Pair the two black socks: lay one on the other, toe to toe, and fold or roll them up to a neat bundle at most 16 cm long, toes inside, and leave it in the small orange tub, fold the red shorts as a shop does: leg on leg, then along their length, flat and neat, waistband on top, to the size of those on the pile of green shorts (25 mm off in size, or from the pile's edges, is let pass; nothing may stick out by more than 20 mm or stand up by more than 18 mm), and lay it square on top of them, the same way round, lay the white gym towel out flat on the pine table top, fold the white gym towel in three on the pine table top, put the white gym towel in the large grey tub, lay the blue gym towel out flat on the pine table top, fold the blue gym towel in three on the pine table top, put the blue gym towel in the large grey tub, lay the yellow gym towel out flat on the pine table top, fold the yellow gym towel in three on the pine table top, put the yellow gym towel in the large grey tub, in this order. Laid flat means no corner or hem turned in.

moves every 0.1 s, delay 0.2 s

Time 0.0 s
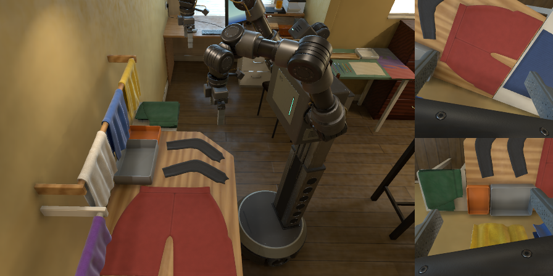C544 R480653571500600500521500402110e543597568 L510663447500600500520500402110e573597428

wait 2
L499502500500501500500
L498506501500502499500
L496511501500503499500
L494515502501504499500
L492520502501506499500
L491525503501508498500
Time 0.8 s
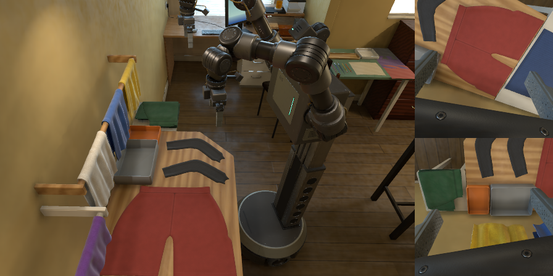C544 R480653571500600500521500402110e543597568 L509667448501600500517500401110e571599427

L490529505501509498500
L489533507502510498500
L489538508503511498500e475523489
L490542509503511498500e473527487
L490547511504512498500e473530488
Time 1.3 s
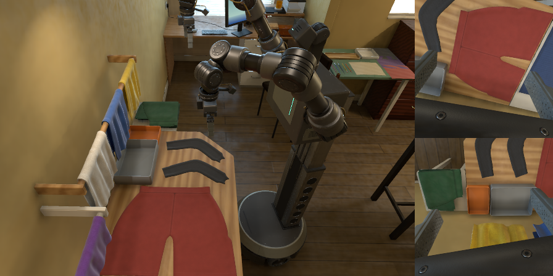C544 R480653571500600500521500402110e543597568 L504680450505600502503502400110e563605425

L491550514505513498500e473533488
L493553517507514498500e473537488
L495555520508514499500e474540487
L497558523509514500500e475544487
L500560526510514500500e475548487
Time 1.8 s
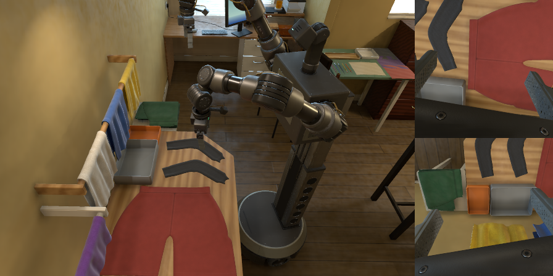C544 R480653571500600500521500402110e543597568 L500705457510599509480511403110e549620420

L504561528511514500500e477552487
L507561530512513501500e480555487
L510561533513511502500e484559486
L514559536514510502500e487562488
L517557539515508502500e491564488
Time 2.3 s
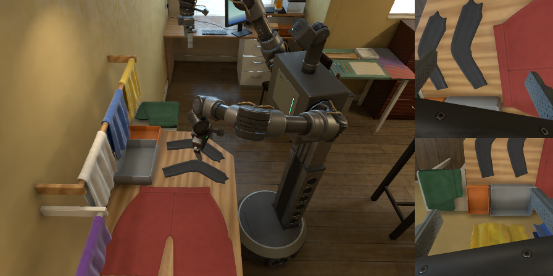C544 R480653571500600500521500402110e543597568 L501736471514596524458528413110e537645414

L520555541516507503500e495568489
L522552541516505503500e501569491
L524548540516503504500e506570491
L526545540516501504500e511569492
L528541539515499504500e517570493
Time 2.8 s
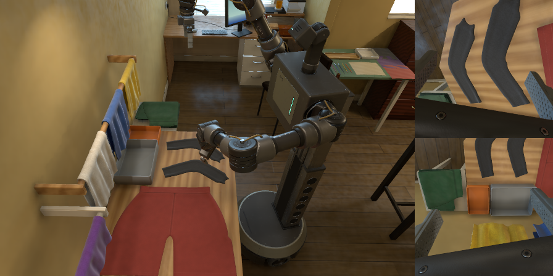C544 R480653571500600500521500402110e543597568 L511764490516587546447547429110e533678410

L528537537514496503500e522569495
L528535534514494503500e528568496
L528532531513493503500e533566497
L528530528511491503500e538564499
L526527525509489503500e541560501
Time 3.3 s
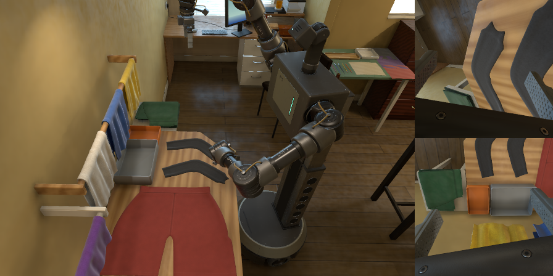C544 R480653571500600500521500402110e543597568 L527785510507573568448561441110e544719407

L523523522507488503500e544555503
L519519520505487504500e546552506
L513514519503486506500e548548511
L504508516500485509500e548544515
L496502511498484510500e548540520
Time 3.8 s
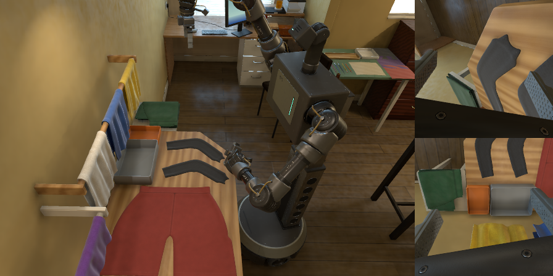C544 R480653571500600500521500402110e543597568 L537796521488564576456565438110e566746409

L490499504494482509500e547537523
L486497495491481508500e547533527
L487498487488481505500e547529529
L491502477486482502500e547525530
L498505470485483498500e545520529
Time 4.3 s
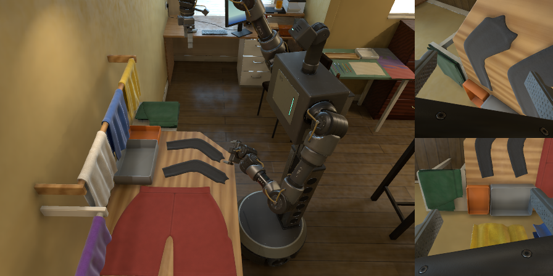C544 R480653571500600500521500402110e543597568 L534797522460567562467553422110e585761417

L505509465485484494500e544516528
L512512463485486491500e541512527
L520514462485488488500e538509525
L526514462486490486500e534506522
L530513464488491485500e530503518
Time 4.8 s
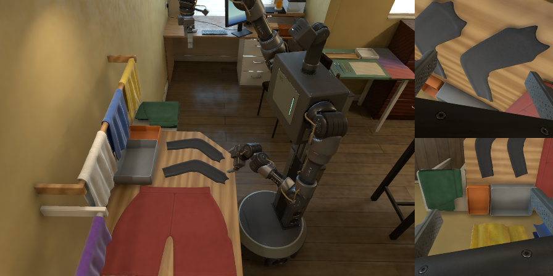C544 R480653571500600500521500402110e543597568 L536801506454583531493532405110e609770431

L533512467489492484500e528501516
L535511470491494484500e526500515
L535509474492495484500e523499514
L534508478494496485500
L531506482495497487500
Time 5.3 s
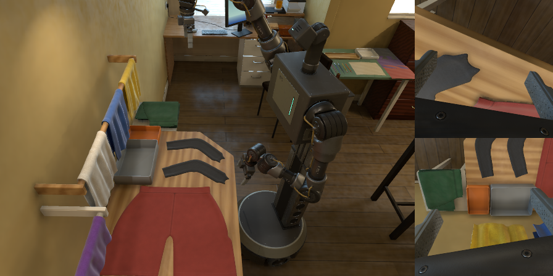C544 R480653571500600500521500402110e543597568 L554808487479597508513511401110e629772443

L527504486496498489500
L522502489497498491500
L518502492498499492500
L512501494498499494500
L506500497
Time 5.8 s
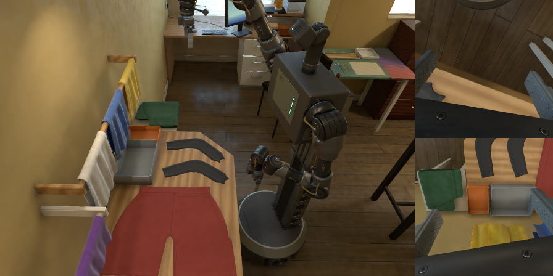C544 R480653571500600500521500402110e543597568 L567810480497600501518502402110e637771447

L502500499
hold
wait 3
R500501500501501500500
R499503499501502499500
R497506498502503499500
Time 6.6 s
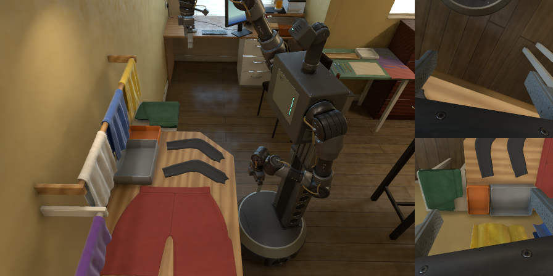C544 R480653571500600500521500402110e543597568 L569810479500600500519500402110e637771447

R495508497503505499500
R495511497505506498500
R494512496505507498500e489509489
R493515496506509498500e486512487
R493518495507510498500e486514484
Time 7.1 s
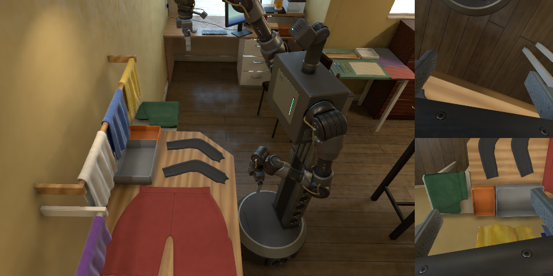C544 R478656570502600504514504401110e541599565 L569810479500600500519500402110e637771447

R492521494508511498500e485516482
R492523493509512498500e484518481
R491525491511513498500e483520479
R491528490512513499500e483523477
R492531489513514500500e482526474
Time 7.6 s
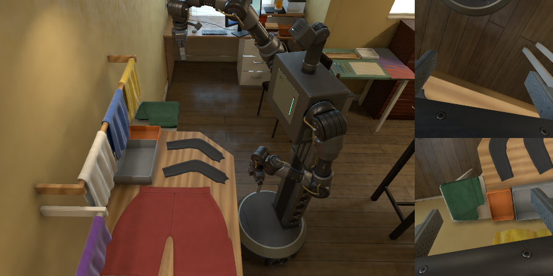C544 R474665568508598516497516401110e533606557 L569810479500600500519500402110e637771447

R493533489513515500500e483528475
R494535489514516501500e484529475
R496536489514516502500e485531475
R498535489514516503500e487532477
R500534489514517504500e489530479
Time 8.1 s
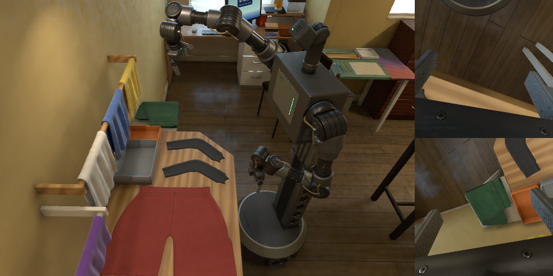C544 R470681562516592534473538411110e524619546 L569810479500600500519500402110e637771447

R502534491514518506500e490529480
R504532493515519507500e492529482
R506530494515520508500e493527485
R507529496515521509500e494525488
R508527498514521510500e494523490
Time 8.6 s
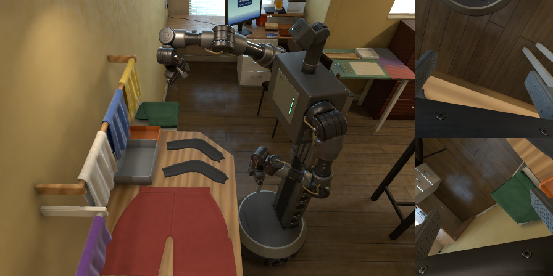C544 R470698558523583551446554436110e519634535 L569811479500600500519500402110e637771447

R510526499514522511500e495522491
R511527499515523512500e495522492
R513530499515524513500e495524493
R515535499513525514500e495525494
R519546497511528514500e494530494
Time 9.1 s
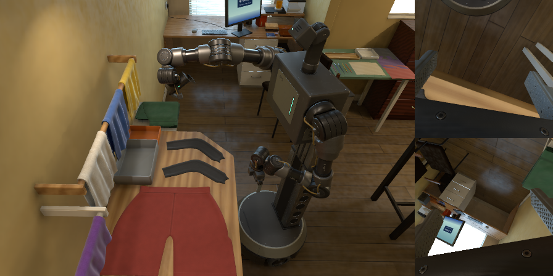C544 R475712556531573561419554477110e516646530 L569810479500600500519500402110e637771447

R527568491505534513500e492538495
R531583484496534510500e493540496
R528584479488530507500e494539500
R520575477483524506500e496534501
R514569477480521506500e495531503
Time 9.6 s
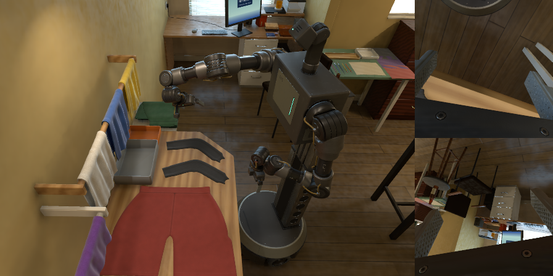C544 R486741552547573551412536529110e512663528 L569810479500600500519500402110e637771447

R508564478480518508500e498530502
R503561480480517510500e498529502
R499557483481516512500e502530500
R494554487482516514500e501530502
R490549490483515516500e502528502
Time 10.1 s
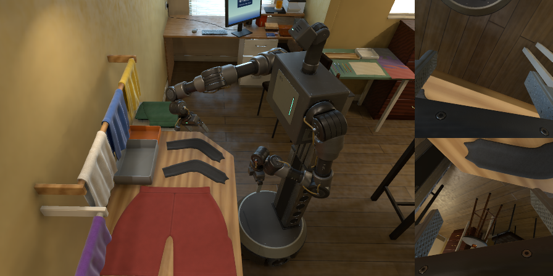C544 R493776541548587508422538549110e510679529 L569810479500600500519500402110e637771447

R487546495484515518500e503530502
R484540500485513520500e505531501
R483535505487512521500e506532502
R481531510489511522500e506530503
R481526515490510523500e507530504
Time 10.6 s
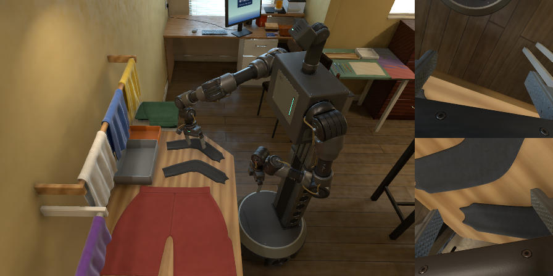C544 R488800537520594473426532559110e511695530 L569811479500600500519500402110e637771447

R480521521492507525500e508531504
R481515528495503528500e510531504
R481512537500497531500e512534506
R482507547507486535500e515539508
R484504556518472539500e519544511
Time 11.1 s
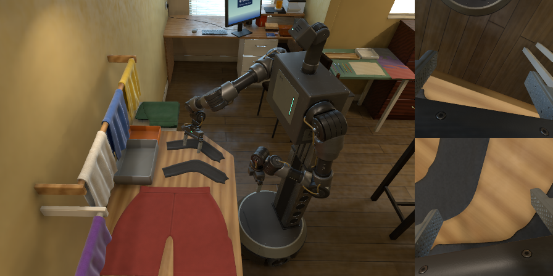C544 R478814548473587460426507566110e516714533 L569810479500600500519500402110e637771447

R487500558527460540500e520544512
R491497552534453537500e521540513
R494495543537450532500e521535513
R497493536538449529500e521532513
R498491530537449526500e521530514
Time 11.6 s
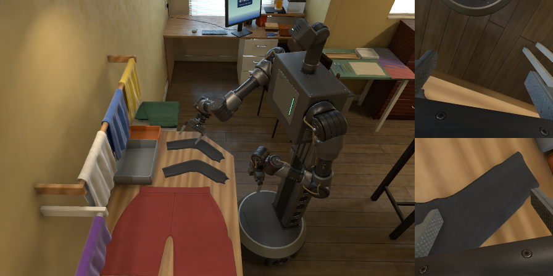C544 R473815572445576464417447515110e524731538 L569810479500600500519500402110e637771447

R501489527537449524500e522529515
R501485523535450522500e522527515
R501482517533453519500e522524515
R500480510530456516500e521522515
R499479504527459514500
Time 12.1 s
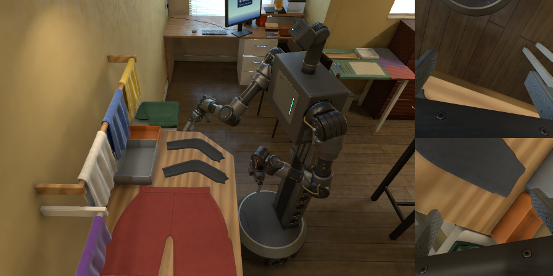C544 R473809587447576463484448416110e538750546 L569810479500600500519500402110e637771447

R498480497523462511500
R497482490520464509500
R498485484518466506500
R499489479517467504500
R502492476516469502500
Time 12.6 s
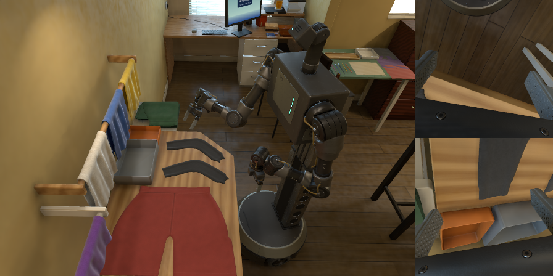C544 R472801587456582464548487413110e547757552 L569810479500600500519500402110e637771447

R504495473515471501500
R508498472514472500500
R511501471512474499500e514507505
R514503472512475499500e514506504
R515505473511476498500e514506505
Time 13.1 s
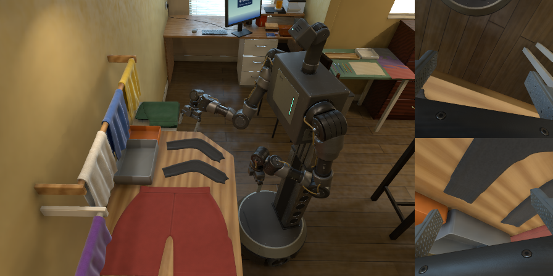C544 R473797575472591469586509450110e555763558 L569810479500600500519500402110e637771447

R518507474511477498500e513506506
R519507476510479498500
R520508478509480498500
R520508480509481497500
R520508481508483497500
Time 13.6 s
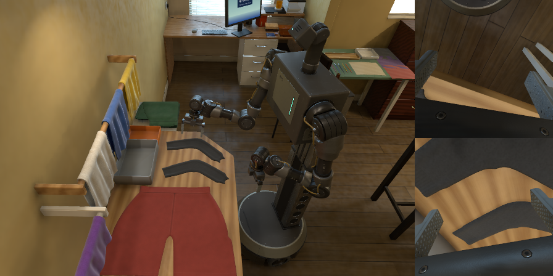C544 R481800561487597480599511492110e562766561 L569811479500600500519500402110e637771447

R519508484507484497500
R518508486506486498500e510503501
R518507488506487498500e509503500
R516506489505489498500
R514505492504490498500
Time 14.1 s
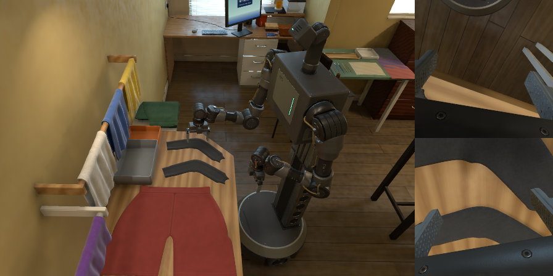C544 R490804552496600492597506522110e567768565 L569810479500600500519500402110e637771447

R512505493503492499500
R509503494503494499500
R506502496502496499500
R504502498501497499500
R503501499
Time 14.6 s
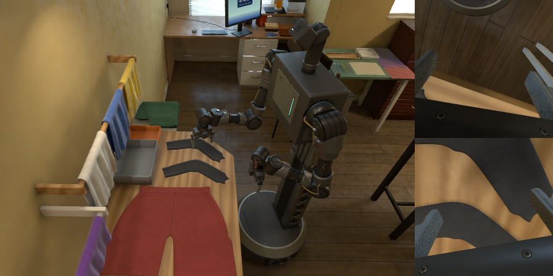C544 R497806548499600499593501538110e571770566 L569810479500600500519500402110e637771447

hold
hold
hold
B503500498
B513500493
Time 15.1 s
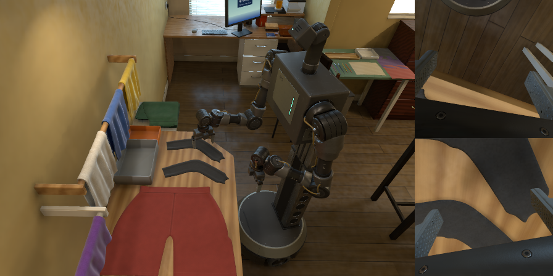C544 R498807547500600500591500540110e571770566 L569810479500600500519500402110e637771447

B526500485
B539499477
R495503500 B550499470
B559498466
B563498465
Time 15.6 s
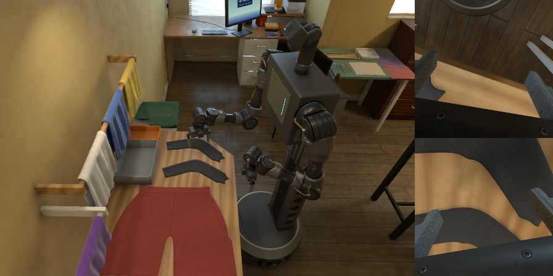C544 R489806551500600500593500536110e564770566 L556810480499600500514500401110e626771444

B565498463
B563498465
B556498468
B547499474
B536499481
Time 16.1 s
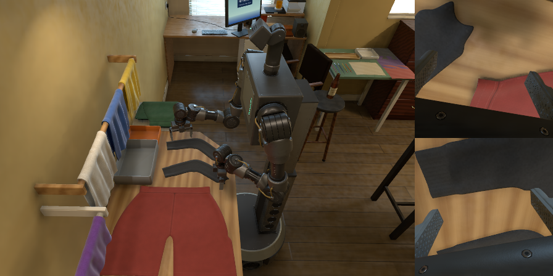C544 R462807564500600500597500523110e539770568 L519811484500600500501500400110e585771440

B522500487
hold
R503498499
hold
hold
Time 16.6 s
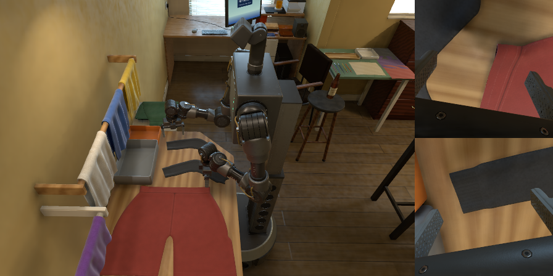C544 R452807569500600500598500519110e527770571 L505811487500600500496500400110e565771440

hold
hold
hold
hold
hold
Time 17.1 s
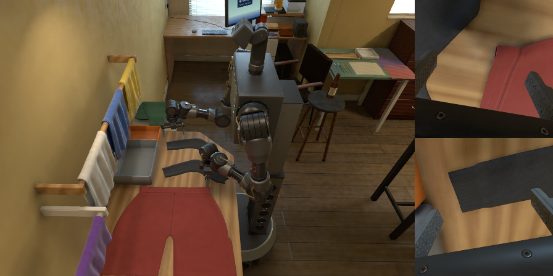C544 R452807569500600500598500519110e527770571 L505811487500600500496500400110e565771440

hold
R499501500500500500493 L500501503500499500493
R499502500500500500485 L502501506500497500485
R499503499 L505502511500494500500
R499503499500500500486 L507503516500491500493
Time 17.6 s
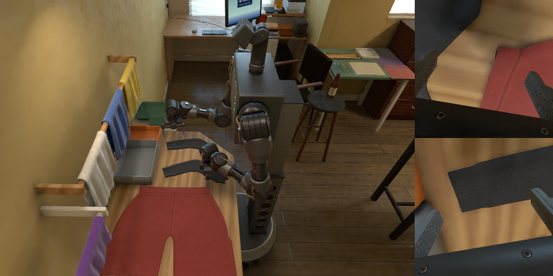C544 R452807569500600500598500519102e527770571 L506811488500600500498500400095e564771440

R498505499 L508504522500489500500
R497506499500500500492 L509504526500488500492
R496507498 L511505531500486500500
R496508498500500500493 L512506533501484500493
R496509498 L512507535501483500500
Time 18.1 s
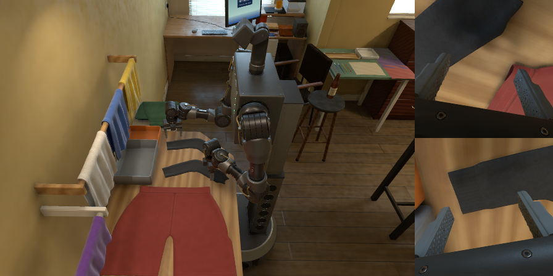C544 R451809569500600500598500519080e527770571 L510812497500600499514499401080e561772441

R496509498500499500493 L512507536501483500493
R496509498 L513507537500483500500
R497509499500500500492 L513507536500483499492
R497509499 L511507535501484499500
R497509499500500501493 L510507533501485500493
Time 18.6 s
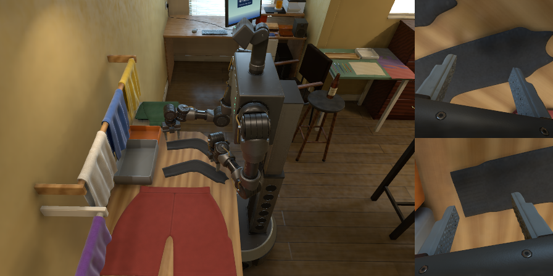C544 R449814568501600500598499520060e525769571 L516816515499600499543499410060e552773446

R497509498 L509507531501487500500
R499509498500499500493 L508507528501489500493
R499508498 L506506523501492500500
R499508499 L503505519500494500500
R499507500 L501506515500496500500
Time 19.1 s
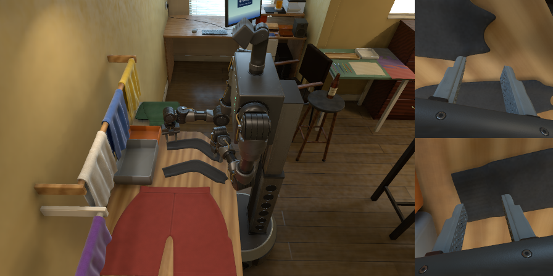C544 R448819567500600500598500520044e525769572 L521820531500600500562500422044e546772456

R500507500 L500506513500497500500
R500507500 L498506511
R501508499 L497505511501499500500
R500508500 L498504506
R500507500 L499502502
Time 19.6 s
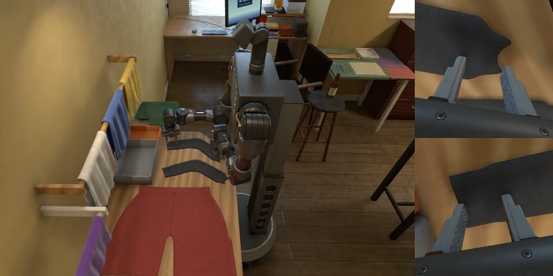C544 R447822567500600500598500520044e524769572 L521823538500600499567500426044e543771463

R500504500
hold
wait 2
R499500499 L500500499 B500500499
R499500497 L499500499500499500500 B500500496
R498500496 L499500498 B500500492
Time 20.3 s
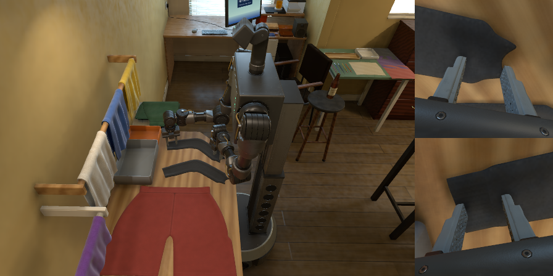C544 R447825567500600500598500520044e524769573 L521824539500600500567500426044e543771464

R498500495500499500500 L499500498500499500500 B500500488
R497500494500498500500 L499500498500498500500 B500500484
R496500491500497500500 L498500497 B500500481
R495499489500497500500 L497500496500497500500 B500500479
R494499487500497500500 L497500494500497500500 B500500478
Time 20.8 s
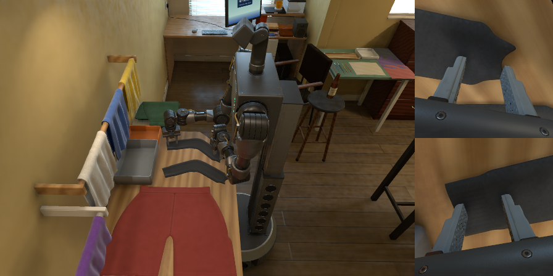C544 R448825569500600500598500518044e525769574 L521824539500600500566500425044e541771464

R493500485500497500500 L497500494500496500500 B500500478
R493500483500496500500 L497500493500496500500 B500500479
R492500483500496500500 L496500494500496500500 B500500480
R492500483500496500500 L496500494500496500500 B500500482
R493500484500496500500 L496500494500496500500 B500500485
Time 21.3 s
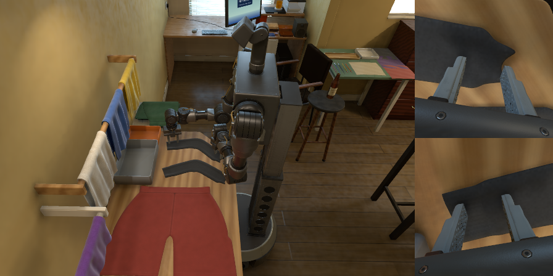C544 R449825571501600500599499516044e527767575 L522824540500600500565500424044e537771464

R493499486499496500500 L496500494500497500500 B500500489
R494499488 L497500495499497500500 B500500493
R495500490500498500500 L498500496
R497500491500498501500 L498500497500498500500
R498500494 L498500497
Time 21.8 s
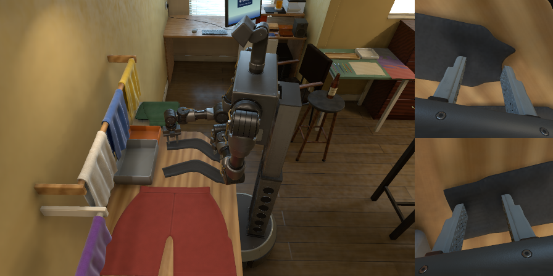C544 R449825570501600499598499518044e525766575 L522824540500600500566500425044e535772463

R498500495500499500500 L499499498500499500500
hold
L500500500
hold
hold
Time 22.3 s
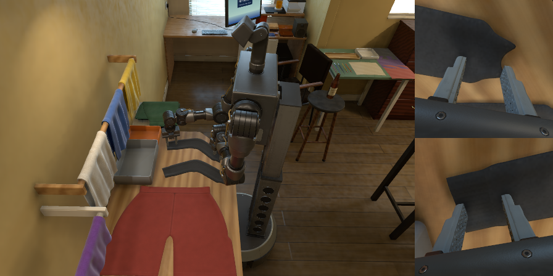C544 R447825566500600500598500520044e524765574 L521824539500600500567500426044e535772463

hold
L500501501
R500501500 L499502502
L498503504
R501502501 L497503505500499500500
R501502501 L497504506
R501503501 L497504506
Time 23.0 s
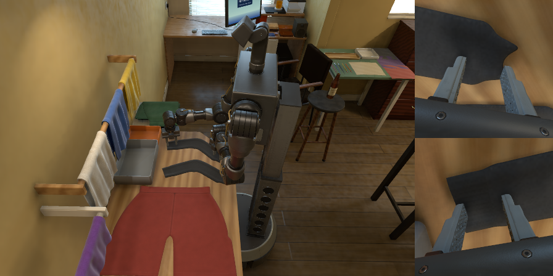C544 R447825567500600500598500520044e524765574 L520825540500600500567500426044e535771464

L498503505
R500501500 L499502503
L499501502501499500500
hold
hold
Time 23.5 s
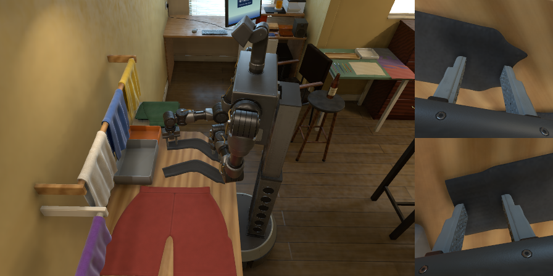C544 R447826567500600500598500520044e524765575 L519826542500600500568500427044e534771466

hold
R500501500
R500502500 L501502500
R500503500 L501503500
R500503500 L500503500
R500503500 L500503500
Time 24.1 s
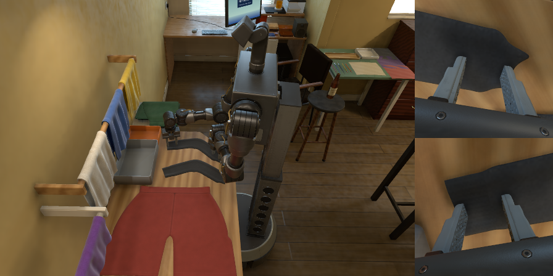C544 R447827567500600500598500520044e524765575 L519827542500600500568500427044e535771466

R500503500 L500503500
R501503500500500500494 L500503500500500500494
L499503500
R502503501500500500490 L499503501500500500490
hold
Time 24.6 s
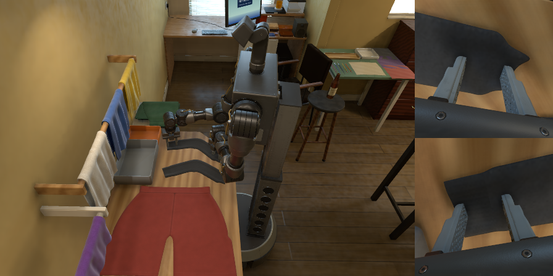C544 R447827567500600500598500520044e524765575 L519828542500600500569500427044e534771466

R502503501500500499493 L498502501499500500490
R502503501 L498502501
R502503501500500499494 L498503502
R503503501 L498502501500500500490
R503503501500500500494 L499502500500500500490
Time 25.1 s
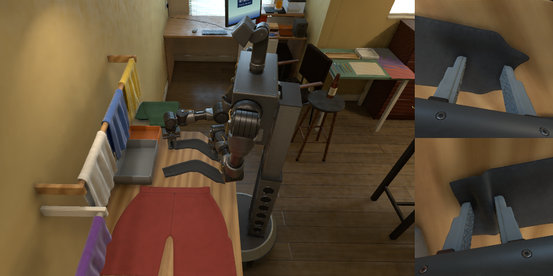C544 R448827567500600500598500520028e524765575 L519827543500600500569500427038e534771467

R503503501 L499503501500500500490
R503503501500500499494 L499503501500500500490
R503503501500500499500 L498503501500500500490
R502504501500500499496 L498502500500500500490
R503504501 L499503500499500499493
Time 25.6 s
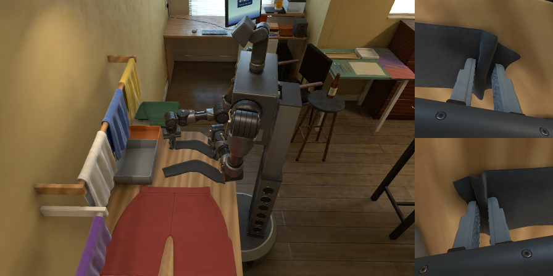C544 R449827567500600500598500520011e526766575 L518828544500600500569501427022e534771467

L499503500499501499494
R503503501
L499503500500500500500
hold
L499502500
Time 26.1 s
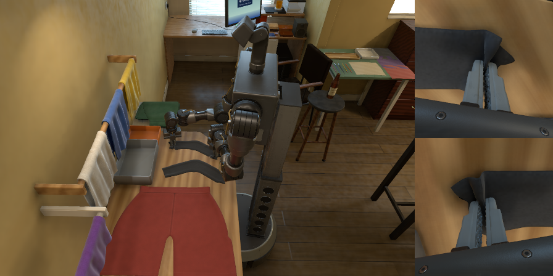C544 R449827567500600500598500520007e526766575 L518828544500600500568500427004e534771468

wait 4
R501504500
Re503501497
hold
hold
R502502500e501500495 L499501499
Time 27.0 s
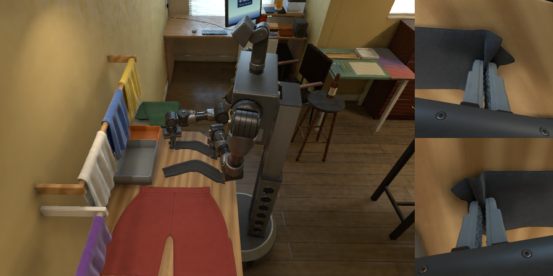C544 R450827567500600499598500520007e526766574 L518827544500600500568500427004e534771468

R502499499 L499498498
R503495497 L500494497
R502490496 L501489496
R503486495500500500495 L502485495
R503483494 L502484494
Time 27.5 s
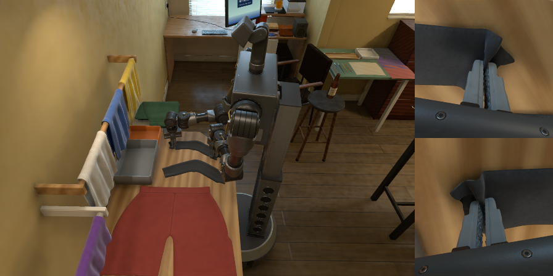C544 R450826567501600500598499520006e527766573 L518826543500600500568500427004e534771468

R503482494 L502484494
R503482494 L501490496
R502488496
L500500500
hold
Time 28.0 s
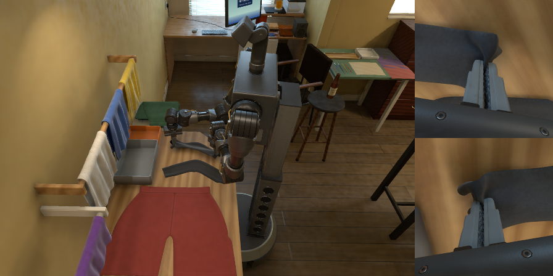C544 R452818564500600500598500520003e528767574 L518819541500600500568500427004e534771465

hold
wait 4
R501499499 L501499499
R501498499 L501497497
R503495498 L502494494
R504494497 L503492492
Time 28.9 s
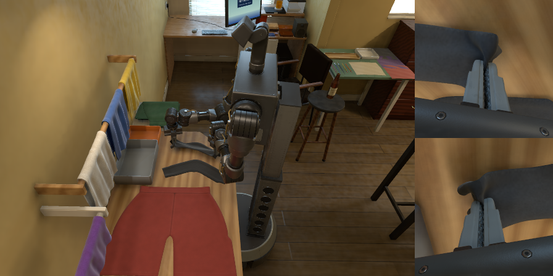C544 R452817563501600499598500520003e528767574 L519819541500600500568500427004e534771465

R505492495 L504490490
R505491495 L503489489
R506491495 L503488488
R506491495 L503488489
R505492496 L504489490
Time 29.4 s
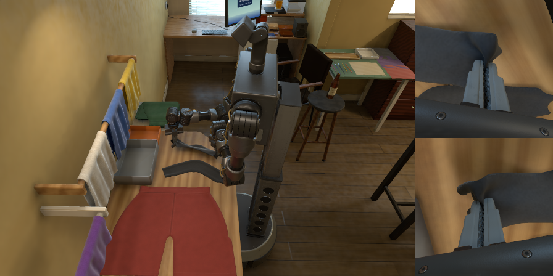C544 R454813561500600500598500520003e529767574 L520814536500600500568500427004e535772462

R504492496 L503491491
R503494498 L503494493
R502496498 L501496495
L501497498
L500499499
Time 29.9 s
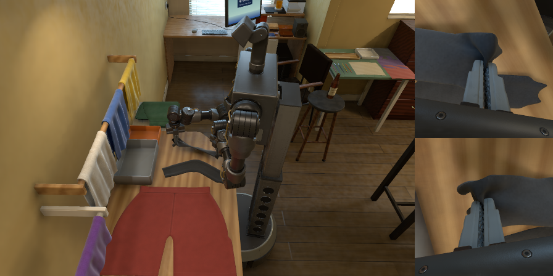C544 R456809560501600499598500520003e530768575 L521810532500600500568500427004e536772458

R500500500
hold
hold
B500500504
B500500516
B500500534
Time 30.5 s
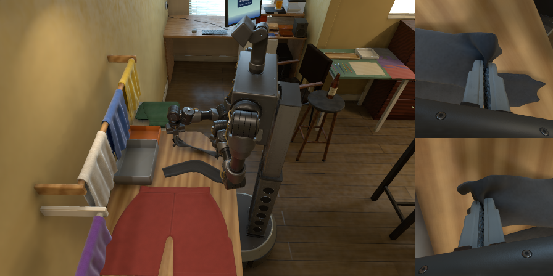C544 R456809559501600499598499520003e530768575 L521809531500600500568500427004e536772457

B500500551
R500499498 B500500562
B500500566
R500500499 B500500564
B500500554
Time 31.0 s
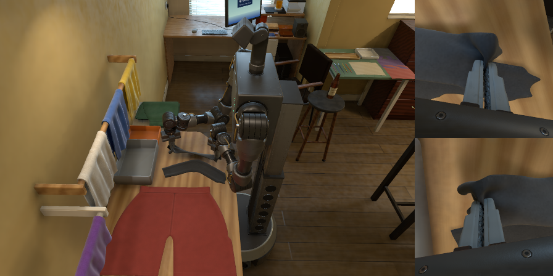C544 R450809541501600500594499535003e522768569 L518809524500600500579500439004e543772454

B500500540
R500500501 B500500520
hold
R500500502
hold
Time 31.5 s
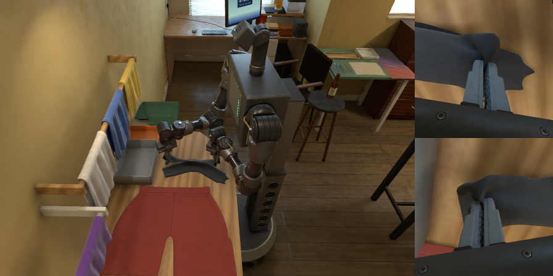C544 R446809524501600500588499548003e513768561 L517809517500600500587500451004e553772451

hold
hold
hold
R501501499 L500501499
R501503499 L500503498
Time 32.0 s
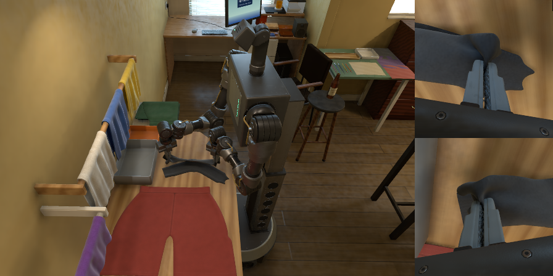C544 R446809524501600500588499548003e513768561 L517809517500600500587500450004e553772451

R503506498500501500500 L500506497500501500500
R504508496500502500500 L500508495500502500500
R505510495500502500500 L500510494500502500500
R505511494500502500500 L500511493500502500500
R506511494500502500500 L500511492500502500500
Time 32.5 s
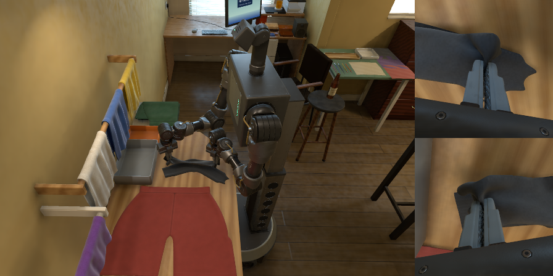C544 R448813523501600500589499546003e514768561 L517812515500600500586500449004e554773449

R506511494500502500500 L500511492500502500500
R505511494500502500500 L500511492500502500500
R504509495500502500500 L500510493500502500500
R503508495500502500500 L501509493
R503508495500502500500 L501508493500502500500
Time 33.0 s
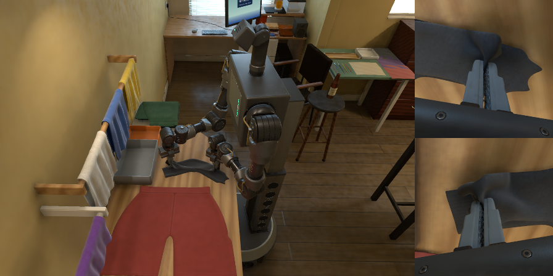C544 R450818520501600500590499543003e516768560 L517817512500600500584500446004e556773446

R503508494 L502508493
R503508494500502500500 L502508492500502500500
R502507494 L502508492500502500500
R502507494500502500500 L502507492500502500500
R502507494 L503507493500502500500
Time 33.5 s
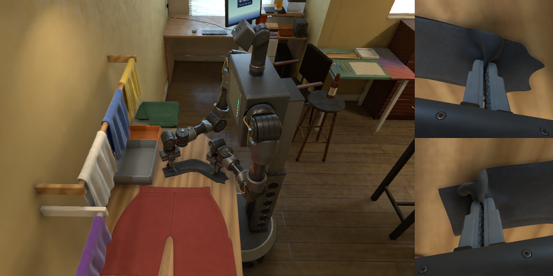C544 R451822517501600500592499540003e517768558 L517822508500600500582500443004e558773443

R502506495499502501500 L503506493
R502505496 L503506494500502500500
R502505496500502500500 L503505494
R501504497 L502504496
R500502498
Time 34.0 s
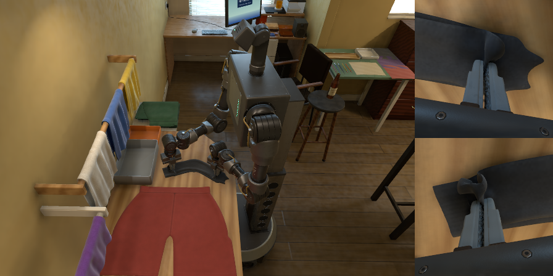C544 R452825515500600499593500537003e517768557 L519825505500600500580500441004e560773439

L500501499
hold
hold
hold
R499500499500500500510 L501500499500500500504
R497500498 L502500498500500500510
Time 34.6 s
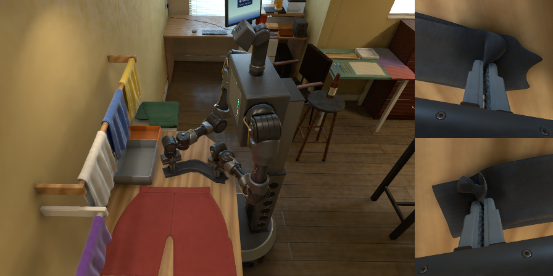C544 R452826514501600500593499537003e517768556 L519826504500600500580500440004e561773438

R496500498 L503500498
R496500499500500500507 L503500498500500500506
R497500499 L504500498
R497500499500500500507 L504500497500500500507
R497501499 L503500497
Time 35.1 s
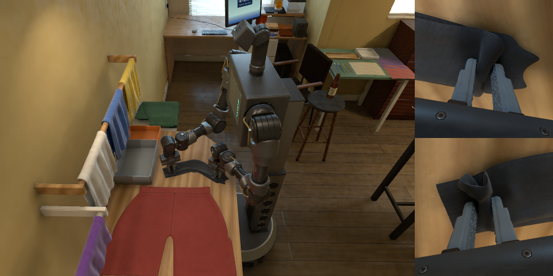C544 R451826514501600500593499537020e516768555 L520826503500600500580500440020e561773437

R496500498500500500507 L503500498500500500507
R496500498 L503500498
R496500498500500500507 L504500498500501500507
R497500499 L504501498
R497500499500500500507 L504501498500500500507
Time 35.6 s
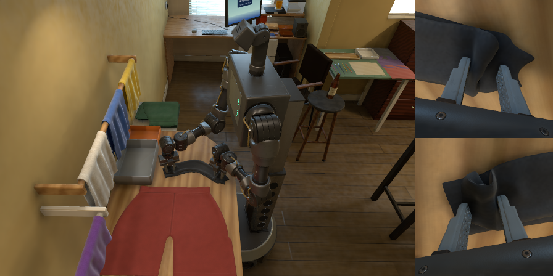C544 R449826513501600500593499537040e514767554 L522826501500600500580500440040e562772436

R497500499 L503500498
R497500498 L503500498
L502500498
R499500499
hold
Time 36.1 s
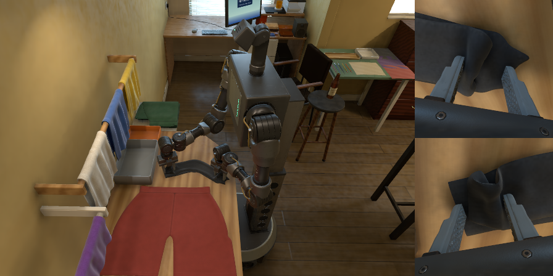C544 R448826512501600500593499537048e513766553 L523826500500600500580500440048e563772434

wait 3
R500501501 L500501500
hold
R501502501500500500494 L500501501500500500494
R502501500 L498501501
R503500501500500500490 L497501502500500500491
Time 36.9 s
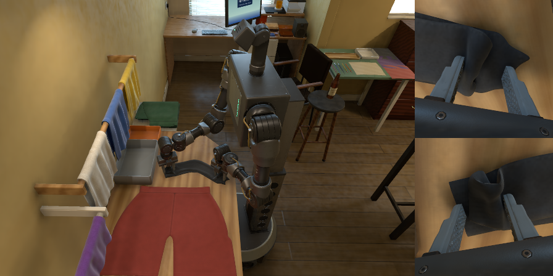C544 R447826512501600500593499537048e513766553 L523826500500600500580500440048e563772434

R503500501 L497500502
R503501502500500500494 L498500502500500500495
R503501501 L497501502
R503501501500500500494 L497501502500500500494
R504501501 L497501502
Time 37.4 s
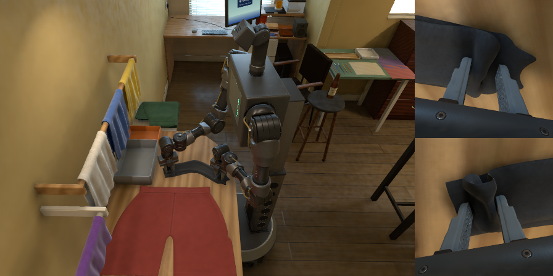C544 R449827513501600500593499537031e514767553 L522826501500600500580500440031e563772435

R504501502500500500495 L497501502500500500494
R504501502 L497500502
R503501502500500500494 L497500502500500500495
R503501502 L497501502
R503501502500500500493 L497501502500500500493
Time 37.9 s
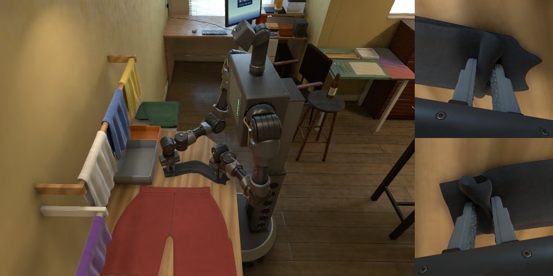C544 R450827513501600500593499537020e515767554 L521827502500600500580500440019e562772436

R503501501500500500493 L497501502500500500493
R503501501 L498501501
R503501501 L497501501
R503501502
R501501501 L498501501500500500495
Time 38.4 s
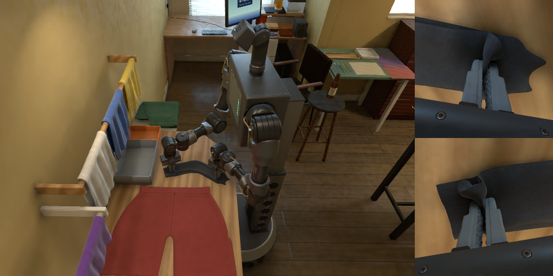C544 R452827514501600500593499537006e517768555 L519827503500600500580500440006e561773438

hold
hold
L500500500
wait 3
R500499500499500501500 L500498500500500499500
R500496500499500503500 L501496500499500499500
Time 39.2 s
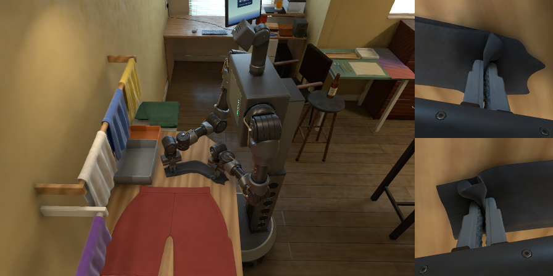C544 R453827514501600500593499537006e517768556 L519827503500600500580500440004e561773438

R501493500498500505500 L501492500498500498500
R502490500497500506500 L502490500498500497500
R502490500497500507500 L502489500498500496500
R502490501497500508500 L503490499497500497500
R503491500496500509500 L502491499498500498500
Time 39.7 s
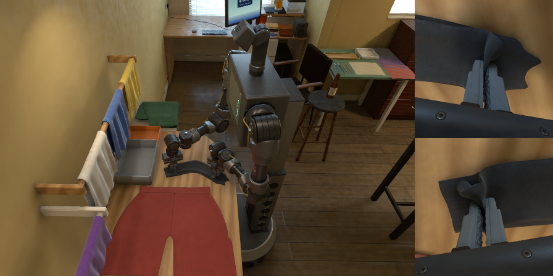C544 R453824514494600497593507536006e520769558 L519823503504600498580496440004e561773440

R503493500495500510500 L502492499498500498500
R503494499495500512500 L504493499498500498500
R503494500495500514500 L505493499498500498500
R504493500494500515500 L505494499499500498500
R504493500493500515500 L504494499499500498500
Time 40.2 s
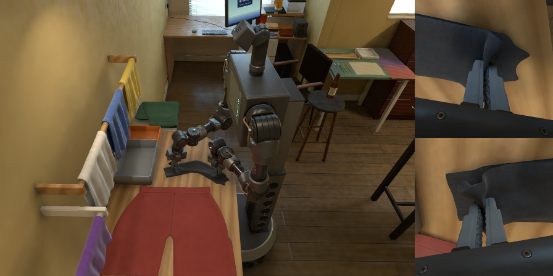C544 R454820514476597490590526535006e527772567 L521819503507600494580491440004e561773442

R505494499493500515500 L504494499499500498500
R505494499494500514500e505499528 L505495499499500498500
R505495500495500513500e504498523 L505496499499500498500
R504495500495500511500e505498517 L504496499
R503497500496500508500
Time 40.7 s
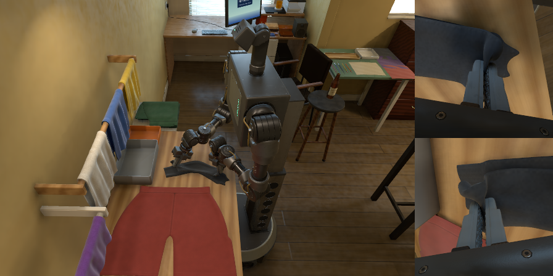C544 R457816514453586481580551531006e531772582 L523816502510599493579487441004e562773443

R502498500498500506500 L502499500
hold
hold
hold
hold
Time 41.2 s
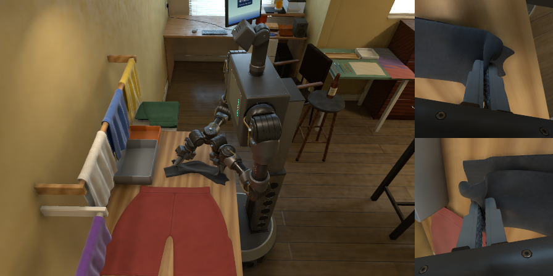C544 R458815514443579478574561529006e533771587 L524815502511599492579487441004e562773444

hold
L500501499
L501502499
L502505498
R501500500 L502507498
L502507497
R501501500 L501507498
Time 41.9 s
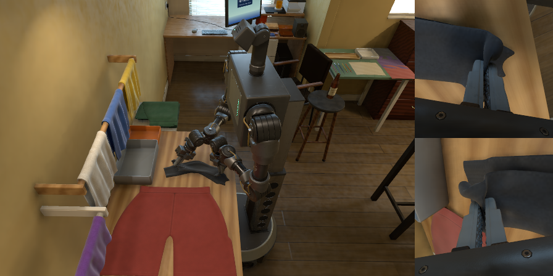C544 R458815514443579478574561529006e533771587 L525817502511599492579486441004e563773443

L500507500
L498507501500500501500
R499500500 L497507502501500502500
R498500501 L495507502502500503500
R497500501 L495507503503500503500
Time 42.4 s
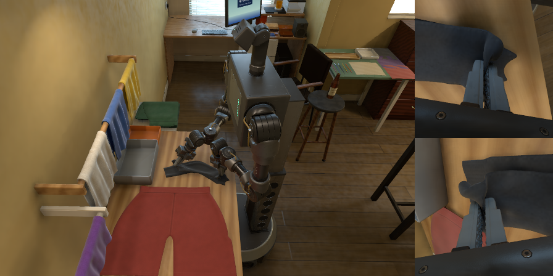C544 R458816514443579478574561529006e533771587 L525820501510599492579487441004e563773442

L494507503503500504500
R498500501 L494507503503500504500
R498499501 L493507503503500504500
R497500501 L494506503503500503500
L494505503502500503500
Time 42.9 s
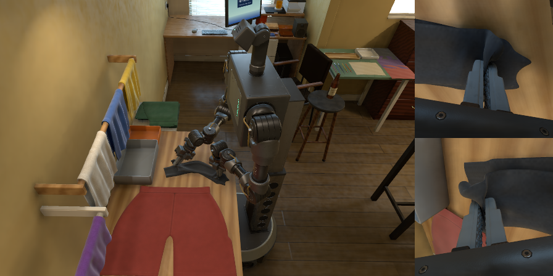C544 R457816515443579478574561529006e533771587 L522824503504600497580495440004e562773440

R499500500 L496503502502500503500
R499499500 L497502502
hold
hold
hold
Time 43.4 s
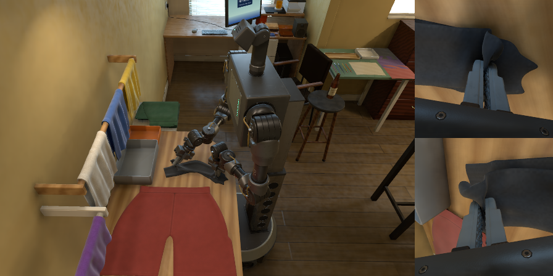C544 R456815515443579478574561529006e533771587 L520826504500600500580500440004e561773438

R498501500500500500514
R496502499500500500534
R493502497
R492501496
R493499497500500499500
R495496498501500498508
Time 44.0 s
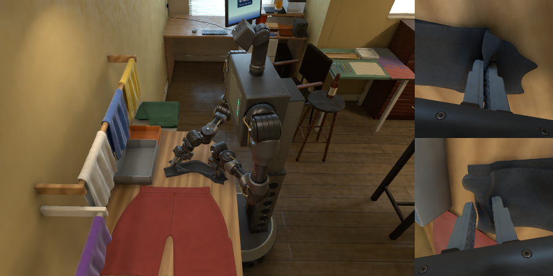C544 R454816514443579478574561529028e532771586 L520826504500600500580500440004e561773438

R496493498501500496500
R496491498502500494500
R496490499503500493500
R497489499503500494504
R498492499502500495500
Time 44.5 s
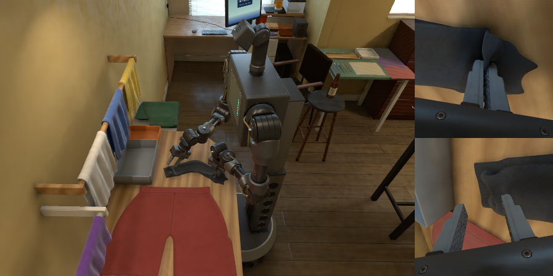C544 R452813513448583479577556530044e529771583 L520826504500600500580500440004e561773438

R499494500501500496500
R500497500 L500500500
hold
hold
hold
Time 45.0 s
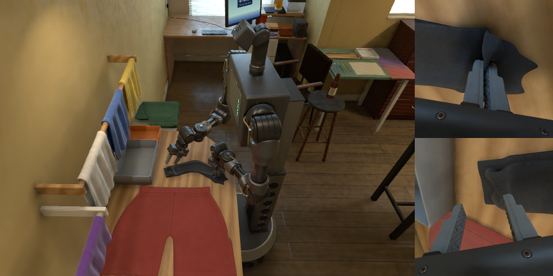C544 R451810513454587481581549532048e527771580 L520826504500600500580500440004e561773438

L499498500
L499496500499500499500
L499493500498500498500
L499490500498500497500
L498486499498500497500
L498485499497500496500
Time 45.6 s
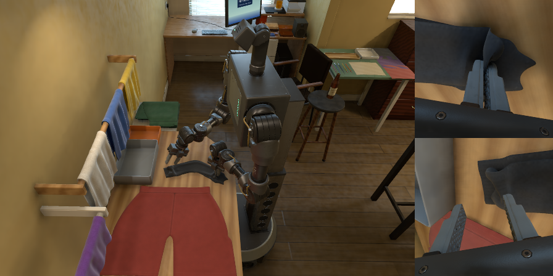C544 R451810513454587481581550531048e527771580 L519824504502600499580498440004e561773439

L497484499497500496500
L497484499497500496500
L498485499497500497500
L498487500497500497500
L499491500
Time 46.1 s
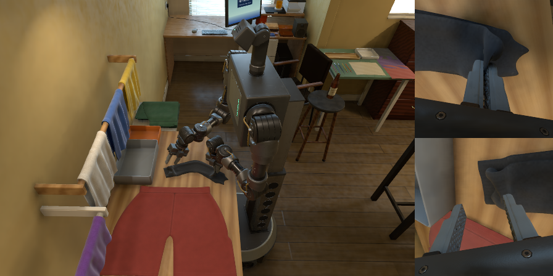C544 R451810513454587481581550531048e527771580 L518816504508600494580490440004e560773445

L500494499499500498516
L502497498
L505499497500500499533
L507500495
L509500494
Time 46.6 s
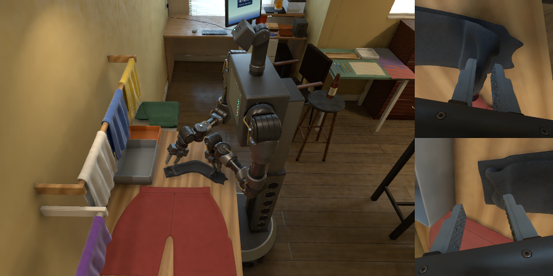C544 R451810513454587481581550531048e527771580 L518813503511599492579486441033e559773447

L508499495500500501500
L507499495
L506497495501500502500
L506497496501500502504
L505497497
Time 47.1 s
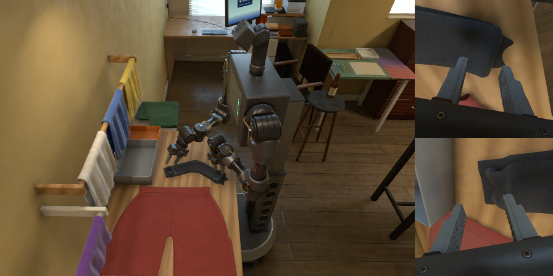C544 R451810513454587481581550531048e527771580 L522812500510599492579487441040e561773444

L504498498501500501500
hold
hold
hold
hold
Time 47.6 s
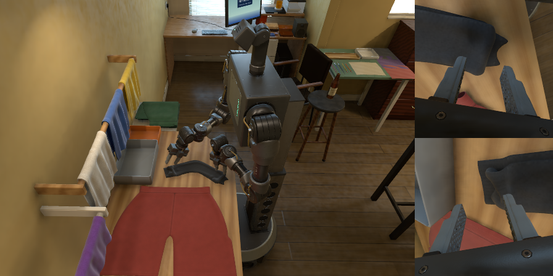C544 R451810513454587481581550531048e527771580 L524811499508599494580490440044e563773440

hold
L500500499
R500500501 L500500499500499500500 B500500497
R500500503 L500500498 B500500493
R500500505500501500500 L500500499500499500500 B500500489
R500500506500502500500 L501500498500499500500 B500500486
R500500506 L501500498500498500500 B500500484
R500500506500501500500 L501500496500497500500 B500500481
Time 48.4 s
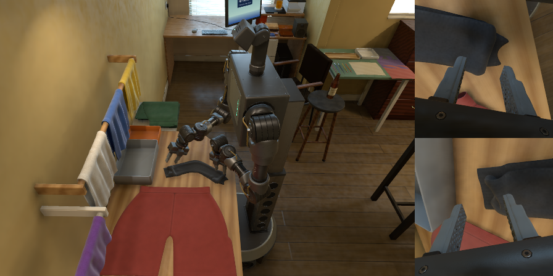C544 R451810517454587483582550529048e528771581 L523811500508599494579490440044e562773440

R501500506500501500500 L501500495500497500500 B500500479
R501500505 L502500494500497500500 B500500478
R501500504500501500500 L502500494500496500500 B500500477
R500500503 L502500494500496500500 B500500477
L502500494500496500500 B500500477
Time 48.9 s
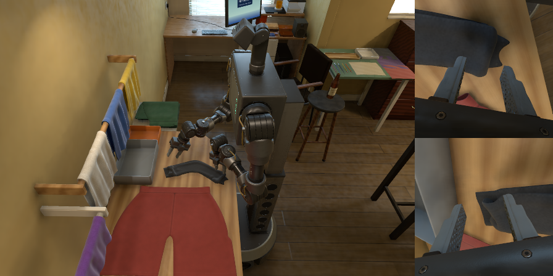C544 R452810528452587487584550522048e534771585 L523811500508599494578490438044e558772439

L502500493500495500500 B500500478
R500500499 L502500493500495500500 B500500479
R500500498 L502500493500496500500 B500500482
R500500497 L502500494500496500500 B500500484
R499500496501499500500 L501500494500496500500 B500500486
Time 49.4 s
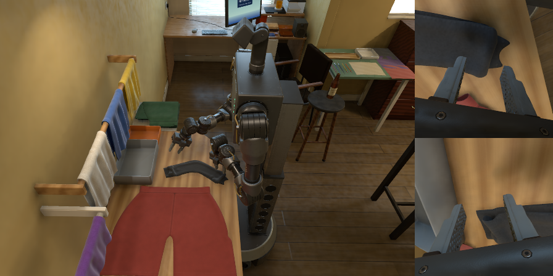C544 R454810537451587491586550514048e541771588 L523811501508599494578490438044e554772436

R499500495 L501500495500496500500 B500500489
R498500494500499500500 L501500495 B500500493
R499500493500498500500 L501500497500498500500
R499500493500498500500 L501499497500498500500
R499499495
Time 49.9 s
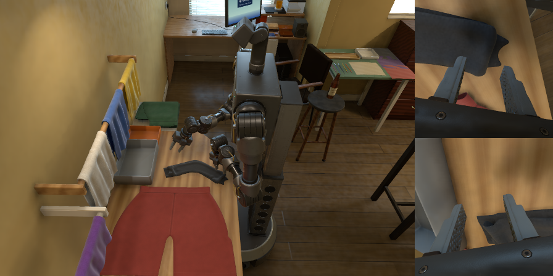C544 R454810539451587493586549512048e542771589 L523811500508599494579490439044e552772434

R499500496500499500500 L500500498500499500500
hold
hold
hold
R501500502500501499504 L500501500
R502500506500502498507 L500503500501500501500
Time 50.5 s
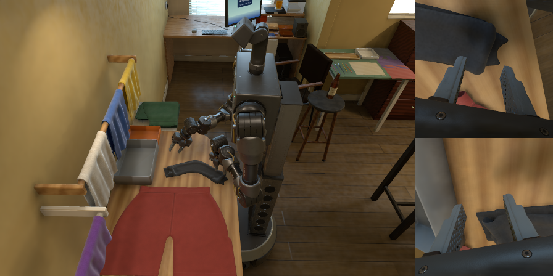C544 R454810537451587492586549514048e541771588 L523811499508599494580490441044e552771433

R505500511501504496500 L500507499501500502500
R507500515501506494504 L500509499502501502500
R509500519501508492500 L500511499502501503500
R510501523501510490504 L500513499503501503500
R512501526501511489500 L499515499503501504500
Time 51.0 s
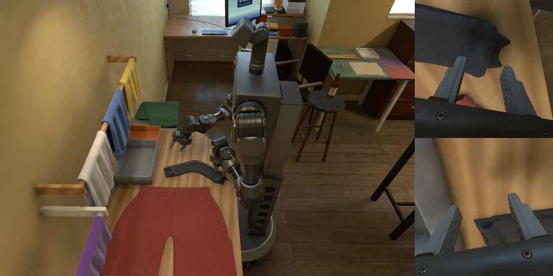C544 R456810542456590495589544509059e541771589 L523814498506600496580493440044e552771431

R513500528500512489503 L499515499503501504500
R514500528500512488500 L499514499503501504500
R514501529500512487504 L500514499503501503500
R513500528499512488500 L500512499502501503500
R513500528498512488503 L500510499502500503500
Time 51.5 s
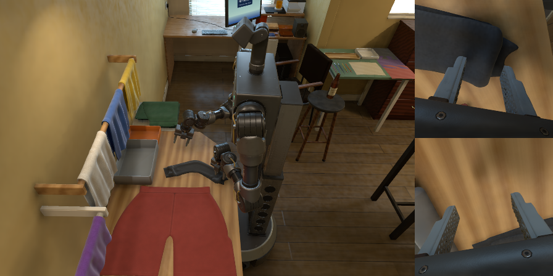C544 R464811556477597502597523489069e543771590 L523822498499600501579502439044e551770424

R513500526498512489500 L499507499502500502500
R512500523499511490504e498499504 L500505500
R510500520499509491500e497499505
R508499517498507493503e497499503 L501501500500500501500
R506500512498505495500e499500501 L500500500
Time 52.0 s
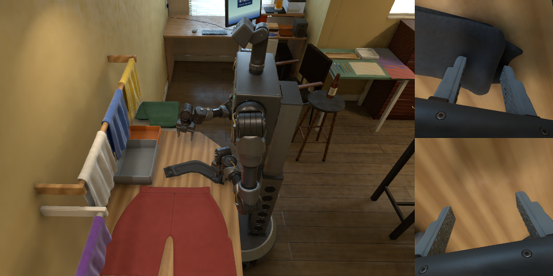C544 R470810568493600502595507471076e544771590 L523825498497600504579505439044e549769422

R504500508499504497500e499500501
R502500504500502498500e499500501
hold
hold
hold
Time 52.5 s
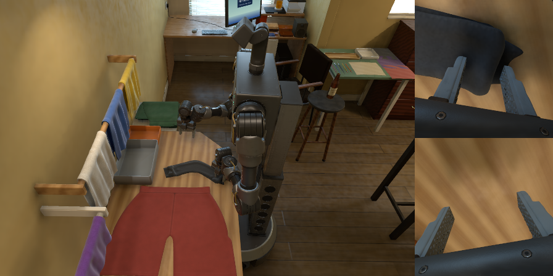C544 R472810572500600499593499464079e543771590 L523826498496600504579506439044e548769421

hold
L500501500
L500502500
L500503500
L500503500
L500503500
L500503501500500500495
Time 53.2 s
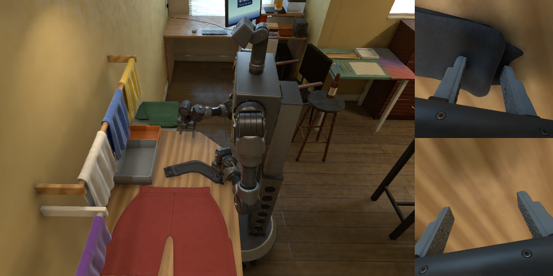C544 R472810572500600499593499464079e543771591 L523826498496600504579506439044e548769421

L499503501
L498502502500500500490
L497501502
L497502502500500500495
L497502501
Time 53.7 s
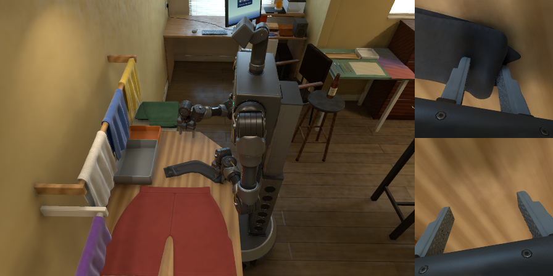C544 R472810572500600499593499464079e543771591 L522827498496600504579506439034e548769422

L498502501500500500495
L497502501
L497502501500500500495
L497502501
L498502501500500499495
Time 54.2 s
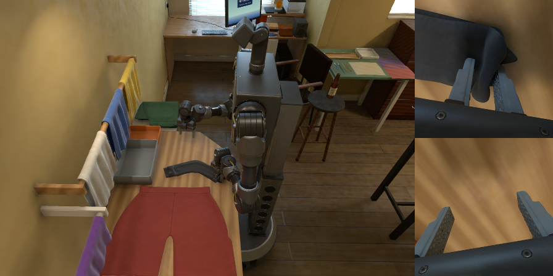C544 R472810572500600499593499464079e543771591 L521827499495600504579506439020e548770423

L498502501
L498502501499500500493
L497503501499500500493
L498503501
L498502501
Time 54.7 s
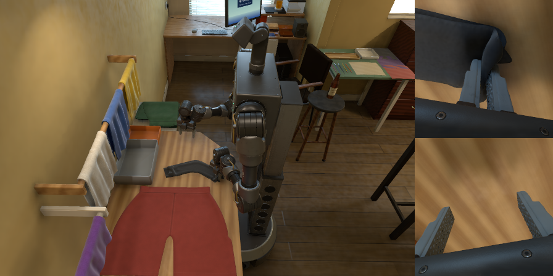C544 R472810572500600499593499464079e543771591 L520827500496600504579506439007e548770425

L498502501
hold
hold
hold
hold
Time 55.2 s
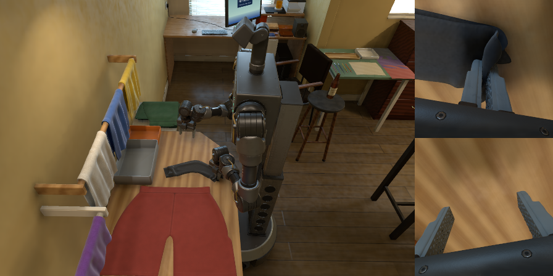C544 R472810572500600499593499464079e543771591 L519827501496600504579505439007e549770426

hold
L499499501
L498497501
L497494502
L496490503
R500500500 L496488504499501499500
L495488504
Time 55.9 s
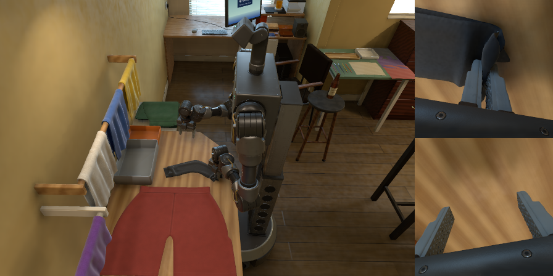C544 R472810572500600499593499464079e543771591 L518825501496600504579505439006e549770426

L495488504499500499500
L494489504498500498500
L493489506
L491490506498500497500
L491491507497500497500
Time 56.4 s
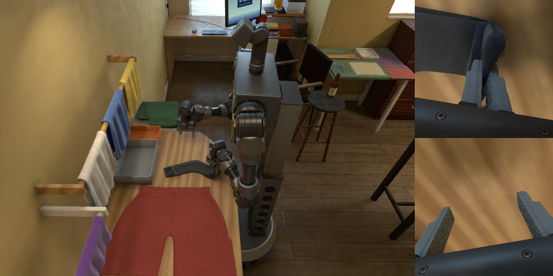C544 R472810572500600499593499464079e543771591 L516819503499600501578502438006e549771431

L491494507497500497500
L490496507497501497500
L489497508498500497500
L489498508497500497500
L489499508497500497500
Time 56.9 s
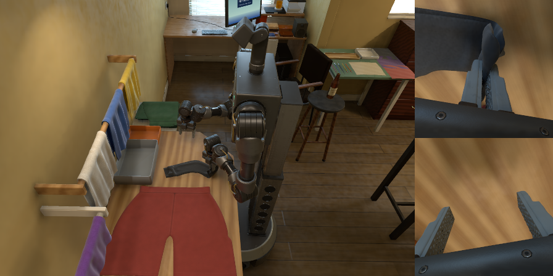C544 R472810572500600499593499464079e543771591 L511816507504600497578495437006e547773440

L488499509497500497500
L489499508498500497500
L490501508498500497500
L489503508498500497500
L488506509497500497500
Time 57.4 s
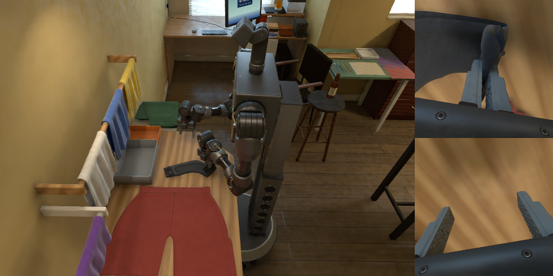C544 R472810572500600499593499464079e543771591 L506816511509599493577488438006e543773450

L488508510497500497500
L489510509498500497500
L491509507499500497500
L493507505499500498500
L495505503499500499500
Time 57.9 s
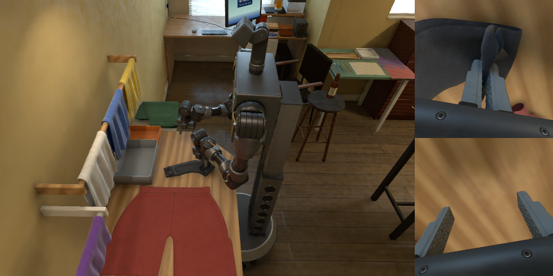C544 R472810572500600499593499464079e543771591 L500819516515598488577481439006e538772459

hold
hold
hold
L499500502
L498500503500500500514
L496500505
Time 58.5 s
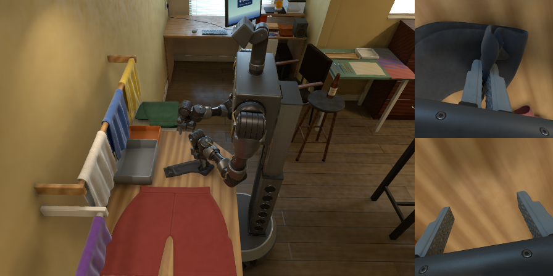C544 R472810572500600499593499464079e543771591 L499821517516598487576480439006e536771462

L495500505500500500524
L493499505
L493499504500500500512
L493497502501499501500
L492494501501497502504
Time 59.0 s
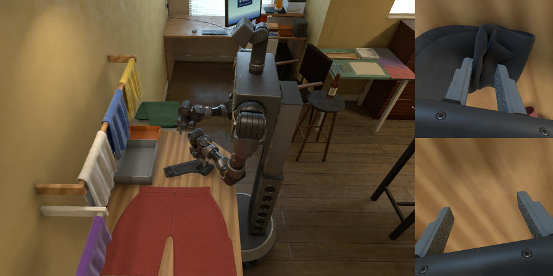C544 R472810572500600499593499464079e543771591 L497821519516598487576479439030e534771464

L491490500502495503500
L491488500503493504503
L490486500504491505500
L489486500503490506504
L488489500503489505500
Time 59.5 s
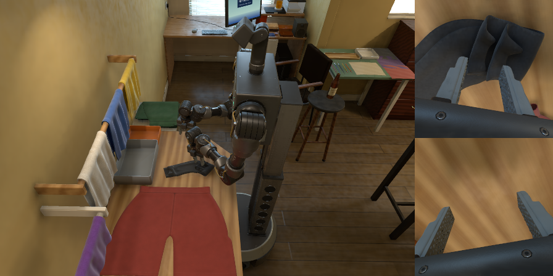C544 R472810572500600499593499464079e543771591 L492817520513599491581484443040e533771464

L488493500502489504500
L487496500501488504500
L485499499501487503500
L482501497501485502500
L480502496501484502500
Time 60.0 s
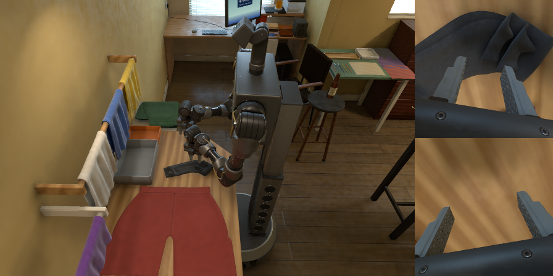C544 R472810572500600499593499464079e543771591 L486813520506600497591494459044e530771462

L479502495500483502500
L478503494500482502500
L477504494500481502500
L477505494500481502500
L478504494500482502500
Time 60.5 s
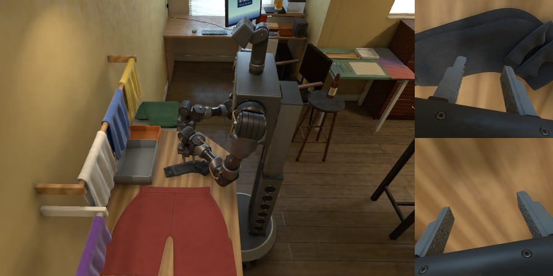C544 R472810572500600499593499464079e543771591 L476814519503600500599497487044e526770462

L479505494500483502500
L482505494500485501500
L484505495500487501500
L488505496500490501500
L490505497500492501500
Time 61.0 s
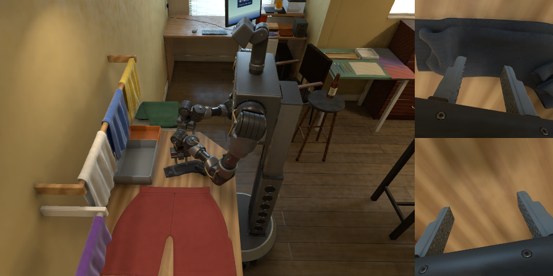C544 R472810572500600499593499464079e543771591 L465816516500600500598500517044e521769463

L494506498500495500500
L496507499500496500500
L497510499500497500500
L497510499
L498510498500498500500
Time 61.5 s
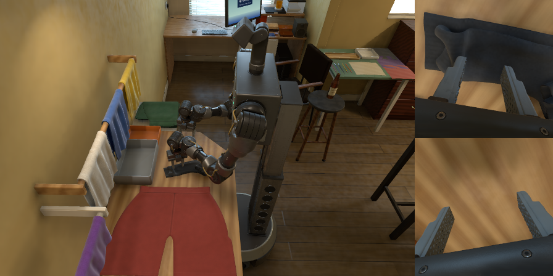C544 R472810572500600499593499464079e543771591 L461820515500600500595500531044e519768465

L499509499
L499508499
L499505500500499500500
hold
L500501500
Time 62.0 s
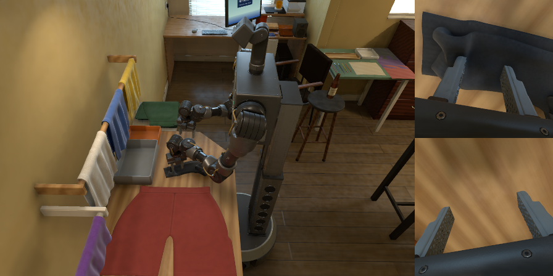C544 R472810572500600499593499464079e543771591 L460824514500600500594500533044e520768466

hold
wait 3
L500502500
L500503500
L500504500
L500503500
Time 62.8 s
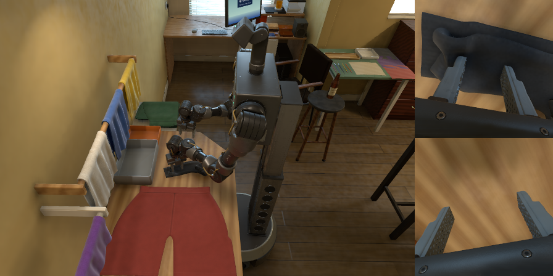C544 R472810572500600499593499464079e543771591 L460825514500600500594500534044e520768466

L500503500
L500504500
L501504500
L501504500500500500495
L502504500
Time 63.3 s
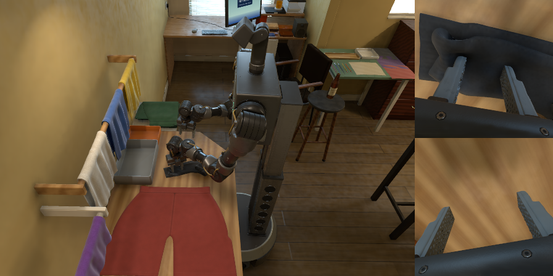C544 R472810572500600499593499464079e543771591 L460827514500600500594500534044e520768467

L502503500500500500492
L503503500
L503503500500500499495
L503503500
L503503500500500499494
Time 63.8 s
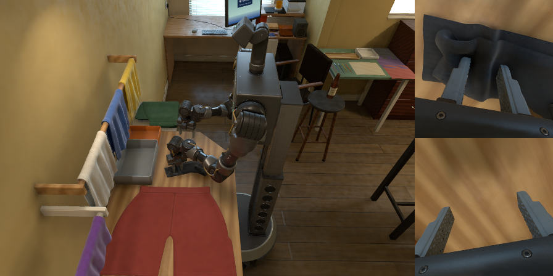C544 R472810572500600499593499464079e543771591 L460827514499600500594501534030e520768467

L503503500
L503504500500500499495
L504503500
L504503500500500499494
L504504500
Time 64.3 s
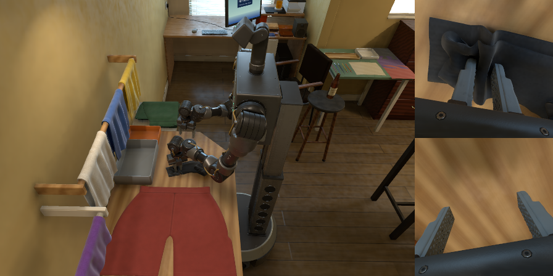C544 R472810572500600499593499464079e543771591 L461827515499600500594501534020e521768467

L503504500500500500492
L503503500500500499492
L503503500
L503503500
L503503500
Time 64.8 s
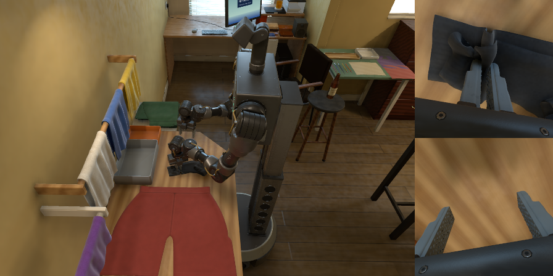C544 R472810572500600499593499464079e543771591 L462827515499600500594500534008e521768466

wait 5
L502500500500500500500
L503499500500501500500
L504497500499502500500
L504493500499503499500
L504489500500503500500
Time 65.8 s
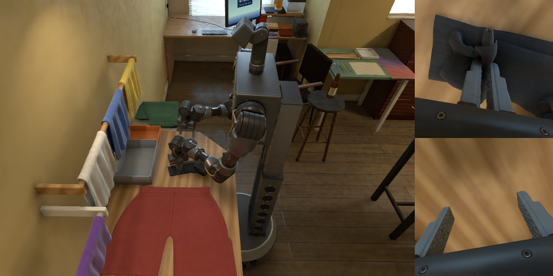C544 R472810572500600499593499464079e543771591 L462827515499600500594501533008e522768466

L505487500501504500500
L505487499500504500500
L505487499500504500500
L506486500500505500500
L509486500500506501500
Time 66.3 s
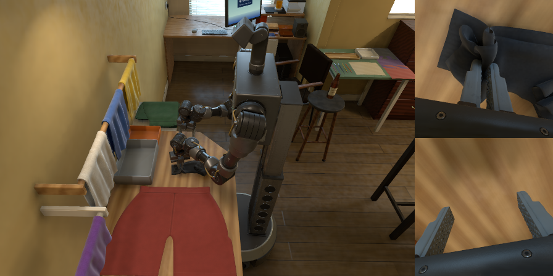C544 R472810572500600499593499464079e543771591 L465822515499600500596501527008e521769463

L511485499499507502500
L513486499499508503500
L514487499499509503500
L515489498499510504500
L517492498499511505500
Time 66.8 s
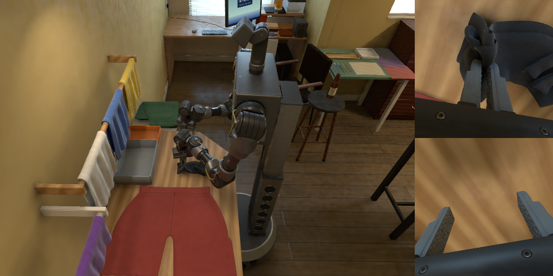C544 R472810572500600499593499464079e543771591 L469814515496600500599504517008e521770458

L518494499500512505500
L518495499500513506500
L519495499500514506500
L519496498500514507500
L518498499501513507500
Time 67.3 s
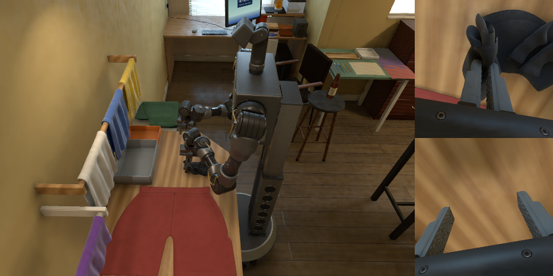C544 R472810572500600499593499464079e543771591 L478810514487599500599513497008e522770448

L517500499502512507500
L516501499502512506500
L515502499501511506500
L514504500502511506500
L514505500502510506500
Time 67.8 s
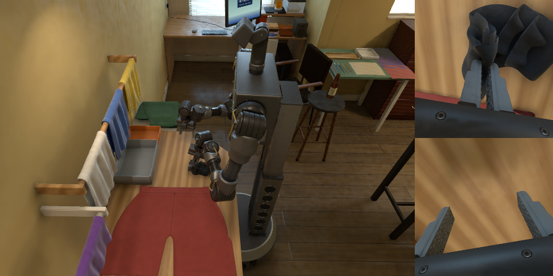C544 R472810572500600499593499464079e543771591 L487809513475597507593526474008e520769434

L513506500503510506500
L511505500503509506500
L511506500502509505500
L510505500502508504500
L509507500502508504500
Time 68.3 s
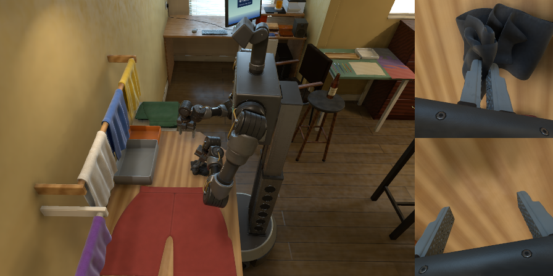C544 R472810572500600499593499464079e543771591 L493811513467593515585536461008e511765427

L509507501503508504500
L508508500503508504500
L508508500503507503500
L507508499502506503500
L507508499502506503500e472483519
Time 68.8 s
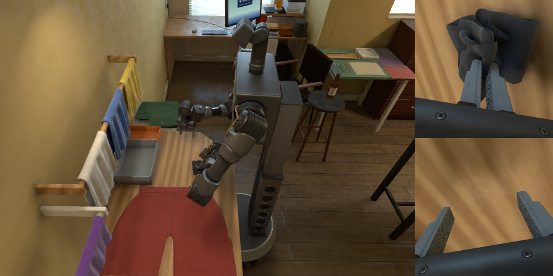C544 R472810572500600499593499464079e543771591 L498815513462589524575545452008e493756427

L505507499502505502500e479486518
L504505499501504501500e488492513
L502503500e492495509
L501502499500501500500e498499504
Le500500502
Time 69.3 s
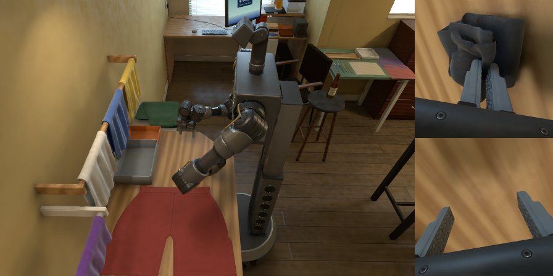C544 R472810572500600499593499464079e543771591 L500818512461587531568550447008e479747436

hold
hold
hold
L501501500500499500500e501501504
L503502500500498500500e502502508
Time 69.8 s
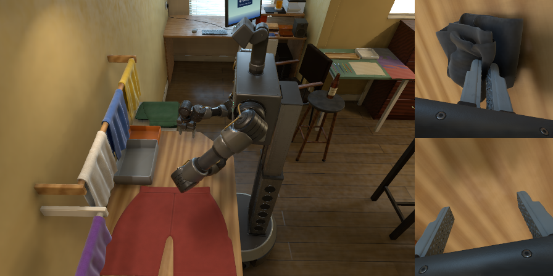C544 R472810572500600499593499464079e543771591 L500819512461587531568550446008e479747437

L505503500500496500500e502503512
L505504500500495500500e501503515
L505504500500495500500e500502516
L504503500500496500505e500501514
L504501500e500500511
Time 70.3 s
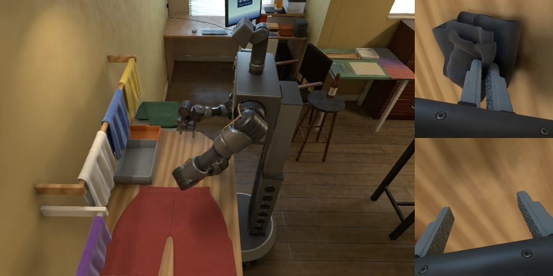C544 R472810572500600499593499464079e543771591 L502820512459586529571550451008e479748442

L504500499500499500508e500500508
L504500499
L503499499500500500510
L502499499
L502498498
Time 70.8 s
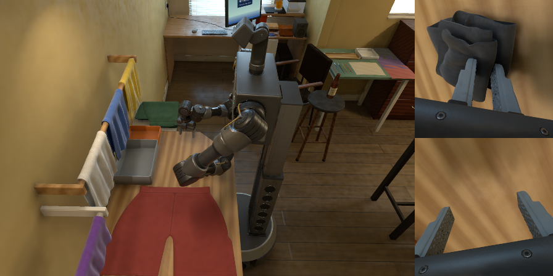C544 R472810572500600499593499464079e543771591 L504821512458586528572550453026e479748446

L503496498499500500500
L504493497499501499500
L505490497498502497500
L505487496497502496500
L505485495497502495500e515512472
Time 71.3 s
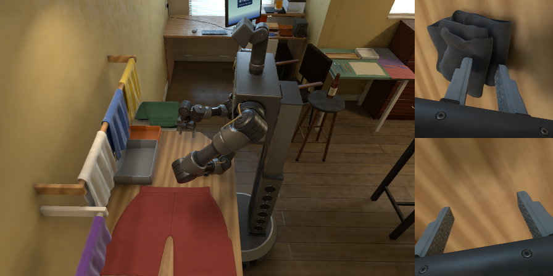C544 R472810572500600499593499464079e543771591 L505819511459587527572549451030e478746449

L504485495497503495500
L504488495497503495500
L503490494497504495500
L502493491497504495500
L500496487497505496500
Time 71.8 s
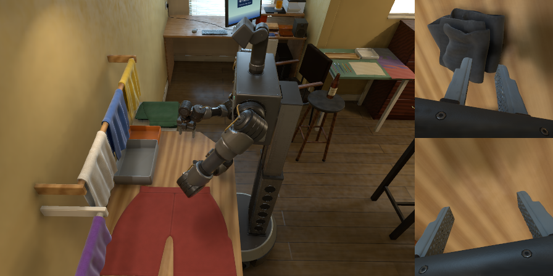C544 R472810572500600499593499464079e543771591 L508812508468592524574540445030e485752435

L499498483497507497500
L499499479496509496500
L498499474496510496500
L498499469495511496504
L498499466495512497500
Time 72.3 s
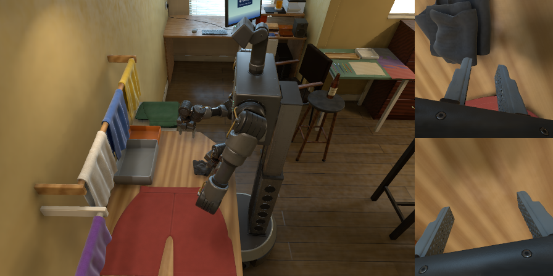C544 R472810572500600499593499464079e543771591 L508810500479595521570530435030e505760418

L497499463495512496500
L496499461495513496500e526498484
L496499460495514497500e517495484
L496500460494514497500e519494483
L496500459494514497500e525494484
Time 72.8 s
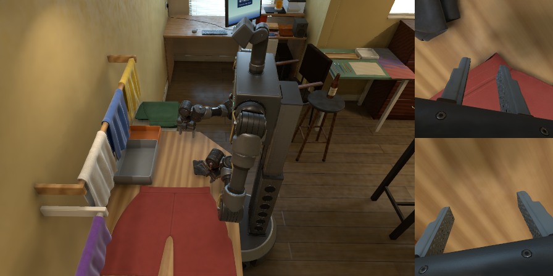C544 R472810572500600499593499464079e543771591 L506809480491598516554519418034e529762406

L497500458494514498500e524493484
L497499459494513498500e521492484
L496499462494513498500e521494487
L496499464495512498500e521495490
L497500467495511499500e516494491
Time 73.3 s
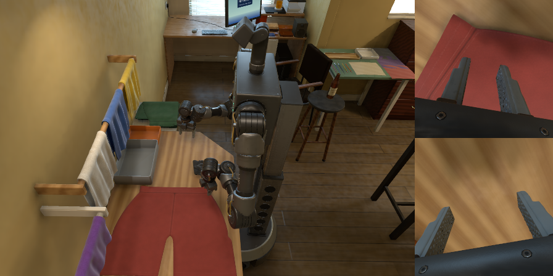C544 R472810572500600499593499464079e543771590 L504808461497600509535509407034e539760399

L497500470496509499500e513494492
L497500475496508499500e512496494
L498500480497507500506
L499500486498505500500
L499500491498503500500
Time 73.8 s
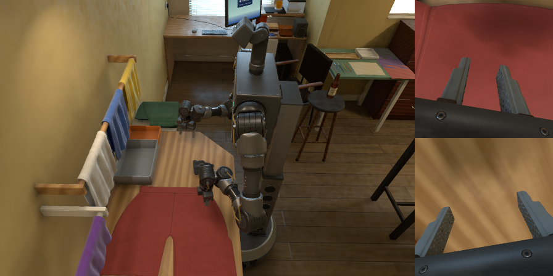C544 R472810572500600499593499464079e543771591 L502808446500600502518502402034e548757395

L499500495
hold
hold
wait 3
R500500499500501500500
R500500497499503500506
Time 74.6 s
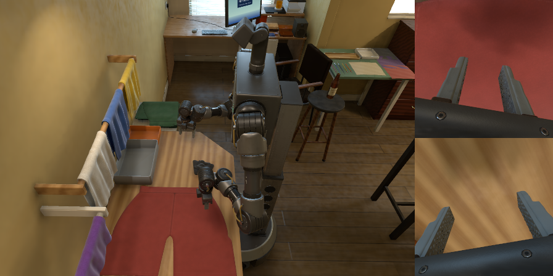C544 R472810572500600499593499464079e543771591 L502808443500600500515500401040e548756394

R501501494498505501500
R502501492496508502500
R503502489495510502500
R502502486495512502504
R502502485495513503500
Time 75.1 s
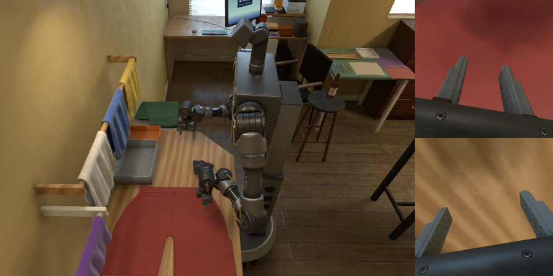C544 R472811570498600496590500456085e544772589 L502808443500600500515500401040e548756394

R503502484495515504500
R503502483494516504500
R504502481494516504506
R504502480495517505500
R504502481496517504500
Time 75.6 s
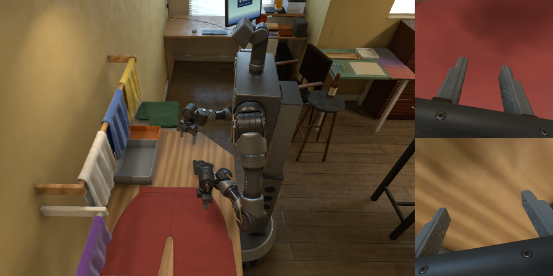C544 R474812562491599488576499435095e550773582 L502808443500600500515500401040e548756394

R504503481497517504500
R504502482497516504505
R505502482498515503500
R505501482499514502500
R507502482500514500500
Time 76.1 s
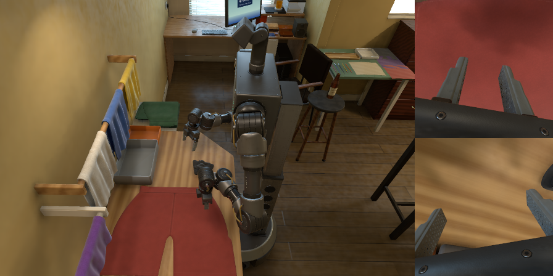C544 R475813552479597486554500416100e556773578 L502808443500600500515500401040e548756394

R508502482500513499500
R511502480500513498500
R513501478500514497503
R515501476501515496500
R517502475501515495500e461492507
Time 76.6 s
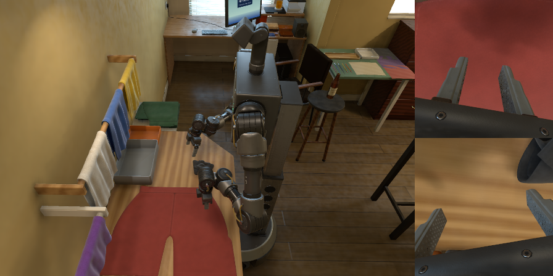C544 R479814542477597492532500405100e550772589 L502808443500600500515500401040e548756394

R518502476501515495500e466493498
R518501475500515494500e473495490
R518501475500514494500
R518501475500513494500
R517501477500512494500
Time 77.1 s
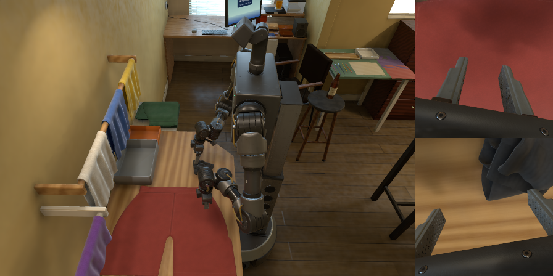C544 R487815530484599499506500400103e532768593 L502808443500600500515500401040e548756394

R516501479499511494500
R514501482499509495500
R512500485499507496507
R508500490500505498500
R506500493500504498500
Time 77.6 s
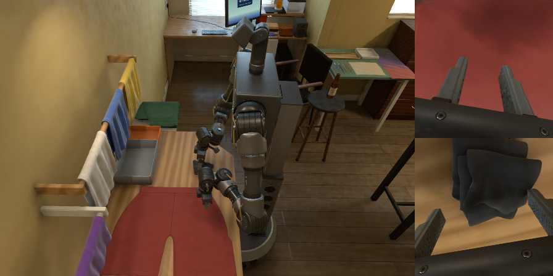C544 R495816519493600501487500401103e528768584 L502808443500600500515500401040e548756394

hold
hold
hold
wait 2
R500502500
R500505500
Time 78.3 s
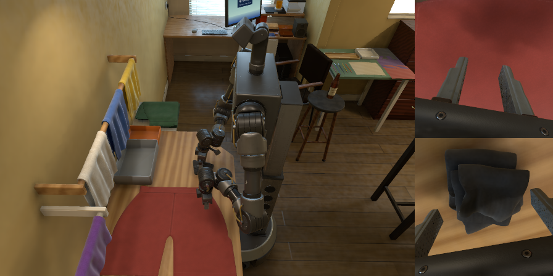C544 R497816517495600501482500402110e527769581 L502808443500600500515500401040e548756394

R500508499499500499500
R501511499499500498500
R501513499
R501515499500500498500
R501515499
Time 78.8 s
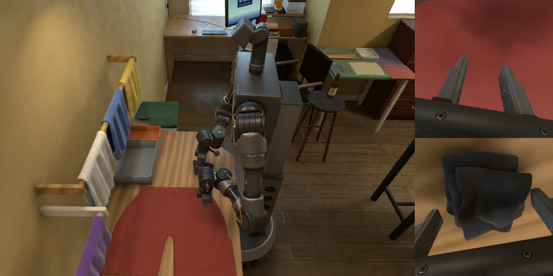C544 R497820516497600500483499402110e531770579 L502808443500600500515500401040e548756394

R501513499500500498500
R500510500
R500507501
R500503500500500500500
hold
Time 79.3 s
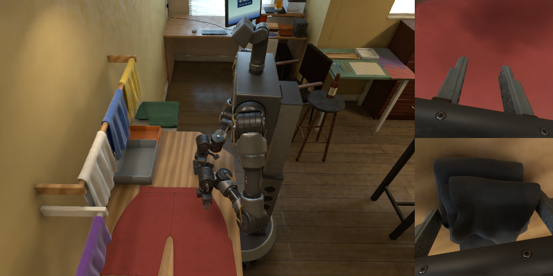C544 R497826516500600500482500402110e539771573 L502808443500600500515500401040e548756394

hold
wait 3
R500501501
hold
R500501500
R500501500500500500492
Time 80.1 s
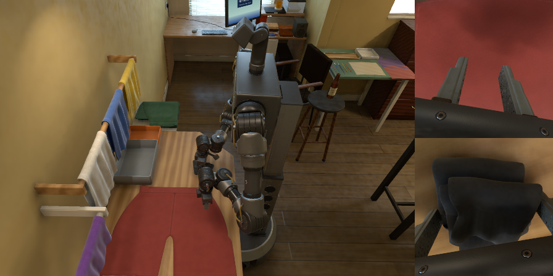C544 R497827516500600500483500402110e540772573 L502808443500600500515500401040e548756394

hold
R500501500
R500501500
hold
R500501500
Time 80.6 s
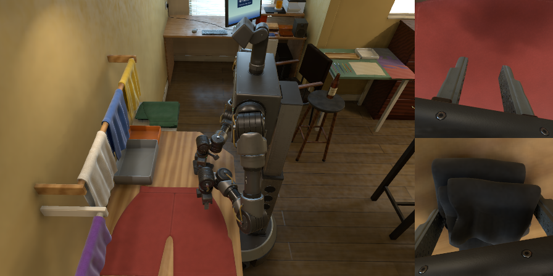C544 R497827516500600500483500402102e541772572 L502808443500600500515500401040e548756394

hold
R500501500
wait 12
R500500500499500500492
hold
R500501500
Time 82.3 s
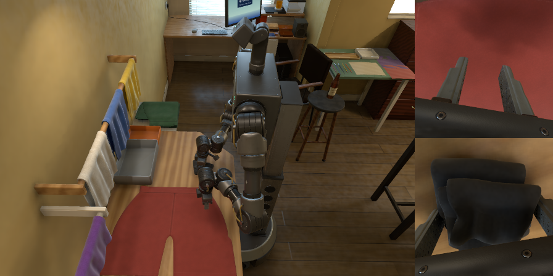C544 R497827516500600500483500402102e541772572 L502808443500600500515500401040e548756394

hold
hold
R500500500500500500497
hold
hold
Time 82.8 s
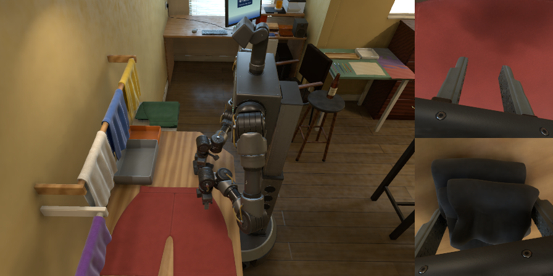C544 R497827516500600500482500402091e541772572 L502808443500600500515500401040e548756394

R501501500499500500494
hold
hold
hold
R500500500500500500492
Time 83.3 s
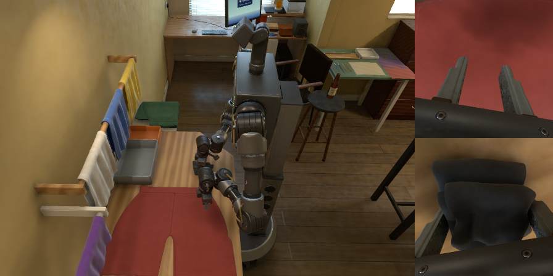C544 R498827516499600500482499402085e541772572 L502808443500600500515500401040e548756394

hold
hold
R500501500
R500501500500500500492
hold
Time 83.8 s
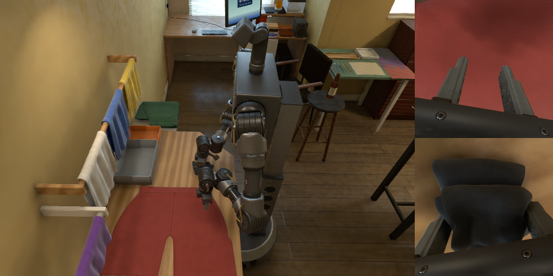C544 R498827516499600500482500402078e541772572 L502808443500600500515500401040e548756394

R500500500499500500497
R500500500
R500501500500500500494
hold
hold
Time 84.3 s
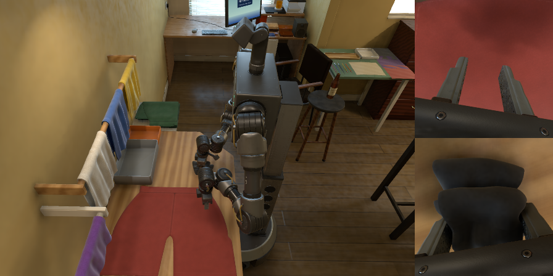C544 R498827516500600499482499402062e541772572 L502808443500600500515500401040e548756394

R500500500
R500500500499500500491
hold
hold
R500501500
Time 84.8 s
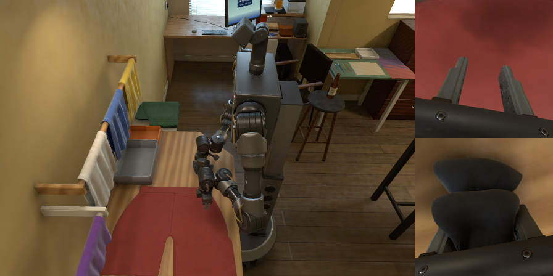C544 R498827516499600499482499402053e541772572 L502808443500600500515500401040e548756394

R500501500500500500492
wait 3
R500500500
hold
hold
R500501500
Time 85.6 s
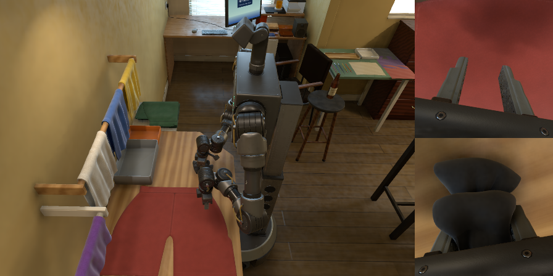C544 R498827516499600499482499402046e541772572 L502808443500600500515500401040e548756394

hold
hold
R500501500500500500493
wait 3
R500501500500500500493
hold
hold
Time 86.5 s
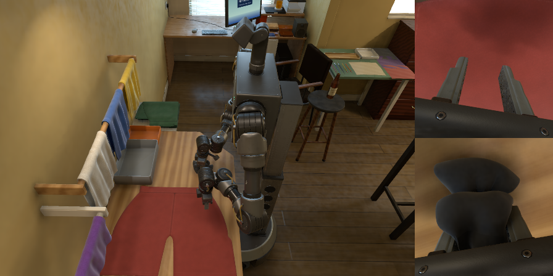C544 R498827516499600500482500402035e541772572 L502808443500600500515500401040e548756394

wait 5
R499498501
R498494502500500501500
R496490504500500503500
R496486505500500505500
R494482506501500505500
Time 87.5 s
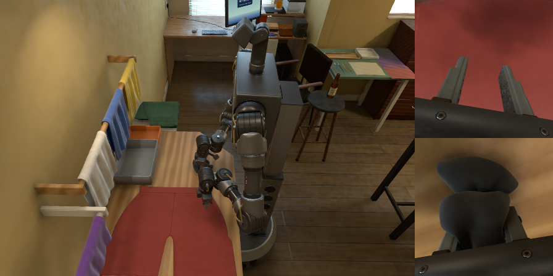C544 R497825517498600500482499402034e539771575 L502808443500600500515500401040e548756394

R494481506501500505500
R494481506501500505500
R495484506501500505500
R496487505
R498491503500500502500
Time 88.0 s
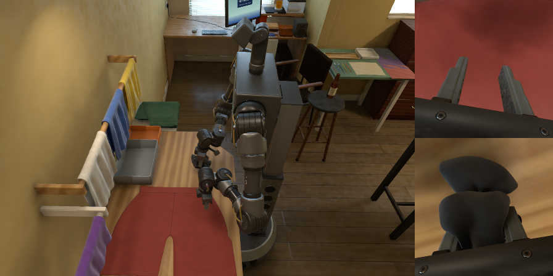C544 R494817520489599502482500402034e528769583 L502808443500600500515500401040e548756394

R499495501
hold
hold
hold
R497499504500499501500
R492497510500499502500
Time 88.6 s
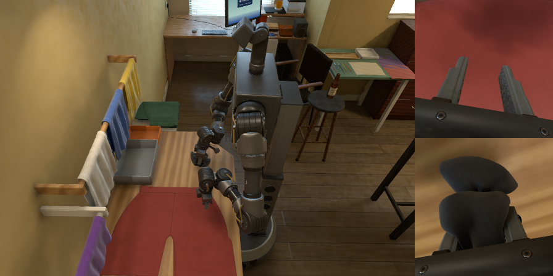C544 R493814521486599502482499402034e523767587 L502808443500600500515500401040e548756394

R485495518501499503500
R480493525501499504500
R474491532501499505500
R470491536501499505500e497493527
R466490539501499506500e501494525
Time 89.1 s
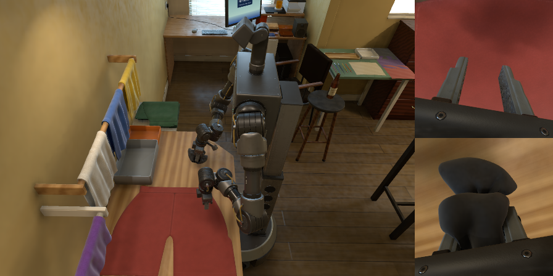C544 R488812527482598502484500401034e521765592 L502808443500600500515500401040e548756394

R464490540501498506500e507497522
R463491540501498506500e512500515
R462492538500499505500e514504505
R463494534501499504500e514506494
R464496529501499503500e512508484
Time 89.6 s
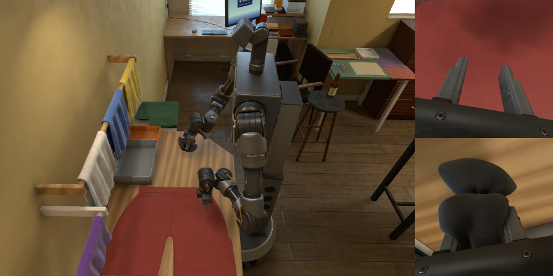C544 R472807547473596503487499401034e524764603 L502808443500600500515500401040e548756394

R465498525501499502500e508508476
R465499522e502508470
R464500520500499500500e496506466
R461500520e491503462
R460501520e485499461
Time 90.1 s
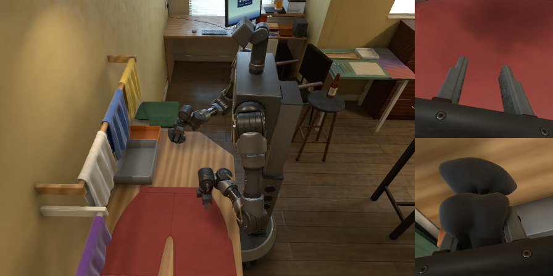C544 R452805563469595503488499401034e529768591 L502808443500600500515500401040e548756394

R459500519501499501500
R459500517
R459500516
R460500515500499500500
R462500513
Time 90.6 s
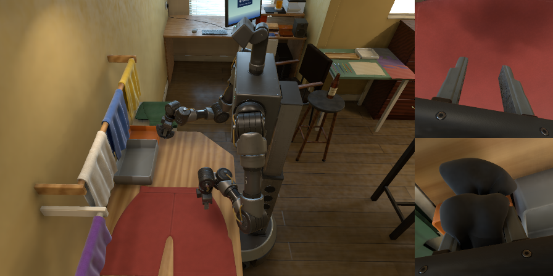C544 R435806573469595503490499400034e521767576 L502808443500600500515500401040e548756394

R465500510
R467500508
R471500506
R474500503
R478502502
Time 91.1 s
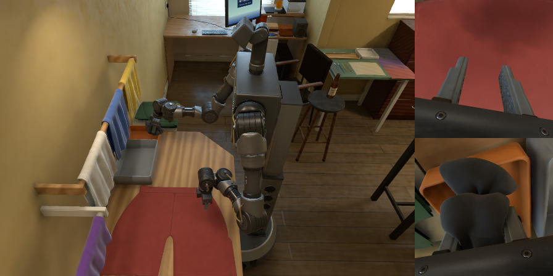C544 R417806580470595502491500400034e506759568 L502808443500600500515500401040e548756394

R481504501
R483508500500499500500
R485509500500499499500
R489509500500500499500
R493506500
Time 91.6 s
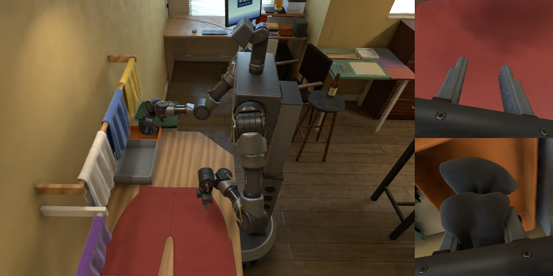C544 R406808582470595502491500400034e496751566 L502808443500600500515500401040e548756394

R497503500
R499501500
hold
hold
hold
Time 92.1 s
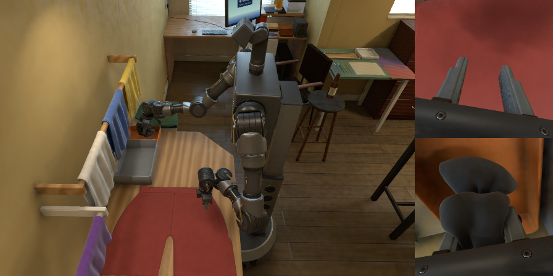C544 R402811582471596502491500400034e492748566 L502808443500600500515500401040e548756394

hold
R500503500
R500505500500500499500
R499506500
R499505501
R499506501
R500506500500500499500
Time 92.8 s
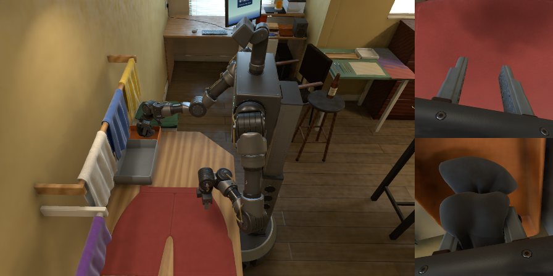C544 R402813582471596502491500400034e491747567 L502808443500600500515500401040e548756394

R500506500
R499506500
R499506500
R499505500500500499500
R500505500
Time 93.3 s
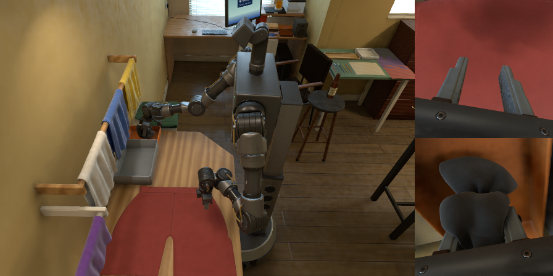C544 R402816582472596502491500400034e490746567 L502808443500600500515500401040e548756394

R499505501
R500507501
R499506501500500499500
R499506500
R499505499
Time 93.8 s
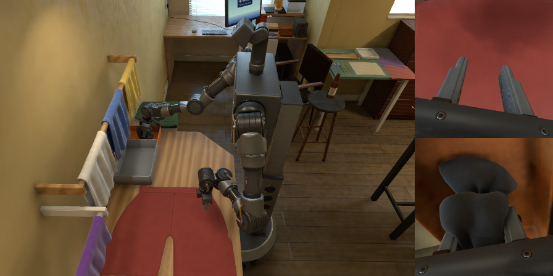C544 R401819582473596502491500400034e488744568 L502808443500600500515500401040e548756394

R500506499499500499500
R499506500
R499506501
R500506500
R499505500
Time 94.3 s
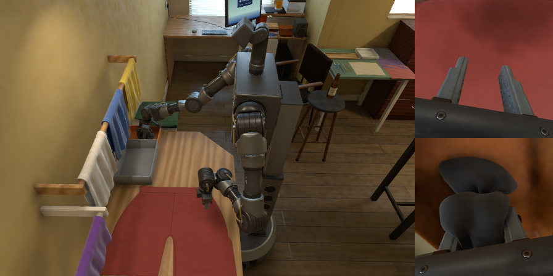C544 R401822582475597502491499400034e485742570 L502808443500600500515500401040e548756394

R500503500500500499500
hold
R500500500
hold
hold
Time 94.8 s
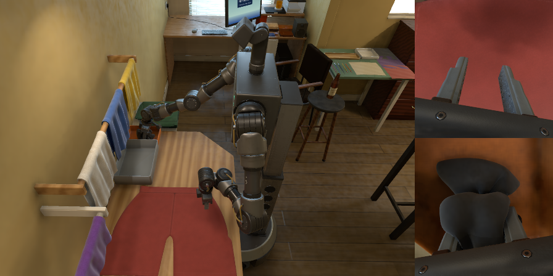C544 R401824582476597501491499400034e483740571 L502808443500600500515500401040e548756394

R500500501500500500511
hold
R500500500
R500500500500500500497
hold
hold
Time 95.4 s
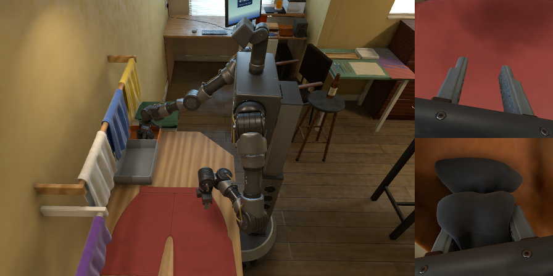C544 R401824582476597501491499400045e483739571 L502808443500600500515500401040e548756394

hold
hold
R500500500500500500513
hold
hold
hold
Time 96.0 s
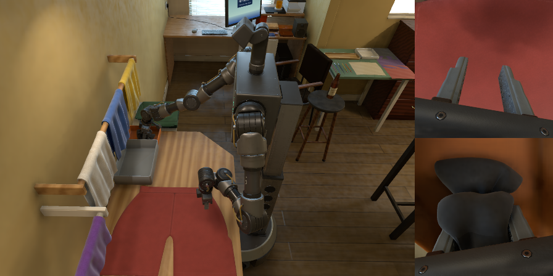C544 R401824582476597502491499400050e483739571 L502808443500600500515500401040e548756394

R500500500500500500511
hold
hold
hold
R501499500500500500512
hold
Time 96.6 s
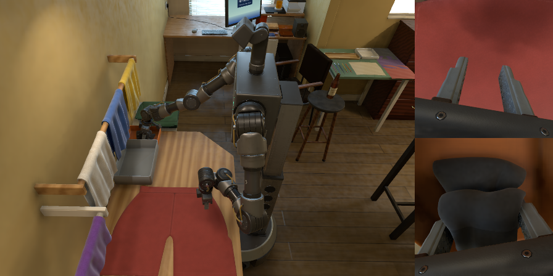C544 R401824582476597502491499400066e483739571 L502808443500600500515500401040e548756394

hold
hold
R499500500500500500511
hold
R500500500
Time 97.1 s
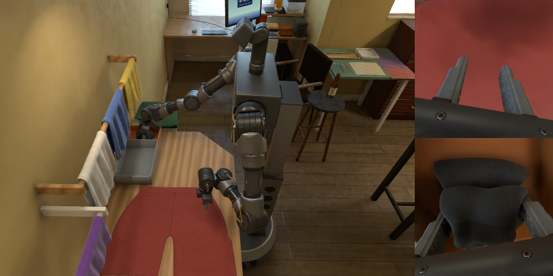C544 R401824582476597502491499400078e483740571 L502808443500600500515500401040e548756394

hold
R501500500500500500511
hold
hold
hold
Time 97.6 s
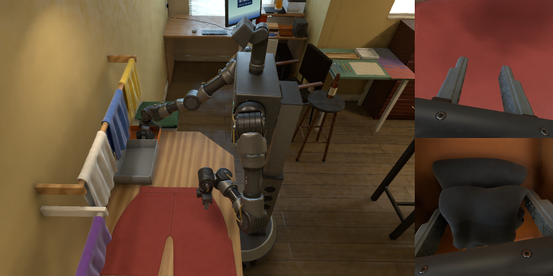C544 R401824582476597502491499400100e483740571 L502808443500600500515500401040e548756394

R500499500
R500497500
R501493500
R503489500500500501500
R504484500
R506481500500500501500
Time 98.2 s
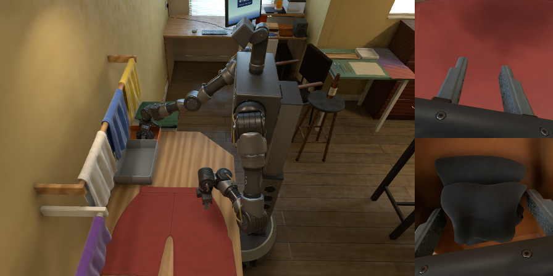C544 R401822582475597502491499400100e485742570 L502808443500600500515500401040e548756394

R506479500
R507480500500500501500
R507480500
R507483500500500501500
R507486500501500502500
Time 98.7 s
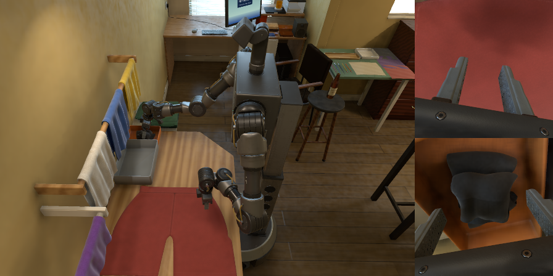C544 R404812582474596501491499400100e491747567 L502808443500600500515500401040e548756394

R509490500501499502500
R510490500e511509499
R512491500500498502500e512510499
R513492499500497502500
R516494499500497502500
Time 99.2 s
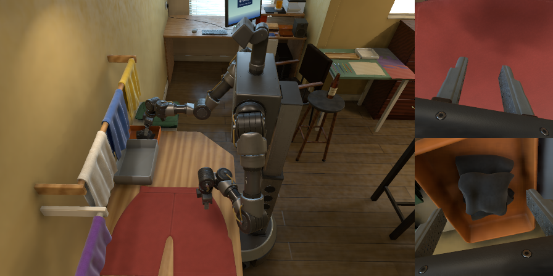C544 R408806582471596502492500400100e497752567 L502808443500600500515500401040e548756394

R514493499500497502500
R513494500500498502500
R511495500500498502500
R509497500500498502500
R506498499
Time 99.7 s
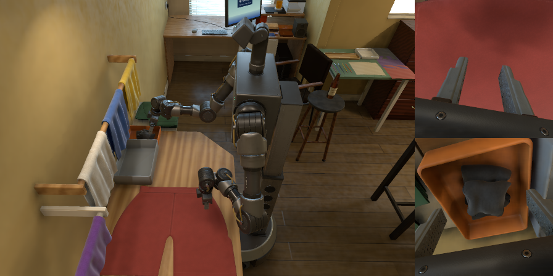C544 R415802581467594501497500400100e504758568 L502808443500600500515500401040e548756393

hold
hold
hold
R502500500501498500495
R505501500501496500490
R509501500503494499500
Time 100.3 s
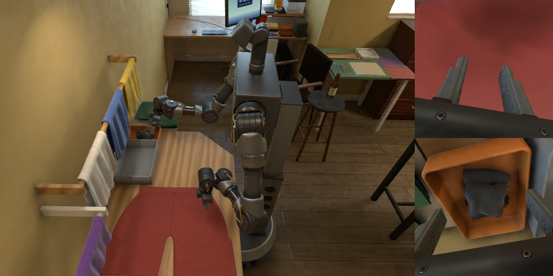C544 R417802581466594500498500400100e508760568 L502808443500600500515500401040e548756393

R513501499504491499488
R517502499505488499500
R520503498505486499495
R521503498506485499500
R522503498506483500495
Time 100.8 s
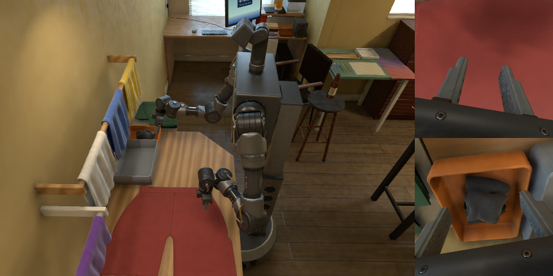C544 R422802581467594501511505401085e513763572 L502808443500600500515500401040e548756393

R523503498505483500500
R523503497504483500495
R521502497504484499500
R520503497503484499500
R518503497502485498500
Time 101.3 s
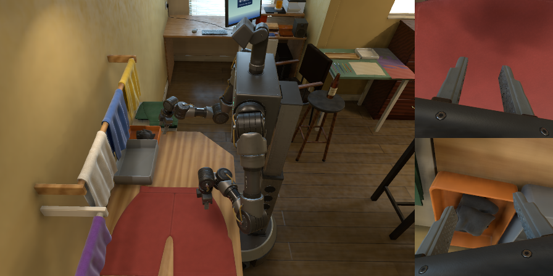C544 R433804579467594501539514409070e524768576 L502808443500600500515500401040e548756393

R518503495502485498495
R519502495502485497500
R520502494502484497500
R520503494503484497500
R520503493503483497495
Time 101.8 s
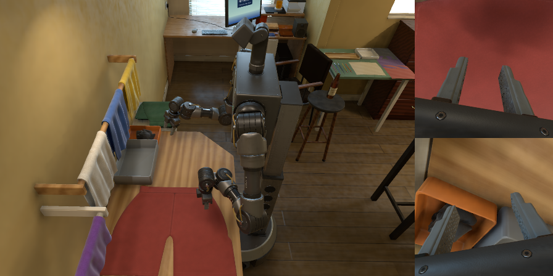C544 R443805577470595496562516423065e533770576 L502808443500600500515500401040e548756393

R521503493504483496500
R521502493504483496500
R521502493504484496500
R520502492504484497494
R519502493505484497500
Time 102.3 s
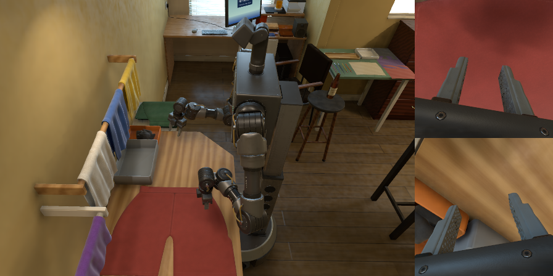C544 R453806573478597495582516446060e539772577 L502808443500600500515500401040e548756393

R519503493505485497500
R517502493504486498500
R515502494504487498495
R514502494504488498500
R512501495503490498500e505499510
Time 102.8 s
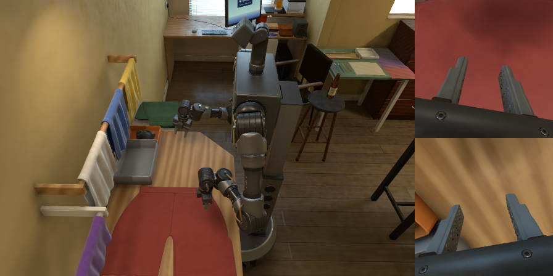C544 R462807569484599497594515471054e545772581 L502808443500600500515500401040e548756393

R511501496503492499500e505499509
R509501497502493499495e505499506
R506501498502495499500e504500503
R503500499501497500500e502500502
R501500499e501500502
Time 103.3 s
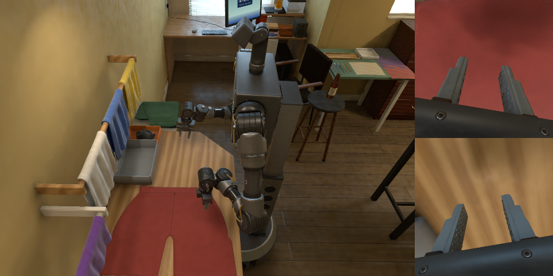C544 R468808567486599501598514488044e548772585 L502808443500600500515500401040e548756394

R501500499500499500500
hold
hold
hold
B500500498
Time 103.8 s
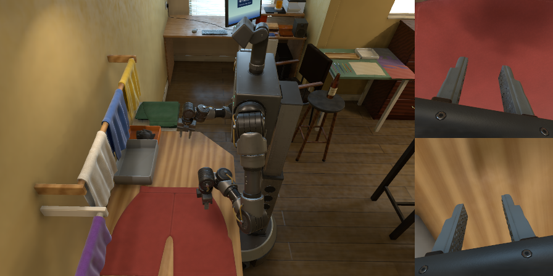C544 R469808566487599501599513492044e549772586 L502808443500600500515500401040e548756394

B500500491
B500500480
R500500501 B500500468
B500500458
B500500450
R500500501 L500500501 B500500441
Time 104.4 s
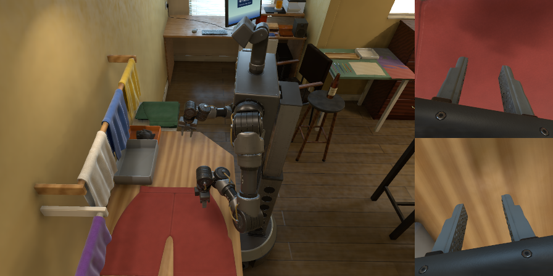C544 R472808571487599502598513487044e553772586 L498808446500600500510500400040e542756395

R501500501 B500500433
R501500501500501500500 L500500501 B500500428
B500500423
B500500419
B500500417
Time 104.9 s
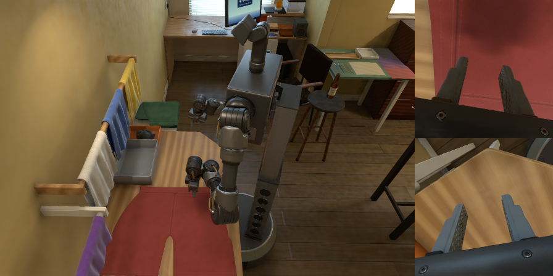C544 R488808590488599505593513465044e570772587 L486808463500600500488500401040e518756403

B500500417
L500500500 B500500417
B500500418
B500500424
B500500427
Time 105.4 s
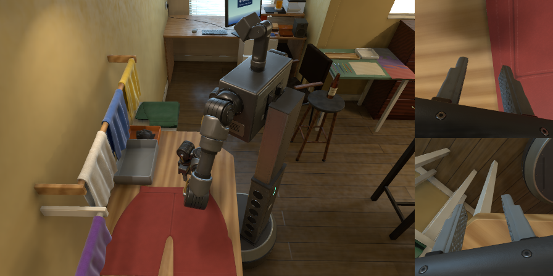C544 R518808612490599508576513437044e597772582 L475808491500600500457500410040e484756427

B500500435
B500500442
B500500451
R499500500 B500500460
B500500470
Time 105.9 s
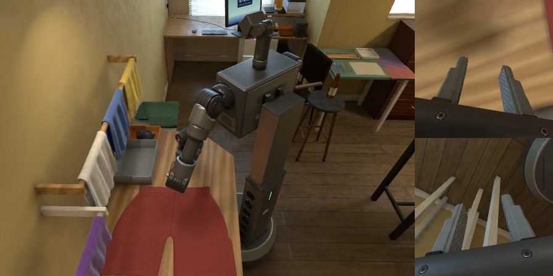C544 R542808620492599511561513422044e610772574 L474808512500600500438500422040e469756444

L500500499 B500500481
R499500499 B500500491
R499500499500499500500 B494500498
B484500500
L501499498 B471500500
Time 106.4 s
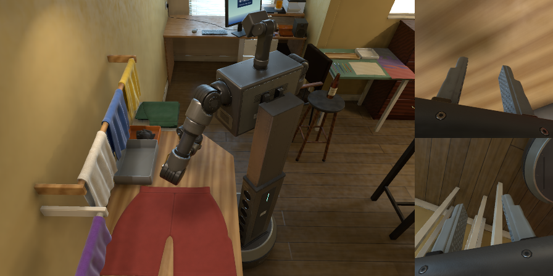C544 R552808622493599511553513416044e616772569 L474808521500600500431500428040e464756453

B459500500
B449500500
B442500499
B436500499
B433500499
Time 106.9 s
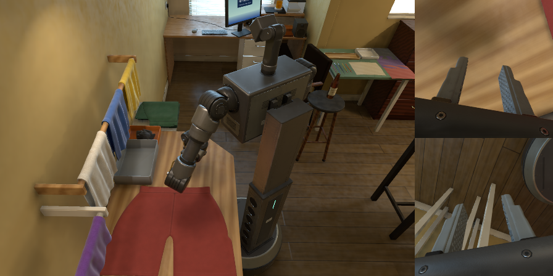C544 R563808605493599511553513416044e628772551 L485808504500600500431500428040e475756435

B434500499
B436500498
B441500498
B449500499
B460500499
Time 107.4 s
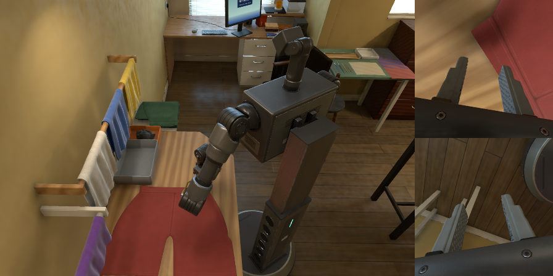C544 R579808579493599511553513416044e643772527 L501808479500600500430500428040e489756412

B471500500
B484500500
B495500502
B500500509
B501500519
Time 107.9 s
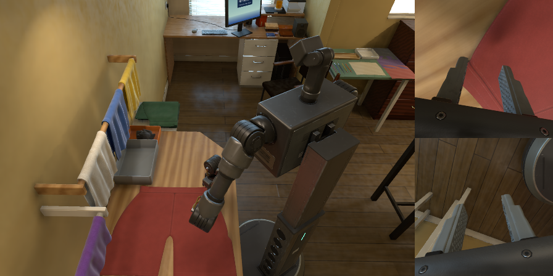C544 R590808563493599512553514416044e653772511 L511808462500600500430500429040e499756396

R499500500 B500500530
B500500540
L500500498 B500500549
L500500499 B500500557
R499500501 B500500564
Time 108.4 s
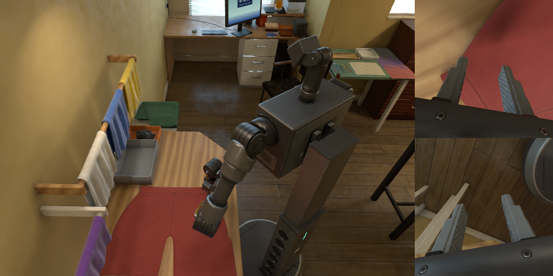C544 R581808562492599511559513420044e648772515 L510808456500600500436500423040e504756388

R499500500 L500500500 B500500570
B501500575
B500500580
L500500499 B500500582
R500500500 B500500585
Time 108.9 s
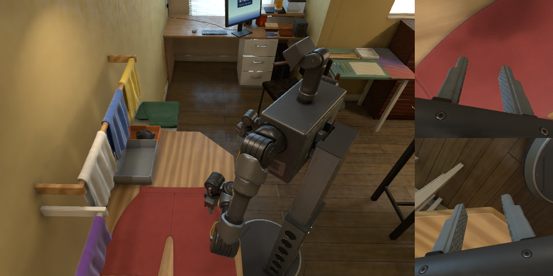C544 R552808552490599508578513439044e627772525 L512808431500600500458500409040e527756362

B500500585
B500500583
B500500581
B500500577
B500500573
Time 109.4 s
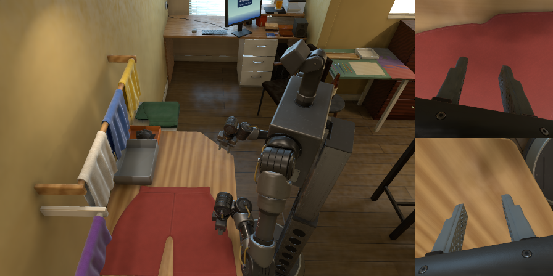C544 R527808534488599505592513462044e609772529 L521808407500600500484500401040e551756346

B500500566
B500500560
B500500551
R500500501 B500500542
L499500501 B500500532
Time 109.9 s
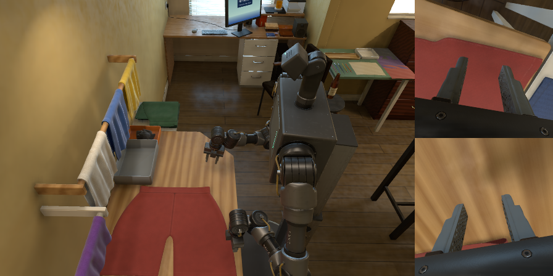C544 R509808513487599502598513486044e589772528 L535808388500600500510500400040e579756336

B500500522
R501500501 B500500512
hold
hold
hold
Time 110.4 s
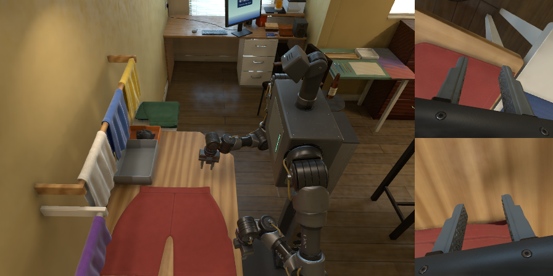C544 R503808502487599500599513497044e581772526 L542808381500600500520500402040e591756334

L496500499500500502500 B500500500
R499500499 L492501498499500503505
R498500499 L486502496498500506500
R497501498 L479503495498501509500e505505508
R496501498 L473503494498501511500e510509516
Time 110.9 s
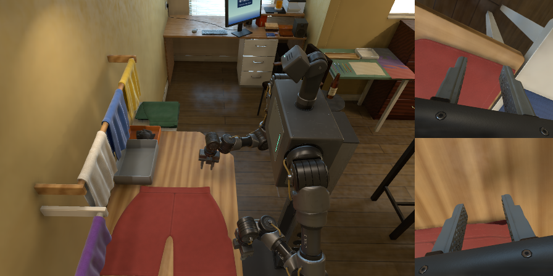C544 R503808502487599500599513497044e581772526 L540808380497600499520500402045e591756335

R495501497 L469503494497501512505e513513525
R494501497500500499500 L465503493497501513500e516517538
R493502497 L463504492497502513500e519523557
R492501497 L465504492497502512500e515525573
R493501497 L467503492497501511505e506524589
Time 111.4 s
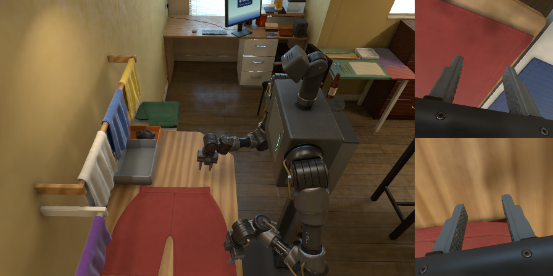C544 R500809501488599500599512497044e578772524 L523810377475597496518501402050e598764351

R492502496 L469502493498501508500e492519600
R491502495 L470503493498501506504e478510599
R489502495500500499500 L472504494498503503500e471503572
R489502494 L473504495498504501504e471501532
R489502494 L473502494498505500500
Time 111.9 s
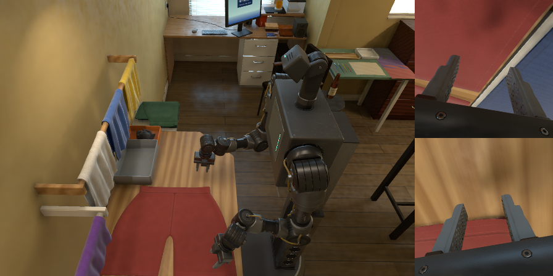C544 R496809499488599500599512497044e575772522 L509811375464593495515501401059e597772388

R489502492 L472502494497507499503
R488503493500500499500 L471501495496510498500
R487503494 L471501496496511498504
R486503494 L471500496496513498500
R486503493500499499500 L471501496495514498504
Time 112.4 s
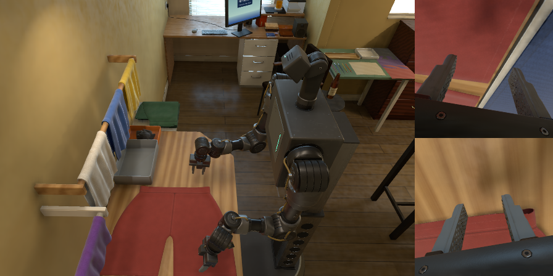C544 R490811496489599500599511497044e569771519 L495812372465593495502496400070e583772394

R487502493 L472500496494516498500
R487502493 L472501496495516498504
R487502493 L474500496495517499500
R486503493500500499500 L475500497495517499504
R486503493 L477500498495517499500
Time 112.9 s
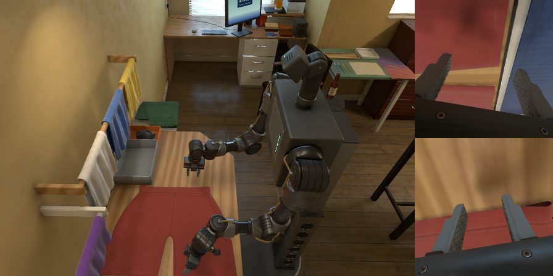C544 R483812493491600500600509498044e562769515 L480813370467594496476488404078e569772392

R486503493 L479501497495517499503
R486502492 L482501498496517499500
R487502492500500499500 L485501498496517499500
R487502493 L488501499497516498500
R487503494 L490501499498516498506
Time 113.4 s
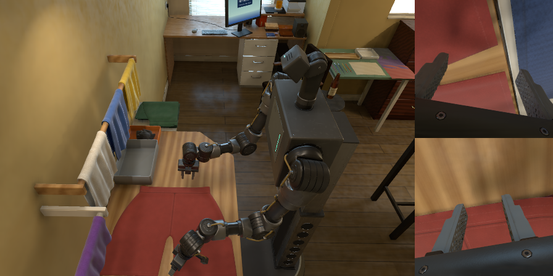C544 R476814489492600500600508498044e555767511 L469813369468595498448481416085e559769393

R487503494 L490501499498516497500
R488503494500500499500 L491502500498517496500
R488502494 L492503499498518496500
R489502493 L492502499498519496505
R489502494 L493502499497519495500
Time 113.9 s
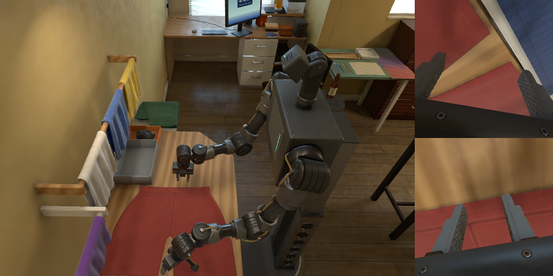C544 R469815486494600500600506498044e548763507 L464814369473596503425481436091e552767391

R490502495 L493502499497519495500
R490501495 L494503499497519495500
R491501495499500499500 L494503499497518495506
R491501495 L495503499496518495500
R492501496 L495502499496517496500
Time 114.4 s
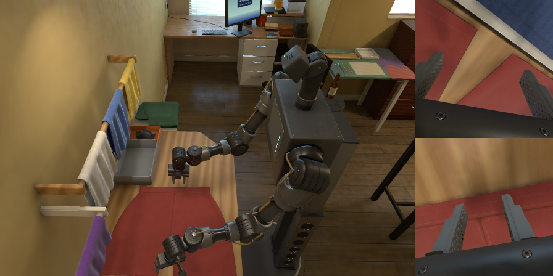C544 R464817483494600500600506498044e542760504 L461816369483598505407486465101e545765388

R494502497 L496502499497515497500
R494501497 L496501498497513497500
R495501497 L497502499497512497500
R496501498 L497501499497510497508
R497500499 L498501499498507498500
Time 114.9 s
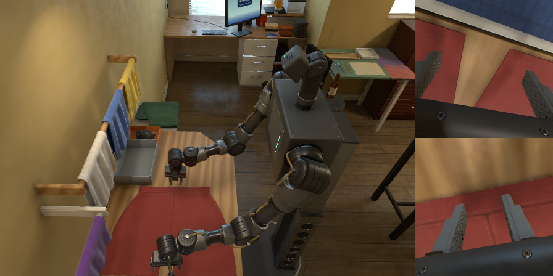C544 R460817482495600500600505498044e538757502 L458817368491600502401491492102e540762383

R498500499 L499500500499505499500
hold
R500500500
L500500500
hold
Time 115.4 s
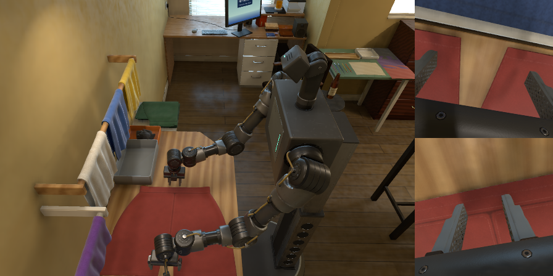C544 R459818481495600500600505498044e537756501 L458817368493600501400493502110e538761381

R500500500500499499500
hold
hold
hold
R501502500 L500502500
R500504500501501500500 L500504500500500499500
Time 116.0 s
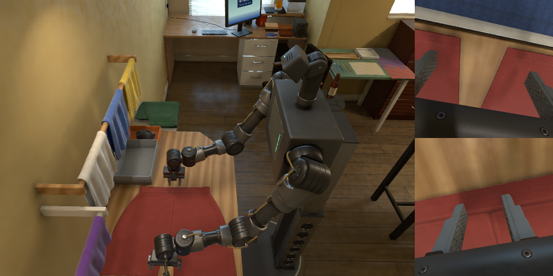C544 R459817481496600500600504499044e536755501 L458817368493600501400493502110e538761381

R500507499501501499500 L500507500500500498500
R500509499 L500509499499500498500
R500512499500500498500 L500511499500500498500
R499512499 L501512499500500497500
R499511498500500498500 L500512499500500497500
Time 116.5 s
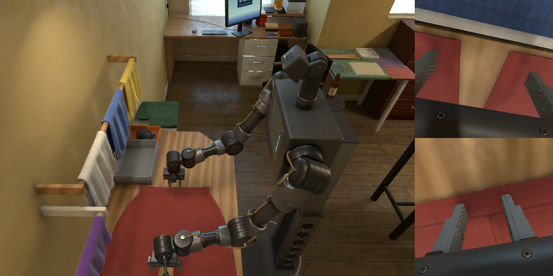C544 R459821481497600500600503498044e535755500 L458821368496600500400496502110e537760381

R501511498 L500511499
R500508499 L500508499500500498500
R500505500 L501505500
R500502500 L500502500
hold
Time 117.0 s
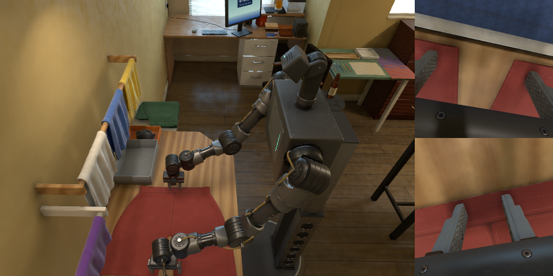C544 R459826480499600501600501498044e532752499 L458826367500600500400500502110e534758380

R500500500
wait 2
R500501500 L500501500
R500502500 L500502500
R500503500 L500503500
R500503500 L500503500
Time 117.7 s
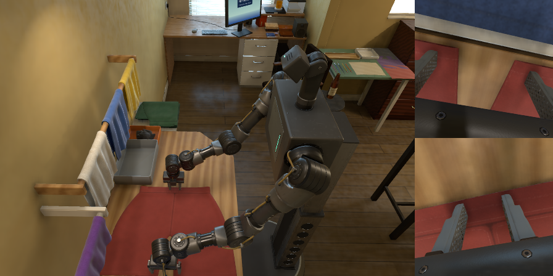C544 R459827480499600500600501498044e532752499 L458827367500600500400500502110e533758380

R500504500 L500504500
L500505500
R500504500500500499497 L500504500500500500490
hold
hold
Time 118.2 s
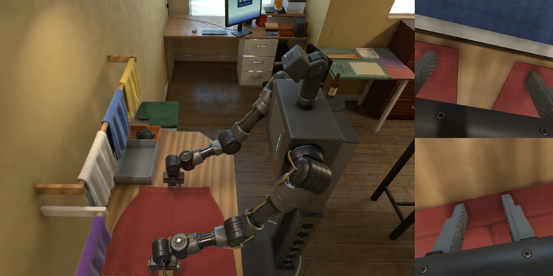C544 R459827480499600500600501498044e531751499 L458827367500600500400500502110e533758380

R500503500500500500497 L500504500500500500497
hold
R501504501
R501504501501500500497 L500504500500500500490
hold
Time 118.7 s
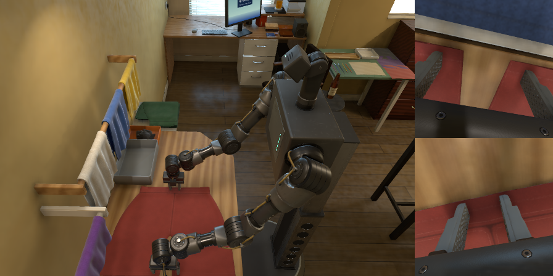C544 R459827480500600500600500498039e531751498 L458827367500600500400500502098e533758380

R500504500
hold
R500504500500500500497 L500504500500500500490
hold
L500504500500500500497
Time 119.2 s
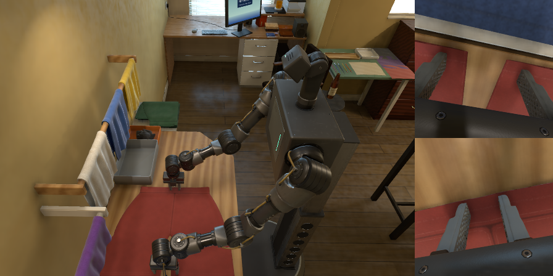C544 R459827480500600501600500498037e531751498 L458827367500600500400500502088e533758380

hold
R500504501500500500496 L500505500501500500490
hold
L500504500
hold
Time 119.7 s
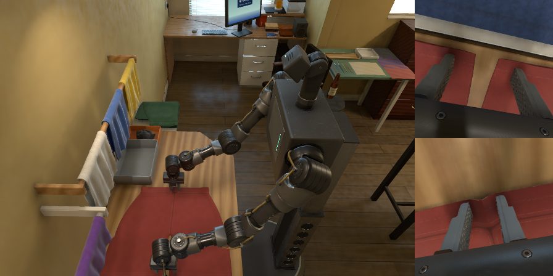C544 R459827480499600500600501498031e531751499 L458827367500600500400500502067e533758380

R500504501501500500496 L500504500500500500490
hold
L500504500500500500497
hold
R500504501500500499496 L500504500500500500490
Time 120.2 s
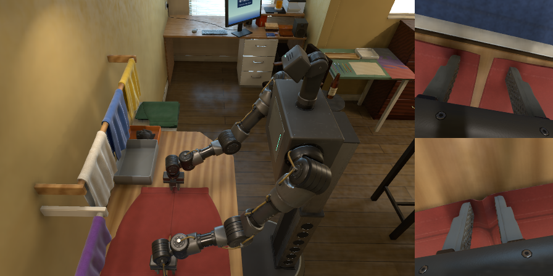C544 R459827480499600500600501498028e531751499 L458827368500600500400500502055e533758380

hold
hold
hold
R501504501501500500496 L500505500500500500490
hold
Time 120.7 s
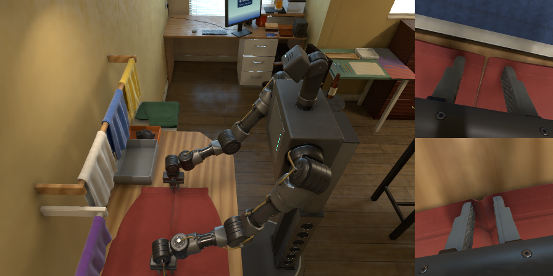C544 R459827480500600500600500498024e531751499 L458827368500600500400500502046e533758380

L501504500500500499497
R500505500500500500500
R500505500500500500497 L500504500500500500490
R501504501
R501504501
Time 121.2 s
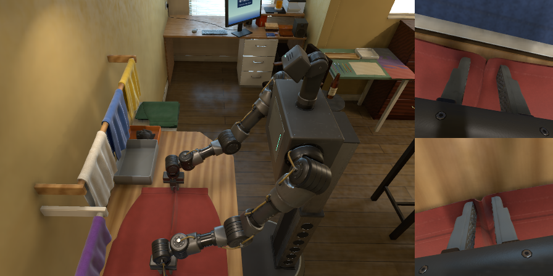C544 R459827480499600500600501498021e531751499 L458827368500600500400500502034e533758380

R500504501500500500497 L500505500
hold
hold
R501505501501500499497 L500504500500500500490
hold
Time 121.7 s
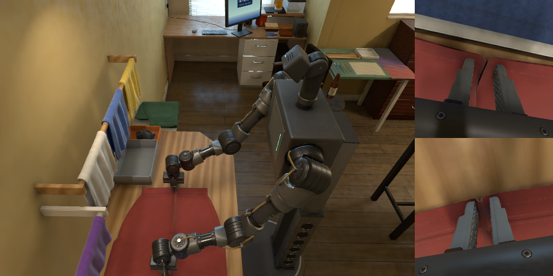C544 R459827480499600500600501498016e531752499 L458827368500600500400500502025e533758380

hold
R500504501 L500504500500500499497
hold
hold
R501504501500500500493 L501505500500500500493
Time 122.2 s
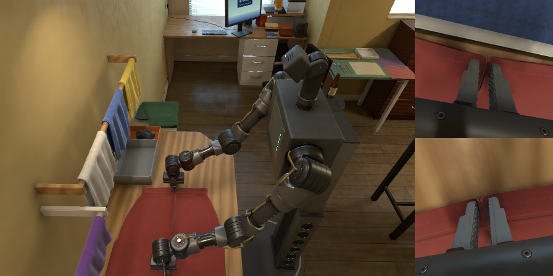C544 R459827480500600500600500498014e531751498 L458827368500600500400500502013e533758380

R501504501500500500493 L501504500500500500493
R501504501501500500493 L501504500
hold
hold
R500505501 L501505500
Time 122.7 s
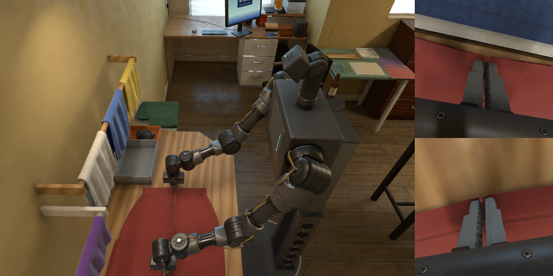C544 R459827480499600500600501498006e531752499 L458827368500600500400500502005e533758380

hold
R500504501
hold
hold
L501504500
hold
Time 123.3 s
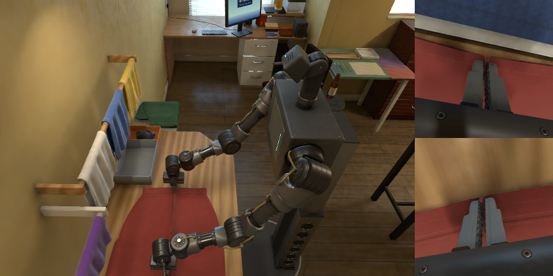C544 R459827480499600501600501498006e531751499 L458827368499600500400500502005e533758380

hold
L501505500
hold
hold
hold
hold
hold
L501504500
hold
hold
L501505500
hold
hold
hold
hold
hold
L501504500
hold
hold
L501505500
hold
hold
hold
hold
hold
L501504500
hold
hold
L501505500
hold
hold
hold
hold
hold
L501504500
hold
hold
L501505500
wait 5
L501504500
hold
hold
R501502501500500500500 L501503500500500500500
R501499501500500501500 L500501500500500501500
R500495501500500503500 L500498501500500502500
R500490501500500504490 L500494501500500504500
R500486501500500505500 L500490501500500505500
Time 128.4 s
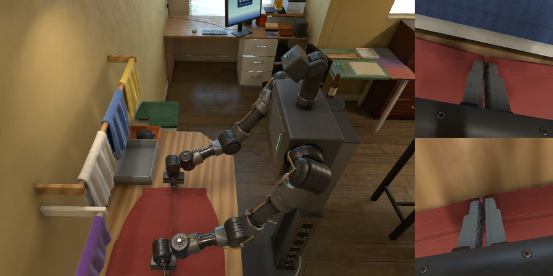C544 R459827480498600500600502498006e533753499 L457827368499600500400499502005e534759380

R500484500500500506500 L500487501500500506500
R500483501500500506500 L500487502500500506500
R500484501500500506500 L500488502500500506500
R499485501500500505500 L500489502500500505500
R499487500500500505500 L499489501500500505500
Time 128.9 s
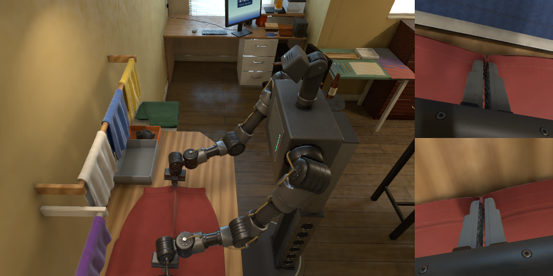C544 R459820480490599500599510498005e538757502 L457822368490600500400490502005e539761381

R499490500500500504500 L500492500500500504500
R501494500 L500495500
R501496500500500501500 L500498500500500501500
hold
hold
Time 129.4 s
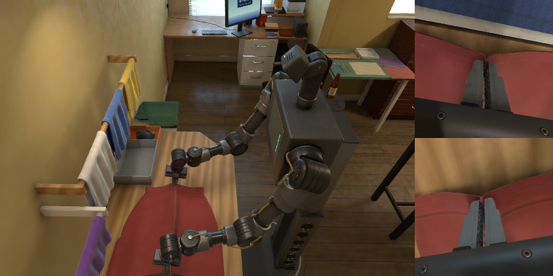C544 R459814480483599501598517498005e542759504 L457818369483599500401483502005e543764383

hold
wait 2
Le500500496
hold
Le500499491
L500500500e499498489
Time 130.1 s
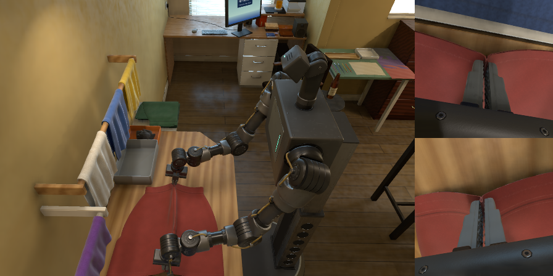C544 R459814480483598501598517498005e542760504 L457818369483599500401483502005e543764383

Le497498487
R500500500 Le496497489
Le495496488
Le494495487
R500499500500500501500 L500498500501501501500
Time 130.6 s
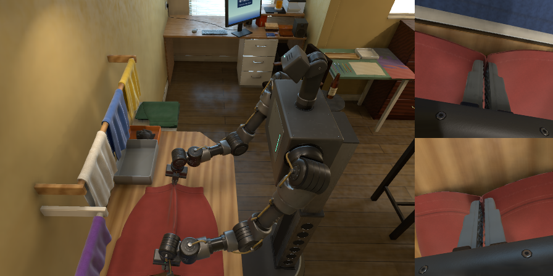C544 R459814480483598501598517498005e542760504 L457818369483599500401483502005e542763377

R500496500500500502500 L500496500501501502500
R500492501500500504500 L500493501500500504500
R500488501500500506500 L500490501500500506500
R500484501500500509500 L500486501500500508500
R500481501500500511500 L499482500500500510500e514506501
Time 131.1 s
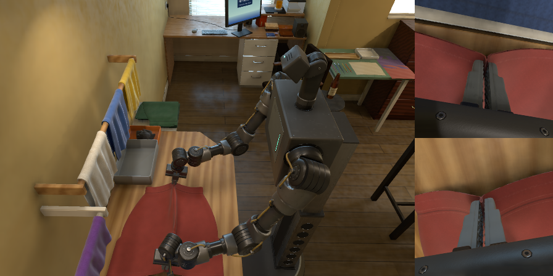C544 R458812480480598501598520498005e543760505 L457817369480598501402480503005e542762375

R500477501500500512500 L499479500500500512500
R499475501500500513500 L498477499500500513500
R499473500500500513500 L498476501500500514500
R499472500500500514500 L498475501500500514500
R498471501500500514500 L498475501500500514500
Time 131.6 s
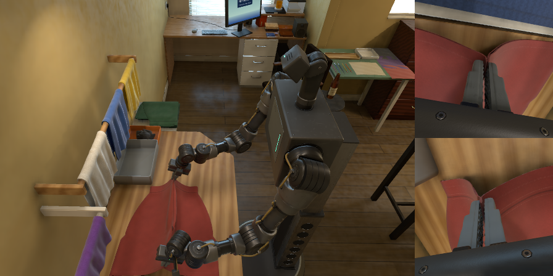C544 R458801480460592501592540498005e548764516 L456806369461592501408461502005e551766376

R498471501500500514500 L498475501500500514500e518505493
R499472501500500513500 L498475501500500513500
R499474500500500512500 L498476501500500512500
R498476500500500511500 L498477501500500511500
R497476501499500510500 L498477501500500511500
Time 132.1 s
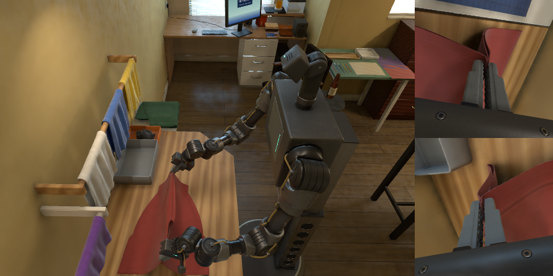C544 R458788480441581502581559498005e546762529 L455795369442582501418442502005e558768374

R497475501499500510500 L498476501500500511500
R498473501500499510500 L498475502500500511500
R497471502500500511500 L498473502500500511500
R497471503500500511500 L497473502500500511500
R497471503500500511500 L496472502500500511500e507501503
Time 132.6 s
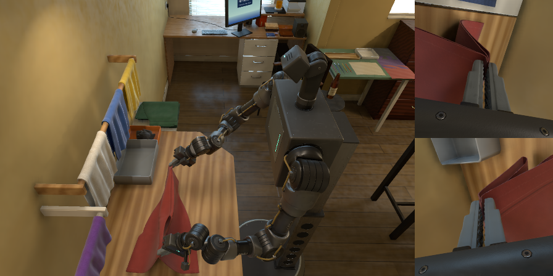C544 R456776481428569502569572498005e535752543 L454783370428569502431428502005e564770372

R497472502500500510500 L497473502500500510500e506502505
R497472502500500510500e459441504 L498473502500500510500
R498473503500500509500e460438497 L498474503500500510500
R498474503500500508500 L497475502500500510500
R498477503501500508500 L497477502500500509500
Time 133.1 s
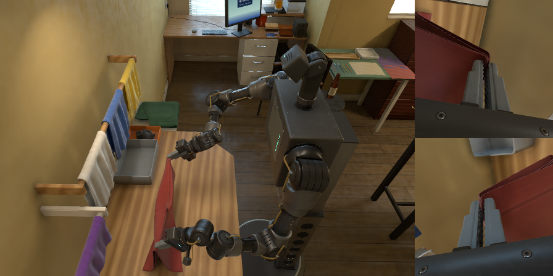C544 R455762482416554502554584498005e514726553 L453770371417555502445417502005e567770373

R498480502500500507500 L498480502500500507500
R498483503500501506500 L499483502500500506500
R500488502500501504500 L499488501500499505500
R500491502e495482497 L500492501
R500495501501500501500e499494502 L500495501500500502500
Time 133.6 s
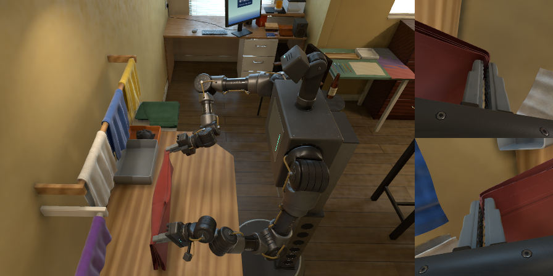C544 R454751483410543502543590498005e500698548 L452759373410544503456410501005e568771374

hold
hold
R500499500
hold
R500499500
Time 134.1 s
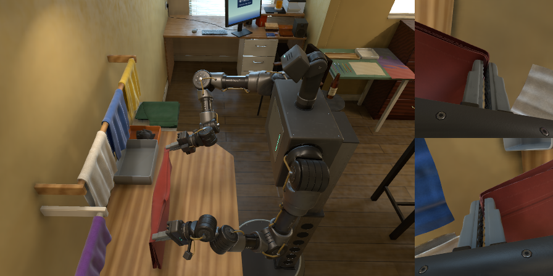C544 R454749484409541503541591499005e499693547 L451757373409541502459409501005e568771375

hold
L501498500
hold
hold
hold
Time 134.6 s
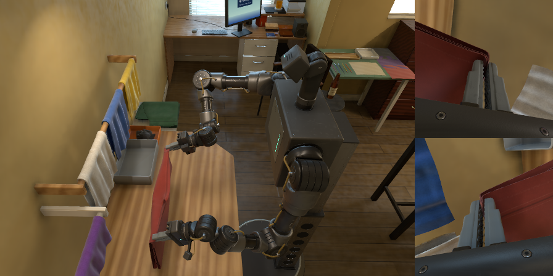C544 R454749484409541503541591499005e499693547 L451757373409541502459409501005e568771375

hold
hold
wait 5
R500499503 L500499502
R499499506 L499499506
R497499512e505501517 L498499512
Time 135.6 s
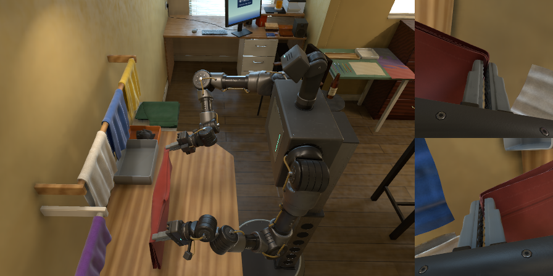C544 R454749484409541503541591499005e499693547 L451757373409541502459409501005e568771375

R495499517 L496499517
R494499523 L495499523
R494499527 L493499526
R492499531 L492499530
R491499533 L492499532
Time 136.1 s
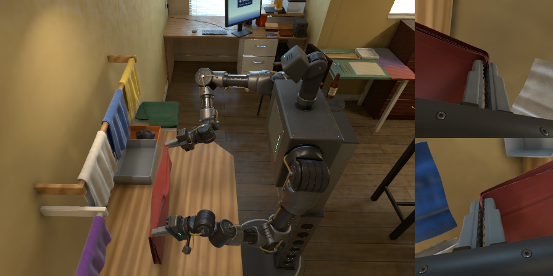C544 R452749490409541503541591499005e503695555 L450757379409541502459409501005e567771382

R490499535 L492499535
R489498538 L491499537e492495538
R489498541 L490499539e490494533
R489498541 L490498539e488495516
R489498539 L490499537e486496501
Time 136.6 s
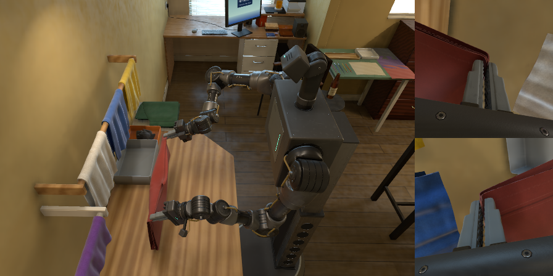C544 R448748507409541503541591499005e518706575 L446757396409541503459409501005e565770399

R489498537 L490499536e484495502
R490498536 L490500534e483495502
R491499535 L491499534e481495499
R492499533 L492499531e480494496
R493499529 L493499528e481494497
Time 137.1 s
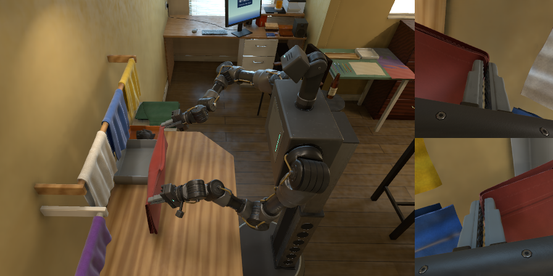C544 R443748526409541503541591499005e532705589 L441756415409541502459409501005e558768404

R494498524 L494499523e483494498
R495498519 L495500518e488495503
R497498513 L496499513
R498499509 L498499509
hold
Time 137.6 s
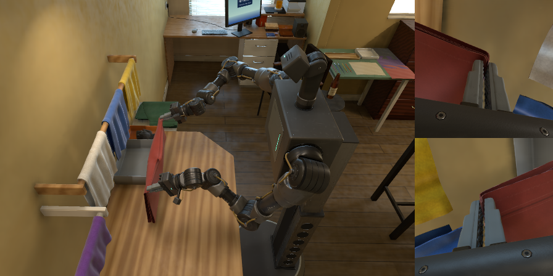C544 R440748540409541502541591499005e539701595 L438756429409541502459409501005e549765403

L500500501
hold
hold
hold
L501499500
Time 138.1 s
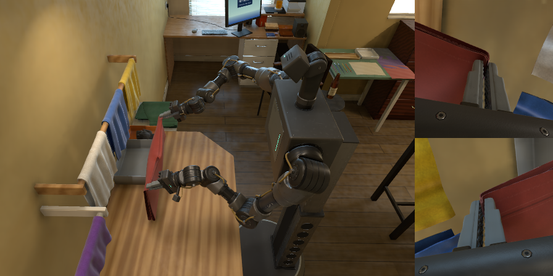C544 R439748543409541503541591499005e539700595 L437756431409541502459409501005e549764405

hold
hold
R504502500 L504502499
R509505500 L507505499
R515510501 L513509499
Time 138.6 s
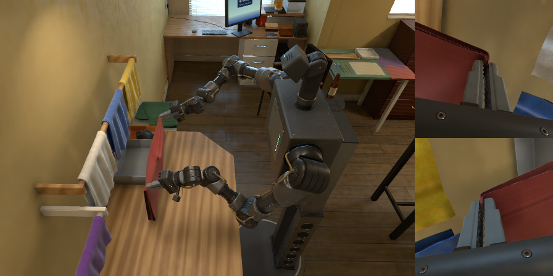C544 R439748543409541503541591499005e539700595 L437756432409541502459409501005e549764405

R519513501500500500500 L517511500500500499500
R522516501 L520514500
R524517500500500499500 L520515500
R524517501 L521517500500499499500
R524517500500500499500 L521517500500500498500
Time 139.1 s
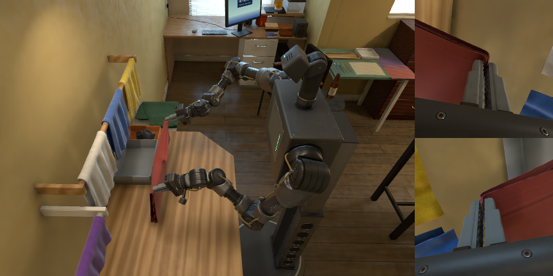C544 R449755543409542502542591499005e545704597 L445762431409542502458409501005e557768403

R525519500500500499500 L522517500499500498500
R526521500500500498500 L524519499499500498500
R527522500500500498500 L526521499500500498500
R528523500500500498500 L527522499500500497500
R530524500500501498500e509513499 L528522500500500497500
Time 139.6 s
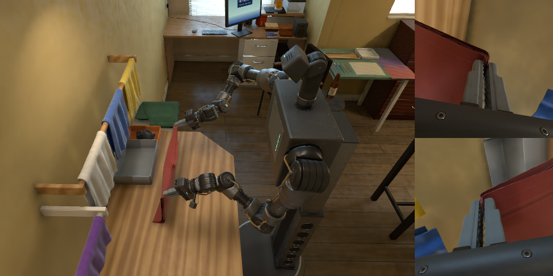C544 R460764543411545502545590499005e549709598 L456771431411545502455411502005e566770402

R530524501500501497500 L528522500500500497500
R530525500500500497500 L528524500500500497500
R530525500500500497500 L528524499500499497500
R531525500500500497500 L528524500500499497500
R530525500500500497500 L528523500500500497500
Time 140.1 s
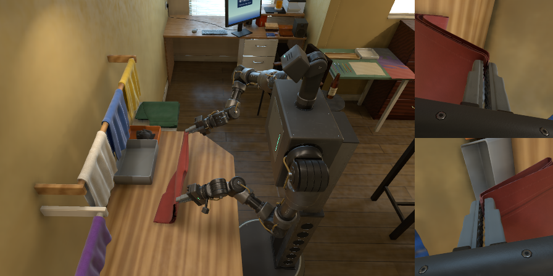C544 R475776543413549502549587499005e555715598 L470782431413549502451413502005e579772399

R530525500500500497500 L528522500500500497500
R529524500500500497500 L527522499500500497500
R529524501500501497500 L527522500500500496500
R528524501500501496500 L526522500500500496500
R529526500500500496500e508511496 L526522500500500496500
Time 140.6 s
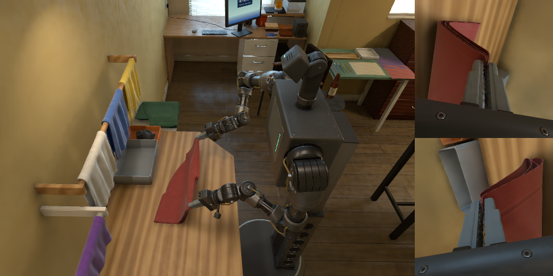C544 R490789542416554502554584498005e561723596 L484794430416554502446416501004e592772395

R530526500500500496500e508511496 L527524499500500496500
R530527500501500496500e509512496 L528524499500500496500
R530526501501500496500e511512496 L528524499500500496500
R530526500500500496500 L527523500500500496500
R529525501500500496500 L526522500500500496500
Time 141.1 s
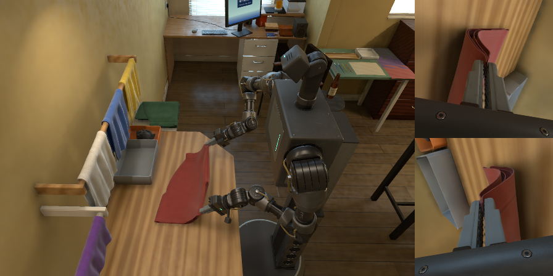C544 R505802542420560502560580499005e566729594 L497806430420560502440420502004e602771392

R527523500500500496500 L524520500500500496500
R526521500500500496500 L523518499500500496500
R524519500500500496500 L522516499500500496500
R522516500500500496500 L521514499500500497500
R521513500500500497500 L519511500500500497500
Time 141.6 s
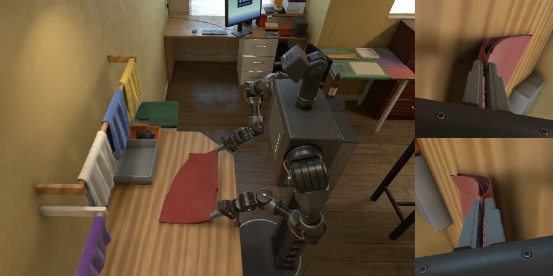C544 R519814542424565502565576498005e572734592 L510816430424565502435424502004e610769389

R521513501500500497500e505506496 L518510500500500497500
R519511501500500497500 L517509500500500497500
R518510500 L517509500
R517509500500500498500 L515507500500500498500
R515508500500500498500 L513506500500500498500
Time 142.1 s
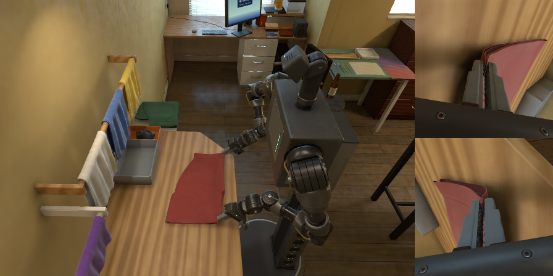C544 R529821542427569502569573498005e575737590 L519822429428569502431428502004e616767388

R511506500e510502499 L510504499
R507504499e511502500 L507503499500500499500
R504502500500500499500e507501500
Re502500501
hold
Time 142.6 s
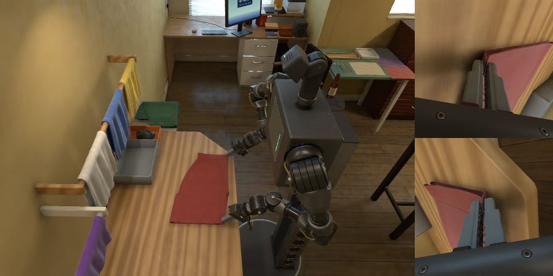C544 R535824541429570502570571498005e579739589 L524824429429571502429429502004e620765387

L500500500
hold
R501499500501500500509
L501499500
R503498499500500500510 L503498500500500500504
R504497500 L505497500
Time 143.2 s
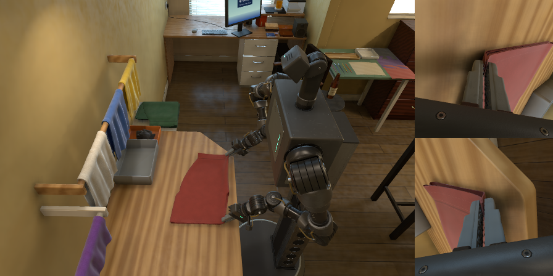C544 R535824542429570502570571498006e580739590 L524824429429571502429429502004e620766387

R506495500500500500494 L506496499500500500505
R507495499 L507495499
R507494499e510499502 L507494500
R506494500e512498502 L506494500
R505494500500500500506e512497503 L505493500500500500507
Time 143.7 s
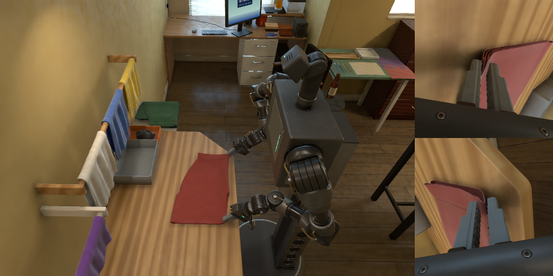C544 R537822541429571502571571499010e581739590 L526822429429571502429429502009e622765386

R504494500e509497502 L504493500
R502493500e507496504 L503494500
R500492501500499499500e504493506 L502493499
R497493503500497497505e500487511 L501492498500499500505
R494492505500495495500 L501491497
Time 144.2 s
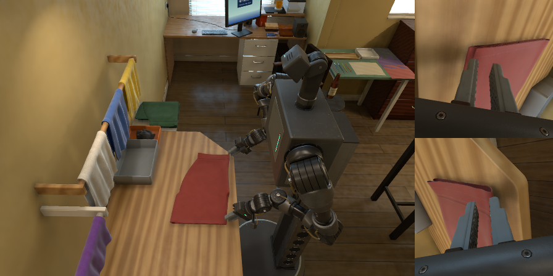C544 R540819541429571502571571499016e587737591 L529819429429571502429429502016e625763386

R492491507500493494500 L500491496500500500500
R491490508500491493500 L500491495
R491491508501490492505 L500491493
R490492508501489491500 L501491493
R490492508501488491500 L501492493500500500509
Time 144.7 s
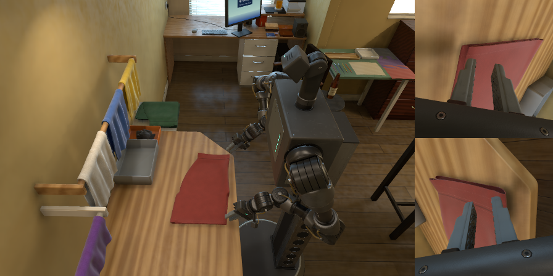C544 R536815544436577495577564507025e582723600 L529814427429571502429429502021e627762386

R490493508502488491500 L500493493
R491494506502488491504 L499494491
R491496504502488491500 L499495489
R492498502502488492500 L498496487
R493500500503487493500 L498497484
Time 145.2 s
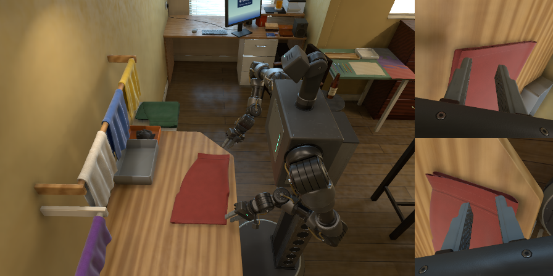C544 R532812548449585487582553523030e578710606 L529811424430571502429430502030e628762384

R493501499503487493500 L497497480500500499504
R492501498503486493500 L496497477
R492502498504485493500 L495497475
R492502497504484494500 L495497474500500499500
R492502497505483494500 L495497472
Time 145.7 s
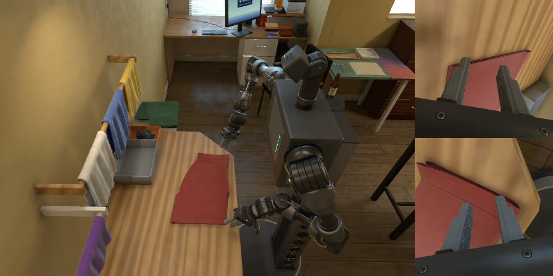C544 R528811548464591481580541543030e573705607 L528809415430572502428430502034e627762376

R492502497505482494500 L494497471500500499500
R492503497506481494500e475502492 L494498471500500499504
R492503498506481494500e473502490 L494498472500500499500
R492503497506481495500 L495499472
R492503497506481495500 L495499473500500499500
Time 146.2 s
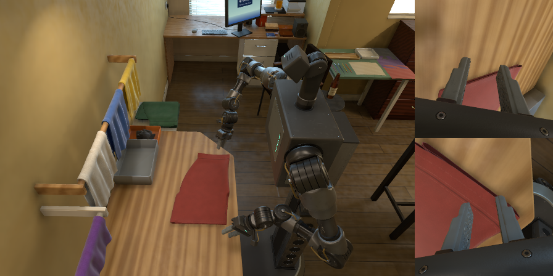C544 R524813547479596480567529569030e563706604 L525808401431573502427431502034e624760361

R492503497507482496500 L495498475500500499500
R491502498507482497500 L495498478500500499500e487490468
R492503498506483497500 L496499481500500499500
R493503498506483497500 L496499483
R493502498506484498500 L497499487500500499506
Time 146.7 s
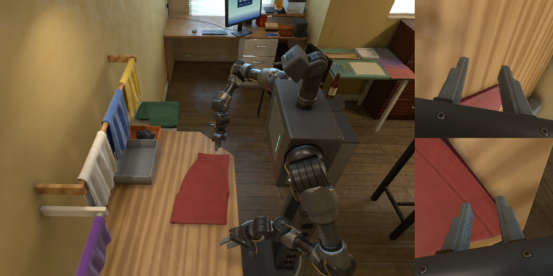C544 R520814546492599486542516589030e551708599 L522807389432574502426432502038e618755344

R494502498506485499500 L498499491
R494502498505487499500
R495502499504488499500
R495501499504490500500 L500500500
R496501499503491500500
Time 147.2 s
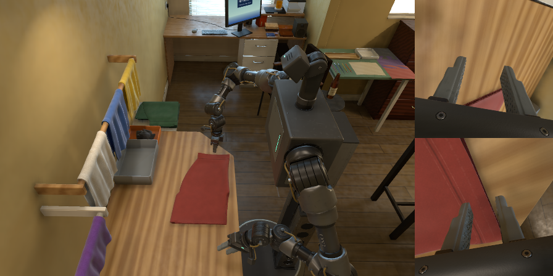C544 R516815545499600495515505599030e541710593 L520807383433575502426433502044e614751336

R497501499503494500500
R498501499502496500500
R499501499501498500500
hold
hold
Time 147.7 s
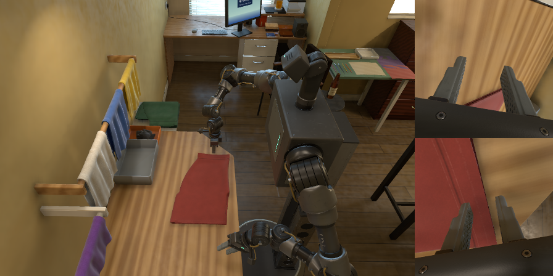C544 R514816545499600500503500600030e537711590 L520807383433574502426433502044e614751336

hold
R500501500499500500500
R500504499
R500508498498500500500
R500511497497500500500
R500512497496500500500
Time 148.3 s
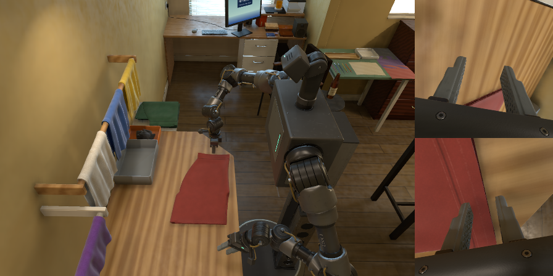C544 R514817545500600499503501600030e538711590 L520807383433574502426433502044e614751336

R500513497495500500500
R501513497495500500500
R500512497496500501497
R500509498
R500506498498500500500
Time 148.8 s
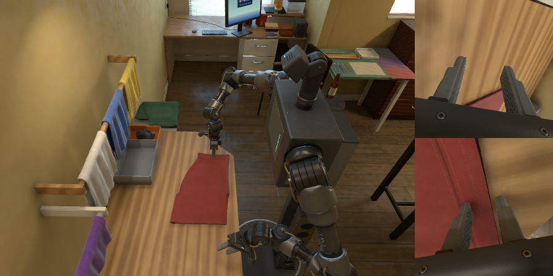C544 R514823543500600492503508600030e540715590 L520807383433574502426433502044e614751336

R500503499
hold
hold
hold
hold
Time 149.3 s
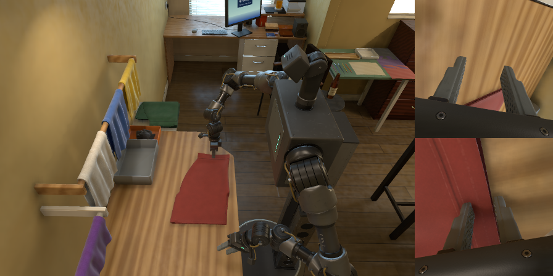C544 R514826542499599489503511599027e540716590 L520807383433574502426433502044e614751336

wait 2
R500502500
hold
R500503499
R500502499
R500502499
R500502500
hold
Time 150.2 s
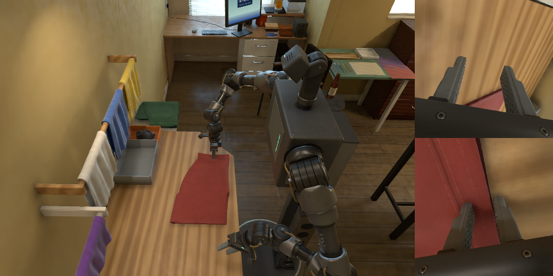C544 R514827542499599489503511599026e540717589 L520807383433574502426433502044e614751336

R500502499500500500496
R500503498
R500503497500500500492
R500502498
R500503498501500500495 L500500500
R500503498
R500503497500500500492
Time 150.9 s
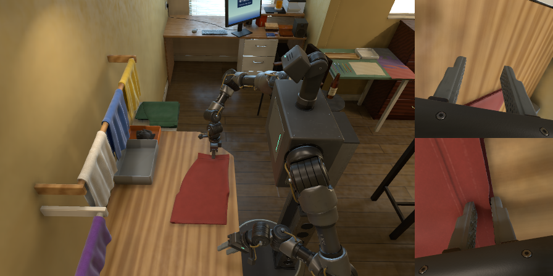C544 R514827541499599489503511599019e540717589 L520807383433574502426433502044e614751336

R500503496500500500492
R501503497500500500495
R501502496
hold
R500503498
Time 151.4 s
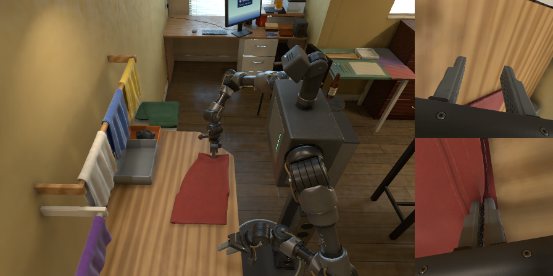C544 R514827540499599489503511599003e540717588 L521807383433574502426433502044e614751336

hold
hold
hold
hold
R500502501500500500510
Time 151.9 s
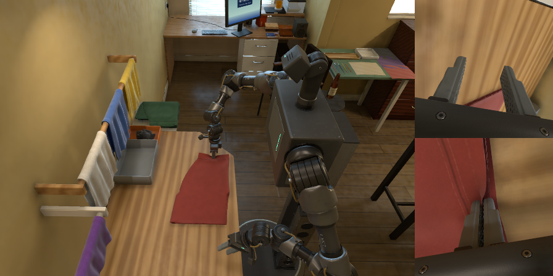C544 R514827539499599489503511599003e539718588 L521807383433574502426433502044e614751336

R500502502
R500502503
R500501503500500500507
R500501504
R500501504500500500507
R500501504
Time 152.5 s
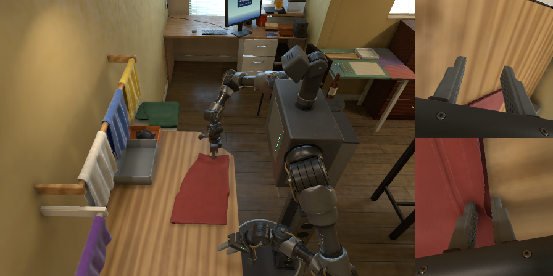C544 R514827540499599489503511599020e540717589 L521807383433574502426433502044e614751336

R500500503
hold
hold
R500501501
hold
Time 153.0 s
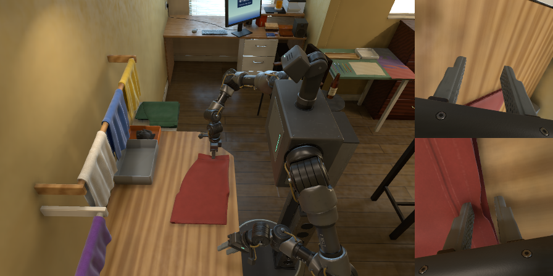C544 R514827542499599489503511599027e540717589 L520807383433574502426433502044e614751336

hold
R500499500501500500500
R500497499502500500500
R500495497503500500500
R500494497504500500509
R500494496504500500500
R500495496504500500500
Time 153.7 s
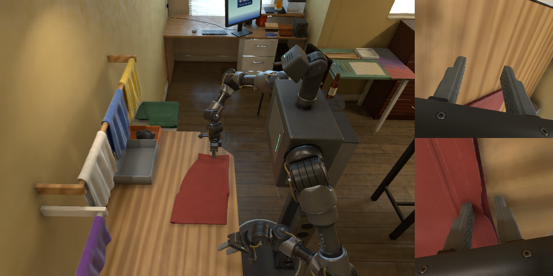C544 R514826542499600491503509600027e540716589 L520807383433574502426433502044e614751336

R500498496503500500500
R500500495503500500500
R500502494
R500502494502500500500
R501502497
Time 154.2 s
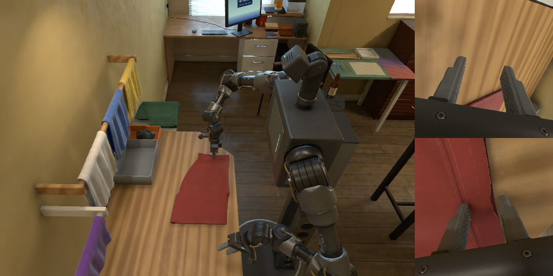C544 R514824540499600497503503600036e537717587 L520807383433574502426433502044e614751336

R500501497
hold
hold
R500500500
hold
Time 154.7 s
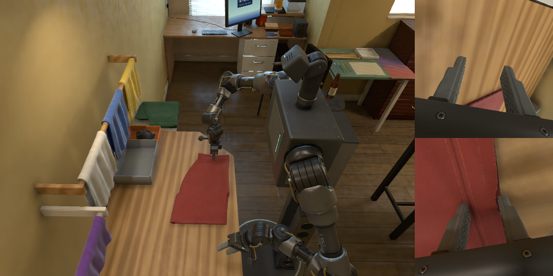C544 R514825538499600499503501600036e535718585 L520807383433574502426433502044e614751336

hold
R500499498501500499500
R500497497
R500496495
R501496495
R500499496500499500500
R500502498
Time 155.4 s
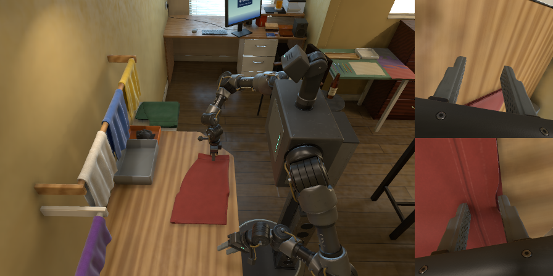C544 R514824537500600500503500600036e534718584 L520807383433574502426433502044e614751336

R500504499
R501505499
R500505499
R500504500
R500502500
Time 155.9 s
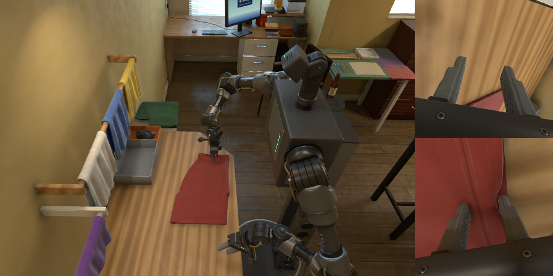C544 R514824536500600500502500600036e533719583 L520807383433574502426433502044e614751336

hold
hold
hold
R500501500
R500502500
R500503500
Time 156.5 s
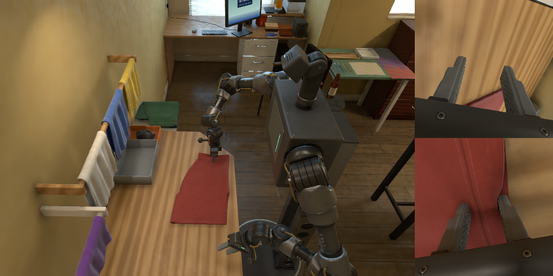C544 R514826535500600500502500600036e533720582 L520807383433574502426433502044e614751336

R500503500
R500503500
R500503500
hold
R500502500500500499495
R500503499
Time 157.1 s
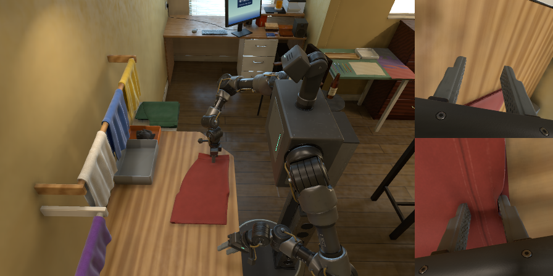C544 R514827535500600500502500600036e533720582 L521807383433574502426433502044e614751336

R500503498501500500490
R500503498
R501503498500500500493
R501503497
R500503498500500500493
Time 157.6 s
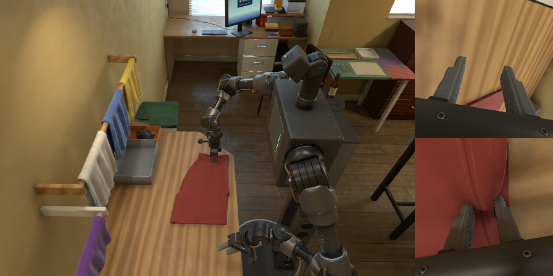C544 R514827535500600501502499600022e533721581 L521807383433574502426433502044e614751336

R500503497
R501503497500500500492
R501503497500500500492
R500503497500500499495
R500503496
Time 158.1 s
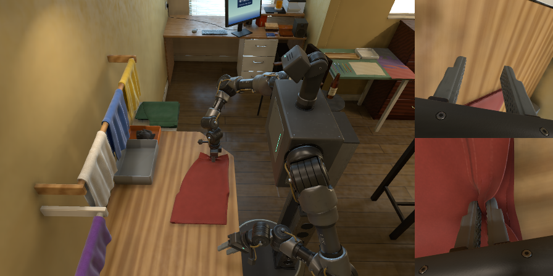C544 R514827533500600500502500600009e532721581 L521807383433574502426433502044e614751336

R500503496500500500500
hold
hold
hold
hold
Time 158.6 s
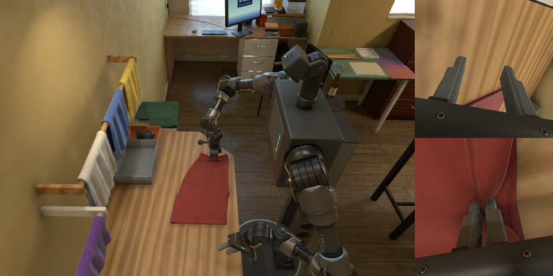C544 R514826532500600501502499600007e532721580 L521807383433574502426433502044e614751336

hold
R500499499
R500498498
R500495497
R500491497
R500486498500500500490
R500485498
R500485498
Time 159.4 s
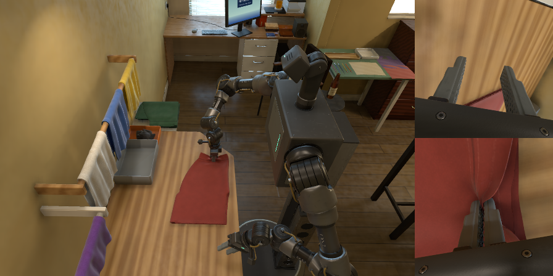C544 R514824531500600501502499600004e531720580 L520807383433574502426433502044e614751336

R500486498
R500489498
R500493499
R500497499
hold
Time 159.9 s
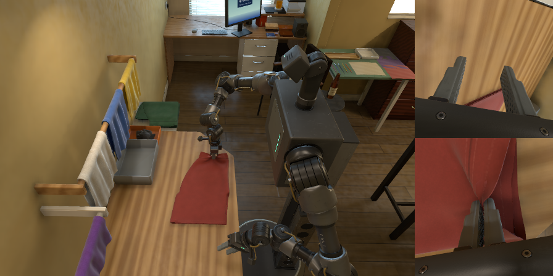C544 R514817531500600501502499600003e530717581 L520807383433574502426433502044e614751336

hold
R500503501
R500506503
R501510505
R501512507
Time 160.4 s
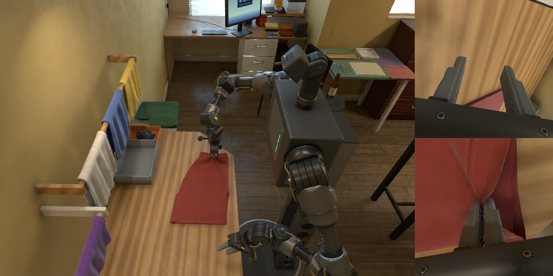C544 R514817531500600501502499600003e530717581 L520807383433574502426433502044e614751336

R502512508
R501509509
R501506510
R502503511499500500500
R503501514
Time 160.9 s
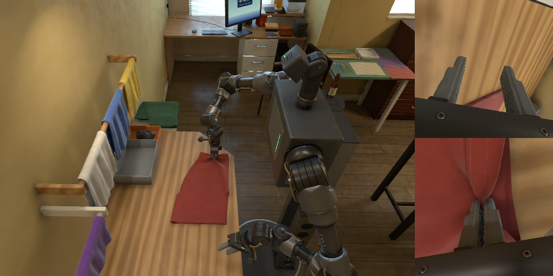C544 R515822534500600500502499600004e532719582 L520807383433574502426433502044e614751336

R502501516498500500500
R502501518498500500500
R503501520497500500500
R503500522497500500500
R503500523497500500500
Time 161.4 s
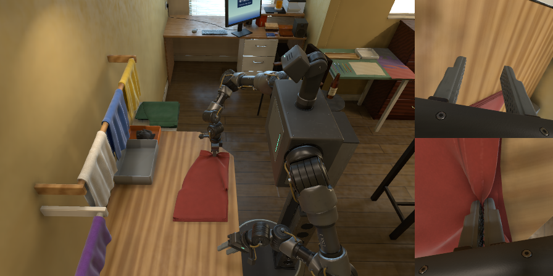C544 R516823542500600498502502600004e537717587 L520807383433574502426433502044e614751336

R504501523496500500500
R504501523496500500500
R504500524496500500500
R503500523496500500500
R503500524496500500500
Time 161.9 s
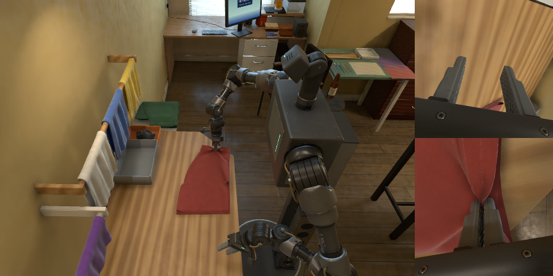C544 R518823554500600491502509600004e548712596 L520807383433574502426433502044e614751336

R503500523496500500500
R504500522497500500500
R504501520497500500500
R503501518497500500500
R502500516497500500500
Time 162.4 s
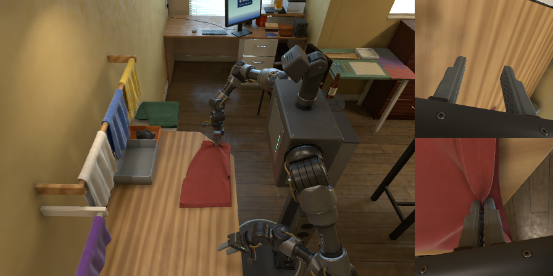C544 R520823564500599485502515599004e553709600 L520807383433574502426433502044e614751336

R502500514497500500500
R502500511
R501500508
R501500505499500500500
hold
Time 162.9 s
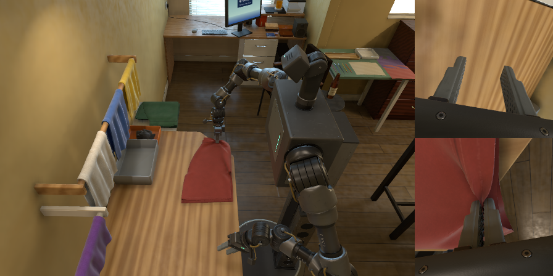C544 R521824571500598480502520598004e557708602 L520807383433574502426433502044e614751336

hold
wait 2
R500500502
R500500504
R500500507
R500500508499500500500
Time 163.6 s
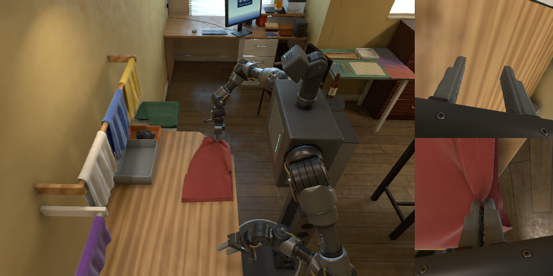C544 R521824572500598479502521598004e557707602 L520807383433574502426433502044e614751336

R500501510498500500500e500497501
R500501511e500497501
R499501511499500500500e501497501
R499501509499500500500e500499500
R500501508
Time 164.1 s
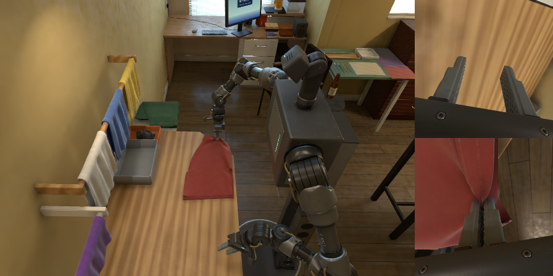C544 R521824577500597478502522597004e558706602 L520807383433574502426433502044e614751336

R500500505499500500500
R500500502
R499500498
R500500494
R500500492
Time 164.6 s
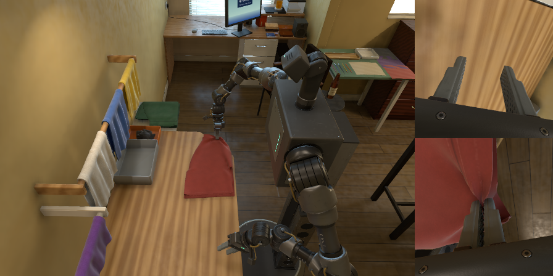C544 R521824580500597476502524597004e558706602 L520807383433574502426433502044e614751336

R499499491
R499500491
R499500491
R500500491
R499500493
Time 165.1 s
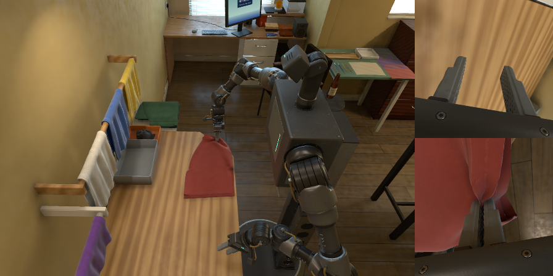C544 R521824576500597476502524597003e557707602 L520807383433574502426433502044e614751336

R500500496
R500500498
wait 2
R500500501
R500500502
R500499505
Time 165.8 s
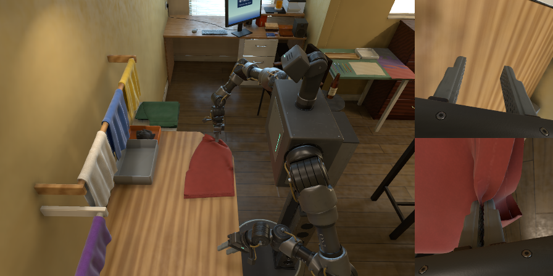C544 R521824573500597476502524597003e557707602 L520807383433574502426433502044e614751336

R501499507
R500499509
R500500509
R500500509
R501500508500500500510
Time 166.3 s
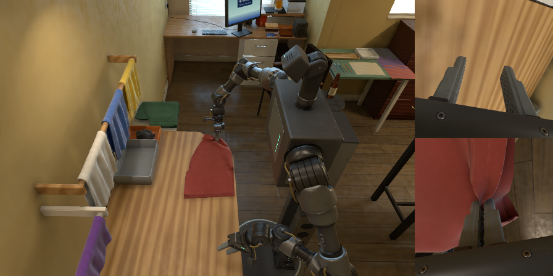C544 R521824576500597476502524597003e557707602 L520807383433574502426433502044e614751336

R500498507500500500505
R500497506500500500512
R500495505499500500500
R500495504498500500517
R500495505498500500500
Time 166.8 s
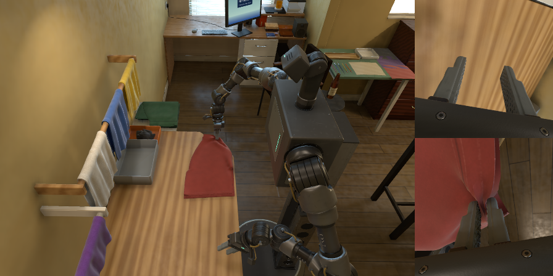C544 R521823580500597476502524597007e558706603 L520807383433574502426433502044e614751336

R500496505497500500506
R500497507496500500500
R500499509495500500507
R500499511493500500500
R500498512491500500507
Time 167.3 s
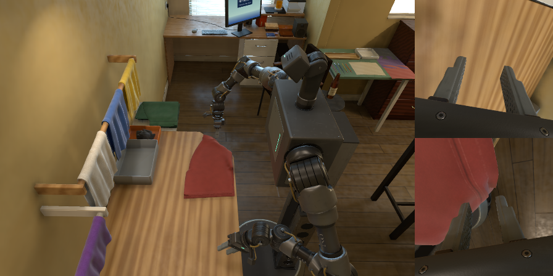C544 R521821582500596472502528596030e559705603 L520807383433574502426433502044e614751336

R499498514489500500500
R499499515488500500506
R499499516488500500500
R500498516487500500507
R499498515488501500500
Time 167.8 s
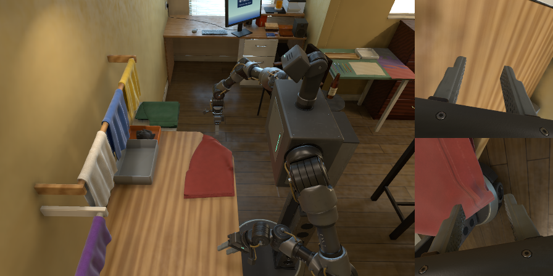C544 R521821590500589455501545589050e557708601 L521807383433574502426433502044e614751336

R499498514488501500506
R499499512489500500500
R499498510491500500507
R499498507494500500500
R500499504496500500500
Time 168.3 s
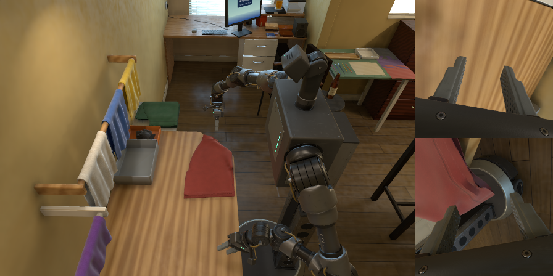C544 R521820597499579438502562579063e550717595 L521807383433574502426433502044e614751336

R500500502
hold
hold
hold
R499495497498501502508
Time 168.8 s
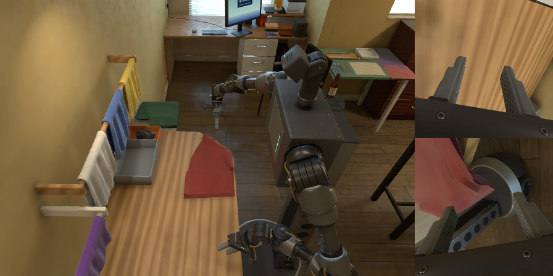C544 R521819599499575434501566575070e547724589 L521807383433574502426433502044e614751336

R498488494497503503516
R496478491495506505500
R495471487493508507512
R494464484491509509500
R493461483491510510508
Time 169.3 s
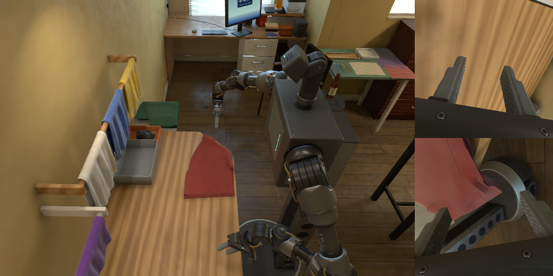C544 R520815597493572431502569572086e551718594 L520807383433574502426433502044e614751336

R493461484491510510500
R493464486491510508508
R494472489493508506500
R495481493495506504500
R498490496
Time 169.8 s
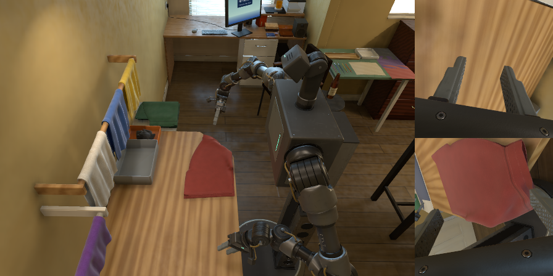C544 R516797589471559425501579561110e572706607 L521807383433574502426433502044e614751336

hold
R500499500
hold
hold
B500500502
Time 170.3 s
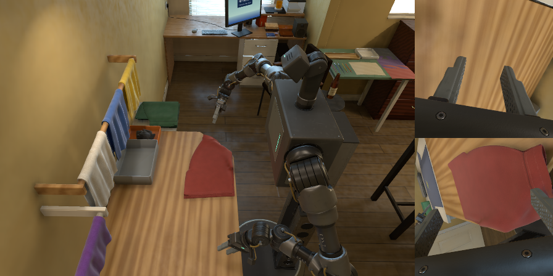C544 R515792587465555424501581558110e578703608 L520807383433574502426433502044e614751336

B499500508
B498500517
B498500526
R499500499 B497500535
L500500499 B496500543
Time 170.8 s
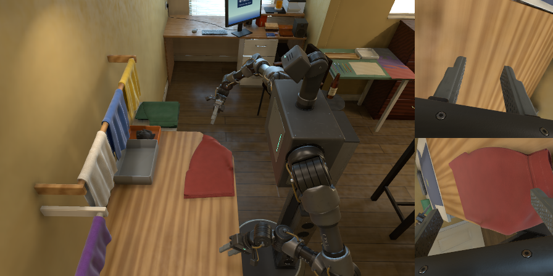C544 R511792584467555423500582558110e575703607 L523807380433574499426433499044e617751336

R499500498 B495500552
L501500499 B495500559
R500499499 B494500565
B493500570
B493500576
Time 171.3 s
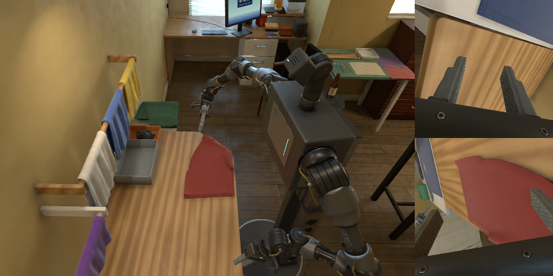C544 R489792563484555418488582557110e545703598 L542807365435574486427433485044e644751341

B493499580
R500500499 B493499583
B492499584
L501500500 B492499585
B492499586
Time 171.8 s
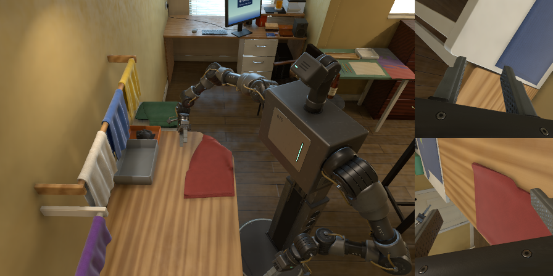C544 R467792529505555416474582552110e516703581 L569807353441574470434433466044e671751354

B492499585
B492499583
B493499580
B493499576
B493499572
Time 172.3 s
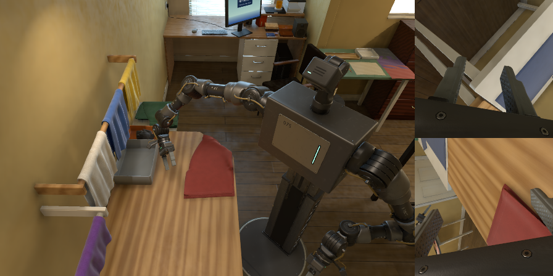C544 R454792485530555422459582541110e485703549 L605807348452574453447433448044e702751379

B494500565
R500500501499500500500 L500499500 B495500559
B495500552
L499500499 B496500545
R499500501 B497500537
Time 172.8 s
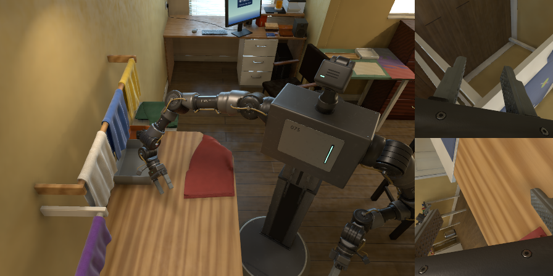C544 R454792449548554431451582530110e468703517 L633807352465574443461433437044e720751406

B498500527
R500500501 B498500518
R500500502 L499500500 B499500509
B495500502
B484500499
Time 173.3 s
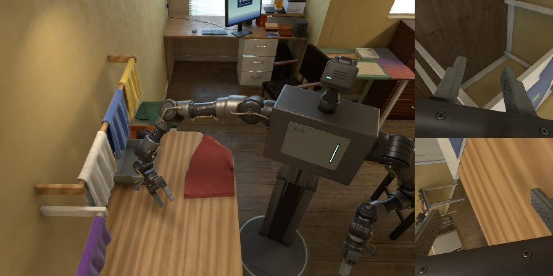C544 R456792433555554437448582524110e462703499 L645807355471574440468433433044e726751422

B469500499
B456500499
B446500499
B439500499
B437500499
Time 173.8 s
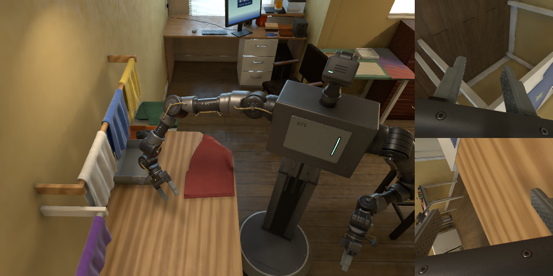C544 R462792445556554437448582524110e467703510 L651807367471575440468434433044e731751432

B439500499
B445500500
B455500500
B468500500
B483500500
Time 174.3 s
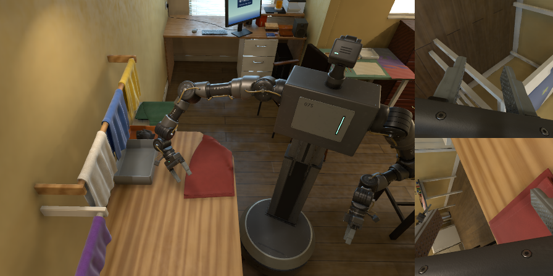C544 R476792474555554436448582524110e481703538 L664806396471574440468433433044e745751459

B495500498
B499500492
B499500483
B498500474
R501498505 B498500465
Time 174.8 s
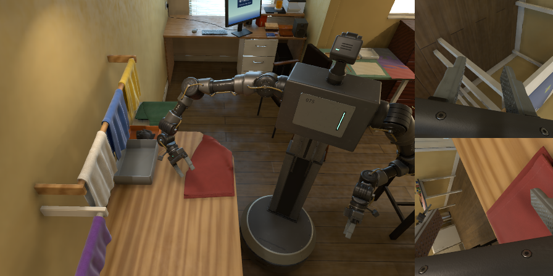C544 R478792481554554436448582525110e485703547 L665807400470575440467433433044e748751466

R500499503500501500500 L500499502 B496500457
B496500449
B495500443
R500500500 B495500436
B494500430
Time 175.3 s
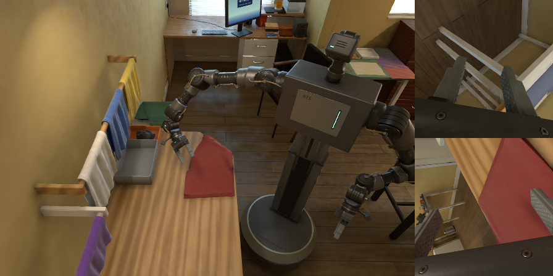C544 R477792507544554428453582533110e493703569 L651807399462574445457433439044e743751454

R501499502 L500499501 B493500424
B493500420
L499500500 B493500417
R500500500 B493501416
B492501413
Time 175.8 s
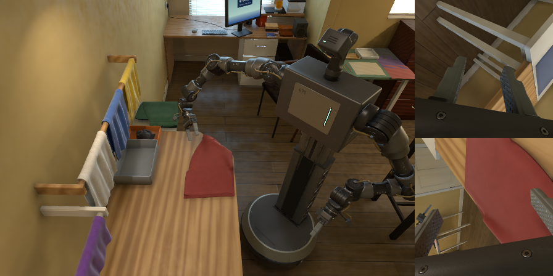C544 R487792557521554419464582545110e522703614 L621806403448574459442433454044e724751427

B492501412
B492501413
B493501415
B493501418
B493501419
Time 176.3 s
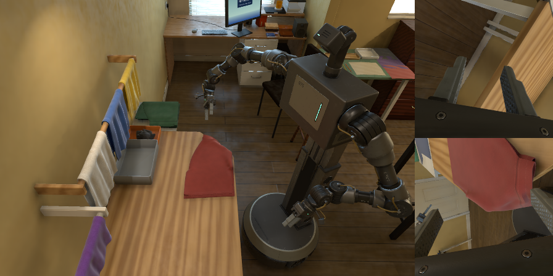C544 R510792600498554416478582553110e555703642 L596807415438574475431433472044e703752411

B493501424
B494500430
B495500436
L500500499 B495500441
R499500498 B495500448
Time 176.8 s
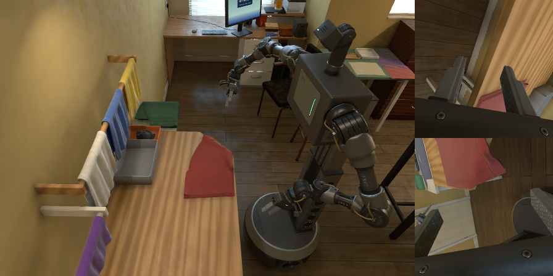C544 R546792637473554420495582557110e606703664 L573807434433574494426433494044e672752398

B496500455
L501500499 B497500464
B498500472
B498500481
R498500499 B499500489
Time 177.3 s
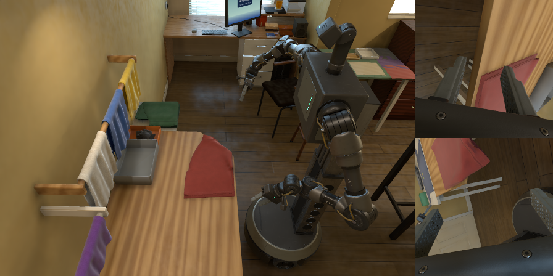C544 R567792650462554425503582557110e629703669 L565807446433574504426433504044e658751396

L501500499
L501500499
hold
hold
hold
R500502500 L500502500
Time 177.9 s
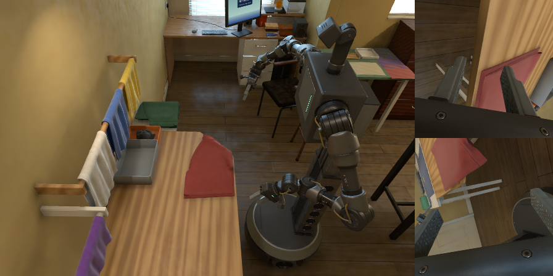C544 R571792652460554426505582557110e635703669 L563807448434574506426433506044e654751395

R500508500e500508500 L500508500e500508500
R500516500e500517500 L500517500e500517500
R500524500e500524500 L500524500e500523500
R500528500e498527499 L500528500e499523500
R500527500e498526499 L500527500e500523500
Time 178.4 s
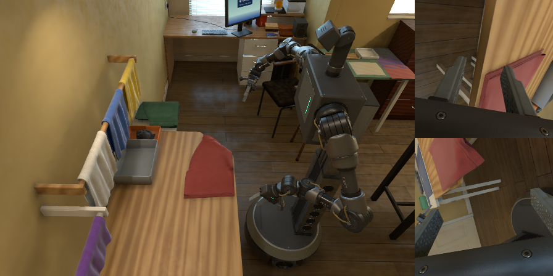C544 R570797652460554426505582557110e635707669 L563811448434574506426433506044e654754395

R500523500e500523500 L500523500e500522500
R500521500e500521500 L500521500e500522500
R501520500e501520501 L500520500e500522500
R500515500e503516502 L500515500e501522500
L500507500
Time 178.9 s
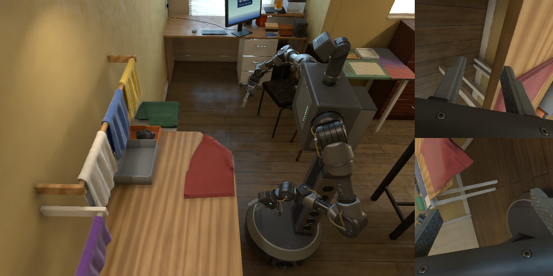C544 R570810652460554426505582557110e634721669 L563825448433574506426433506044e654768395

hold
hold
hold
hold
hold
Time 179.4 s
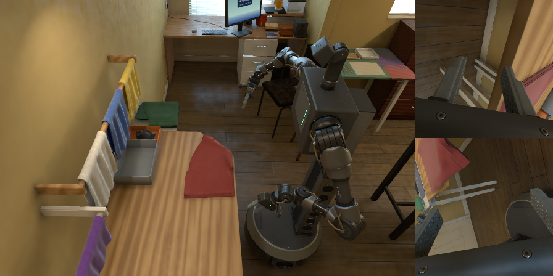C544 R571812652460554426505582557110e635723669 L563827448434574506426433506044e654771395

R498501497499501501500
R496503492498501501500
R492505485497502502500
R487508479496503502500
R482510472494504503500
R479512467493505504500
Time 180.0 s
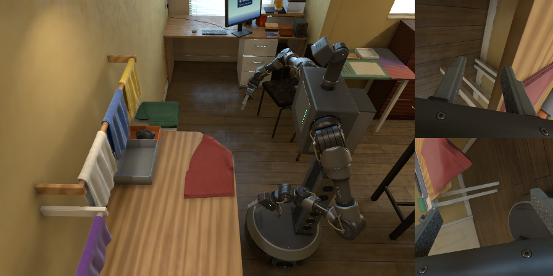C544 R568813648457551425504584555110e635726668 L563827448434574506426433506044e654771395

R478513463492505504500
R475514460491506504500
R473515457490507504500
R472516455490508504500
R472516455490508504500
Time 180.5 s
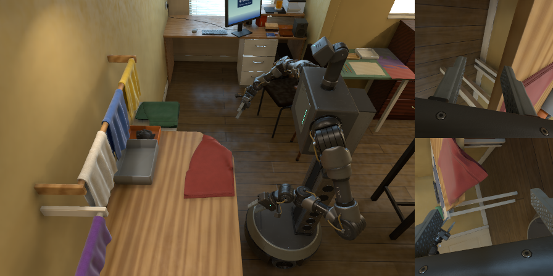C544 R558819633449539424503590544110e634738664 L563827448434574506426433506044e654771395

R472516455490508504500
R473516456490507503500
R474515459491507502500
R476514462492507502500
R478513465492507502500
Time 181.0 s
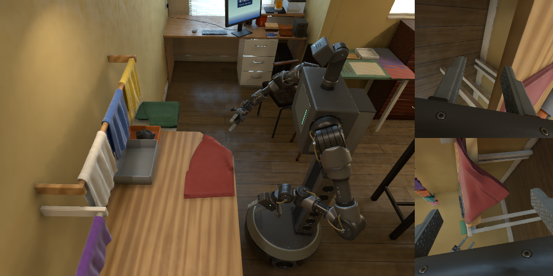C544 R543827611437522425501596527110e631758651 L563827448434574506426433506044e654771395

R481511470493505501500
R484509475495504501500
R489506483497503501500
R493505488498503500500
hold
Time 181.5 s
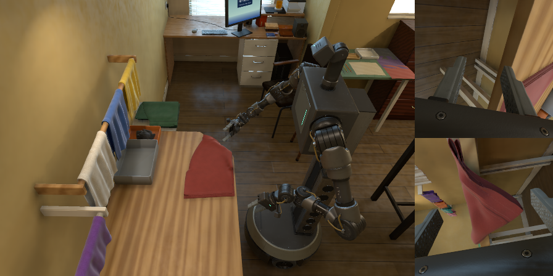C544 R532833594430511430500599515110e625771636 L563827448434574506426433506044e654771395

R499501498
hold
hold
R494500494
R488500487
R478499477
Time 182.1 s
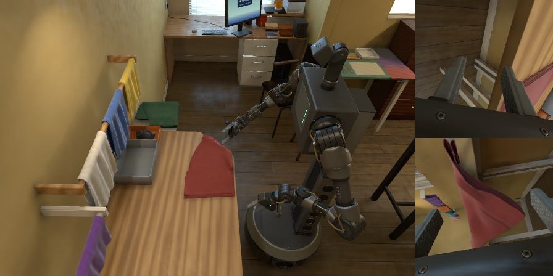C544 R530834591428509431501599513110e624773633 L563827448434574506426433506044e654771395

R472499471
R468499467
R469500468500500500500
R474499474
R482498481
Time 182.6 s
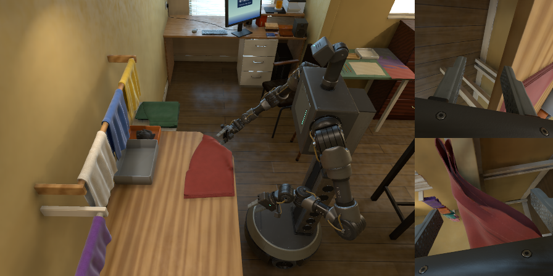C544 R519834580428509431501599513110e615776626 L563827448434574506426433506044e654771395

R491495491
R497491497
R500488501
R501486500
R503487502
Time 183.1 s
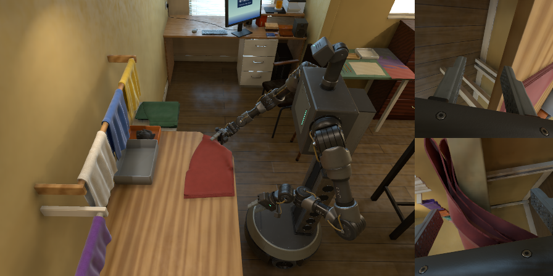C544 R511832572428509431501599513110e608777621 L563827448434574506426433506044e654771395

R506489505
R508491508
R509490510
R508490509
R507491507
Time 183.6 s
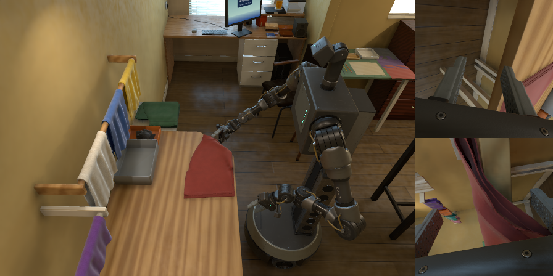C544 R513826574428509431501599513110e613775626 L563827448434574506426433506044e654771395

R505492504
R503493504
R502496502
hold
hold
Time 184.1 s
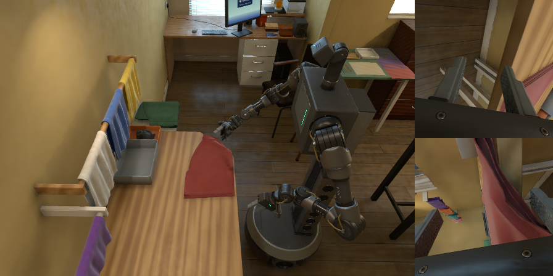C544 R516822577428509431501599513110e617773631 L563827448434574506426433506044e654771395

hold
R500500500500500500484
hold
hold
hold
hold
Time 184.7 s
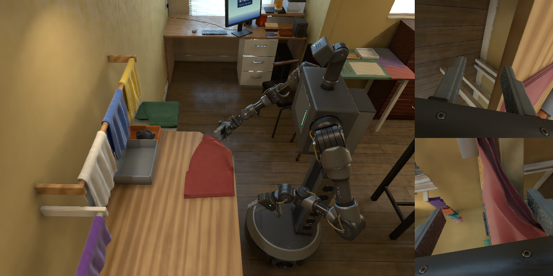C544 R516822577428509431501599513095e618773632 L563827448434574506426433506044e654771395

hold
R500500500500500500483
R500501500
hold
hold
R500500500500500500483
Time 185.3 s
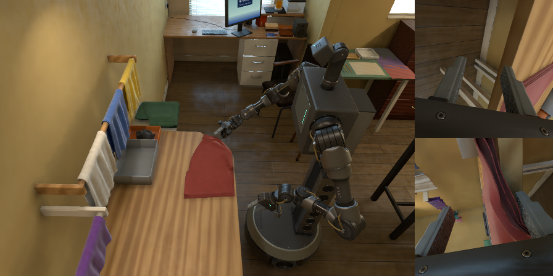C544 R516822577428509431501599513077e618773632 L563827448434574506426433506044e654771395

hold
hold
R501500500
R501500500500500500484
R500501501
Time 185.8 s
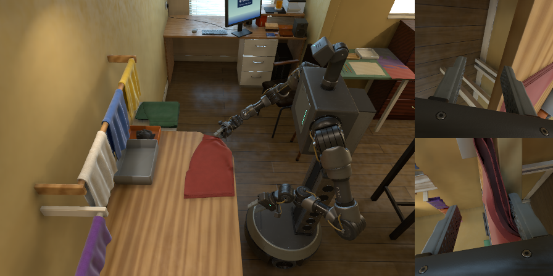C544 R516822577428509431501599513060e617773632 L563827448434574506426433506044e654771395

R500501501
hold
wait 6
R500500500500500500489
hold
hold
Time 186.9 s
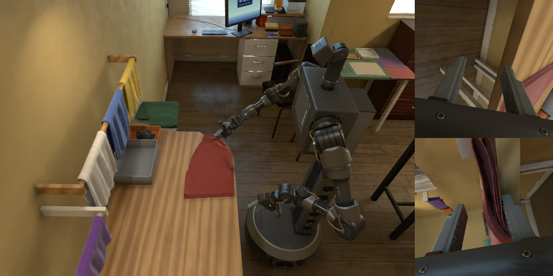C544 R516822578428509431501599513044e618773632 L563827448434574506426433506044e654771395

hold
R500500500500500500489
hold
R500501500500500500490
hold
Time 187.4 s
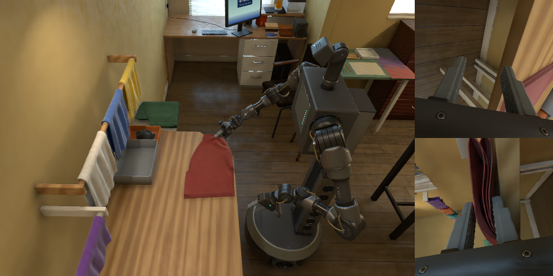C544 R516823578428509431501599513022e618773632 L563827448434574506426433506044e654771395

R500501499500500500497
hold
R500500500500500500495
R500500500
R500501500
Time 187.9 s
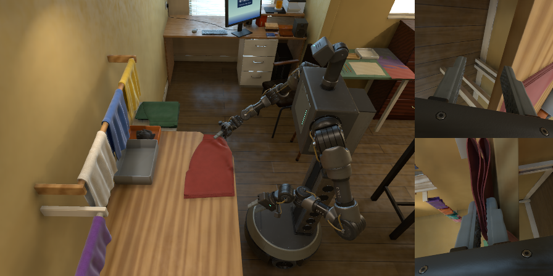C544 R516823577428509431501599513006e617773631 L563827448434574506426433506044e654771395

hold
hold
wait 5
R501498504
R501496508
R502493514502500500500
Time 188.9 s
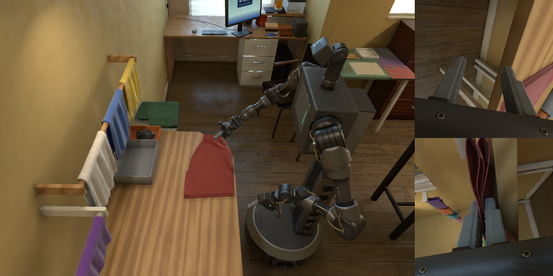C544 R516823578428509431501599513006e617773631 L563827448434574506426433506044e654771395

R502491518503500500500
R502490521503500500500
R503490522503500501500
R503492522504500501500
R503493523505500500500
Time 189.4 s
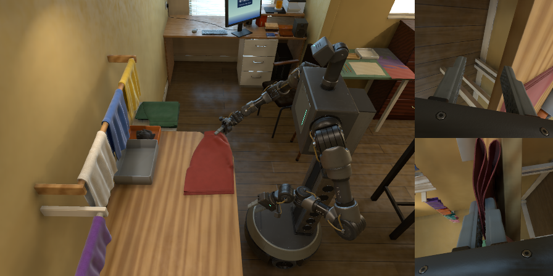C544 R518819586428512432501599517006e620768638 L563827448434574506426433506044e654771395

R503493525506500500500
R503493527506500500500
R504493528507500500500
R504494528508500500500
R504495528508500500500
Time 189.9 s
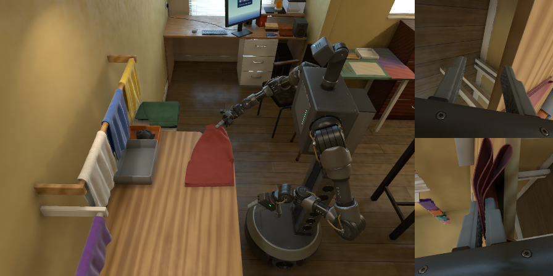C544 R519816598428518433501597525006e622763645 L563827448434574506426433506044e654771395

R504495526507500500500
R503496523506500500500
R503496520506500501500
R502498515505500501500
R502498509503500500500
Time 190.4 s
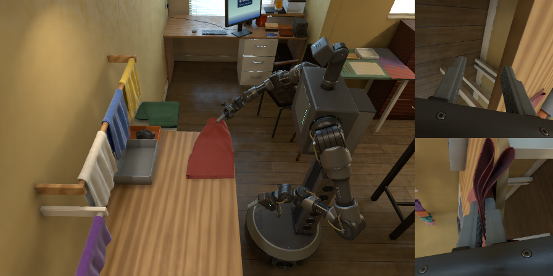C544 R522813611428527436501592538006e624754653 L563827448434574506426433506044e654771395

R501499504
hold
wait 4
R501496505502500500500
R502492510503500500500
R503487514505500500500
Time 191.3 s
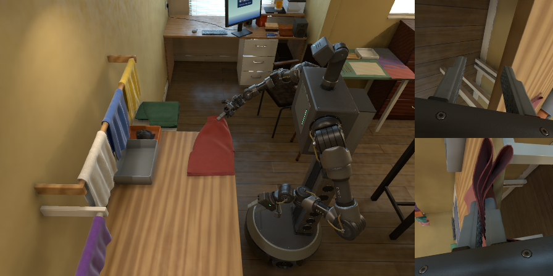C544 R522813614428529437501591540006e625752654 L563827448434574506426433506044e654771395

R503483512506500500500
R503479505508501501500
R503477497509501501500
R502473489510501501500
R501469483511501501500
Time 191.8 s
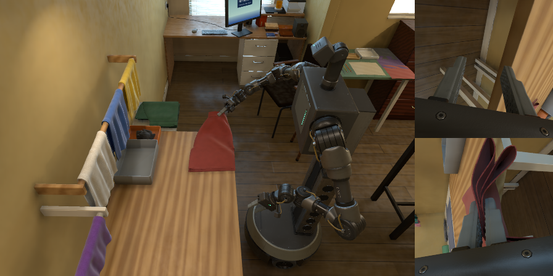C544 R523806619428534440501587549006e628745659 L563827448434574506426433506044e654771395

R501467479513502502500
R502468477514502502500
R502469476514502502500
R501471476514502503500
R501473474513502503500
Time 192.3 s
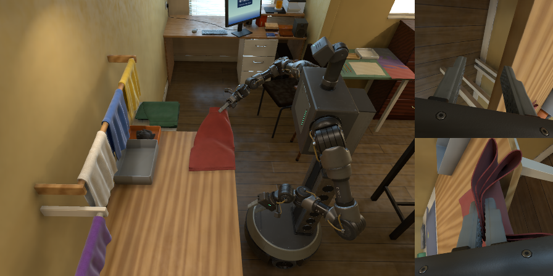C544 R524792610426545450502576566006e630735664 L563827448434574506426433506044e654771395

R501475473513502503500
R501476471513503503500
R501477470514503504500
R501479468514503504500
R501481467514502504500
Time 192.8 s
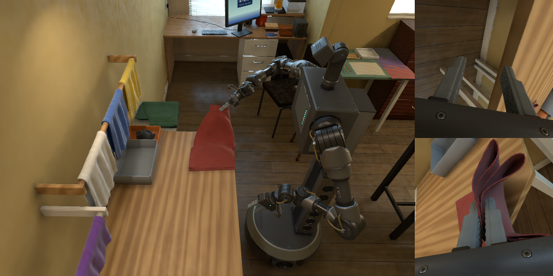C544 R524778597422552465502558581006e626735664 L563827448434574506426433506044e654771395

R501484466514502504500
R501488467514502504500
R501493467514502504500
R501495469513501504500e456509472
R501497473511501504500e452487480
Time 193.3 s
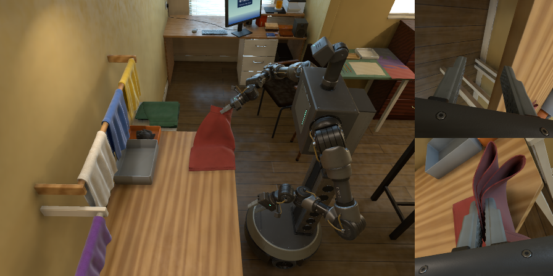C544 R525770581417553481502537593006e610744655 L563827448434574506426433506044e654771395

R501498478508500503500e451465490
R501499483507501502500e459464493
R501500483508501502500e471482486
R503501479510501501500e476505476
R503500472511500502500e476517466
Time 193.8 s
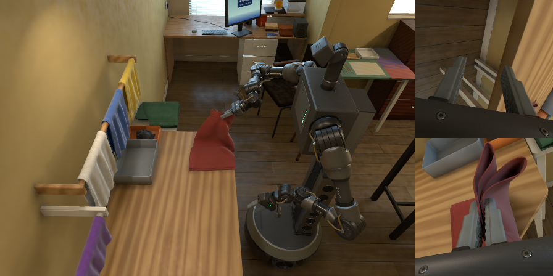C544 R525768567414551491502520598006e587737647 L563827448434574506426433506044e654771395

R504502468512500501500e476521459
R503503465512500501500e476520455
R503507465511500500500e478518454
R503507469510500500500e482514459
R503506478508500500500
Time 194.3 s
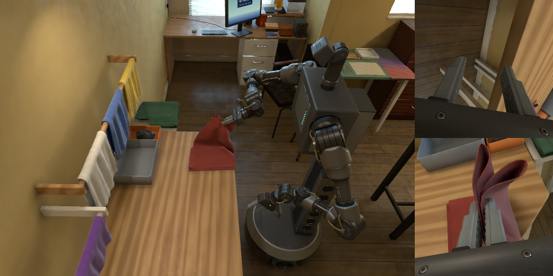C544 R526769554414550501502501600006e575743630 L563827448434575506426433506044e654771395

R503504487505500500500
R501502494
hold
hold
hold
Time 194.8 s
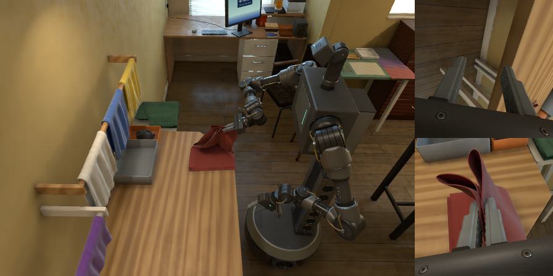C544 R526772544414550507502489599006e569748617 L563827448434574506426433506044e654771395

hold
hold
hold
hold
hold
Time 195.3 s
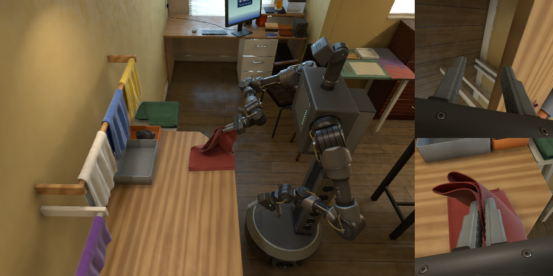C544 R526772544414550507502490599006e569748617 L563827448434574506426433506044e654771395

hold
hold
hold
hold
hold
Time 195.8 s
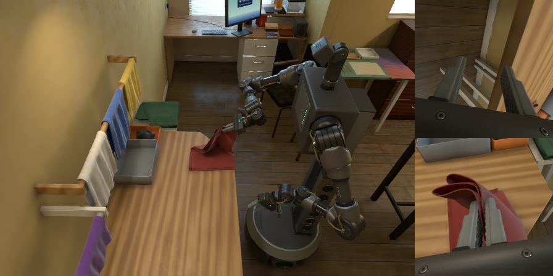C544 R526772544414550507502490599006e569748617 L563827448434574506426433506044e654771395

hold
hold
hold
hold
hold
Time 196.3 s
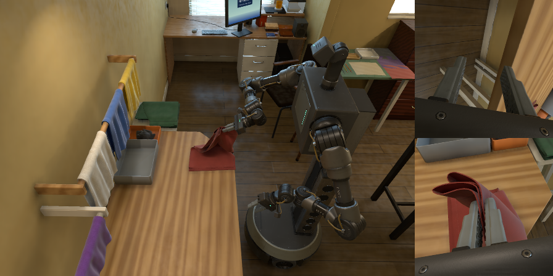C544 R526772544414550507502490599006e569748617 L563827448434574506426433506044e654771395

hold
hold
hold
hold
hold
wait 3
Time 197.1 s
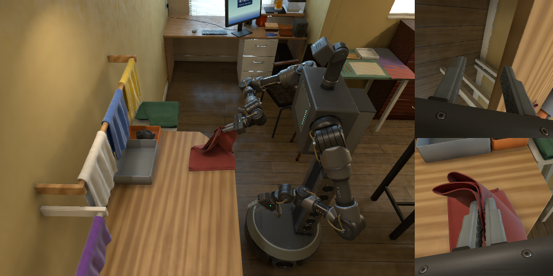C544 R526772544414550507502490599006e569748617 L563827448434574506426433506044e654771395

hold
R501503496501500500500
R502506490502500500500
R504511481504500499500
R504514473506500498500
R505519468507500498500
R505521467507501498500
R506522469507501498500
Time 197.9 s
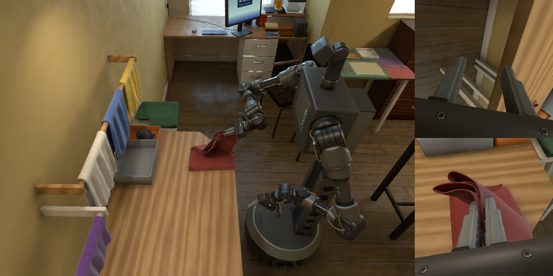C544 R527776537414551510502485599006e567751608 L563827448434575506426433506044e654771395

R505521472507500497500
R504521476507500497500
R503523478507501497500
R502525479507501497500
R503527478507501496500
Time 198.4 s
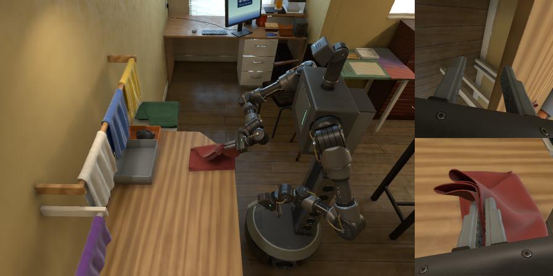C544 R529788521417553518503471596006e567758586 L563827448434575506426433506044e654771395

R503526480507501496500
R502524483507501497500
R502518488505501498500
R501512493503500498500
R501506497
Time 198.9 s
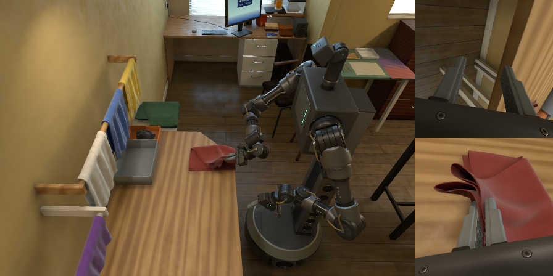C544 R530801511421555527503459591006e570762572 L563827448434574506426433506044e654771395

R500502499501500499500
hold
hold
hold
R500504499501500500500
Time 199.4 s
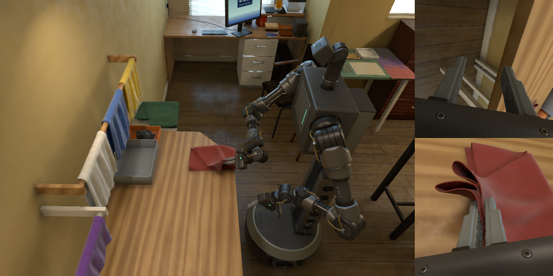C544 R530803510422556528502457590006e570762571 L563827448434574506426433506044e654771395

R499508498502500499500
R497515495504501498500
R495520493505501498500
R495525492507501497500
R495527491507502497500
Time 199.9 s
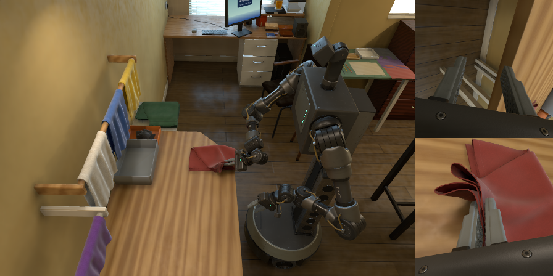C544 R529806509423556530502455589006e571763568 L563827448434574506426433506044e654771395

R495526492507502497500
R496523493506501497500
R497517494504501498500
R498512496503501498500
R499506498
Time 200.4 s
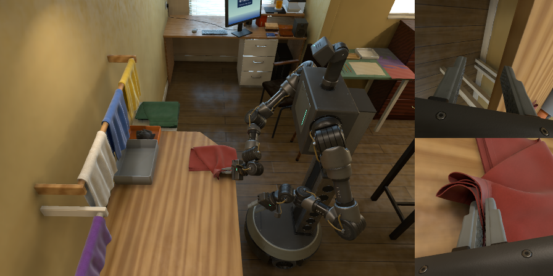C544 R526819505427556539502445583006e574763556 L563827448434575506426433506044e654771395

hold
hold
hold
R502500500
R504501499
R506501498
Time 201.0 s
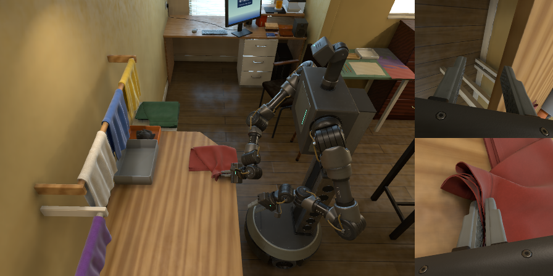C544 R526822504428556541502442582006e576763552 L563827448434574506426433506044e654771395

R506501498500500500510
R505500498500500500507
R503499499500500500520
R502497499
R501496499
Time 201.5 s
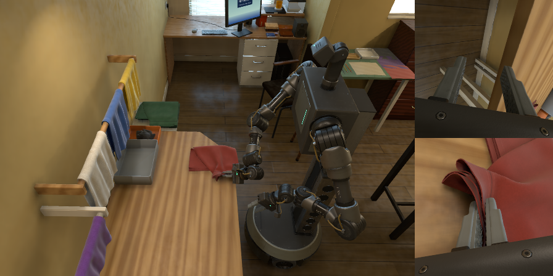C544 R528823503428556541502442582013e576764551 L563827448434574506426433506044e654771395

R502496496499500501500
R504495493497499501500
R506495490496499501500
R507495490494499502504
R508494490493498503500
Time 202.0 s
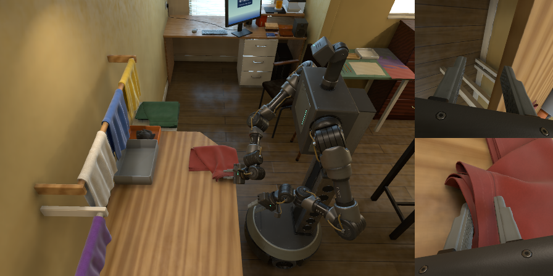C544 R530820501427556539502444583026e576763551 L563827448434574506426433506044e654771395

R509493492492498503500
R510490495489498504500
R513486497486498504500
R514481499483498505500
R515480499482498506500
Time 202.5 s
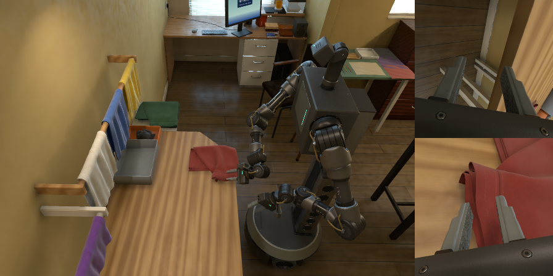C544 R534817497424557530502455589030e575763554 L563827448434574506426433506044e654771395

R512483499485499505500
R508487499489499503500
R504493499494500502500
hold
hold
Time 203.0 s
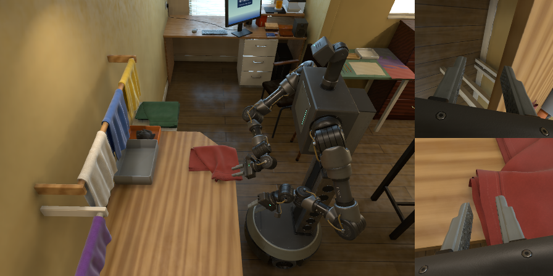C544 R540809496418556513502481598030e570761563 L563827448433574506426433506044e654771395

hold
R500500503499500499504
R499499506497500497509
R498498511494501495500e496501521
R497498516492501493507
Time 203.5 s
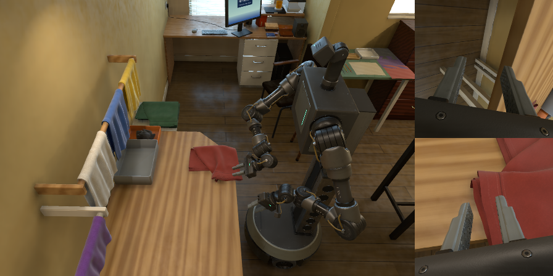C544 R540808496418556511502483599030e569760563 L563827448434574506426433506044e654771395

R496498521490501492500
R495497525488500491504
R495497528486500490500
R495496529485499489504
R495496529484499489500
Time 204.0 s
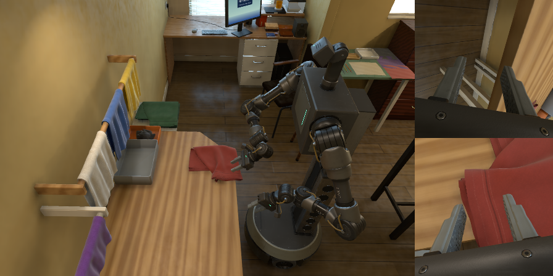C544 R539807506426567502502500600047e570762579 L563827448434574506426433506044e654771395

R495495529484499490504
R497496525486499493500
R498497520489498496500
R497496514491498497500
R496495513491498497505
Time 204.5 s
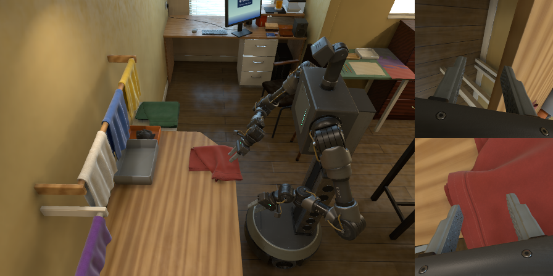C544 R537805520438576481503526597055e593777601 L563827448434574506426433506044e654771395

R498497515492500498500
R497495515493500500500
R496497516493500500500
R501503514495500498500e529500435
Re503499483
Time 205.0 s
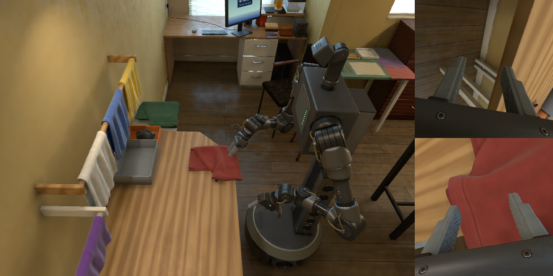C544 R536803527441575469501539592060e626792582 L564827448433574506426433506044e654771395

Re486501522
Re480501536
Re478499537
Re476496537
R500500502497500500504e480495536
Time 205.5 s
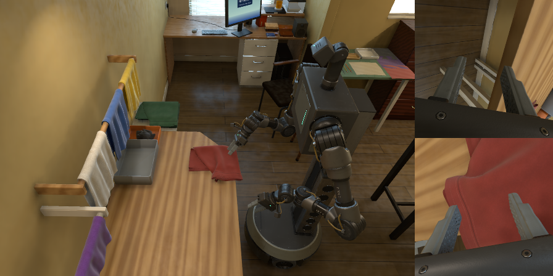C544 R536804530442574467502542591060e629792574 L563827448434574506426433506044e654771395

R501501513493500500500e492496531
R503501523490500500509e505498528
R504501529488499500500e513498528
R506501530488499500504e517497530 L501499500
R507502531488500499500e521496531
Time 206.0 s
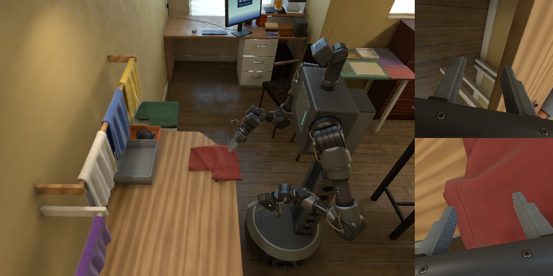C544 R537804538442570458502552585069e625790594 L563827448434574506426433506044e654771395

R508502532488500500505e524494530
R508502533488500500500e526494528
R510503533488500500504
R510503532488500500500
R511504530489500500505
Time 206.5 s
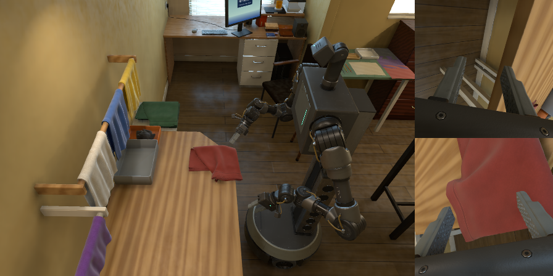C544 R541804552442561446502567574082e634788606 L564827448434574506426433506044e654771395

R511504528489500500500
R511505526489500500504
R510505524489500500500
R510505521489500500505
R509505517490500500500
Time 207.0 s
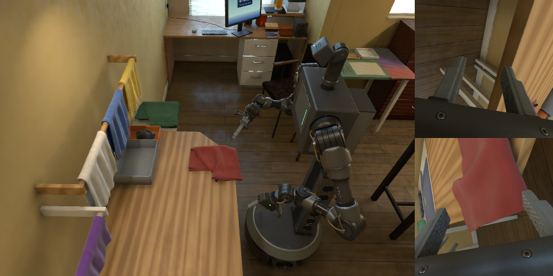C544 R547807566442549435501581559091e646784616 L564827448434574506426433506044e654771395

R509506513490500500504
R508506508491500500500
R508507504491501499500
R506509501491502498500e506503492
R506511500491503496500e505504490
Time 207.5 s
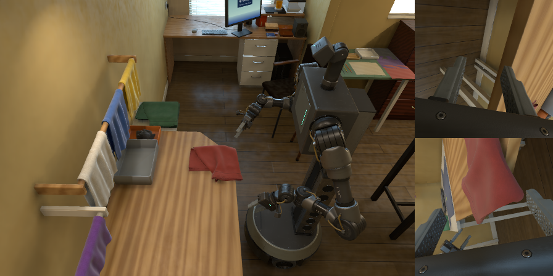C544 R552809573441536428501590544100e653782620 L564827448434574506426433506044e654771395

R506515499490504494500
R506517499489505493504
R505519499488505494500
R505520499487506496500
R505521499487506498500
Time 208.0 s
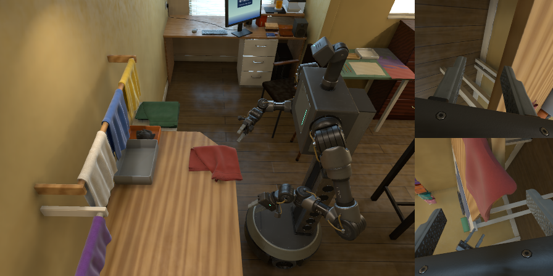C544 R555816573439528426511596527100e656783615 L564827448434574506426433506044e654771395

R505520499489506499500
R504519499490506501500
R503518500492506503500
R502515500494505504500
R502512500497503503506
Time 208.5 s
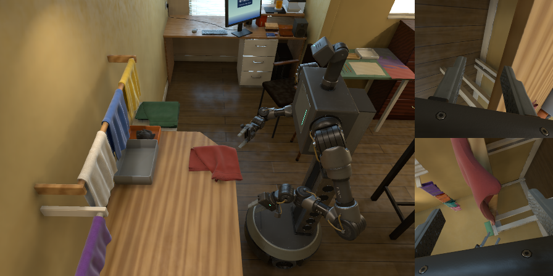C544 R557826572432513428514599506104e657786609 L564827448434574506426433506044e654771395

R502509500498502502500
R501505500499501502500
R500502500499501501500
hold
hold
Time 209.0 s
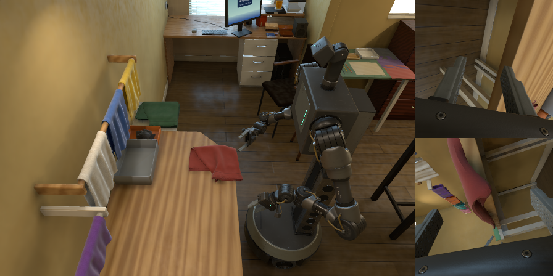C544 R558831572428506430509600500110e655787607 L564827448434574506426433506044e654771395

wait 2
R495499494
R489499487
R481497477
R476497471e484508479
R472495468e481508477
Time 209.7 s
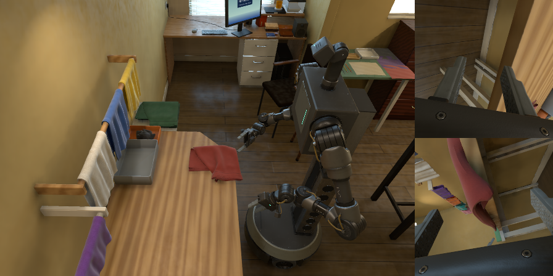C544 R555831569428506431509600500110e654787605 L564827448433574506426433506044e654771395

R473495469e481507478
R477495475
R484495482500500500482
R492495490
R497494496500500500463
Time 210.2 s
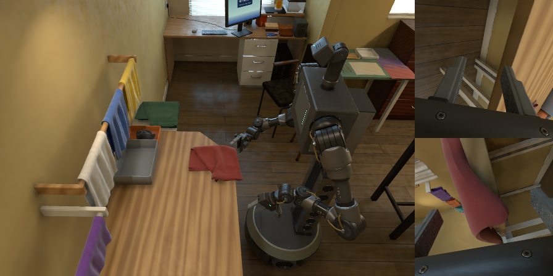C544 R541828555428506431509600500110e644791595 L563827448434574506426433506044e654771395

R500494500
R500494500500500500469
R500494499
R499495500500500500477
R500496500
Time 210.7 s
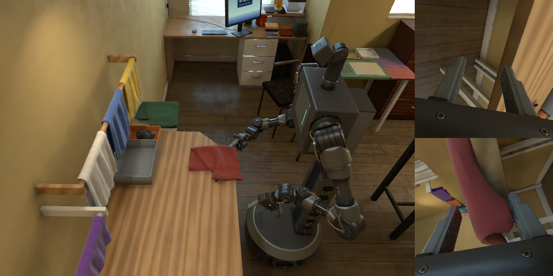C544 R540826553428506431509600500054e644791594 L564827448434574506426433506044e654771395

R500497500
hold
hold
hold
R500500500500500500490
hold
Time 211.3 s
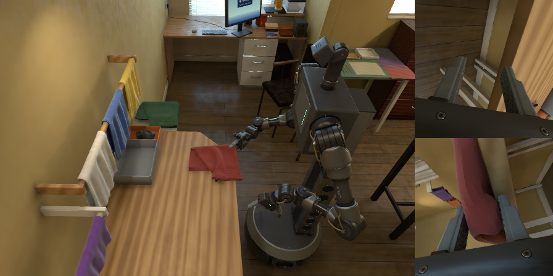C544 R540824553428506431509600500036e645791594 L564827448434574506426433506044e654771395

hold
hold
R500500500500500500491
hold
hold
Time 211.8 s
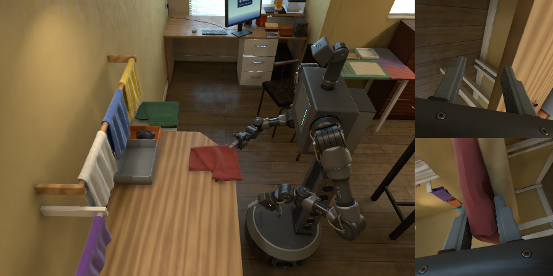C544 R540824553428506431509600500021e645791594 L564827448434574506426433506044e654771395

hold
R500501500500500500491
hold
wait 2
R500500500500500500494
R500500500500500500494
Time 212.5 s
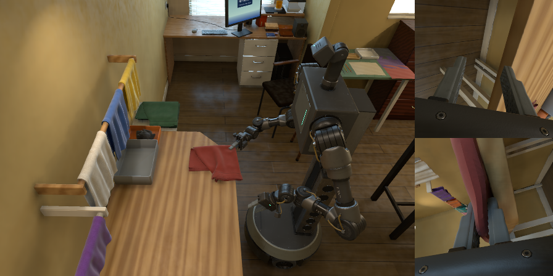C544 R540824553428506431509600500011e645791594 L564827448434574506426433506044e654771395

hold
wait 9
R501500501 L501500504501501501508
R502500502 L502501508502501502516
R505500504 L505501515503502504500
R507500505 L506501522504502506524
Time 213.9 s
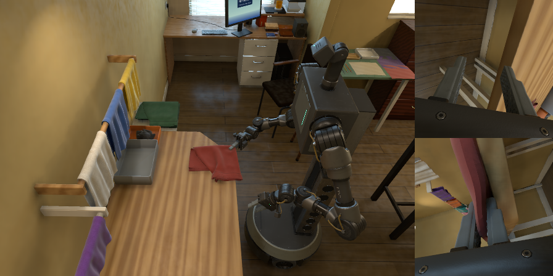C544 R541824553428506431509600500009e645791594 L564827449433574507426433506044e654771395

R509499507 L508501529505503508500
R510499508 L509501533506504510532
R511499509 L511502537506506511500
R511499508 L511502540506506512512
R510499508 L511502542506507513500
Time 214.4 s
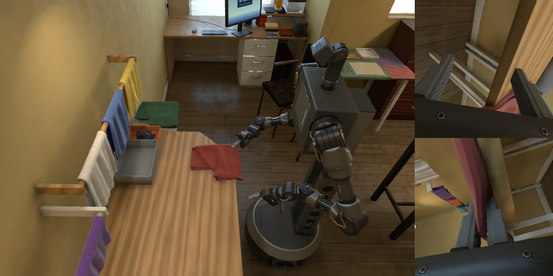C544 R545824557428506431509600500009e649790596 L568828463424562518437422504076e661773403

R510500508 L510502543506507513508
R510500507 L510502543506507513500
R508499506 L508502542505507513508
R506499504 L506503540504508512500
R504500503 L503503537503507511500
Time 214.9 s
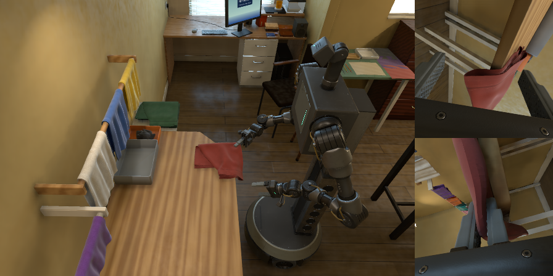C544 R550824560428506431509600500009e654789598 L574829485415542533456410501100e665777414

L500503537503507511500
L498504536502506511505
L496506538502506511500
L496507539502506511500
L495507536501506511500
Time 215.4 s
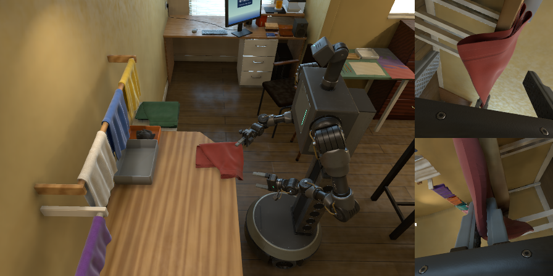C544 R551824561428506431509600500009e654789599 L574830501413525543473404501105e662782422

L495506532500506510505
L496505524500504508500
L497503517501503505500
L499502508
L499500503
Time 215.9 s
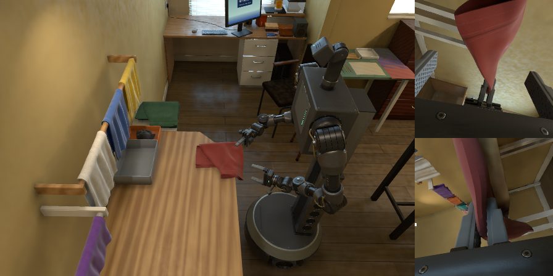C544 R551824561428506431509600500009e654789599 L572833517414509551490400500110e654787435

hold
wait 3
L500501500
hold
hold
hold
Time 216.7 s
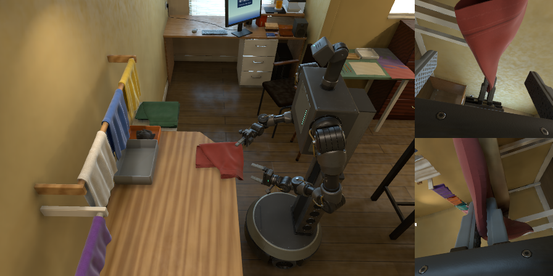C544 R551824561428506431509600500009e654789599 L572834519415508552491400500110e653788437

L494503503499496502500
L488506508499492503500
L482507513499490504500
L479507515499491503500
L476504515500494502500
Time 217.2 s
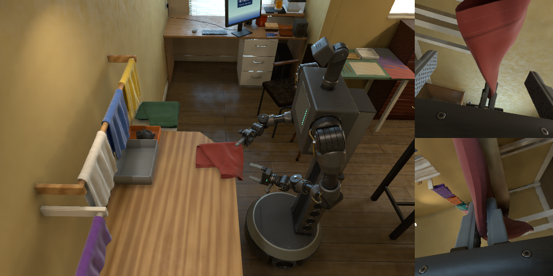C544 R551824561428506431509600500009e654789599 L569835521411506546494400500110e653789443

L474501514
L472499512
L472498511
L471494511
L472490511
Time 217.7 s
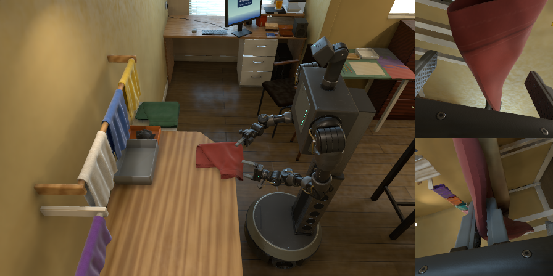C544 R551824561428506431509600500009e654789599 L556837528408503540497400500110e645790458

L476486510
L482484508
L491484504
L499485501
L504486499
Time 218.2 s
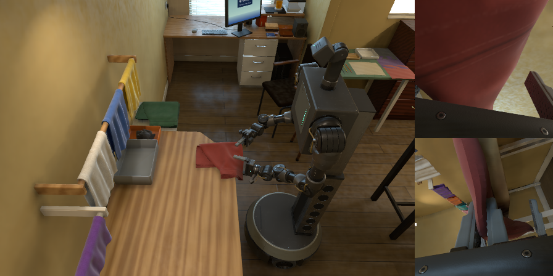C544 R551824561428506431509600500009e654789599 L545831533408503540496400500110e637791461

L505487498
L506487497
L507488497
L506492498
hold
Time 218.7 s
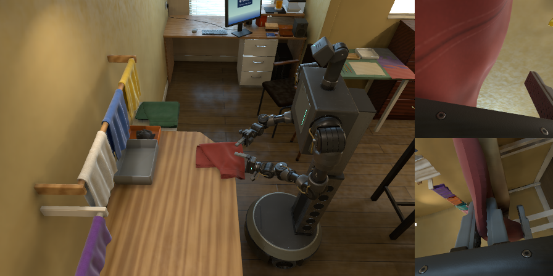C544 R551824561428506431509600500009e654789599 L546824532408504540496400500110e640791458

hold
hold
L499500499500500500483
hold
hold
hold
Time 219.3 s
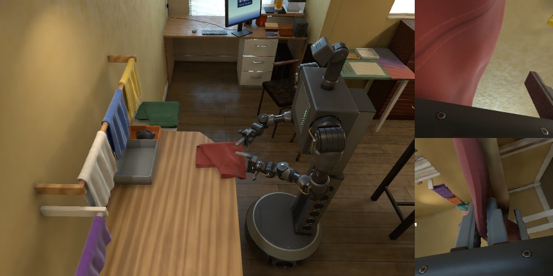C544 R551824561428506431509600500009e654789599 L547823532408504540496400500105e641791456

hold
hold
L500500500500500500482
hold
hold
hold
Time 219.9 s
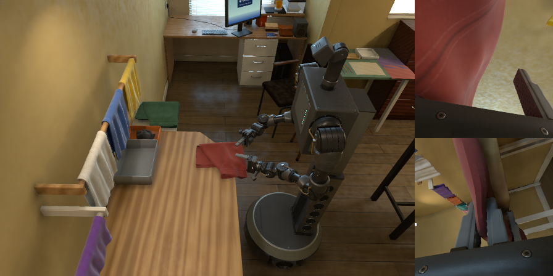C544 R551824561428506431509600500009e654789599 L547823532408504540496400500075e641791456

L500500500500500500482
L500501500
hold
hold
hold
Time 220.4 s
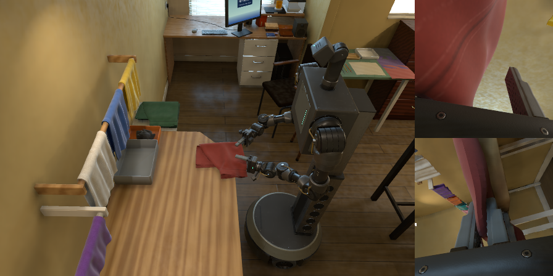C544 R551824561428506431509600500009e654789599 L547823532408504540496400500057e641791456

L500500500500500500483
hold
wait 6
L500500500500500500490
hold
hold
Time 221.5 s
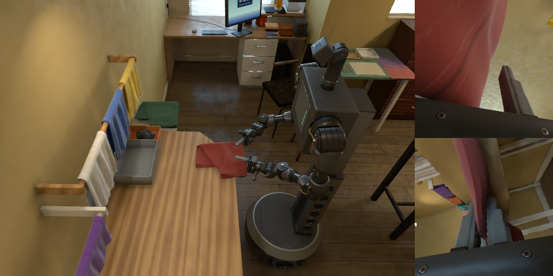C544 R551824561428506431509600500009e654789599 L547823532408504540496400500040e641791456

hold
hold
hold
L499500500500500500490
hold
L499500501
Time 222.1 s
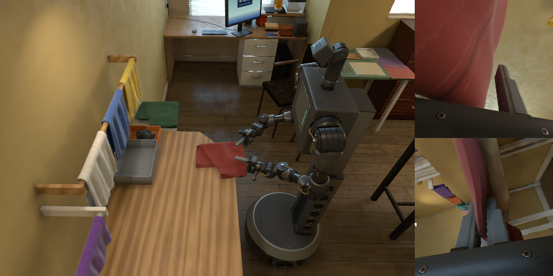C544 R551824561428506431509600500009e654789599 L547823532408504540496400500024e641791456

L500500501500500500497
L500500500
hold
L500500500500500500492
L499500500
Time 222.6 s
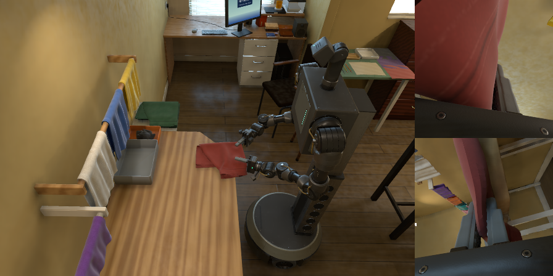C544 R551824561428506431509600500009e654789599 L547823532408504540496400500018e641791457

hold
hold
L500500500500500500495
L500500500500500500495
hold
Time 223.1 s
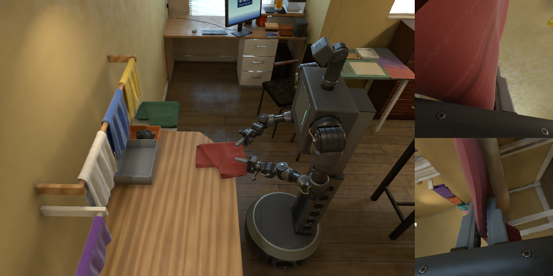C544 R551824561428506431509600500009e654789599 L547823532408504540496400500008e641791457

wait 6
L499500500
hold
hold
hold
Le493501496
L500500501e483503492
Le475504489
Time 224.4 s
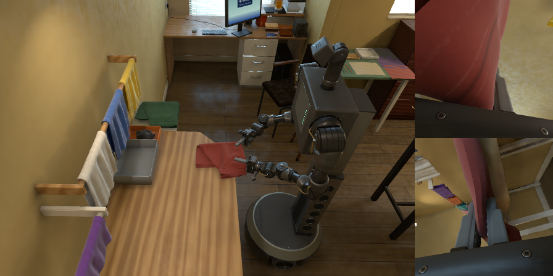C544 R551824561428506431509600500009e654789599 L547823532408504540496400500008e641791457

Le472503490
Le471502491
L500499500e471500494
Le471500496
Le471499498
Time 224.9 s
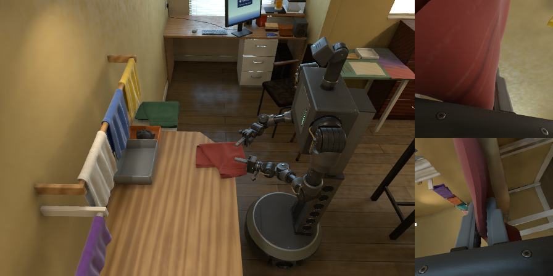C544 R551824561428506431509600500009e654789599 L547823532408504540496400500008e629793453

Le471498500
Le471497502
Le472496504
Le472495506
R500498500 L499498500e476495504
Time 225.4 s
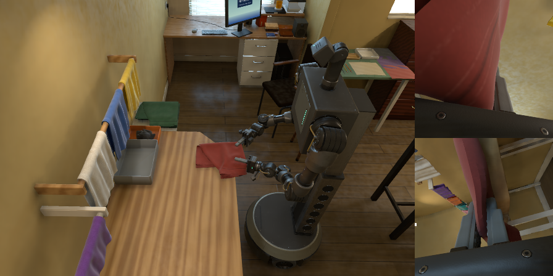C544 R551824561428506431509600500009e654789599 L547823532408504540496400500008e615792452

R499495500501500499500 L498495500500500499500e482496499
R498489499501500497500 L497490499500500497500e486497492
R496483498501501495500 L496485498500500495500e486497487
R495478497501501494500 L495480497500501494500e485496484
R494476496501500494500 L493477497501501494500e484495484
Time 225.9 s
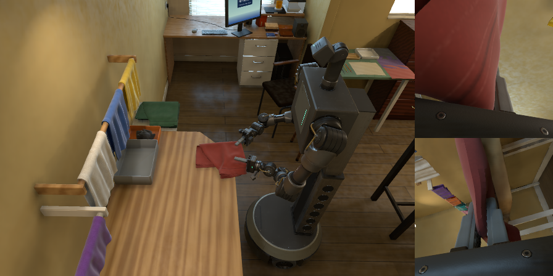C544 R550822561428508431511599501009e655789598 L546821532408505540494400500008e604790452

R493474496501500494500e499501496 L492476497501500494500e484495486
R491475497501500493500e496502497 L491476497501500493500
R490475497501500493500 L490476497501500493500
R489476496501500493500 L488477495501500494500
R487476495501501493500 L487478495501501493500
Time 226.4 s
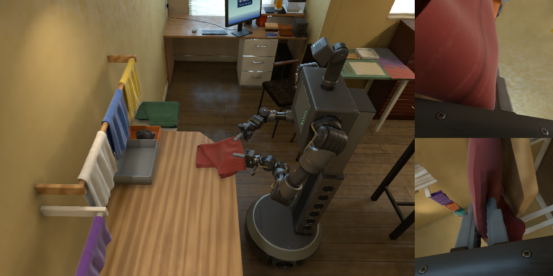C544 R547810559429517431522598502009e656789596 L543810531410515540483401499008e596788445

R485476495501501493500 L484478495501501493500
R482475494501501492500 L481477495501501492500
R480475494501501491500 L479477495501501492500
R478474494501501491500 L477476494501501492500e471484488
R477474493501501492500 L477476493501502492500
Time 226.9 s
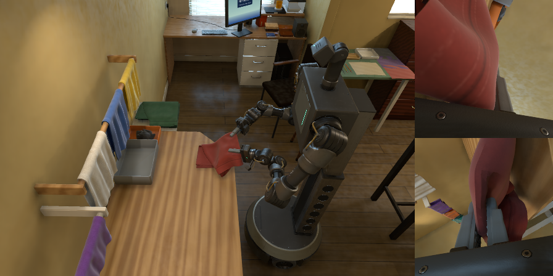C544 R540798557431527433534594503009e648790599 L535799528413526541470405498008e587784440

R477473492501501491500 L476475492501502491500
R476472492501501491500 L475474493501502491500
R476472493501502491500 L475474493501502491500
R477472493500502491500e450480524 L476473494501502491500e466465472
R480474493500501492500e455476529 L480476493500502492500e473467471
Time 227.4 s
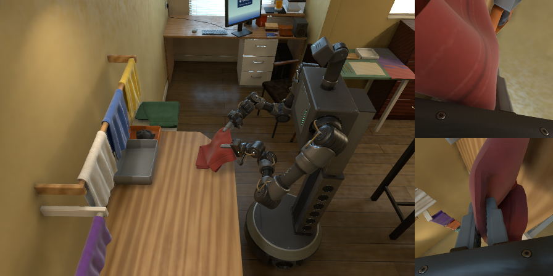C544 R527783554435539435550587503009e621786606 L522786525420540545455411498008e569771431

R485480495500501494500e463477527 L485481494500501494500e486478476
R489484496500501495500e470480519 L490485495500501495500e499493483
R490485496500500496500e472481516 L491485496501501495500e507505493
R490484496500500496500e472479514 L491486496501502495500e509510503
R489484494500500495500e472478512 L489487495500502495500e505509511
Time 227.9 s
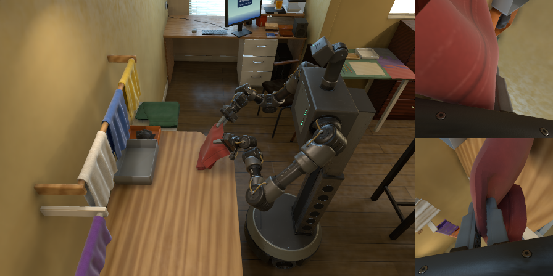C544 R519774551438546436559581501008e606778617 L513776523425548546446416499008e562762422

R489485495501501495500e472477510 L489488494500501495500e498504518
R489485495500501495500e473477509 L489488495500501495500e489496520
R488483495500501495500e471474509 L488486495500501495500e480486519
R483476492500501494500e462462510 L483479493499502493500e466468515
R479470491501501493500e456452509 L479473491499502492500e458450506
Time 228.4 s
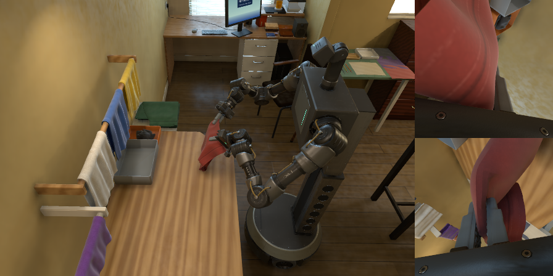C544 R513766549442551437565576501008e592767623 L508769521430553547439421499008e562764427

R478467491500502493500e458447508 L476470490499502492500e457439495
R480466491500502493500e463448506 L478470490499502493500e465438488
R482463491500502495500e467447504 L480465491500503494500e472439486
R484462493500503496500e472449502 L482463492500503495500e479443486
R487467494500503497500e479456501 L484467494500503497500e485451488
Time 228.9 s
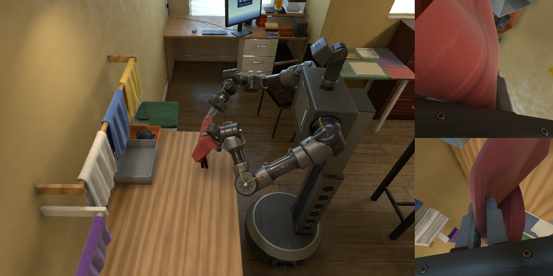C544 R503752545446557438574568499008e573745627 L497756517438561549431428501008e545742428

R490475496500502498500e486466500 L488475495500502498500e491463491
R495488498e494482502 L494488498
Re498494500
L501500500
R501499499
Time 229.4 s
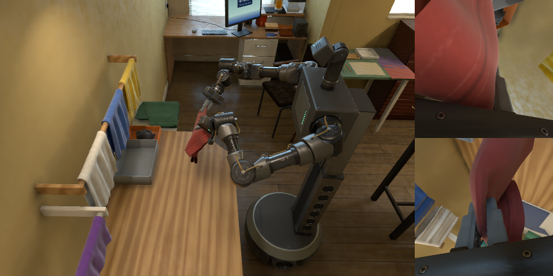C544 R497738542447560441577564496008e564725628 L490743514443564551427432504008e538721423

hold
hold
hold
hold
hold
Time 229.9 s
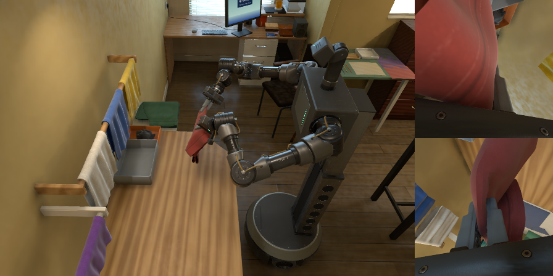C544 R497738542447560440577564496008e563725628 L490743514443564551427432504008e538721423

R501499501
hold
hold
hold
hold
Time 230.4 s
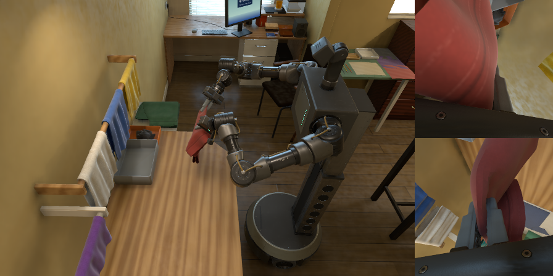C544 R497738542447560440577564496008e564725628 L490743514443564551427432504008e538721423

hold
hold
hold
hold
hold
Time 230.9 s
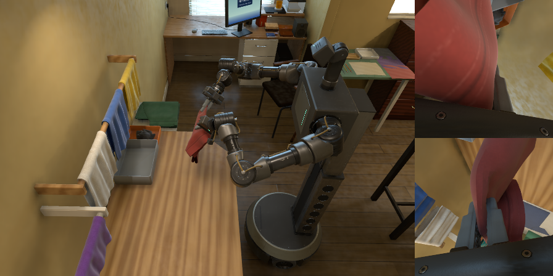C544 R497738542447560440577564496008e564725628 L490743514443564551427432504008e538721423

hold
hold
hold
hold
hold
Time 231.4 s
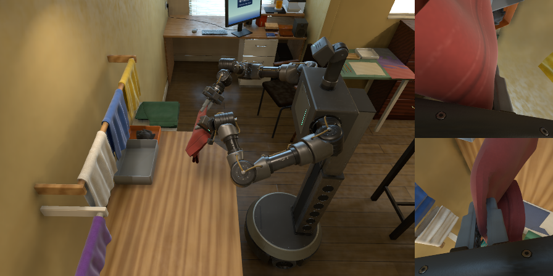C544 R497738542447560440577564496008e564725628 L490743514443564551427432504008e538721423

hold
hold
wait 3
R500500499 B500500499
B501500496
B502500489
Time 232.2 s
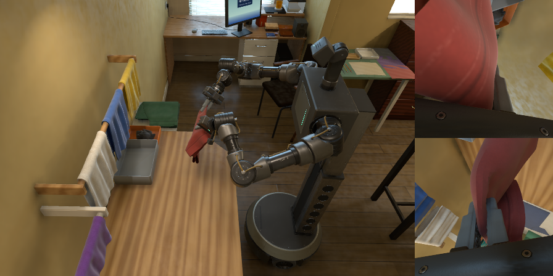C544 R497738542447560440577564496008e564725628 L490743514443564551427432504008e538721423

L500499500 B504500479
R500499502 B506500469
R501499503 L500499503 B509500460
R500500503 L500500503 B510500452
R500500502 B512499444
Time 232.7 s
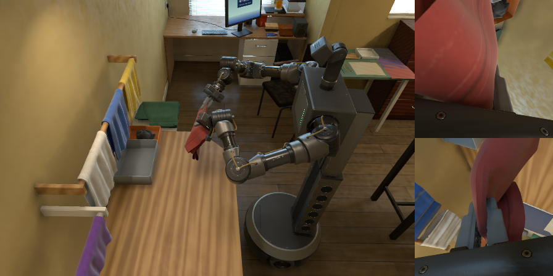C544 R497738550443560444576564492008e568725632 L489743523446564554427432508008e532721429

B513499436
L501499501499501500500 B514499431
B515499425
R502500501 B516499422
R502500501500501500500 L501500501 B517499418
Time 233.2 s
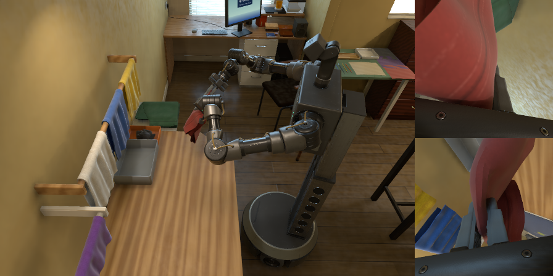C544 R504738587432560458572564474008e595725652 L489743562460564566431432525008e507721465

B518499416
B518498415
B517498414
B517498416
B517498420
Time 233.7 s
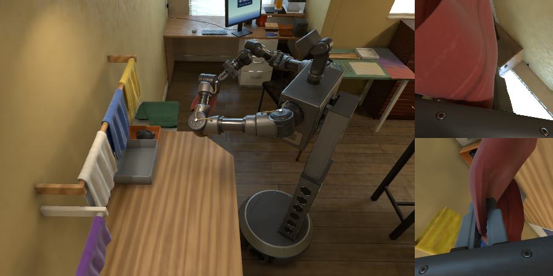C544 R522739625423560479563564455008e624725662 L501743606479564574441432543008e493721503

B516499424
B515499428
B514499433
B513499438
R500499499 B511499446
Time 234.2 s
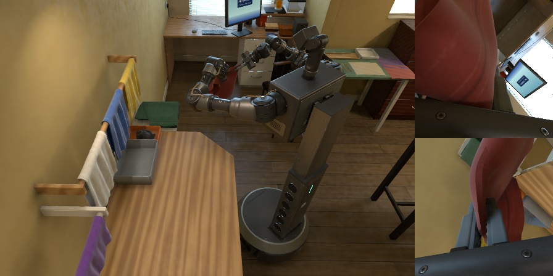C544 R551739659420560501547564439008e660725666 L526743646501565576455432558008e489721550

L500499498 B509499454
B507499463
B506499472
R498499498 L498498498 B504499481
B502499491
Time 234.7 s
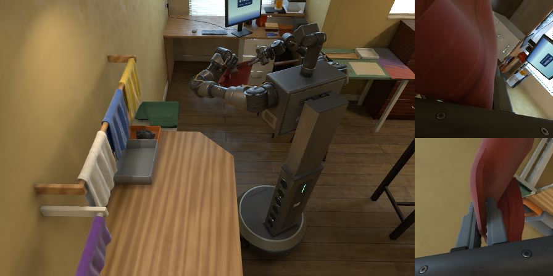C544 R575739676422560516535564432008e682725662 L548743668515565575467432565008e493721580

R498499499 L498499499500499500500 B504499498
B510499500
B519500501
B529500503
B538500504
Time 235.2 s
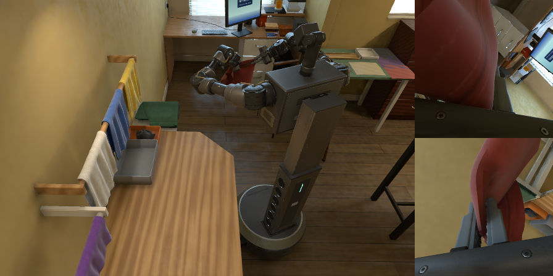C544 R579738680422560519532564431008e686725663 L551742673517564575469432566008e494721588

R499502503499499500500 B546500504
L499501501 B552500504
B558500504
B563500504
B566500504
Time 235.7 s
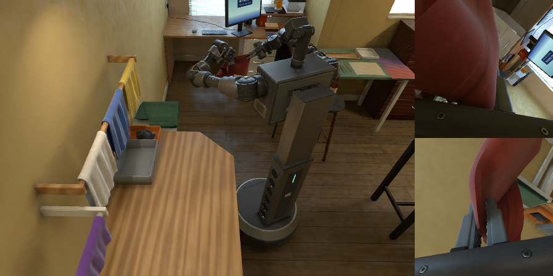C544 R570738701422560518533564430008e675725687 L542743694517564574469432566008e484721612

B568501503
B571501503
B571501502
B569500501
B566500501
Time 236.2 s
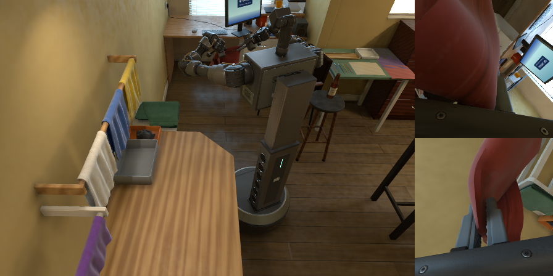C544 R557738730422560517534564431008e663725714 L529743723517565575468432566008e472721637

B563501501
B557501501
B551500499
B544500498
R502498498 B536500500
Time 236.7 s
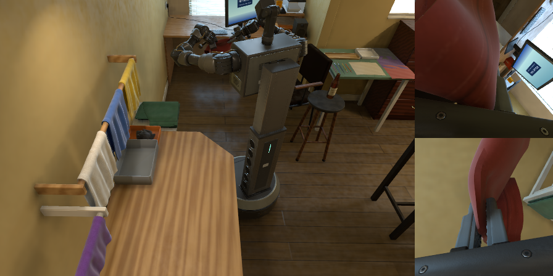C544 R541739764422560517534564431008e648725749 L513743756516565574468432566008e457721672

B528500501
B519500500
hold
B502500502
B502500508
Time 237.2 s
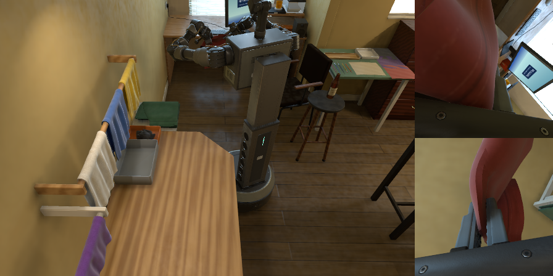C544 R535739778422560517534564431008e642725761 L507743770516565574468432566008e452721684

B504500517
B505500527
R496502502 L496502501 B506501536
B508501544
B510501551
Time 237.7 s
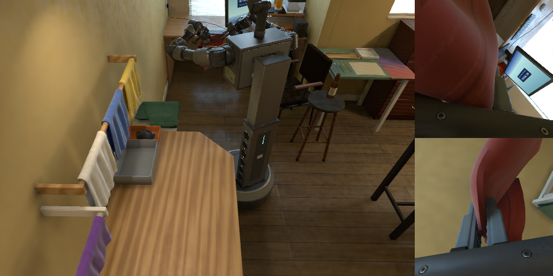C544 R529738776421560514537564433008e636725765 L501742767513565575465432564008e449721679

L500498498 B511501558
R500499499 B512501564
B513501570
B514501574
R499499498 L499499498 B515502579
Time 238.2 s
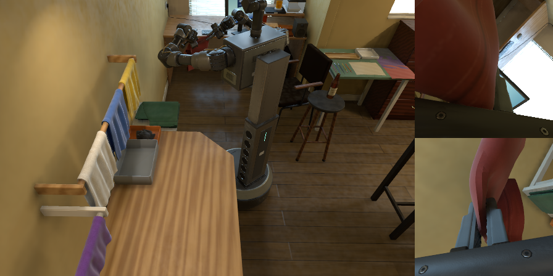C544 R498738767420560498549564441008e606725777 L473743753498565576453432556008e439721656

B516502583
B516502584
B516502585
B516502584
B516502585
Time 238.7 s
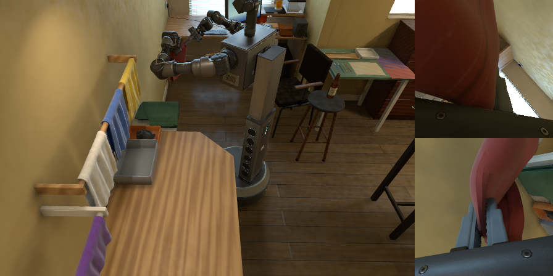C544 R457738743424560475564564457008e558725784 L437743723476565573439432541008e433721620

B516502583
B515502581
B514502577
B514502574
B513502568
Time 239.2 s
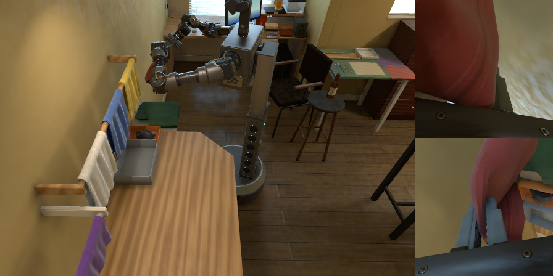C544 R424738707435560454574564479008e508725776 L411743681456565562430432521008e438721582

B511502562
B510501556
R502499502 B509501550
L501499501 B508501542
B506501535
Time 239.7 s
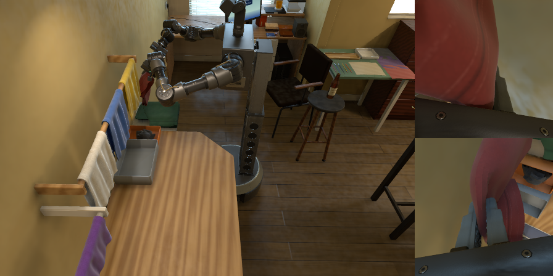C544 R406738672448560439577564497008e471725759 L400743644442565550427432503008e450721554

B504501526
L501499502 B503501517
R502499503500500501500 B502501509
L501499502
hold
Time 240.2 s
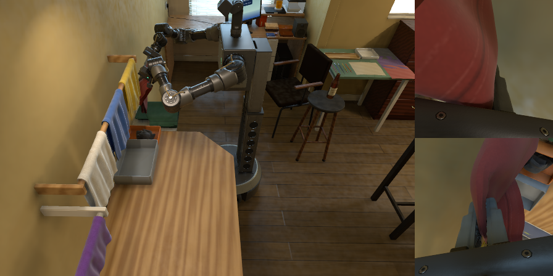C544 R401738655455560434577564506008e456725749 L398743626437565543427432495008e458721543

R500499500
hold
hold
hold
hold
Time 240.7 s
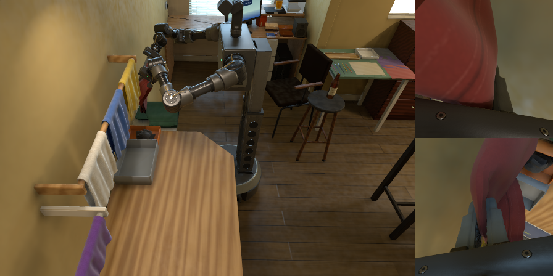C544 R401738655455560434576564506008e455725749 L398743626437565542427432495008e458721543

hold
B500500500
hold
hold
hold
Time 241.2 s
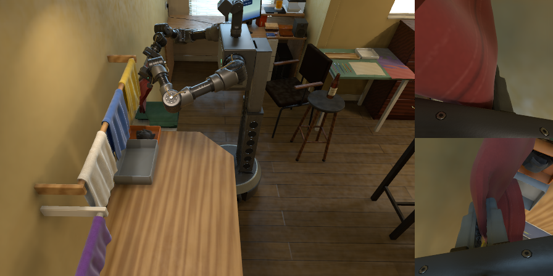C544 R401738655455560434576564506008e455725748 L398743626437565542427432494008e458721543

hold
hold
hold
hold
hold
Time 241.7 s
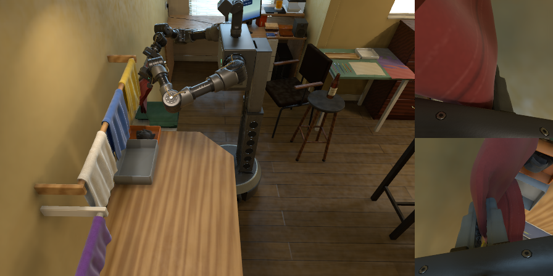C544 R401738654455560434576564506008e455725748 L398743626437565542427432494008e458721543

hold
R499501502500500501500 L498500502500500501500
R496502504500500502500 L496501504500500502500e500499499
R492504507500501503500 L491504506500501503500e500501501
R489505509500502504500 L487504508500502504500
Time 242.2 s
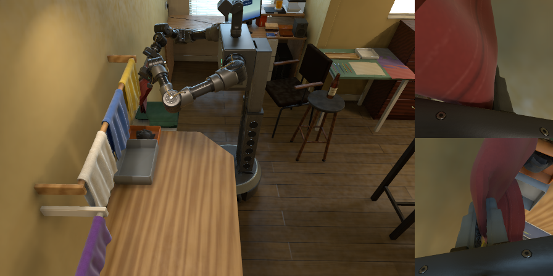C544 R401739655455559434576565506008e456726749 L398743626436564542427431495008e458721543

R487508511499502506500 L484507511500502506500
R485509512499502507500 L482507512500502507500
R484511513499502508500 L481509513499502508500
R483510513500502508500 L480508514499502508500
R483512512500502508500 L480510512500501509500
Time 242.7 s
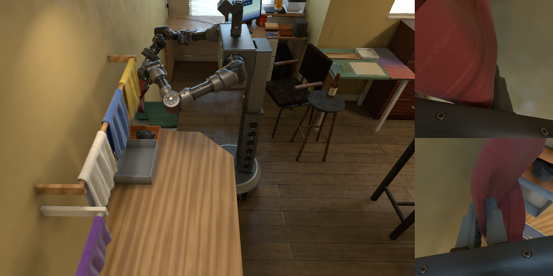C544 R395742659448555435571570504008e459730752 L391746631433560544433426497008e458725545

R484513510499502508500 L481511510500501509500
R486514508499501508500 L484512507500501509500
R489514505500501508500 L487511505500501508500
R491516502500501508500 L490514503500501508500
R493519500500500508500 L492516501500500508500
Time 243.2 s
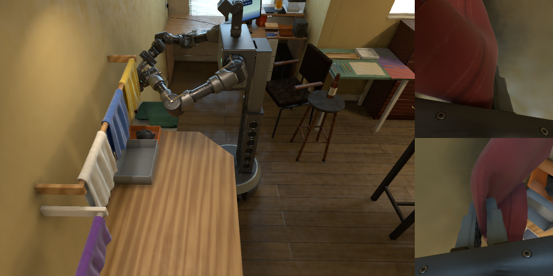C544 R387748665440548436561579501008e464738755 L381751636426550545443418499008e459732548

R494519499499500507500 L494517499500500508500
R496515500499500506500 L495514499500500506500
R498509500 L498508499
R500503500500500502500 L500502500501500502500
L501499500
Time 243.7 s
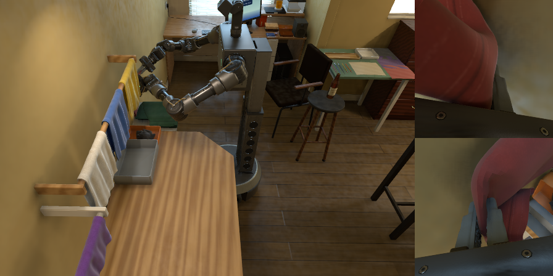C544 R383757666434540436551586501008e470747755 L377759637421542546453412500008e463740548

hold
hold
hold
hold
L501498501
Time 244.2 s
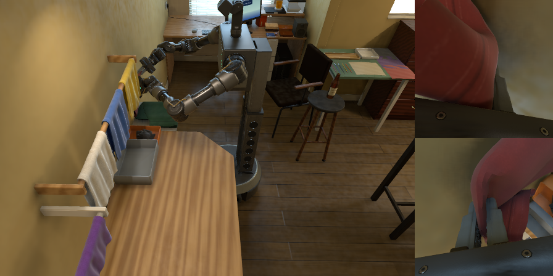C544 R383758666434539436550587501008e470748755 L377760637421540546454411499008e464741548

hold
hold
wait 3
R502501500 L502501500
R505503500 L505504500
R508506500 L508507500
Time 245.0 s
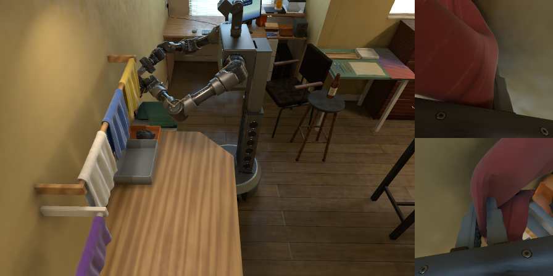C544 R383758666434539436550587501008e470748755 L377760637421540546454411499008e463740548

R510508500 L510509500
R512509500 L512510500
R514510500 L514510500
R515511501 L515511500
R515512501 L515512501
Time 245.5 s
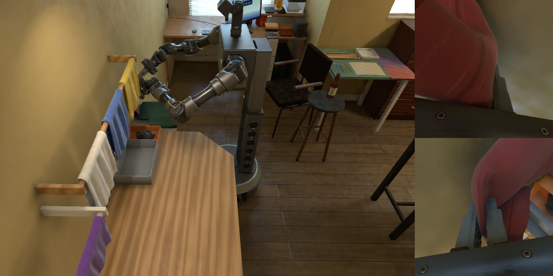C544 R388762666434539436550586501008e474751756 L382764637421540546454411499008e466744546

R513514501 L513514501
R511517500 L511517501
R509519500 L508518500
R508520500 L508520500e506507499
R506516500 L506516500e505505499
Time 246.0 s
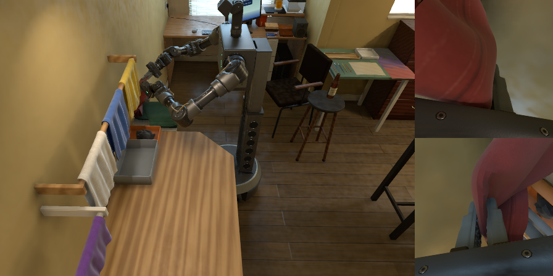C544 R394769666434539436550587501008e480756758 L388771637421540546454411499008e470749545

R505512500 L504511500
R503506500 L503506500
hold
hold
hold
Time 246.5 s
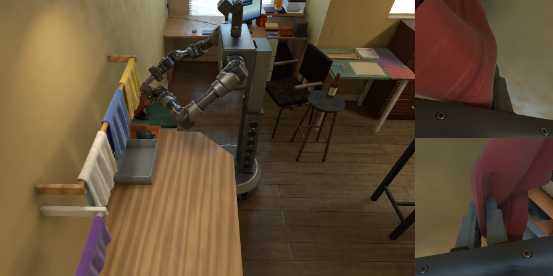C544 R396776666434539436550587501008e483758758 L390778637421540546454411499008e472751545

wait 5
L500499500
hold
hold
R504501500 L504501500
R509503500 L509502500
R517506500 L517505500
R522508501 L521507500
R525510501 L525510501
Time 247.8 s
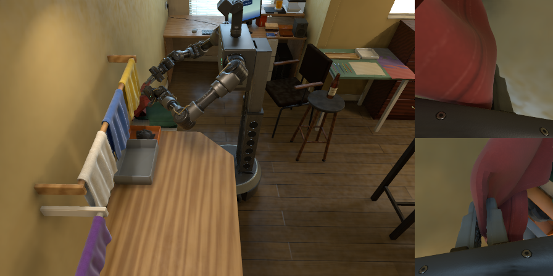C544 R398776666434539436550587501008e485760759 L392778637421540546454411499008e474752543

R524511501 L524510501
R524514501 L525514501
R525517501500500501500 L525516501500500501500
R526519501 L525519501
R525520501 L524519501500500502500
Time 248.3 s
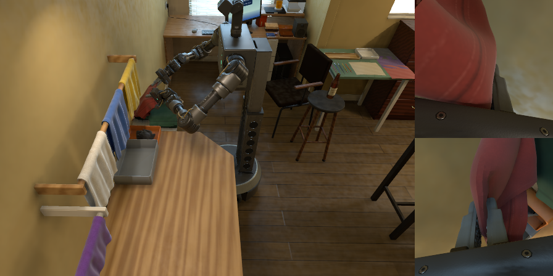C544 R409781666434539436550587501008e493763762 L403783637421540546454411499008e479757541

R520517501500500501500 L520516501
R515512500500500502500 L515512501e508508501
R508506500 L507506500
L503503500
hold
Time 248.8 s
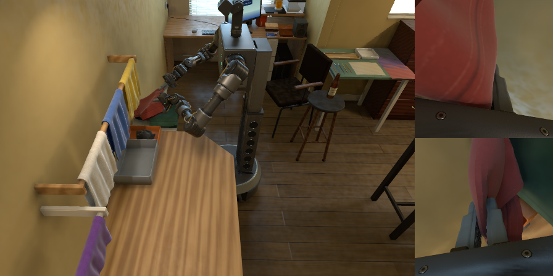C544 R420790666433538436549587501008e503768763 L414792638420539546456410499008e486764541

hold
hold
hold
hold
hold
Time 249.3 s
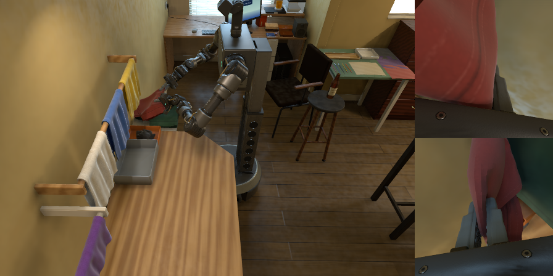C544 R421791666433538436548588501008e504769763 L414793638420539546456410499008e486764541

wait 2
R505504500 L505503500500500501500
R511509501500500501500 L511509501500500502500
R519516501500500503500 L519516501500500503500
R524520502500500504500 L524519501500500504500
R526523501499500504500 L525521501500500504500
R524522501499500505500 L525521501500499505500
R522521501500500506500 L522520501500499505500
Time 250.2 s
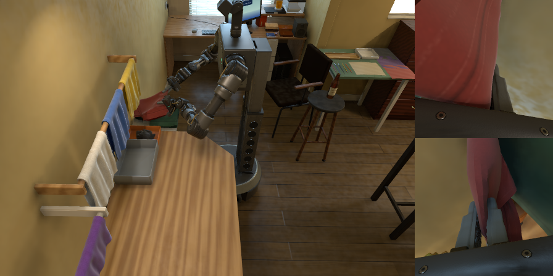C544 R427796666432536436546589501008e511772763 L420798638419536546459409499008e492769542

R520519501500500506500 L521519501499500506500
R520518501500500506500 L518516501499500507500
R520518500499500507500 L519516501500500507500
R518517500499500507500 L517515501500500507500e515510508
R515514501500500507500 L515513500500500507500e513509508
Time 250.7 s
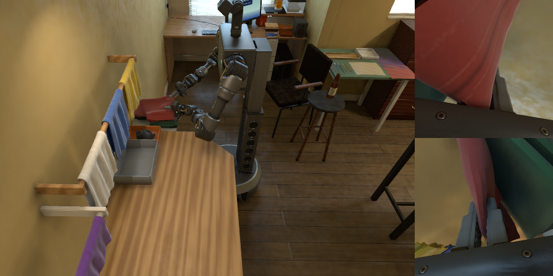C544 R438807667429530436538593501008e524776761 L431808638416529546467405500008e502777545

R512511501500500505500 L512510501500499505500e510507507
R508508500500500504500 L508507500500499504500e508505505
Le504502503
R502501500
R501500500
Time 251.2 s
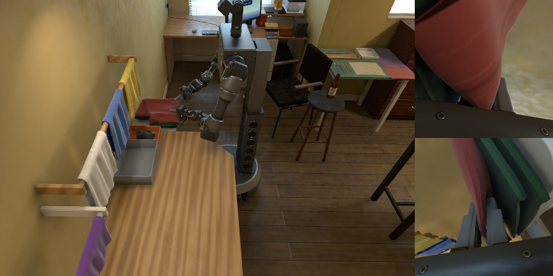C544 R445813667426522436528596501008e532778759 L438814638413521546477403500008e508781548

hold
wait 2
R500501500500500501500 L501502500500500501500
R500503499500500502500 L500503500500500502500
R499503499 L499503500
R497502500 L497502500
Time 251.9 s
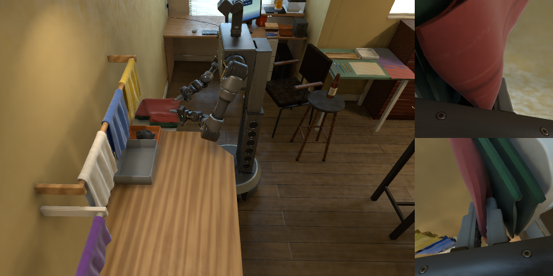C544 R445814667426521436526596501008e533779758 L439815638413519546479402500008e509781549

R494500500 L495501500
R493500500 L493500500
R493500499 L493500500
R495500499 L495500500
hold
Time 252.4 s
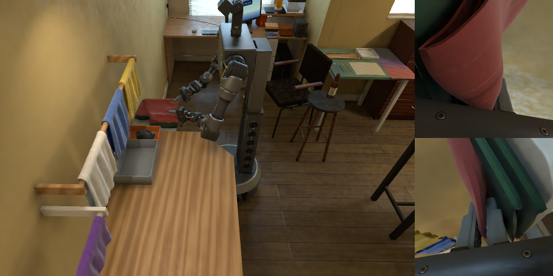C544 R442815667426520436526597501008e531779757 L436815638413519545479402500008e508781550

R499500500 L499499500
hold
R500500500
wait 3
L500501499
hold
hold
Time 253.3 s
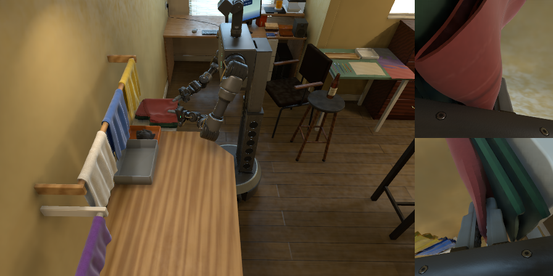C544 R442815666426520436526597501008e531779757 L435815638413519545479402500008e508781550

hold
R500499500500500499500 L499499500500500499500
R500499500500500497507 L499498500500500497506
R499498500500500495500 L499497500500500495500
R499497500500500494510 L499497500500500494514
R500497500500500494500e493496507 L499497499501500494500
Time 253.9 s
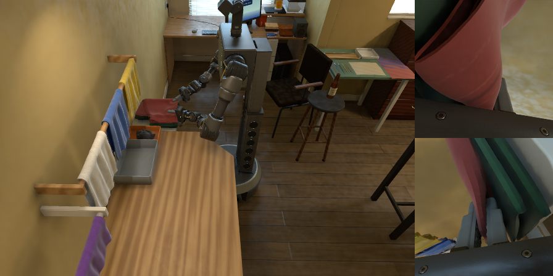C544 R442815666426522436528596501012e530779758 L435815638413520546477403500008e507781549

R501498501500500495500 L501498499500500495500
R505499506 L507498496
R512499511 L515499493
R521501519 L525501487
R527500525 L533501483
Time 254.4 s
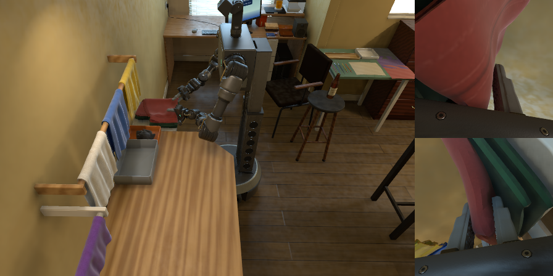C544 R442814667428528436536593501022e529777760 L436814637415528545469405500022e506779546

R530501527 L536501482
R528500526 L534500483e521498483
R525499522 L530498485
R521496520500500500504 L526497486501500500504
R516495515 L520496489
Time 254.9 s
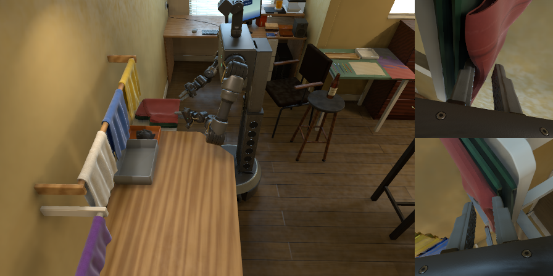C544 R456814680428528436536593501022e540769772 L452814628415528546469405500022e518779537

R512495512 L515495492
R507498506 L508497496
hold
hold
hold
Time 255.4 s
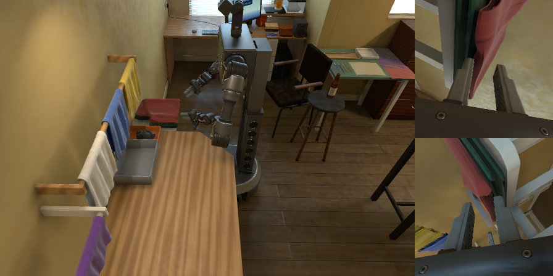C544 R463812686428528436536593501026e544764777 L460812624415528546469405499026e523778533

hold
hold
L498496500500500499500
L494491499500500496500
L488484496499501493500
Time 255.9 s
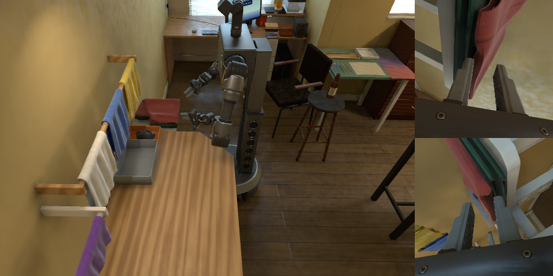C544 R463812685428528436536593501026e544764777 L460812624415527546469405499026e523778533

L484479495499501491500
L480475494500501488500
L478475494500500487494e465476484
L476476494499500486500
L477481495499500486500
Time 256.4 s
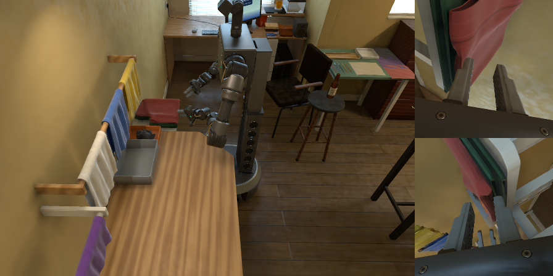C544 R463812685428528436536593501026e544764777 L454805623420538546457410501026e516773528

L476485495499499486500
L476489494499499486496
L475492494499499486500
L474495493498499486500
R500500501 L473496493498499485500
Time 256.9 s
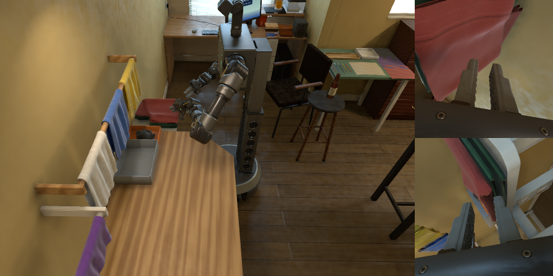C544 R463812685428528436536593501026e544764777 L442795621431556545437422501016e493754521

L469495492498499483500e454444514
L466495490498499480500
L467495491497499480500
L471496492497499482494
L479497495498499487500
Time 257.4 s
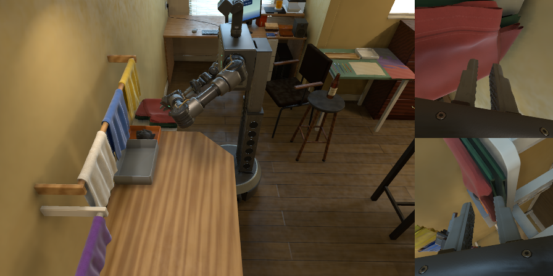C544 R463812686428528436536593501026e544764777 L427792617446573541420440502016e471727524

L486498496499499491500
L493499498
L497499499
hold
hold
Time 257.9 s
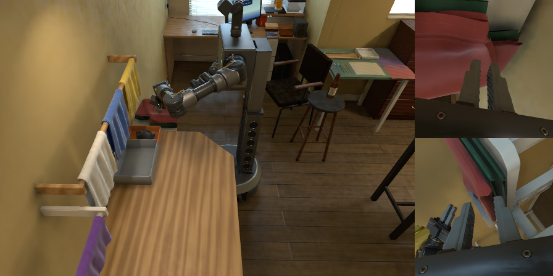C544 R463812686428528436536593501026e544764777 L417790615462584538409458502010e463718531

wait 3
L500500500499501500500
L500501500499503500504
L500503499498505501500
L501504498497507502500
L501505497497509502500
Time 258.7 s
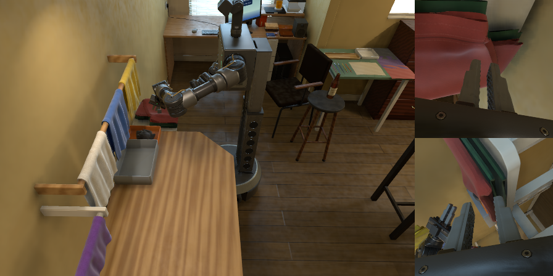C544 R463812686428528436536593501026e544764777 L417791615462584538410458505010e463718531

L500506496496511502503
L500508496495512503500
L500509496495514505500
L501509496495515505500e501499498
L501510495495517505504e501497497
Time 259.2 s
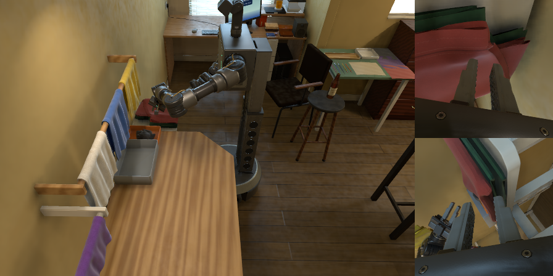C544 R463812686428528436536593501026e544764777 L417794613465585539414454524017e463718531

L500510495495517506500
L500511495496518507500
L500511496496519508500
L500511495497519508504
L500511495497519508500
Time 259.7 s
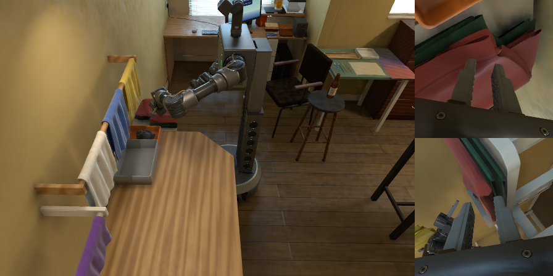C544 R463812686428528436536593501026e544764777 L417799611468585542431449551021e464718529

L501511495498519508500
L501511496499518508500
L500510496500517508503
L500510496500517508500
L501510496501517508500
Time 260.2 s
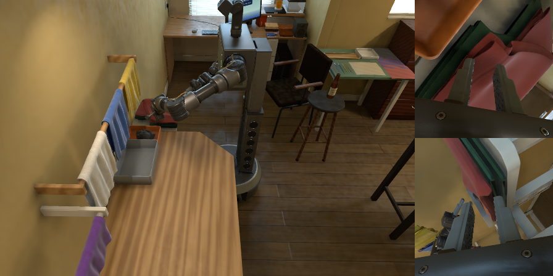C544 R463812686428528436536593501026e544764777 L417805609471582549459443571028e467721527

L501509496501515507500
L500508497502514506504
L500507497502512505500
L501506497502511505500
L501505498501509504500
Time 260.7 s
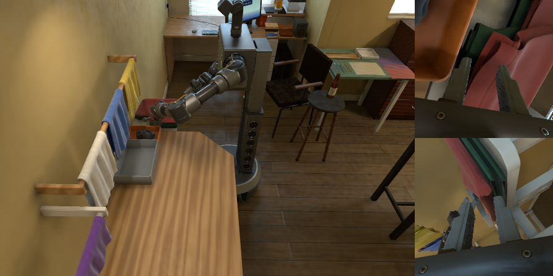C544 R463812686428528436536593501026e544764777 L417809607476578558487438578032e469723525

L500504498501508503504
L501503500501505502500
L500504499501503501500
hold
hold
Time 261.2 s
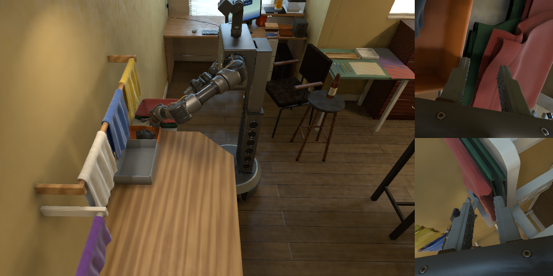C544 R463812686428528436536593501026e544764777 L417811606479575563501436577035e469724525

hold
hold
L500504504
L500503507
L500503509e495499506
L500502508e496499505
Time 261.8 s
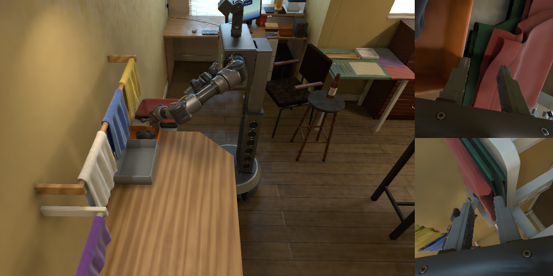C544 R463812686428528436536593501026e544764777 L417811606480575563502436577035e469724525

L500502505
hold
hold
hold
hold
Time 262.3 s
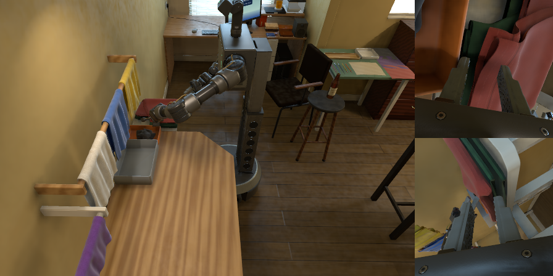C544 R463812686428528436536593501026e544764777 L417811609480575563501436577036e468724527

hold
hold
L497498501499501499493
L492497501497502498486
L486494501495503497500
L482493501494503496485
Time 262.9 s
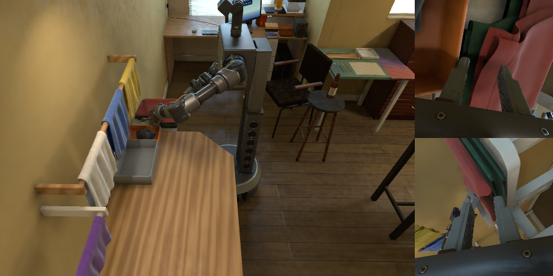C544 R463812686428528436536593501026e544764777 L417811609481575563501436577036e467724527

L480492503493504494500
L481493503492504494494
L484493504492504494500
L488496504492503495500
L492499507493502496500
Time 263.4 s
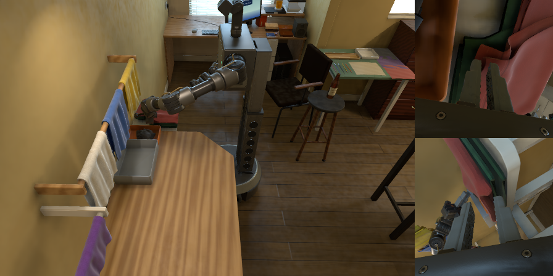C544 R463812686428528436536593501026e544764777 L409808610490583556502444583008e459718539

L496503510494502497500
L498506513495502497500
L499509515495501497492
L499510514496501498500
L500509511497501499500
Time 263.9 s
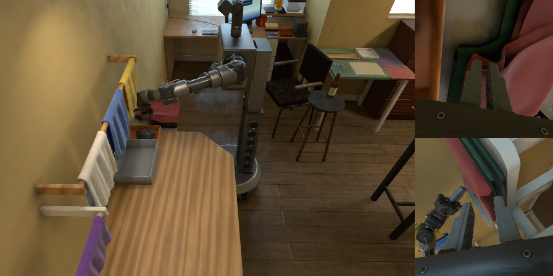C544 R463812686428528436536593501026e544764777 L405808614499589546502454589008e453715553

L500507506
L500505503
L500503500
L500501500
hold
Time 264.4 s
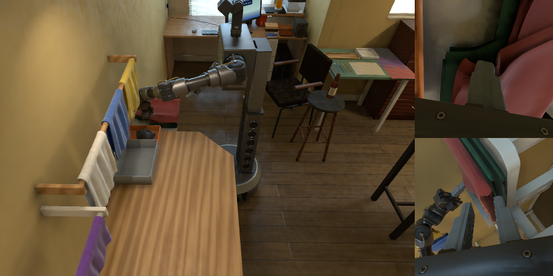C544 R463812686428528436536593501026e544764777 L405812619501591542502458591000e451717561

hold
hold
hold
hold
hold
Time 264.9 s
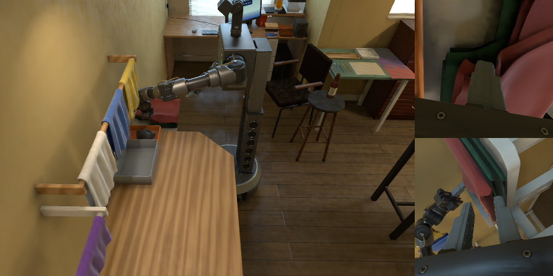C544 R463812686428528436536593501026e544764777 L405812619501591542502458591000e451717561

hold
hold
hold
L500501500
L500503500
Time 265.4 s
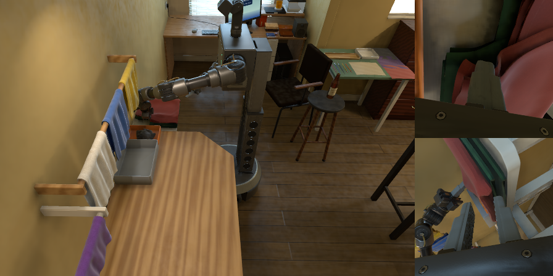C544 R463812686428528436536593501026e544764777 L405812619501591542502458591000e451717561

L500505501
L500505501
L501505501
L501504500
L500504500
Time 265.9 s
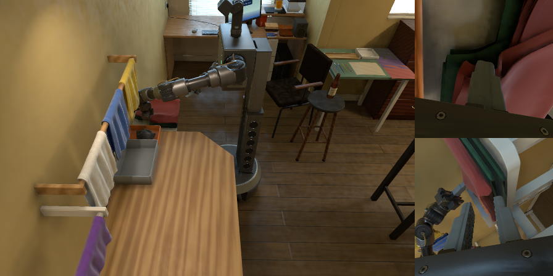C544 R463812686428528436536593501026e544764777 L405814619501591542502458591000e451718562

L499504500
L500505501
L500505501
L500499499
hold
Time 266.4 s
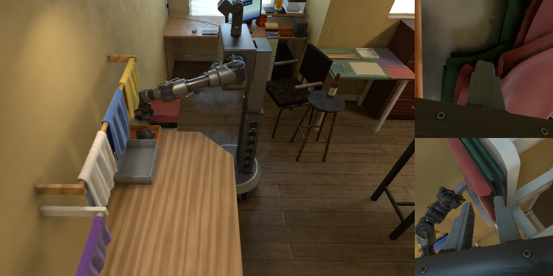C544 R463812686428528436536593501026e544764777 L405816620501590543502457590000e451720563

hold
hold
hold
hold
L501501499
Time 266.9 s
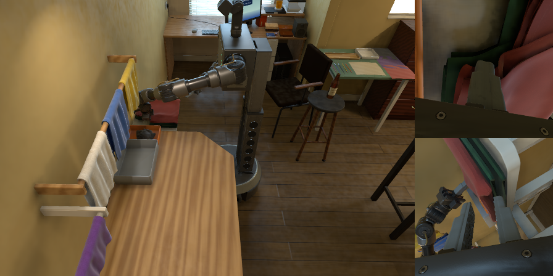C544 R463812686428528436536593501026e544764777 L405816619501591542502458591000e451719563

L500502497
L500502495
L500501494
L500500494
L500500494
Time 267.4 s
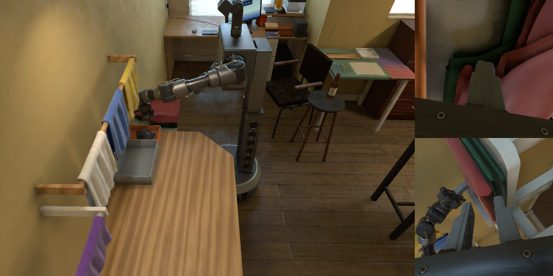C544 R463812686428528436536593501026e544764777 L405816619501591542502458591000e452720562

L500500494
L500500494
L499500494
L499500494
L500500496
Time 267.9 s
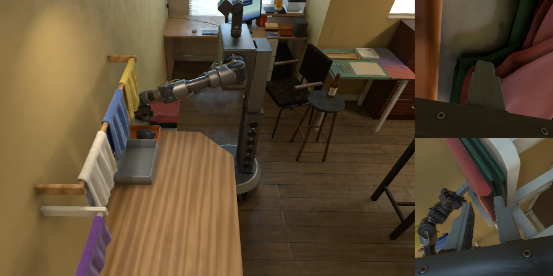C544 R463812686428528436536593501026e544764777 L405816616501591542502458591000e452719560

hold
hold
hold
L500495501
L500490502
L499487502
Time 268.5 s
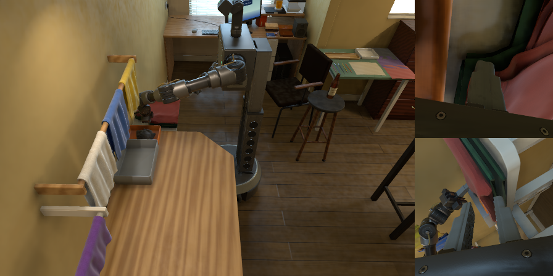C544 R463812686428528436536593501026e544764777 L404816614501591542502458591000e452719559

L500489504
L503493507
L505498509
L507501509
L507501509
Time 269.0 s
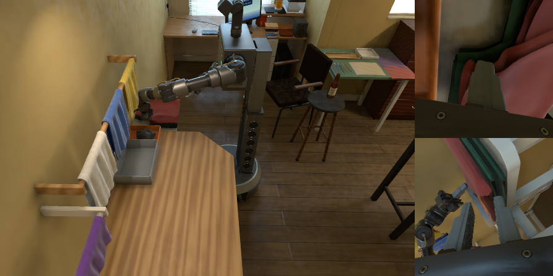C544 R463812686428528436536593501026e544764777 L405812616501591542502458591000e452716558

hold
L502500502
hold
hold
hold
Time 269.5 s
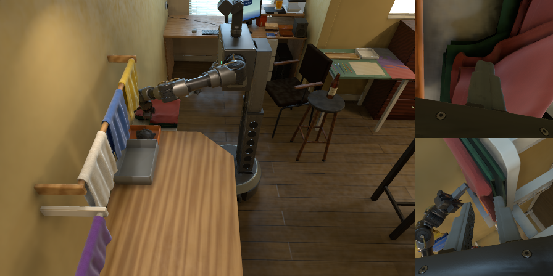C544 R463812686428528436536593501026e544764777 L407812619501591542502458591000e452716558

L500501500
L500503500
L500504500
L500505500
L500505500
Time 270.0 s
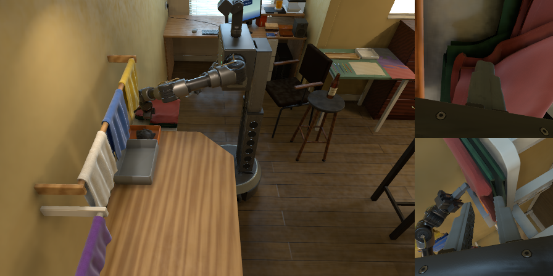C544 R463812686428528436536593501026e544764777 L407813619501591542502458591000e452717558

L500505500
L500505500
L500505500
L500505500
L500504500
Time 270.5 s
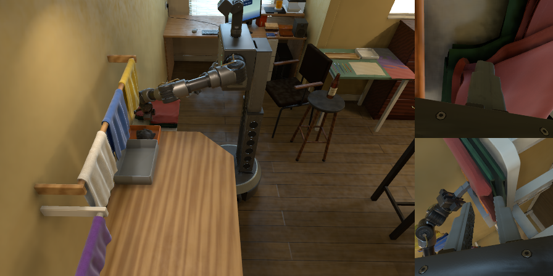C544 R463812686428528436536593501026e544764777 L407815619501591542502458591000e452719560

L501505500
L500505500
L500505500
L500505500
L500500500
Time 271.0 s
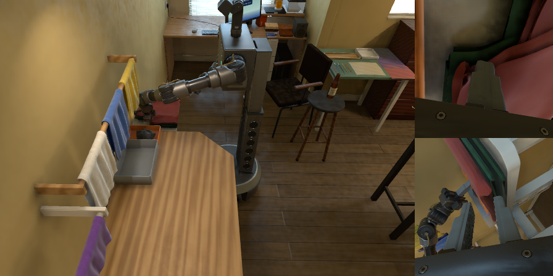C544 R463812686428528436536593501026e544764777 L407817619501591542502458591000e452720561

hold
hold
hold
hold
hold
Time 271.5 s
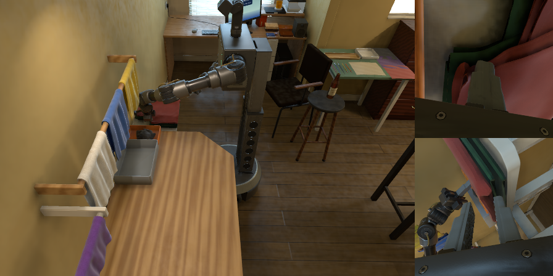C544 R463812686428528436536593501026e544764777 L407817619501591542502458591000e452720561

hold
L499501498
L498501497
L496501496
L496501496
L496501495
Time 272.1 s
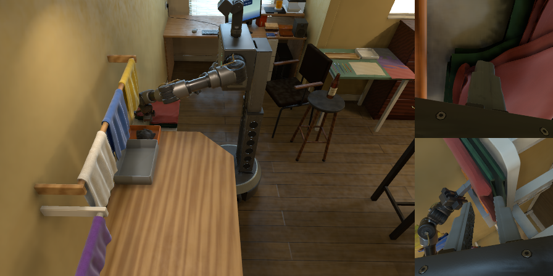C544 R463812686428528436536593501026e544764777 L407817619501591543502457590000e452720561

L496501495
L496500496
L496500497
hold
hold
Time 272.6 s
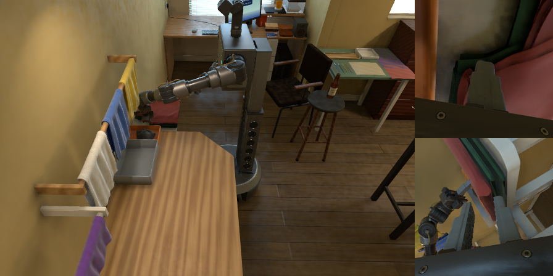C544 R463812686428528436536593501026e544764777 L404818616501591542502458591000e452721562

hold
hold
L500494499
L500489498
L500483497
L501480496500499500510
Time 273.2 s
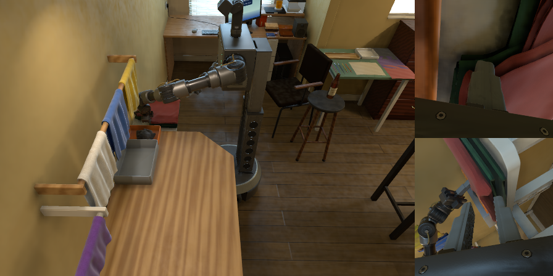C544 R463812686428528436536593501026e544764777 L404816616501591542502458591000e452720561

L505478494500498500507
L510480492501495500510
L517480488503491500500
L524480484504488500511
L530478481506485501500
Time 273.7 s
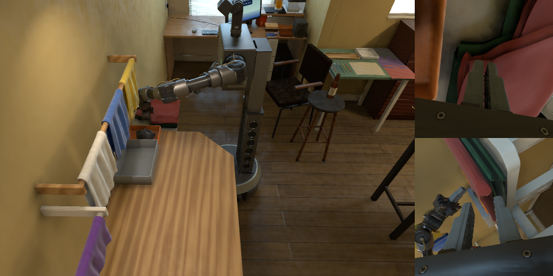C544 R463812686428528436536593501026e544764777 L407807613498590543498457590008e453714553

L533478481506484501505
L535479480506483501500
L534481481506483501505
L531484483506484501500e533498460
L527487485505486502505
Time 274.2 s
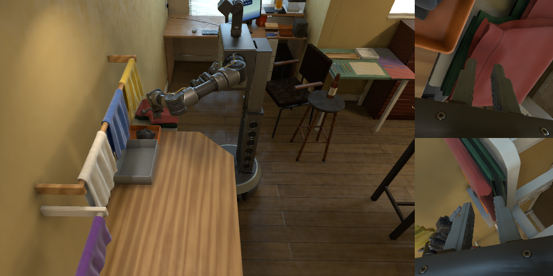C544 R463812686428528436536593501026e544764777 L422796603484586549475449582025e465712526

L520490489504490501500
L514494493502493501500
L507496497
L502499499500499500500
hold
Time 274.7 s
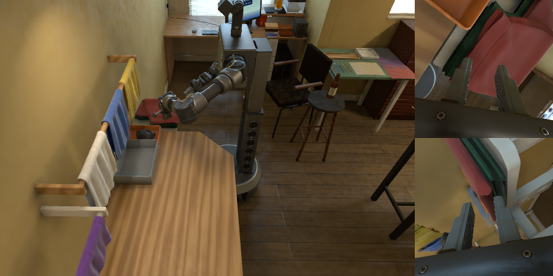C544 R463812686428528436536593501026e544764777 L432790597472582550461443572030e478711511

hold
hold
hold
hold
hold
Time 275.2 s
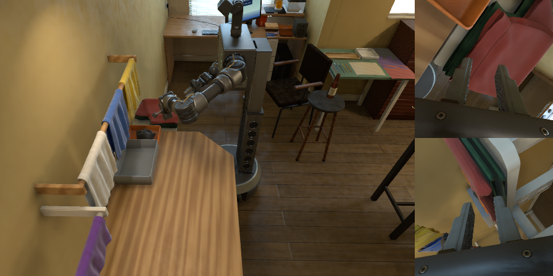C544 R463812686428528436536593501026e544764777 L433790597472582550461443572030e478711510

hold
hold
hold
hold
hold
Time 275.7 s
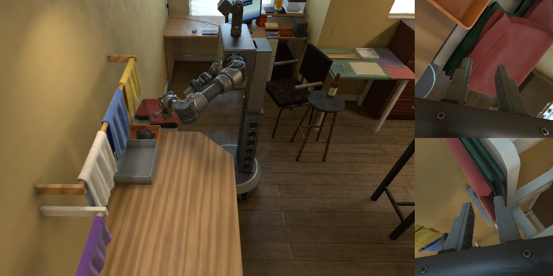C544 R463812686428528436536593501026e544764777 L433790597472582550461443572030e478711510

R500498500500500501500 L501500500502498500500
R500496500500500502500 L502499501504497500500
R500492500500500504500 L504498501506495501500
R501490500500500505500 L504497501508493501500
R501487499500500507500 L506497502511491502500
R501485499500501508500 L506497503512490503500
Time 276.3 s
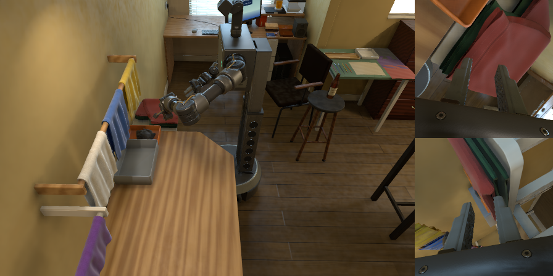C544 R463811686428526436533594501026e545764777 L433790597470580552458440568030e481713509

R500483499500501509500 L507496503513490505500
R500484499500501508504 L506495502513490506500
R500484499500501508500 L507495501513490507500
R500485499500501507500 L506495502512491507500
R498485498499502507500 L505495502511491508500
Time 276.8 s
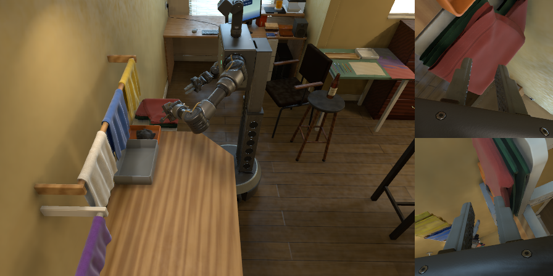C544 R463802685424516437519598501026e547764777 L436788599455564562452424544030e494722501

R496485496499502507500 L504494502511491510500
R493485493500502507500 L505494501511491512500
R490484491500503507500 L506494500510491513500
R487483489499503508500 L506494500509490515500e519529505
R485482487499503508500 L506493501509490517500e517534510
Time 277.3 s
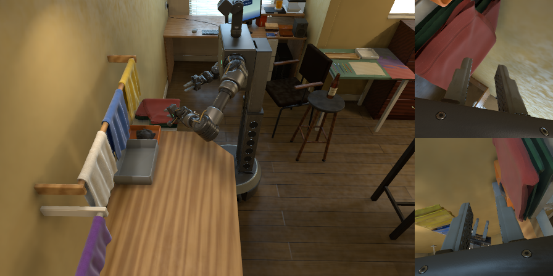C544 R462796684421507439509600501030e548766775 L439785599439546564459412523030e503730499

R483482486500503507500 L507493501508490518500
R483483485500504507500 L507493500507491518500
R483483485499504507500 L507493500505491518500
R483485485499503506500 L506493500503491518500
R483485486499503506500 L506494500502492517500
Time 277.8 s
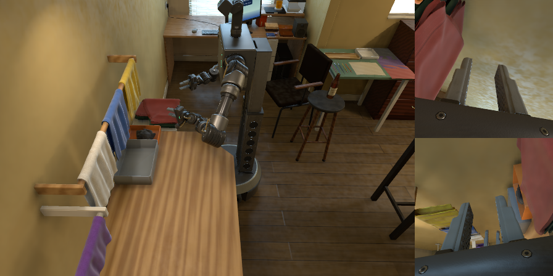C544 R454787677417496444495600500030e546773767 L442782599420517557482402505030e512746503

R484487487499502506500 L506494500501493516500
R487489489499502505500 L505495500501494513500
R489491490500502503506 L505496501500494511506
R492493492500502502500 L503497500500496508500
R495496495500501502500 L502498501500498505500
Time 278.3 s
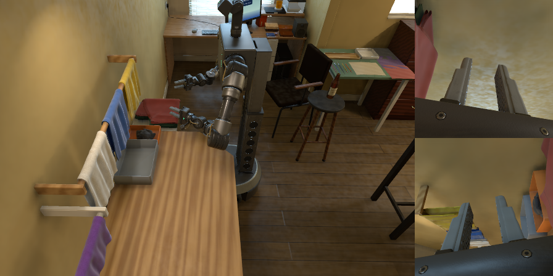C544 R446780671416487448485599499030e541779757 L445779598412492547509400500030e518760511

L501499500500499502500
L501500500500499501500
hold
hold
hold
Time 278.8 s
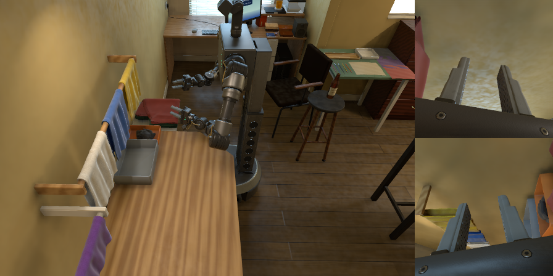C544 R443778668415485449483598500036e539781754 L446778598411485543517401501036e520763514

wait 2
R500497500 L500497501e496496500
R500491500e498491501 L500490501e496490500
R499482500e497483501 L499482500e498482499
R500476500e498478501 L500477499e500478499
R500475500e500477500 L501475500e500476499
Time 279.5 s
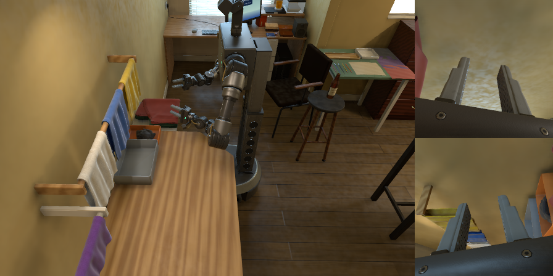C544 R443776668415485449483598500036e539780754 L446776599411485543517401501036e519762515

R501479500e501477500 L501478500e500478500
R500485500e501482499 L500485500e501483501
Re500491500
hold
hold
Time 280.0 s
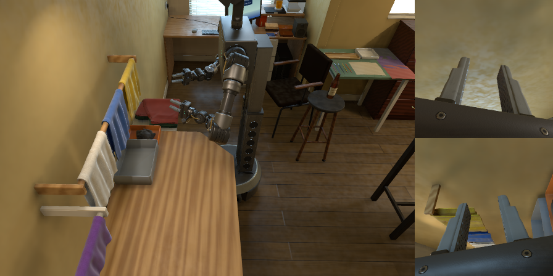C544 R443765668415485449483598500036e539769754 L446766598411485543517401501036e519751514

hold
hold
B500500501
B499500505
R500500500 B498500512
B496500520
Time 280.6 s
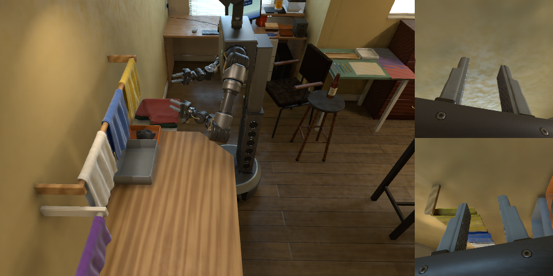C544 R443765668415485449483598499036e538769754 L446766598411485543517401501036e520751514

B495500527
R501500499 L501500499 B493500535
B492500541
B491500548
B490499554
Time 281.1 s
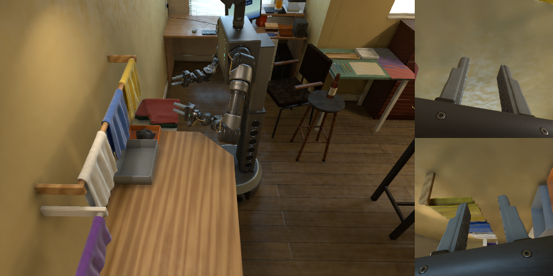C544 R444766658420485442483598498036e533769753 L453766588407485535517401503036e532751512

R500499499 B489499559
B488499564
L501499500 B487499569
B486499574
L501500500 B485499578
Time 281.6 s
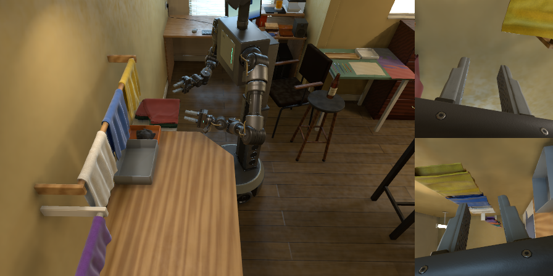C544 R449765635434485426484598494036e517769746 L473766569402485515516401506036e564751510

R501500500 B485499581
L501500500 B485499584
B484499586
B484498586
B483498588
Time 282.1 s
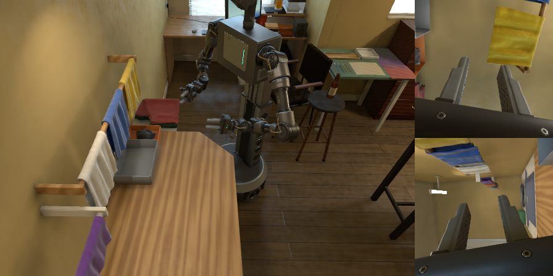C544 R467766602461485409486598489036e494769728 L510766547403485483513401511036e619751522

B483498588
B483498587
B484498586
B484498584
B485498583
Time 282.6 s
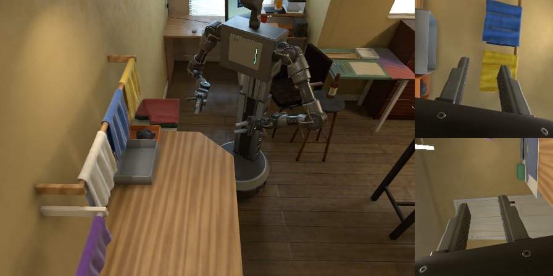C544 R491765580488485402490598486036e482769710 L548766540412485456510401514036e655751544

B485498579
B486499575
B486499572
B488499568
R499500500 B488499564
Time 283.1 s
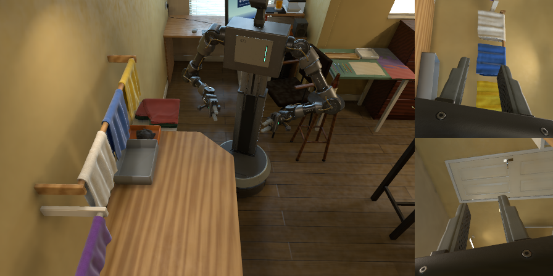C544 R520765565517485403494598484036e474769687 L586766543428485432505401516036e688751578

B489499557
R499500500 B490499552
L499500500 B492499546
B493499539
L499500499 B494499532
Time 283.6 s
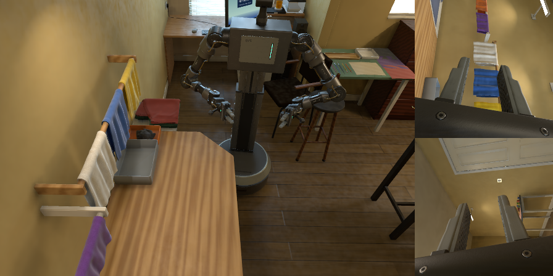C544 R543765560537485408498598483036e473769669 L613766552444485419502401517036e706751609

R499500500 B496499525
B497499518
R498500500 L498500499 B498499511
B500499504
B505499501
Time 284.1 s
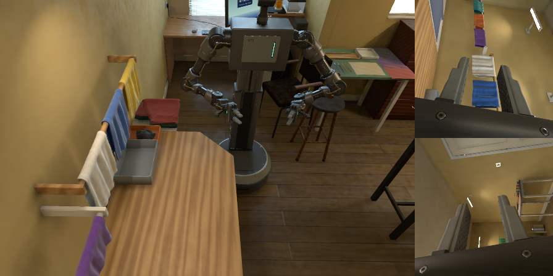C544 R554765559546485412499598483036e473769660 L624766558452485414500401517036e712751626

B511499500
B518499502
B525499503
B531500506
B537500507
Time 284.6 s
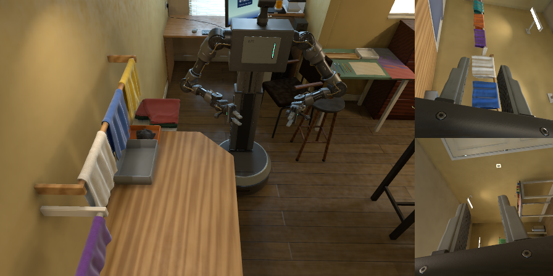C544 R552765554545485412499598482036e473769656 L622765553451485414500402517036e711751621

B543500506
B549500505
B553500506
B558501506
B563501505
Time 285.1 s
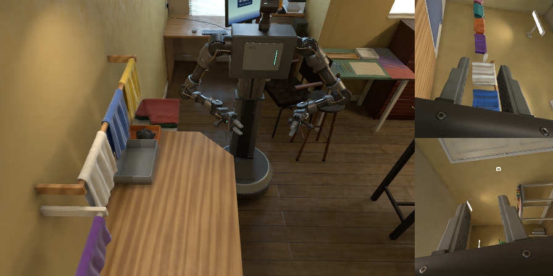C544 R552765533545485412499598483036e472769636 L622766531451485414500402517036e710751601

B565501503
B569501502
B572501502
L500500499 B573501501
B576501500
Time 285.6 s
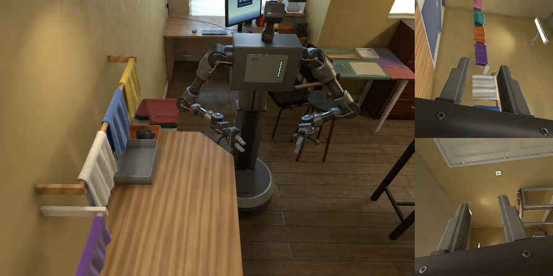C544 R552765499546485412499598483036e472769603 L622766497452485414500402517036e710751569

B577501500
B576501499
B577501498
B576501498
B574501498
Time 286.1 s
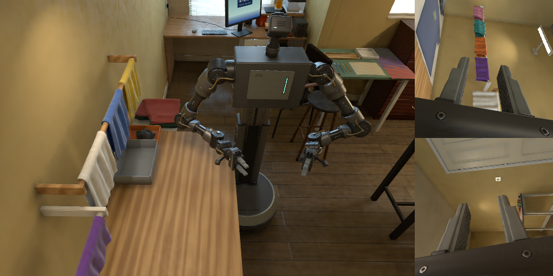C544 R551765459546485412499598483036e471769563 L621766458452485414500401517036e709751530

B573500497
B569500497
B565500498
B562501500
B559500499
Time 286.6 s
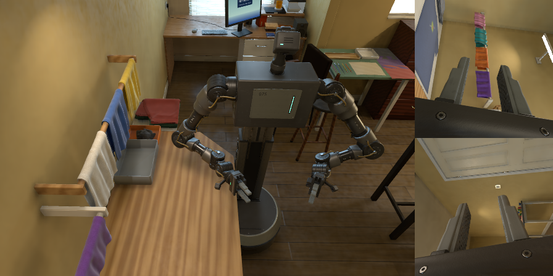C544 R550766418546485412499599483036e470769519 L620766416452485414500401517036e708751485

B553500498
B549500498
B542500500
B538500499
B531500500
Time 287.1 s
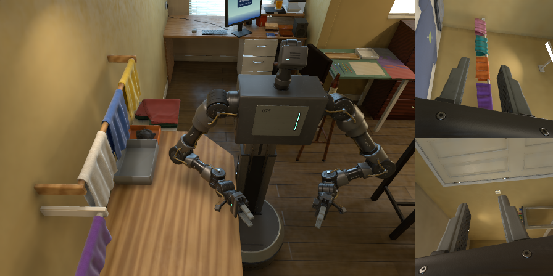C544 R549766393545485412499599483036e470769496 L619766391452485414500401517036e708751462

B524500500
B517500500
B511500500
hold
B502500496
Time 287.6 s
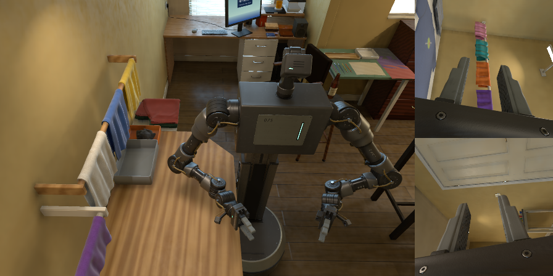C544 R549766379545485412499599483036e469769481 L619766378451485414500401517036e707751447

B501500490
B502500482
B502500474
B503500465
L499500500 B504500458
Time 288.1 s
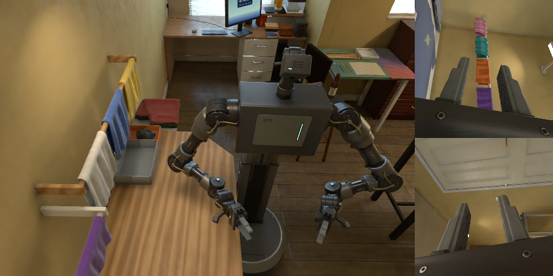C544 R545765380542485411499598483036e469769483 L615766376448485416501401517036e706751442

R499500501 B505500452
L499500500 B506500445
B506500440
B506500434
L499500500 B507500428
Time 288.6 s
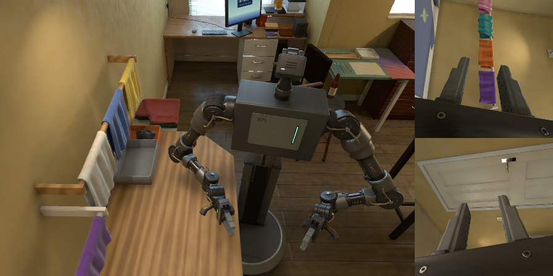C544 R526765385527485405496598483036e468769498 L594766369435485426504401517036e696751420

B508500424
B508500420
R499500500 L499500500500501500500 B508500418
B509500415
B509500413
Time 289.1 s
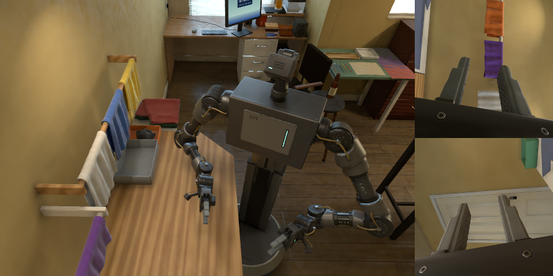C544 R499766399500485401491598485036e473769523 L560766366417485446508401515036e673751389

L500500500 B509500412
B509500412
B509500411
B509500411
B509500413
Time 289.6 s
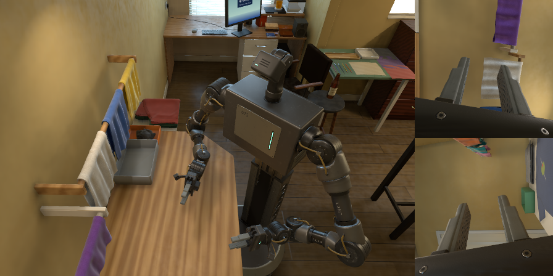C544 R474765424470485406487598488036e487769549 L522766373405485474512402512036e637751360

B508500417
B508500420
B508500424
B508500428
B507500434
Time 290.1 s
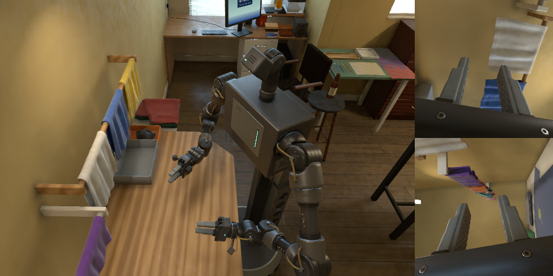C544 R458765454444485419484598492036e508769570 L489766391401485504515402508036e594751345

B506500440
B506500446
B505500453
R500500499 L501500499 B504500461
B503500469
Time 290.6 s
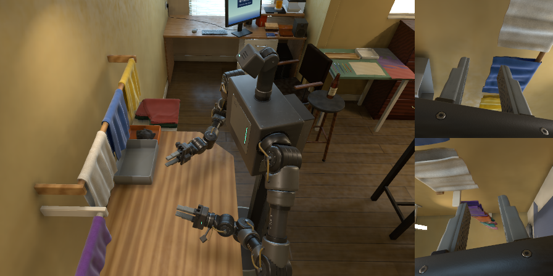C544 R452765479427485433483598496036e527769581 L469766411404485525517402504036e560751342

L501500499500499500500 B503500477
B502500484
R500500499 L501500499 B501500491
hold
hold
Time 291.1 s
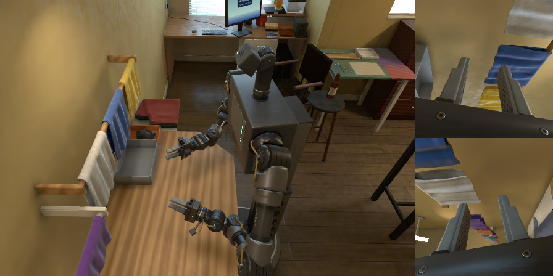C544 R451766489421485441483598498036e537769585 L462766420407485533517401503036e544751344

hold
hold
hold
R498499498500500501500 L497499498500500501500
R496497495500500502500 L494497495500501502500
R491495489499501505500 L488495491499501505500
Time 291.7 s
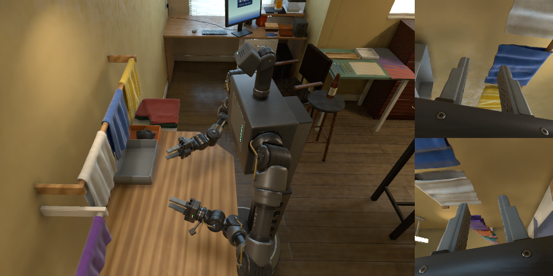C544 R451766489421485441483598498036e538769584 L462766420407485533517401503036e543751344

R487494485499501507500 L483493487499502507500
R483491480499502509500 L477491483498503509500
R481489478499502510500 L473490479498503510500
R479488475499502511500 L469488477498503511500
R477487473499502513500 L467487476498504512500
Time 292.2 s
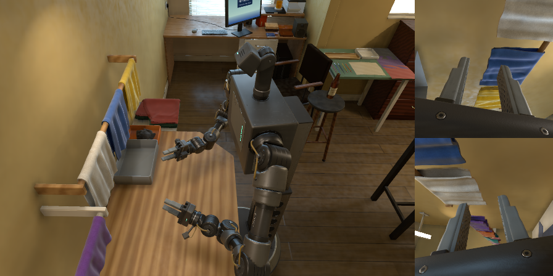C544 R446763483422477442474596497036e533772577 L455763415410477536526404503036e540748342

R475486470499503514500 L465486474498504514500e478496504
R474485468499503514500 L463486472498504514500
R473485468499503514500 L463485471499504514500
R474486469499503514500 L464485472499503514500
R475486470499503514500 L465486474499503514500
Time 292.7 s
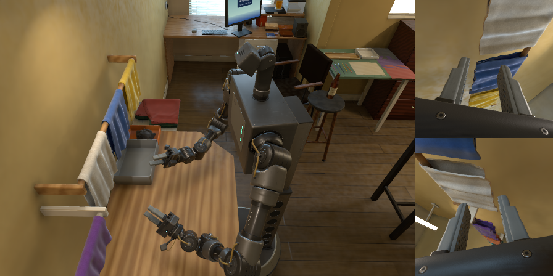C544 R434756469427459446452588497036e521776559 L438756403420458543548412504036e531746343

R477487472500502513500 L466486475499503514500
R478487473500502512500 L468487476499503513500
R480489476500502511500 L471488478499502512500
R483490479500502510500 L475491481499502509500
R486492483501502508504 L480494484500501507504
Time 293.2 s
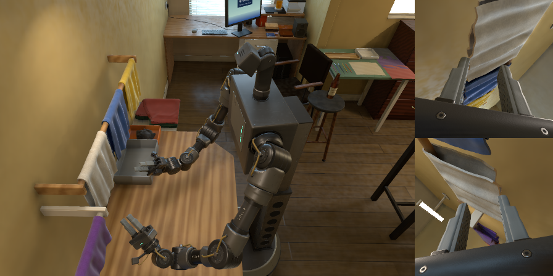C544 R421749455437442449433574499036e507774539 L420749390436441549568426501036e517752358

R491494488501501506500 L487496488500501505500
R495496492500501503500 L493497493500501504500
R498498496 L497497496500500502500
R500499498500500500500 L499499499
hold
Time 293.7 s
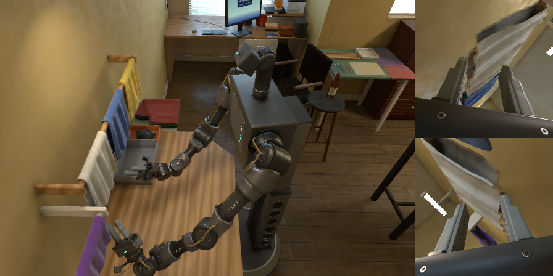C544 R415746447443434450424564502040e499770527 L411746383445434551576435499040e502753377

hold
hold
hold
R500500500 L500500500
hold
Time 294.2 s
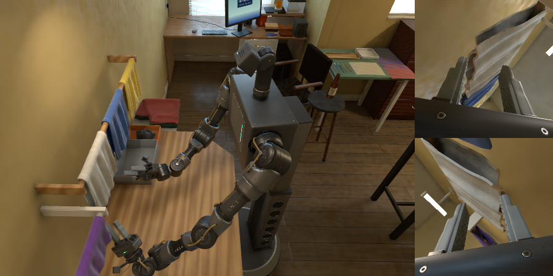C544 R415746447443434450424564502040e499769527 L411746382445434550576436499040e502753378

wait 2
R496498497 L497498503
R492497494 L495496506
R486495490 L491494509
R483494487 L488493511
R482491486 L487491512
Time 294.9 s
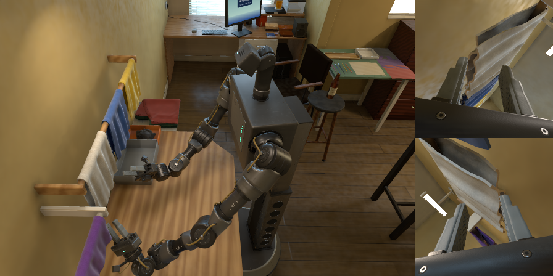C544 R413745445443434450423564502040e497768525 L410745384445434550576436499040e501753378

R484491488 L489491512e489494508
R489490491 L491490509500501500500e491494506
R492490494 L493489507
R495489496 L495488505
R496488497 L496488503
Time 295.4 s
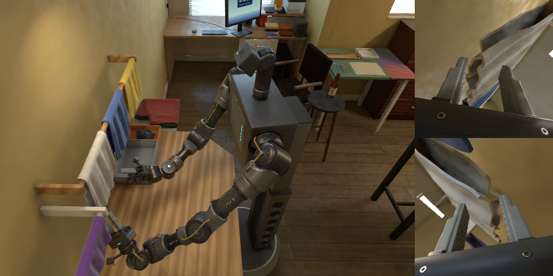C544 R405741440444434450423564502040e491763517 L404741389445434551576436498040e496750382

R498487498 L498487502
R499486499 L499486501
R500487499 L500487501
R500490500 L501490501
R500495500 L501495501
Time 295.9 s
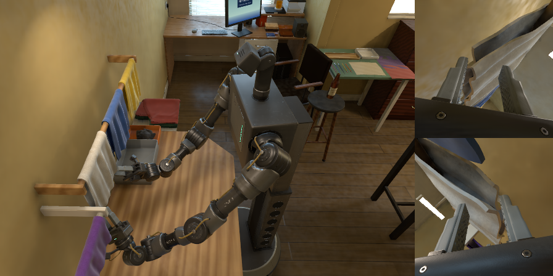C544 R403735438443434450424565502040e489762517 L402735391445434551576436498040e496748379

hold
hold
hold
hold
hold
hold
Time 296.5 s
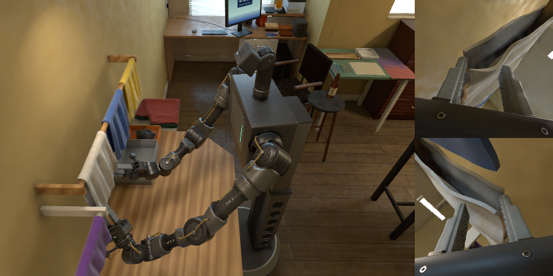C544 R403732438443434450424565502040e489762518 L402733391445434551576436498040e496747377

hold
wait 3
R500500500500500500492 L500500500499500500492
R499501500500500500490 L499501500499500500490
R499501500500500500490 L499501500500500500490
R499501500500500500490 L499501501500500500490
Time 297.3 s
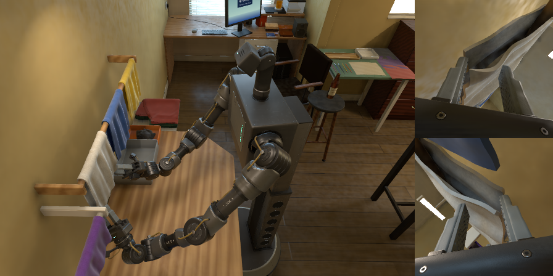C544 R403732438443434450424565502039e489762518 L402733391445434551576436498040e496747377

R499502500500500500486 L499502500500500500490
R499502500500500500479 L499501500500500500490
L499502500500500500490
R499501501500500500495 L499501501500500500493
R499502501 L499502501500500500494
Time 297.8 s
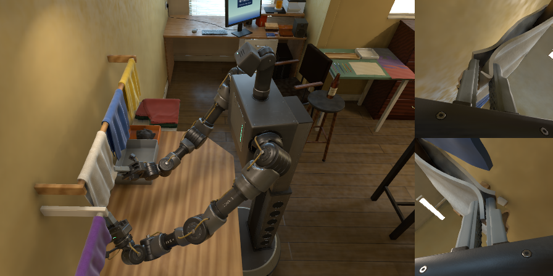C544 R402733438443434450424564502008e488761517 L402733391445434551576436498012e495747378

hold
hold
R500500500
L500500499500500500490
hold
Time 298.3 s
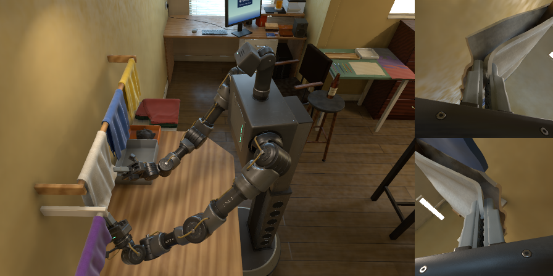C544 R402734438443434450424564502003e488761517 L401734391445434551577436498005e495747379

hold
R500500500
hold
hold
hold
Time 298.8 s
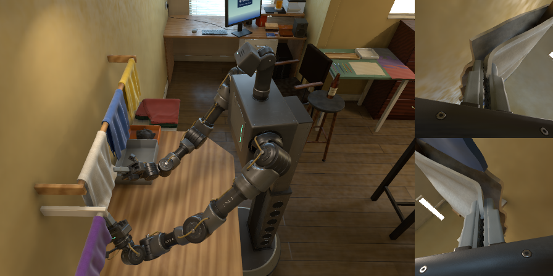C544 R402734438443434450424564502003e488761517 L401734391445434551577436499004e495747379

hold
hold
hold
hold
hold
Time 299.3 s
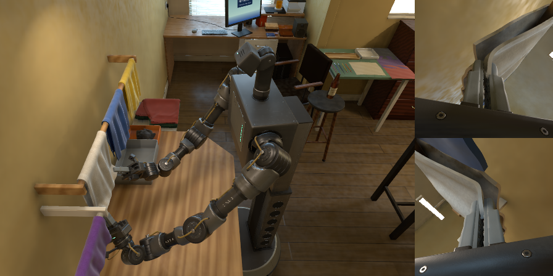C544 R402734438443434450424564502003e488761517 L401734391445434551577436499004e495747379

hold
hold
R506501500500500498500 L505501501500500498500
R513502500500500496500 L511501501500500497500
R521504501500500494500 L521502500500500494500e525494451
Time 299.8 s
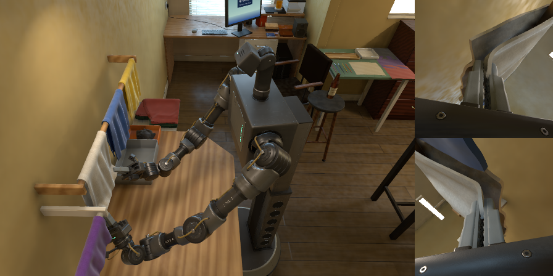C544 R402734438443434450424565502003e488761517 L401734391445434551576436499004e495747379

R527505501500500492500 L527504500500501492500e534486437
R533507501500500490500 L534509499500500489500e541480432
R539508500500500488500 L540510501500500487500
R542510501500500487500 L543512502500500486500
R542510502500500486500 L543511502499501486500
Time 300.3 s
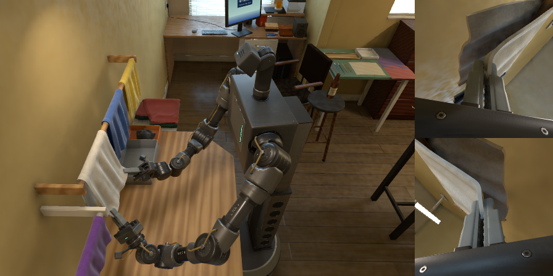C544 R414737438435443450433575502003e497768523 L413736391437442551567426499004e507743356

R539511502500500486500 L540511502499501486500
R537513502500500486500 L538513502500501486500
R537516502499500486500 L537515503500501486500
R539519503499500485500 L539518504500501485500
R540520504500500484500 L540519504500501484500
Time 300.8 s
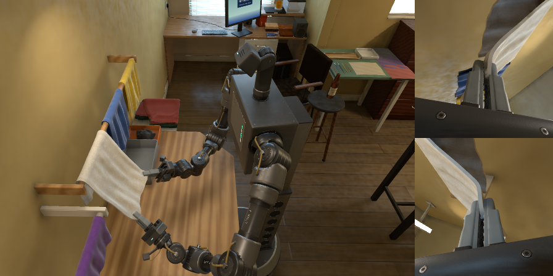C544 R435743438423460451453588501003e515776528 L433743391424459551547412499004e526731334

R539520504500500484500 L540521504500501484500
R537520504500500485500 L537520503500501485500e523483487
R532519503500500487500 L532518503500500487500
R524515503500500489500 L524515503500500490500
R517511502500500492500 L517512503500501492500
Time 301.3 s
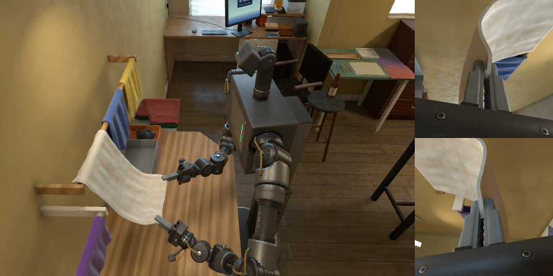C544 R455754440415483451480598501003e540780529 L454753392416483552520402499004e542721325

R510506501 L510506501500501495500
R504503501500501498500
hold
R500500500500500500500
hold
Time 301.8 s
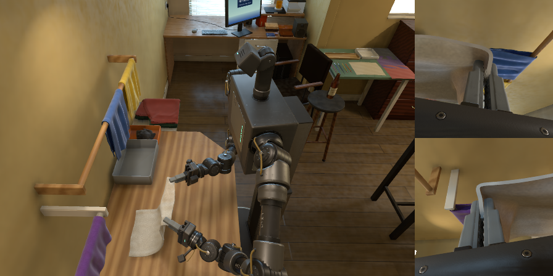C544 R461757440413490451488599500003e546780529 L459757393415489552512401499004e545719323

R500500500
hold
hold
hold
hold
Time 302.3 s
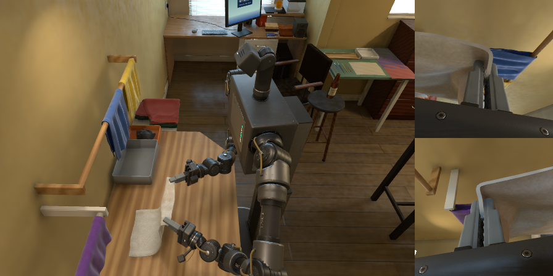C544 R460757440413489451488599500003e546780529 L459757392415489552512401499004e545719323

hold
hold
hold
hold
hold
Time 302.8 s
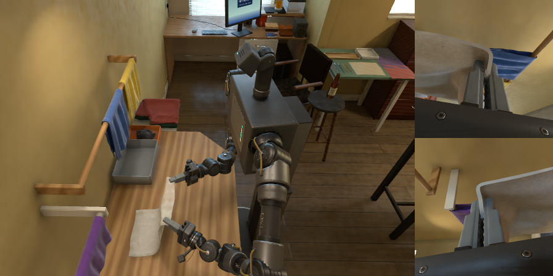C544 R460757440413489451488599500003e546780529 L459757392415489552512401499004e545719323

hold
hold
hold
hold
hold
hold
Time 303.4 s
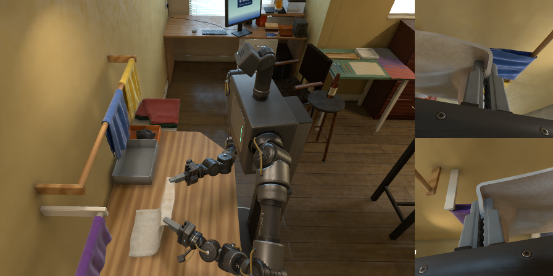C544 R460757440413489451488599500003e546780529 L459757392415489552512401499004e545719323

R496494501 L497494501
R491486503500499499500 L492487502500499499500
R483476505500499498500 L485477505500498498500
R477469507500498497500 L480469507500498497500
R472462508500498497500e468498493 L475462509499498497500
R469460510500498497500 L473460509499498497500
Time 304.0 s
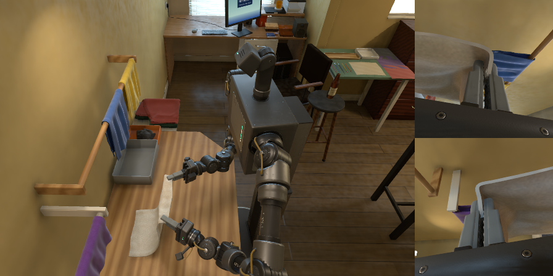C544 R457752441414490450489599500003e543780528 L456752393415490551511401499004e545717322

R468463511500498497500 L473463510500498497500
R468467512500498497500 L474466512500498497500
R468471515500497497500 L473471516500497496500
R467475520500497497500 L472475520500497496500e470495506
R463478527500496497500 L469478526501497497500e462498510
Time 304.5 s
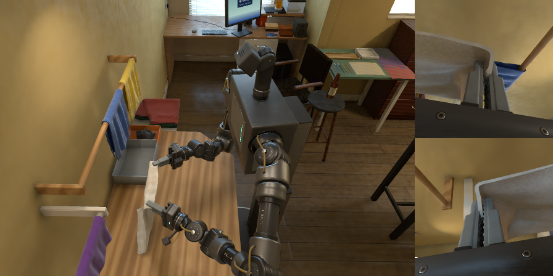C544 R442734446415495447494600500003e526778526 L443734398412494548506400500004e539710321

R460478532500496496500 L467478532500496497500
R459479536500496496500 L466479536500496497500
R461481536501496497500 L468481537500496496500
R465484534501496497500 L472483533501496497500
R470487530501496497500 L477485529500496497500
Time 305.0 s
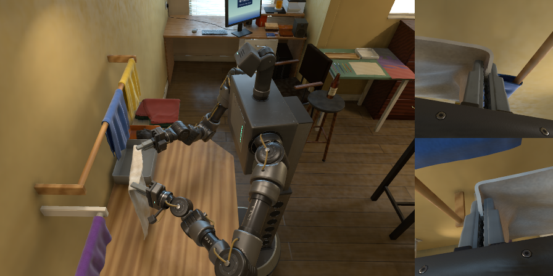C544 R424722460418499442500600500003e498770545 L428722412410499543501400500004e520710328

R478490522 L483490521
R486494514500498499500 L489493514500498499500e480495512
R494497507500498499500 L495497506
L498498502
L500500500
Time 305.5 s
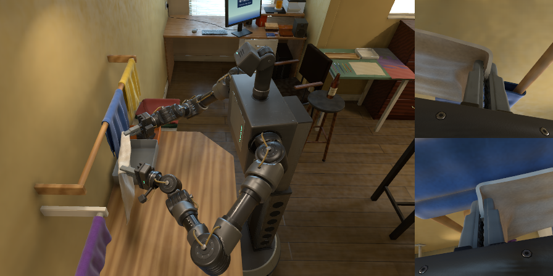C544 R410716474421503439503600500003e481753569 L417716426407503538497400500004e504709338

hold
R500500500
hold
hold
hold
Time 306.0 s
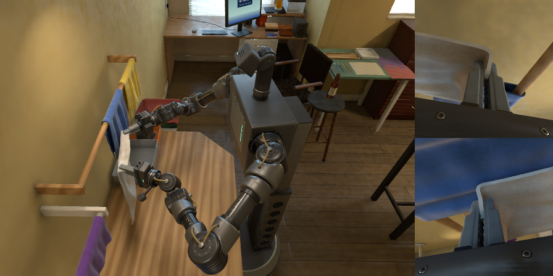C544 R410715474422503437503600501003e480751571 L417715426407503537497400500004e503709338

hold
hold
hold
hold
hold
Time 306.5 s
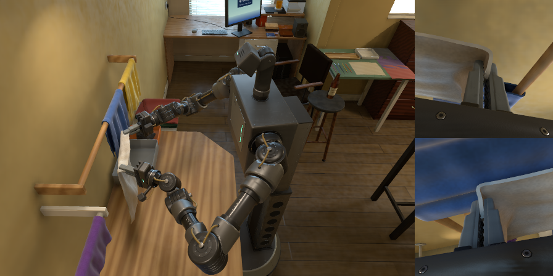C544 R410715474422503437503600501003e480751571 L417715426407503537497400500004e503709338

hold
hold
hold
R500500500
hold
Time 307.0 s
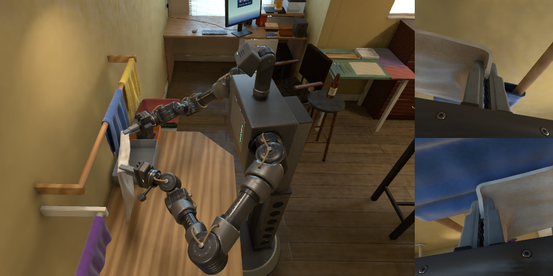C544 R410715474422503437503600501003e480751571 L417716426407503537497400500004e503709338

hold
hold
hold
hold
hold
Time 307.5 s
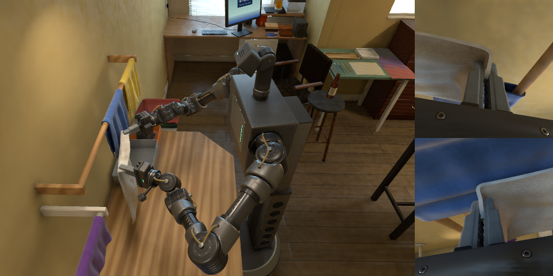C544 R410715474422503437503600501003e480751571 L417716426407503537497400500004e503709338

hold
hold
hold
hold
hold
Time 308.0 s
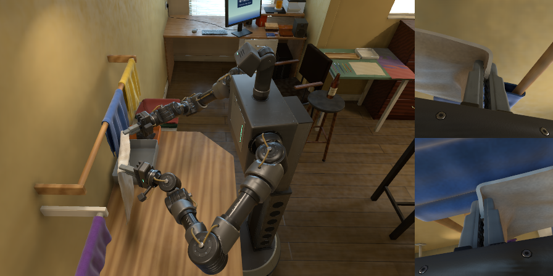C544 R410715474422503437503600501003e480751571 L417715426407503537497400500004e503709338

hold
hold
hold
hold
hold
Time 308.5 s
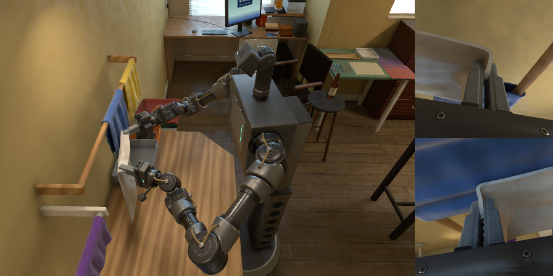C544 R410715474422503437503600501003e480751571 L417715426407503537497400500004e503709338

hold
hold
hold
hold
hold
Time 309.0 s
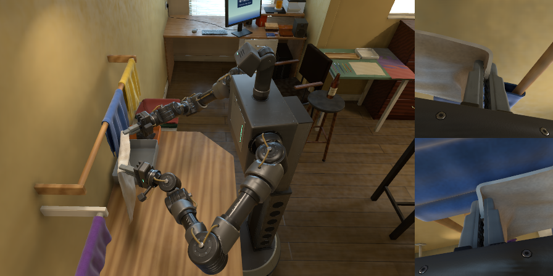C544 R410715474422503437503600501003e480751571 L417715426407503537497400500004e503709338

hold
hold
R503503500 L503503500500500499500
R506508501500500499500 L507507501
R511513501 L511513502500500499500
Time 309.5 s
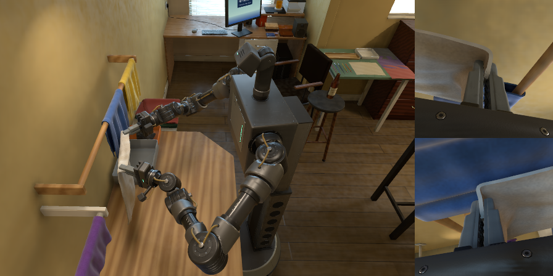C544 R410715474422503437503600501003e480751571 L417715426407503537497400500004e503709338

R514516502500500498500 L515517502501500498500
R519521503501500498500 L520521503
R523524504501501497500 L524524504501500497500
R529529505501501496500 L529529505501500496500
R533532505500500496500 L532532505501500496500
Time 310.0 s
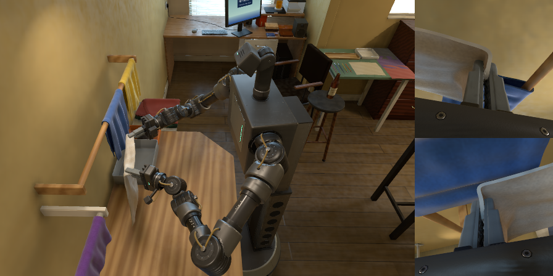C544 R415722475422505437506600501003e486756572 L423722427407505537494400499004e506715338

R536535506500500496500 L535535506501500496500e519532505
R536535506500500496500 L536535507501500496500
R535536506501500496500 L535535507500500496500
R534536505501500496500 L534535506500500497500
R534536505501500497500 L533535505501500497500
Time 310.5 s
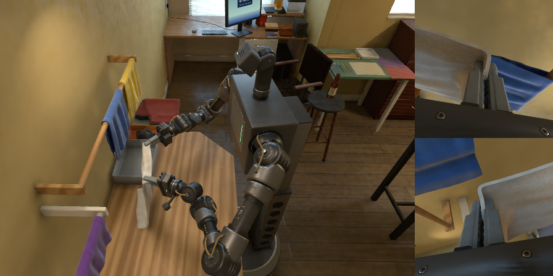C544 R432738477422511438513599502003e506767573 L439738429408511538487401498004e515730340

R535536505500499497500 L534537505501501497500
R535536506500499497500e544503512 L535537506501501497500e526523506
R534536506500499497500 L535537506500501497500e525520506
R534537506500499497500 L534537507501501497500e526518507
R535537506500499497500 L534537506501501497500e527516506
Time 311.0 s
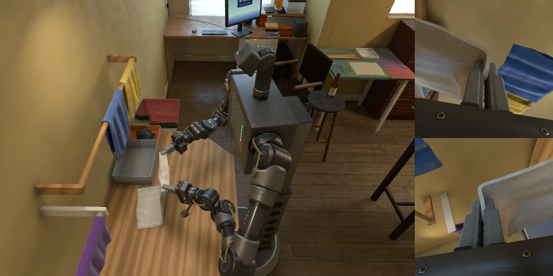C544 R449756479424516437518598503003e531772576 L456757431409516539482402497004e529744343

R534536506501499497500 L534535506501501497500e525513506
R534535505501498497500 L535535506501501496500e523512505
R534535505501498495500 L534534506501501496500
R533534506500499495500 L533535506501502495500
R533534506500499494500 L532534506501502494500
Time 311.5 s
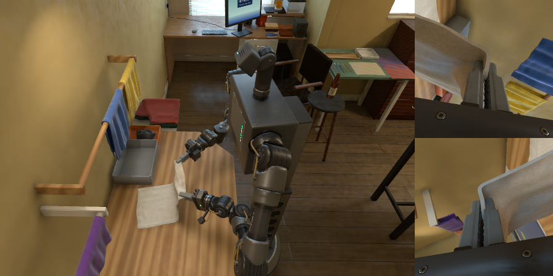C544 R467775482426520436523597504003e550770582 L474775434411520541477403496004e542752346

R533535505500498494500 L533535505501502493500
R533535505501498493500 L533534505502502493500
R532533505501498492500 L533533506502502493500e513505504
R533532506501498492500 L533532506502502492500
R532531506501498492500 L532531506502501492500
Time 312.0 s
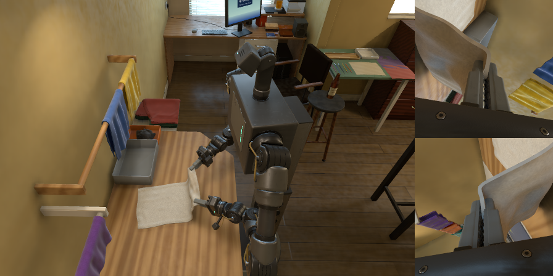C544 R483792484430527434532595505003e561766586 L490792436414527544467406495004e552756348

R531529505501499492500 L531529505501501491500
R531527505501500491500 L530527505501501492500
R532526505502500491500 L531526505501500491500
R533526506502500490500 L533526506502500490500
R534525506502501490500 L535525506501499489500e512506508
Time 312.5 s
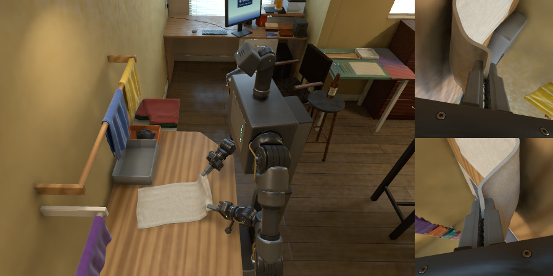C544 R499807487436537433545589506003e569762588 L506807439420537547455411494004e559758350

R535525506503501489500 L535525506501499489500
R533523505503501490500 L533523505500499489500
R529520505503501490500 L529521505500499490500
R522515503502501492500 L522515504500499492500
R515510502502501495500 L515510503500499494500
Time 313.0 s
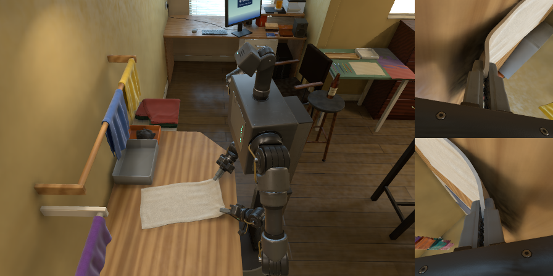C544 R518821489444551435561579509003e578758588 L525821441428552546439421492004e567761354

R507505501501501497500
L502502500
hold
hold
L500499500
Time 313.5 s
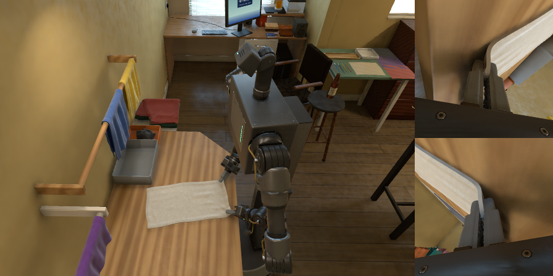C544 R523824490446556437567574509003e580758587 L530825442431556545434426491004e569762356

R501500500500500501510 L500499500501500500510
R501499500500500501504 L500499500501500500504
R501499500500500500507 L500499500500500500506
R500498501 L501498500
R500498501500500500508 L501498500
R501497501 L501497500500500500508
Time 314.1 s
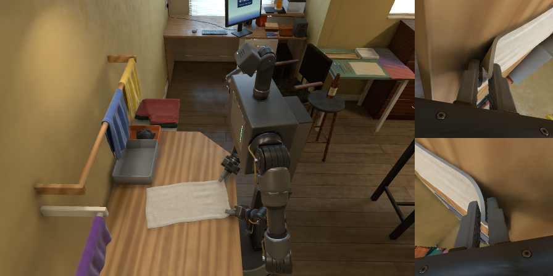C544 R523824490446556437566575509007e580757587 L530824442431556546434426490013e569762355

R501497500500500500505 L501497501500500500510
R501497500 L501497501
R503498501 L502498500
R505499502 L504499500
R508500503500500499500 L508499501
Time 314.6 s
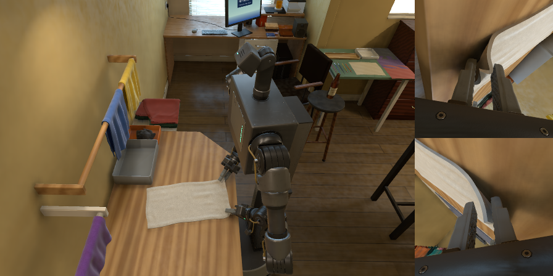C544 R524823490446556437566574509020e580757588 L531823442431556545434426491020e570762355

R511500503 L512499501500500499500
R513499504501500498500 L514500501500499498500
R514499504501500498500 L514500501500499498500e505500502
R511500503501501498504 L513500501500499497504
R509500502501501498500 L509500500
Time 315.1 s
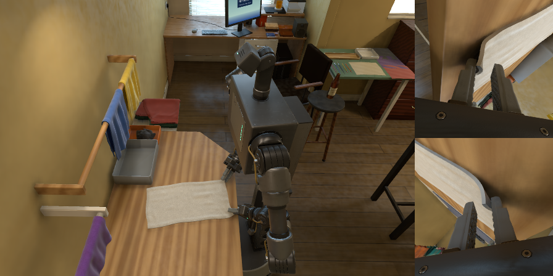C544 R529822492447558437568573510020e583754589 L536822442431557545432427490020e573761356

R505500501501501496500 L506500500500499496500
R502499501502501494500 L502499500499499494500
R499498501503502492500 L499498499499499492500
R497497500505502490500 L497497499499498489500
R496497500505502488500 L496497498499497487500
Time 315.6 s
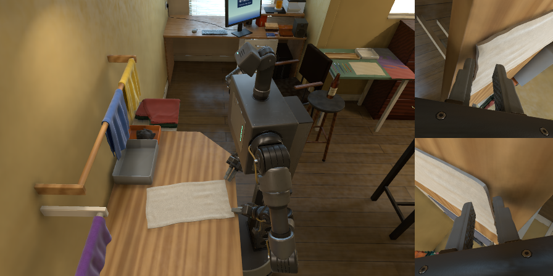C544 R532822493450562440573568510024e585753589 L539822442435563543427432490024e573761355

R495498499506503487500 L496497499499497485500
R495498500506503486506 L496498499499498485506
R495498500506502486500 L495499499499498485500
R494500500506501486500 L495500499499498485500
R494501499506501486500 L493500499499499484500e468497492
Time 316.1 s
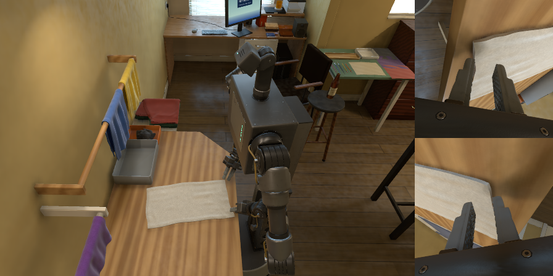C544 R530821493462576447585551512024e584755587 L538821442448576540415448488029e570760353

R492501498506501485500 L492501499500499484500e456493488
R491500496506501484500 L490501500500499483500e443487486
R490501496505501485500e437518505 L491501500500500484500e435481487
R492501498505501488500e431514504 L492501498499500487500e433478490
R495501500504500490500e430512499 L495501498499500489500e437478496
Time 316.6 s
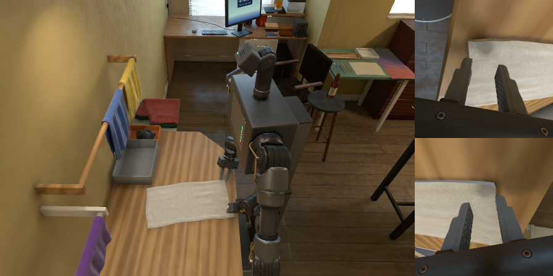C544 R527821491484588456596524514030e564765586 L534821442472588537404475486030e546756348

R497501501503499491504e429511490 L497500499499500490504e443480502
R497502502503500492500 L498500498500500491500
R497503502503500493500 L498501498500500492500
R499503502503499494500 L499502498499501494500
L500501499
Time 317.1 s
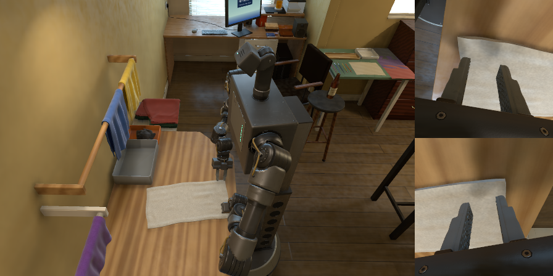C544 R523821491496592461599510513034e535770583 L530821441486592536402491485034e521747349

R502502501
hold
hold
hold
hold
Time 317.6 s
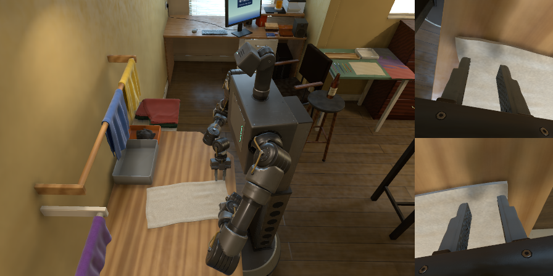C544 R523822492500593463599506514034e529770580 L530821441490593535401494486034e516745351

hold
hold
hold
hold
hold
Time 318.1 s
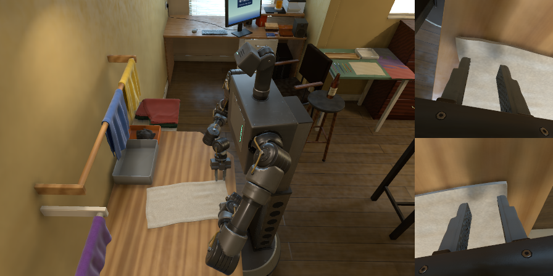C544 R523822492501593463599505514034e529770580 L530822441490593535401495486034e516745351

hold
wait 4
R501502499 L501502500500500499500
R501504498501500499500 L502505500500500498500
R502507497501500497500 L503507500500500497500
R501508497501500497500 L504509501500500497500
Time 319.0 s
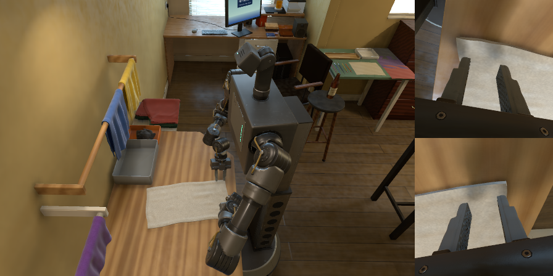C544 R523822492501593463599505514034e529770580 L530822441491593535401495486034e516745351

R502508498502500497500 L503508501499499497500
R501506498 L503506501499500498500
R501503498501500499500 L502503501
hold
R500500500
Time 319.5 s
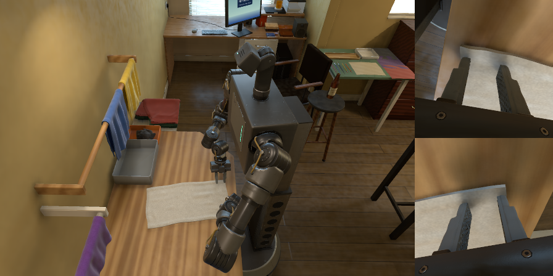C544 R523825490504594465599501514034e527771577 L532825441494594534401499486034e514746354

hold
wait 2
R500501500 L500501500
L500502500
R500502500 L500503501
hold
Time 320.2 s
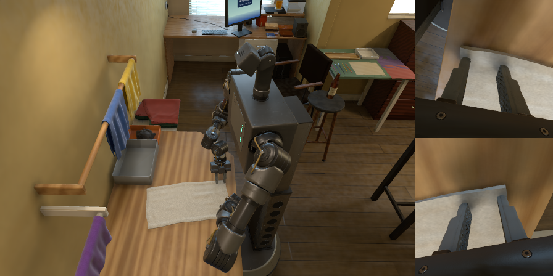C544 R524826490505594466599500514034e527772576 L532826441495594534401499486034e514746354

L500502501
R500501499500500500497 L500502501500500500496
hold
hold
hold
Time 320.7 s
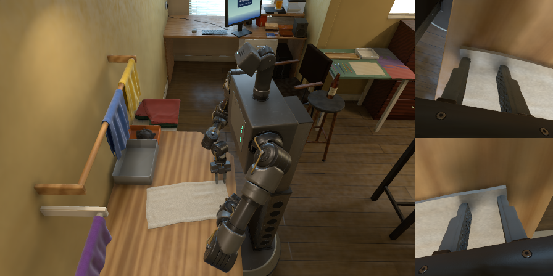C544 R524826490505594466599500514034e528772577 L532826441495594534401499486034e514747354

R500501500500500500497
L499503500
R500502500500500500497 L499502500500500499496
hold
R500501500 L500503500500500500497
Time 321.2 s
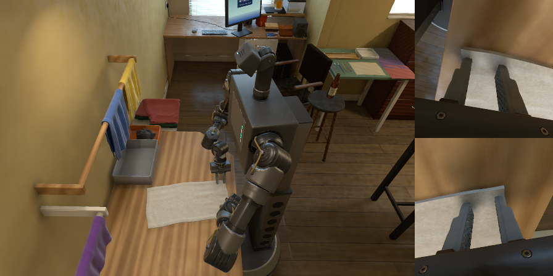C544 R524826490505594466599500514025e528772577 L532826442495594534401500486027e514747354

hold
R500501500500500500497 L500502499500500500497
R500501500500500500497
R500502500500500500497
L500503500
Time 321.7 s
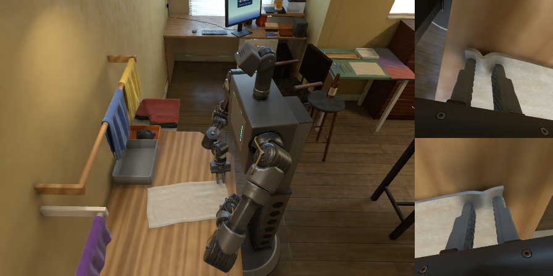C544 R524826490505594465599500514023e528772577 L532826442495594534401500486021e514747354

R500501500500500500497 L500503500500500500497
hold
L500502499499500500497
R500502500
R500502500500500500496 L500503500500500500497
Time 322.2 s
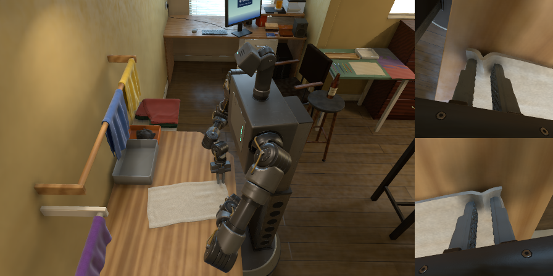C544 R524826490505594465599500514018e528772577 L532826442495594535401500486017e514747354

hold
hold
R499501500
R499501500501500500493 L500502499499500500493
R500502500501500500493 L500503499499500500493
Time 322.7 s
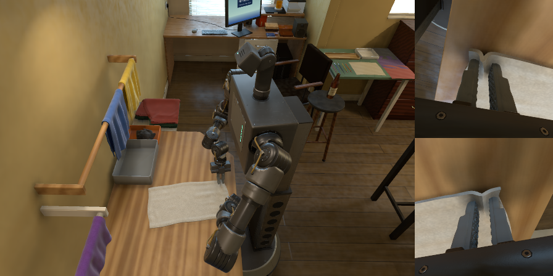C544 R524826490505594465599500514015e528771577 L532826442495594535401500486014e515747354

hold
R500501500500500500500
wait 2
R500502500 L500502499
hold
L500503500
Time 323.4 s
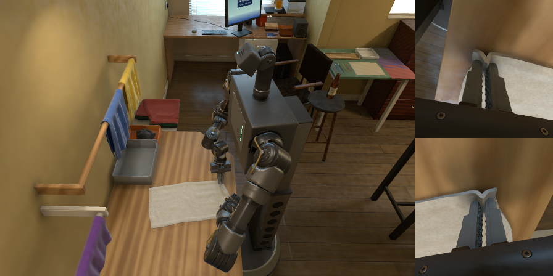C544 R524826490505594465599500514006e528772577 L532826442495594534401500486006e514747354

hold
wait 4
R500501500
hold
hold
R500502500
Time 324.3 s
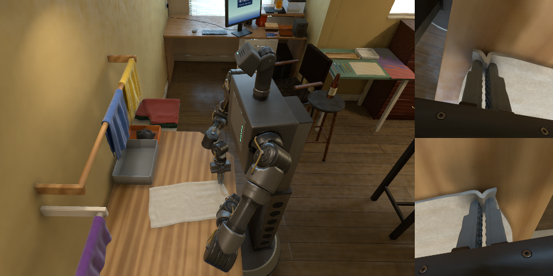C544 R524826490505594465599500514006e528772577 L532826442495594534401500486006e514747354

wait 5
R500501500
hold
hold
R500502500 L500502499
hold
L500503500
hold
hold
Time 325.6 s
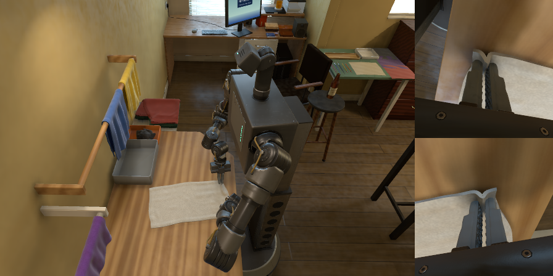C544 R524826490505594465599500514006e528772577 L532826442495594534401500486006e514747354

hold
hold
hold
R500501500
hold
hold
R500502500
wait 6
R500501500
hold
hold
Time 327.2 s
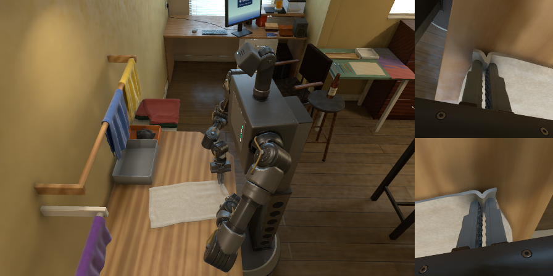C544 R524826490505594465599500514006e528772577 L532826442495594534401500486006e514747354

R500502500
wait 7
R500501500
hold
hold
R499498500 L499499499
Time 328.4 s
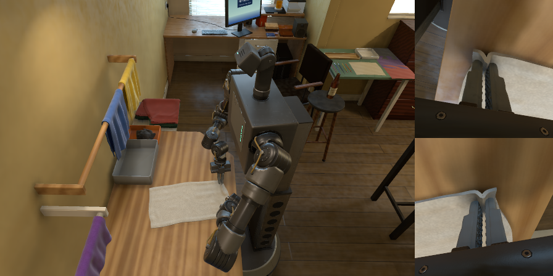C544 R524826490505594465599500514006e528772577 L532826442495594534401500486006e514747354

R498495499e485498498 L498495498
R495490499e472496496 L495490498
R493486499e463494494 L493486498
R489483499e456491490 L490483497
R486482498e451488487 L487482497
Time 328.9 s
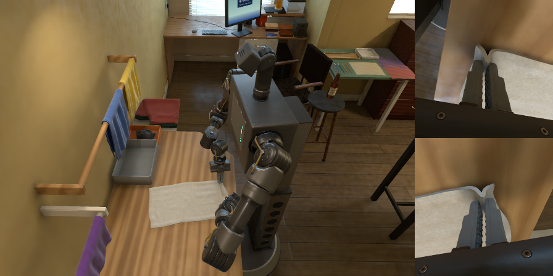C544 R523823490505594465599500514006e522771576 L531824441495594534401499486005e513745354

R481482497e448485485 L482482497
R479482496e449482485 L478483497
R476483497e451479487 L476484496500500499500
R476485496501500498500e455477491 L476484496500500498500
R476487496501500496500e460474494 L476486496500500497500
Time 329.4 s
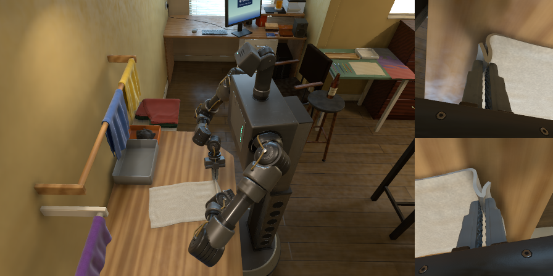C544 R514814489505594465599500514006e499765571 L522815440495594534401500486005e502737355

R475487496501500495500e464473497 L474487495501500496500
R474490496501500495500e469474500 L474491495501500495500
R474493496501500494500e473474501 L474494495501500494500
R474498496501500494500e477476502 L474499496501500493500
R473502496501500493500e479477501 L473503495501500493500
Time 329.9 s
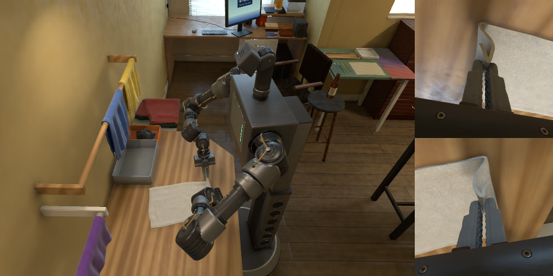C544 R502808487511594466599494514006e479752568 L510809438501594535401506486005e492723355

R473507496501500492500e482480500 L473506495501500492500
R473509496501500491500e487486497 L473509495501500492500
R475511496501500491500 L475511495501500491500
R478511496501500491500 L478512496502500491500
R479514497501500491495 L479514496502500491500
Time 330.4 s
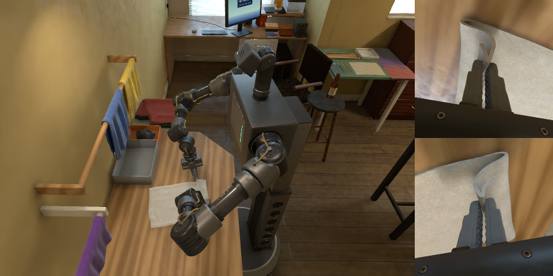C544 R487812485525591468597478514006e469741567 L495812435515592536403521486005e488716357

R480516497502500491500 L482517497502500491500
R482520497502500491500 L483519497501500491500
R484520498502500491500 L485520497501500490500
R488517499501500492500 L488517498501500492500
R492511499501500495500 L492512499501500495500
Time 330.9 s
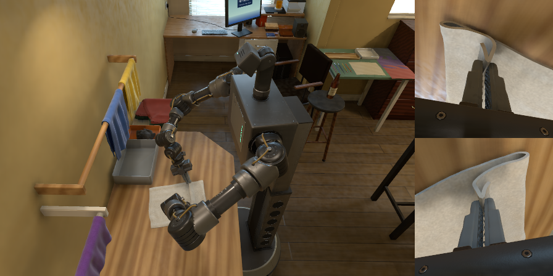C544 R478819484538587470592464513004e467741561 L487819434528588539407536487005e485718361

R496506500 L496506499
R499502499500500499500
R500500500
hold
hold
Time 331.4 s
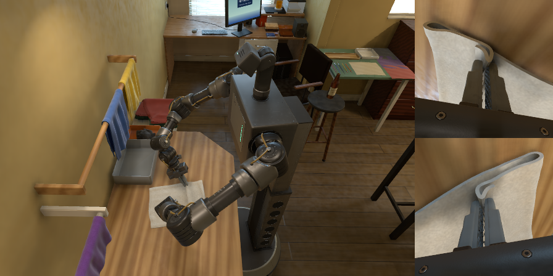C544 R475823484544585471590458513004e466742555 L484823434534585540410542488005e483722367

hold
R500499500500500500510 L500499500500500499508
R500498500501500500522 L500498500500500499520
R499496500 L499496500
R499494500500500500512 L499493500500500501513
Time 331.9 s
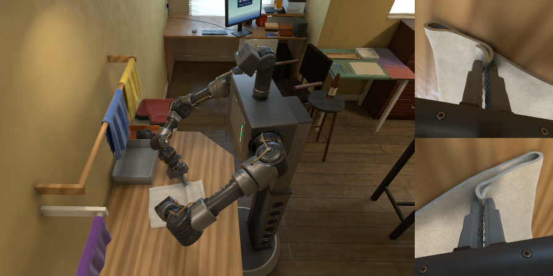C544 R475823484544585471590458513018e466742556 L483823434535585540410542487017e483721367

R497488500499500502500 L497487500500500502500
R495483500499500504504 L495482500499500503503e498485493
R493480499499500506500 L492480500499500505500e498482492
R490482498499500507500 L490482499499500507500e499484492
R484488497499500508500 L484489497499500508500e499489495
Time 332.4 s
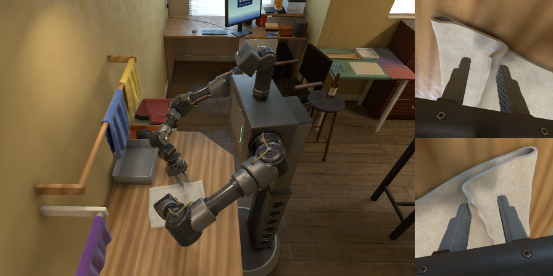C544 R473818484541586470591461513034e465740557 L482817434532586539409539487033e483718365

R478495496499500508500 L478496496498500509500e498491498
R471500495499500509500 L470499494498500510500
R464500494499500510500 L464500493497500510500
R460500493500499511500 L460500493497500510500
R459500493500500510500 L459500493497500510500
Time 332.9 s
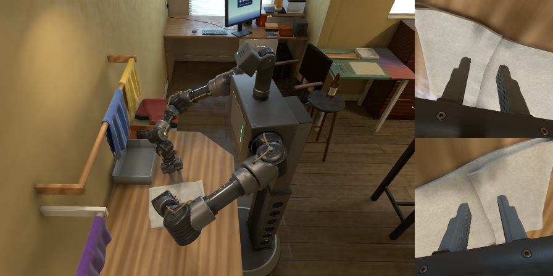C544 R463814482528591469596475514034e463736559 L471814432518591537404525486033e482712363

R460500493500500510500 L461500493497500509500
R463501494500500509500 L463501493497500508500
R467504495501500508500 L467504494497500507500e492496512
R469508495501500506500 L469508494497500506500
R472512494501500506500 L472512495497500505500
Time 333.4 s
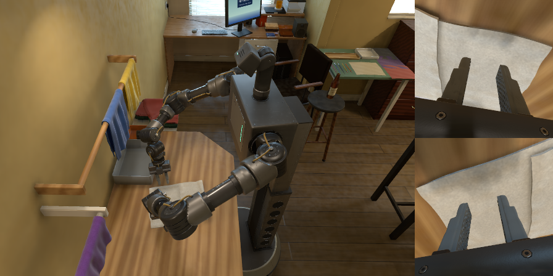C544 R443814479513594470599491514034e459731553 L451814429504595532401509486033e479710367

R474515496501500506500 L474515495497500504500
R479514497501500505500 L480514496497500504500
R485510498 L486511497498500503500
R493505499 L493506498
R498502499500500501500
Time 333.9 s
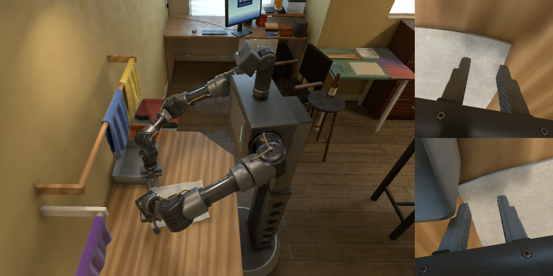C544 R430820477505596472599499514034e458731545 L439820427497596528401501486033e476713375

hold
hold
hold
R500502500502500501500 L500502500499500500500
R500505500504500501500 L499505500498500500500
R501508499507500501500 L499508501496500500500
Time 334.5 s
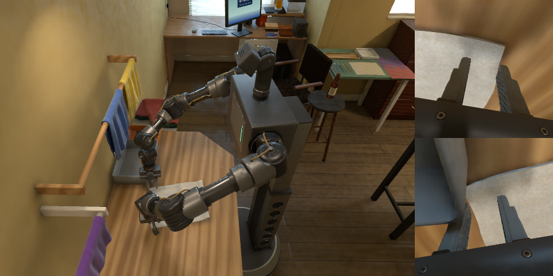C544 R429821477504596472599500514034e458731543 L437821426496596528401500486033e476714376

R500509499509500501500 L499509500496500499500
R500508498508500501500 L500509501496500499500
R500506499506500501500 L500507499497500499500
R501504500 L500504500498500500500
hold
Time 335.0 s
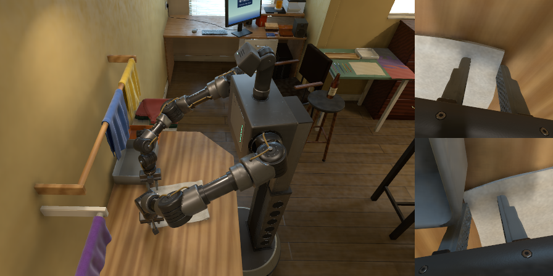C544 R429825477503598483599500515034e458731535 L437825427497597523401500486033e475716381

hold
hold
hold
L500500500
R500501500 L500501500
L500502501
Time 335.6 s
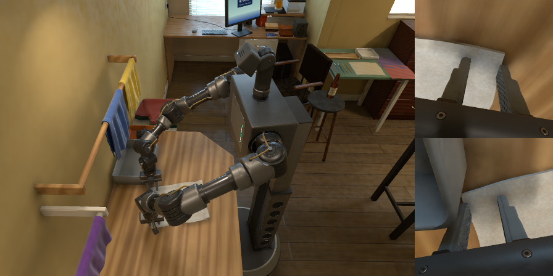C544 R429826477502599485599500514034e458731533 L437826427497598521401500486033e474716382

R500501500 L500503501
R501501500500500500495 L501503501500500500496
L502503501
R502501500500500500490 L503502501500500500490
R502501500 L504502501
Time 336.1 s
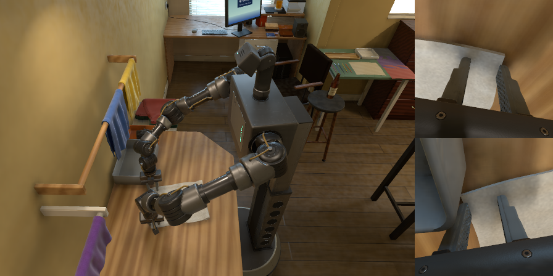C544 R429826477502599485599500514029e458732533 L437827427497598521401500486033e475717382

R503501500500500500495 L503503500500500500495
R503501500 L504503500
R503502501500500500495 L504503500500500500494
R503502501 L504503500
R503502501500500500492 L504503501500500499492
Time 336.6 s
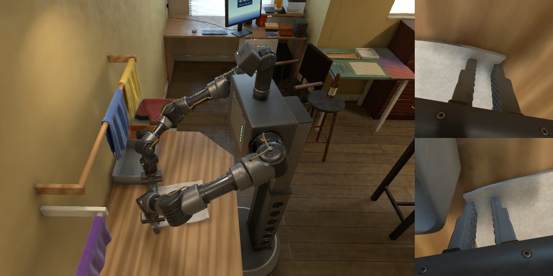C544 R430827477502599485599500514015e458732534 L438827427496598521401499486016e475717381

R503502501501500500492 L505503501500500499492
R502502500501500500495 L505503501500500499495
R503502500 L505503500500500500495
hold
R502502501
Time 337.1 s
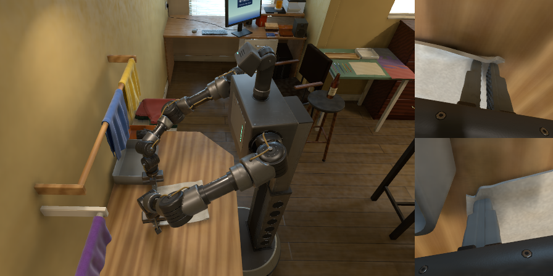C544 R432827477502599486599500514000e458732534 L439827428497598521401500485008e475717381

hold
hold
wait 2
R500497500500500500510
R500494500500500499514
R499492500
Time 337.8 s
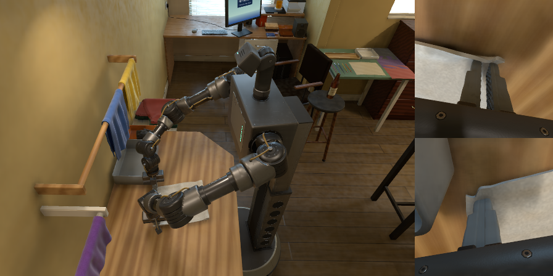C544 R432827477502599486599500514000e459733535 L440827428496598521401499485008e475717380

R499492500500500500509
R498494500
R497498500500500500508
R496501500
R496501499500500500508
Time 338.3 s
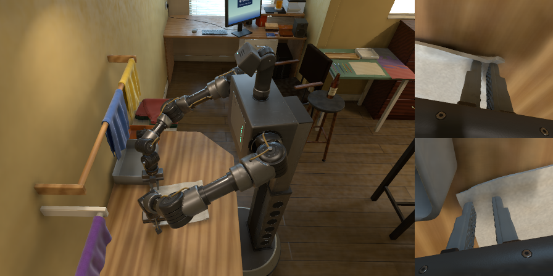C544 R432823477502599486599500514028e458731536 L440827428496598521401499485008e475717380

R497501499
R498501500
hold
hold
hold
R501501500499500500500
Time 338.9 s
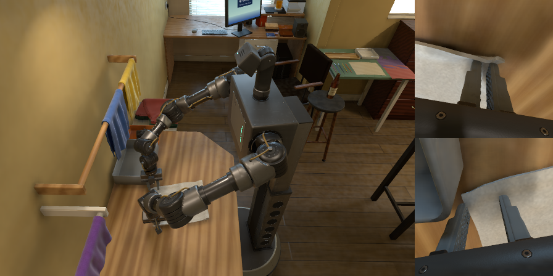C544 R430824477502599486599500514038e458731535 L440827428496598521401499485008e475717380

R502502500
R503503500498500499500
R503504500498500499500
R503504501
R502503500499500500500
hold
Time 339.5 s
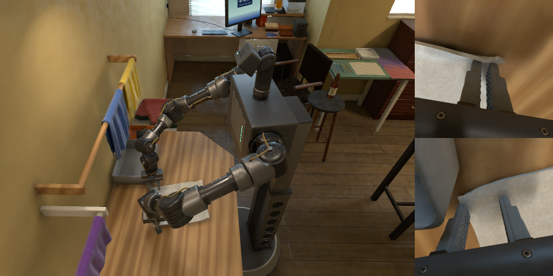C544 R431825477503599483599500514038e458732536 L440827428496598521401499485008e475717380

R500501500499500500500
hold
hold
hold
hold
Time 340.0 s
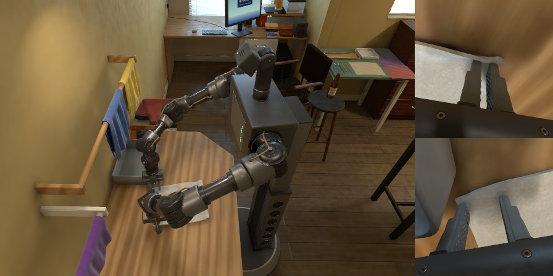C544 R432826477503598482599500514038e459733537 L440827428496598521401499485008e475717380

R500501500
R500502499
R500503499
R500503499
hold
R500502500500500500495
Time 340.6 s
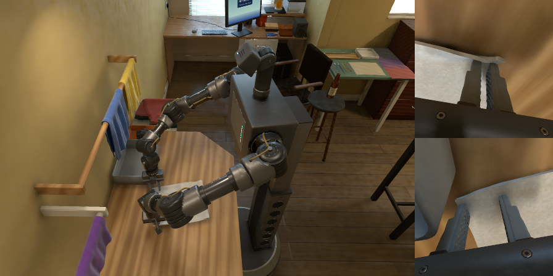C544 R432827477503598482599500514038e459733537 L440827428496598521401499485008e475717380

hold
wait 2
R500503500
hold
R500502500500500500495
hold
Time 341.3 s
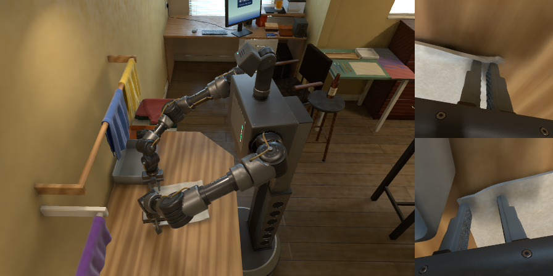C544 R432827477503598482599500514033e459733537 L440827428496598521401499485008e475717380

hold
R500503500
R500503500500500500495
R500502500
hold
hold
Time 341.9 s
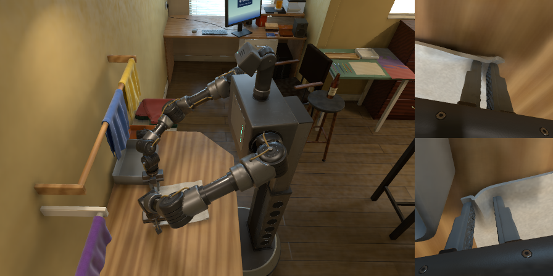C544 R432827477503598482599500515024e459733537 L440827428496598521401499485008e475717380

R500503500500501500495
hold
R500502500500500500500
hold
R500503500500500500495
hold
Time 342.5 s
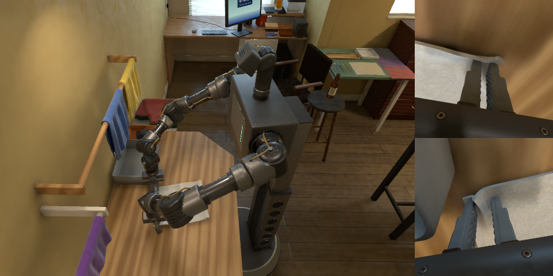C544 R432827477502598482599500514019e459733537 L440827428496598521401499485008e475717380

R500503501500500500497
hold
R500502501500500500494
R500503500500500500494
hold
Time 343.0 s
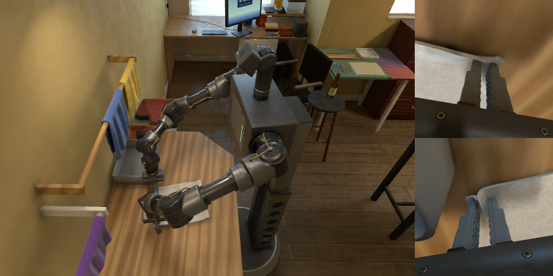C544 R432827477502598482599500514008e459733537 L440827428496598521401499485008e475717380

hold
hold
R500502501
hold
R500503500
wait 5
R500502501
hold
R500503500
hold
hold
hold
hold
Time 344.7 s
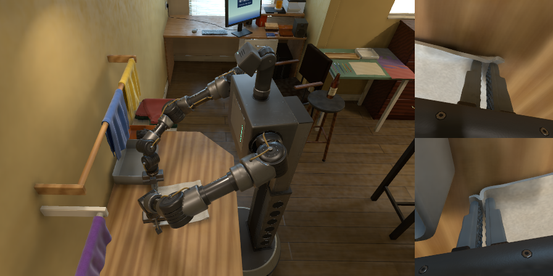C544 R432827477502598482599500514006e459733537 L440827428496598521401499485008e475717380

hold
hold
hold
R500502501
hold
R500503500
hold
hold
hold
hold
hold
hold
hold
hold
R500502501
hold
R500503500
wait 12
R500502501
hold
R500503500
hold
hold
hold
hold
hold
hold
R501499501499500500500 L503500500499501500500
R502494501498500501500 L504495500499501501500
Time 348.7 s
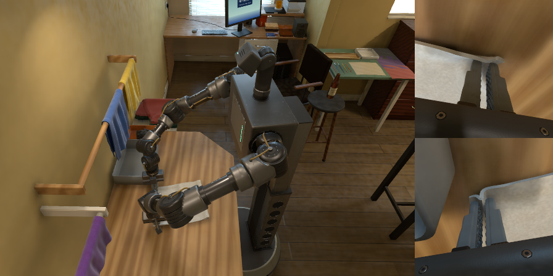C544 R432827477502598482599500514006e459733537 L440827428496598521401499485008e475717380

R503488502497500503490 L504490500499500502500
R505483501497500504500 L505484501499500504500
R509480502496500505500 L510480502500500505500
R513479503496500505500 L516479503501500506500
R517479505496500505500 L520479504501500506500
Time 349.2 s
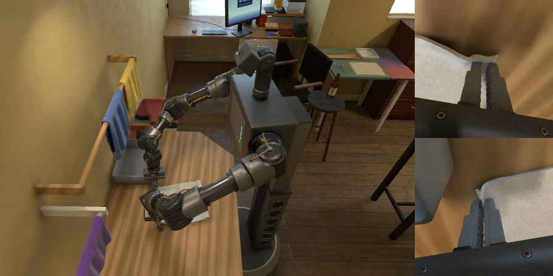C544 R433822477498598478599505514004e459733543 L442822428492598520401495486008e476714377

R520479504497500506500 L523479505501501507500
R522481505497500507500 L526481505502501507500e509492480
R523483505496499507500 L527483505502500507500e509494482
R524485505496499507500 L527485505501500508500e509497484
R525486505496499507500 L527486506501501508500e509500486
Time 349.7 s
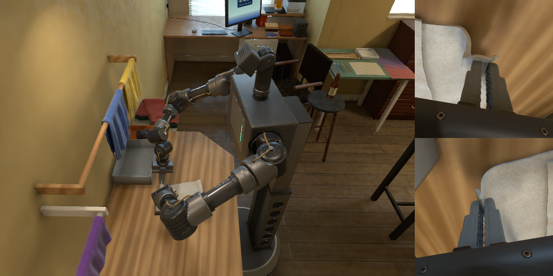C544 R443811479487595473598517514004e460733557 L453812430481596522402484487008e479709366

R526489505496499508500 L528489505501501508500e510504488
R526493505496499508500 L528493506501501509500e510509490
R526498505496499508500 L529498506500501509500e512517491
R525502505497499509500 L529502506500501509490e514522492
R526506505497499509500 L528506506501501509500
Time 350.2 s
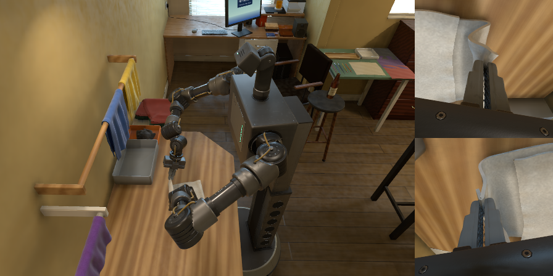C544 R455806482476591466594530514004e465735567 L467806432467591524406470487004e484710359

R526509505497500508500 L528509507501501509500
R525511505497500508500 L527511507501501508500
R523512504497499508500 L525511507500501508500
R521513504497499508500 L522513506500500508500
R518514504497499507500e540523520 L519515504500500508500e554552496
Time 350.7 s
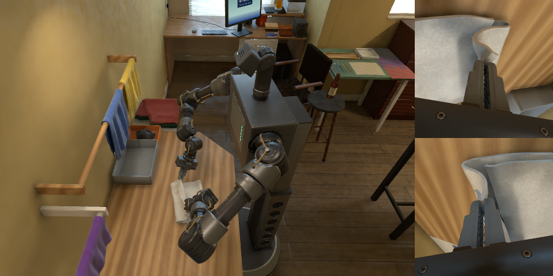C544 R468810484464585462589544513004e476744576 L481810435455586526411457488003e494724354

R516516505497500507500e539524511 L516518502500500508500e552550503
R514518505497500508500 L515519501500500509500e549547510
R510517504498500508500 L511517501500500508500e540536511
R507513503499500506500 L508514501499500506500e531526509
R503507501 L503508501e518514505
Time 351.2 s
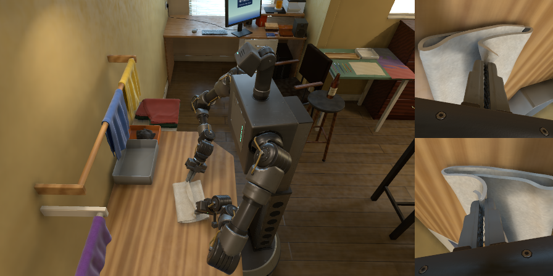C544 R477818486455579459583554512004e494755583 L491818437446580526416447489003e517747352

L501504501500500502500e508507503
R499501500
hold
hold
L500499500
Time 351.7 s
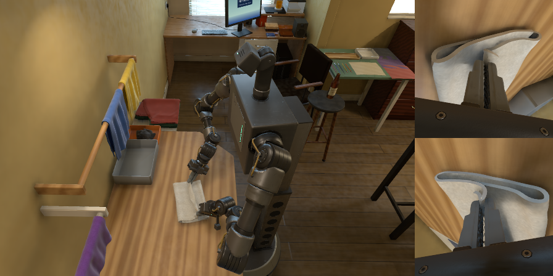C544 R479820486452577458581557512004e498759581 L492821437443578526418443489003e526754355

hold
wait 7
R503499500 L503499500
R507498501 L507497500
R510497501 L510496500
R510496501500500501510 L509495500500500501510
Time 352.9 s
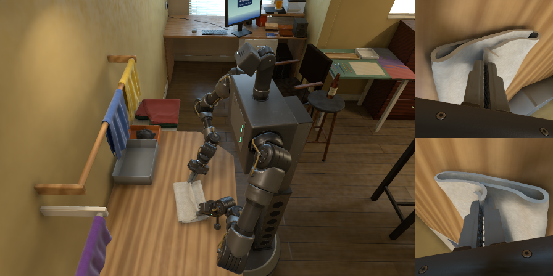C544 R479820486452577458581557512004e498759581 L492820437443578526418443489003e526754355

R507496501500500501505 L506496500500500501506
R503497501500500500513 L502497500500500500514
R500497500 L500498500500500500500
R500497500500500500517 L500498500500500500517
R501497500 L501497500
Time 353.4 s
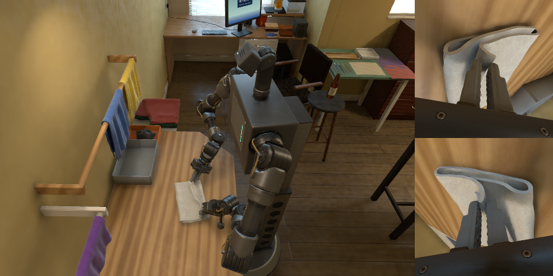C544 R483818487452577458581557512009e501761581 L496818437443578526418443489009e529756355

R502496500500500500505 L502495500500500500505
R504490500500500499500 L505490501501500499500
R506485501500500497505 L507485501501500497505
R508482501501500495500 L508482501501500495500
R509484501501500493506 L508483502501500494506e493495497
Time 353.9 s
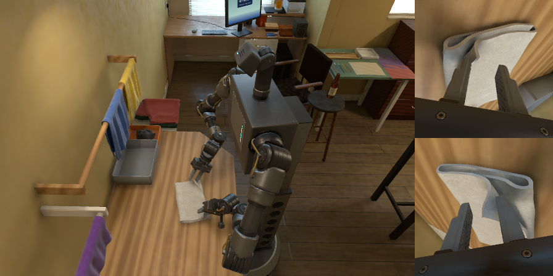C544 R484816487453577458582557512031e502761581 L497816437443578526418444489031e531756355

R509489499501500492500 L506489504502500493500e481488495
R507495498501500492500e467478502 L503496505502500493500e471480493
R506499498501500492506e457473497 L500500503501500493506e465473490
R507500497501500492500e454471490 L501499506502501492500
R507501499501500492500e456474481 L502499505502500492500e444459499
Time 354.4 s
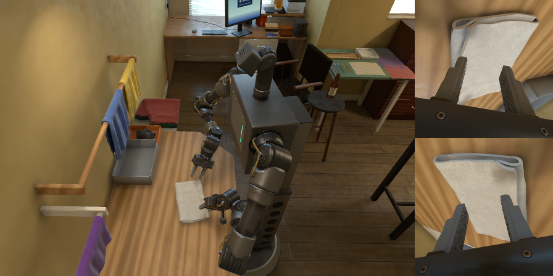C544 R488810486462583459588546512047e490753583 L500810438452583528412454488047e522749352

R506502501502500492500e461477475 L504500503501500492500e442457507
R505503503502500491500e469482475 L506502501501500491500e445459515
R505503502503500490506e474485473 L505501501501500490506e443457524
R506503500503500488500e474484471 L504502501501500488500e446459529
R506503499503500487506 L503502501500500487506e457467528
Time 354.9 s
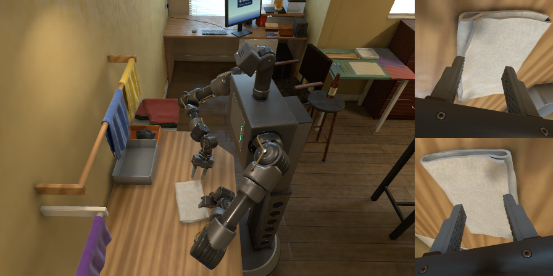C544 R490809485472587460593536513048e476744575 L500809441462587531408464487048e501734354

R505502498503500489500 L502502501500500488500
R504501499503500492500 L502501500500500492500e486487511
L501501500500500496500
hold
hold
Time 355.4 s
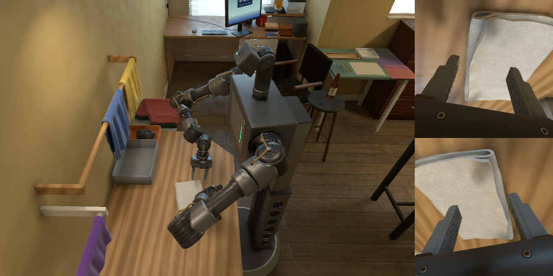C544 R493810485488592463598518513060e466738565 L502810441478592532403481486060e485721364

hold
L500500500
hold
hold
hold
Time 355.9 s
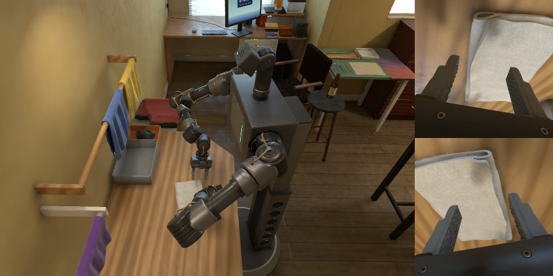C544 R493810485489592463598517514060e466738565 L502810442479592532403482486060e484721365

hold
hold
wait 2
R497505499502500500500 L497505500498500499500e496501507
R493511499505501500503 L493510500495499498503e493504515
R491516498507501500500 L490516501493499497500e492508521
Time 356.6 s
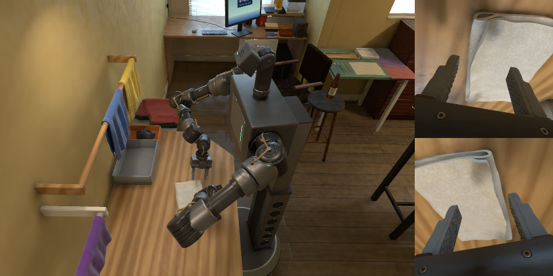C544 R493810484489592463598517514060e466738564 L502810441479592532403482486060e484721366

R491518499508501500500 L490518501493499497500e495512520
R494519500506501500500 L493519500494499498500e502517512
R498518500504501501500 L497517499496499499500e509520504
R500517500503500501500 L500517499497499500500
R500515500 L500516500
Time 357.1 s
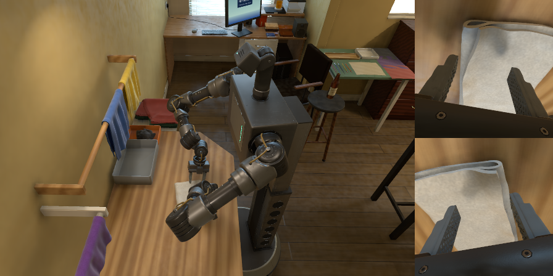C544 R489818484489596473598515514063e464739556 L498817442482596522402485487063e482725372

R500512500501500500500 L499512500499500500500
R500509501 L499508500499500500500
L500504500
R500501500
R501500500501500500497 L501500500500500500497
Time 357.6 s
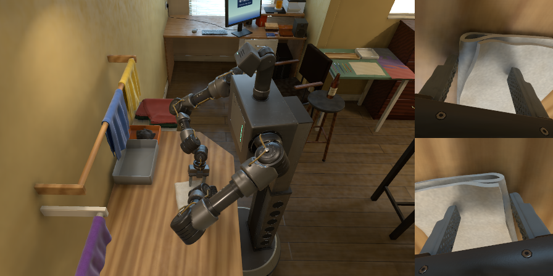C544 R489825484488596476598516514063e466742555 L497824442482596519402484486063e486731373

L500500500500500500496
R500500500500500500490 L500500500500500500509
hold
R500500500500500500510
hold
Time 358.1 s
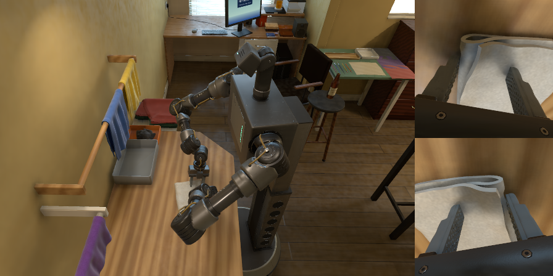C544 R489825484488596476598515514052e467743555 L498825442482597519402484486059e486732373

hold
hold
hold
hold
hold
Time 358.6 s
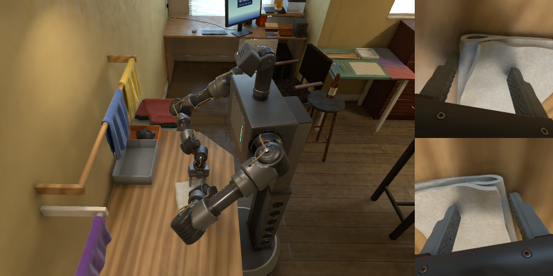C544 R489825484488597477598515514062e467743555 L498825442482597519402484486062e486732373

L499501500
R500501499 L499502500
R500502499 L499503501
L500503501
L500503501
R499501500500500500493 L499502500500500500494
R497501500 L498502500
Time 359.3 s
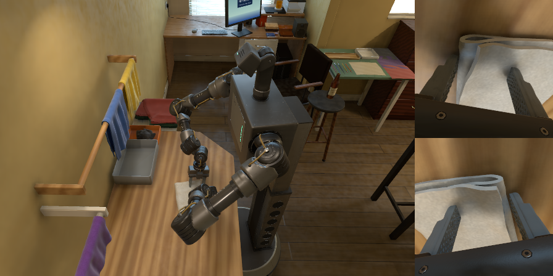C544 R489825484488597477598515514062e467743555 L497826442482597519402484486062e486732373

R496501500500500500490 L496502500500500500490
R496500499500500500490 L495501499
R496501499500500500490 L495501499500500500490
R496500499 L495501499
R496500499500500500494 L496501499500500500495
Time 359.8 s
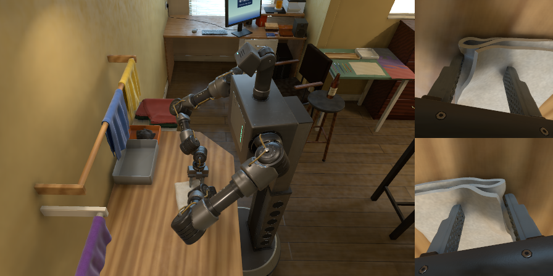C544 R488826484488597477598515514052e467743555 L496826442482597519402485486052e486732373

R496501499 L496501499
R495501499500500500494 L496501499500500500493
R495501499 L495501499
R495500499500500500493 L495501499500500500494
R496501499 L495501499
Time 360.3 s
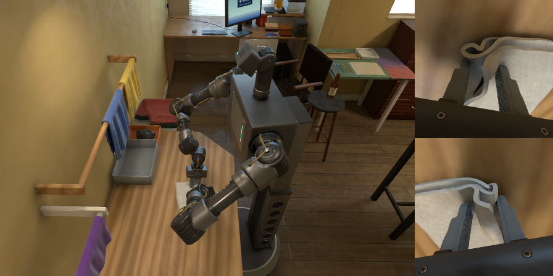C544 R486826483488596477598516514031e466742555 L494826442482597519402484486030e486731372

R497501500500500500490 L496502499500500500490
R498501500500500500490 L497502499500500500490
R499502500500500500491 L499502500500500500491
R499502500500500500491 L500502500500500500491
R500502501500500499492 L501502500500500499493
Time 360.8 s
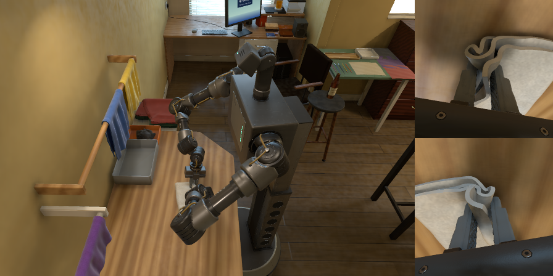C544 R484826483488596476598516514018e466742555 L493826441482596519402484486017e486731372

R500502501500500499493 L501503500500500499493
R501503501500500500493 L500503500500500499494
R501503501501500500493 L501502500
R501502501501500500493
hold
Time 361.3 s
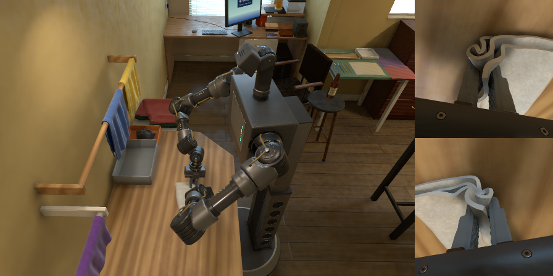C544 R484826483488596476598516514014e466742556 L492826441481596519402484486012e486731372

hold
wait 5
R500499501500499500500 L500499500500499500500
R500495500499498500500 L500495500
R499489500499497501500 L499489500500498501500
R499484500499497502500 L498484500500497503500
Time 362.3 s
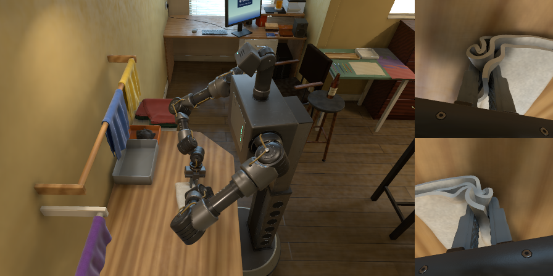C544 R484825483487596476598516514013e466741555 L492825441481596519402484486012e485731372

R498480499499496503500 L498480499500497504500
R497478499498496504500 L497478499500497504500
R493476498498497505500 L493475499500497505500
R488473498498498506500 L488473498499498507500e485480510
R479468496497498509500 L480468497498498510500e480475515
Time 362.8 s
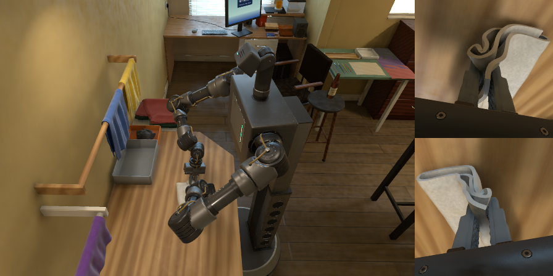C544 R483817482485595473596520519013e463737556 L491817441476595518404480482011e483727372

R472464495496498511500 L473464496498499512500e479469520
R466461494496498513500 L468461495497499513500e476464524
R463460494496498514500 L465460494497499514500e477459530
R462460494495499514500 L463461494497499515500e478456535
R462462494495499514500 L463462494497499515500e479449542
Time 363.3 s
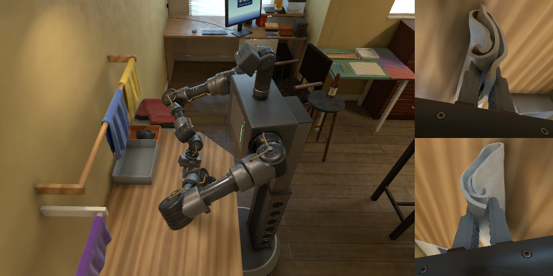C544 R472801481471590468591536521013e457727555 L481801440460590516409464480011e475714379

R465465494496499513500 L466465494496499514500e481453541
R470470495497499511500e495483507 L471471495497499512500e488459538
R478477496497499509500e497488507 L478479496498499509500e493468530
R486486498498499506500 L485486496498500506500e496476523
R492492498 L491492498e498486512
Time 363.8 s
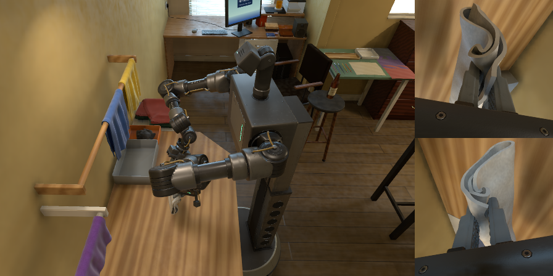C544 R454782478453579461580557520013e453715558 L464782438440579512420443481011e466691396

Le499495505
hold
L500500499500500501500
R501500500
hold
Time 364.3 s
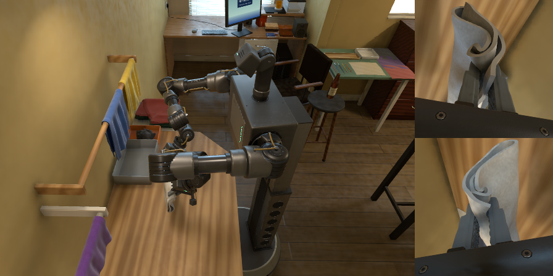C544 R450779478450576460577561520012e452713560 L460779437436576511423439481011e465685401

R500500501500500501500
R500500500 L500500500
hold
hold
hold
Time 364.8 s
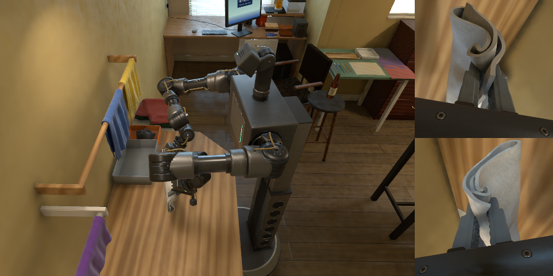C544 R450779478449576460576561520012e452713560 L460779437436576511424438481011e465685402

hold
hold
hold
hold
hold
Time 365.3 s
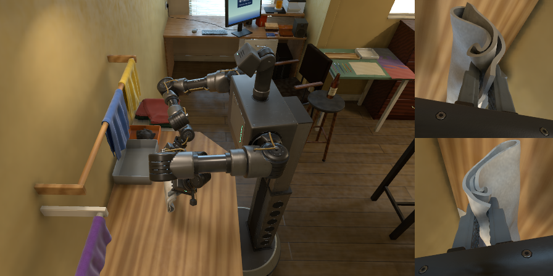C544 R450779478449576460576561520012e452713559 L460779437436576511424438481011e465685402

hold
hold
hold
hold
hold
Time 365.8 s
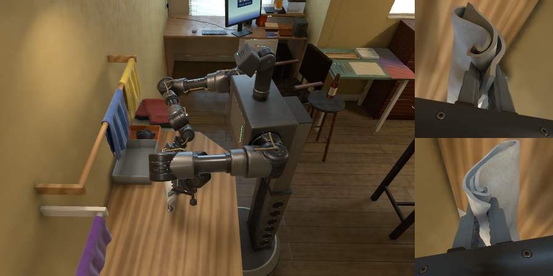C544 R450779478449576460576561520012e452713559 L460779437436576511424438481011e465685402

hold
hold
hold
B500500497
B500500487
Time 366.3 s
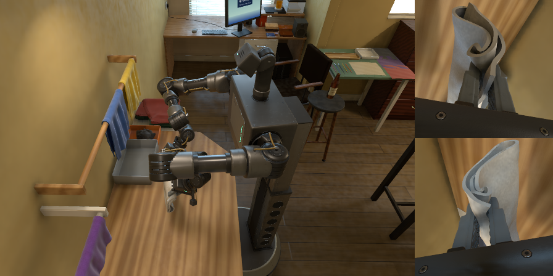C544 R450779478449576460576561520012e452713559 L460779437436576511424438481011e465685402

B500500470
R500499502 B500500452
L499500503 B500500439
R501500504499501500500 B500500433
R501500502 B500500432
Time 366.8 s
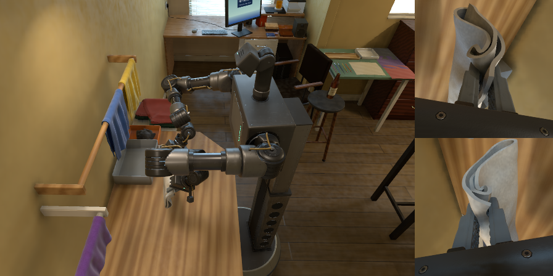C544 R450779486446576464578561514012e459713568 L457779445437576516422438487011e459685410

B500500435
B500500446
B500500461
B500500479
R499500498 L500500498
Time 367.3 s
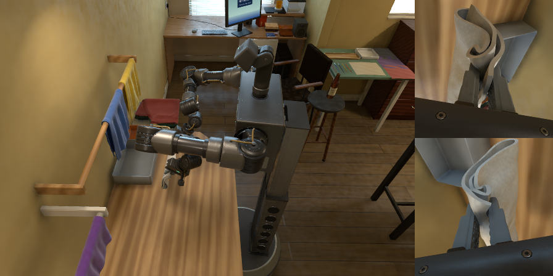C544 R456779514439576477579562495012e482713591 L453779472442576530422438505011e447685437

R499500497 L500500497
hold
hold
hold
hold
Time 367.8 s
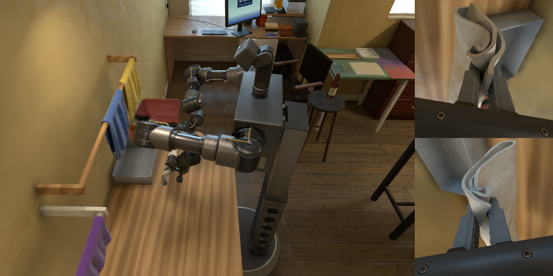C544 R457779517438576480578561492012e486713593 L452779475443576532422438508011e446685441

hold
R495500503 L496500503
R489499508500500501500 L490500508500500501500
R480499516500499501500 L481499516500499501500
R473500523500498501500 L474498523500498502500
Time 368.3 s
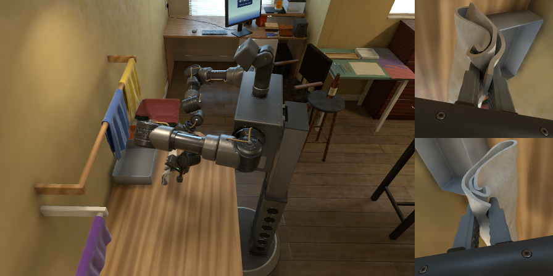C544 R456779518438576479578562492012e487713594 L452779476443576532422438508011e445685440

R463499530499498502500 L466497529500498502500
R457498533499497503500 L462498532500498502500e500499492
R452497534499497504500 L457498533500498503500e500499499
R451497533500497504500 L455497532500499503500e500498504
R451497530500498503500 L454497530501499503500e501499505
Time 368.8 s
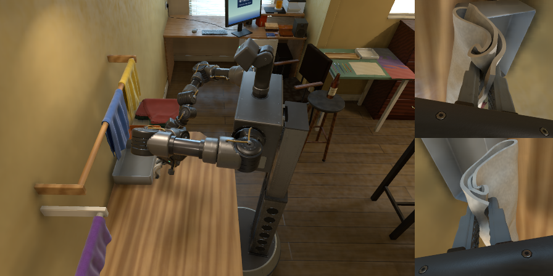C544 R441779530437575478577563495012e499715608 L438778488440574529423436505011e444686433

R452498527500498502500 L455498526501499502500e500499507
R454497520500499502500 L457498520500499502500e502500507
R459500513 L461499513500499501500e501500505
R462503506500500501500 L464502506e500508496
R463506502 L465505502e499516490
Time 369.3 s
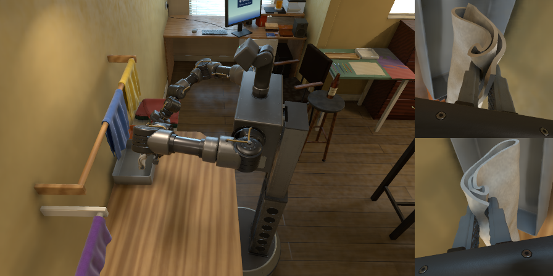C544 R418778544435572475575566498012e500712611 L416778502437572528426433503011e444686436

R466510499 L466511499e499518492
R467512499 L467513498
R475513500 L474514499
R482510501 L482510500
R492505501 L491505500500500501500
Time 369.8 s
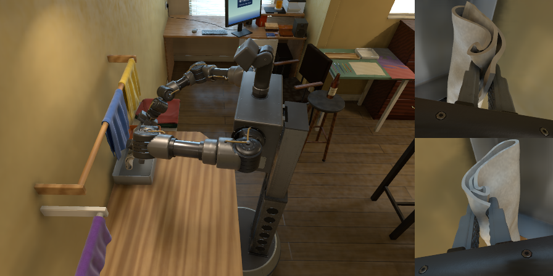C544 R399781546435572475575566498012e492714601 L399781504437572528425433502011e444692435

hold
hold
L501500499
R500500500 L500500499500500501500
L500500500
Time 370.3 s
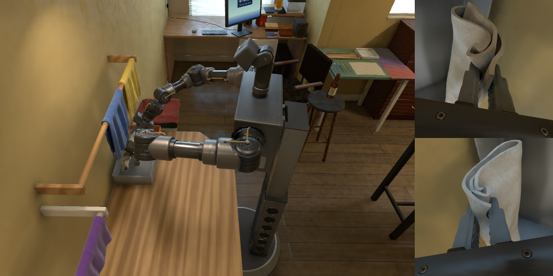C544 R395784547435572475574567498012e490715597 L394784505436572528426433502011e445694435

hold
hold
hold
hold
hold
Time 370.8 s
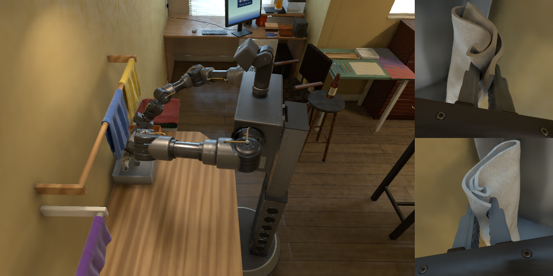C544 R394784547435572475575567498012e490715597 L394784505436571528426433502011e445695435

hold
R497504499 L497504500
R493508499 L493508500
R488515499 L488515499e502518498
R485519499 L486520499e503523500
R487523499 L487523499
R490522499 L490522500
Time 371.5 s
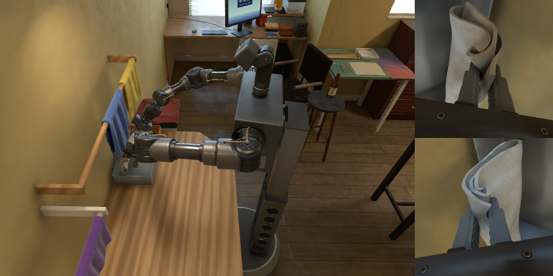C544 R391789547435572475575567498012e488717594 L390788505436572528426433502011e445698435

R495521500 L495521500500500500500
R499520501501501500500e497507486 L499520500
R501520500501501498500e497506486 L501519500499499498500
R502520499501501497500 L502520500499499497500e507520504
R504520500501501495500 L504519500499499495500
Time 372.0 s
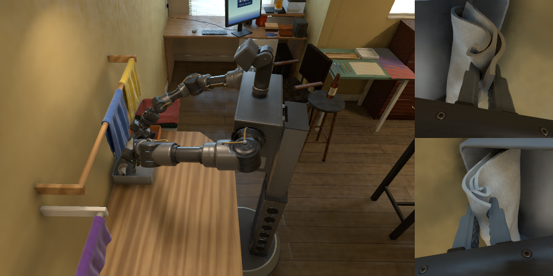C544 R388800546435572476575566498012e485722586 L387800505436572528425433502011e447708438

R506517500501501494500 L506519499499499494500
R510516500501500491500 L510516500499499491500
R514516500501500489500 L514516500499499489500
R515515501501501487500 L516515500499500488500
R516515500501501487500 L516515500499500487500
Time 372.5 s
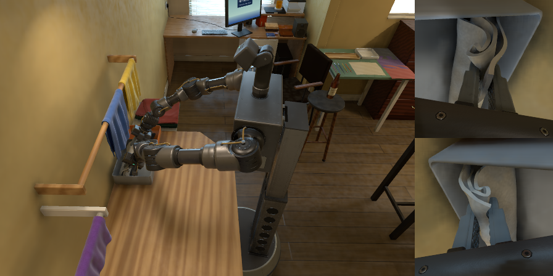C544 R391809546444579477582557498012e484725579 L390809504445579525418442502011e451716441

R515514499501500486500 L515514499499500486500
R516514499501500485500 L515514499499500485500
R514511500501500486500 L514511500499500486500
R514511500501501488500e492500454 L512509500499499488500
R511507500501501490500e496503458 L511507500500499490500
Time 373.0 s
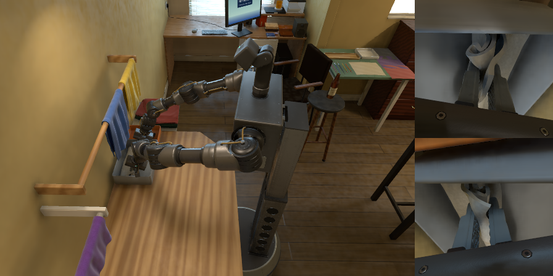C544 R398817546464591478593537498012e479724567 L397816504464590523407463503011e453719445

R508504499501500492500e499504472 L511507500500500491500
R507502500501500493500e500502487 L509505500499500492500
R506503500501500494500e500500497 L505503500499500494500
Re500500500
R502501501
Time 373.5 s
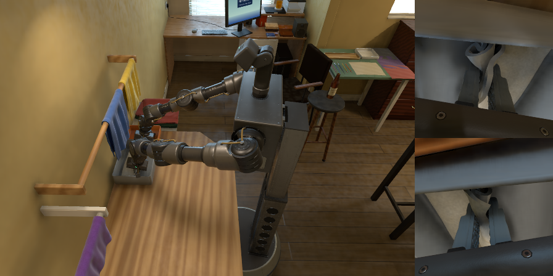C544 R403820546478595479598521497012e477725551 L402820504480595522402479503011e458722455

L501499500
hold
hold
hold
hold
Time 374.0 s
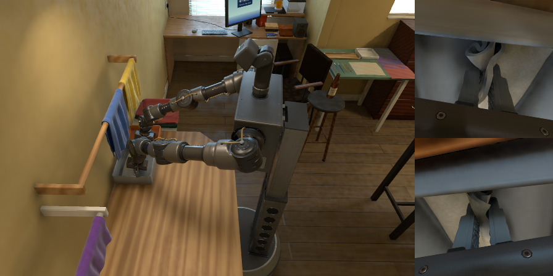C544 R403820546479596479598521497012e477725551 L402820504480596522402479503011e458722455

R501500501
hold
hold
hold
R501500500500500500510 L502500500500500500510
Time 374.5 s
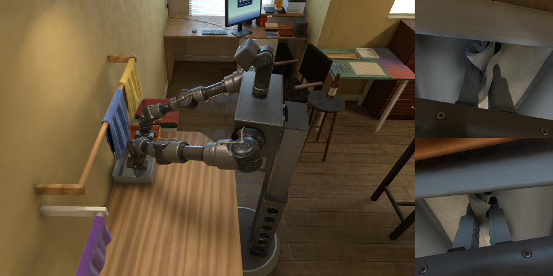C544 R403820546479596479598521497012e477725552 L402820504480596522402479503011e458722455

R502500500500500500523 L503500500500500500524
R504500500 L503499500
R504499500500500500525e499496508 L503499500500500500529
R505499500 L505499500
R506499500500500500521 L506499500500500500521
R506498500 L506498500
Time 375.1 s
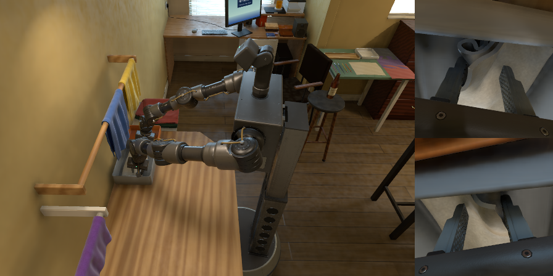C544 R405820546479596479598521497049e476723555 L404820504480596522402479503049e457721453

R506498500 L506498499
R506496500 L506496499
R505491500500500501500 L506492500500500501500
R504484500500500502500 L505486500500500503500
R505480500500500503500 L505480500500500504500
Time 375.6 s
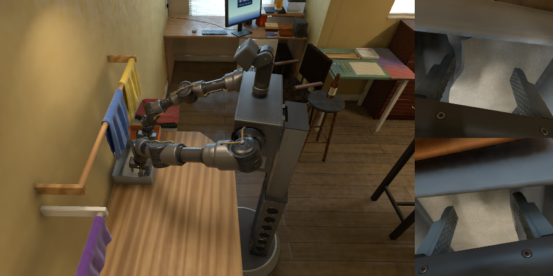C544 R407819546479596480598521497070e476720563 L406819504480595522402479503070e454720448

R506477500500500504500 L505476500500500504500
R506475500499500505500 L506475500501500504500e489480485
R508472500499499506500 L507472500501500506500e490479483
R509469500499499507494 L509469499501501507494e490479482
R509470500499499507500 L510471500501501507500
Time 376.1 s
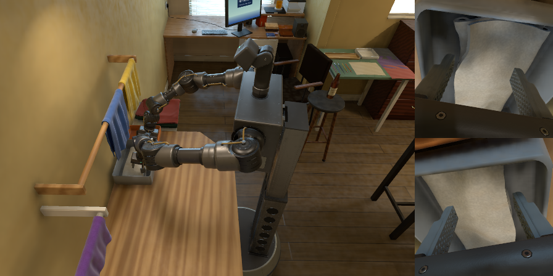C544 R410809546473594480596527497070e479712579 L409809504474594522404472502070e449713440

R508476500498500506500 L508477500501500506500
R505486499499500504500 L504486500501500504500
hold
hold
hold
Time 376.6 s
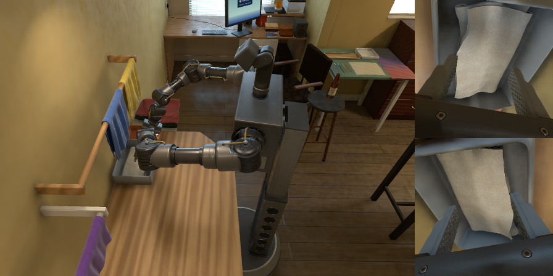C544 R414797546463590478593537497064e484706594 L413797504464590524408462502064e446705433

hold
hold
hold
R502499500499500501500 L502499499500500501500
R504497499499500503496 L504497497500500502496
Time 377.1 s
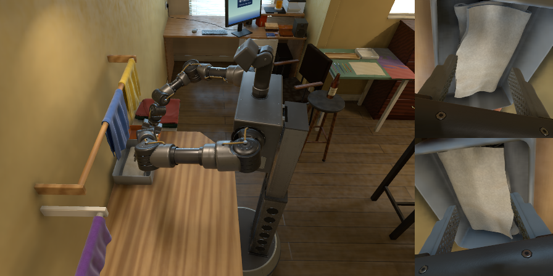C544 R414797546463590478593537498064e484706594 L413797504464590524408462502064e446705433

R507494498498499505500 L508494495501501505500
R511492495498499507500 L510492493502501507500
R514490495498499509500 L514490490502501509500
R515488493497498511496 L515488489503501511496
R516487492496497512500 L517487488503502513500
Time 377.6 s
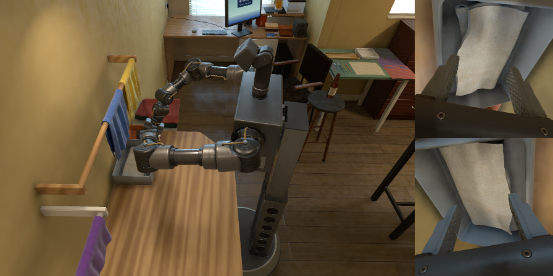C544 R416795545458587476590543498060e487706599 L415795502459587526410457503060e445704429

R517486491496497514500 L517486486503502514500e499498481
R518484491496498515500 L517484485503503514500e499495482
R517483491496498515500 L516483485504503515500e501497483
R515484490497497515500 L515484484503503515500e501498484
R513485490497497515500 L513485484503502514500e500496486
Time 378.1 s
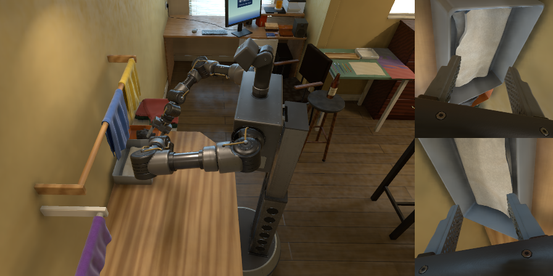C544 R424788541441575470579562498056e498709610 L423788496442575532422438502056e444703420

R508490494498498510500 L508490490502501509500e504512478
Le510532469
L500501499500500501500e516545464
Le519544468
Le521543473
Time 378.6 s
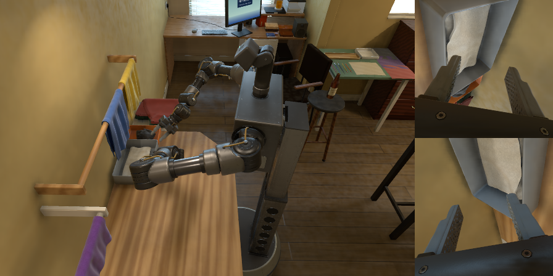C544 R429782538429561466566575498056e505714615 L428782490430562537434425501056e447712405

Le523541478
Le525540482
Le526538486
Le527536490
L499498501e527535494
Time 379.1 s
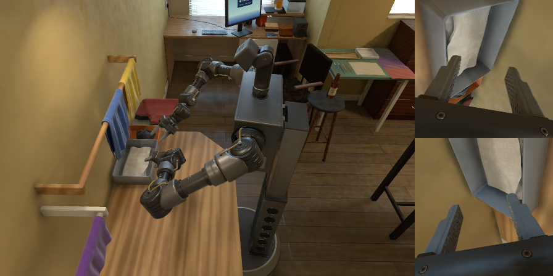C544 R429782537429561466566575498056e505714615 L428782490430562536434425502056e457730395

Le529535498
Le530535502
Le531533505
Le532532509
Le534532513
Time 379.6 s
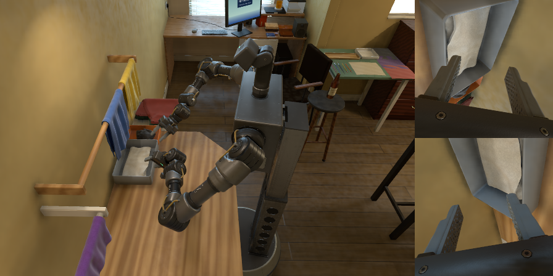C544 R429782537429561466566575498056e505714615 L428782489430562537434425502056e472750392

Le536530517
Le537529522
Le539528527
R501499499500500502494 L500498499500500502494e535522525
R502494496499499507500 L501493494501501507500e519509504
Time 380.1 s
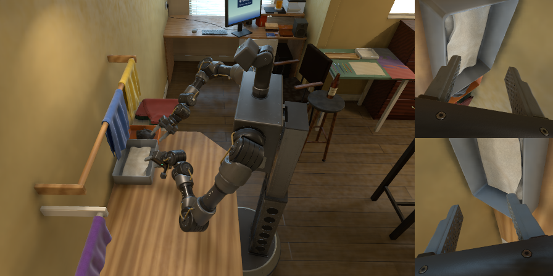C544 R429782537429561466566575498056e505714615 L428782490430562537434425502056e491767399

R504489492499498511500 L503489488501502512500
R504487490499498514500 L502487483501502515500
R502486488498498515500 L502487482501502515500
R501487489498498516500 L501487481501502515500
R501486488498497516500 L501486481501502516500
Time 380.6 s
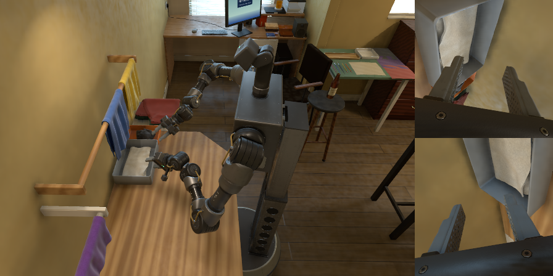C544 R430778535422551464556583499050e509718616 L429778486424551539445417502050e501771398

R501486487499497517500 L501487480502502517500
R501486486499498517500 L501487479502502517500
R501487485499498517500 L501487478501502517500
R501487485499498518500e501522485 L501486478500502517500
R501487487499498518500 L501487479500502517500
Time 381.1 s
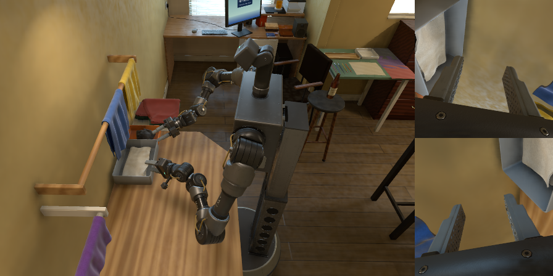C544 R430772529413528459531595499050e513729613 L429772476414528544469405501050e506770385

R501487488499498518500 L501487480500502517500
R501487489500498517500 L501488482500502517500
R501487490500499517494 L501487484500502517494
R501488492500499516500 L501488486500502516500
R501488494500499515500 L501489488500501515500
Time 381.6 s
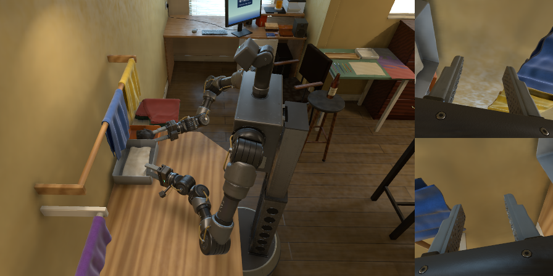C544 R431765522410501456502600500050e513739606 L430765465412502547499400501050e511766374

R499488496500499515500 L499488491500501515500e498496494
R497488497500499515500 L497488492500501515500e495496496
R494489498500499516500 L493487493500501516500
R491488498500499516500 L491488493500501516500
R488487499500499516500 L488488494500501516500
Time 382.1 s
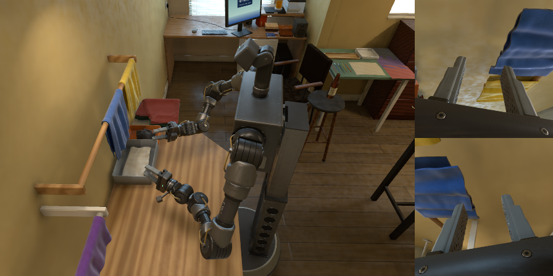C544 R430759519414478454475597501044e513745600 L429759459416478549525403500044e511763369

R486487499500499516500 L487488494500501516500
R485488498500499516500e488507476 L485487494500501516500
R485488498500499516500e487507473 L484488494499500516500
R484488498500500516500e488508472 L484488494499500516500
R484489499500500514500e490510470 L484490495500500514500
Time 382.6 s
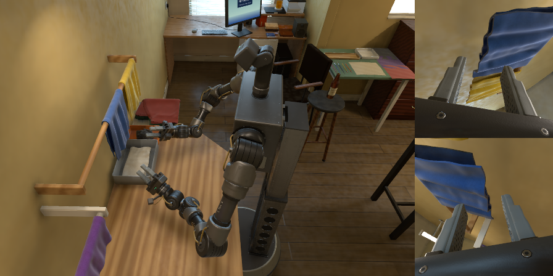C544 R424753519424455452449586501044e509749591 L423753456426455550551414499044e506763371

R485490499500500513500e494511470 L485491496500501513500
R487491499500500511500e496511470 L486491497500501511500
R489494500500500509500e497511472 L489493498500500509500
R490494500500500508496e497507474 L490494498500500508496
R493497500500500505500 L493496498499500506500
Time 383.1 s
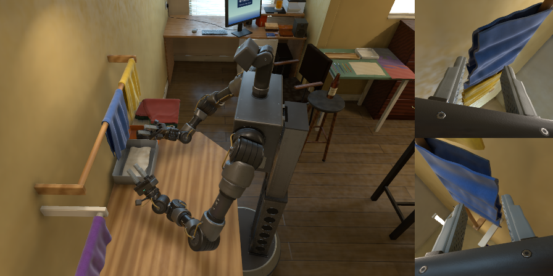C544 R417748518438439451430571501044e504753576 L416748454440439551570429498044e499763377

R495498500500500503500 L495497498
L498499499500500501500
hold
hold
hold
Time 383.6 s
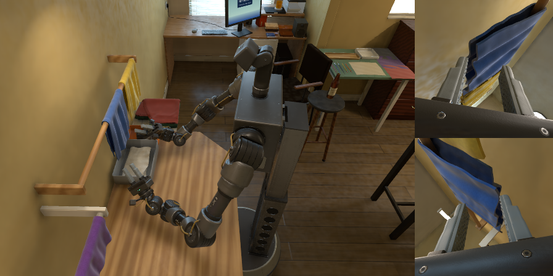C544 R413746518443434451424565501040e503756567 L412746453445434551576435499040e496763381

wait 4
R500499500
hold
R499499499
hold
hold
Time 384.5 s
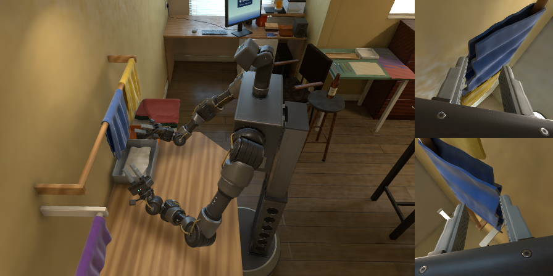C544 R413746518443434451424565501040e503756568 L412746454445434551576436498040e496763381

hold
R495498494 L494497505
R488497486 L488494511
R483494480 L482491515
R481494479 L481490515
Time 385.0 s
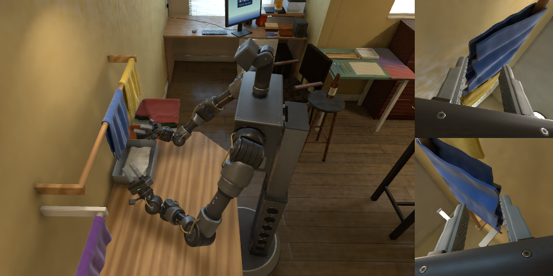C544 R411745516443434451424565501040e501755564 L410745456445434551577436498040e494763383

R484491483 L485489513
R489491488 L491489510
R494489493 L496488507
R496489496 L498488505
R497487499 L499487502
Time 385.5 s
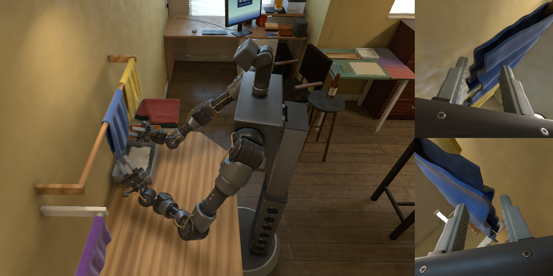C544 R404742508443434451424565501040e497753555 L404740461445434551577436498040e489762387

R499487499 L499486501
R501488499 L499487500
R501490500 L500490500
hold
R500498501 L501498500
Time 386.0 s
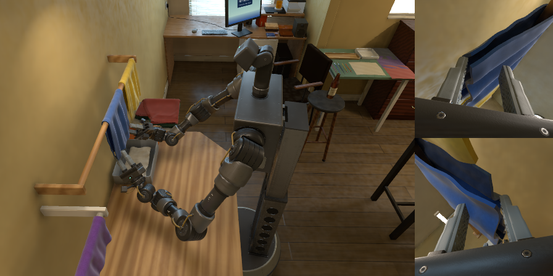C544 R403735507443434451424565501040e495750560 L403734462445434551576436498040e487760386

hold
hold
hold
R500500500500500501492 L500500500500500500492
R500501500500500501490 L499501500500500500484
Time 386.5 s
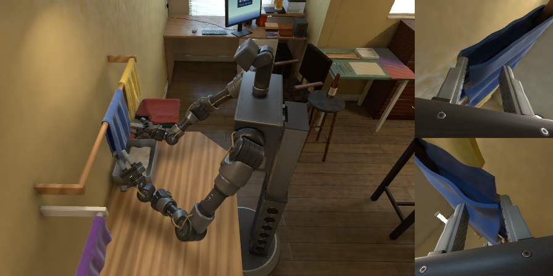C544 R403735508443434451424565501040e495749562 L403733462445434551576436498040e487759385

R499502500500500500490 L499502500
R499502500500500500490 L499502500500500500492
R499501500500500500490 L499501500
R499501500500500500490 L499501500500500500493
R499502500 L499501500
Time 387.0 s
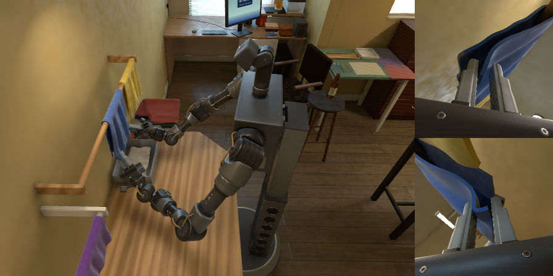C544 R403735508444434451423564501020e495750560 L403734462445434551576436498016e487760385

R499502500500500500490 L499502500500500500495
R499502500500500500494 L499502500
R499501500500500500494
R500501500500500500494 L500501500
R500500500500500500494
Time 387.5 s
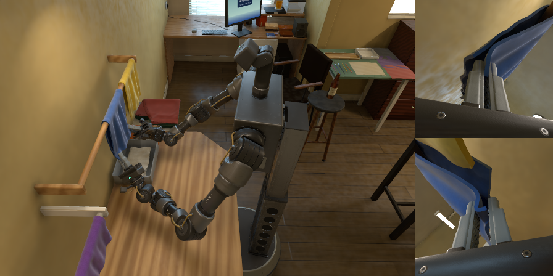C544 R402736508444434451423564501012e495750558 L402734462445434551576436498003e487760386

R500500500500500500494
R500500500500500500494
hold
hold
hold
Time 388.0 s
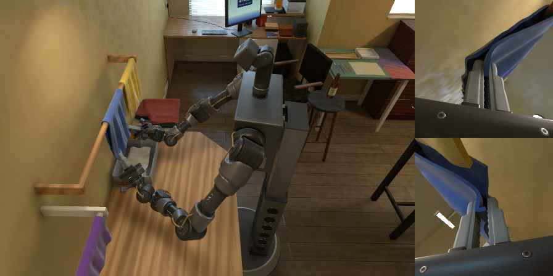C544 R402736508444434451423564501011e495750558 L402735462445434551576436498003e487760386

hold
R502500501 L501500500
R508501501500500497500 L508502500500500498500
R517502501500500494500 L517504500500500494500
R530504501500500490500 L529506499500500490500
R540506501500500488500e512491554 L538506499500500488500
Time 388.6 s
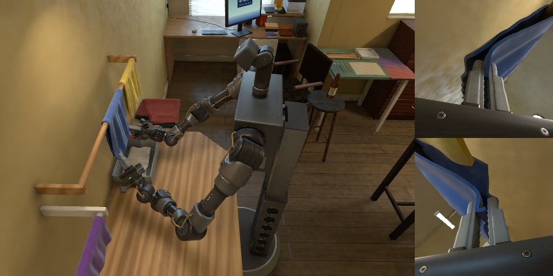C544 R403736508443434451424565501011e495750561 L403735462445434551576435498003e487760385

R546507500500500486500 L544509498500500486500e527499471
R546506500500499486500 L544509498500500485500
R538505499500499488500 L536508498500500488500
R527504500500499491500 L526506499500500491500
R515502500 L513504500
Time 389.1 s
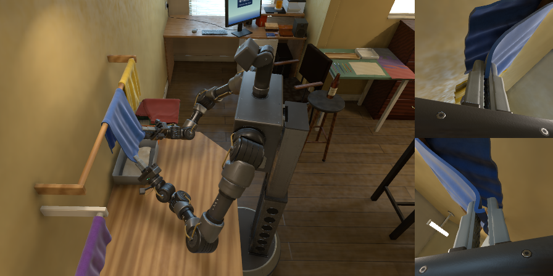C544 R422739508429448452440580501011e502747585 L421739461431448551560420499003e499760372

R505501500 L504501500
R500500499500500500500
hold
L500500500
L501500500
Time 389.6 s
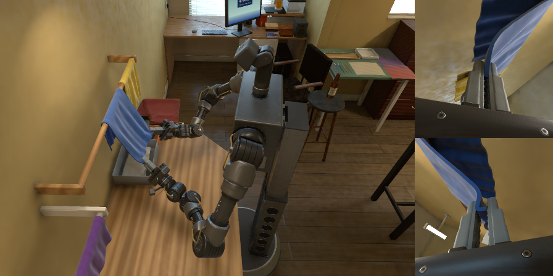C544 R429741507426454451447585501011e506747591 L428740460428454551553415499003e504760369

hold
hold
hold
hold
hold
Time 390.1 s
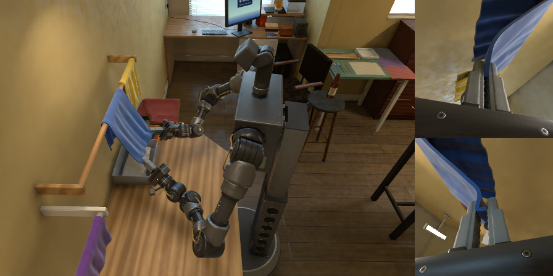C544 R429740507426454451447585501011e506747591 L428740460428454551553415499003e504760369

R507503500500500498500 L507503500500500497500
R514507499500500495500 L514507499500500494500
R526513499500500490500 L526513498500500490500
R536517499500500486500e517504515 L536517497500500487500
R544520499500500484500 L544520497500500484500
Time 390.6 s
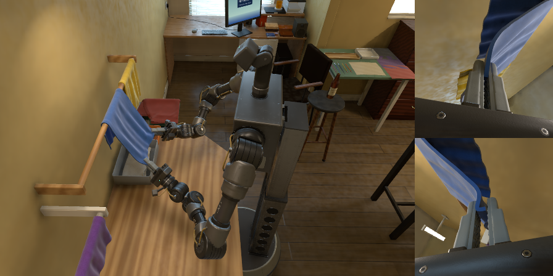C544 R433742507423458452451587501011e508747592 L432742460425458551549413499003e506761368

R546522499500500483500 L547522497501500482500
R545522499500499483500 L545522497501500483500e533501491
R541520499500499485500 L541520497500500484500
R531515499500500489500 L530515498500500488500
R521511498500500492500 L520511499500500492500
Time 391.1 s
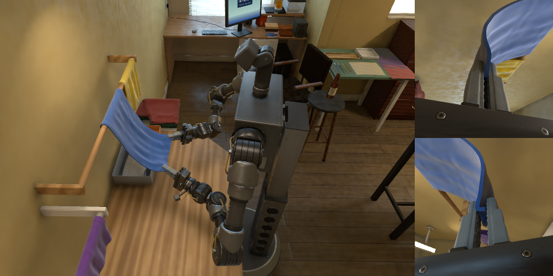C544 R454753506415481451478598500009e519751598 L453753458417481552523403500003e522762362

R509506499e503502500 L510506499500500496500
R502502500
R499500500500500500500
hold
hold
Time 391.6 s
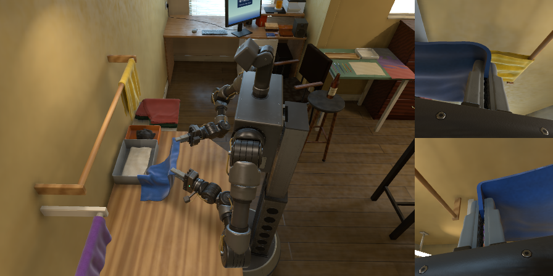C544 R462757506413489451488599500004e524754599 L461757457415490552512401500003e529762360

hold
hold
hold
hold
hold
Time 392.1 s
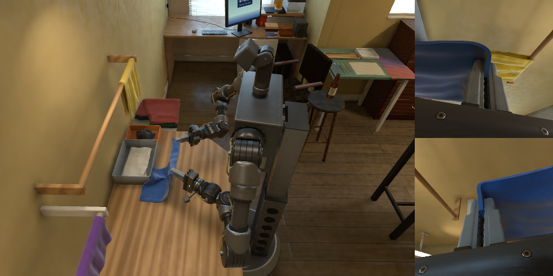C544 R462757506413489451488599500004e524754599 L461757457415490552512401500003e529762360

hold
hold
hold
hold
hold
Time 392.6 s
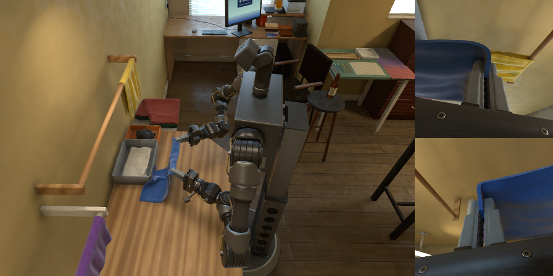C544 R462757506413489451488599500004e524754599 L461757457415490552512401500003e529762360

hold
hold
hold
hold
hold
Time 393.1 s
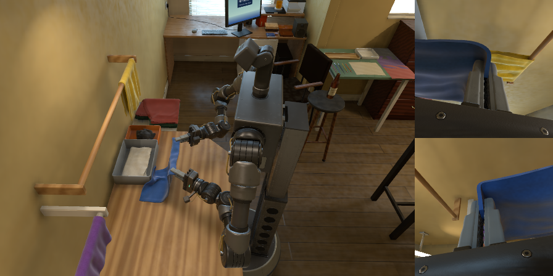C544 R462757506413489451488599500004e524754599 L461757457415490552512401500003e529762360

hold
hold
hold
hold
hold
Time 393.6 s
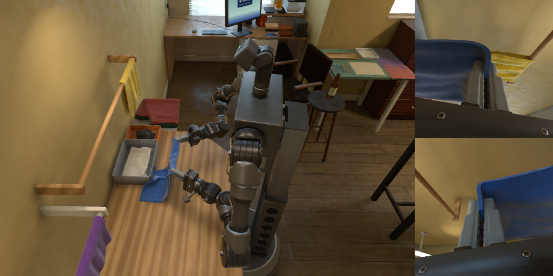C544 R462757506413489451488599500004e524754599 L461757457415490552512401500003e529762360

hold
B500500502
B500500512
B500500529
B500500547
R500500498 B500500560
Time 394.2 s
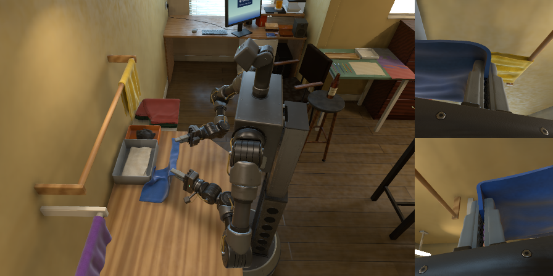C544 R461757504414489450488599500004e523754599 L461757455414490550512401501003e530762360

L501500498 B500500568
B500500571
R500499500 B500500570
L500500500 B500500564
B500500552
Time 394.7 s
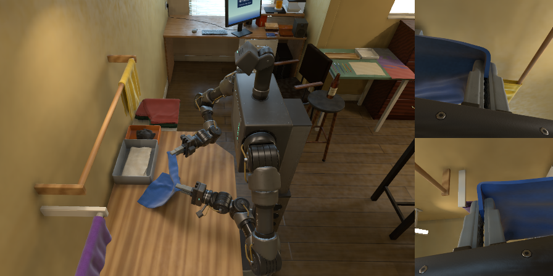C544 R458757478428489432488599497004e499754586 L469757431405490529512401503003e556761355

B500500538
L500500501 B500500520
R500500502 L499500502
hold
R500500502
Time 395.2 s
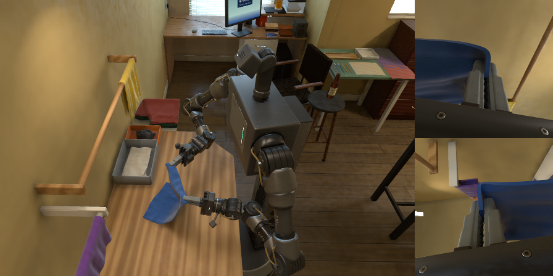C544 R459756463438489422489599495004e481754573 L477757417402489515511401505003e577761354

hold
hold
hold
hold
hold
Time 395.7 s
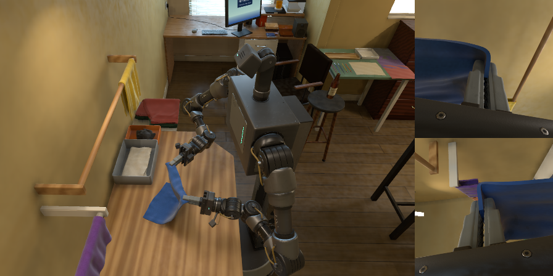C544 R459756463438489422489599495004e482754574 L477757418402490516511401505003e576762355

hold
hold
hold
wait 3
R497496502500501500500 L496496501500501500500
R494492504500502499500 L491492502500502499500
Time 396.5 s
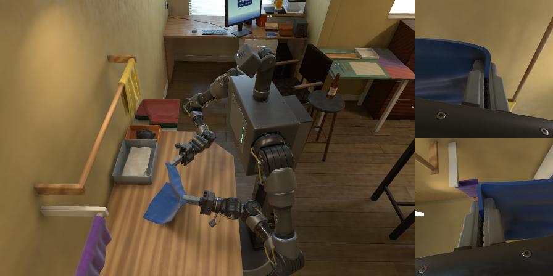C544 R459756463438489422489599495004e482754574 L477757418402490516511401505003e576762355

R489486507500504499500 L483485504500504499500
R484481509501506499500 L476480506501506498500
R479475511501507498500 L470475507501507498500
R476472511501507498500 L466472508500508498500
R473470511500507498500e486487499 L463470508500508498500
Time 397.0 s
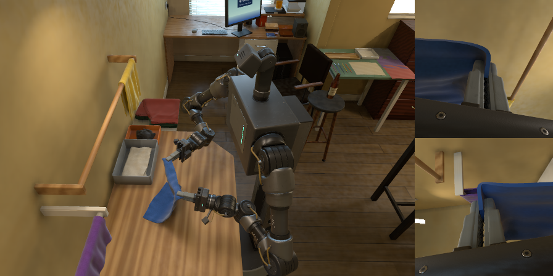C544 R453749467432491427490599497004e480752575 L467749421403491523510401503003e566761352

R472470511500507498500e484485498 L463469507501507497500
R473471509501506497500 L464470504501505497500
R474473506501504497500 L466472503500504497500
R473475502 L467475500500502497500
R471476498500501498500 L467476497500501497500e461475489
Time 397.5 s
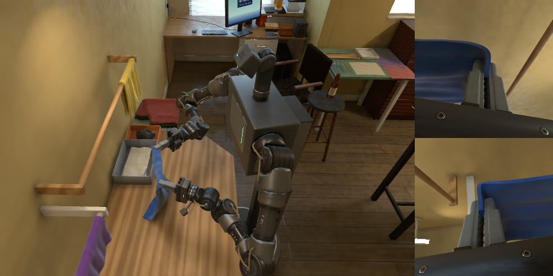C544 R441736472425495434494600499004e474746575 L451736424405494532506400501003e548756348

R468476495500500497500 L466477495501500497500e462470487
R465476493501500496500 L465476493501500497500e464466486
R463476493501500496500 L464476491501500496500
R465477492501500497500e477444504 L465477491500500496500
R468479493501500497500 L469480491500500497500
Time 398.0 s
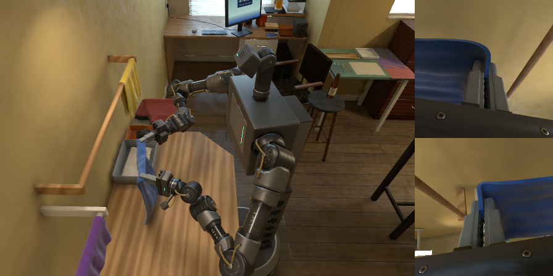C544 R425723470424499435499600499004e462728577 L433724422406498533502400500003e528743343

R472482494 L475483492500500497500
R480488495501500498500 L482488493
R487491496 L488491496
R494496498 L494496498500500499500
R498498500500499499500
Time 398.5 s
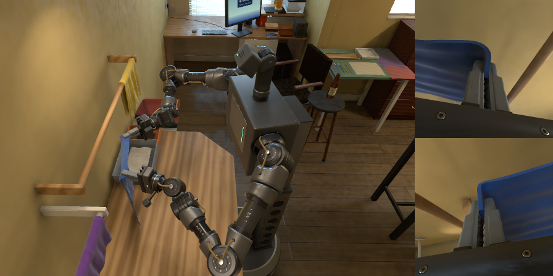C544 R411715467424502435502600500004e454706578 L420715419406503533497400500003e517728339

hold
hold
hold
hold
hold
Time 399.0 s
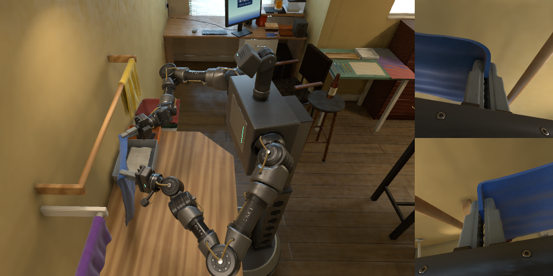C544 R410714467425503434503600500004e454703578 L419714418406503533496400500003e515726338

R501500499
hold
hold
hold
R500500500
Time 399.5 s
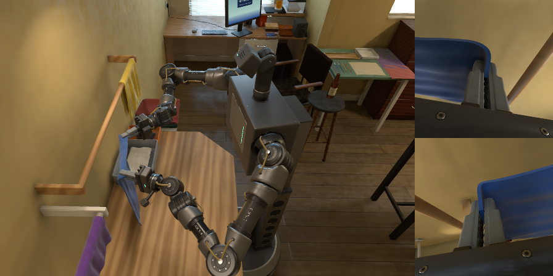C544 R410714467425503434503600500004e453704578 L419714418406503533496400500003e515726338

hold
hold
hold
hold
hold
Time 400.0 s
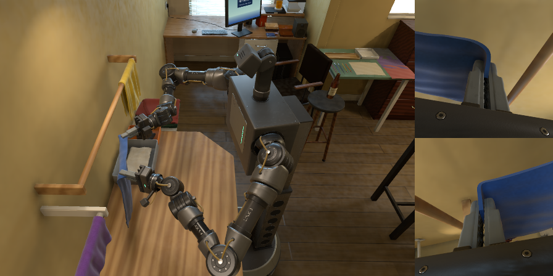C544 R410714467425503434503600500004e453704578 L419714418406503533496400500003e515726338

hold
hold
hold
hold
hold
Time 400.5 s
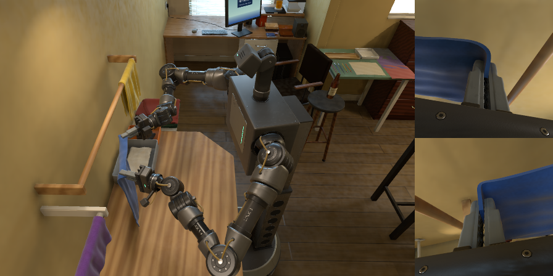C544 R410714467425503434503600500004e453704578 L419714418406503533496400500003e515726338

hold
hold
hold
hold
hold
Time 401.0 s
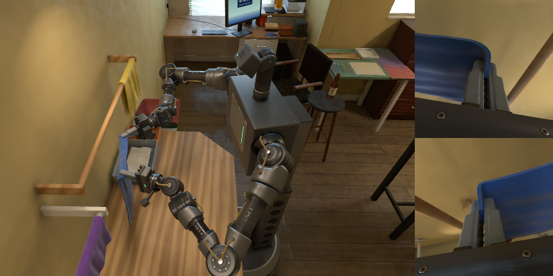C544 R410714467425503434503600500004e453704578 L419714418406503533496400500003e515726338

hold
hold
hold
hold
hold
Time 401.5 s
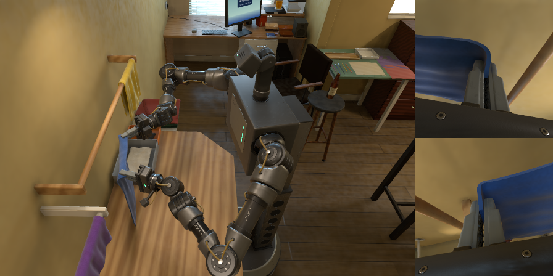C544 R410714467425503434503600500004e453704578 L419714418406503533496400500003e515726338

hold
hold
hold
hold
hold
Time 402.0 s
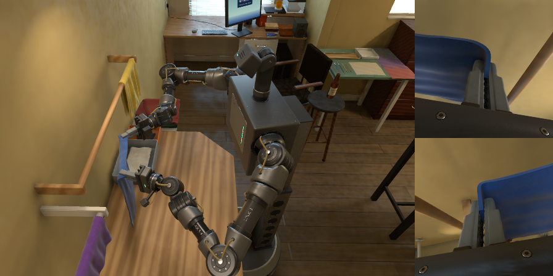C544 R410714467425503434503600500004e453704578 L419714418406503533496400500003e515726338

hold
hold
hold
hold
hold
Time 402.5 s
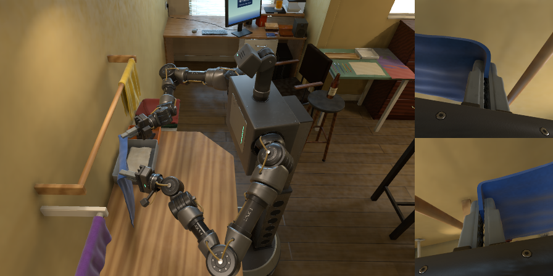C544 R410714467425503434503600500004e453704578 L419714418406503533496400500003e515726338

hold
hold
hold
hold
hold
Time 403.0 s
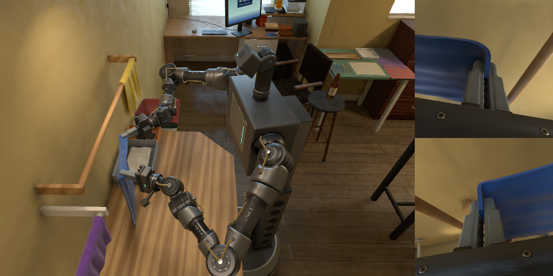C544 R410714467425503434503600500004e453704578 L419714418406503533496400500003e515726338

R503504501 L503505500
R505509502 L506510501
R509516503500500499500 L509515502501500499500
R511519503500500498500 L512518503501500498500
R514521504e504517499 L515521504
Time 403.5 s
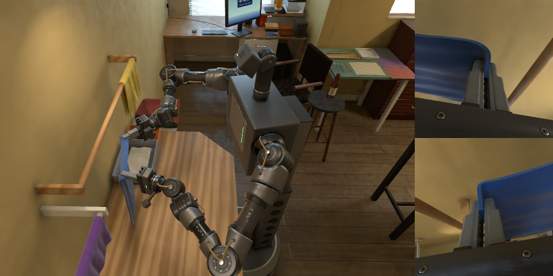C544 R411718467425503434504600501004e454707578 L421718419406504533496400500003e517729339

R516521504501500498500e505518499 L517522504500500498500
R519521504501501497500e507522499 L519522504500500497500
R522523504501501497500e510528500 L522523504501500497500
R525524505500500497500e512530499 L525524505501500497500
R527526506500500497500 L527526506501500497500
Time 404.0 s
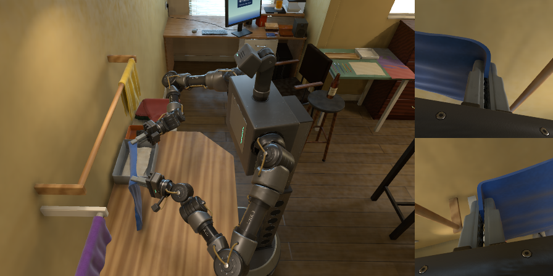C544 R419727469425507435508600502004e457715578 L428727420406507533492400499003e523735339

R527525506500500497500 L526525506501500497500
R527527506501500497500 L526526506501500496500
R527528506501500497500 L527528506
R529531506501500497500 L530531506501500497500e526519507
R533534506500500497500e525535500 L533535507501500497500
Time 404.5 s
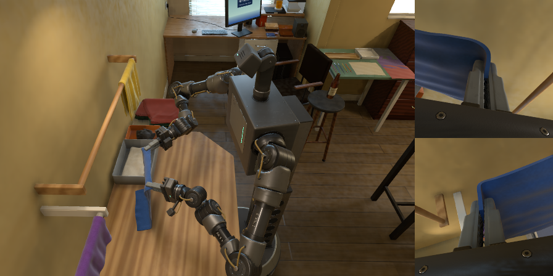C544 R432740472425512434513599503004e464731578 L441740423407512533486401498003e533744341

R535536507500500497500e527533501 L534535507501501497500
R536539508500499497500 L536538508501501497500
R536539508500499497500e536530509 L536539508501501497500
R535538508501499497500e539528511 L535538508501501497500
R533536508501499497500 L533536508500501497500
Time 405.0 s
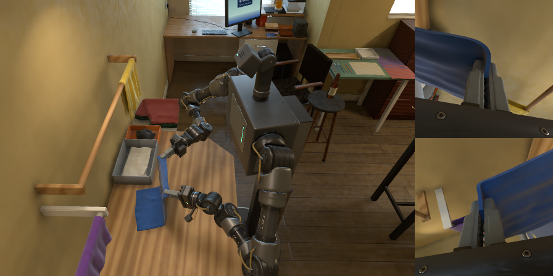C544 R451760475427517433519598503004e481750579 L460760426408517535481402496003e553754345

R529531507500499498500 L529531506500501497500
R524526505500499498500 L524526505
R517520503 L518520504501501498500
R511513502 L511513503
R506506501500500499500 L505506501
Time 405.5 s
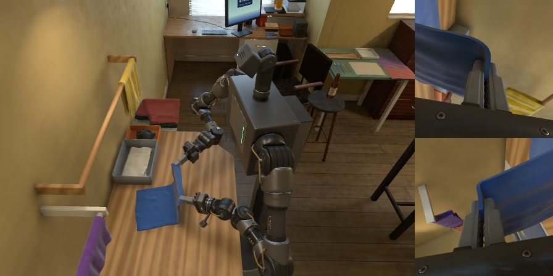C544 R464774477429520433523597504004e493758582 L473774429409520536477403496003e564757347

L502502500
hold
hold
hold
hold
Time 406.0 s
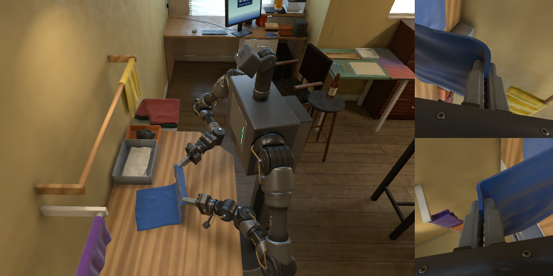C544 R466777478429520433524597504004e496759582 L476777429409521537476403496003e566757348

L500500500
hold
hold
R503504501 L503503501500500499500
R508509502500499498500 L508509502
R517517504500499496500 L517517504501501497500
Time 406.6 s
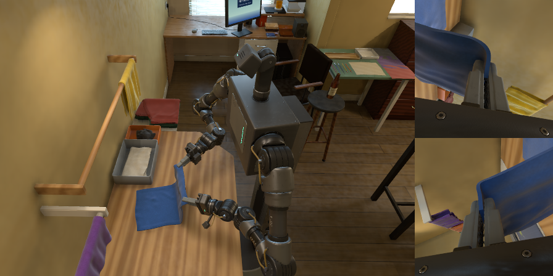C544 R466777478429520433524597504004e496759582 L475777429409521537476403496003e566757348

R525525506501498495500e512504504 L525525506502501495500
R532533507501498494500e516506503 L532533507502502493500
R537538509501498493500e519507504 L537538508502502492500
R540541509501498491500 L540541508502502492500
R541541509502498491500 L541541509503502491500
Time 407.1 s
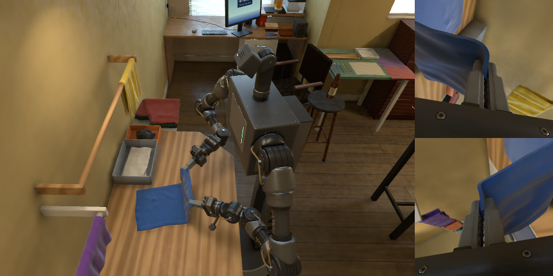C544 R475786480432525431530595506004e501761583 L485786431411526539470405494003e572757349

R541539509502499491500 L540539509503502491500
R538535509502499491500 L538535508502501491500
R535530508502499491500e516506500 L535530507502500491500e512501506
R533527507502500490500e515505498 L534527508502500490500
R534526507503501490500e517506498 L533526507501499490500
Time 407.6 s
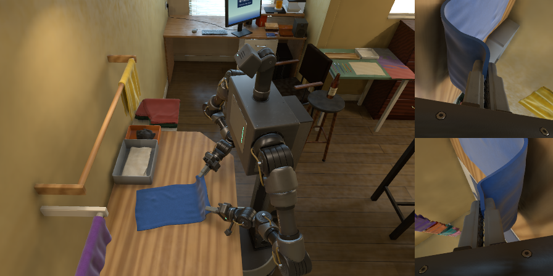C544 R497808484439537430545589508004e514765585 L507808435418538543455411492003e583758352

R534525508503501489500e519505499 L535526507501499489500
R534523508503501490500e518505499 L534524507501499489500
R531521507503501490500e516504499 L531521507501499489500
R524517505503501492500e512503498 L524516505501499491500
R517511504503501494500 L517511503501499494500
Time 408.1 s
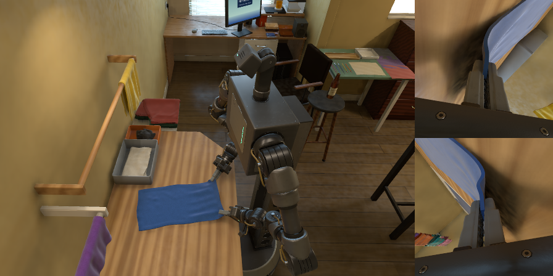C544 R513819487445549432559580511004e521768584 L522819438424549543441420489003e588758354

R509506502 L509506502500499497500
R504503501501500498500 L504503501
L500500500500500499500
hold
hold
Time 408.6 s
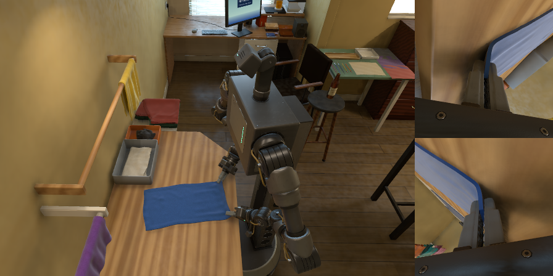C544 R521825488449556435566574513004e525769583 L530825440428556542435425488003e591758356

hold
R500499500 L501500500500500500510
R500499500500500500506 L501499500500500500507
R500498501
R501497500500500500506 L501498500500500500503
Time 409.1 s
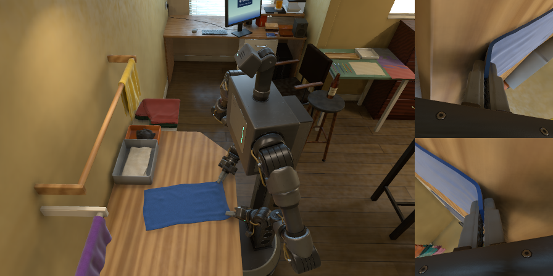C544 R520824488449556435566574513004e525768583 L530824440429556542434426488007e591758356

R501497500 L501498501
R502497500500500500505e506500503 L501497501500500500510
R501497500 L501497501
R502498500 L502498500
R503498501 L503498500
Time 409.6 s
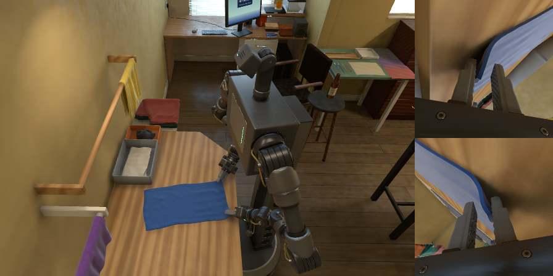C544 R521823488449556435566574513020e526768584 L530823440429556542434426488020e592758356

R506499502 L506499501
R510499503500501499500 L510499502500500499500
R513500503 L513500502
R514500504501501498500 L514500502500499498500
R513500504501500498504e512498504 L514500502500499498504
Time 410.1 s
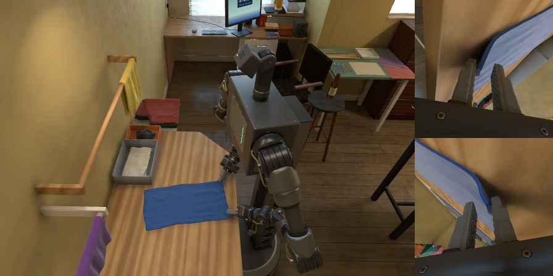C544 R524822489449557435566574512020e529768585 L533823440429557542433426488020e593757356

R510500503501500497500 L511499502500499497500
R508500503501501497500 L508500501500500497500
R503499502502501496500 L503499500500499495500
R500498501503501494500 L501499499500499493500
R497498499504502492500 L498498499500498491500
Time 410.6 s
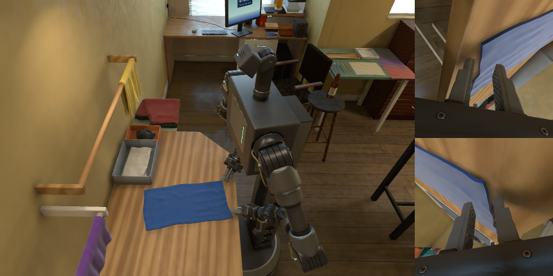C544 R529822491451560437570571513024e534768586 L539823441431560541430429487024e597756357

R497497499505503489500 L497498499499498488500
R496497499506503487500 L495497499499497486500
R495498500507502486506 L495497498499497485506
R495499500507502487500 L495498499500498485500
R495499499507502487500 L495499499500498485500
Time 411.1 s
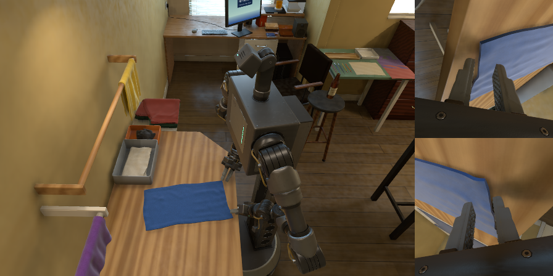C544 R528821491461573444582556515024e532768586 L538821440443573537419444485024e595756355

R494500498506502486500 L494501499500499484500
R493501498506501485500e462496494 L493501499500499484500
R493501498506501486500e453492494 L493501498500499485500
R493500496505500487500 L493500500500499487500
R494500497505500489500 L493501499500500488500
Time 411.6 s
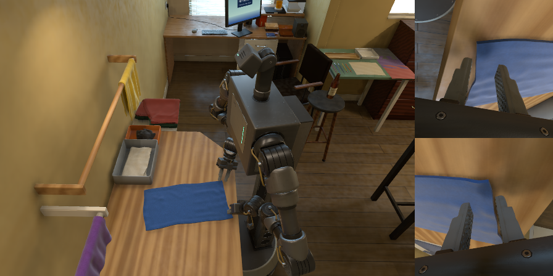C544 R525821490480586454594531517030e516767584 L535821440465587535406469482030e581758351

R495500497504500490500 L494501500501500489500
R496500500504500491500 L495501498500500490500e439491486
R497500501504500492500 L497500499500500491500
R497502504504500492504 L497501498500500491504
R497502503504500492500 L498501499500500491500
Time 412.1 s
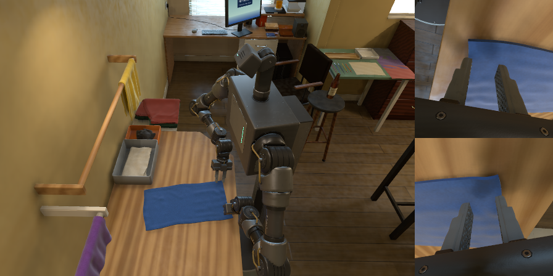C544 R521821488494591460597515518030e487756577 L531821439479592535403485481030e555755346

R497502503504500493500 L498501498500501492500
R499502502 L499501498
hold
R502501501 L503501500500500499500
L502501501
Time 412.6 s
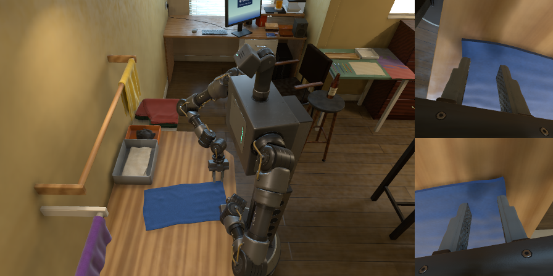C544 R520822489501593463598506518034e475751568 L529822438488593534402494482034e540753347

hold
hold
hold
hold
hold
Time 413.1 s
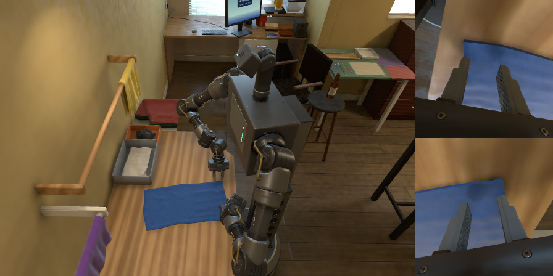C544 R520822489501593463598506518034e475750568 L530822439489593534402495482034e540753347

hold
hold
hold
hold
hold
hold
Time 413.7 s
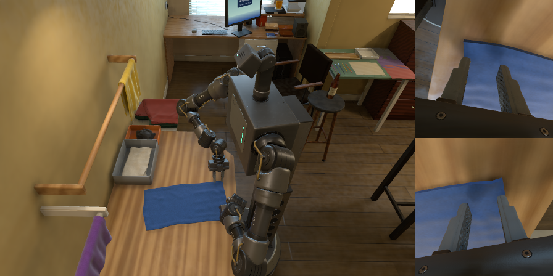C544 R520822489501593463598506518034e475750568 L530822439489593534402495482034e540753347

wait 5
R499504500501500498500 L500503501500500499500
R498508499502500497503 L499507502500500497503
R497510498502500497500 L498509502499500496500
R498509498502500497500 L497509501499500496500
L499506501
R499502500501500499500
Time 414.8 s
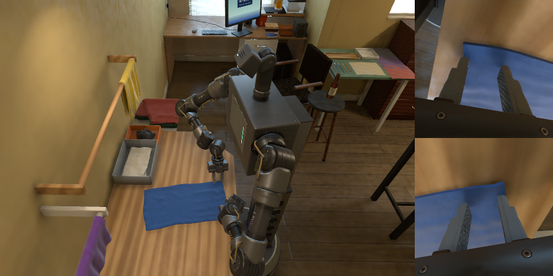C544 R520824489504594465598502518035e473750565 L529824439491594534402498482037e537753349

R500500501500500500497 L501500500500500500497
R500500500500500500500 L500500500500500500496
R500500500500500500490 L499500500500500500509
R500500500
R500500500500500500510
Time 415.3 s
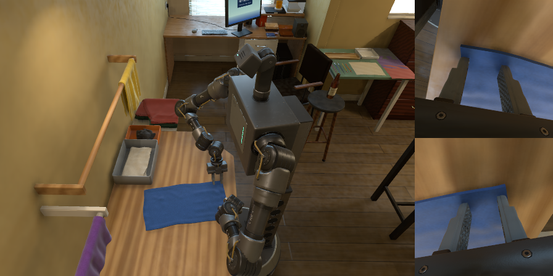C544 R519826489506594466598500518034e473750564 L529826439494594534402500482033e535754350

hold
hold
hold
hold
L500500501
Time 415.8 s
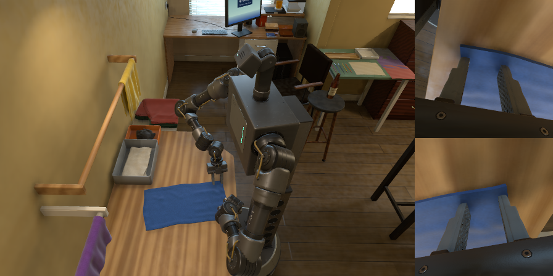C544 R519826489506594466598500518036e473750564 L529826439493594534402500482036e535754350

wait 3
L500500501
R500501500 L500501501
L500502501
R500502500 L500502501
L500502501
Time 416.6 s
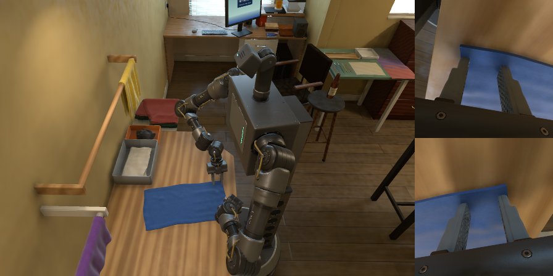C544 R519826489506594466598500518036e473750564 L529826440493594534402500482036e535754350

L500503501
R500501499500500500496 L500502500500500500496
hold
R500501499500500500496 L500502501500500500496
R500501500500500500497 L500502500500500499497
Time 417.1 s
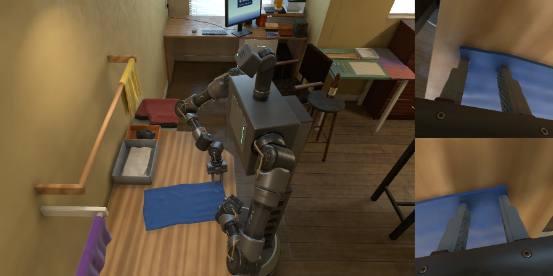C544 R519826489506594466598500518036e473750564 L529826440493594534402500482036e535754350

hold
L500502500500500500500
R500502500
hold
R500501500500500500497 L500502500500500500497
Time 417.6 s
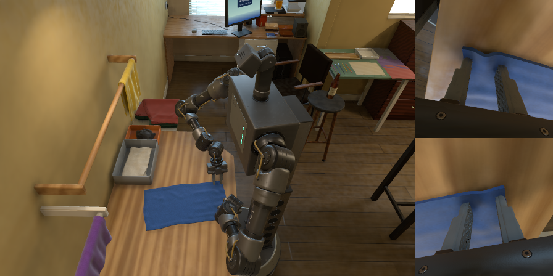C544 R519826488506594466598500518030e473750564 L529826440494594534402500482030e535754350

hold
hold
R500502499 L500503500
R500502499500500500496 L500503500500500499496
L500502500
R499501500 L500502500500500500497
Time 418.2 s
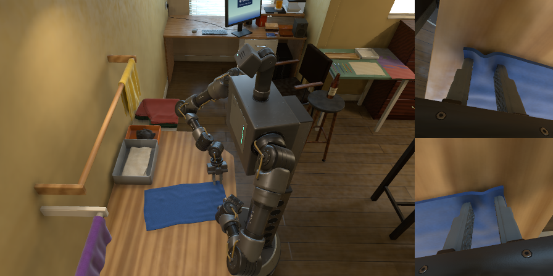C544 R519826488506594466598500518027e473750564 L529827440493594534402500482027e535754350

hold
R500502500500500500495 L501502500500500500497
hold
hold
hold
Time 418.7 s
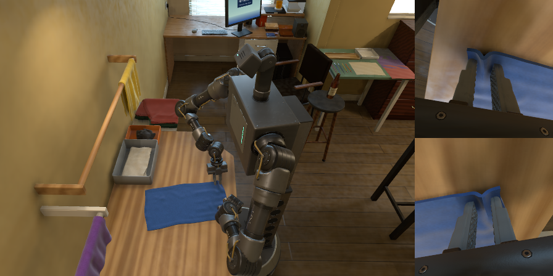C544 R519826488506594466598500518018e473750564 L529826440493594534402500482018e535754350

R500502500500500500496 L500503500500500500496
hold
R499501500501500500497 L500502500499500499497
hold
R499502500500500500494 L500502499500500500494
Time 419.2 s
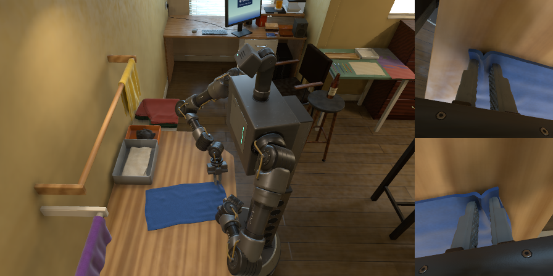C544 R520826488506594466598500519012e473750565 L529826440493594534402500482012e536754350

R500502500500500500494 L500502499500500500494
L501503500
hold
hold
R500502500500500500490 L501502500500500500490
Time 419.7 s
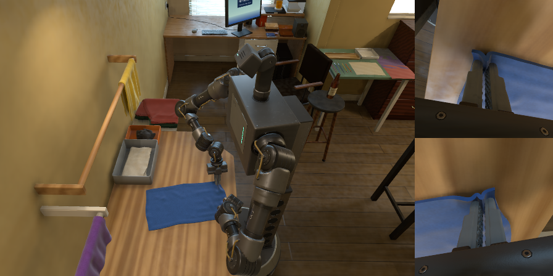C544 R519826488506594466598500519005e473750564 L529827440494594534402500482006e535754351

hold
hold
hold
L500503500
hold
hold
L500502499
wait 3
R500492500 L500493499
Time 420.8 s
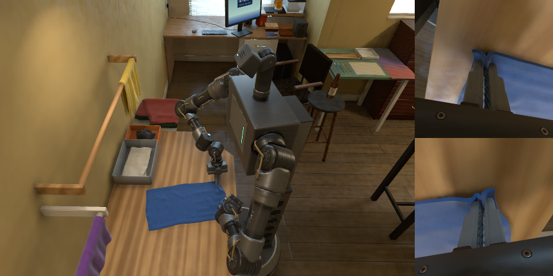C544 R519826488506594466598500519004e473750564 L529826440493594534402500482004e535754350

R499483500 L499483500
R494478498500500498500 L493478500500500498500
R489479498501500496500 L488479498501500496500
R481481497502500494500 L481481496501500494500
R475482496502500493500 L476482495501500492500
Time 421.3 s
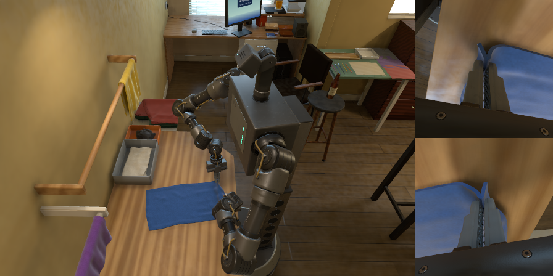C544 R518820488508594466598499518004e470748562 L527820440494594534402501482004e530753351

R470482495502500492500 L470482495501500491500
R466481495502500491500e477463499 L466482495502500490500
R461483494502500490500 L462484494502500490500
R458488493502500490500 L460488493502500490500
R458497493503500489500 L459496493502500489500
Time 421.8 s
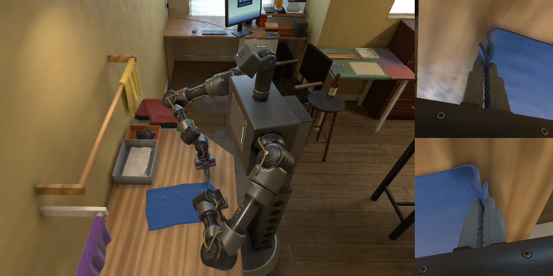C544 R504810486520593469597485518004e458732559 L514811438508593536403515482004e513742352

R459505493503500489500 L459504494502500489500
R461511494502500490500 L461511494502500490500
R464516494501500491500 L463516494502500491500e483496515
R468522495501500492500 L468522495502500493500e484500519
R472526495502500493500 L472526496501500494500e485504522
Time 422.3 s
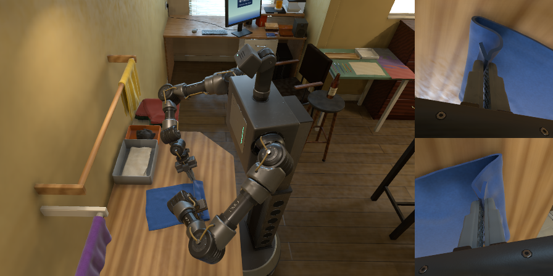C544 R483811483536589472593467517004e453723559 L493812435524589539407533483004e502734355

R478526496502500495500 L479526497501499495500e488506521
R484521497501500497500 L485521497
R491512499 L492513498500500498500
L497505499
hold
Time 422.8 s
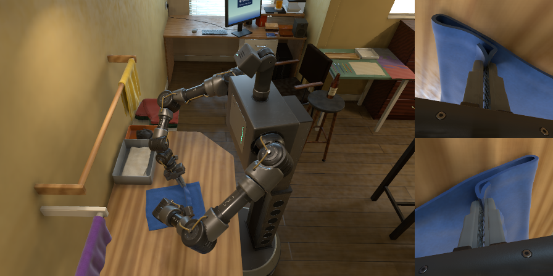C544 R471823481545585473589458517004e453726549 L481823434532585541411542483004e496735365

hold
R500501500
hold
hold
hold
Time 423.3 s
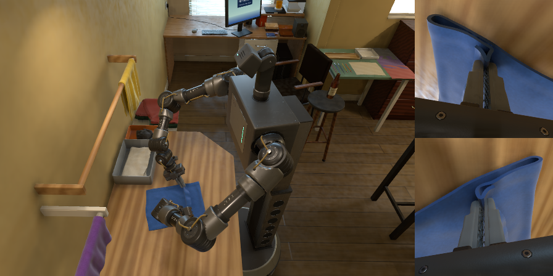C544 R471823482545585473589458517004e453727548 L481823434533585541411542483004e495735366

R501499500500500500510 L501500501500500500510
R501498500500500500522 L501499501500500500522
R500497500 L501498500
R500495500 L500496500
R497489499500500501500 L497489500500500502500
R493483498500500503504 L493482499499500504504
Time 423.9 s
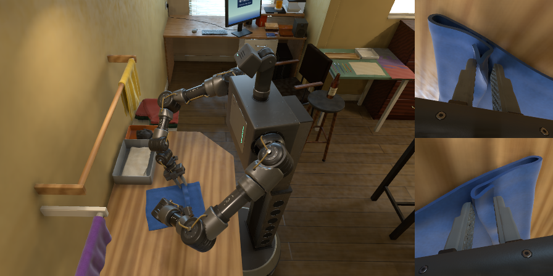C544 R471823482545585473589458517026e453726549 L481823434533585541411542483026e495735366

R488479497500500506500 L488478497498500506500
R484479496500499508500e492480502 L484479496497501507500
R478485496500499509500e492481497 L478485495496501507500
R473493495501499509500 L473493494495501508500
R466497493502499510500 L467497493495501509500
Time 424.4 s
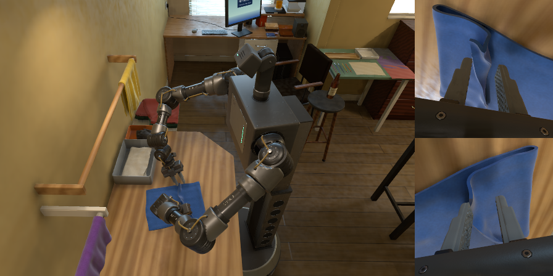C544 R467815481539588474592465517030e450720550 L477815433527588539408535483030e494731363

R462498492502499511508 L462499491495501510508
R461499492502499511500 L461499490495501509500
R462501492502499511500 L462500490494500509500
R463504493502499510500 L463504492494500509500
R463509493502499510500 L463508491494500509500
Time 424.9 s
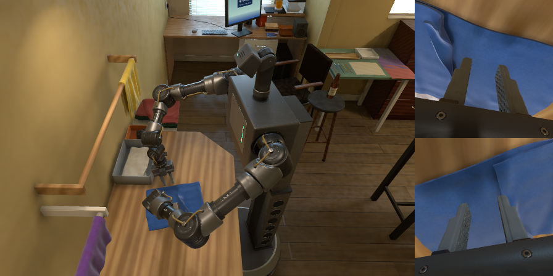C544 R450813478523594477596481518038e448715545 L460813429513594531403519482037e489725366

R464514493501500510500 L465514492495501508500
R467517493501500509500 L467517492496500507500
R474516495501500507500 L474517493496500506500
R481513496501500505500 L482513495497500504500
R490507498 L491507498
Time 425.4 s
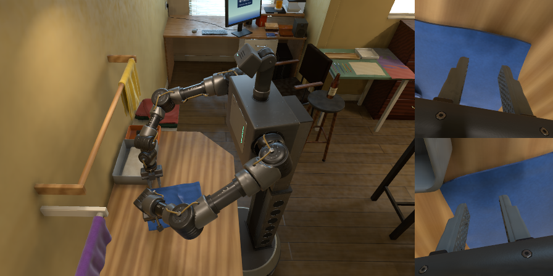C544 R432818475508598480598496519038e448715535 L442818426500597523402504482038e484725374

hold
L500500500500500501500
hold
hold
hold
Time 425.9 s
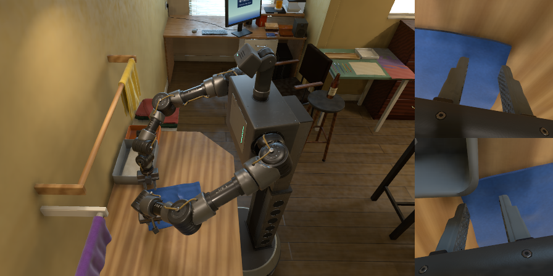C544 R427821474504598481598500519038e449717531 L437821424497598520402500482038e483726378

hold
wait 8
L507497502501500499500
L516493504501500498500
L528488507502500496500e507496482
Re499497499 L539485510504500494500e509496478
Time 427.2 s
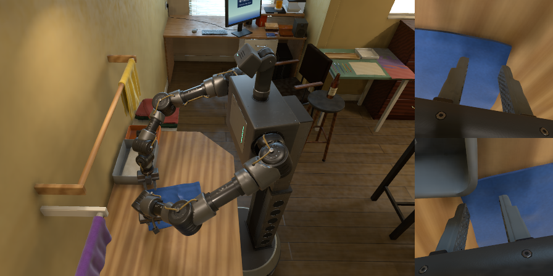C544 R427821474504598481598500519038e449717531 L438821425497598521402500482038e483726377

L547483511505499493500
L552483512505500492500
L553486513505500493500
L550490512504500493500
L549496512504500494500
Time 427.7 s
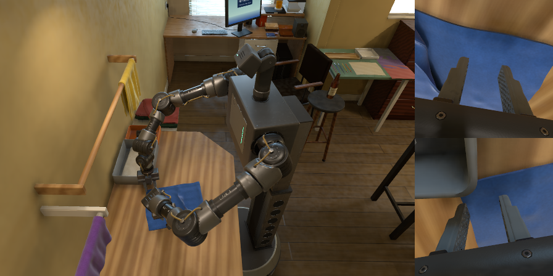C544 R427821474504598481598500519038e448717531 L457814429506596527402511482038e488725366

L549501513504500494500
L550506512504499494500
L548508511503499495500
L539509509502500496500e513512495
L528509507e509509498
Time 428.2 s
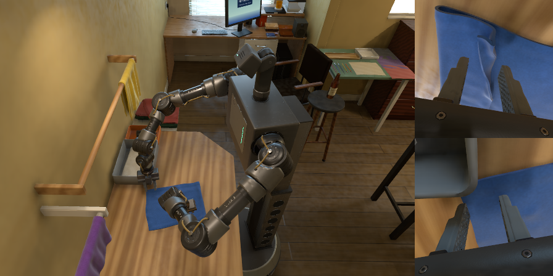C544 R427821474504598481598500519038e448717531 L485813435516593533404523482038e499733358

L515510504501500498500e506507499
L507512502
L501513500
L501512500
L501510500
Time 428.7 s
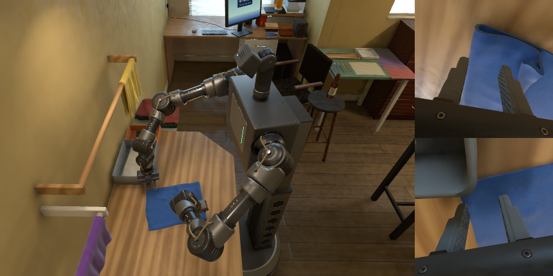C544 R427821474504598481598500519038e448717531 L495817437519592535405526482038e501736358

L500507500
L498504500
L496502499
L492501499
L488500498
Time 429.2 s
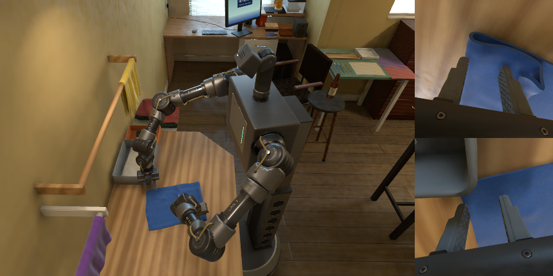C544 R427821474504598481598500519038e448717531 L495822437519592535405526482038e502738359

L486500497
L484500496
L482500496
L480500496499500500500
L479500496
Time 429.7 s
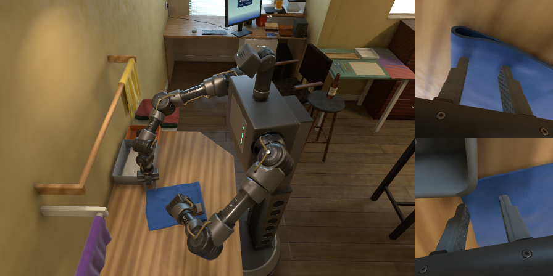C544 R427821474504598481598500519038e448717531 L489822436519592535405526482038e500737360

L479500496
L481500495
L482499495499501500500
L482494496498501501500
L483489497498500502500
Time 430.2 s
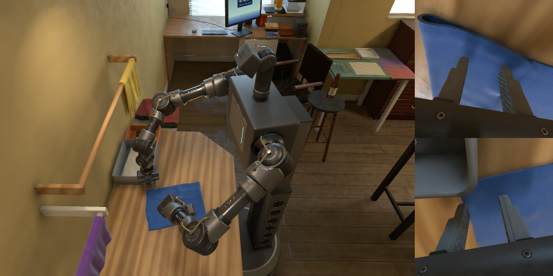C544 R427821474504598481598500519038e448717531 L479822434519592534405526482038e496735363

L483486496498500503500
L481487495498500504500
L477492494498501505500
L473499493497500506500
L466503491496500506500e488491510
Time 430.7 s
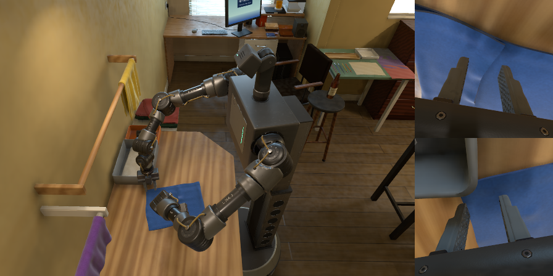C544 R427821474504598481598500519038e448717531 L469817432515594531404521482038e492730365

L462505491496500507500e487491513
L458506490496500507500
L460506490496500507500
L462506490496500507500
L467505491496500506500
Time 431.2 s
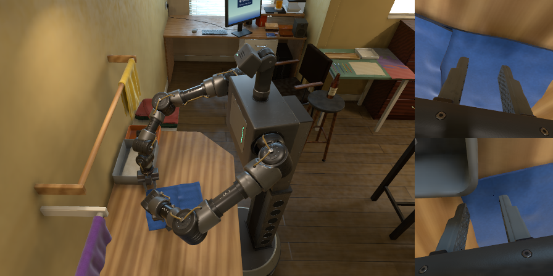C544 R427821474504598481598500519038e448717531 L453818428506596526402511482038e487726370

L475504493497500505500
L483502495498500504500
L492501498
hold
L500500500
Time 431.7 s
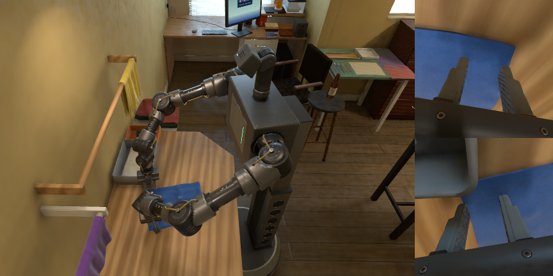C544 R427821474504598481598500519038e448717531 L437821424496598521402500482038e483725377

hold
hold
R501504500 L500505500
R501509500 L500510500
R502513500 L501513500
R501512500 L500512500
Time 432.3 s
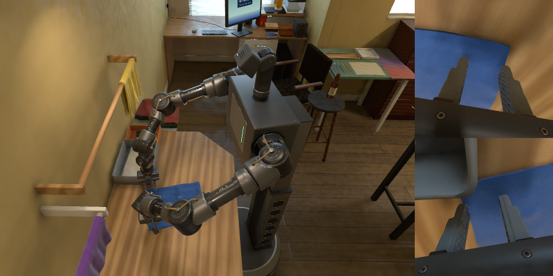C544 R427822474504598481598500519038e448717531 L437822424496598521402500481038e483726377

R501507500 L500507501
R500502500
L501500500
hold
hold
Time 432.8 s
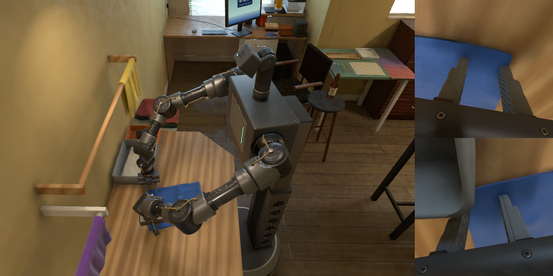C544 R427826474504598481598500519038e450720529 L437826425496598521402500482038e483728380

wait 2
R500501500 L500501500
L500502500
R501502500 L500503501
L500503501
L500504501
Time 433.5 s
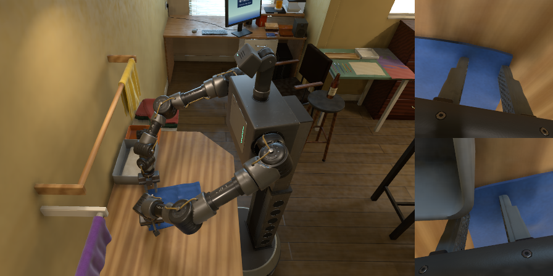C544 R427826474504598481598500519038e450720529 L437827424496598521402500482038e483728380

R500501499500500500495 L500503500500500500495
R500502499
hold
R499502500
L500503500
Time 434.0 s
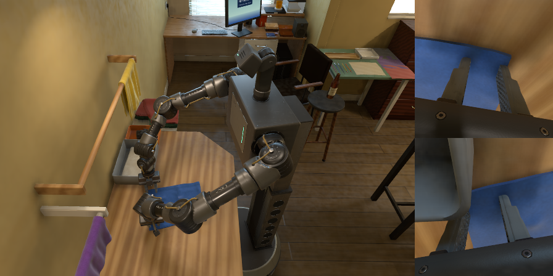C544 R427827474504598481598500519033e450721529 L437827425496598521402500482033e483729380

R500502500
R500502500500500500495 L500503500500500500495
R500503500
L500504500
hold
R499502500500500500495 L500503500500500499495
R499503500
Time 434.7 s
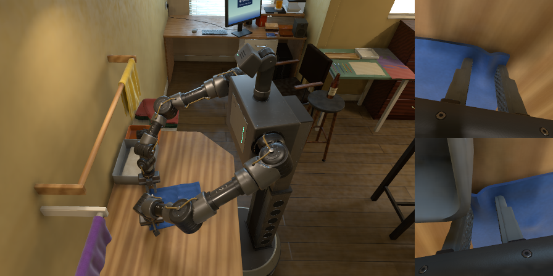C544 R427827473503598481598500519028e450721529 L437827425496598521402500482029e483729380

L500503500500500500497
hold
R500503500500500500495 L501504500500500500497
hold
R500502500500500500495 L500503500500500499495
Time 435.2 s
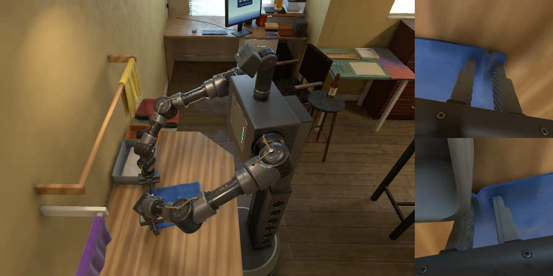C544 R427827473503598481598500519024e450721529 L437827425496598520402500482022e483729380

hold
R499503500 L500504500500500500497
hold
R500503500500500500493 L501503500500500500494
R500503500500500500493 L500503500500500500494
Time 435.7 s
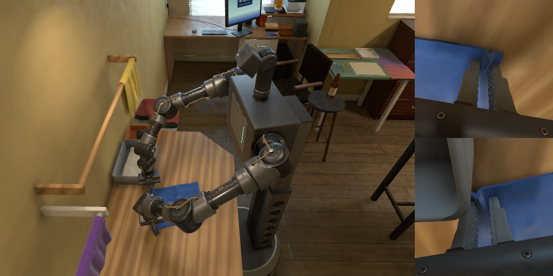C544 R427827473503598481598500519014e450721529 L437827425496598520402500482012e483729381

hold
L500504500
hold
L500503500500500499490
hold
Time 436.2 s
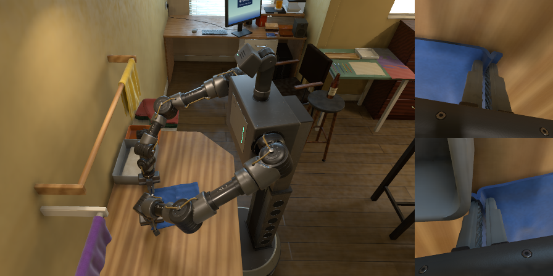C544 R427827473503598481598501519007e450721529 L437827425496598520402500482006e483729381

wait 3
L501504500
hold
hold
L501503500
hold
hold
L501504500
hold
R500502501
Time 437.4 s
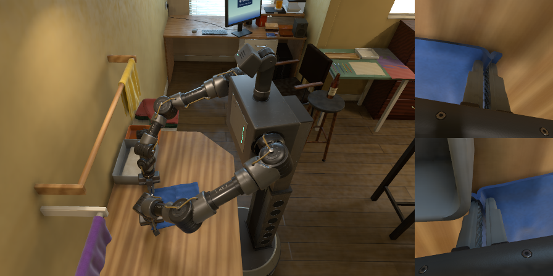C544 R427827473503598481598501519007e450721529 L437827425496598520402500481004e483729381

hold
R500503500
hold
L501503500
hold
hold
L501504500
hold
hold
hold
hold
hold
hold
L501503500
hold
L501504500
hold
hold
hold
hold
hold
hold
hold
L501503500
hold
L501504500
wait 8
L501503500
hold
L501504500
hold
hold
R502499501 L503500500500500501500
R505494502500500501500 L507495501
R510488502499500502500 L510489502500500502500
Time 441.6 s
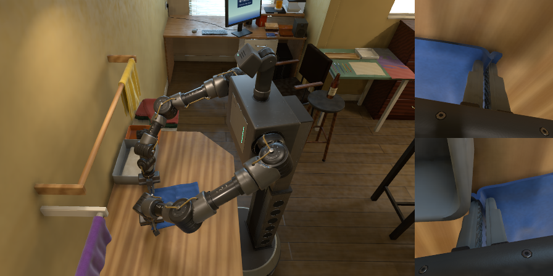C544 R427827473503598481598501519007e450721529 L437827425496598520402500481004e483729380

R513483503499500503500 L513483503499500503500
R516480504499500504500 L516480504499500505500
R518479504498500505500 L518479504500500506500
R521479504497500506500 L521479504500501507500
R524479505496500508500 L524479505500501508500
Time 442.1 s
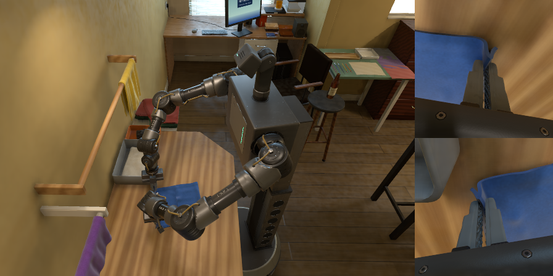C544 R432821474499598480598505519006e448717537 L442821426492598519402495481004e486727372

R530478506495499509500 L529478507501500510500
R536478508495499510500e500495525 L535478508501500511500
R541480509494499511500e502499522 L540480509501501512500
R543485509493499511500e505507519 L542485509501501513500
R544496509492499512500e510520520 L543495510501502515500
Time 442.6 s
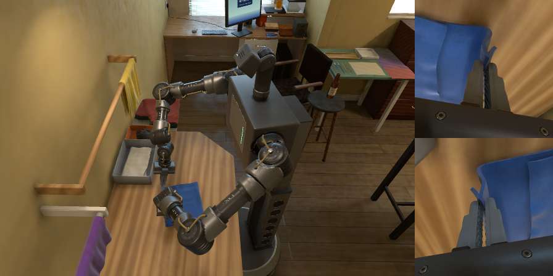C544 R446810477485595474596520518006e448714550 L455810428477595520404480482004e494726359

R544505509492498512500e517533523 L543505511501502515500
R537509508494498510500 L536510509501502512500
R528510506496499508500e525539528 L527510506501501510500
R522510503496499507500e530539531 L520509505501501508500e552531490
R520512503496499507500e535541532 L518511504500501508500e557534495
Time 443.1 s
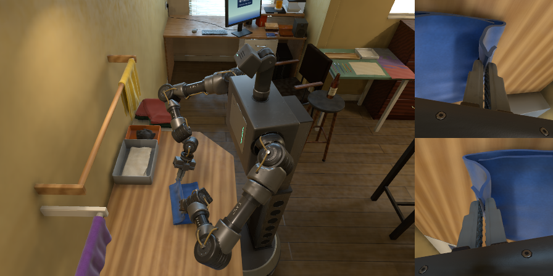C544 R467807481468587462590541517006e454724560 L476808432456587523410459484004e509736350

R516513504497499506500e536540524 L515513503500500507500e556534501
R513515505498499506500e537540514 L514516502499500507500e552533507
R511516503498499507500e536539506 L511516501499500507500e547530513
R510518503498499507500e536536502 L510518500499500508500e541526515
R508518502498500506500e530529499 L508518500499500507500e532521515
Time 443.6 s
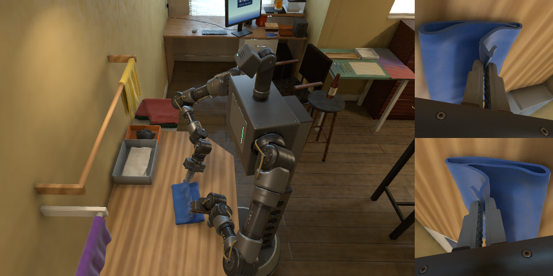C544 R477814483459581458584551516006e473747572 L486815435447581524415449485004e538754349

R504512501498500504500 L505513500
hold
R498501499 L499501500500500501500
hold
hold
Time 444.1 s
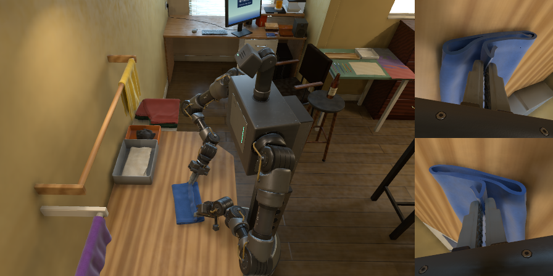C544 R480820484454577456581557515006e481754572 L489820434441577523419443485004e547760353

hold
hold
hold
R500499500500500500507 L500499501500500500510
R501498500500500500520 L500498501500500500522
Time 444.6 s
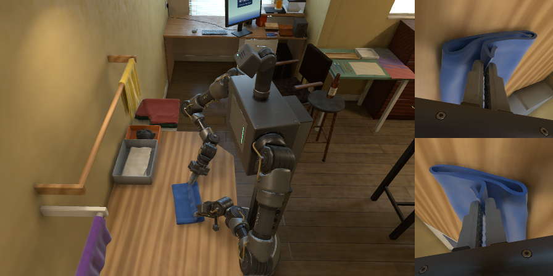C544 R480820484454577456581557515006e481754572 L489820434441577524419443485004e547760353

R502497500 L501497501
R503497500 L502497501
R505498500500500497500 L504497502501500497500
R507499500501500494500 L506498502501500494500
R509499501502501491500 L508499502501500491500
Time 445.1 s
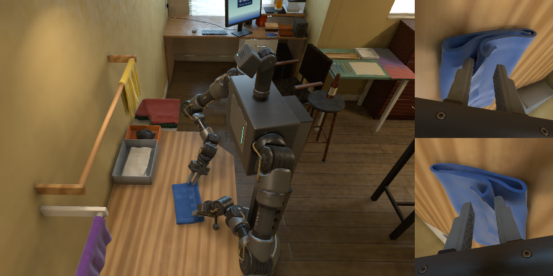C544 R481819483454577456581557515026e481754572 L490819435441577524419443485026e547760353

R511500501503500489500e478479501 L511501503502500488500
R513500502504500488500e475476499 L512500503502500487500
R513499503504500488500e479480496 L513500503502500487500
R514499503504500488504 L514499503502500488504
R515498503504500488500 L515499504501499488500
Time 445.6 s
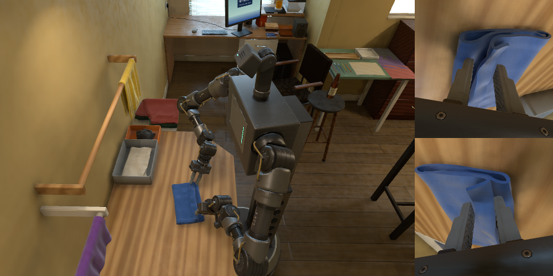C544 R486819483467585459589542517026e473746572 L494819436455586526411458483026e538754349

R514498503504501489508 L515498504500499489506
R512496502505501491500 L512496504499500490500
R508494501506501492508 L508494503499500491508
R500489498506501493500 L500489502498499491500
R494486497506501494508 L494486500497499492508e443478524
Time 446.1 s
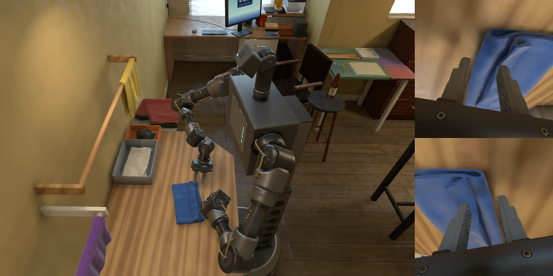C544 R492817484481591464595527517034e467743565 L501817438469591526405473482034e526752353

R490484496506500496500 L489484500496499493500e441471522
R490487497505500497500 L490487499496500495500e454472517
R495492498 L494493500e474483511
L499497500499500498500
hold
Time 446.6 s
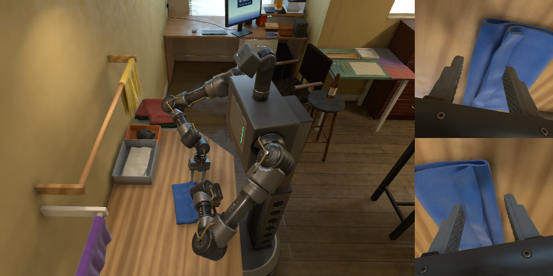C544 R490811483489595472597517518050e456733549 L498811439479595522403483482050e503742362

hold
hold
L499501500
hold
R500500500
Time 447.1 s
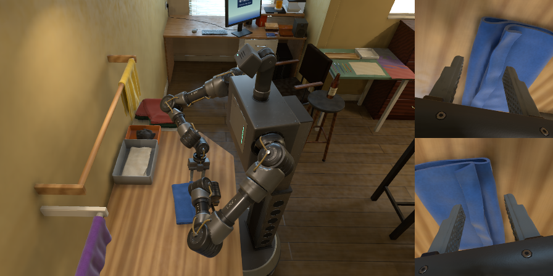C544 R490810483489596473597516518050e456732548 L498810439481596521403485482050e501740363

hold
hold
hold
hold
R493501499501500498488 L492501498500500499488e496492496
R485503497501500496476 L483503495500500497476e492484493
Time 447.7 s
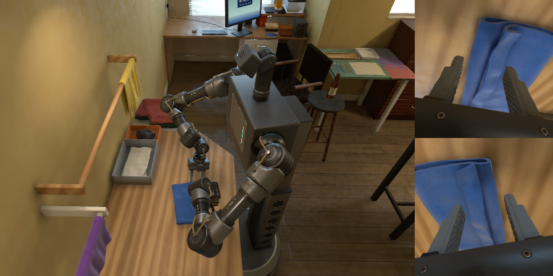C544 R489810483489596473597516518050e456732548 L497810439481596521403485482050e501740363

R474506496502500494500 L471505492500500494500e492482491
R469509496502500492482 L465507491501500491483e494486493
R469509496502501492500 L465509491501500491500e494490497
R475511496503501492500 L472511492501500491500
R485515497503500492500 L482515495501500492500
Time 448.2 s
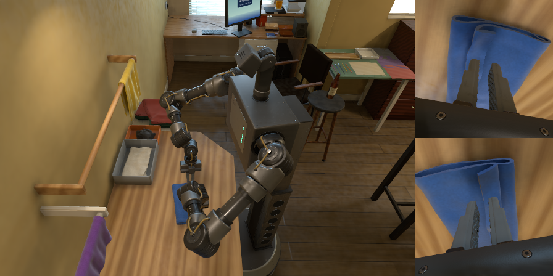C544 R479813482499597476598506519014e455730552 L486813436490597521402494482013e498734361

R492520498503499492500 L490520498501500492500
R496521500502500494500 L496522499500500493500
R498517500502500496500 L498518500500500495500
R502510501 L502511500
R506504501501500499500 L506504501
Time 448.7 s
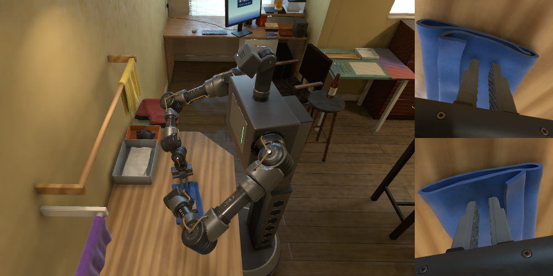C544 R473822481511597480598492518014e455731551 L478822434504597522402508482013e496736365

R510500502 L512500502500500500500
R513499502500500500500 L516499503
R515499503 L518500503
R514500504 L517499504
R514499504499500502500 L516498504500500502500
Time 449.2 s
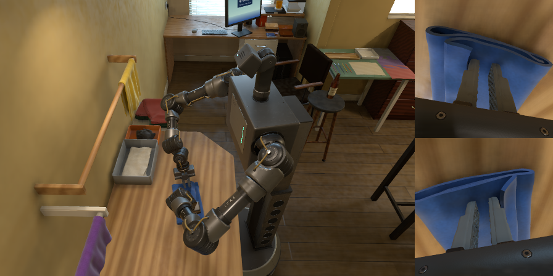C544 R477823481512597481598491518014e456733550 L483823435505597522402509482013e497737364

R512498503498500503500 L515497504500500504500
R512496502498500505500 L514497503500500506500
R511495502497500507500 L513495503500500507500
R512495503497500508500 L514495502500500508500
R512496503497500507500 L514495503500500508500
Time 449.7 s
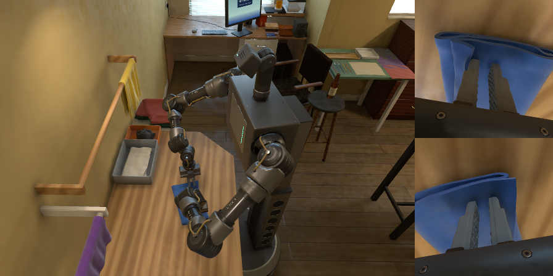C544 R483822483507597479598497519014e458735553 L491822437499598522402503482013e500739362

R512495502497500507500 L513495503500500507500
R510493501497500507511 L510493503499500507511e502502499
R507487500498500506500 L507486502499500506500
R504480499499500505517 L503479503499500505522
R501477498499500504500 L500477502499500504500
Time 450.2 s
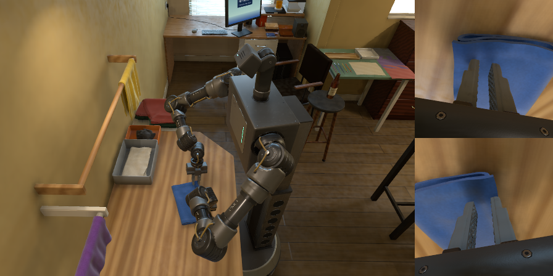C544 R489819484494596474598511518025e460738555 L497819438486597522402490482013e504742360

R500479498 L499479502499500503500
R501487499500500501500 L500487501
hold
L501500500500500500500
L500500500
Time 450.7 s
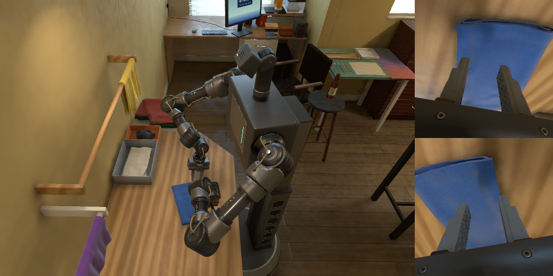C544 R490810483490596473597516518036e456734549 L497810439481596521403484482035e498738363

hold
hold
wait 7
R496505499501497501515 L501505503499497500515e495500508
R492510498502494501530 L502511505498494500530e491502515
R489516498502492500500 L502516507498492499500e493507519
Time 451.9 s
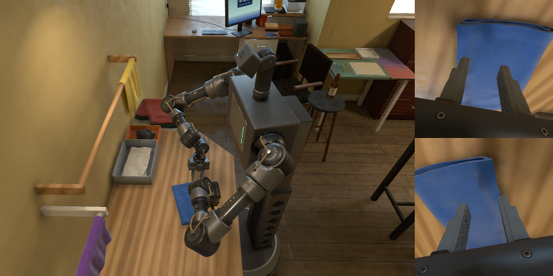C544 R490810483490596473597515518036e456733549 L497810439481596521403484482035e498738363

R490518498502493500500 L501519506498492499500
R494518499 L501519504498494499500
R498517499501498501500 L501518501499498500500
R500516500 L501516500
R501515499 L501515499
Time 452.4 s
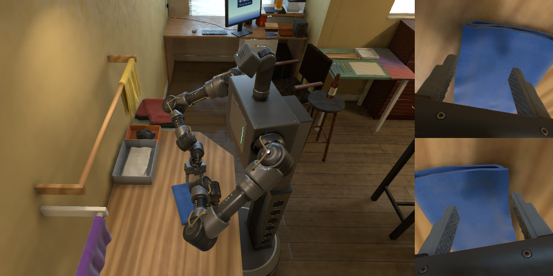C544 R485817482492597475595515528066e458736551 L498818441480597515405485471065e497741370

R500512500 L500511500
R500509501 L500508500
hold
L500502500
L500500500
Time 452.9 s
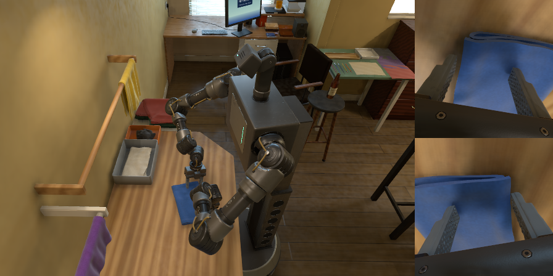C544 R485824482491597476594516529066e461740553 L498824441479597515405484472065e502745368

hold
hold
L500500500
R500501500 L500501500
L500502500
R500502499 L500503501
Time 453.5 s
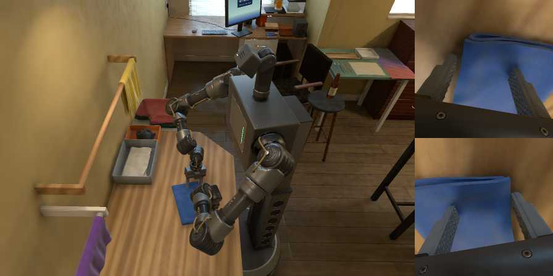C544 R485824482491597476594516529066e462741553 L498825441479597515405484472065e502746368

L499503501
hold
R499500500500500500493 L499501500500500500493
R497501499 L498501499
R496501499500500500490 L496501499500500500486
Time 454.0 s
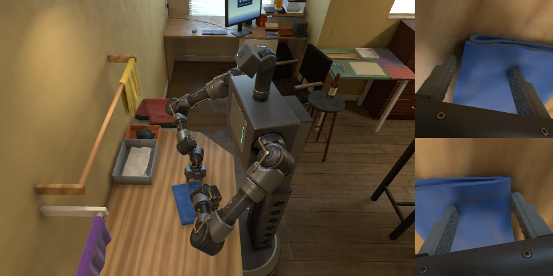C544 R485825482491597476594516529066e462741553 L498826441479597515405484472065e503746368

R496501498500500500493 L495500498
R496500498500500500490 L496500499500500500493
R496500498 L495501499
R496500499500500500492 L495501499500500500493
R496501499 L495501498
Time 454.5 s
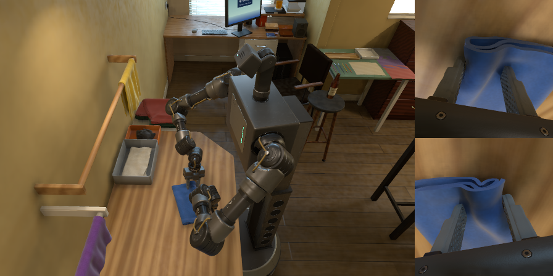C544 R483825481491597476594516529046e462741553 L496826441479597515405484472044e502746368

R495501499500500500493 L496501499500500500493
R495501498 L496501499
R496500498500500500492 L496501499501500500493
R496500498 L495501498
R497501499500500500490 L496501499500500499490
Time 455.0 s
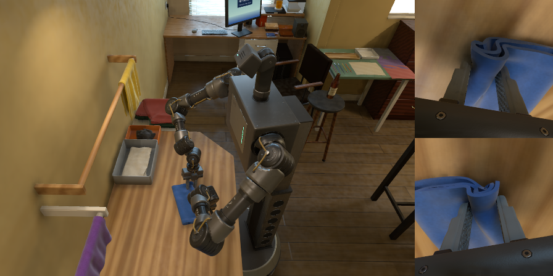C544 R481826480491597476594516529026e461740553 L494826440479597515405484472026e502745367

R497501499500500500490 L497502499500500499490
R499502500500500500491 L499502500500500500491
R499501500500500500491 L500502499500499500491
R500502500500500500492 L500503499500500500492
R500502500500500500492 L500503499500500500492
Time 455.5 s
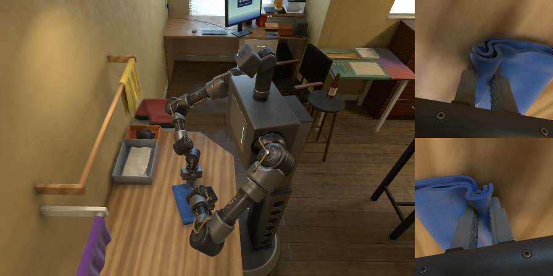C544 R480826480491597475594516529015e461740553 L493826440479596516405484472016e502744366

R500502500500500500493 L501503499499500500493
hold
hold
L500502499500500499500
hold
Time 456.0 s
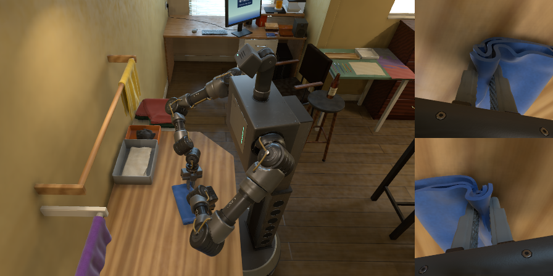C544 R480826480491596475594516529015e461740553 L493826440478596515406483471015e502745367

hold
hold
R499499500 L500499499
R499495500499500500500 L500495499500500501500
R498488500499500501500 L499489499
R498483500498500502500 L499484499500500502500
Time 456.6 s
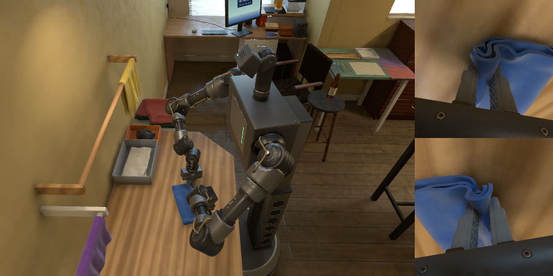C544 R480825480491596475594516529014e461740553 L493825440479597516406484471014e502744366

R498479499498500503500 L498480500500500503500
R498478499498500503500 L497478500500500504500
R494475498498500504500 L493475499499500506500
R488473497497500506500 L489472497498500507500e474477511
R481469495496499509500 L482468496497500509500e461463518
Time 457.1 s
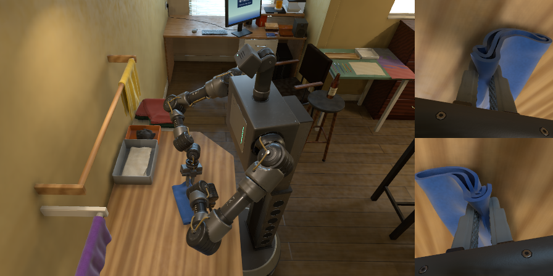C544 R479817480488595472594520529014e459736554 L492817440475595516406480471014e499741367

R475464494495499511500 L475464494497499511500e454449526
R469461493495499513500 L470462494496499513500e450439535
R465459492494499514500 L467460492496499514494e453429545
R464459491494498514500 L465459492495499514494e458425554
R466462492495498513500 L466461491495499513494e469426557
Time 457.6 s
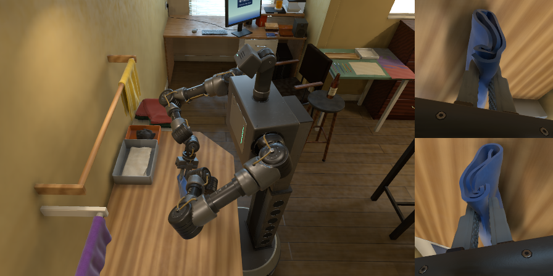C544 R469801478474590466589536528014e453726554 L482801438459590513411464472012e481722376

R469465493495499512500 L469465493495499512500e478434557
R473470494495499511500 L473470493496500511500e488444551
R480478495496499509500 L480478495497500509500e495463540
R487486496498499506500 L486486496498499506500e498478527
R493492497499500503500 L492493498499499503500e499488515
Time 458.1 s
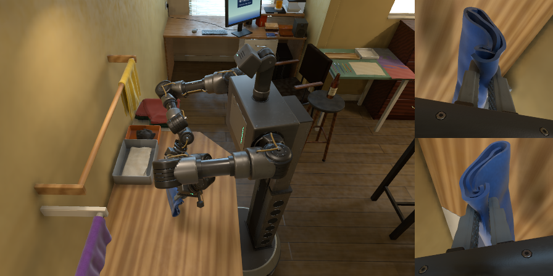C544 R452782474456579458578557526014e450716557 L466782435440580507422443474012e468688402

L497498498
hold
R500499500500500501500
hold
hold
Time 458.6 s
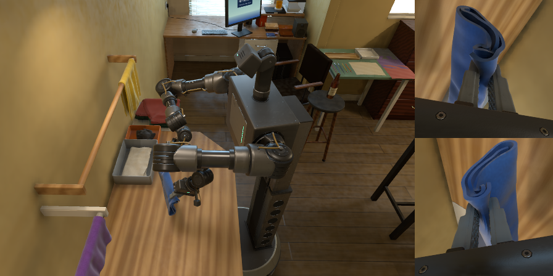C544 R449779473452576456575561525014e450715559 L462779433436576506425439475012e468682409

hold
hold
hold
hold
hold
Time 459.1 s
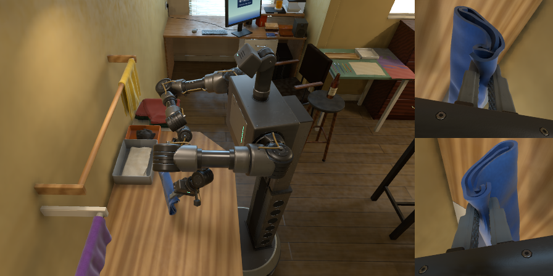C544 R449778473452576456575562525014e450715559 L462779434436576506425439475012e468682409

hold
L500500500
hold
hold
hold
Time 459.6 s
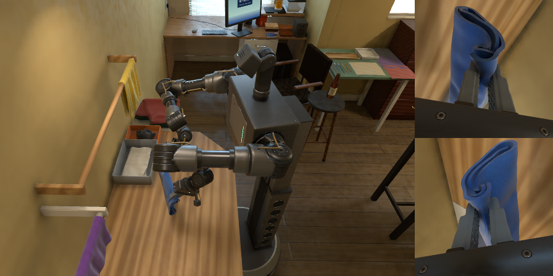C544 R449778473452576456575562525014e450715559 L462779434436576506425439475012e468682409

hold
hold
hold
L500500500 B500500498
B500500488
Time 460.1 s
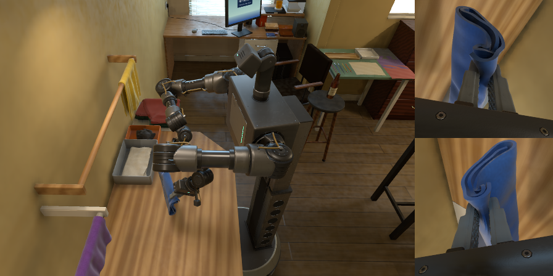C544 R449778473452576456575562525014e450715559 L462779434436576506425439475012e468682409

B500500472
R500500502 B500500455
L500499503 B500500442
B500500433
R501499502 L500500502 B500500428
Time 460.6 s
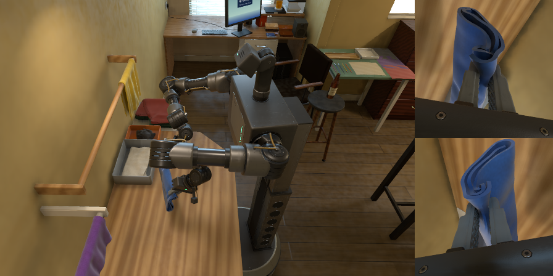C544 R449779484448576461577562518014e460715572 L459779443436576512423439481012e460682421

L500500500 B500500427
L500500499500501500500 B500500431
B500500439
B500500451
B500500465
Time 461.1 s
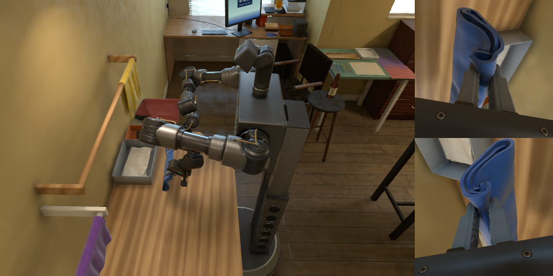C544 R455778514440576475579562499013e487715596 L454779472441576527421439502012e449682448

R500500499 B500500483
R499500498 L500500498
R499500497 L500500497
hold
hold
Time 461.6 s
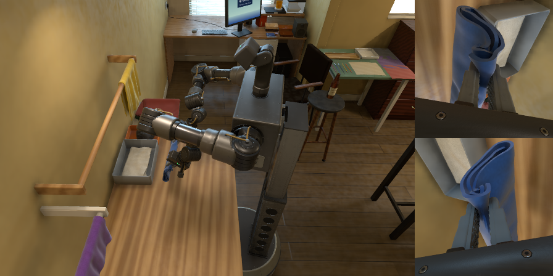C544 R458778524438576480578562492013e495715601 L454779482444576532422439509012e448682456

hold
hold
hold
hold
R496499502 L496499502
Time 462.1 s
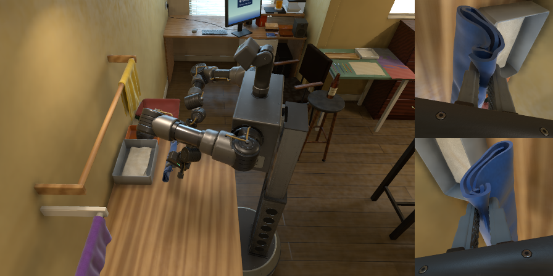C544 R458778523438576480578562492013e494715600 L454779481444576532422439509012e448682456

R490499507500499501500 L491499507500499501500
R481498513 L482498513
R473497518500498502500 L475497518500498502500
R464496522499498502500 L467495522500498502500e489506465
R458496525499497503500 L463495525501498502500
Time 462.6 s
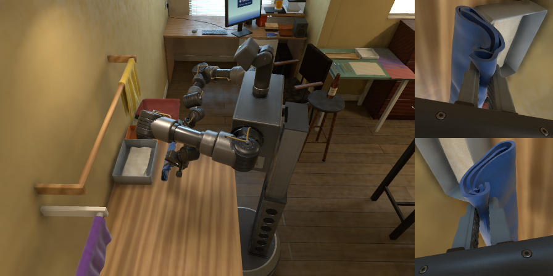C544 R454778526438576480578562493013e498716604 L450778484443576531422438508012e446682451

R453495526500497503500 L457495525501497502500
R451495525500497503500e504492508 L454495525501497503500
R449495524500497503500e498491502 L453495524
R449496522e494494497 L453495521500498502500
R452496516500498502500e489495491 L455496515
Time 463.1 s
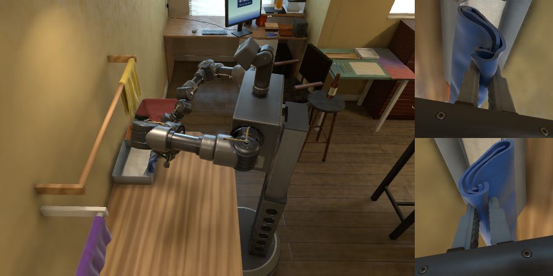C544 R433776538436574477576565497013e504714612 L431776496439574529424435504012e442683439

R454498509e485496486 L457498510501499502500
R454502504e481499480 L456502505e498508489
R453509500e479504473 L454508501e498516487
R453516499e477507467 L452516499500500500500
R454519499e477507463 L453519499
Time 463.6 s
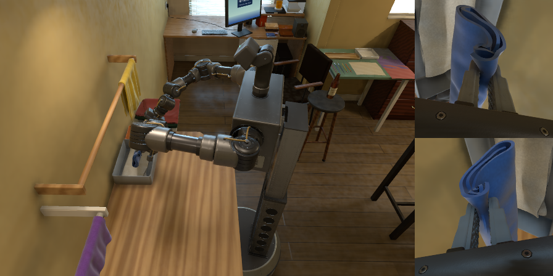C544 R409775546435572475574567499013e498711607 L409775504436572527426433502012e442684437

R462518500 L462518500e501522500
R474514500 L474513500e501523496
R488507499 L487507499e501517497
hold
R500499499
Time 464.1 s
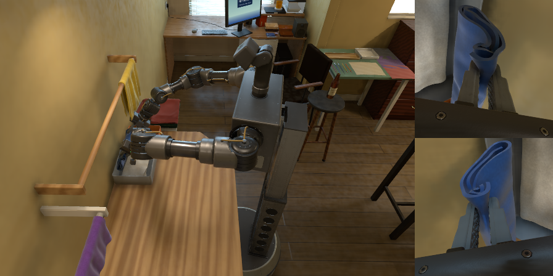C544 R388784546435572475575567499013e487715589 L387784505437572527425434502012e442696435

hold
hold
R500500500500500501500 L499500500
hold
R501501500 L500501500
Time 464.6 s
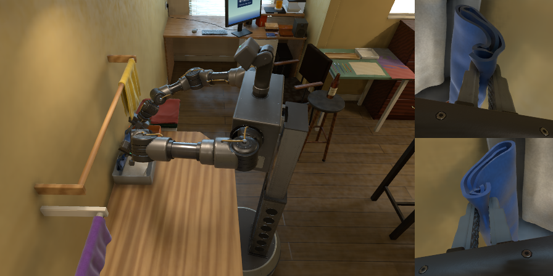C544 R388784546435572475574567499013e487715589 L387784505436572527425433502012e442696435

R500505500 L500505500
R499512500500500500500 L499512500500499500500
R497519500 L498519500
R497523499501501499500 L498524500499499499500
R498523499 L498523500
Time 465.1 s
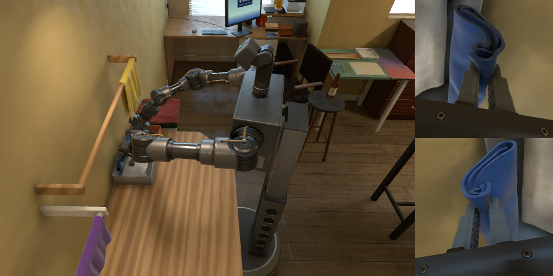C544 R388786546435572475574567499013e487716588 L387786504436572527425433502012e442698435

R500519499501501499500 L500519500499500499500
R505515501501500497500 L505514499500500497500
R510510500500500495500 L510510500500500495500
R514508501500500493500 L514508500500500493500e500499501
R516509500500500491500 L516509500500500491500
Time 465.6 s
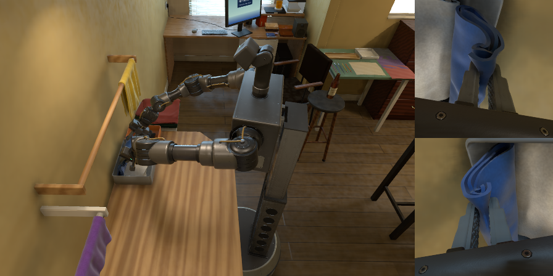C544 R388797546437574477577564499013e486721582 L387797504439575526423436502012e444706438

R517511500501500489500 L517511500500499489500
R516513500501500488500 L516513500499499488500
R516515500501500487500 L516515500499499487500
R515516499501501486500 L515516500499499487500
R514516500502501486500 L514516499499500486500
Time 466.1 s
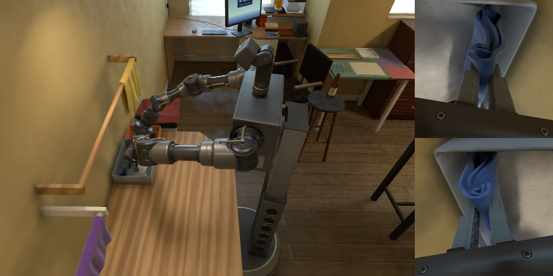C544 R395802546449583477585553499013e485721581 L394802504450583525414448502012e445707439

R512515499502500486500 L512515500499500487500
R511514499501500488500 L510513500499500488500
R510514499501501489500e490500445 L509512500499500489500
R507510500501501491500e495503449 L506509499499500491500
R502503500501500494500e498504465 L506508500499499493500
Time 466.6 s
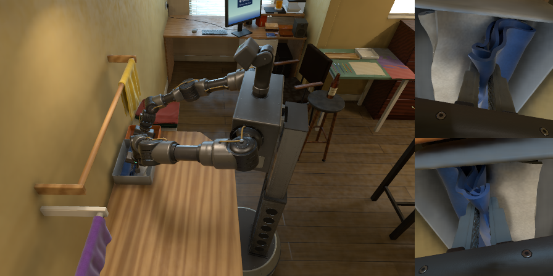C544 R401810546468592478595532499013e479720565 L400810504470593523405469502011e447711443

R503502501501500495500 L505506500500499495500
L503502501500500497500
hold
hold
hold
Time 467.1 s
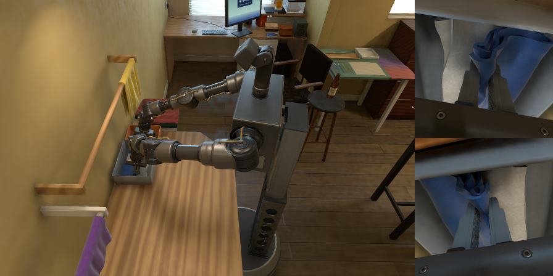C544 R403813546479595479598522498013e478721550 L403813504480596522402479502011e449714448

R501500499
hold
R501500500500500499510e500498503 L500500500500500500510
R502500500500500499505e499495508 L501500500500500500507
R503500500500500500523 L503500500500500500525
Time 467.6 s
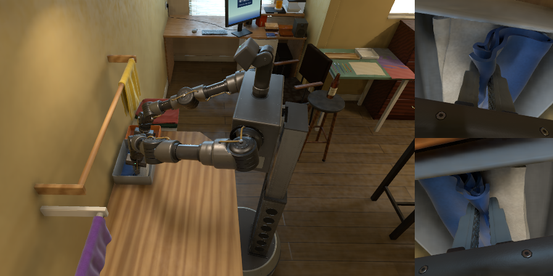C544 R403813546478595479598522498013e478721550 L403813504480596521402480502011e449714448

R504499500 L504499499
R505498500500500500534 L504498499500500500535
R506498500 L505498500
R507498500500500500524 L507498500500500500540
R507497500 L507498500500500500540
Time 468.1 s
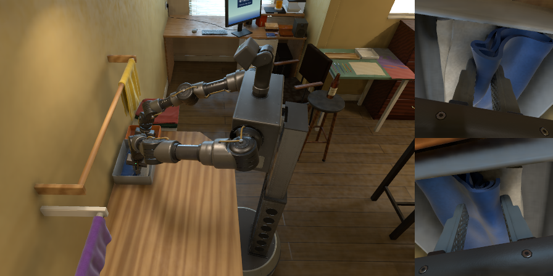C544 R405813546479595479598521498048e477718556 L404813504480596521402479502019e448713447

R507495499 L506496500500500500540
R506493500 L505493500500500501528
R505488500500499501500 L505489499500500502500
R505484500500499503500 L505484499500500503500
R505480500500500504500 L505480500500500503500e494482490
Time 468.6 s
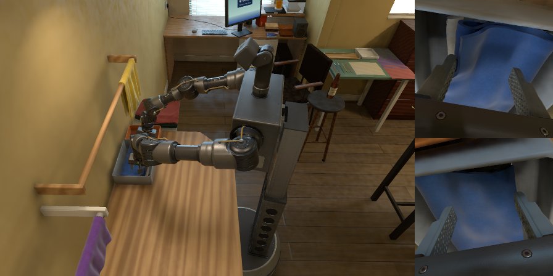C544 R408811546478595480598522498072e478715567 L407811504480596521402479502072e447711444

R505478500499500504500 L505478501500500504500e494481491
R506477500499500505496 L507477501500500505496e494482491
R508476500499500507500 L509476499501500507500e494483487
R510476499499500508492 L509476499501501508492
R509478500499499507500 L508479500501501507500
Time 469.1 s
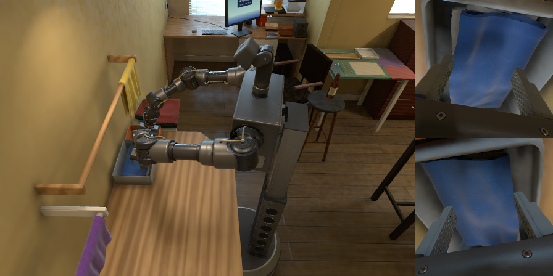C544 R410802546472594479596528499072e481708581 L410802504473594522404472502072e444704439

R507485500499499505500 L506486501501500505500
R503493500 L503493501
hold
hold
hold
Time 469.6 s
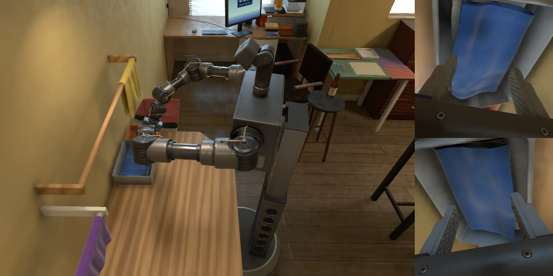C544 R414793545463590478593538499064e486704593 L413793504464590524407462502064e442698434

R502499501499500502500 L502498499500501502500
R503497503499500504495 L503496499501501504496
R505494505499500506500 L505494499502501506500
R506491507499499509500 L507492499504502509500
R508489509498499512500 L508489499505503512500
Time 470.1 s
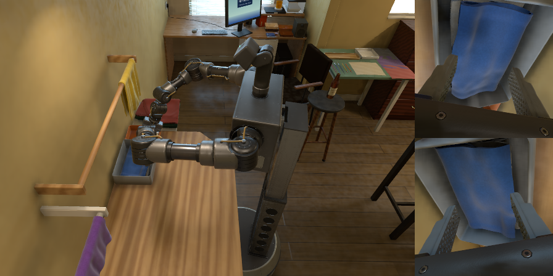C544 R415793546461589477592540499062e487704595 L413792503462589524408460502062e442698434

R509487510498499515496 L509487498505503515495
R509485511498498517500 L510485499505503516500e498498489
R509484512498498517500 L510484499505504517500e500498492
R508484513497498518500 L508483499505504518500e499498492
R507484513497498518495 L507484499505505518495
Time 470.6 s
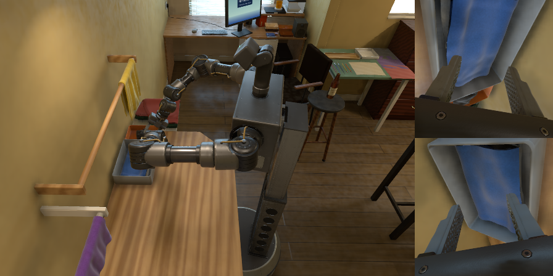C544 R418787550443578475581559499055e498705608 L417787503446577533419442502055e441697427

R505485513498498518500 L505485499504504517500
R503486512498498517500 L503486499503504517500e500494505
R501487512498498516500 L502487501503504516500e500485519
R500488512498498515500 L501489503502504515500e501484532
R500490509499498513500 L502491507502503512500e502503519
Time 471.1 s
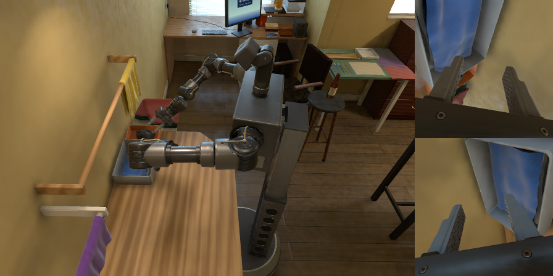C544 R421779556423557471560580499050e513711620 L420779502428555543440420502050e441695426

R500494508499499510500 L501493505501502509500e502529494
R499495505499499508500 L499494501501501507500e503542485
R498494504500499507500 L496493498502501508500e507542490
R500493506500498509500 L497493501502502510500e509541501
R500491512499498513500 L498490506502503513500e512540512
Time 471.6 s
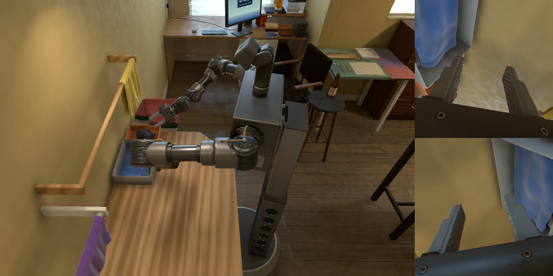C544 R422774561414540468543590499050e520715623 L421774504421540547456410502050e442701428

R501490515498498515500 L501489512502504515500e518552502
R500489515499497515500 L500488511502503517500e524562483
R500489513500497516500 L497488506502502517500e526559478
R500488511500498516500 L497487504502502518500e524546485
R500488511499498516500 L499487506501502518500e520535493
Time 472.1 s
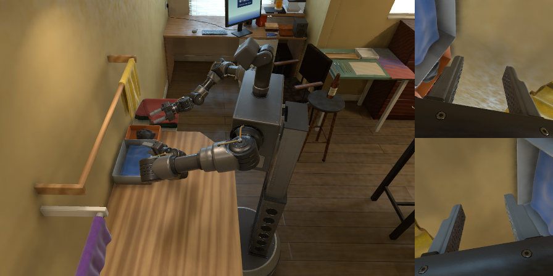C544 R422770567409522465523597500050e525720624 L421770507418522552475403502050e448724426

R500488514499498517500 L500487509500502518500e518528498
R501488515499499517494 L500487510500502518494e515523501
R501488513500499517500 L500487509501502517500e513518502
R500487511500499517500 L501487508501502517500e512516504
R499486510500500517500 L500486508500502517500e511514505
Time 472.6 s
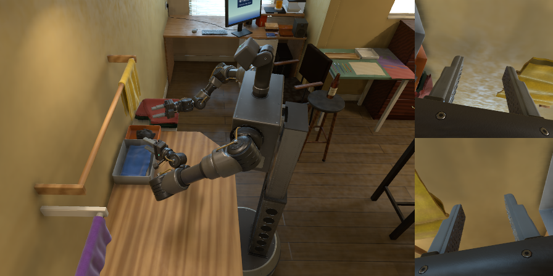C544 R422763574408493461492600501044e528728621 L420763511417494555507400501050e459743422

R497485511500500518500 L498486509500502518500e512514505
R495485512499500520500 L495484511500501520500e512514506
R493484513499500521500 L493484511500501521500e513514508
R491483512499501521500 L492484512500501521500e513513510
R490482510500501520500e481534452 L492484510499501519500e512510511
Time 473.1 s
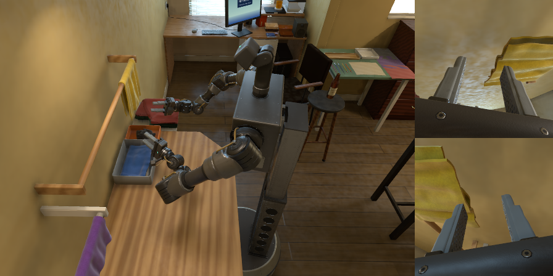C544 R421757579414468460465594501044e526736615 L420757515423471557535406500044e464748424

R492485508500500517500e480532446 L493487508499501516500e509508512
R493488508500500515500e476526443 L494489507500501514500e507505513
R493491508500501513500 L493490507500501513500e507505515
R493493507499501512496 L493490508500500513496e508505516
R495494506499500510500 L494492506499500511500e507504515
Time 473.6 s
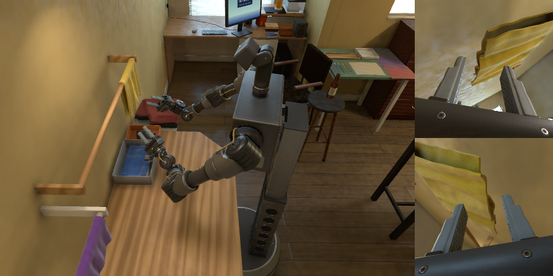C544 R417749585429443459437578502044e515752591 L416750520437449558562422499044e469753430

R497494504499500508500 L497495505499500508500e505503511
R498494503500500505500 L498496503e503501506
R499497501
hold
hold
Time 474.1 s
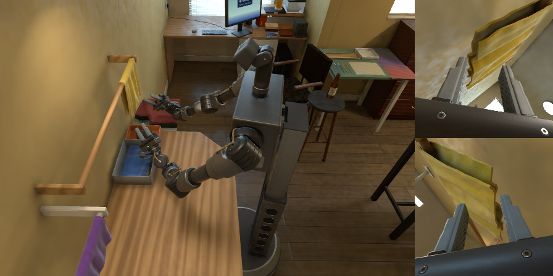C544 R415746587438432460425567502040e506751579 L414746523446440559574433499040e472755436

hold
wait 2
R498497497 L498497503
R496493493 L496494506
R492489488 L493489511e499498508
R490487486499500500497 L491487514e499498511
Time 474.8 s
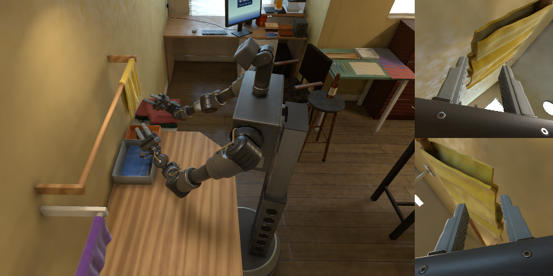C544 R415746587438432460425567502040e506751579 L413746523446440559574433499040e472755436

R489486486 L490485514
R489486488 L490485512
R490486491 L489486508
R490487494 L490487506
R490487497 L490488504
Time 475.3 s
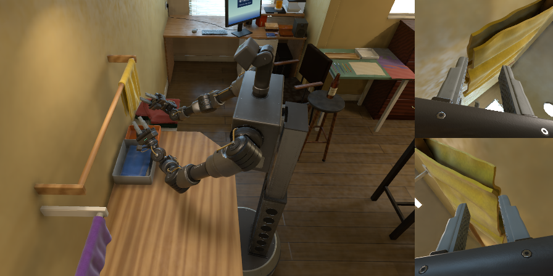C544 R410740581438432460425567502037e503750577 L409739530446440559574433499040e471752441

R490488497 L491488503
R492491498 L492491502
R495494498 L494493502
R498497499 L497496501500500500497
L499498500500500500508
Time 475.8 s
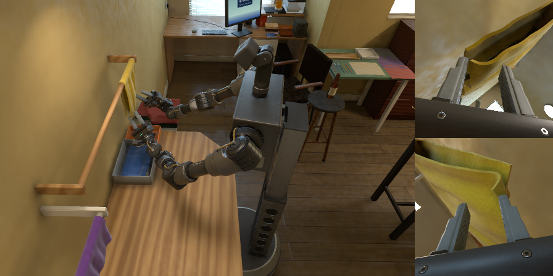C544 R405734579438432460425567502037e500746577 L404734532446440559574433499040e468749443

hold
hold
R500500500
hold
hold
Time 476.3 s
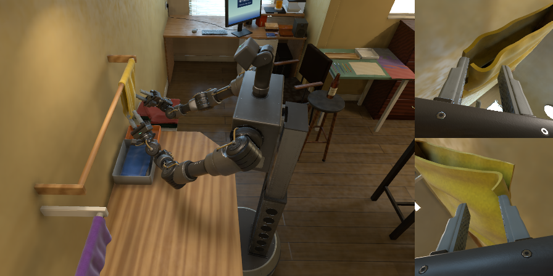C544 R404733579438432460425567502037e499746577 L403733532446440559574433499038e468748443

hold
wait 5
R501504500 L501504500
R501508500 L502508500
R503514500 L503513500
R503517500 L503514499
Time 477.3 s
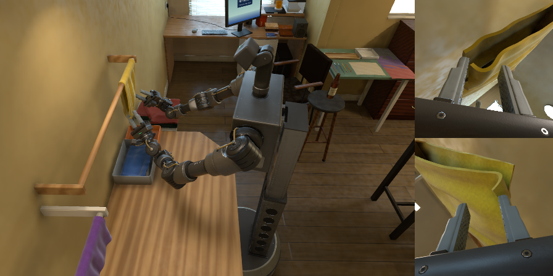C544 R404734579438432460425567502037e499746576 L403734532446440559574433499038e469749444

R503516500 L502514499
R502512500 L502511500
L501506500
R500503500
hold
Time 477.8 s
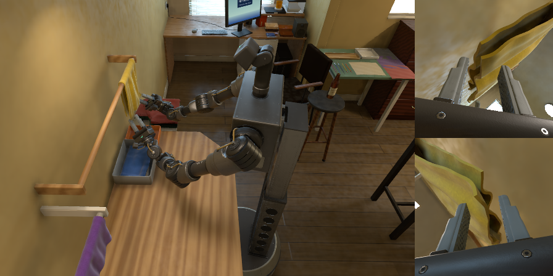C544 R405741579438432460425566502037e500747574 L404739532446440559574433499038e472751447

R500500499 L500500500
hold
hold
hold
hold
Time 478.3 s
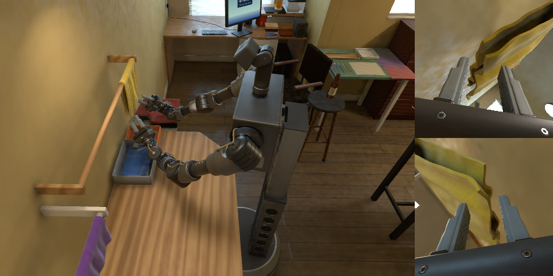C544 R405741579438432460425567502037e499747574 L404740532446440559574433499038e473752447

hold
hold
hold
hold
hold
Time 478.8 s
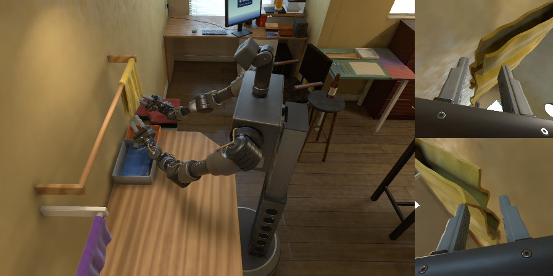C544 R405741579438432460425567502037e499747574 L405740532446440559574433499038e473752447

hold
hold
hold
hold
hold
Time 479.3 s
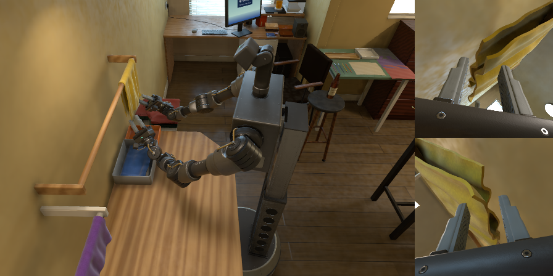C544 R405741579438432460425567502037e499747574 L405740532446440559574433499038e473752447

hold
hold
hold
hold
hold
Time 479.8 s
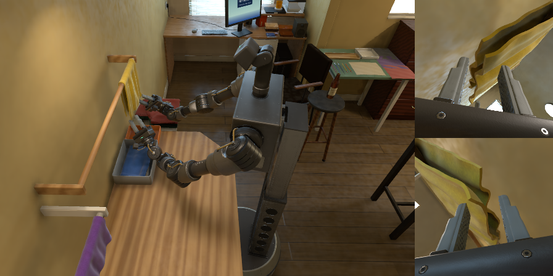C544 R405741579438432460425567502037e499747574 L404740532446440559574433499038e473752447

R499497500 L500497500
R498494500 L499495500
R497490500 L498492500
R497488500 L498490500
R498487500e497496502 L498488500
R499487500 L498488500
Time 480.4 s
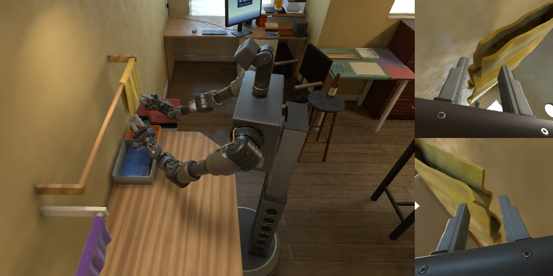C544 R405739579438432460425567502037e499747574 L404739532446440559574433499038e472751446

R499489500 L499489500
R500492500 L499491500
L499494500
R501498500
hold
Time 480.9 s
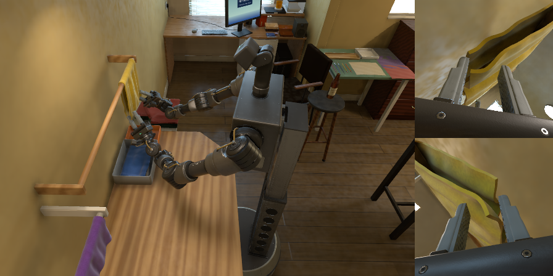C544 R404734579438432460426567502037e499745576 L403733532446440559574433499038e468749443

hold
hold
R499501500500500500493 L499502500500500500493
R499502500500500500486 L498503500500500500490
R498503500 L498504500500500500490
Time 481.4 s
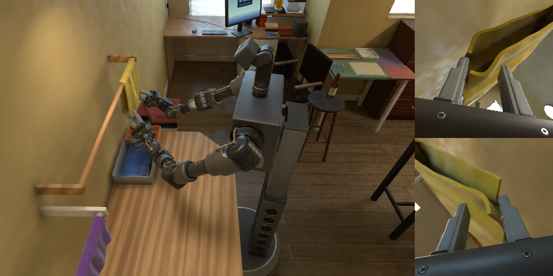C544 R404733579438432460425567502037e499746576 L403732532446440559574433499038e468748443

R498503500501500500478 L498504499500500500490
R498503500 L498504499500500500490
R499503500500500500481 L498503500500500500490
R499503499 L498503500500500500491
R498503499500500500495 L498504500500500500493
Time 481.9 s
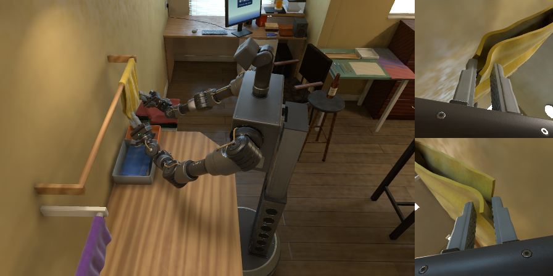C544 R403735579438432460425567502015e498745575 L402734532446440559574433499018e469749445

R498503500 L498504500
R498503500 L498504500500500500495
hold
hold
hold
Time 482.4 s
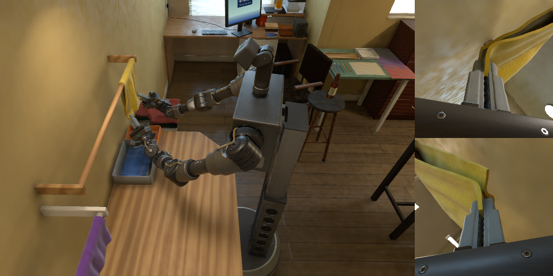C544 R402736579438432460425566502003e497745574 L401736532446440559574433499003e470749447

hold
hold
hold
hold
hold
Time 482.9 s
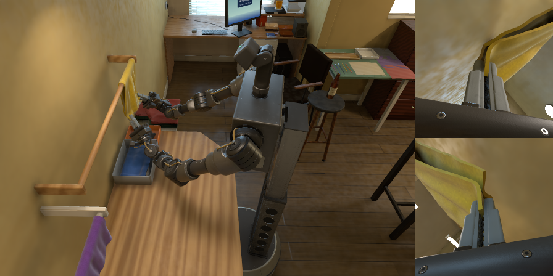C544 R402737579438432460425567502003e497744574 L401736532446440559574433499003e471749447

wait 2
R507498501500501499500 L507498501
R513497502500501498500 L514496501500501499500
R517496502 L518495501500501498500
R517496502499500499500e508504509 L517495501499501498500
R516495501499500499500e502501504 L515496502
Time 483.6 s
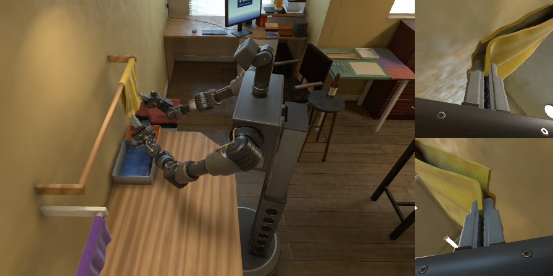C544 R405736579437434460427568503003e499746576 L404736533446440559573432499003e470750445

R514490500500500500500e506497517 L513497501499501499500e495497491
R514492500500499500500e516494539 L513497501500501498500e495497492
R516497502e523489550 L514495501
R521499504499500498500e525483554 L519495503499501498500
R527494504500501497500e526473558 L527492504499501497500
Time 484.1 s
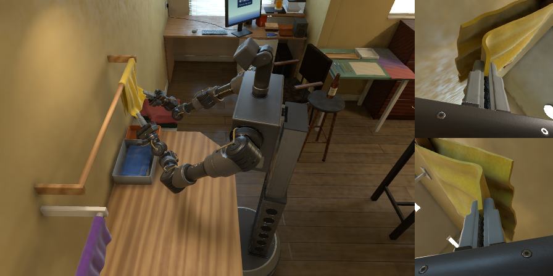C544 R412733580436434461428569502003e504746584 L411734533444443560571429499003e467749438

R533493504500501495500e528467558 L533491503499502497500
R538492504500500495500e531470551 L538491503499502496500
R544490505500500495500e541476547 L543489503499502495500
R548488505500500495500e551480544 L548488505498502495500
R551487505500500495500e557484538 L550488506498502495500
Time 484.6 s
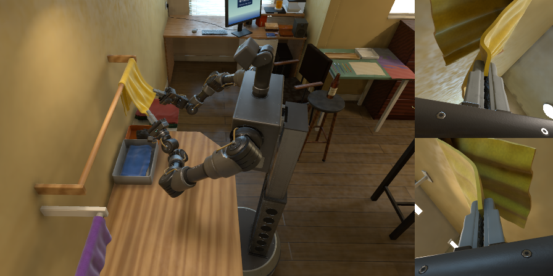C544 R430730582430439463434575502003e523732616 L429729535442448563566425499003e466750432

R552487505500500495500e559486531 L552489506498502495500e517516502
R553487505500500495500e556482527 L553489506499503494500e524522505
R555488505500500495500 L554490505499503494500e529524509
R556488506500500495500 L555489505499503494500e535526513
R555489506500500495500 L554489505499503494500
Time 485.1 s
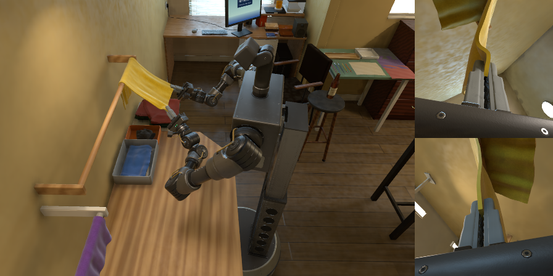C544 R453725584424445465441581502003e546725629 L452725537440456567559419499003e472755433

R553489506500500495500 L553490506499503494500e545526517
R549490505500500495500 L549491505499502494500e547523518
R543492504500500496500 L543492504499502495500e543518517
R535493503500500497500 L535493503499502496500
R524495502500499498500 L523496502
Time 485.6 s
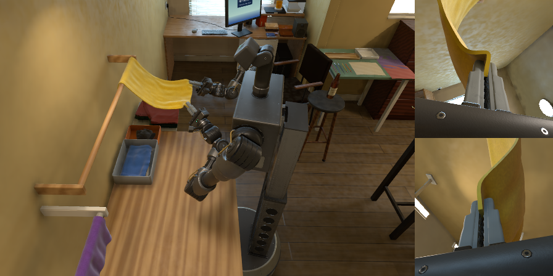C544 R479720587418453467450587502003e569710637 L478720539439464571550413500003e492768440

R514497501500499499500 L514498501500501498500e519507506
Le512505502
hold
hold
R500500499 L500500500
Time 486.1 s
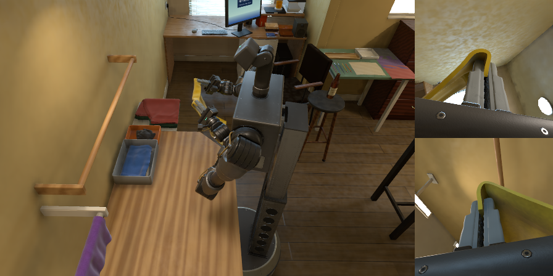C544 R489718587417456467453588502003e578703638 L488718539439467572547412499003e504772444

hold
hold
hold
hold
hold
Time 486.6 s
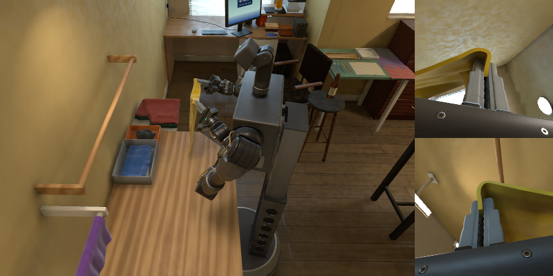C544 R489718587417456467452588502003e578703638 L488718539439467572547412499003e504772444

hold
hold
hold
hold
hold
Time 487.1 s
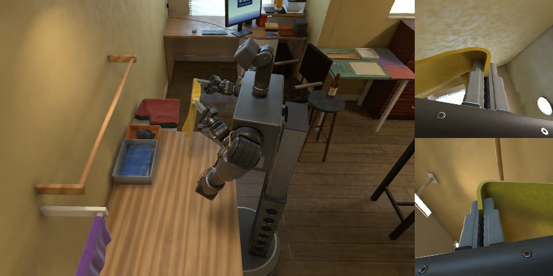C544 R489718587417456467452588502003e578703638 L488718539439467572547412499003e504772444

hold
hold
hold
hold
hold
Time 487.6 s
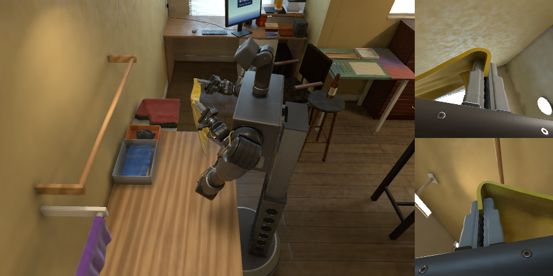C544 R489718587417456467452588502003e578703638 L488718539439467572547412499003e504772444

hold
hold
hold
hold
hold
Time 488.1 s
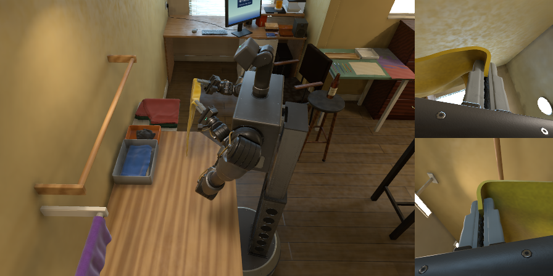C544 R489718587417456467452588502003e578703638 L488718539439467572547412499003e504772444

hold
hold
hold
hold
hold
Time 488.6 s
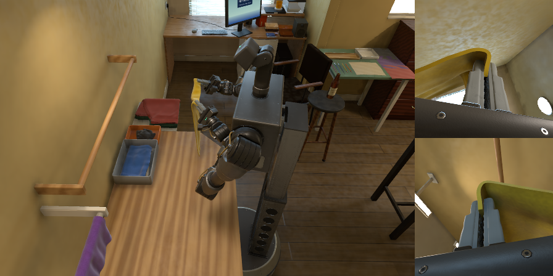C544 R489718587417456467452588502003e578703638 L488718539439467572547412499003e504772444

hold
hold
hold
hold
hold
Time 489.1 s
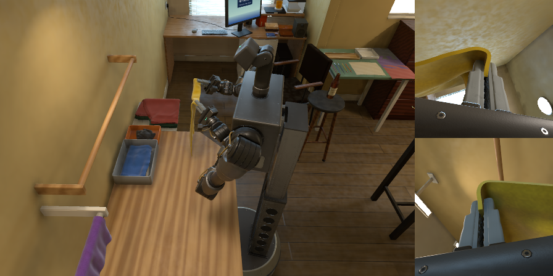C544 R489718587417456467452588502003e578703638 L488718539439467572547412499003e504772444

hold
hold
hold
hold
hold
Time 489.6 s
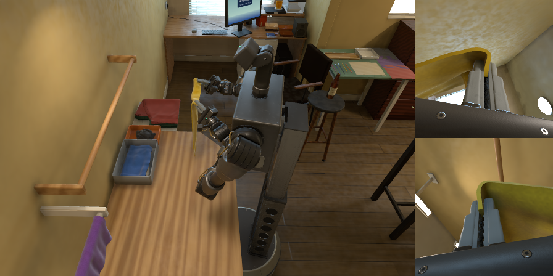C544 R489718587417456467452588502003e578703638 L488718539439467572547412499003e504772444

hold
hold
hold
hold
hold
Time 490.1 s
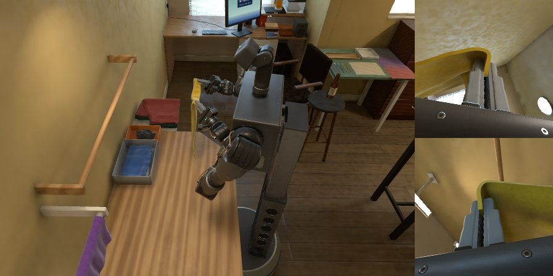C544 R489718587417456467452588502003e578703638 L488718539439467572547412499003e504772444

hold
hold
hold
B500500507
B500500521
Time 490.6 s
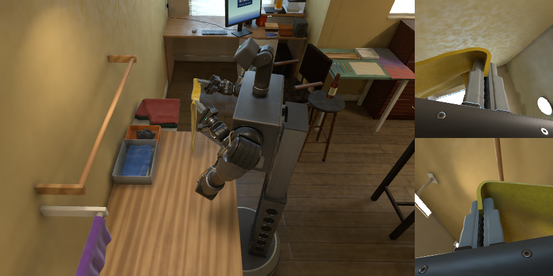C544 R489718587417456467452588502003e578703638 L488718539439467572547412499003e504772444

L499500499 B500500539
R498500498 L498500498 B500500553
B500500564
R498499498 L499500498 B500500570
R499499499 B500500573
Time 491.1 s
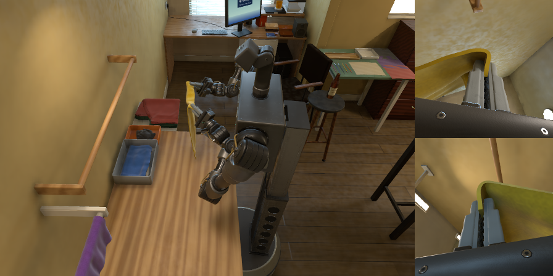C544 R476718577421456457452588496003e562703638 L481718529431467564547412505003e508772438

L501500499500499500500 B500500571
B500500565
B500500555
L500499500 B500500540
R501500501 B500500524
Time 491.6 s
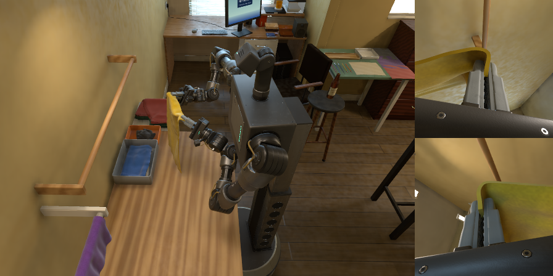C544 R454718551434456439455588485003e522703631 L470718506417467545544412516003e520772425

R502500502 L501499502
R502500503
L501500502
hold
hold
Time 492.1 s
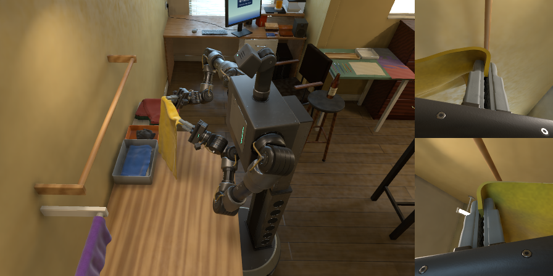C544 R450718545438456435456588482003e510703627 L469718501414467540543412519003e524772421

L500500499500501500500
hold
hold
hold
hold
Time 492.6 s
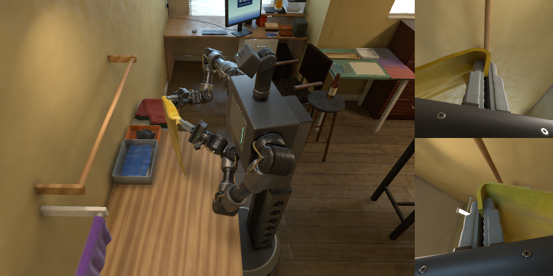C544 R450718545438456435456588482003e510703627 L469718501415467541543412519003e524772421

hold
hold
hold
hold
hold
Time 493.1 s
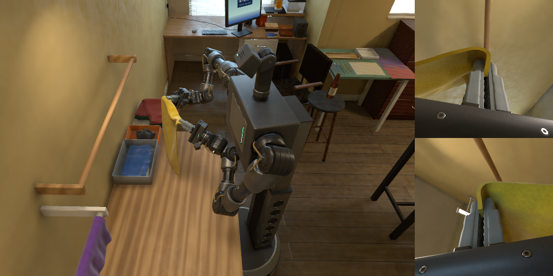C544 R450718545438456435456588482003e510703627 L469718501415467541543412519003e524772421

hold
hold
hold
hold
hold
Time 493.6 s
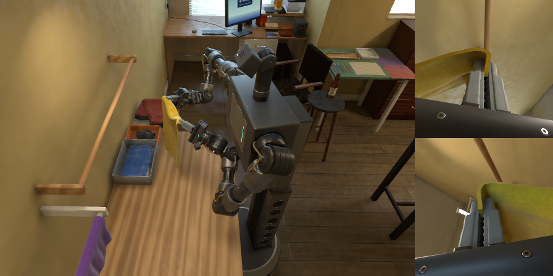C544 R450718545438456435456588482003e510703627 L469718501415467541543412519003e524772421

hold
hold
hold
hold
hold
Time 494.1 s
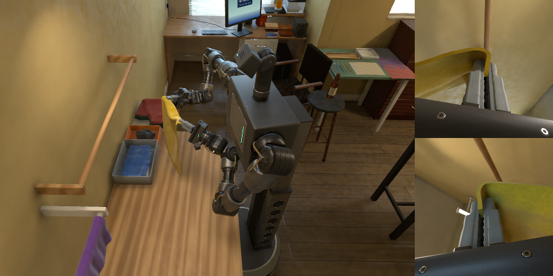C544 R450718545438456435456588482003e510703627 L469718501415467541543412519003e524772421

hold
hold
hold
hold
hold
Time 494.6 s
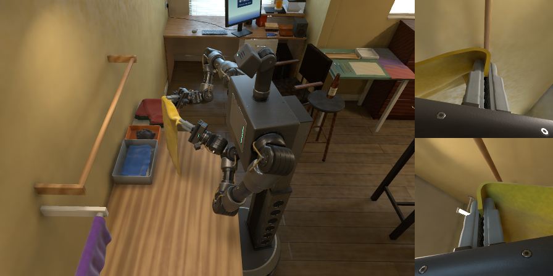C544 R450718545438456435456588482003e510703627 L469718501415467541543412519003e524772421

hold
hold
hold
hold
hold
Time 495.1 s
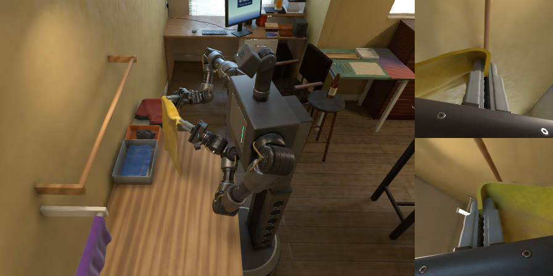C544 R450718545438456435456588482003e510703627 L469718501415467541543412519003e524772421

hold
hold
hold
hold
hold
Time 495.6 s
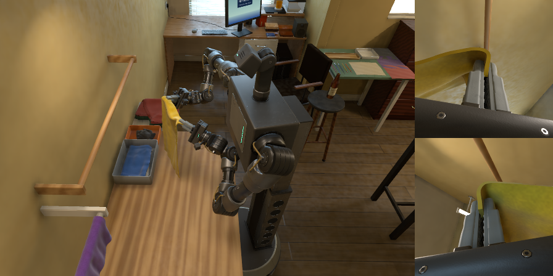C544 R450718545438456435456588482003e510703627 L469718501415467541543412519003e524772421

R500500499 L500500499
R500500496 L499500495
R499499490501500499500 L498499490501500499500
R498498482501501497500 L497498481502500498500
R497498474502501496500 L495498473502501497500
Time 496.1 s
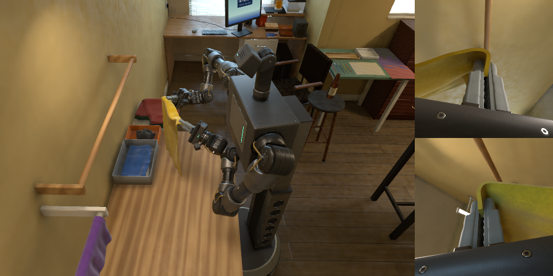C544 R450718544438456435456588482003e510703627 L469718500415467541543412519003e524772420

R496498467502501496500 L493499465502501496500
R495498461503501495500 L491498459503501495500e493496464
R494498456503502494500 L489498454504501494500e491493458
R494498456503502494500 L488497454503501495500e491491456
R495498466502501495500 L491498464502500496500e494492465
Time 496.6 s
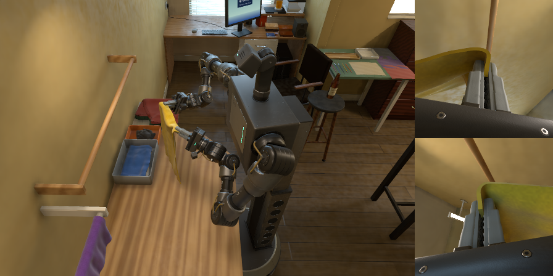C544 R447717527433464436463592487003e503711623 L465717482413472541536408513003e521771403

R497499478502500496500 L495498476502500497500
R499499486 L497499485502500498500
R499499488501500498500 L497499488501500498500
R498499487501501498500 L496499487501500498500
R498499484501501498500e499518492 L495499485501500498500
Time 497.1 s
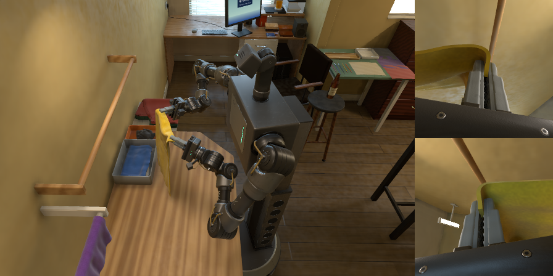C544 R445717515430469435468594489003e497717618 L461717470412475541532406511003e519768392

R498499483501500498500e514529494 L495500484501500498500
R499499483500499498500e526539494 L496500485501500498500
R498499487501500498500e533543492 L497499486501500498500
R498499488501501498500e534546486 L496498486501501498500
R497499489501501497500e533546481 L495499485501501497500
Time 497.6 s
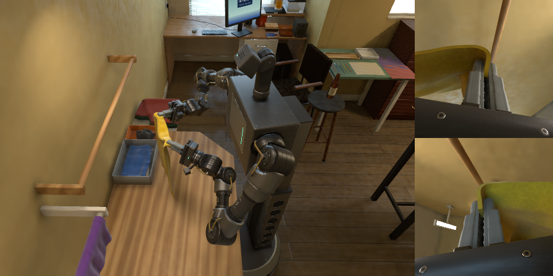C544 R444716507429472435472595490003e499729614 L459716462411477540528404509003e517765384

R497499487e530547474 L495500484501500497500
R496500487501501498500e526544470 L495499484501500498500
R495500483502501497500e516541462 L493499480501500497500
R493499476502501495500e500536456 L489498472502500495500
R489498469502501494500e482526456 L484499467503500494500
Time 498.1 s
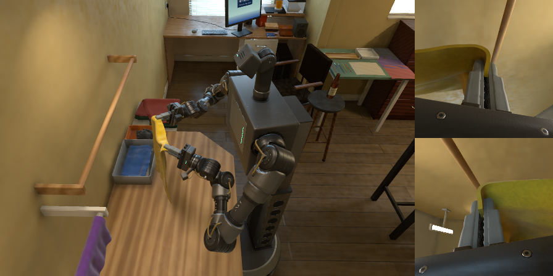C544 R441716500427477436476597493003e516756598 L456716454411481541524403507003e515758371

R485498468502501493500 L479499466503500494500
R479498469503501493500 L474499467502500494500
R476498470503501493500 L471499469502500493500
R472498471502501493500 L467498469502500492500
R469499472502501493500 L465499469502500492500e496432461
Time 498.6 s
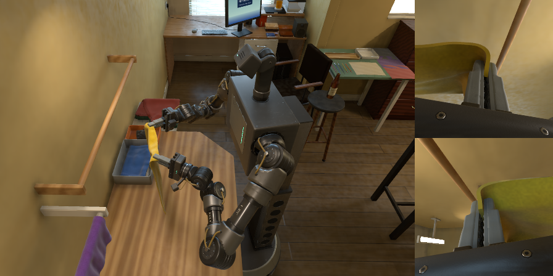C544 R434715486424486437485599496003e506764582 L446715439409487540515401503003e512742353

R467499472502501492500 L464498469502500492500
R468498474502501492500 L464499471502500492500
R471499478502501494500 L467499475502499493500
R474499482502501495500 L472500479501499494500
R480499486501501496500 L479499485501500495500
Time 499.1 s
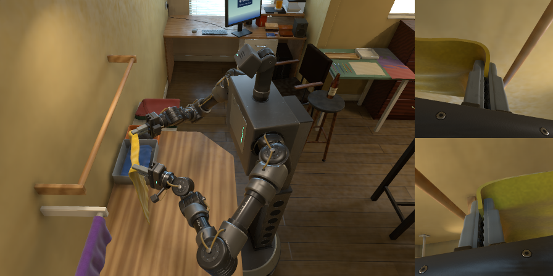C544 R418714472421498438498600499003e486760568 L428714424408497539503400500003e510712336

R486499491501500497500 L485499489500500496500
R493500495500500498500 L492499494
L497499498500500499500
hold
R500499501
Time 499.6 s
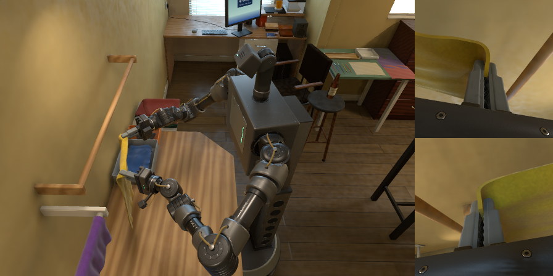C544 R410714467421503439503600500003e477755562 L419714418408503539497400499003e510702333

hold
hold
hold
hold
hold
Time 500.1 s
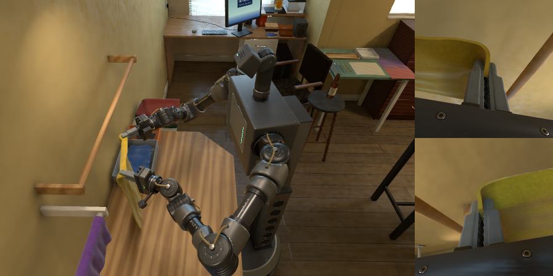C544 R410714467421503439503600500003e477755562 L419714418408503539496400499003e510702333

hold
hold
hold
hold
hold
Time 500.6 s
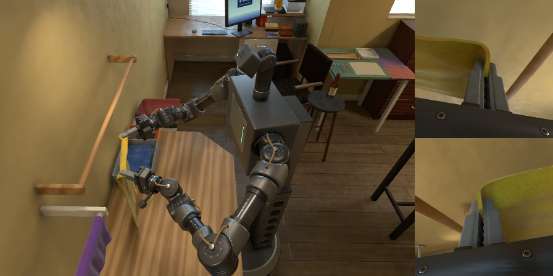C544 R410714467421503439503600500003e477755562 L419714419408503539496400499003e510702333

hold
hold
hold
hold
hold
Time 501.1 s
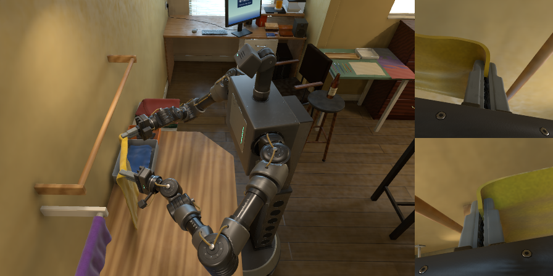C544 R410714467421503439503600500003e477755562 L419714419408503539496400499003e510702333

hold
hold
hold
hold
hold
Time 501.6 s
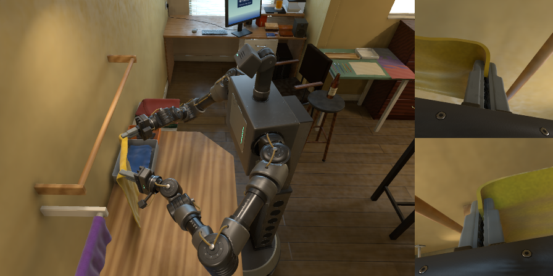C544 R410714467421503439503600500003e477755562 L419714419408503539496400499003e510702333

hold
hold
hold
hold
hold
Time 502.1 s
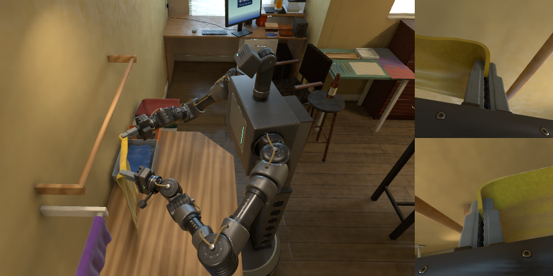C544 R410714467421503439503600500003e477755562 L419714419408503539496400499003e510702333

hold
hold
hold
hold
hold
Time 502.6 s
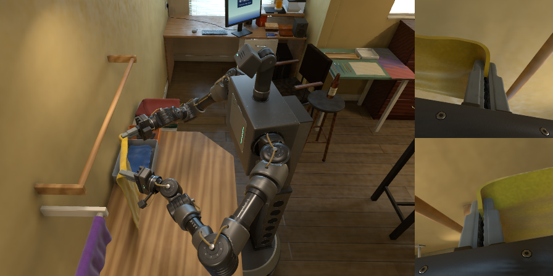C544 R410714467421503439503600500003e477755562 L419714419408503539496400499003e510702333

hold
hold
hold
hold
hold
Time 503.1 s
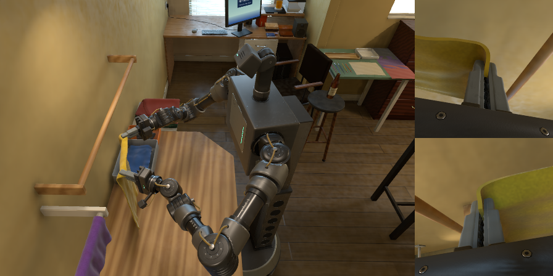C544 R410714467421503439503600500003e477755562 L419714419408503539496400499003e510702333

hold
hold
hold
hold
hold
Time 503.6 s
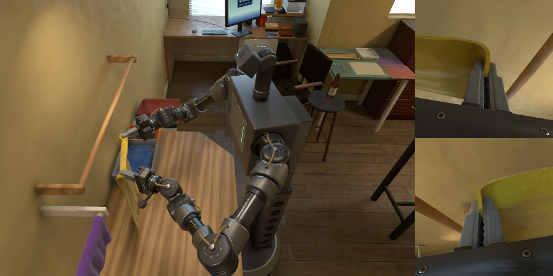C544 R410714467421503439503600500003e477755562 L419714419408503539496400499003e510702333

hold
hold
hold
R503505501 L503505501
R505510501500500499500 L506510502e500505501
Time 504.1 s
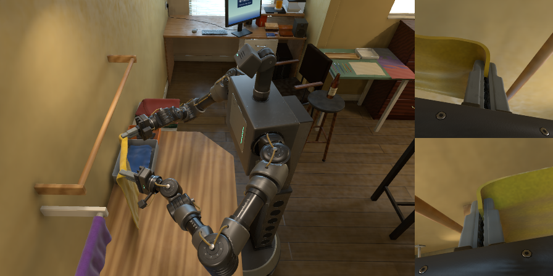C544 R410714467421503439503600500003e477755562 L419714419408503539496400499003e510702333

R509516502 L509516503501500499500
R512518503501500498500 L511518503501500498500
R515521504501500498500 L514521503
R516521504501500498500 L516521503500500498500
R519523504500500498500 L520523504500500497500
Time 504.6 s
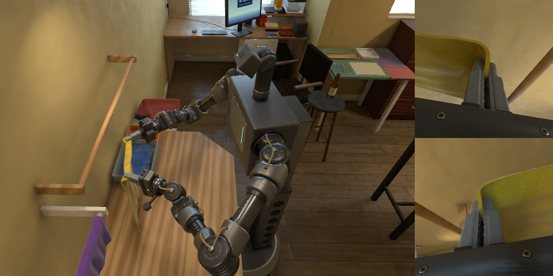C544 R414722468421505439506600501003e483760563 L423722420408504539495400498003e511707333

R522523504500499497500 L523523505501500497500
R525524505501499496500 L525525506501500497500
R526524506501499496500 L526525506501500497500
R527525506 L526525506501500497500e511522503
R527527506500500497500 L527526505501500497500e512522503
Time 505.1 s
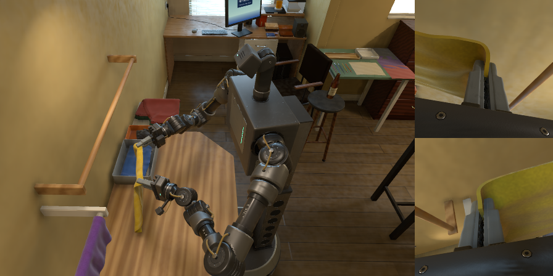C544 R424732470422509438510599502003e493766565 L433733421408508539490401498003e515716334

R528528506500499497500 L528528506501500497500
R529530506501499497500e537509511 L529531506501500497500
R532534507501499497500 L532534508501500497500
R535537507501499496500 L535537508500500497500
R537539508500498496500 L537539508500500496500
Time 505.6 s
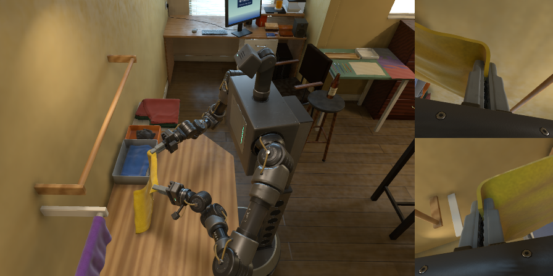C544 R438747473424514437515599503003e512772568 L447747424409513539485401496003e522728335

R536538508500498497500 L536538508501500497500e524529510
R535538508500499497500 L535538508501499497500e523527511
R533536507500499497500 L533536507501499497500e522523511
R529532506500499497500 L529532506
R524527505501499498500 L524527505500500498500
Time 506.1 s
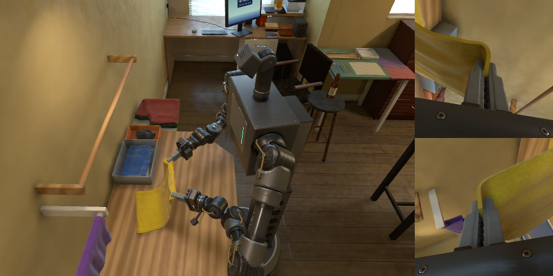C544 R456766476426518435521598504003e534774575 L466766428410517539479402496003e535743340

R518520504501499498500 L518520504500500498500
R512513502 L511512503
R505506501 L505506502
hold
R500500500
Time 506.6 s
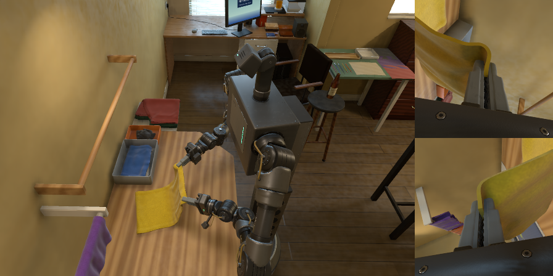C544 R466776478428521434524597505003e546771579 L475776429410520539477403495003e543750343

L500500500
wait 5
R496496500 L496496499
R491491498500500501500 L491491498
R483484497 L483483496500500501500
R476477495499501502500 L476477494
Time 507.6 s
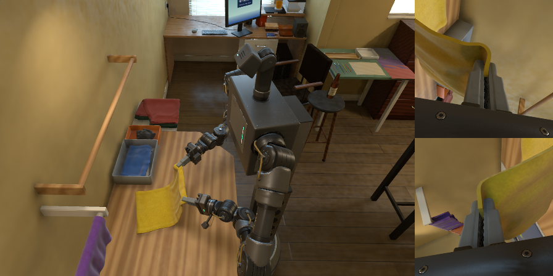C544 R465776478428521434524597505003e546771579 L475776429410520539477403495003e543750343

R469470494499501502500 L469470493500500502500
R465467492500502502500 L466467492499501503500e473475489
R462463492500502503500 L462463491499501503500
R461461492500502503500 L460461491499500503500
R460461492500501503500 L460461491500500503500
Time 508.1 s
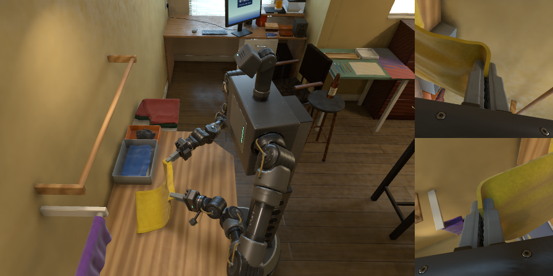C544 R451762475426518436520598504003e533774574 L461762427409517539480402496003e534743340

R461462492499501503500 L462462492499500503500
R463465493499501503500 L464464491499500503500
R468468493500501503500 L467469493499500502500e479467494
R471472494500501503500 L471472493500500502500e482470495
R473474495499501503500 L473474494500500503500e485474497
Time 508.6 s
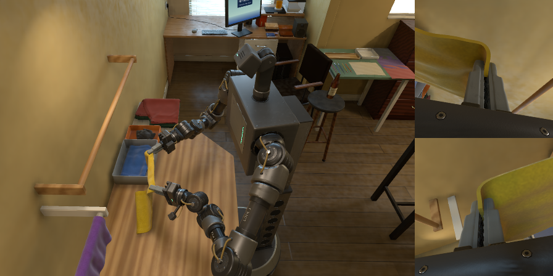C544 R432744471423513437515599503003e509771568 L441744423409512539485401497003e521727335

R474476495499501503500 L475476494499500503500
R474476495499500503500 L474475495499500503500
R475477495500500503500 L475477495499500503500
R475477495500500503500 L475478494499500503500
R476478495499501503500 L476479494499500503500
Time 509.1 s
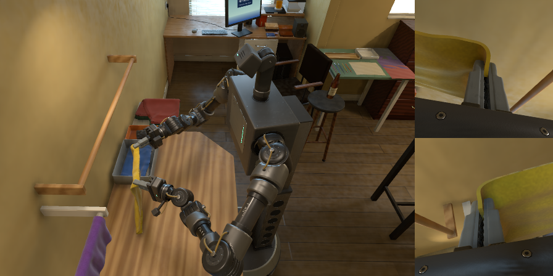C544 R418731469422509438510599501003e492764564 L427731420408508538490401498003e514714334

R478480495499501503500 L478479495500500503500
R480481496499500503500 L480480495500500503500e490484502
R481482496500500503500 L481483496499500502500
R483485497 L483485497499500502500
R486487497 L485487497
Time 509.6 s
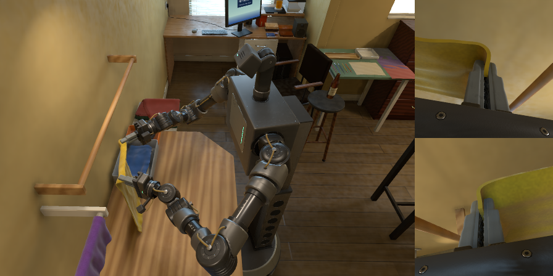C544 R406721467421504439505600501003e480758561 L416721418408504539495400498003e509706335

R488489498 L488489497
R490489498 L490490497
R492492498 L493492498
R495495499 L495494499
R497497500 L497497500
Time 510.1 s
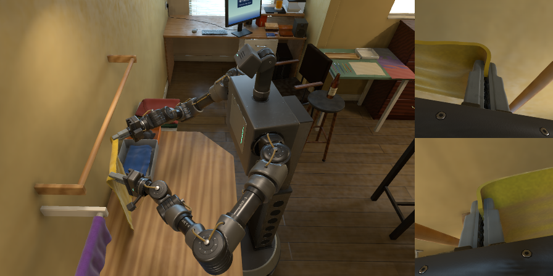C544 R399715465421504439504600501003e473752559 L409715416408503538497400499003e506701336

hold
R500499500499500501500
hold
hold
hold
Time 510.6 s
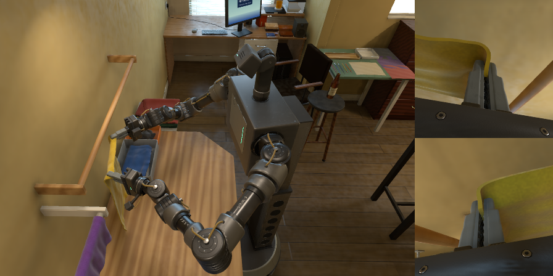C544 R398714465421503439503600500003e472751559 L407714416408503539496400499003e505700336

hold
hold
hold
hold
hold
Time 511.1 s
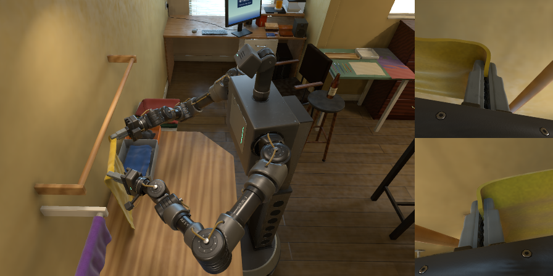C544 R398714465421503439503600500003e472751559 L407714416408503538496400499003e505700336

hold
hold
hold
hold
hold
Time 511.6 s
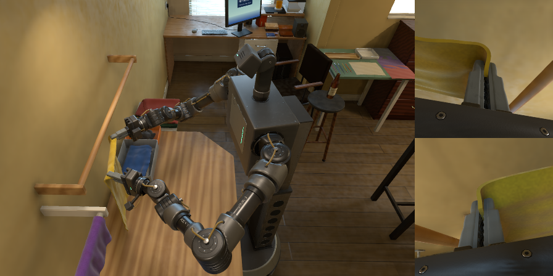C544 R398714465421503439503600500003e472751559 L407714416408503538496400499003e505700336

hold
hold
hold
hold
hold
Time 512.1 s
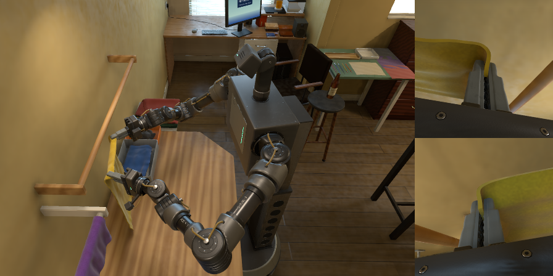C544 R398714465421503439503600500003e472751559 L407714416408503538496400499003e505700336

hold
hold
hold
hold
hold
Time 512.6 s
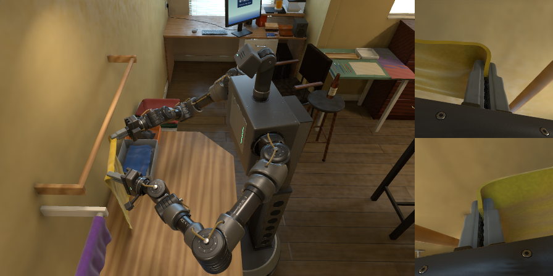C544 R398714465421503439503600500003e472751559 L407714416408503538496400499003e505700336

hold
hold
hold
hold
hold
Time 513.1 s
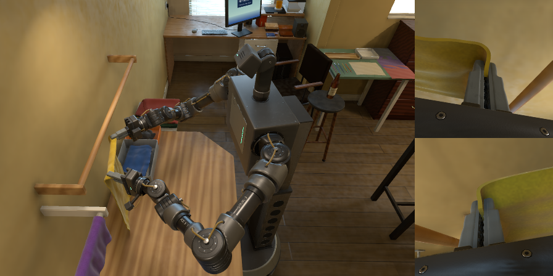C544 R398714465421503439503600500003e472751559 L407714416408503538496400499003e505700336

hold
hold
hold
hold
hold
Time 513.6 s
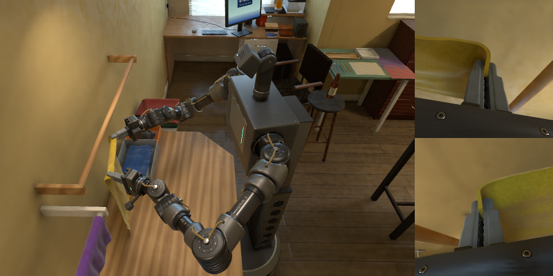C544 R398714465421503439503600500003e472751559 L407714416408503538496400499003e505700336

hold
hold
hold
hold
hold
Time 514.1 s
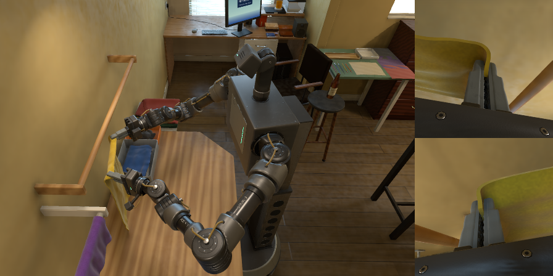C544 R398714465421503439503600500003e472751559 L407714416408503538496400499003e505700336

hold
hold
hold
hold
hold
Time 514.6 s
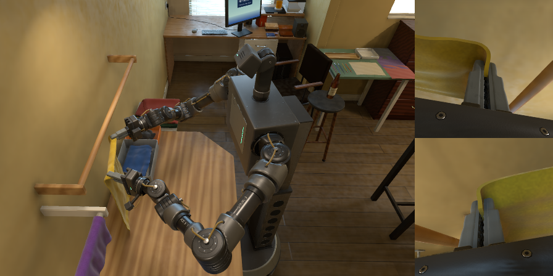C544 R398714465421503439503600500003e472751559 L407714416408503538496400499003e505700336

hold
hold
hold
hold
hold
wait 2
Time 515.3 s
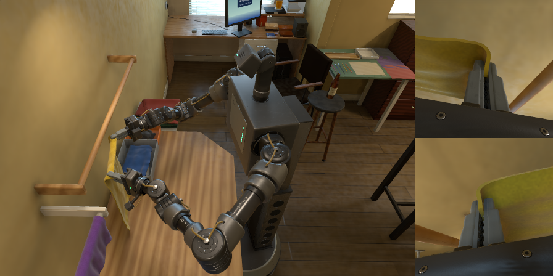C544 R398714465421503439503600500003e472751559 L407714416408503538496400499003e505700336

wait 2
R537504508500500499500e515510512 L537503508
R573511516501500498500 L573509516500500499500
R591524520501499497500 L591523520501500497500
R586535518501499496500e578551504 L587535519501501496500e531557500
R576549516501499495500e599553497 L577549516502500496500e531570510
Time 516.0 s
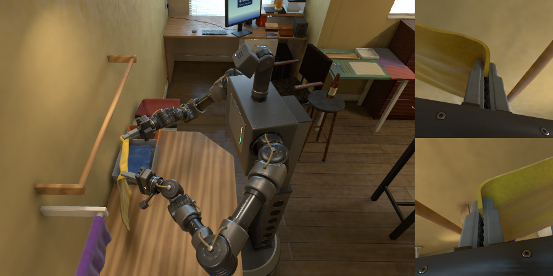C544 R415717468421505439505600501003e478756563 L425717420408505538495400499003e511703333

R565564514501499494500 L565564514502500495500
R559576513501499493500 L558576512502499494500
R558584513501499493500 L558584513501499493500e552562521
R561592514501498493500 L561593513501499493500e551549520
R555590513501498493500 L556590513501500493500e543536518
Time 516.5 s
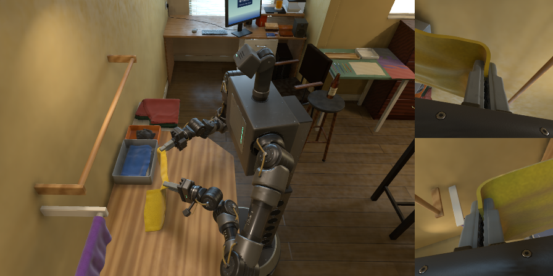C544 R451747475424514437515599503003e525776565 L460747426409512539485401497003e529736337

R541571509501498493500 L541571510501500493500e531525514
R525547505501498495500 L525546506501500494500e518514509
R511522502 L511522502
R503507501500499499500
hold
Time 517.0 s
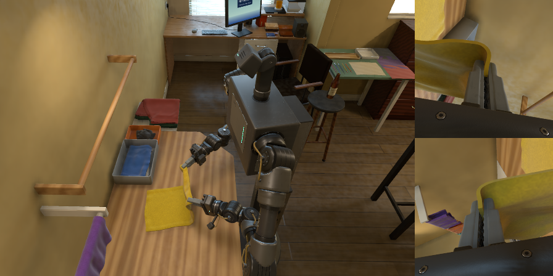C544 R472781479428522434525597505003e556770578 L482781431410521539475403495003e548753344

hold
hold
hold
L499500499
hold
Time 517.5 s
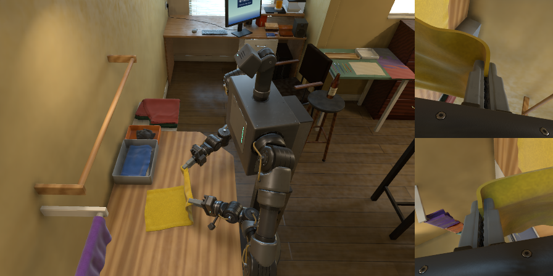C544 R473782479428522434525597505003e557770579 L482782431410521539475403495003e549753345

hold
hold
R499500500
hold
hold
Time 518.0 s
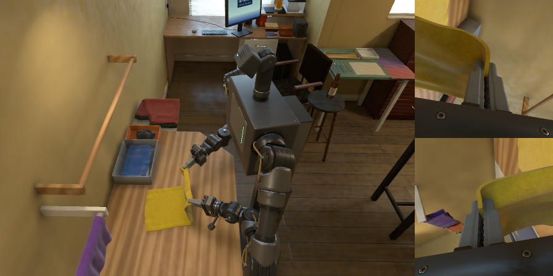C544 R473782479428522434525597505003e557770579 L482782430410521539475403495003e549753344

hold
hold
hold
hold
hold
hold
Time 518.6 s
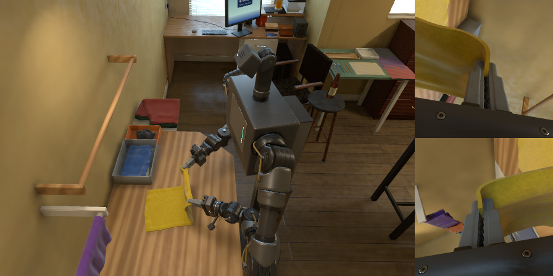C544 R472782479428522434525597505003e556770579 L482782430410521539475403495003e549753344

hold
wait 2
R505504501500500499500 L504504501501500499500
R510509502500499497500 L509509502501500498500
R518516504500498496500 L516516503501501496500
R524522506500498495500 L523522505501501495500
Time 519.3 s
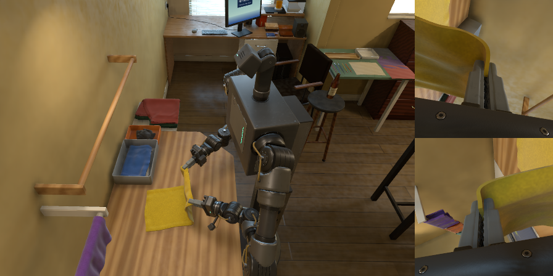C544 R473783479428523434526596505003e557770579 L483783431411522539474404495003e549753344

R530529507501498494500 L529529506502501494500
R534533508501498493500 L533533508502501493500
R537535508501497492500 L535535508502502492500e513507507
R537534508501497491500 L535535508502502491500
R535532508501498491500 L533532507502501491500
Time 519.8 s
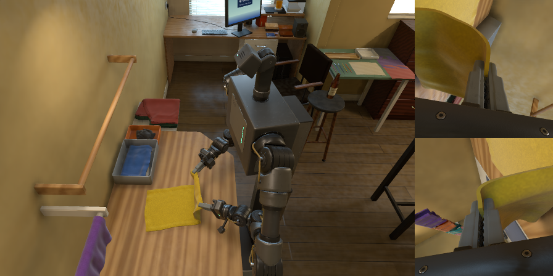C544 R489798482434531431537593507003e565764585 L498797434414530542464407493003e557757347

R534530507502499491500 L532530507502500491500
R534527507502500491500 L532527506502500491500
R533525507502500491500 L532525506501500491500
R534525507503501490500 L533525506501499489500e511506508
R534525507503501489500 L533525506501498488500
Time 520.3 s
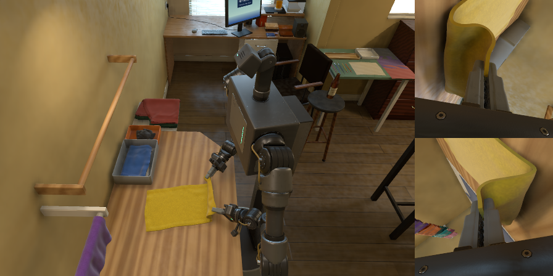C544 R505811485441541431549587509003e571761587 L513811436420540544451413490003e563759350

R532523506503501489500 L530523505501498489500
R528520506503501490500 L528521505501499490500
R522516504503501493500 L521516504501499492500
R516511503502501495500 L514510503501499494500
L507505501500500497500
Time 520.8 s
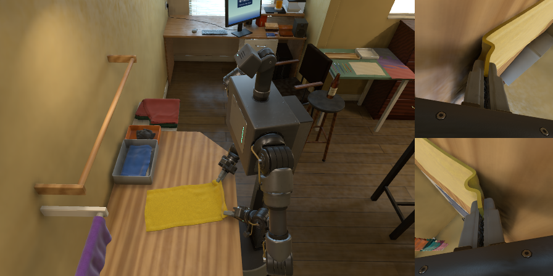C544 R521822488448553434563577512003e578757586 L528823439427553543437423488003e570762354

hold
R500500500
hold
hold
hold
R500500501501500500510 L500500500500500500510
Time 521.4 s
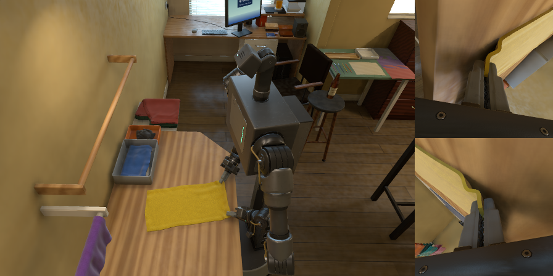C544 R524824488449556435566575512003e580757586 L531824439429556543434426487003e571762354

R500499501501500500504 L500499500500500500504
R500499500500500500507 L500499500500500500507
R500498500 L500498500
R501499500500500499504 L500498501500500500510
R501497500 L501497501
R502497500500500500505 L501497500500500500505
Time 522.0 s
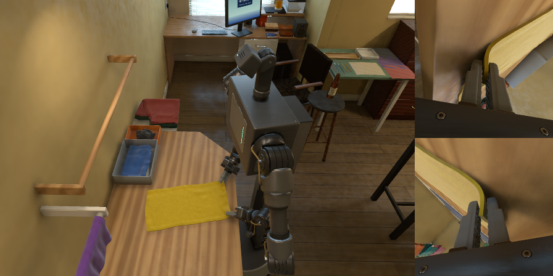C544 R524824489449556435565575512010e580756586 L531824439429556543434426487010e571762354

L501497500
R502498500 L501498500
R503498501 L503499501
R506498502 L506499501
R509499503500500499500 L510499502500500499500
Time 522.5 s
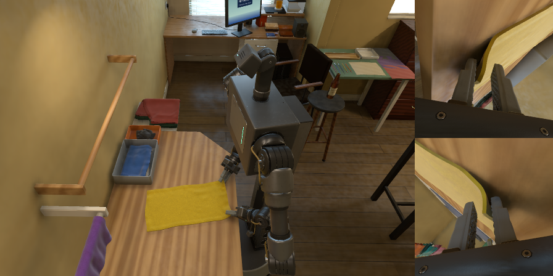C544 R524823489449556435566574512020e581756586 L531823439429556543434426488020e572762354

R512500504501500498500 L513499502500499498500
R514500504 L514500502500499498500e506501503
R513500504501501498504 L514500502500499498504e505501503
R510500503501501498500 L511500501500500498500
R507500503501501497500 L508500501500500497500
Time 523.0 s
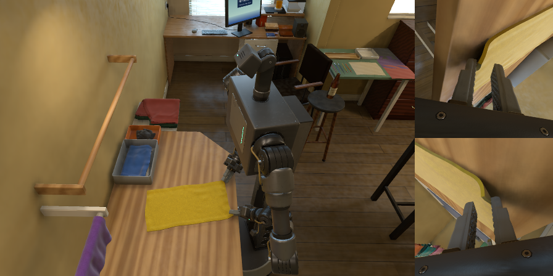C544 R529822490450558435567573513020e583753587 L536822440430557542433427487020e575762355

R504499501502501496500 L503500500500499495500
R500498501503501494500 L501499500500498493500
R497498500504502491500 L498497500500498490500
R496498500505502489500 L497497500500498488500
R495497499506503487500 L495497499500498486500
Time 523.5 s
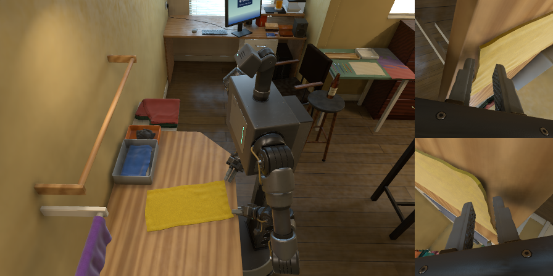C544 R532822491453562438572568514024e586752587 L539822440433562541428432486024e576762355

R495497499507503487506 L495498499499498485506
R495498498507502486500 L495498499499497485500
R494499498507502486500 L495499499500498485500
R492501499507502486500 L494500499500498484500
R493501498507501486500 L492501499500499484500e461493490
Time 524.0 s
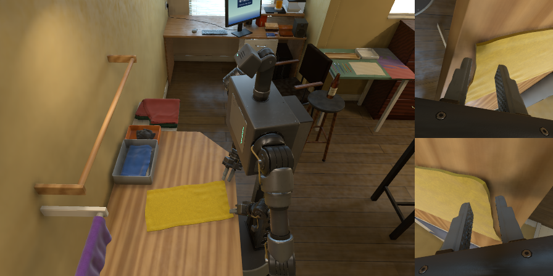C544 R530821491465577447586549516030e584755584 L537821440448577537415451484030e571761353

R491501497506501485500 L491501500500499484500
R491501496506501485500 L490501500500500484500e438480484
R491500496505500487500e431521506 L491501500500500486500e439477486
R493500498504500490500e428517504 L493501498500500489500e445478490
R496501499503500492500e427516496 L496501499500500490500e452481496
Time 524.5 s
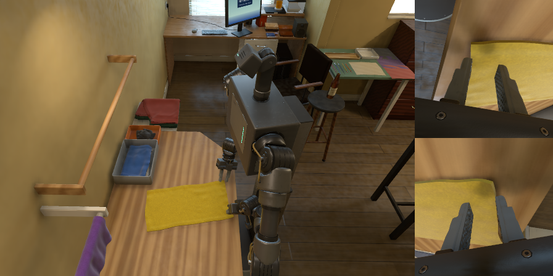C544 R526821489487589457596522518030e563766583 L533821440472589536404477482030e545754347

R499502500503500492504e428514486 L497500498500500491504e454482501
R498503502504500492500 L497500498500500492500
R496504503504499493500 L497501498500500492500
R497504503503499495500 L498502498
hold
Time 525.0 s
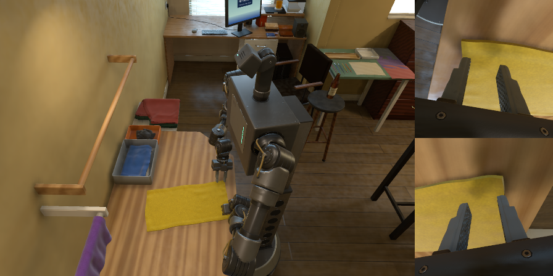C544 R523821488497592461598511517034e536771580 L530821440483592535402489481034e528747347

hold
hold
hold
L500500500500500499500
hold
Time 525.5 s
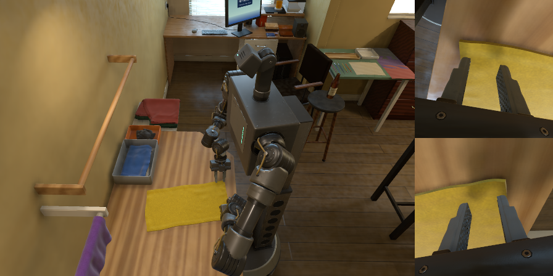C544 R522821489501593464598506518034e527772576 L530822439487593535402494481034e521745348

hold
hold
hold
hold
R501501500
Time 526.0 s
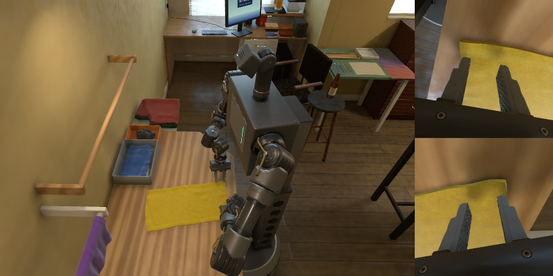C544 R522822489501593464598506518034e527772576 L530822439488593535402495481034e520745349

L500501501
hold
L501500500
hold
hold
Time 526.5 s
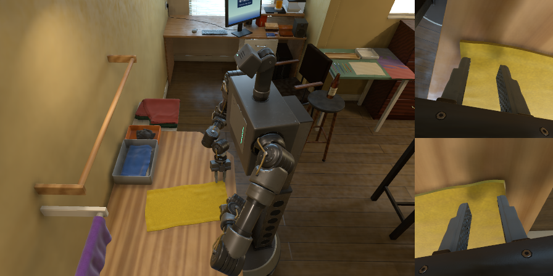C544 R523822489501593464598506519034e527772576 L530822439488593535402495481034e520745349

hold
hold
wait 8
R500503500501500498500e487499497 L500504501500500499500
R499507499502500497503e481499496 L500508502500500497503
R498510499502500496500e481498495 L500510502499500496500
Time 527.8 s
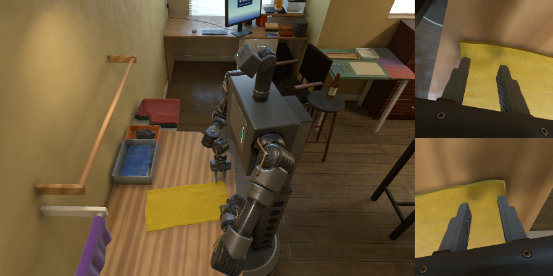C544 R523822489501593464598506519034e527772576 L530822439488593535402495481034e521745349

R499509499502500496500e486499496 L500509502499500496500
R500505500e491499497
R500502500
R501501500500500500497 L501500500500500500497
R500500500500500500509 L500500500500500500496
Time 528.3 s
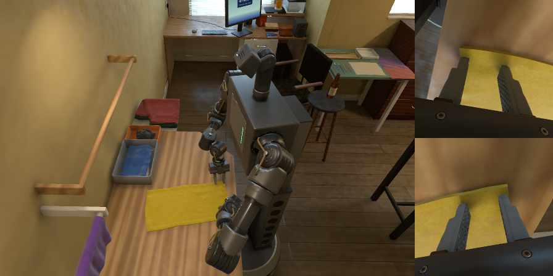C544 R522825489506594466598500519037e520772574 L530826440493594534402499481037e516745352

L500500500500500500509
hold
hold
L500500500
hold
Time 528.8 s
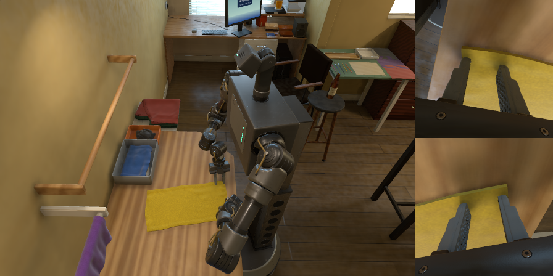C544 R522826489506594466598500519036e520772574 L530826440493594534402499481036e516745352

hold
hold
R500501499 L500501501
L500502501
R501502499 L500503501
L500503501
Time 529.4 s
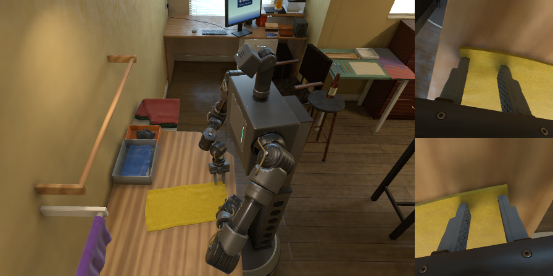C544 R522826489506594466598500518036e520772574 L530826440493594534402499481036e516745352

L500503501
R500501500500500500496 L499502501500500500496
hold
R500502500
L500502500500500500497
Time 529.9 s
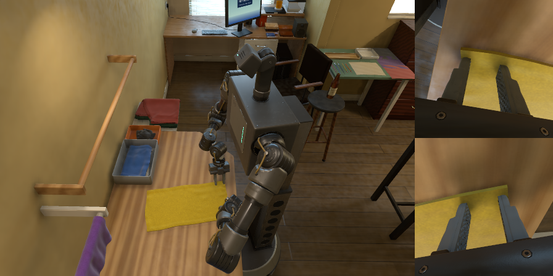C544 R522826488506594466598500519032e520772574 L530826440493594534402499481032e516745353

hold
R500501500
R500501500500500500495 L500502500500500500497
hold
R500502500
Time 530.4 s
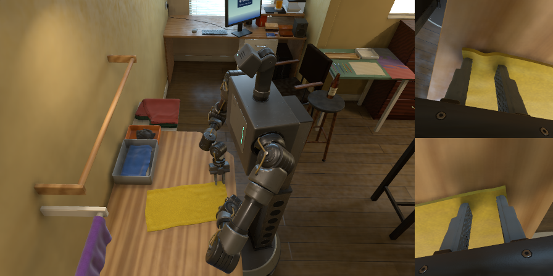C544 R522826488506594466598500519027e521772574 L530826440493594534402500481027e516745353

hold
R500501500500500500496 L500503500500500500496
hold
R500502500501500500497 L499502500
hold
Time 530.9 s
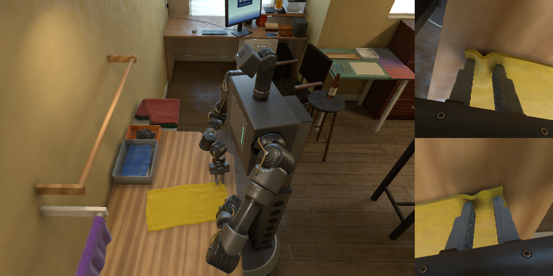C544 R522826488506594466598500519024e521772575 L530826440493594535402500481023e516746353

R500501500500500500497 L499502500500500500495
hold
hold
R500502500
R500502500500500499495 L500503500500500500495
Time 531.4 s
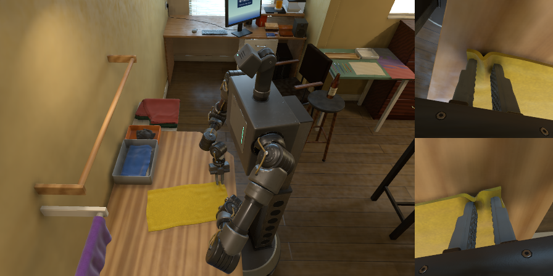C544 R522826488506594466598501519019e521772575 L530826440493593535402500481019e516745353

hold
L500502500
hold
R500501501501500500493 L500502500499500500493
R500501501501500500493 L500502500499500500493
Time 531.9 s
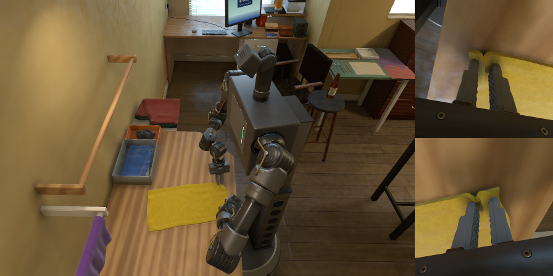C544 R522826488507594466598500519014e521772575 L530826441493593535402500481014e517745352

R500502500
hold
L499503500
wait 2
L499502499
R500501500500500500500
L499503500
R500502500
hold
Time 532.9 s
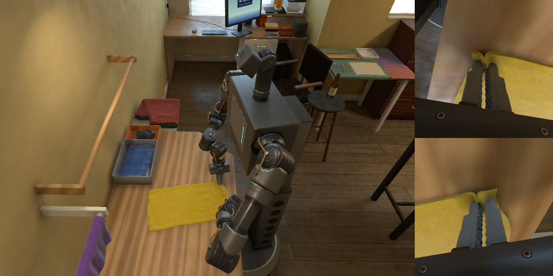C544 R522826488506594466598500519006e520772574 L530826441493594534402500481006e516746353

hold
L499502499
hold
hold
R500501500 L500503500500500500500
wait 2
R500502500 L499502500
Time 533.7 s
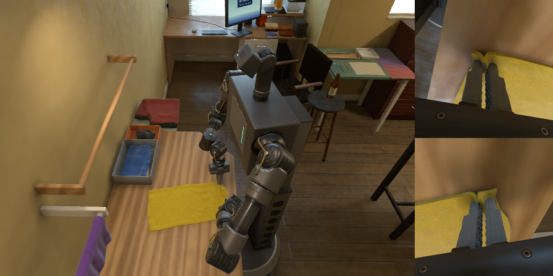C544 R522826488506594466598500519006e520772574 L530826441493594534402500481006e516746353

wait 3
L499503500
hold
hold
R500501500
L500502500
hold
R500502500
hold
L499503500
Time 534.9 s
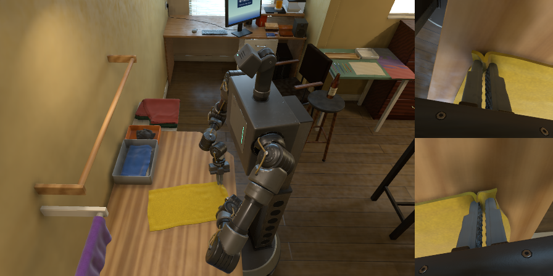C544 R522826488506594466598500519006e520772574 L530826441493594534402500481006e516746353

hold
hold
L499502500
hold
R500501500
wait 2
R500502500
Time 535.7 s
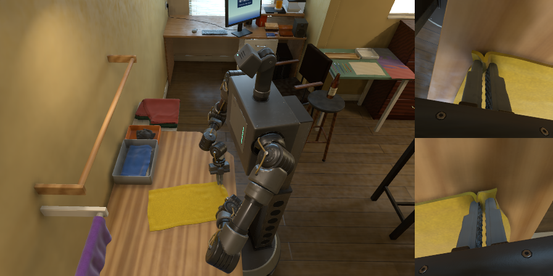C544 R522826488506594466598500519006e520772574 L530826441493594534402500481006e516746353

L500503500
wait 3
L499502500
hold
hold
R499501500
hold
R500502500
L499503500
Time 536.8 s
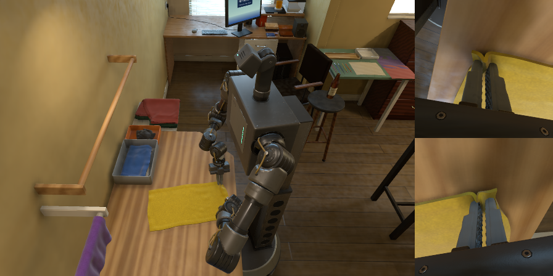C544 R522826488506594466598500519006e520772574 L530826441493594534402500481006e516746353

hold
hold
L500502500
hold
hold
R500501500
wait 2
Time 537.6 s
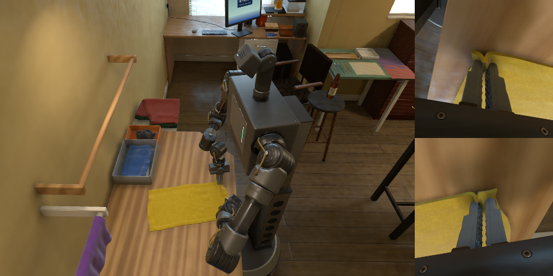C544 R522826488506594466598500519006e520772574 L530826441493594534402500481006e516746353

R500492500e485498495 L499493500
R499483499e466496489 L498484500
R493479498500500498500e449491482 L494479499501500497500
R488480498501500495500e437483480 L489479498501501495500
R481482498502500492500e432475481 L481481496501501492500
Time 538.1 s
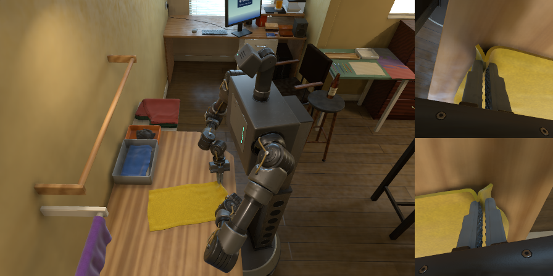C544 R522822488506594466598500519006e515771573 L530822441493594535402500481006e515744353

R475482497503500489500e434468484 L476482495501500490500
R470482495503500487500e439463488 L471482494502500488500
R466480494503500486500e443457491 L467481494502500487500
R462482493503500486500e447454493 L462483493502500486500
R460486493503500486500e454454493 L460487493503500485500
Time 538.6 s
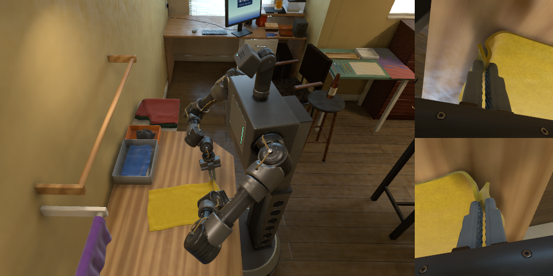C544 R511813487521593469597484518006e484759566 L519813439508592537403516481006e499729355

R458496493503500485500e464461491 L459496493503500485500
R458504492503500485500e473469486 L460505492503501485500
R461511493503500486500e480479481 L462512493503501486500
R463515493503500487500e486488476 L464516494503500487500
R467522494502500488500 L469522494502500489500
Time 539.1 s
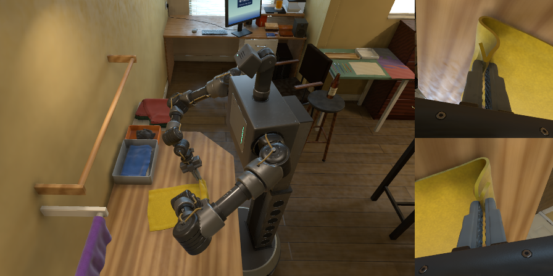C544 R489811483545585474589458517006e461737560 L497811435533585541411542483005e489715358

R471525495502500490500 L473525495502500490500
R478525497502500493500 L479525496502500492500
R484520497501500495500 L484521497501500495500
R492512499 L492513498500500498500
R497505500
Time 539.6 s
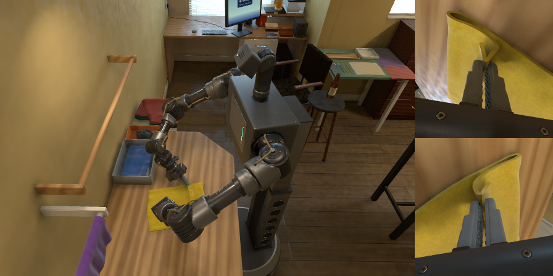C544 R476821481558578476581444516006e458737548 L485821433546577544419556485005e484721369

hold
hold
R500500500
R500500500500500501510 L500500500500500501510
R502498500500500504500 L502498500499500503500
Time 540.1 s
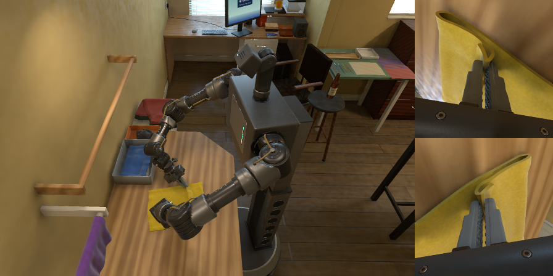C544 R475823481559577476581443516006e458738544 L483823433547577543419557485005e483723373

R504496501500500507526 L504496501498500507526
R506494501499500511500 L506493502497500510500
R506494501498500513529 L506493501496500513525
R506495501497499514500 L505495501496501514500
R503497500497499514500 L503497501496501514500
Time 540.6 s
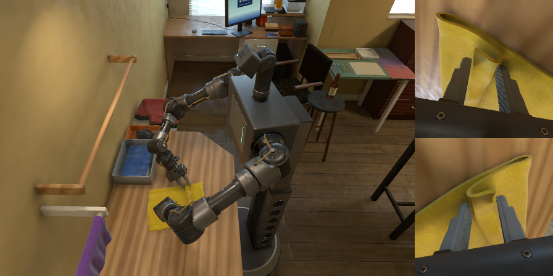C544 R477821481550583476587453516038e459738549 L485822433538583541414548484038e485721368

R502500500498499515500 L501500501496501514500
R500501500498500515505 L500501500496500515505e504497493
R500502500498500516500 L500502500495500516500
R500502500498500517500 L499502500495500516500
R500503500498500517500 L499503500495500516500
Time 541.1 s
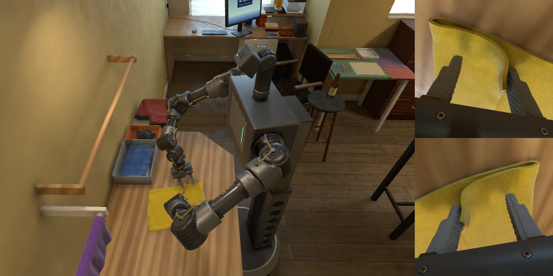C544 R478821481527592473596477518053e461738557 L486821434516592535404523482053e488719362

R499502500498500516500 L499502499495500515500
R499501500498500515500 L499501499495500514500
R499501500499500512509 L499501500496500511509
R499501500500500508500 L500501500497500508500
R498501499500500505500 L499501500498500505500
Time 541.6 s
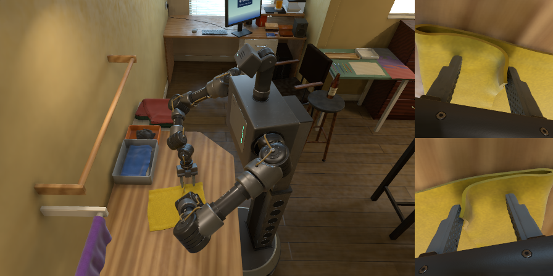C544 R477822481501596471598505518053e464741561 L485822433491596527402496481053e490721361

R497500499 L496500499
R495500499 L494500499
R491500498e495495496 L491500498
R488500497501500500500 L488500498
R485500496 L485500497499500499500e493493504
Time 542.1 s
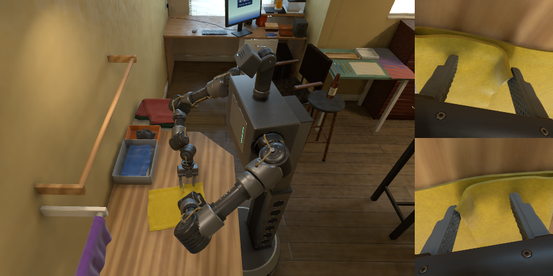C544 R476822481495596471598511518062e465742561 L484822433485596525402489482062e490722361

R483499496 L483499496e493492505
R481500497 L482500496e494493504
R480499496 L481499496
R480500496 L481500496
R481499496 L481499496
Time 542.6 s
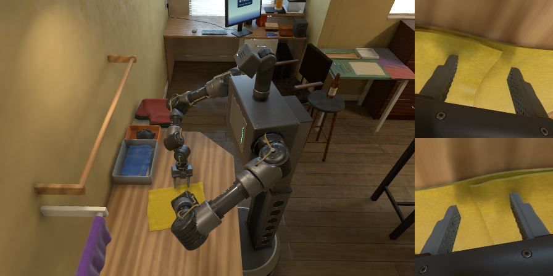C544 R467822479495596472598510519062e462739559 L475822432486596524402490482062e488720362

R482500496501500500500 L482500496
R483499496 L482499496499500500500
R483498496 L483498496
R484496497501501500494 L484495496499500500494
R484493497 L484494495499500499500
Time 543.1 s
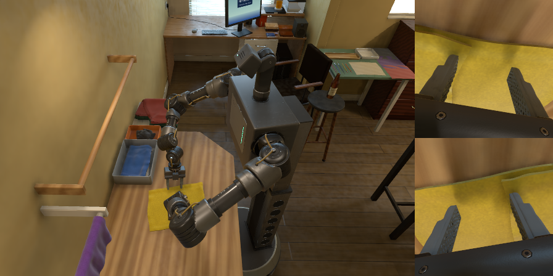C544 R457822477495596473598510519062e460737556 L465822430486596523402490482062e486717364

R484492497502500499500 L485492495e493489505
R483491497 L484491495499499498500
R484491497502500498500 L484491496499499498500
R484492498 L484492496499500498500
R484493497501500498492 L485493496499500498492
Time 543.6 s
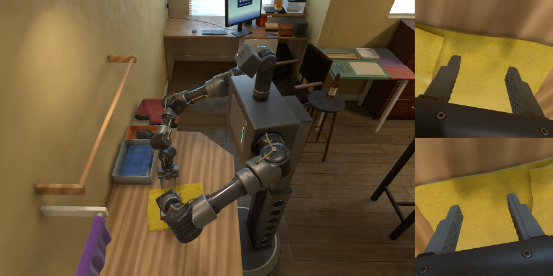C544 R450818476496597475598509519056e457733553 L458818428488597522402492481056e483713366

R485495497501500498500 L485495496500500498500
R485497497 L486498496500500498500
R485500498502500499500 L485500495500500498500
R485503498502500498496 L484502496499500498496
R484505497 L484505496499500498500
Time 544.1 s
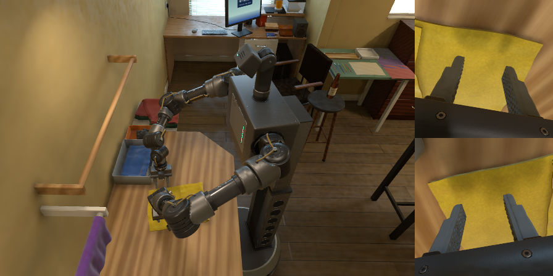C544 R442816475499597477598505518048e454730549 L450816426491597521402495481048e481710368

R484506497501500499500 L484507496500500498500
R484507498501500499500 L485508496500500498500
R486507497501500498500 L486507496
R487507498 L488507496500500499500
R491506498500500499494 L490506498500500499494
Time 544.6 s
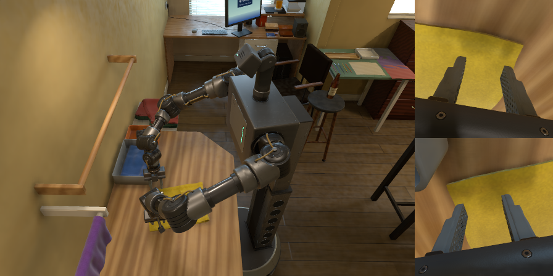C544 R434819474502598479598502519044e453729542 L442819424495598521402499481044e479712373

R493504499 L493504498
R497503499 L496502500
R498501500
L500500500
hold
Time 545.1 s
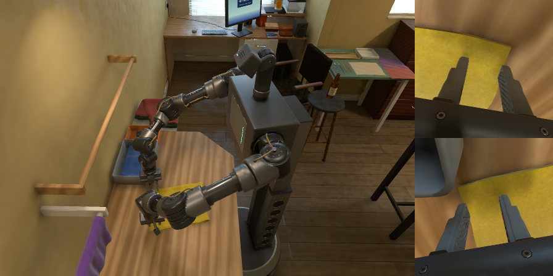C544 R430821473504598479598500519038e453729537 L438821423496598521402500482038e478714377

hold
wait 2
R501505500 L500504500
R501509500 L500509500
R501512500 L501513500
R500511501 L501512500
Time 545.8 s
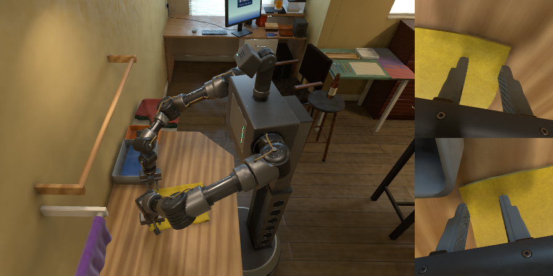C544 R430822473504598479598500519038e453729537 L438822423496598521402500482038e478714378

R501508501501500500500
L500502501
hold
hold
hold
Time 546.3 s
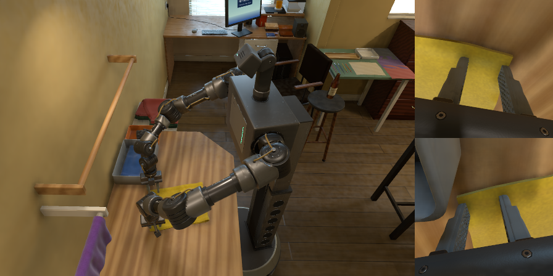C544 R430826473504598480598500519038e454731535 L438826423496598521402500482038e478717379

hold
R500501500 L500502500
R500502499 L500503501
R501502499 L501503501
L500503501
R500502500 L500503500500500499500
R500502500500500500495 L500503501500500499495
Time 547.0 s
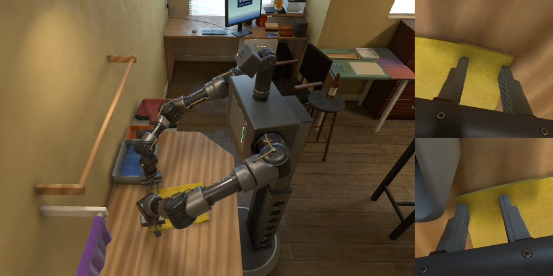C544 R430826473504598480598500519038e455731535 L438827423496598520402500482038e478718380

R500502500
R500502500
hold
hold
hold
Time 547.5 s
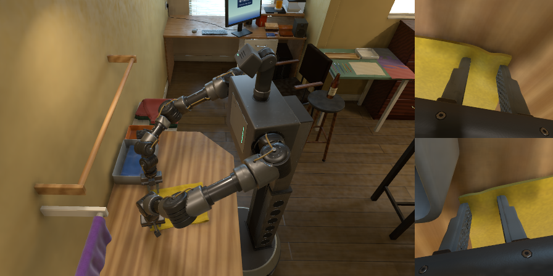C544 R430827473504598480598500519033e455732535 L438827423496598520402500481034e478718381

R500503500500500500495 L501503500500500500495
hold
R499502500 L500503499500500500497
L500503500500500500490
R499503500500500500495 L500504500500500500497
hold
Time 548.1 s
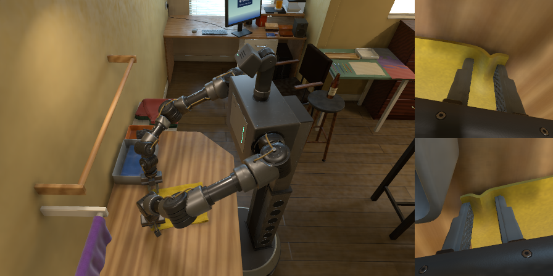C544 R430827473504598480598500519029e455732535 L438827424496598520402500482026e478718381

R500502500 L500503500
hold
R500503500500500500495 L500503499500500500496
hold
hold
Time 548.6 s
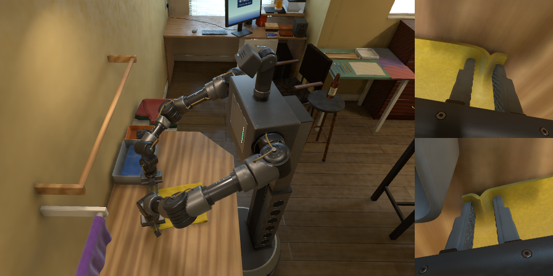C544 R430827473504598480598500519019e455732535 L438827424496598520402500482023e478718381

hold
R499502500500500500495 L500504500500500499495
hold
R499503500 L500503500500500500497
hold
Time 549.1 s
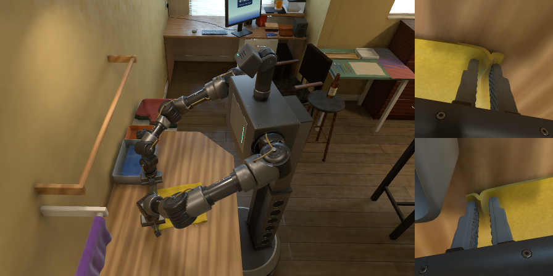C544 R431827473503598480598500519015e455732535 L438827424496598520402500481015e478718381

hold
hold
R500502500500500500493 L500504499500500499494
R500503500500500500493 L500504499500500499494
R499503500500500500493 L501504499500500500500
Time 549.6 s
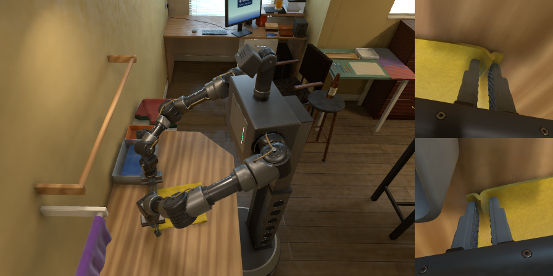C544 R430827473503598480598500519014e455732534 L438827424496598520402500481007e478718381

R499502500500500500494
L501503499
R499503500
L501504500
hold
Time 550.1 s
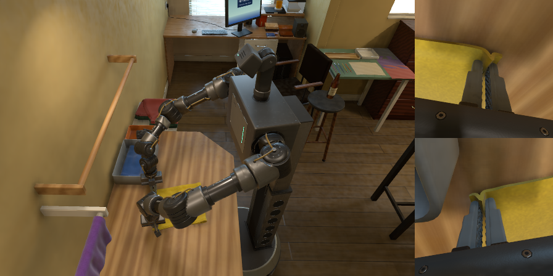C544 R430827473503598480598500519006e455732535 L438827424496598520402500481006e478718380

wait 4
R500502501
hold
R499503500
hold
L501503499
hold
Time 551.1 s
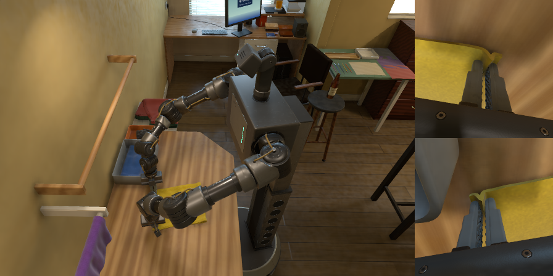C544 R430827473503598480598500519006e455732535 L438827424496598520402500481006e478718381

L500504500
hold
hold
hold
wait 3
L501503499
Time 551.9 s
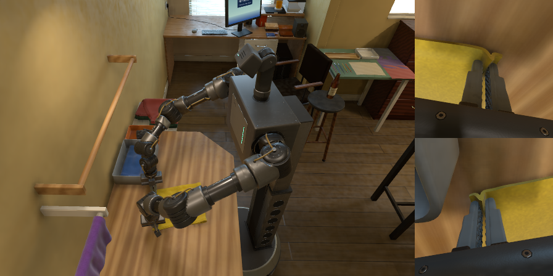C544 R430827473503598480598500519006e455732534 L438827424496598520402500481006e478718381

hold
L500504500
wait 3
L500503500
hold
hold
L500504500500500500490
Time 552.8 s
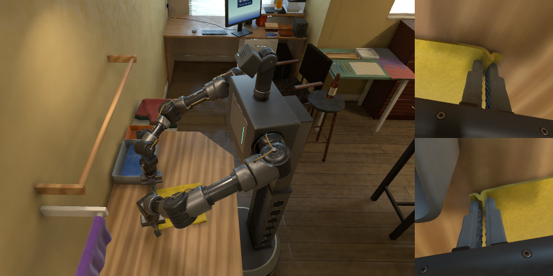C544 R430827473504598480598500519006e455732534 L438827424496598520402500481006e478718381

hold
hold
hold
hold
L500503499
hold
L500504500
hold
hold
hold
L500503500
hold
hold
hold
L500504500
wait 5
L500503499
hold
hold
R502499501 L503499500
R505494502499500501500 L506495501500500501500
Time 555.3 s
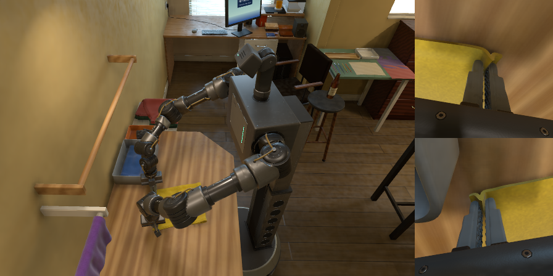C544 R430827473504598480598500519006e455732534 L438827424496598520402500481004e478718381

R510489502499500502490 L510489502500500502500
R513484503499500503500 L513483503499500503500
R517480504499500504500 L516480503499500505500
R518479504498500505500 L518479503500500506500
R521479504497500506500 L521479504500500507500
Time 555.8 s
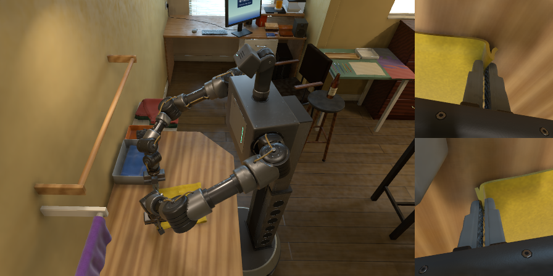C544 R434822474500598479598504519004e454731541 L443822424493598519402496481004e479716375

R525479505496500508500 L524478505500501508500
R531478506496499509500 L530478507500501510500e510489477
R536478507495499510500 L536478508501501511500
R541480508494499511500 L541480508501501512500
R544485510494499512500 L543485508501501513500
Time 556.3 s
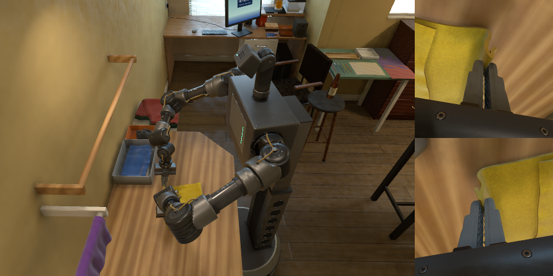C544 R447811476487596474597518518004e456731554 L455811426479596520403482482004e484710364

R545495509493499513500e517519521 L544496509501501515500
R544505508493498512500e526527526 L543505510501501515500
R534509506495498510500 L534508508501501512500
R522508505497499507500 L522507505501501508500
R516507503497500505500e529521526 L515508503501501506500
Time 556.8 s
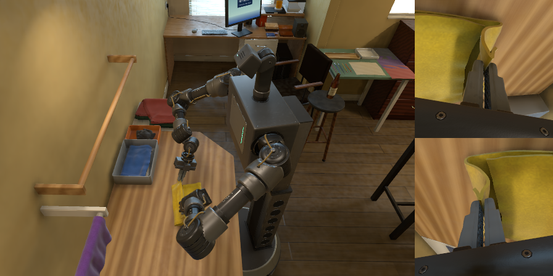C544 R470807480468587463590540517004e466741567 L478807431456587523410459483004e496721352

R515506501497499504500e533522527 L512508503500501505500
R514506502497499505500e535522526 L513507503500501505500
R512507502497499505500e534521519 L513508504500501505500e538534494
R510510504498500506500e533522511 L512511503500500506500e544539497
R509511502498500506500e533524502 L510512502500500506500e543539503
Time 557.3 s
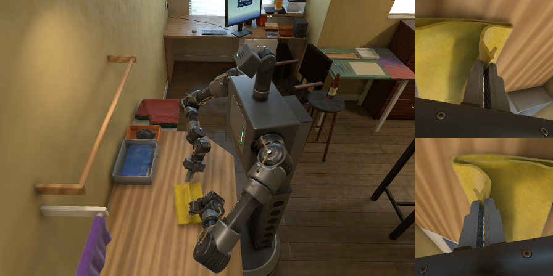C544 R477811481463583460587547517004e478749576 L484811432450584524413453484004e507731348

R508513503498500506500e533525499 L509513501500500506500e540536506
R508516502498500506500e535524498 L509515501500500506500e535532510
R508518503498500506500e533521497 L509518501499500506500
R506515502499500505500e524514497 L507514502499500505500
R503508501 L503508502
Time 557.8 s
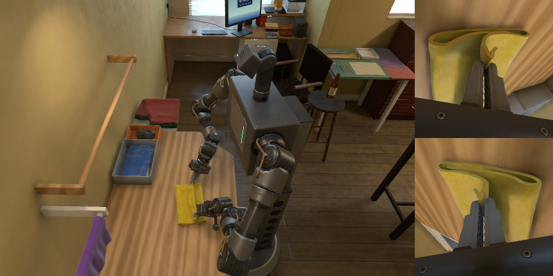C544 R483817482456579457583554516004e494760579 L490817433444579524417446484004e526748349

L500502501
hold
hold
hold
L500500500500500501500
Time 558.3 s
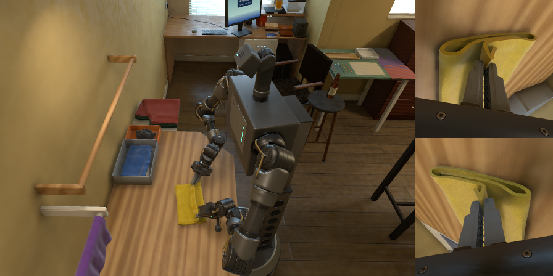C544 R484820483454577457581557515004e500763578 L491820433441578523419443485004e530753352

L500500500
hold
hold
hold
hold
hold
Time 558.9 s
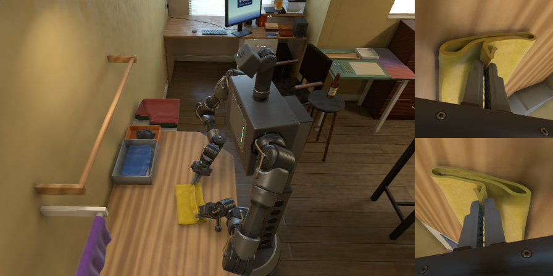C544 R484820483454577457581557515004e500763578 L491820433441577523419443485004e531754352

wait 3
R499498499500500498512 L499498500501500498512
R498497498501500496528 L497497500501500495528
R497495498502500493500 L495496500501500492500
R497495497502500491500e472481504 L495495501502500491500e471473490
R496495498502500490520e467478501 L496494500502500490516e465469492
R497496500503500490500e468480496 L498496499501500490500e462469497
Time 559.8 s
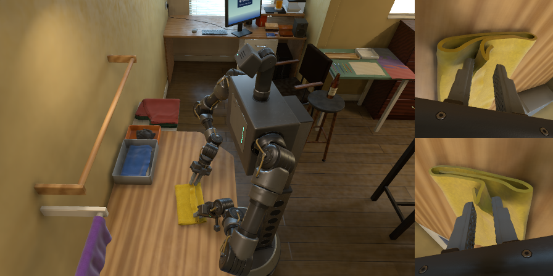C544 R484819482458580457584552516028e496761579 L491819433445580524416448484032e526749350

R498497501503500490500e471484490 L498497498501500490500e464472501
R498499501503500490500 L499499499501500489500
R499502501504500488500 L499501499501500487500
R499504502506501486505 L499503499501500485505
R500506502507501484500 L500505499501500483500
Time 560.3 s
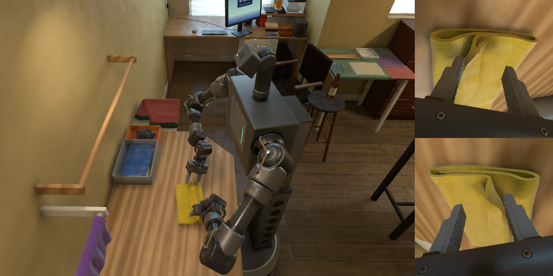C544 R482817481471587460591538517048e482753576 L489817433459587526409462483048e510736349

R500507501507500483500 L500506500501499482500
R501507501507500483500 L501506500501499481500
R501506501507500483500 L501506500501500482500
R501505501507500485500 L502505500500500484500
R501504500505500487509 L501504500500500486509
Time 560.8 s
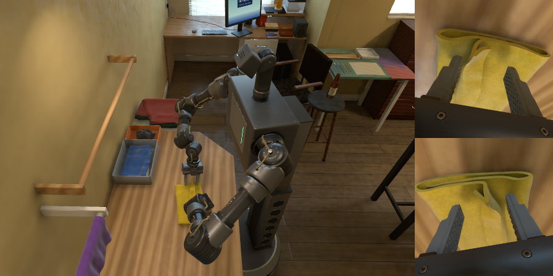C544 R482820482495595469598512519053e472749565 L489820433484595527402489481053e498728355

R502503499504500490500 L501503501500500490500
R501502500503500494500 L501502501500500493500
R502501501 L503501501
R504501501500500499500 L504500501
R507500501 L507500501
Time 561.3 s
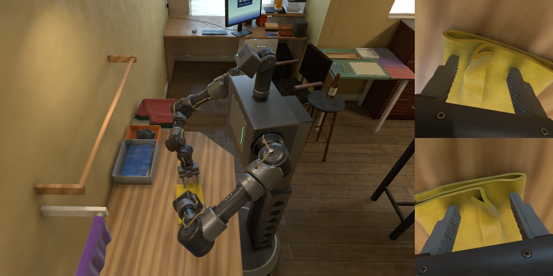C544 R482822482514596476598490518062e467746559 L489822433504596527402510481062e493726360

R509499502 L509500502
R511499503 L510500502e500500500
R512500503 L512499503
R513500503 L513499503
R513499503 L514499503
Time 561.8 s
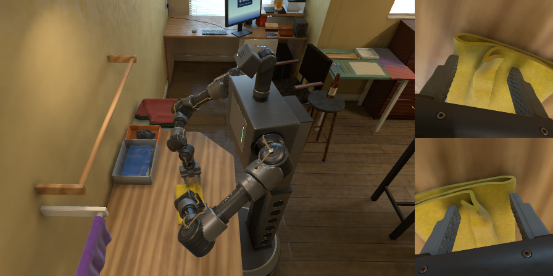C544 R486822483515596476598489518062e468747559 L493822434505596527402511481062e493727360

R513499502 L513499502
R513498502e500499500 L512499503
R513498502500500501500e497497499 L512498503500500501500
R512497502500500502500e497497499 L512497504500500502500
R513497502499500503500e500500498 L513497503499500503500
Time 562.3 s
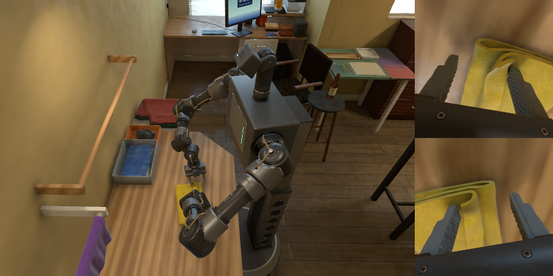C544 R492821484515596476598489518062e470749560 L499821435505596527402511481062e494728359

R511495501499500504500e501502498 L512496503499500504500
R509495501499500505500 L509495503499500505500
R506494500499500505500 L505493503499500505500
R502493499499500505500e496497495 L501493502499500505500
R498492498499500505500e492493492 L497492502499501506500
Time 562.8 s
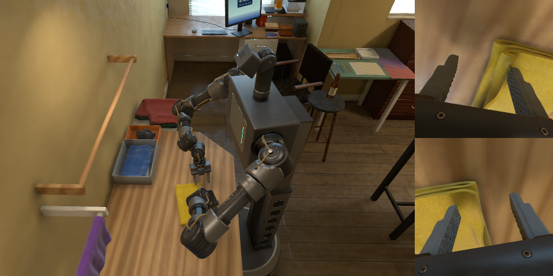C544 R498819485509597475598496518062e470749559 L505819436499597526402505481062e495730360

R495491496499500506500e489490489 L494491501498500506500
R494490495499500507500e488489485 L493490501498500506500
R493489495500500507500e487489481 L492489500498500506500
R493489494500500506500e486487479 L492489501498500506500
R493490494500500505500e487486480 L491490501498500505500
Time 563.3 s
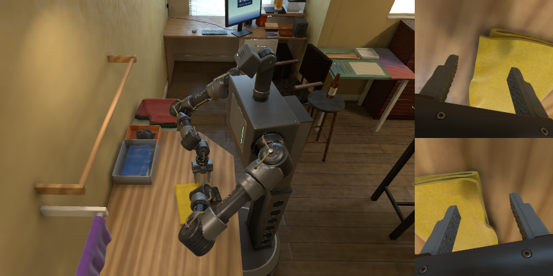C544 R497815483499596474598506518062e466745555 L503815437490597524402494481062e493729362

R494491495500500505500e487487482 L492491501498500504500
R495493496500500504500e490489483 L494494500499500503500
R497496498e492490488 L497496500499500503500
R499498499500500501500e495494494
hold
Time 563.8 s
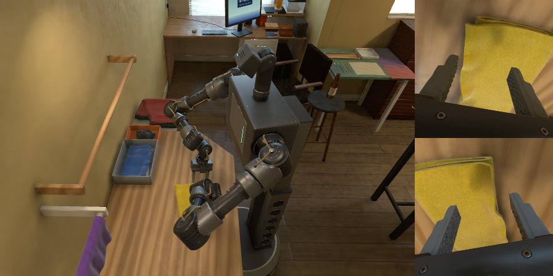C544 R494810481490596473597515518062e460739546 L500810438482596521403486482062e489726365

hold
hold
hold
hold
hold
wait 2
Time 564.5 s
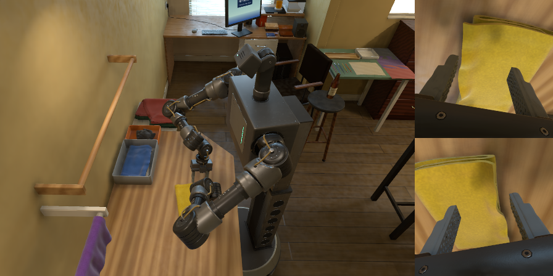C544 R493810481489596473597516518062e458738544 L499810437481596521403484482062e489726366

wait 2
R500501500 L500500500
R497505499501500500500e497496499 L499505501499500500500
R493510499502500500500e496493497 L498510502498500499506
R491515499502500501500e498497500 L498515502498500499500
R491518499502500501500 L498518502498499499500
R495519500 L500519501
R498517500 L500517501499500500500
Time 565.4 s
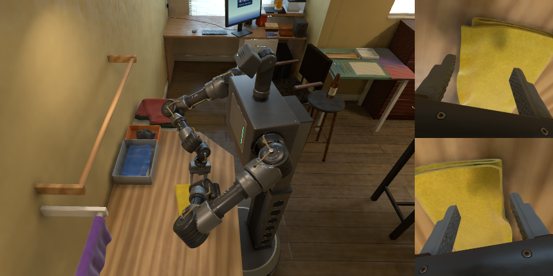C544 R491815480489596476597516519062e458736543 L498815438481596519403485482068e489728368

R501516501 L501516500
R500515500 L500515500
R500512500 L500512500
R500508500 L499508500
L500504500
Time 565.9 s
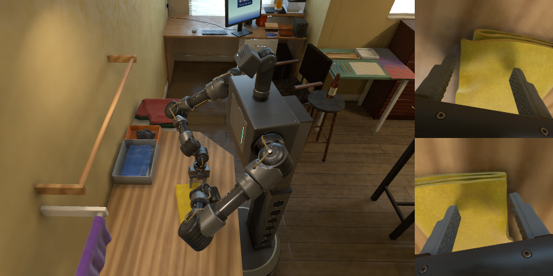C544 R490823480489597477597516519062e461741547 L498823438482597517403485482068e493734368

hold
R500500500
hold
hold
hold
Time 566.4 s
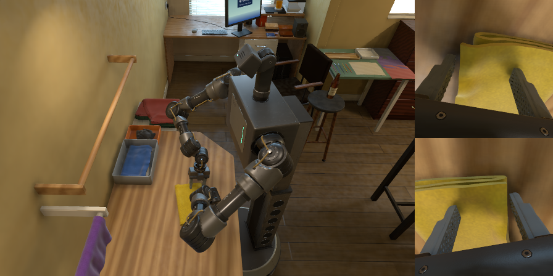C544 R490825480489597477597516519062e462743549 L498825438481597517403485482068e494735367

R500500500 L500501500
R500501500 L500502500
R500502500 L500503500
R500502499 L499502500
L499502501
R500501499500500500494 L499502501500500500493
R498501500 L498502500
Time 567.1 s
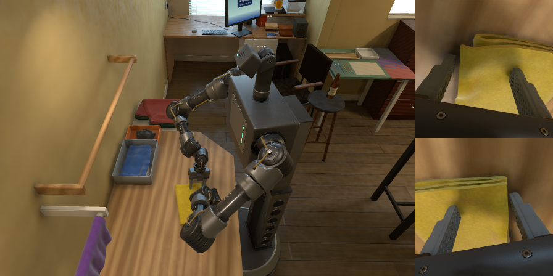C544 R490825480489597477597516519062e463743549 L498825438482597517403485482068e494736367

R497501499500500500490 L497500499500500500485
R495500499500500500490 L496500499
R495500499500500500490 L496500500500500500493
R495501499 L495501500
R496501499500500500495 L496502500500500500493
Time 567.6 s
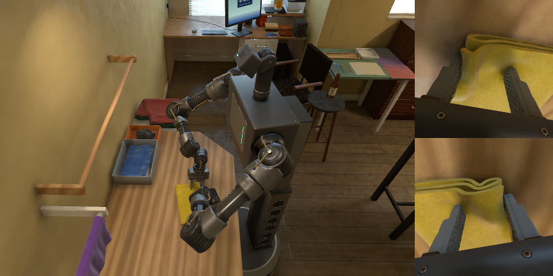C544 R489826480489597477597516519049e463743549 L497826438481597517403485482053e494736367

R496500499 L495502499
R496500499500500500493 L496502499500500500492
R496501499 L495501499
R496501499500500499493 L496502499500500500492
R495501499 L495501499
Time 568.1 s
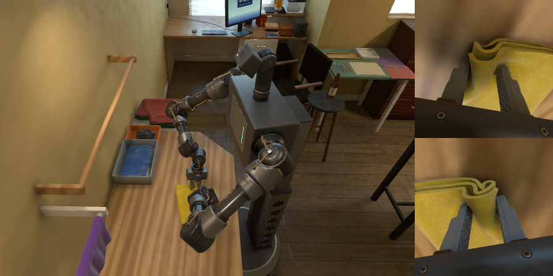C544 R486826479488597477597516519031e462742549 L495826438481597517403484482032e494735367

R496501499500500500490 L497502499500500499490
R497501499500500500490 L497502499500500499490
R499501500500500500492 L500503499500500499492
R499502500500501500492 L500502499500500500492
R500502500500501500493 L501503499500500500493
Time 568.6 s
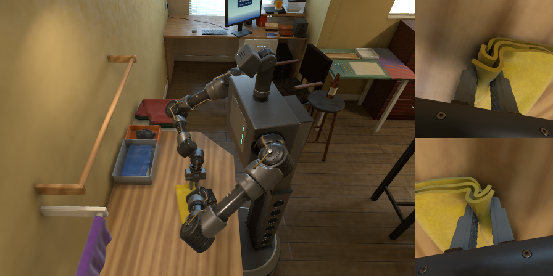C544 R485826479489597476597516519016e462742549 L493826438481597517403484482017e494735367

R500502500500500500493 L500503499500500500493
R500502500500500500494 L501503499500500499494
L501503499500500499494
L500503499500500500494
hold
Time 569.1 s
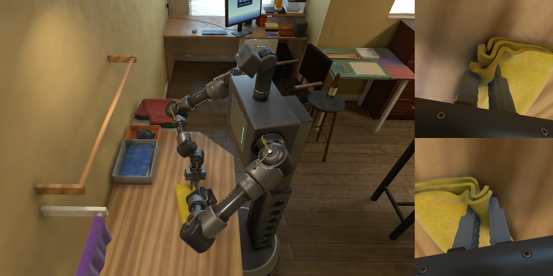C544 R484826479488596476597516518012e462742550 L493826438481597518403484481012e494735366

hold
L501503499499500499500
hold
hold
R500501500
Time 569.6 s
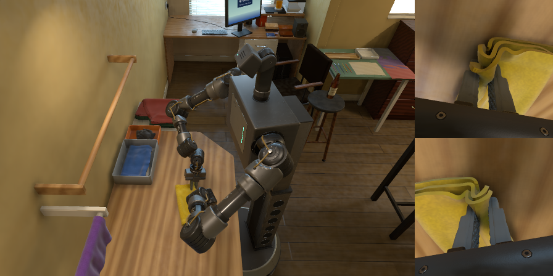C544 R484826479488596476597516518012e462742550 L493826438481596518403484481012e494735366

R500498500 L500500499500500500500
R499494500500500500500 L500495499500500501500
R498489499500499501500 L499489499500500502500
R498483499499499502500 L499484499500500502500
R498479499498499503500 L498480500500500503500
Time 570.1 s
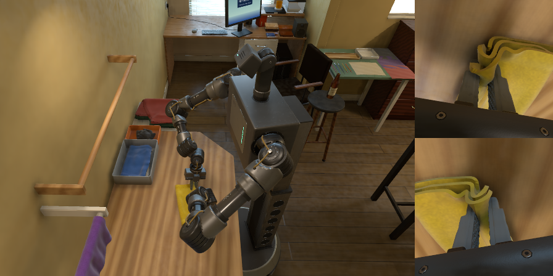C544 R484825479488596476597516518012e461741549 L493825438480596518403484481012e494734366

R497477500498499504500 L497477499500499504500
R493475499498499505500 L494475499500499505500
R487472498498499507500 L488472499499499507500
R479467497497498509500 L481468498498499509500e478475513
R472463496496498511500 L474463497498498512500e474468518
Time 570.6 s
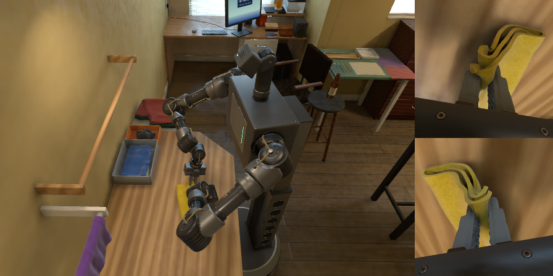C544 R483814479483595473596522519012e458736548 L491815437475595518404478480011e491729365

R465459496496497513500e480460493 L468459497497498514500
R461459495496497514500e480454493 L465458497497498514500
R460459495496497514500e484458500 L463459496497498514500e468445539
R460460495495498514500e490468509 L463461496496498515500e467437549
R464464496495498513500 L466465496496498513500e474438550
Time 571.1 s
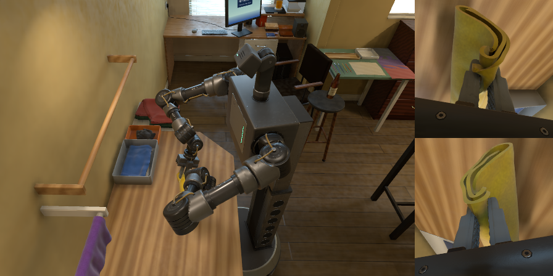C544 R468796477467588467589541522012e450720545 L478796437456589515411459479011e479713374

R469469497496498511500 L471469498497498511500e484447544
R477477498497498509500 L478477497498498508500
R484484497498499506500 L485484497498499506500
R492492498 L493493497
L497497499499500502500
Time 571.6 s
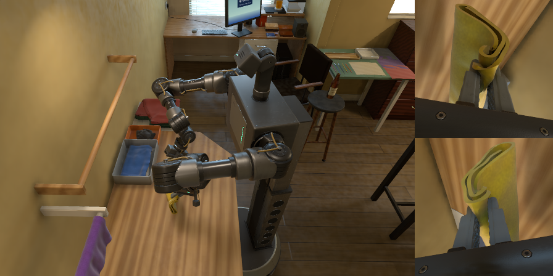C544 R451779476452578460578559521012e447708551 L463779436438578510422441478010e469686394

R500500500500500501500
hold
hold
hold
hold
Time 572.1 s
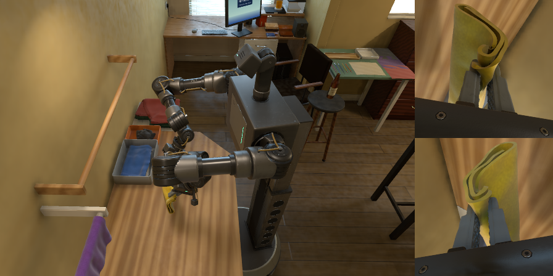C544 R449777475450576459576562521012e447708553 L461777435436576508424438479010e468684398

hold
L500501499
hold
hold
hold
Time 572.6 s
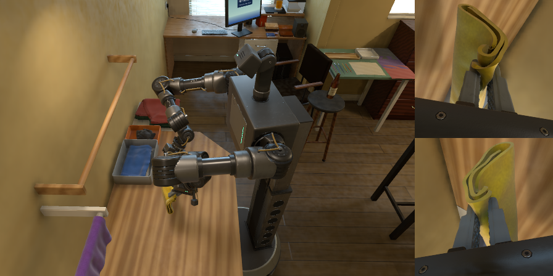C544 R449777475450576459576562521012e447708553 L461778435436576508424438479010e468685397

B500500498
B500500489
B500500472
R500500502 B500500455
L499500503 B500500442
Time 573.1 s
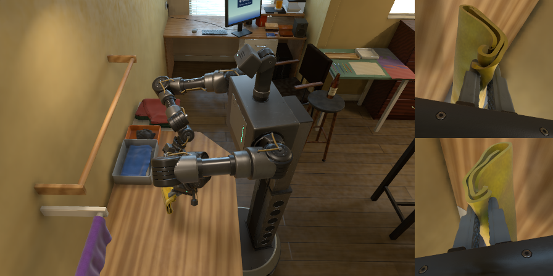C544 R449777476449576460576562520012e447708554 L460778436436576509424438480010e468685398

B500500434
R501499502 B500500429
L501499500 B500500431
B500500438
R500500499 B500500451
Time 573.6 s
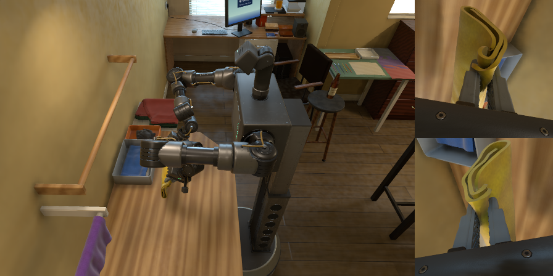C544 R451777501442576471579562505012e466708577 L454778459439576522421438496010e453685420

B500500465
L500500498 B500500483
R499500498
L500500497
hold
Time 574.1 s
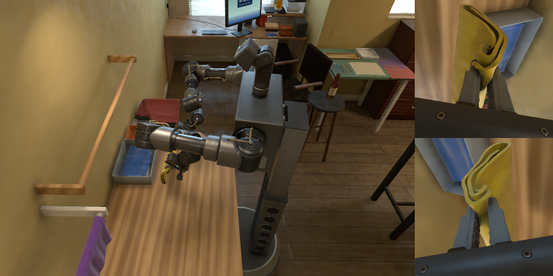C544 R457777519438576480578562492012e483708592 L452777478443576531422438508010e446685440

hold
hold
hold
R496499503 L496499504
R490499507 L491498508500499501500
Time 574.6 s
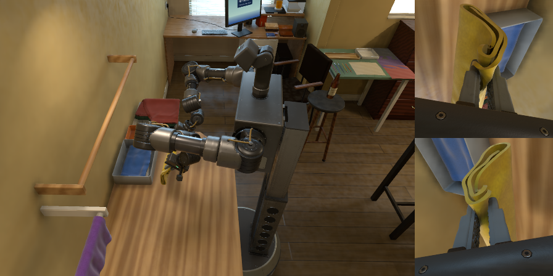C544 R456777519438576481578562492012e482708592 L452778477443576531422438508010e446685439

R481498515500499501500 L483497514
R474496522500498502500 L476496522500499502500
R466495528499497503500 L468495527500498502500
R460494530499497503500 L464494530500498502500e499496494
R455494531499497503500 L459494531501497502500e500496498
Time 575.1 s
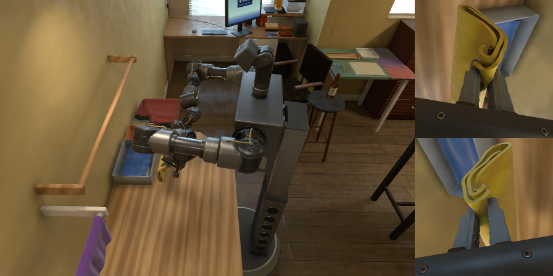C544 R448776525438576480578563494012e493710605 L445776484441575530423437506010e445685434

R452493530500497503500 L456494530501498503500e501496502
R450494528500497503500 L454494528500498503500
R450494524500498503500e500492503 L454494524500498502500
R453496518 L456495519
R455498512500499502500 L457497512501499502500
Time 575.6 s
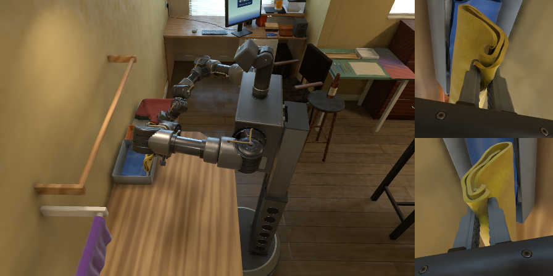C544 R428774539436573477576565498012e499709612 L426774498437573528425434503010e445684435

R455501505500499501500 L456502505e500504497
R453506502 L454507500e499506498
R452511499 L453511500e499510501
R454515499 L454514500e500519500
R462513499 L462513500e501524499
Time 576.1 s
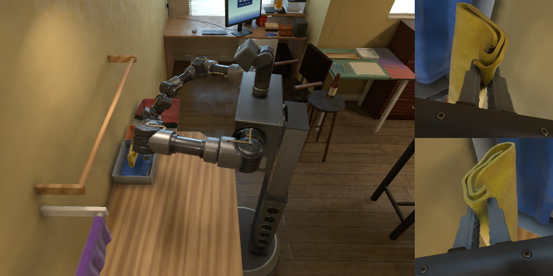C544 R404774546435572476574567499012e493707606 L404774504436572526426433501010e445685435

R473510500 L473510499
R487505499 L486505499
R497501499 L496501499
hold
hold
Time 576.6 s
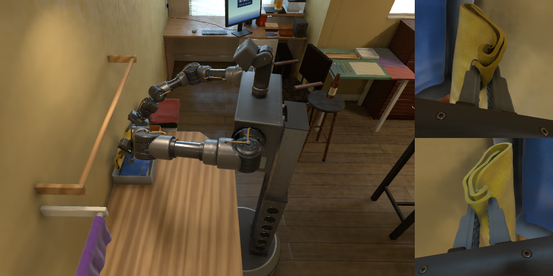C544 R387780546435572476574567499012e484710594 L387780504436572527426433502010e445693435

L500500500
hold
hold
hold
L501500501
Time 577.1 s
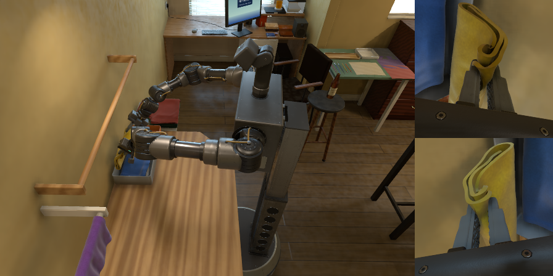C544 R388780546435572476574567499012e484710594 L387780504436572527426433501010e445693435

hold
hold
hold
hold
R500505500 L500504499
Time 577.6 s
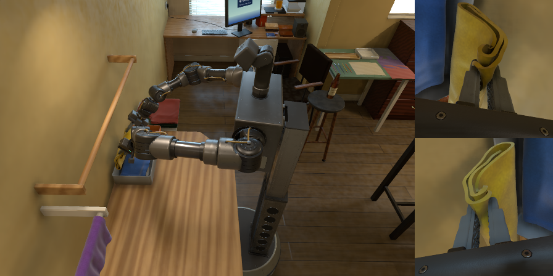C544 R388780546435572476574567499012e484710594 L387780505436572527426433501010e446694436

R501511500 L500510499
R501519499501500500500 L501518499499499500500
R501523499501501500500 L501523499499499499500
R501524499501501499500 L502524499
R502521501 L502521499500500499500
R505515500500500498500 L506516500500500497500
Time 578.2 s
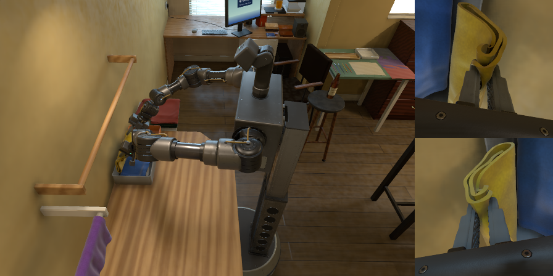C544 R388788546435573477575566499012e484715590 L387788504436573525425434501010e447700437

R509511500500500496500 L509511500500500495500
R513508500500500493500 L512507500500500494500
R515508500500500491500 L515508500499500492500
R516510500501500489500 L516511500499499489500e501500504
R515513500501501488500 L515514500499499488500e502502506
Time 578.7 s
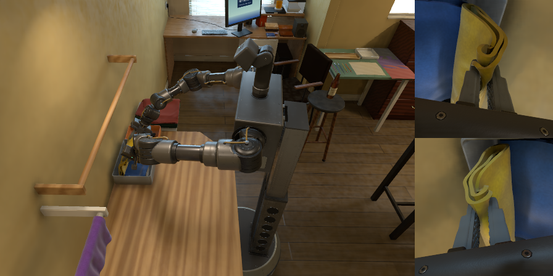C544 R391795546439576477578562499012e484717589 L390794504440576525421438501010e447703438

R514515500501501487500 L514515500499499487500e503504506
R513515500501501487500 L514516499499500487500e503505507
R512515500502500487500 L513515500499500487500e503507511
R512516500502500486500 L512515500499499486500
R511515500501500486500 L510514500499499486500
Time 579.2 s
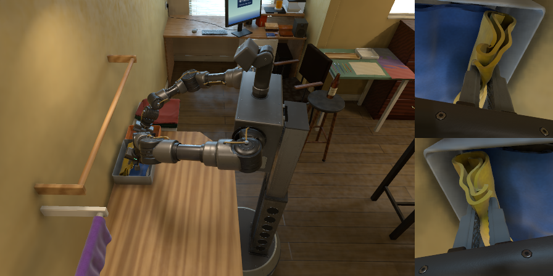C544 R398801546456587478589545498011e481716585 L398801504457587523411455502010e448705440

R509513500501501487500 L509514500499500487500
R507511500501501490500 L507511500499500490500
R506507499501500493500 L505507499499500493500
R504503500501500496500 L503503499500500496500
L502501500500500498500
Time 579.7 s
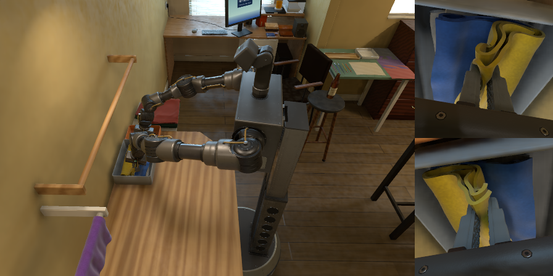C544 R403808545475595479597525498011e476716570 L402808504476595521403476502009e451710447

L500500500500500499495
hold
hold
R500500500
hold
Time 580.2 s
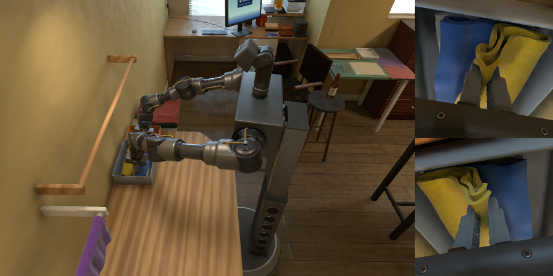C544 R404809545479596480598521498011e475716566 L403809504480596521402479502009e452711449

hold
hold
hold
L501499500
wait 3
R501500500500500500510 L501500500500500500510
R502500500500500500525 L502500500500500500527
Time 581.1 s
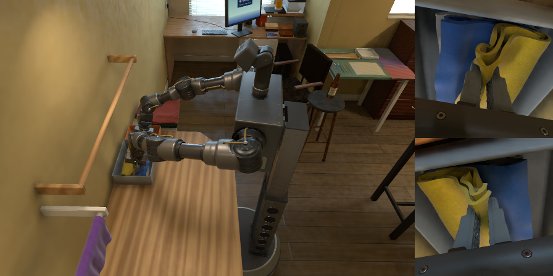C544 R404809545479596480598521498011e475717566 L403809504480596521402479502009e452711448

R503500500 L504499500
R504499500500500500526 L505499500500500500526
R506498500 L505499500
R507498500500500500522 L506499500500500500523
R506498500 L506498500
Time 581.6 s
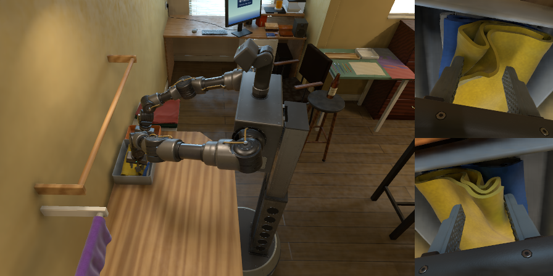C544 R406809545479596480598522498054e476716570 L405809504480596521402479502054e451710447

R506498499 L507498500
R506495500 L506495500500500501500
R506491500500500501500 L506491500
R505485500500500502500 L505486500500500502500
R506481500500500503500 L505481500500500503500
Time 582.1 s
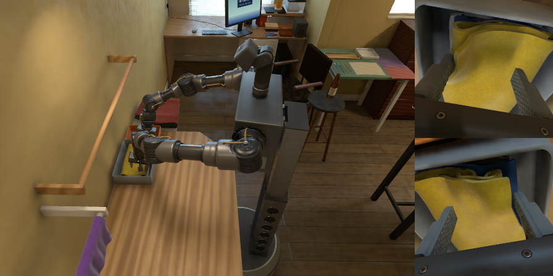C544 R408807545479596480598522498072e477716575 L408807504479596521402478502072e450709444

R506478500500500504500e507488525 L506479500500500504500
R507477500499499505500e508488526 L507477500500500505500
R509476500499499506500 L510476500500500506500
R512475500499500507500 L512474500501500507500
R512477500499500507500 L512477500501501507500e496483490
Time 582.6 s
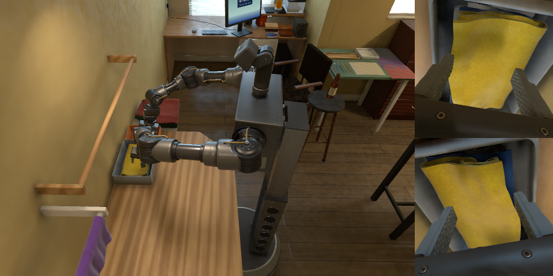C544 R411797545472594480596528499072e481711586 L411797504473594521404472502072e447702439

R510481500498499507500 L510481500501501507500e497485493
R506489499 L506490500
hold
R499499499500500500500
hold
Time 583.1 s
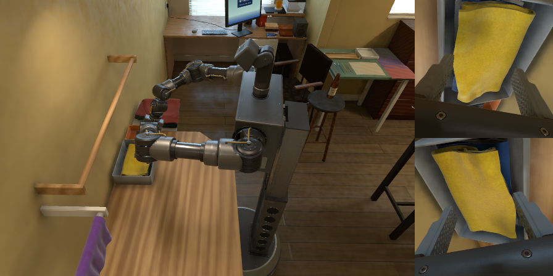C544 R416788545463590478592538499072e487709599 L415788504464590523407462502072e445694434

hold
R503498505501500500505 L505497495500500501504
R506497511502501501509 L509495490499500502509
R510495519503501501500 L513492483498499502500
R514494524503502501504 L517490478498499503504
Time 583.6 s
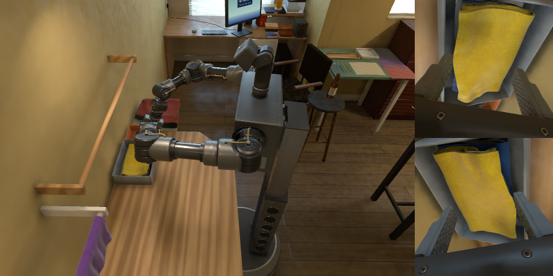C544 R417788546463590479593538499075e487709599 L416788502463590523408462502081e445694434

R516493527503502502500 L519488475498499503500
R516493526504502502505 L520489475498499503505
R513494521 L516491480498499502500
R508496514502500501500 L511494486498499502500e498492496
R504499508501500500500 L505498492e500495500
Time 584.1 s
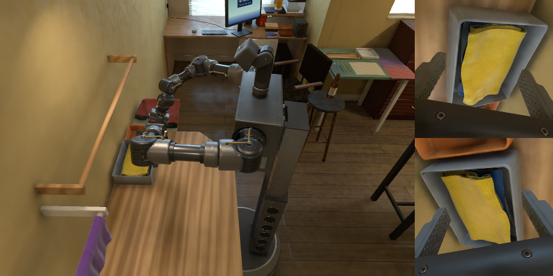C544 R424785558460590486591541498090e494707608 L425783491458589519410457502090e444690426

Le499497501
hold
hold
hold
R495503496500500499481
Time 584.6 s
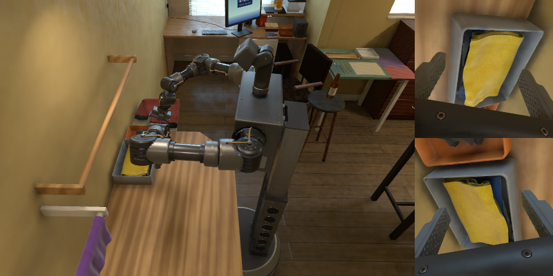C544 R425784561459590487591541499090e497705611 L426782488457588518410456502090e444688425

R488507493501500496462 L500499500
R480514487501500493500
R473518483501501491460
R470523480501501490464
R470524480501500489460
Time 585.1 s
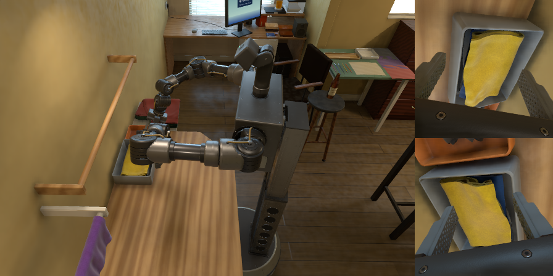C544 R418790557467594487594533499055e488707601 L426782488457589518410456502090e444688425

R477523484501500490473
R485521488501500491500
R493519493501501493500
R499517497502501494500
R501517500502500495500
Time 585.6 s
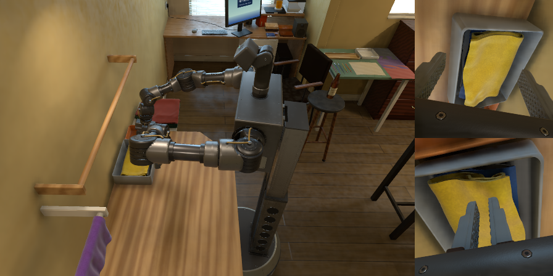C544 R408800550483598488598517499014e476710577 L426782488457589518410456502090e444688425

R501515500502500496500e495508464
R502514499501500497500e498509468
R503512499501500498500
R506512500500500498500
R508512501500500498500
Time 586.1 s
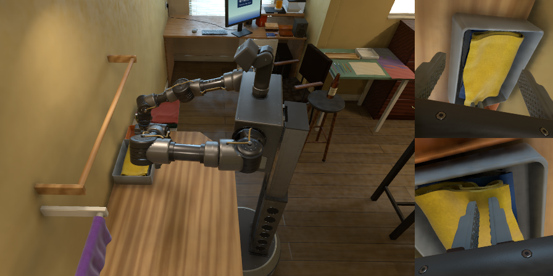C544 R408808549490599490600510499014e472714557 L426782488457589518410456502090e444688425

R507509501
R506506501
R504504500
R503501500500500499509
R503495500500500500500
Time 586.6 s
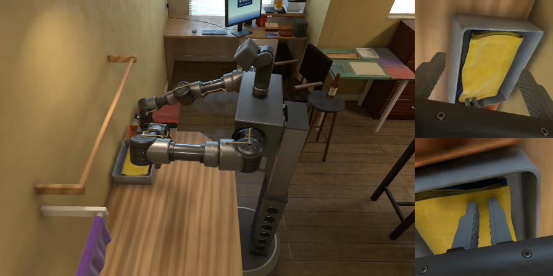C544 R412812549492599490600508499014e473717555 L426782488457589518410456502090e444688425

R502487501500500503518
R502477504499500506500
R503470506498500507508
R504467506498500508500
R505468505499500509517
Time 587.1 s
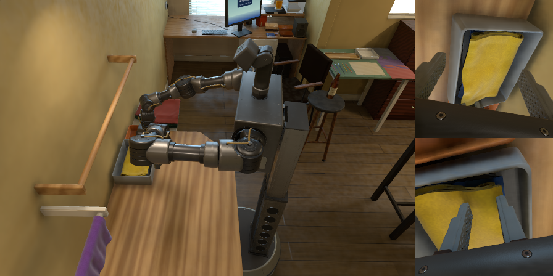C544 R413807550488599490599512499038e475715569 L426782488457589518410456502090e444688425

R510470508499500509500
R515473512499500510520
R520475517498499511500
R523477519498499512520
R522481517499499510500
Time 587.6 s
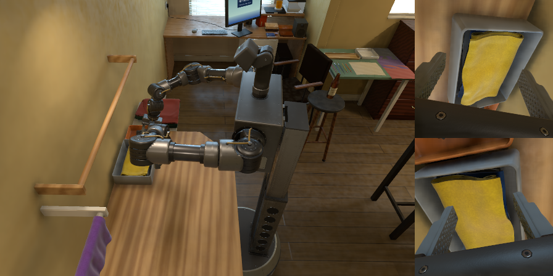C544 R417791555471595489596529498073e484710594 L426782488457589518410456502090e444688425

R517486512499500507500
R508493505
hold
R499501499500499500500
R500500500
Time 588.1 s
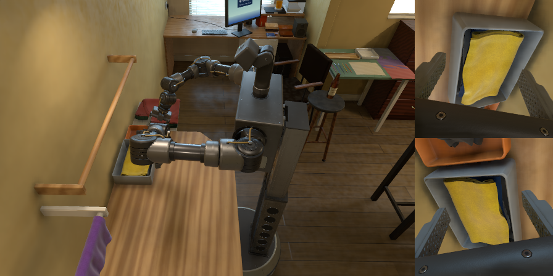C544 R426784561459590487591541498090e498709611 L427782488457588518410456502090e444688425

R501500501500500500500
R505499500500500500505 L505499499500500500505
R513498498 L511498497
R526495497499500500510 L521497494501501500510
R539493495e516496516 L532495492
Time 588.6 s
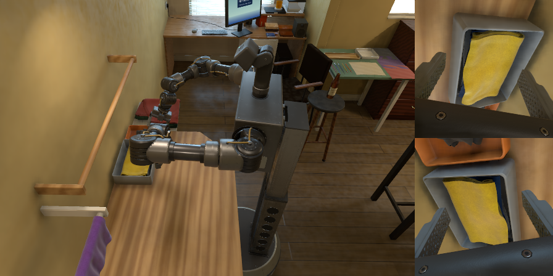C544 R427784561459590487591541499090e498709611 L427782488457589518410456502090e444688425

R547492495498499500505e520495519 L539493491502501500505
R550491494 L542492491
R544492496498499500505 L536494491501500500505e500494512
R533495496 L528496493e501494515
R520498497 L517499496e501497511
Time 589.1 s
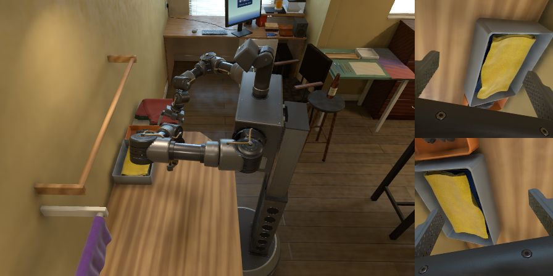C544 R447780558459590485591541498110e507707619 L444779483457588521410456502110e444686425

R509499498 L507500498e500499505
L501500499500501500500e500500500
Le500501499
hold
hold
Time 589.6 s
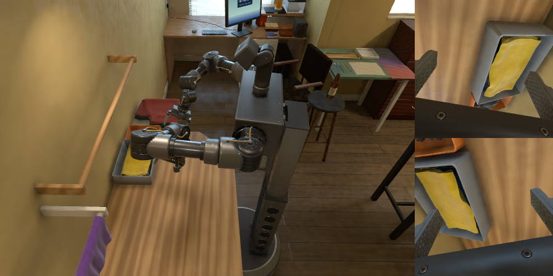C544 R454780557459590484591541498110e511706622 L450778482457588521410456502110e444685429

hold
hold
hold
hold
hold
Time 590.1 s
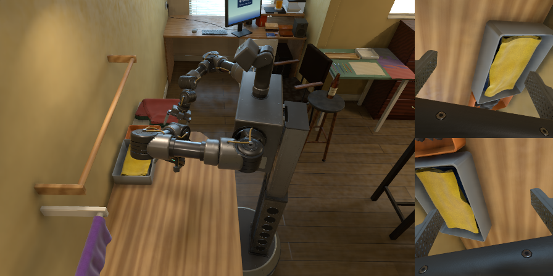C544 R454779557459590484591541498110e511706622 L450778482457588521410456502110e444685428

hold
hold
hold
hold
hold
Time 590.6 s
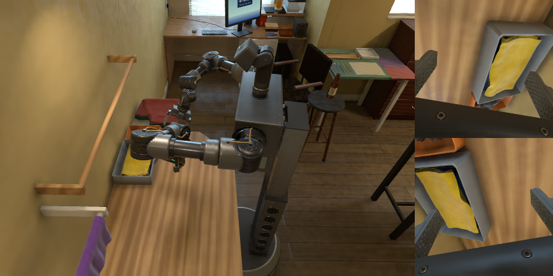C544 R454779557459590484591541498110e511706622 L450778482457588521410456502110e444685428

done
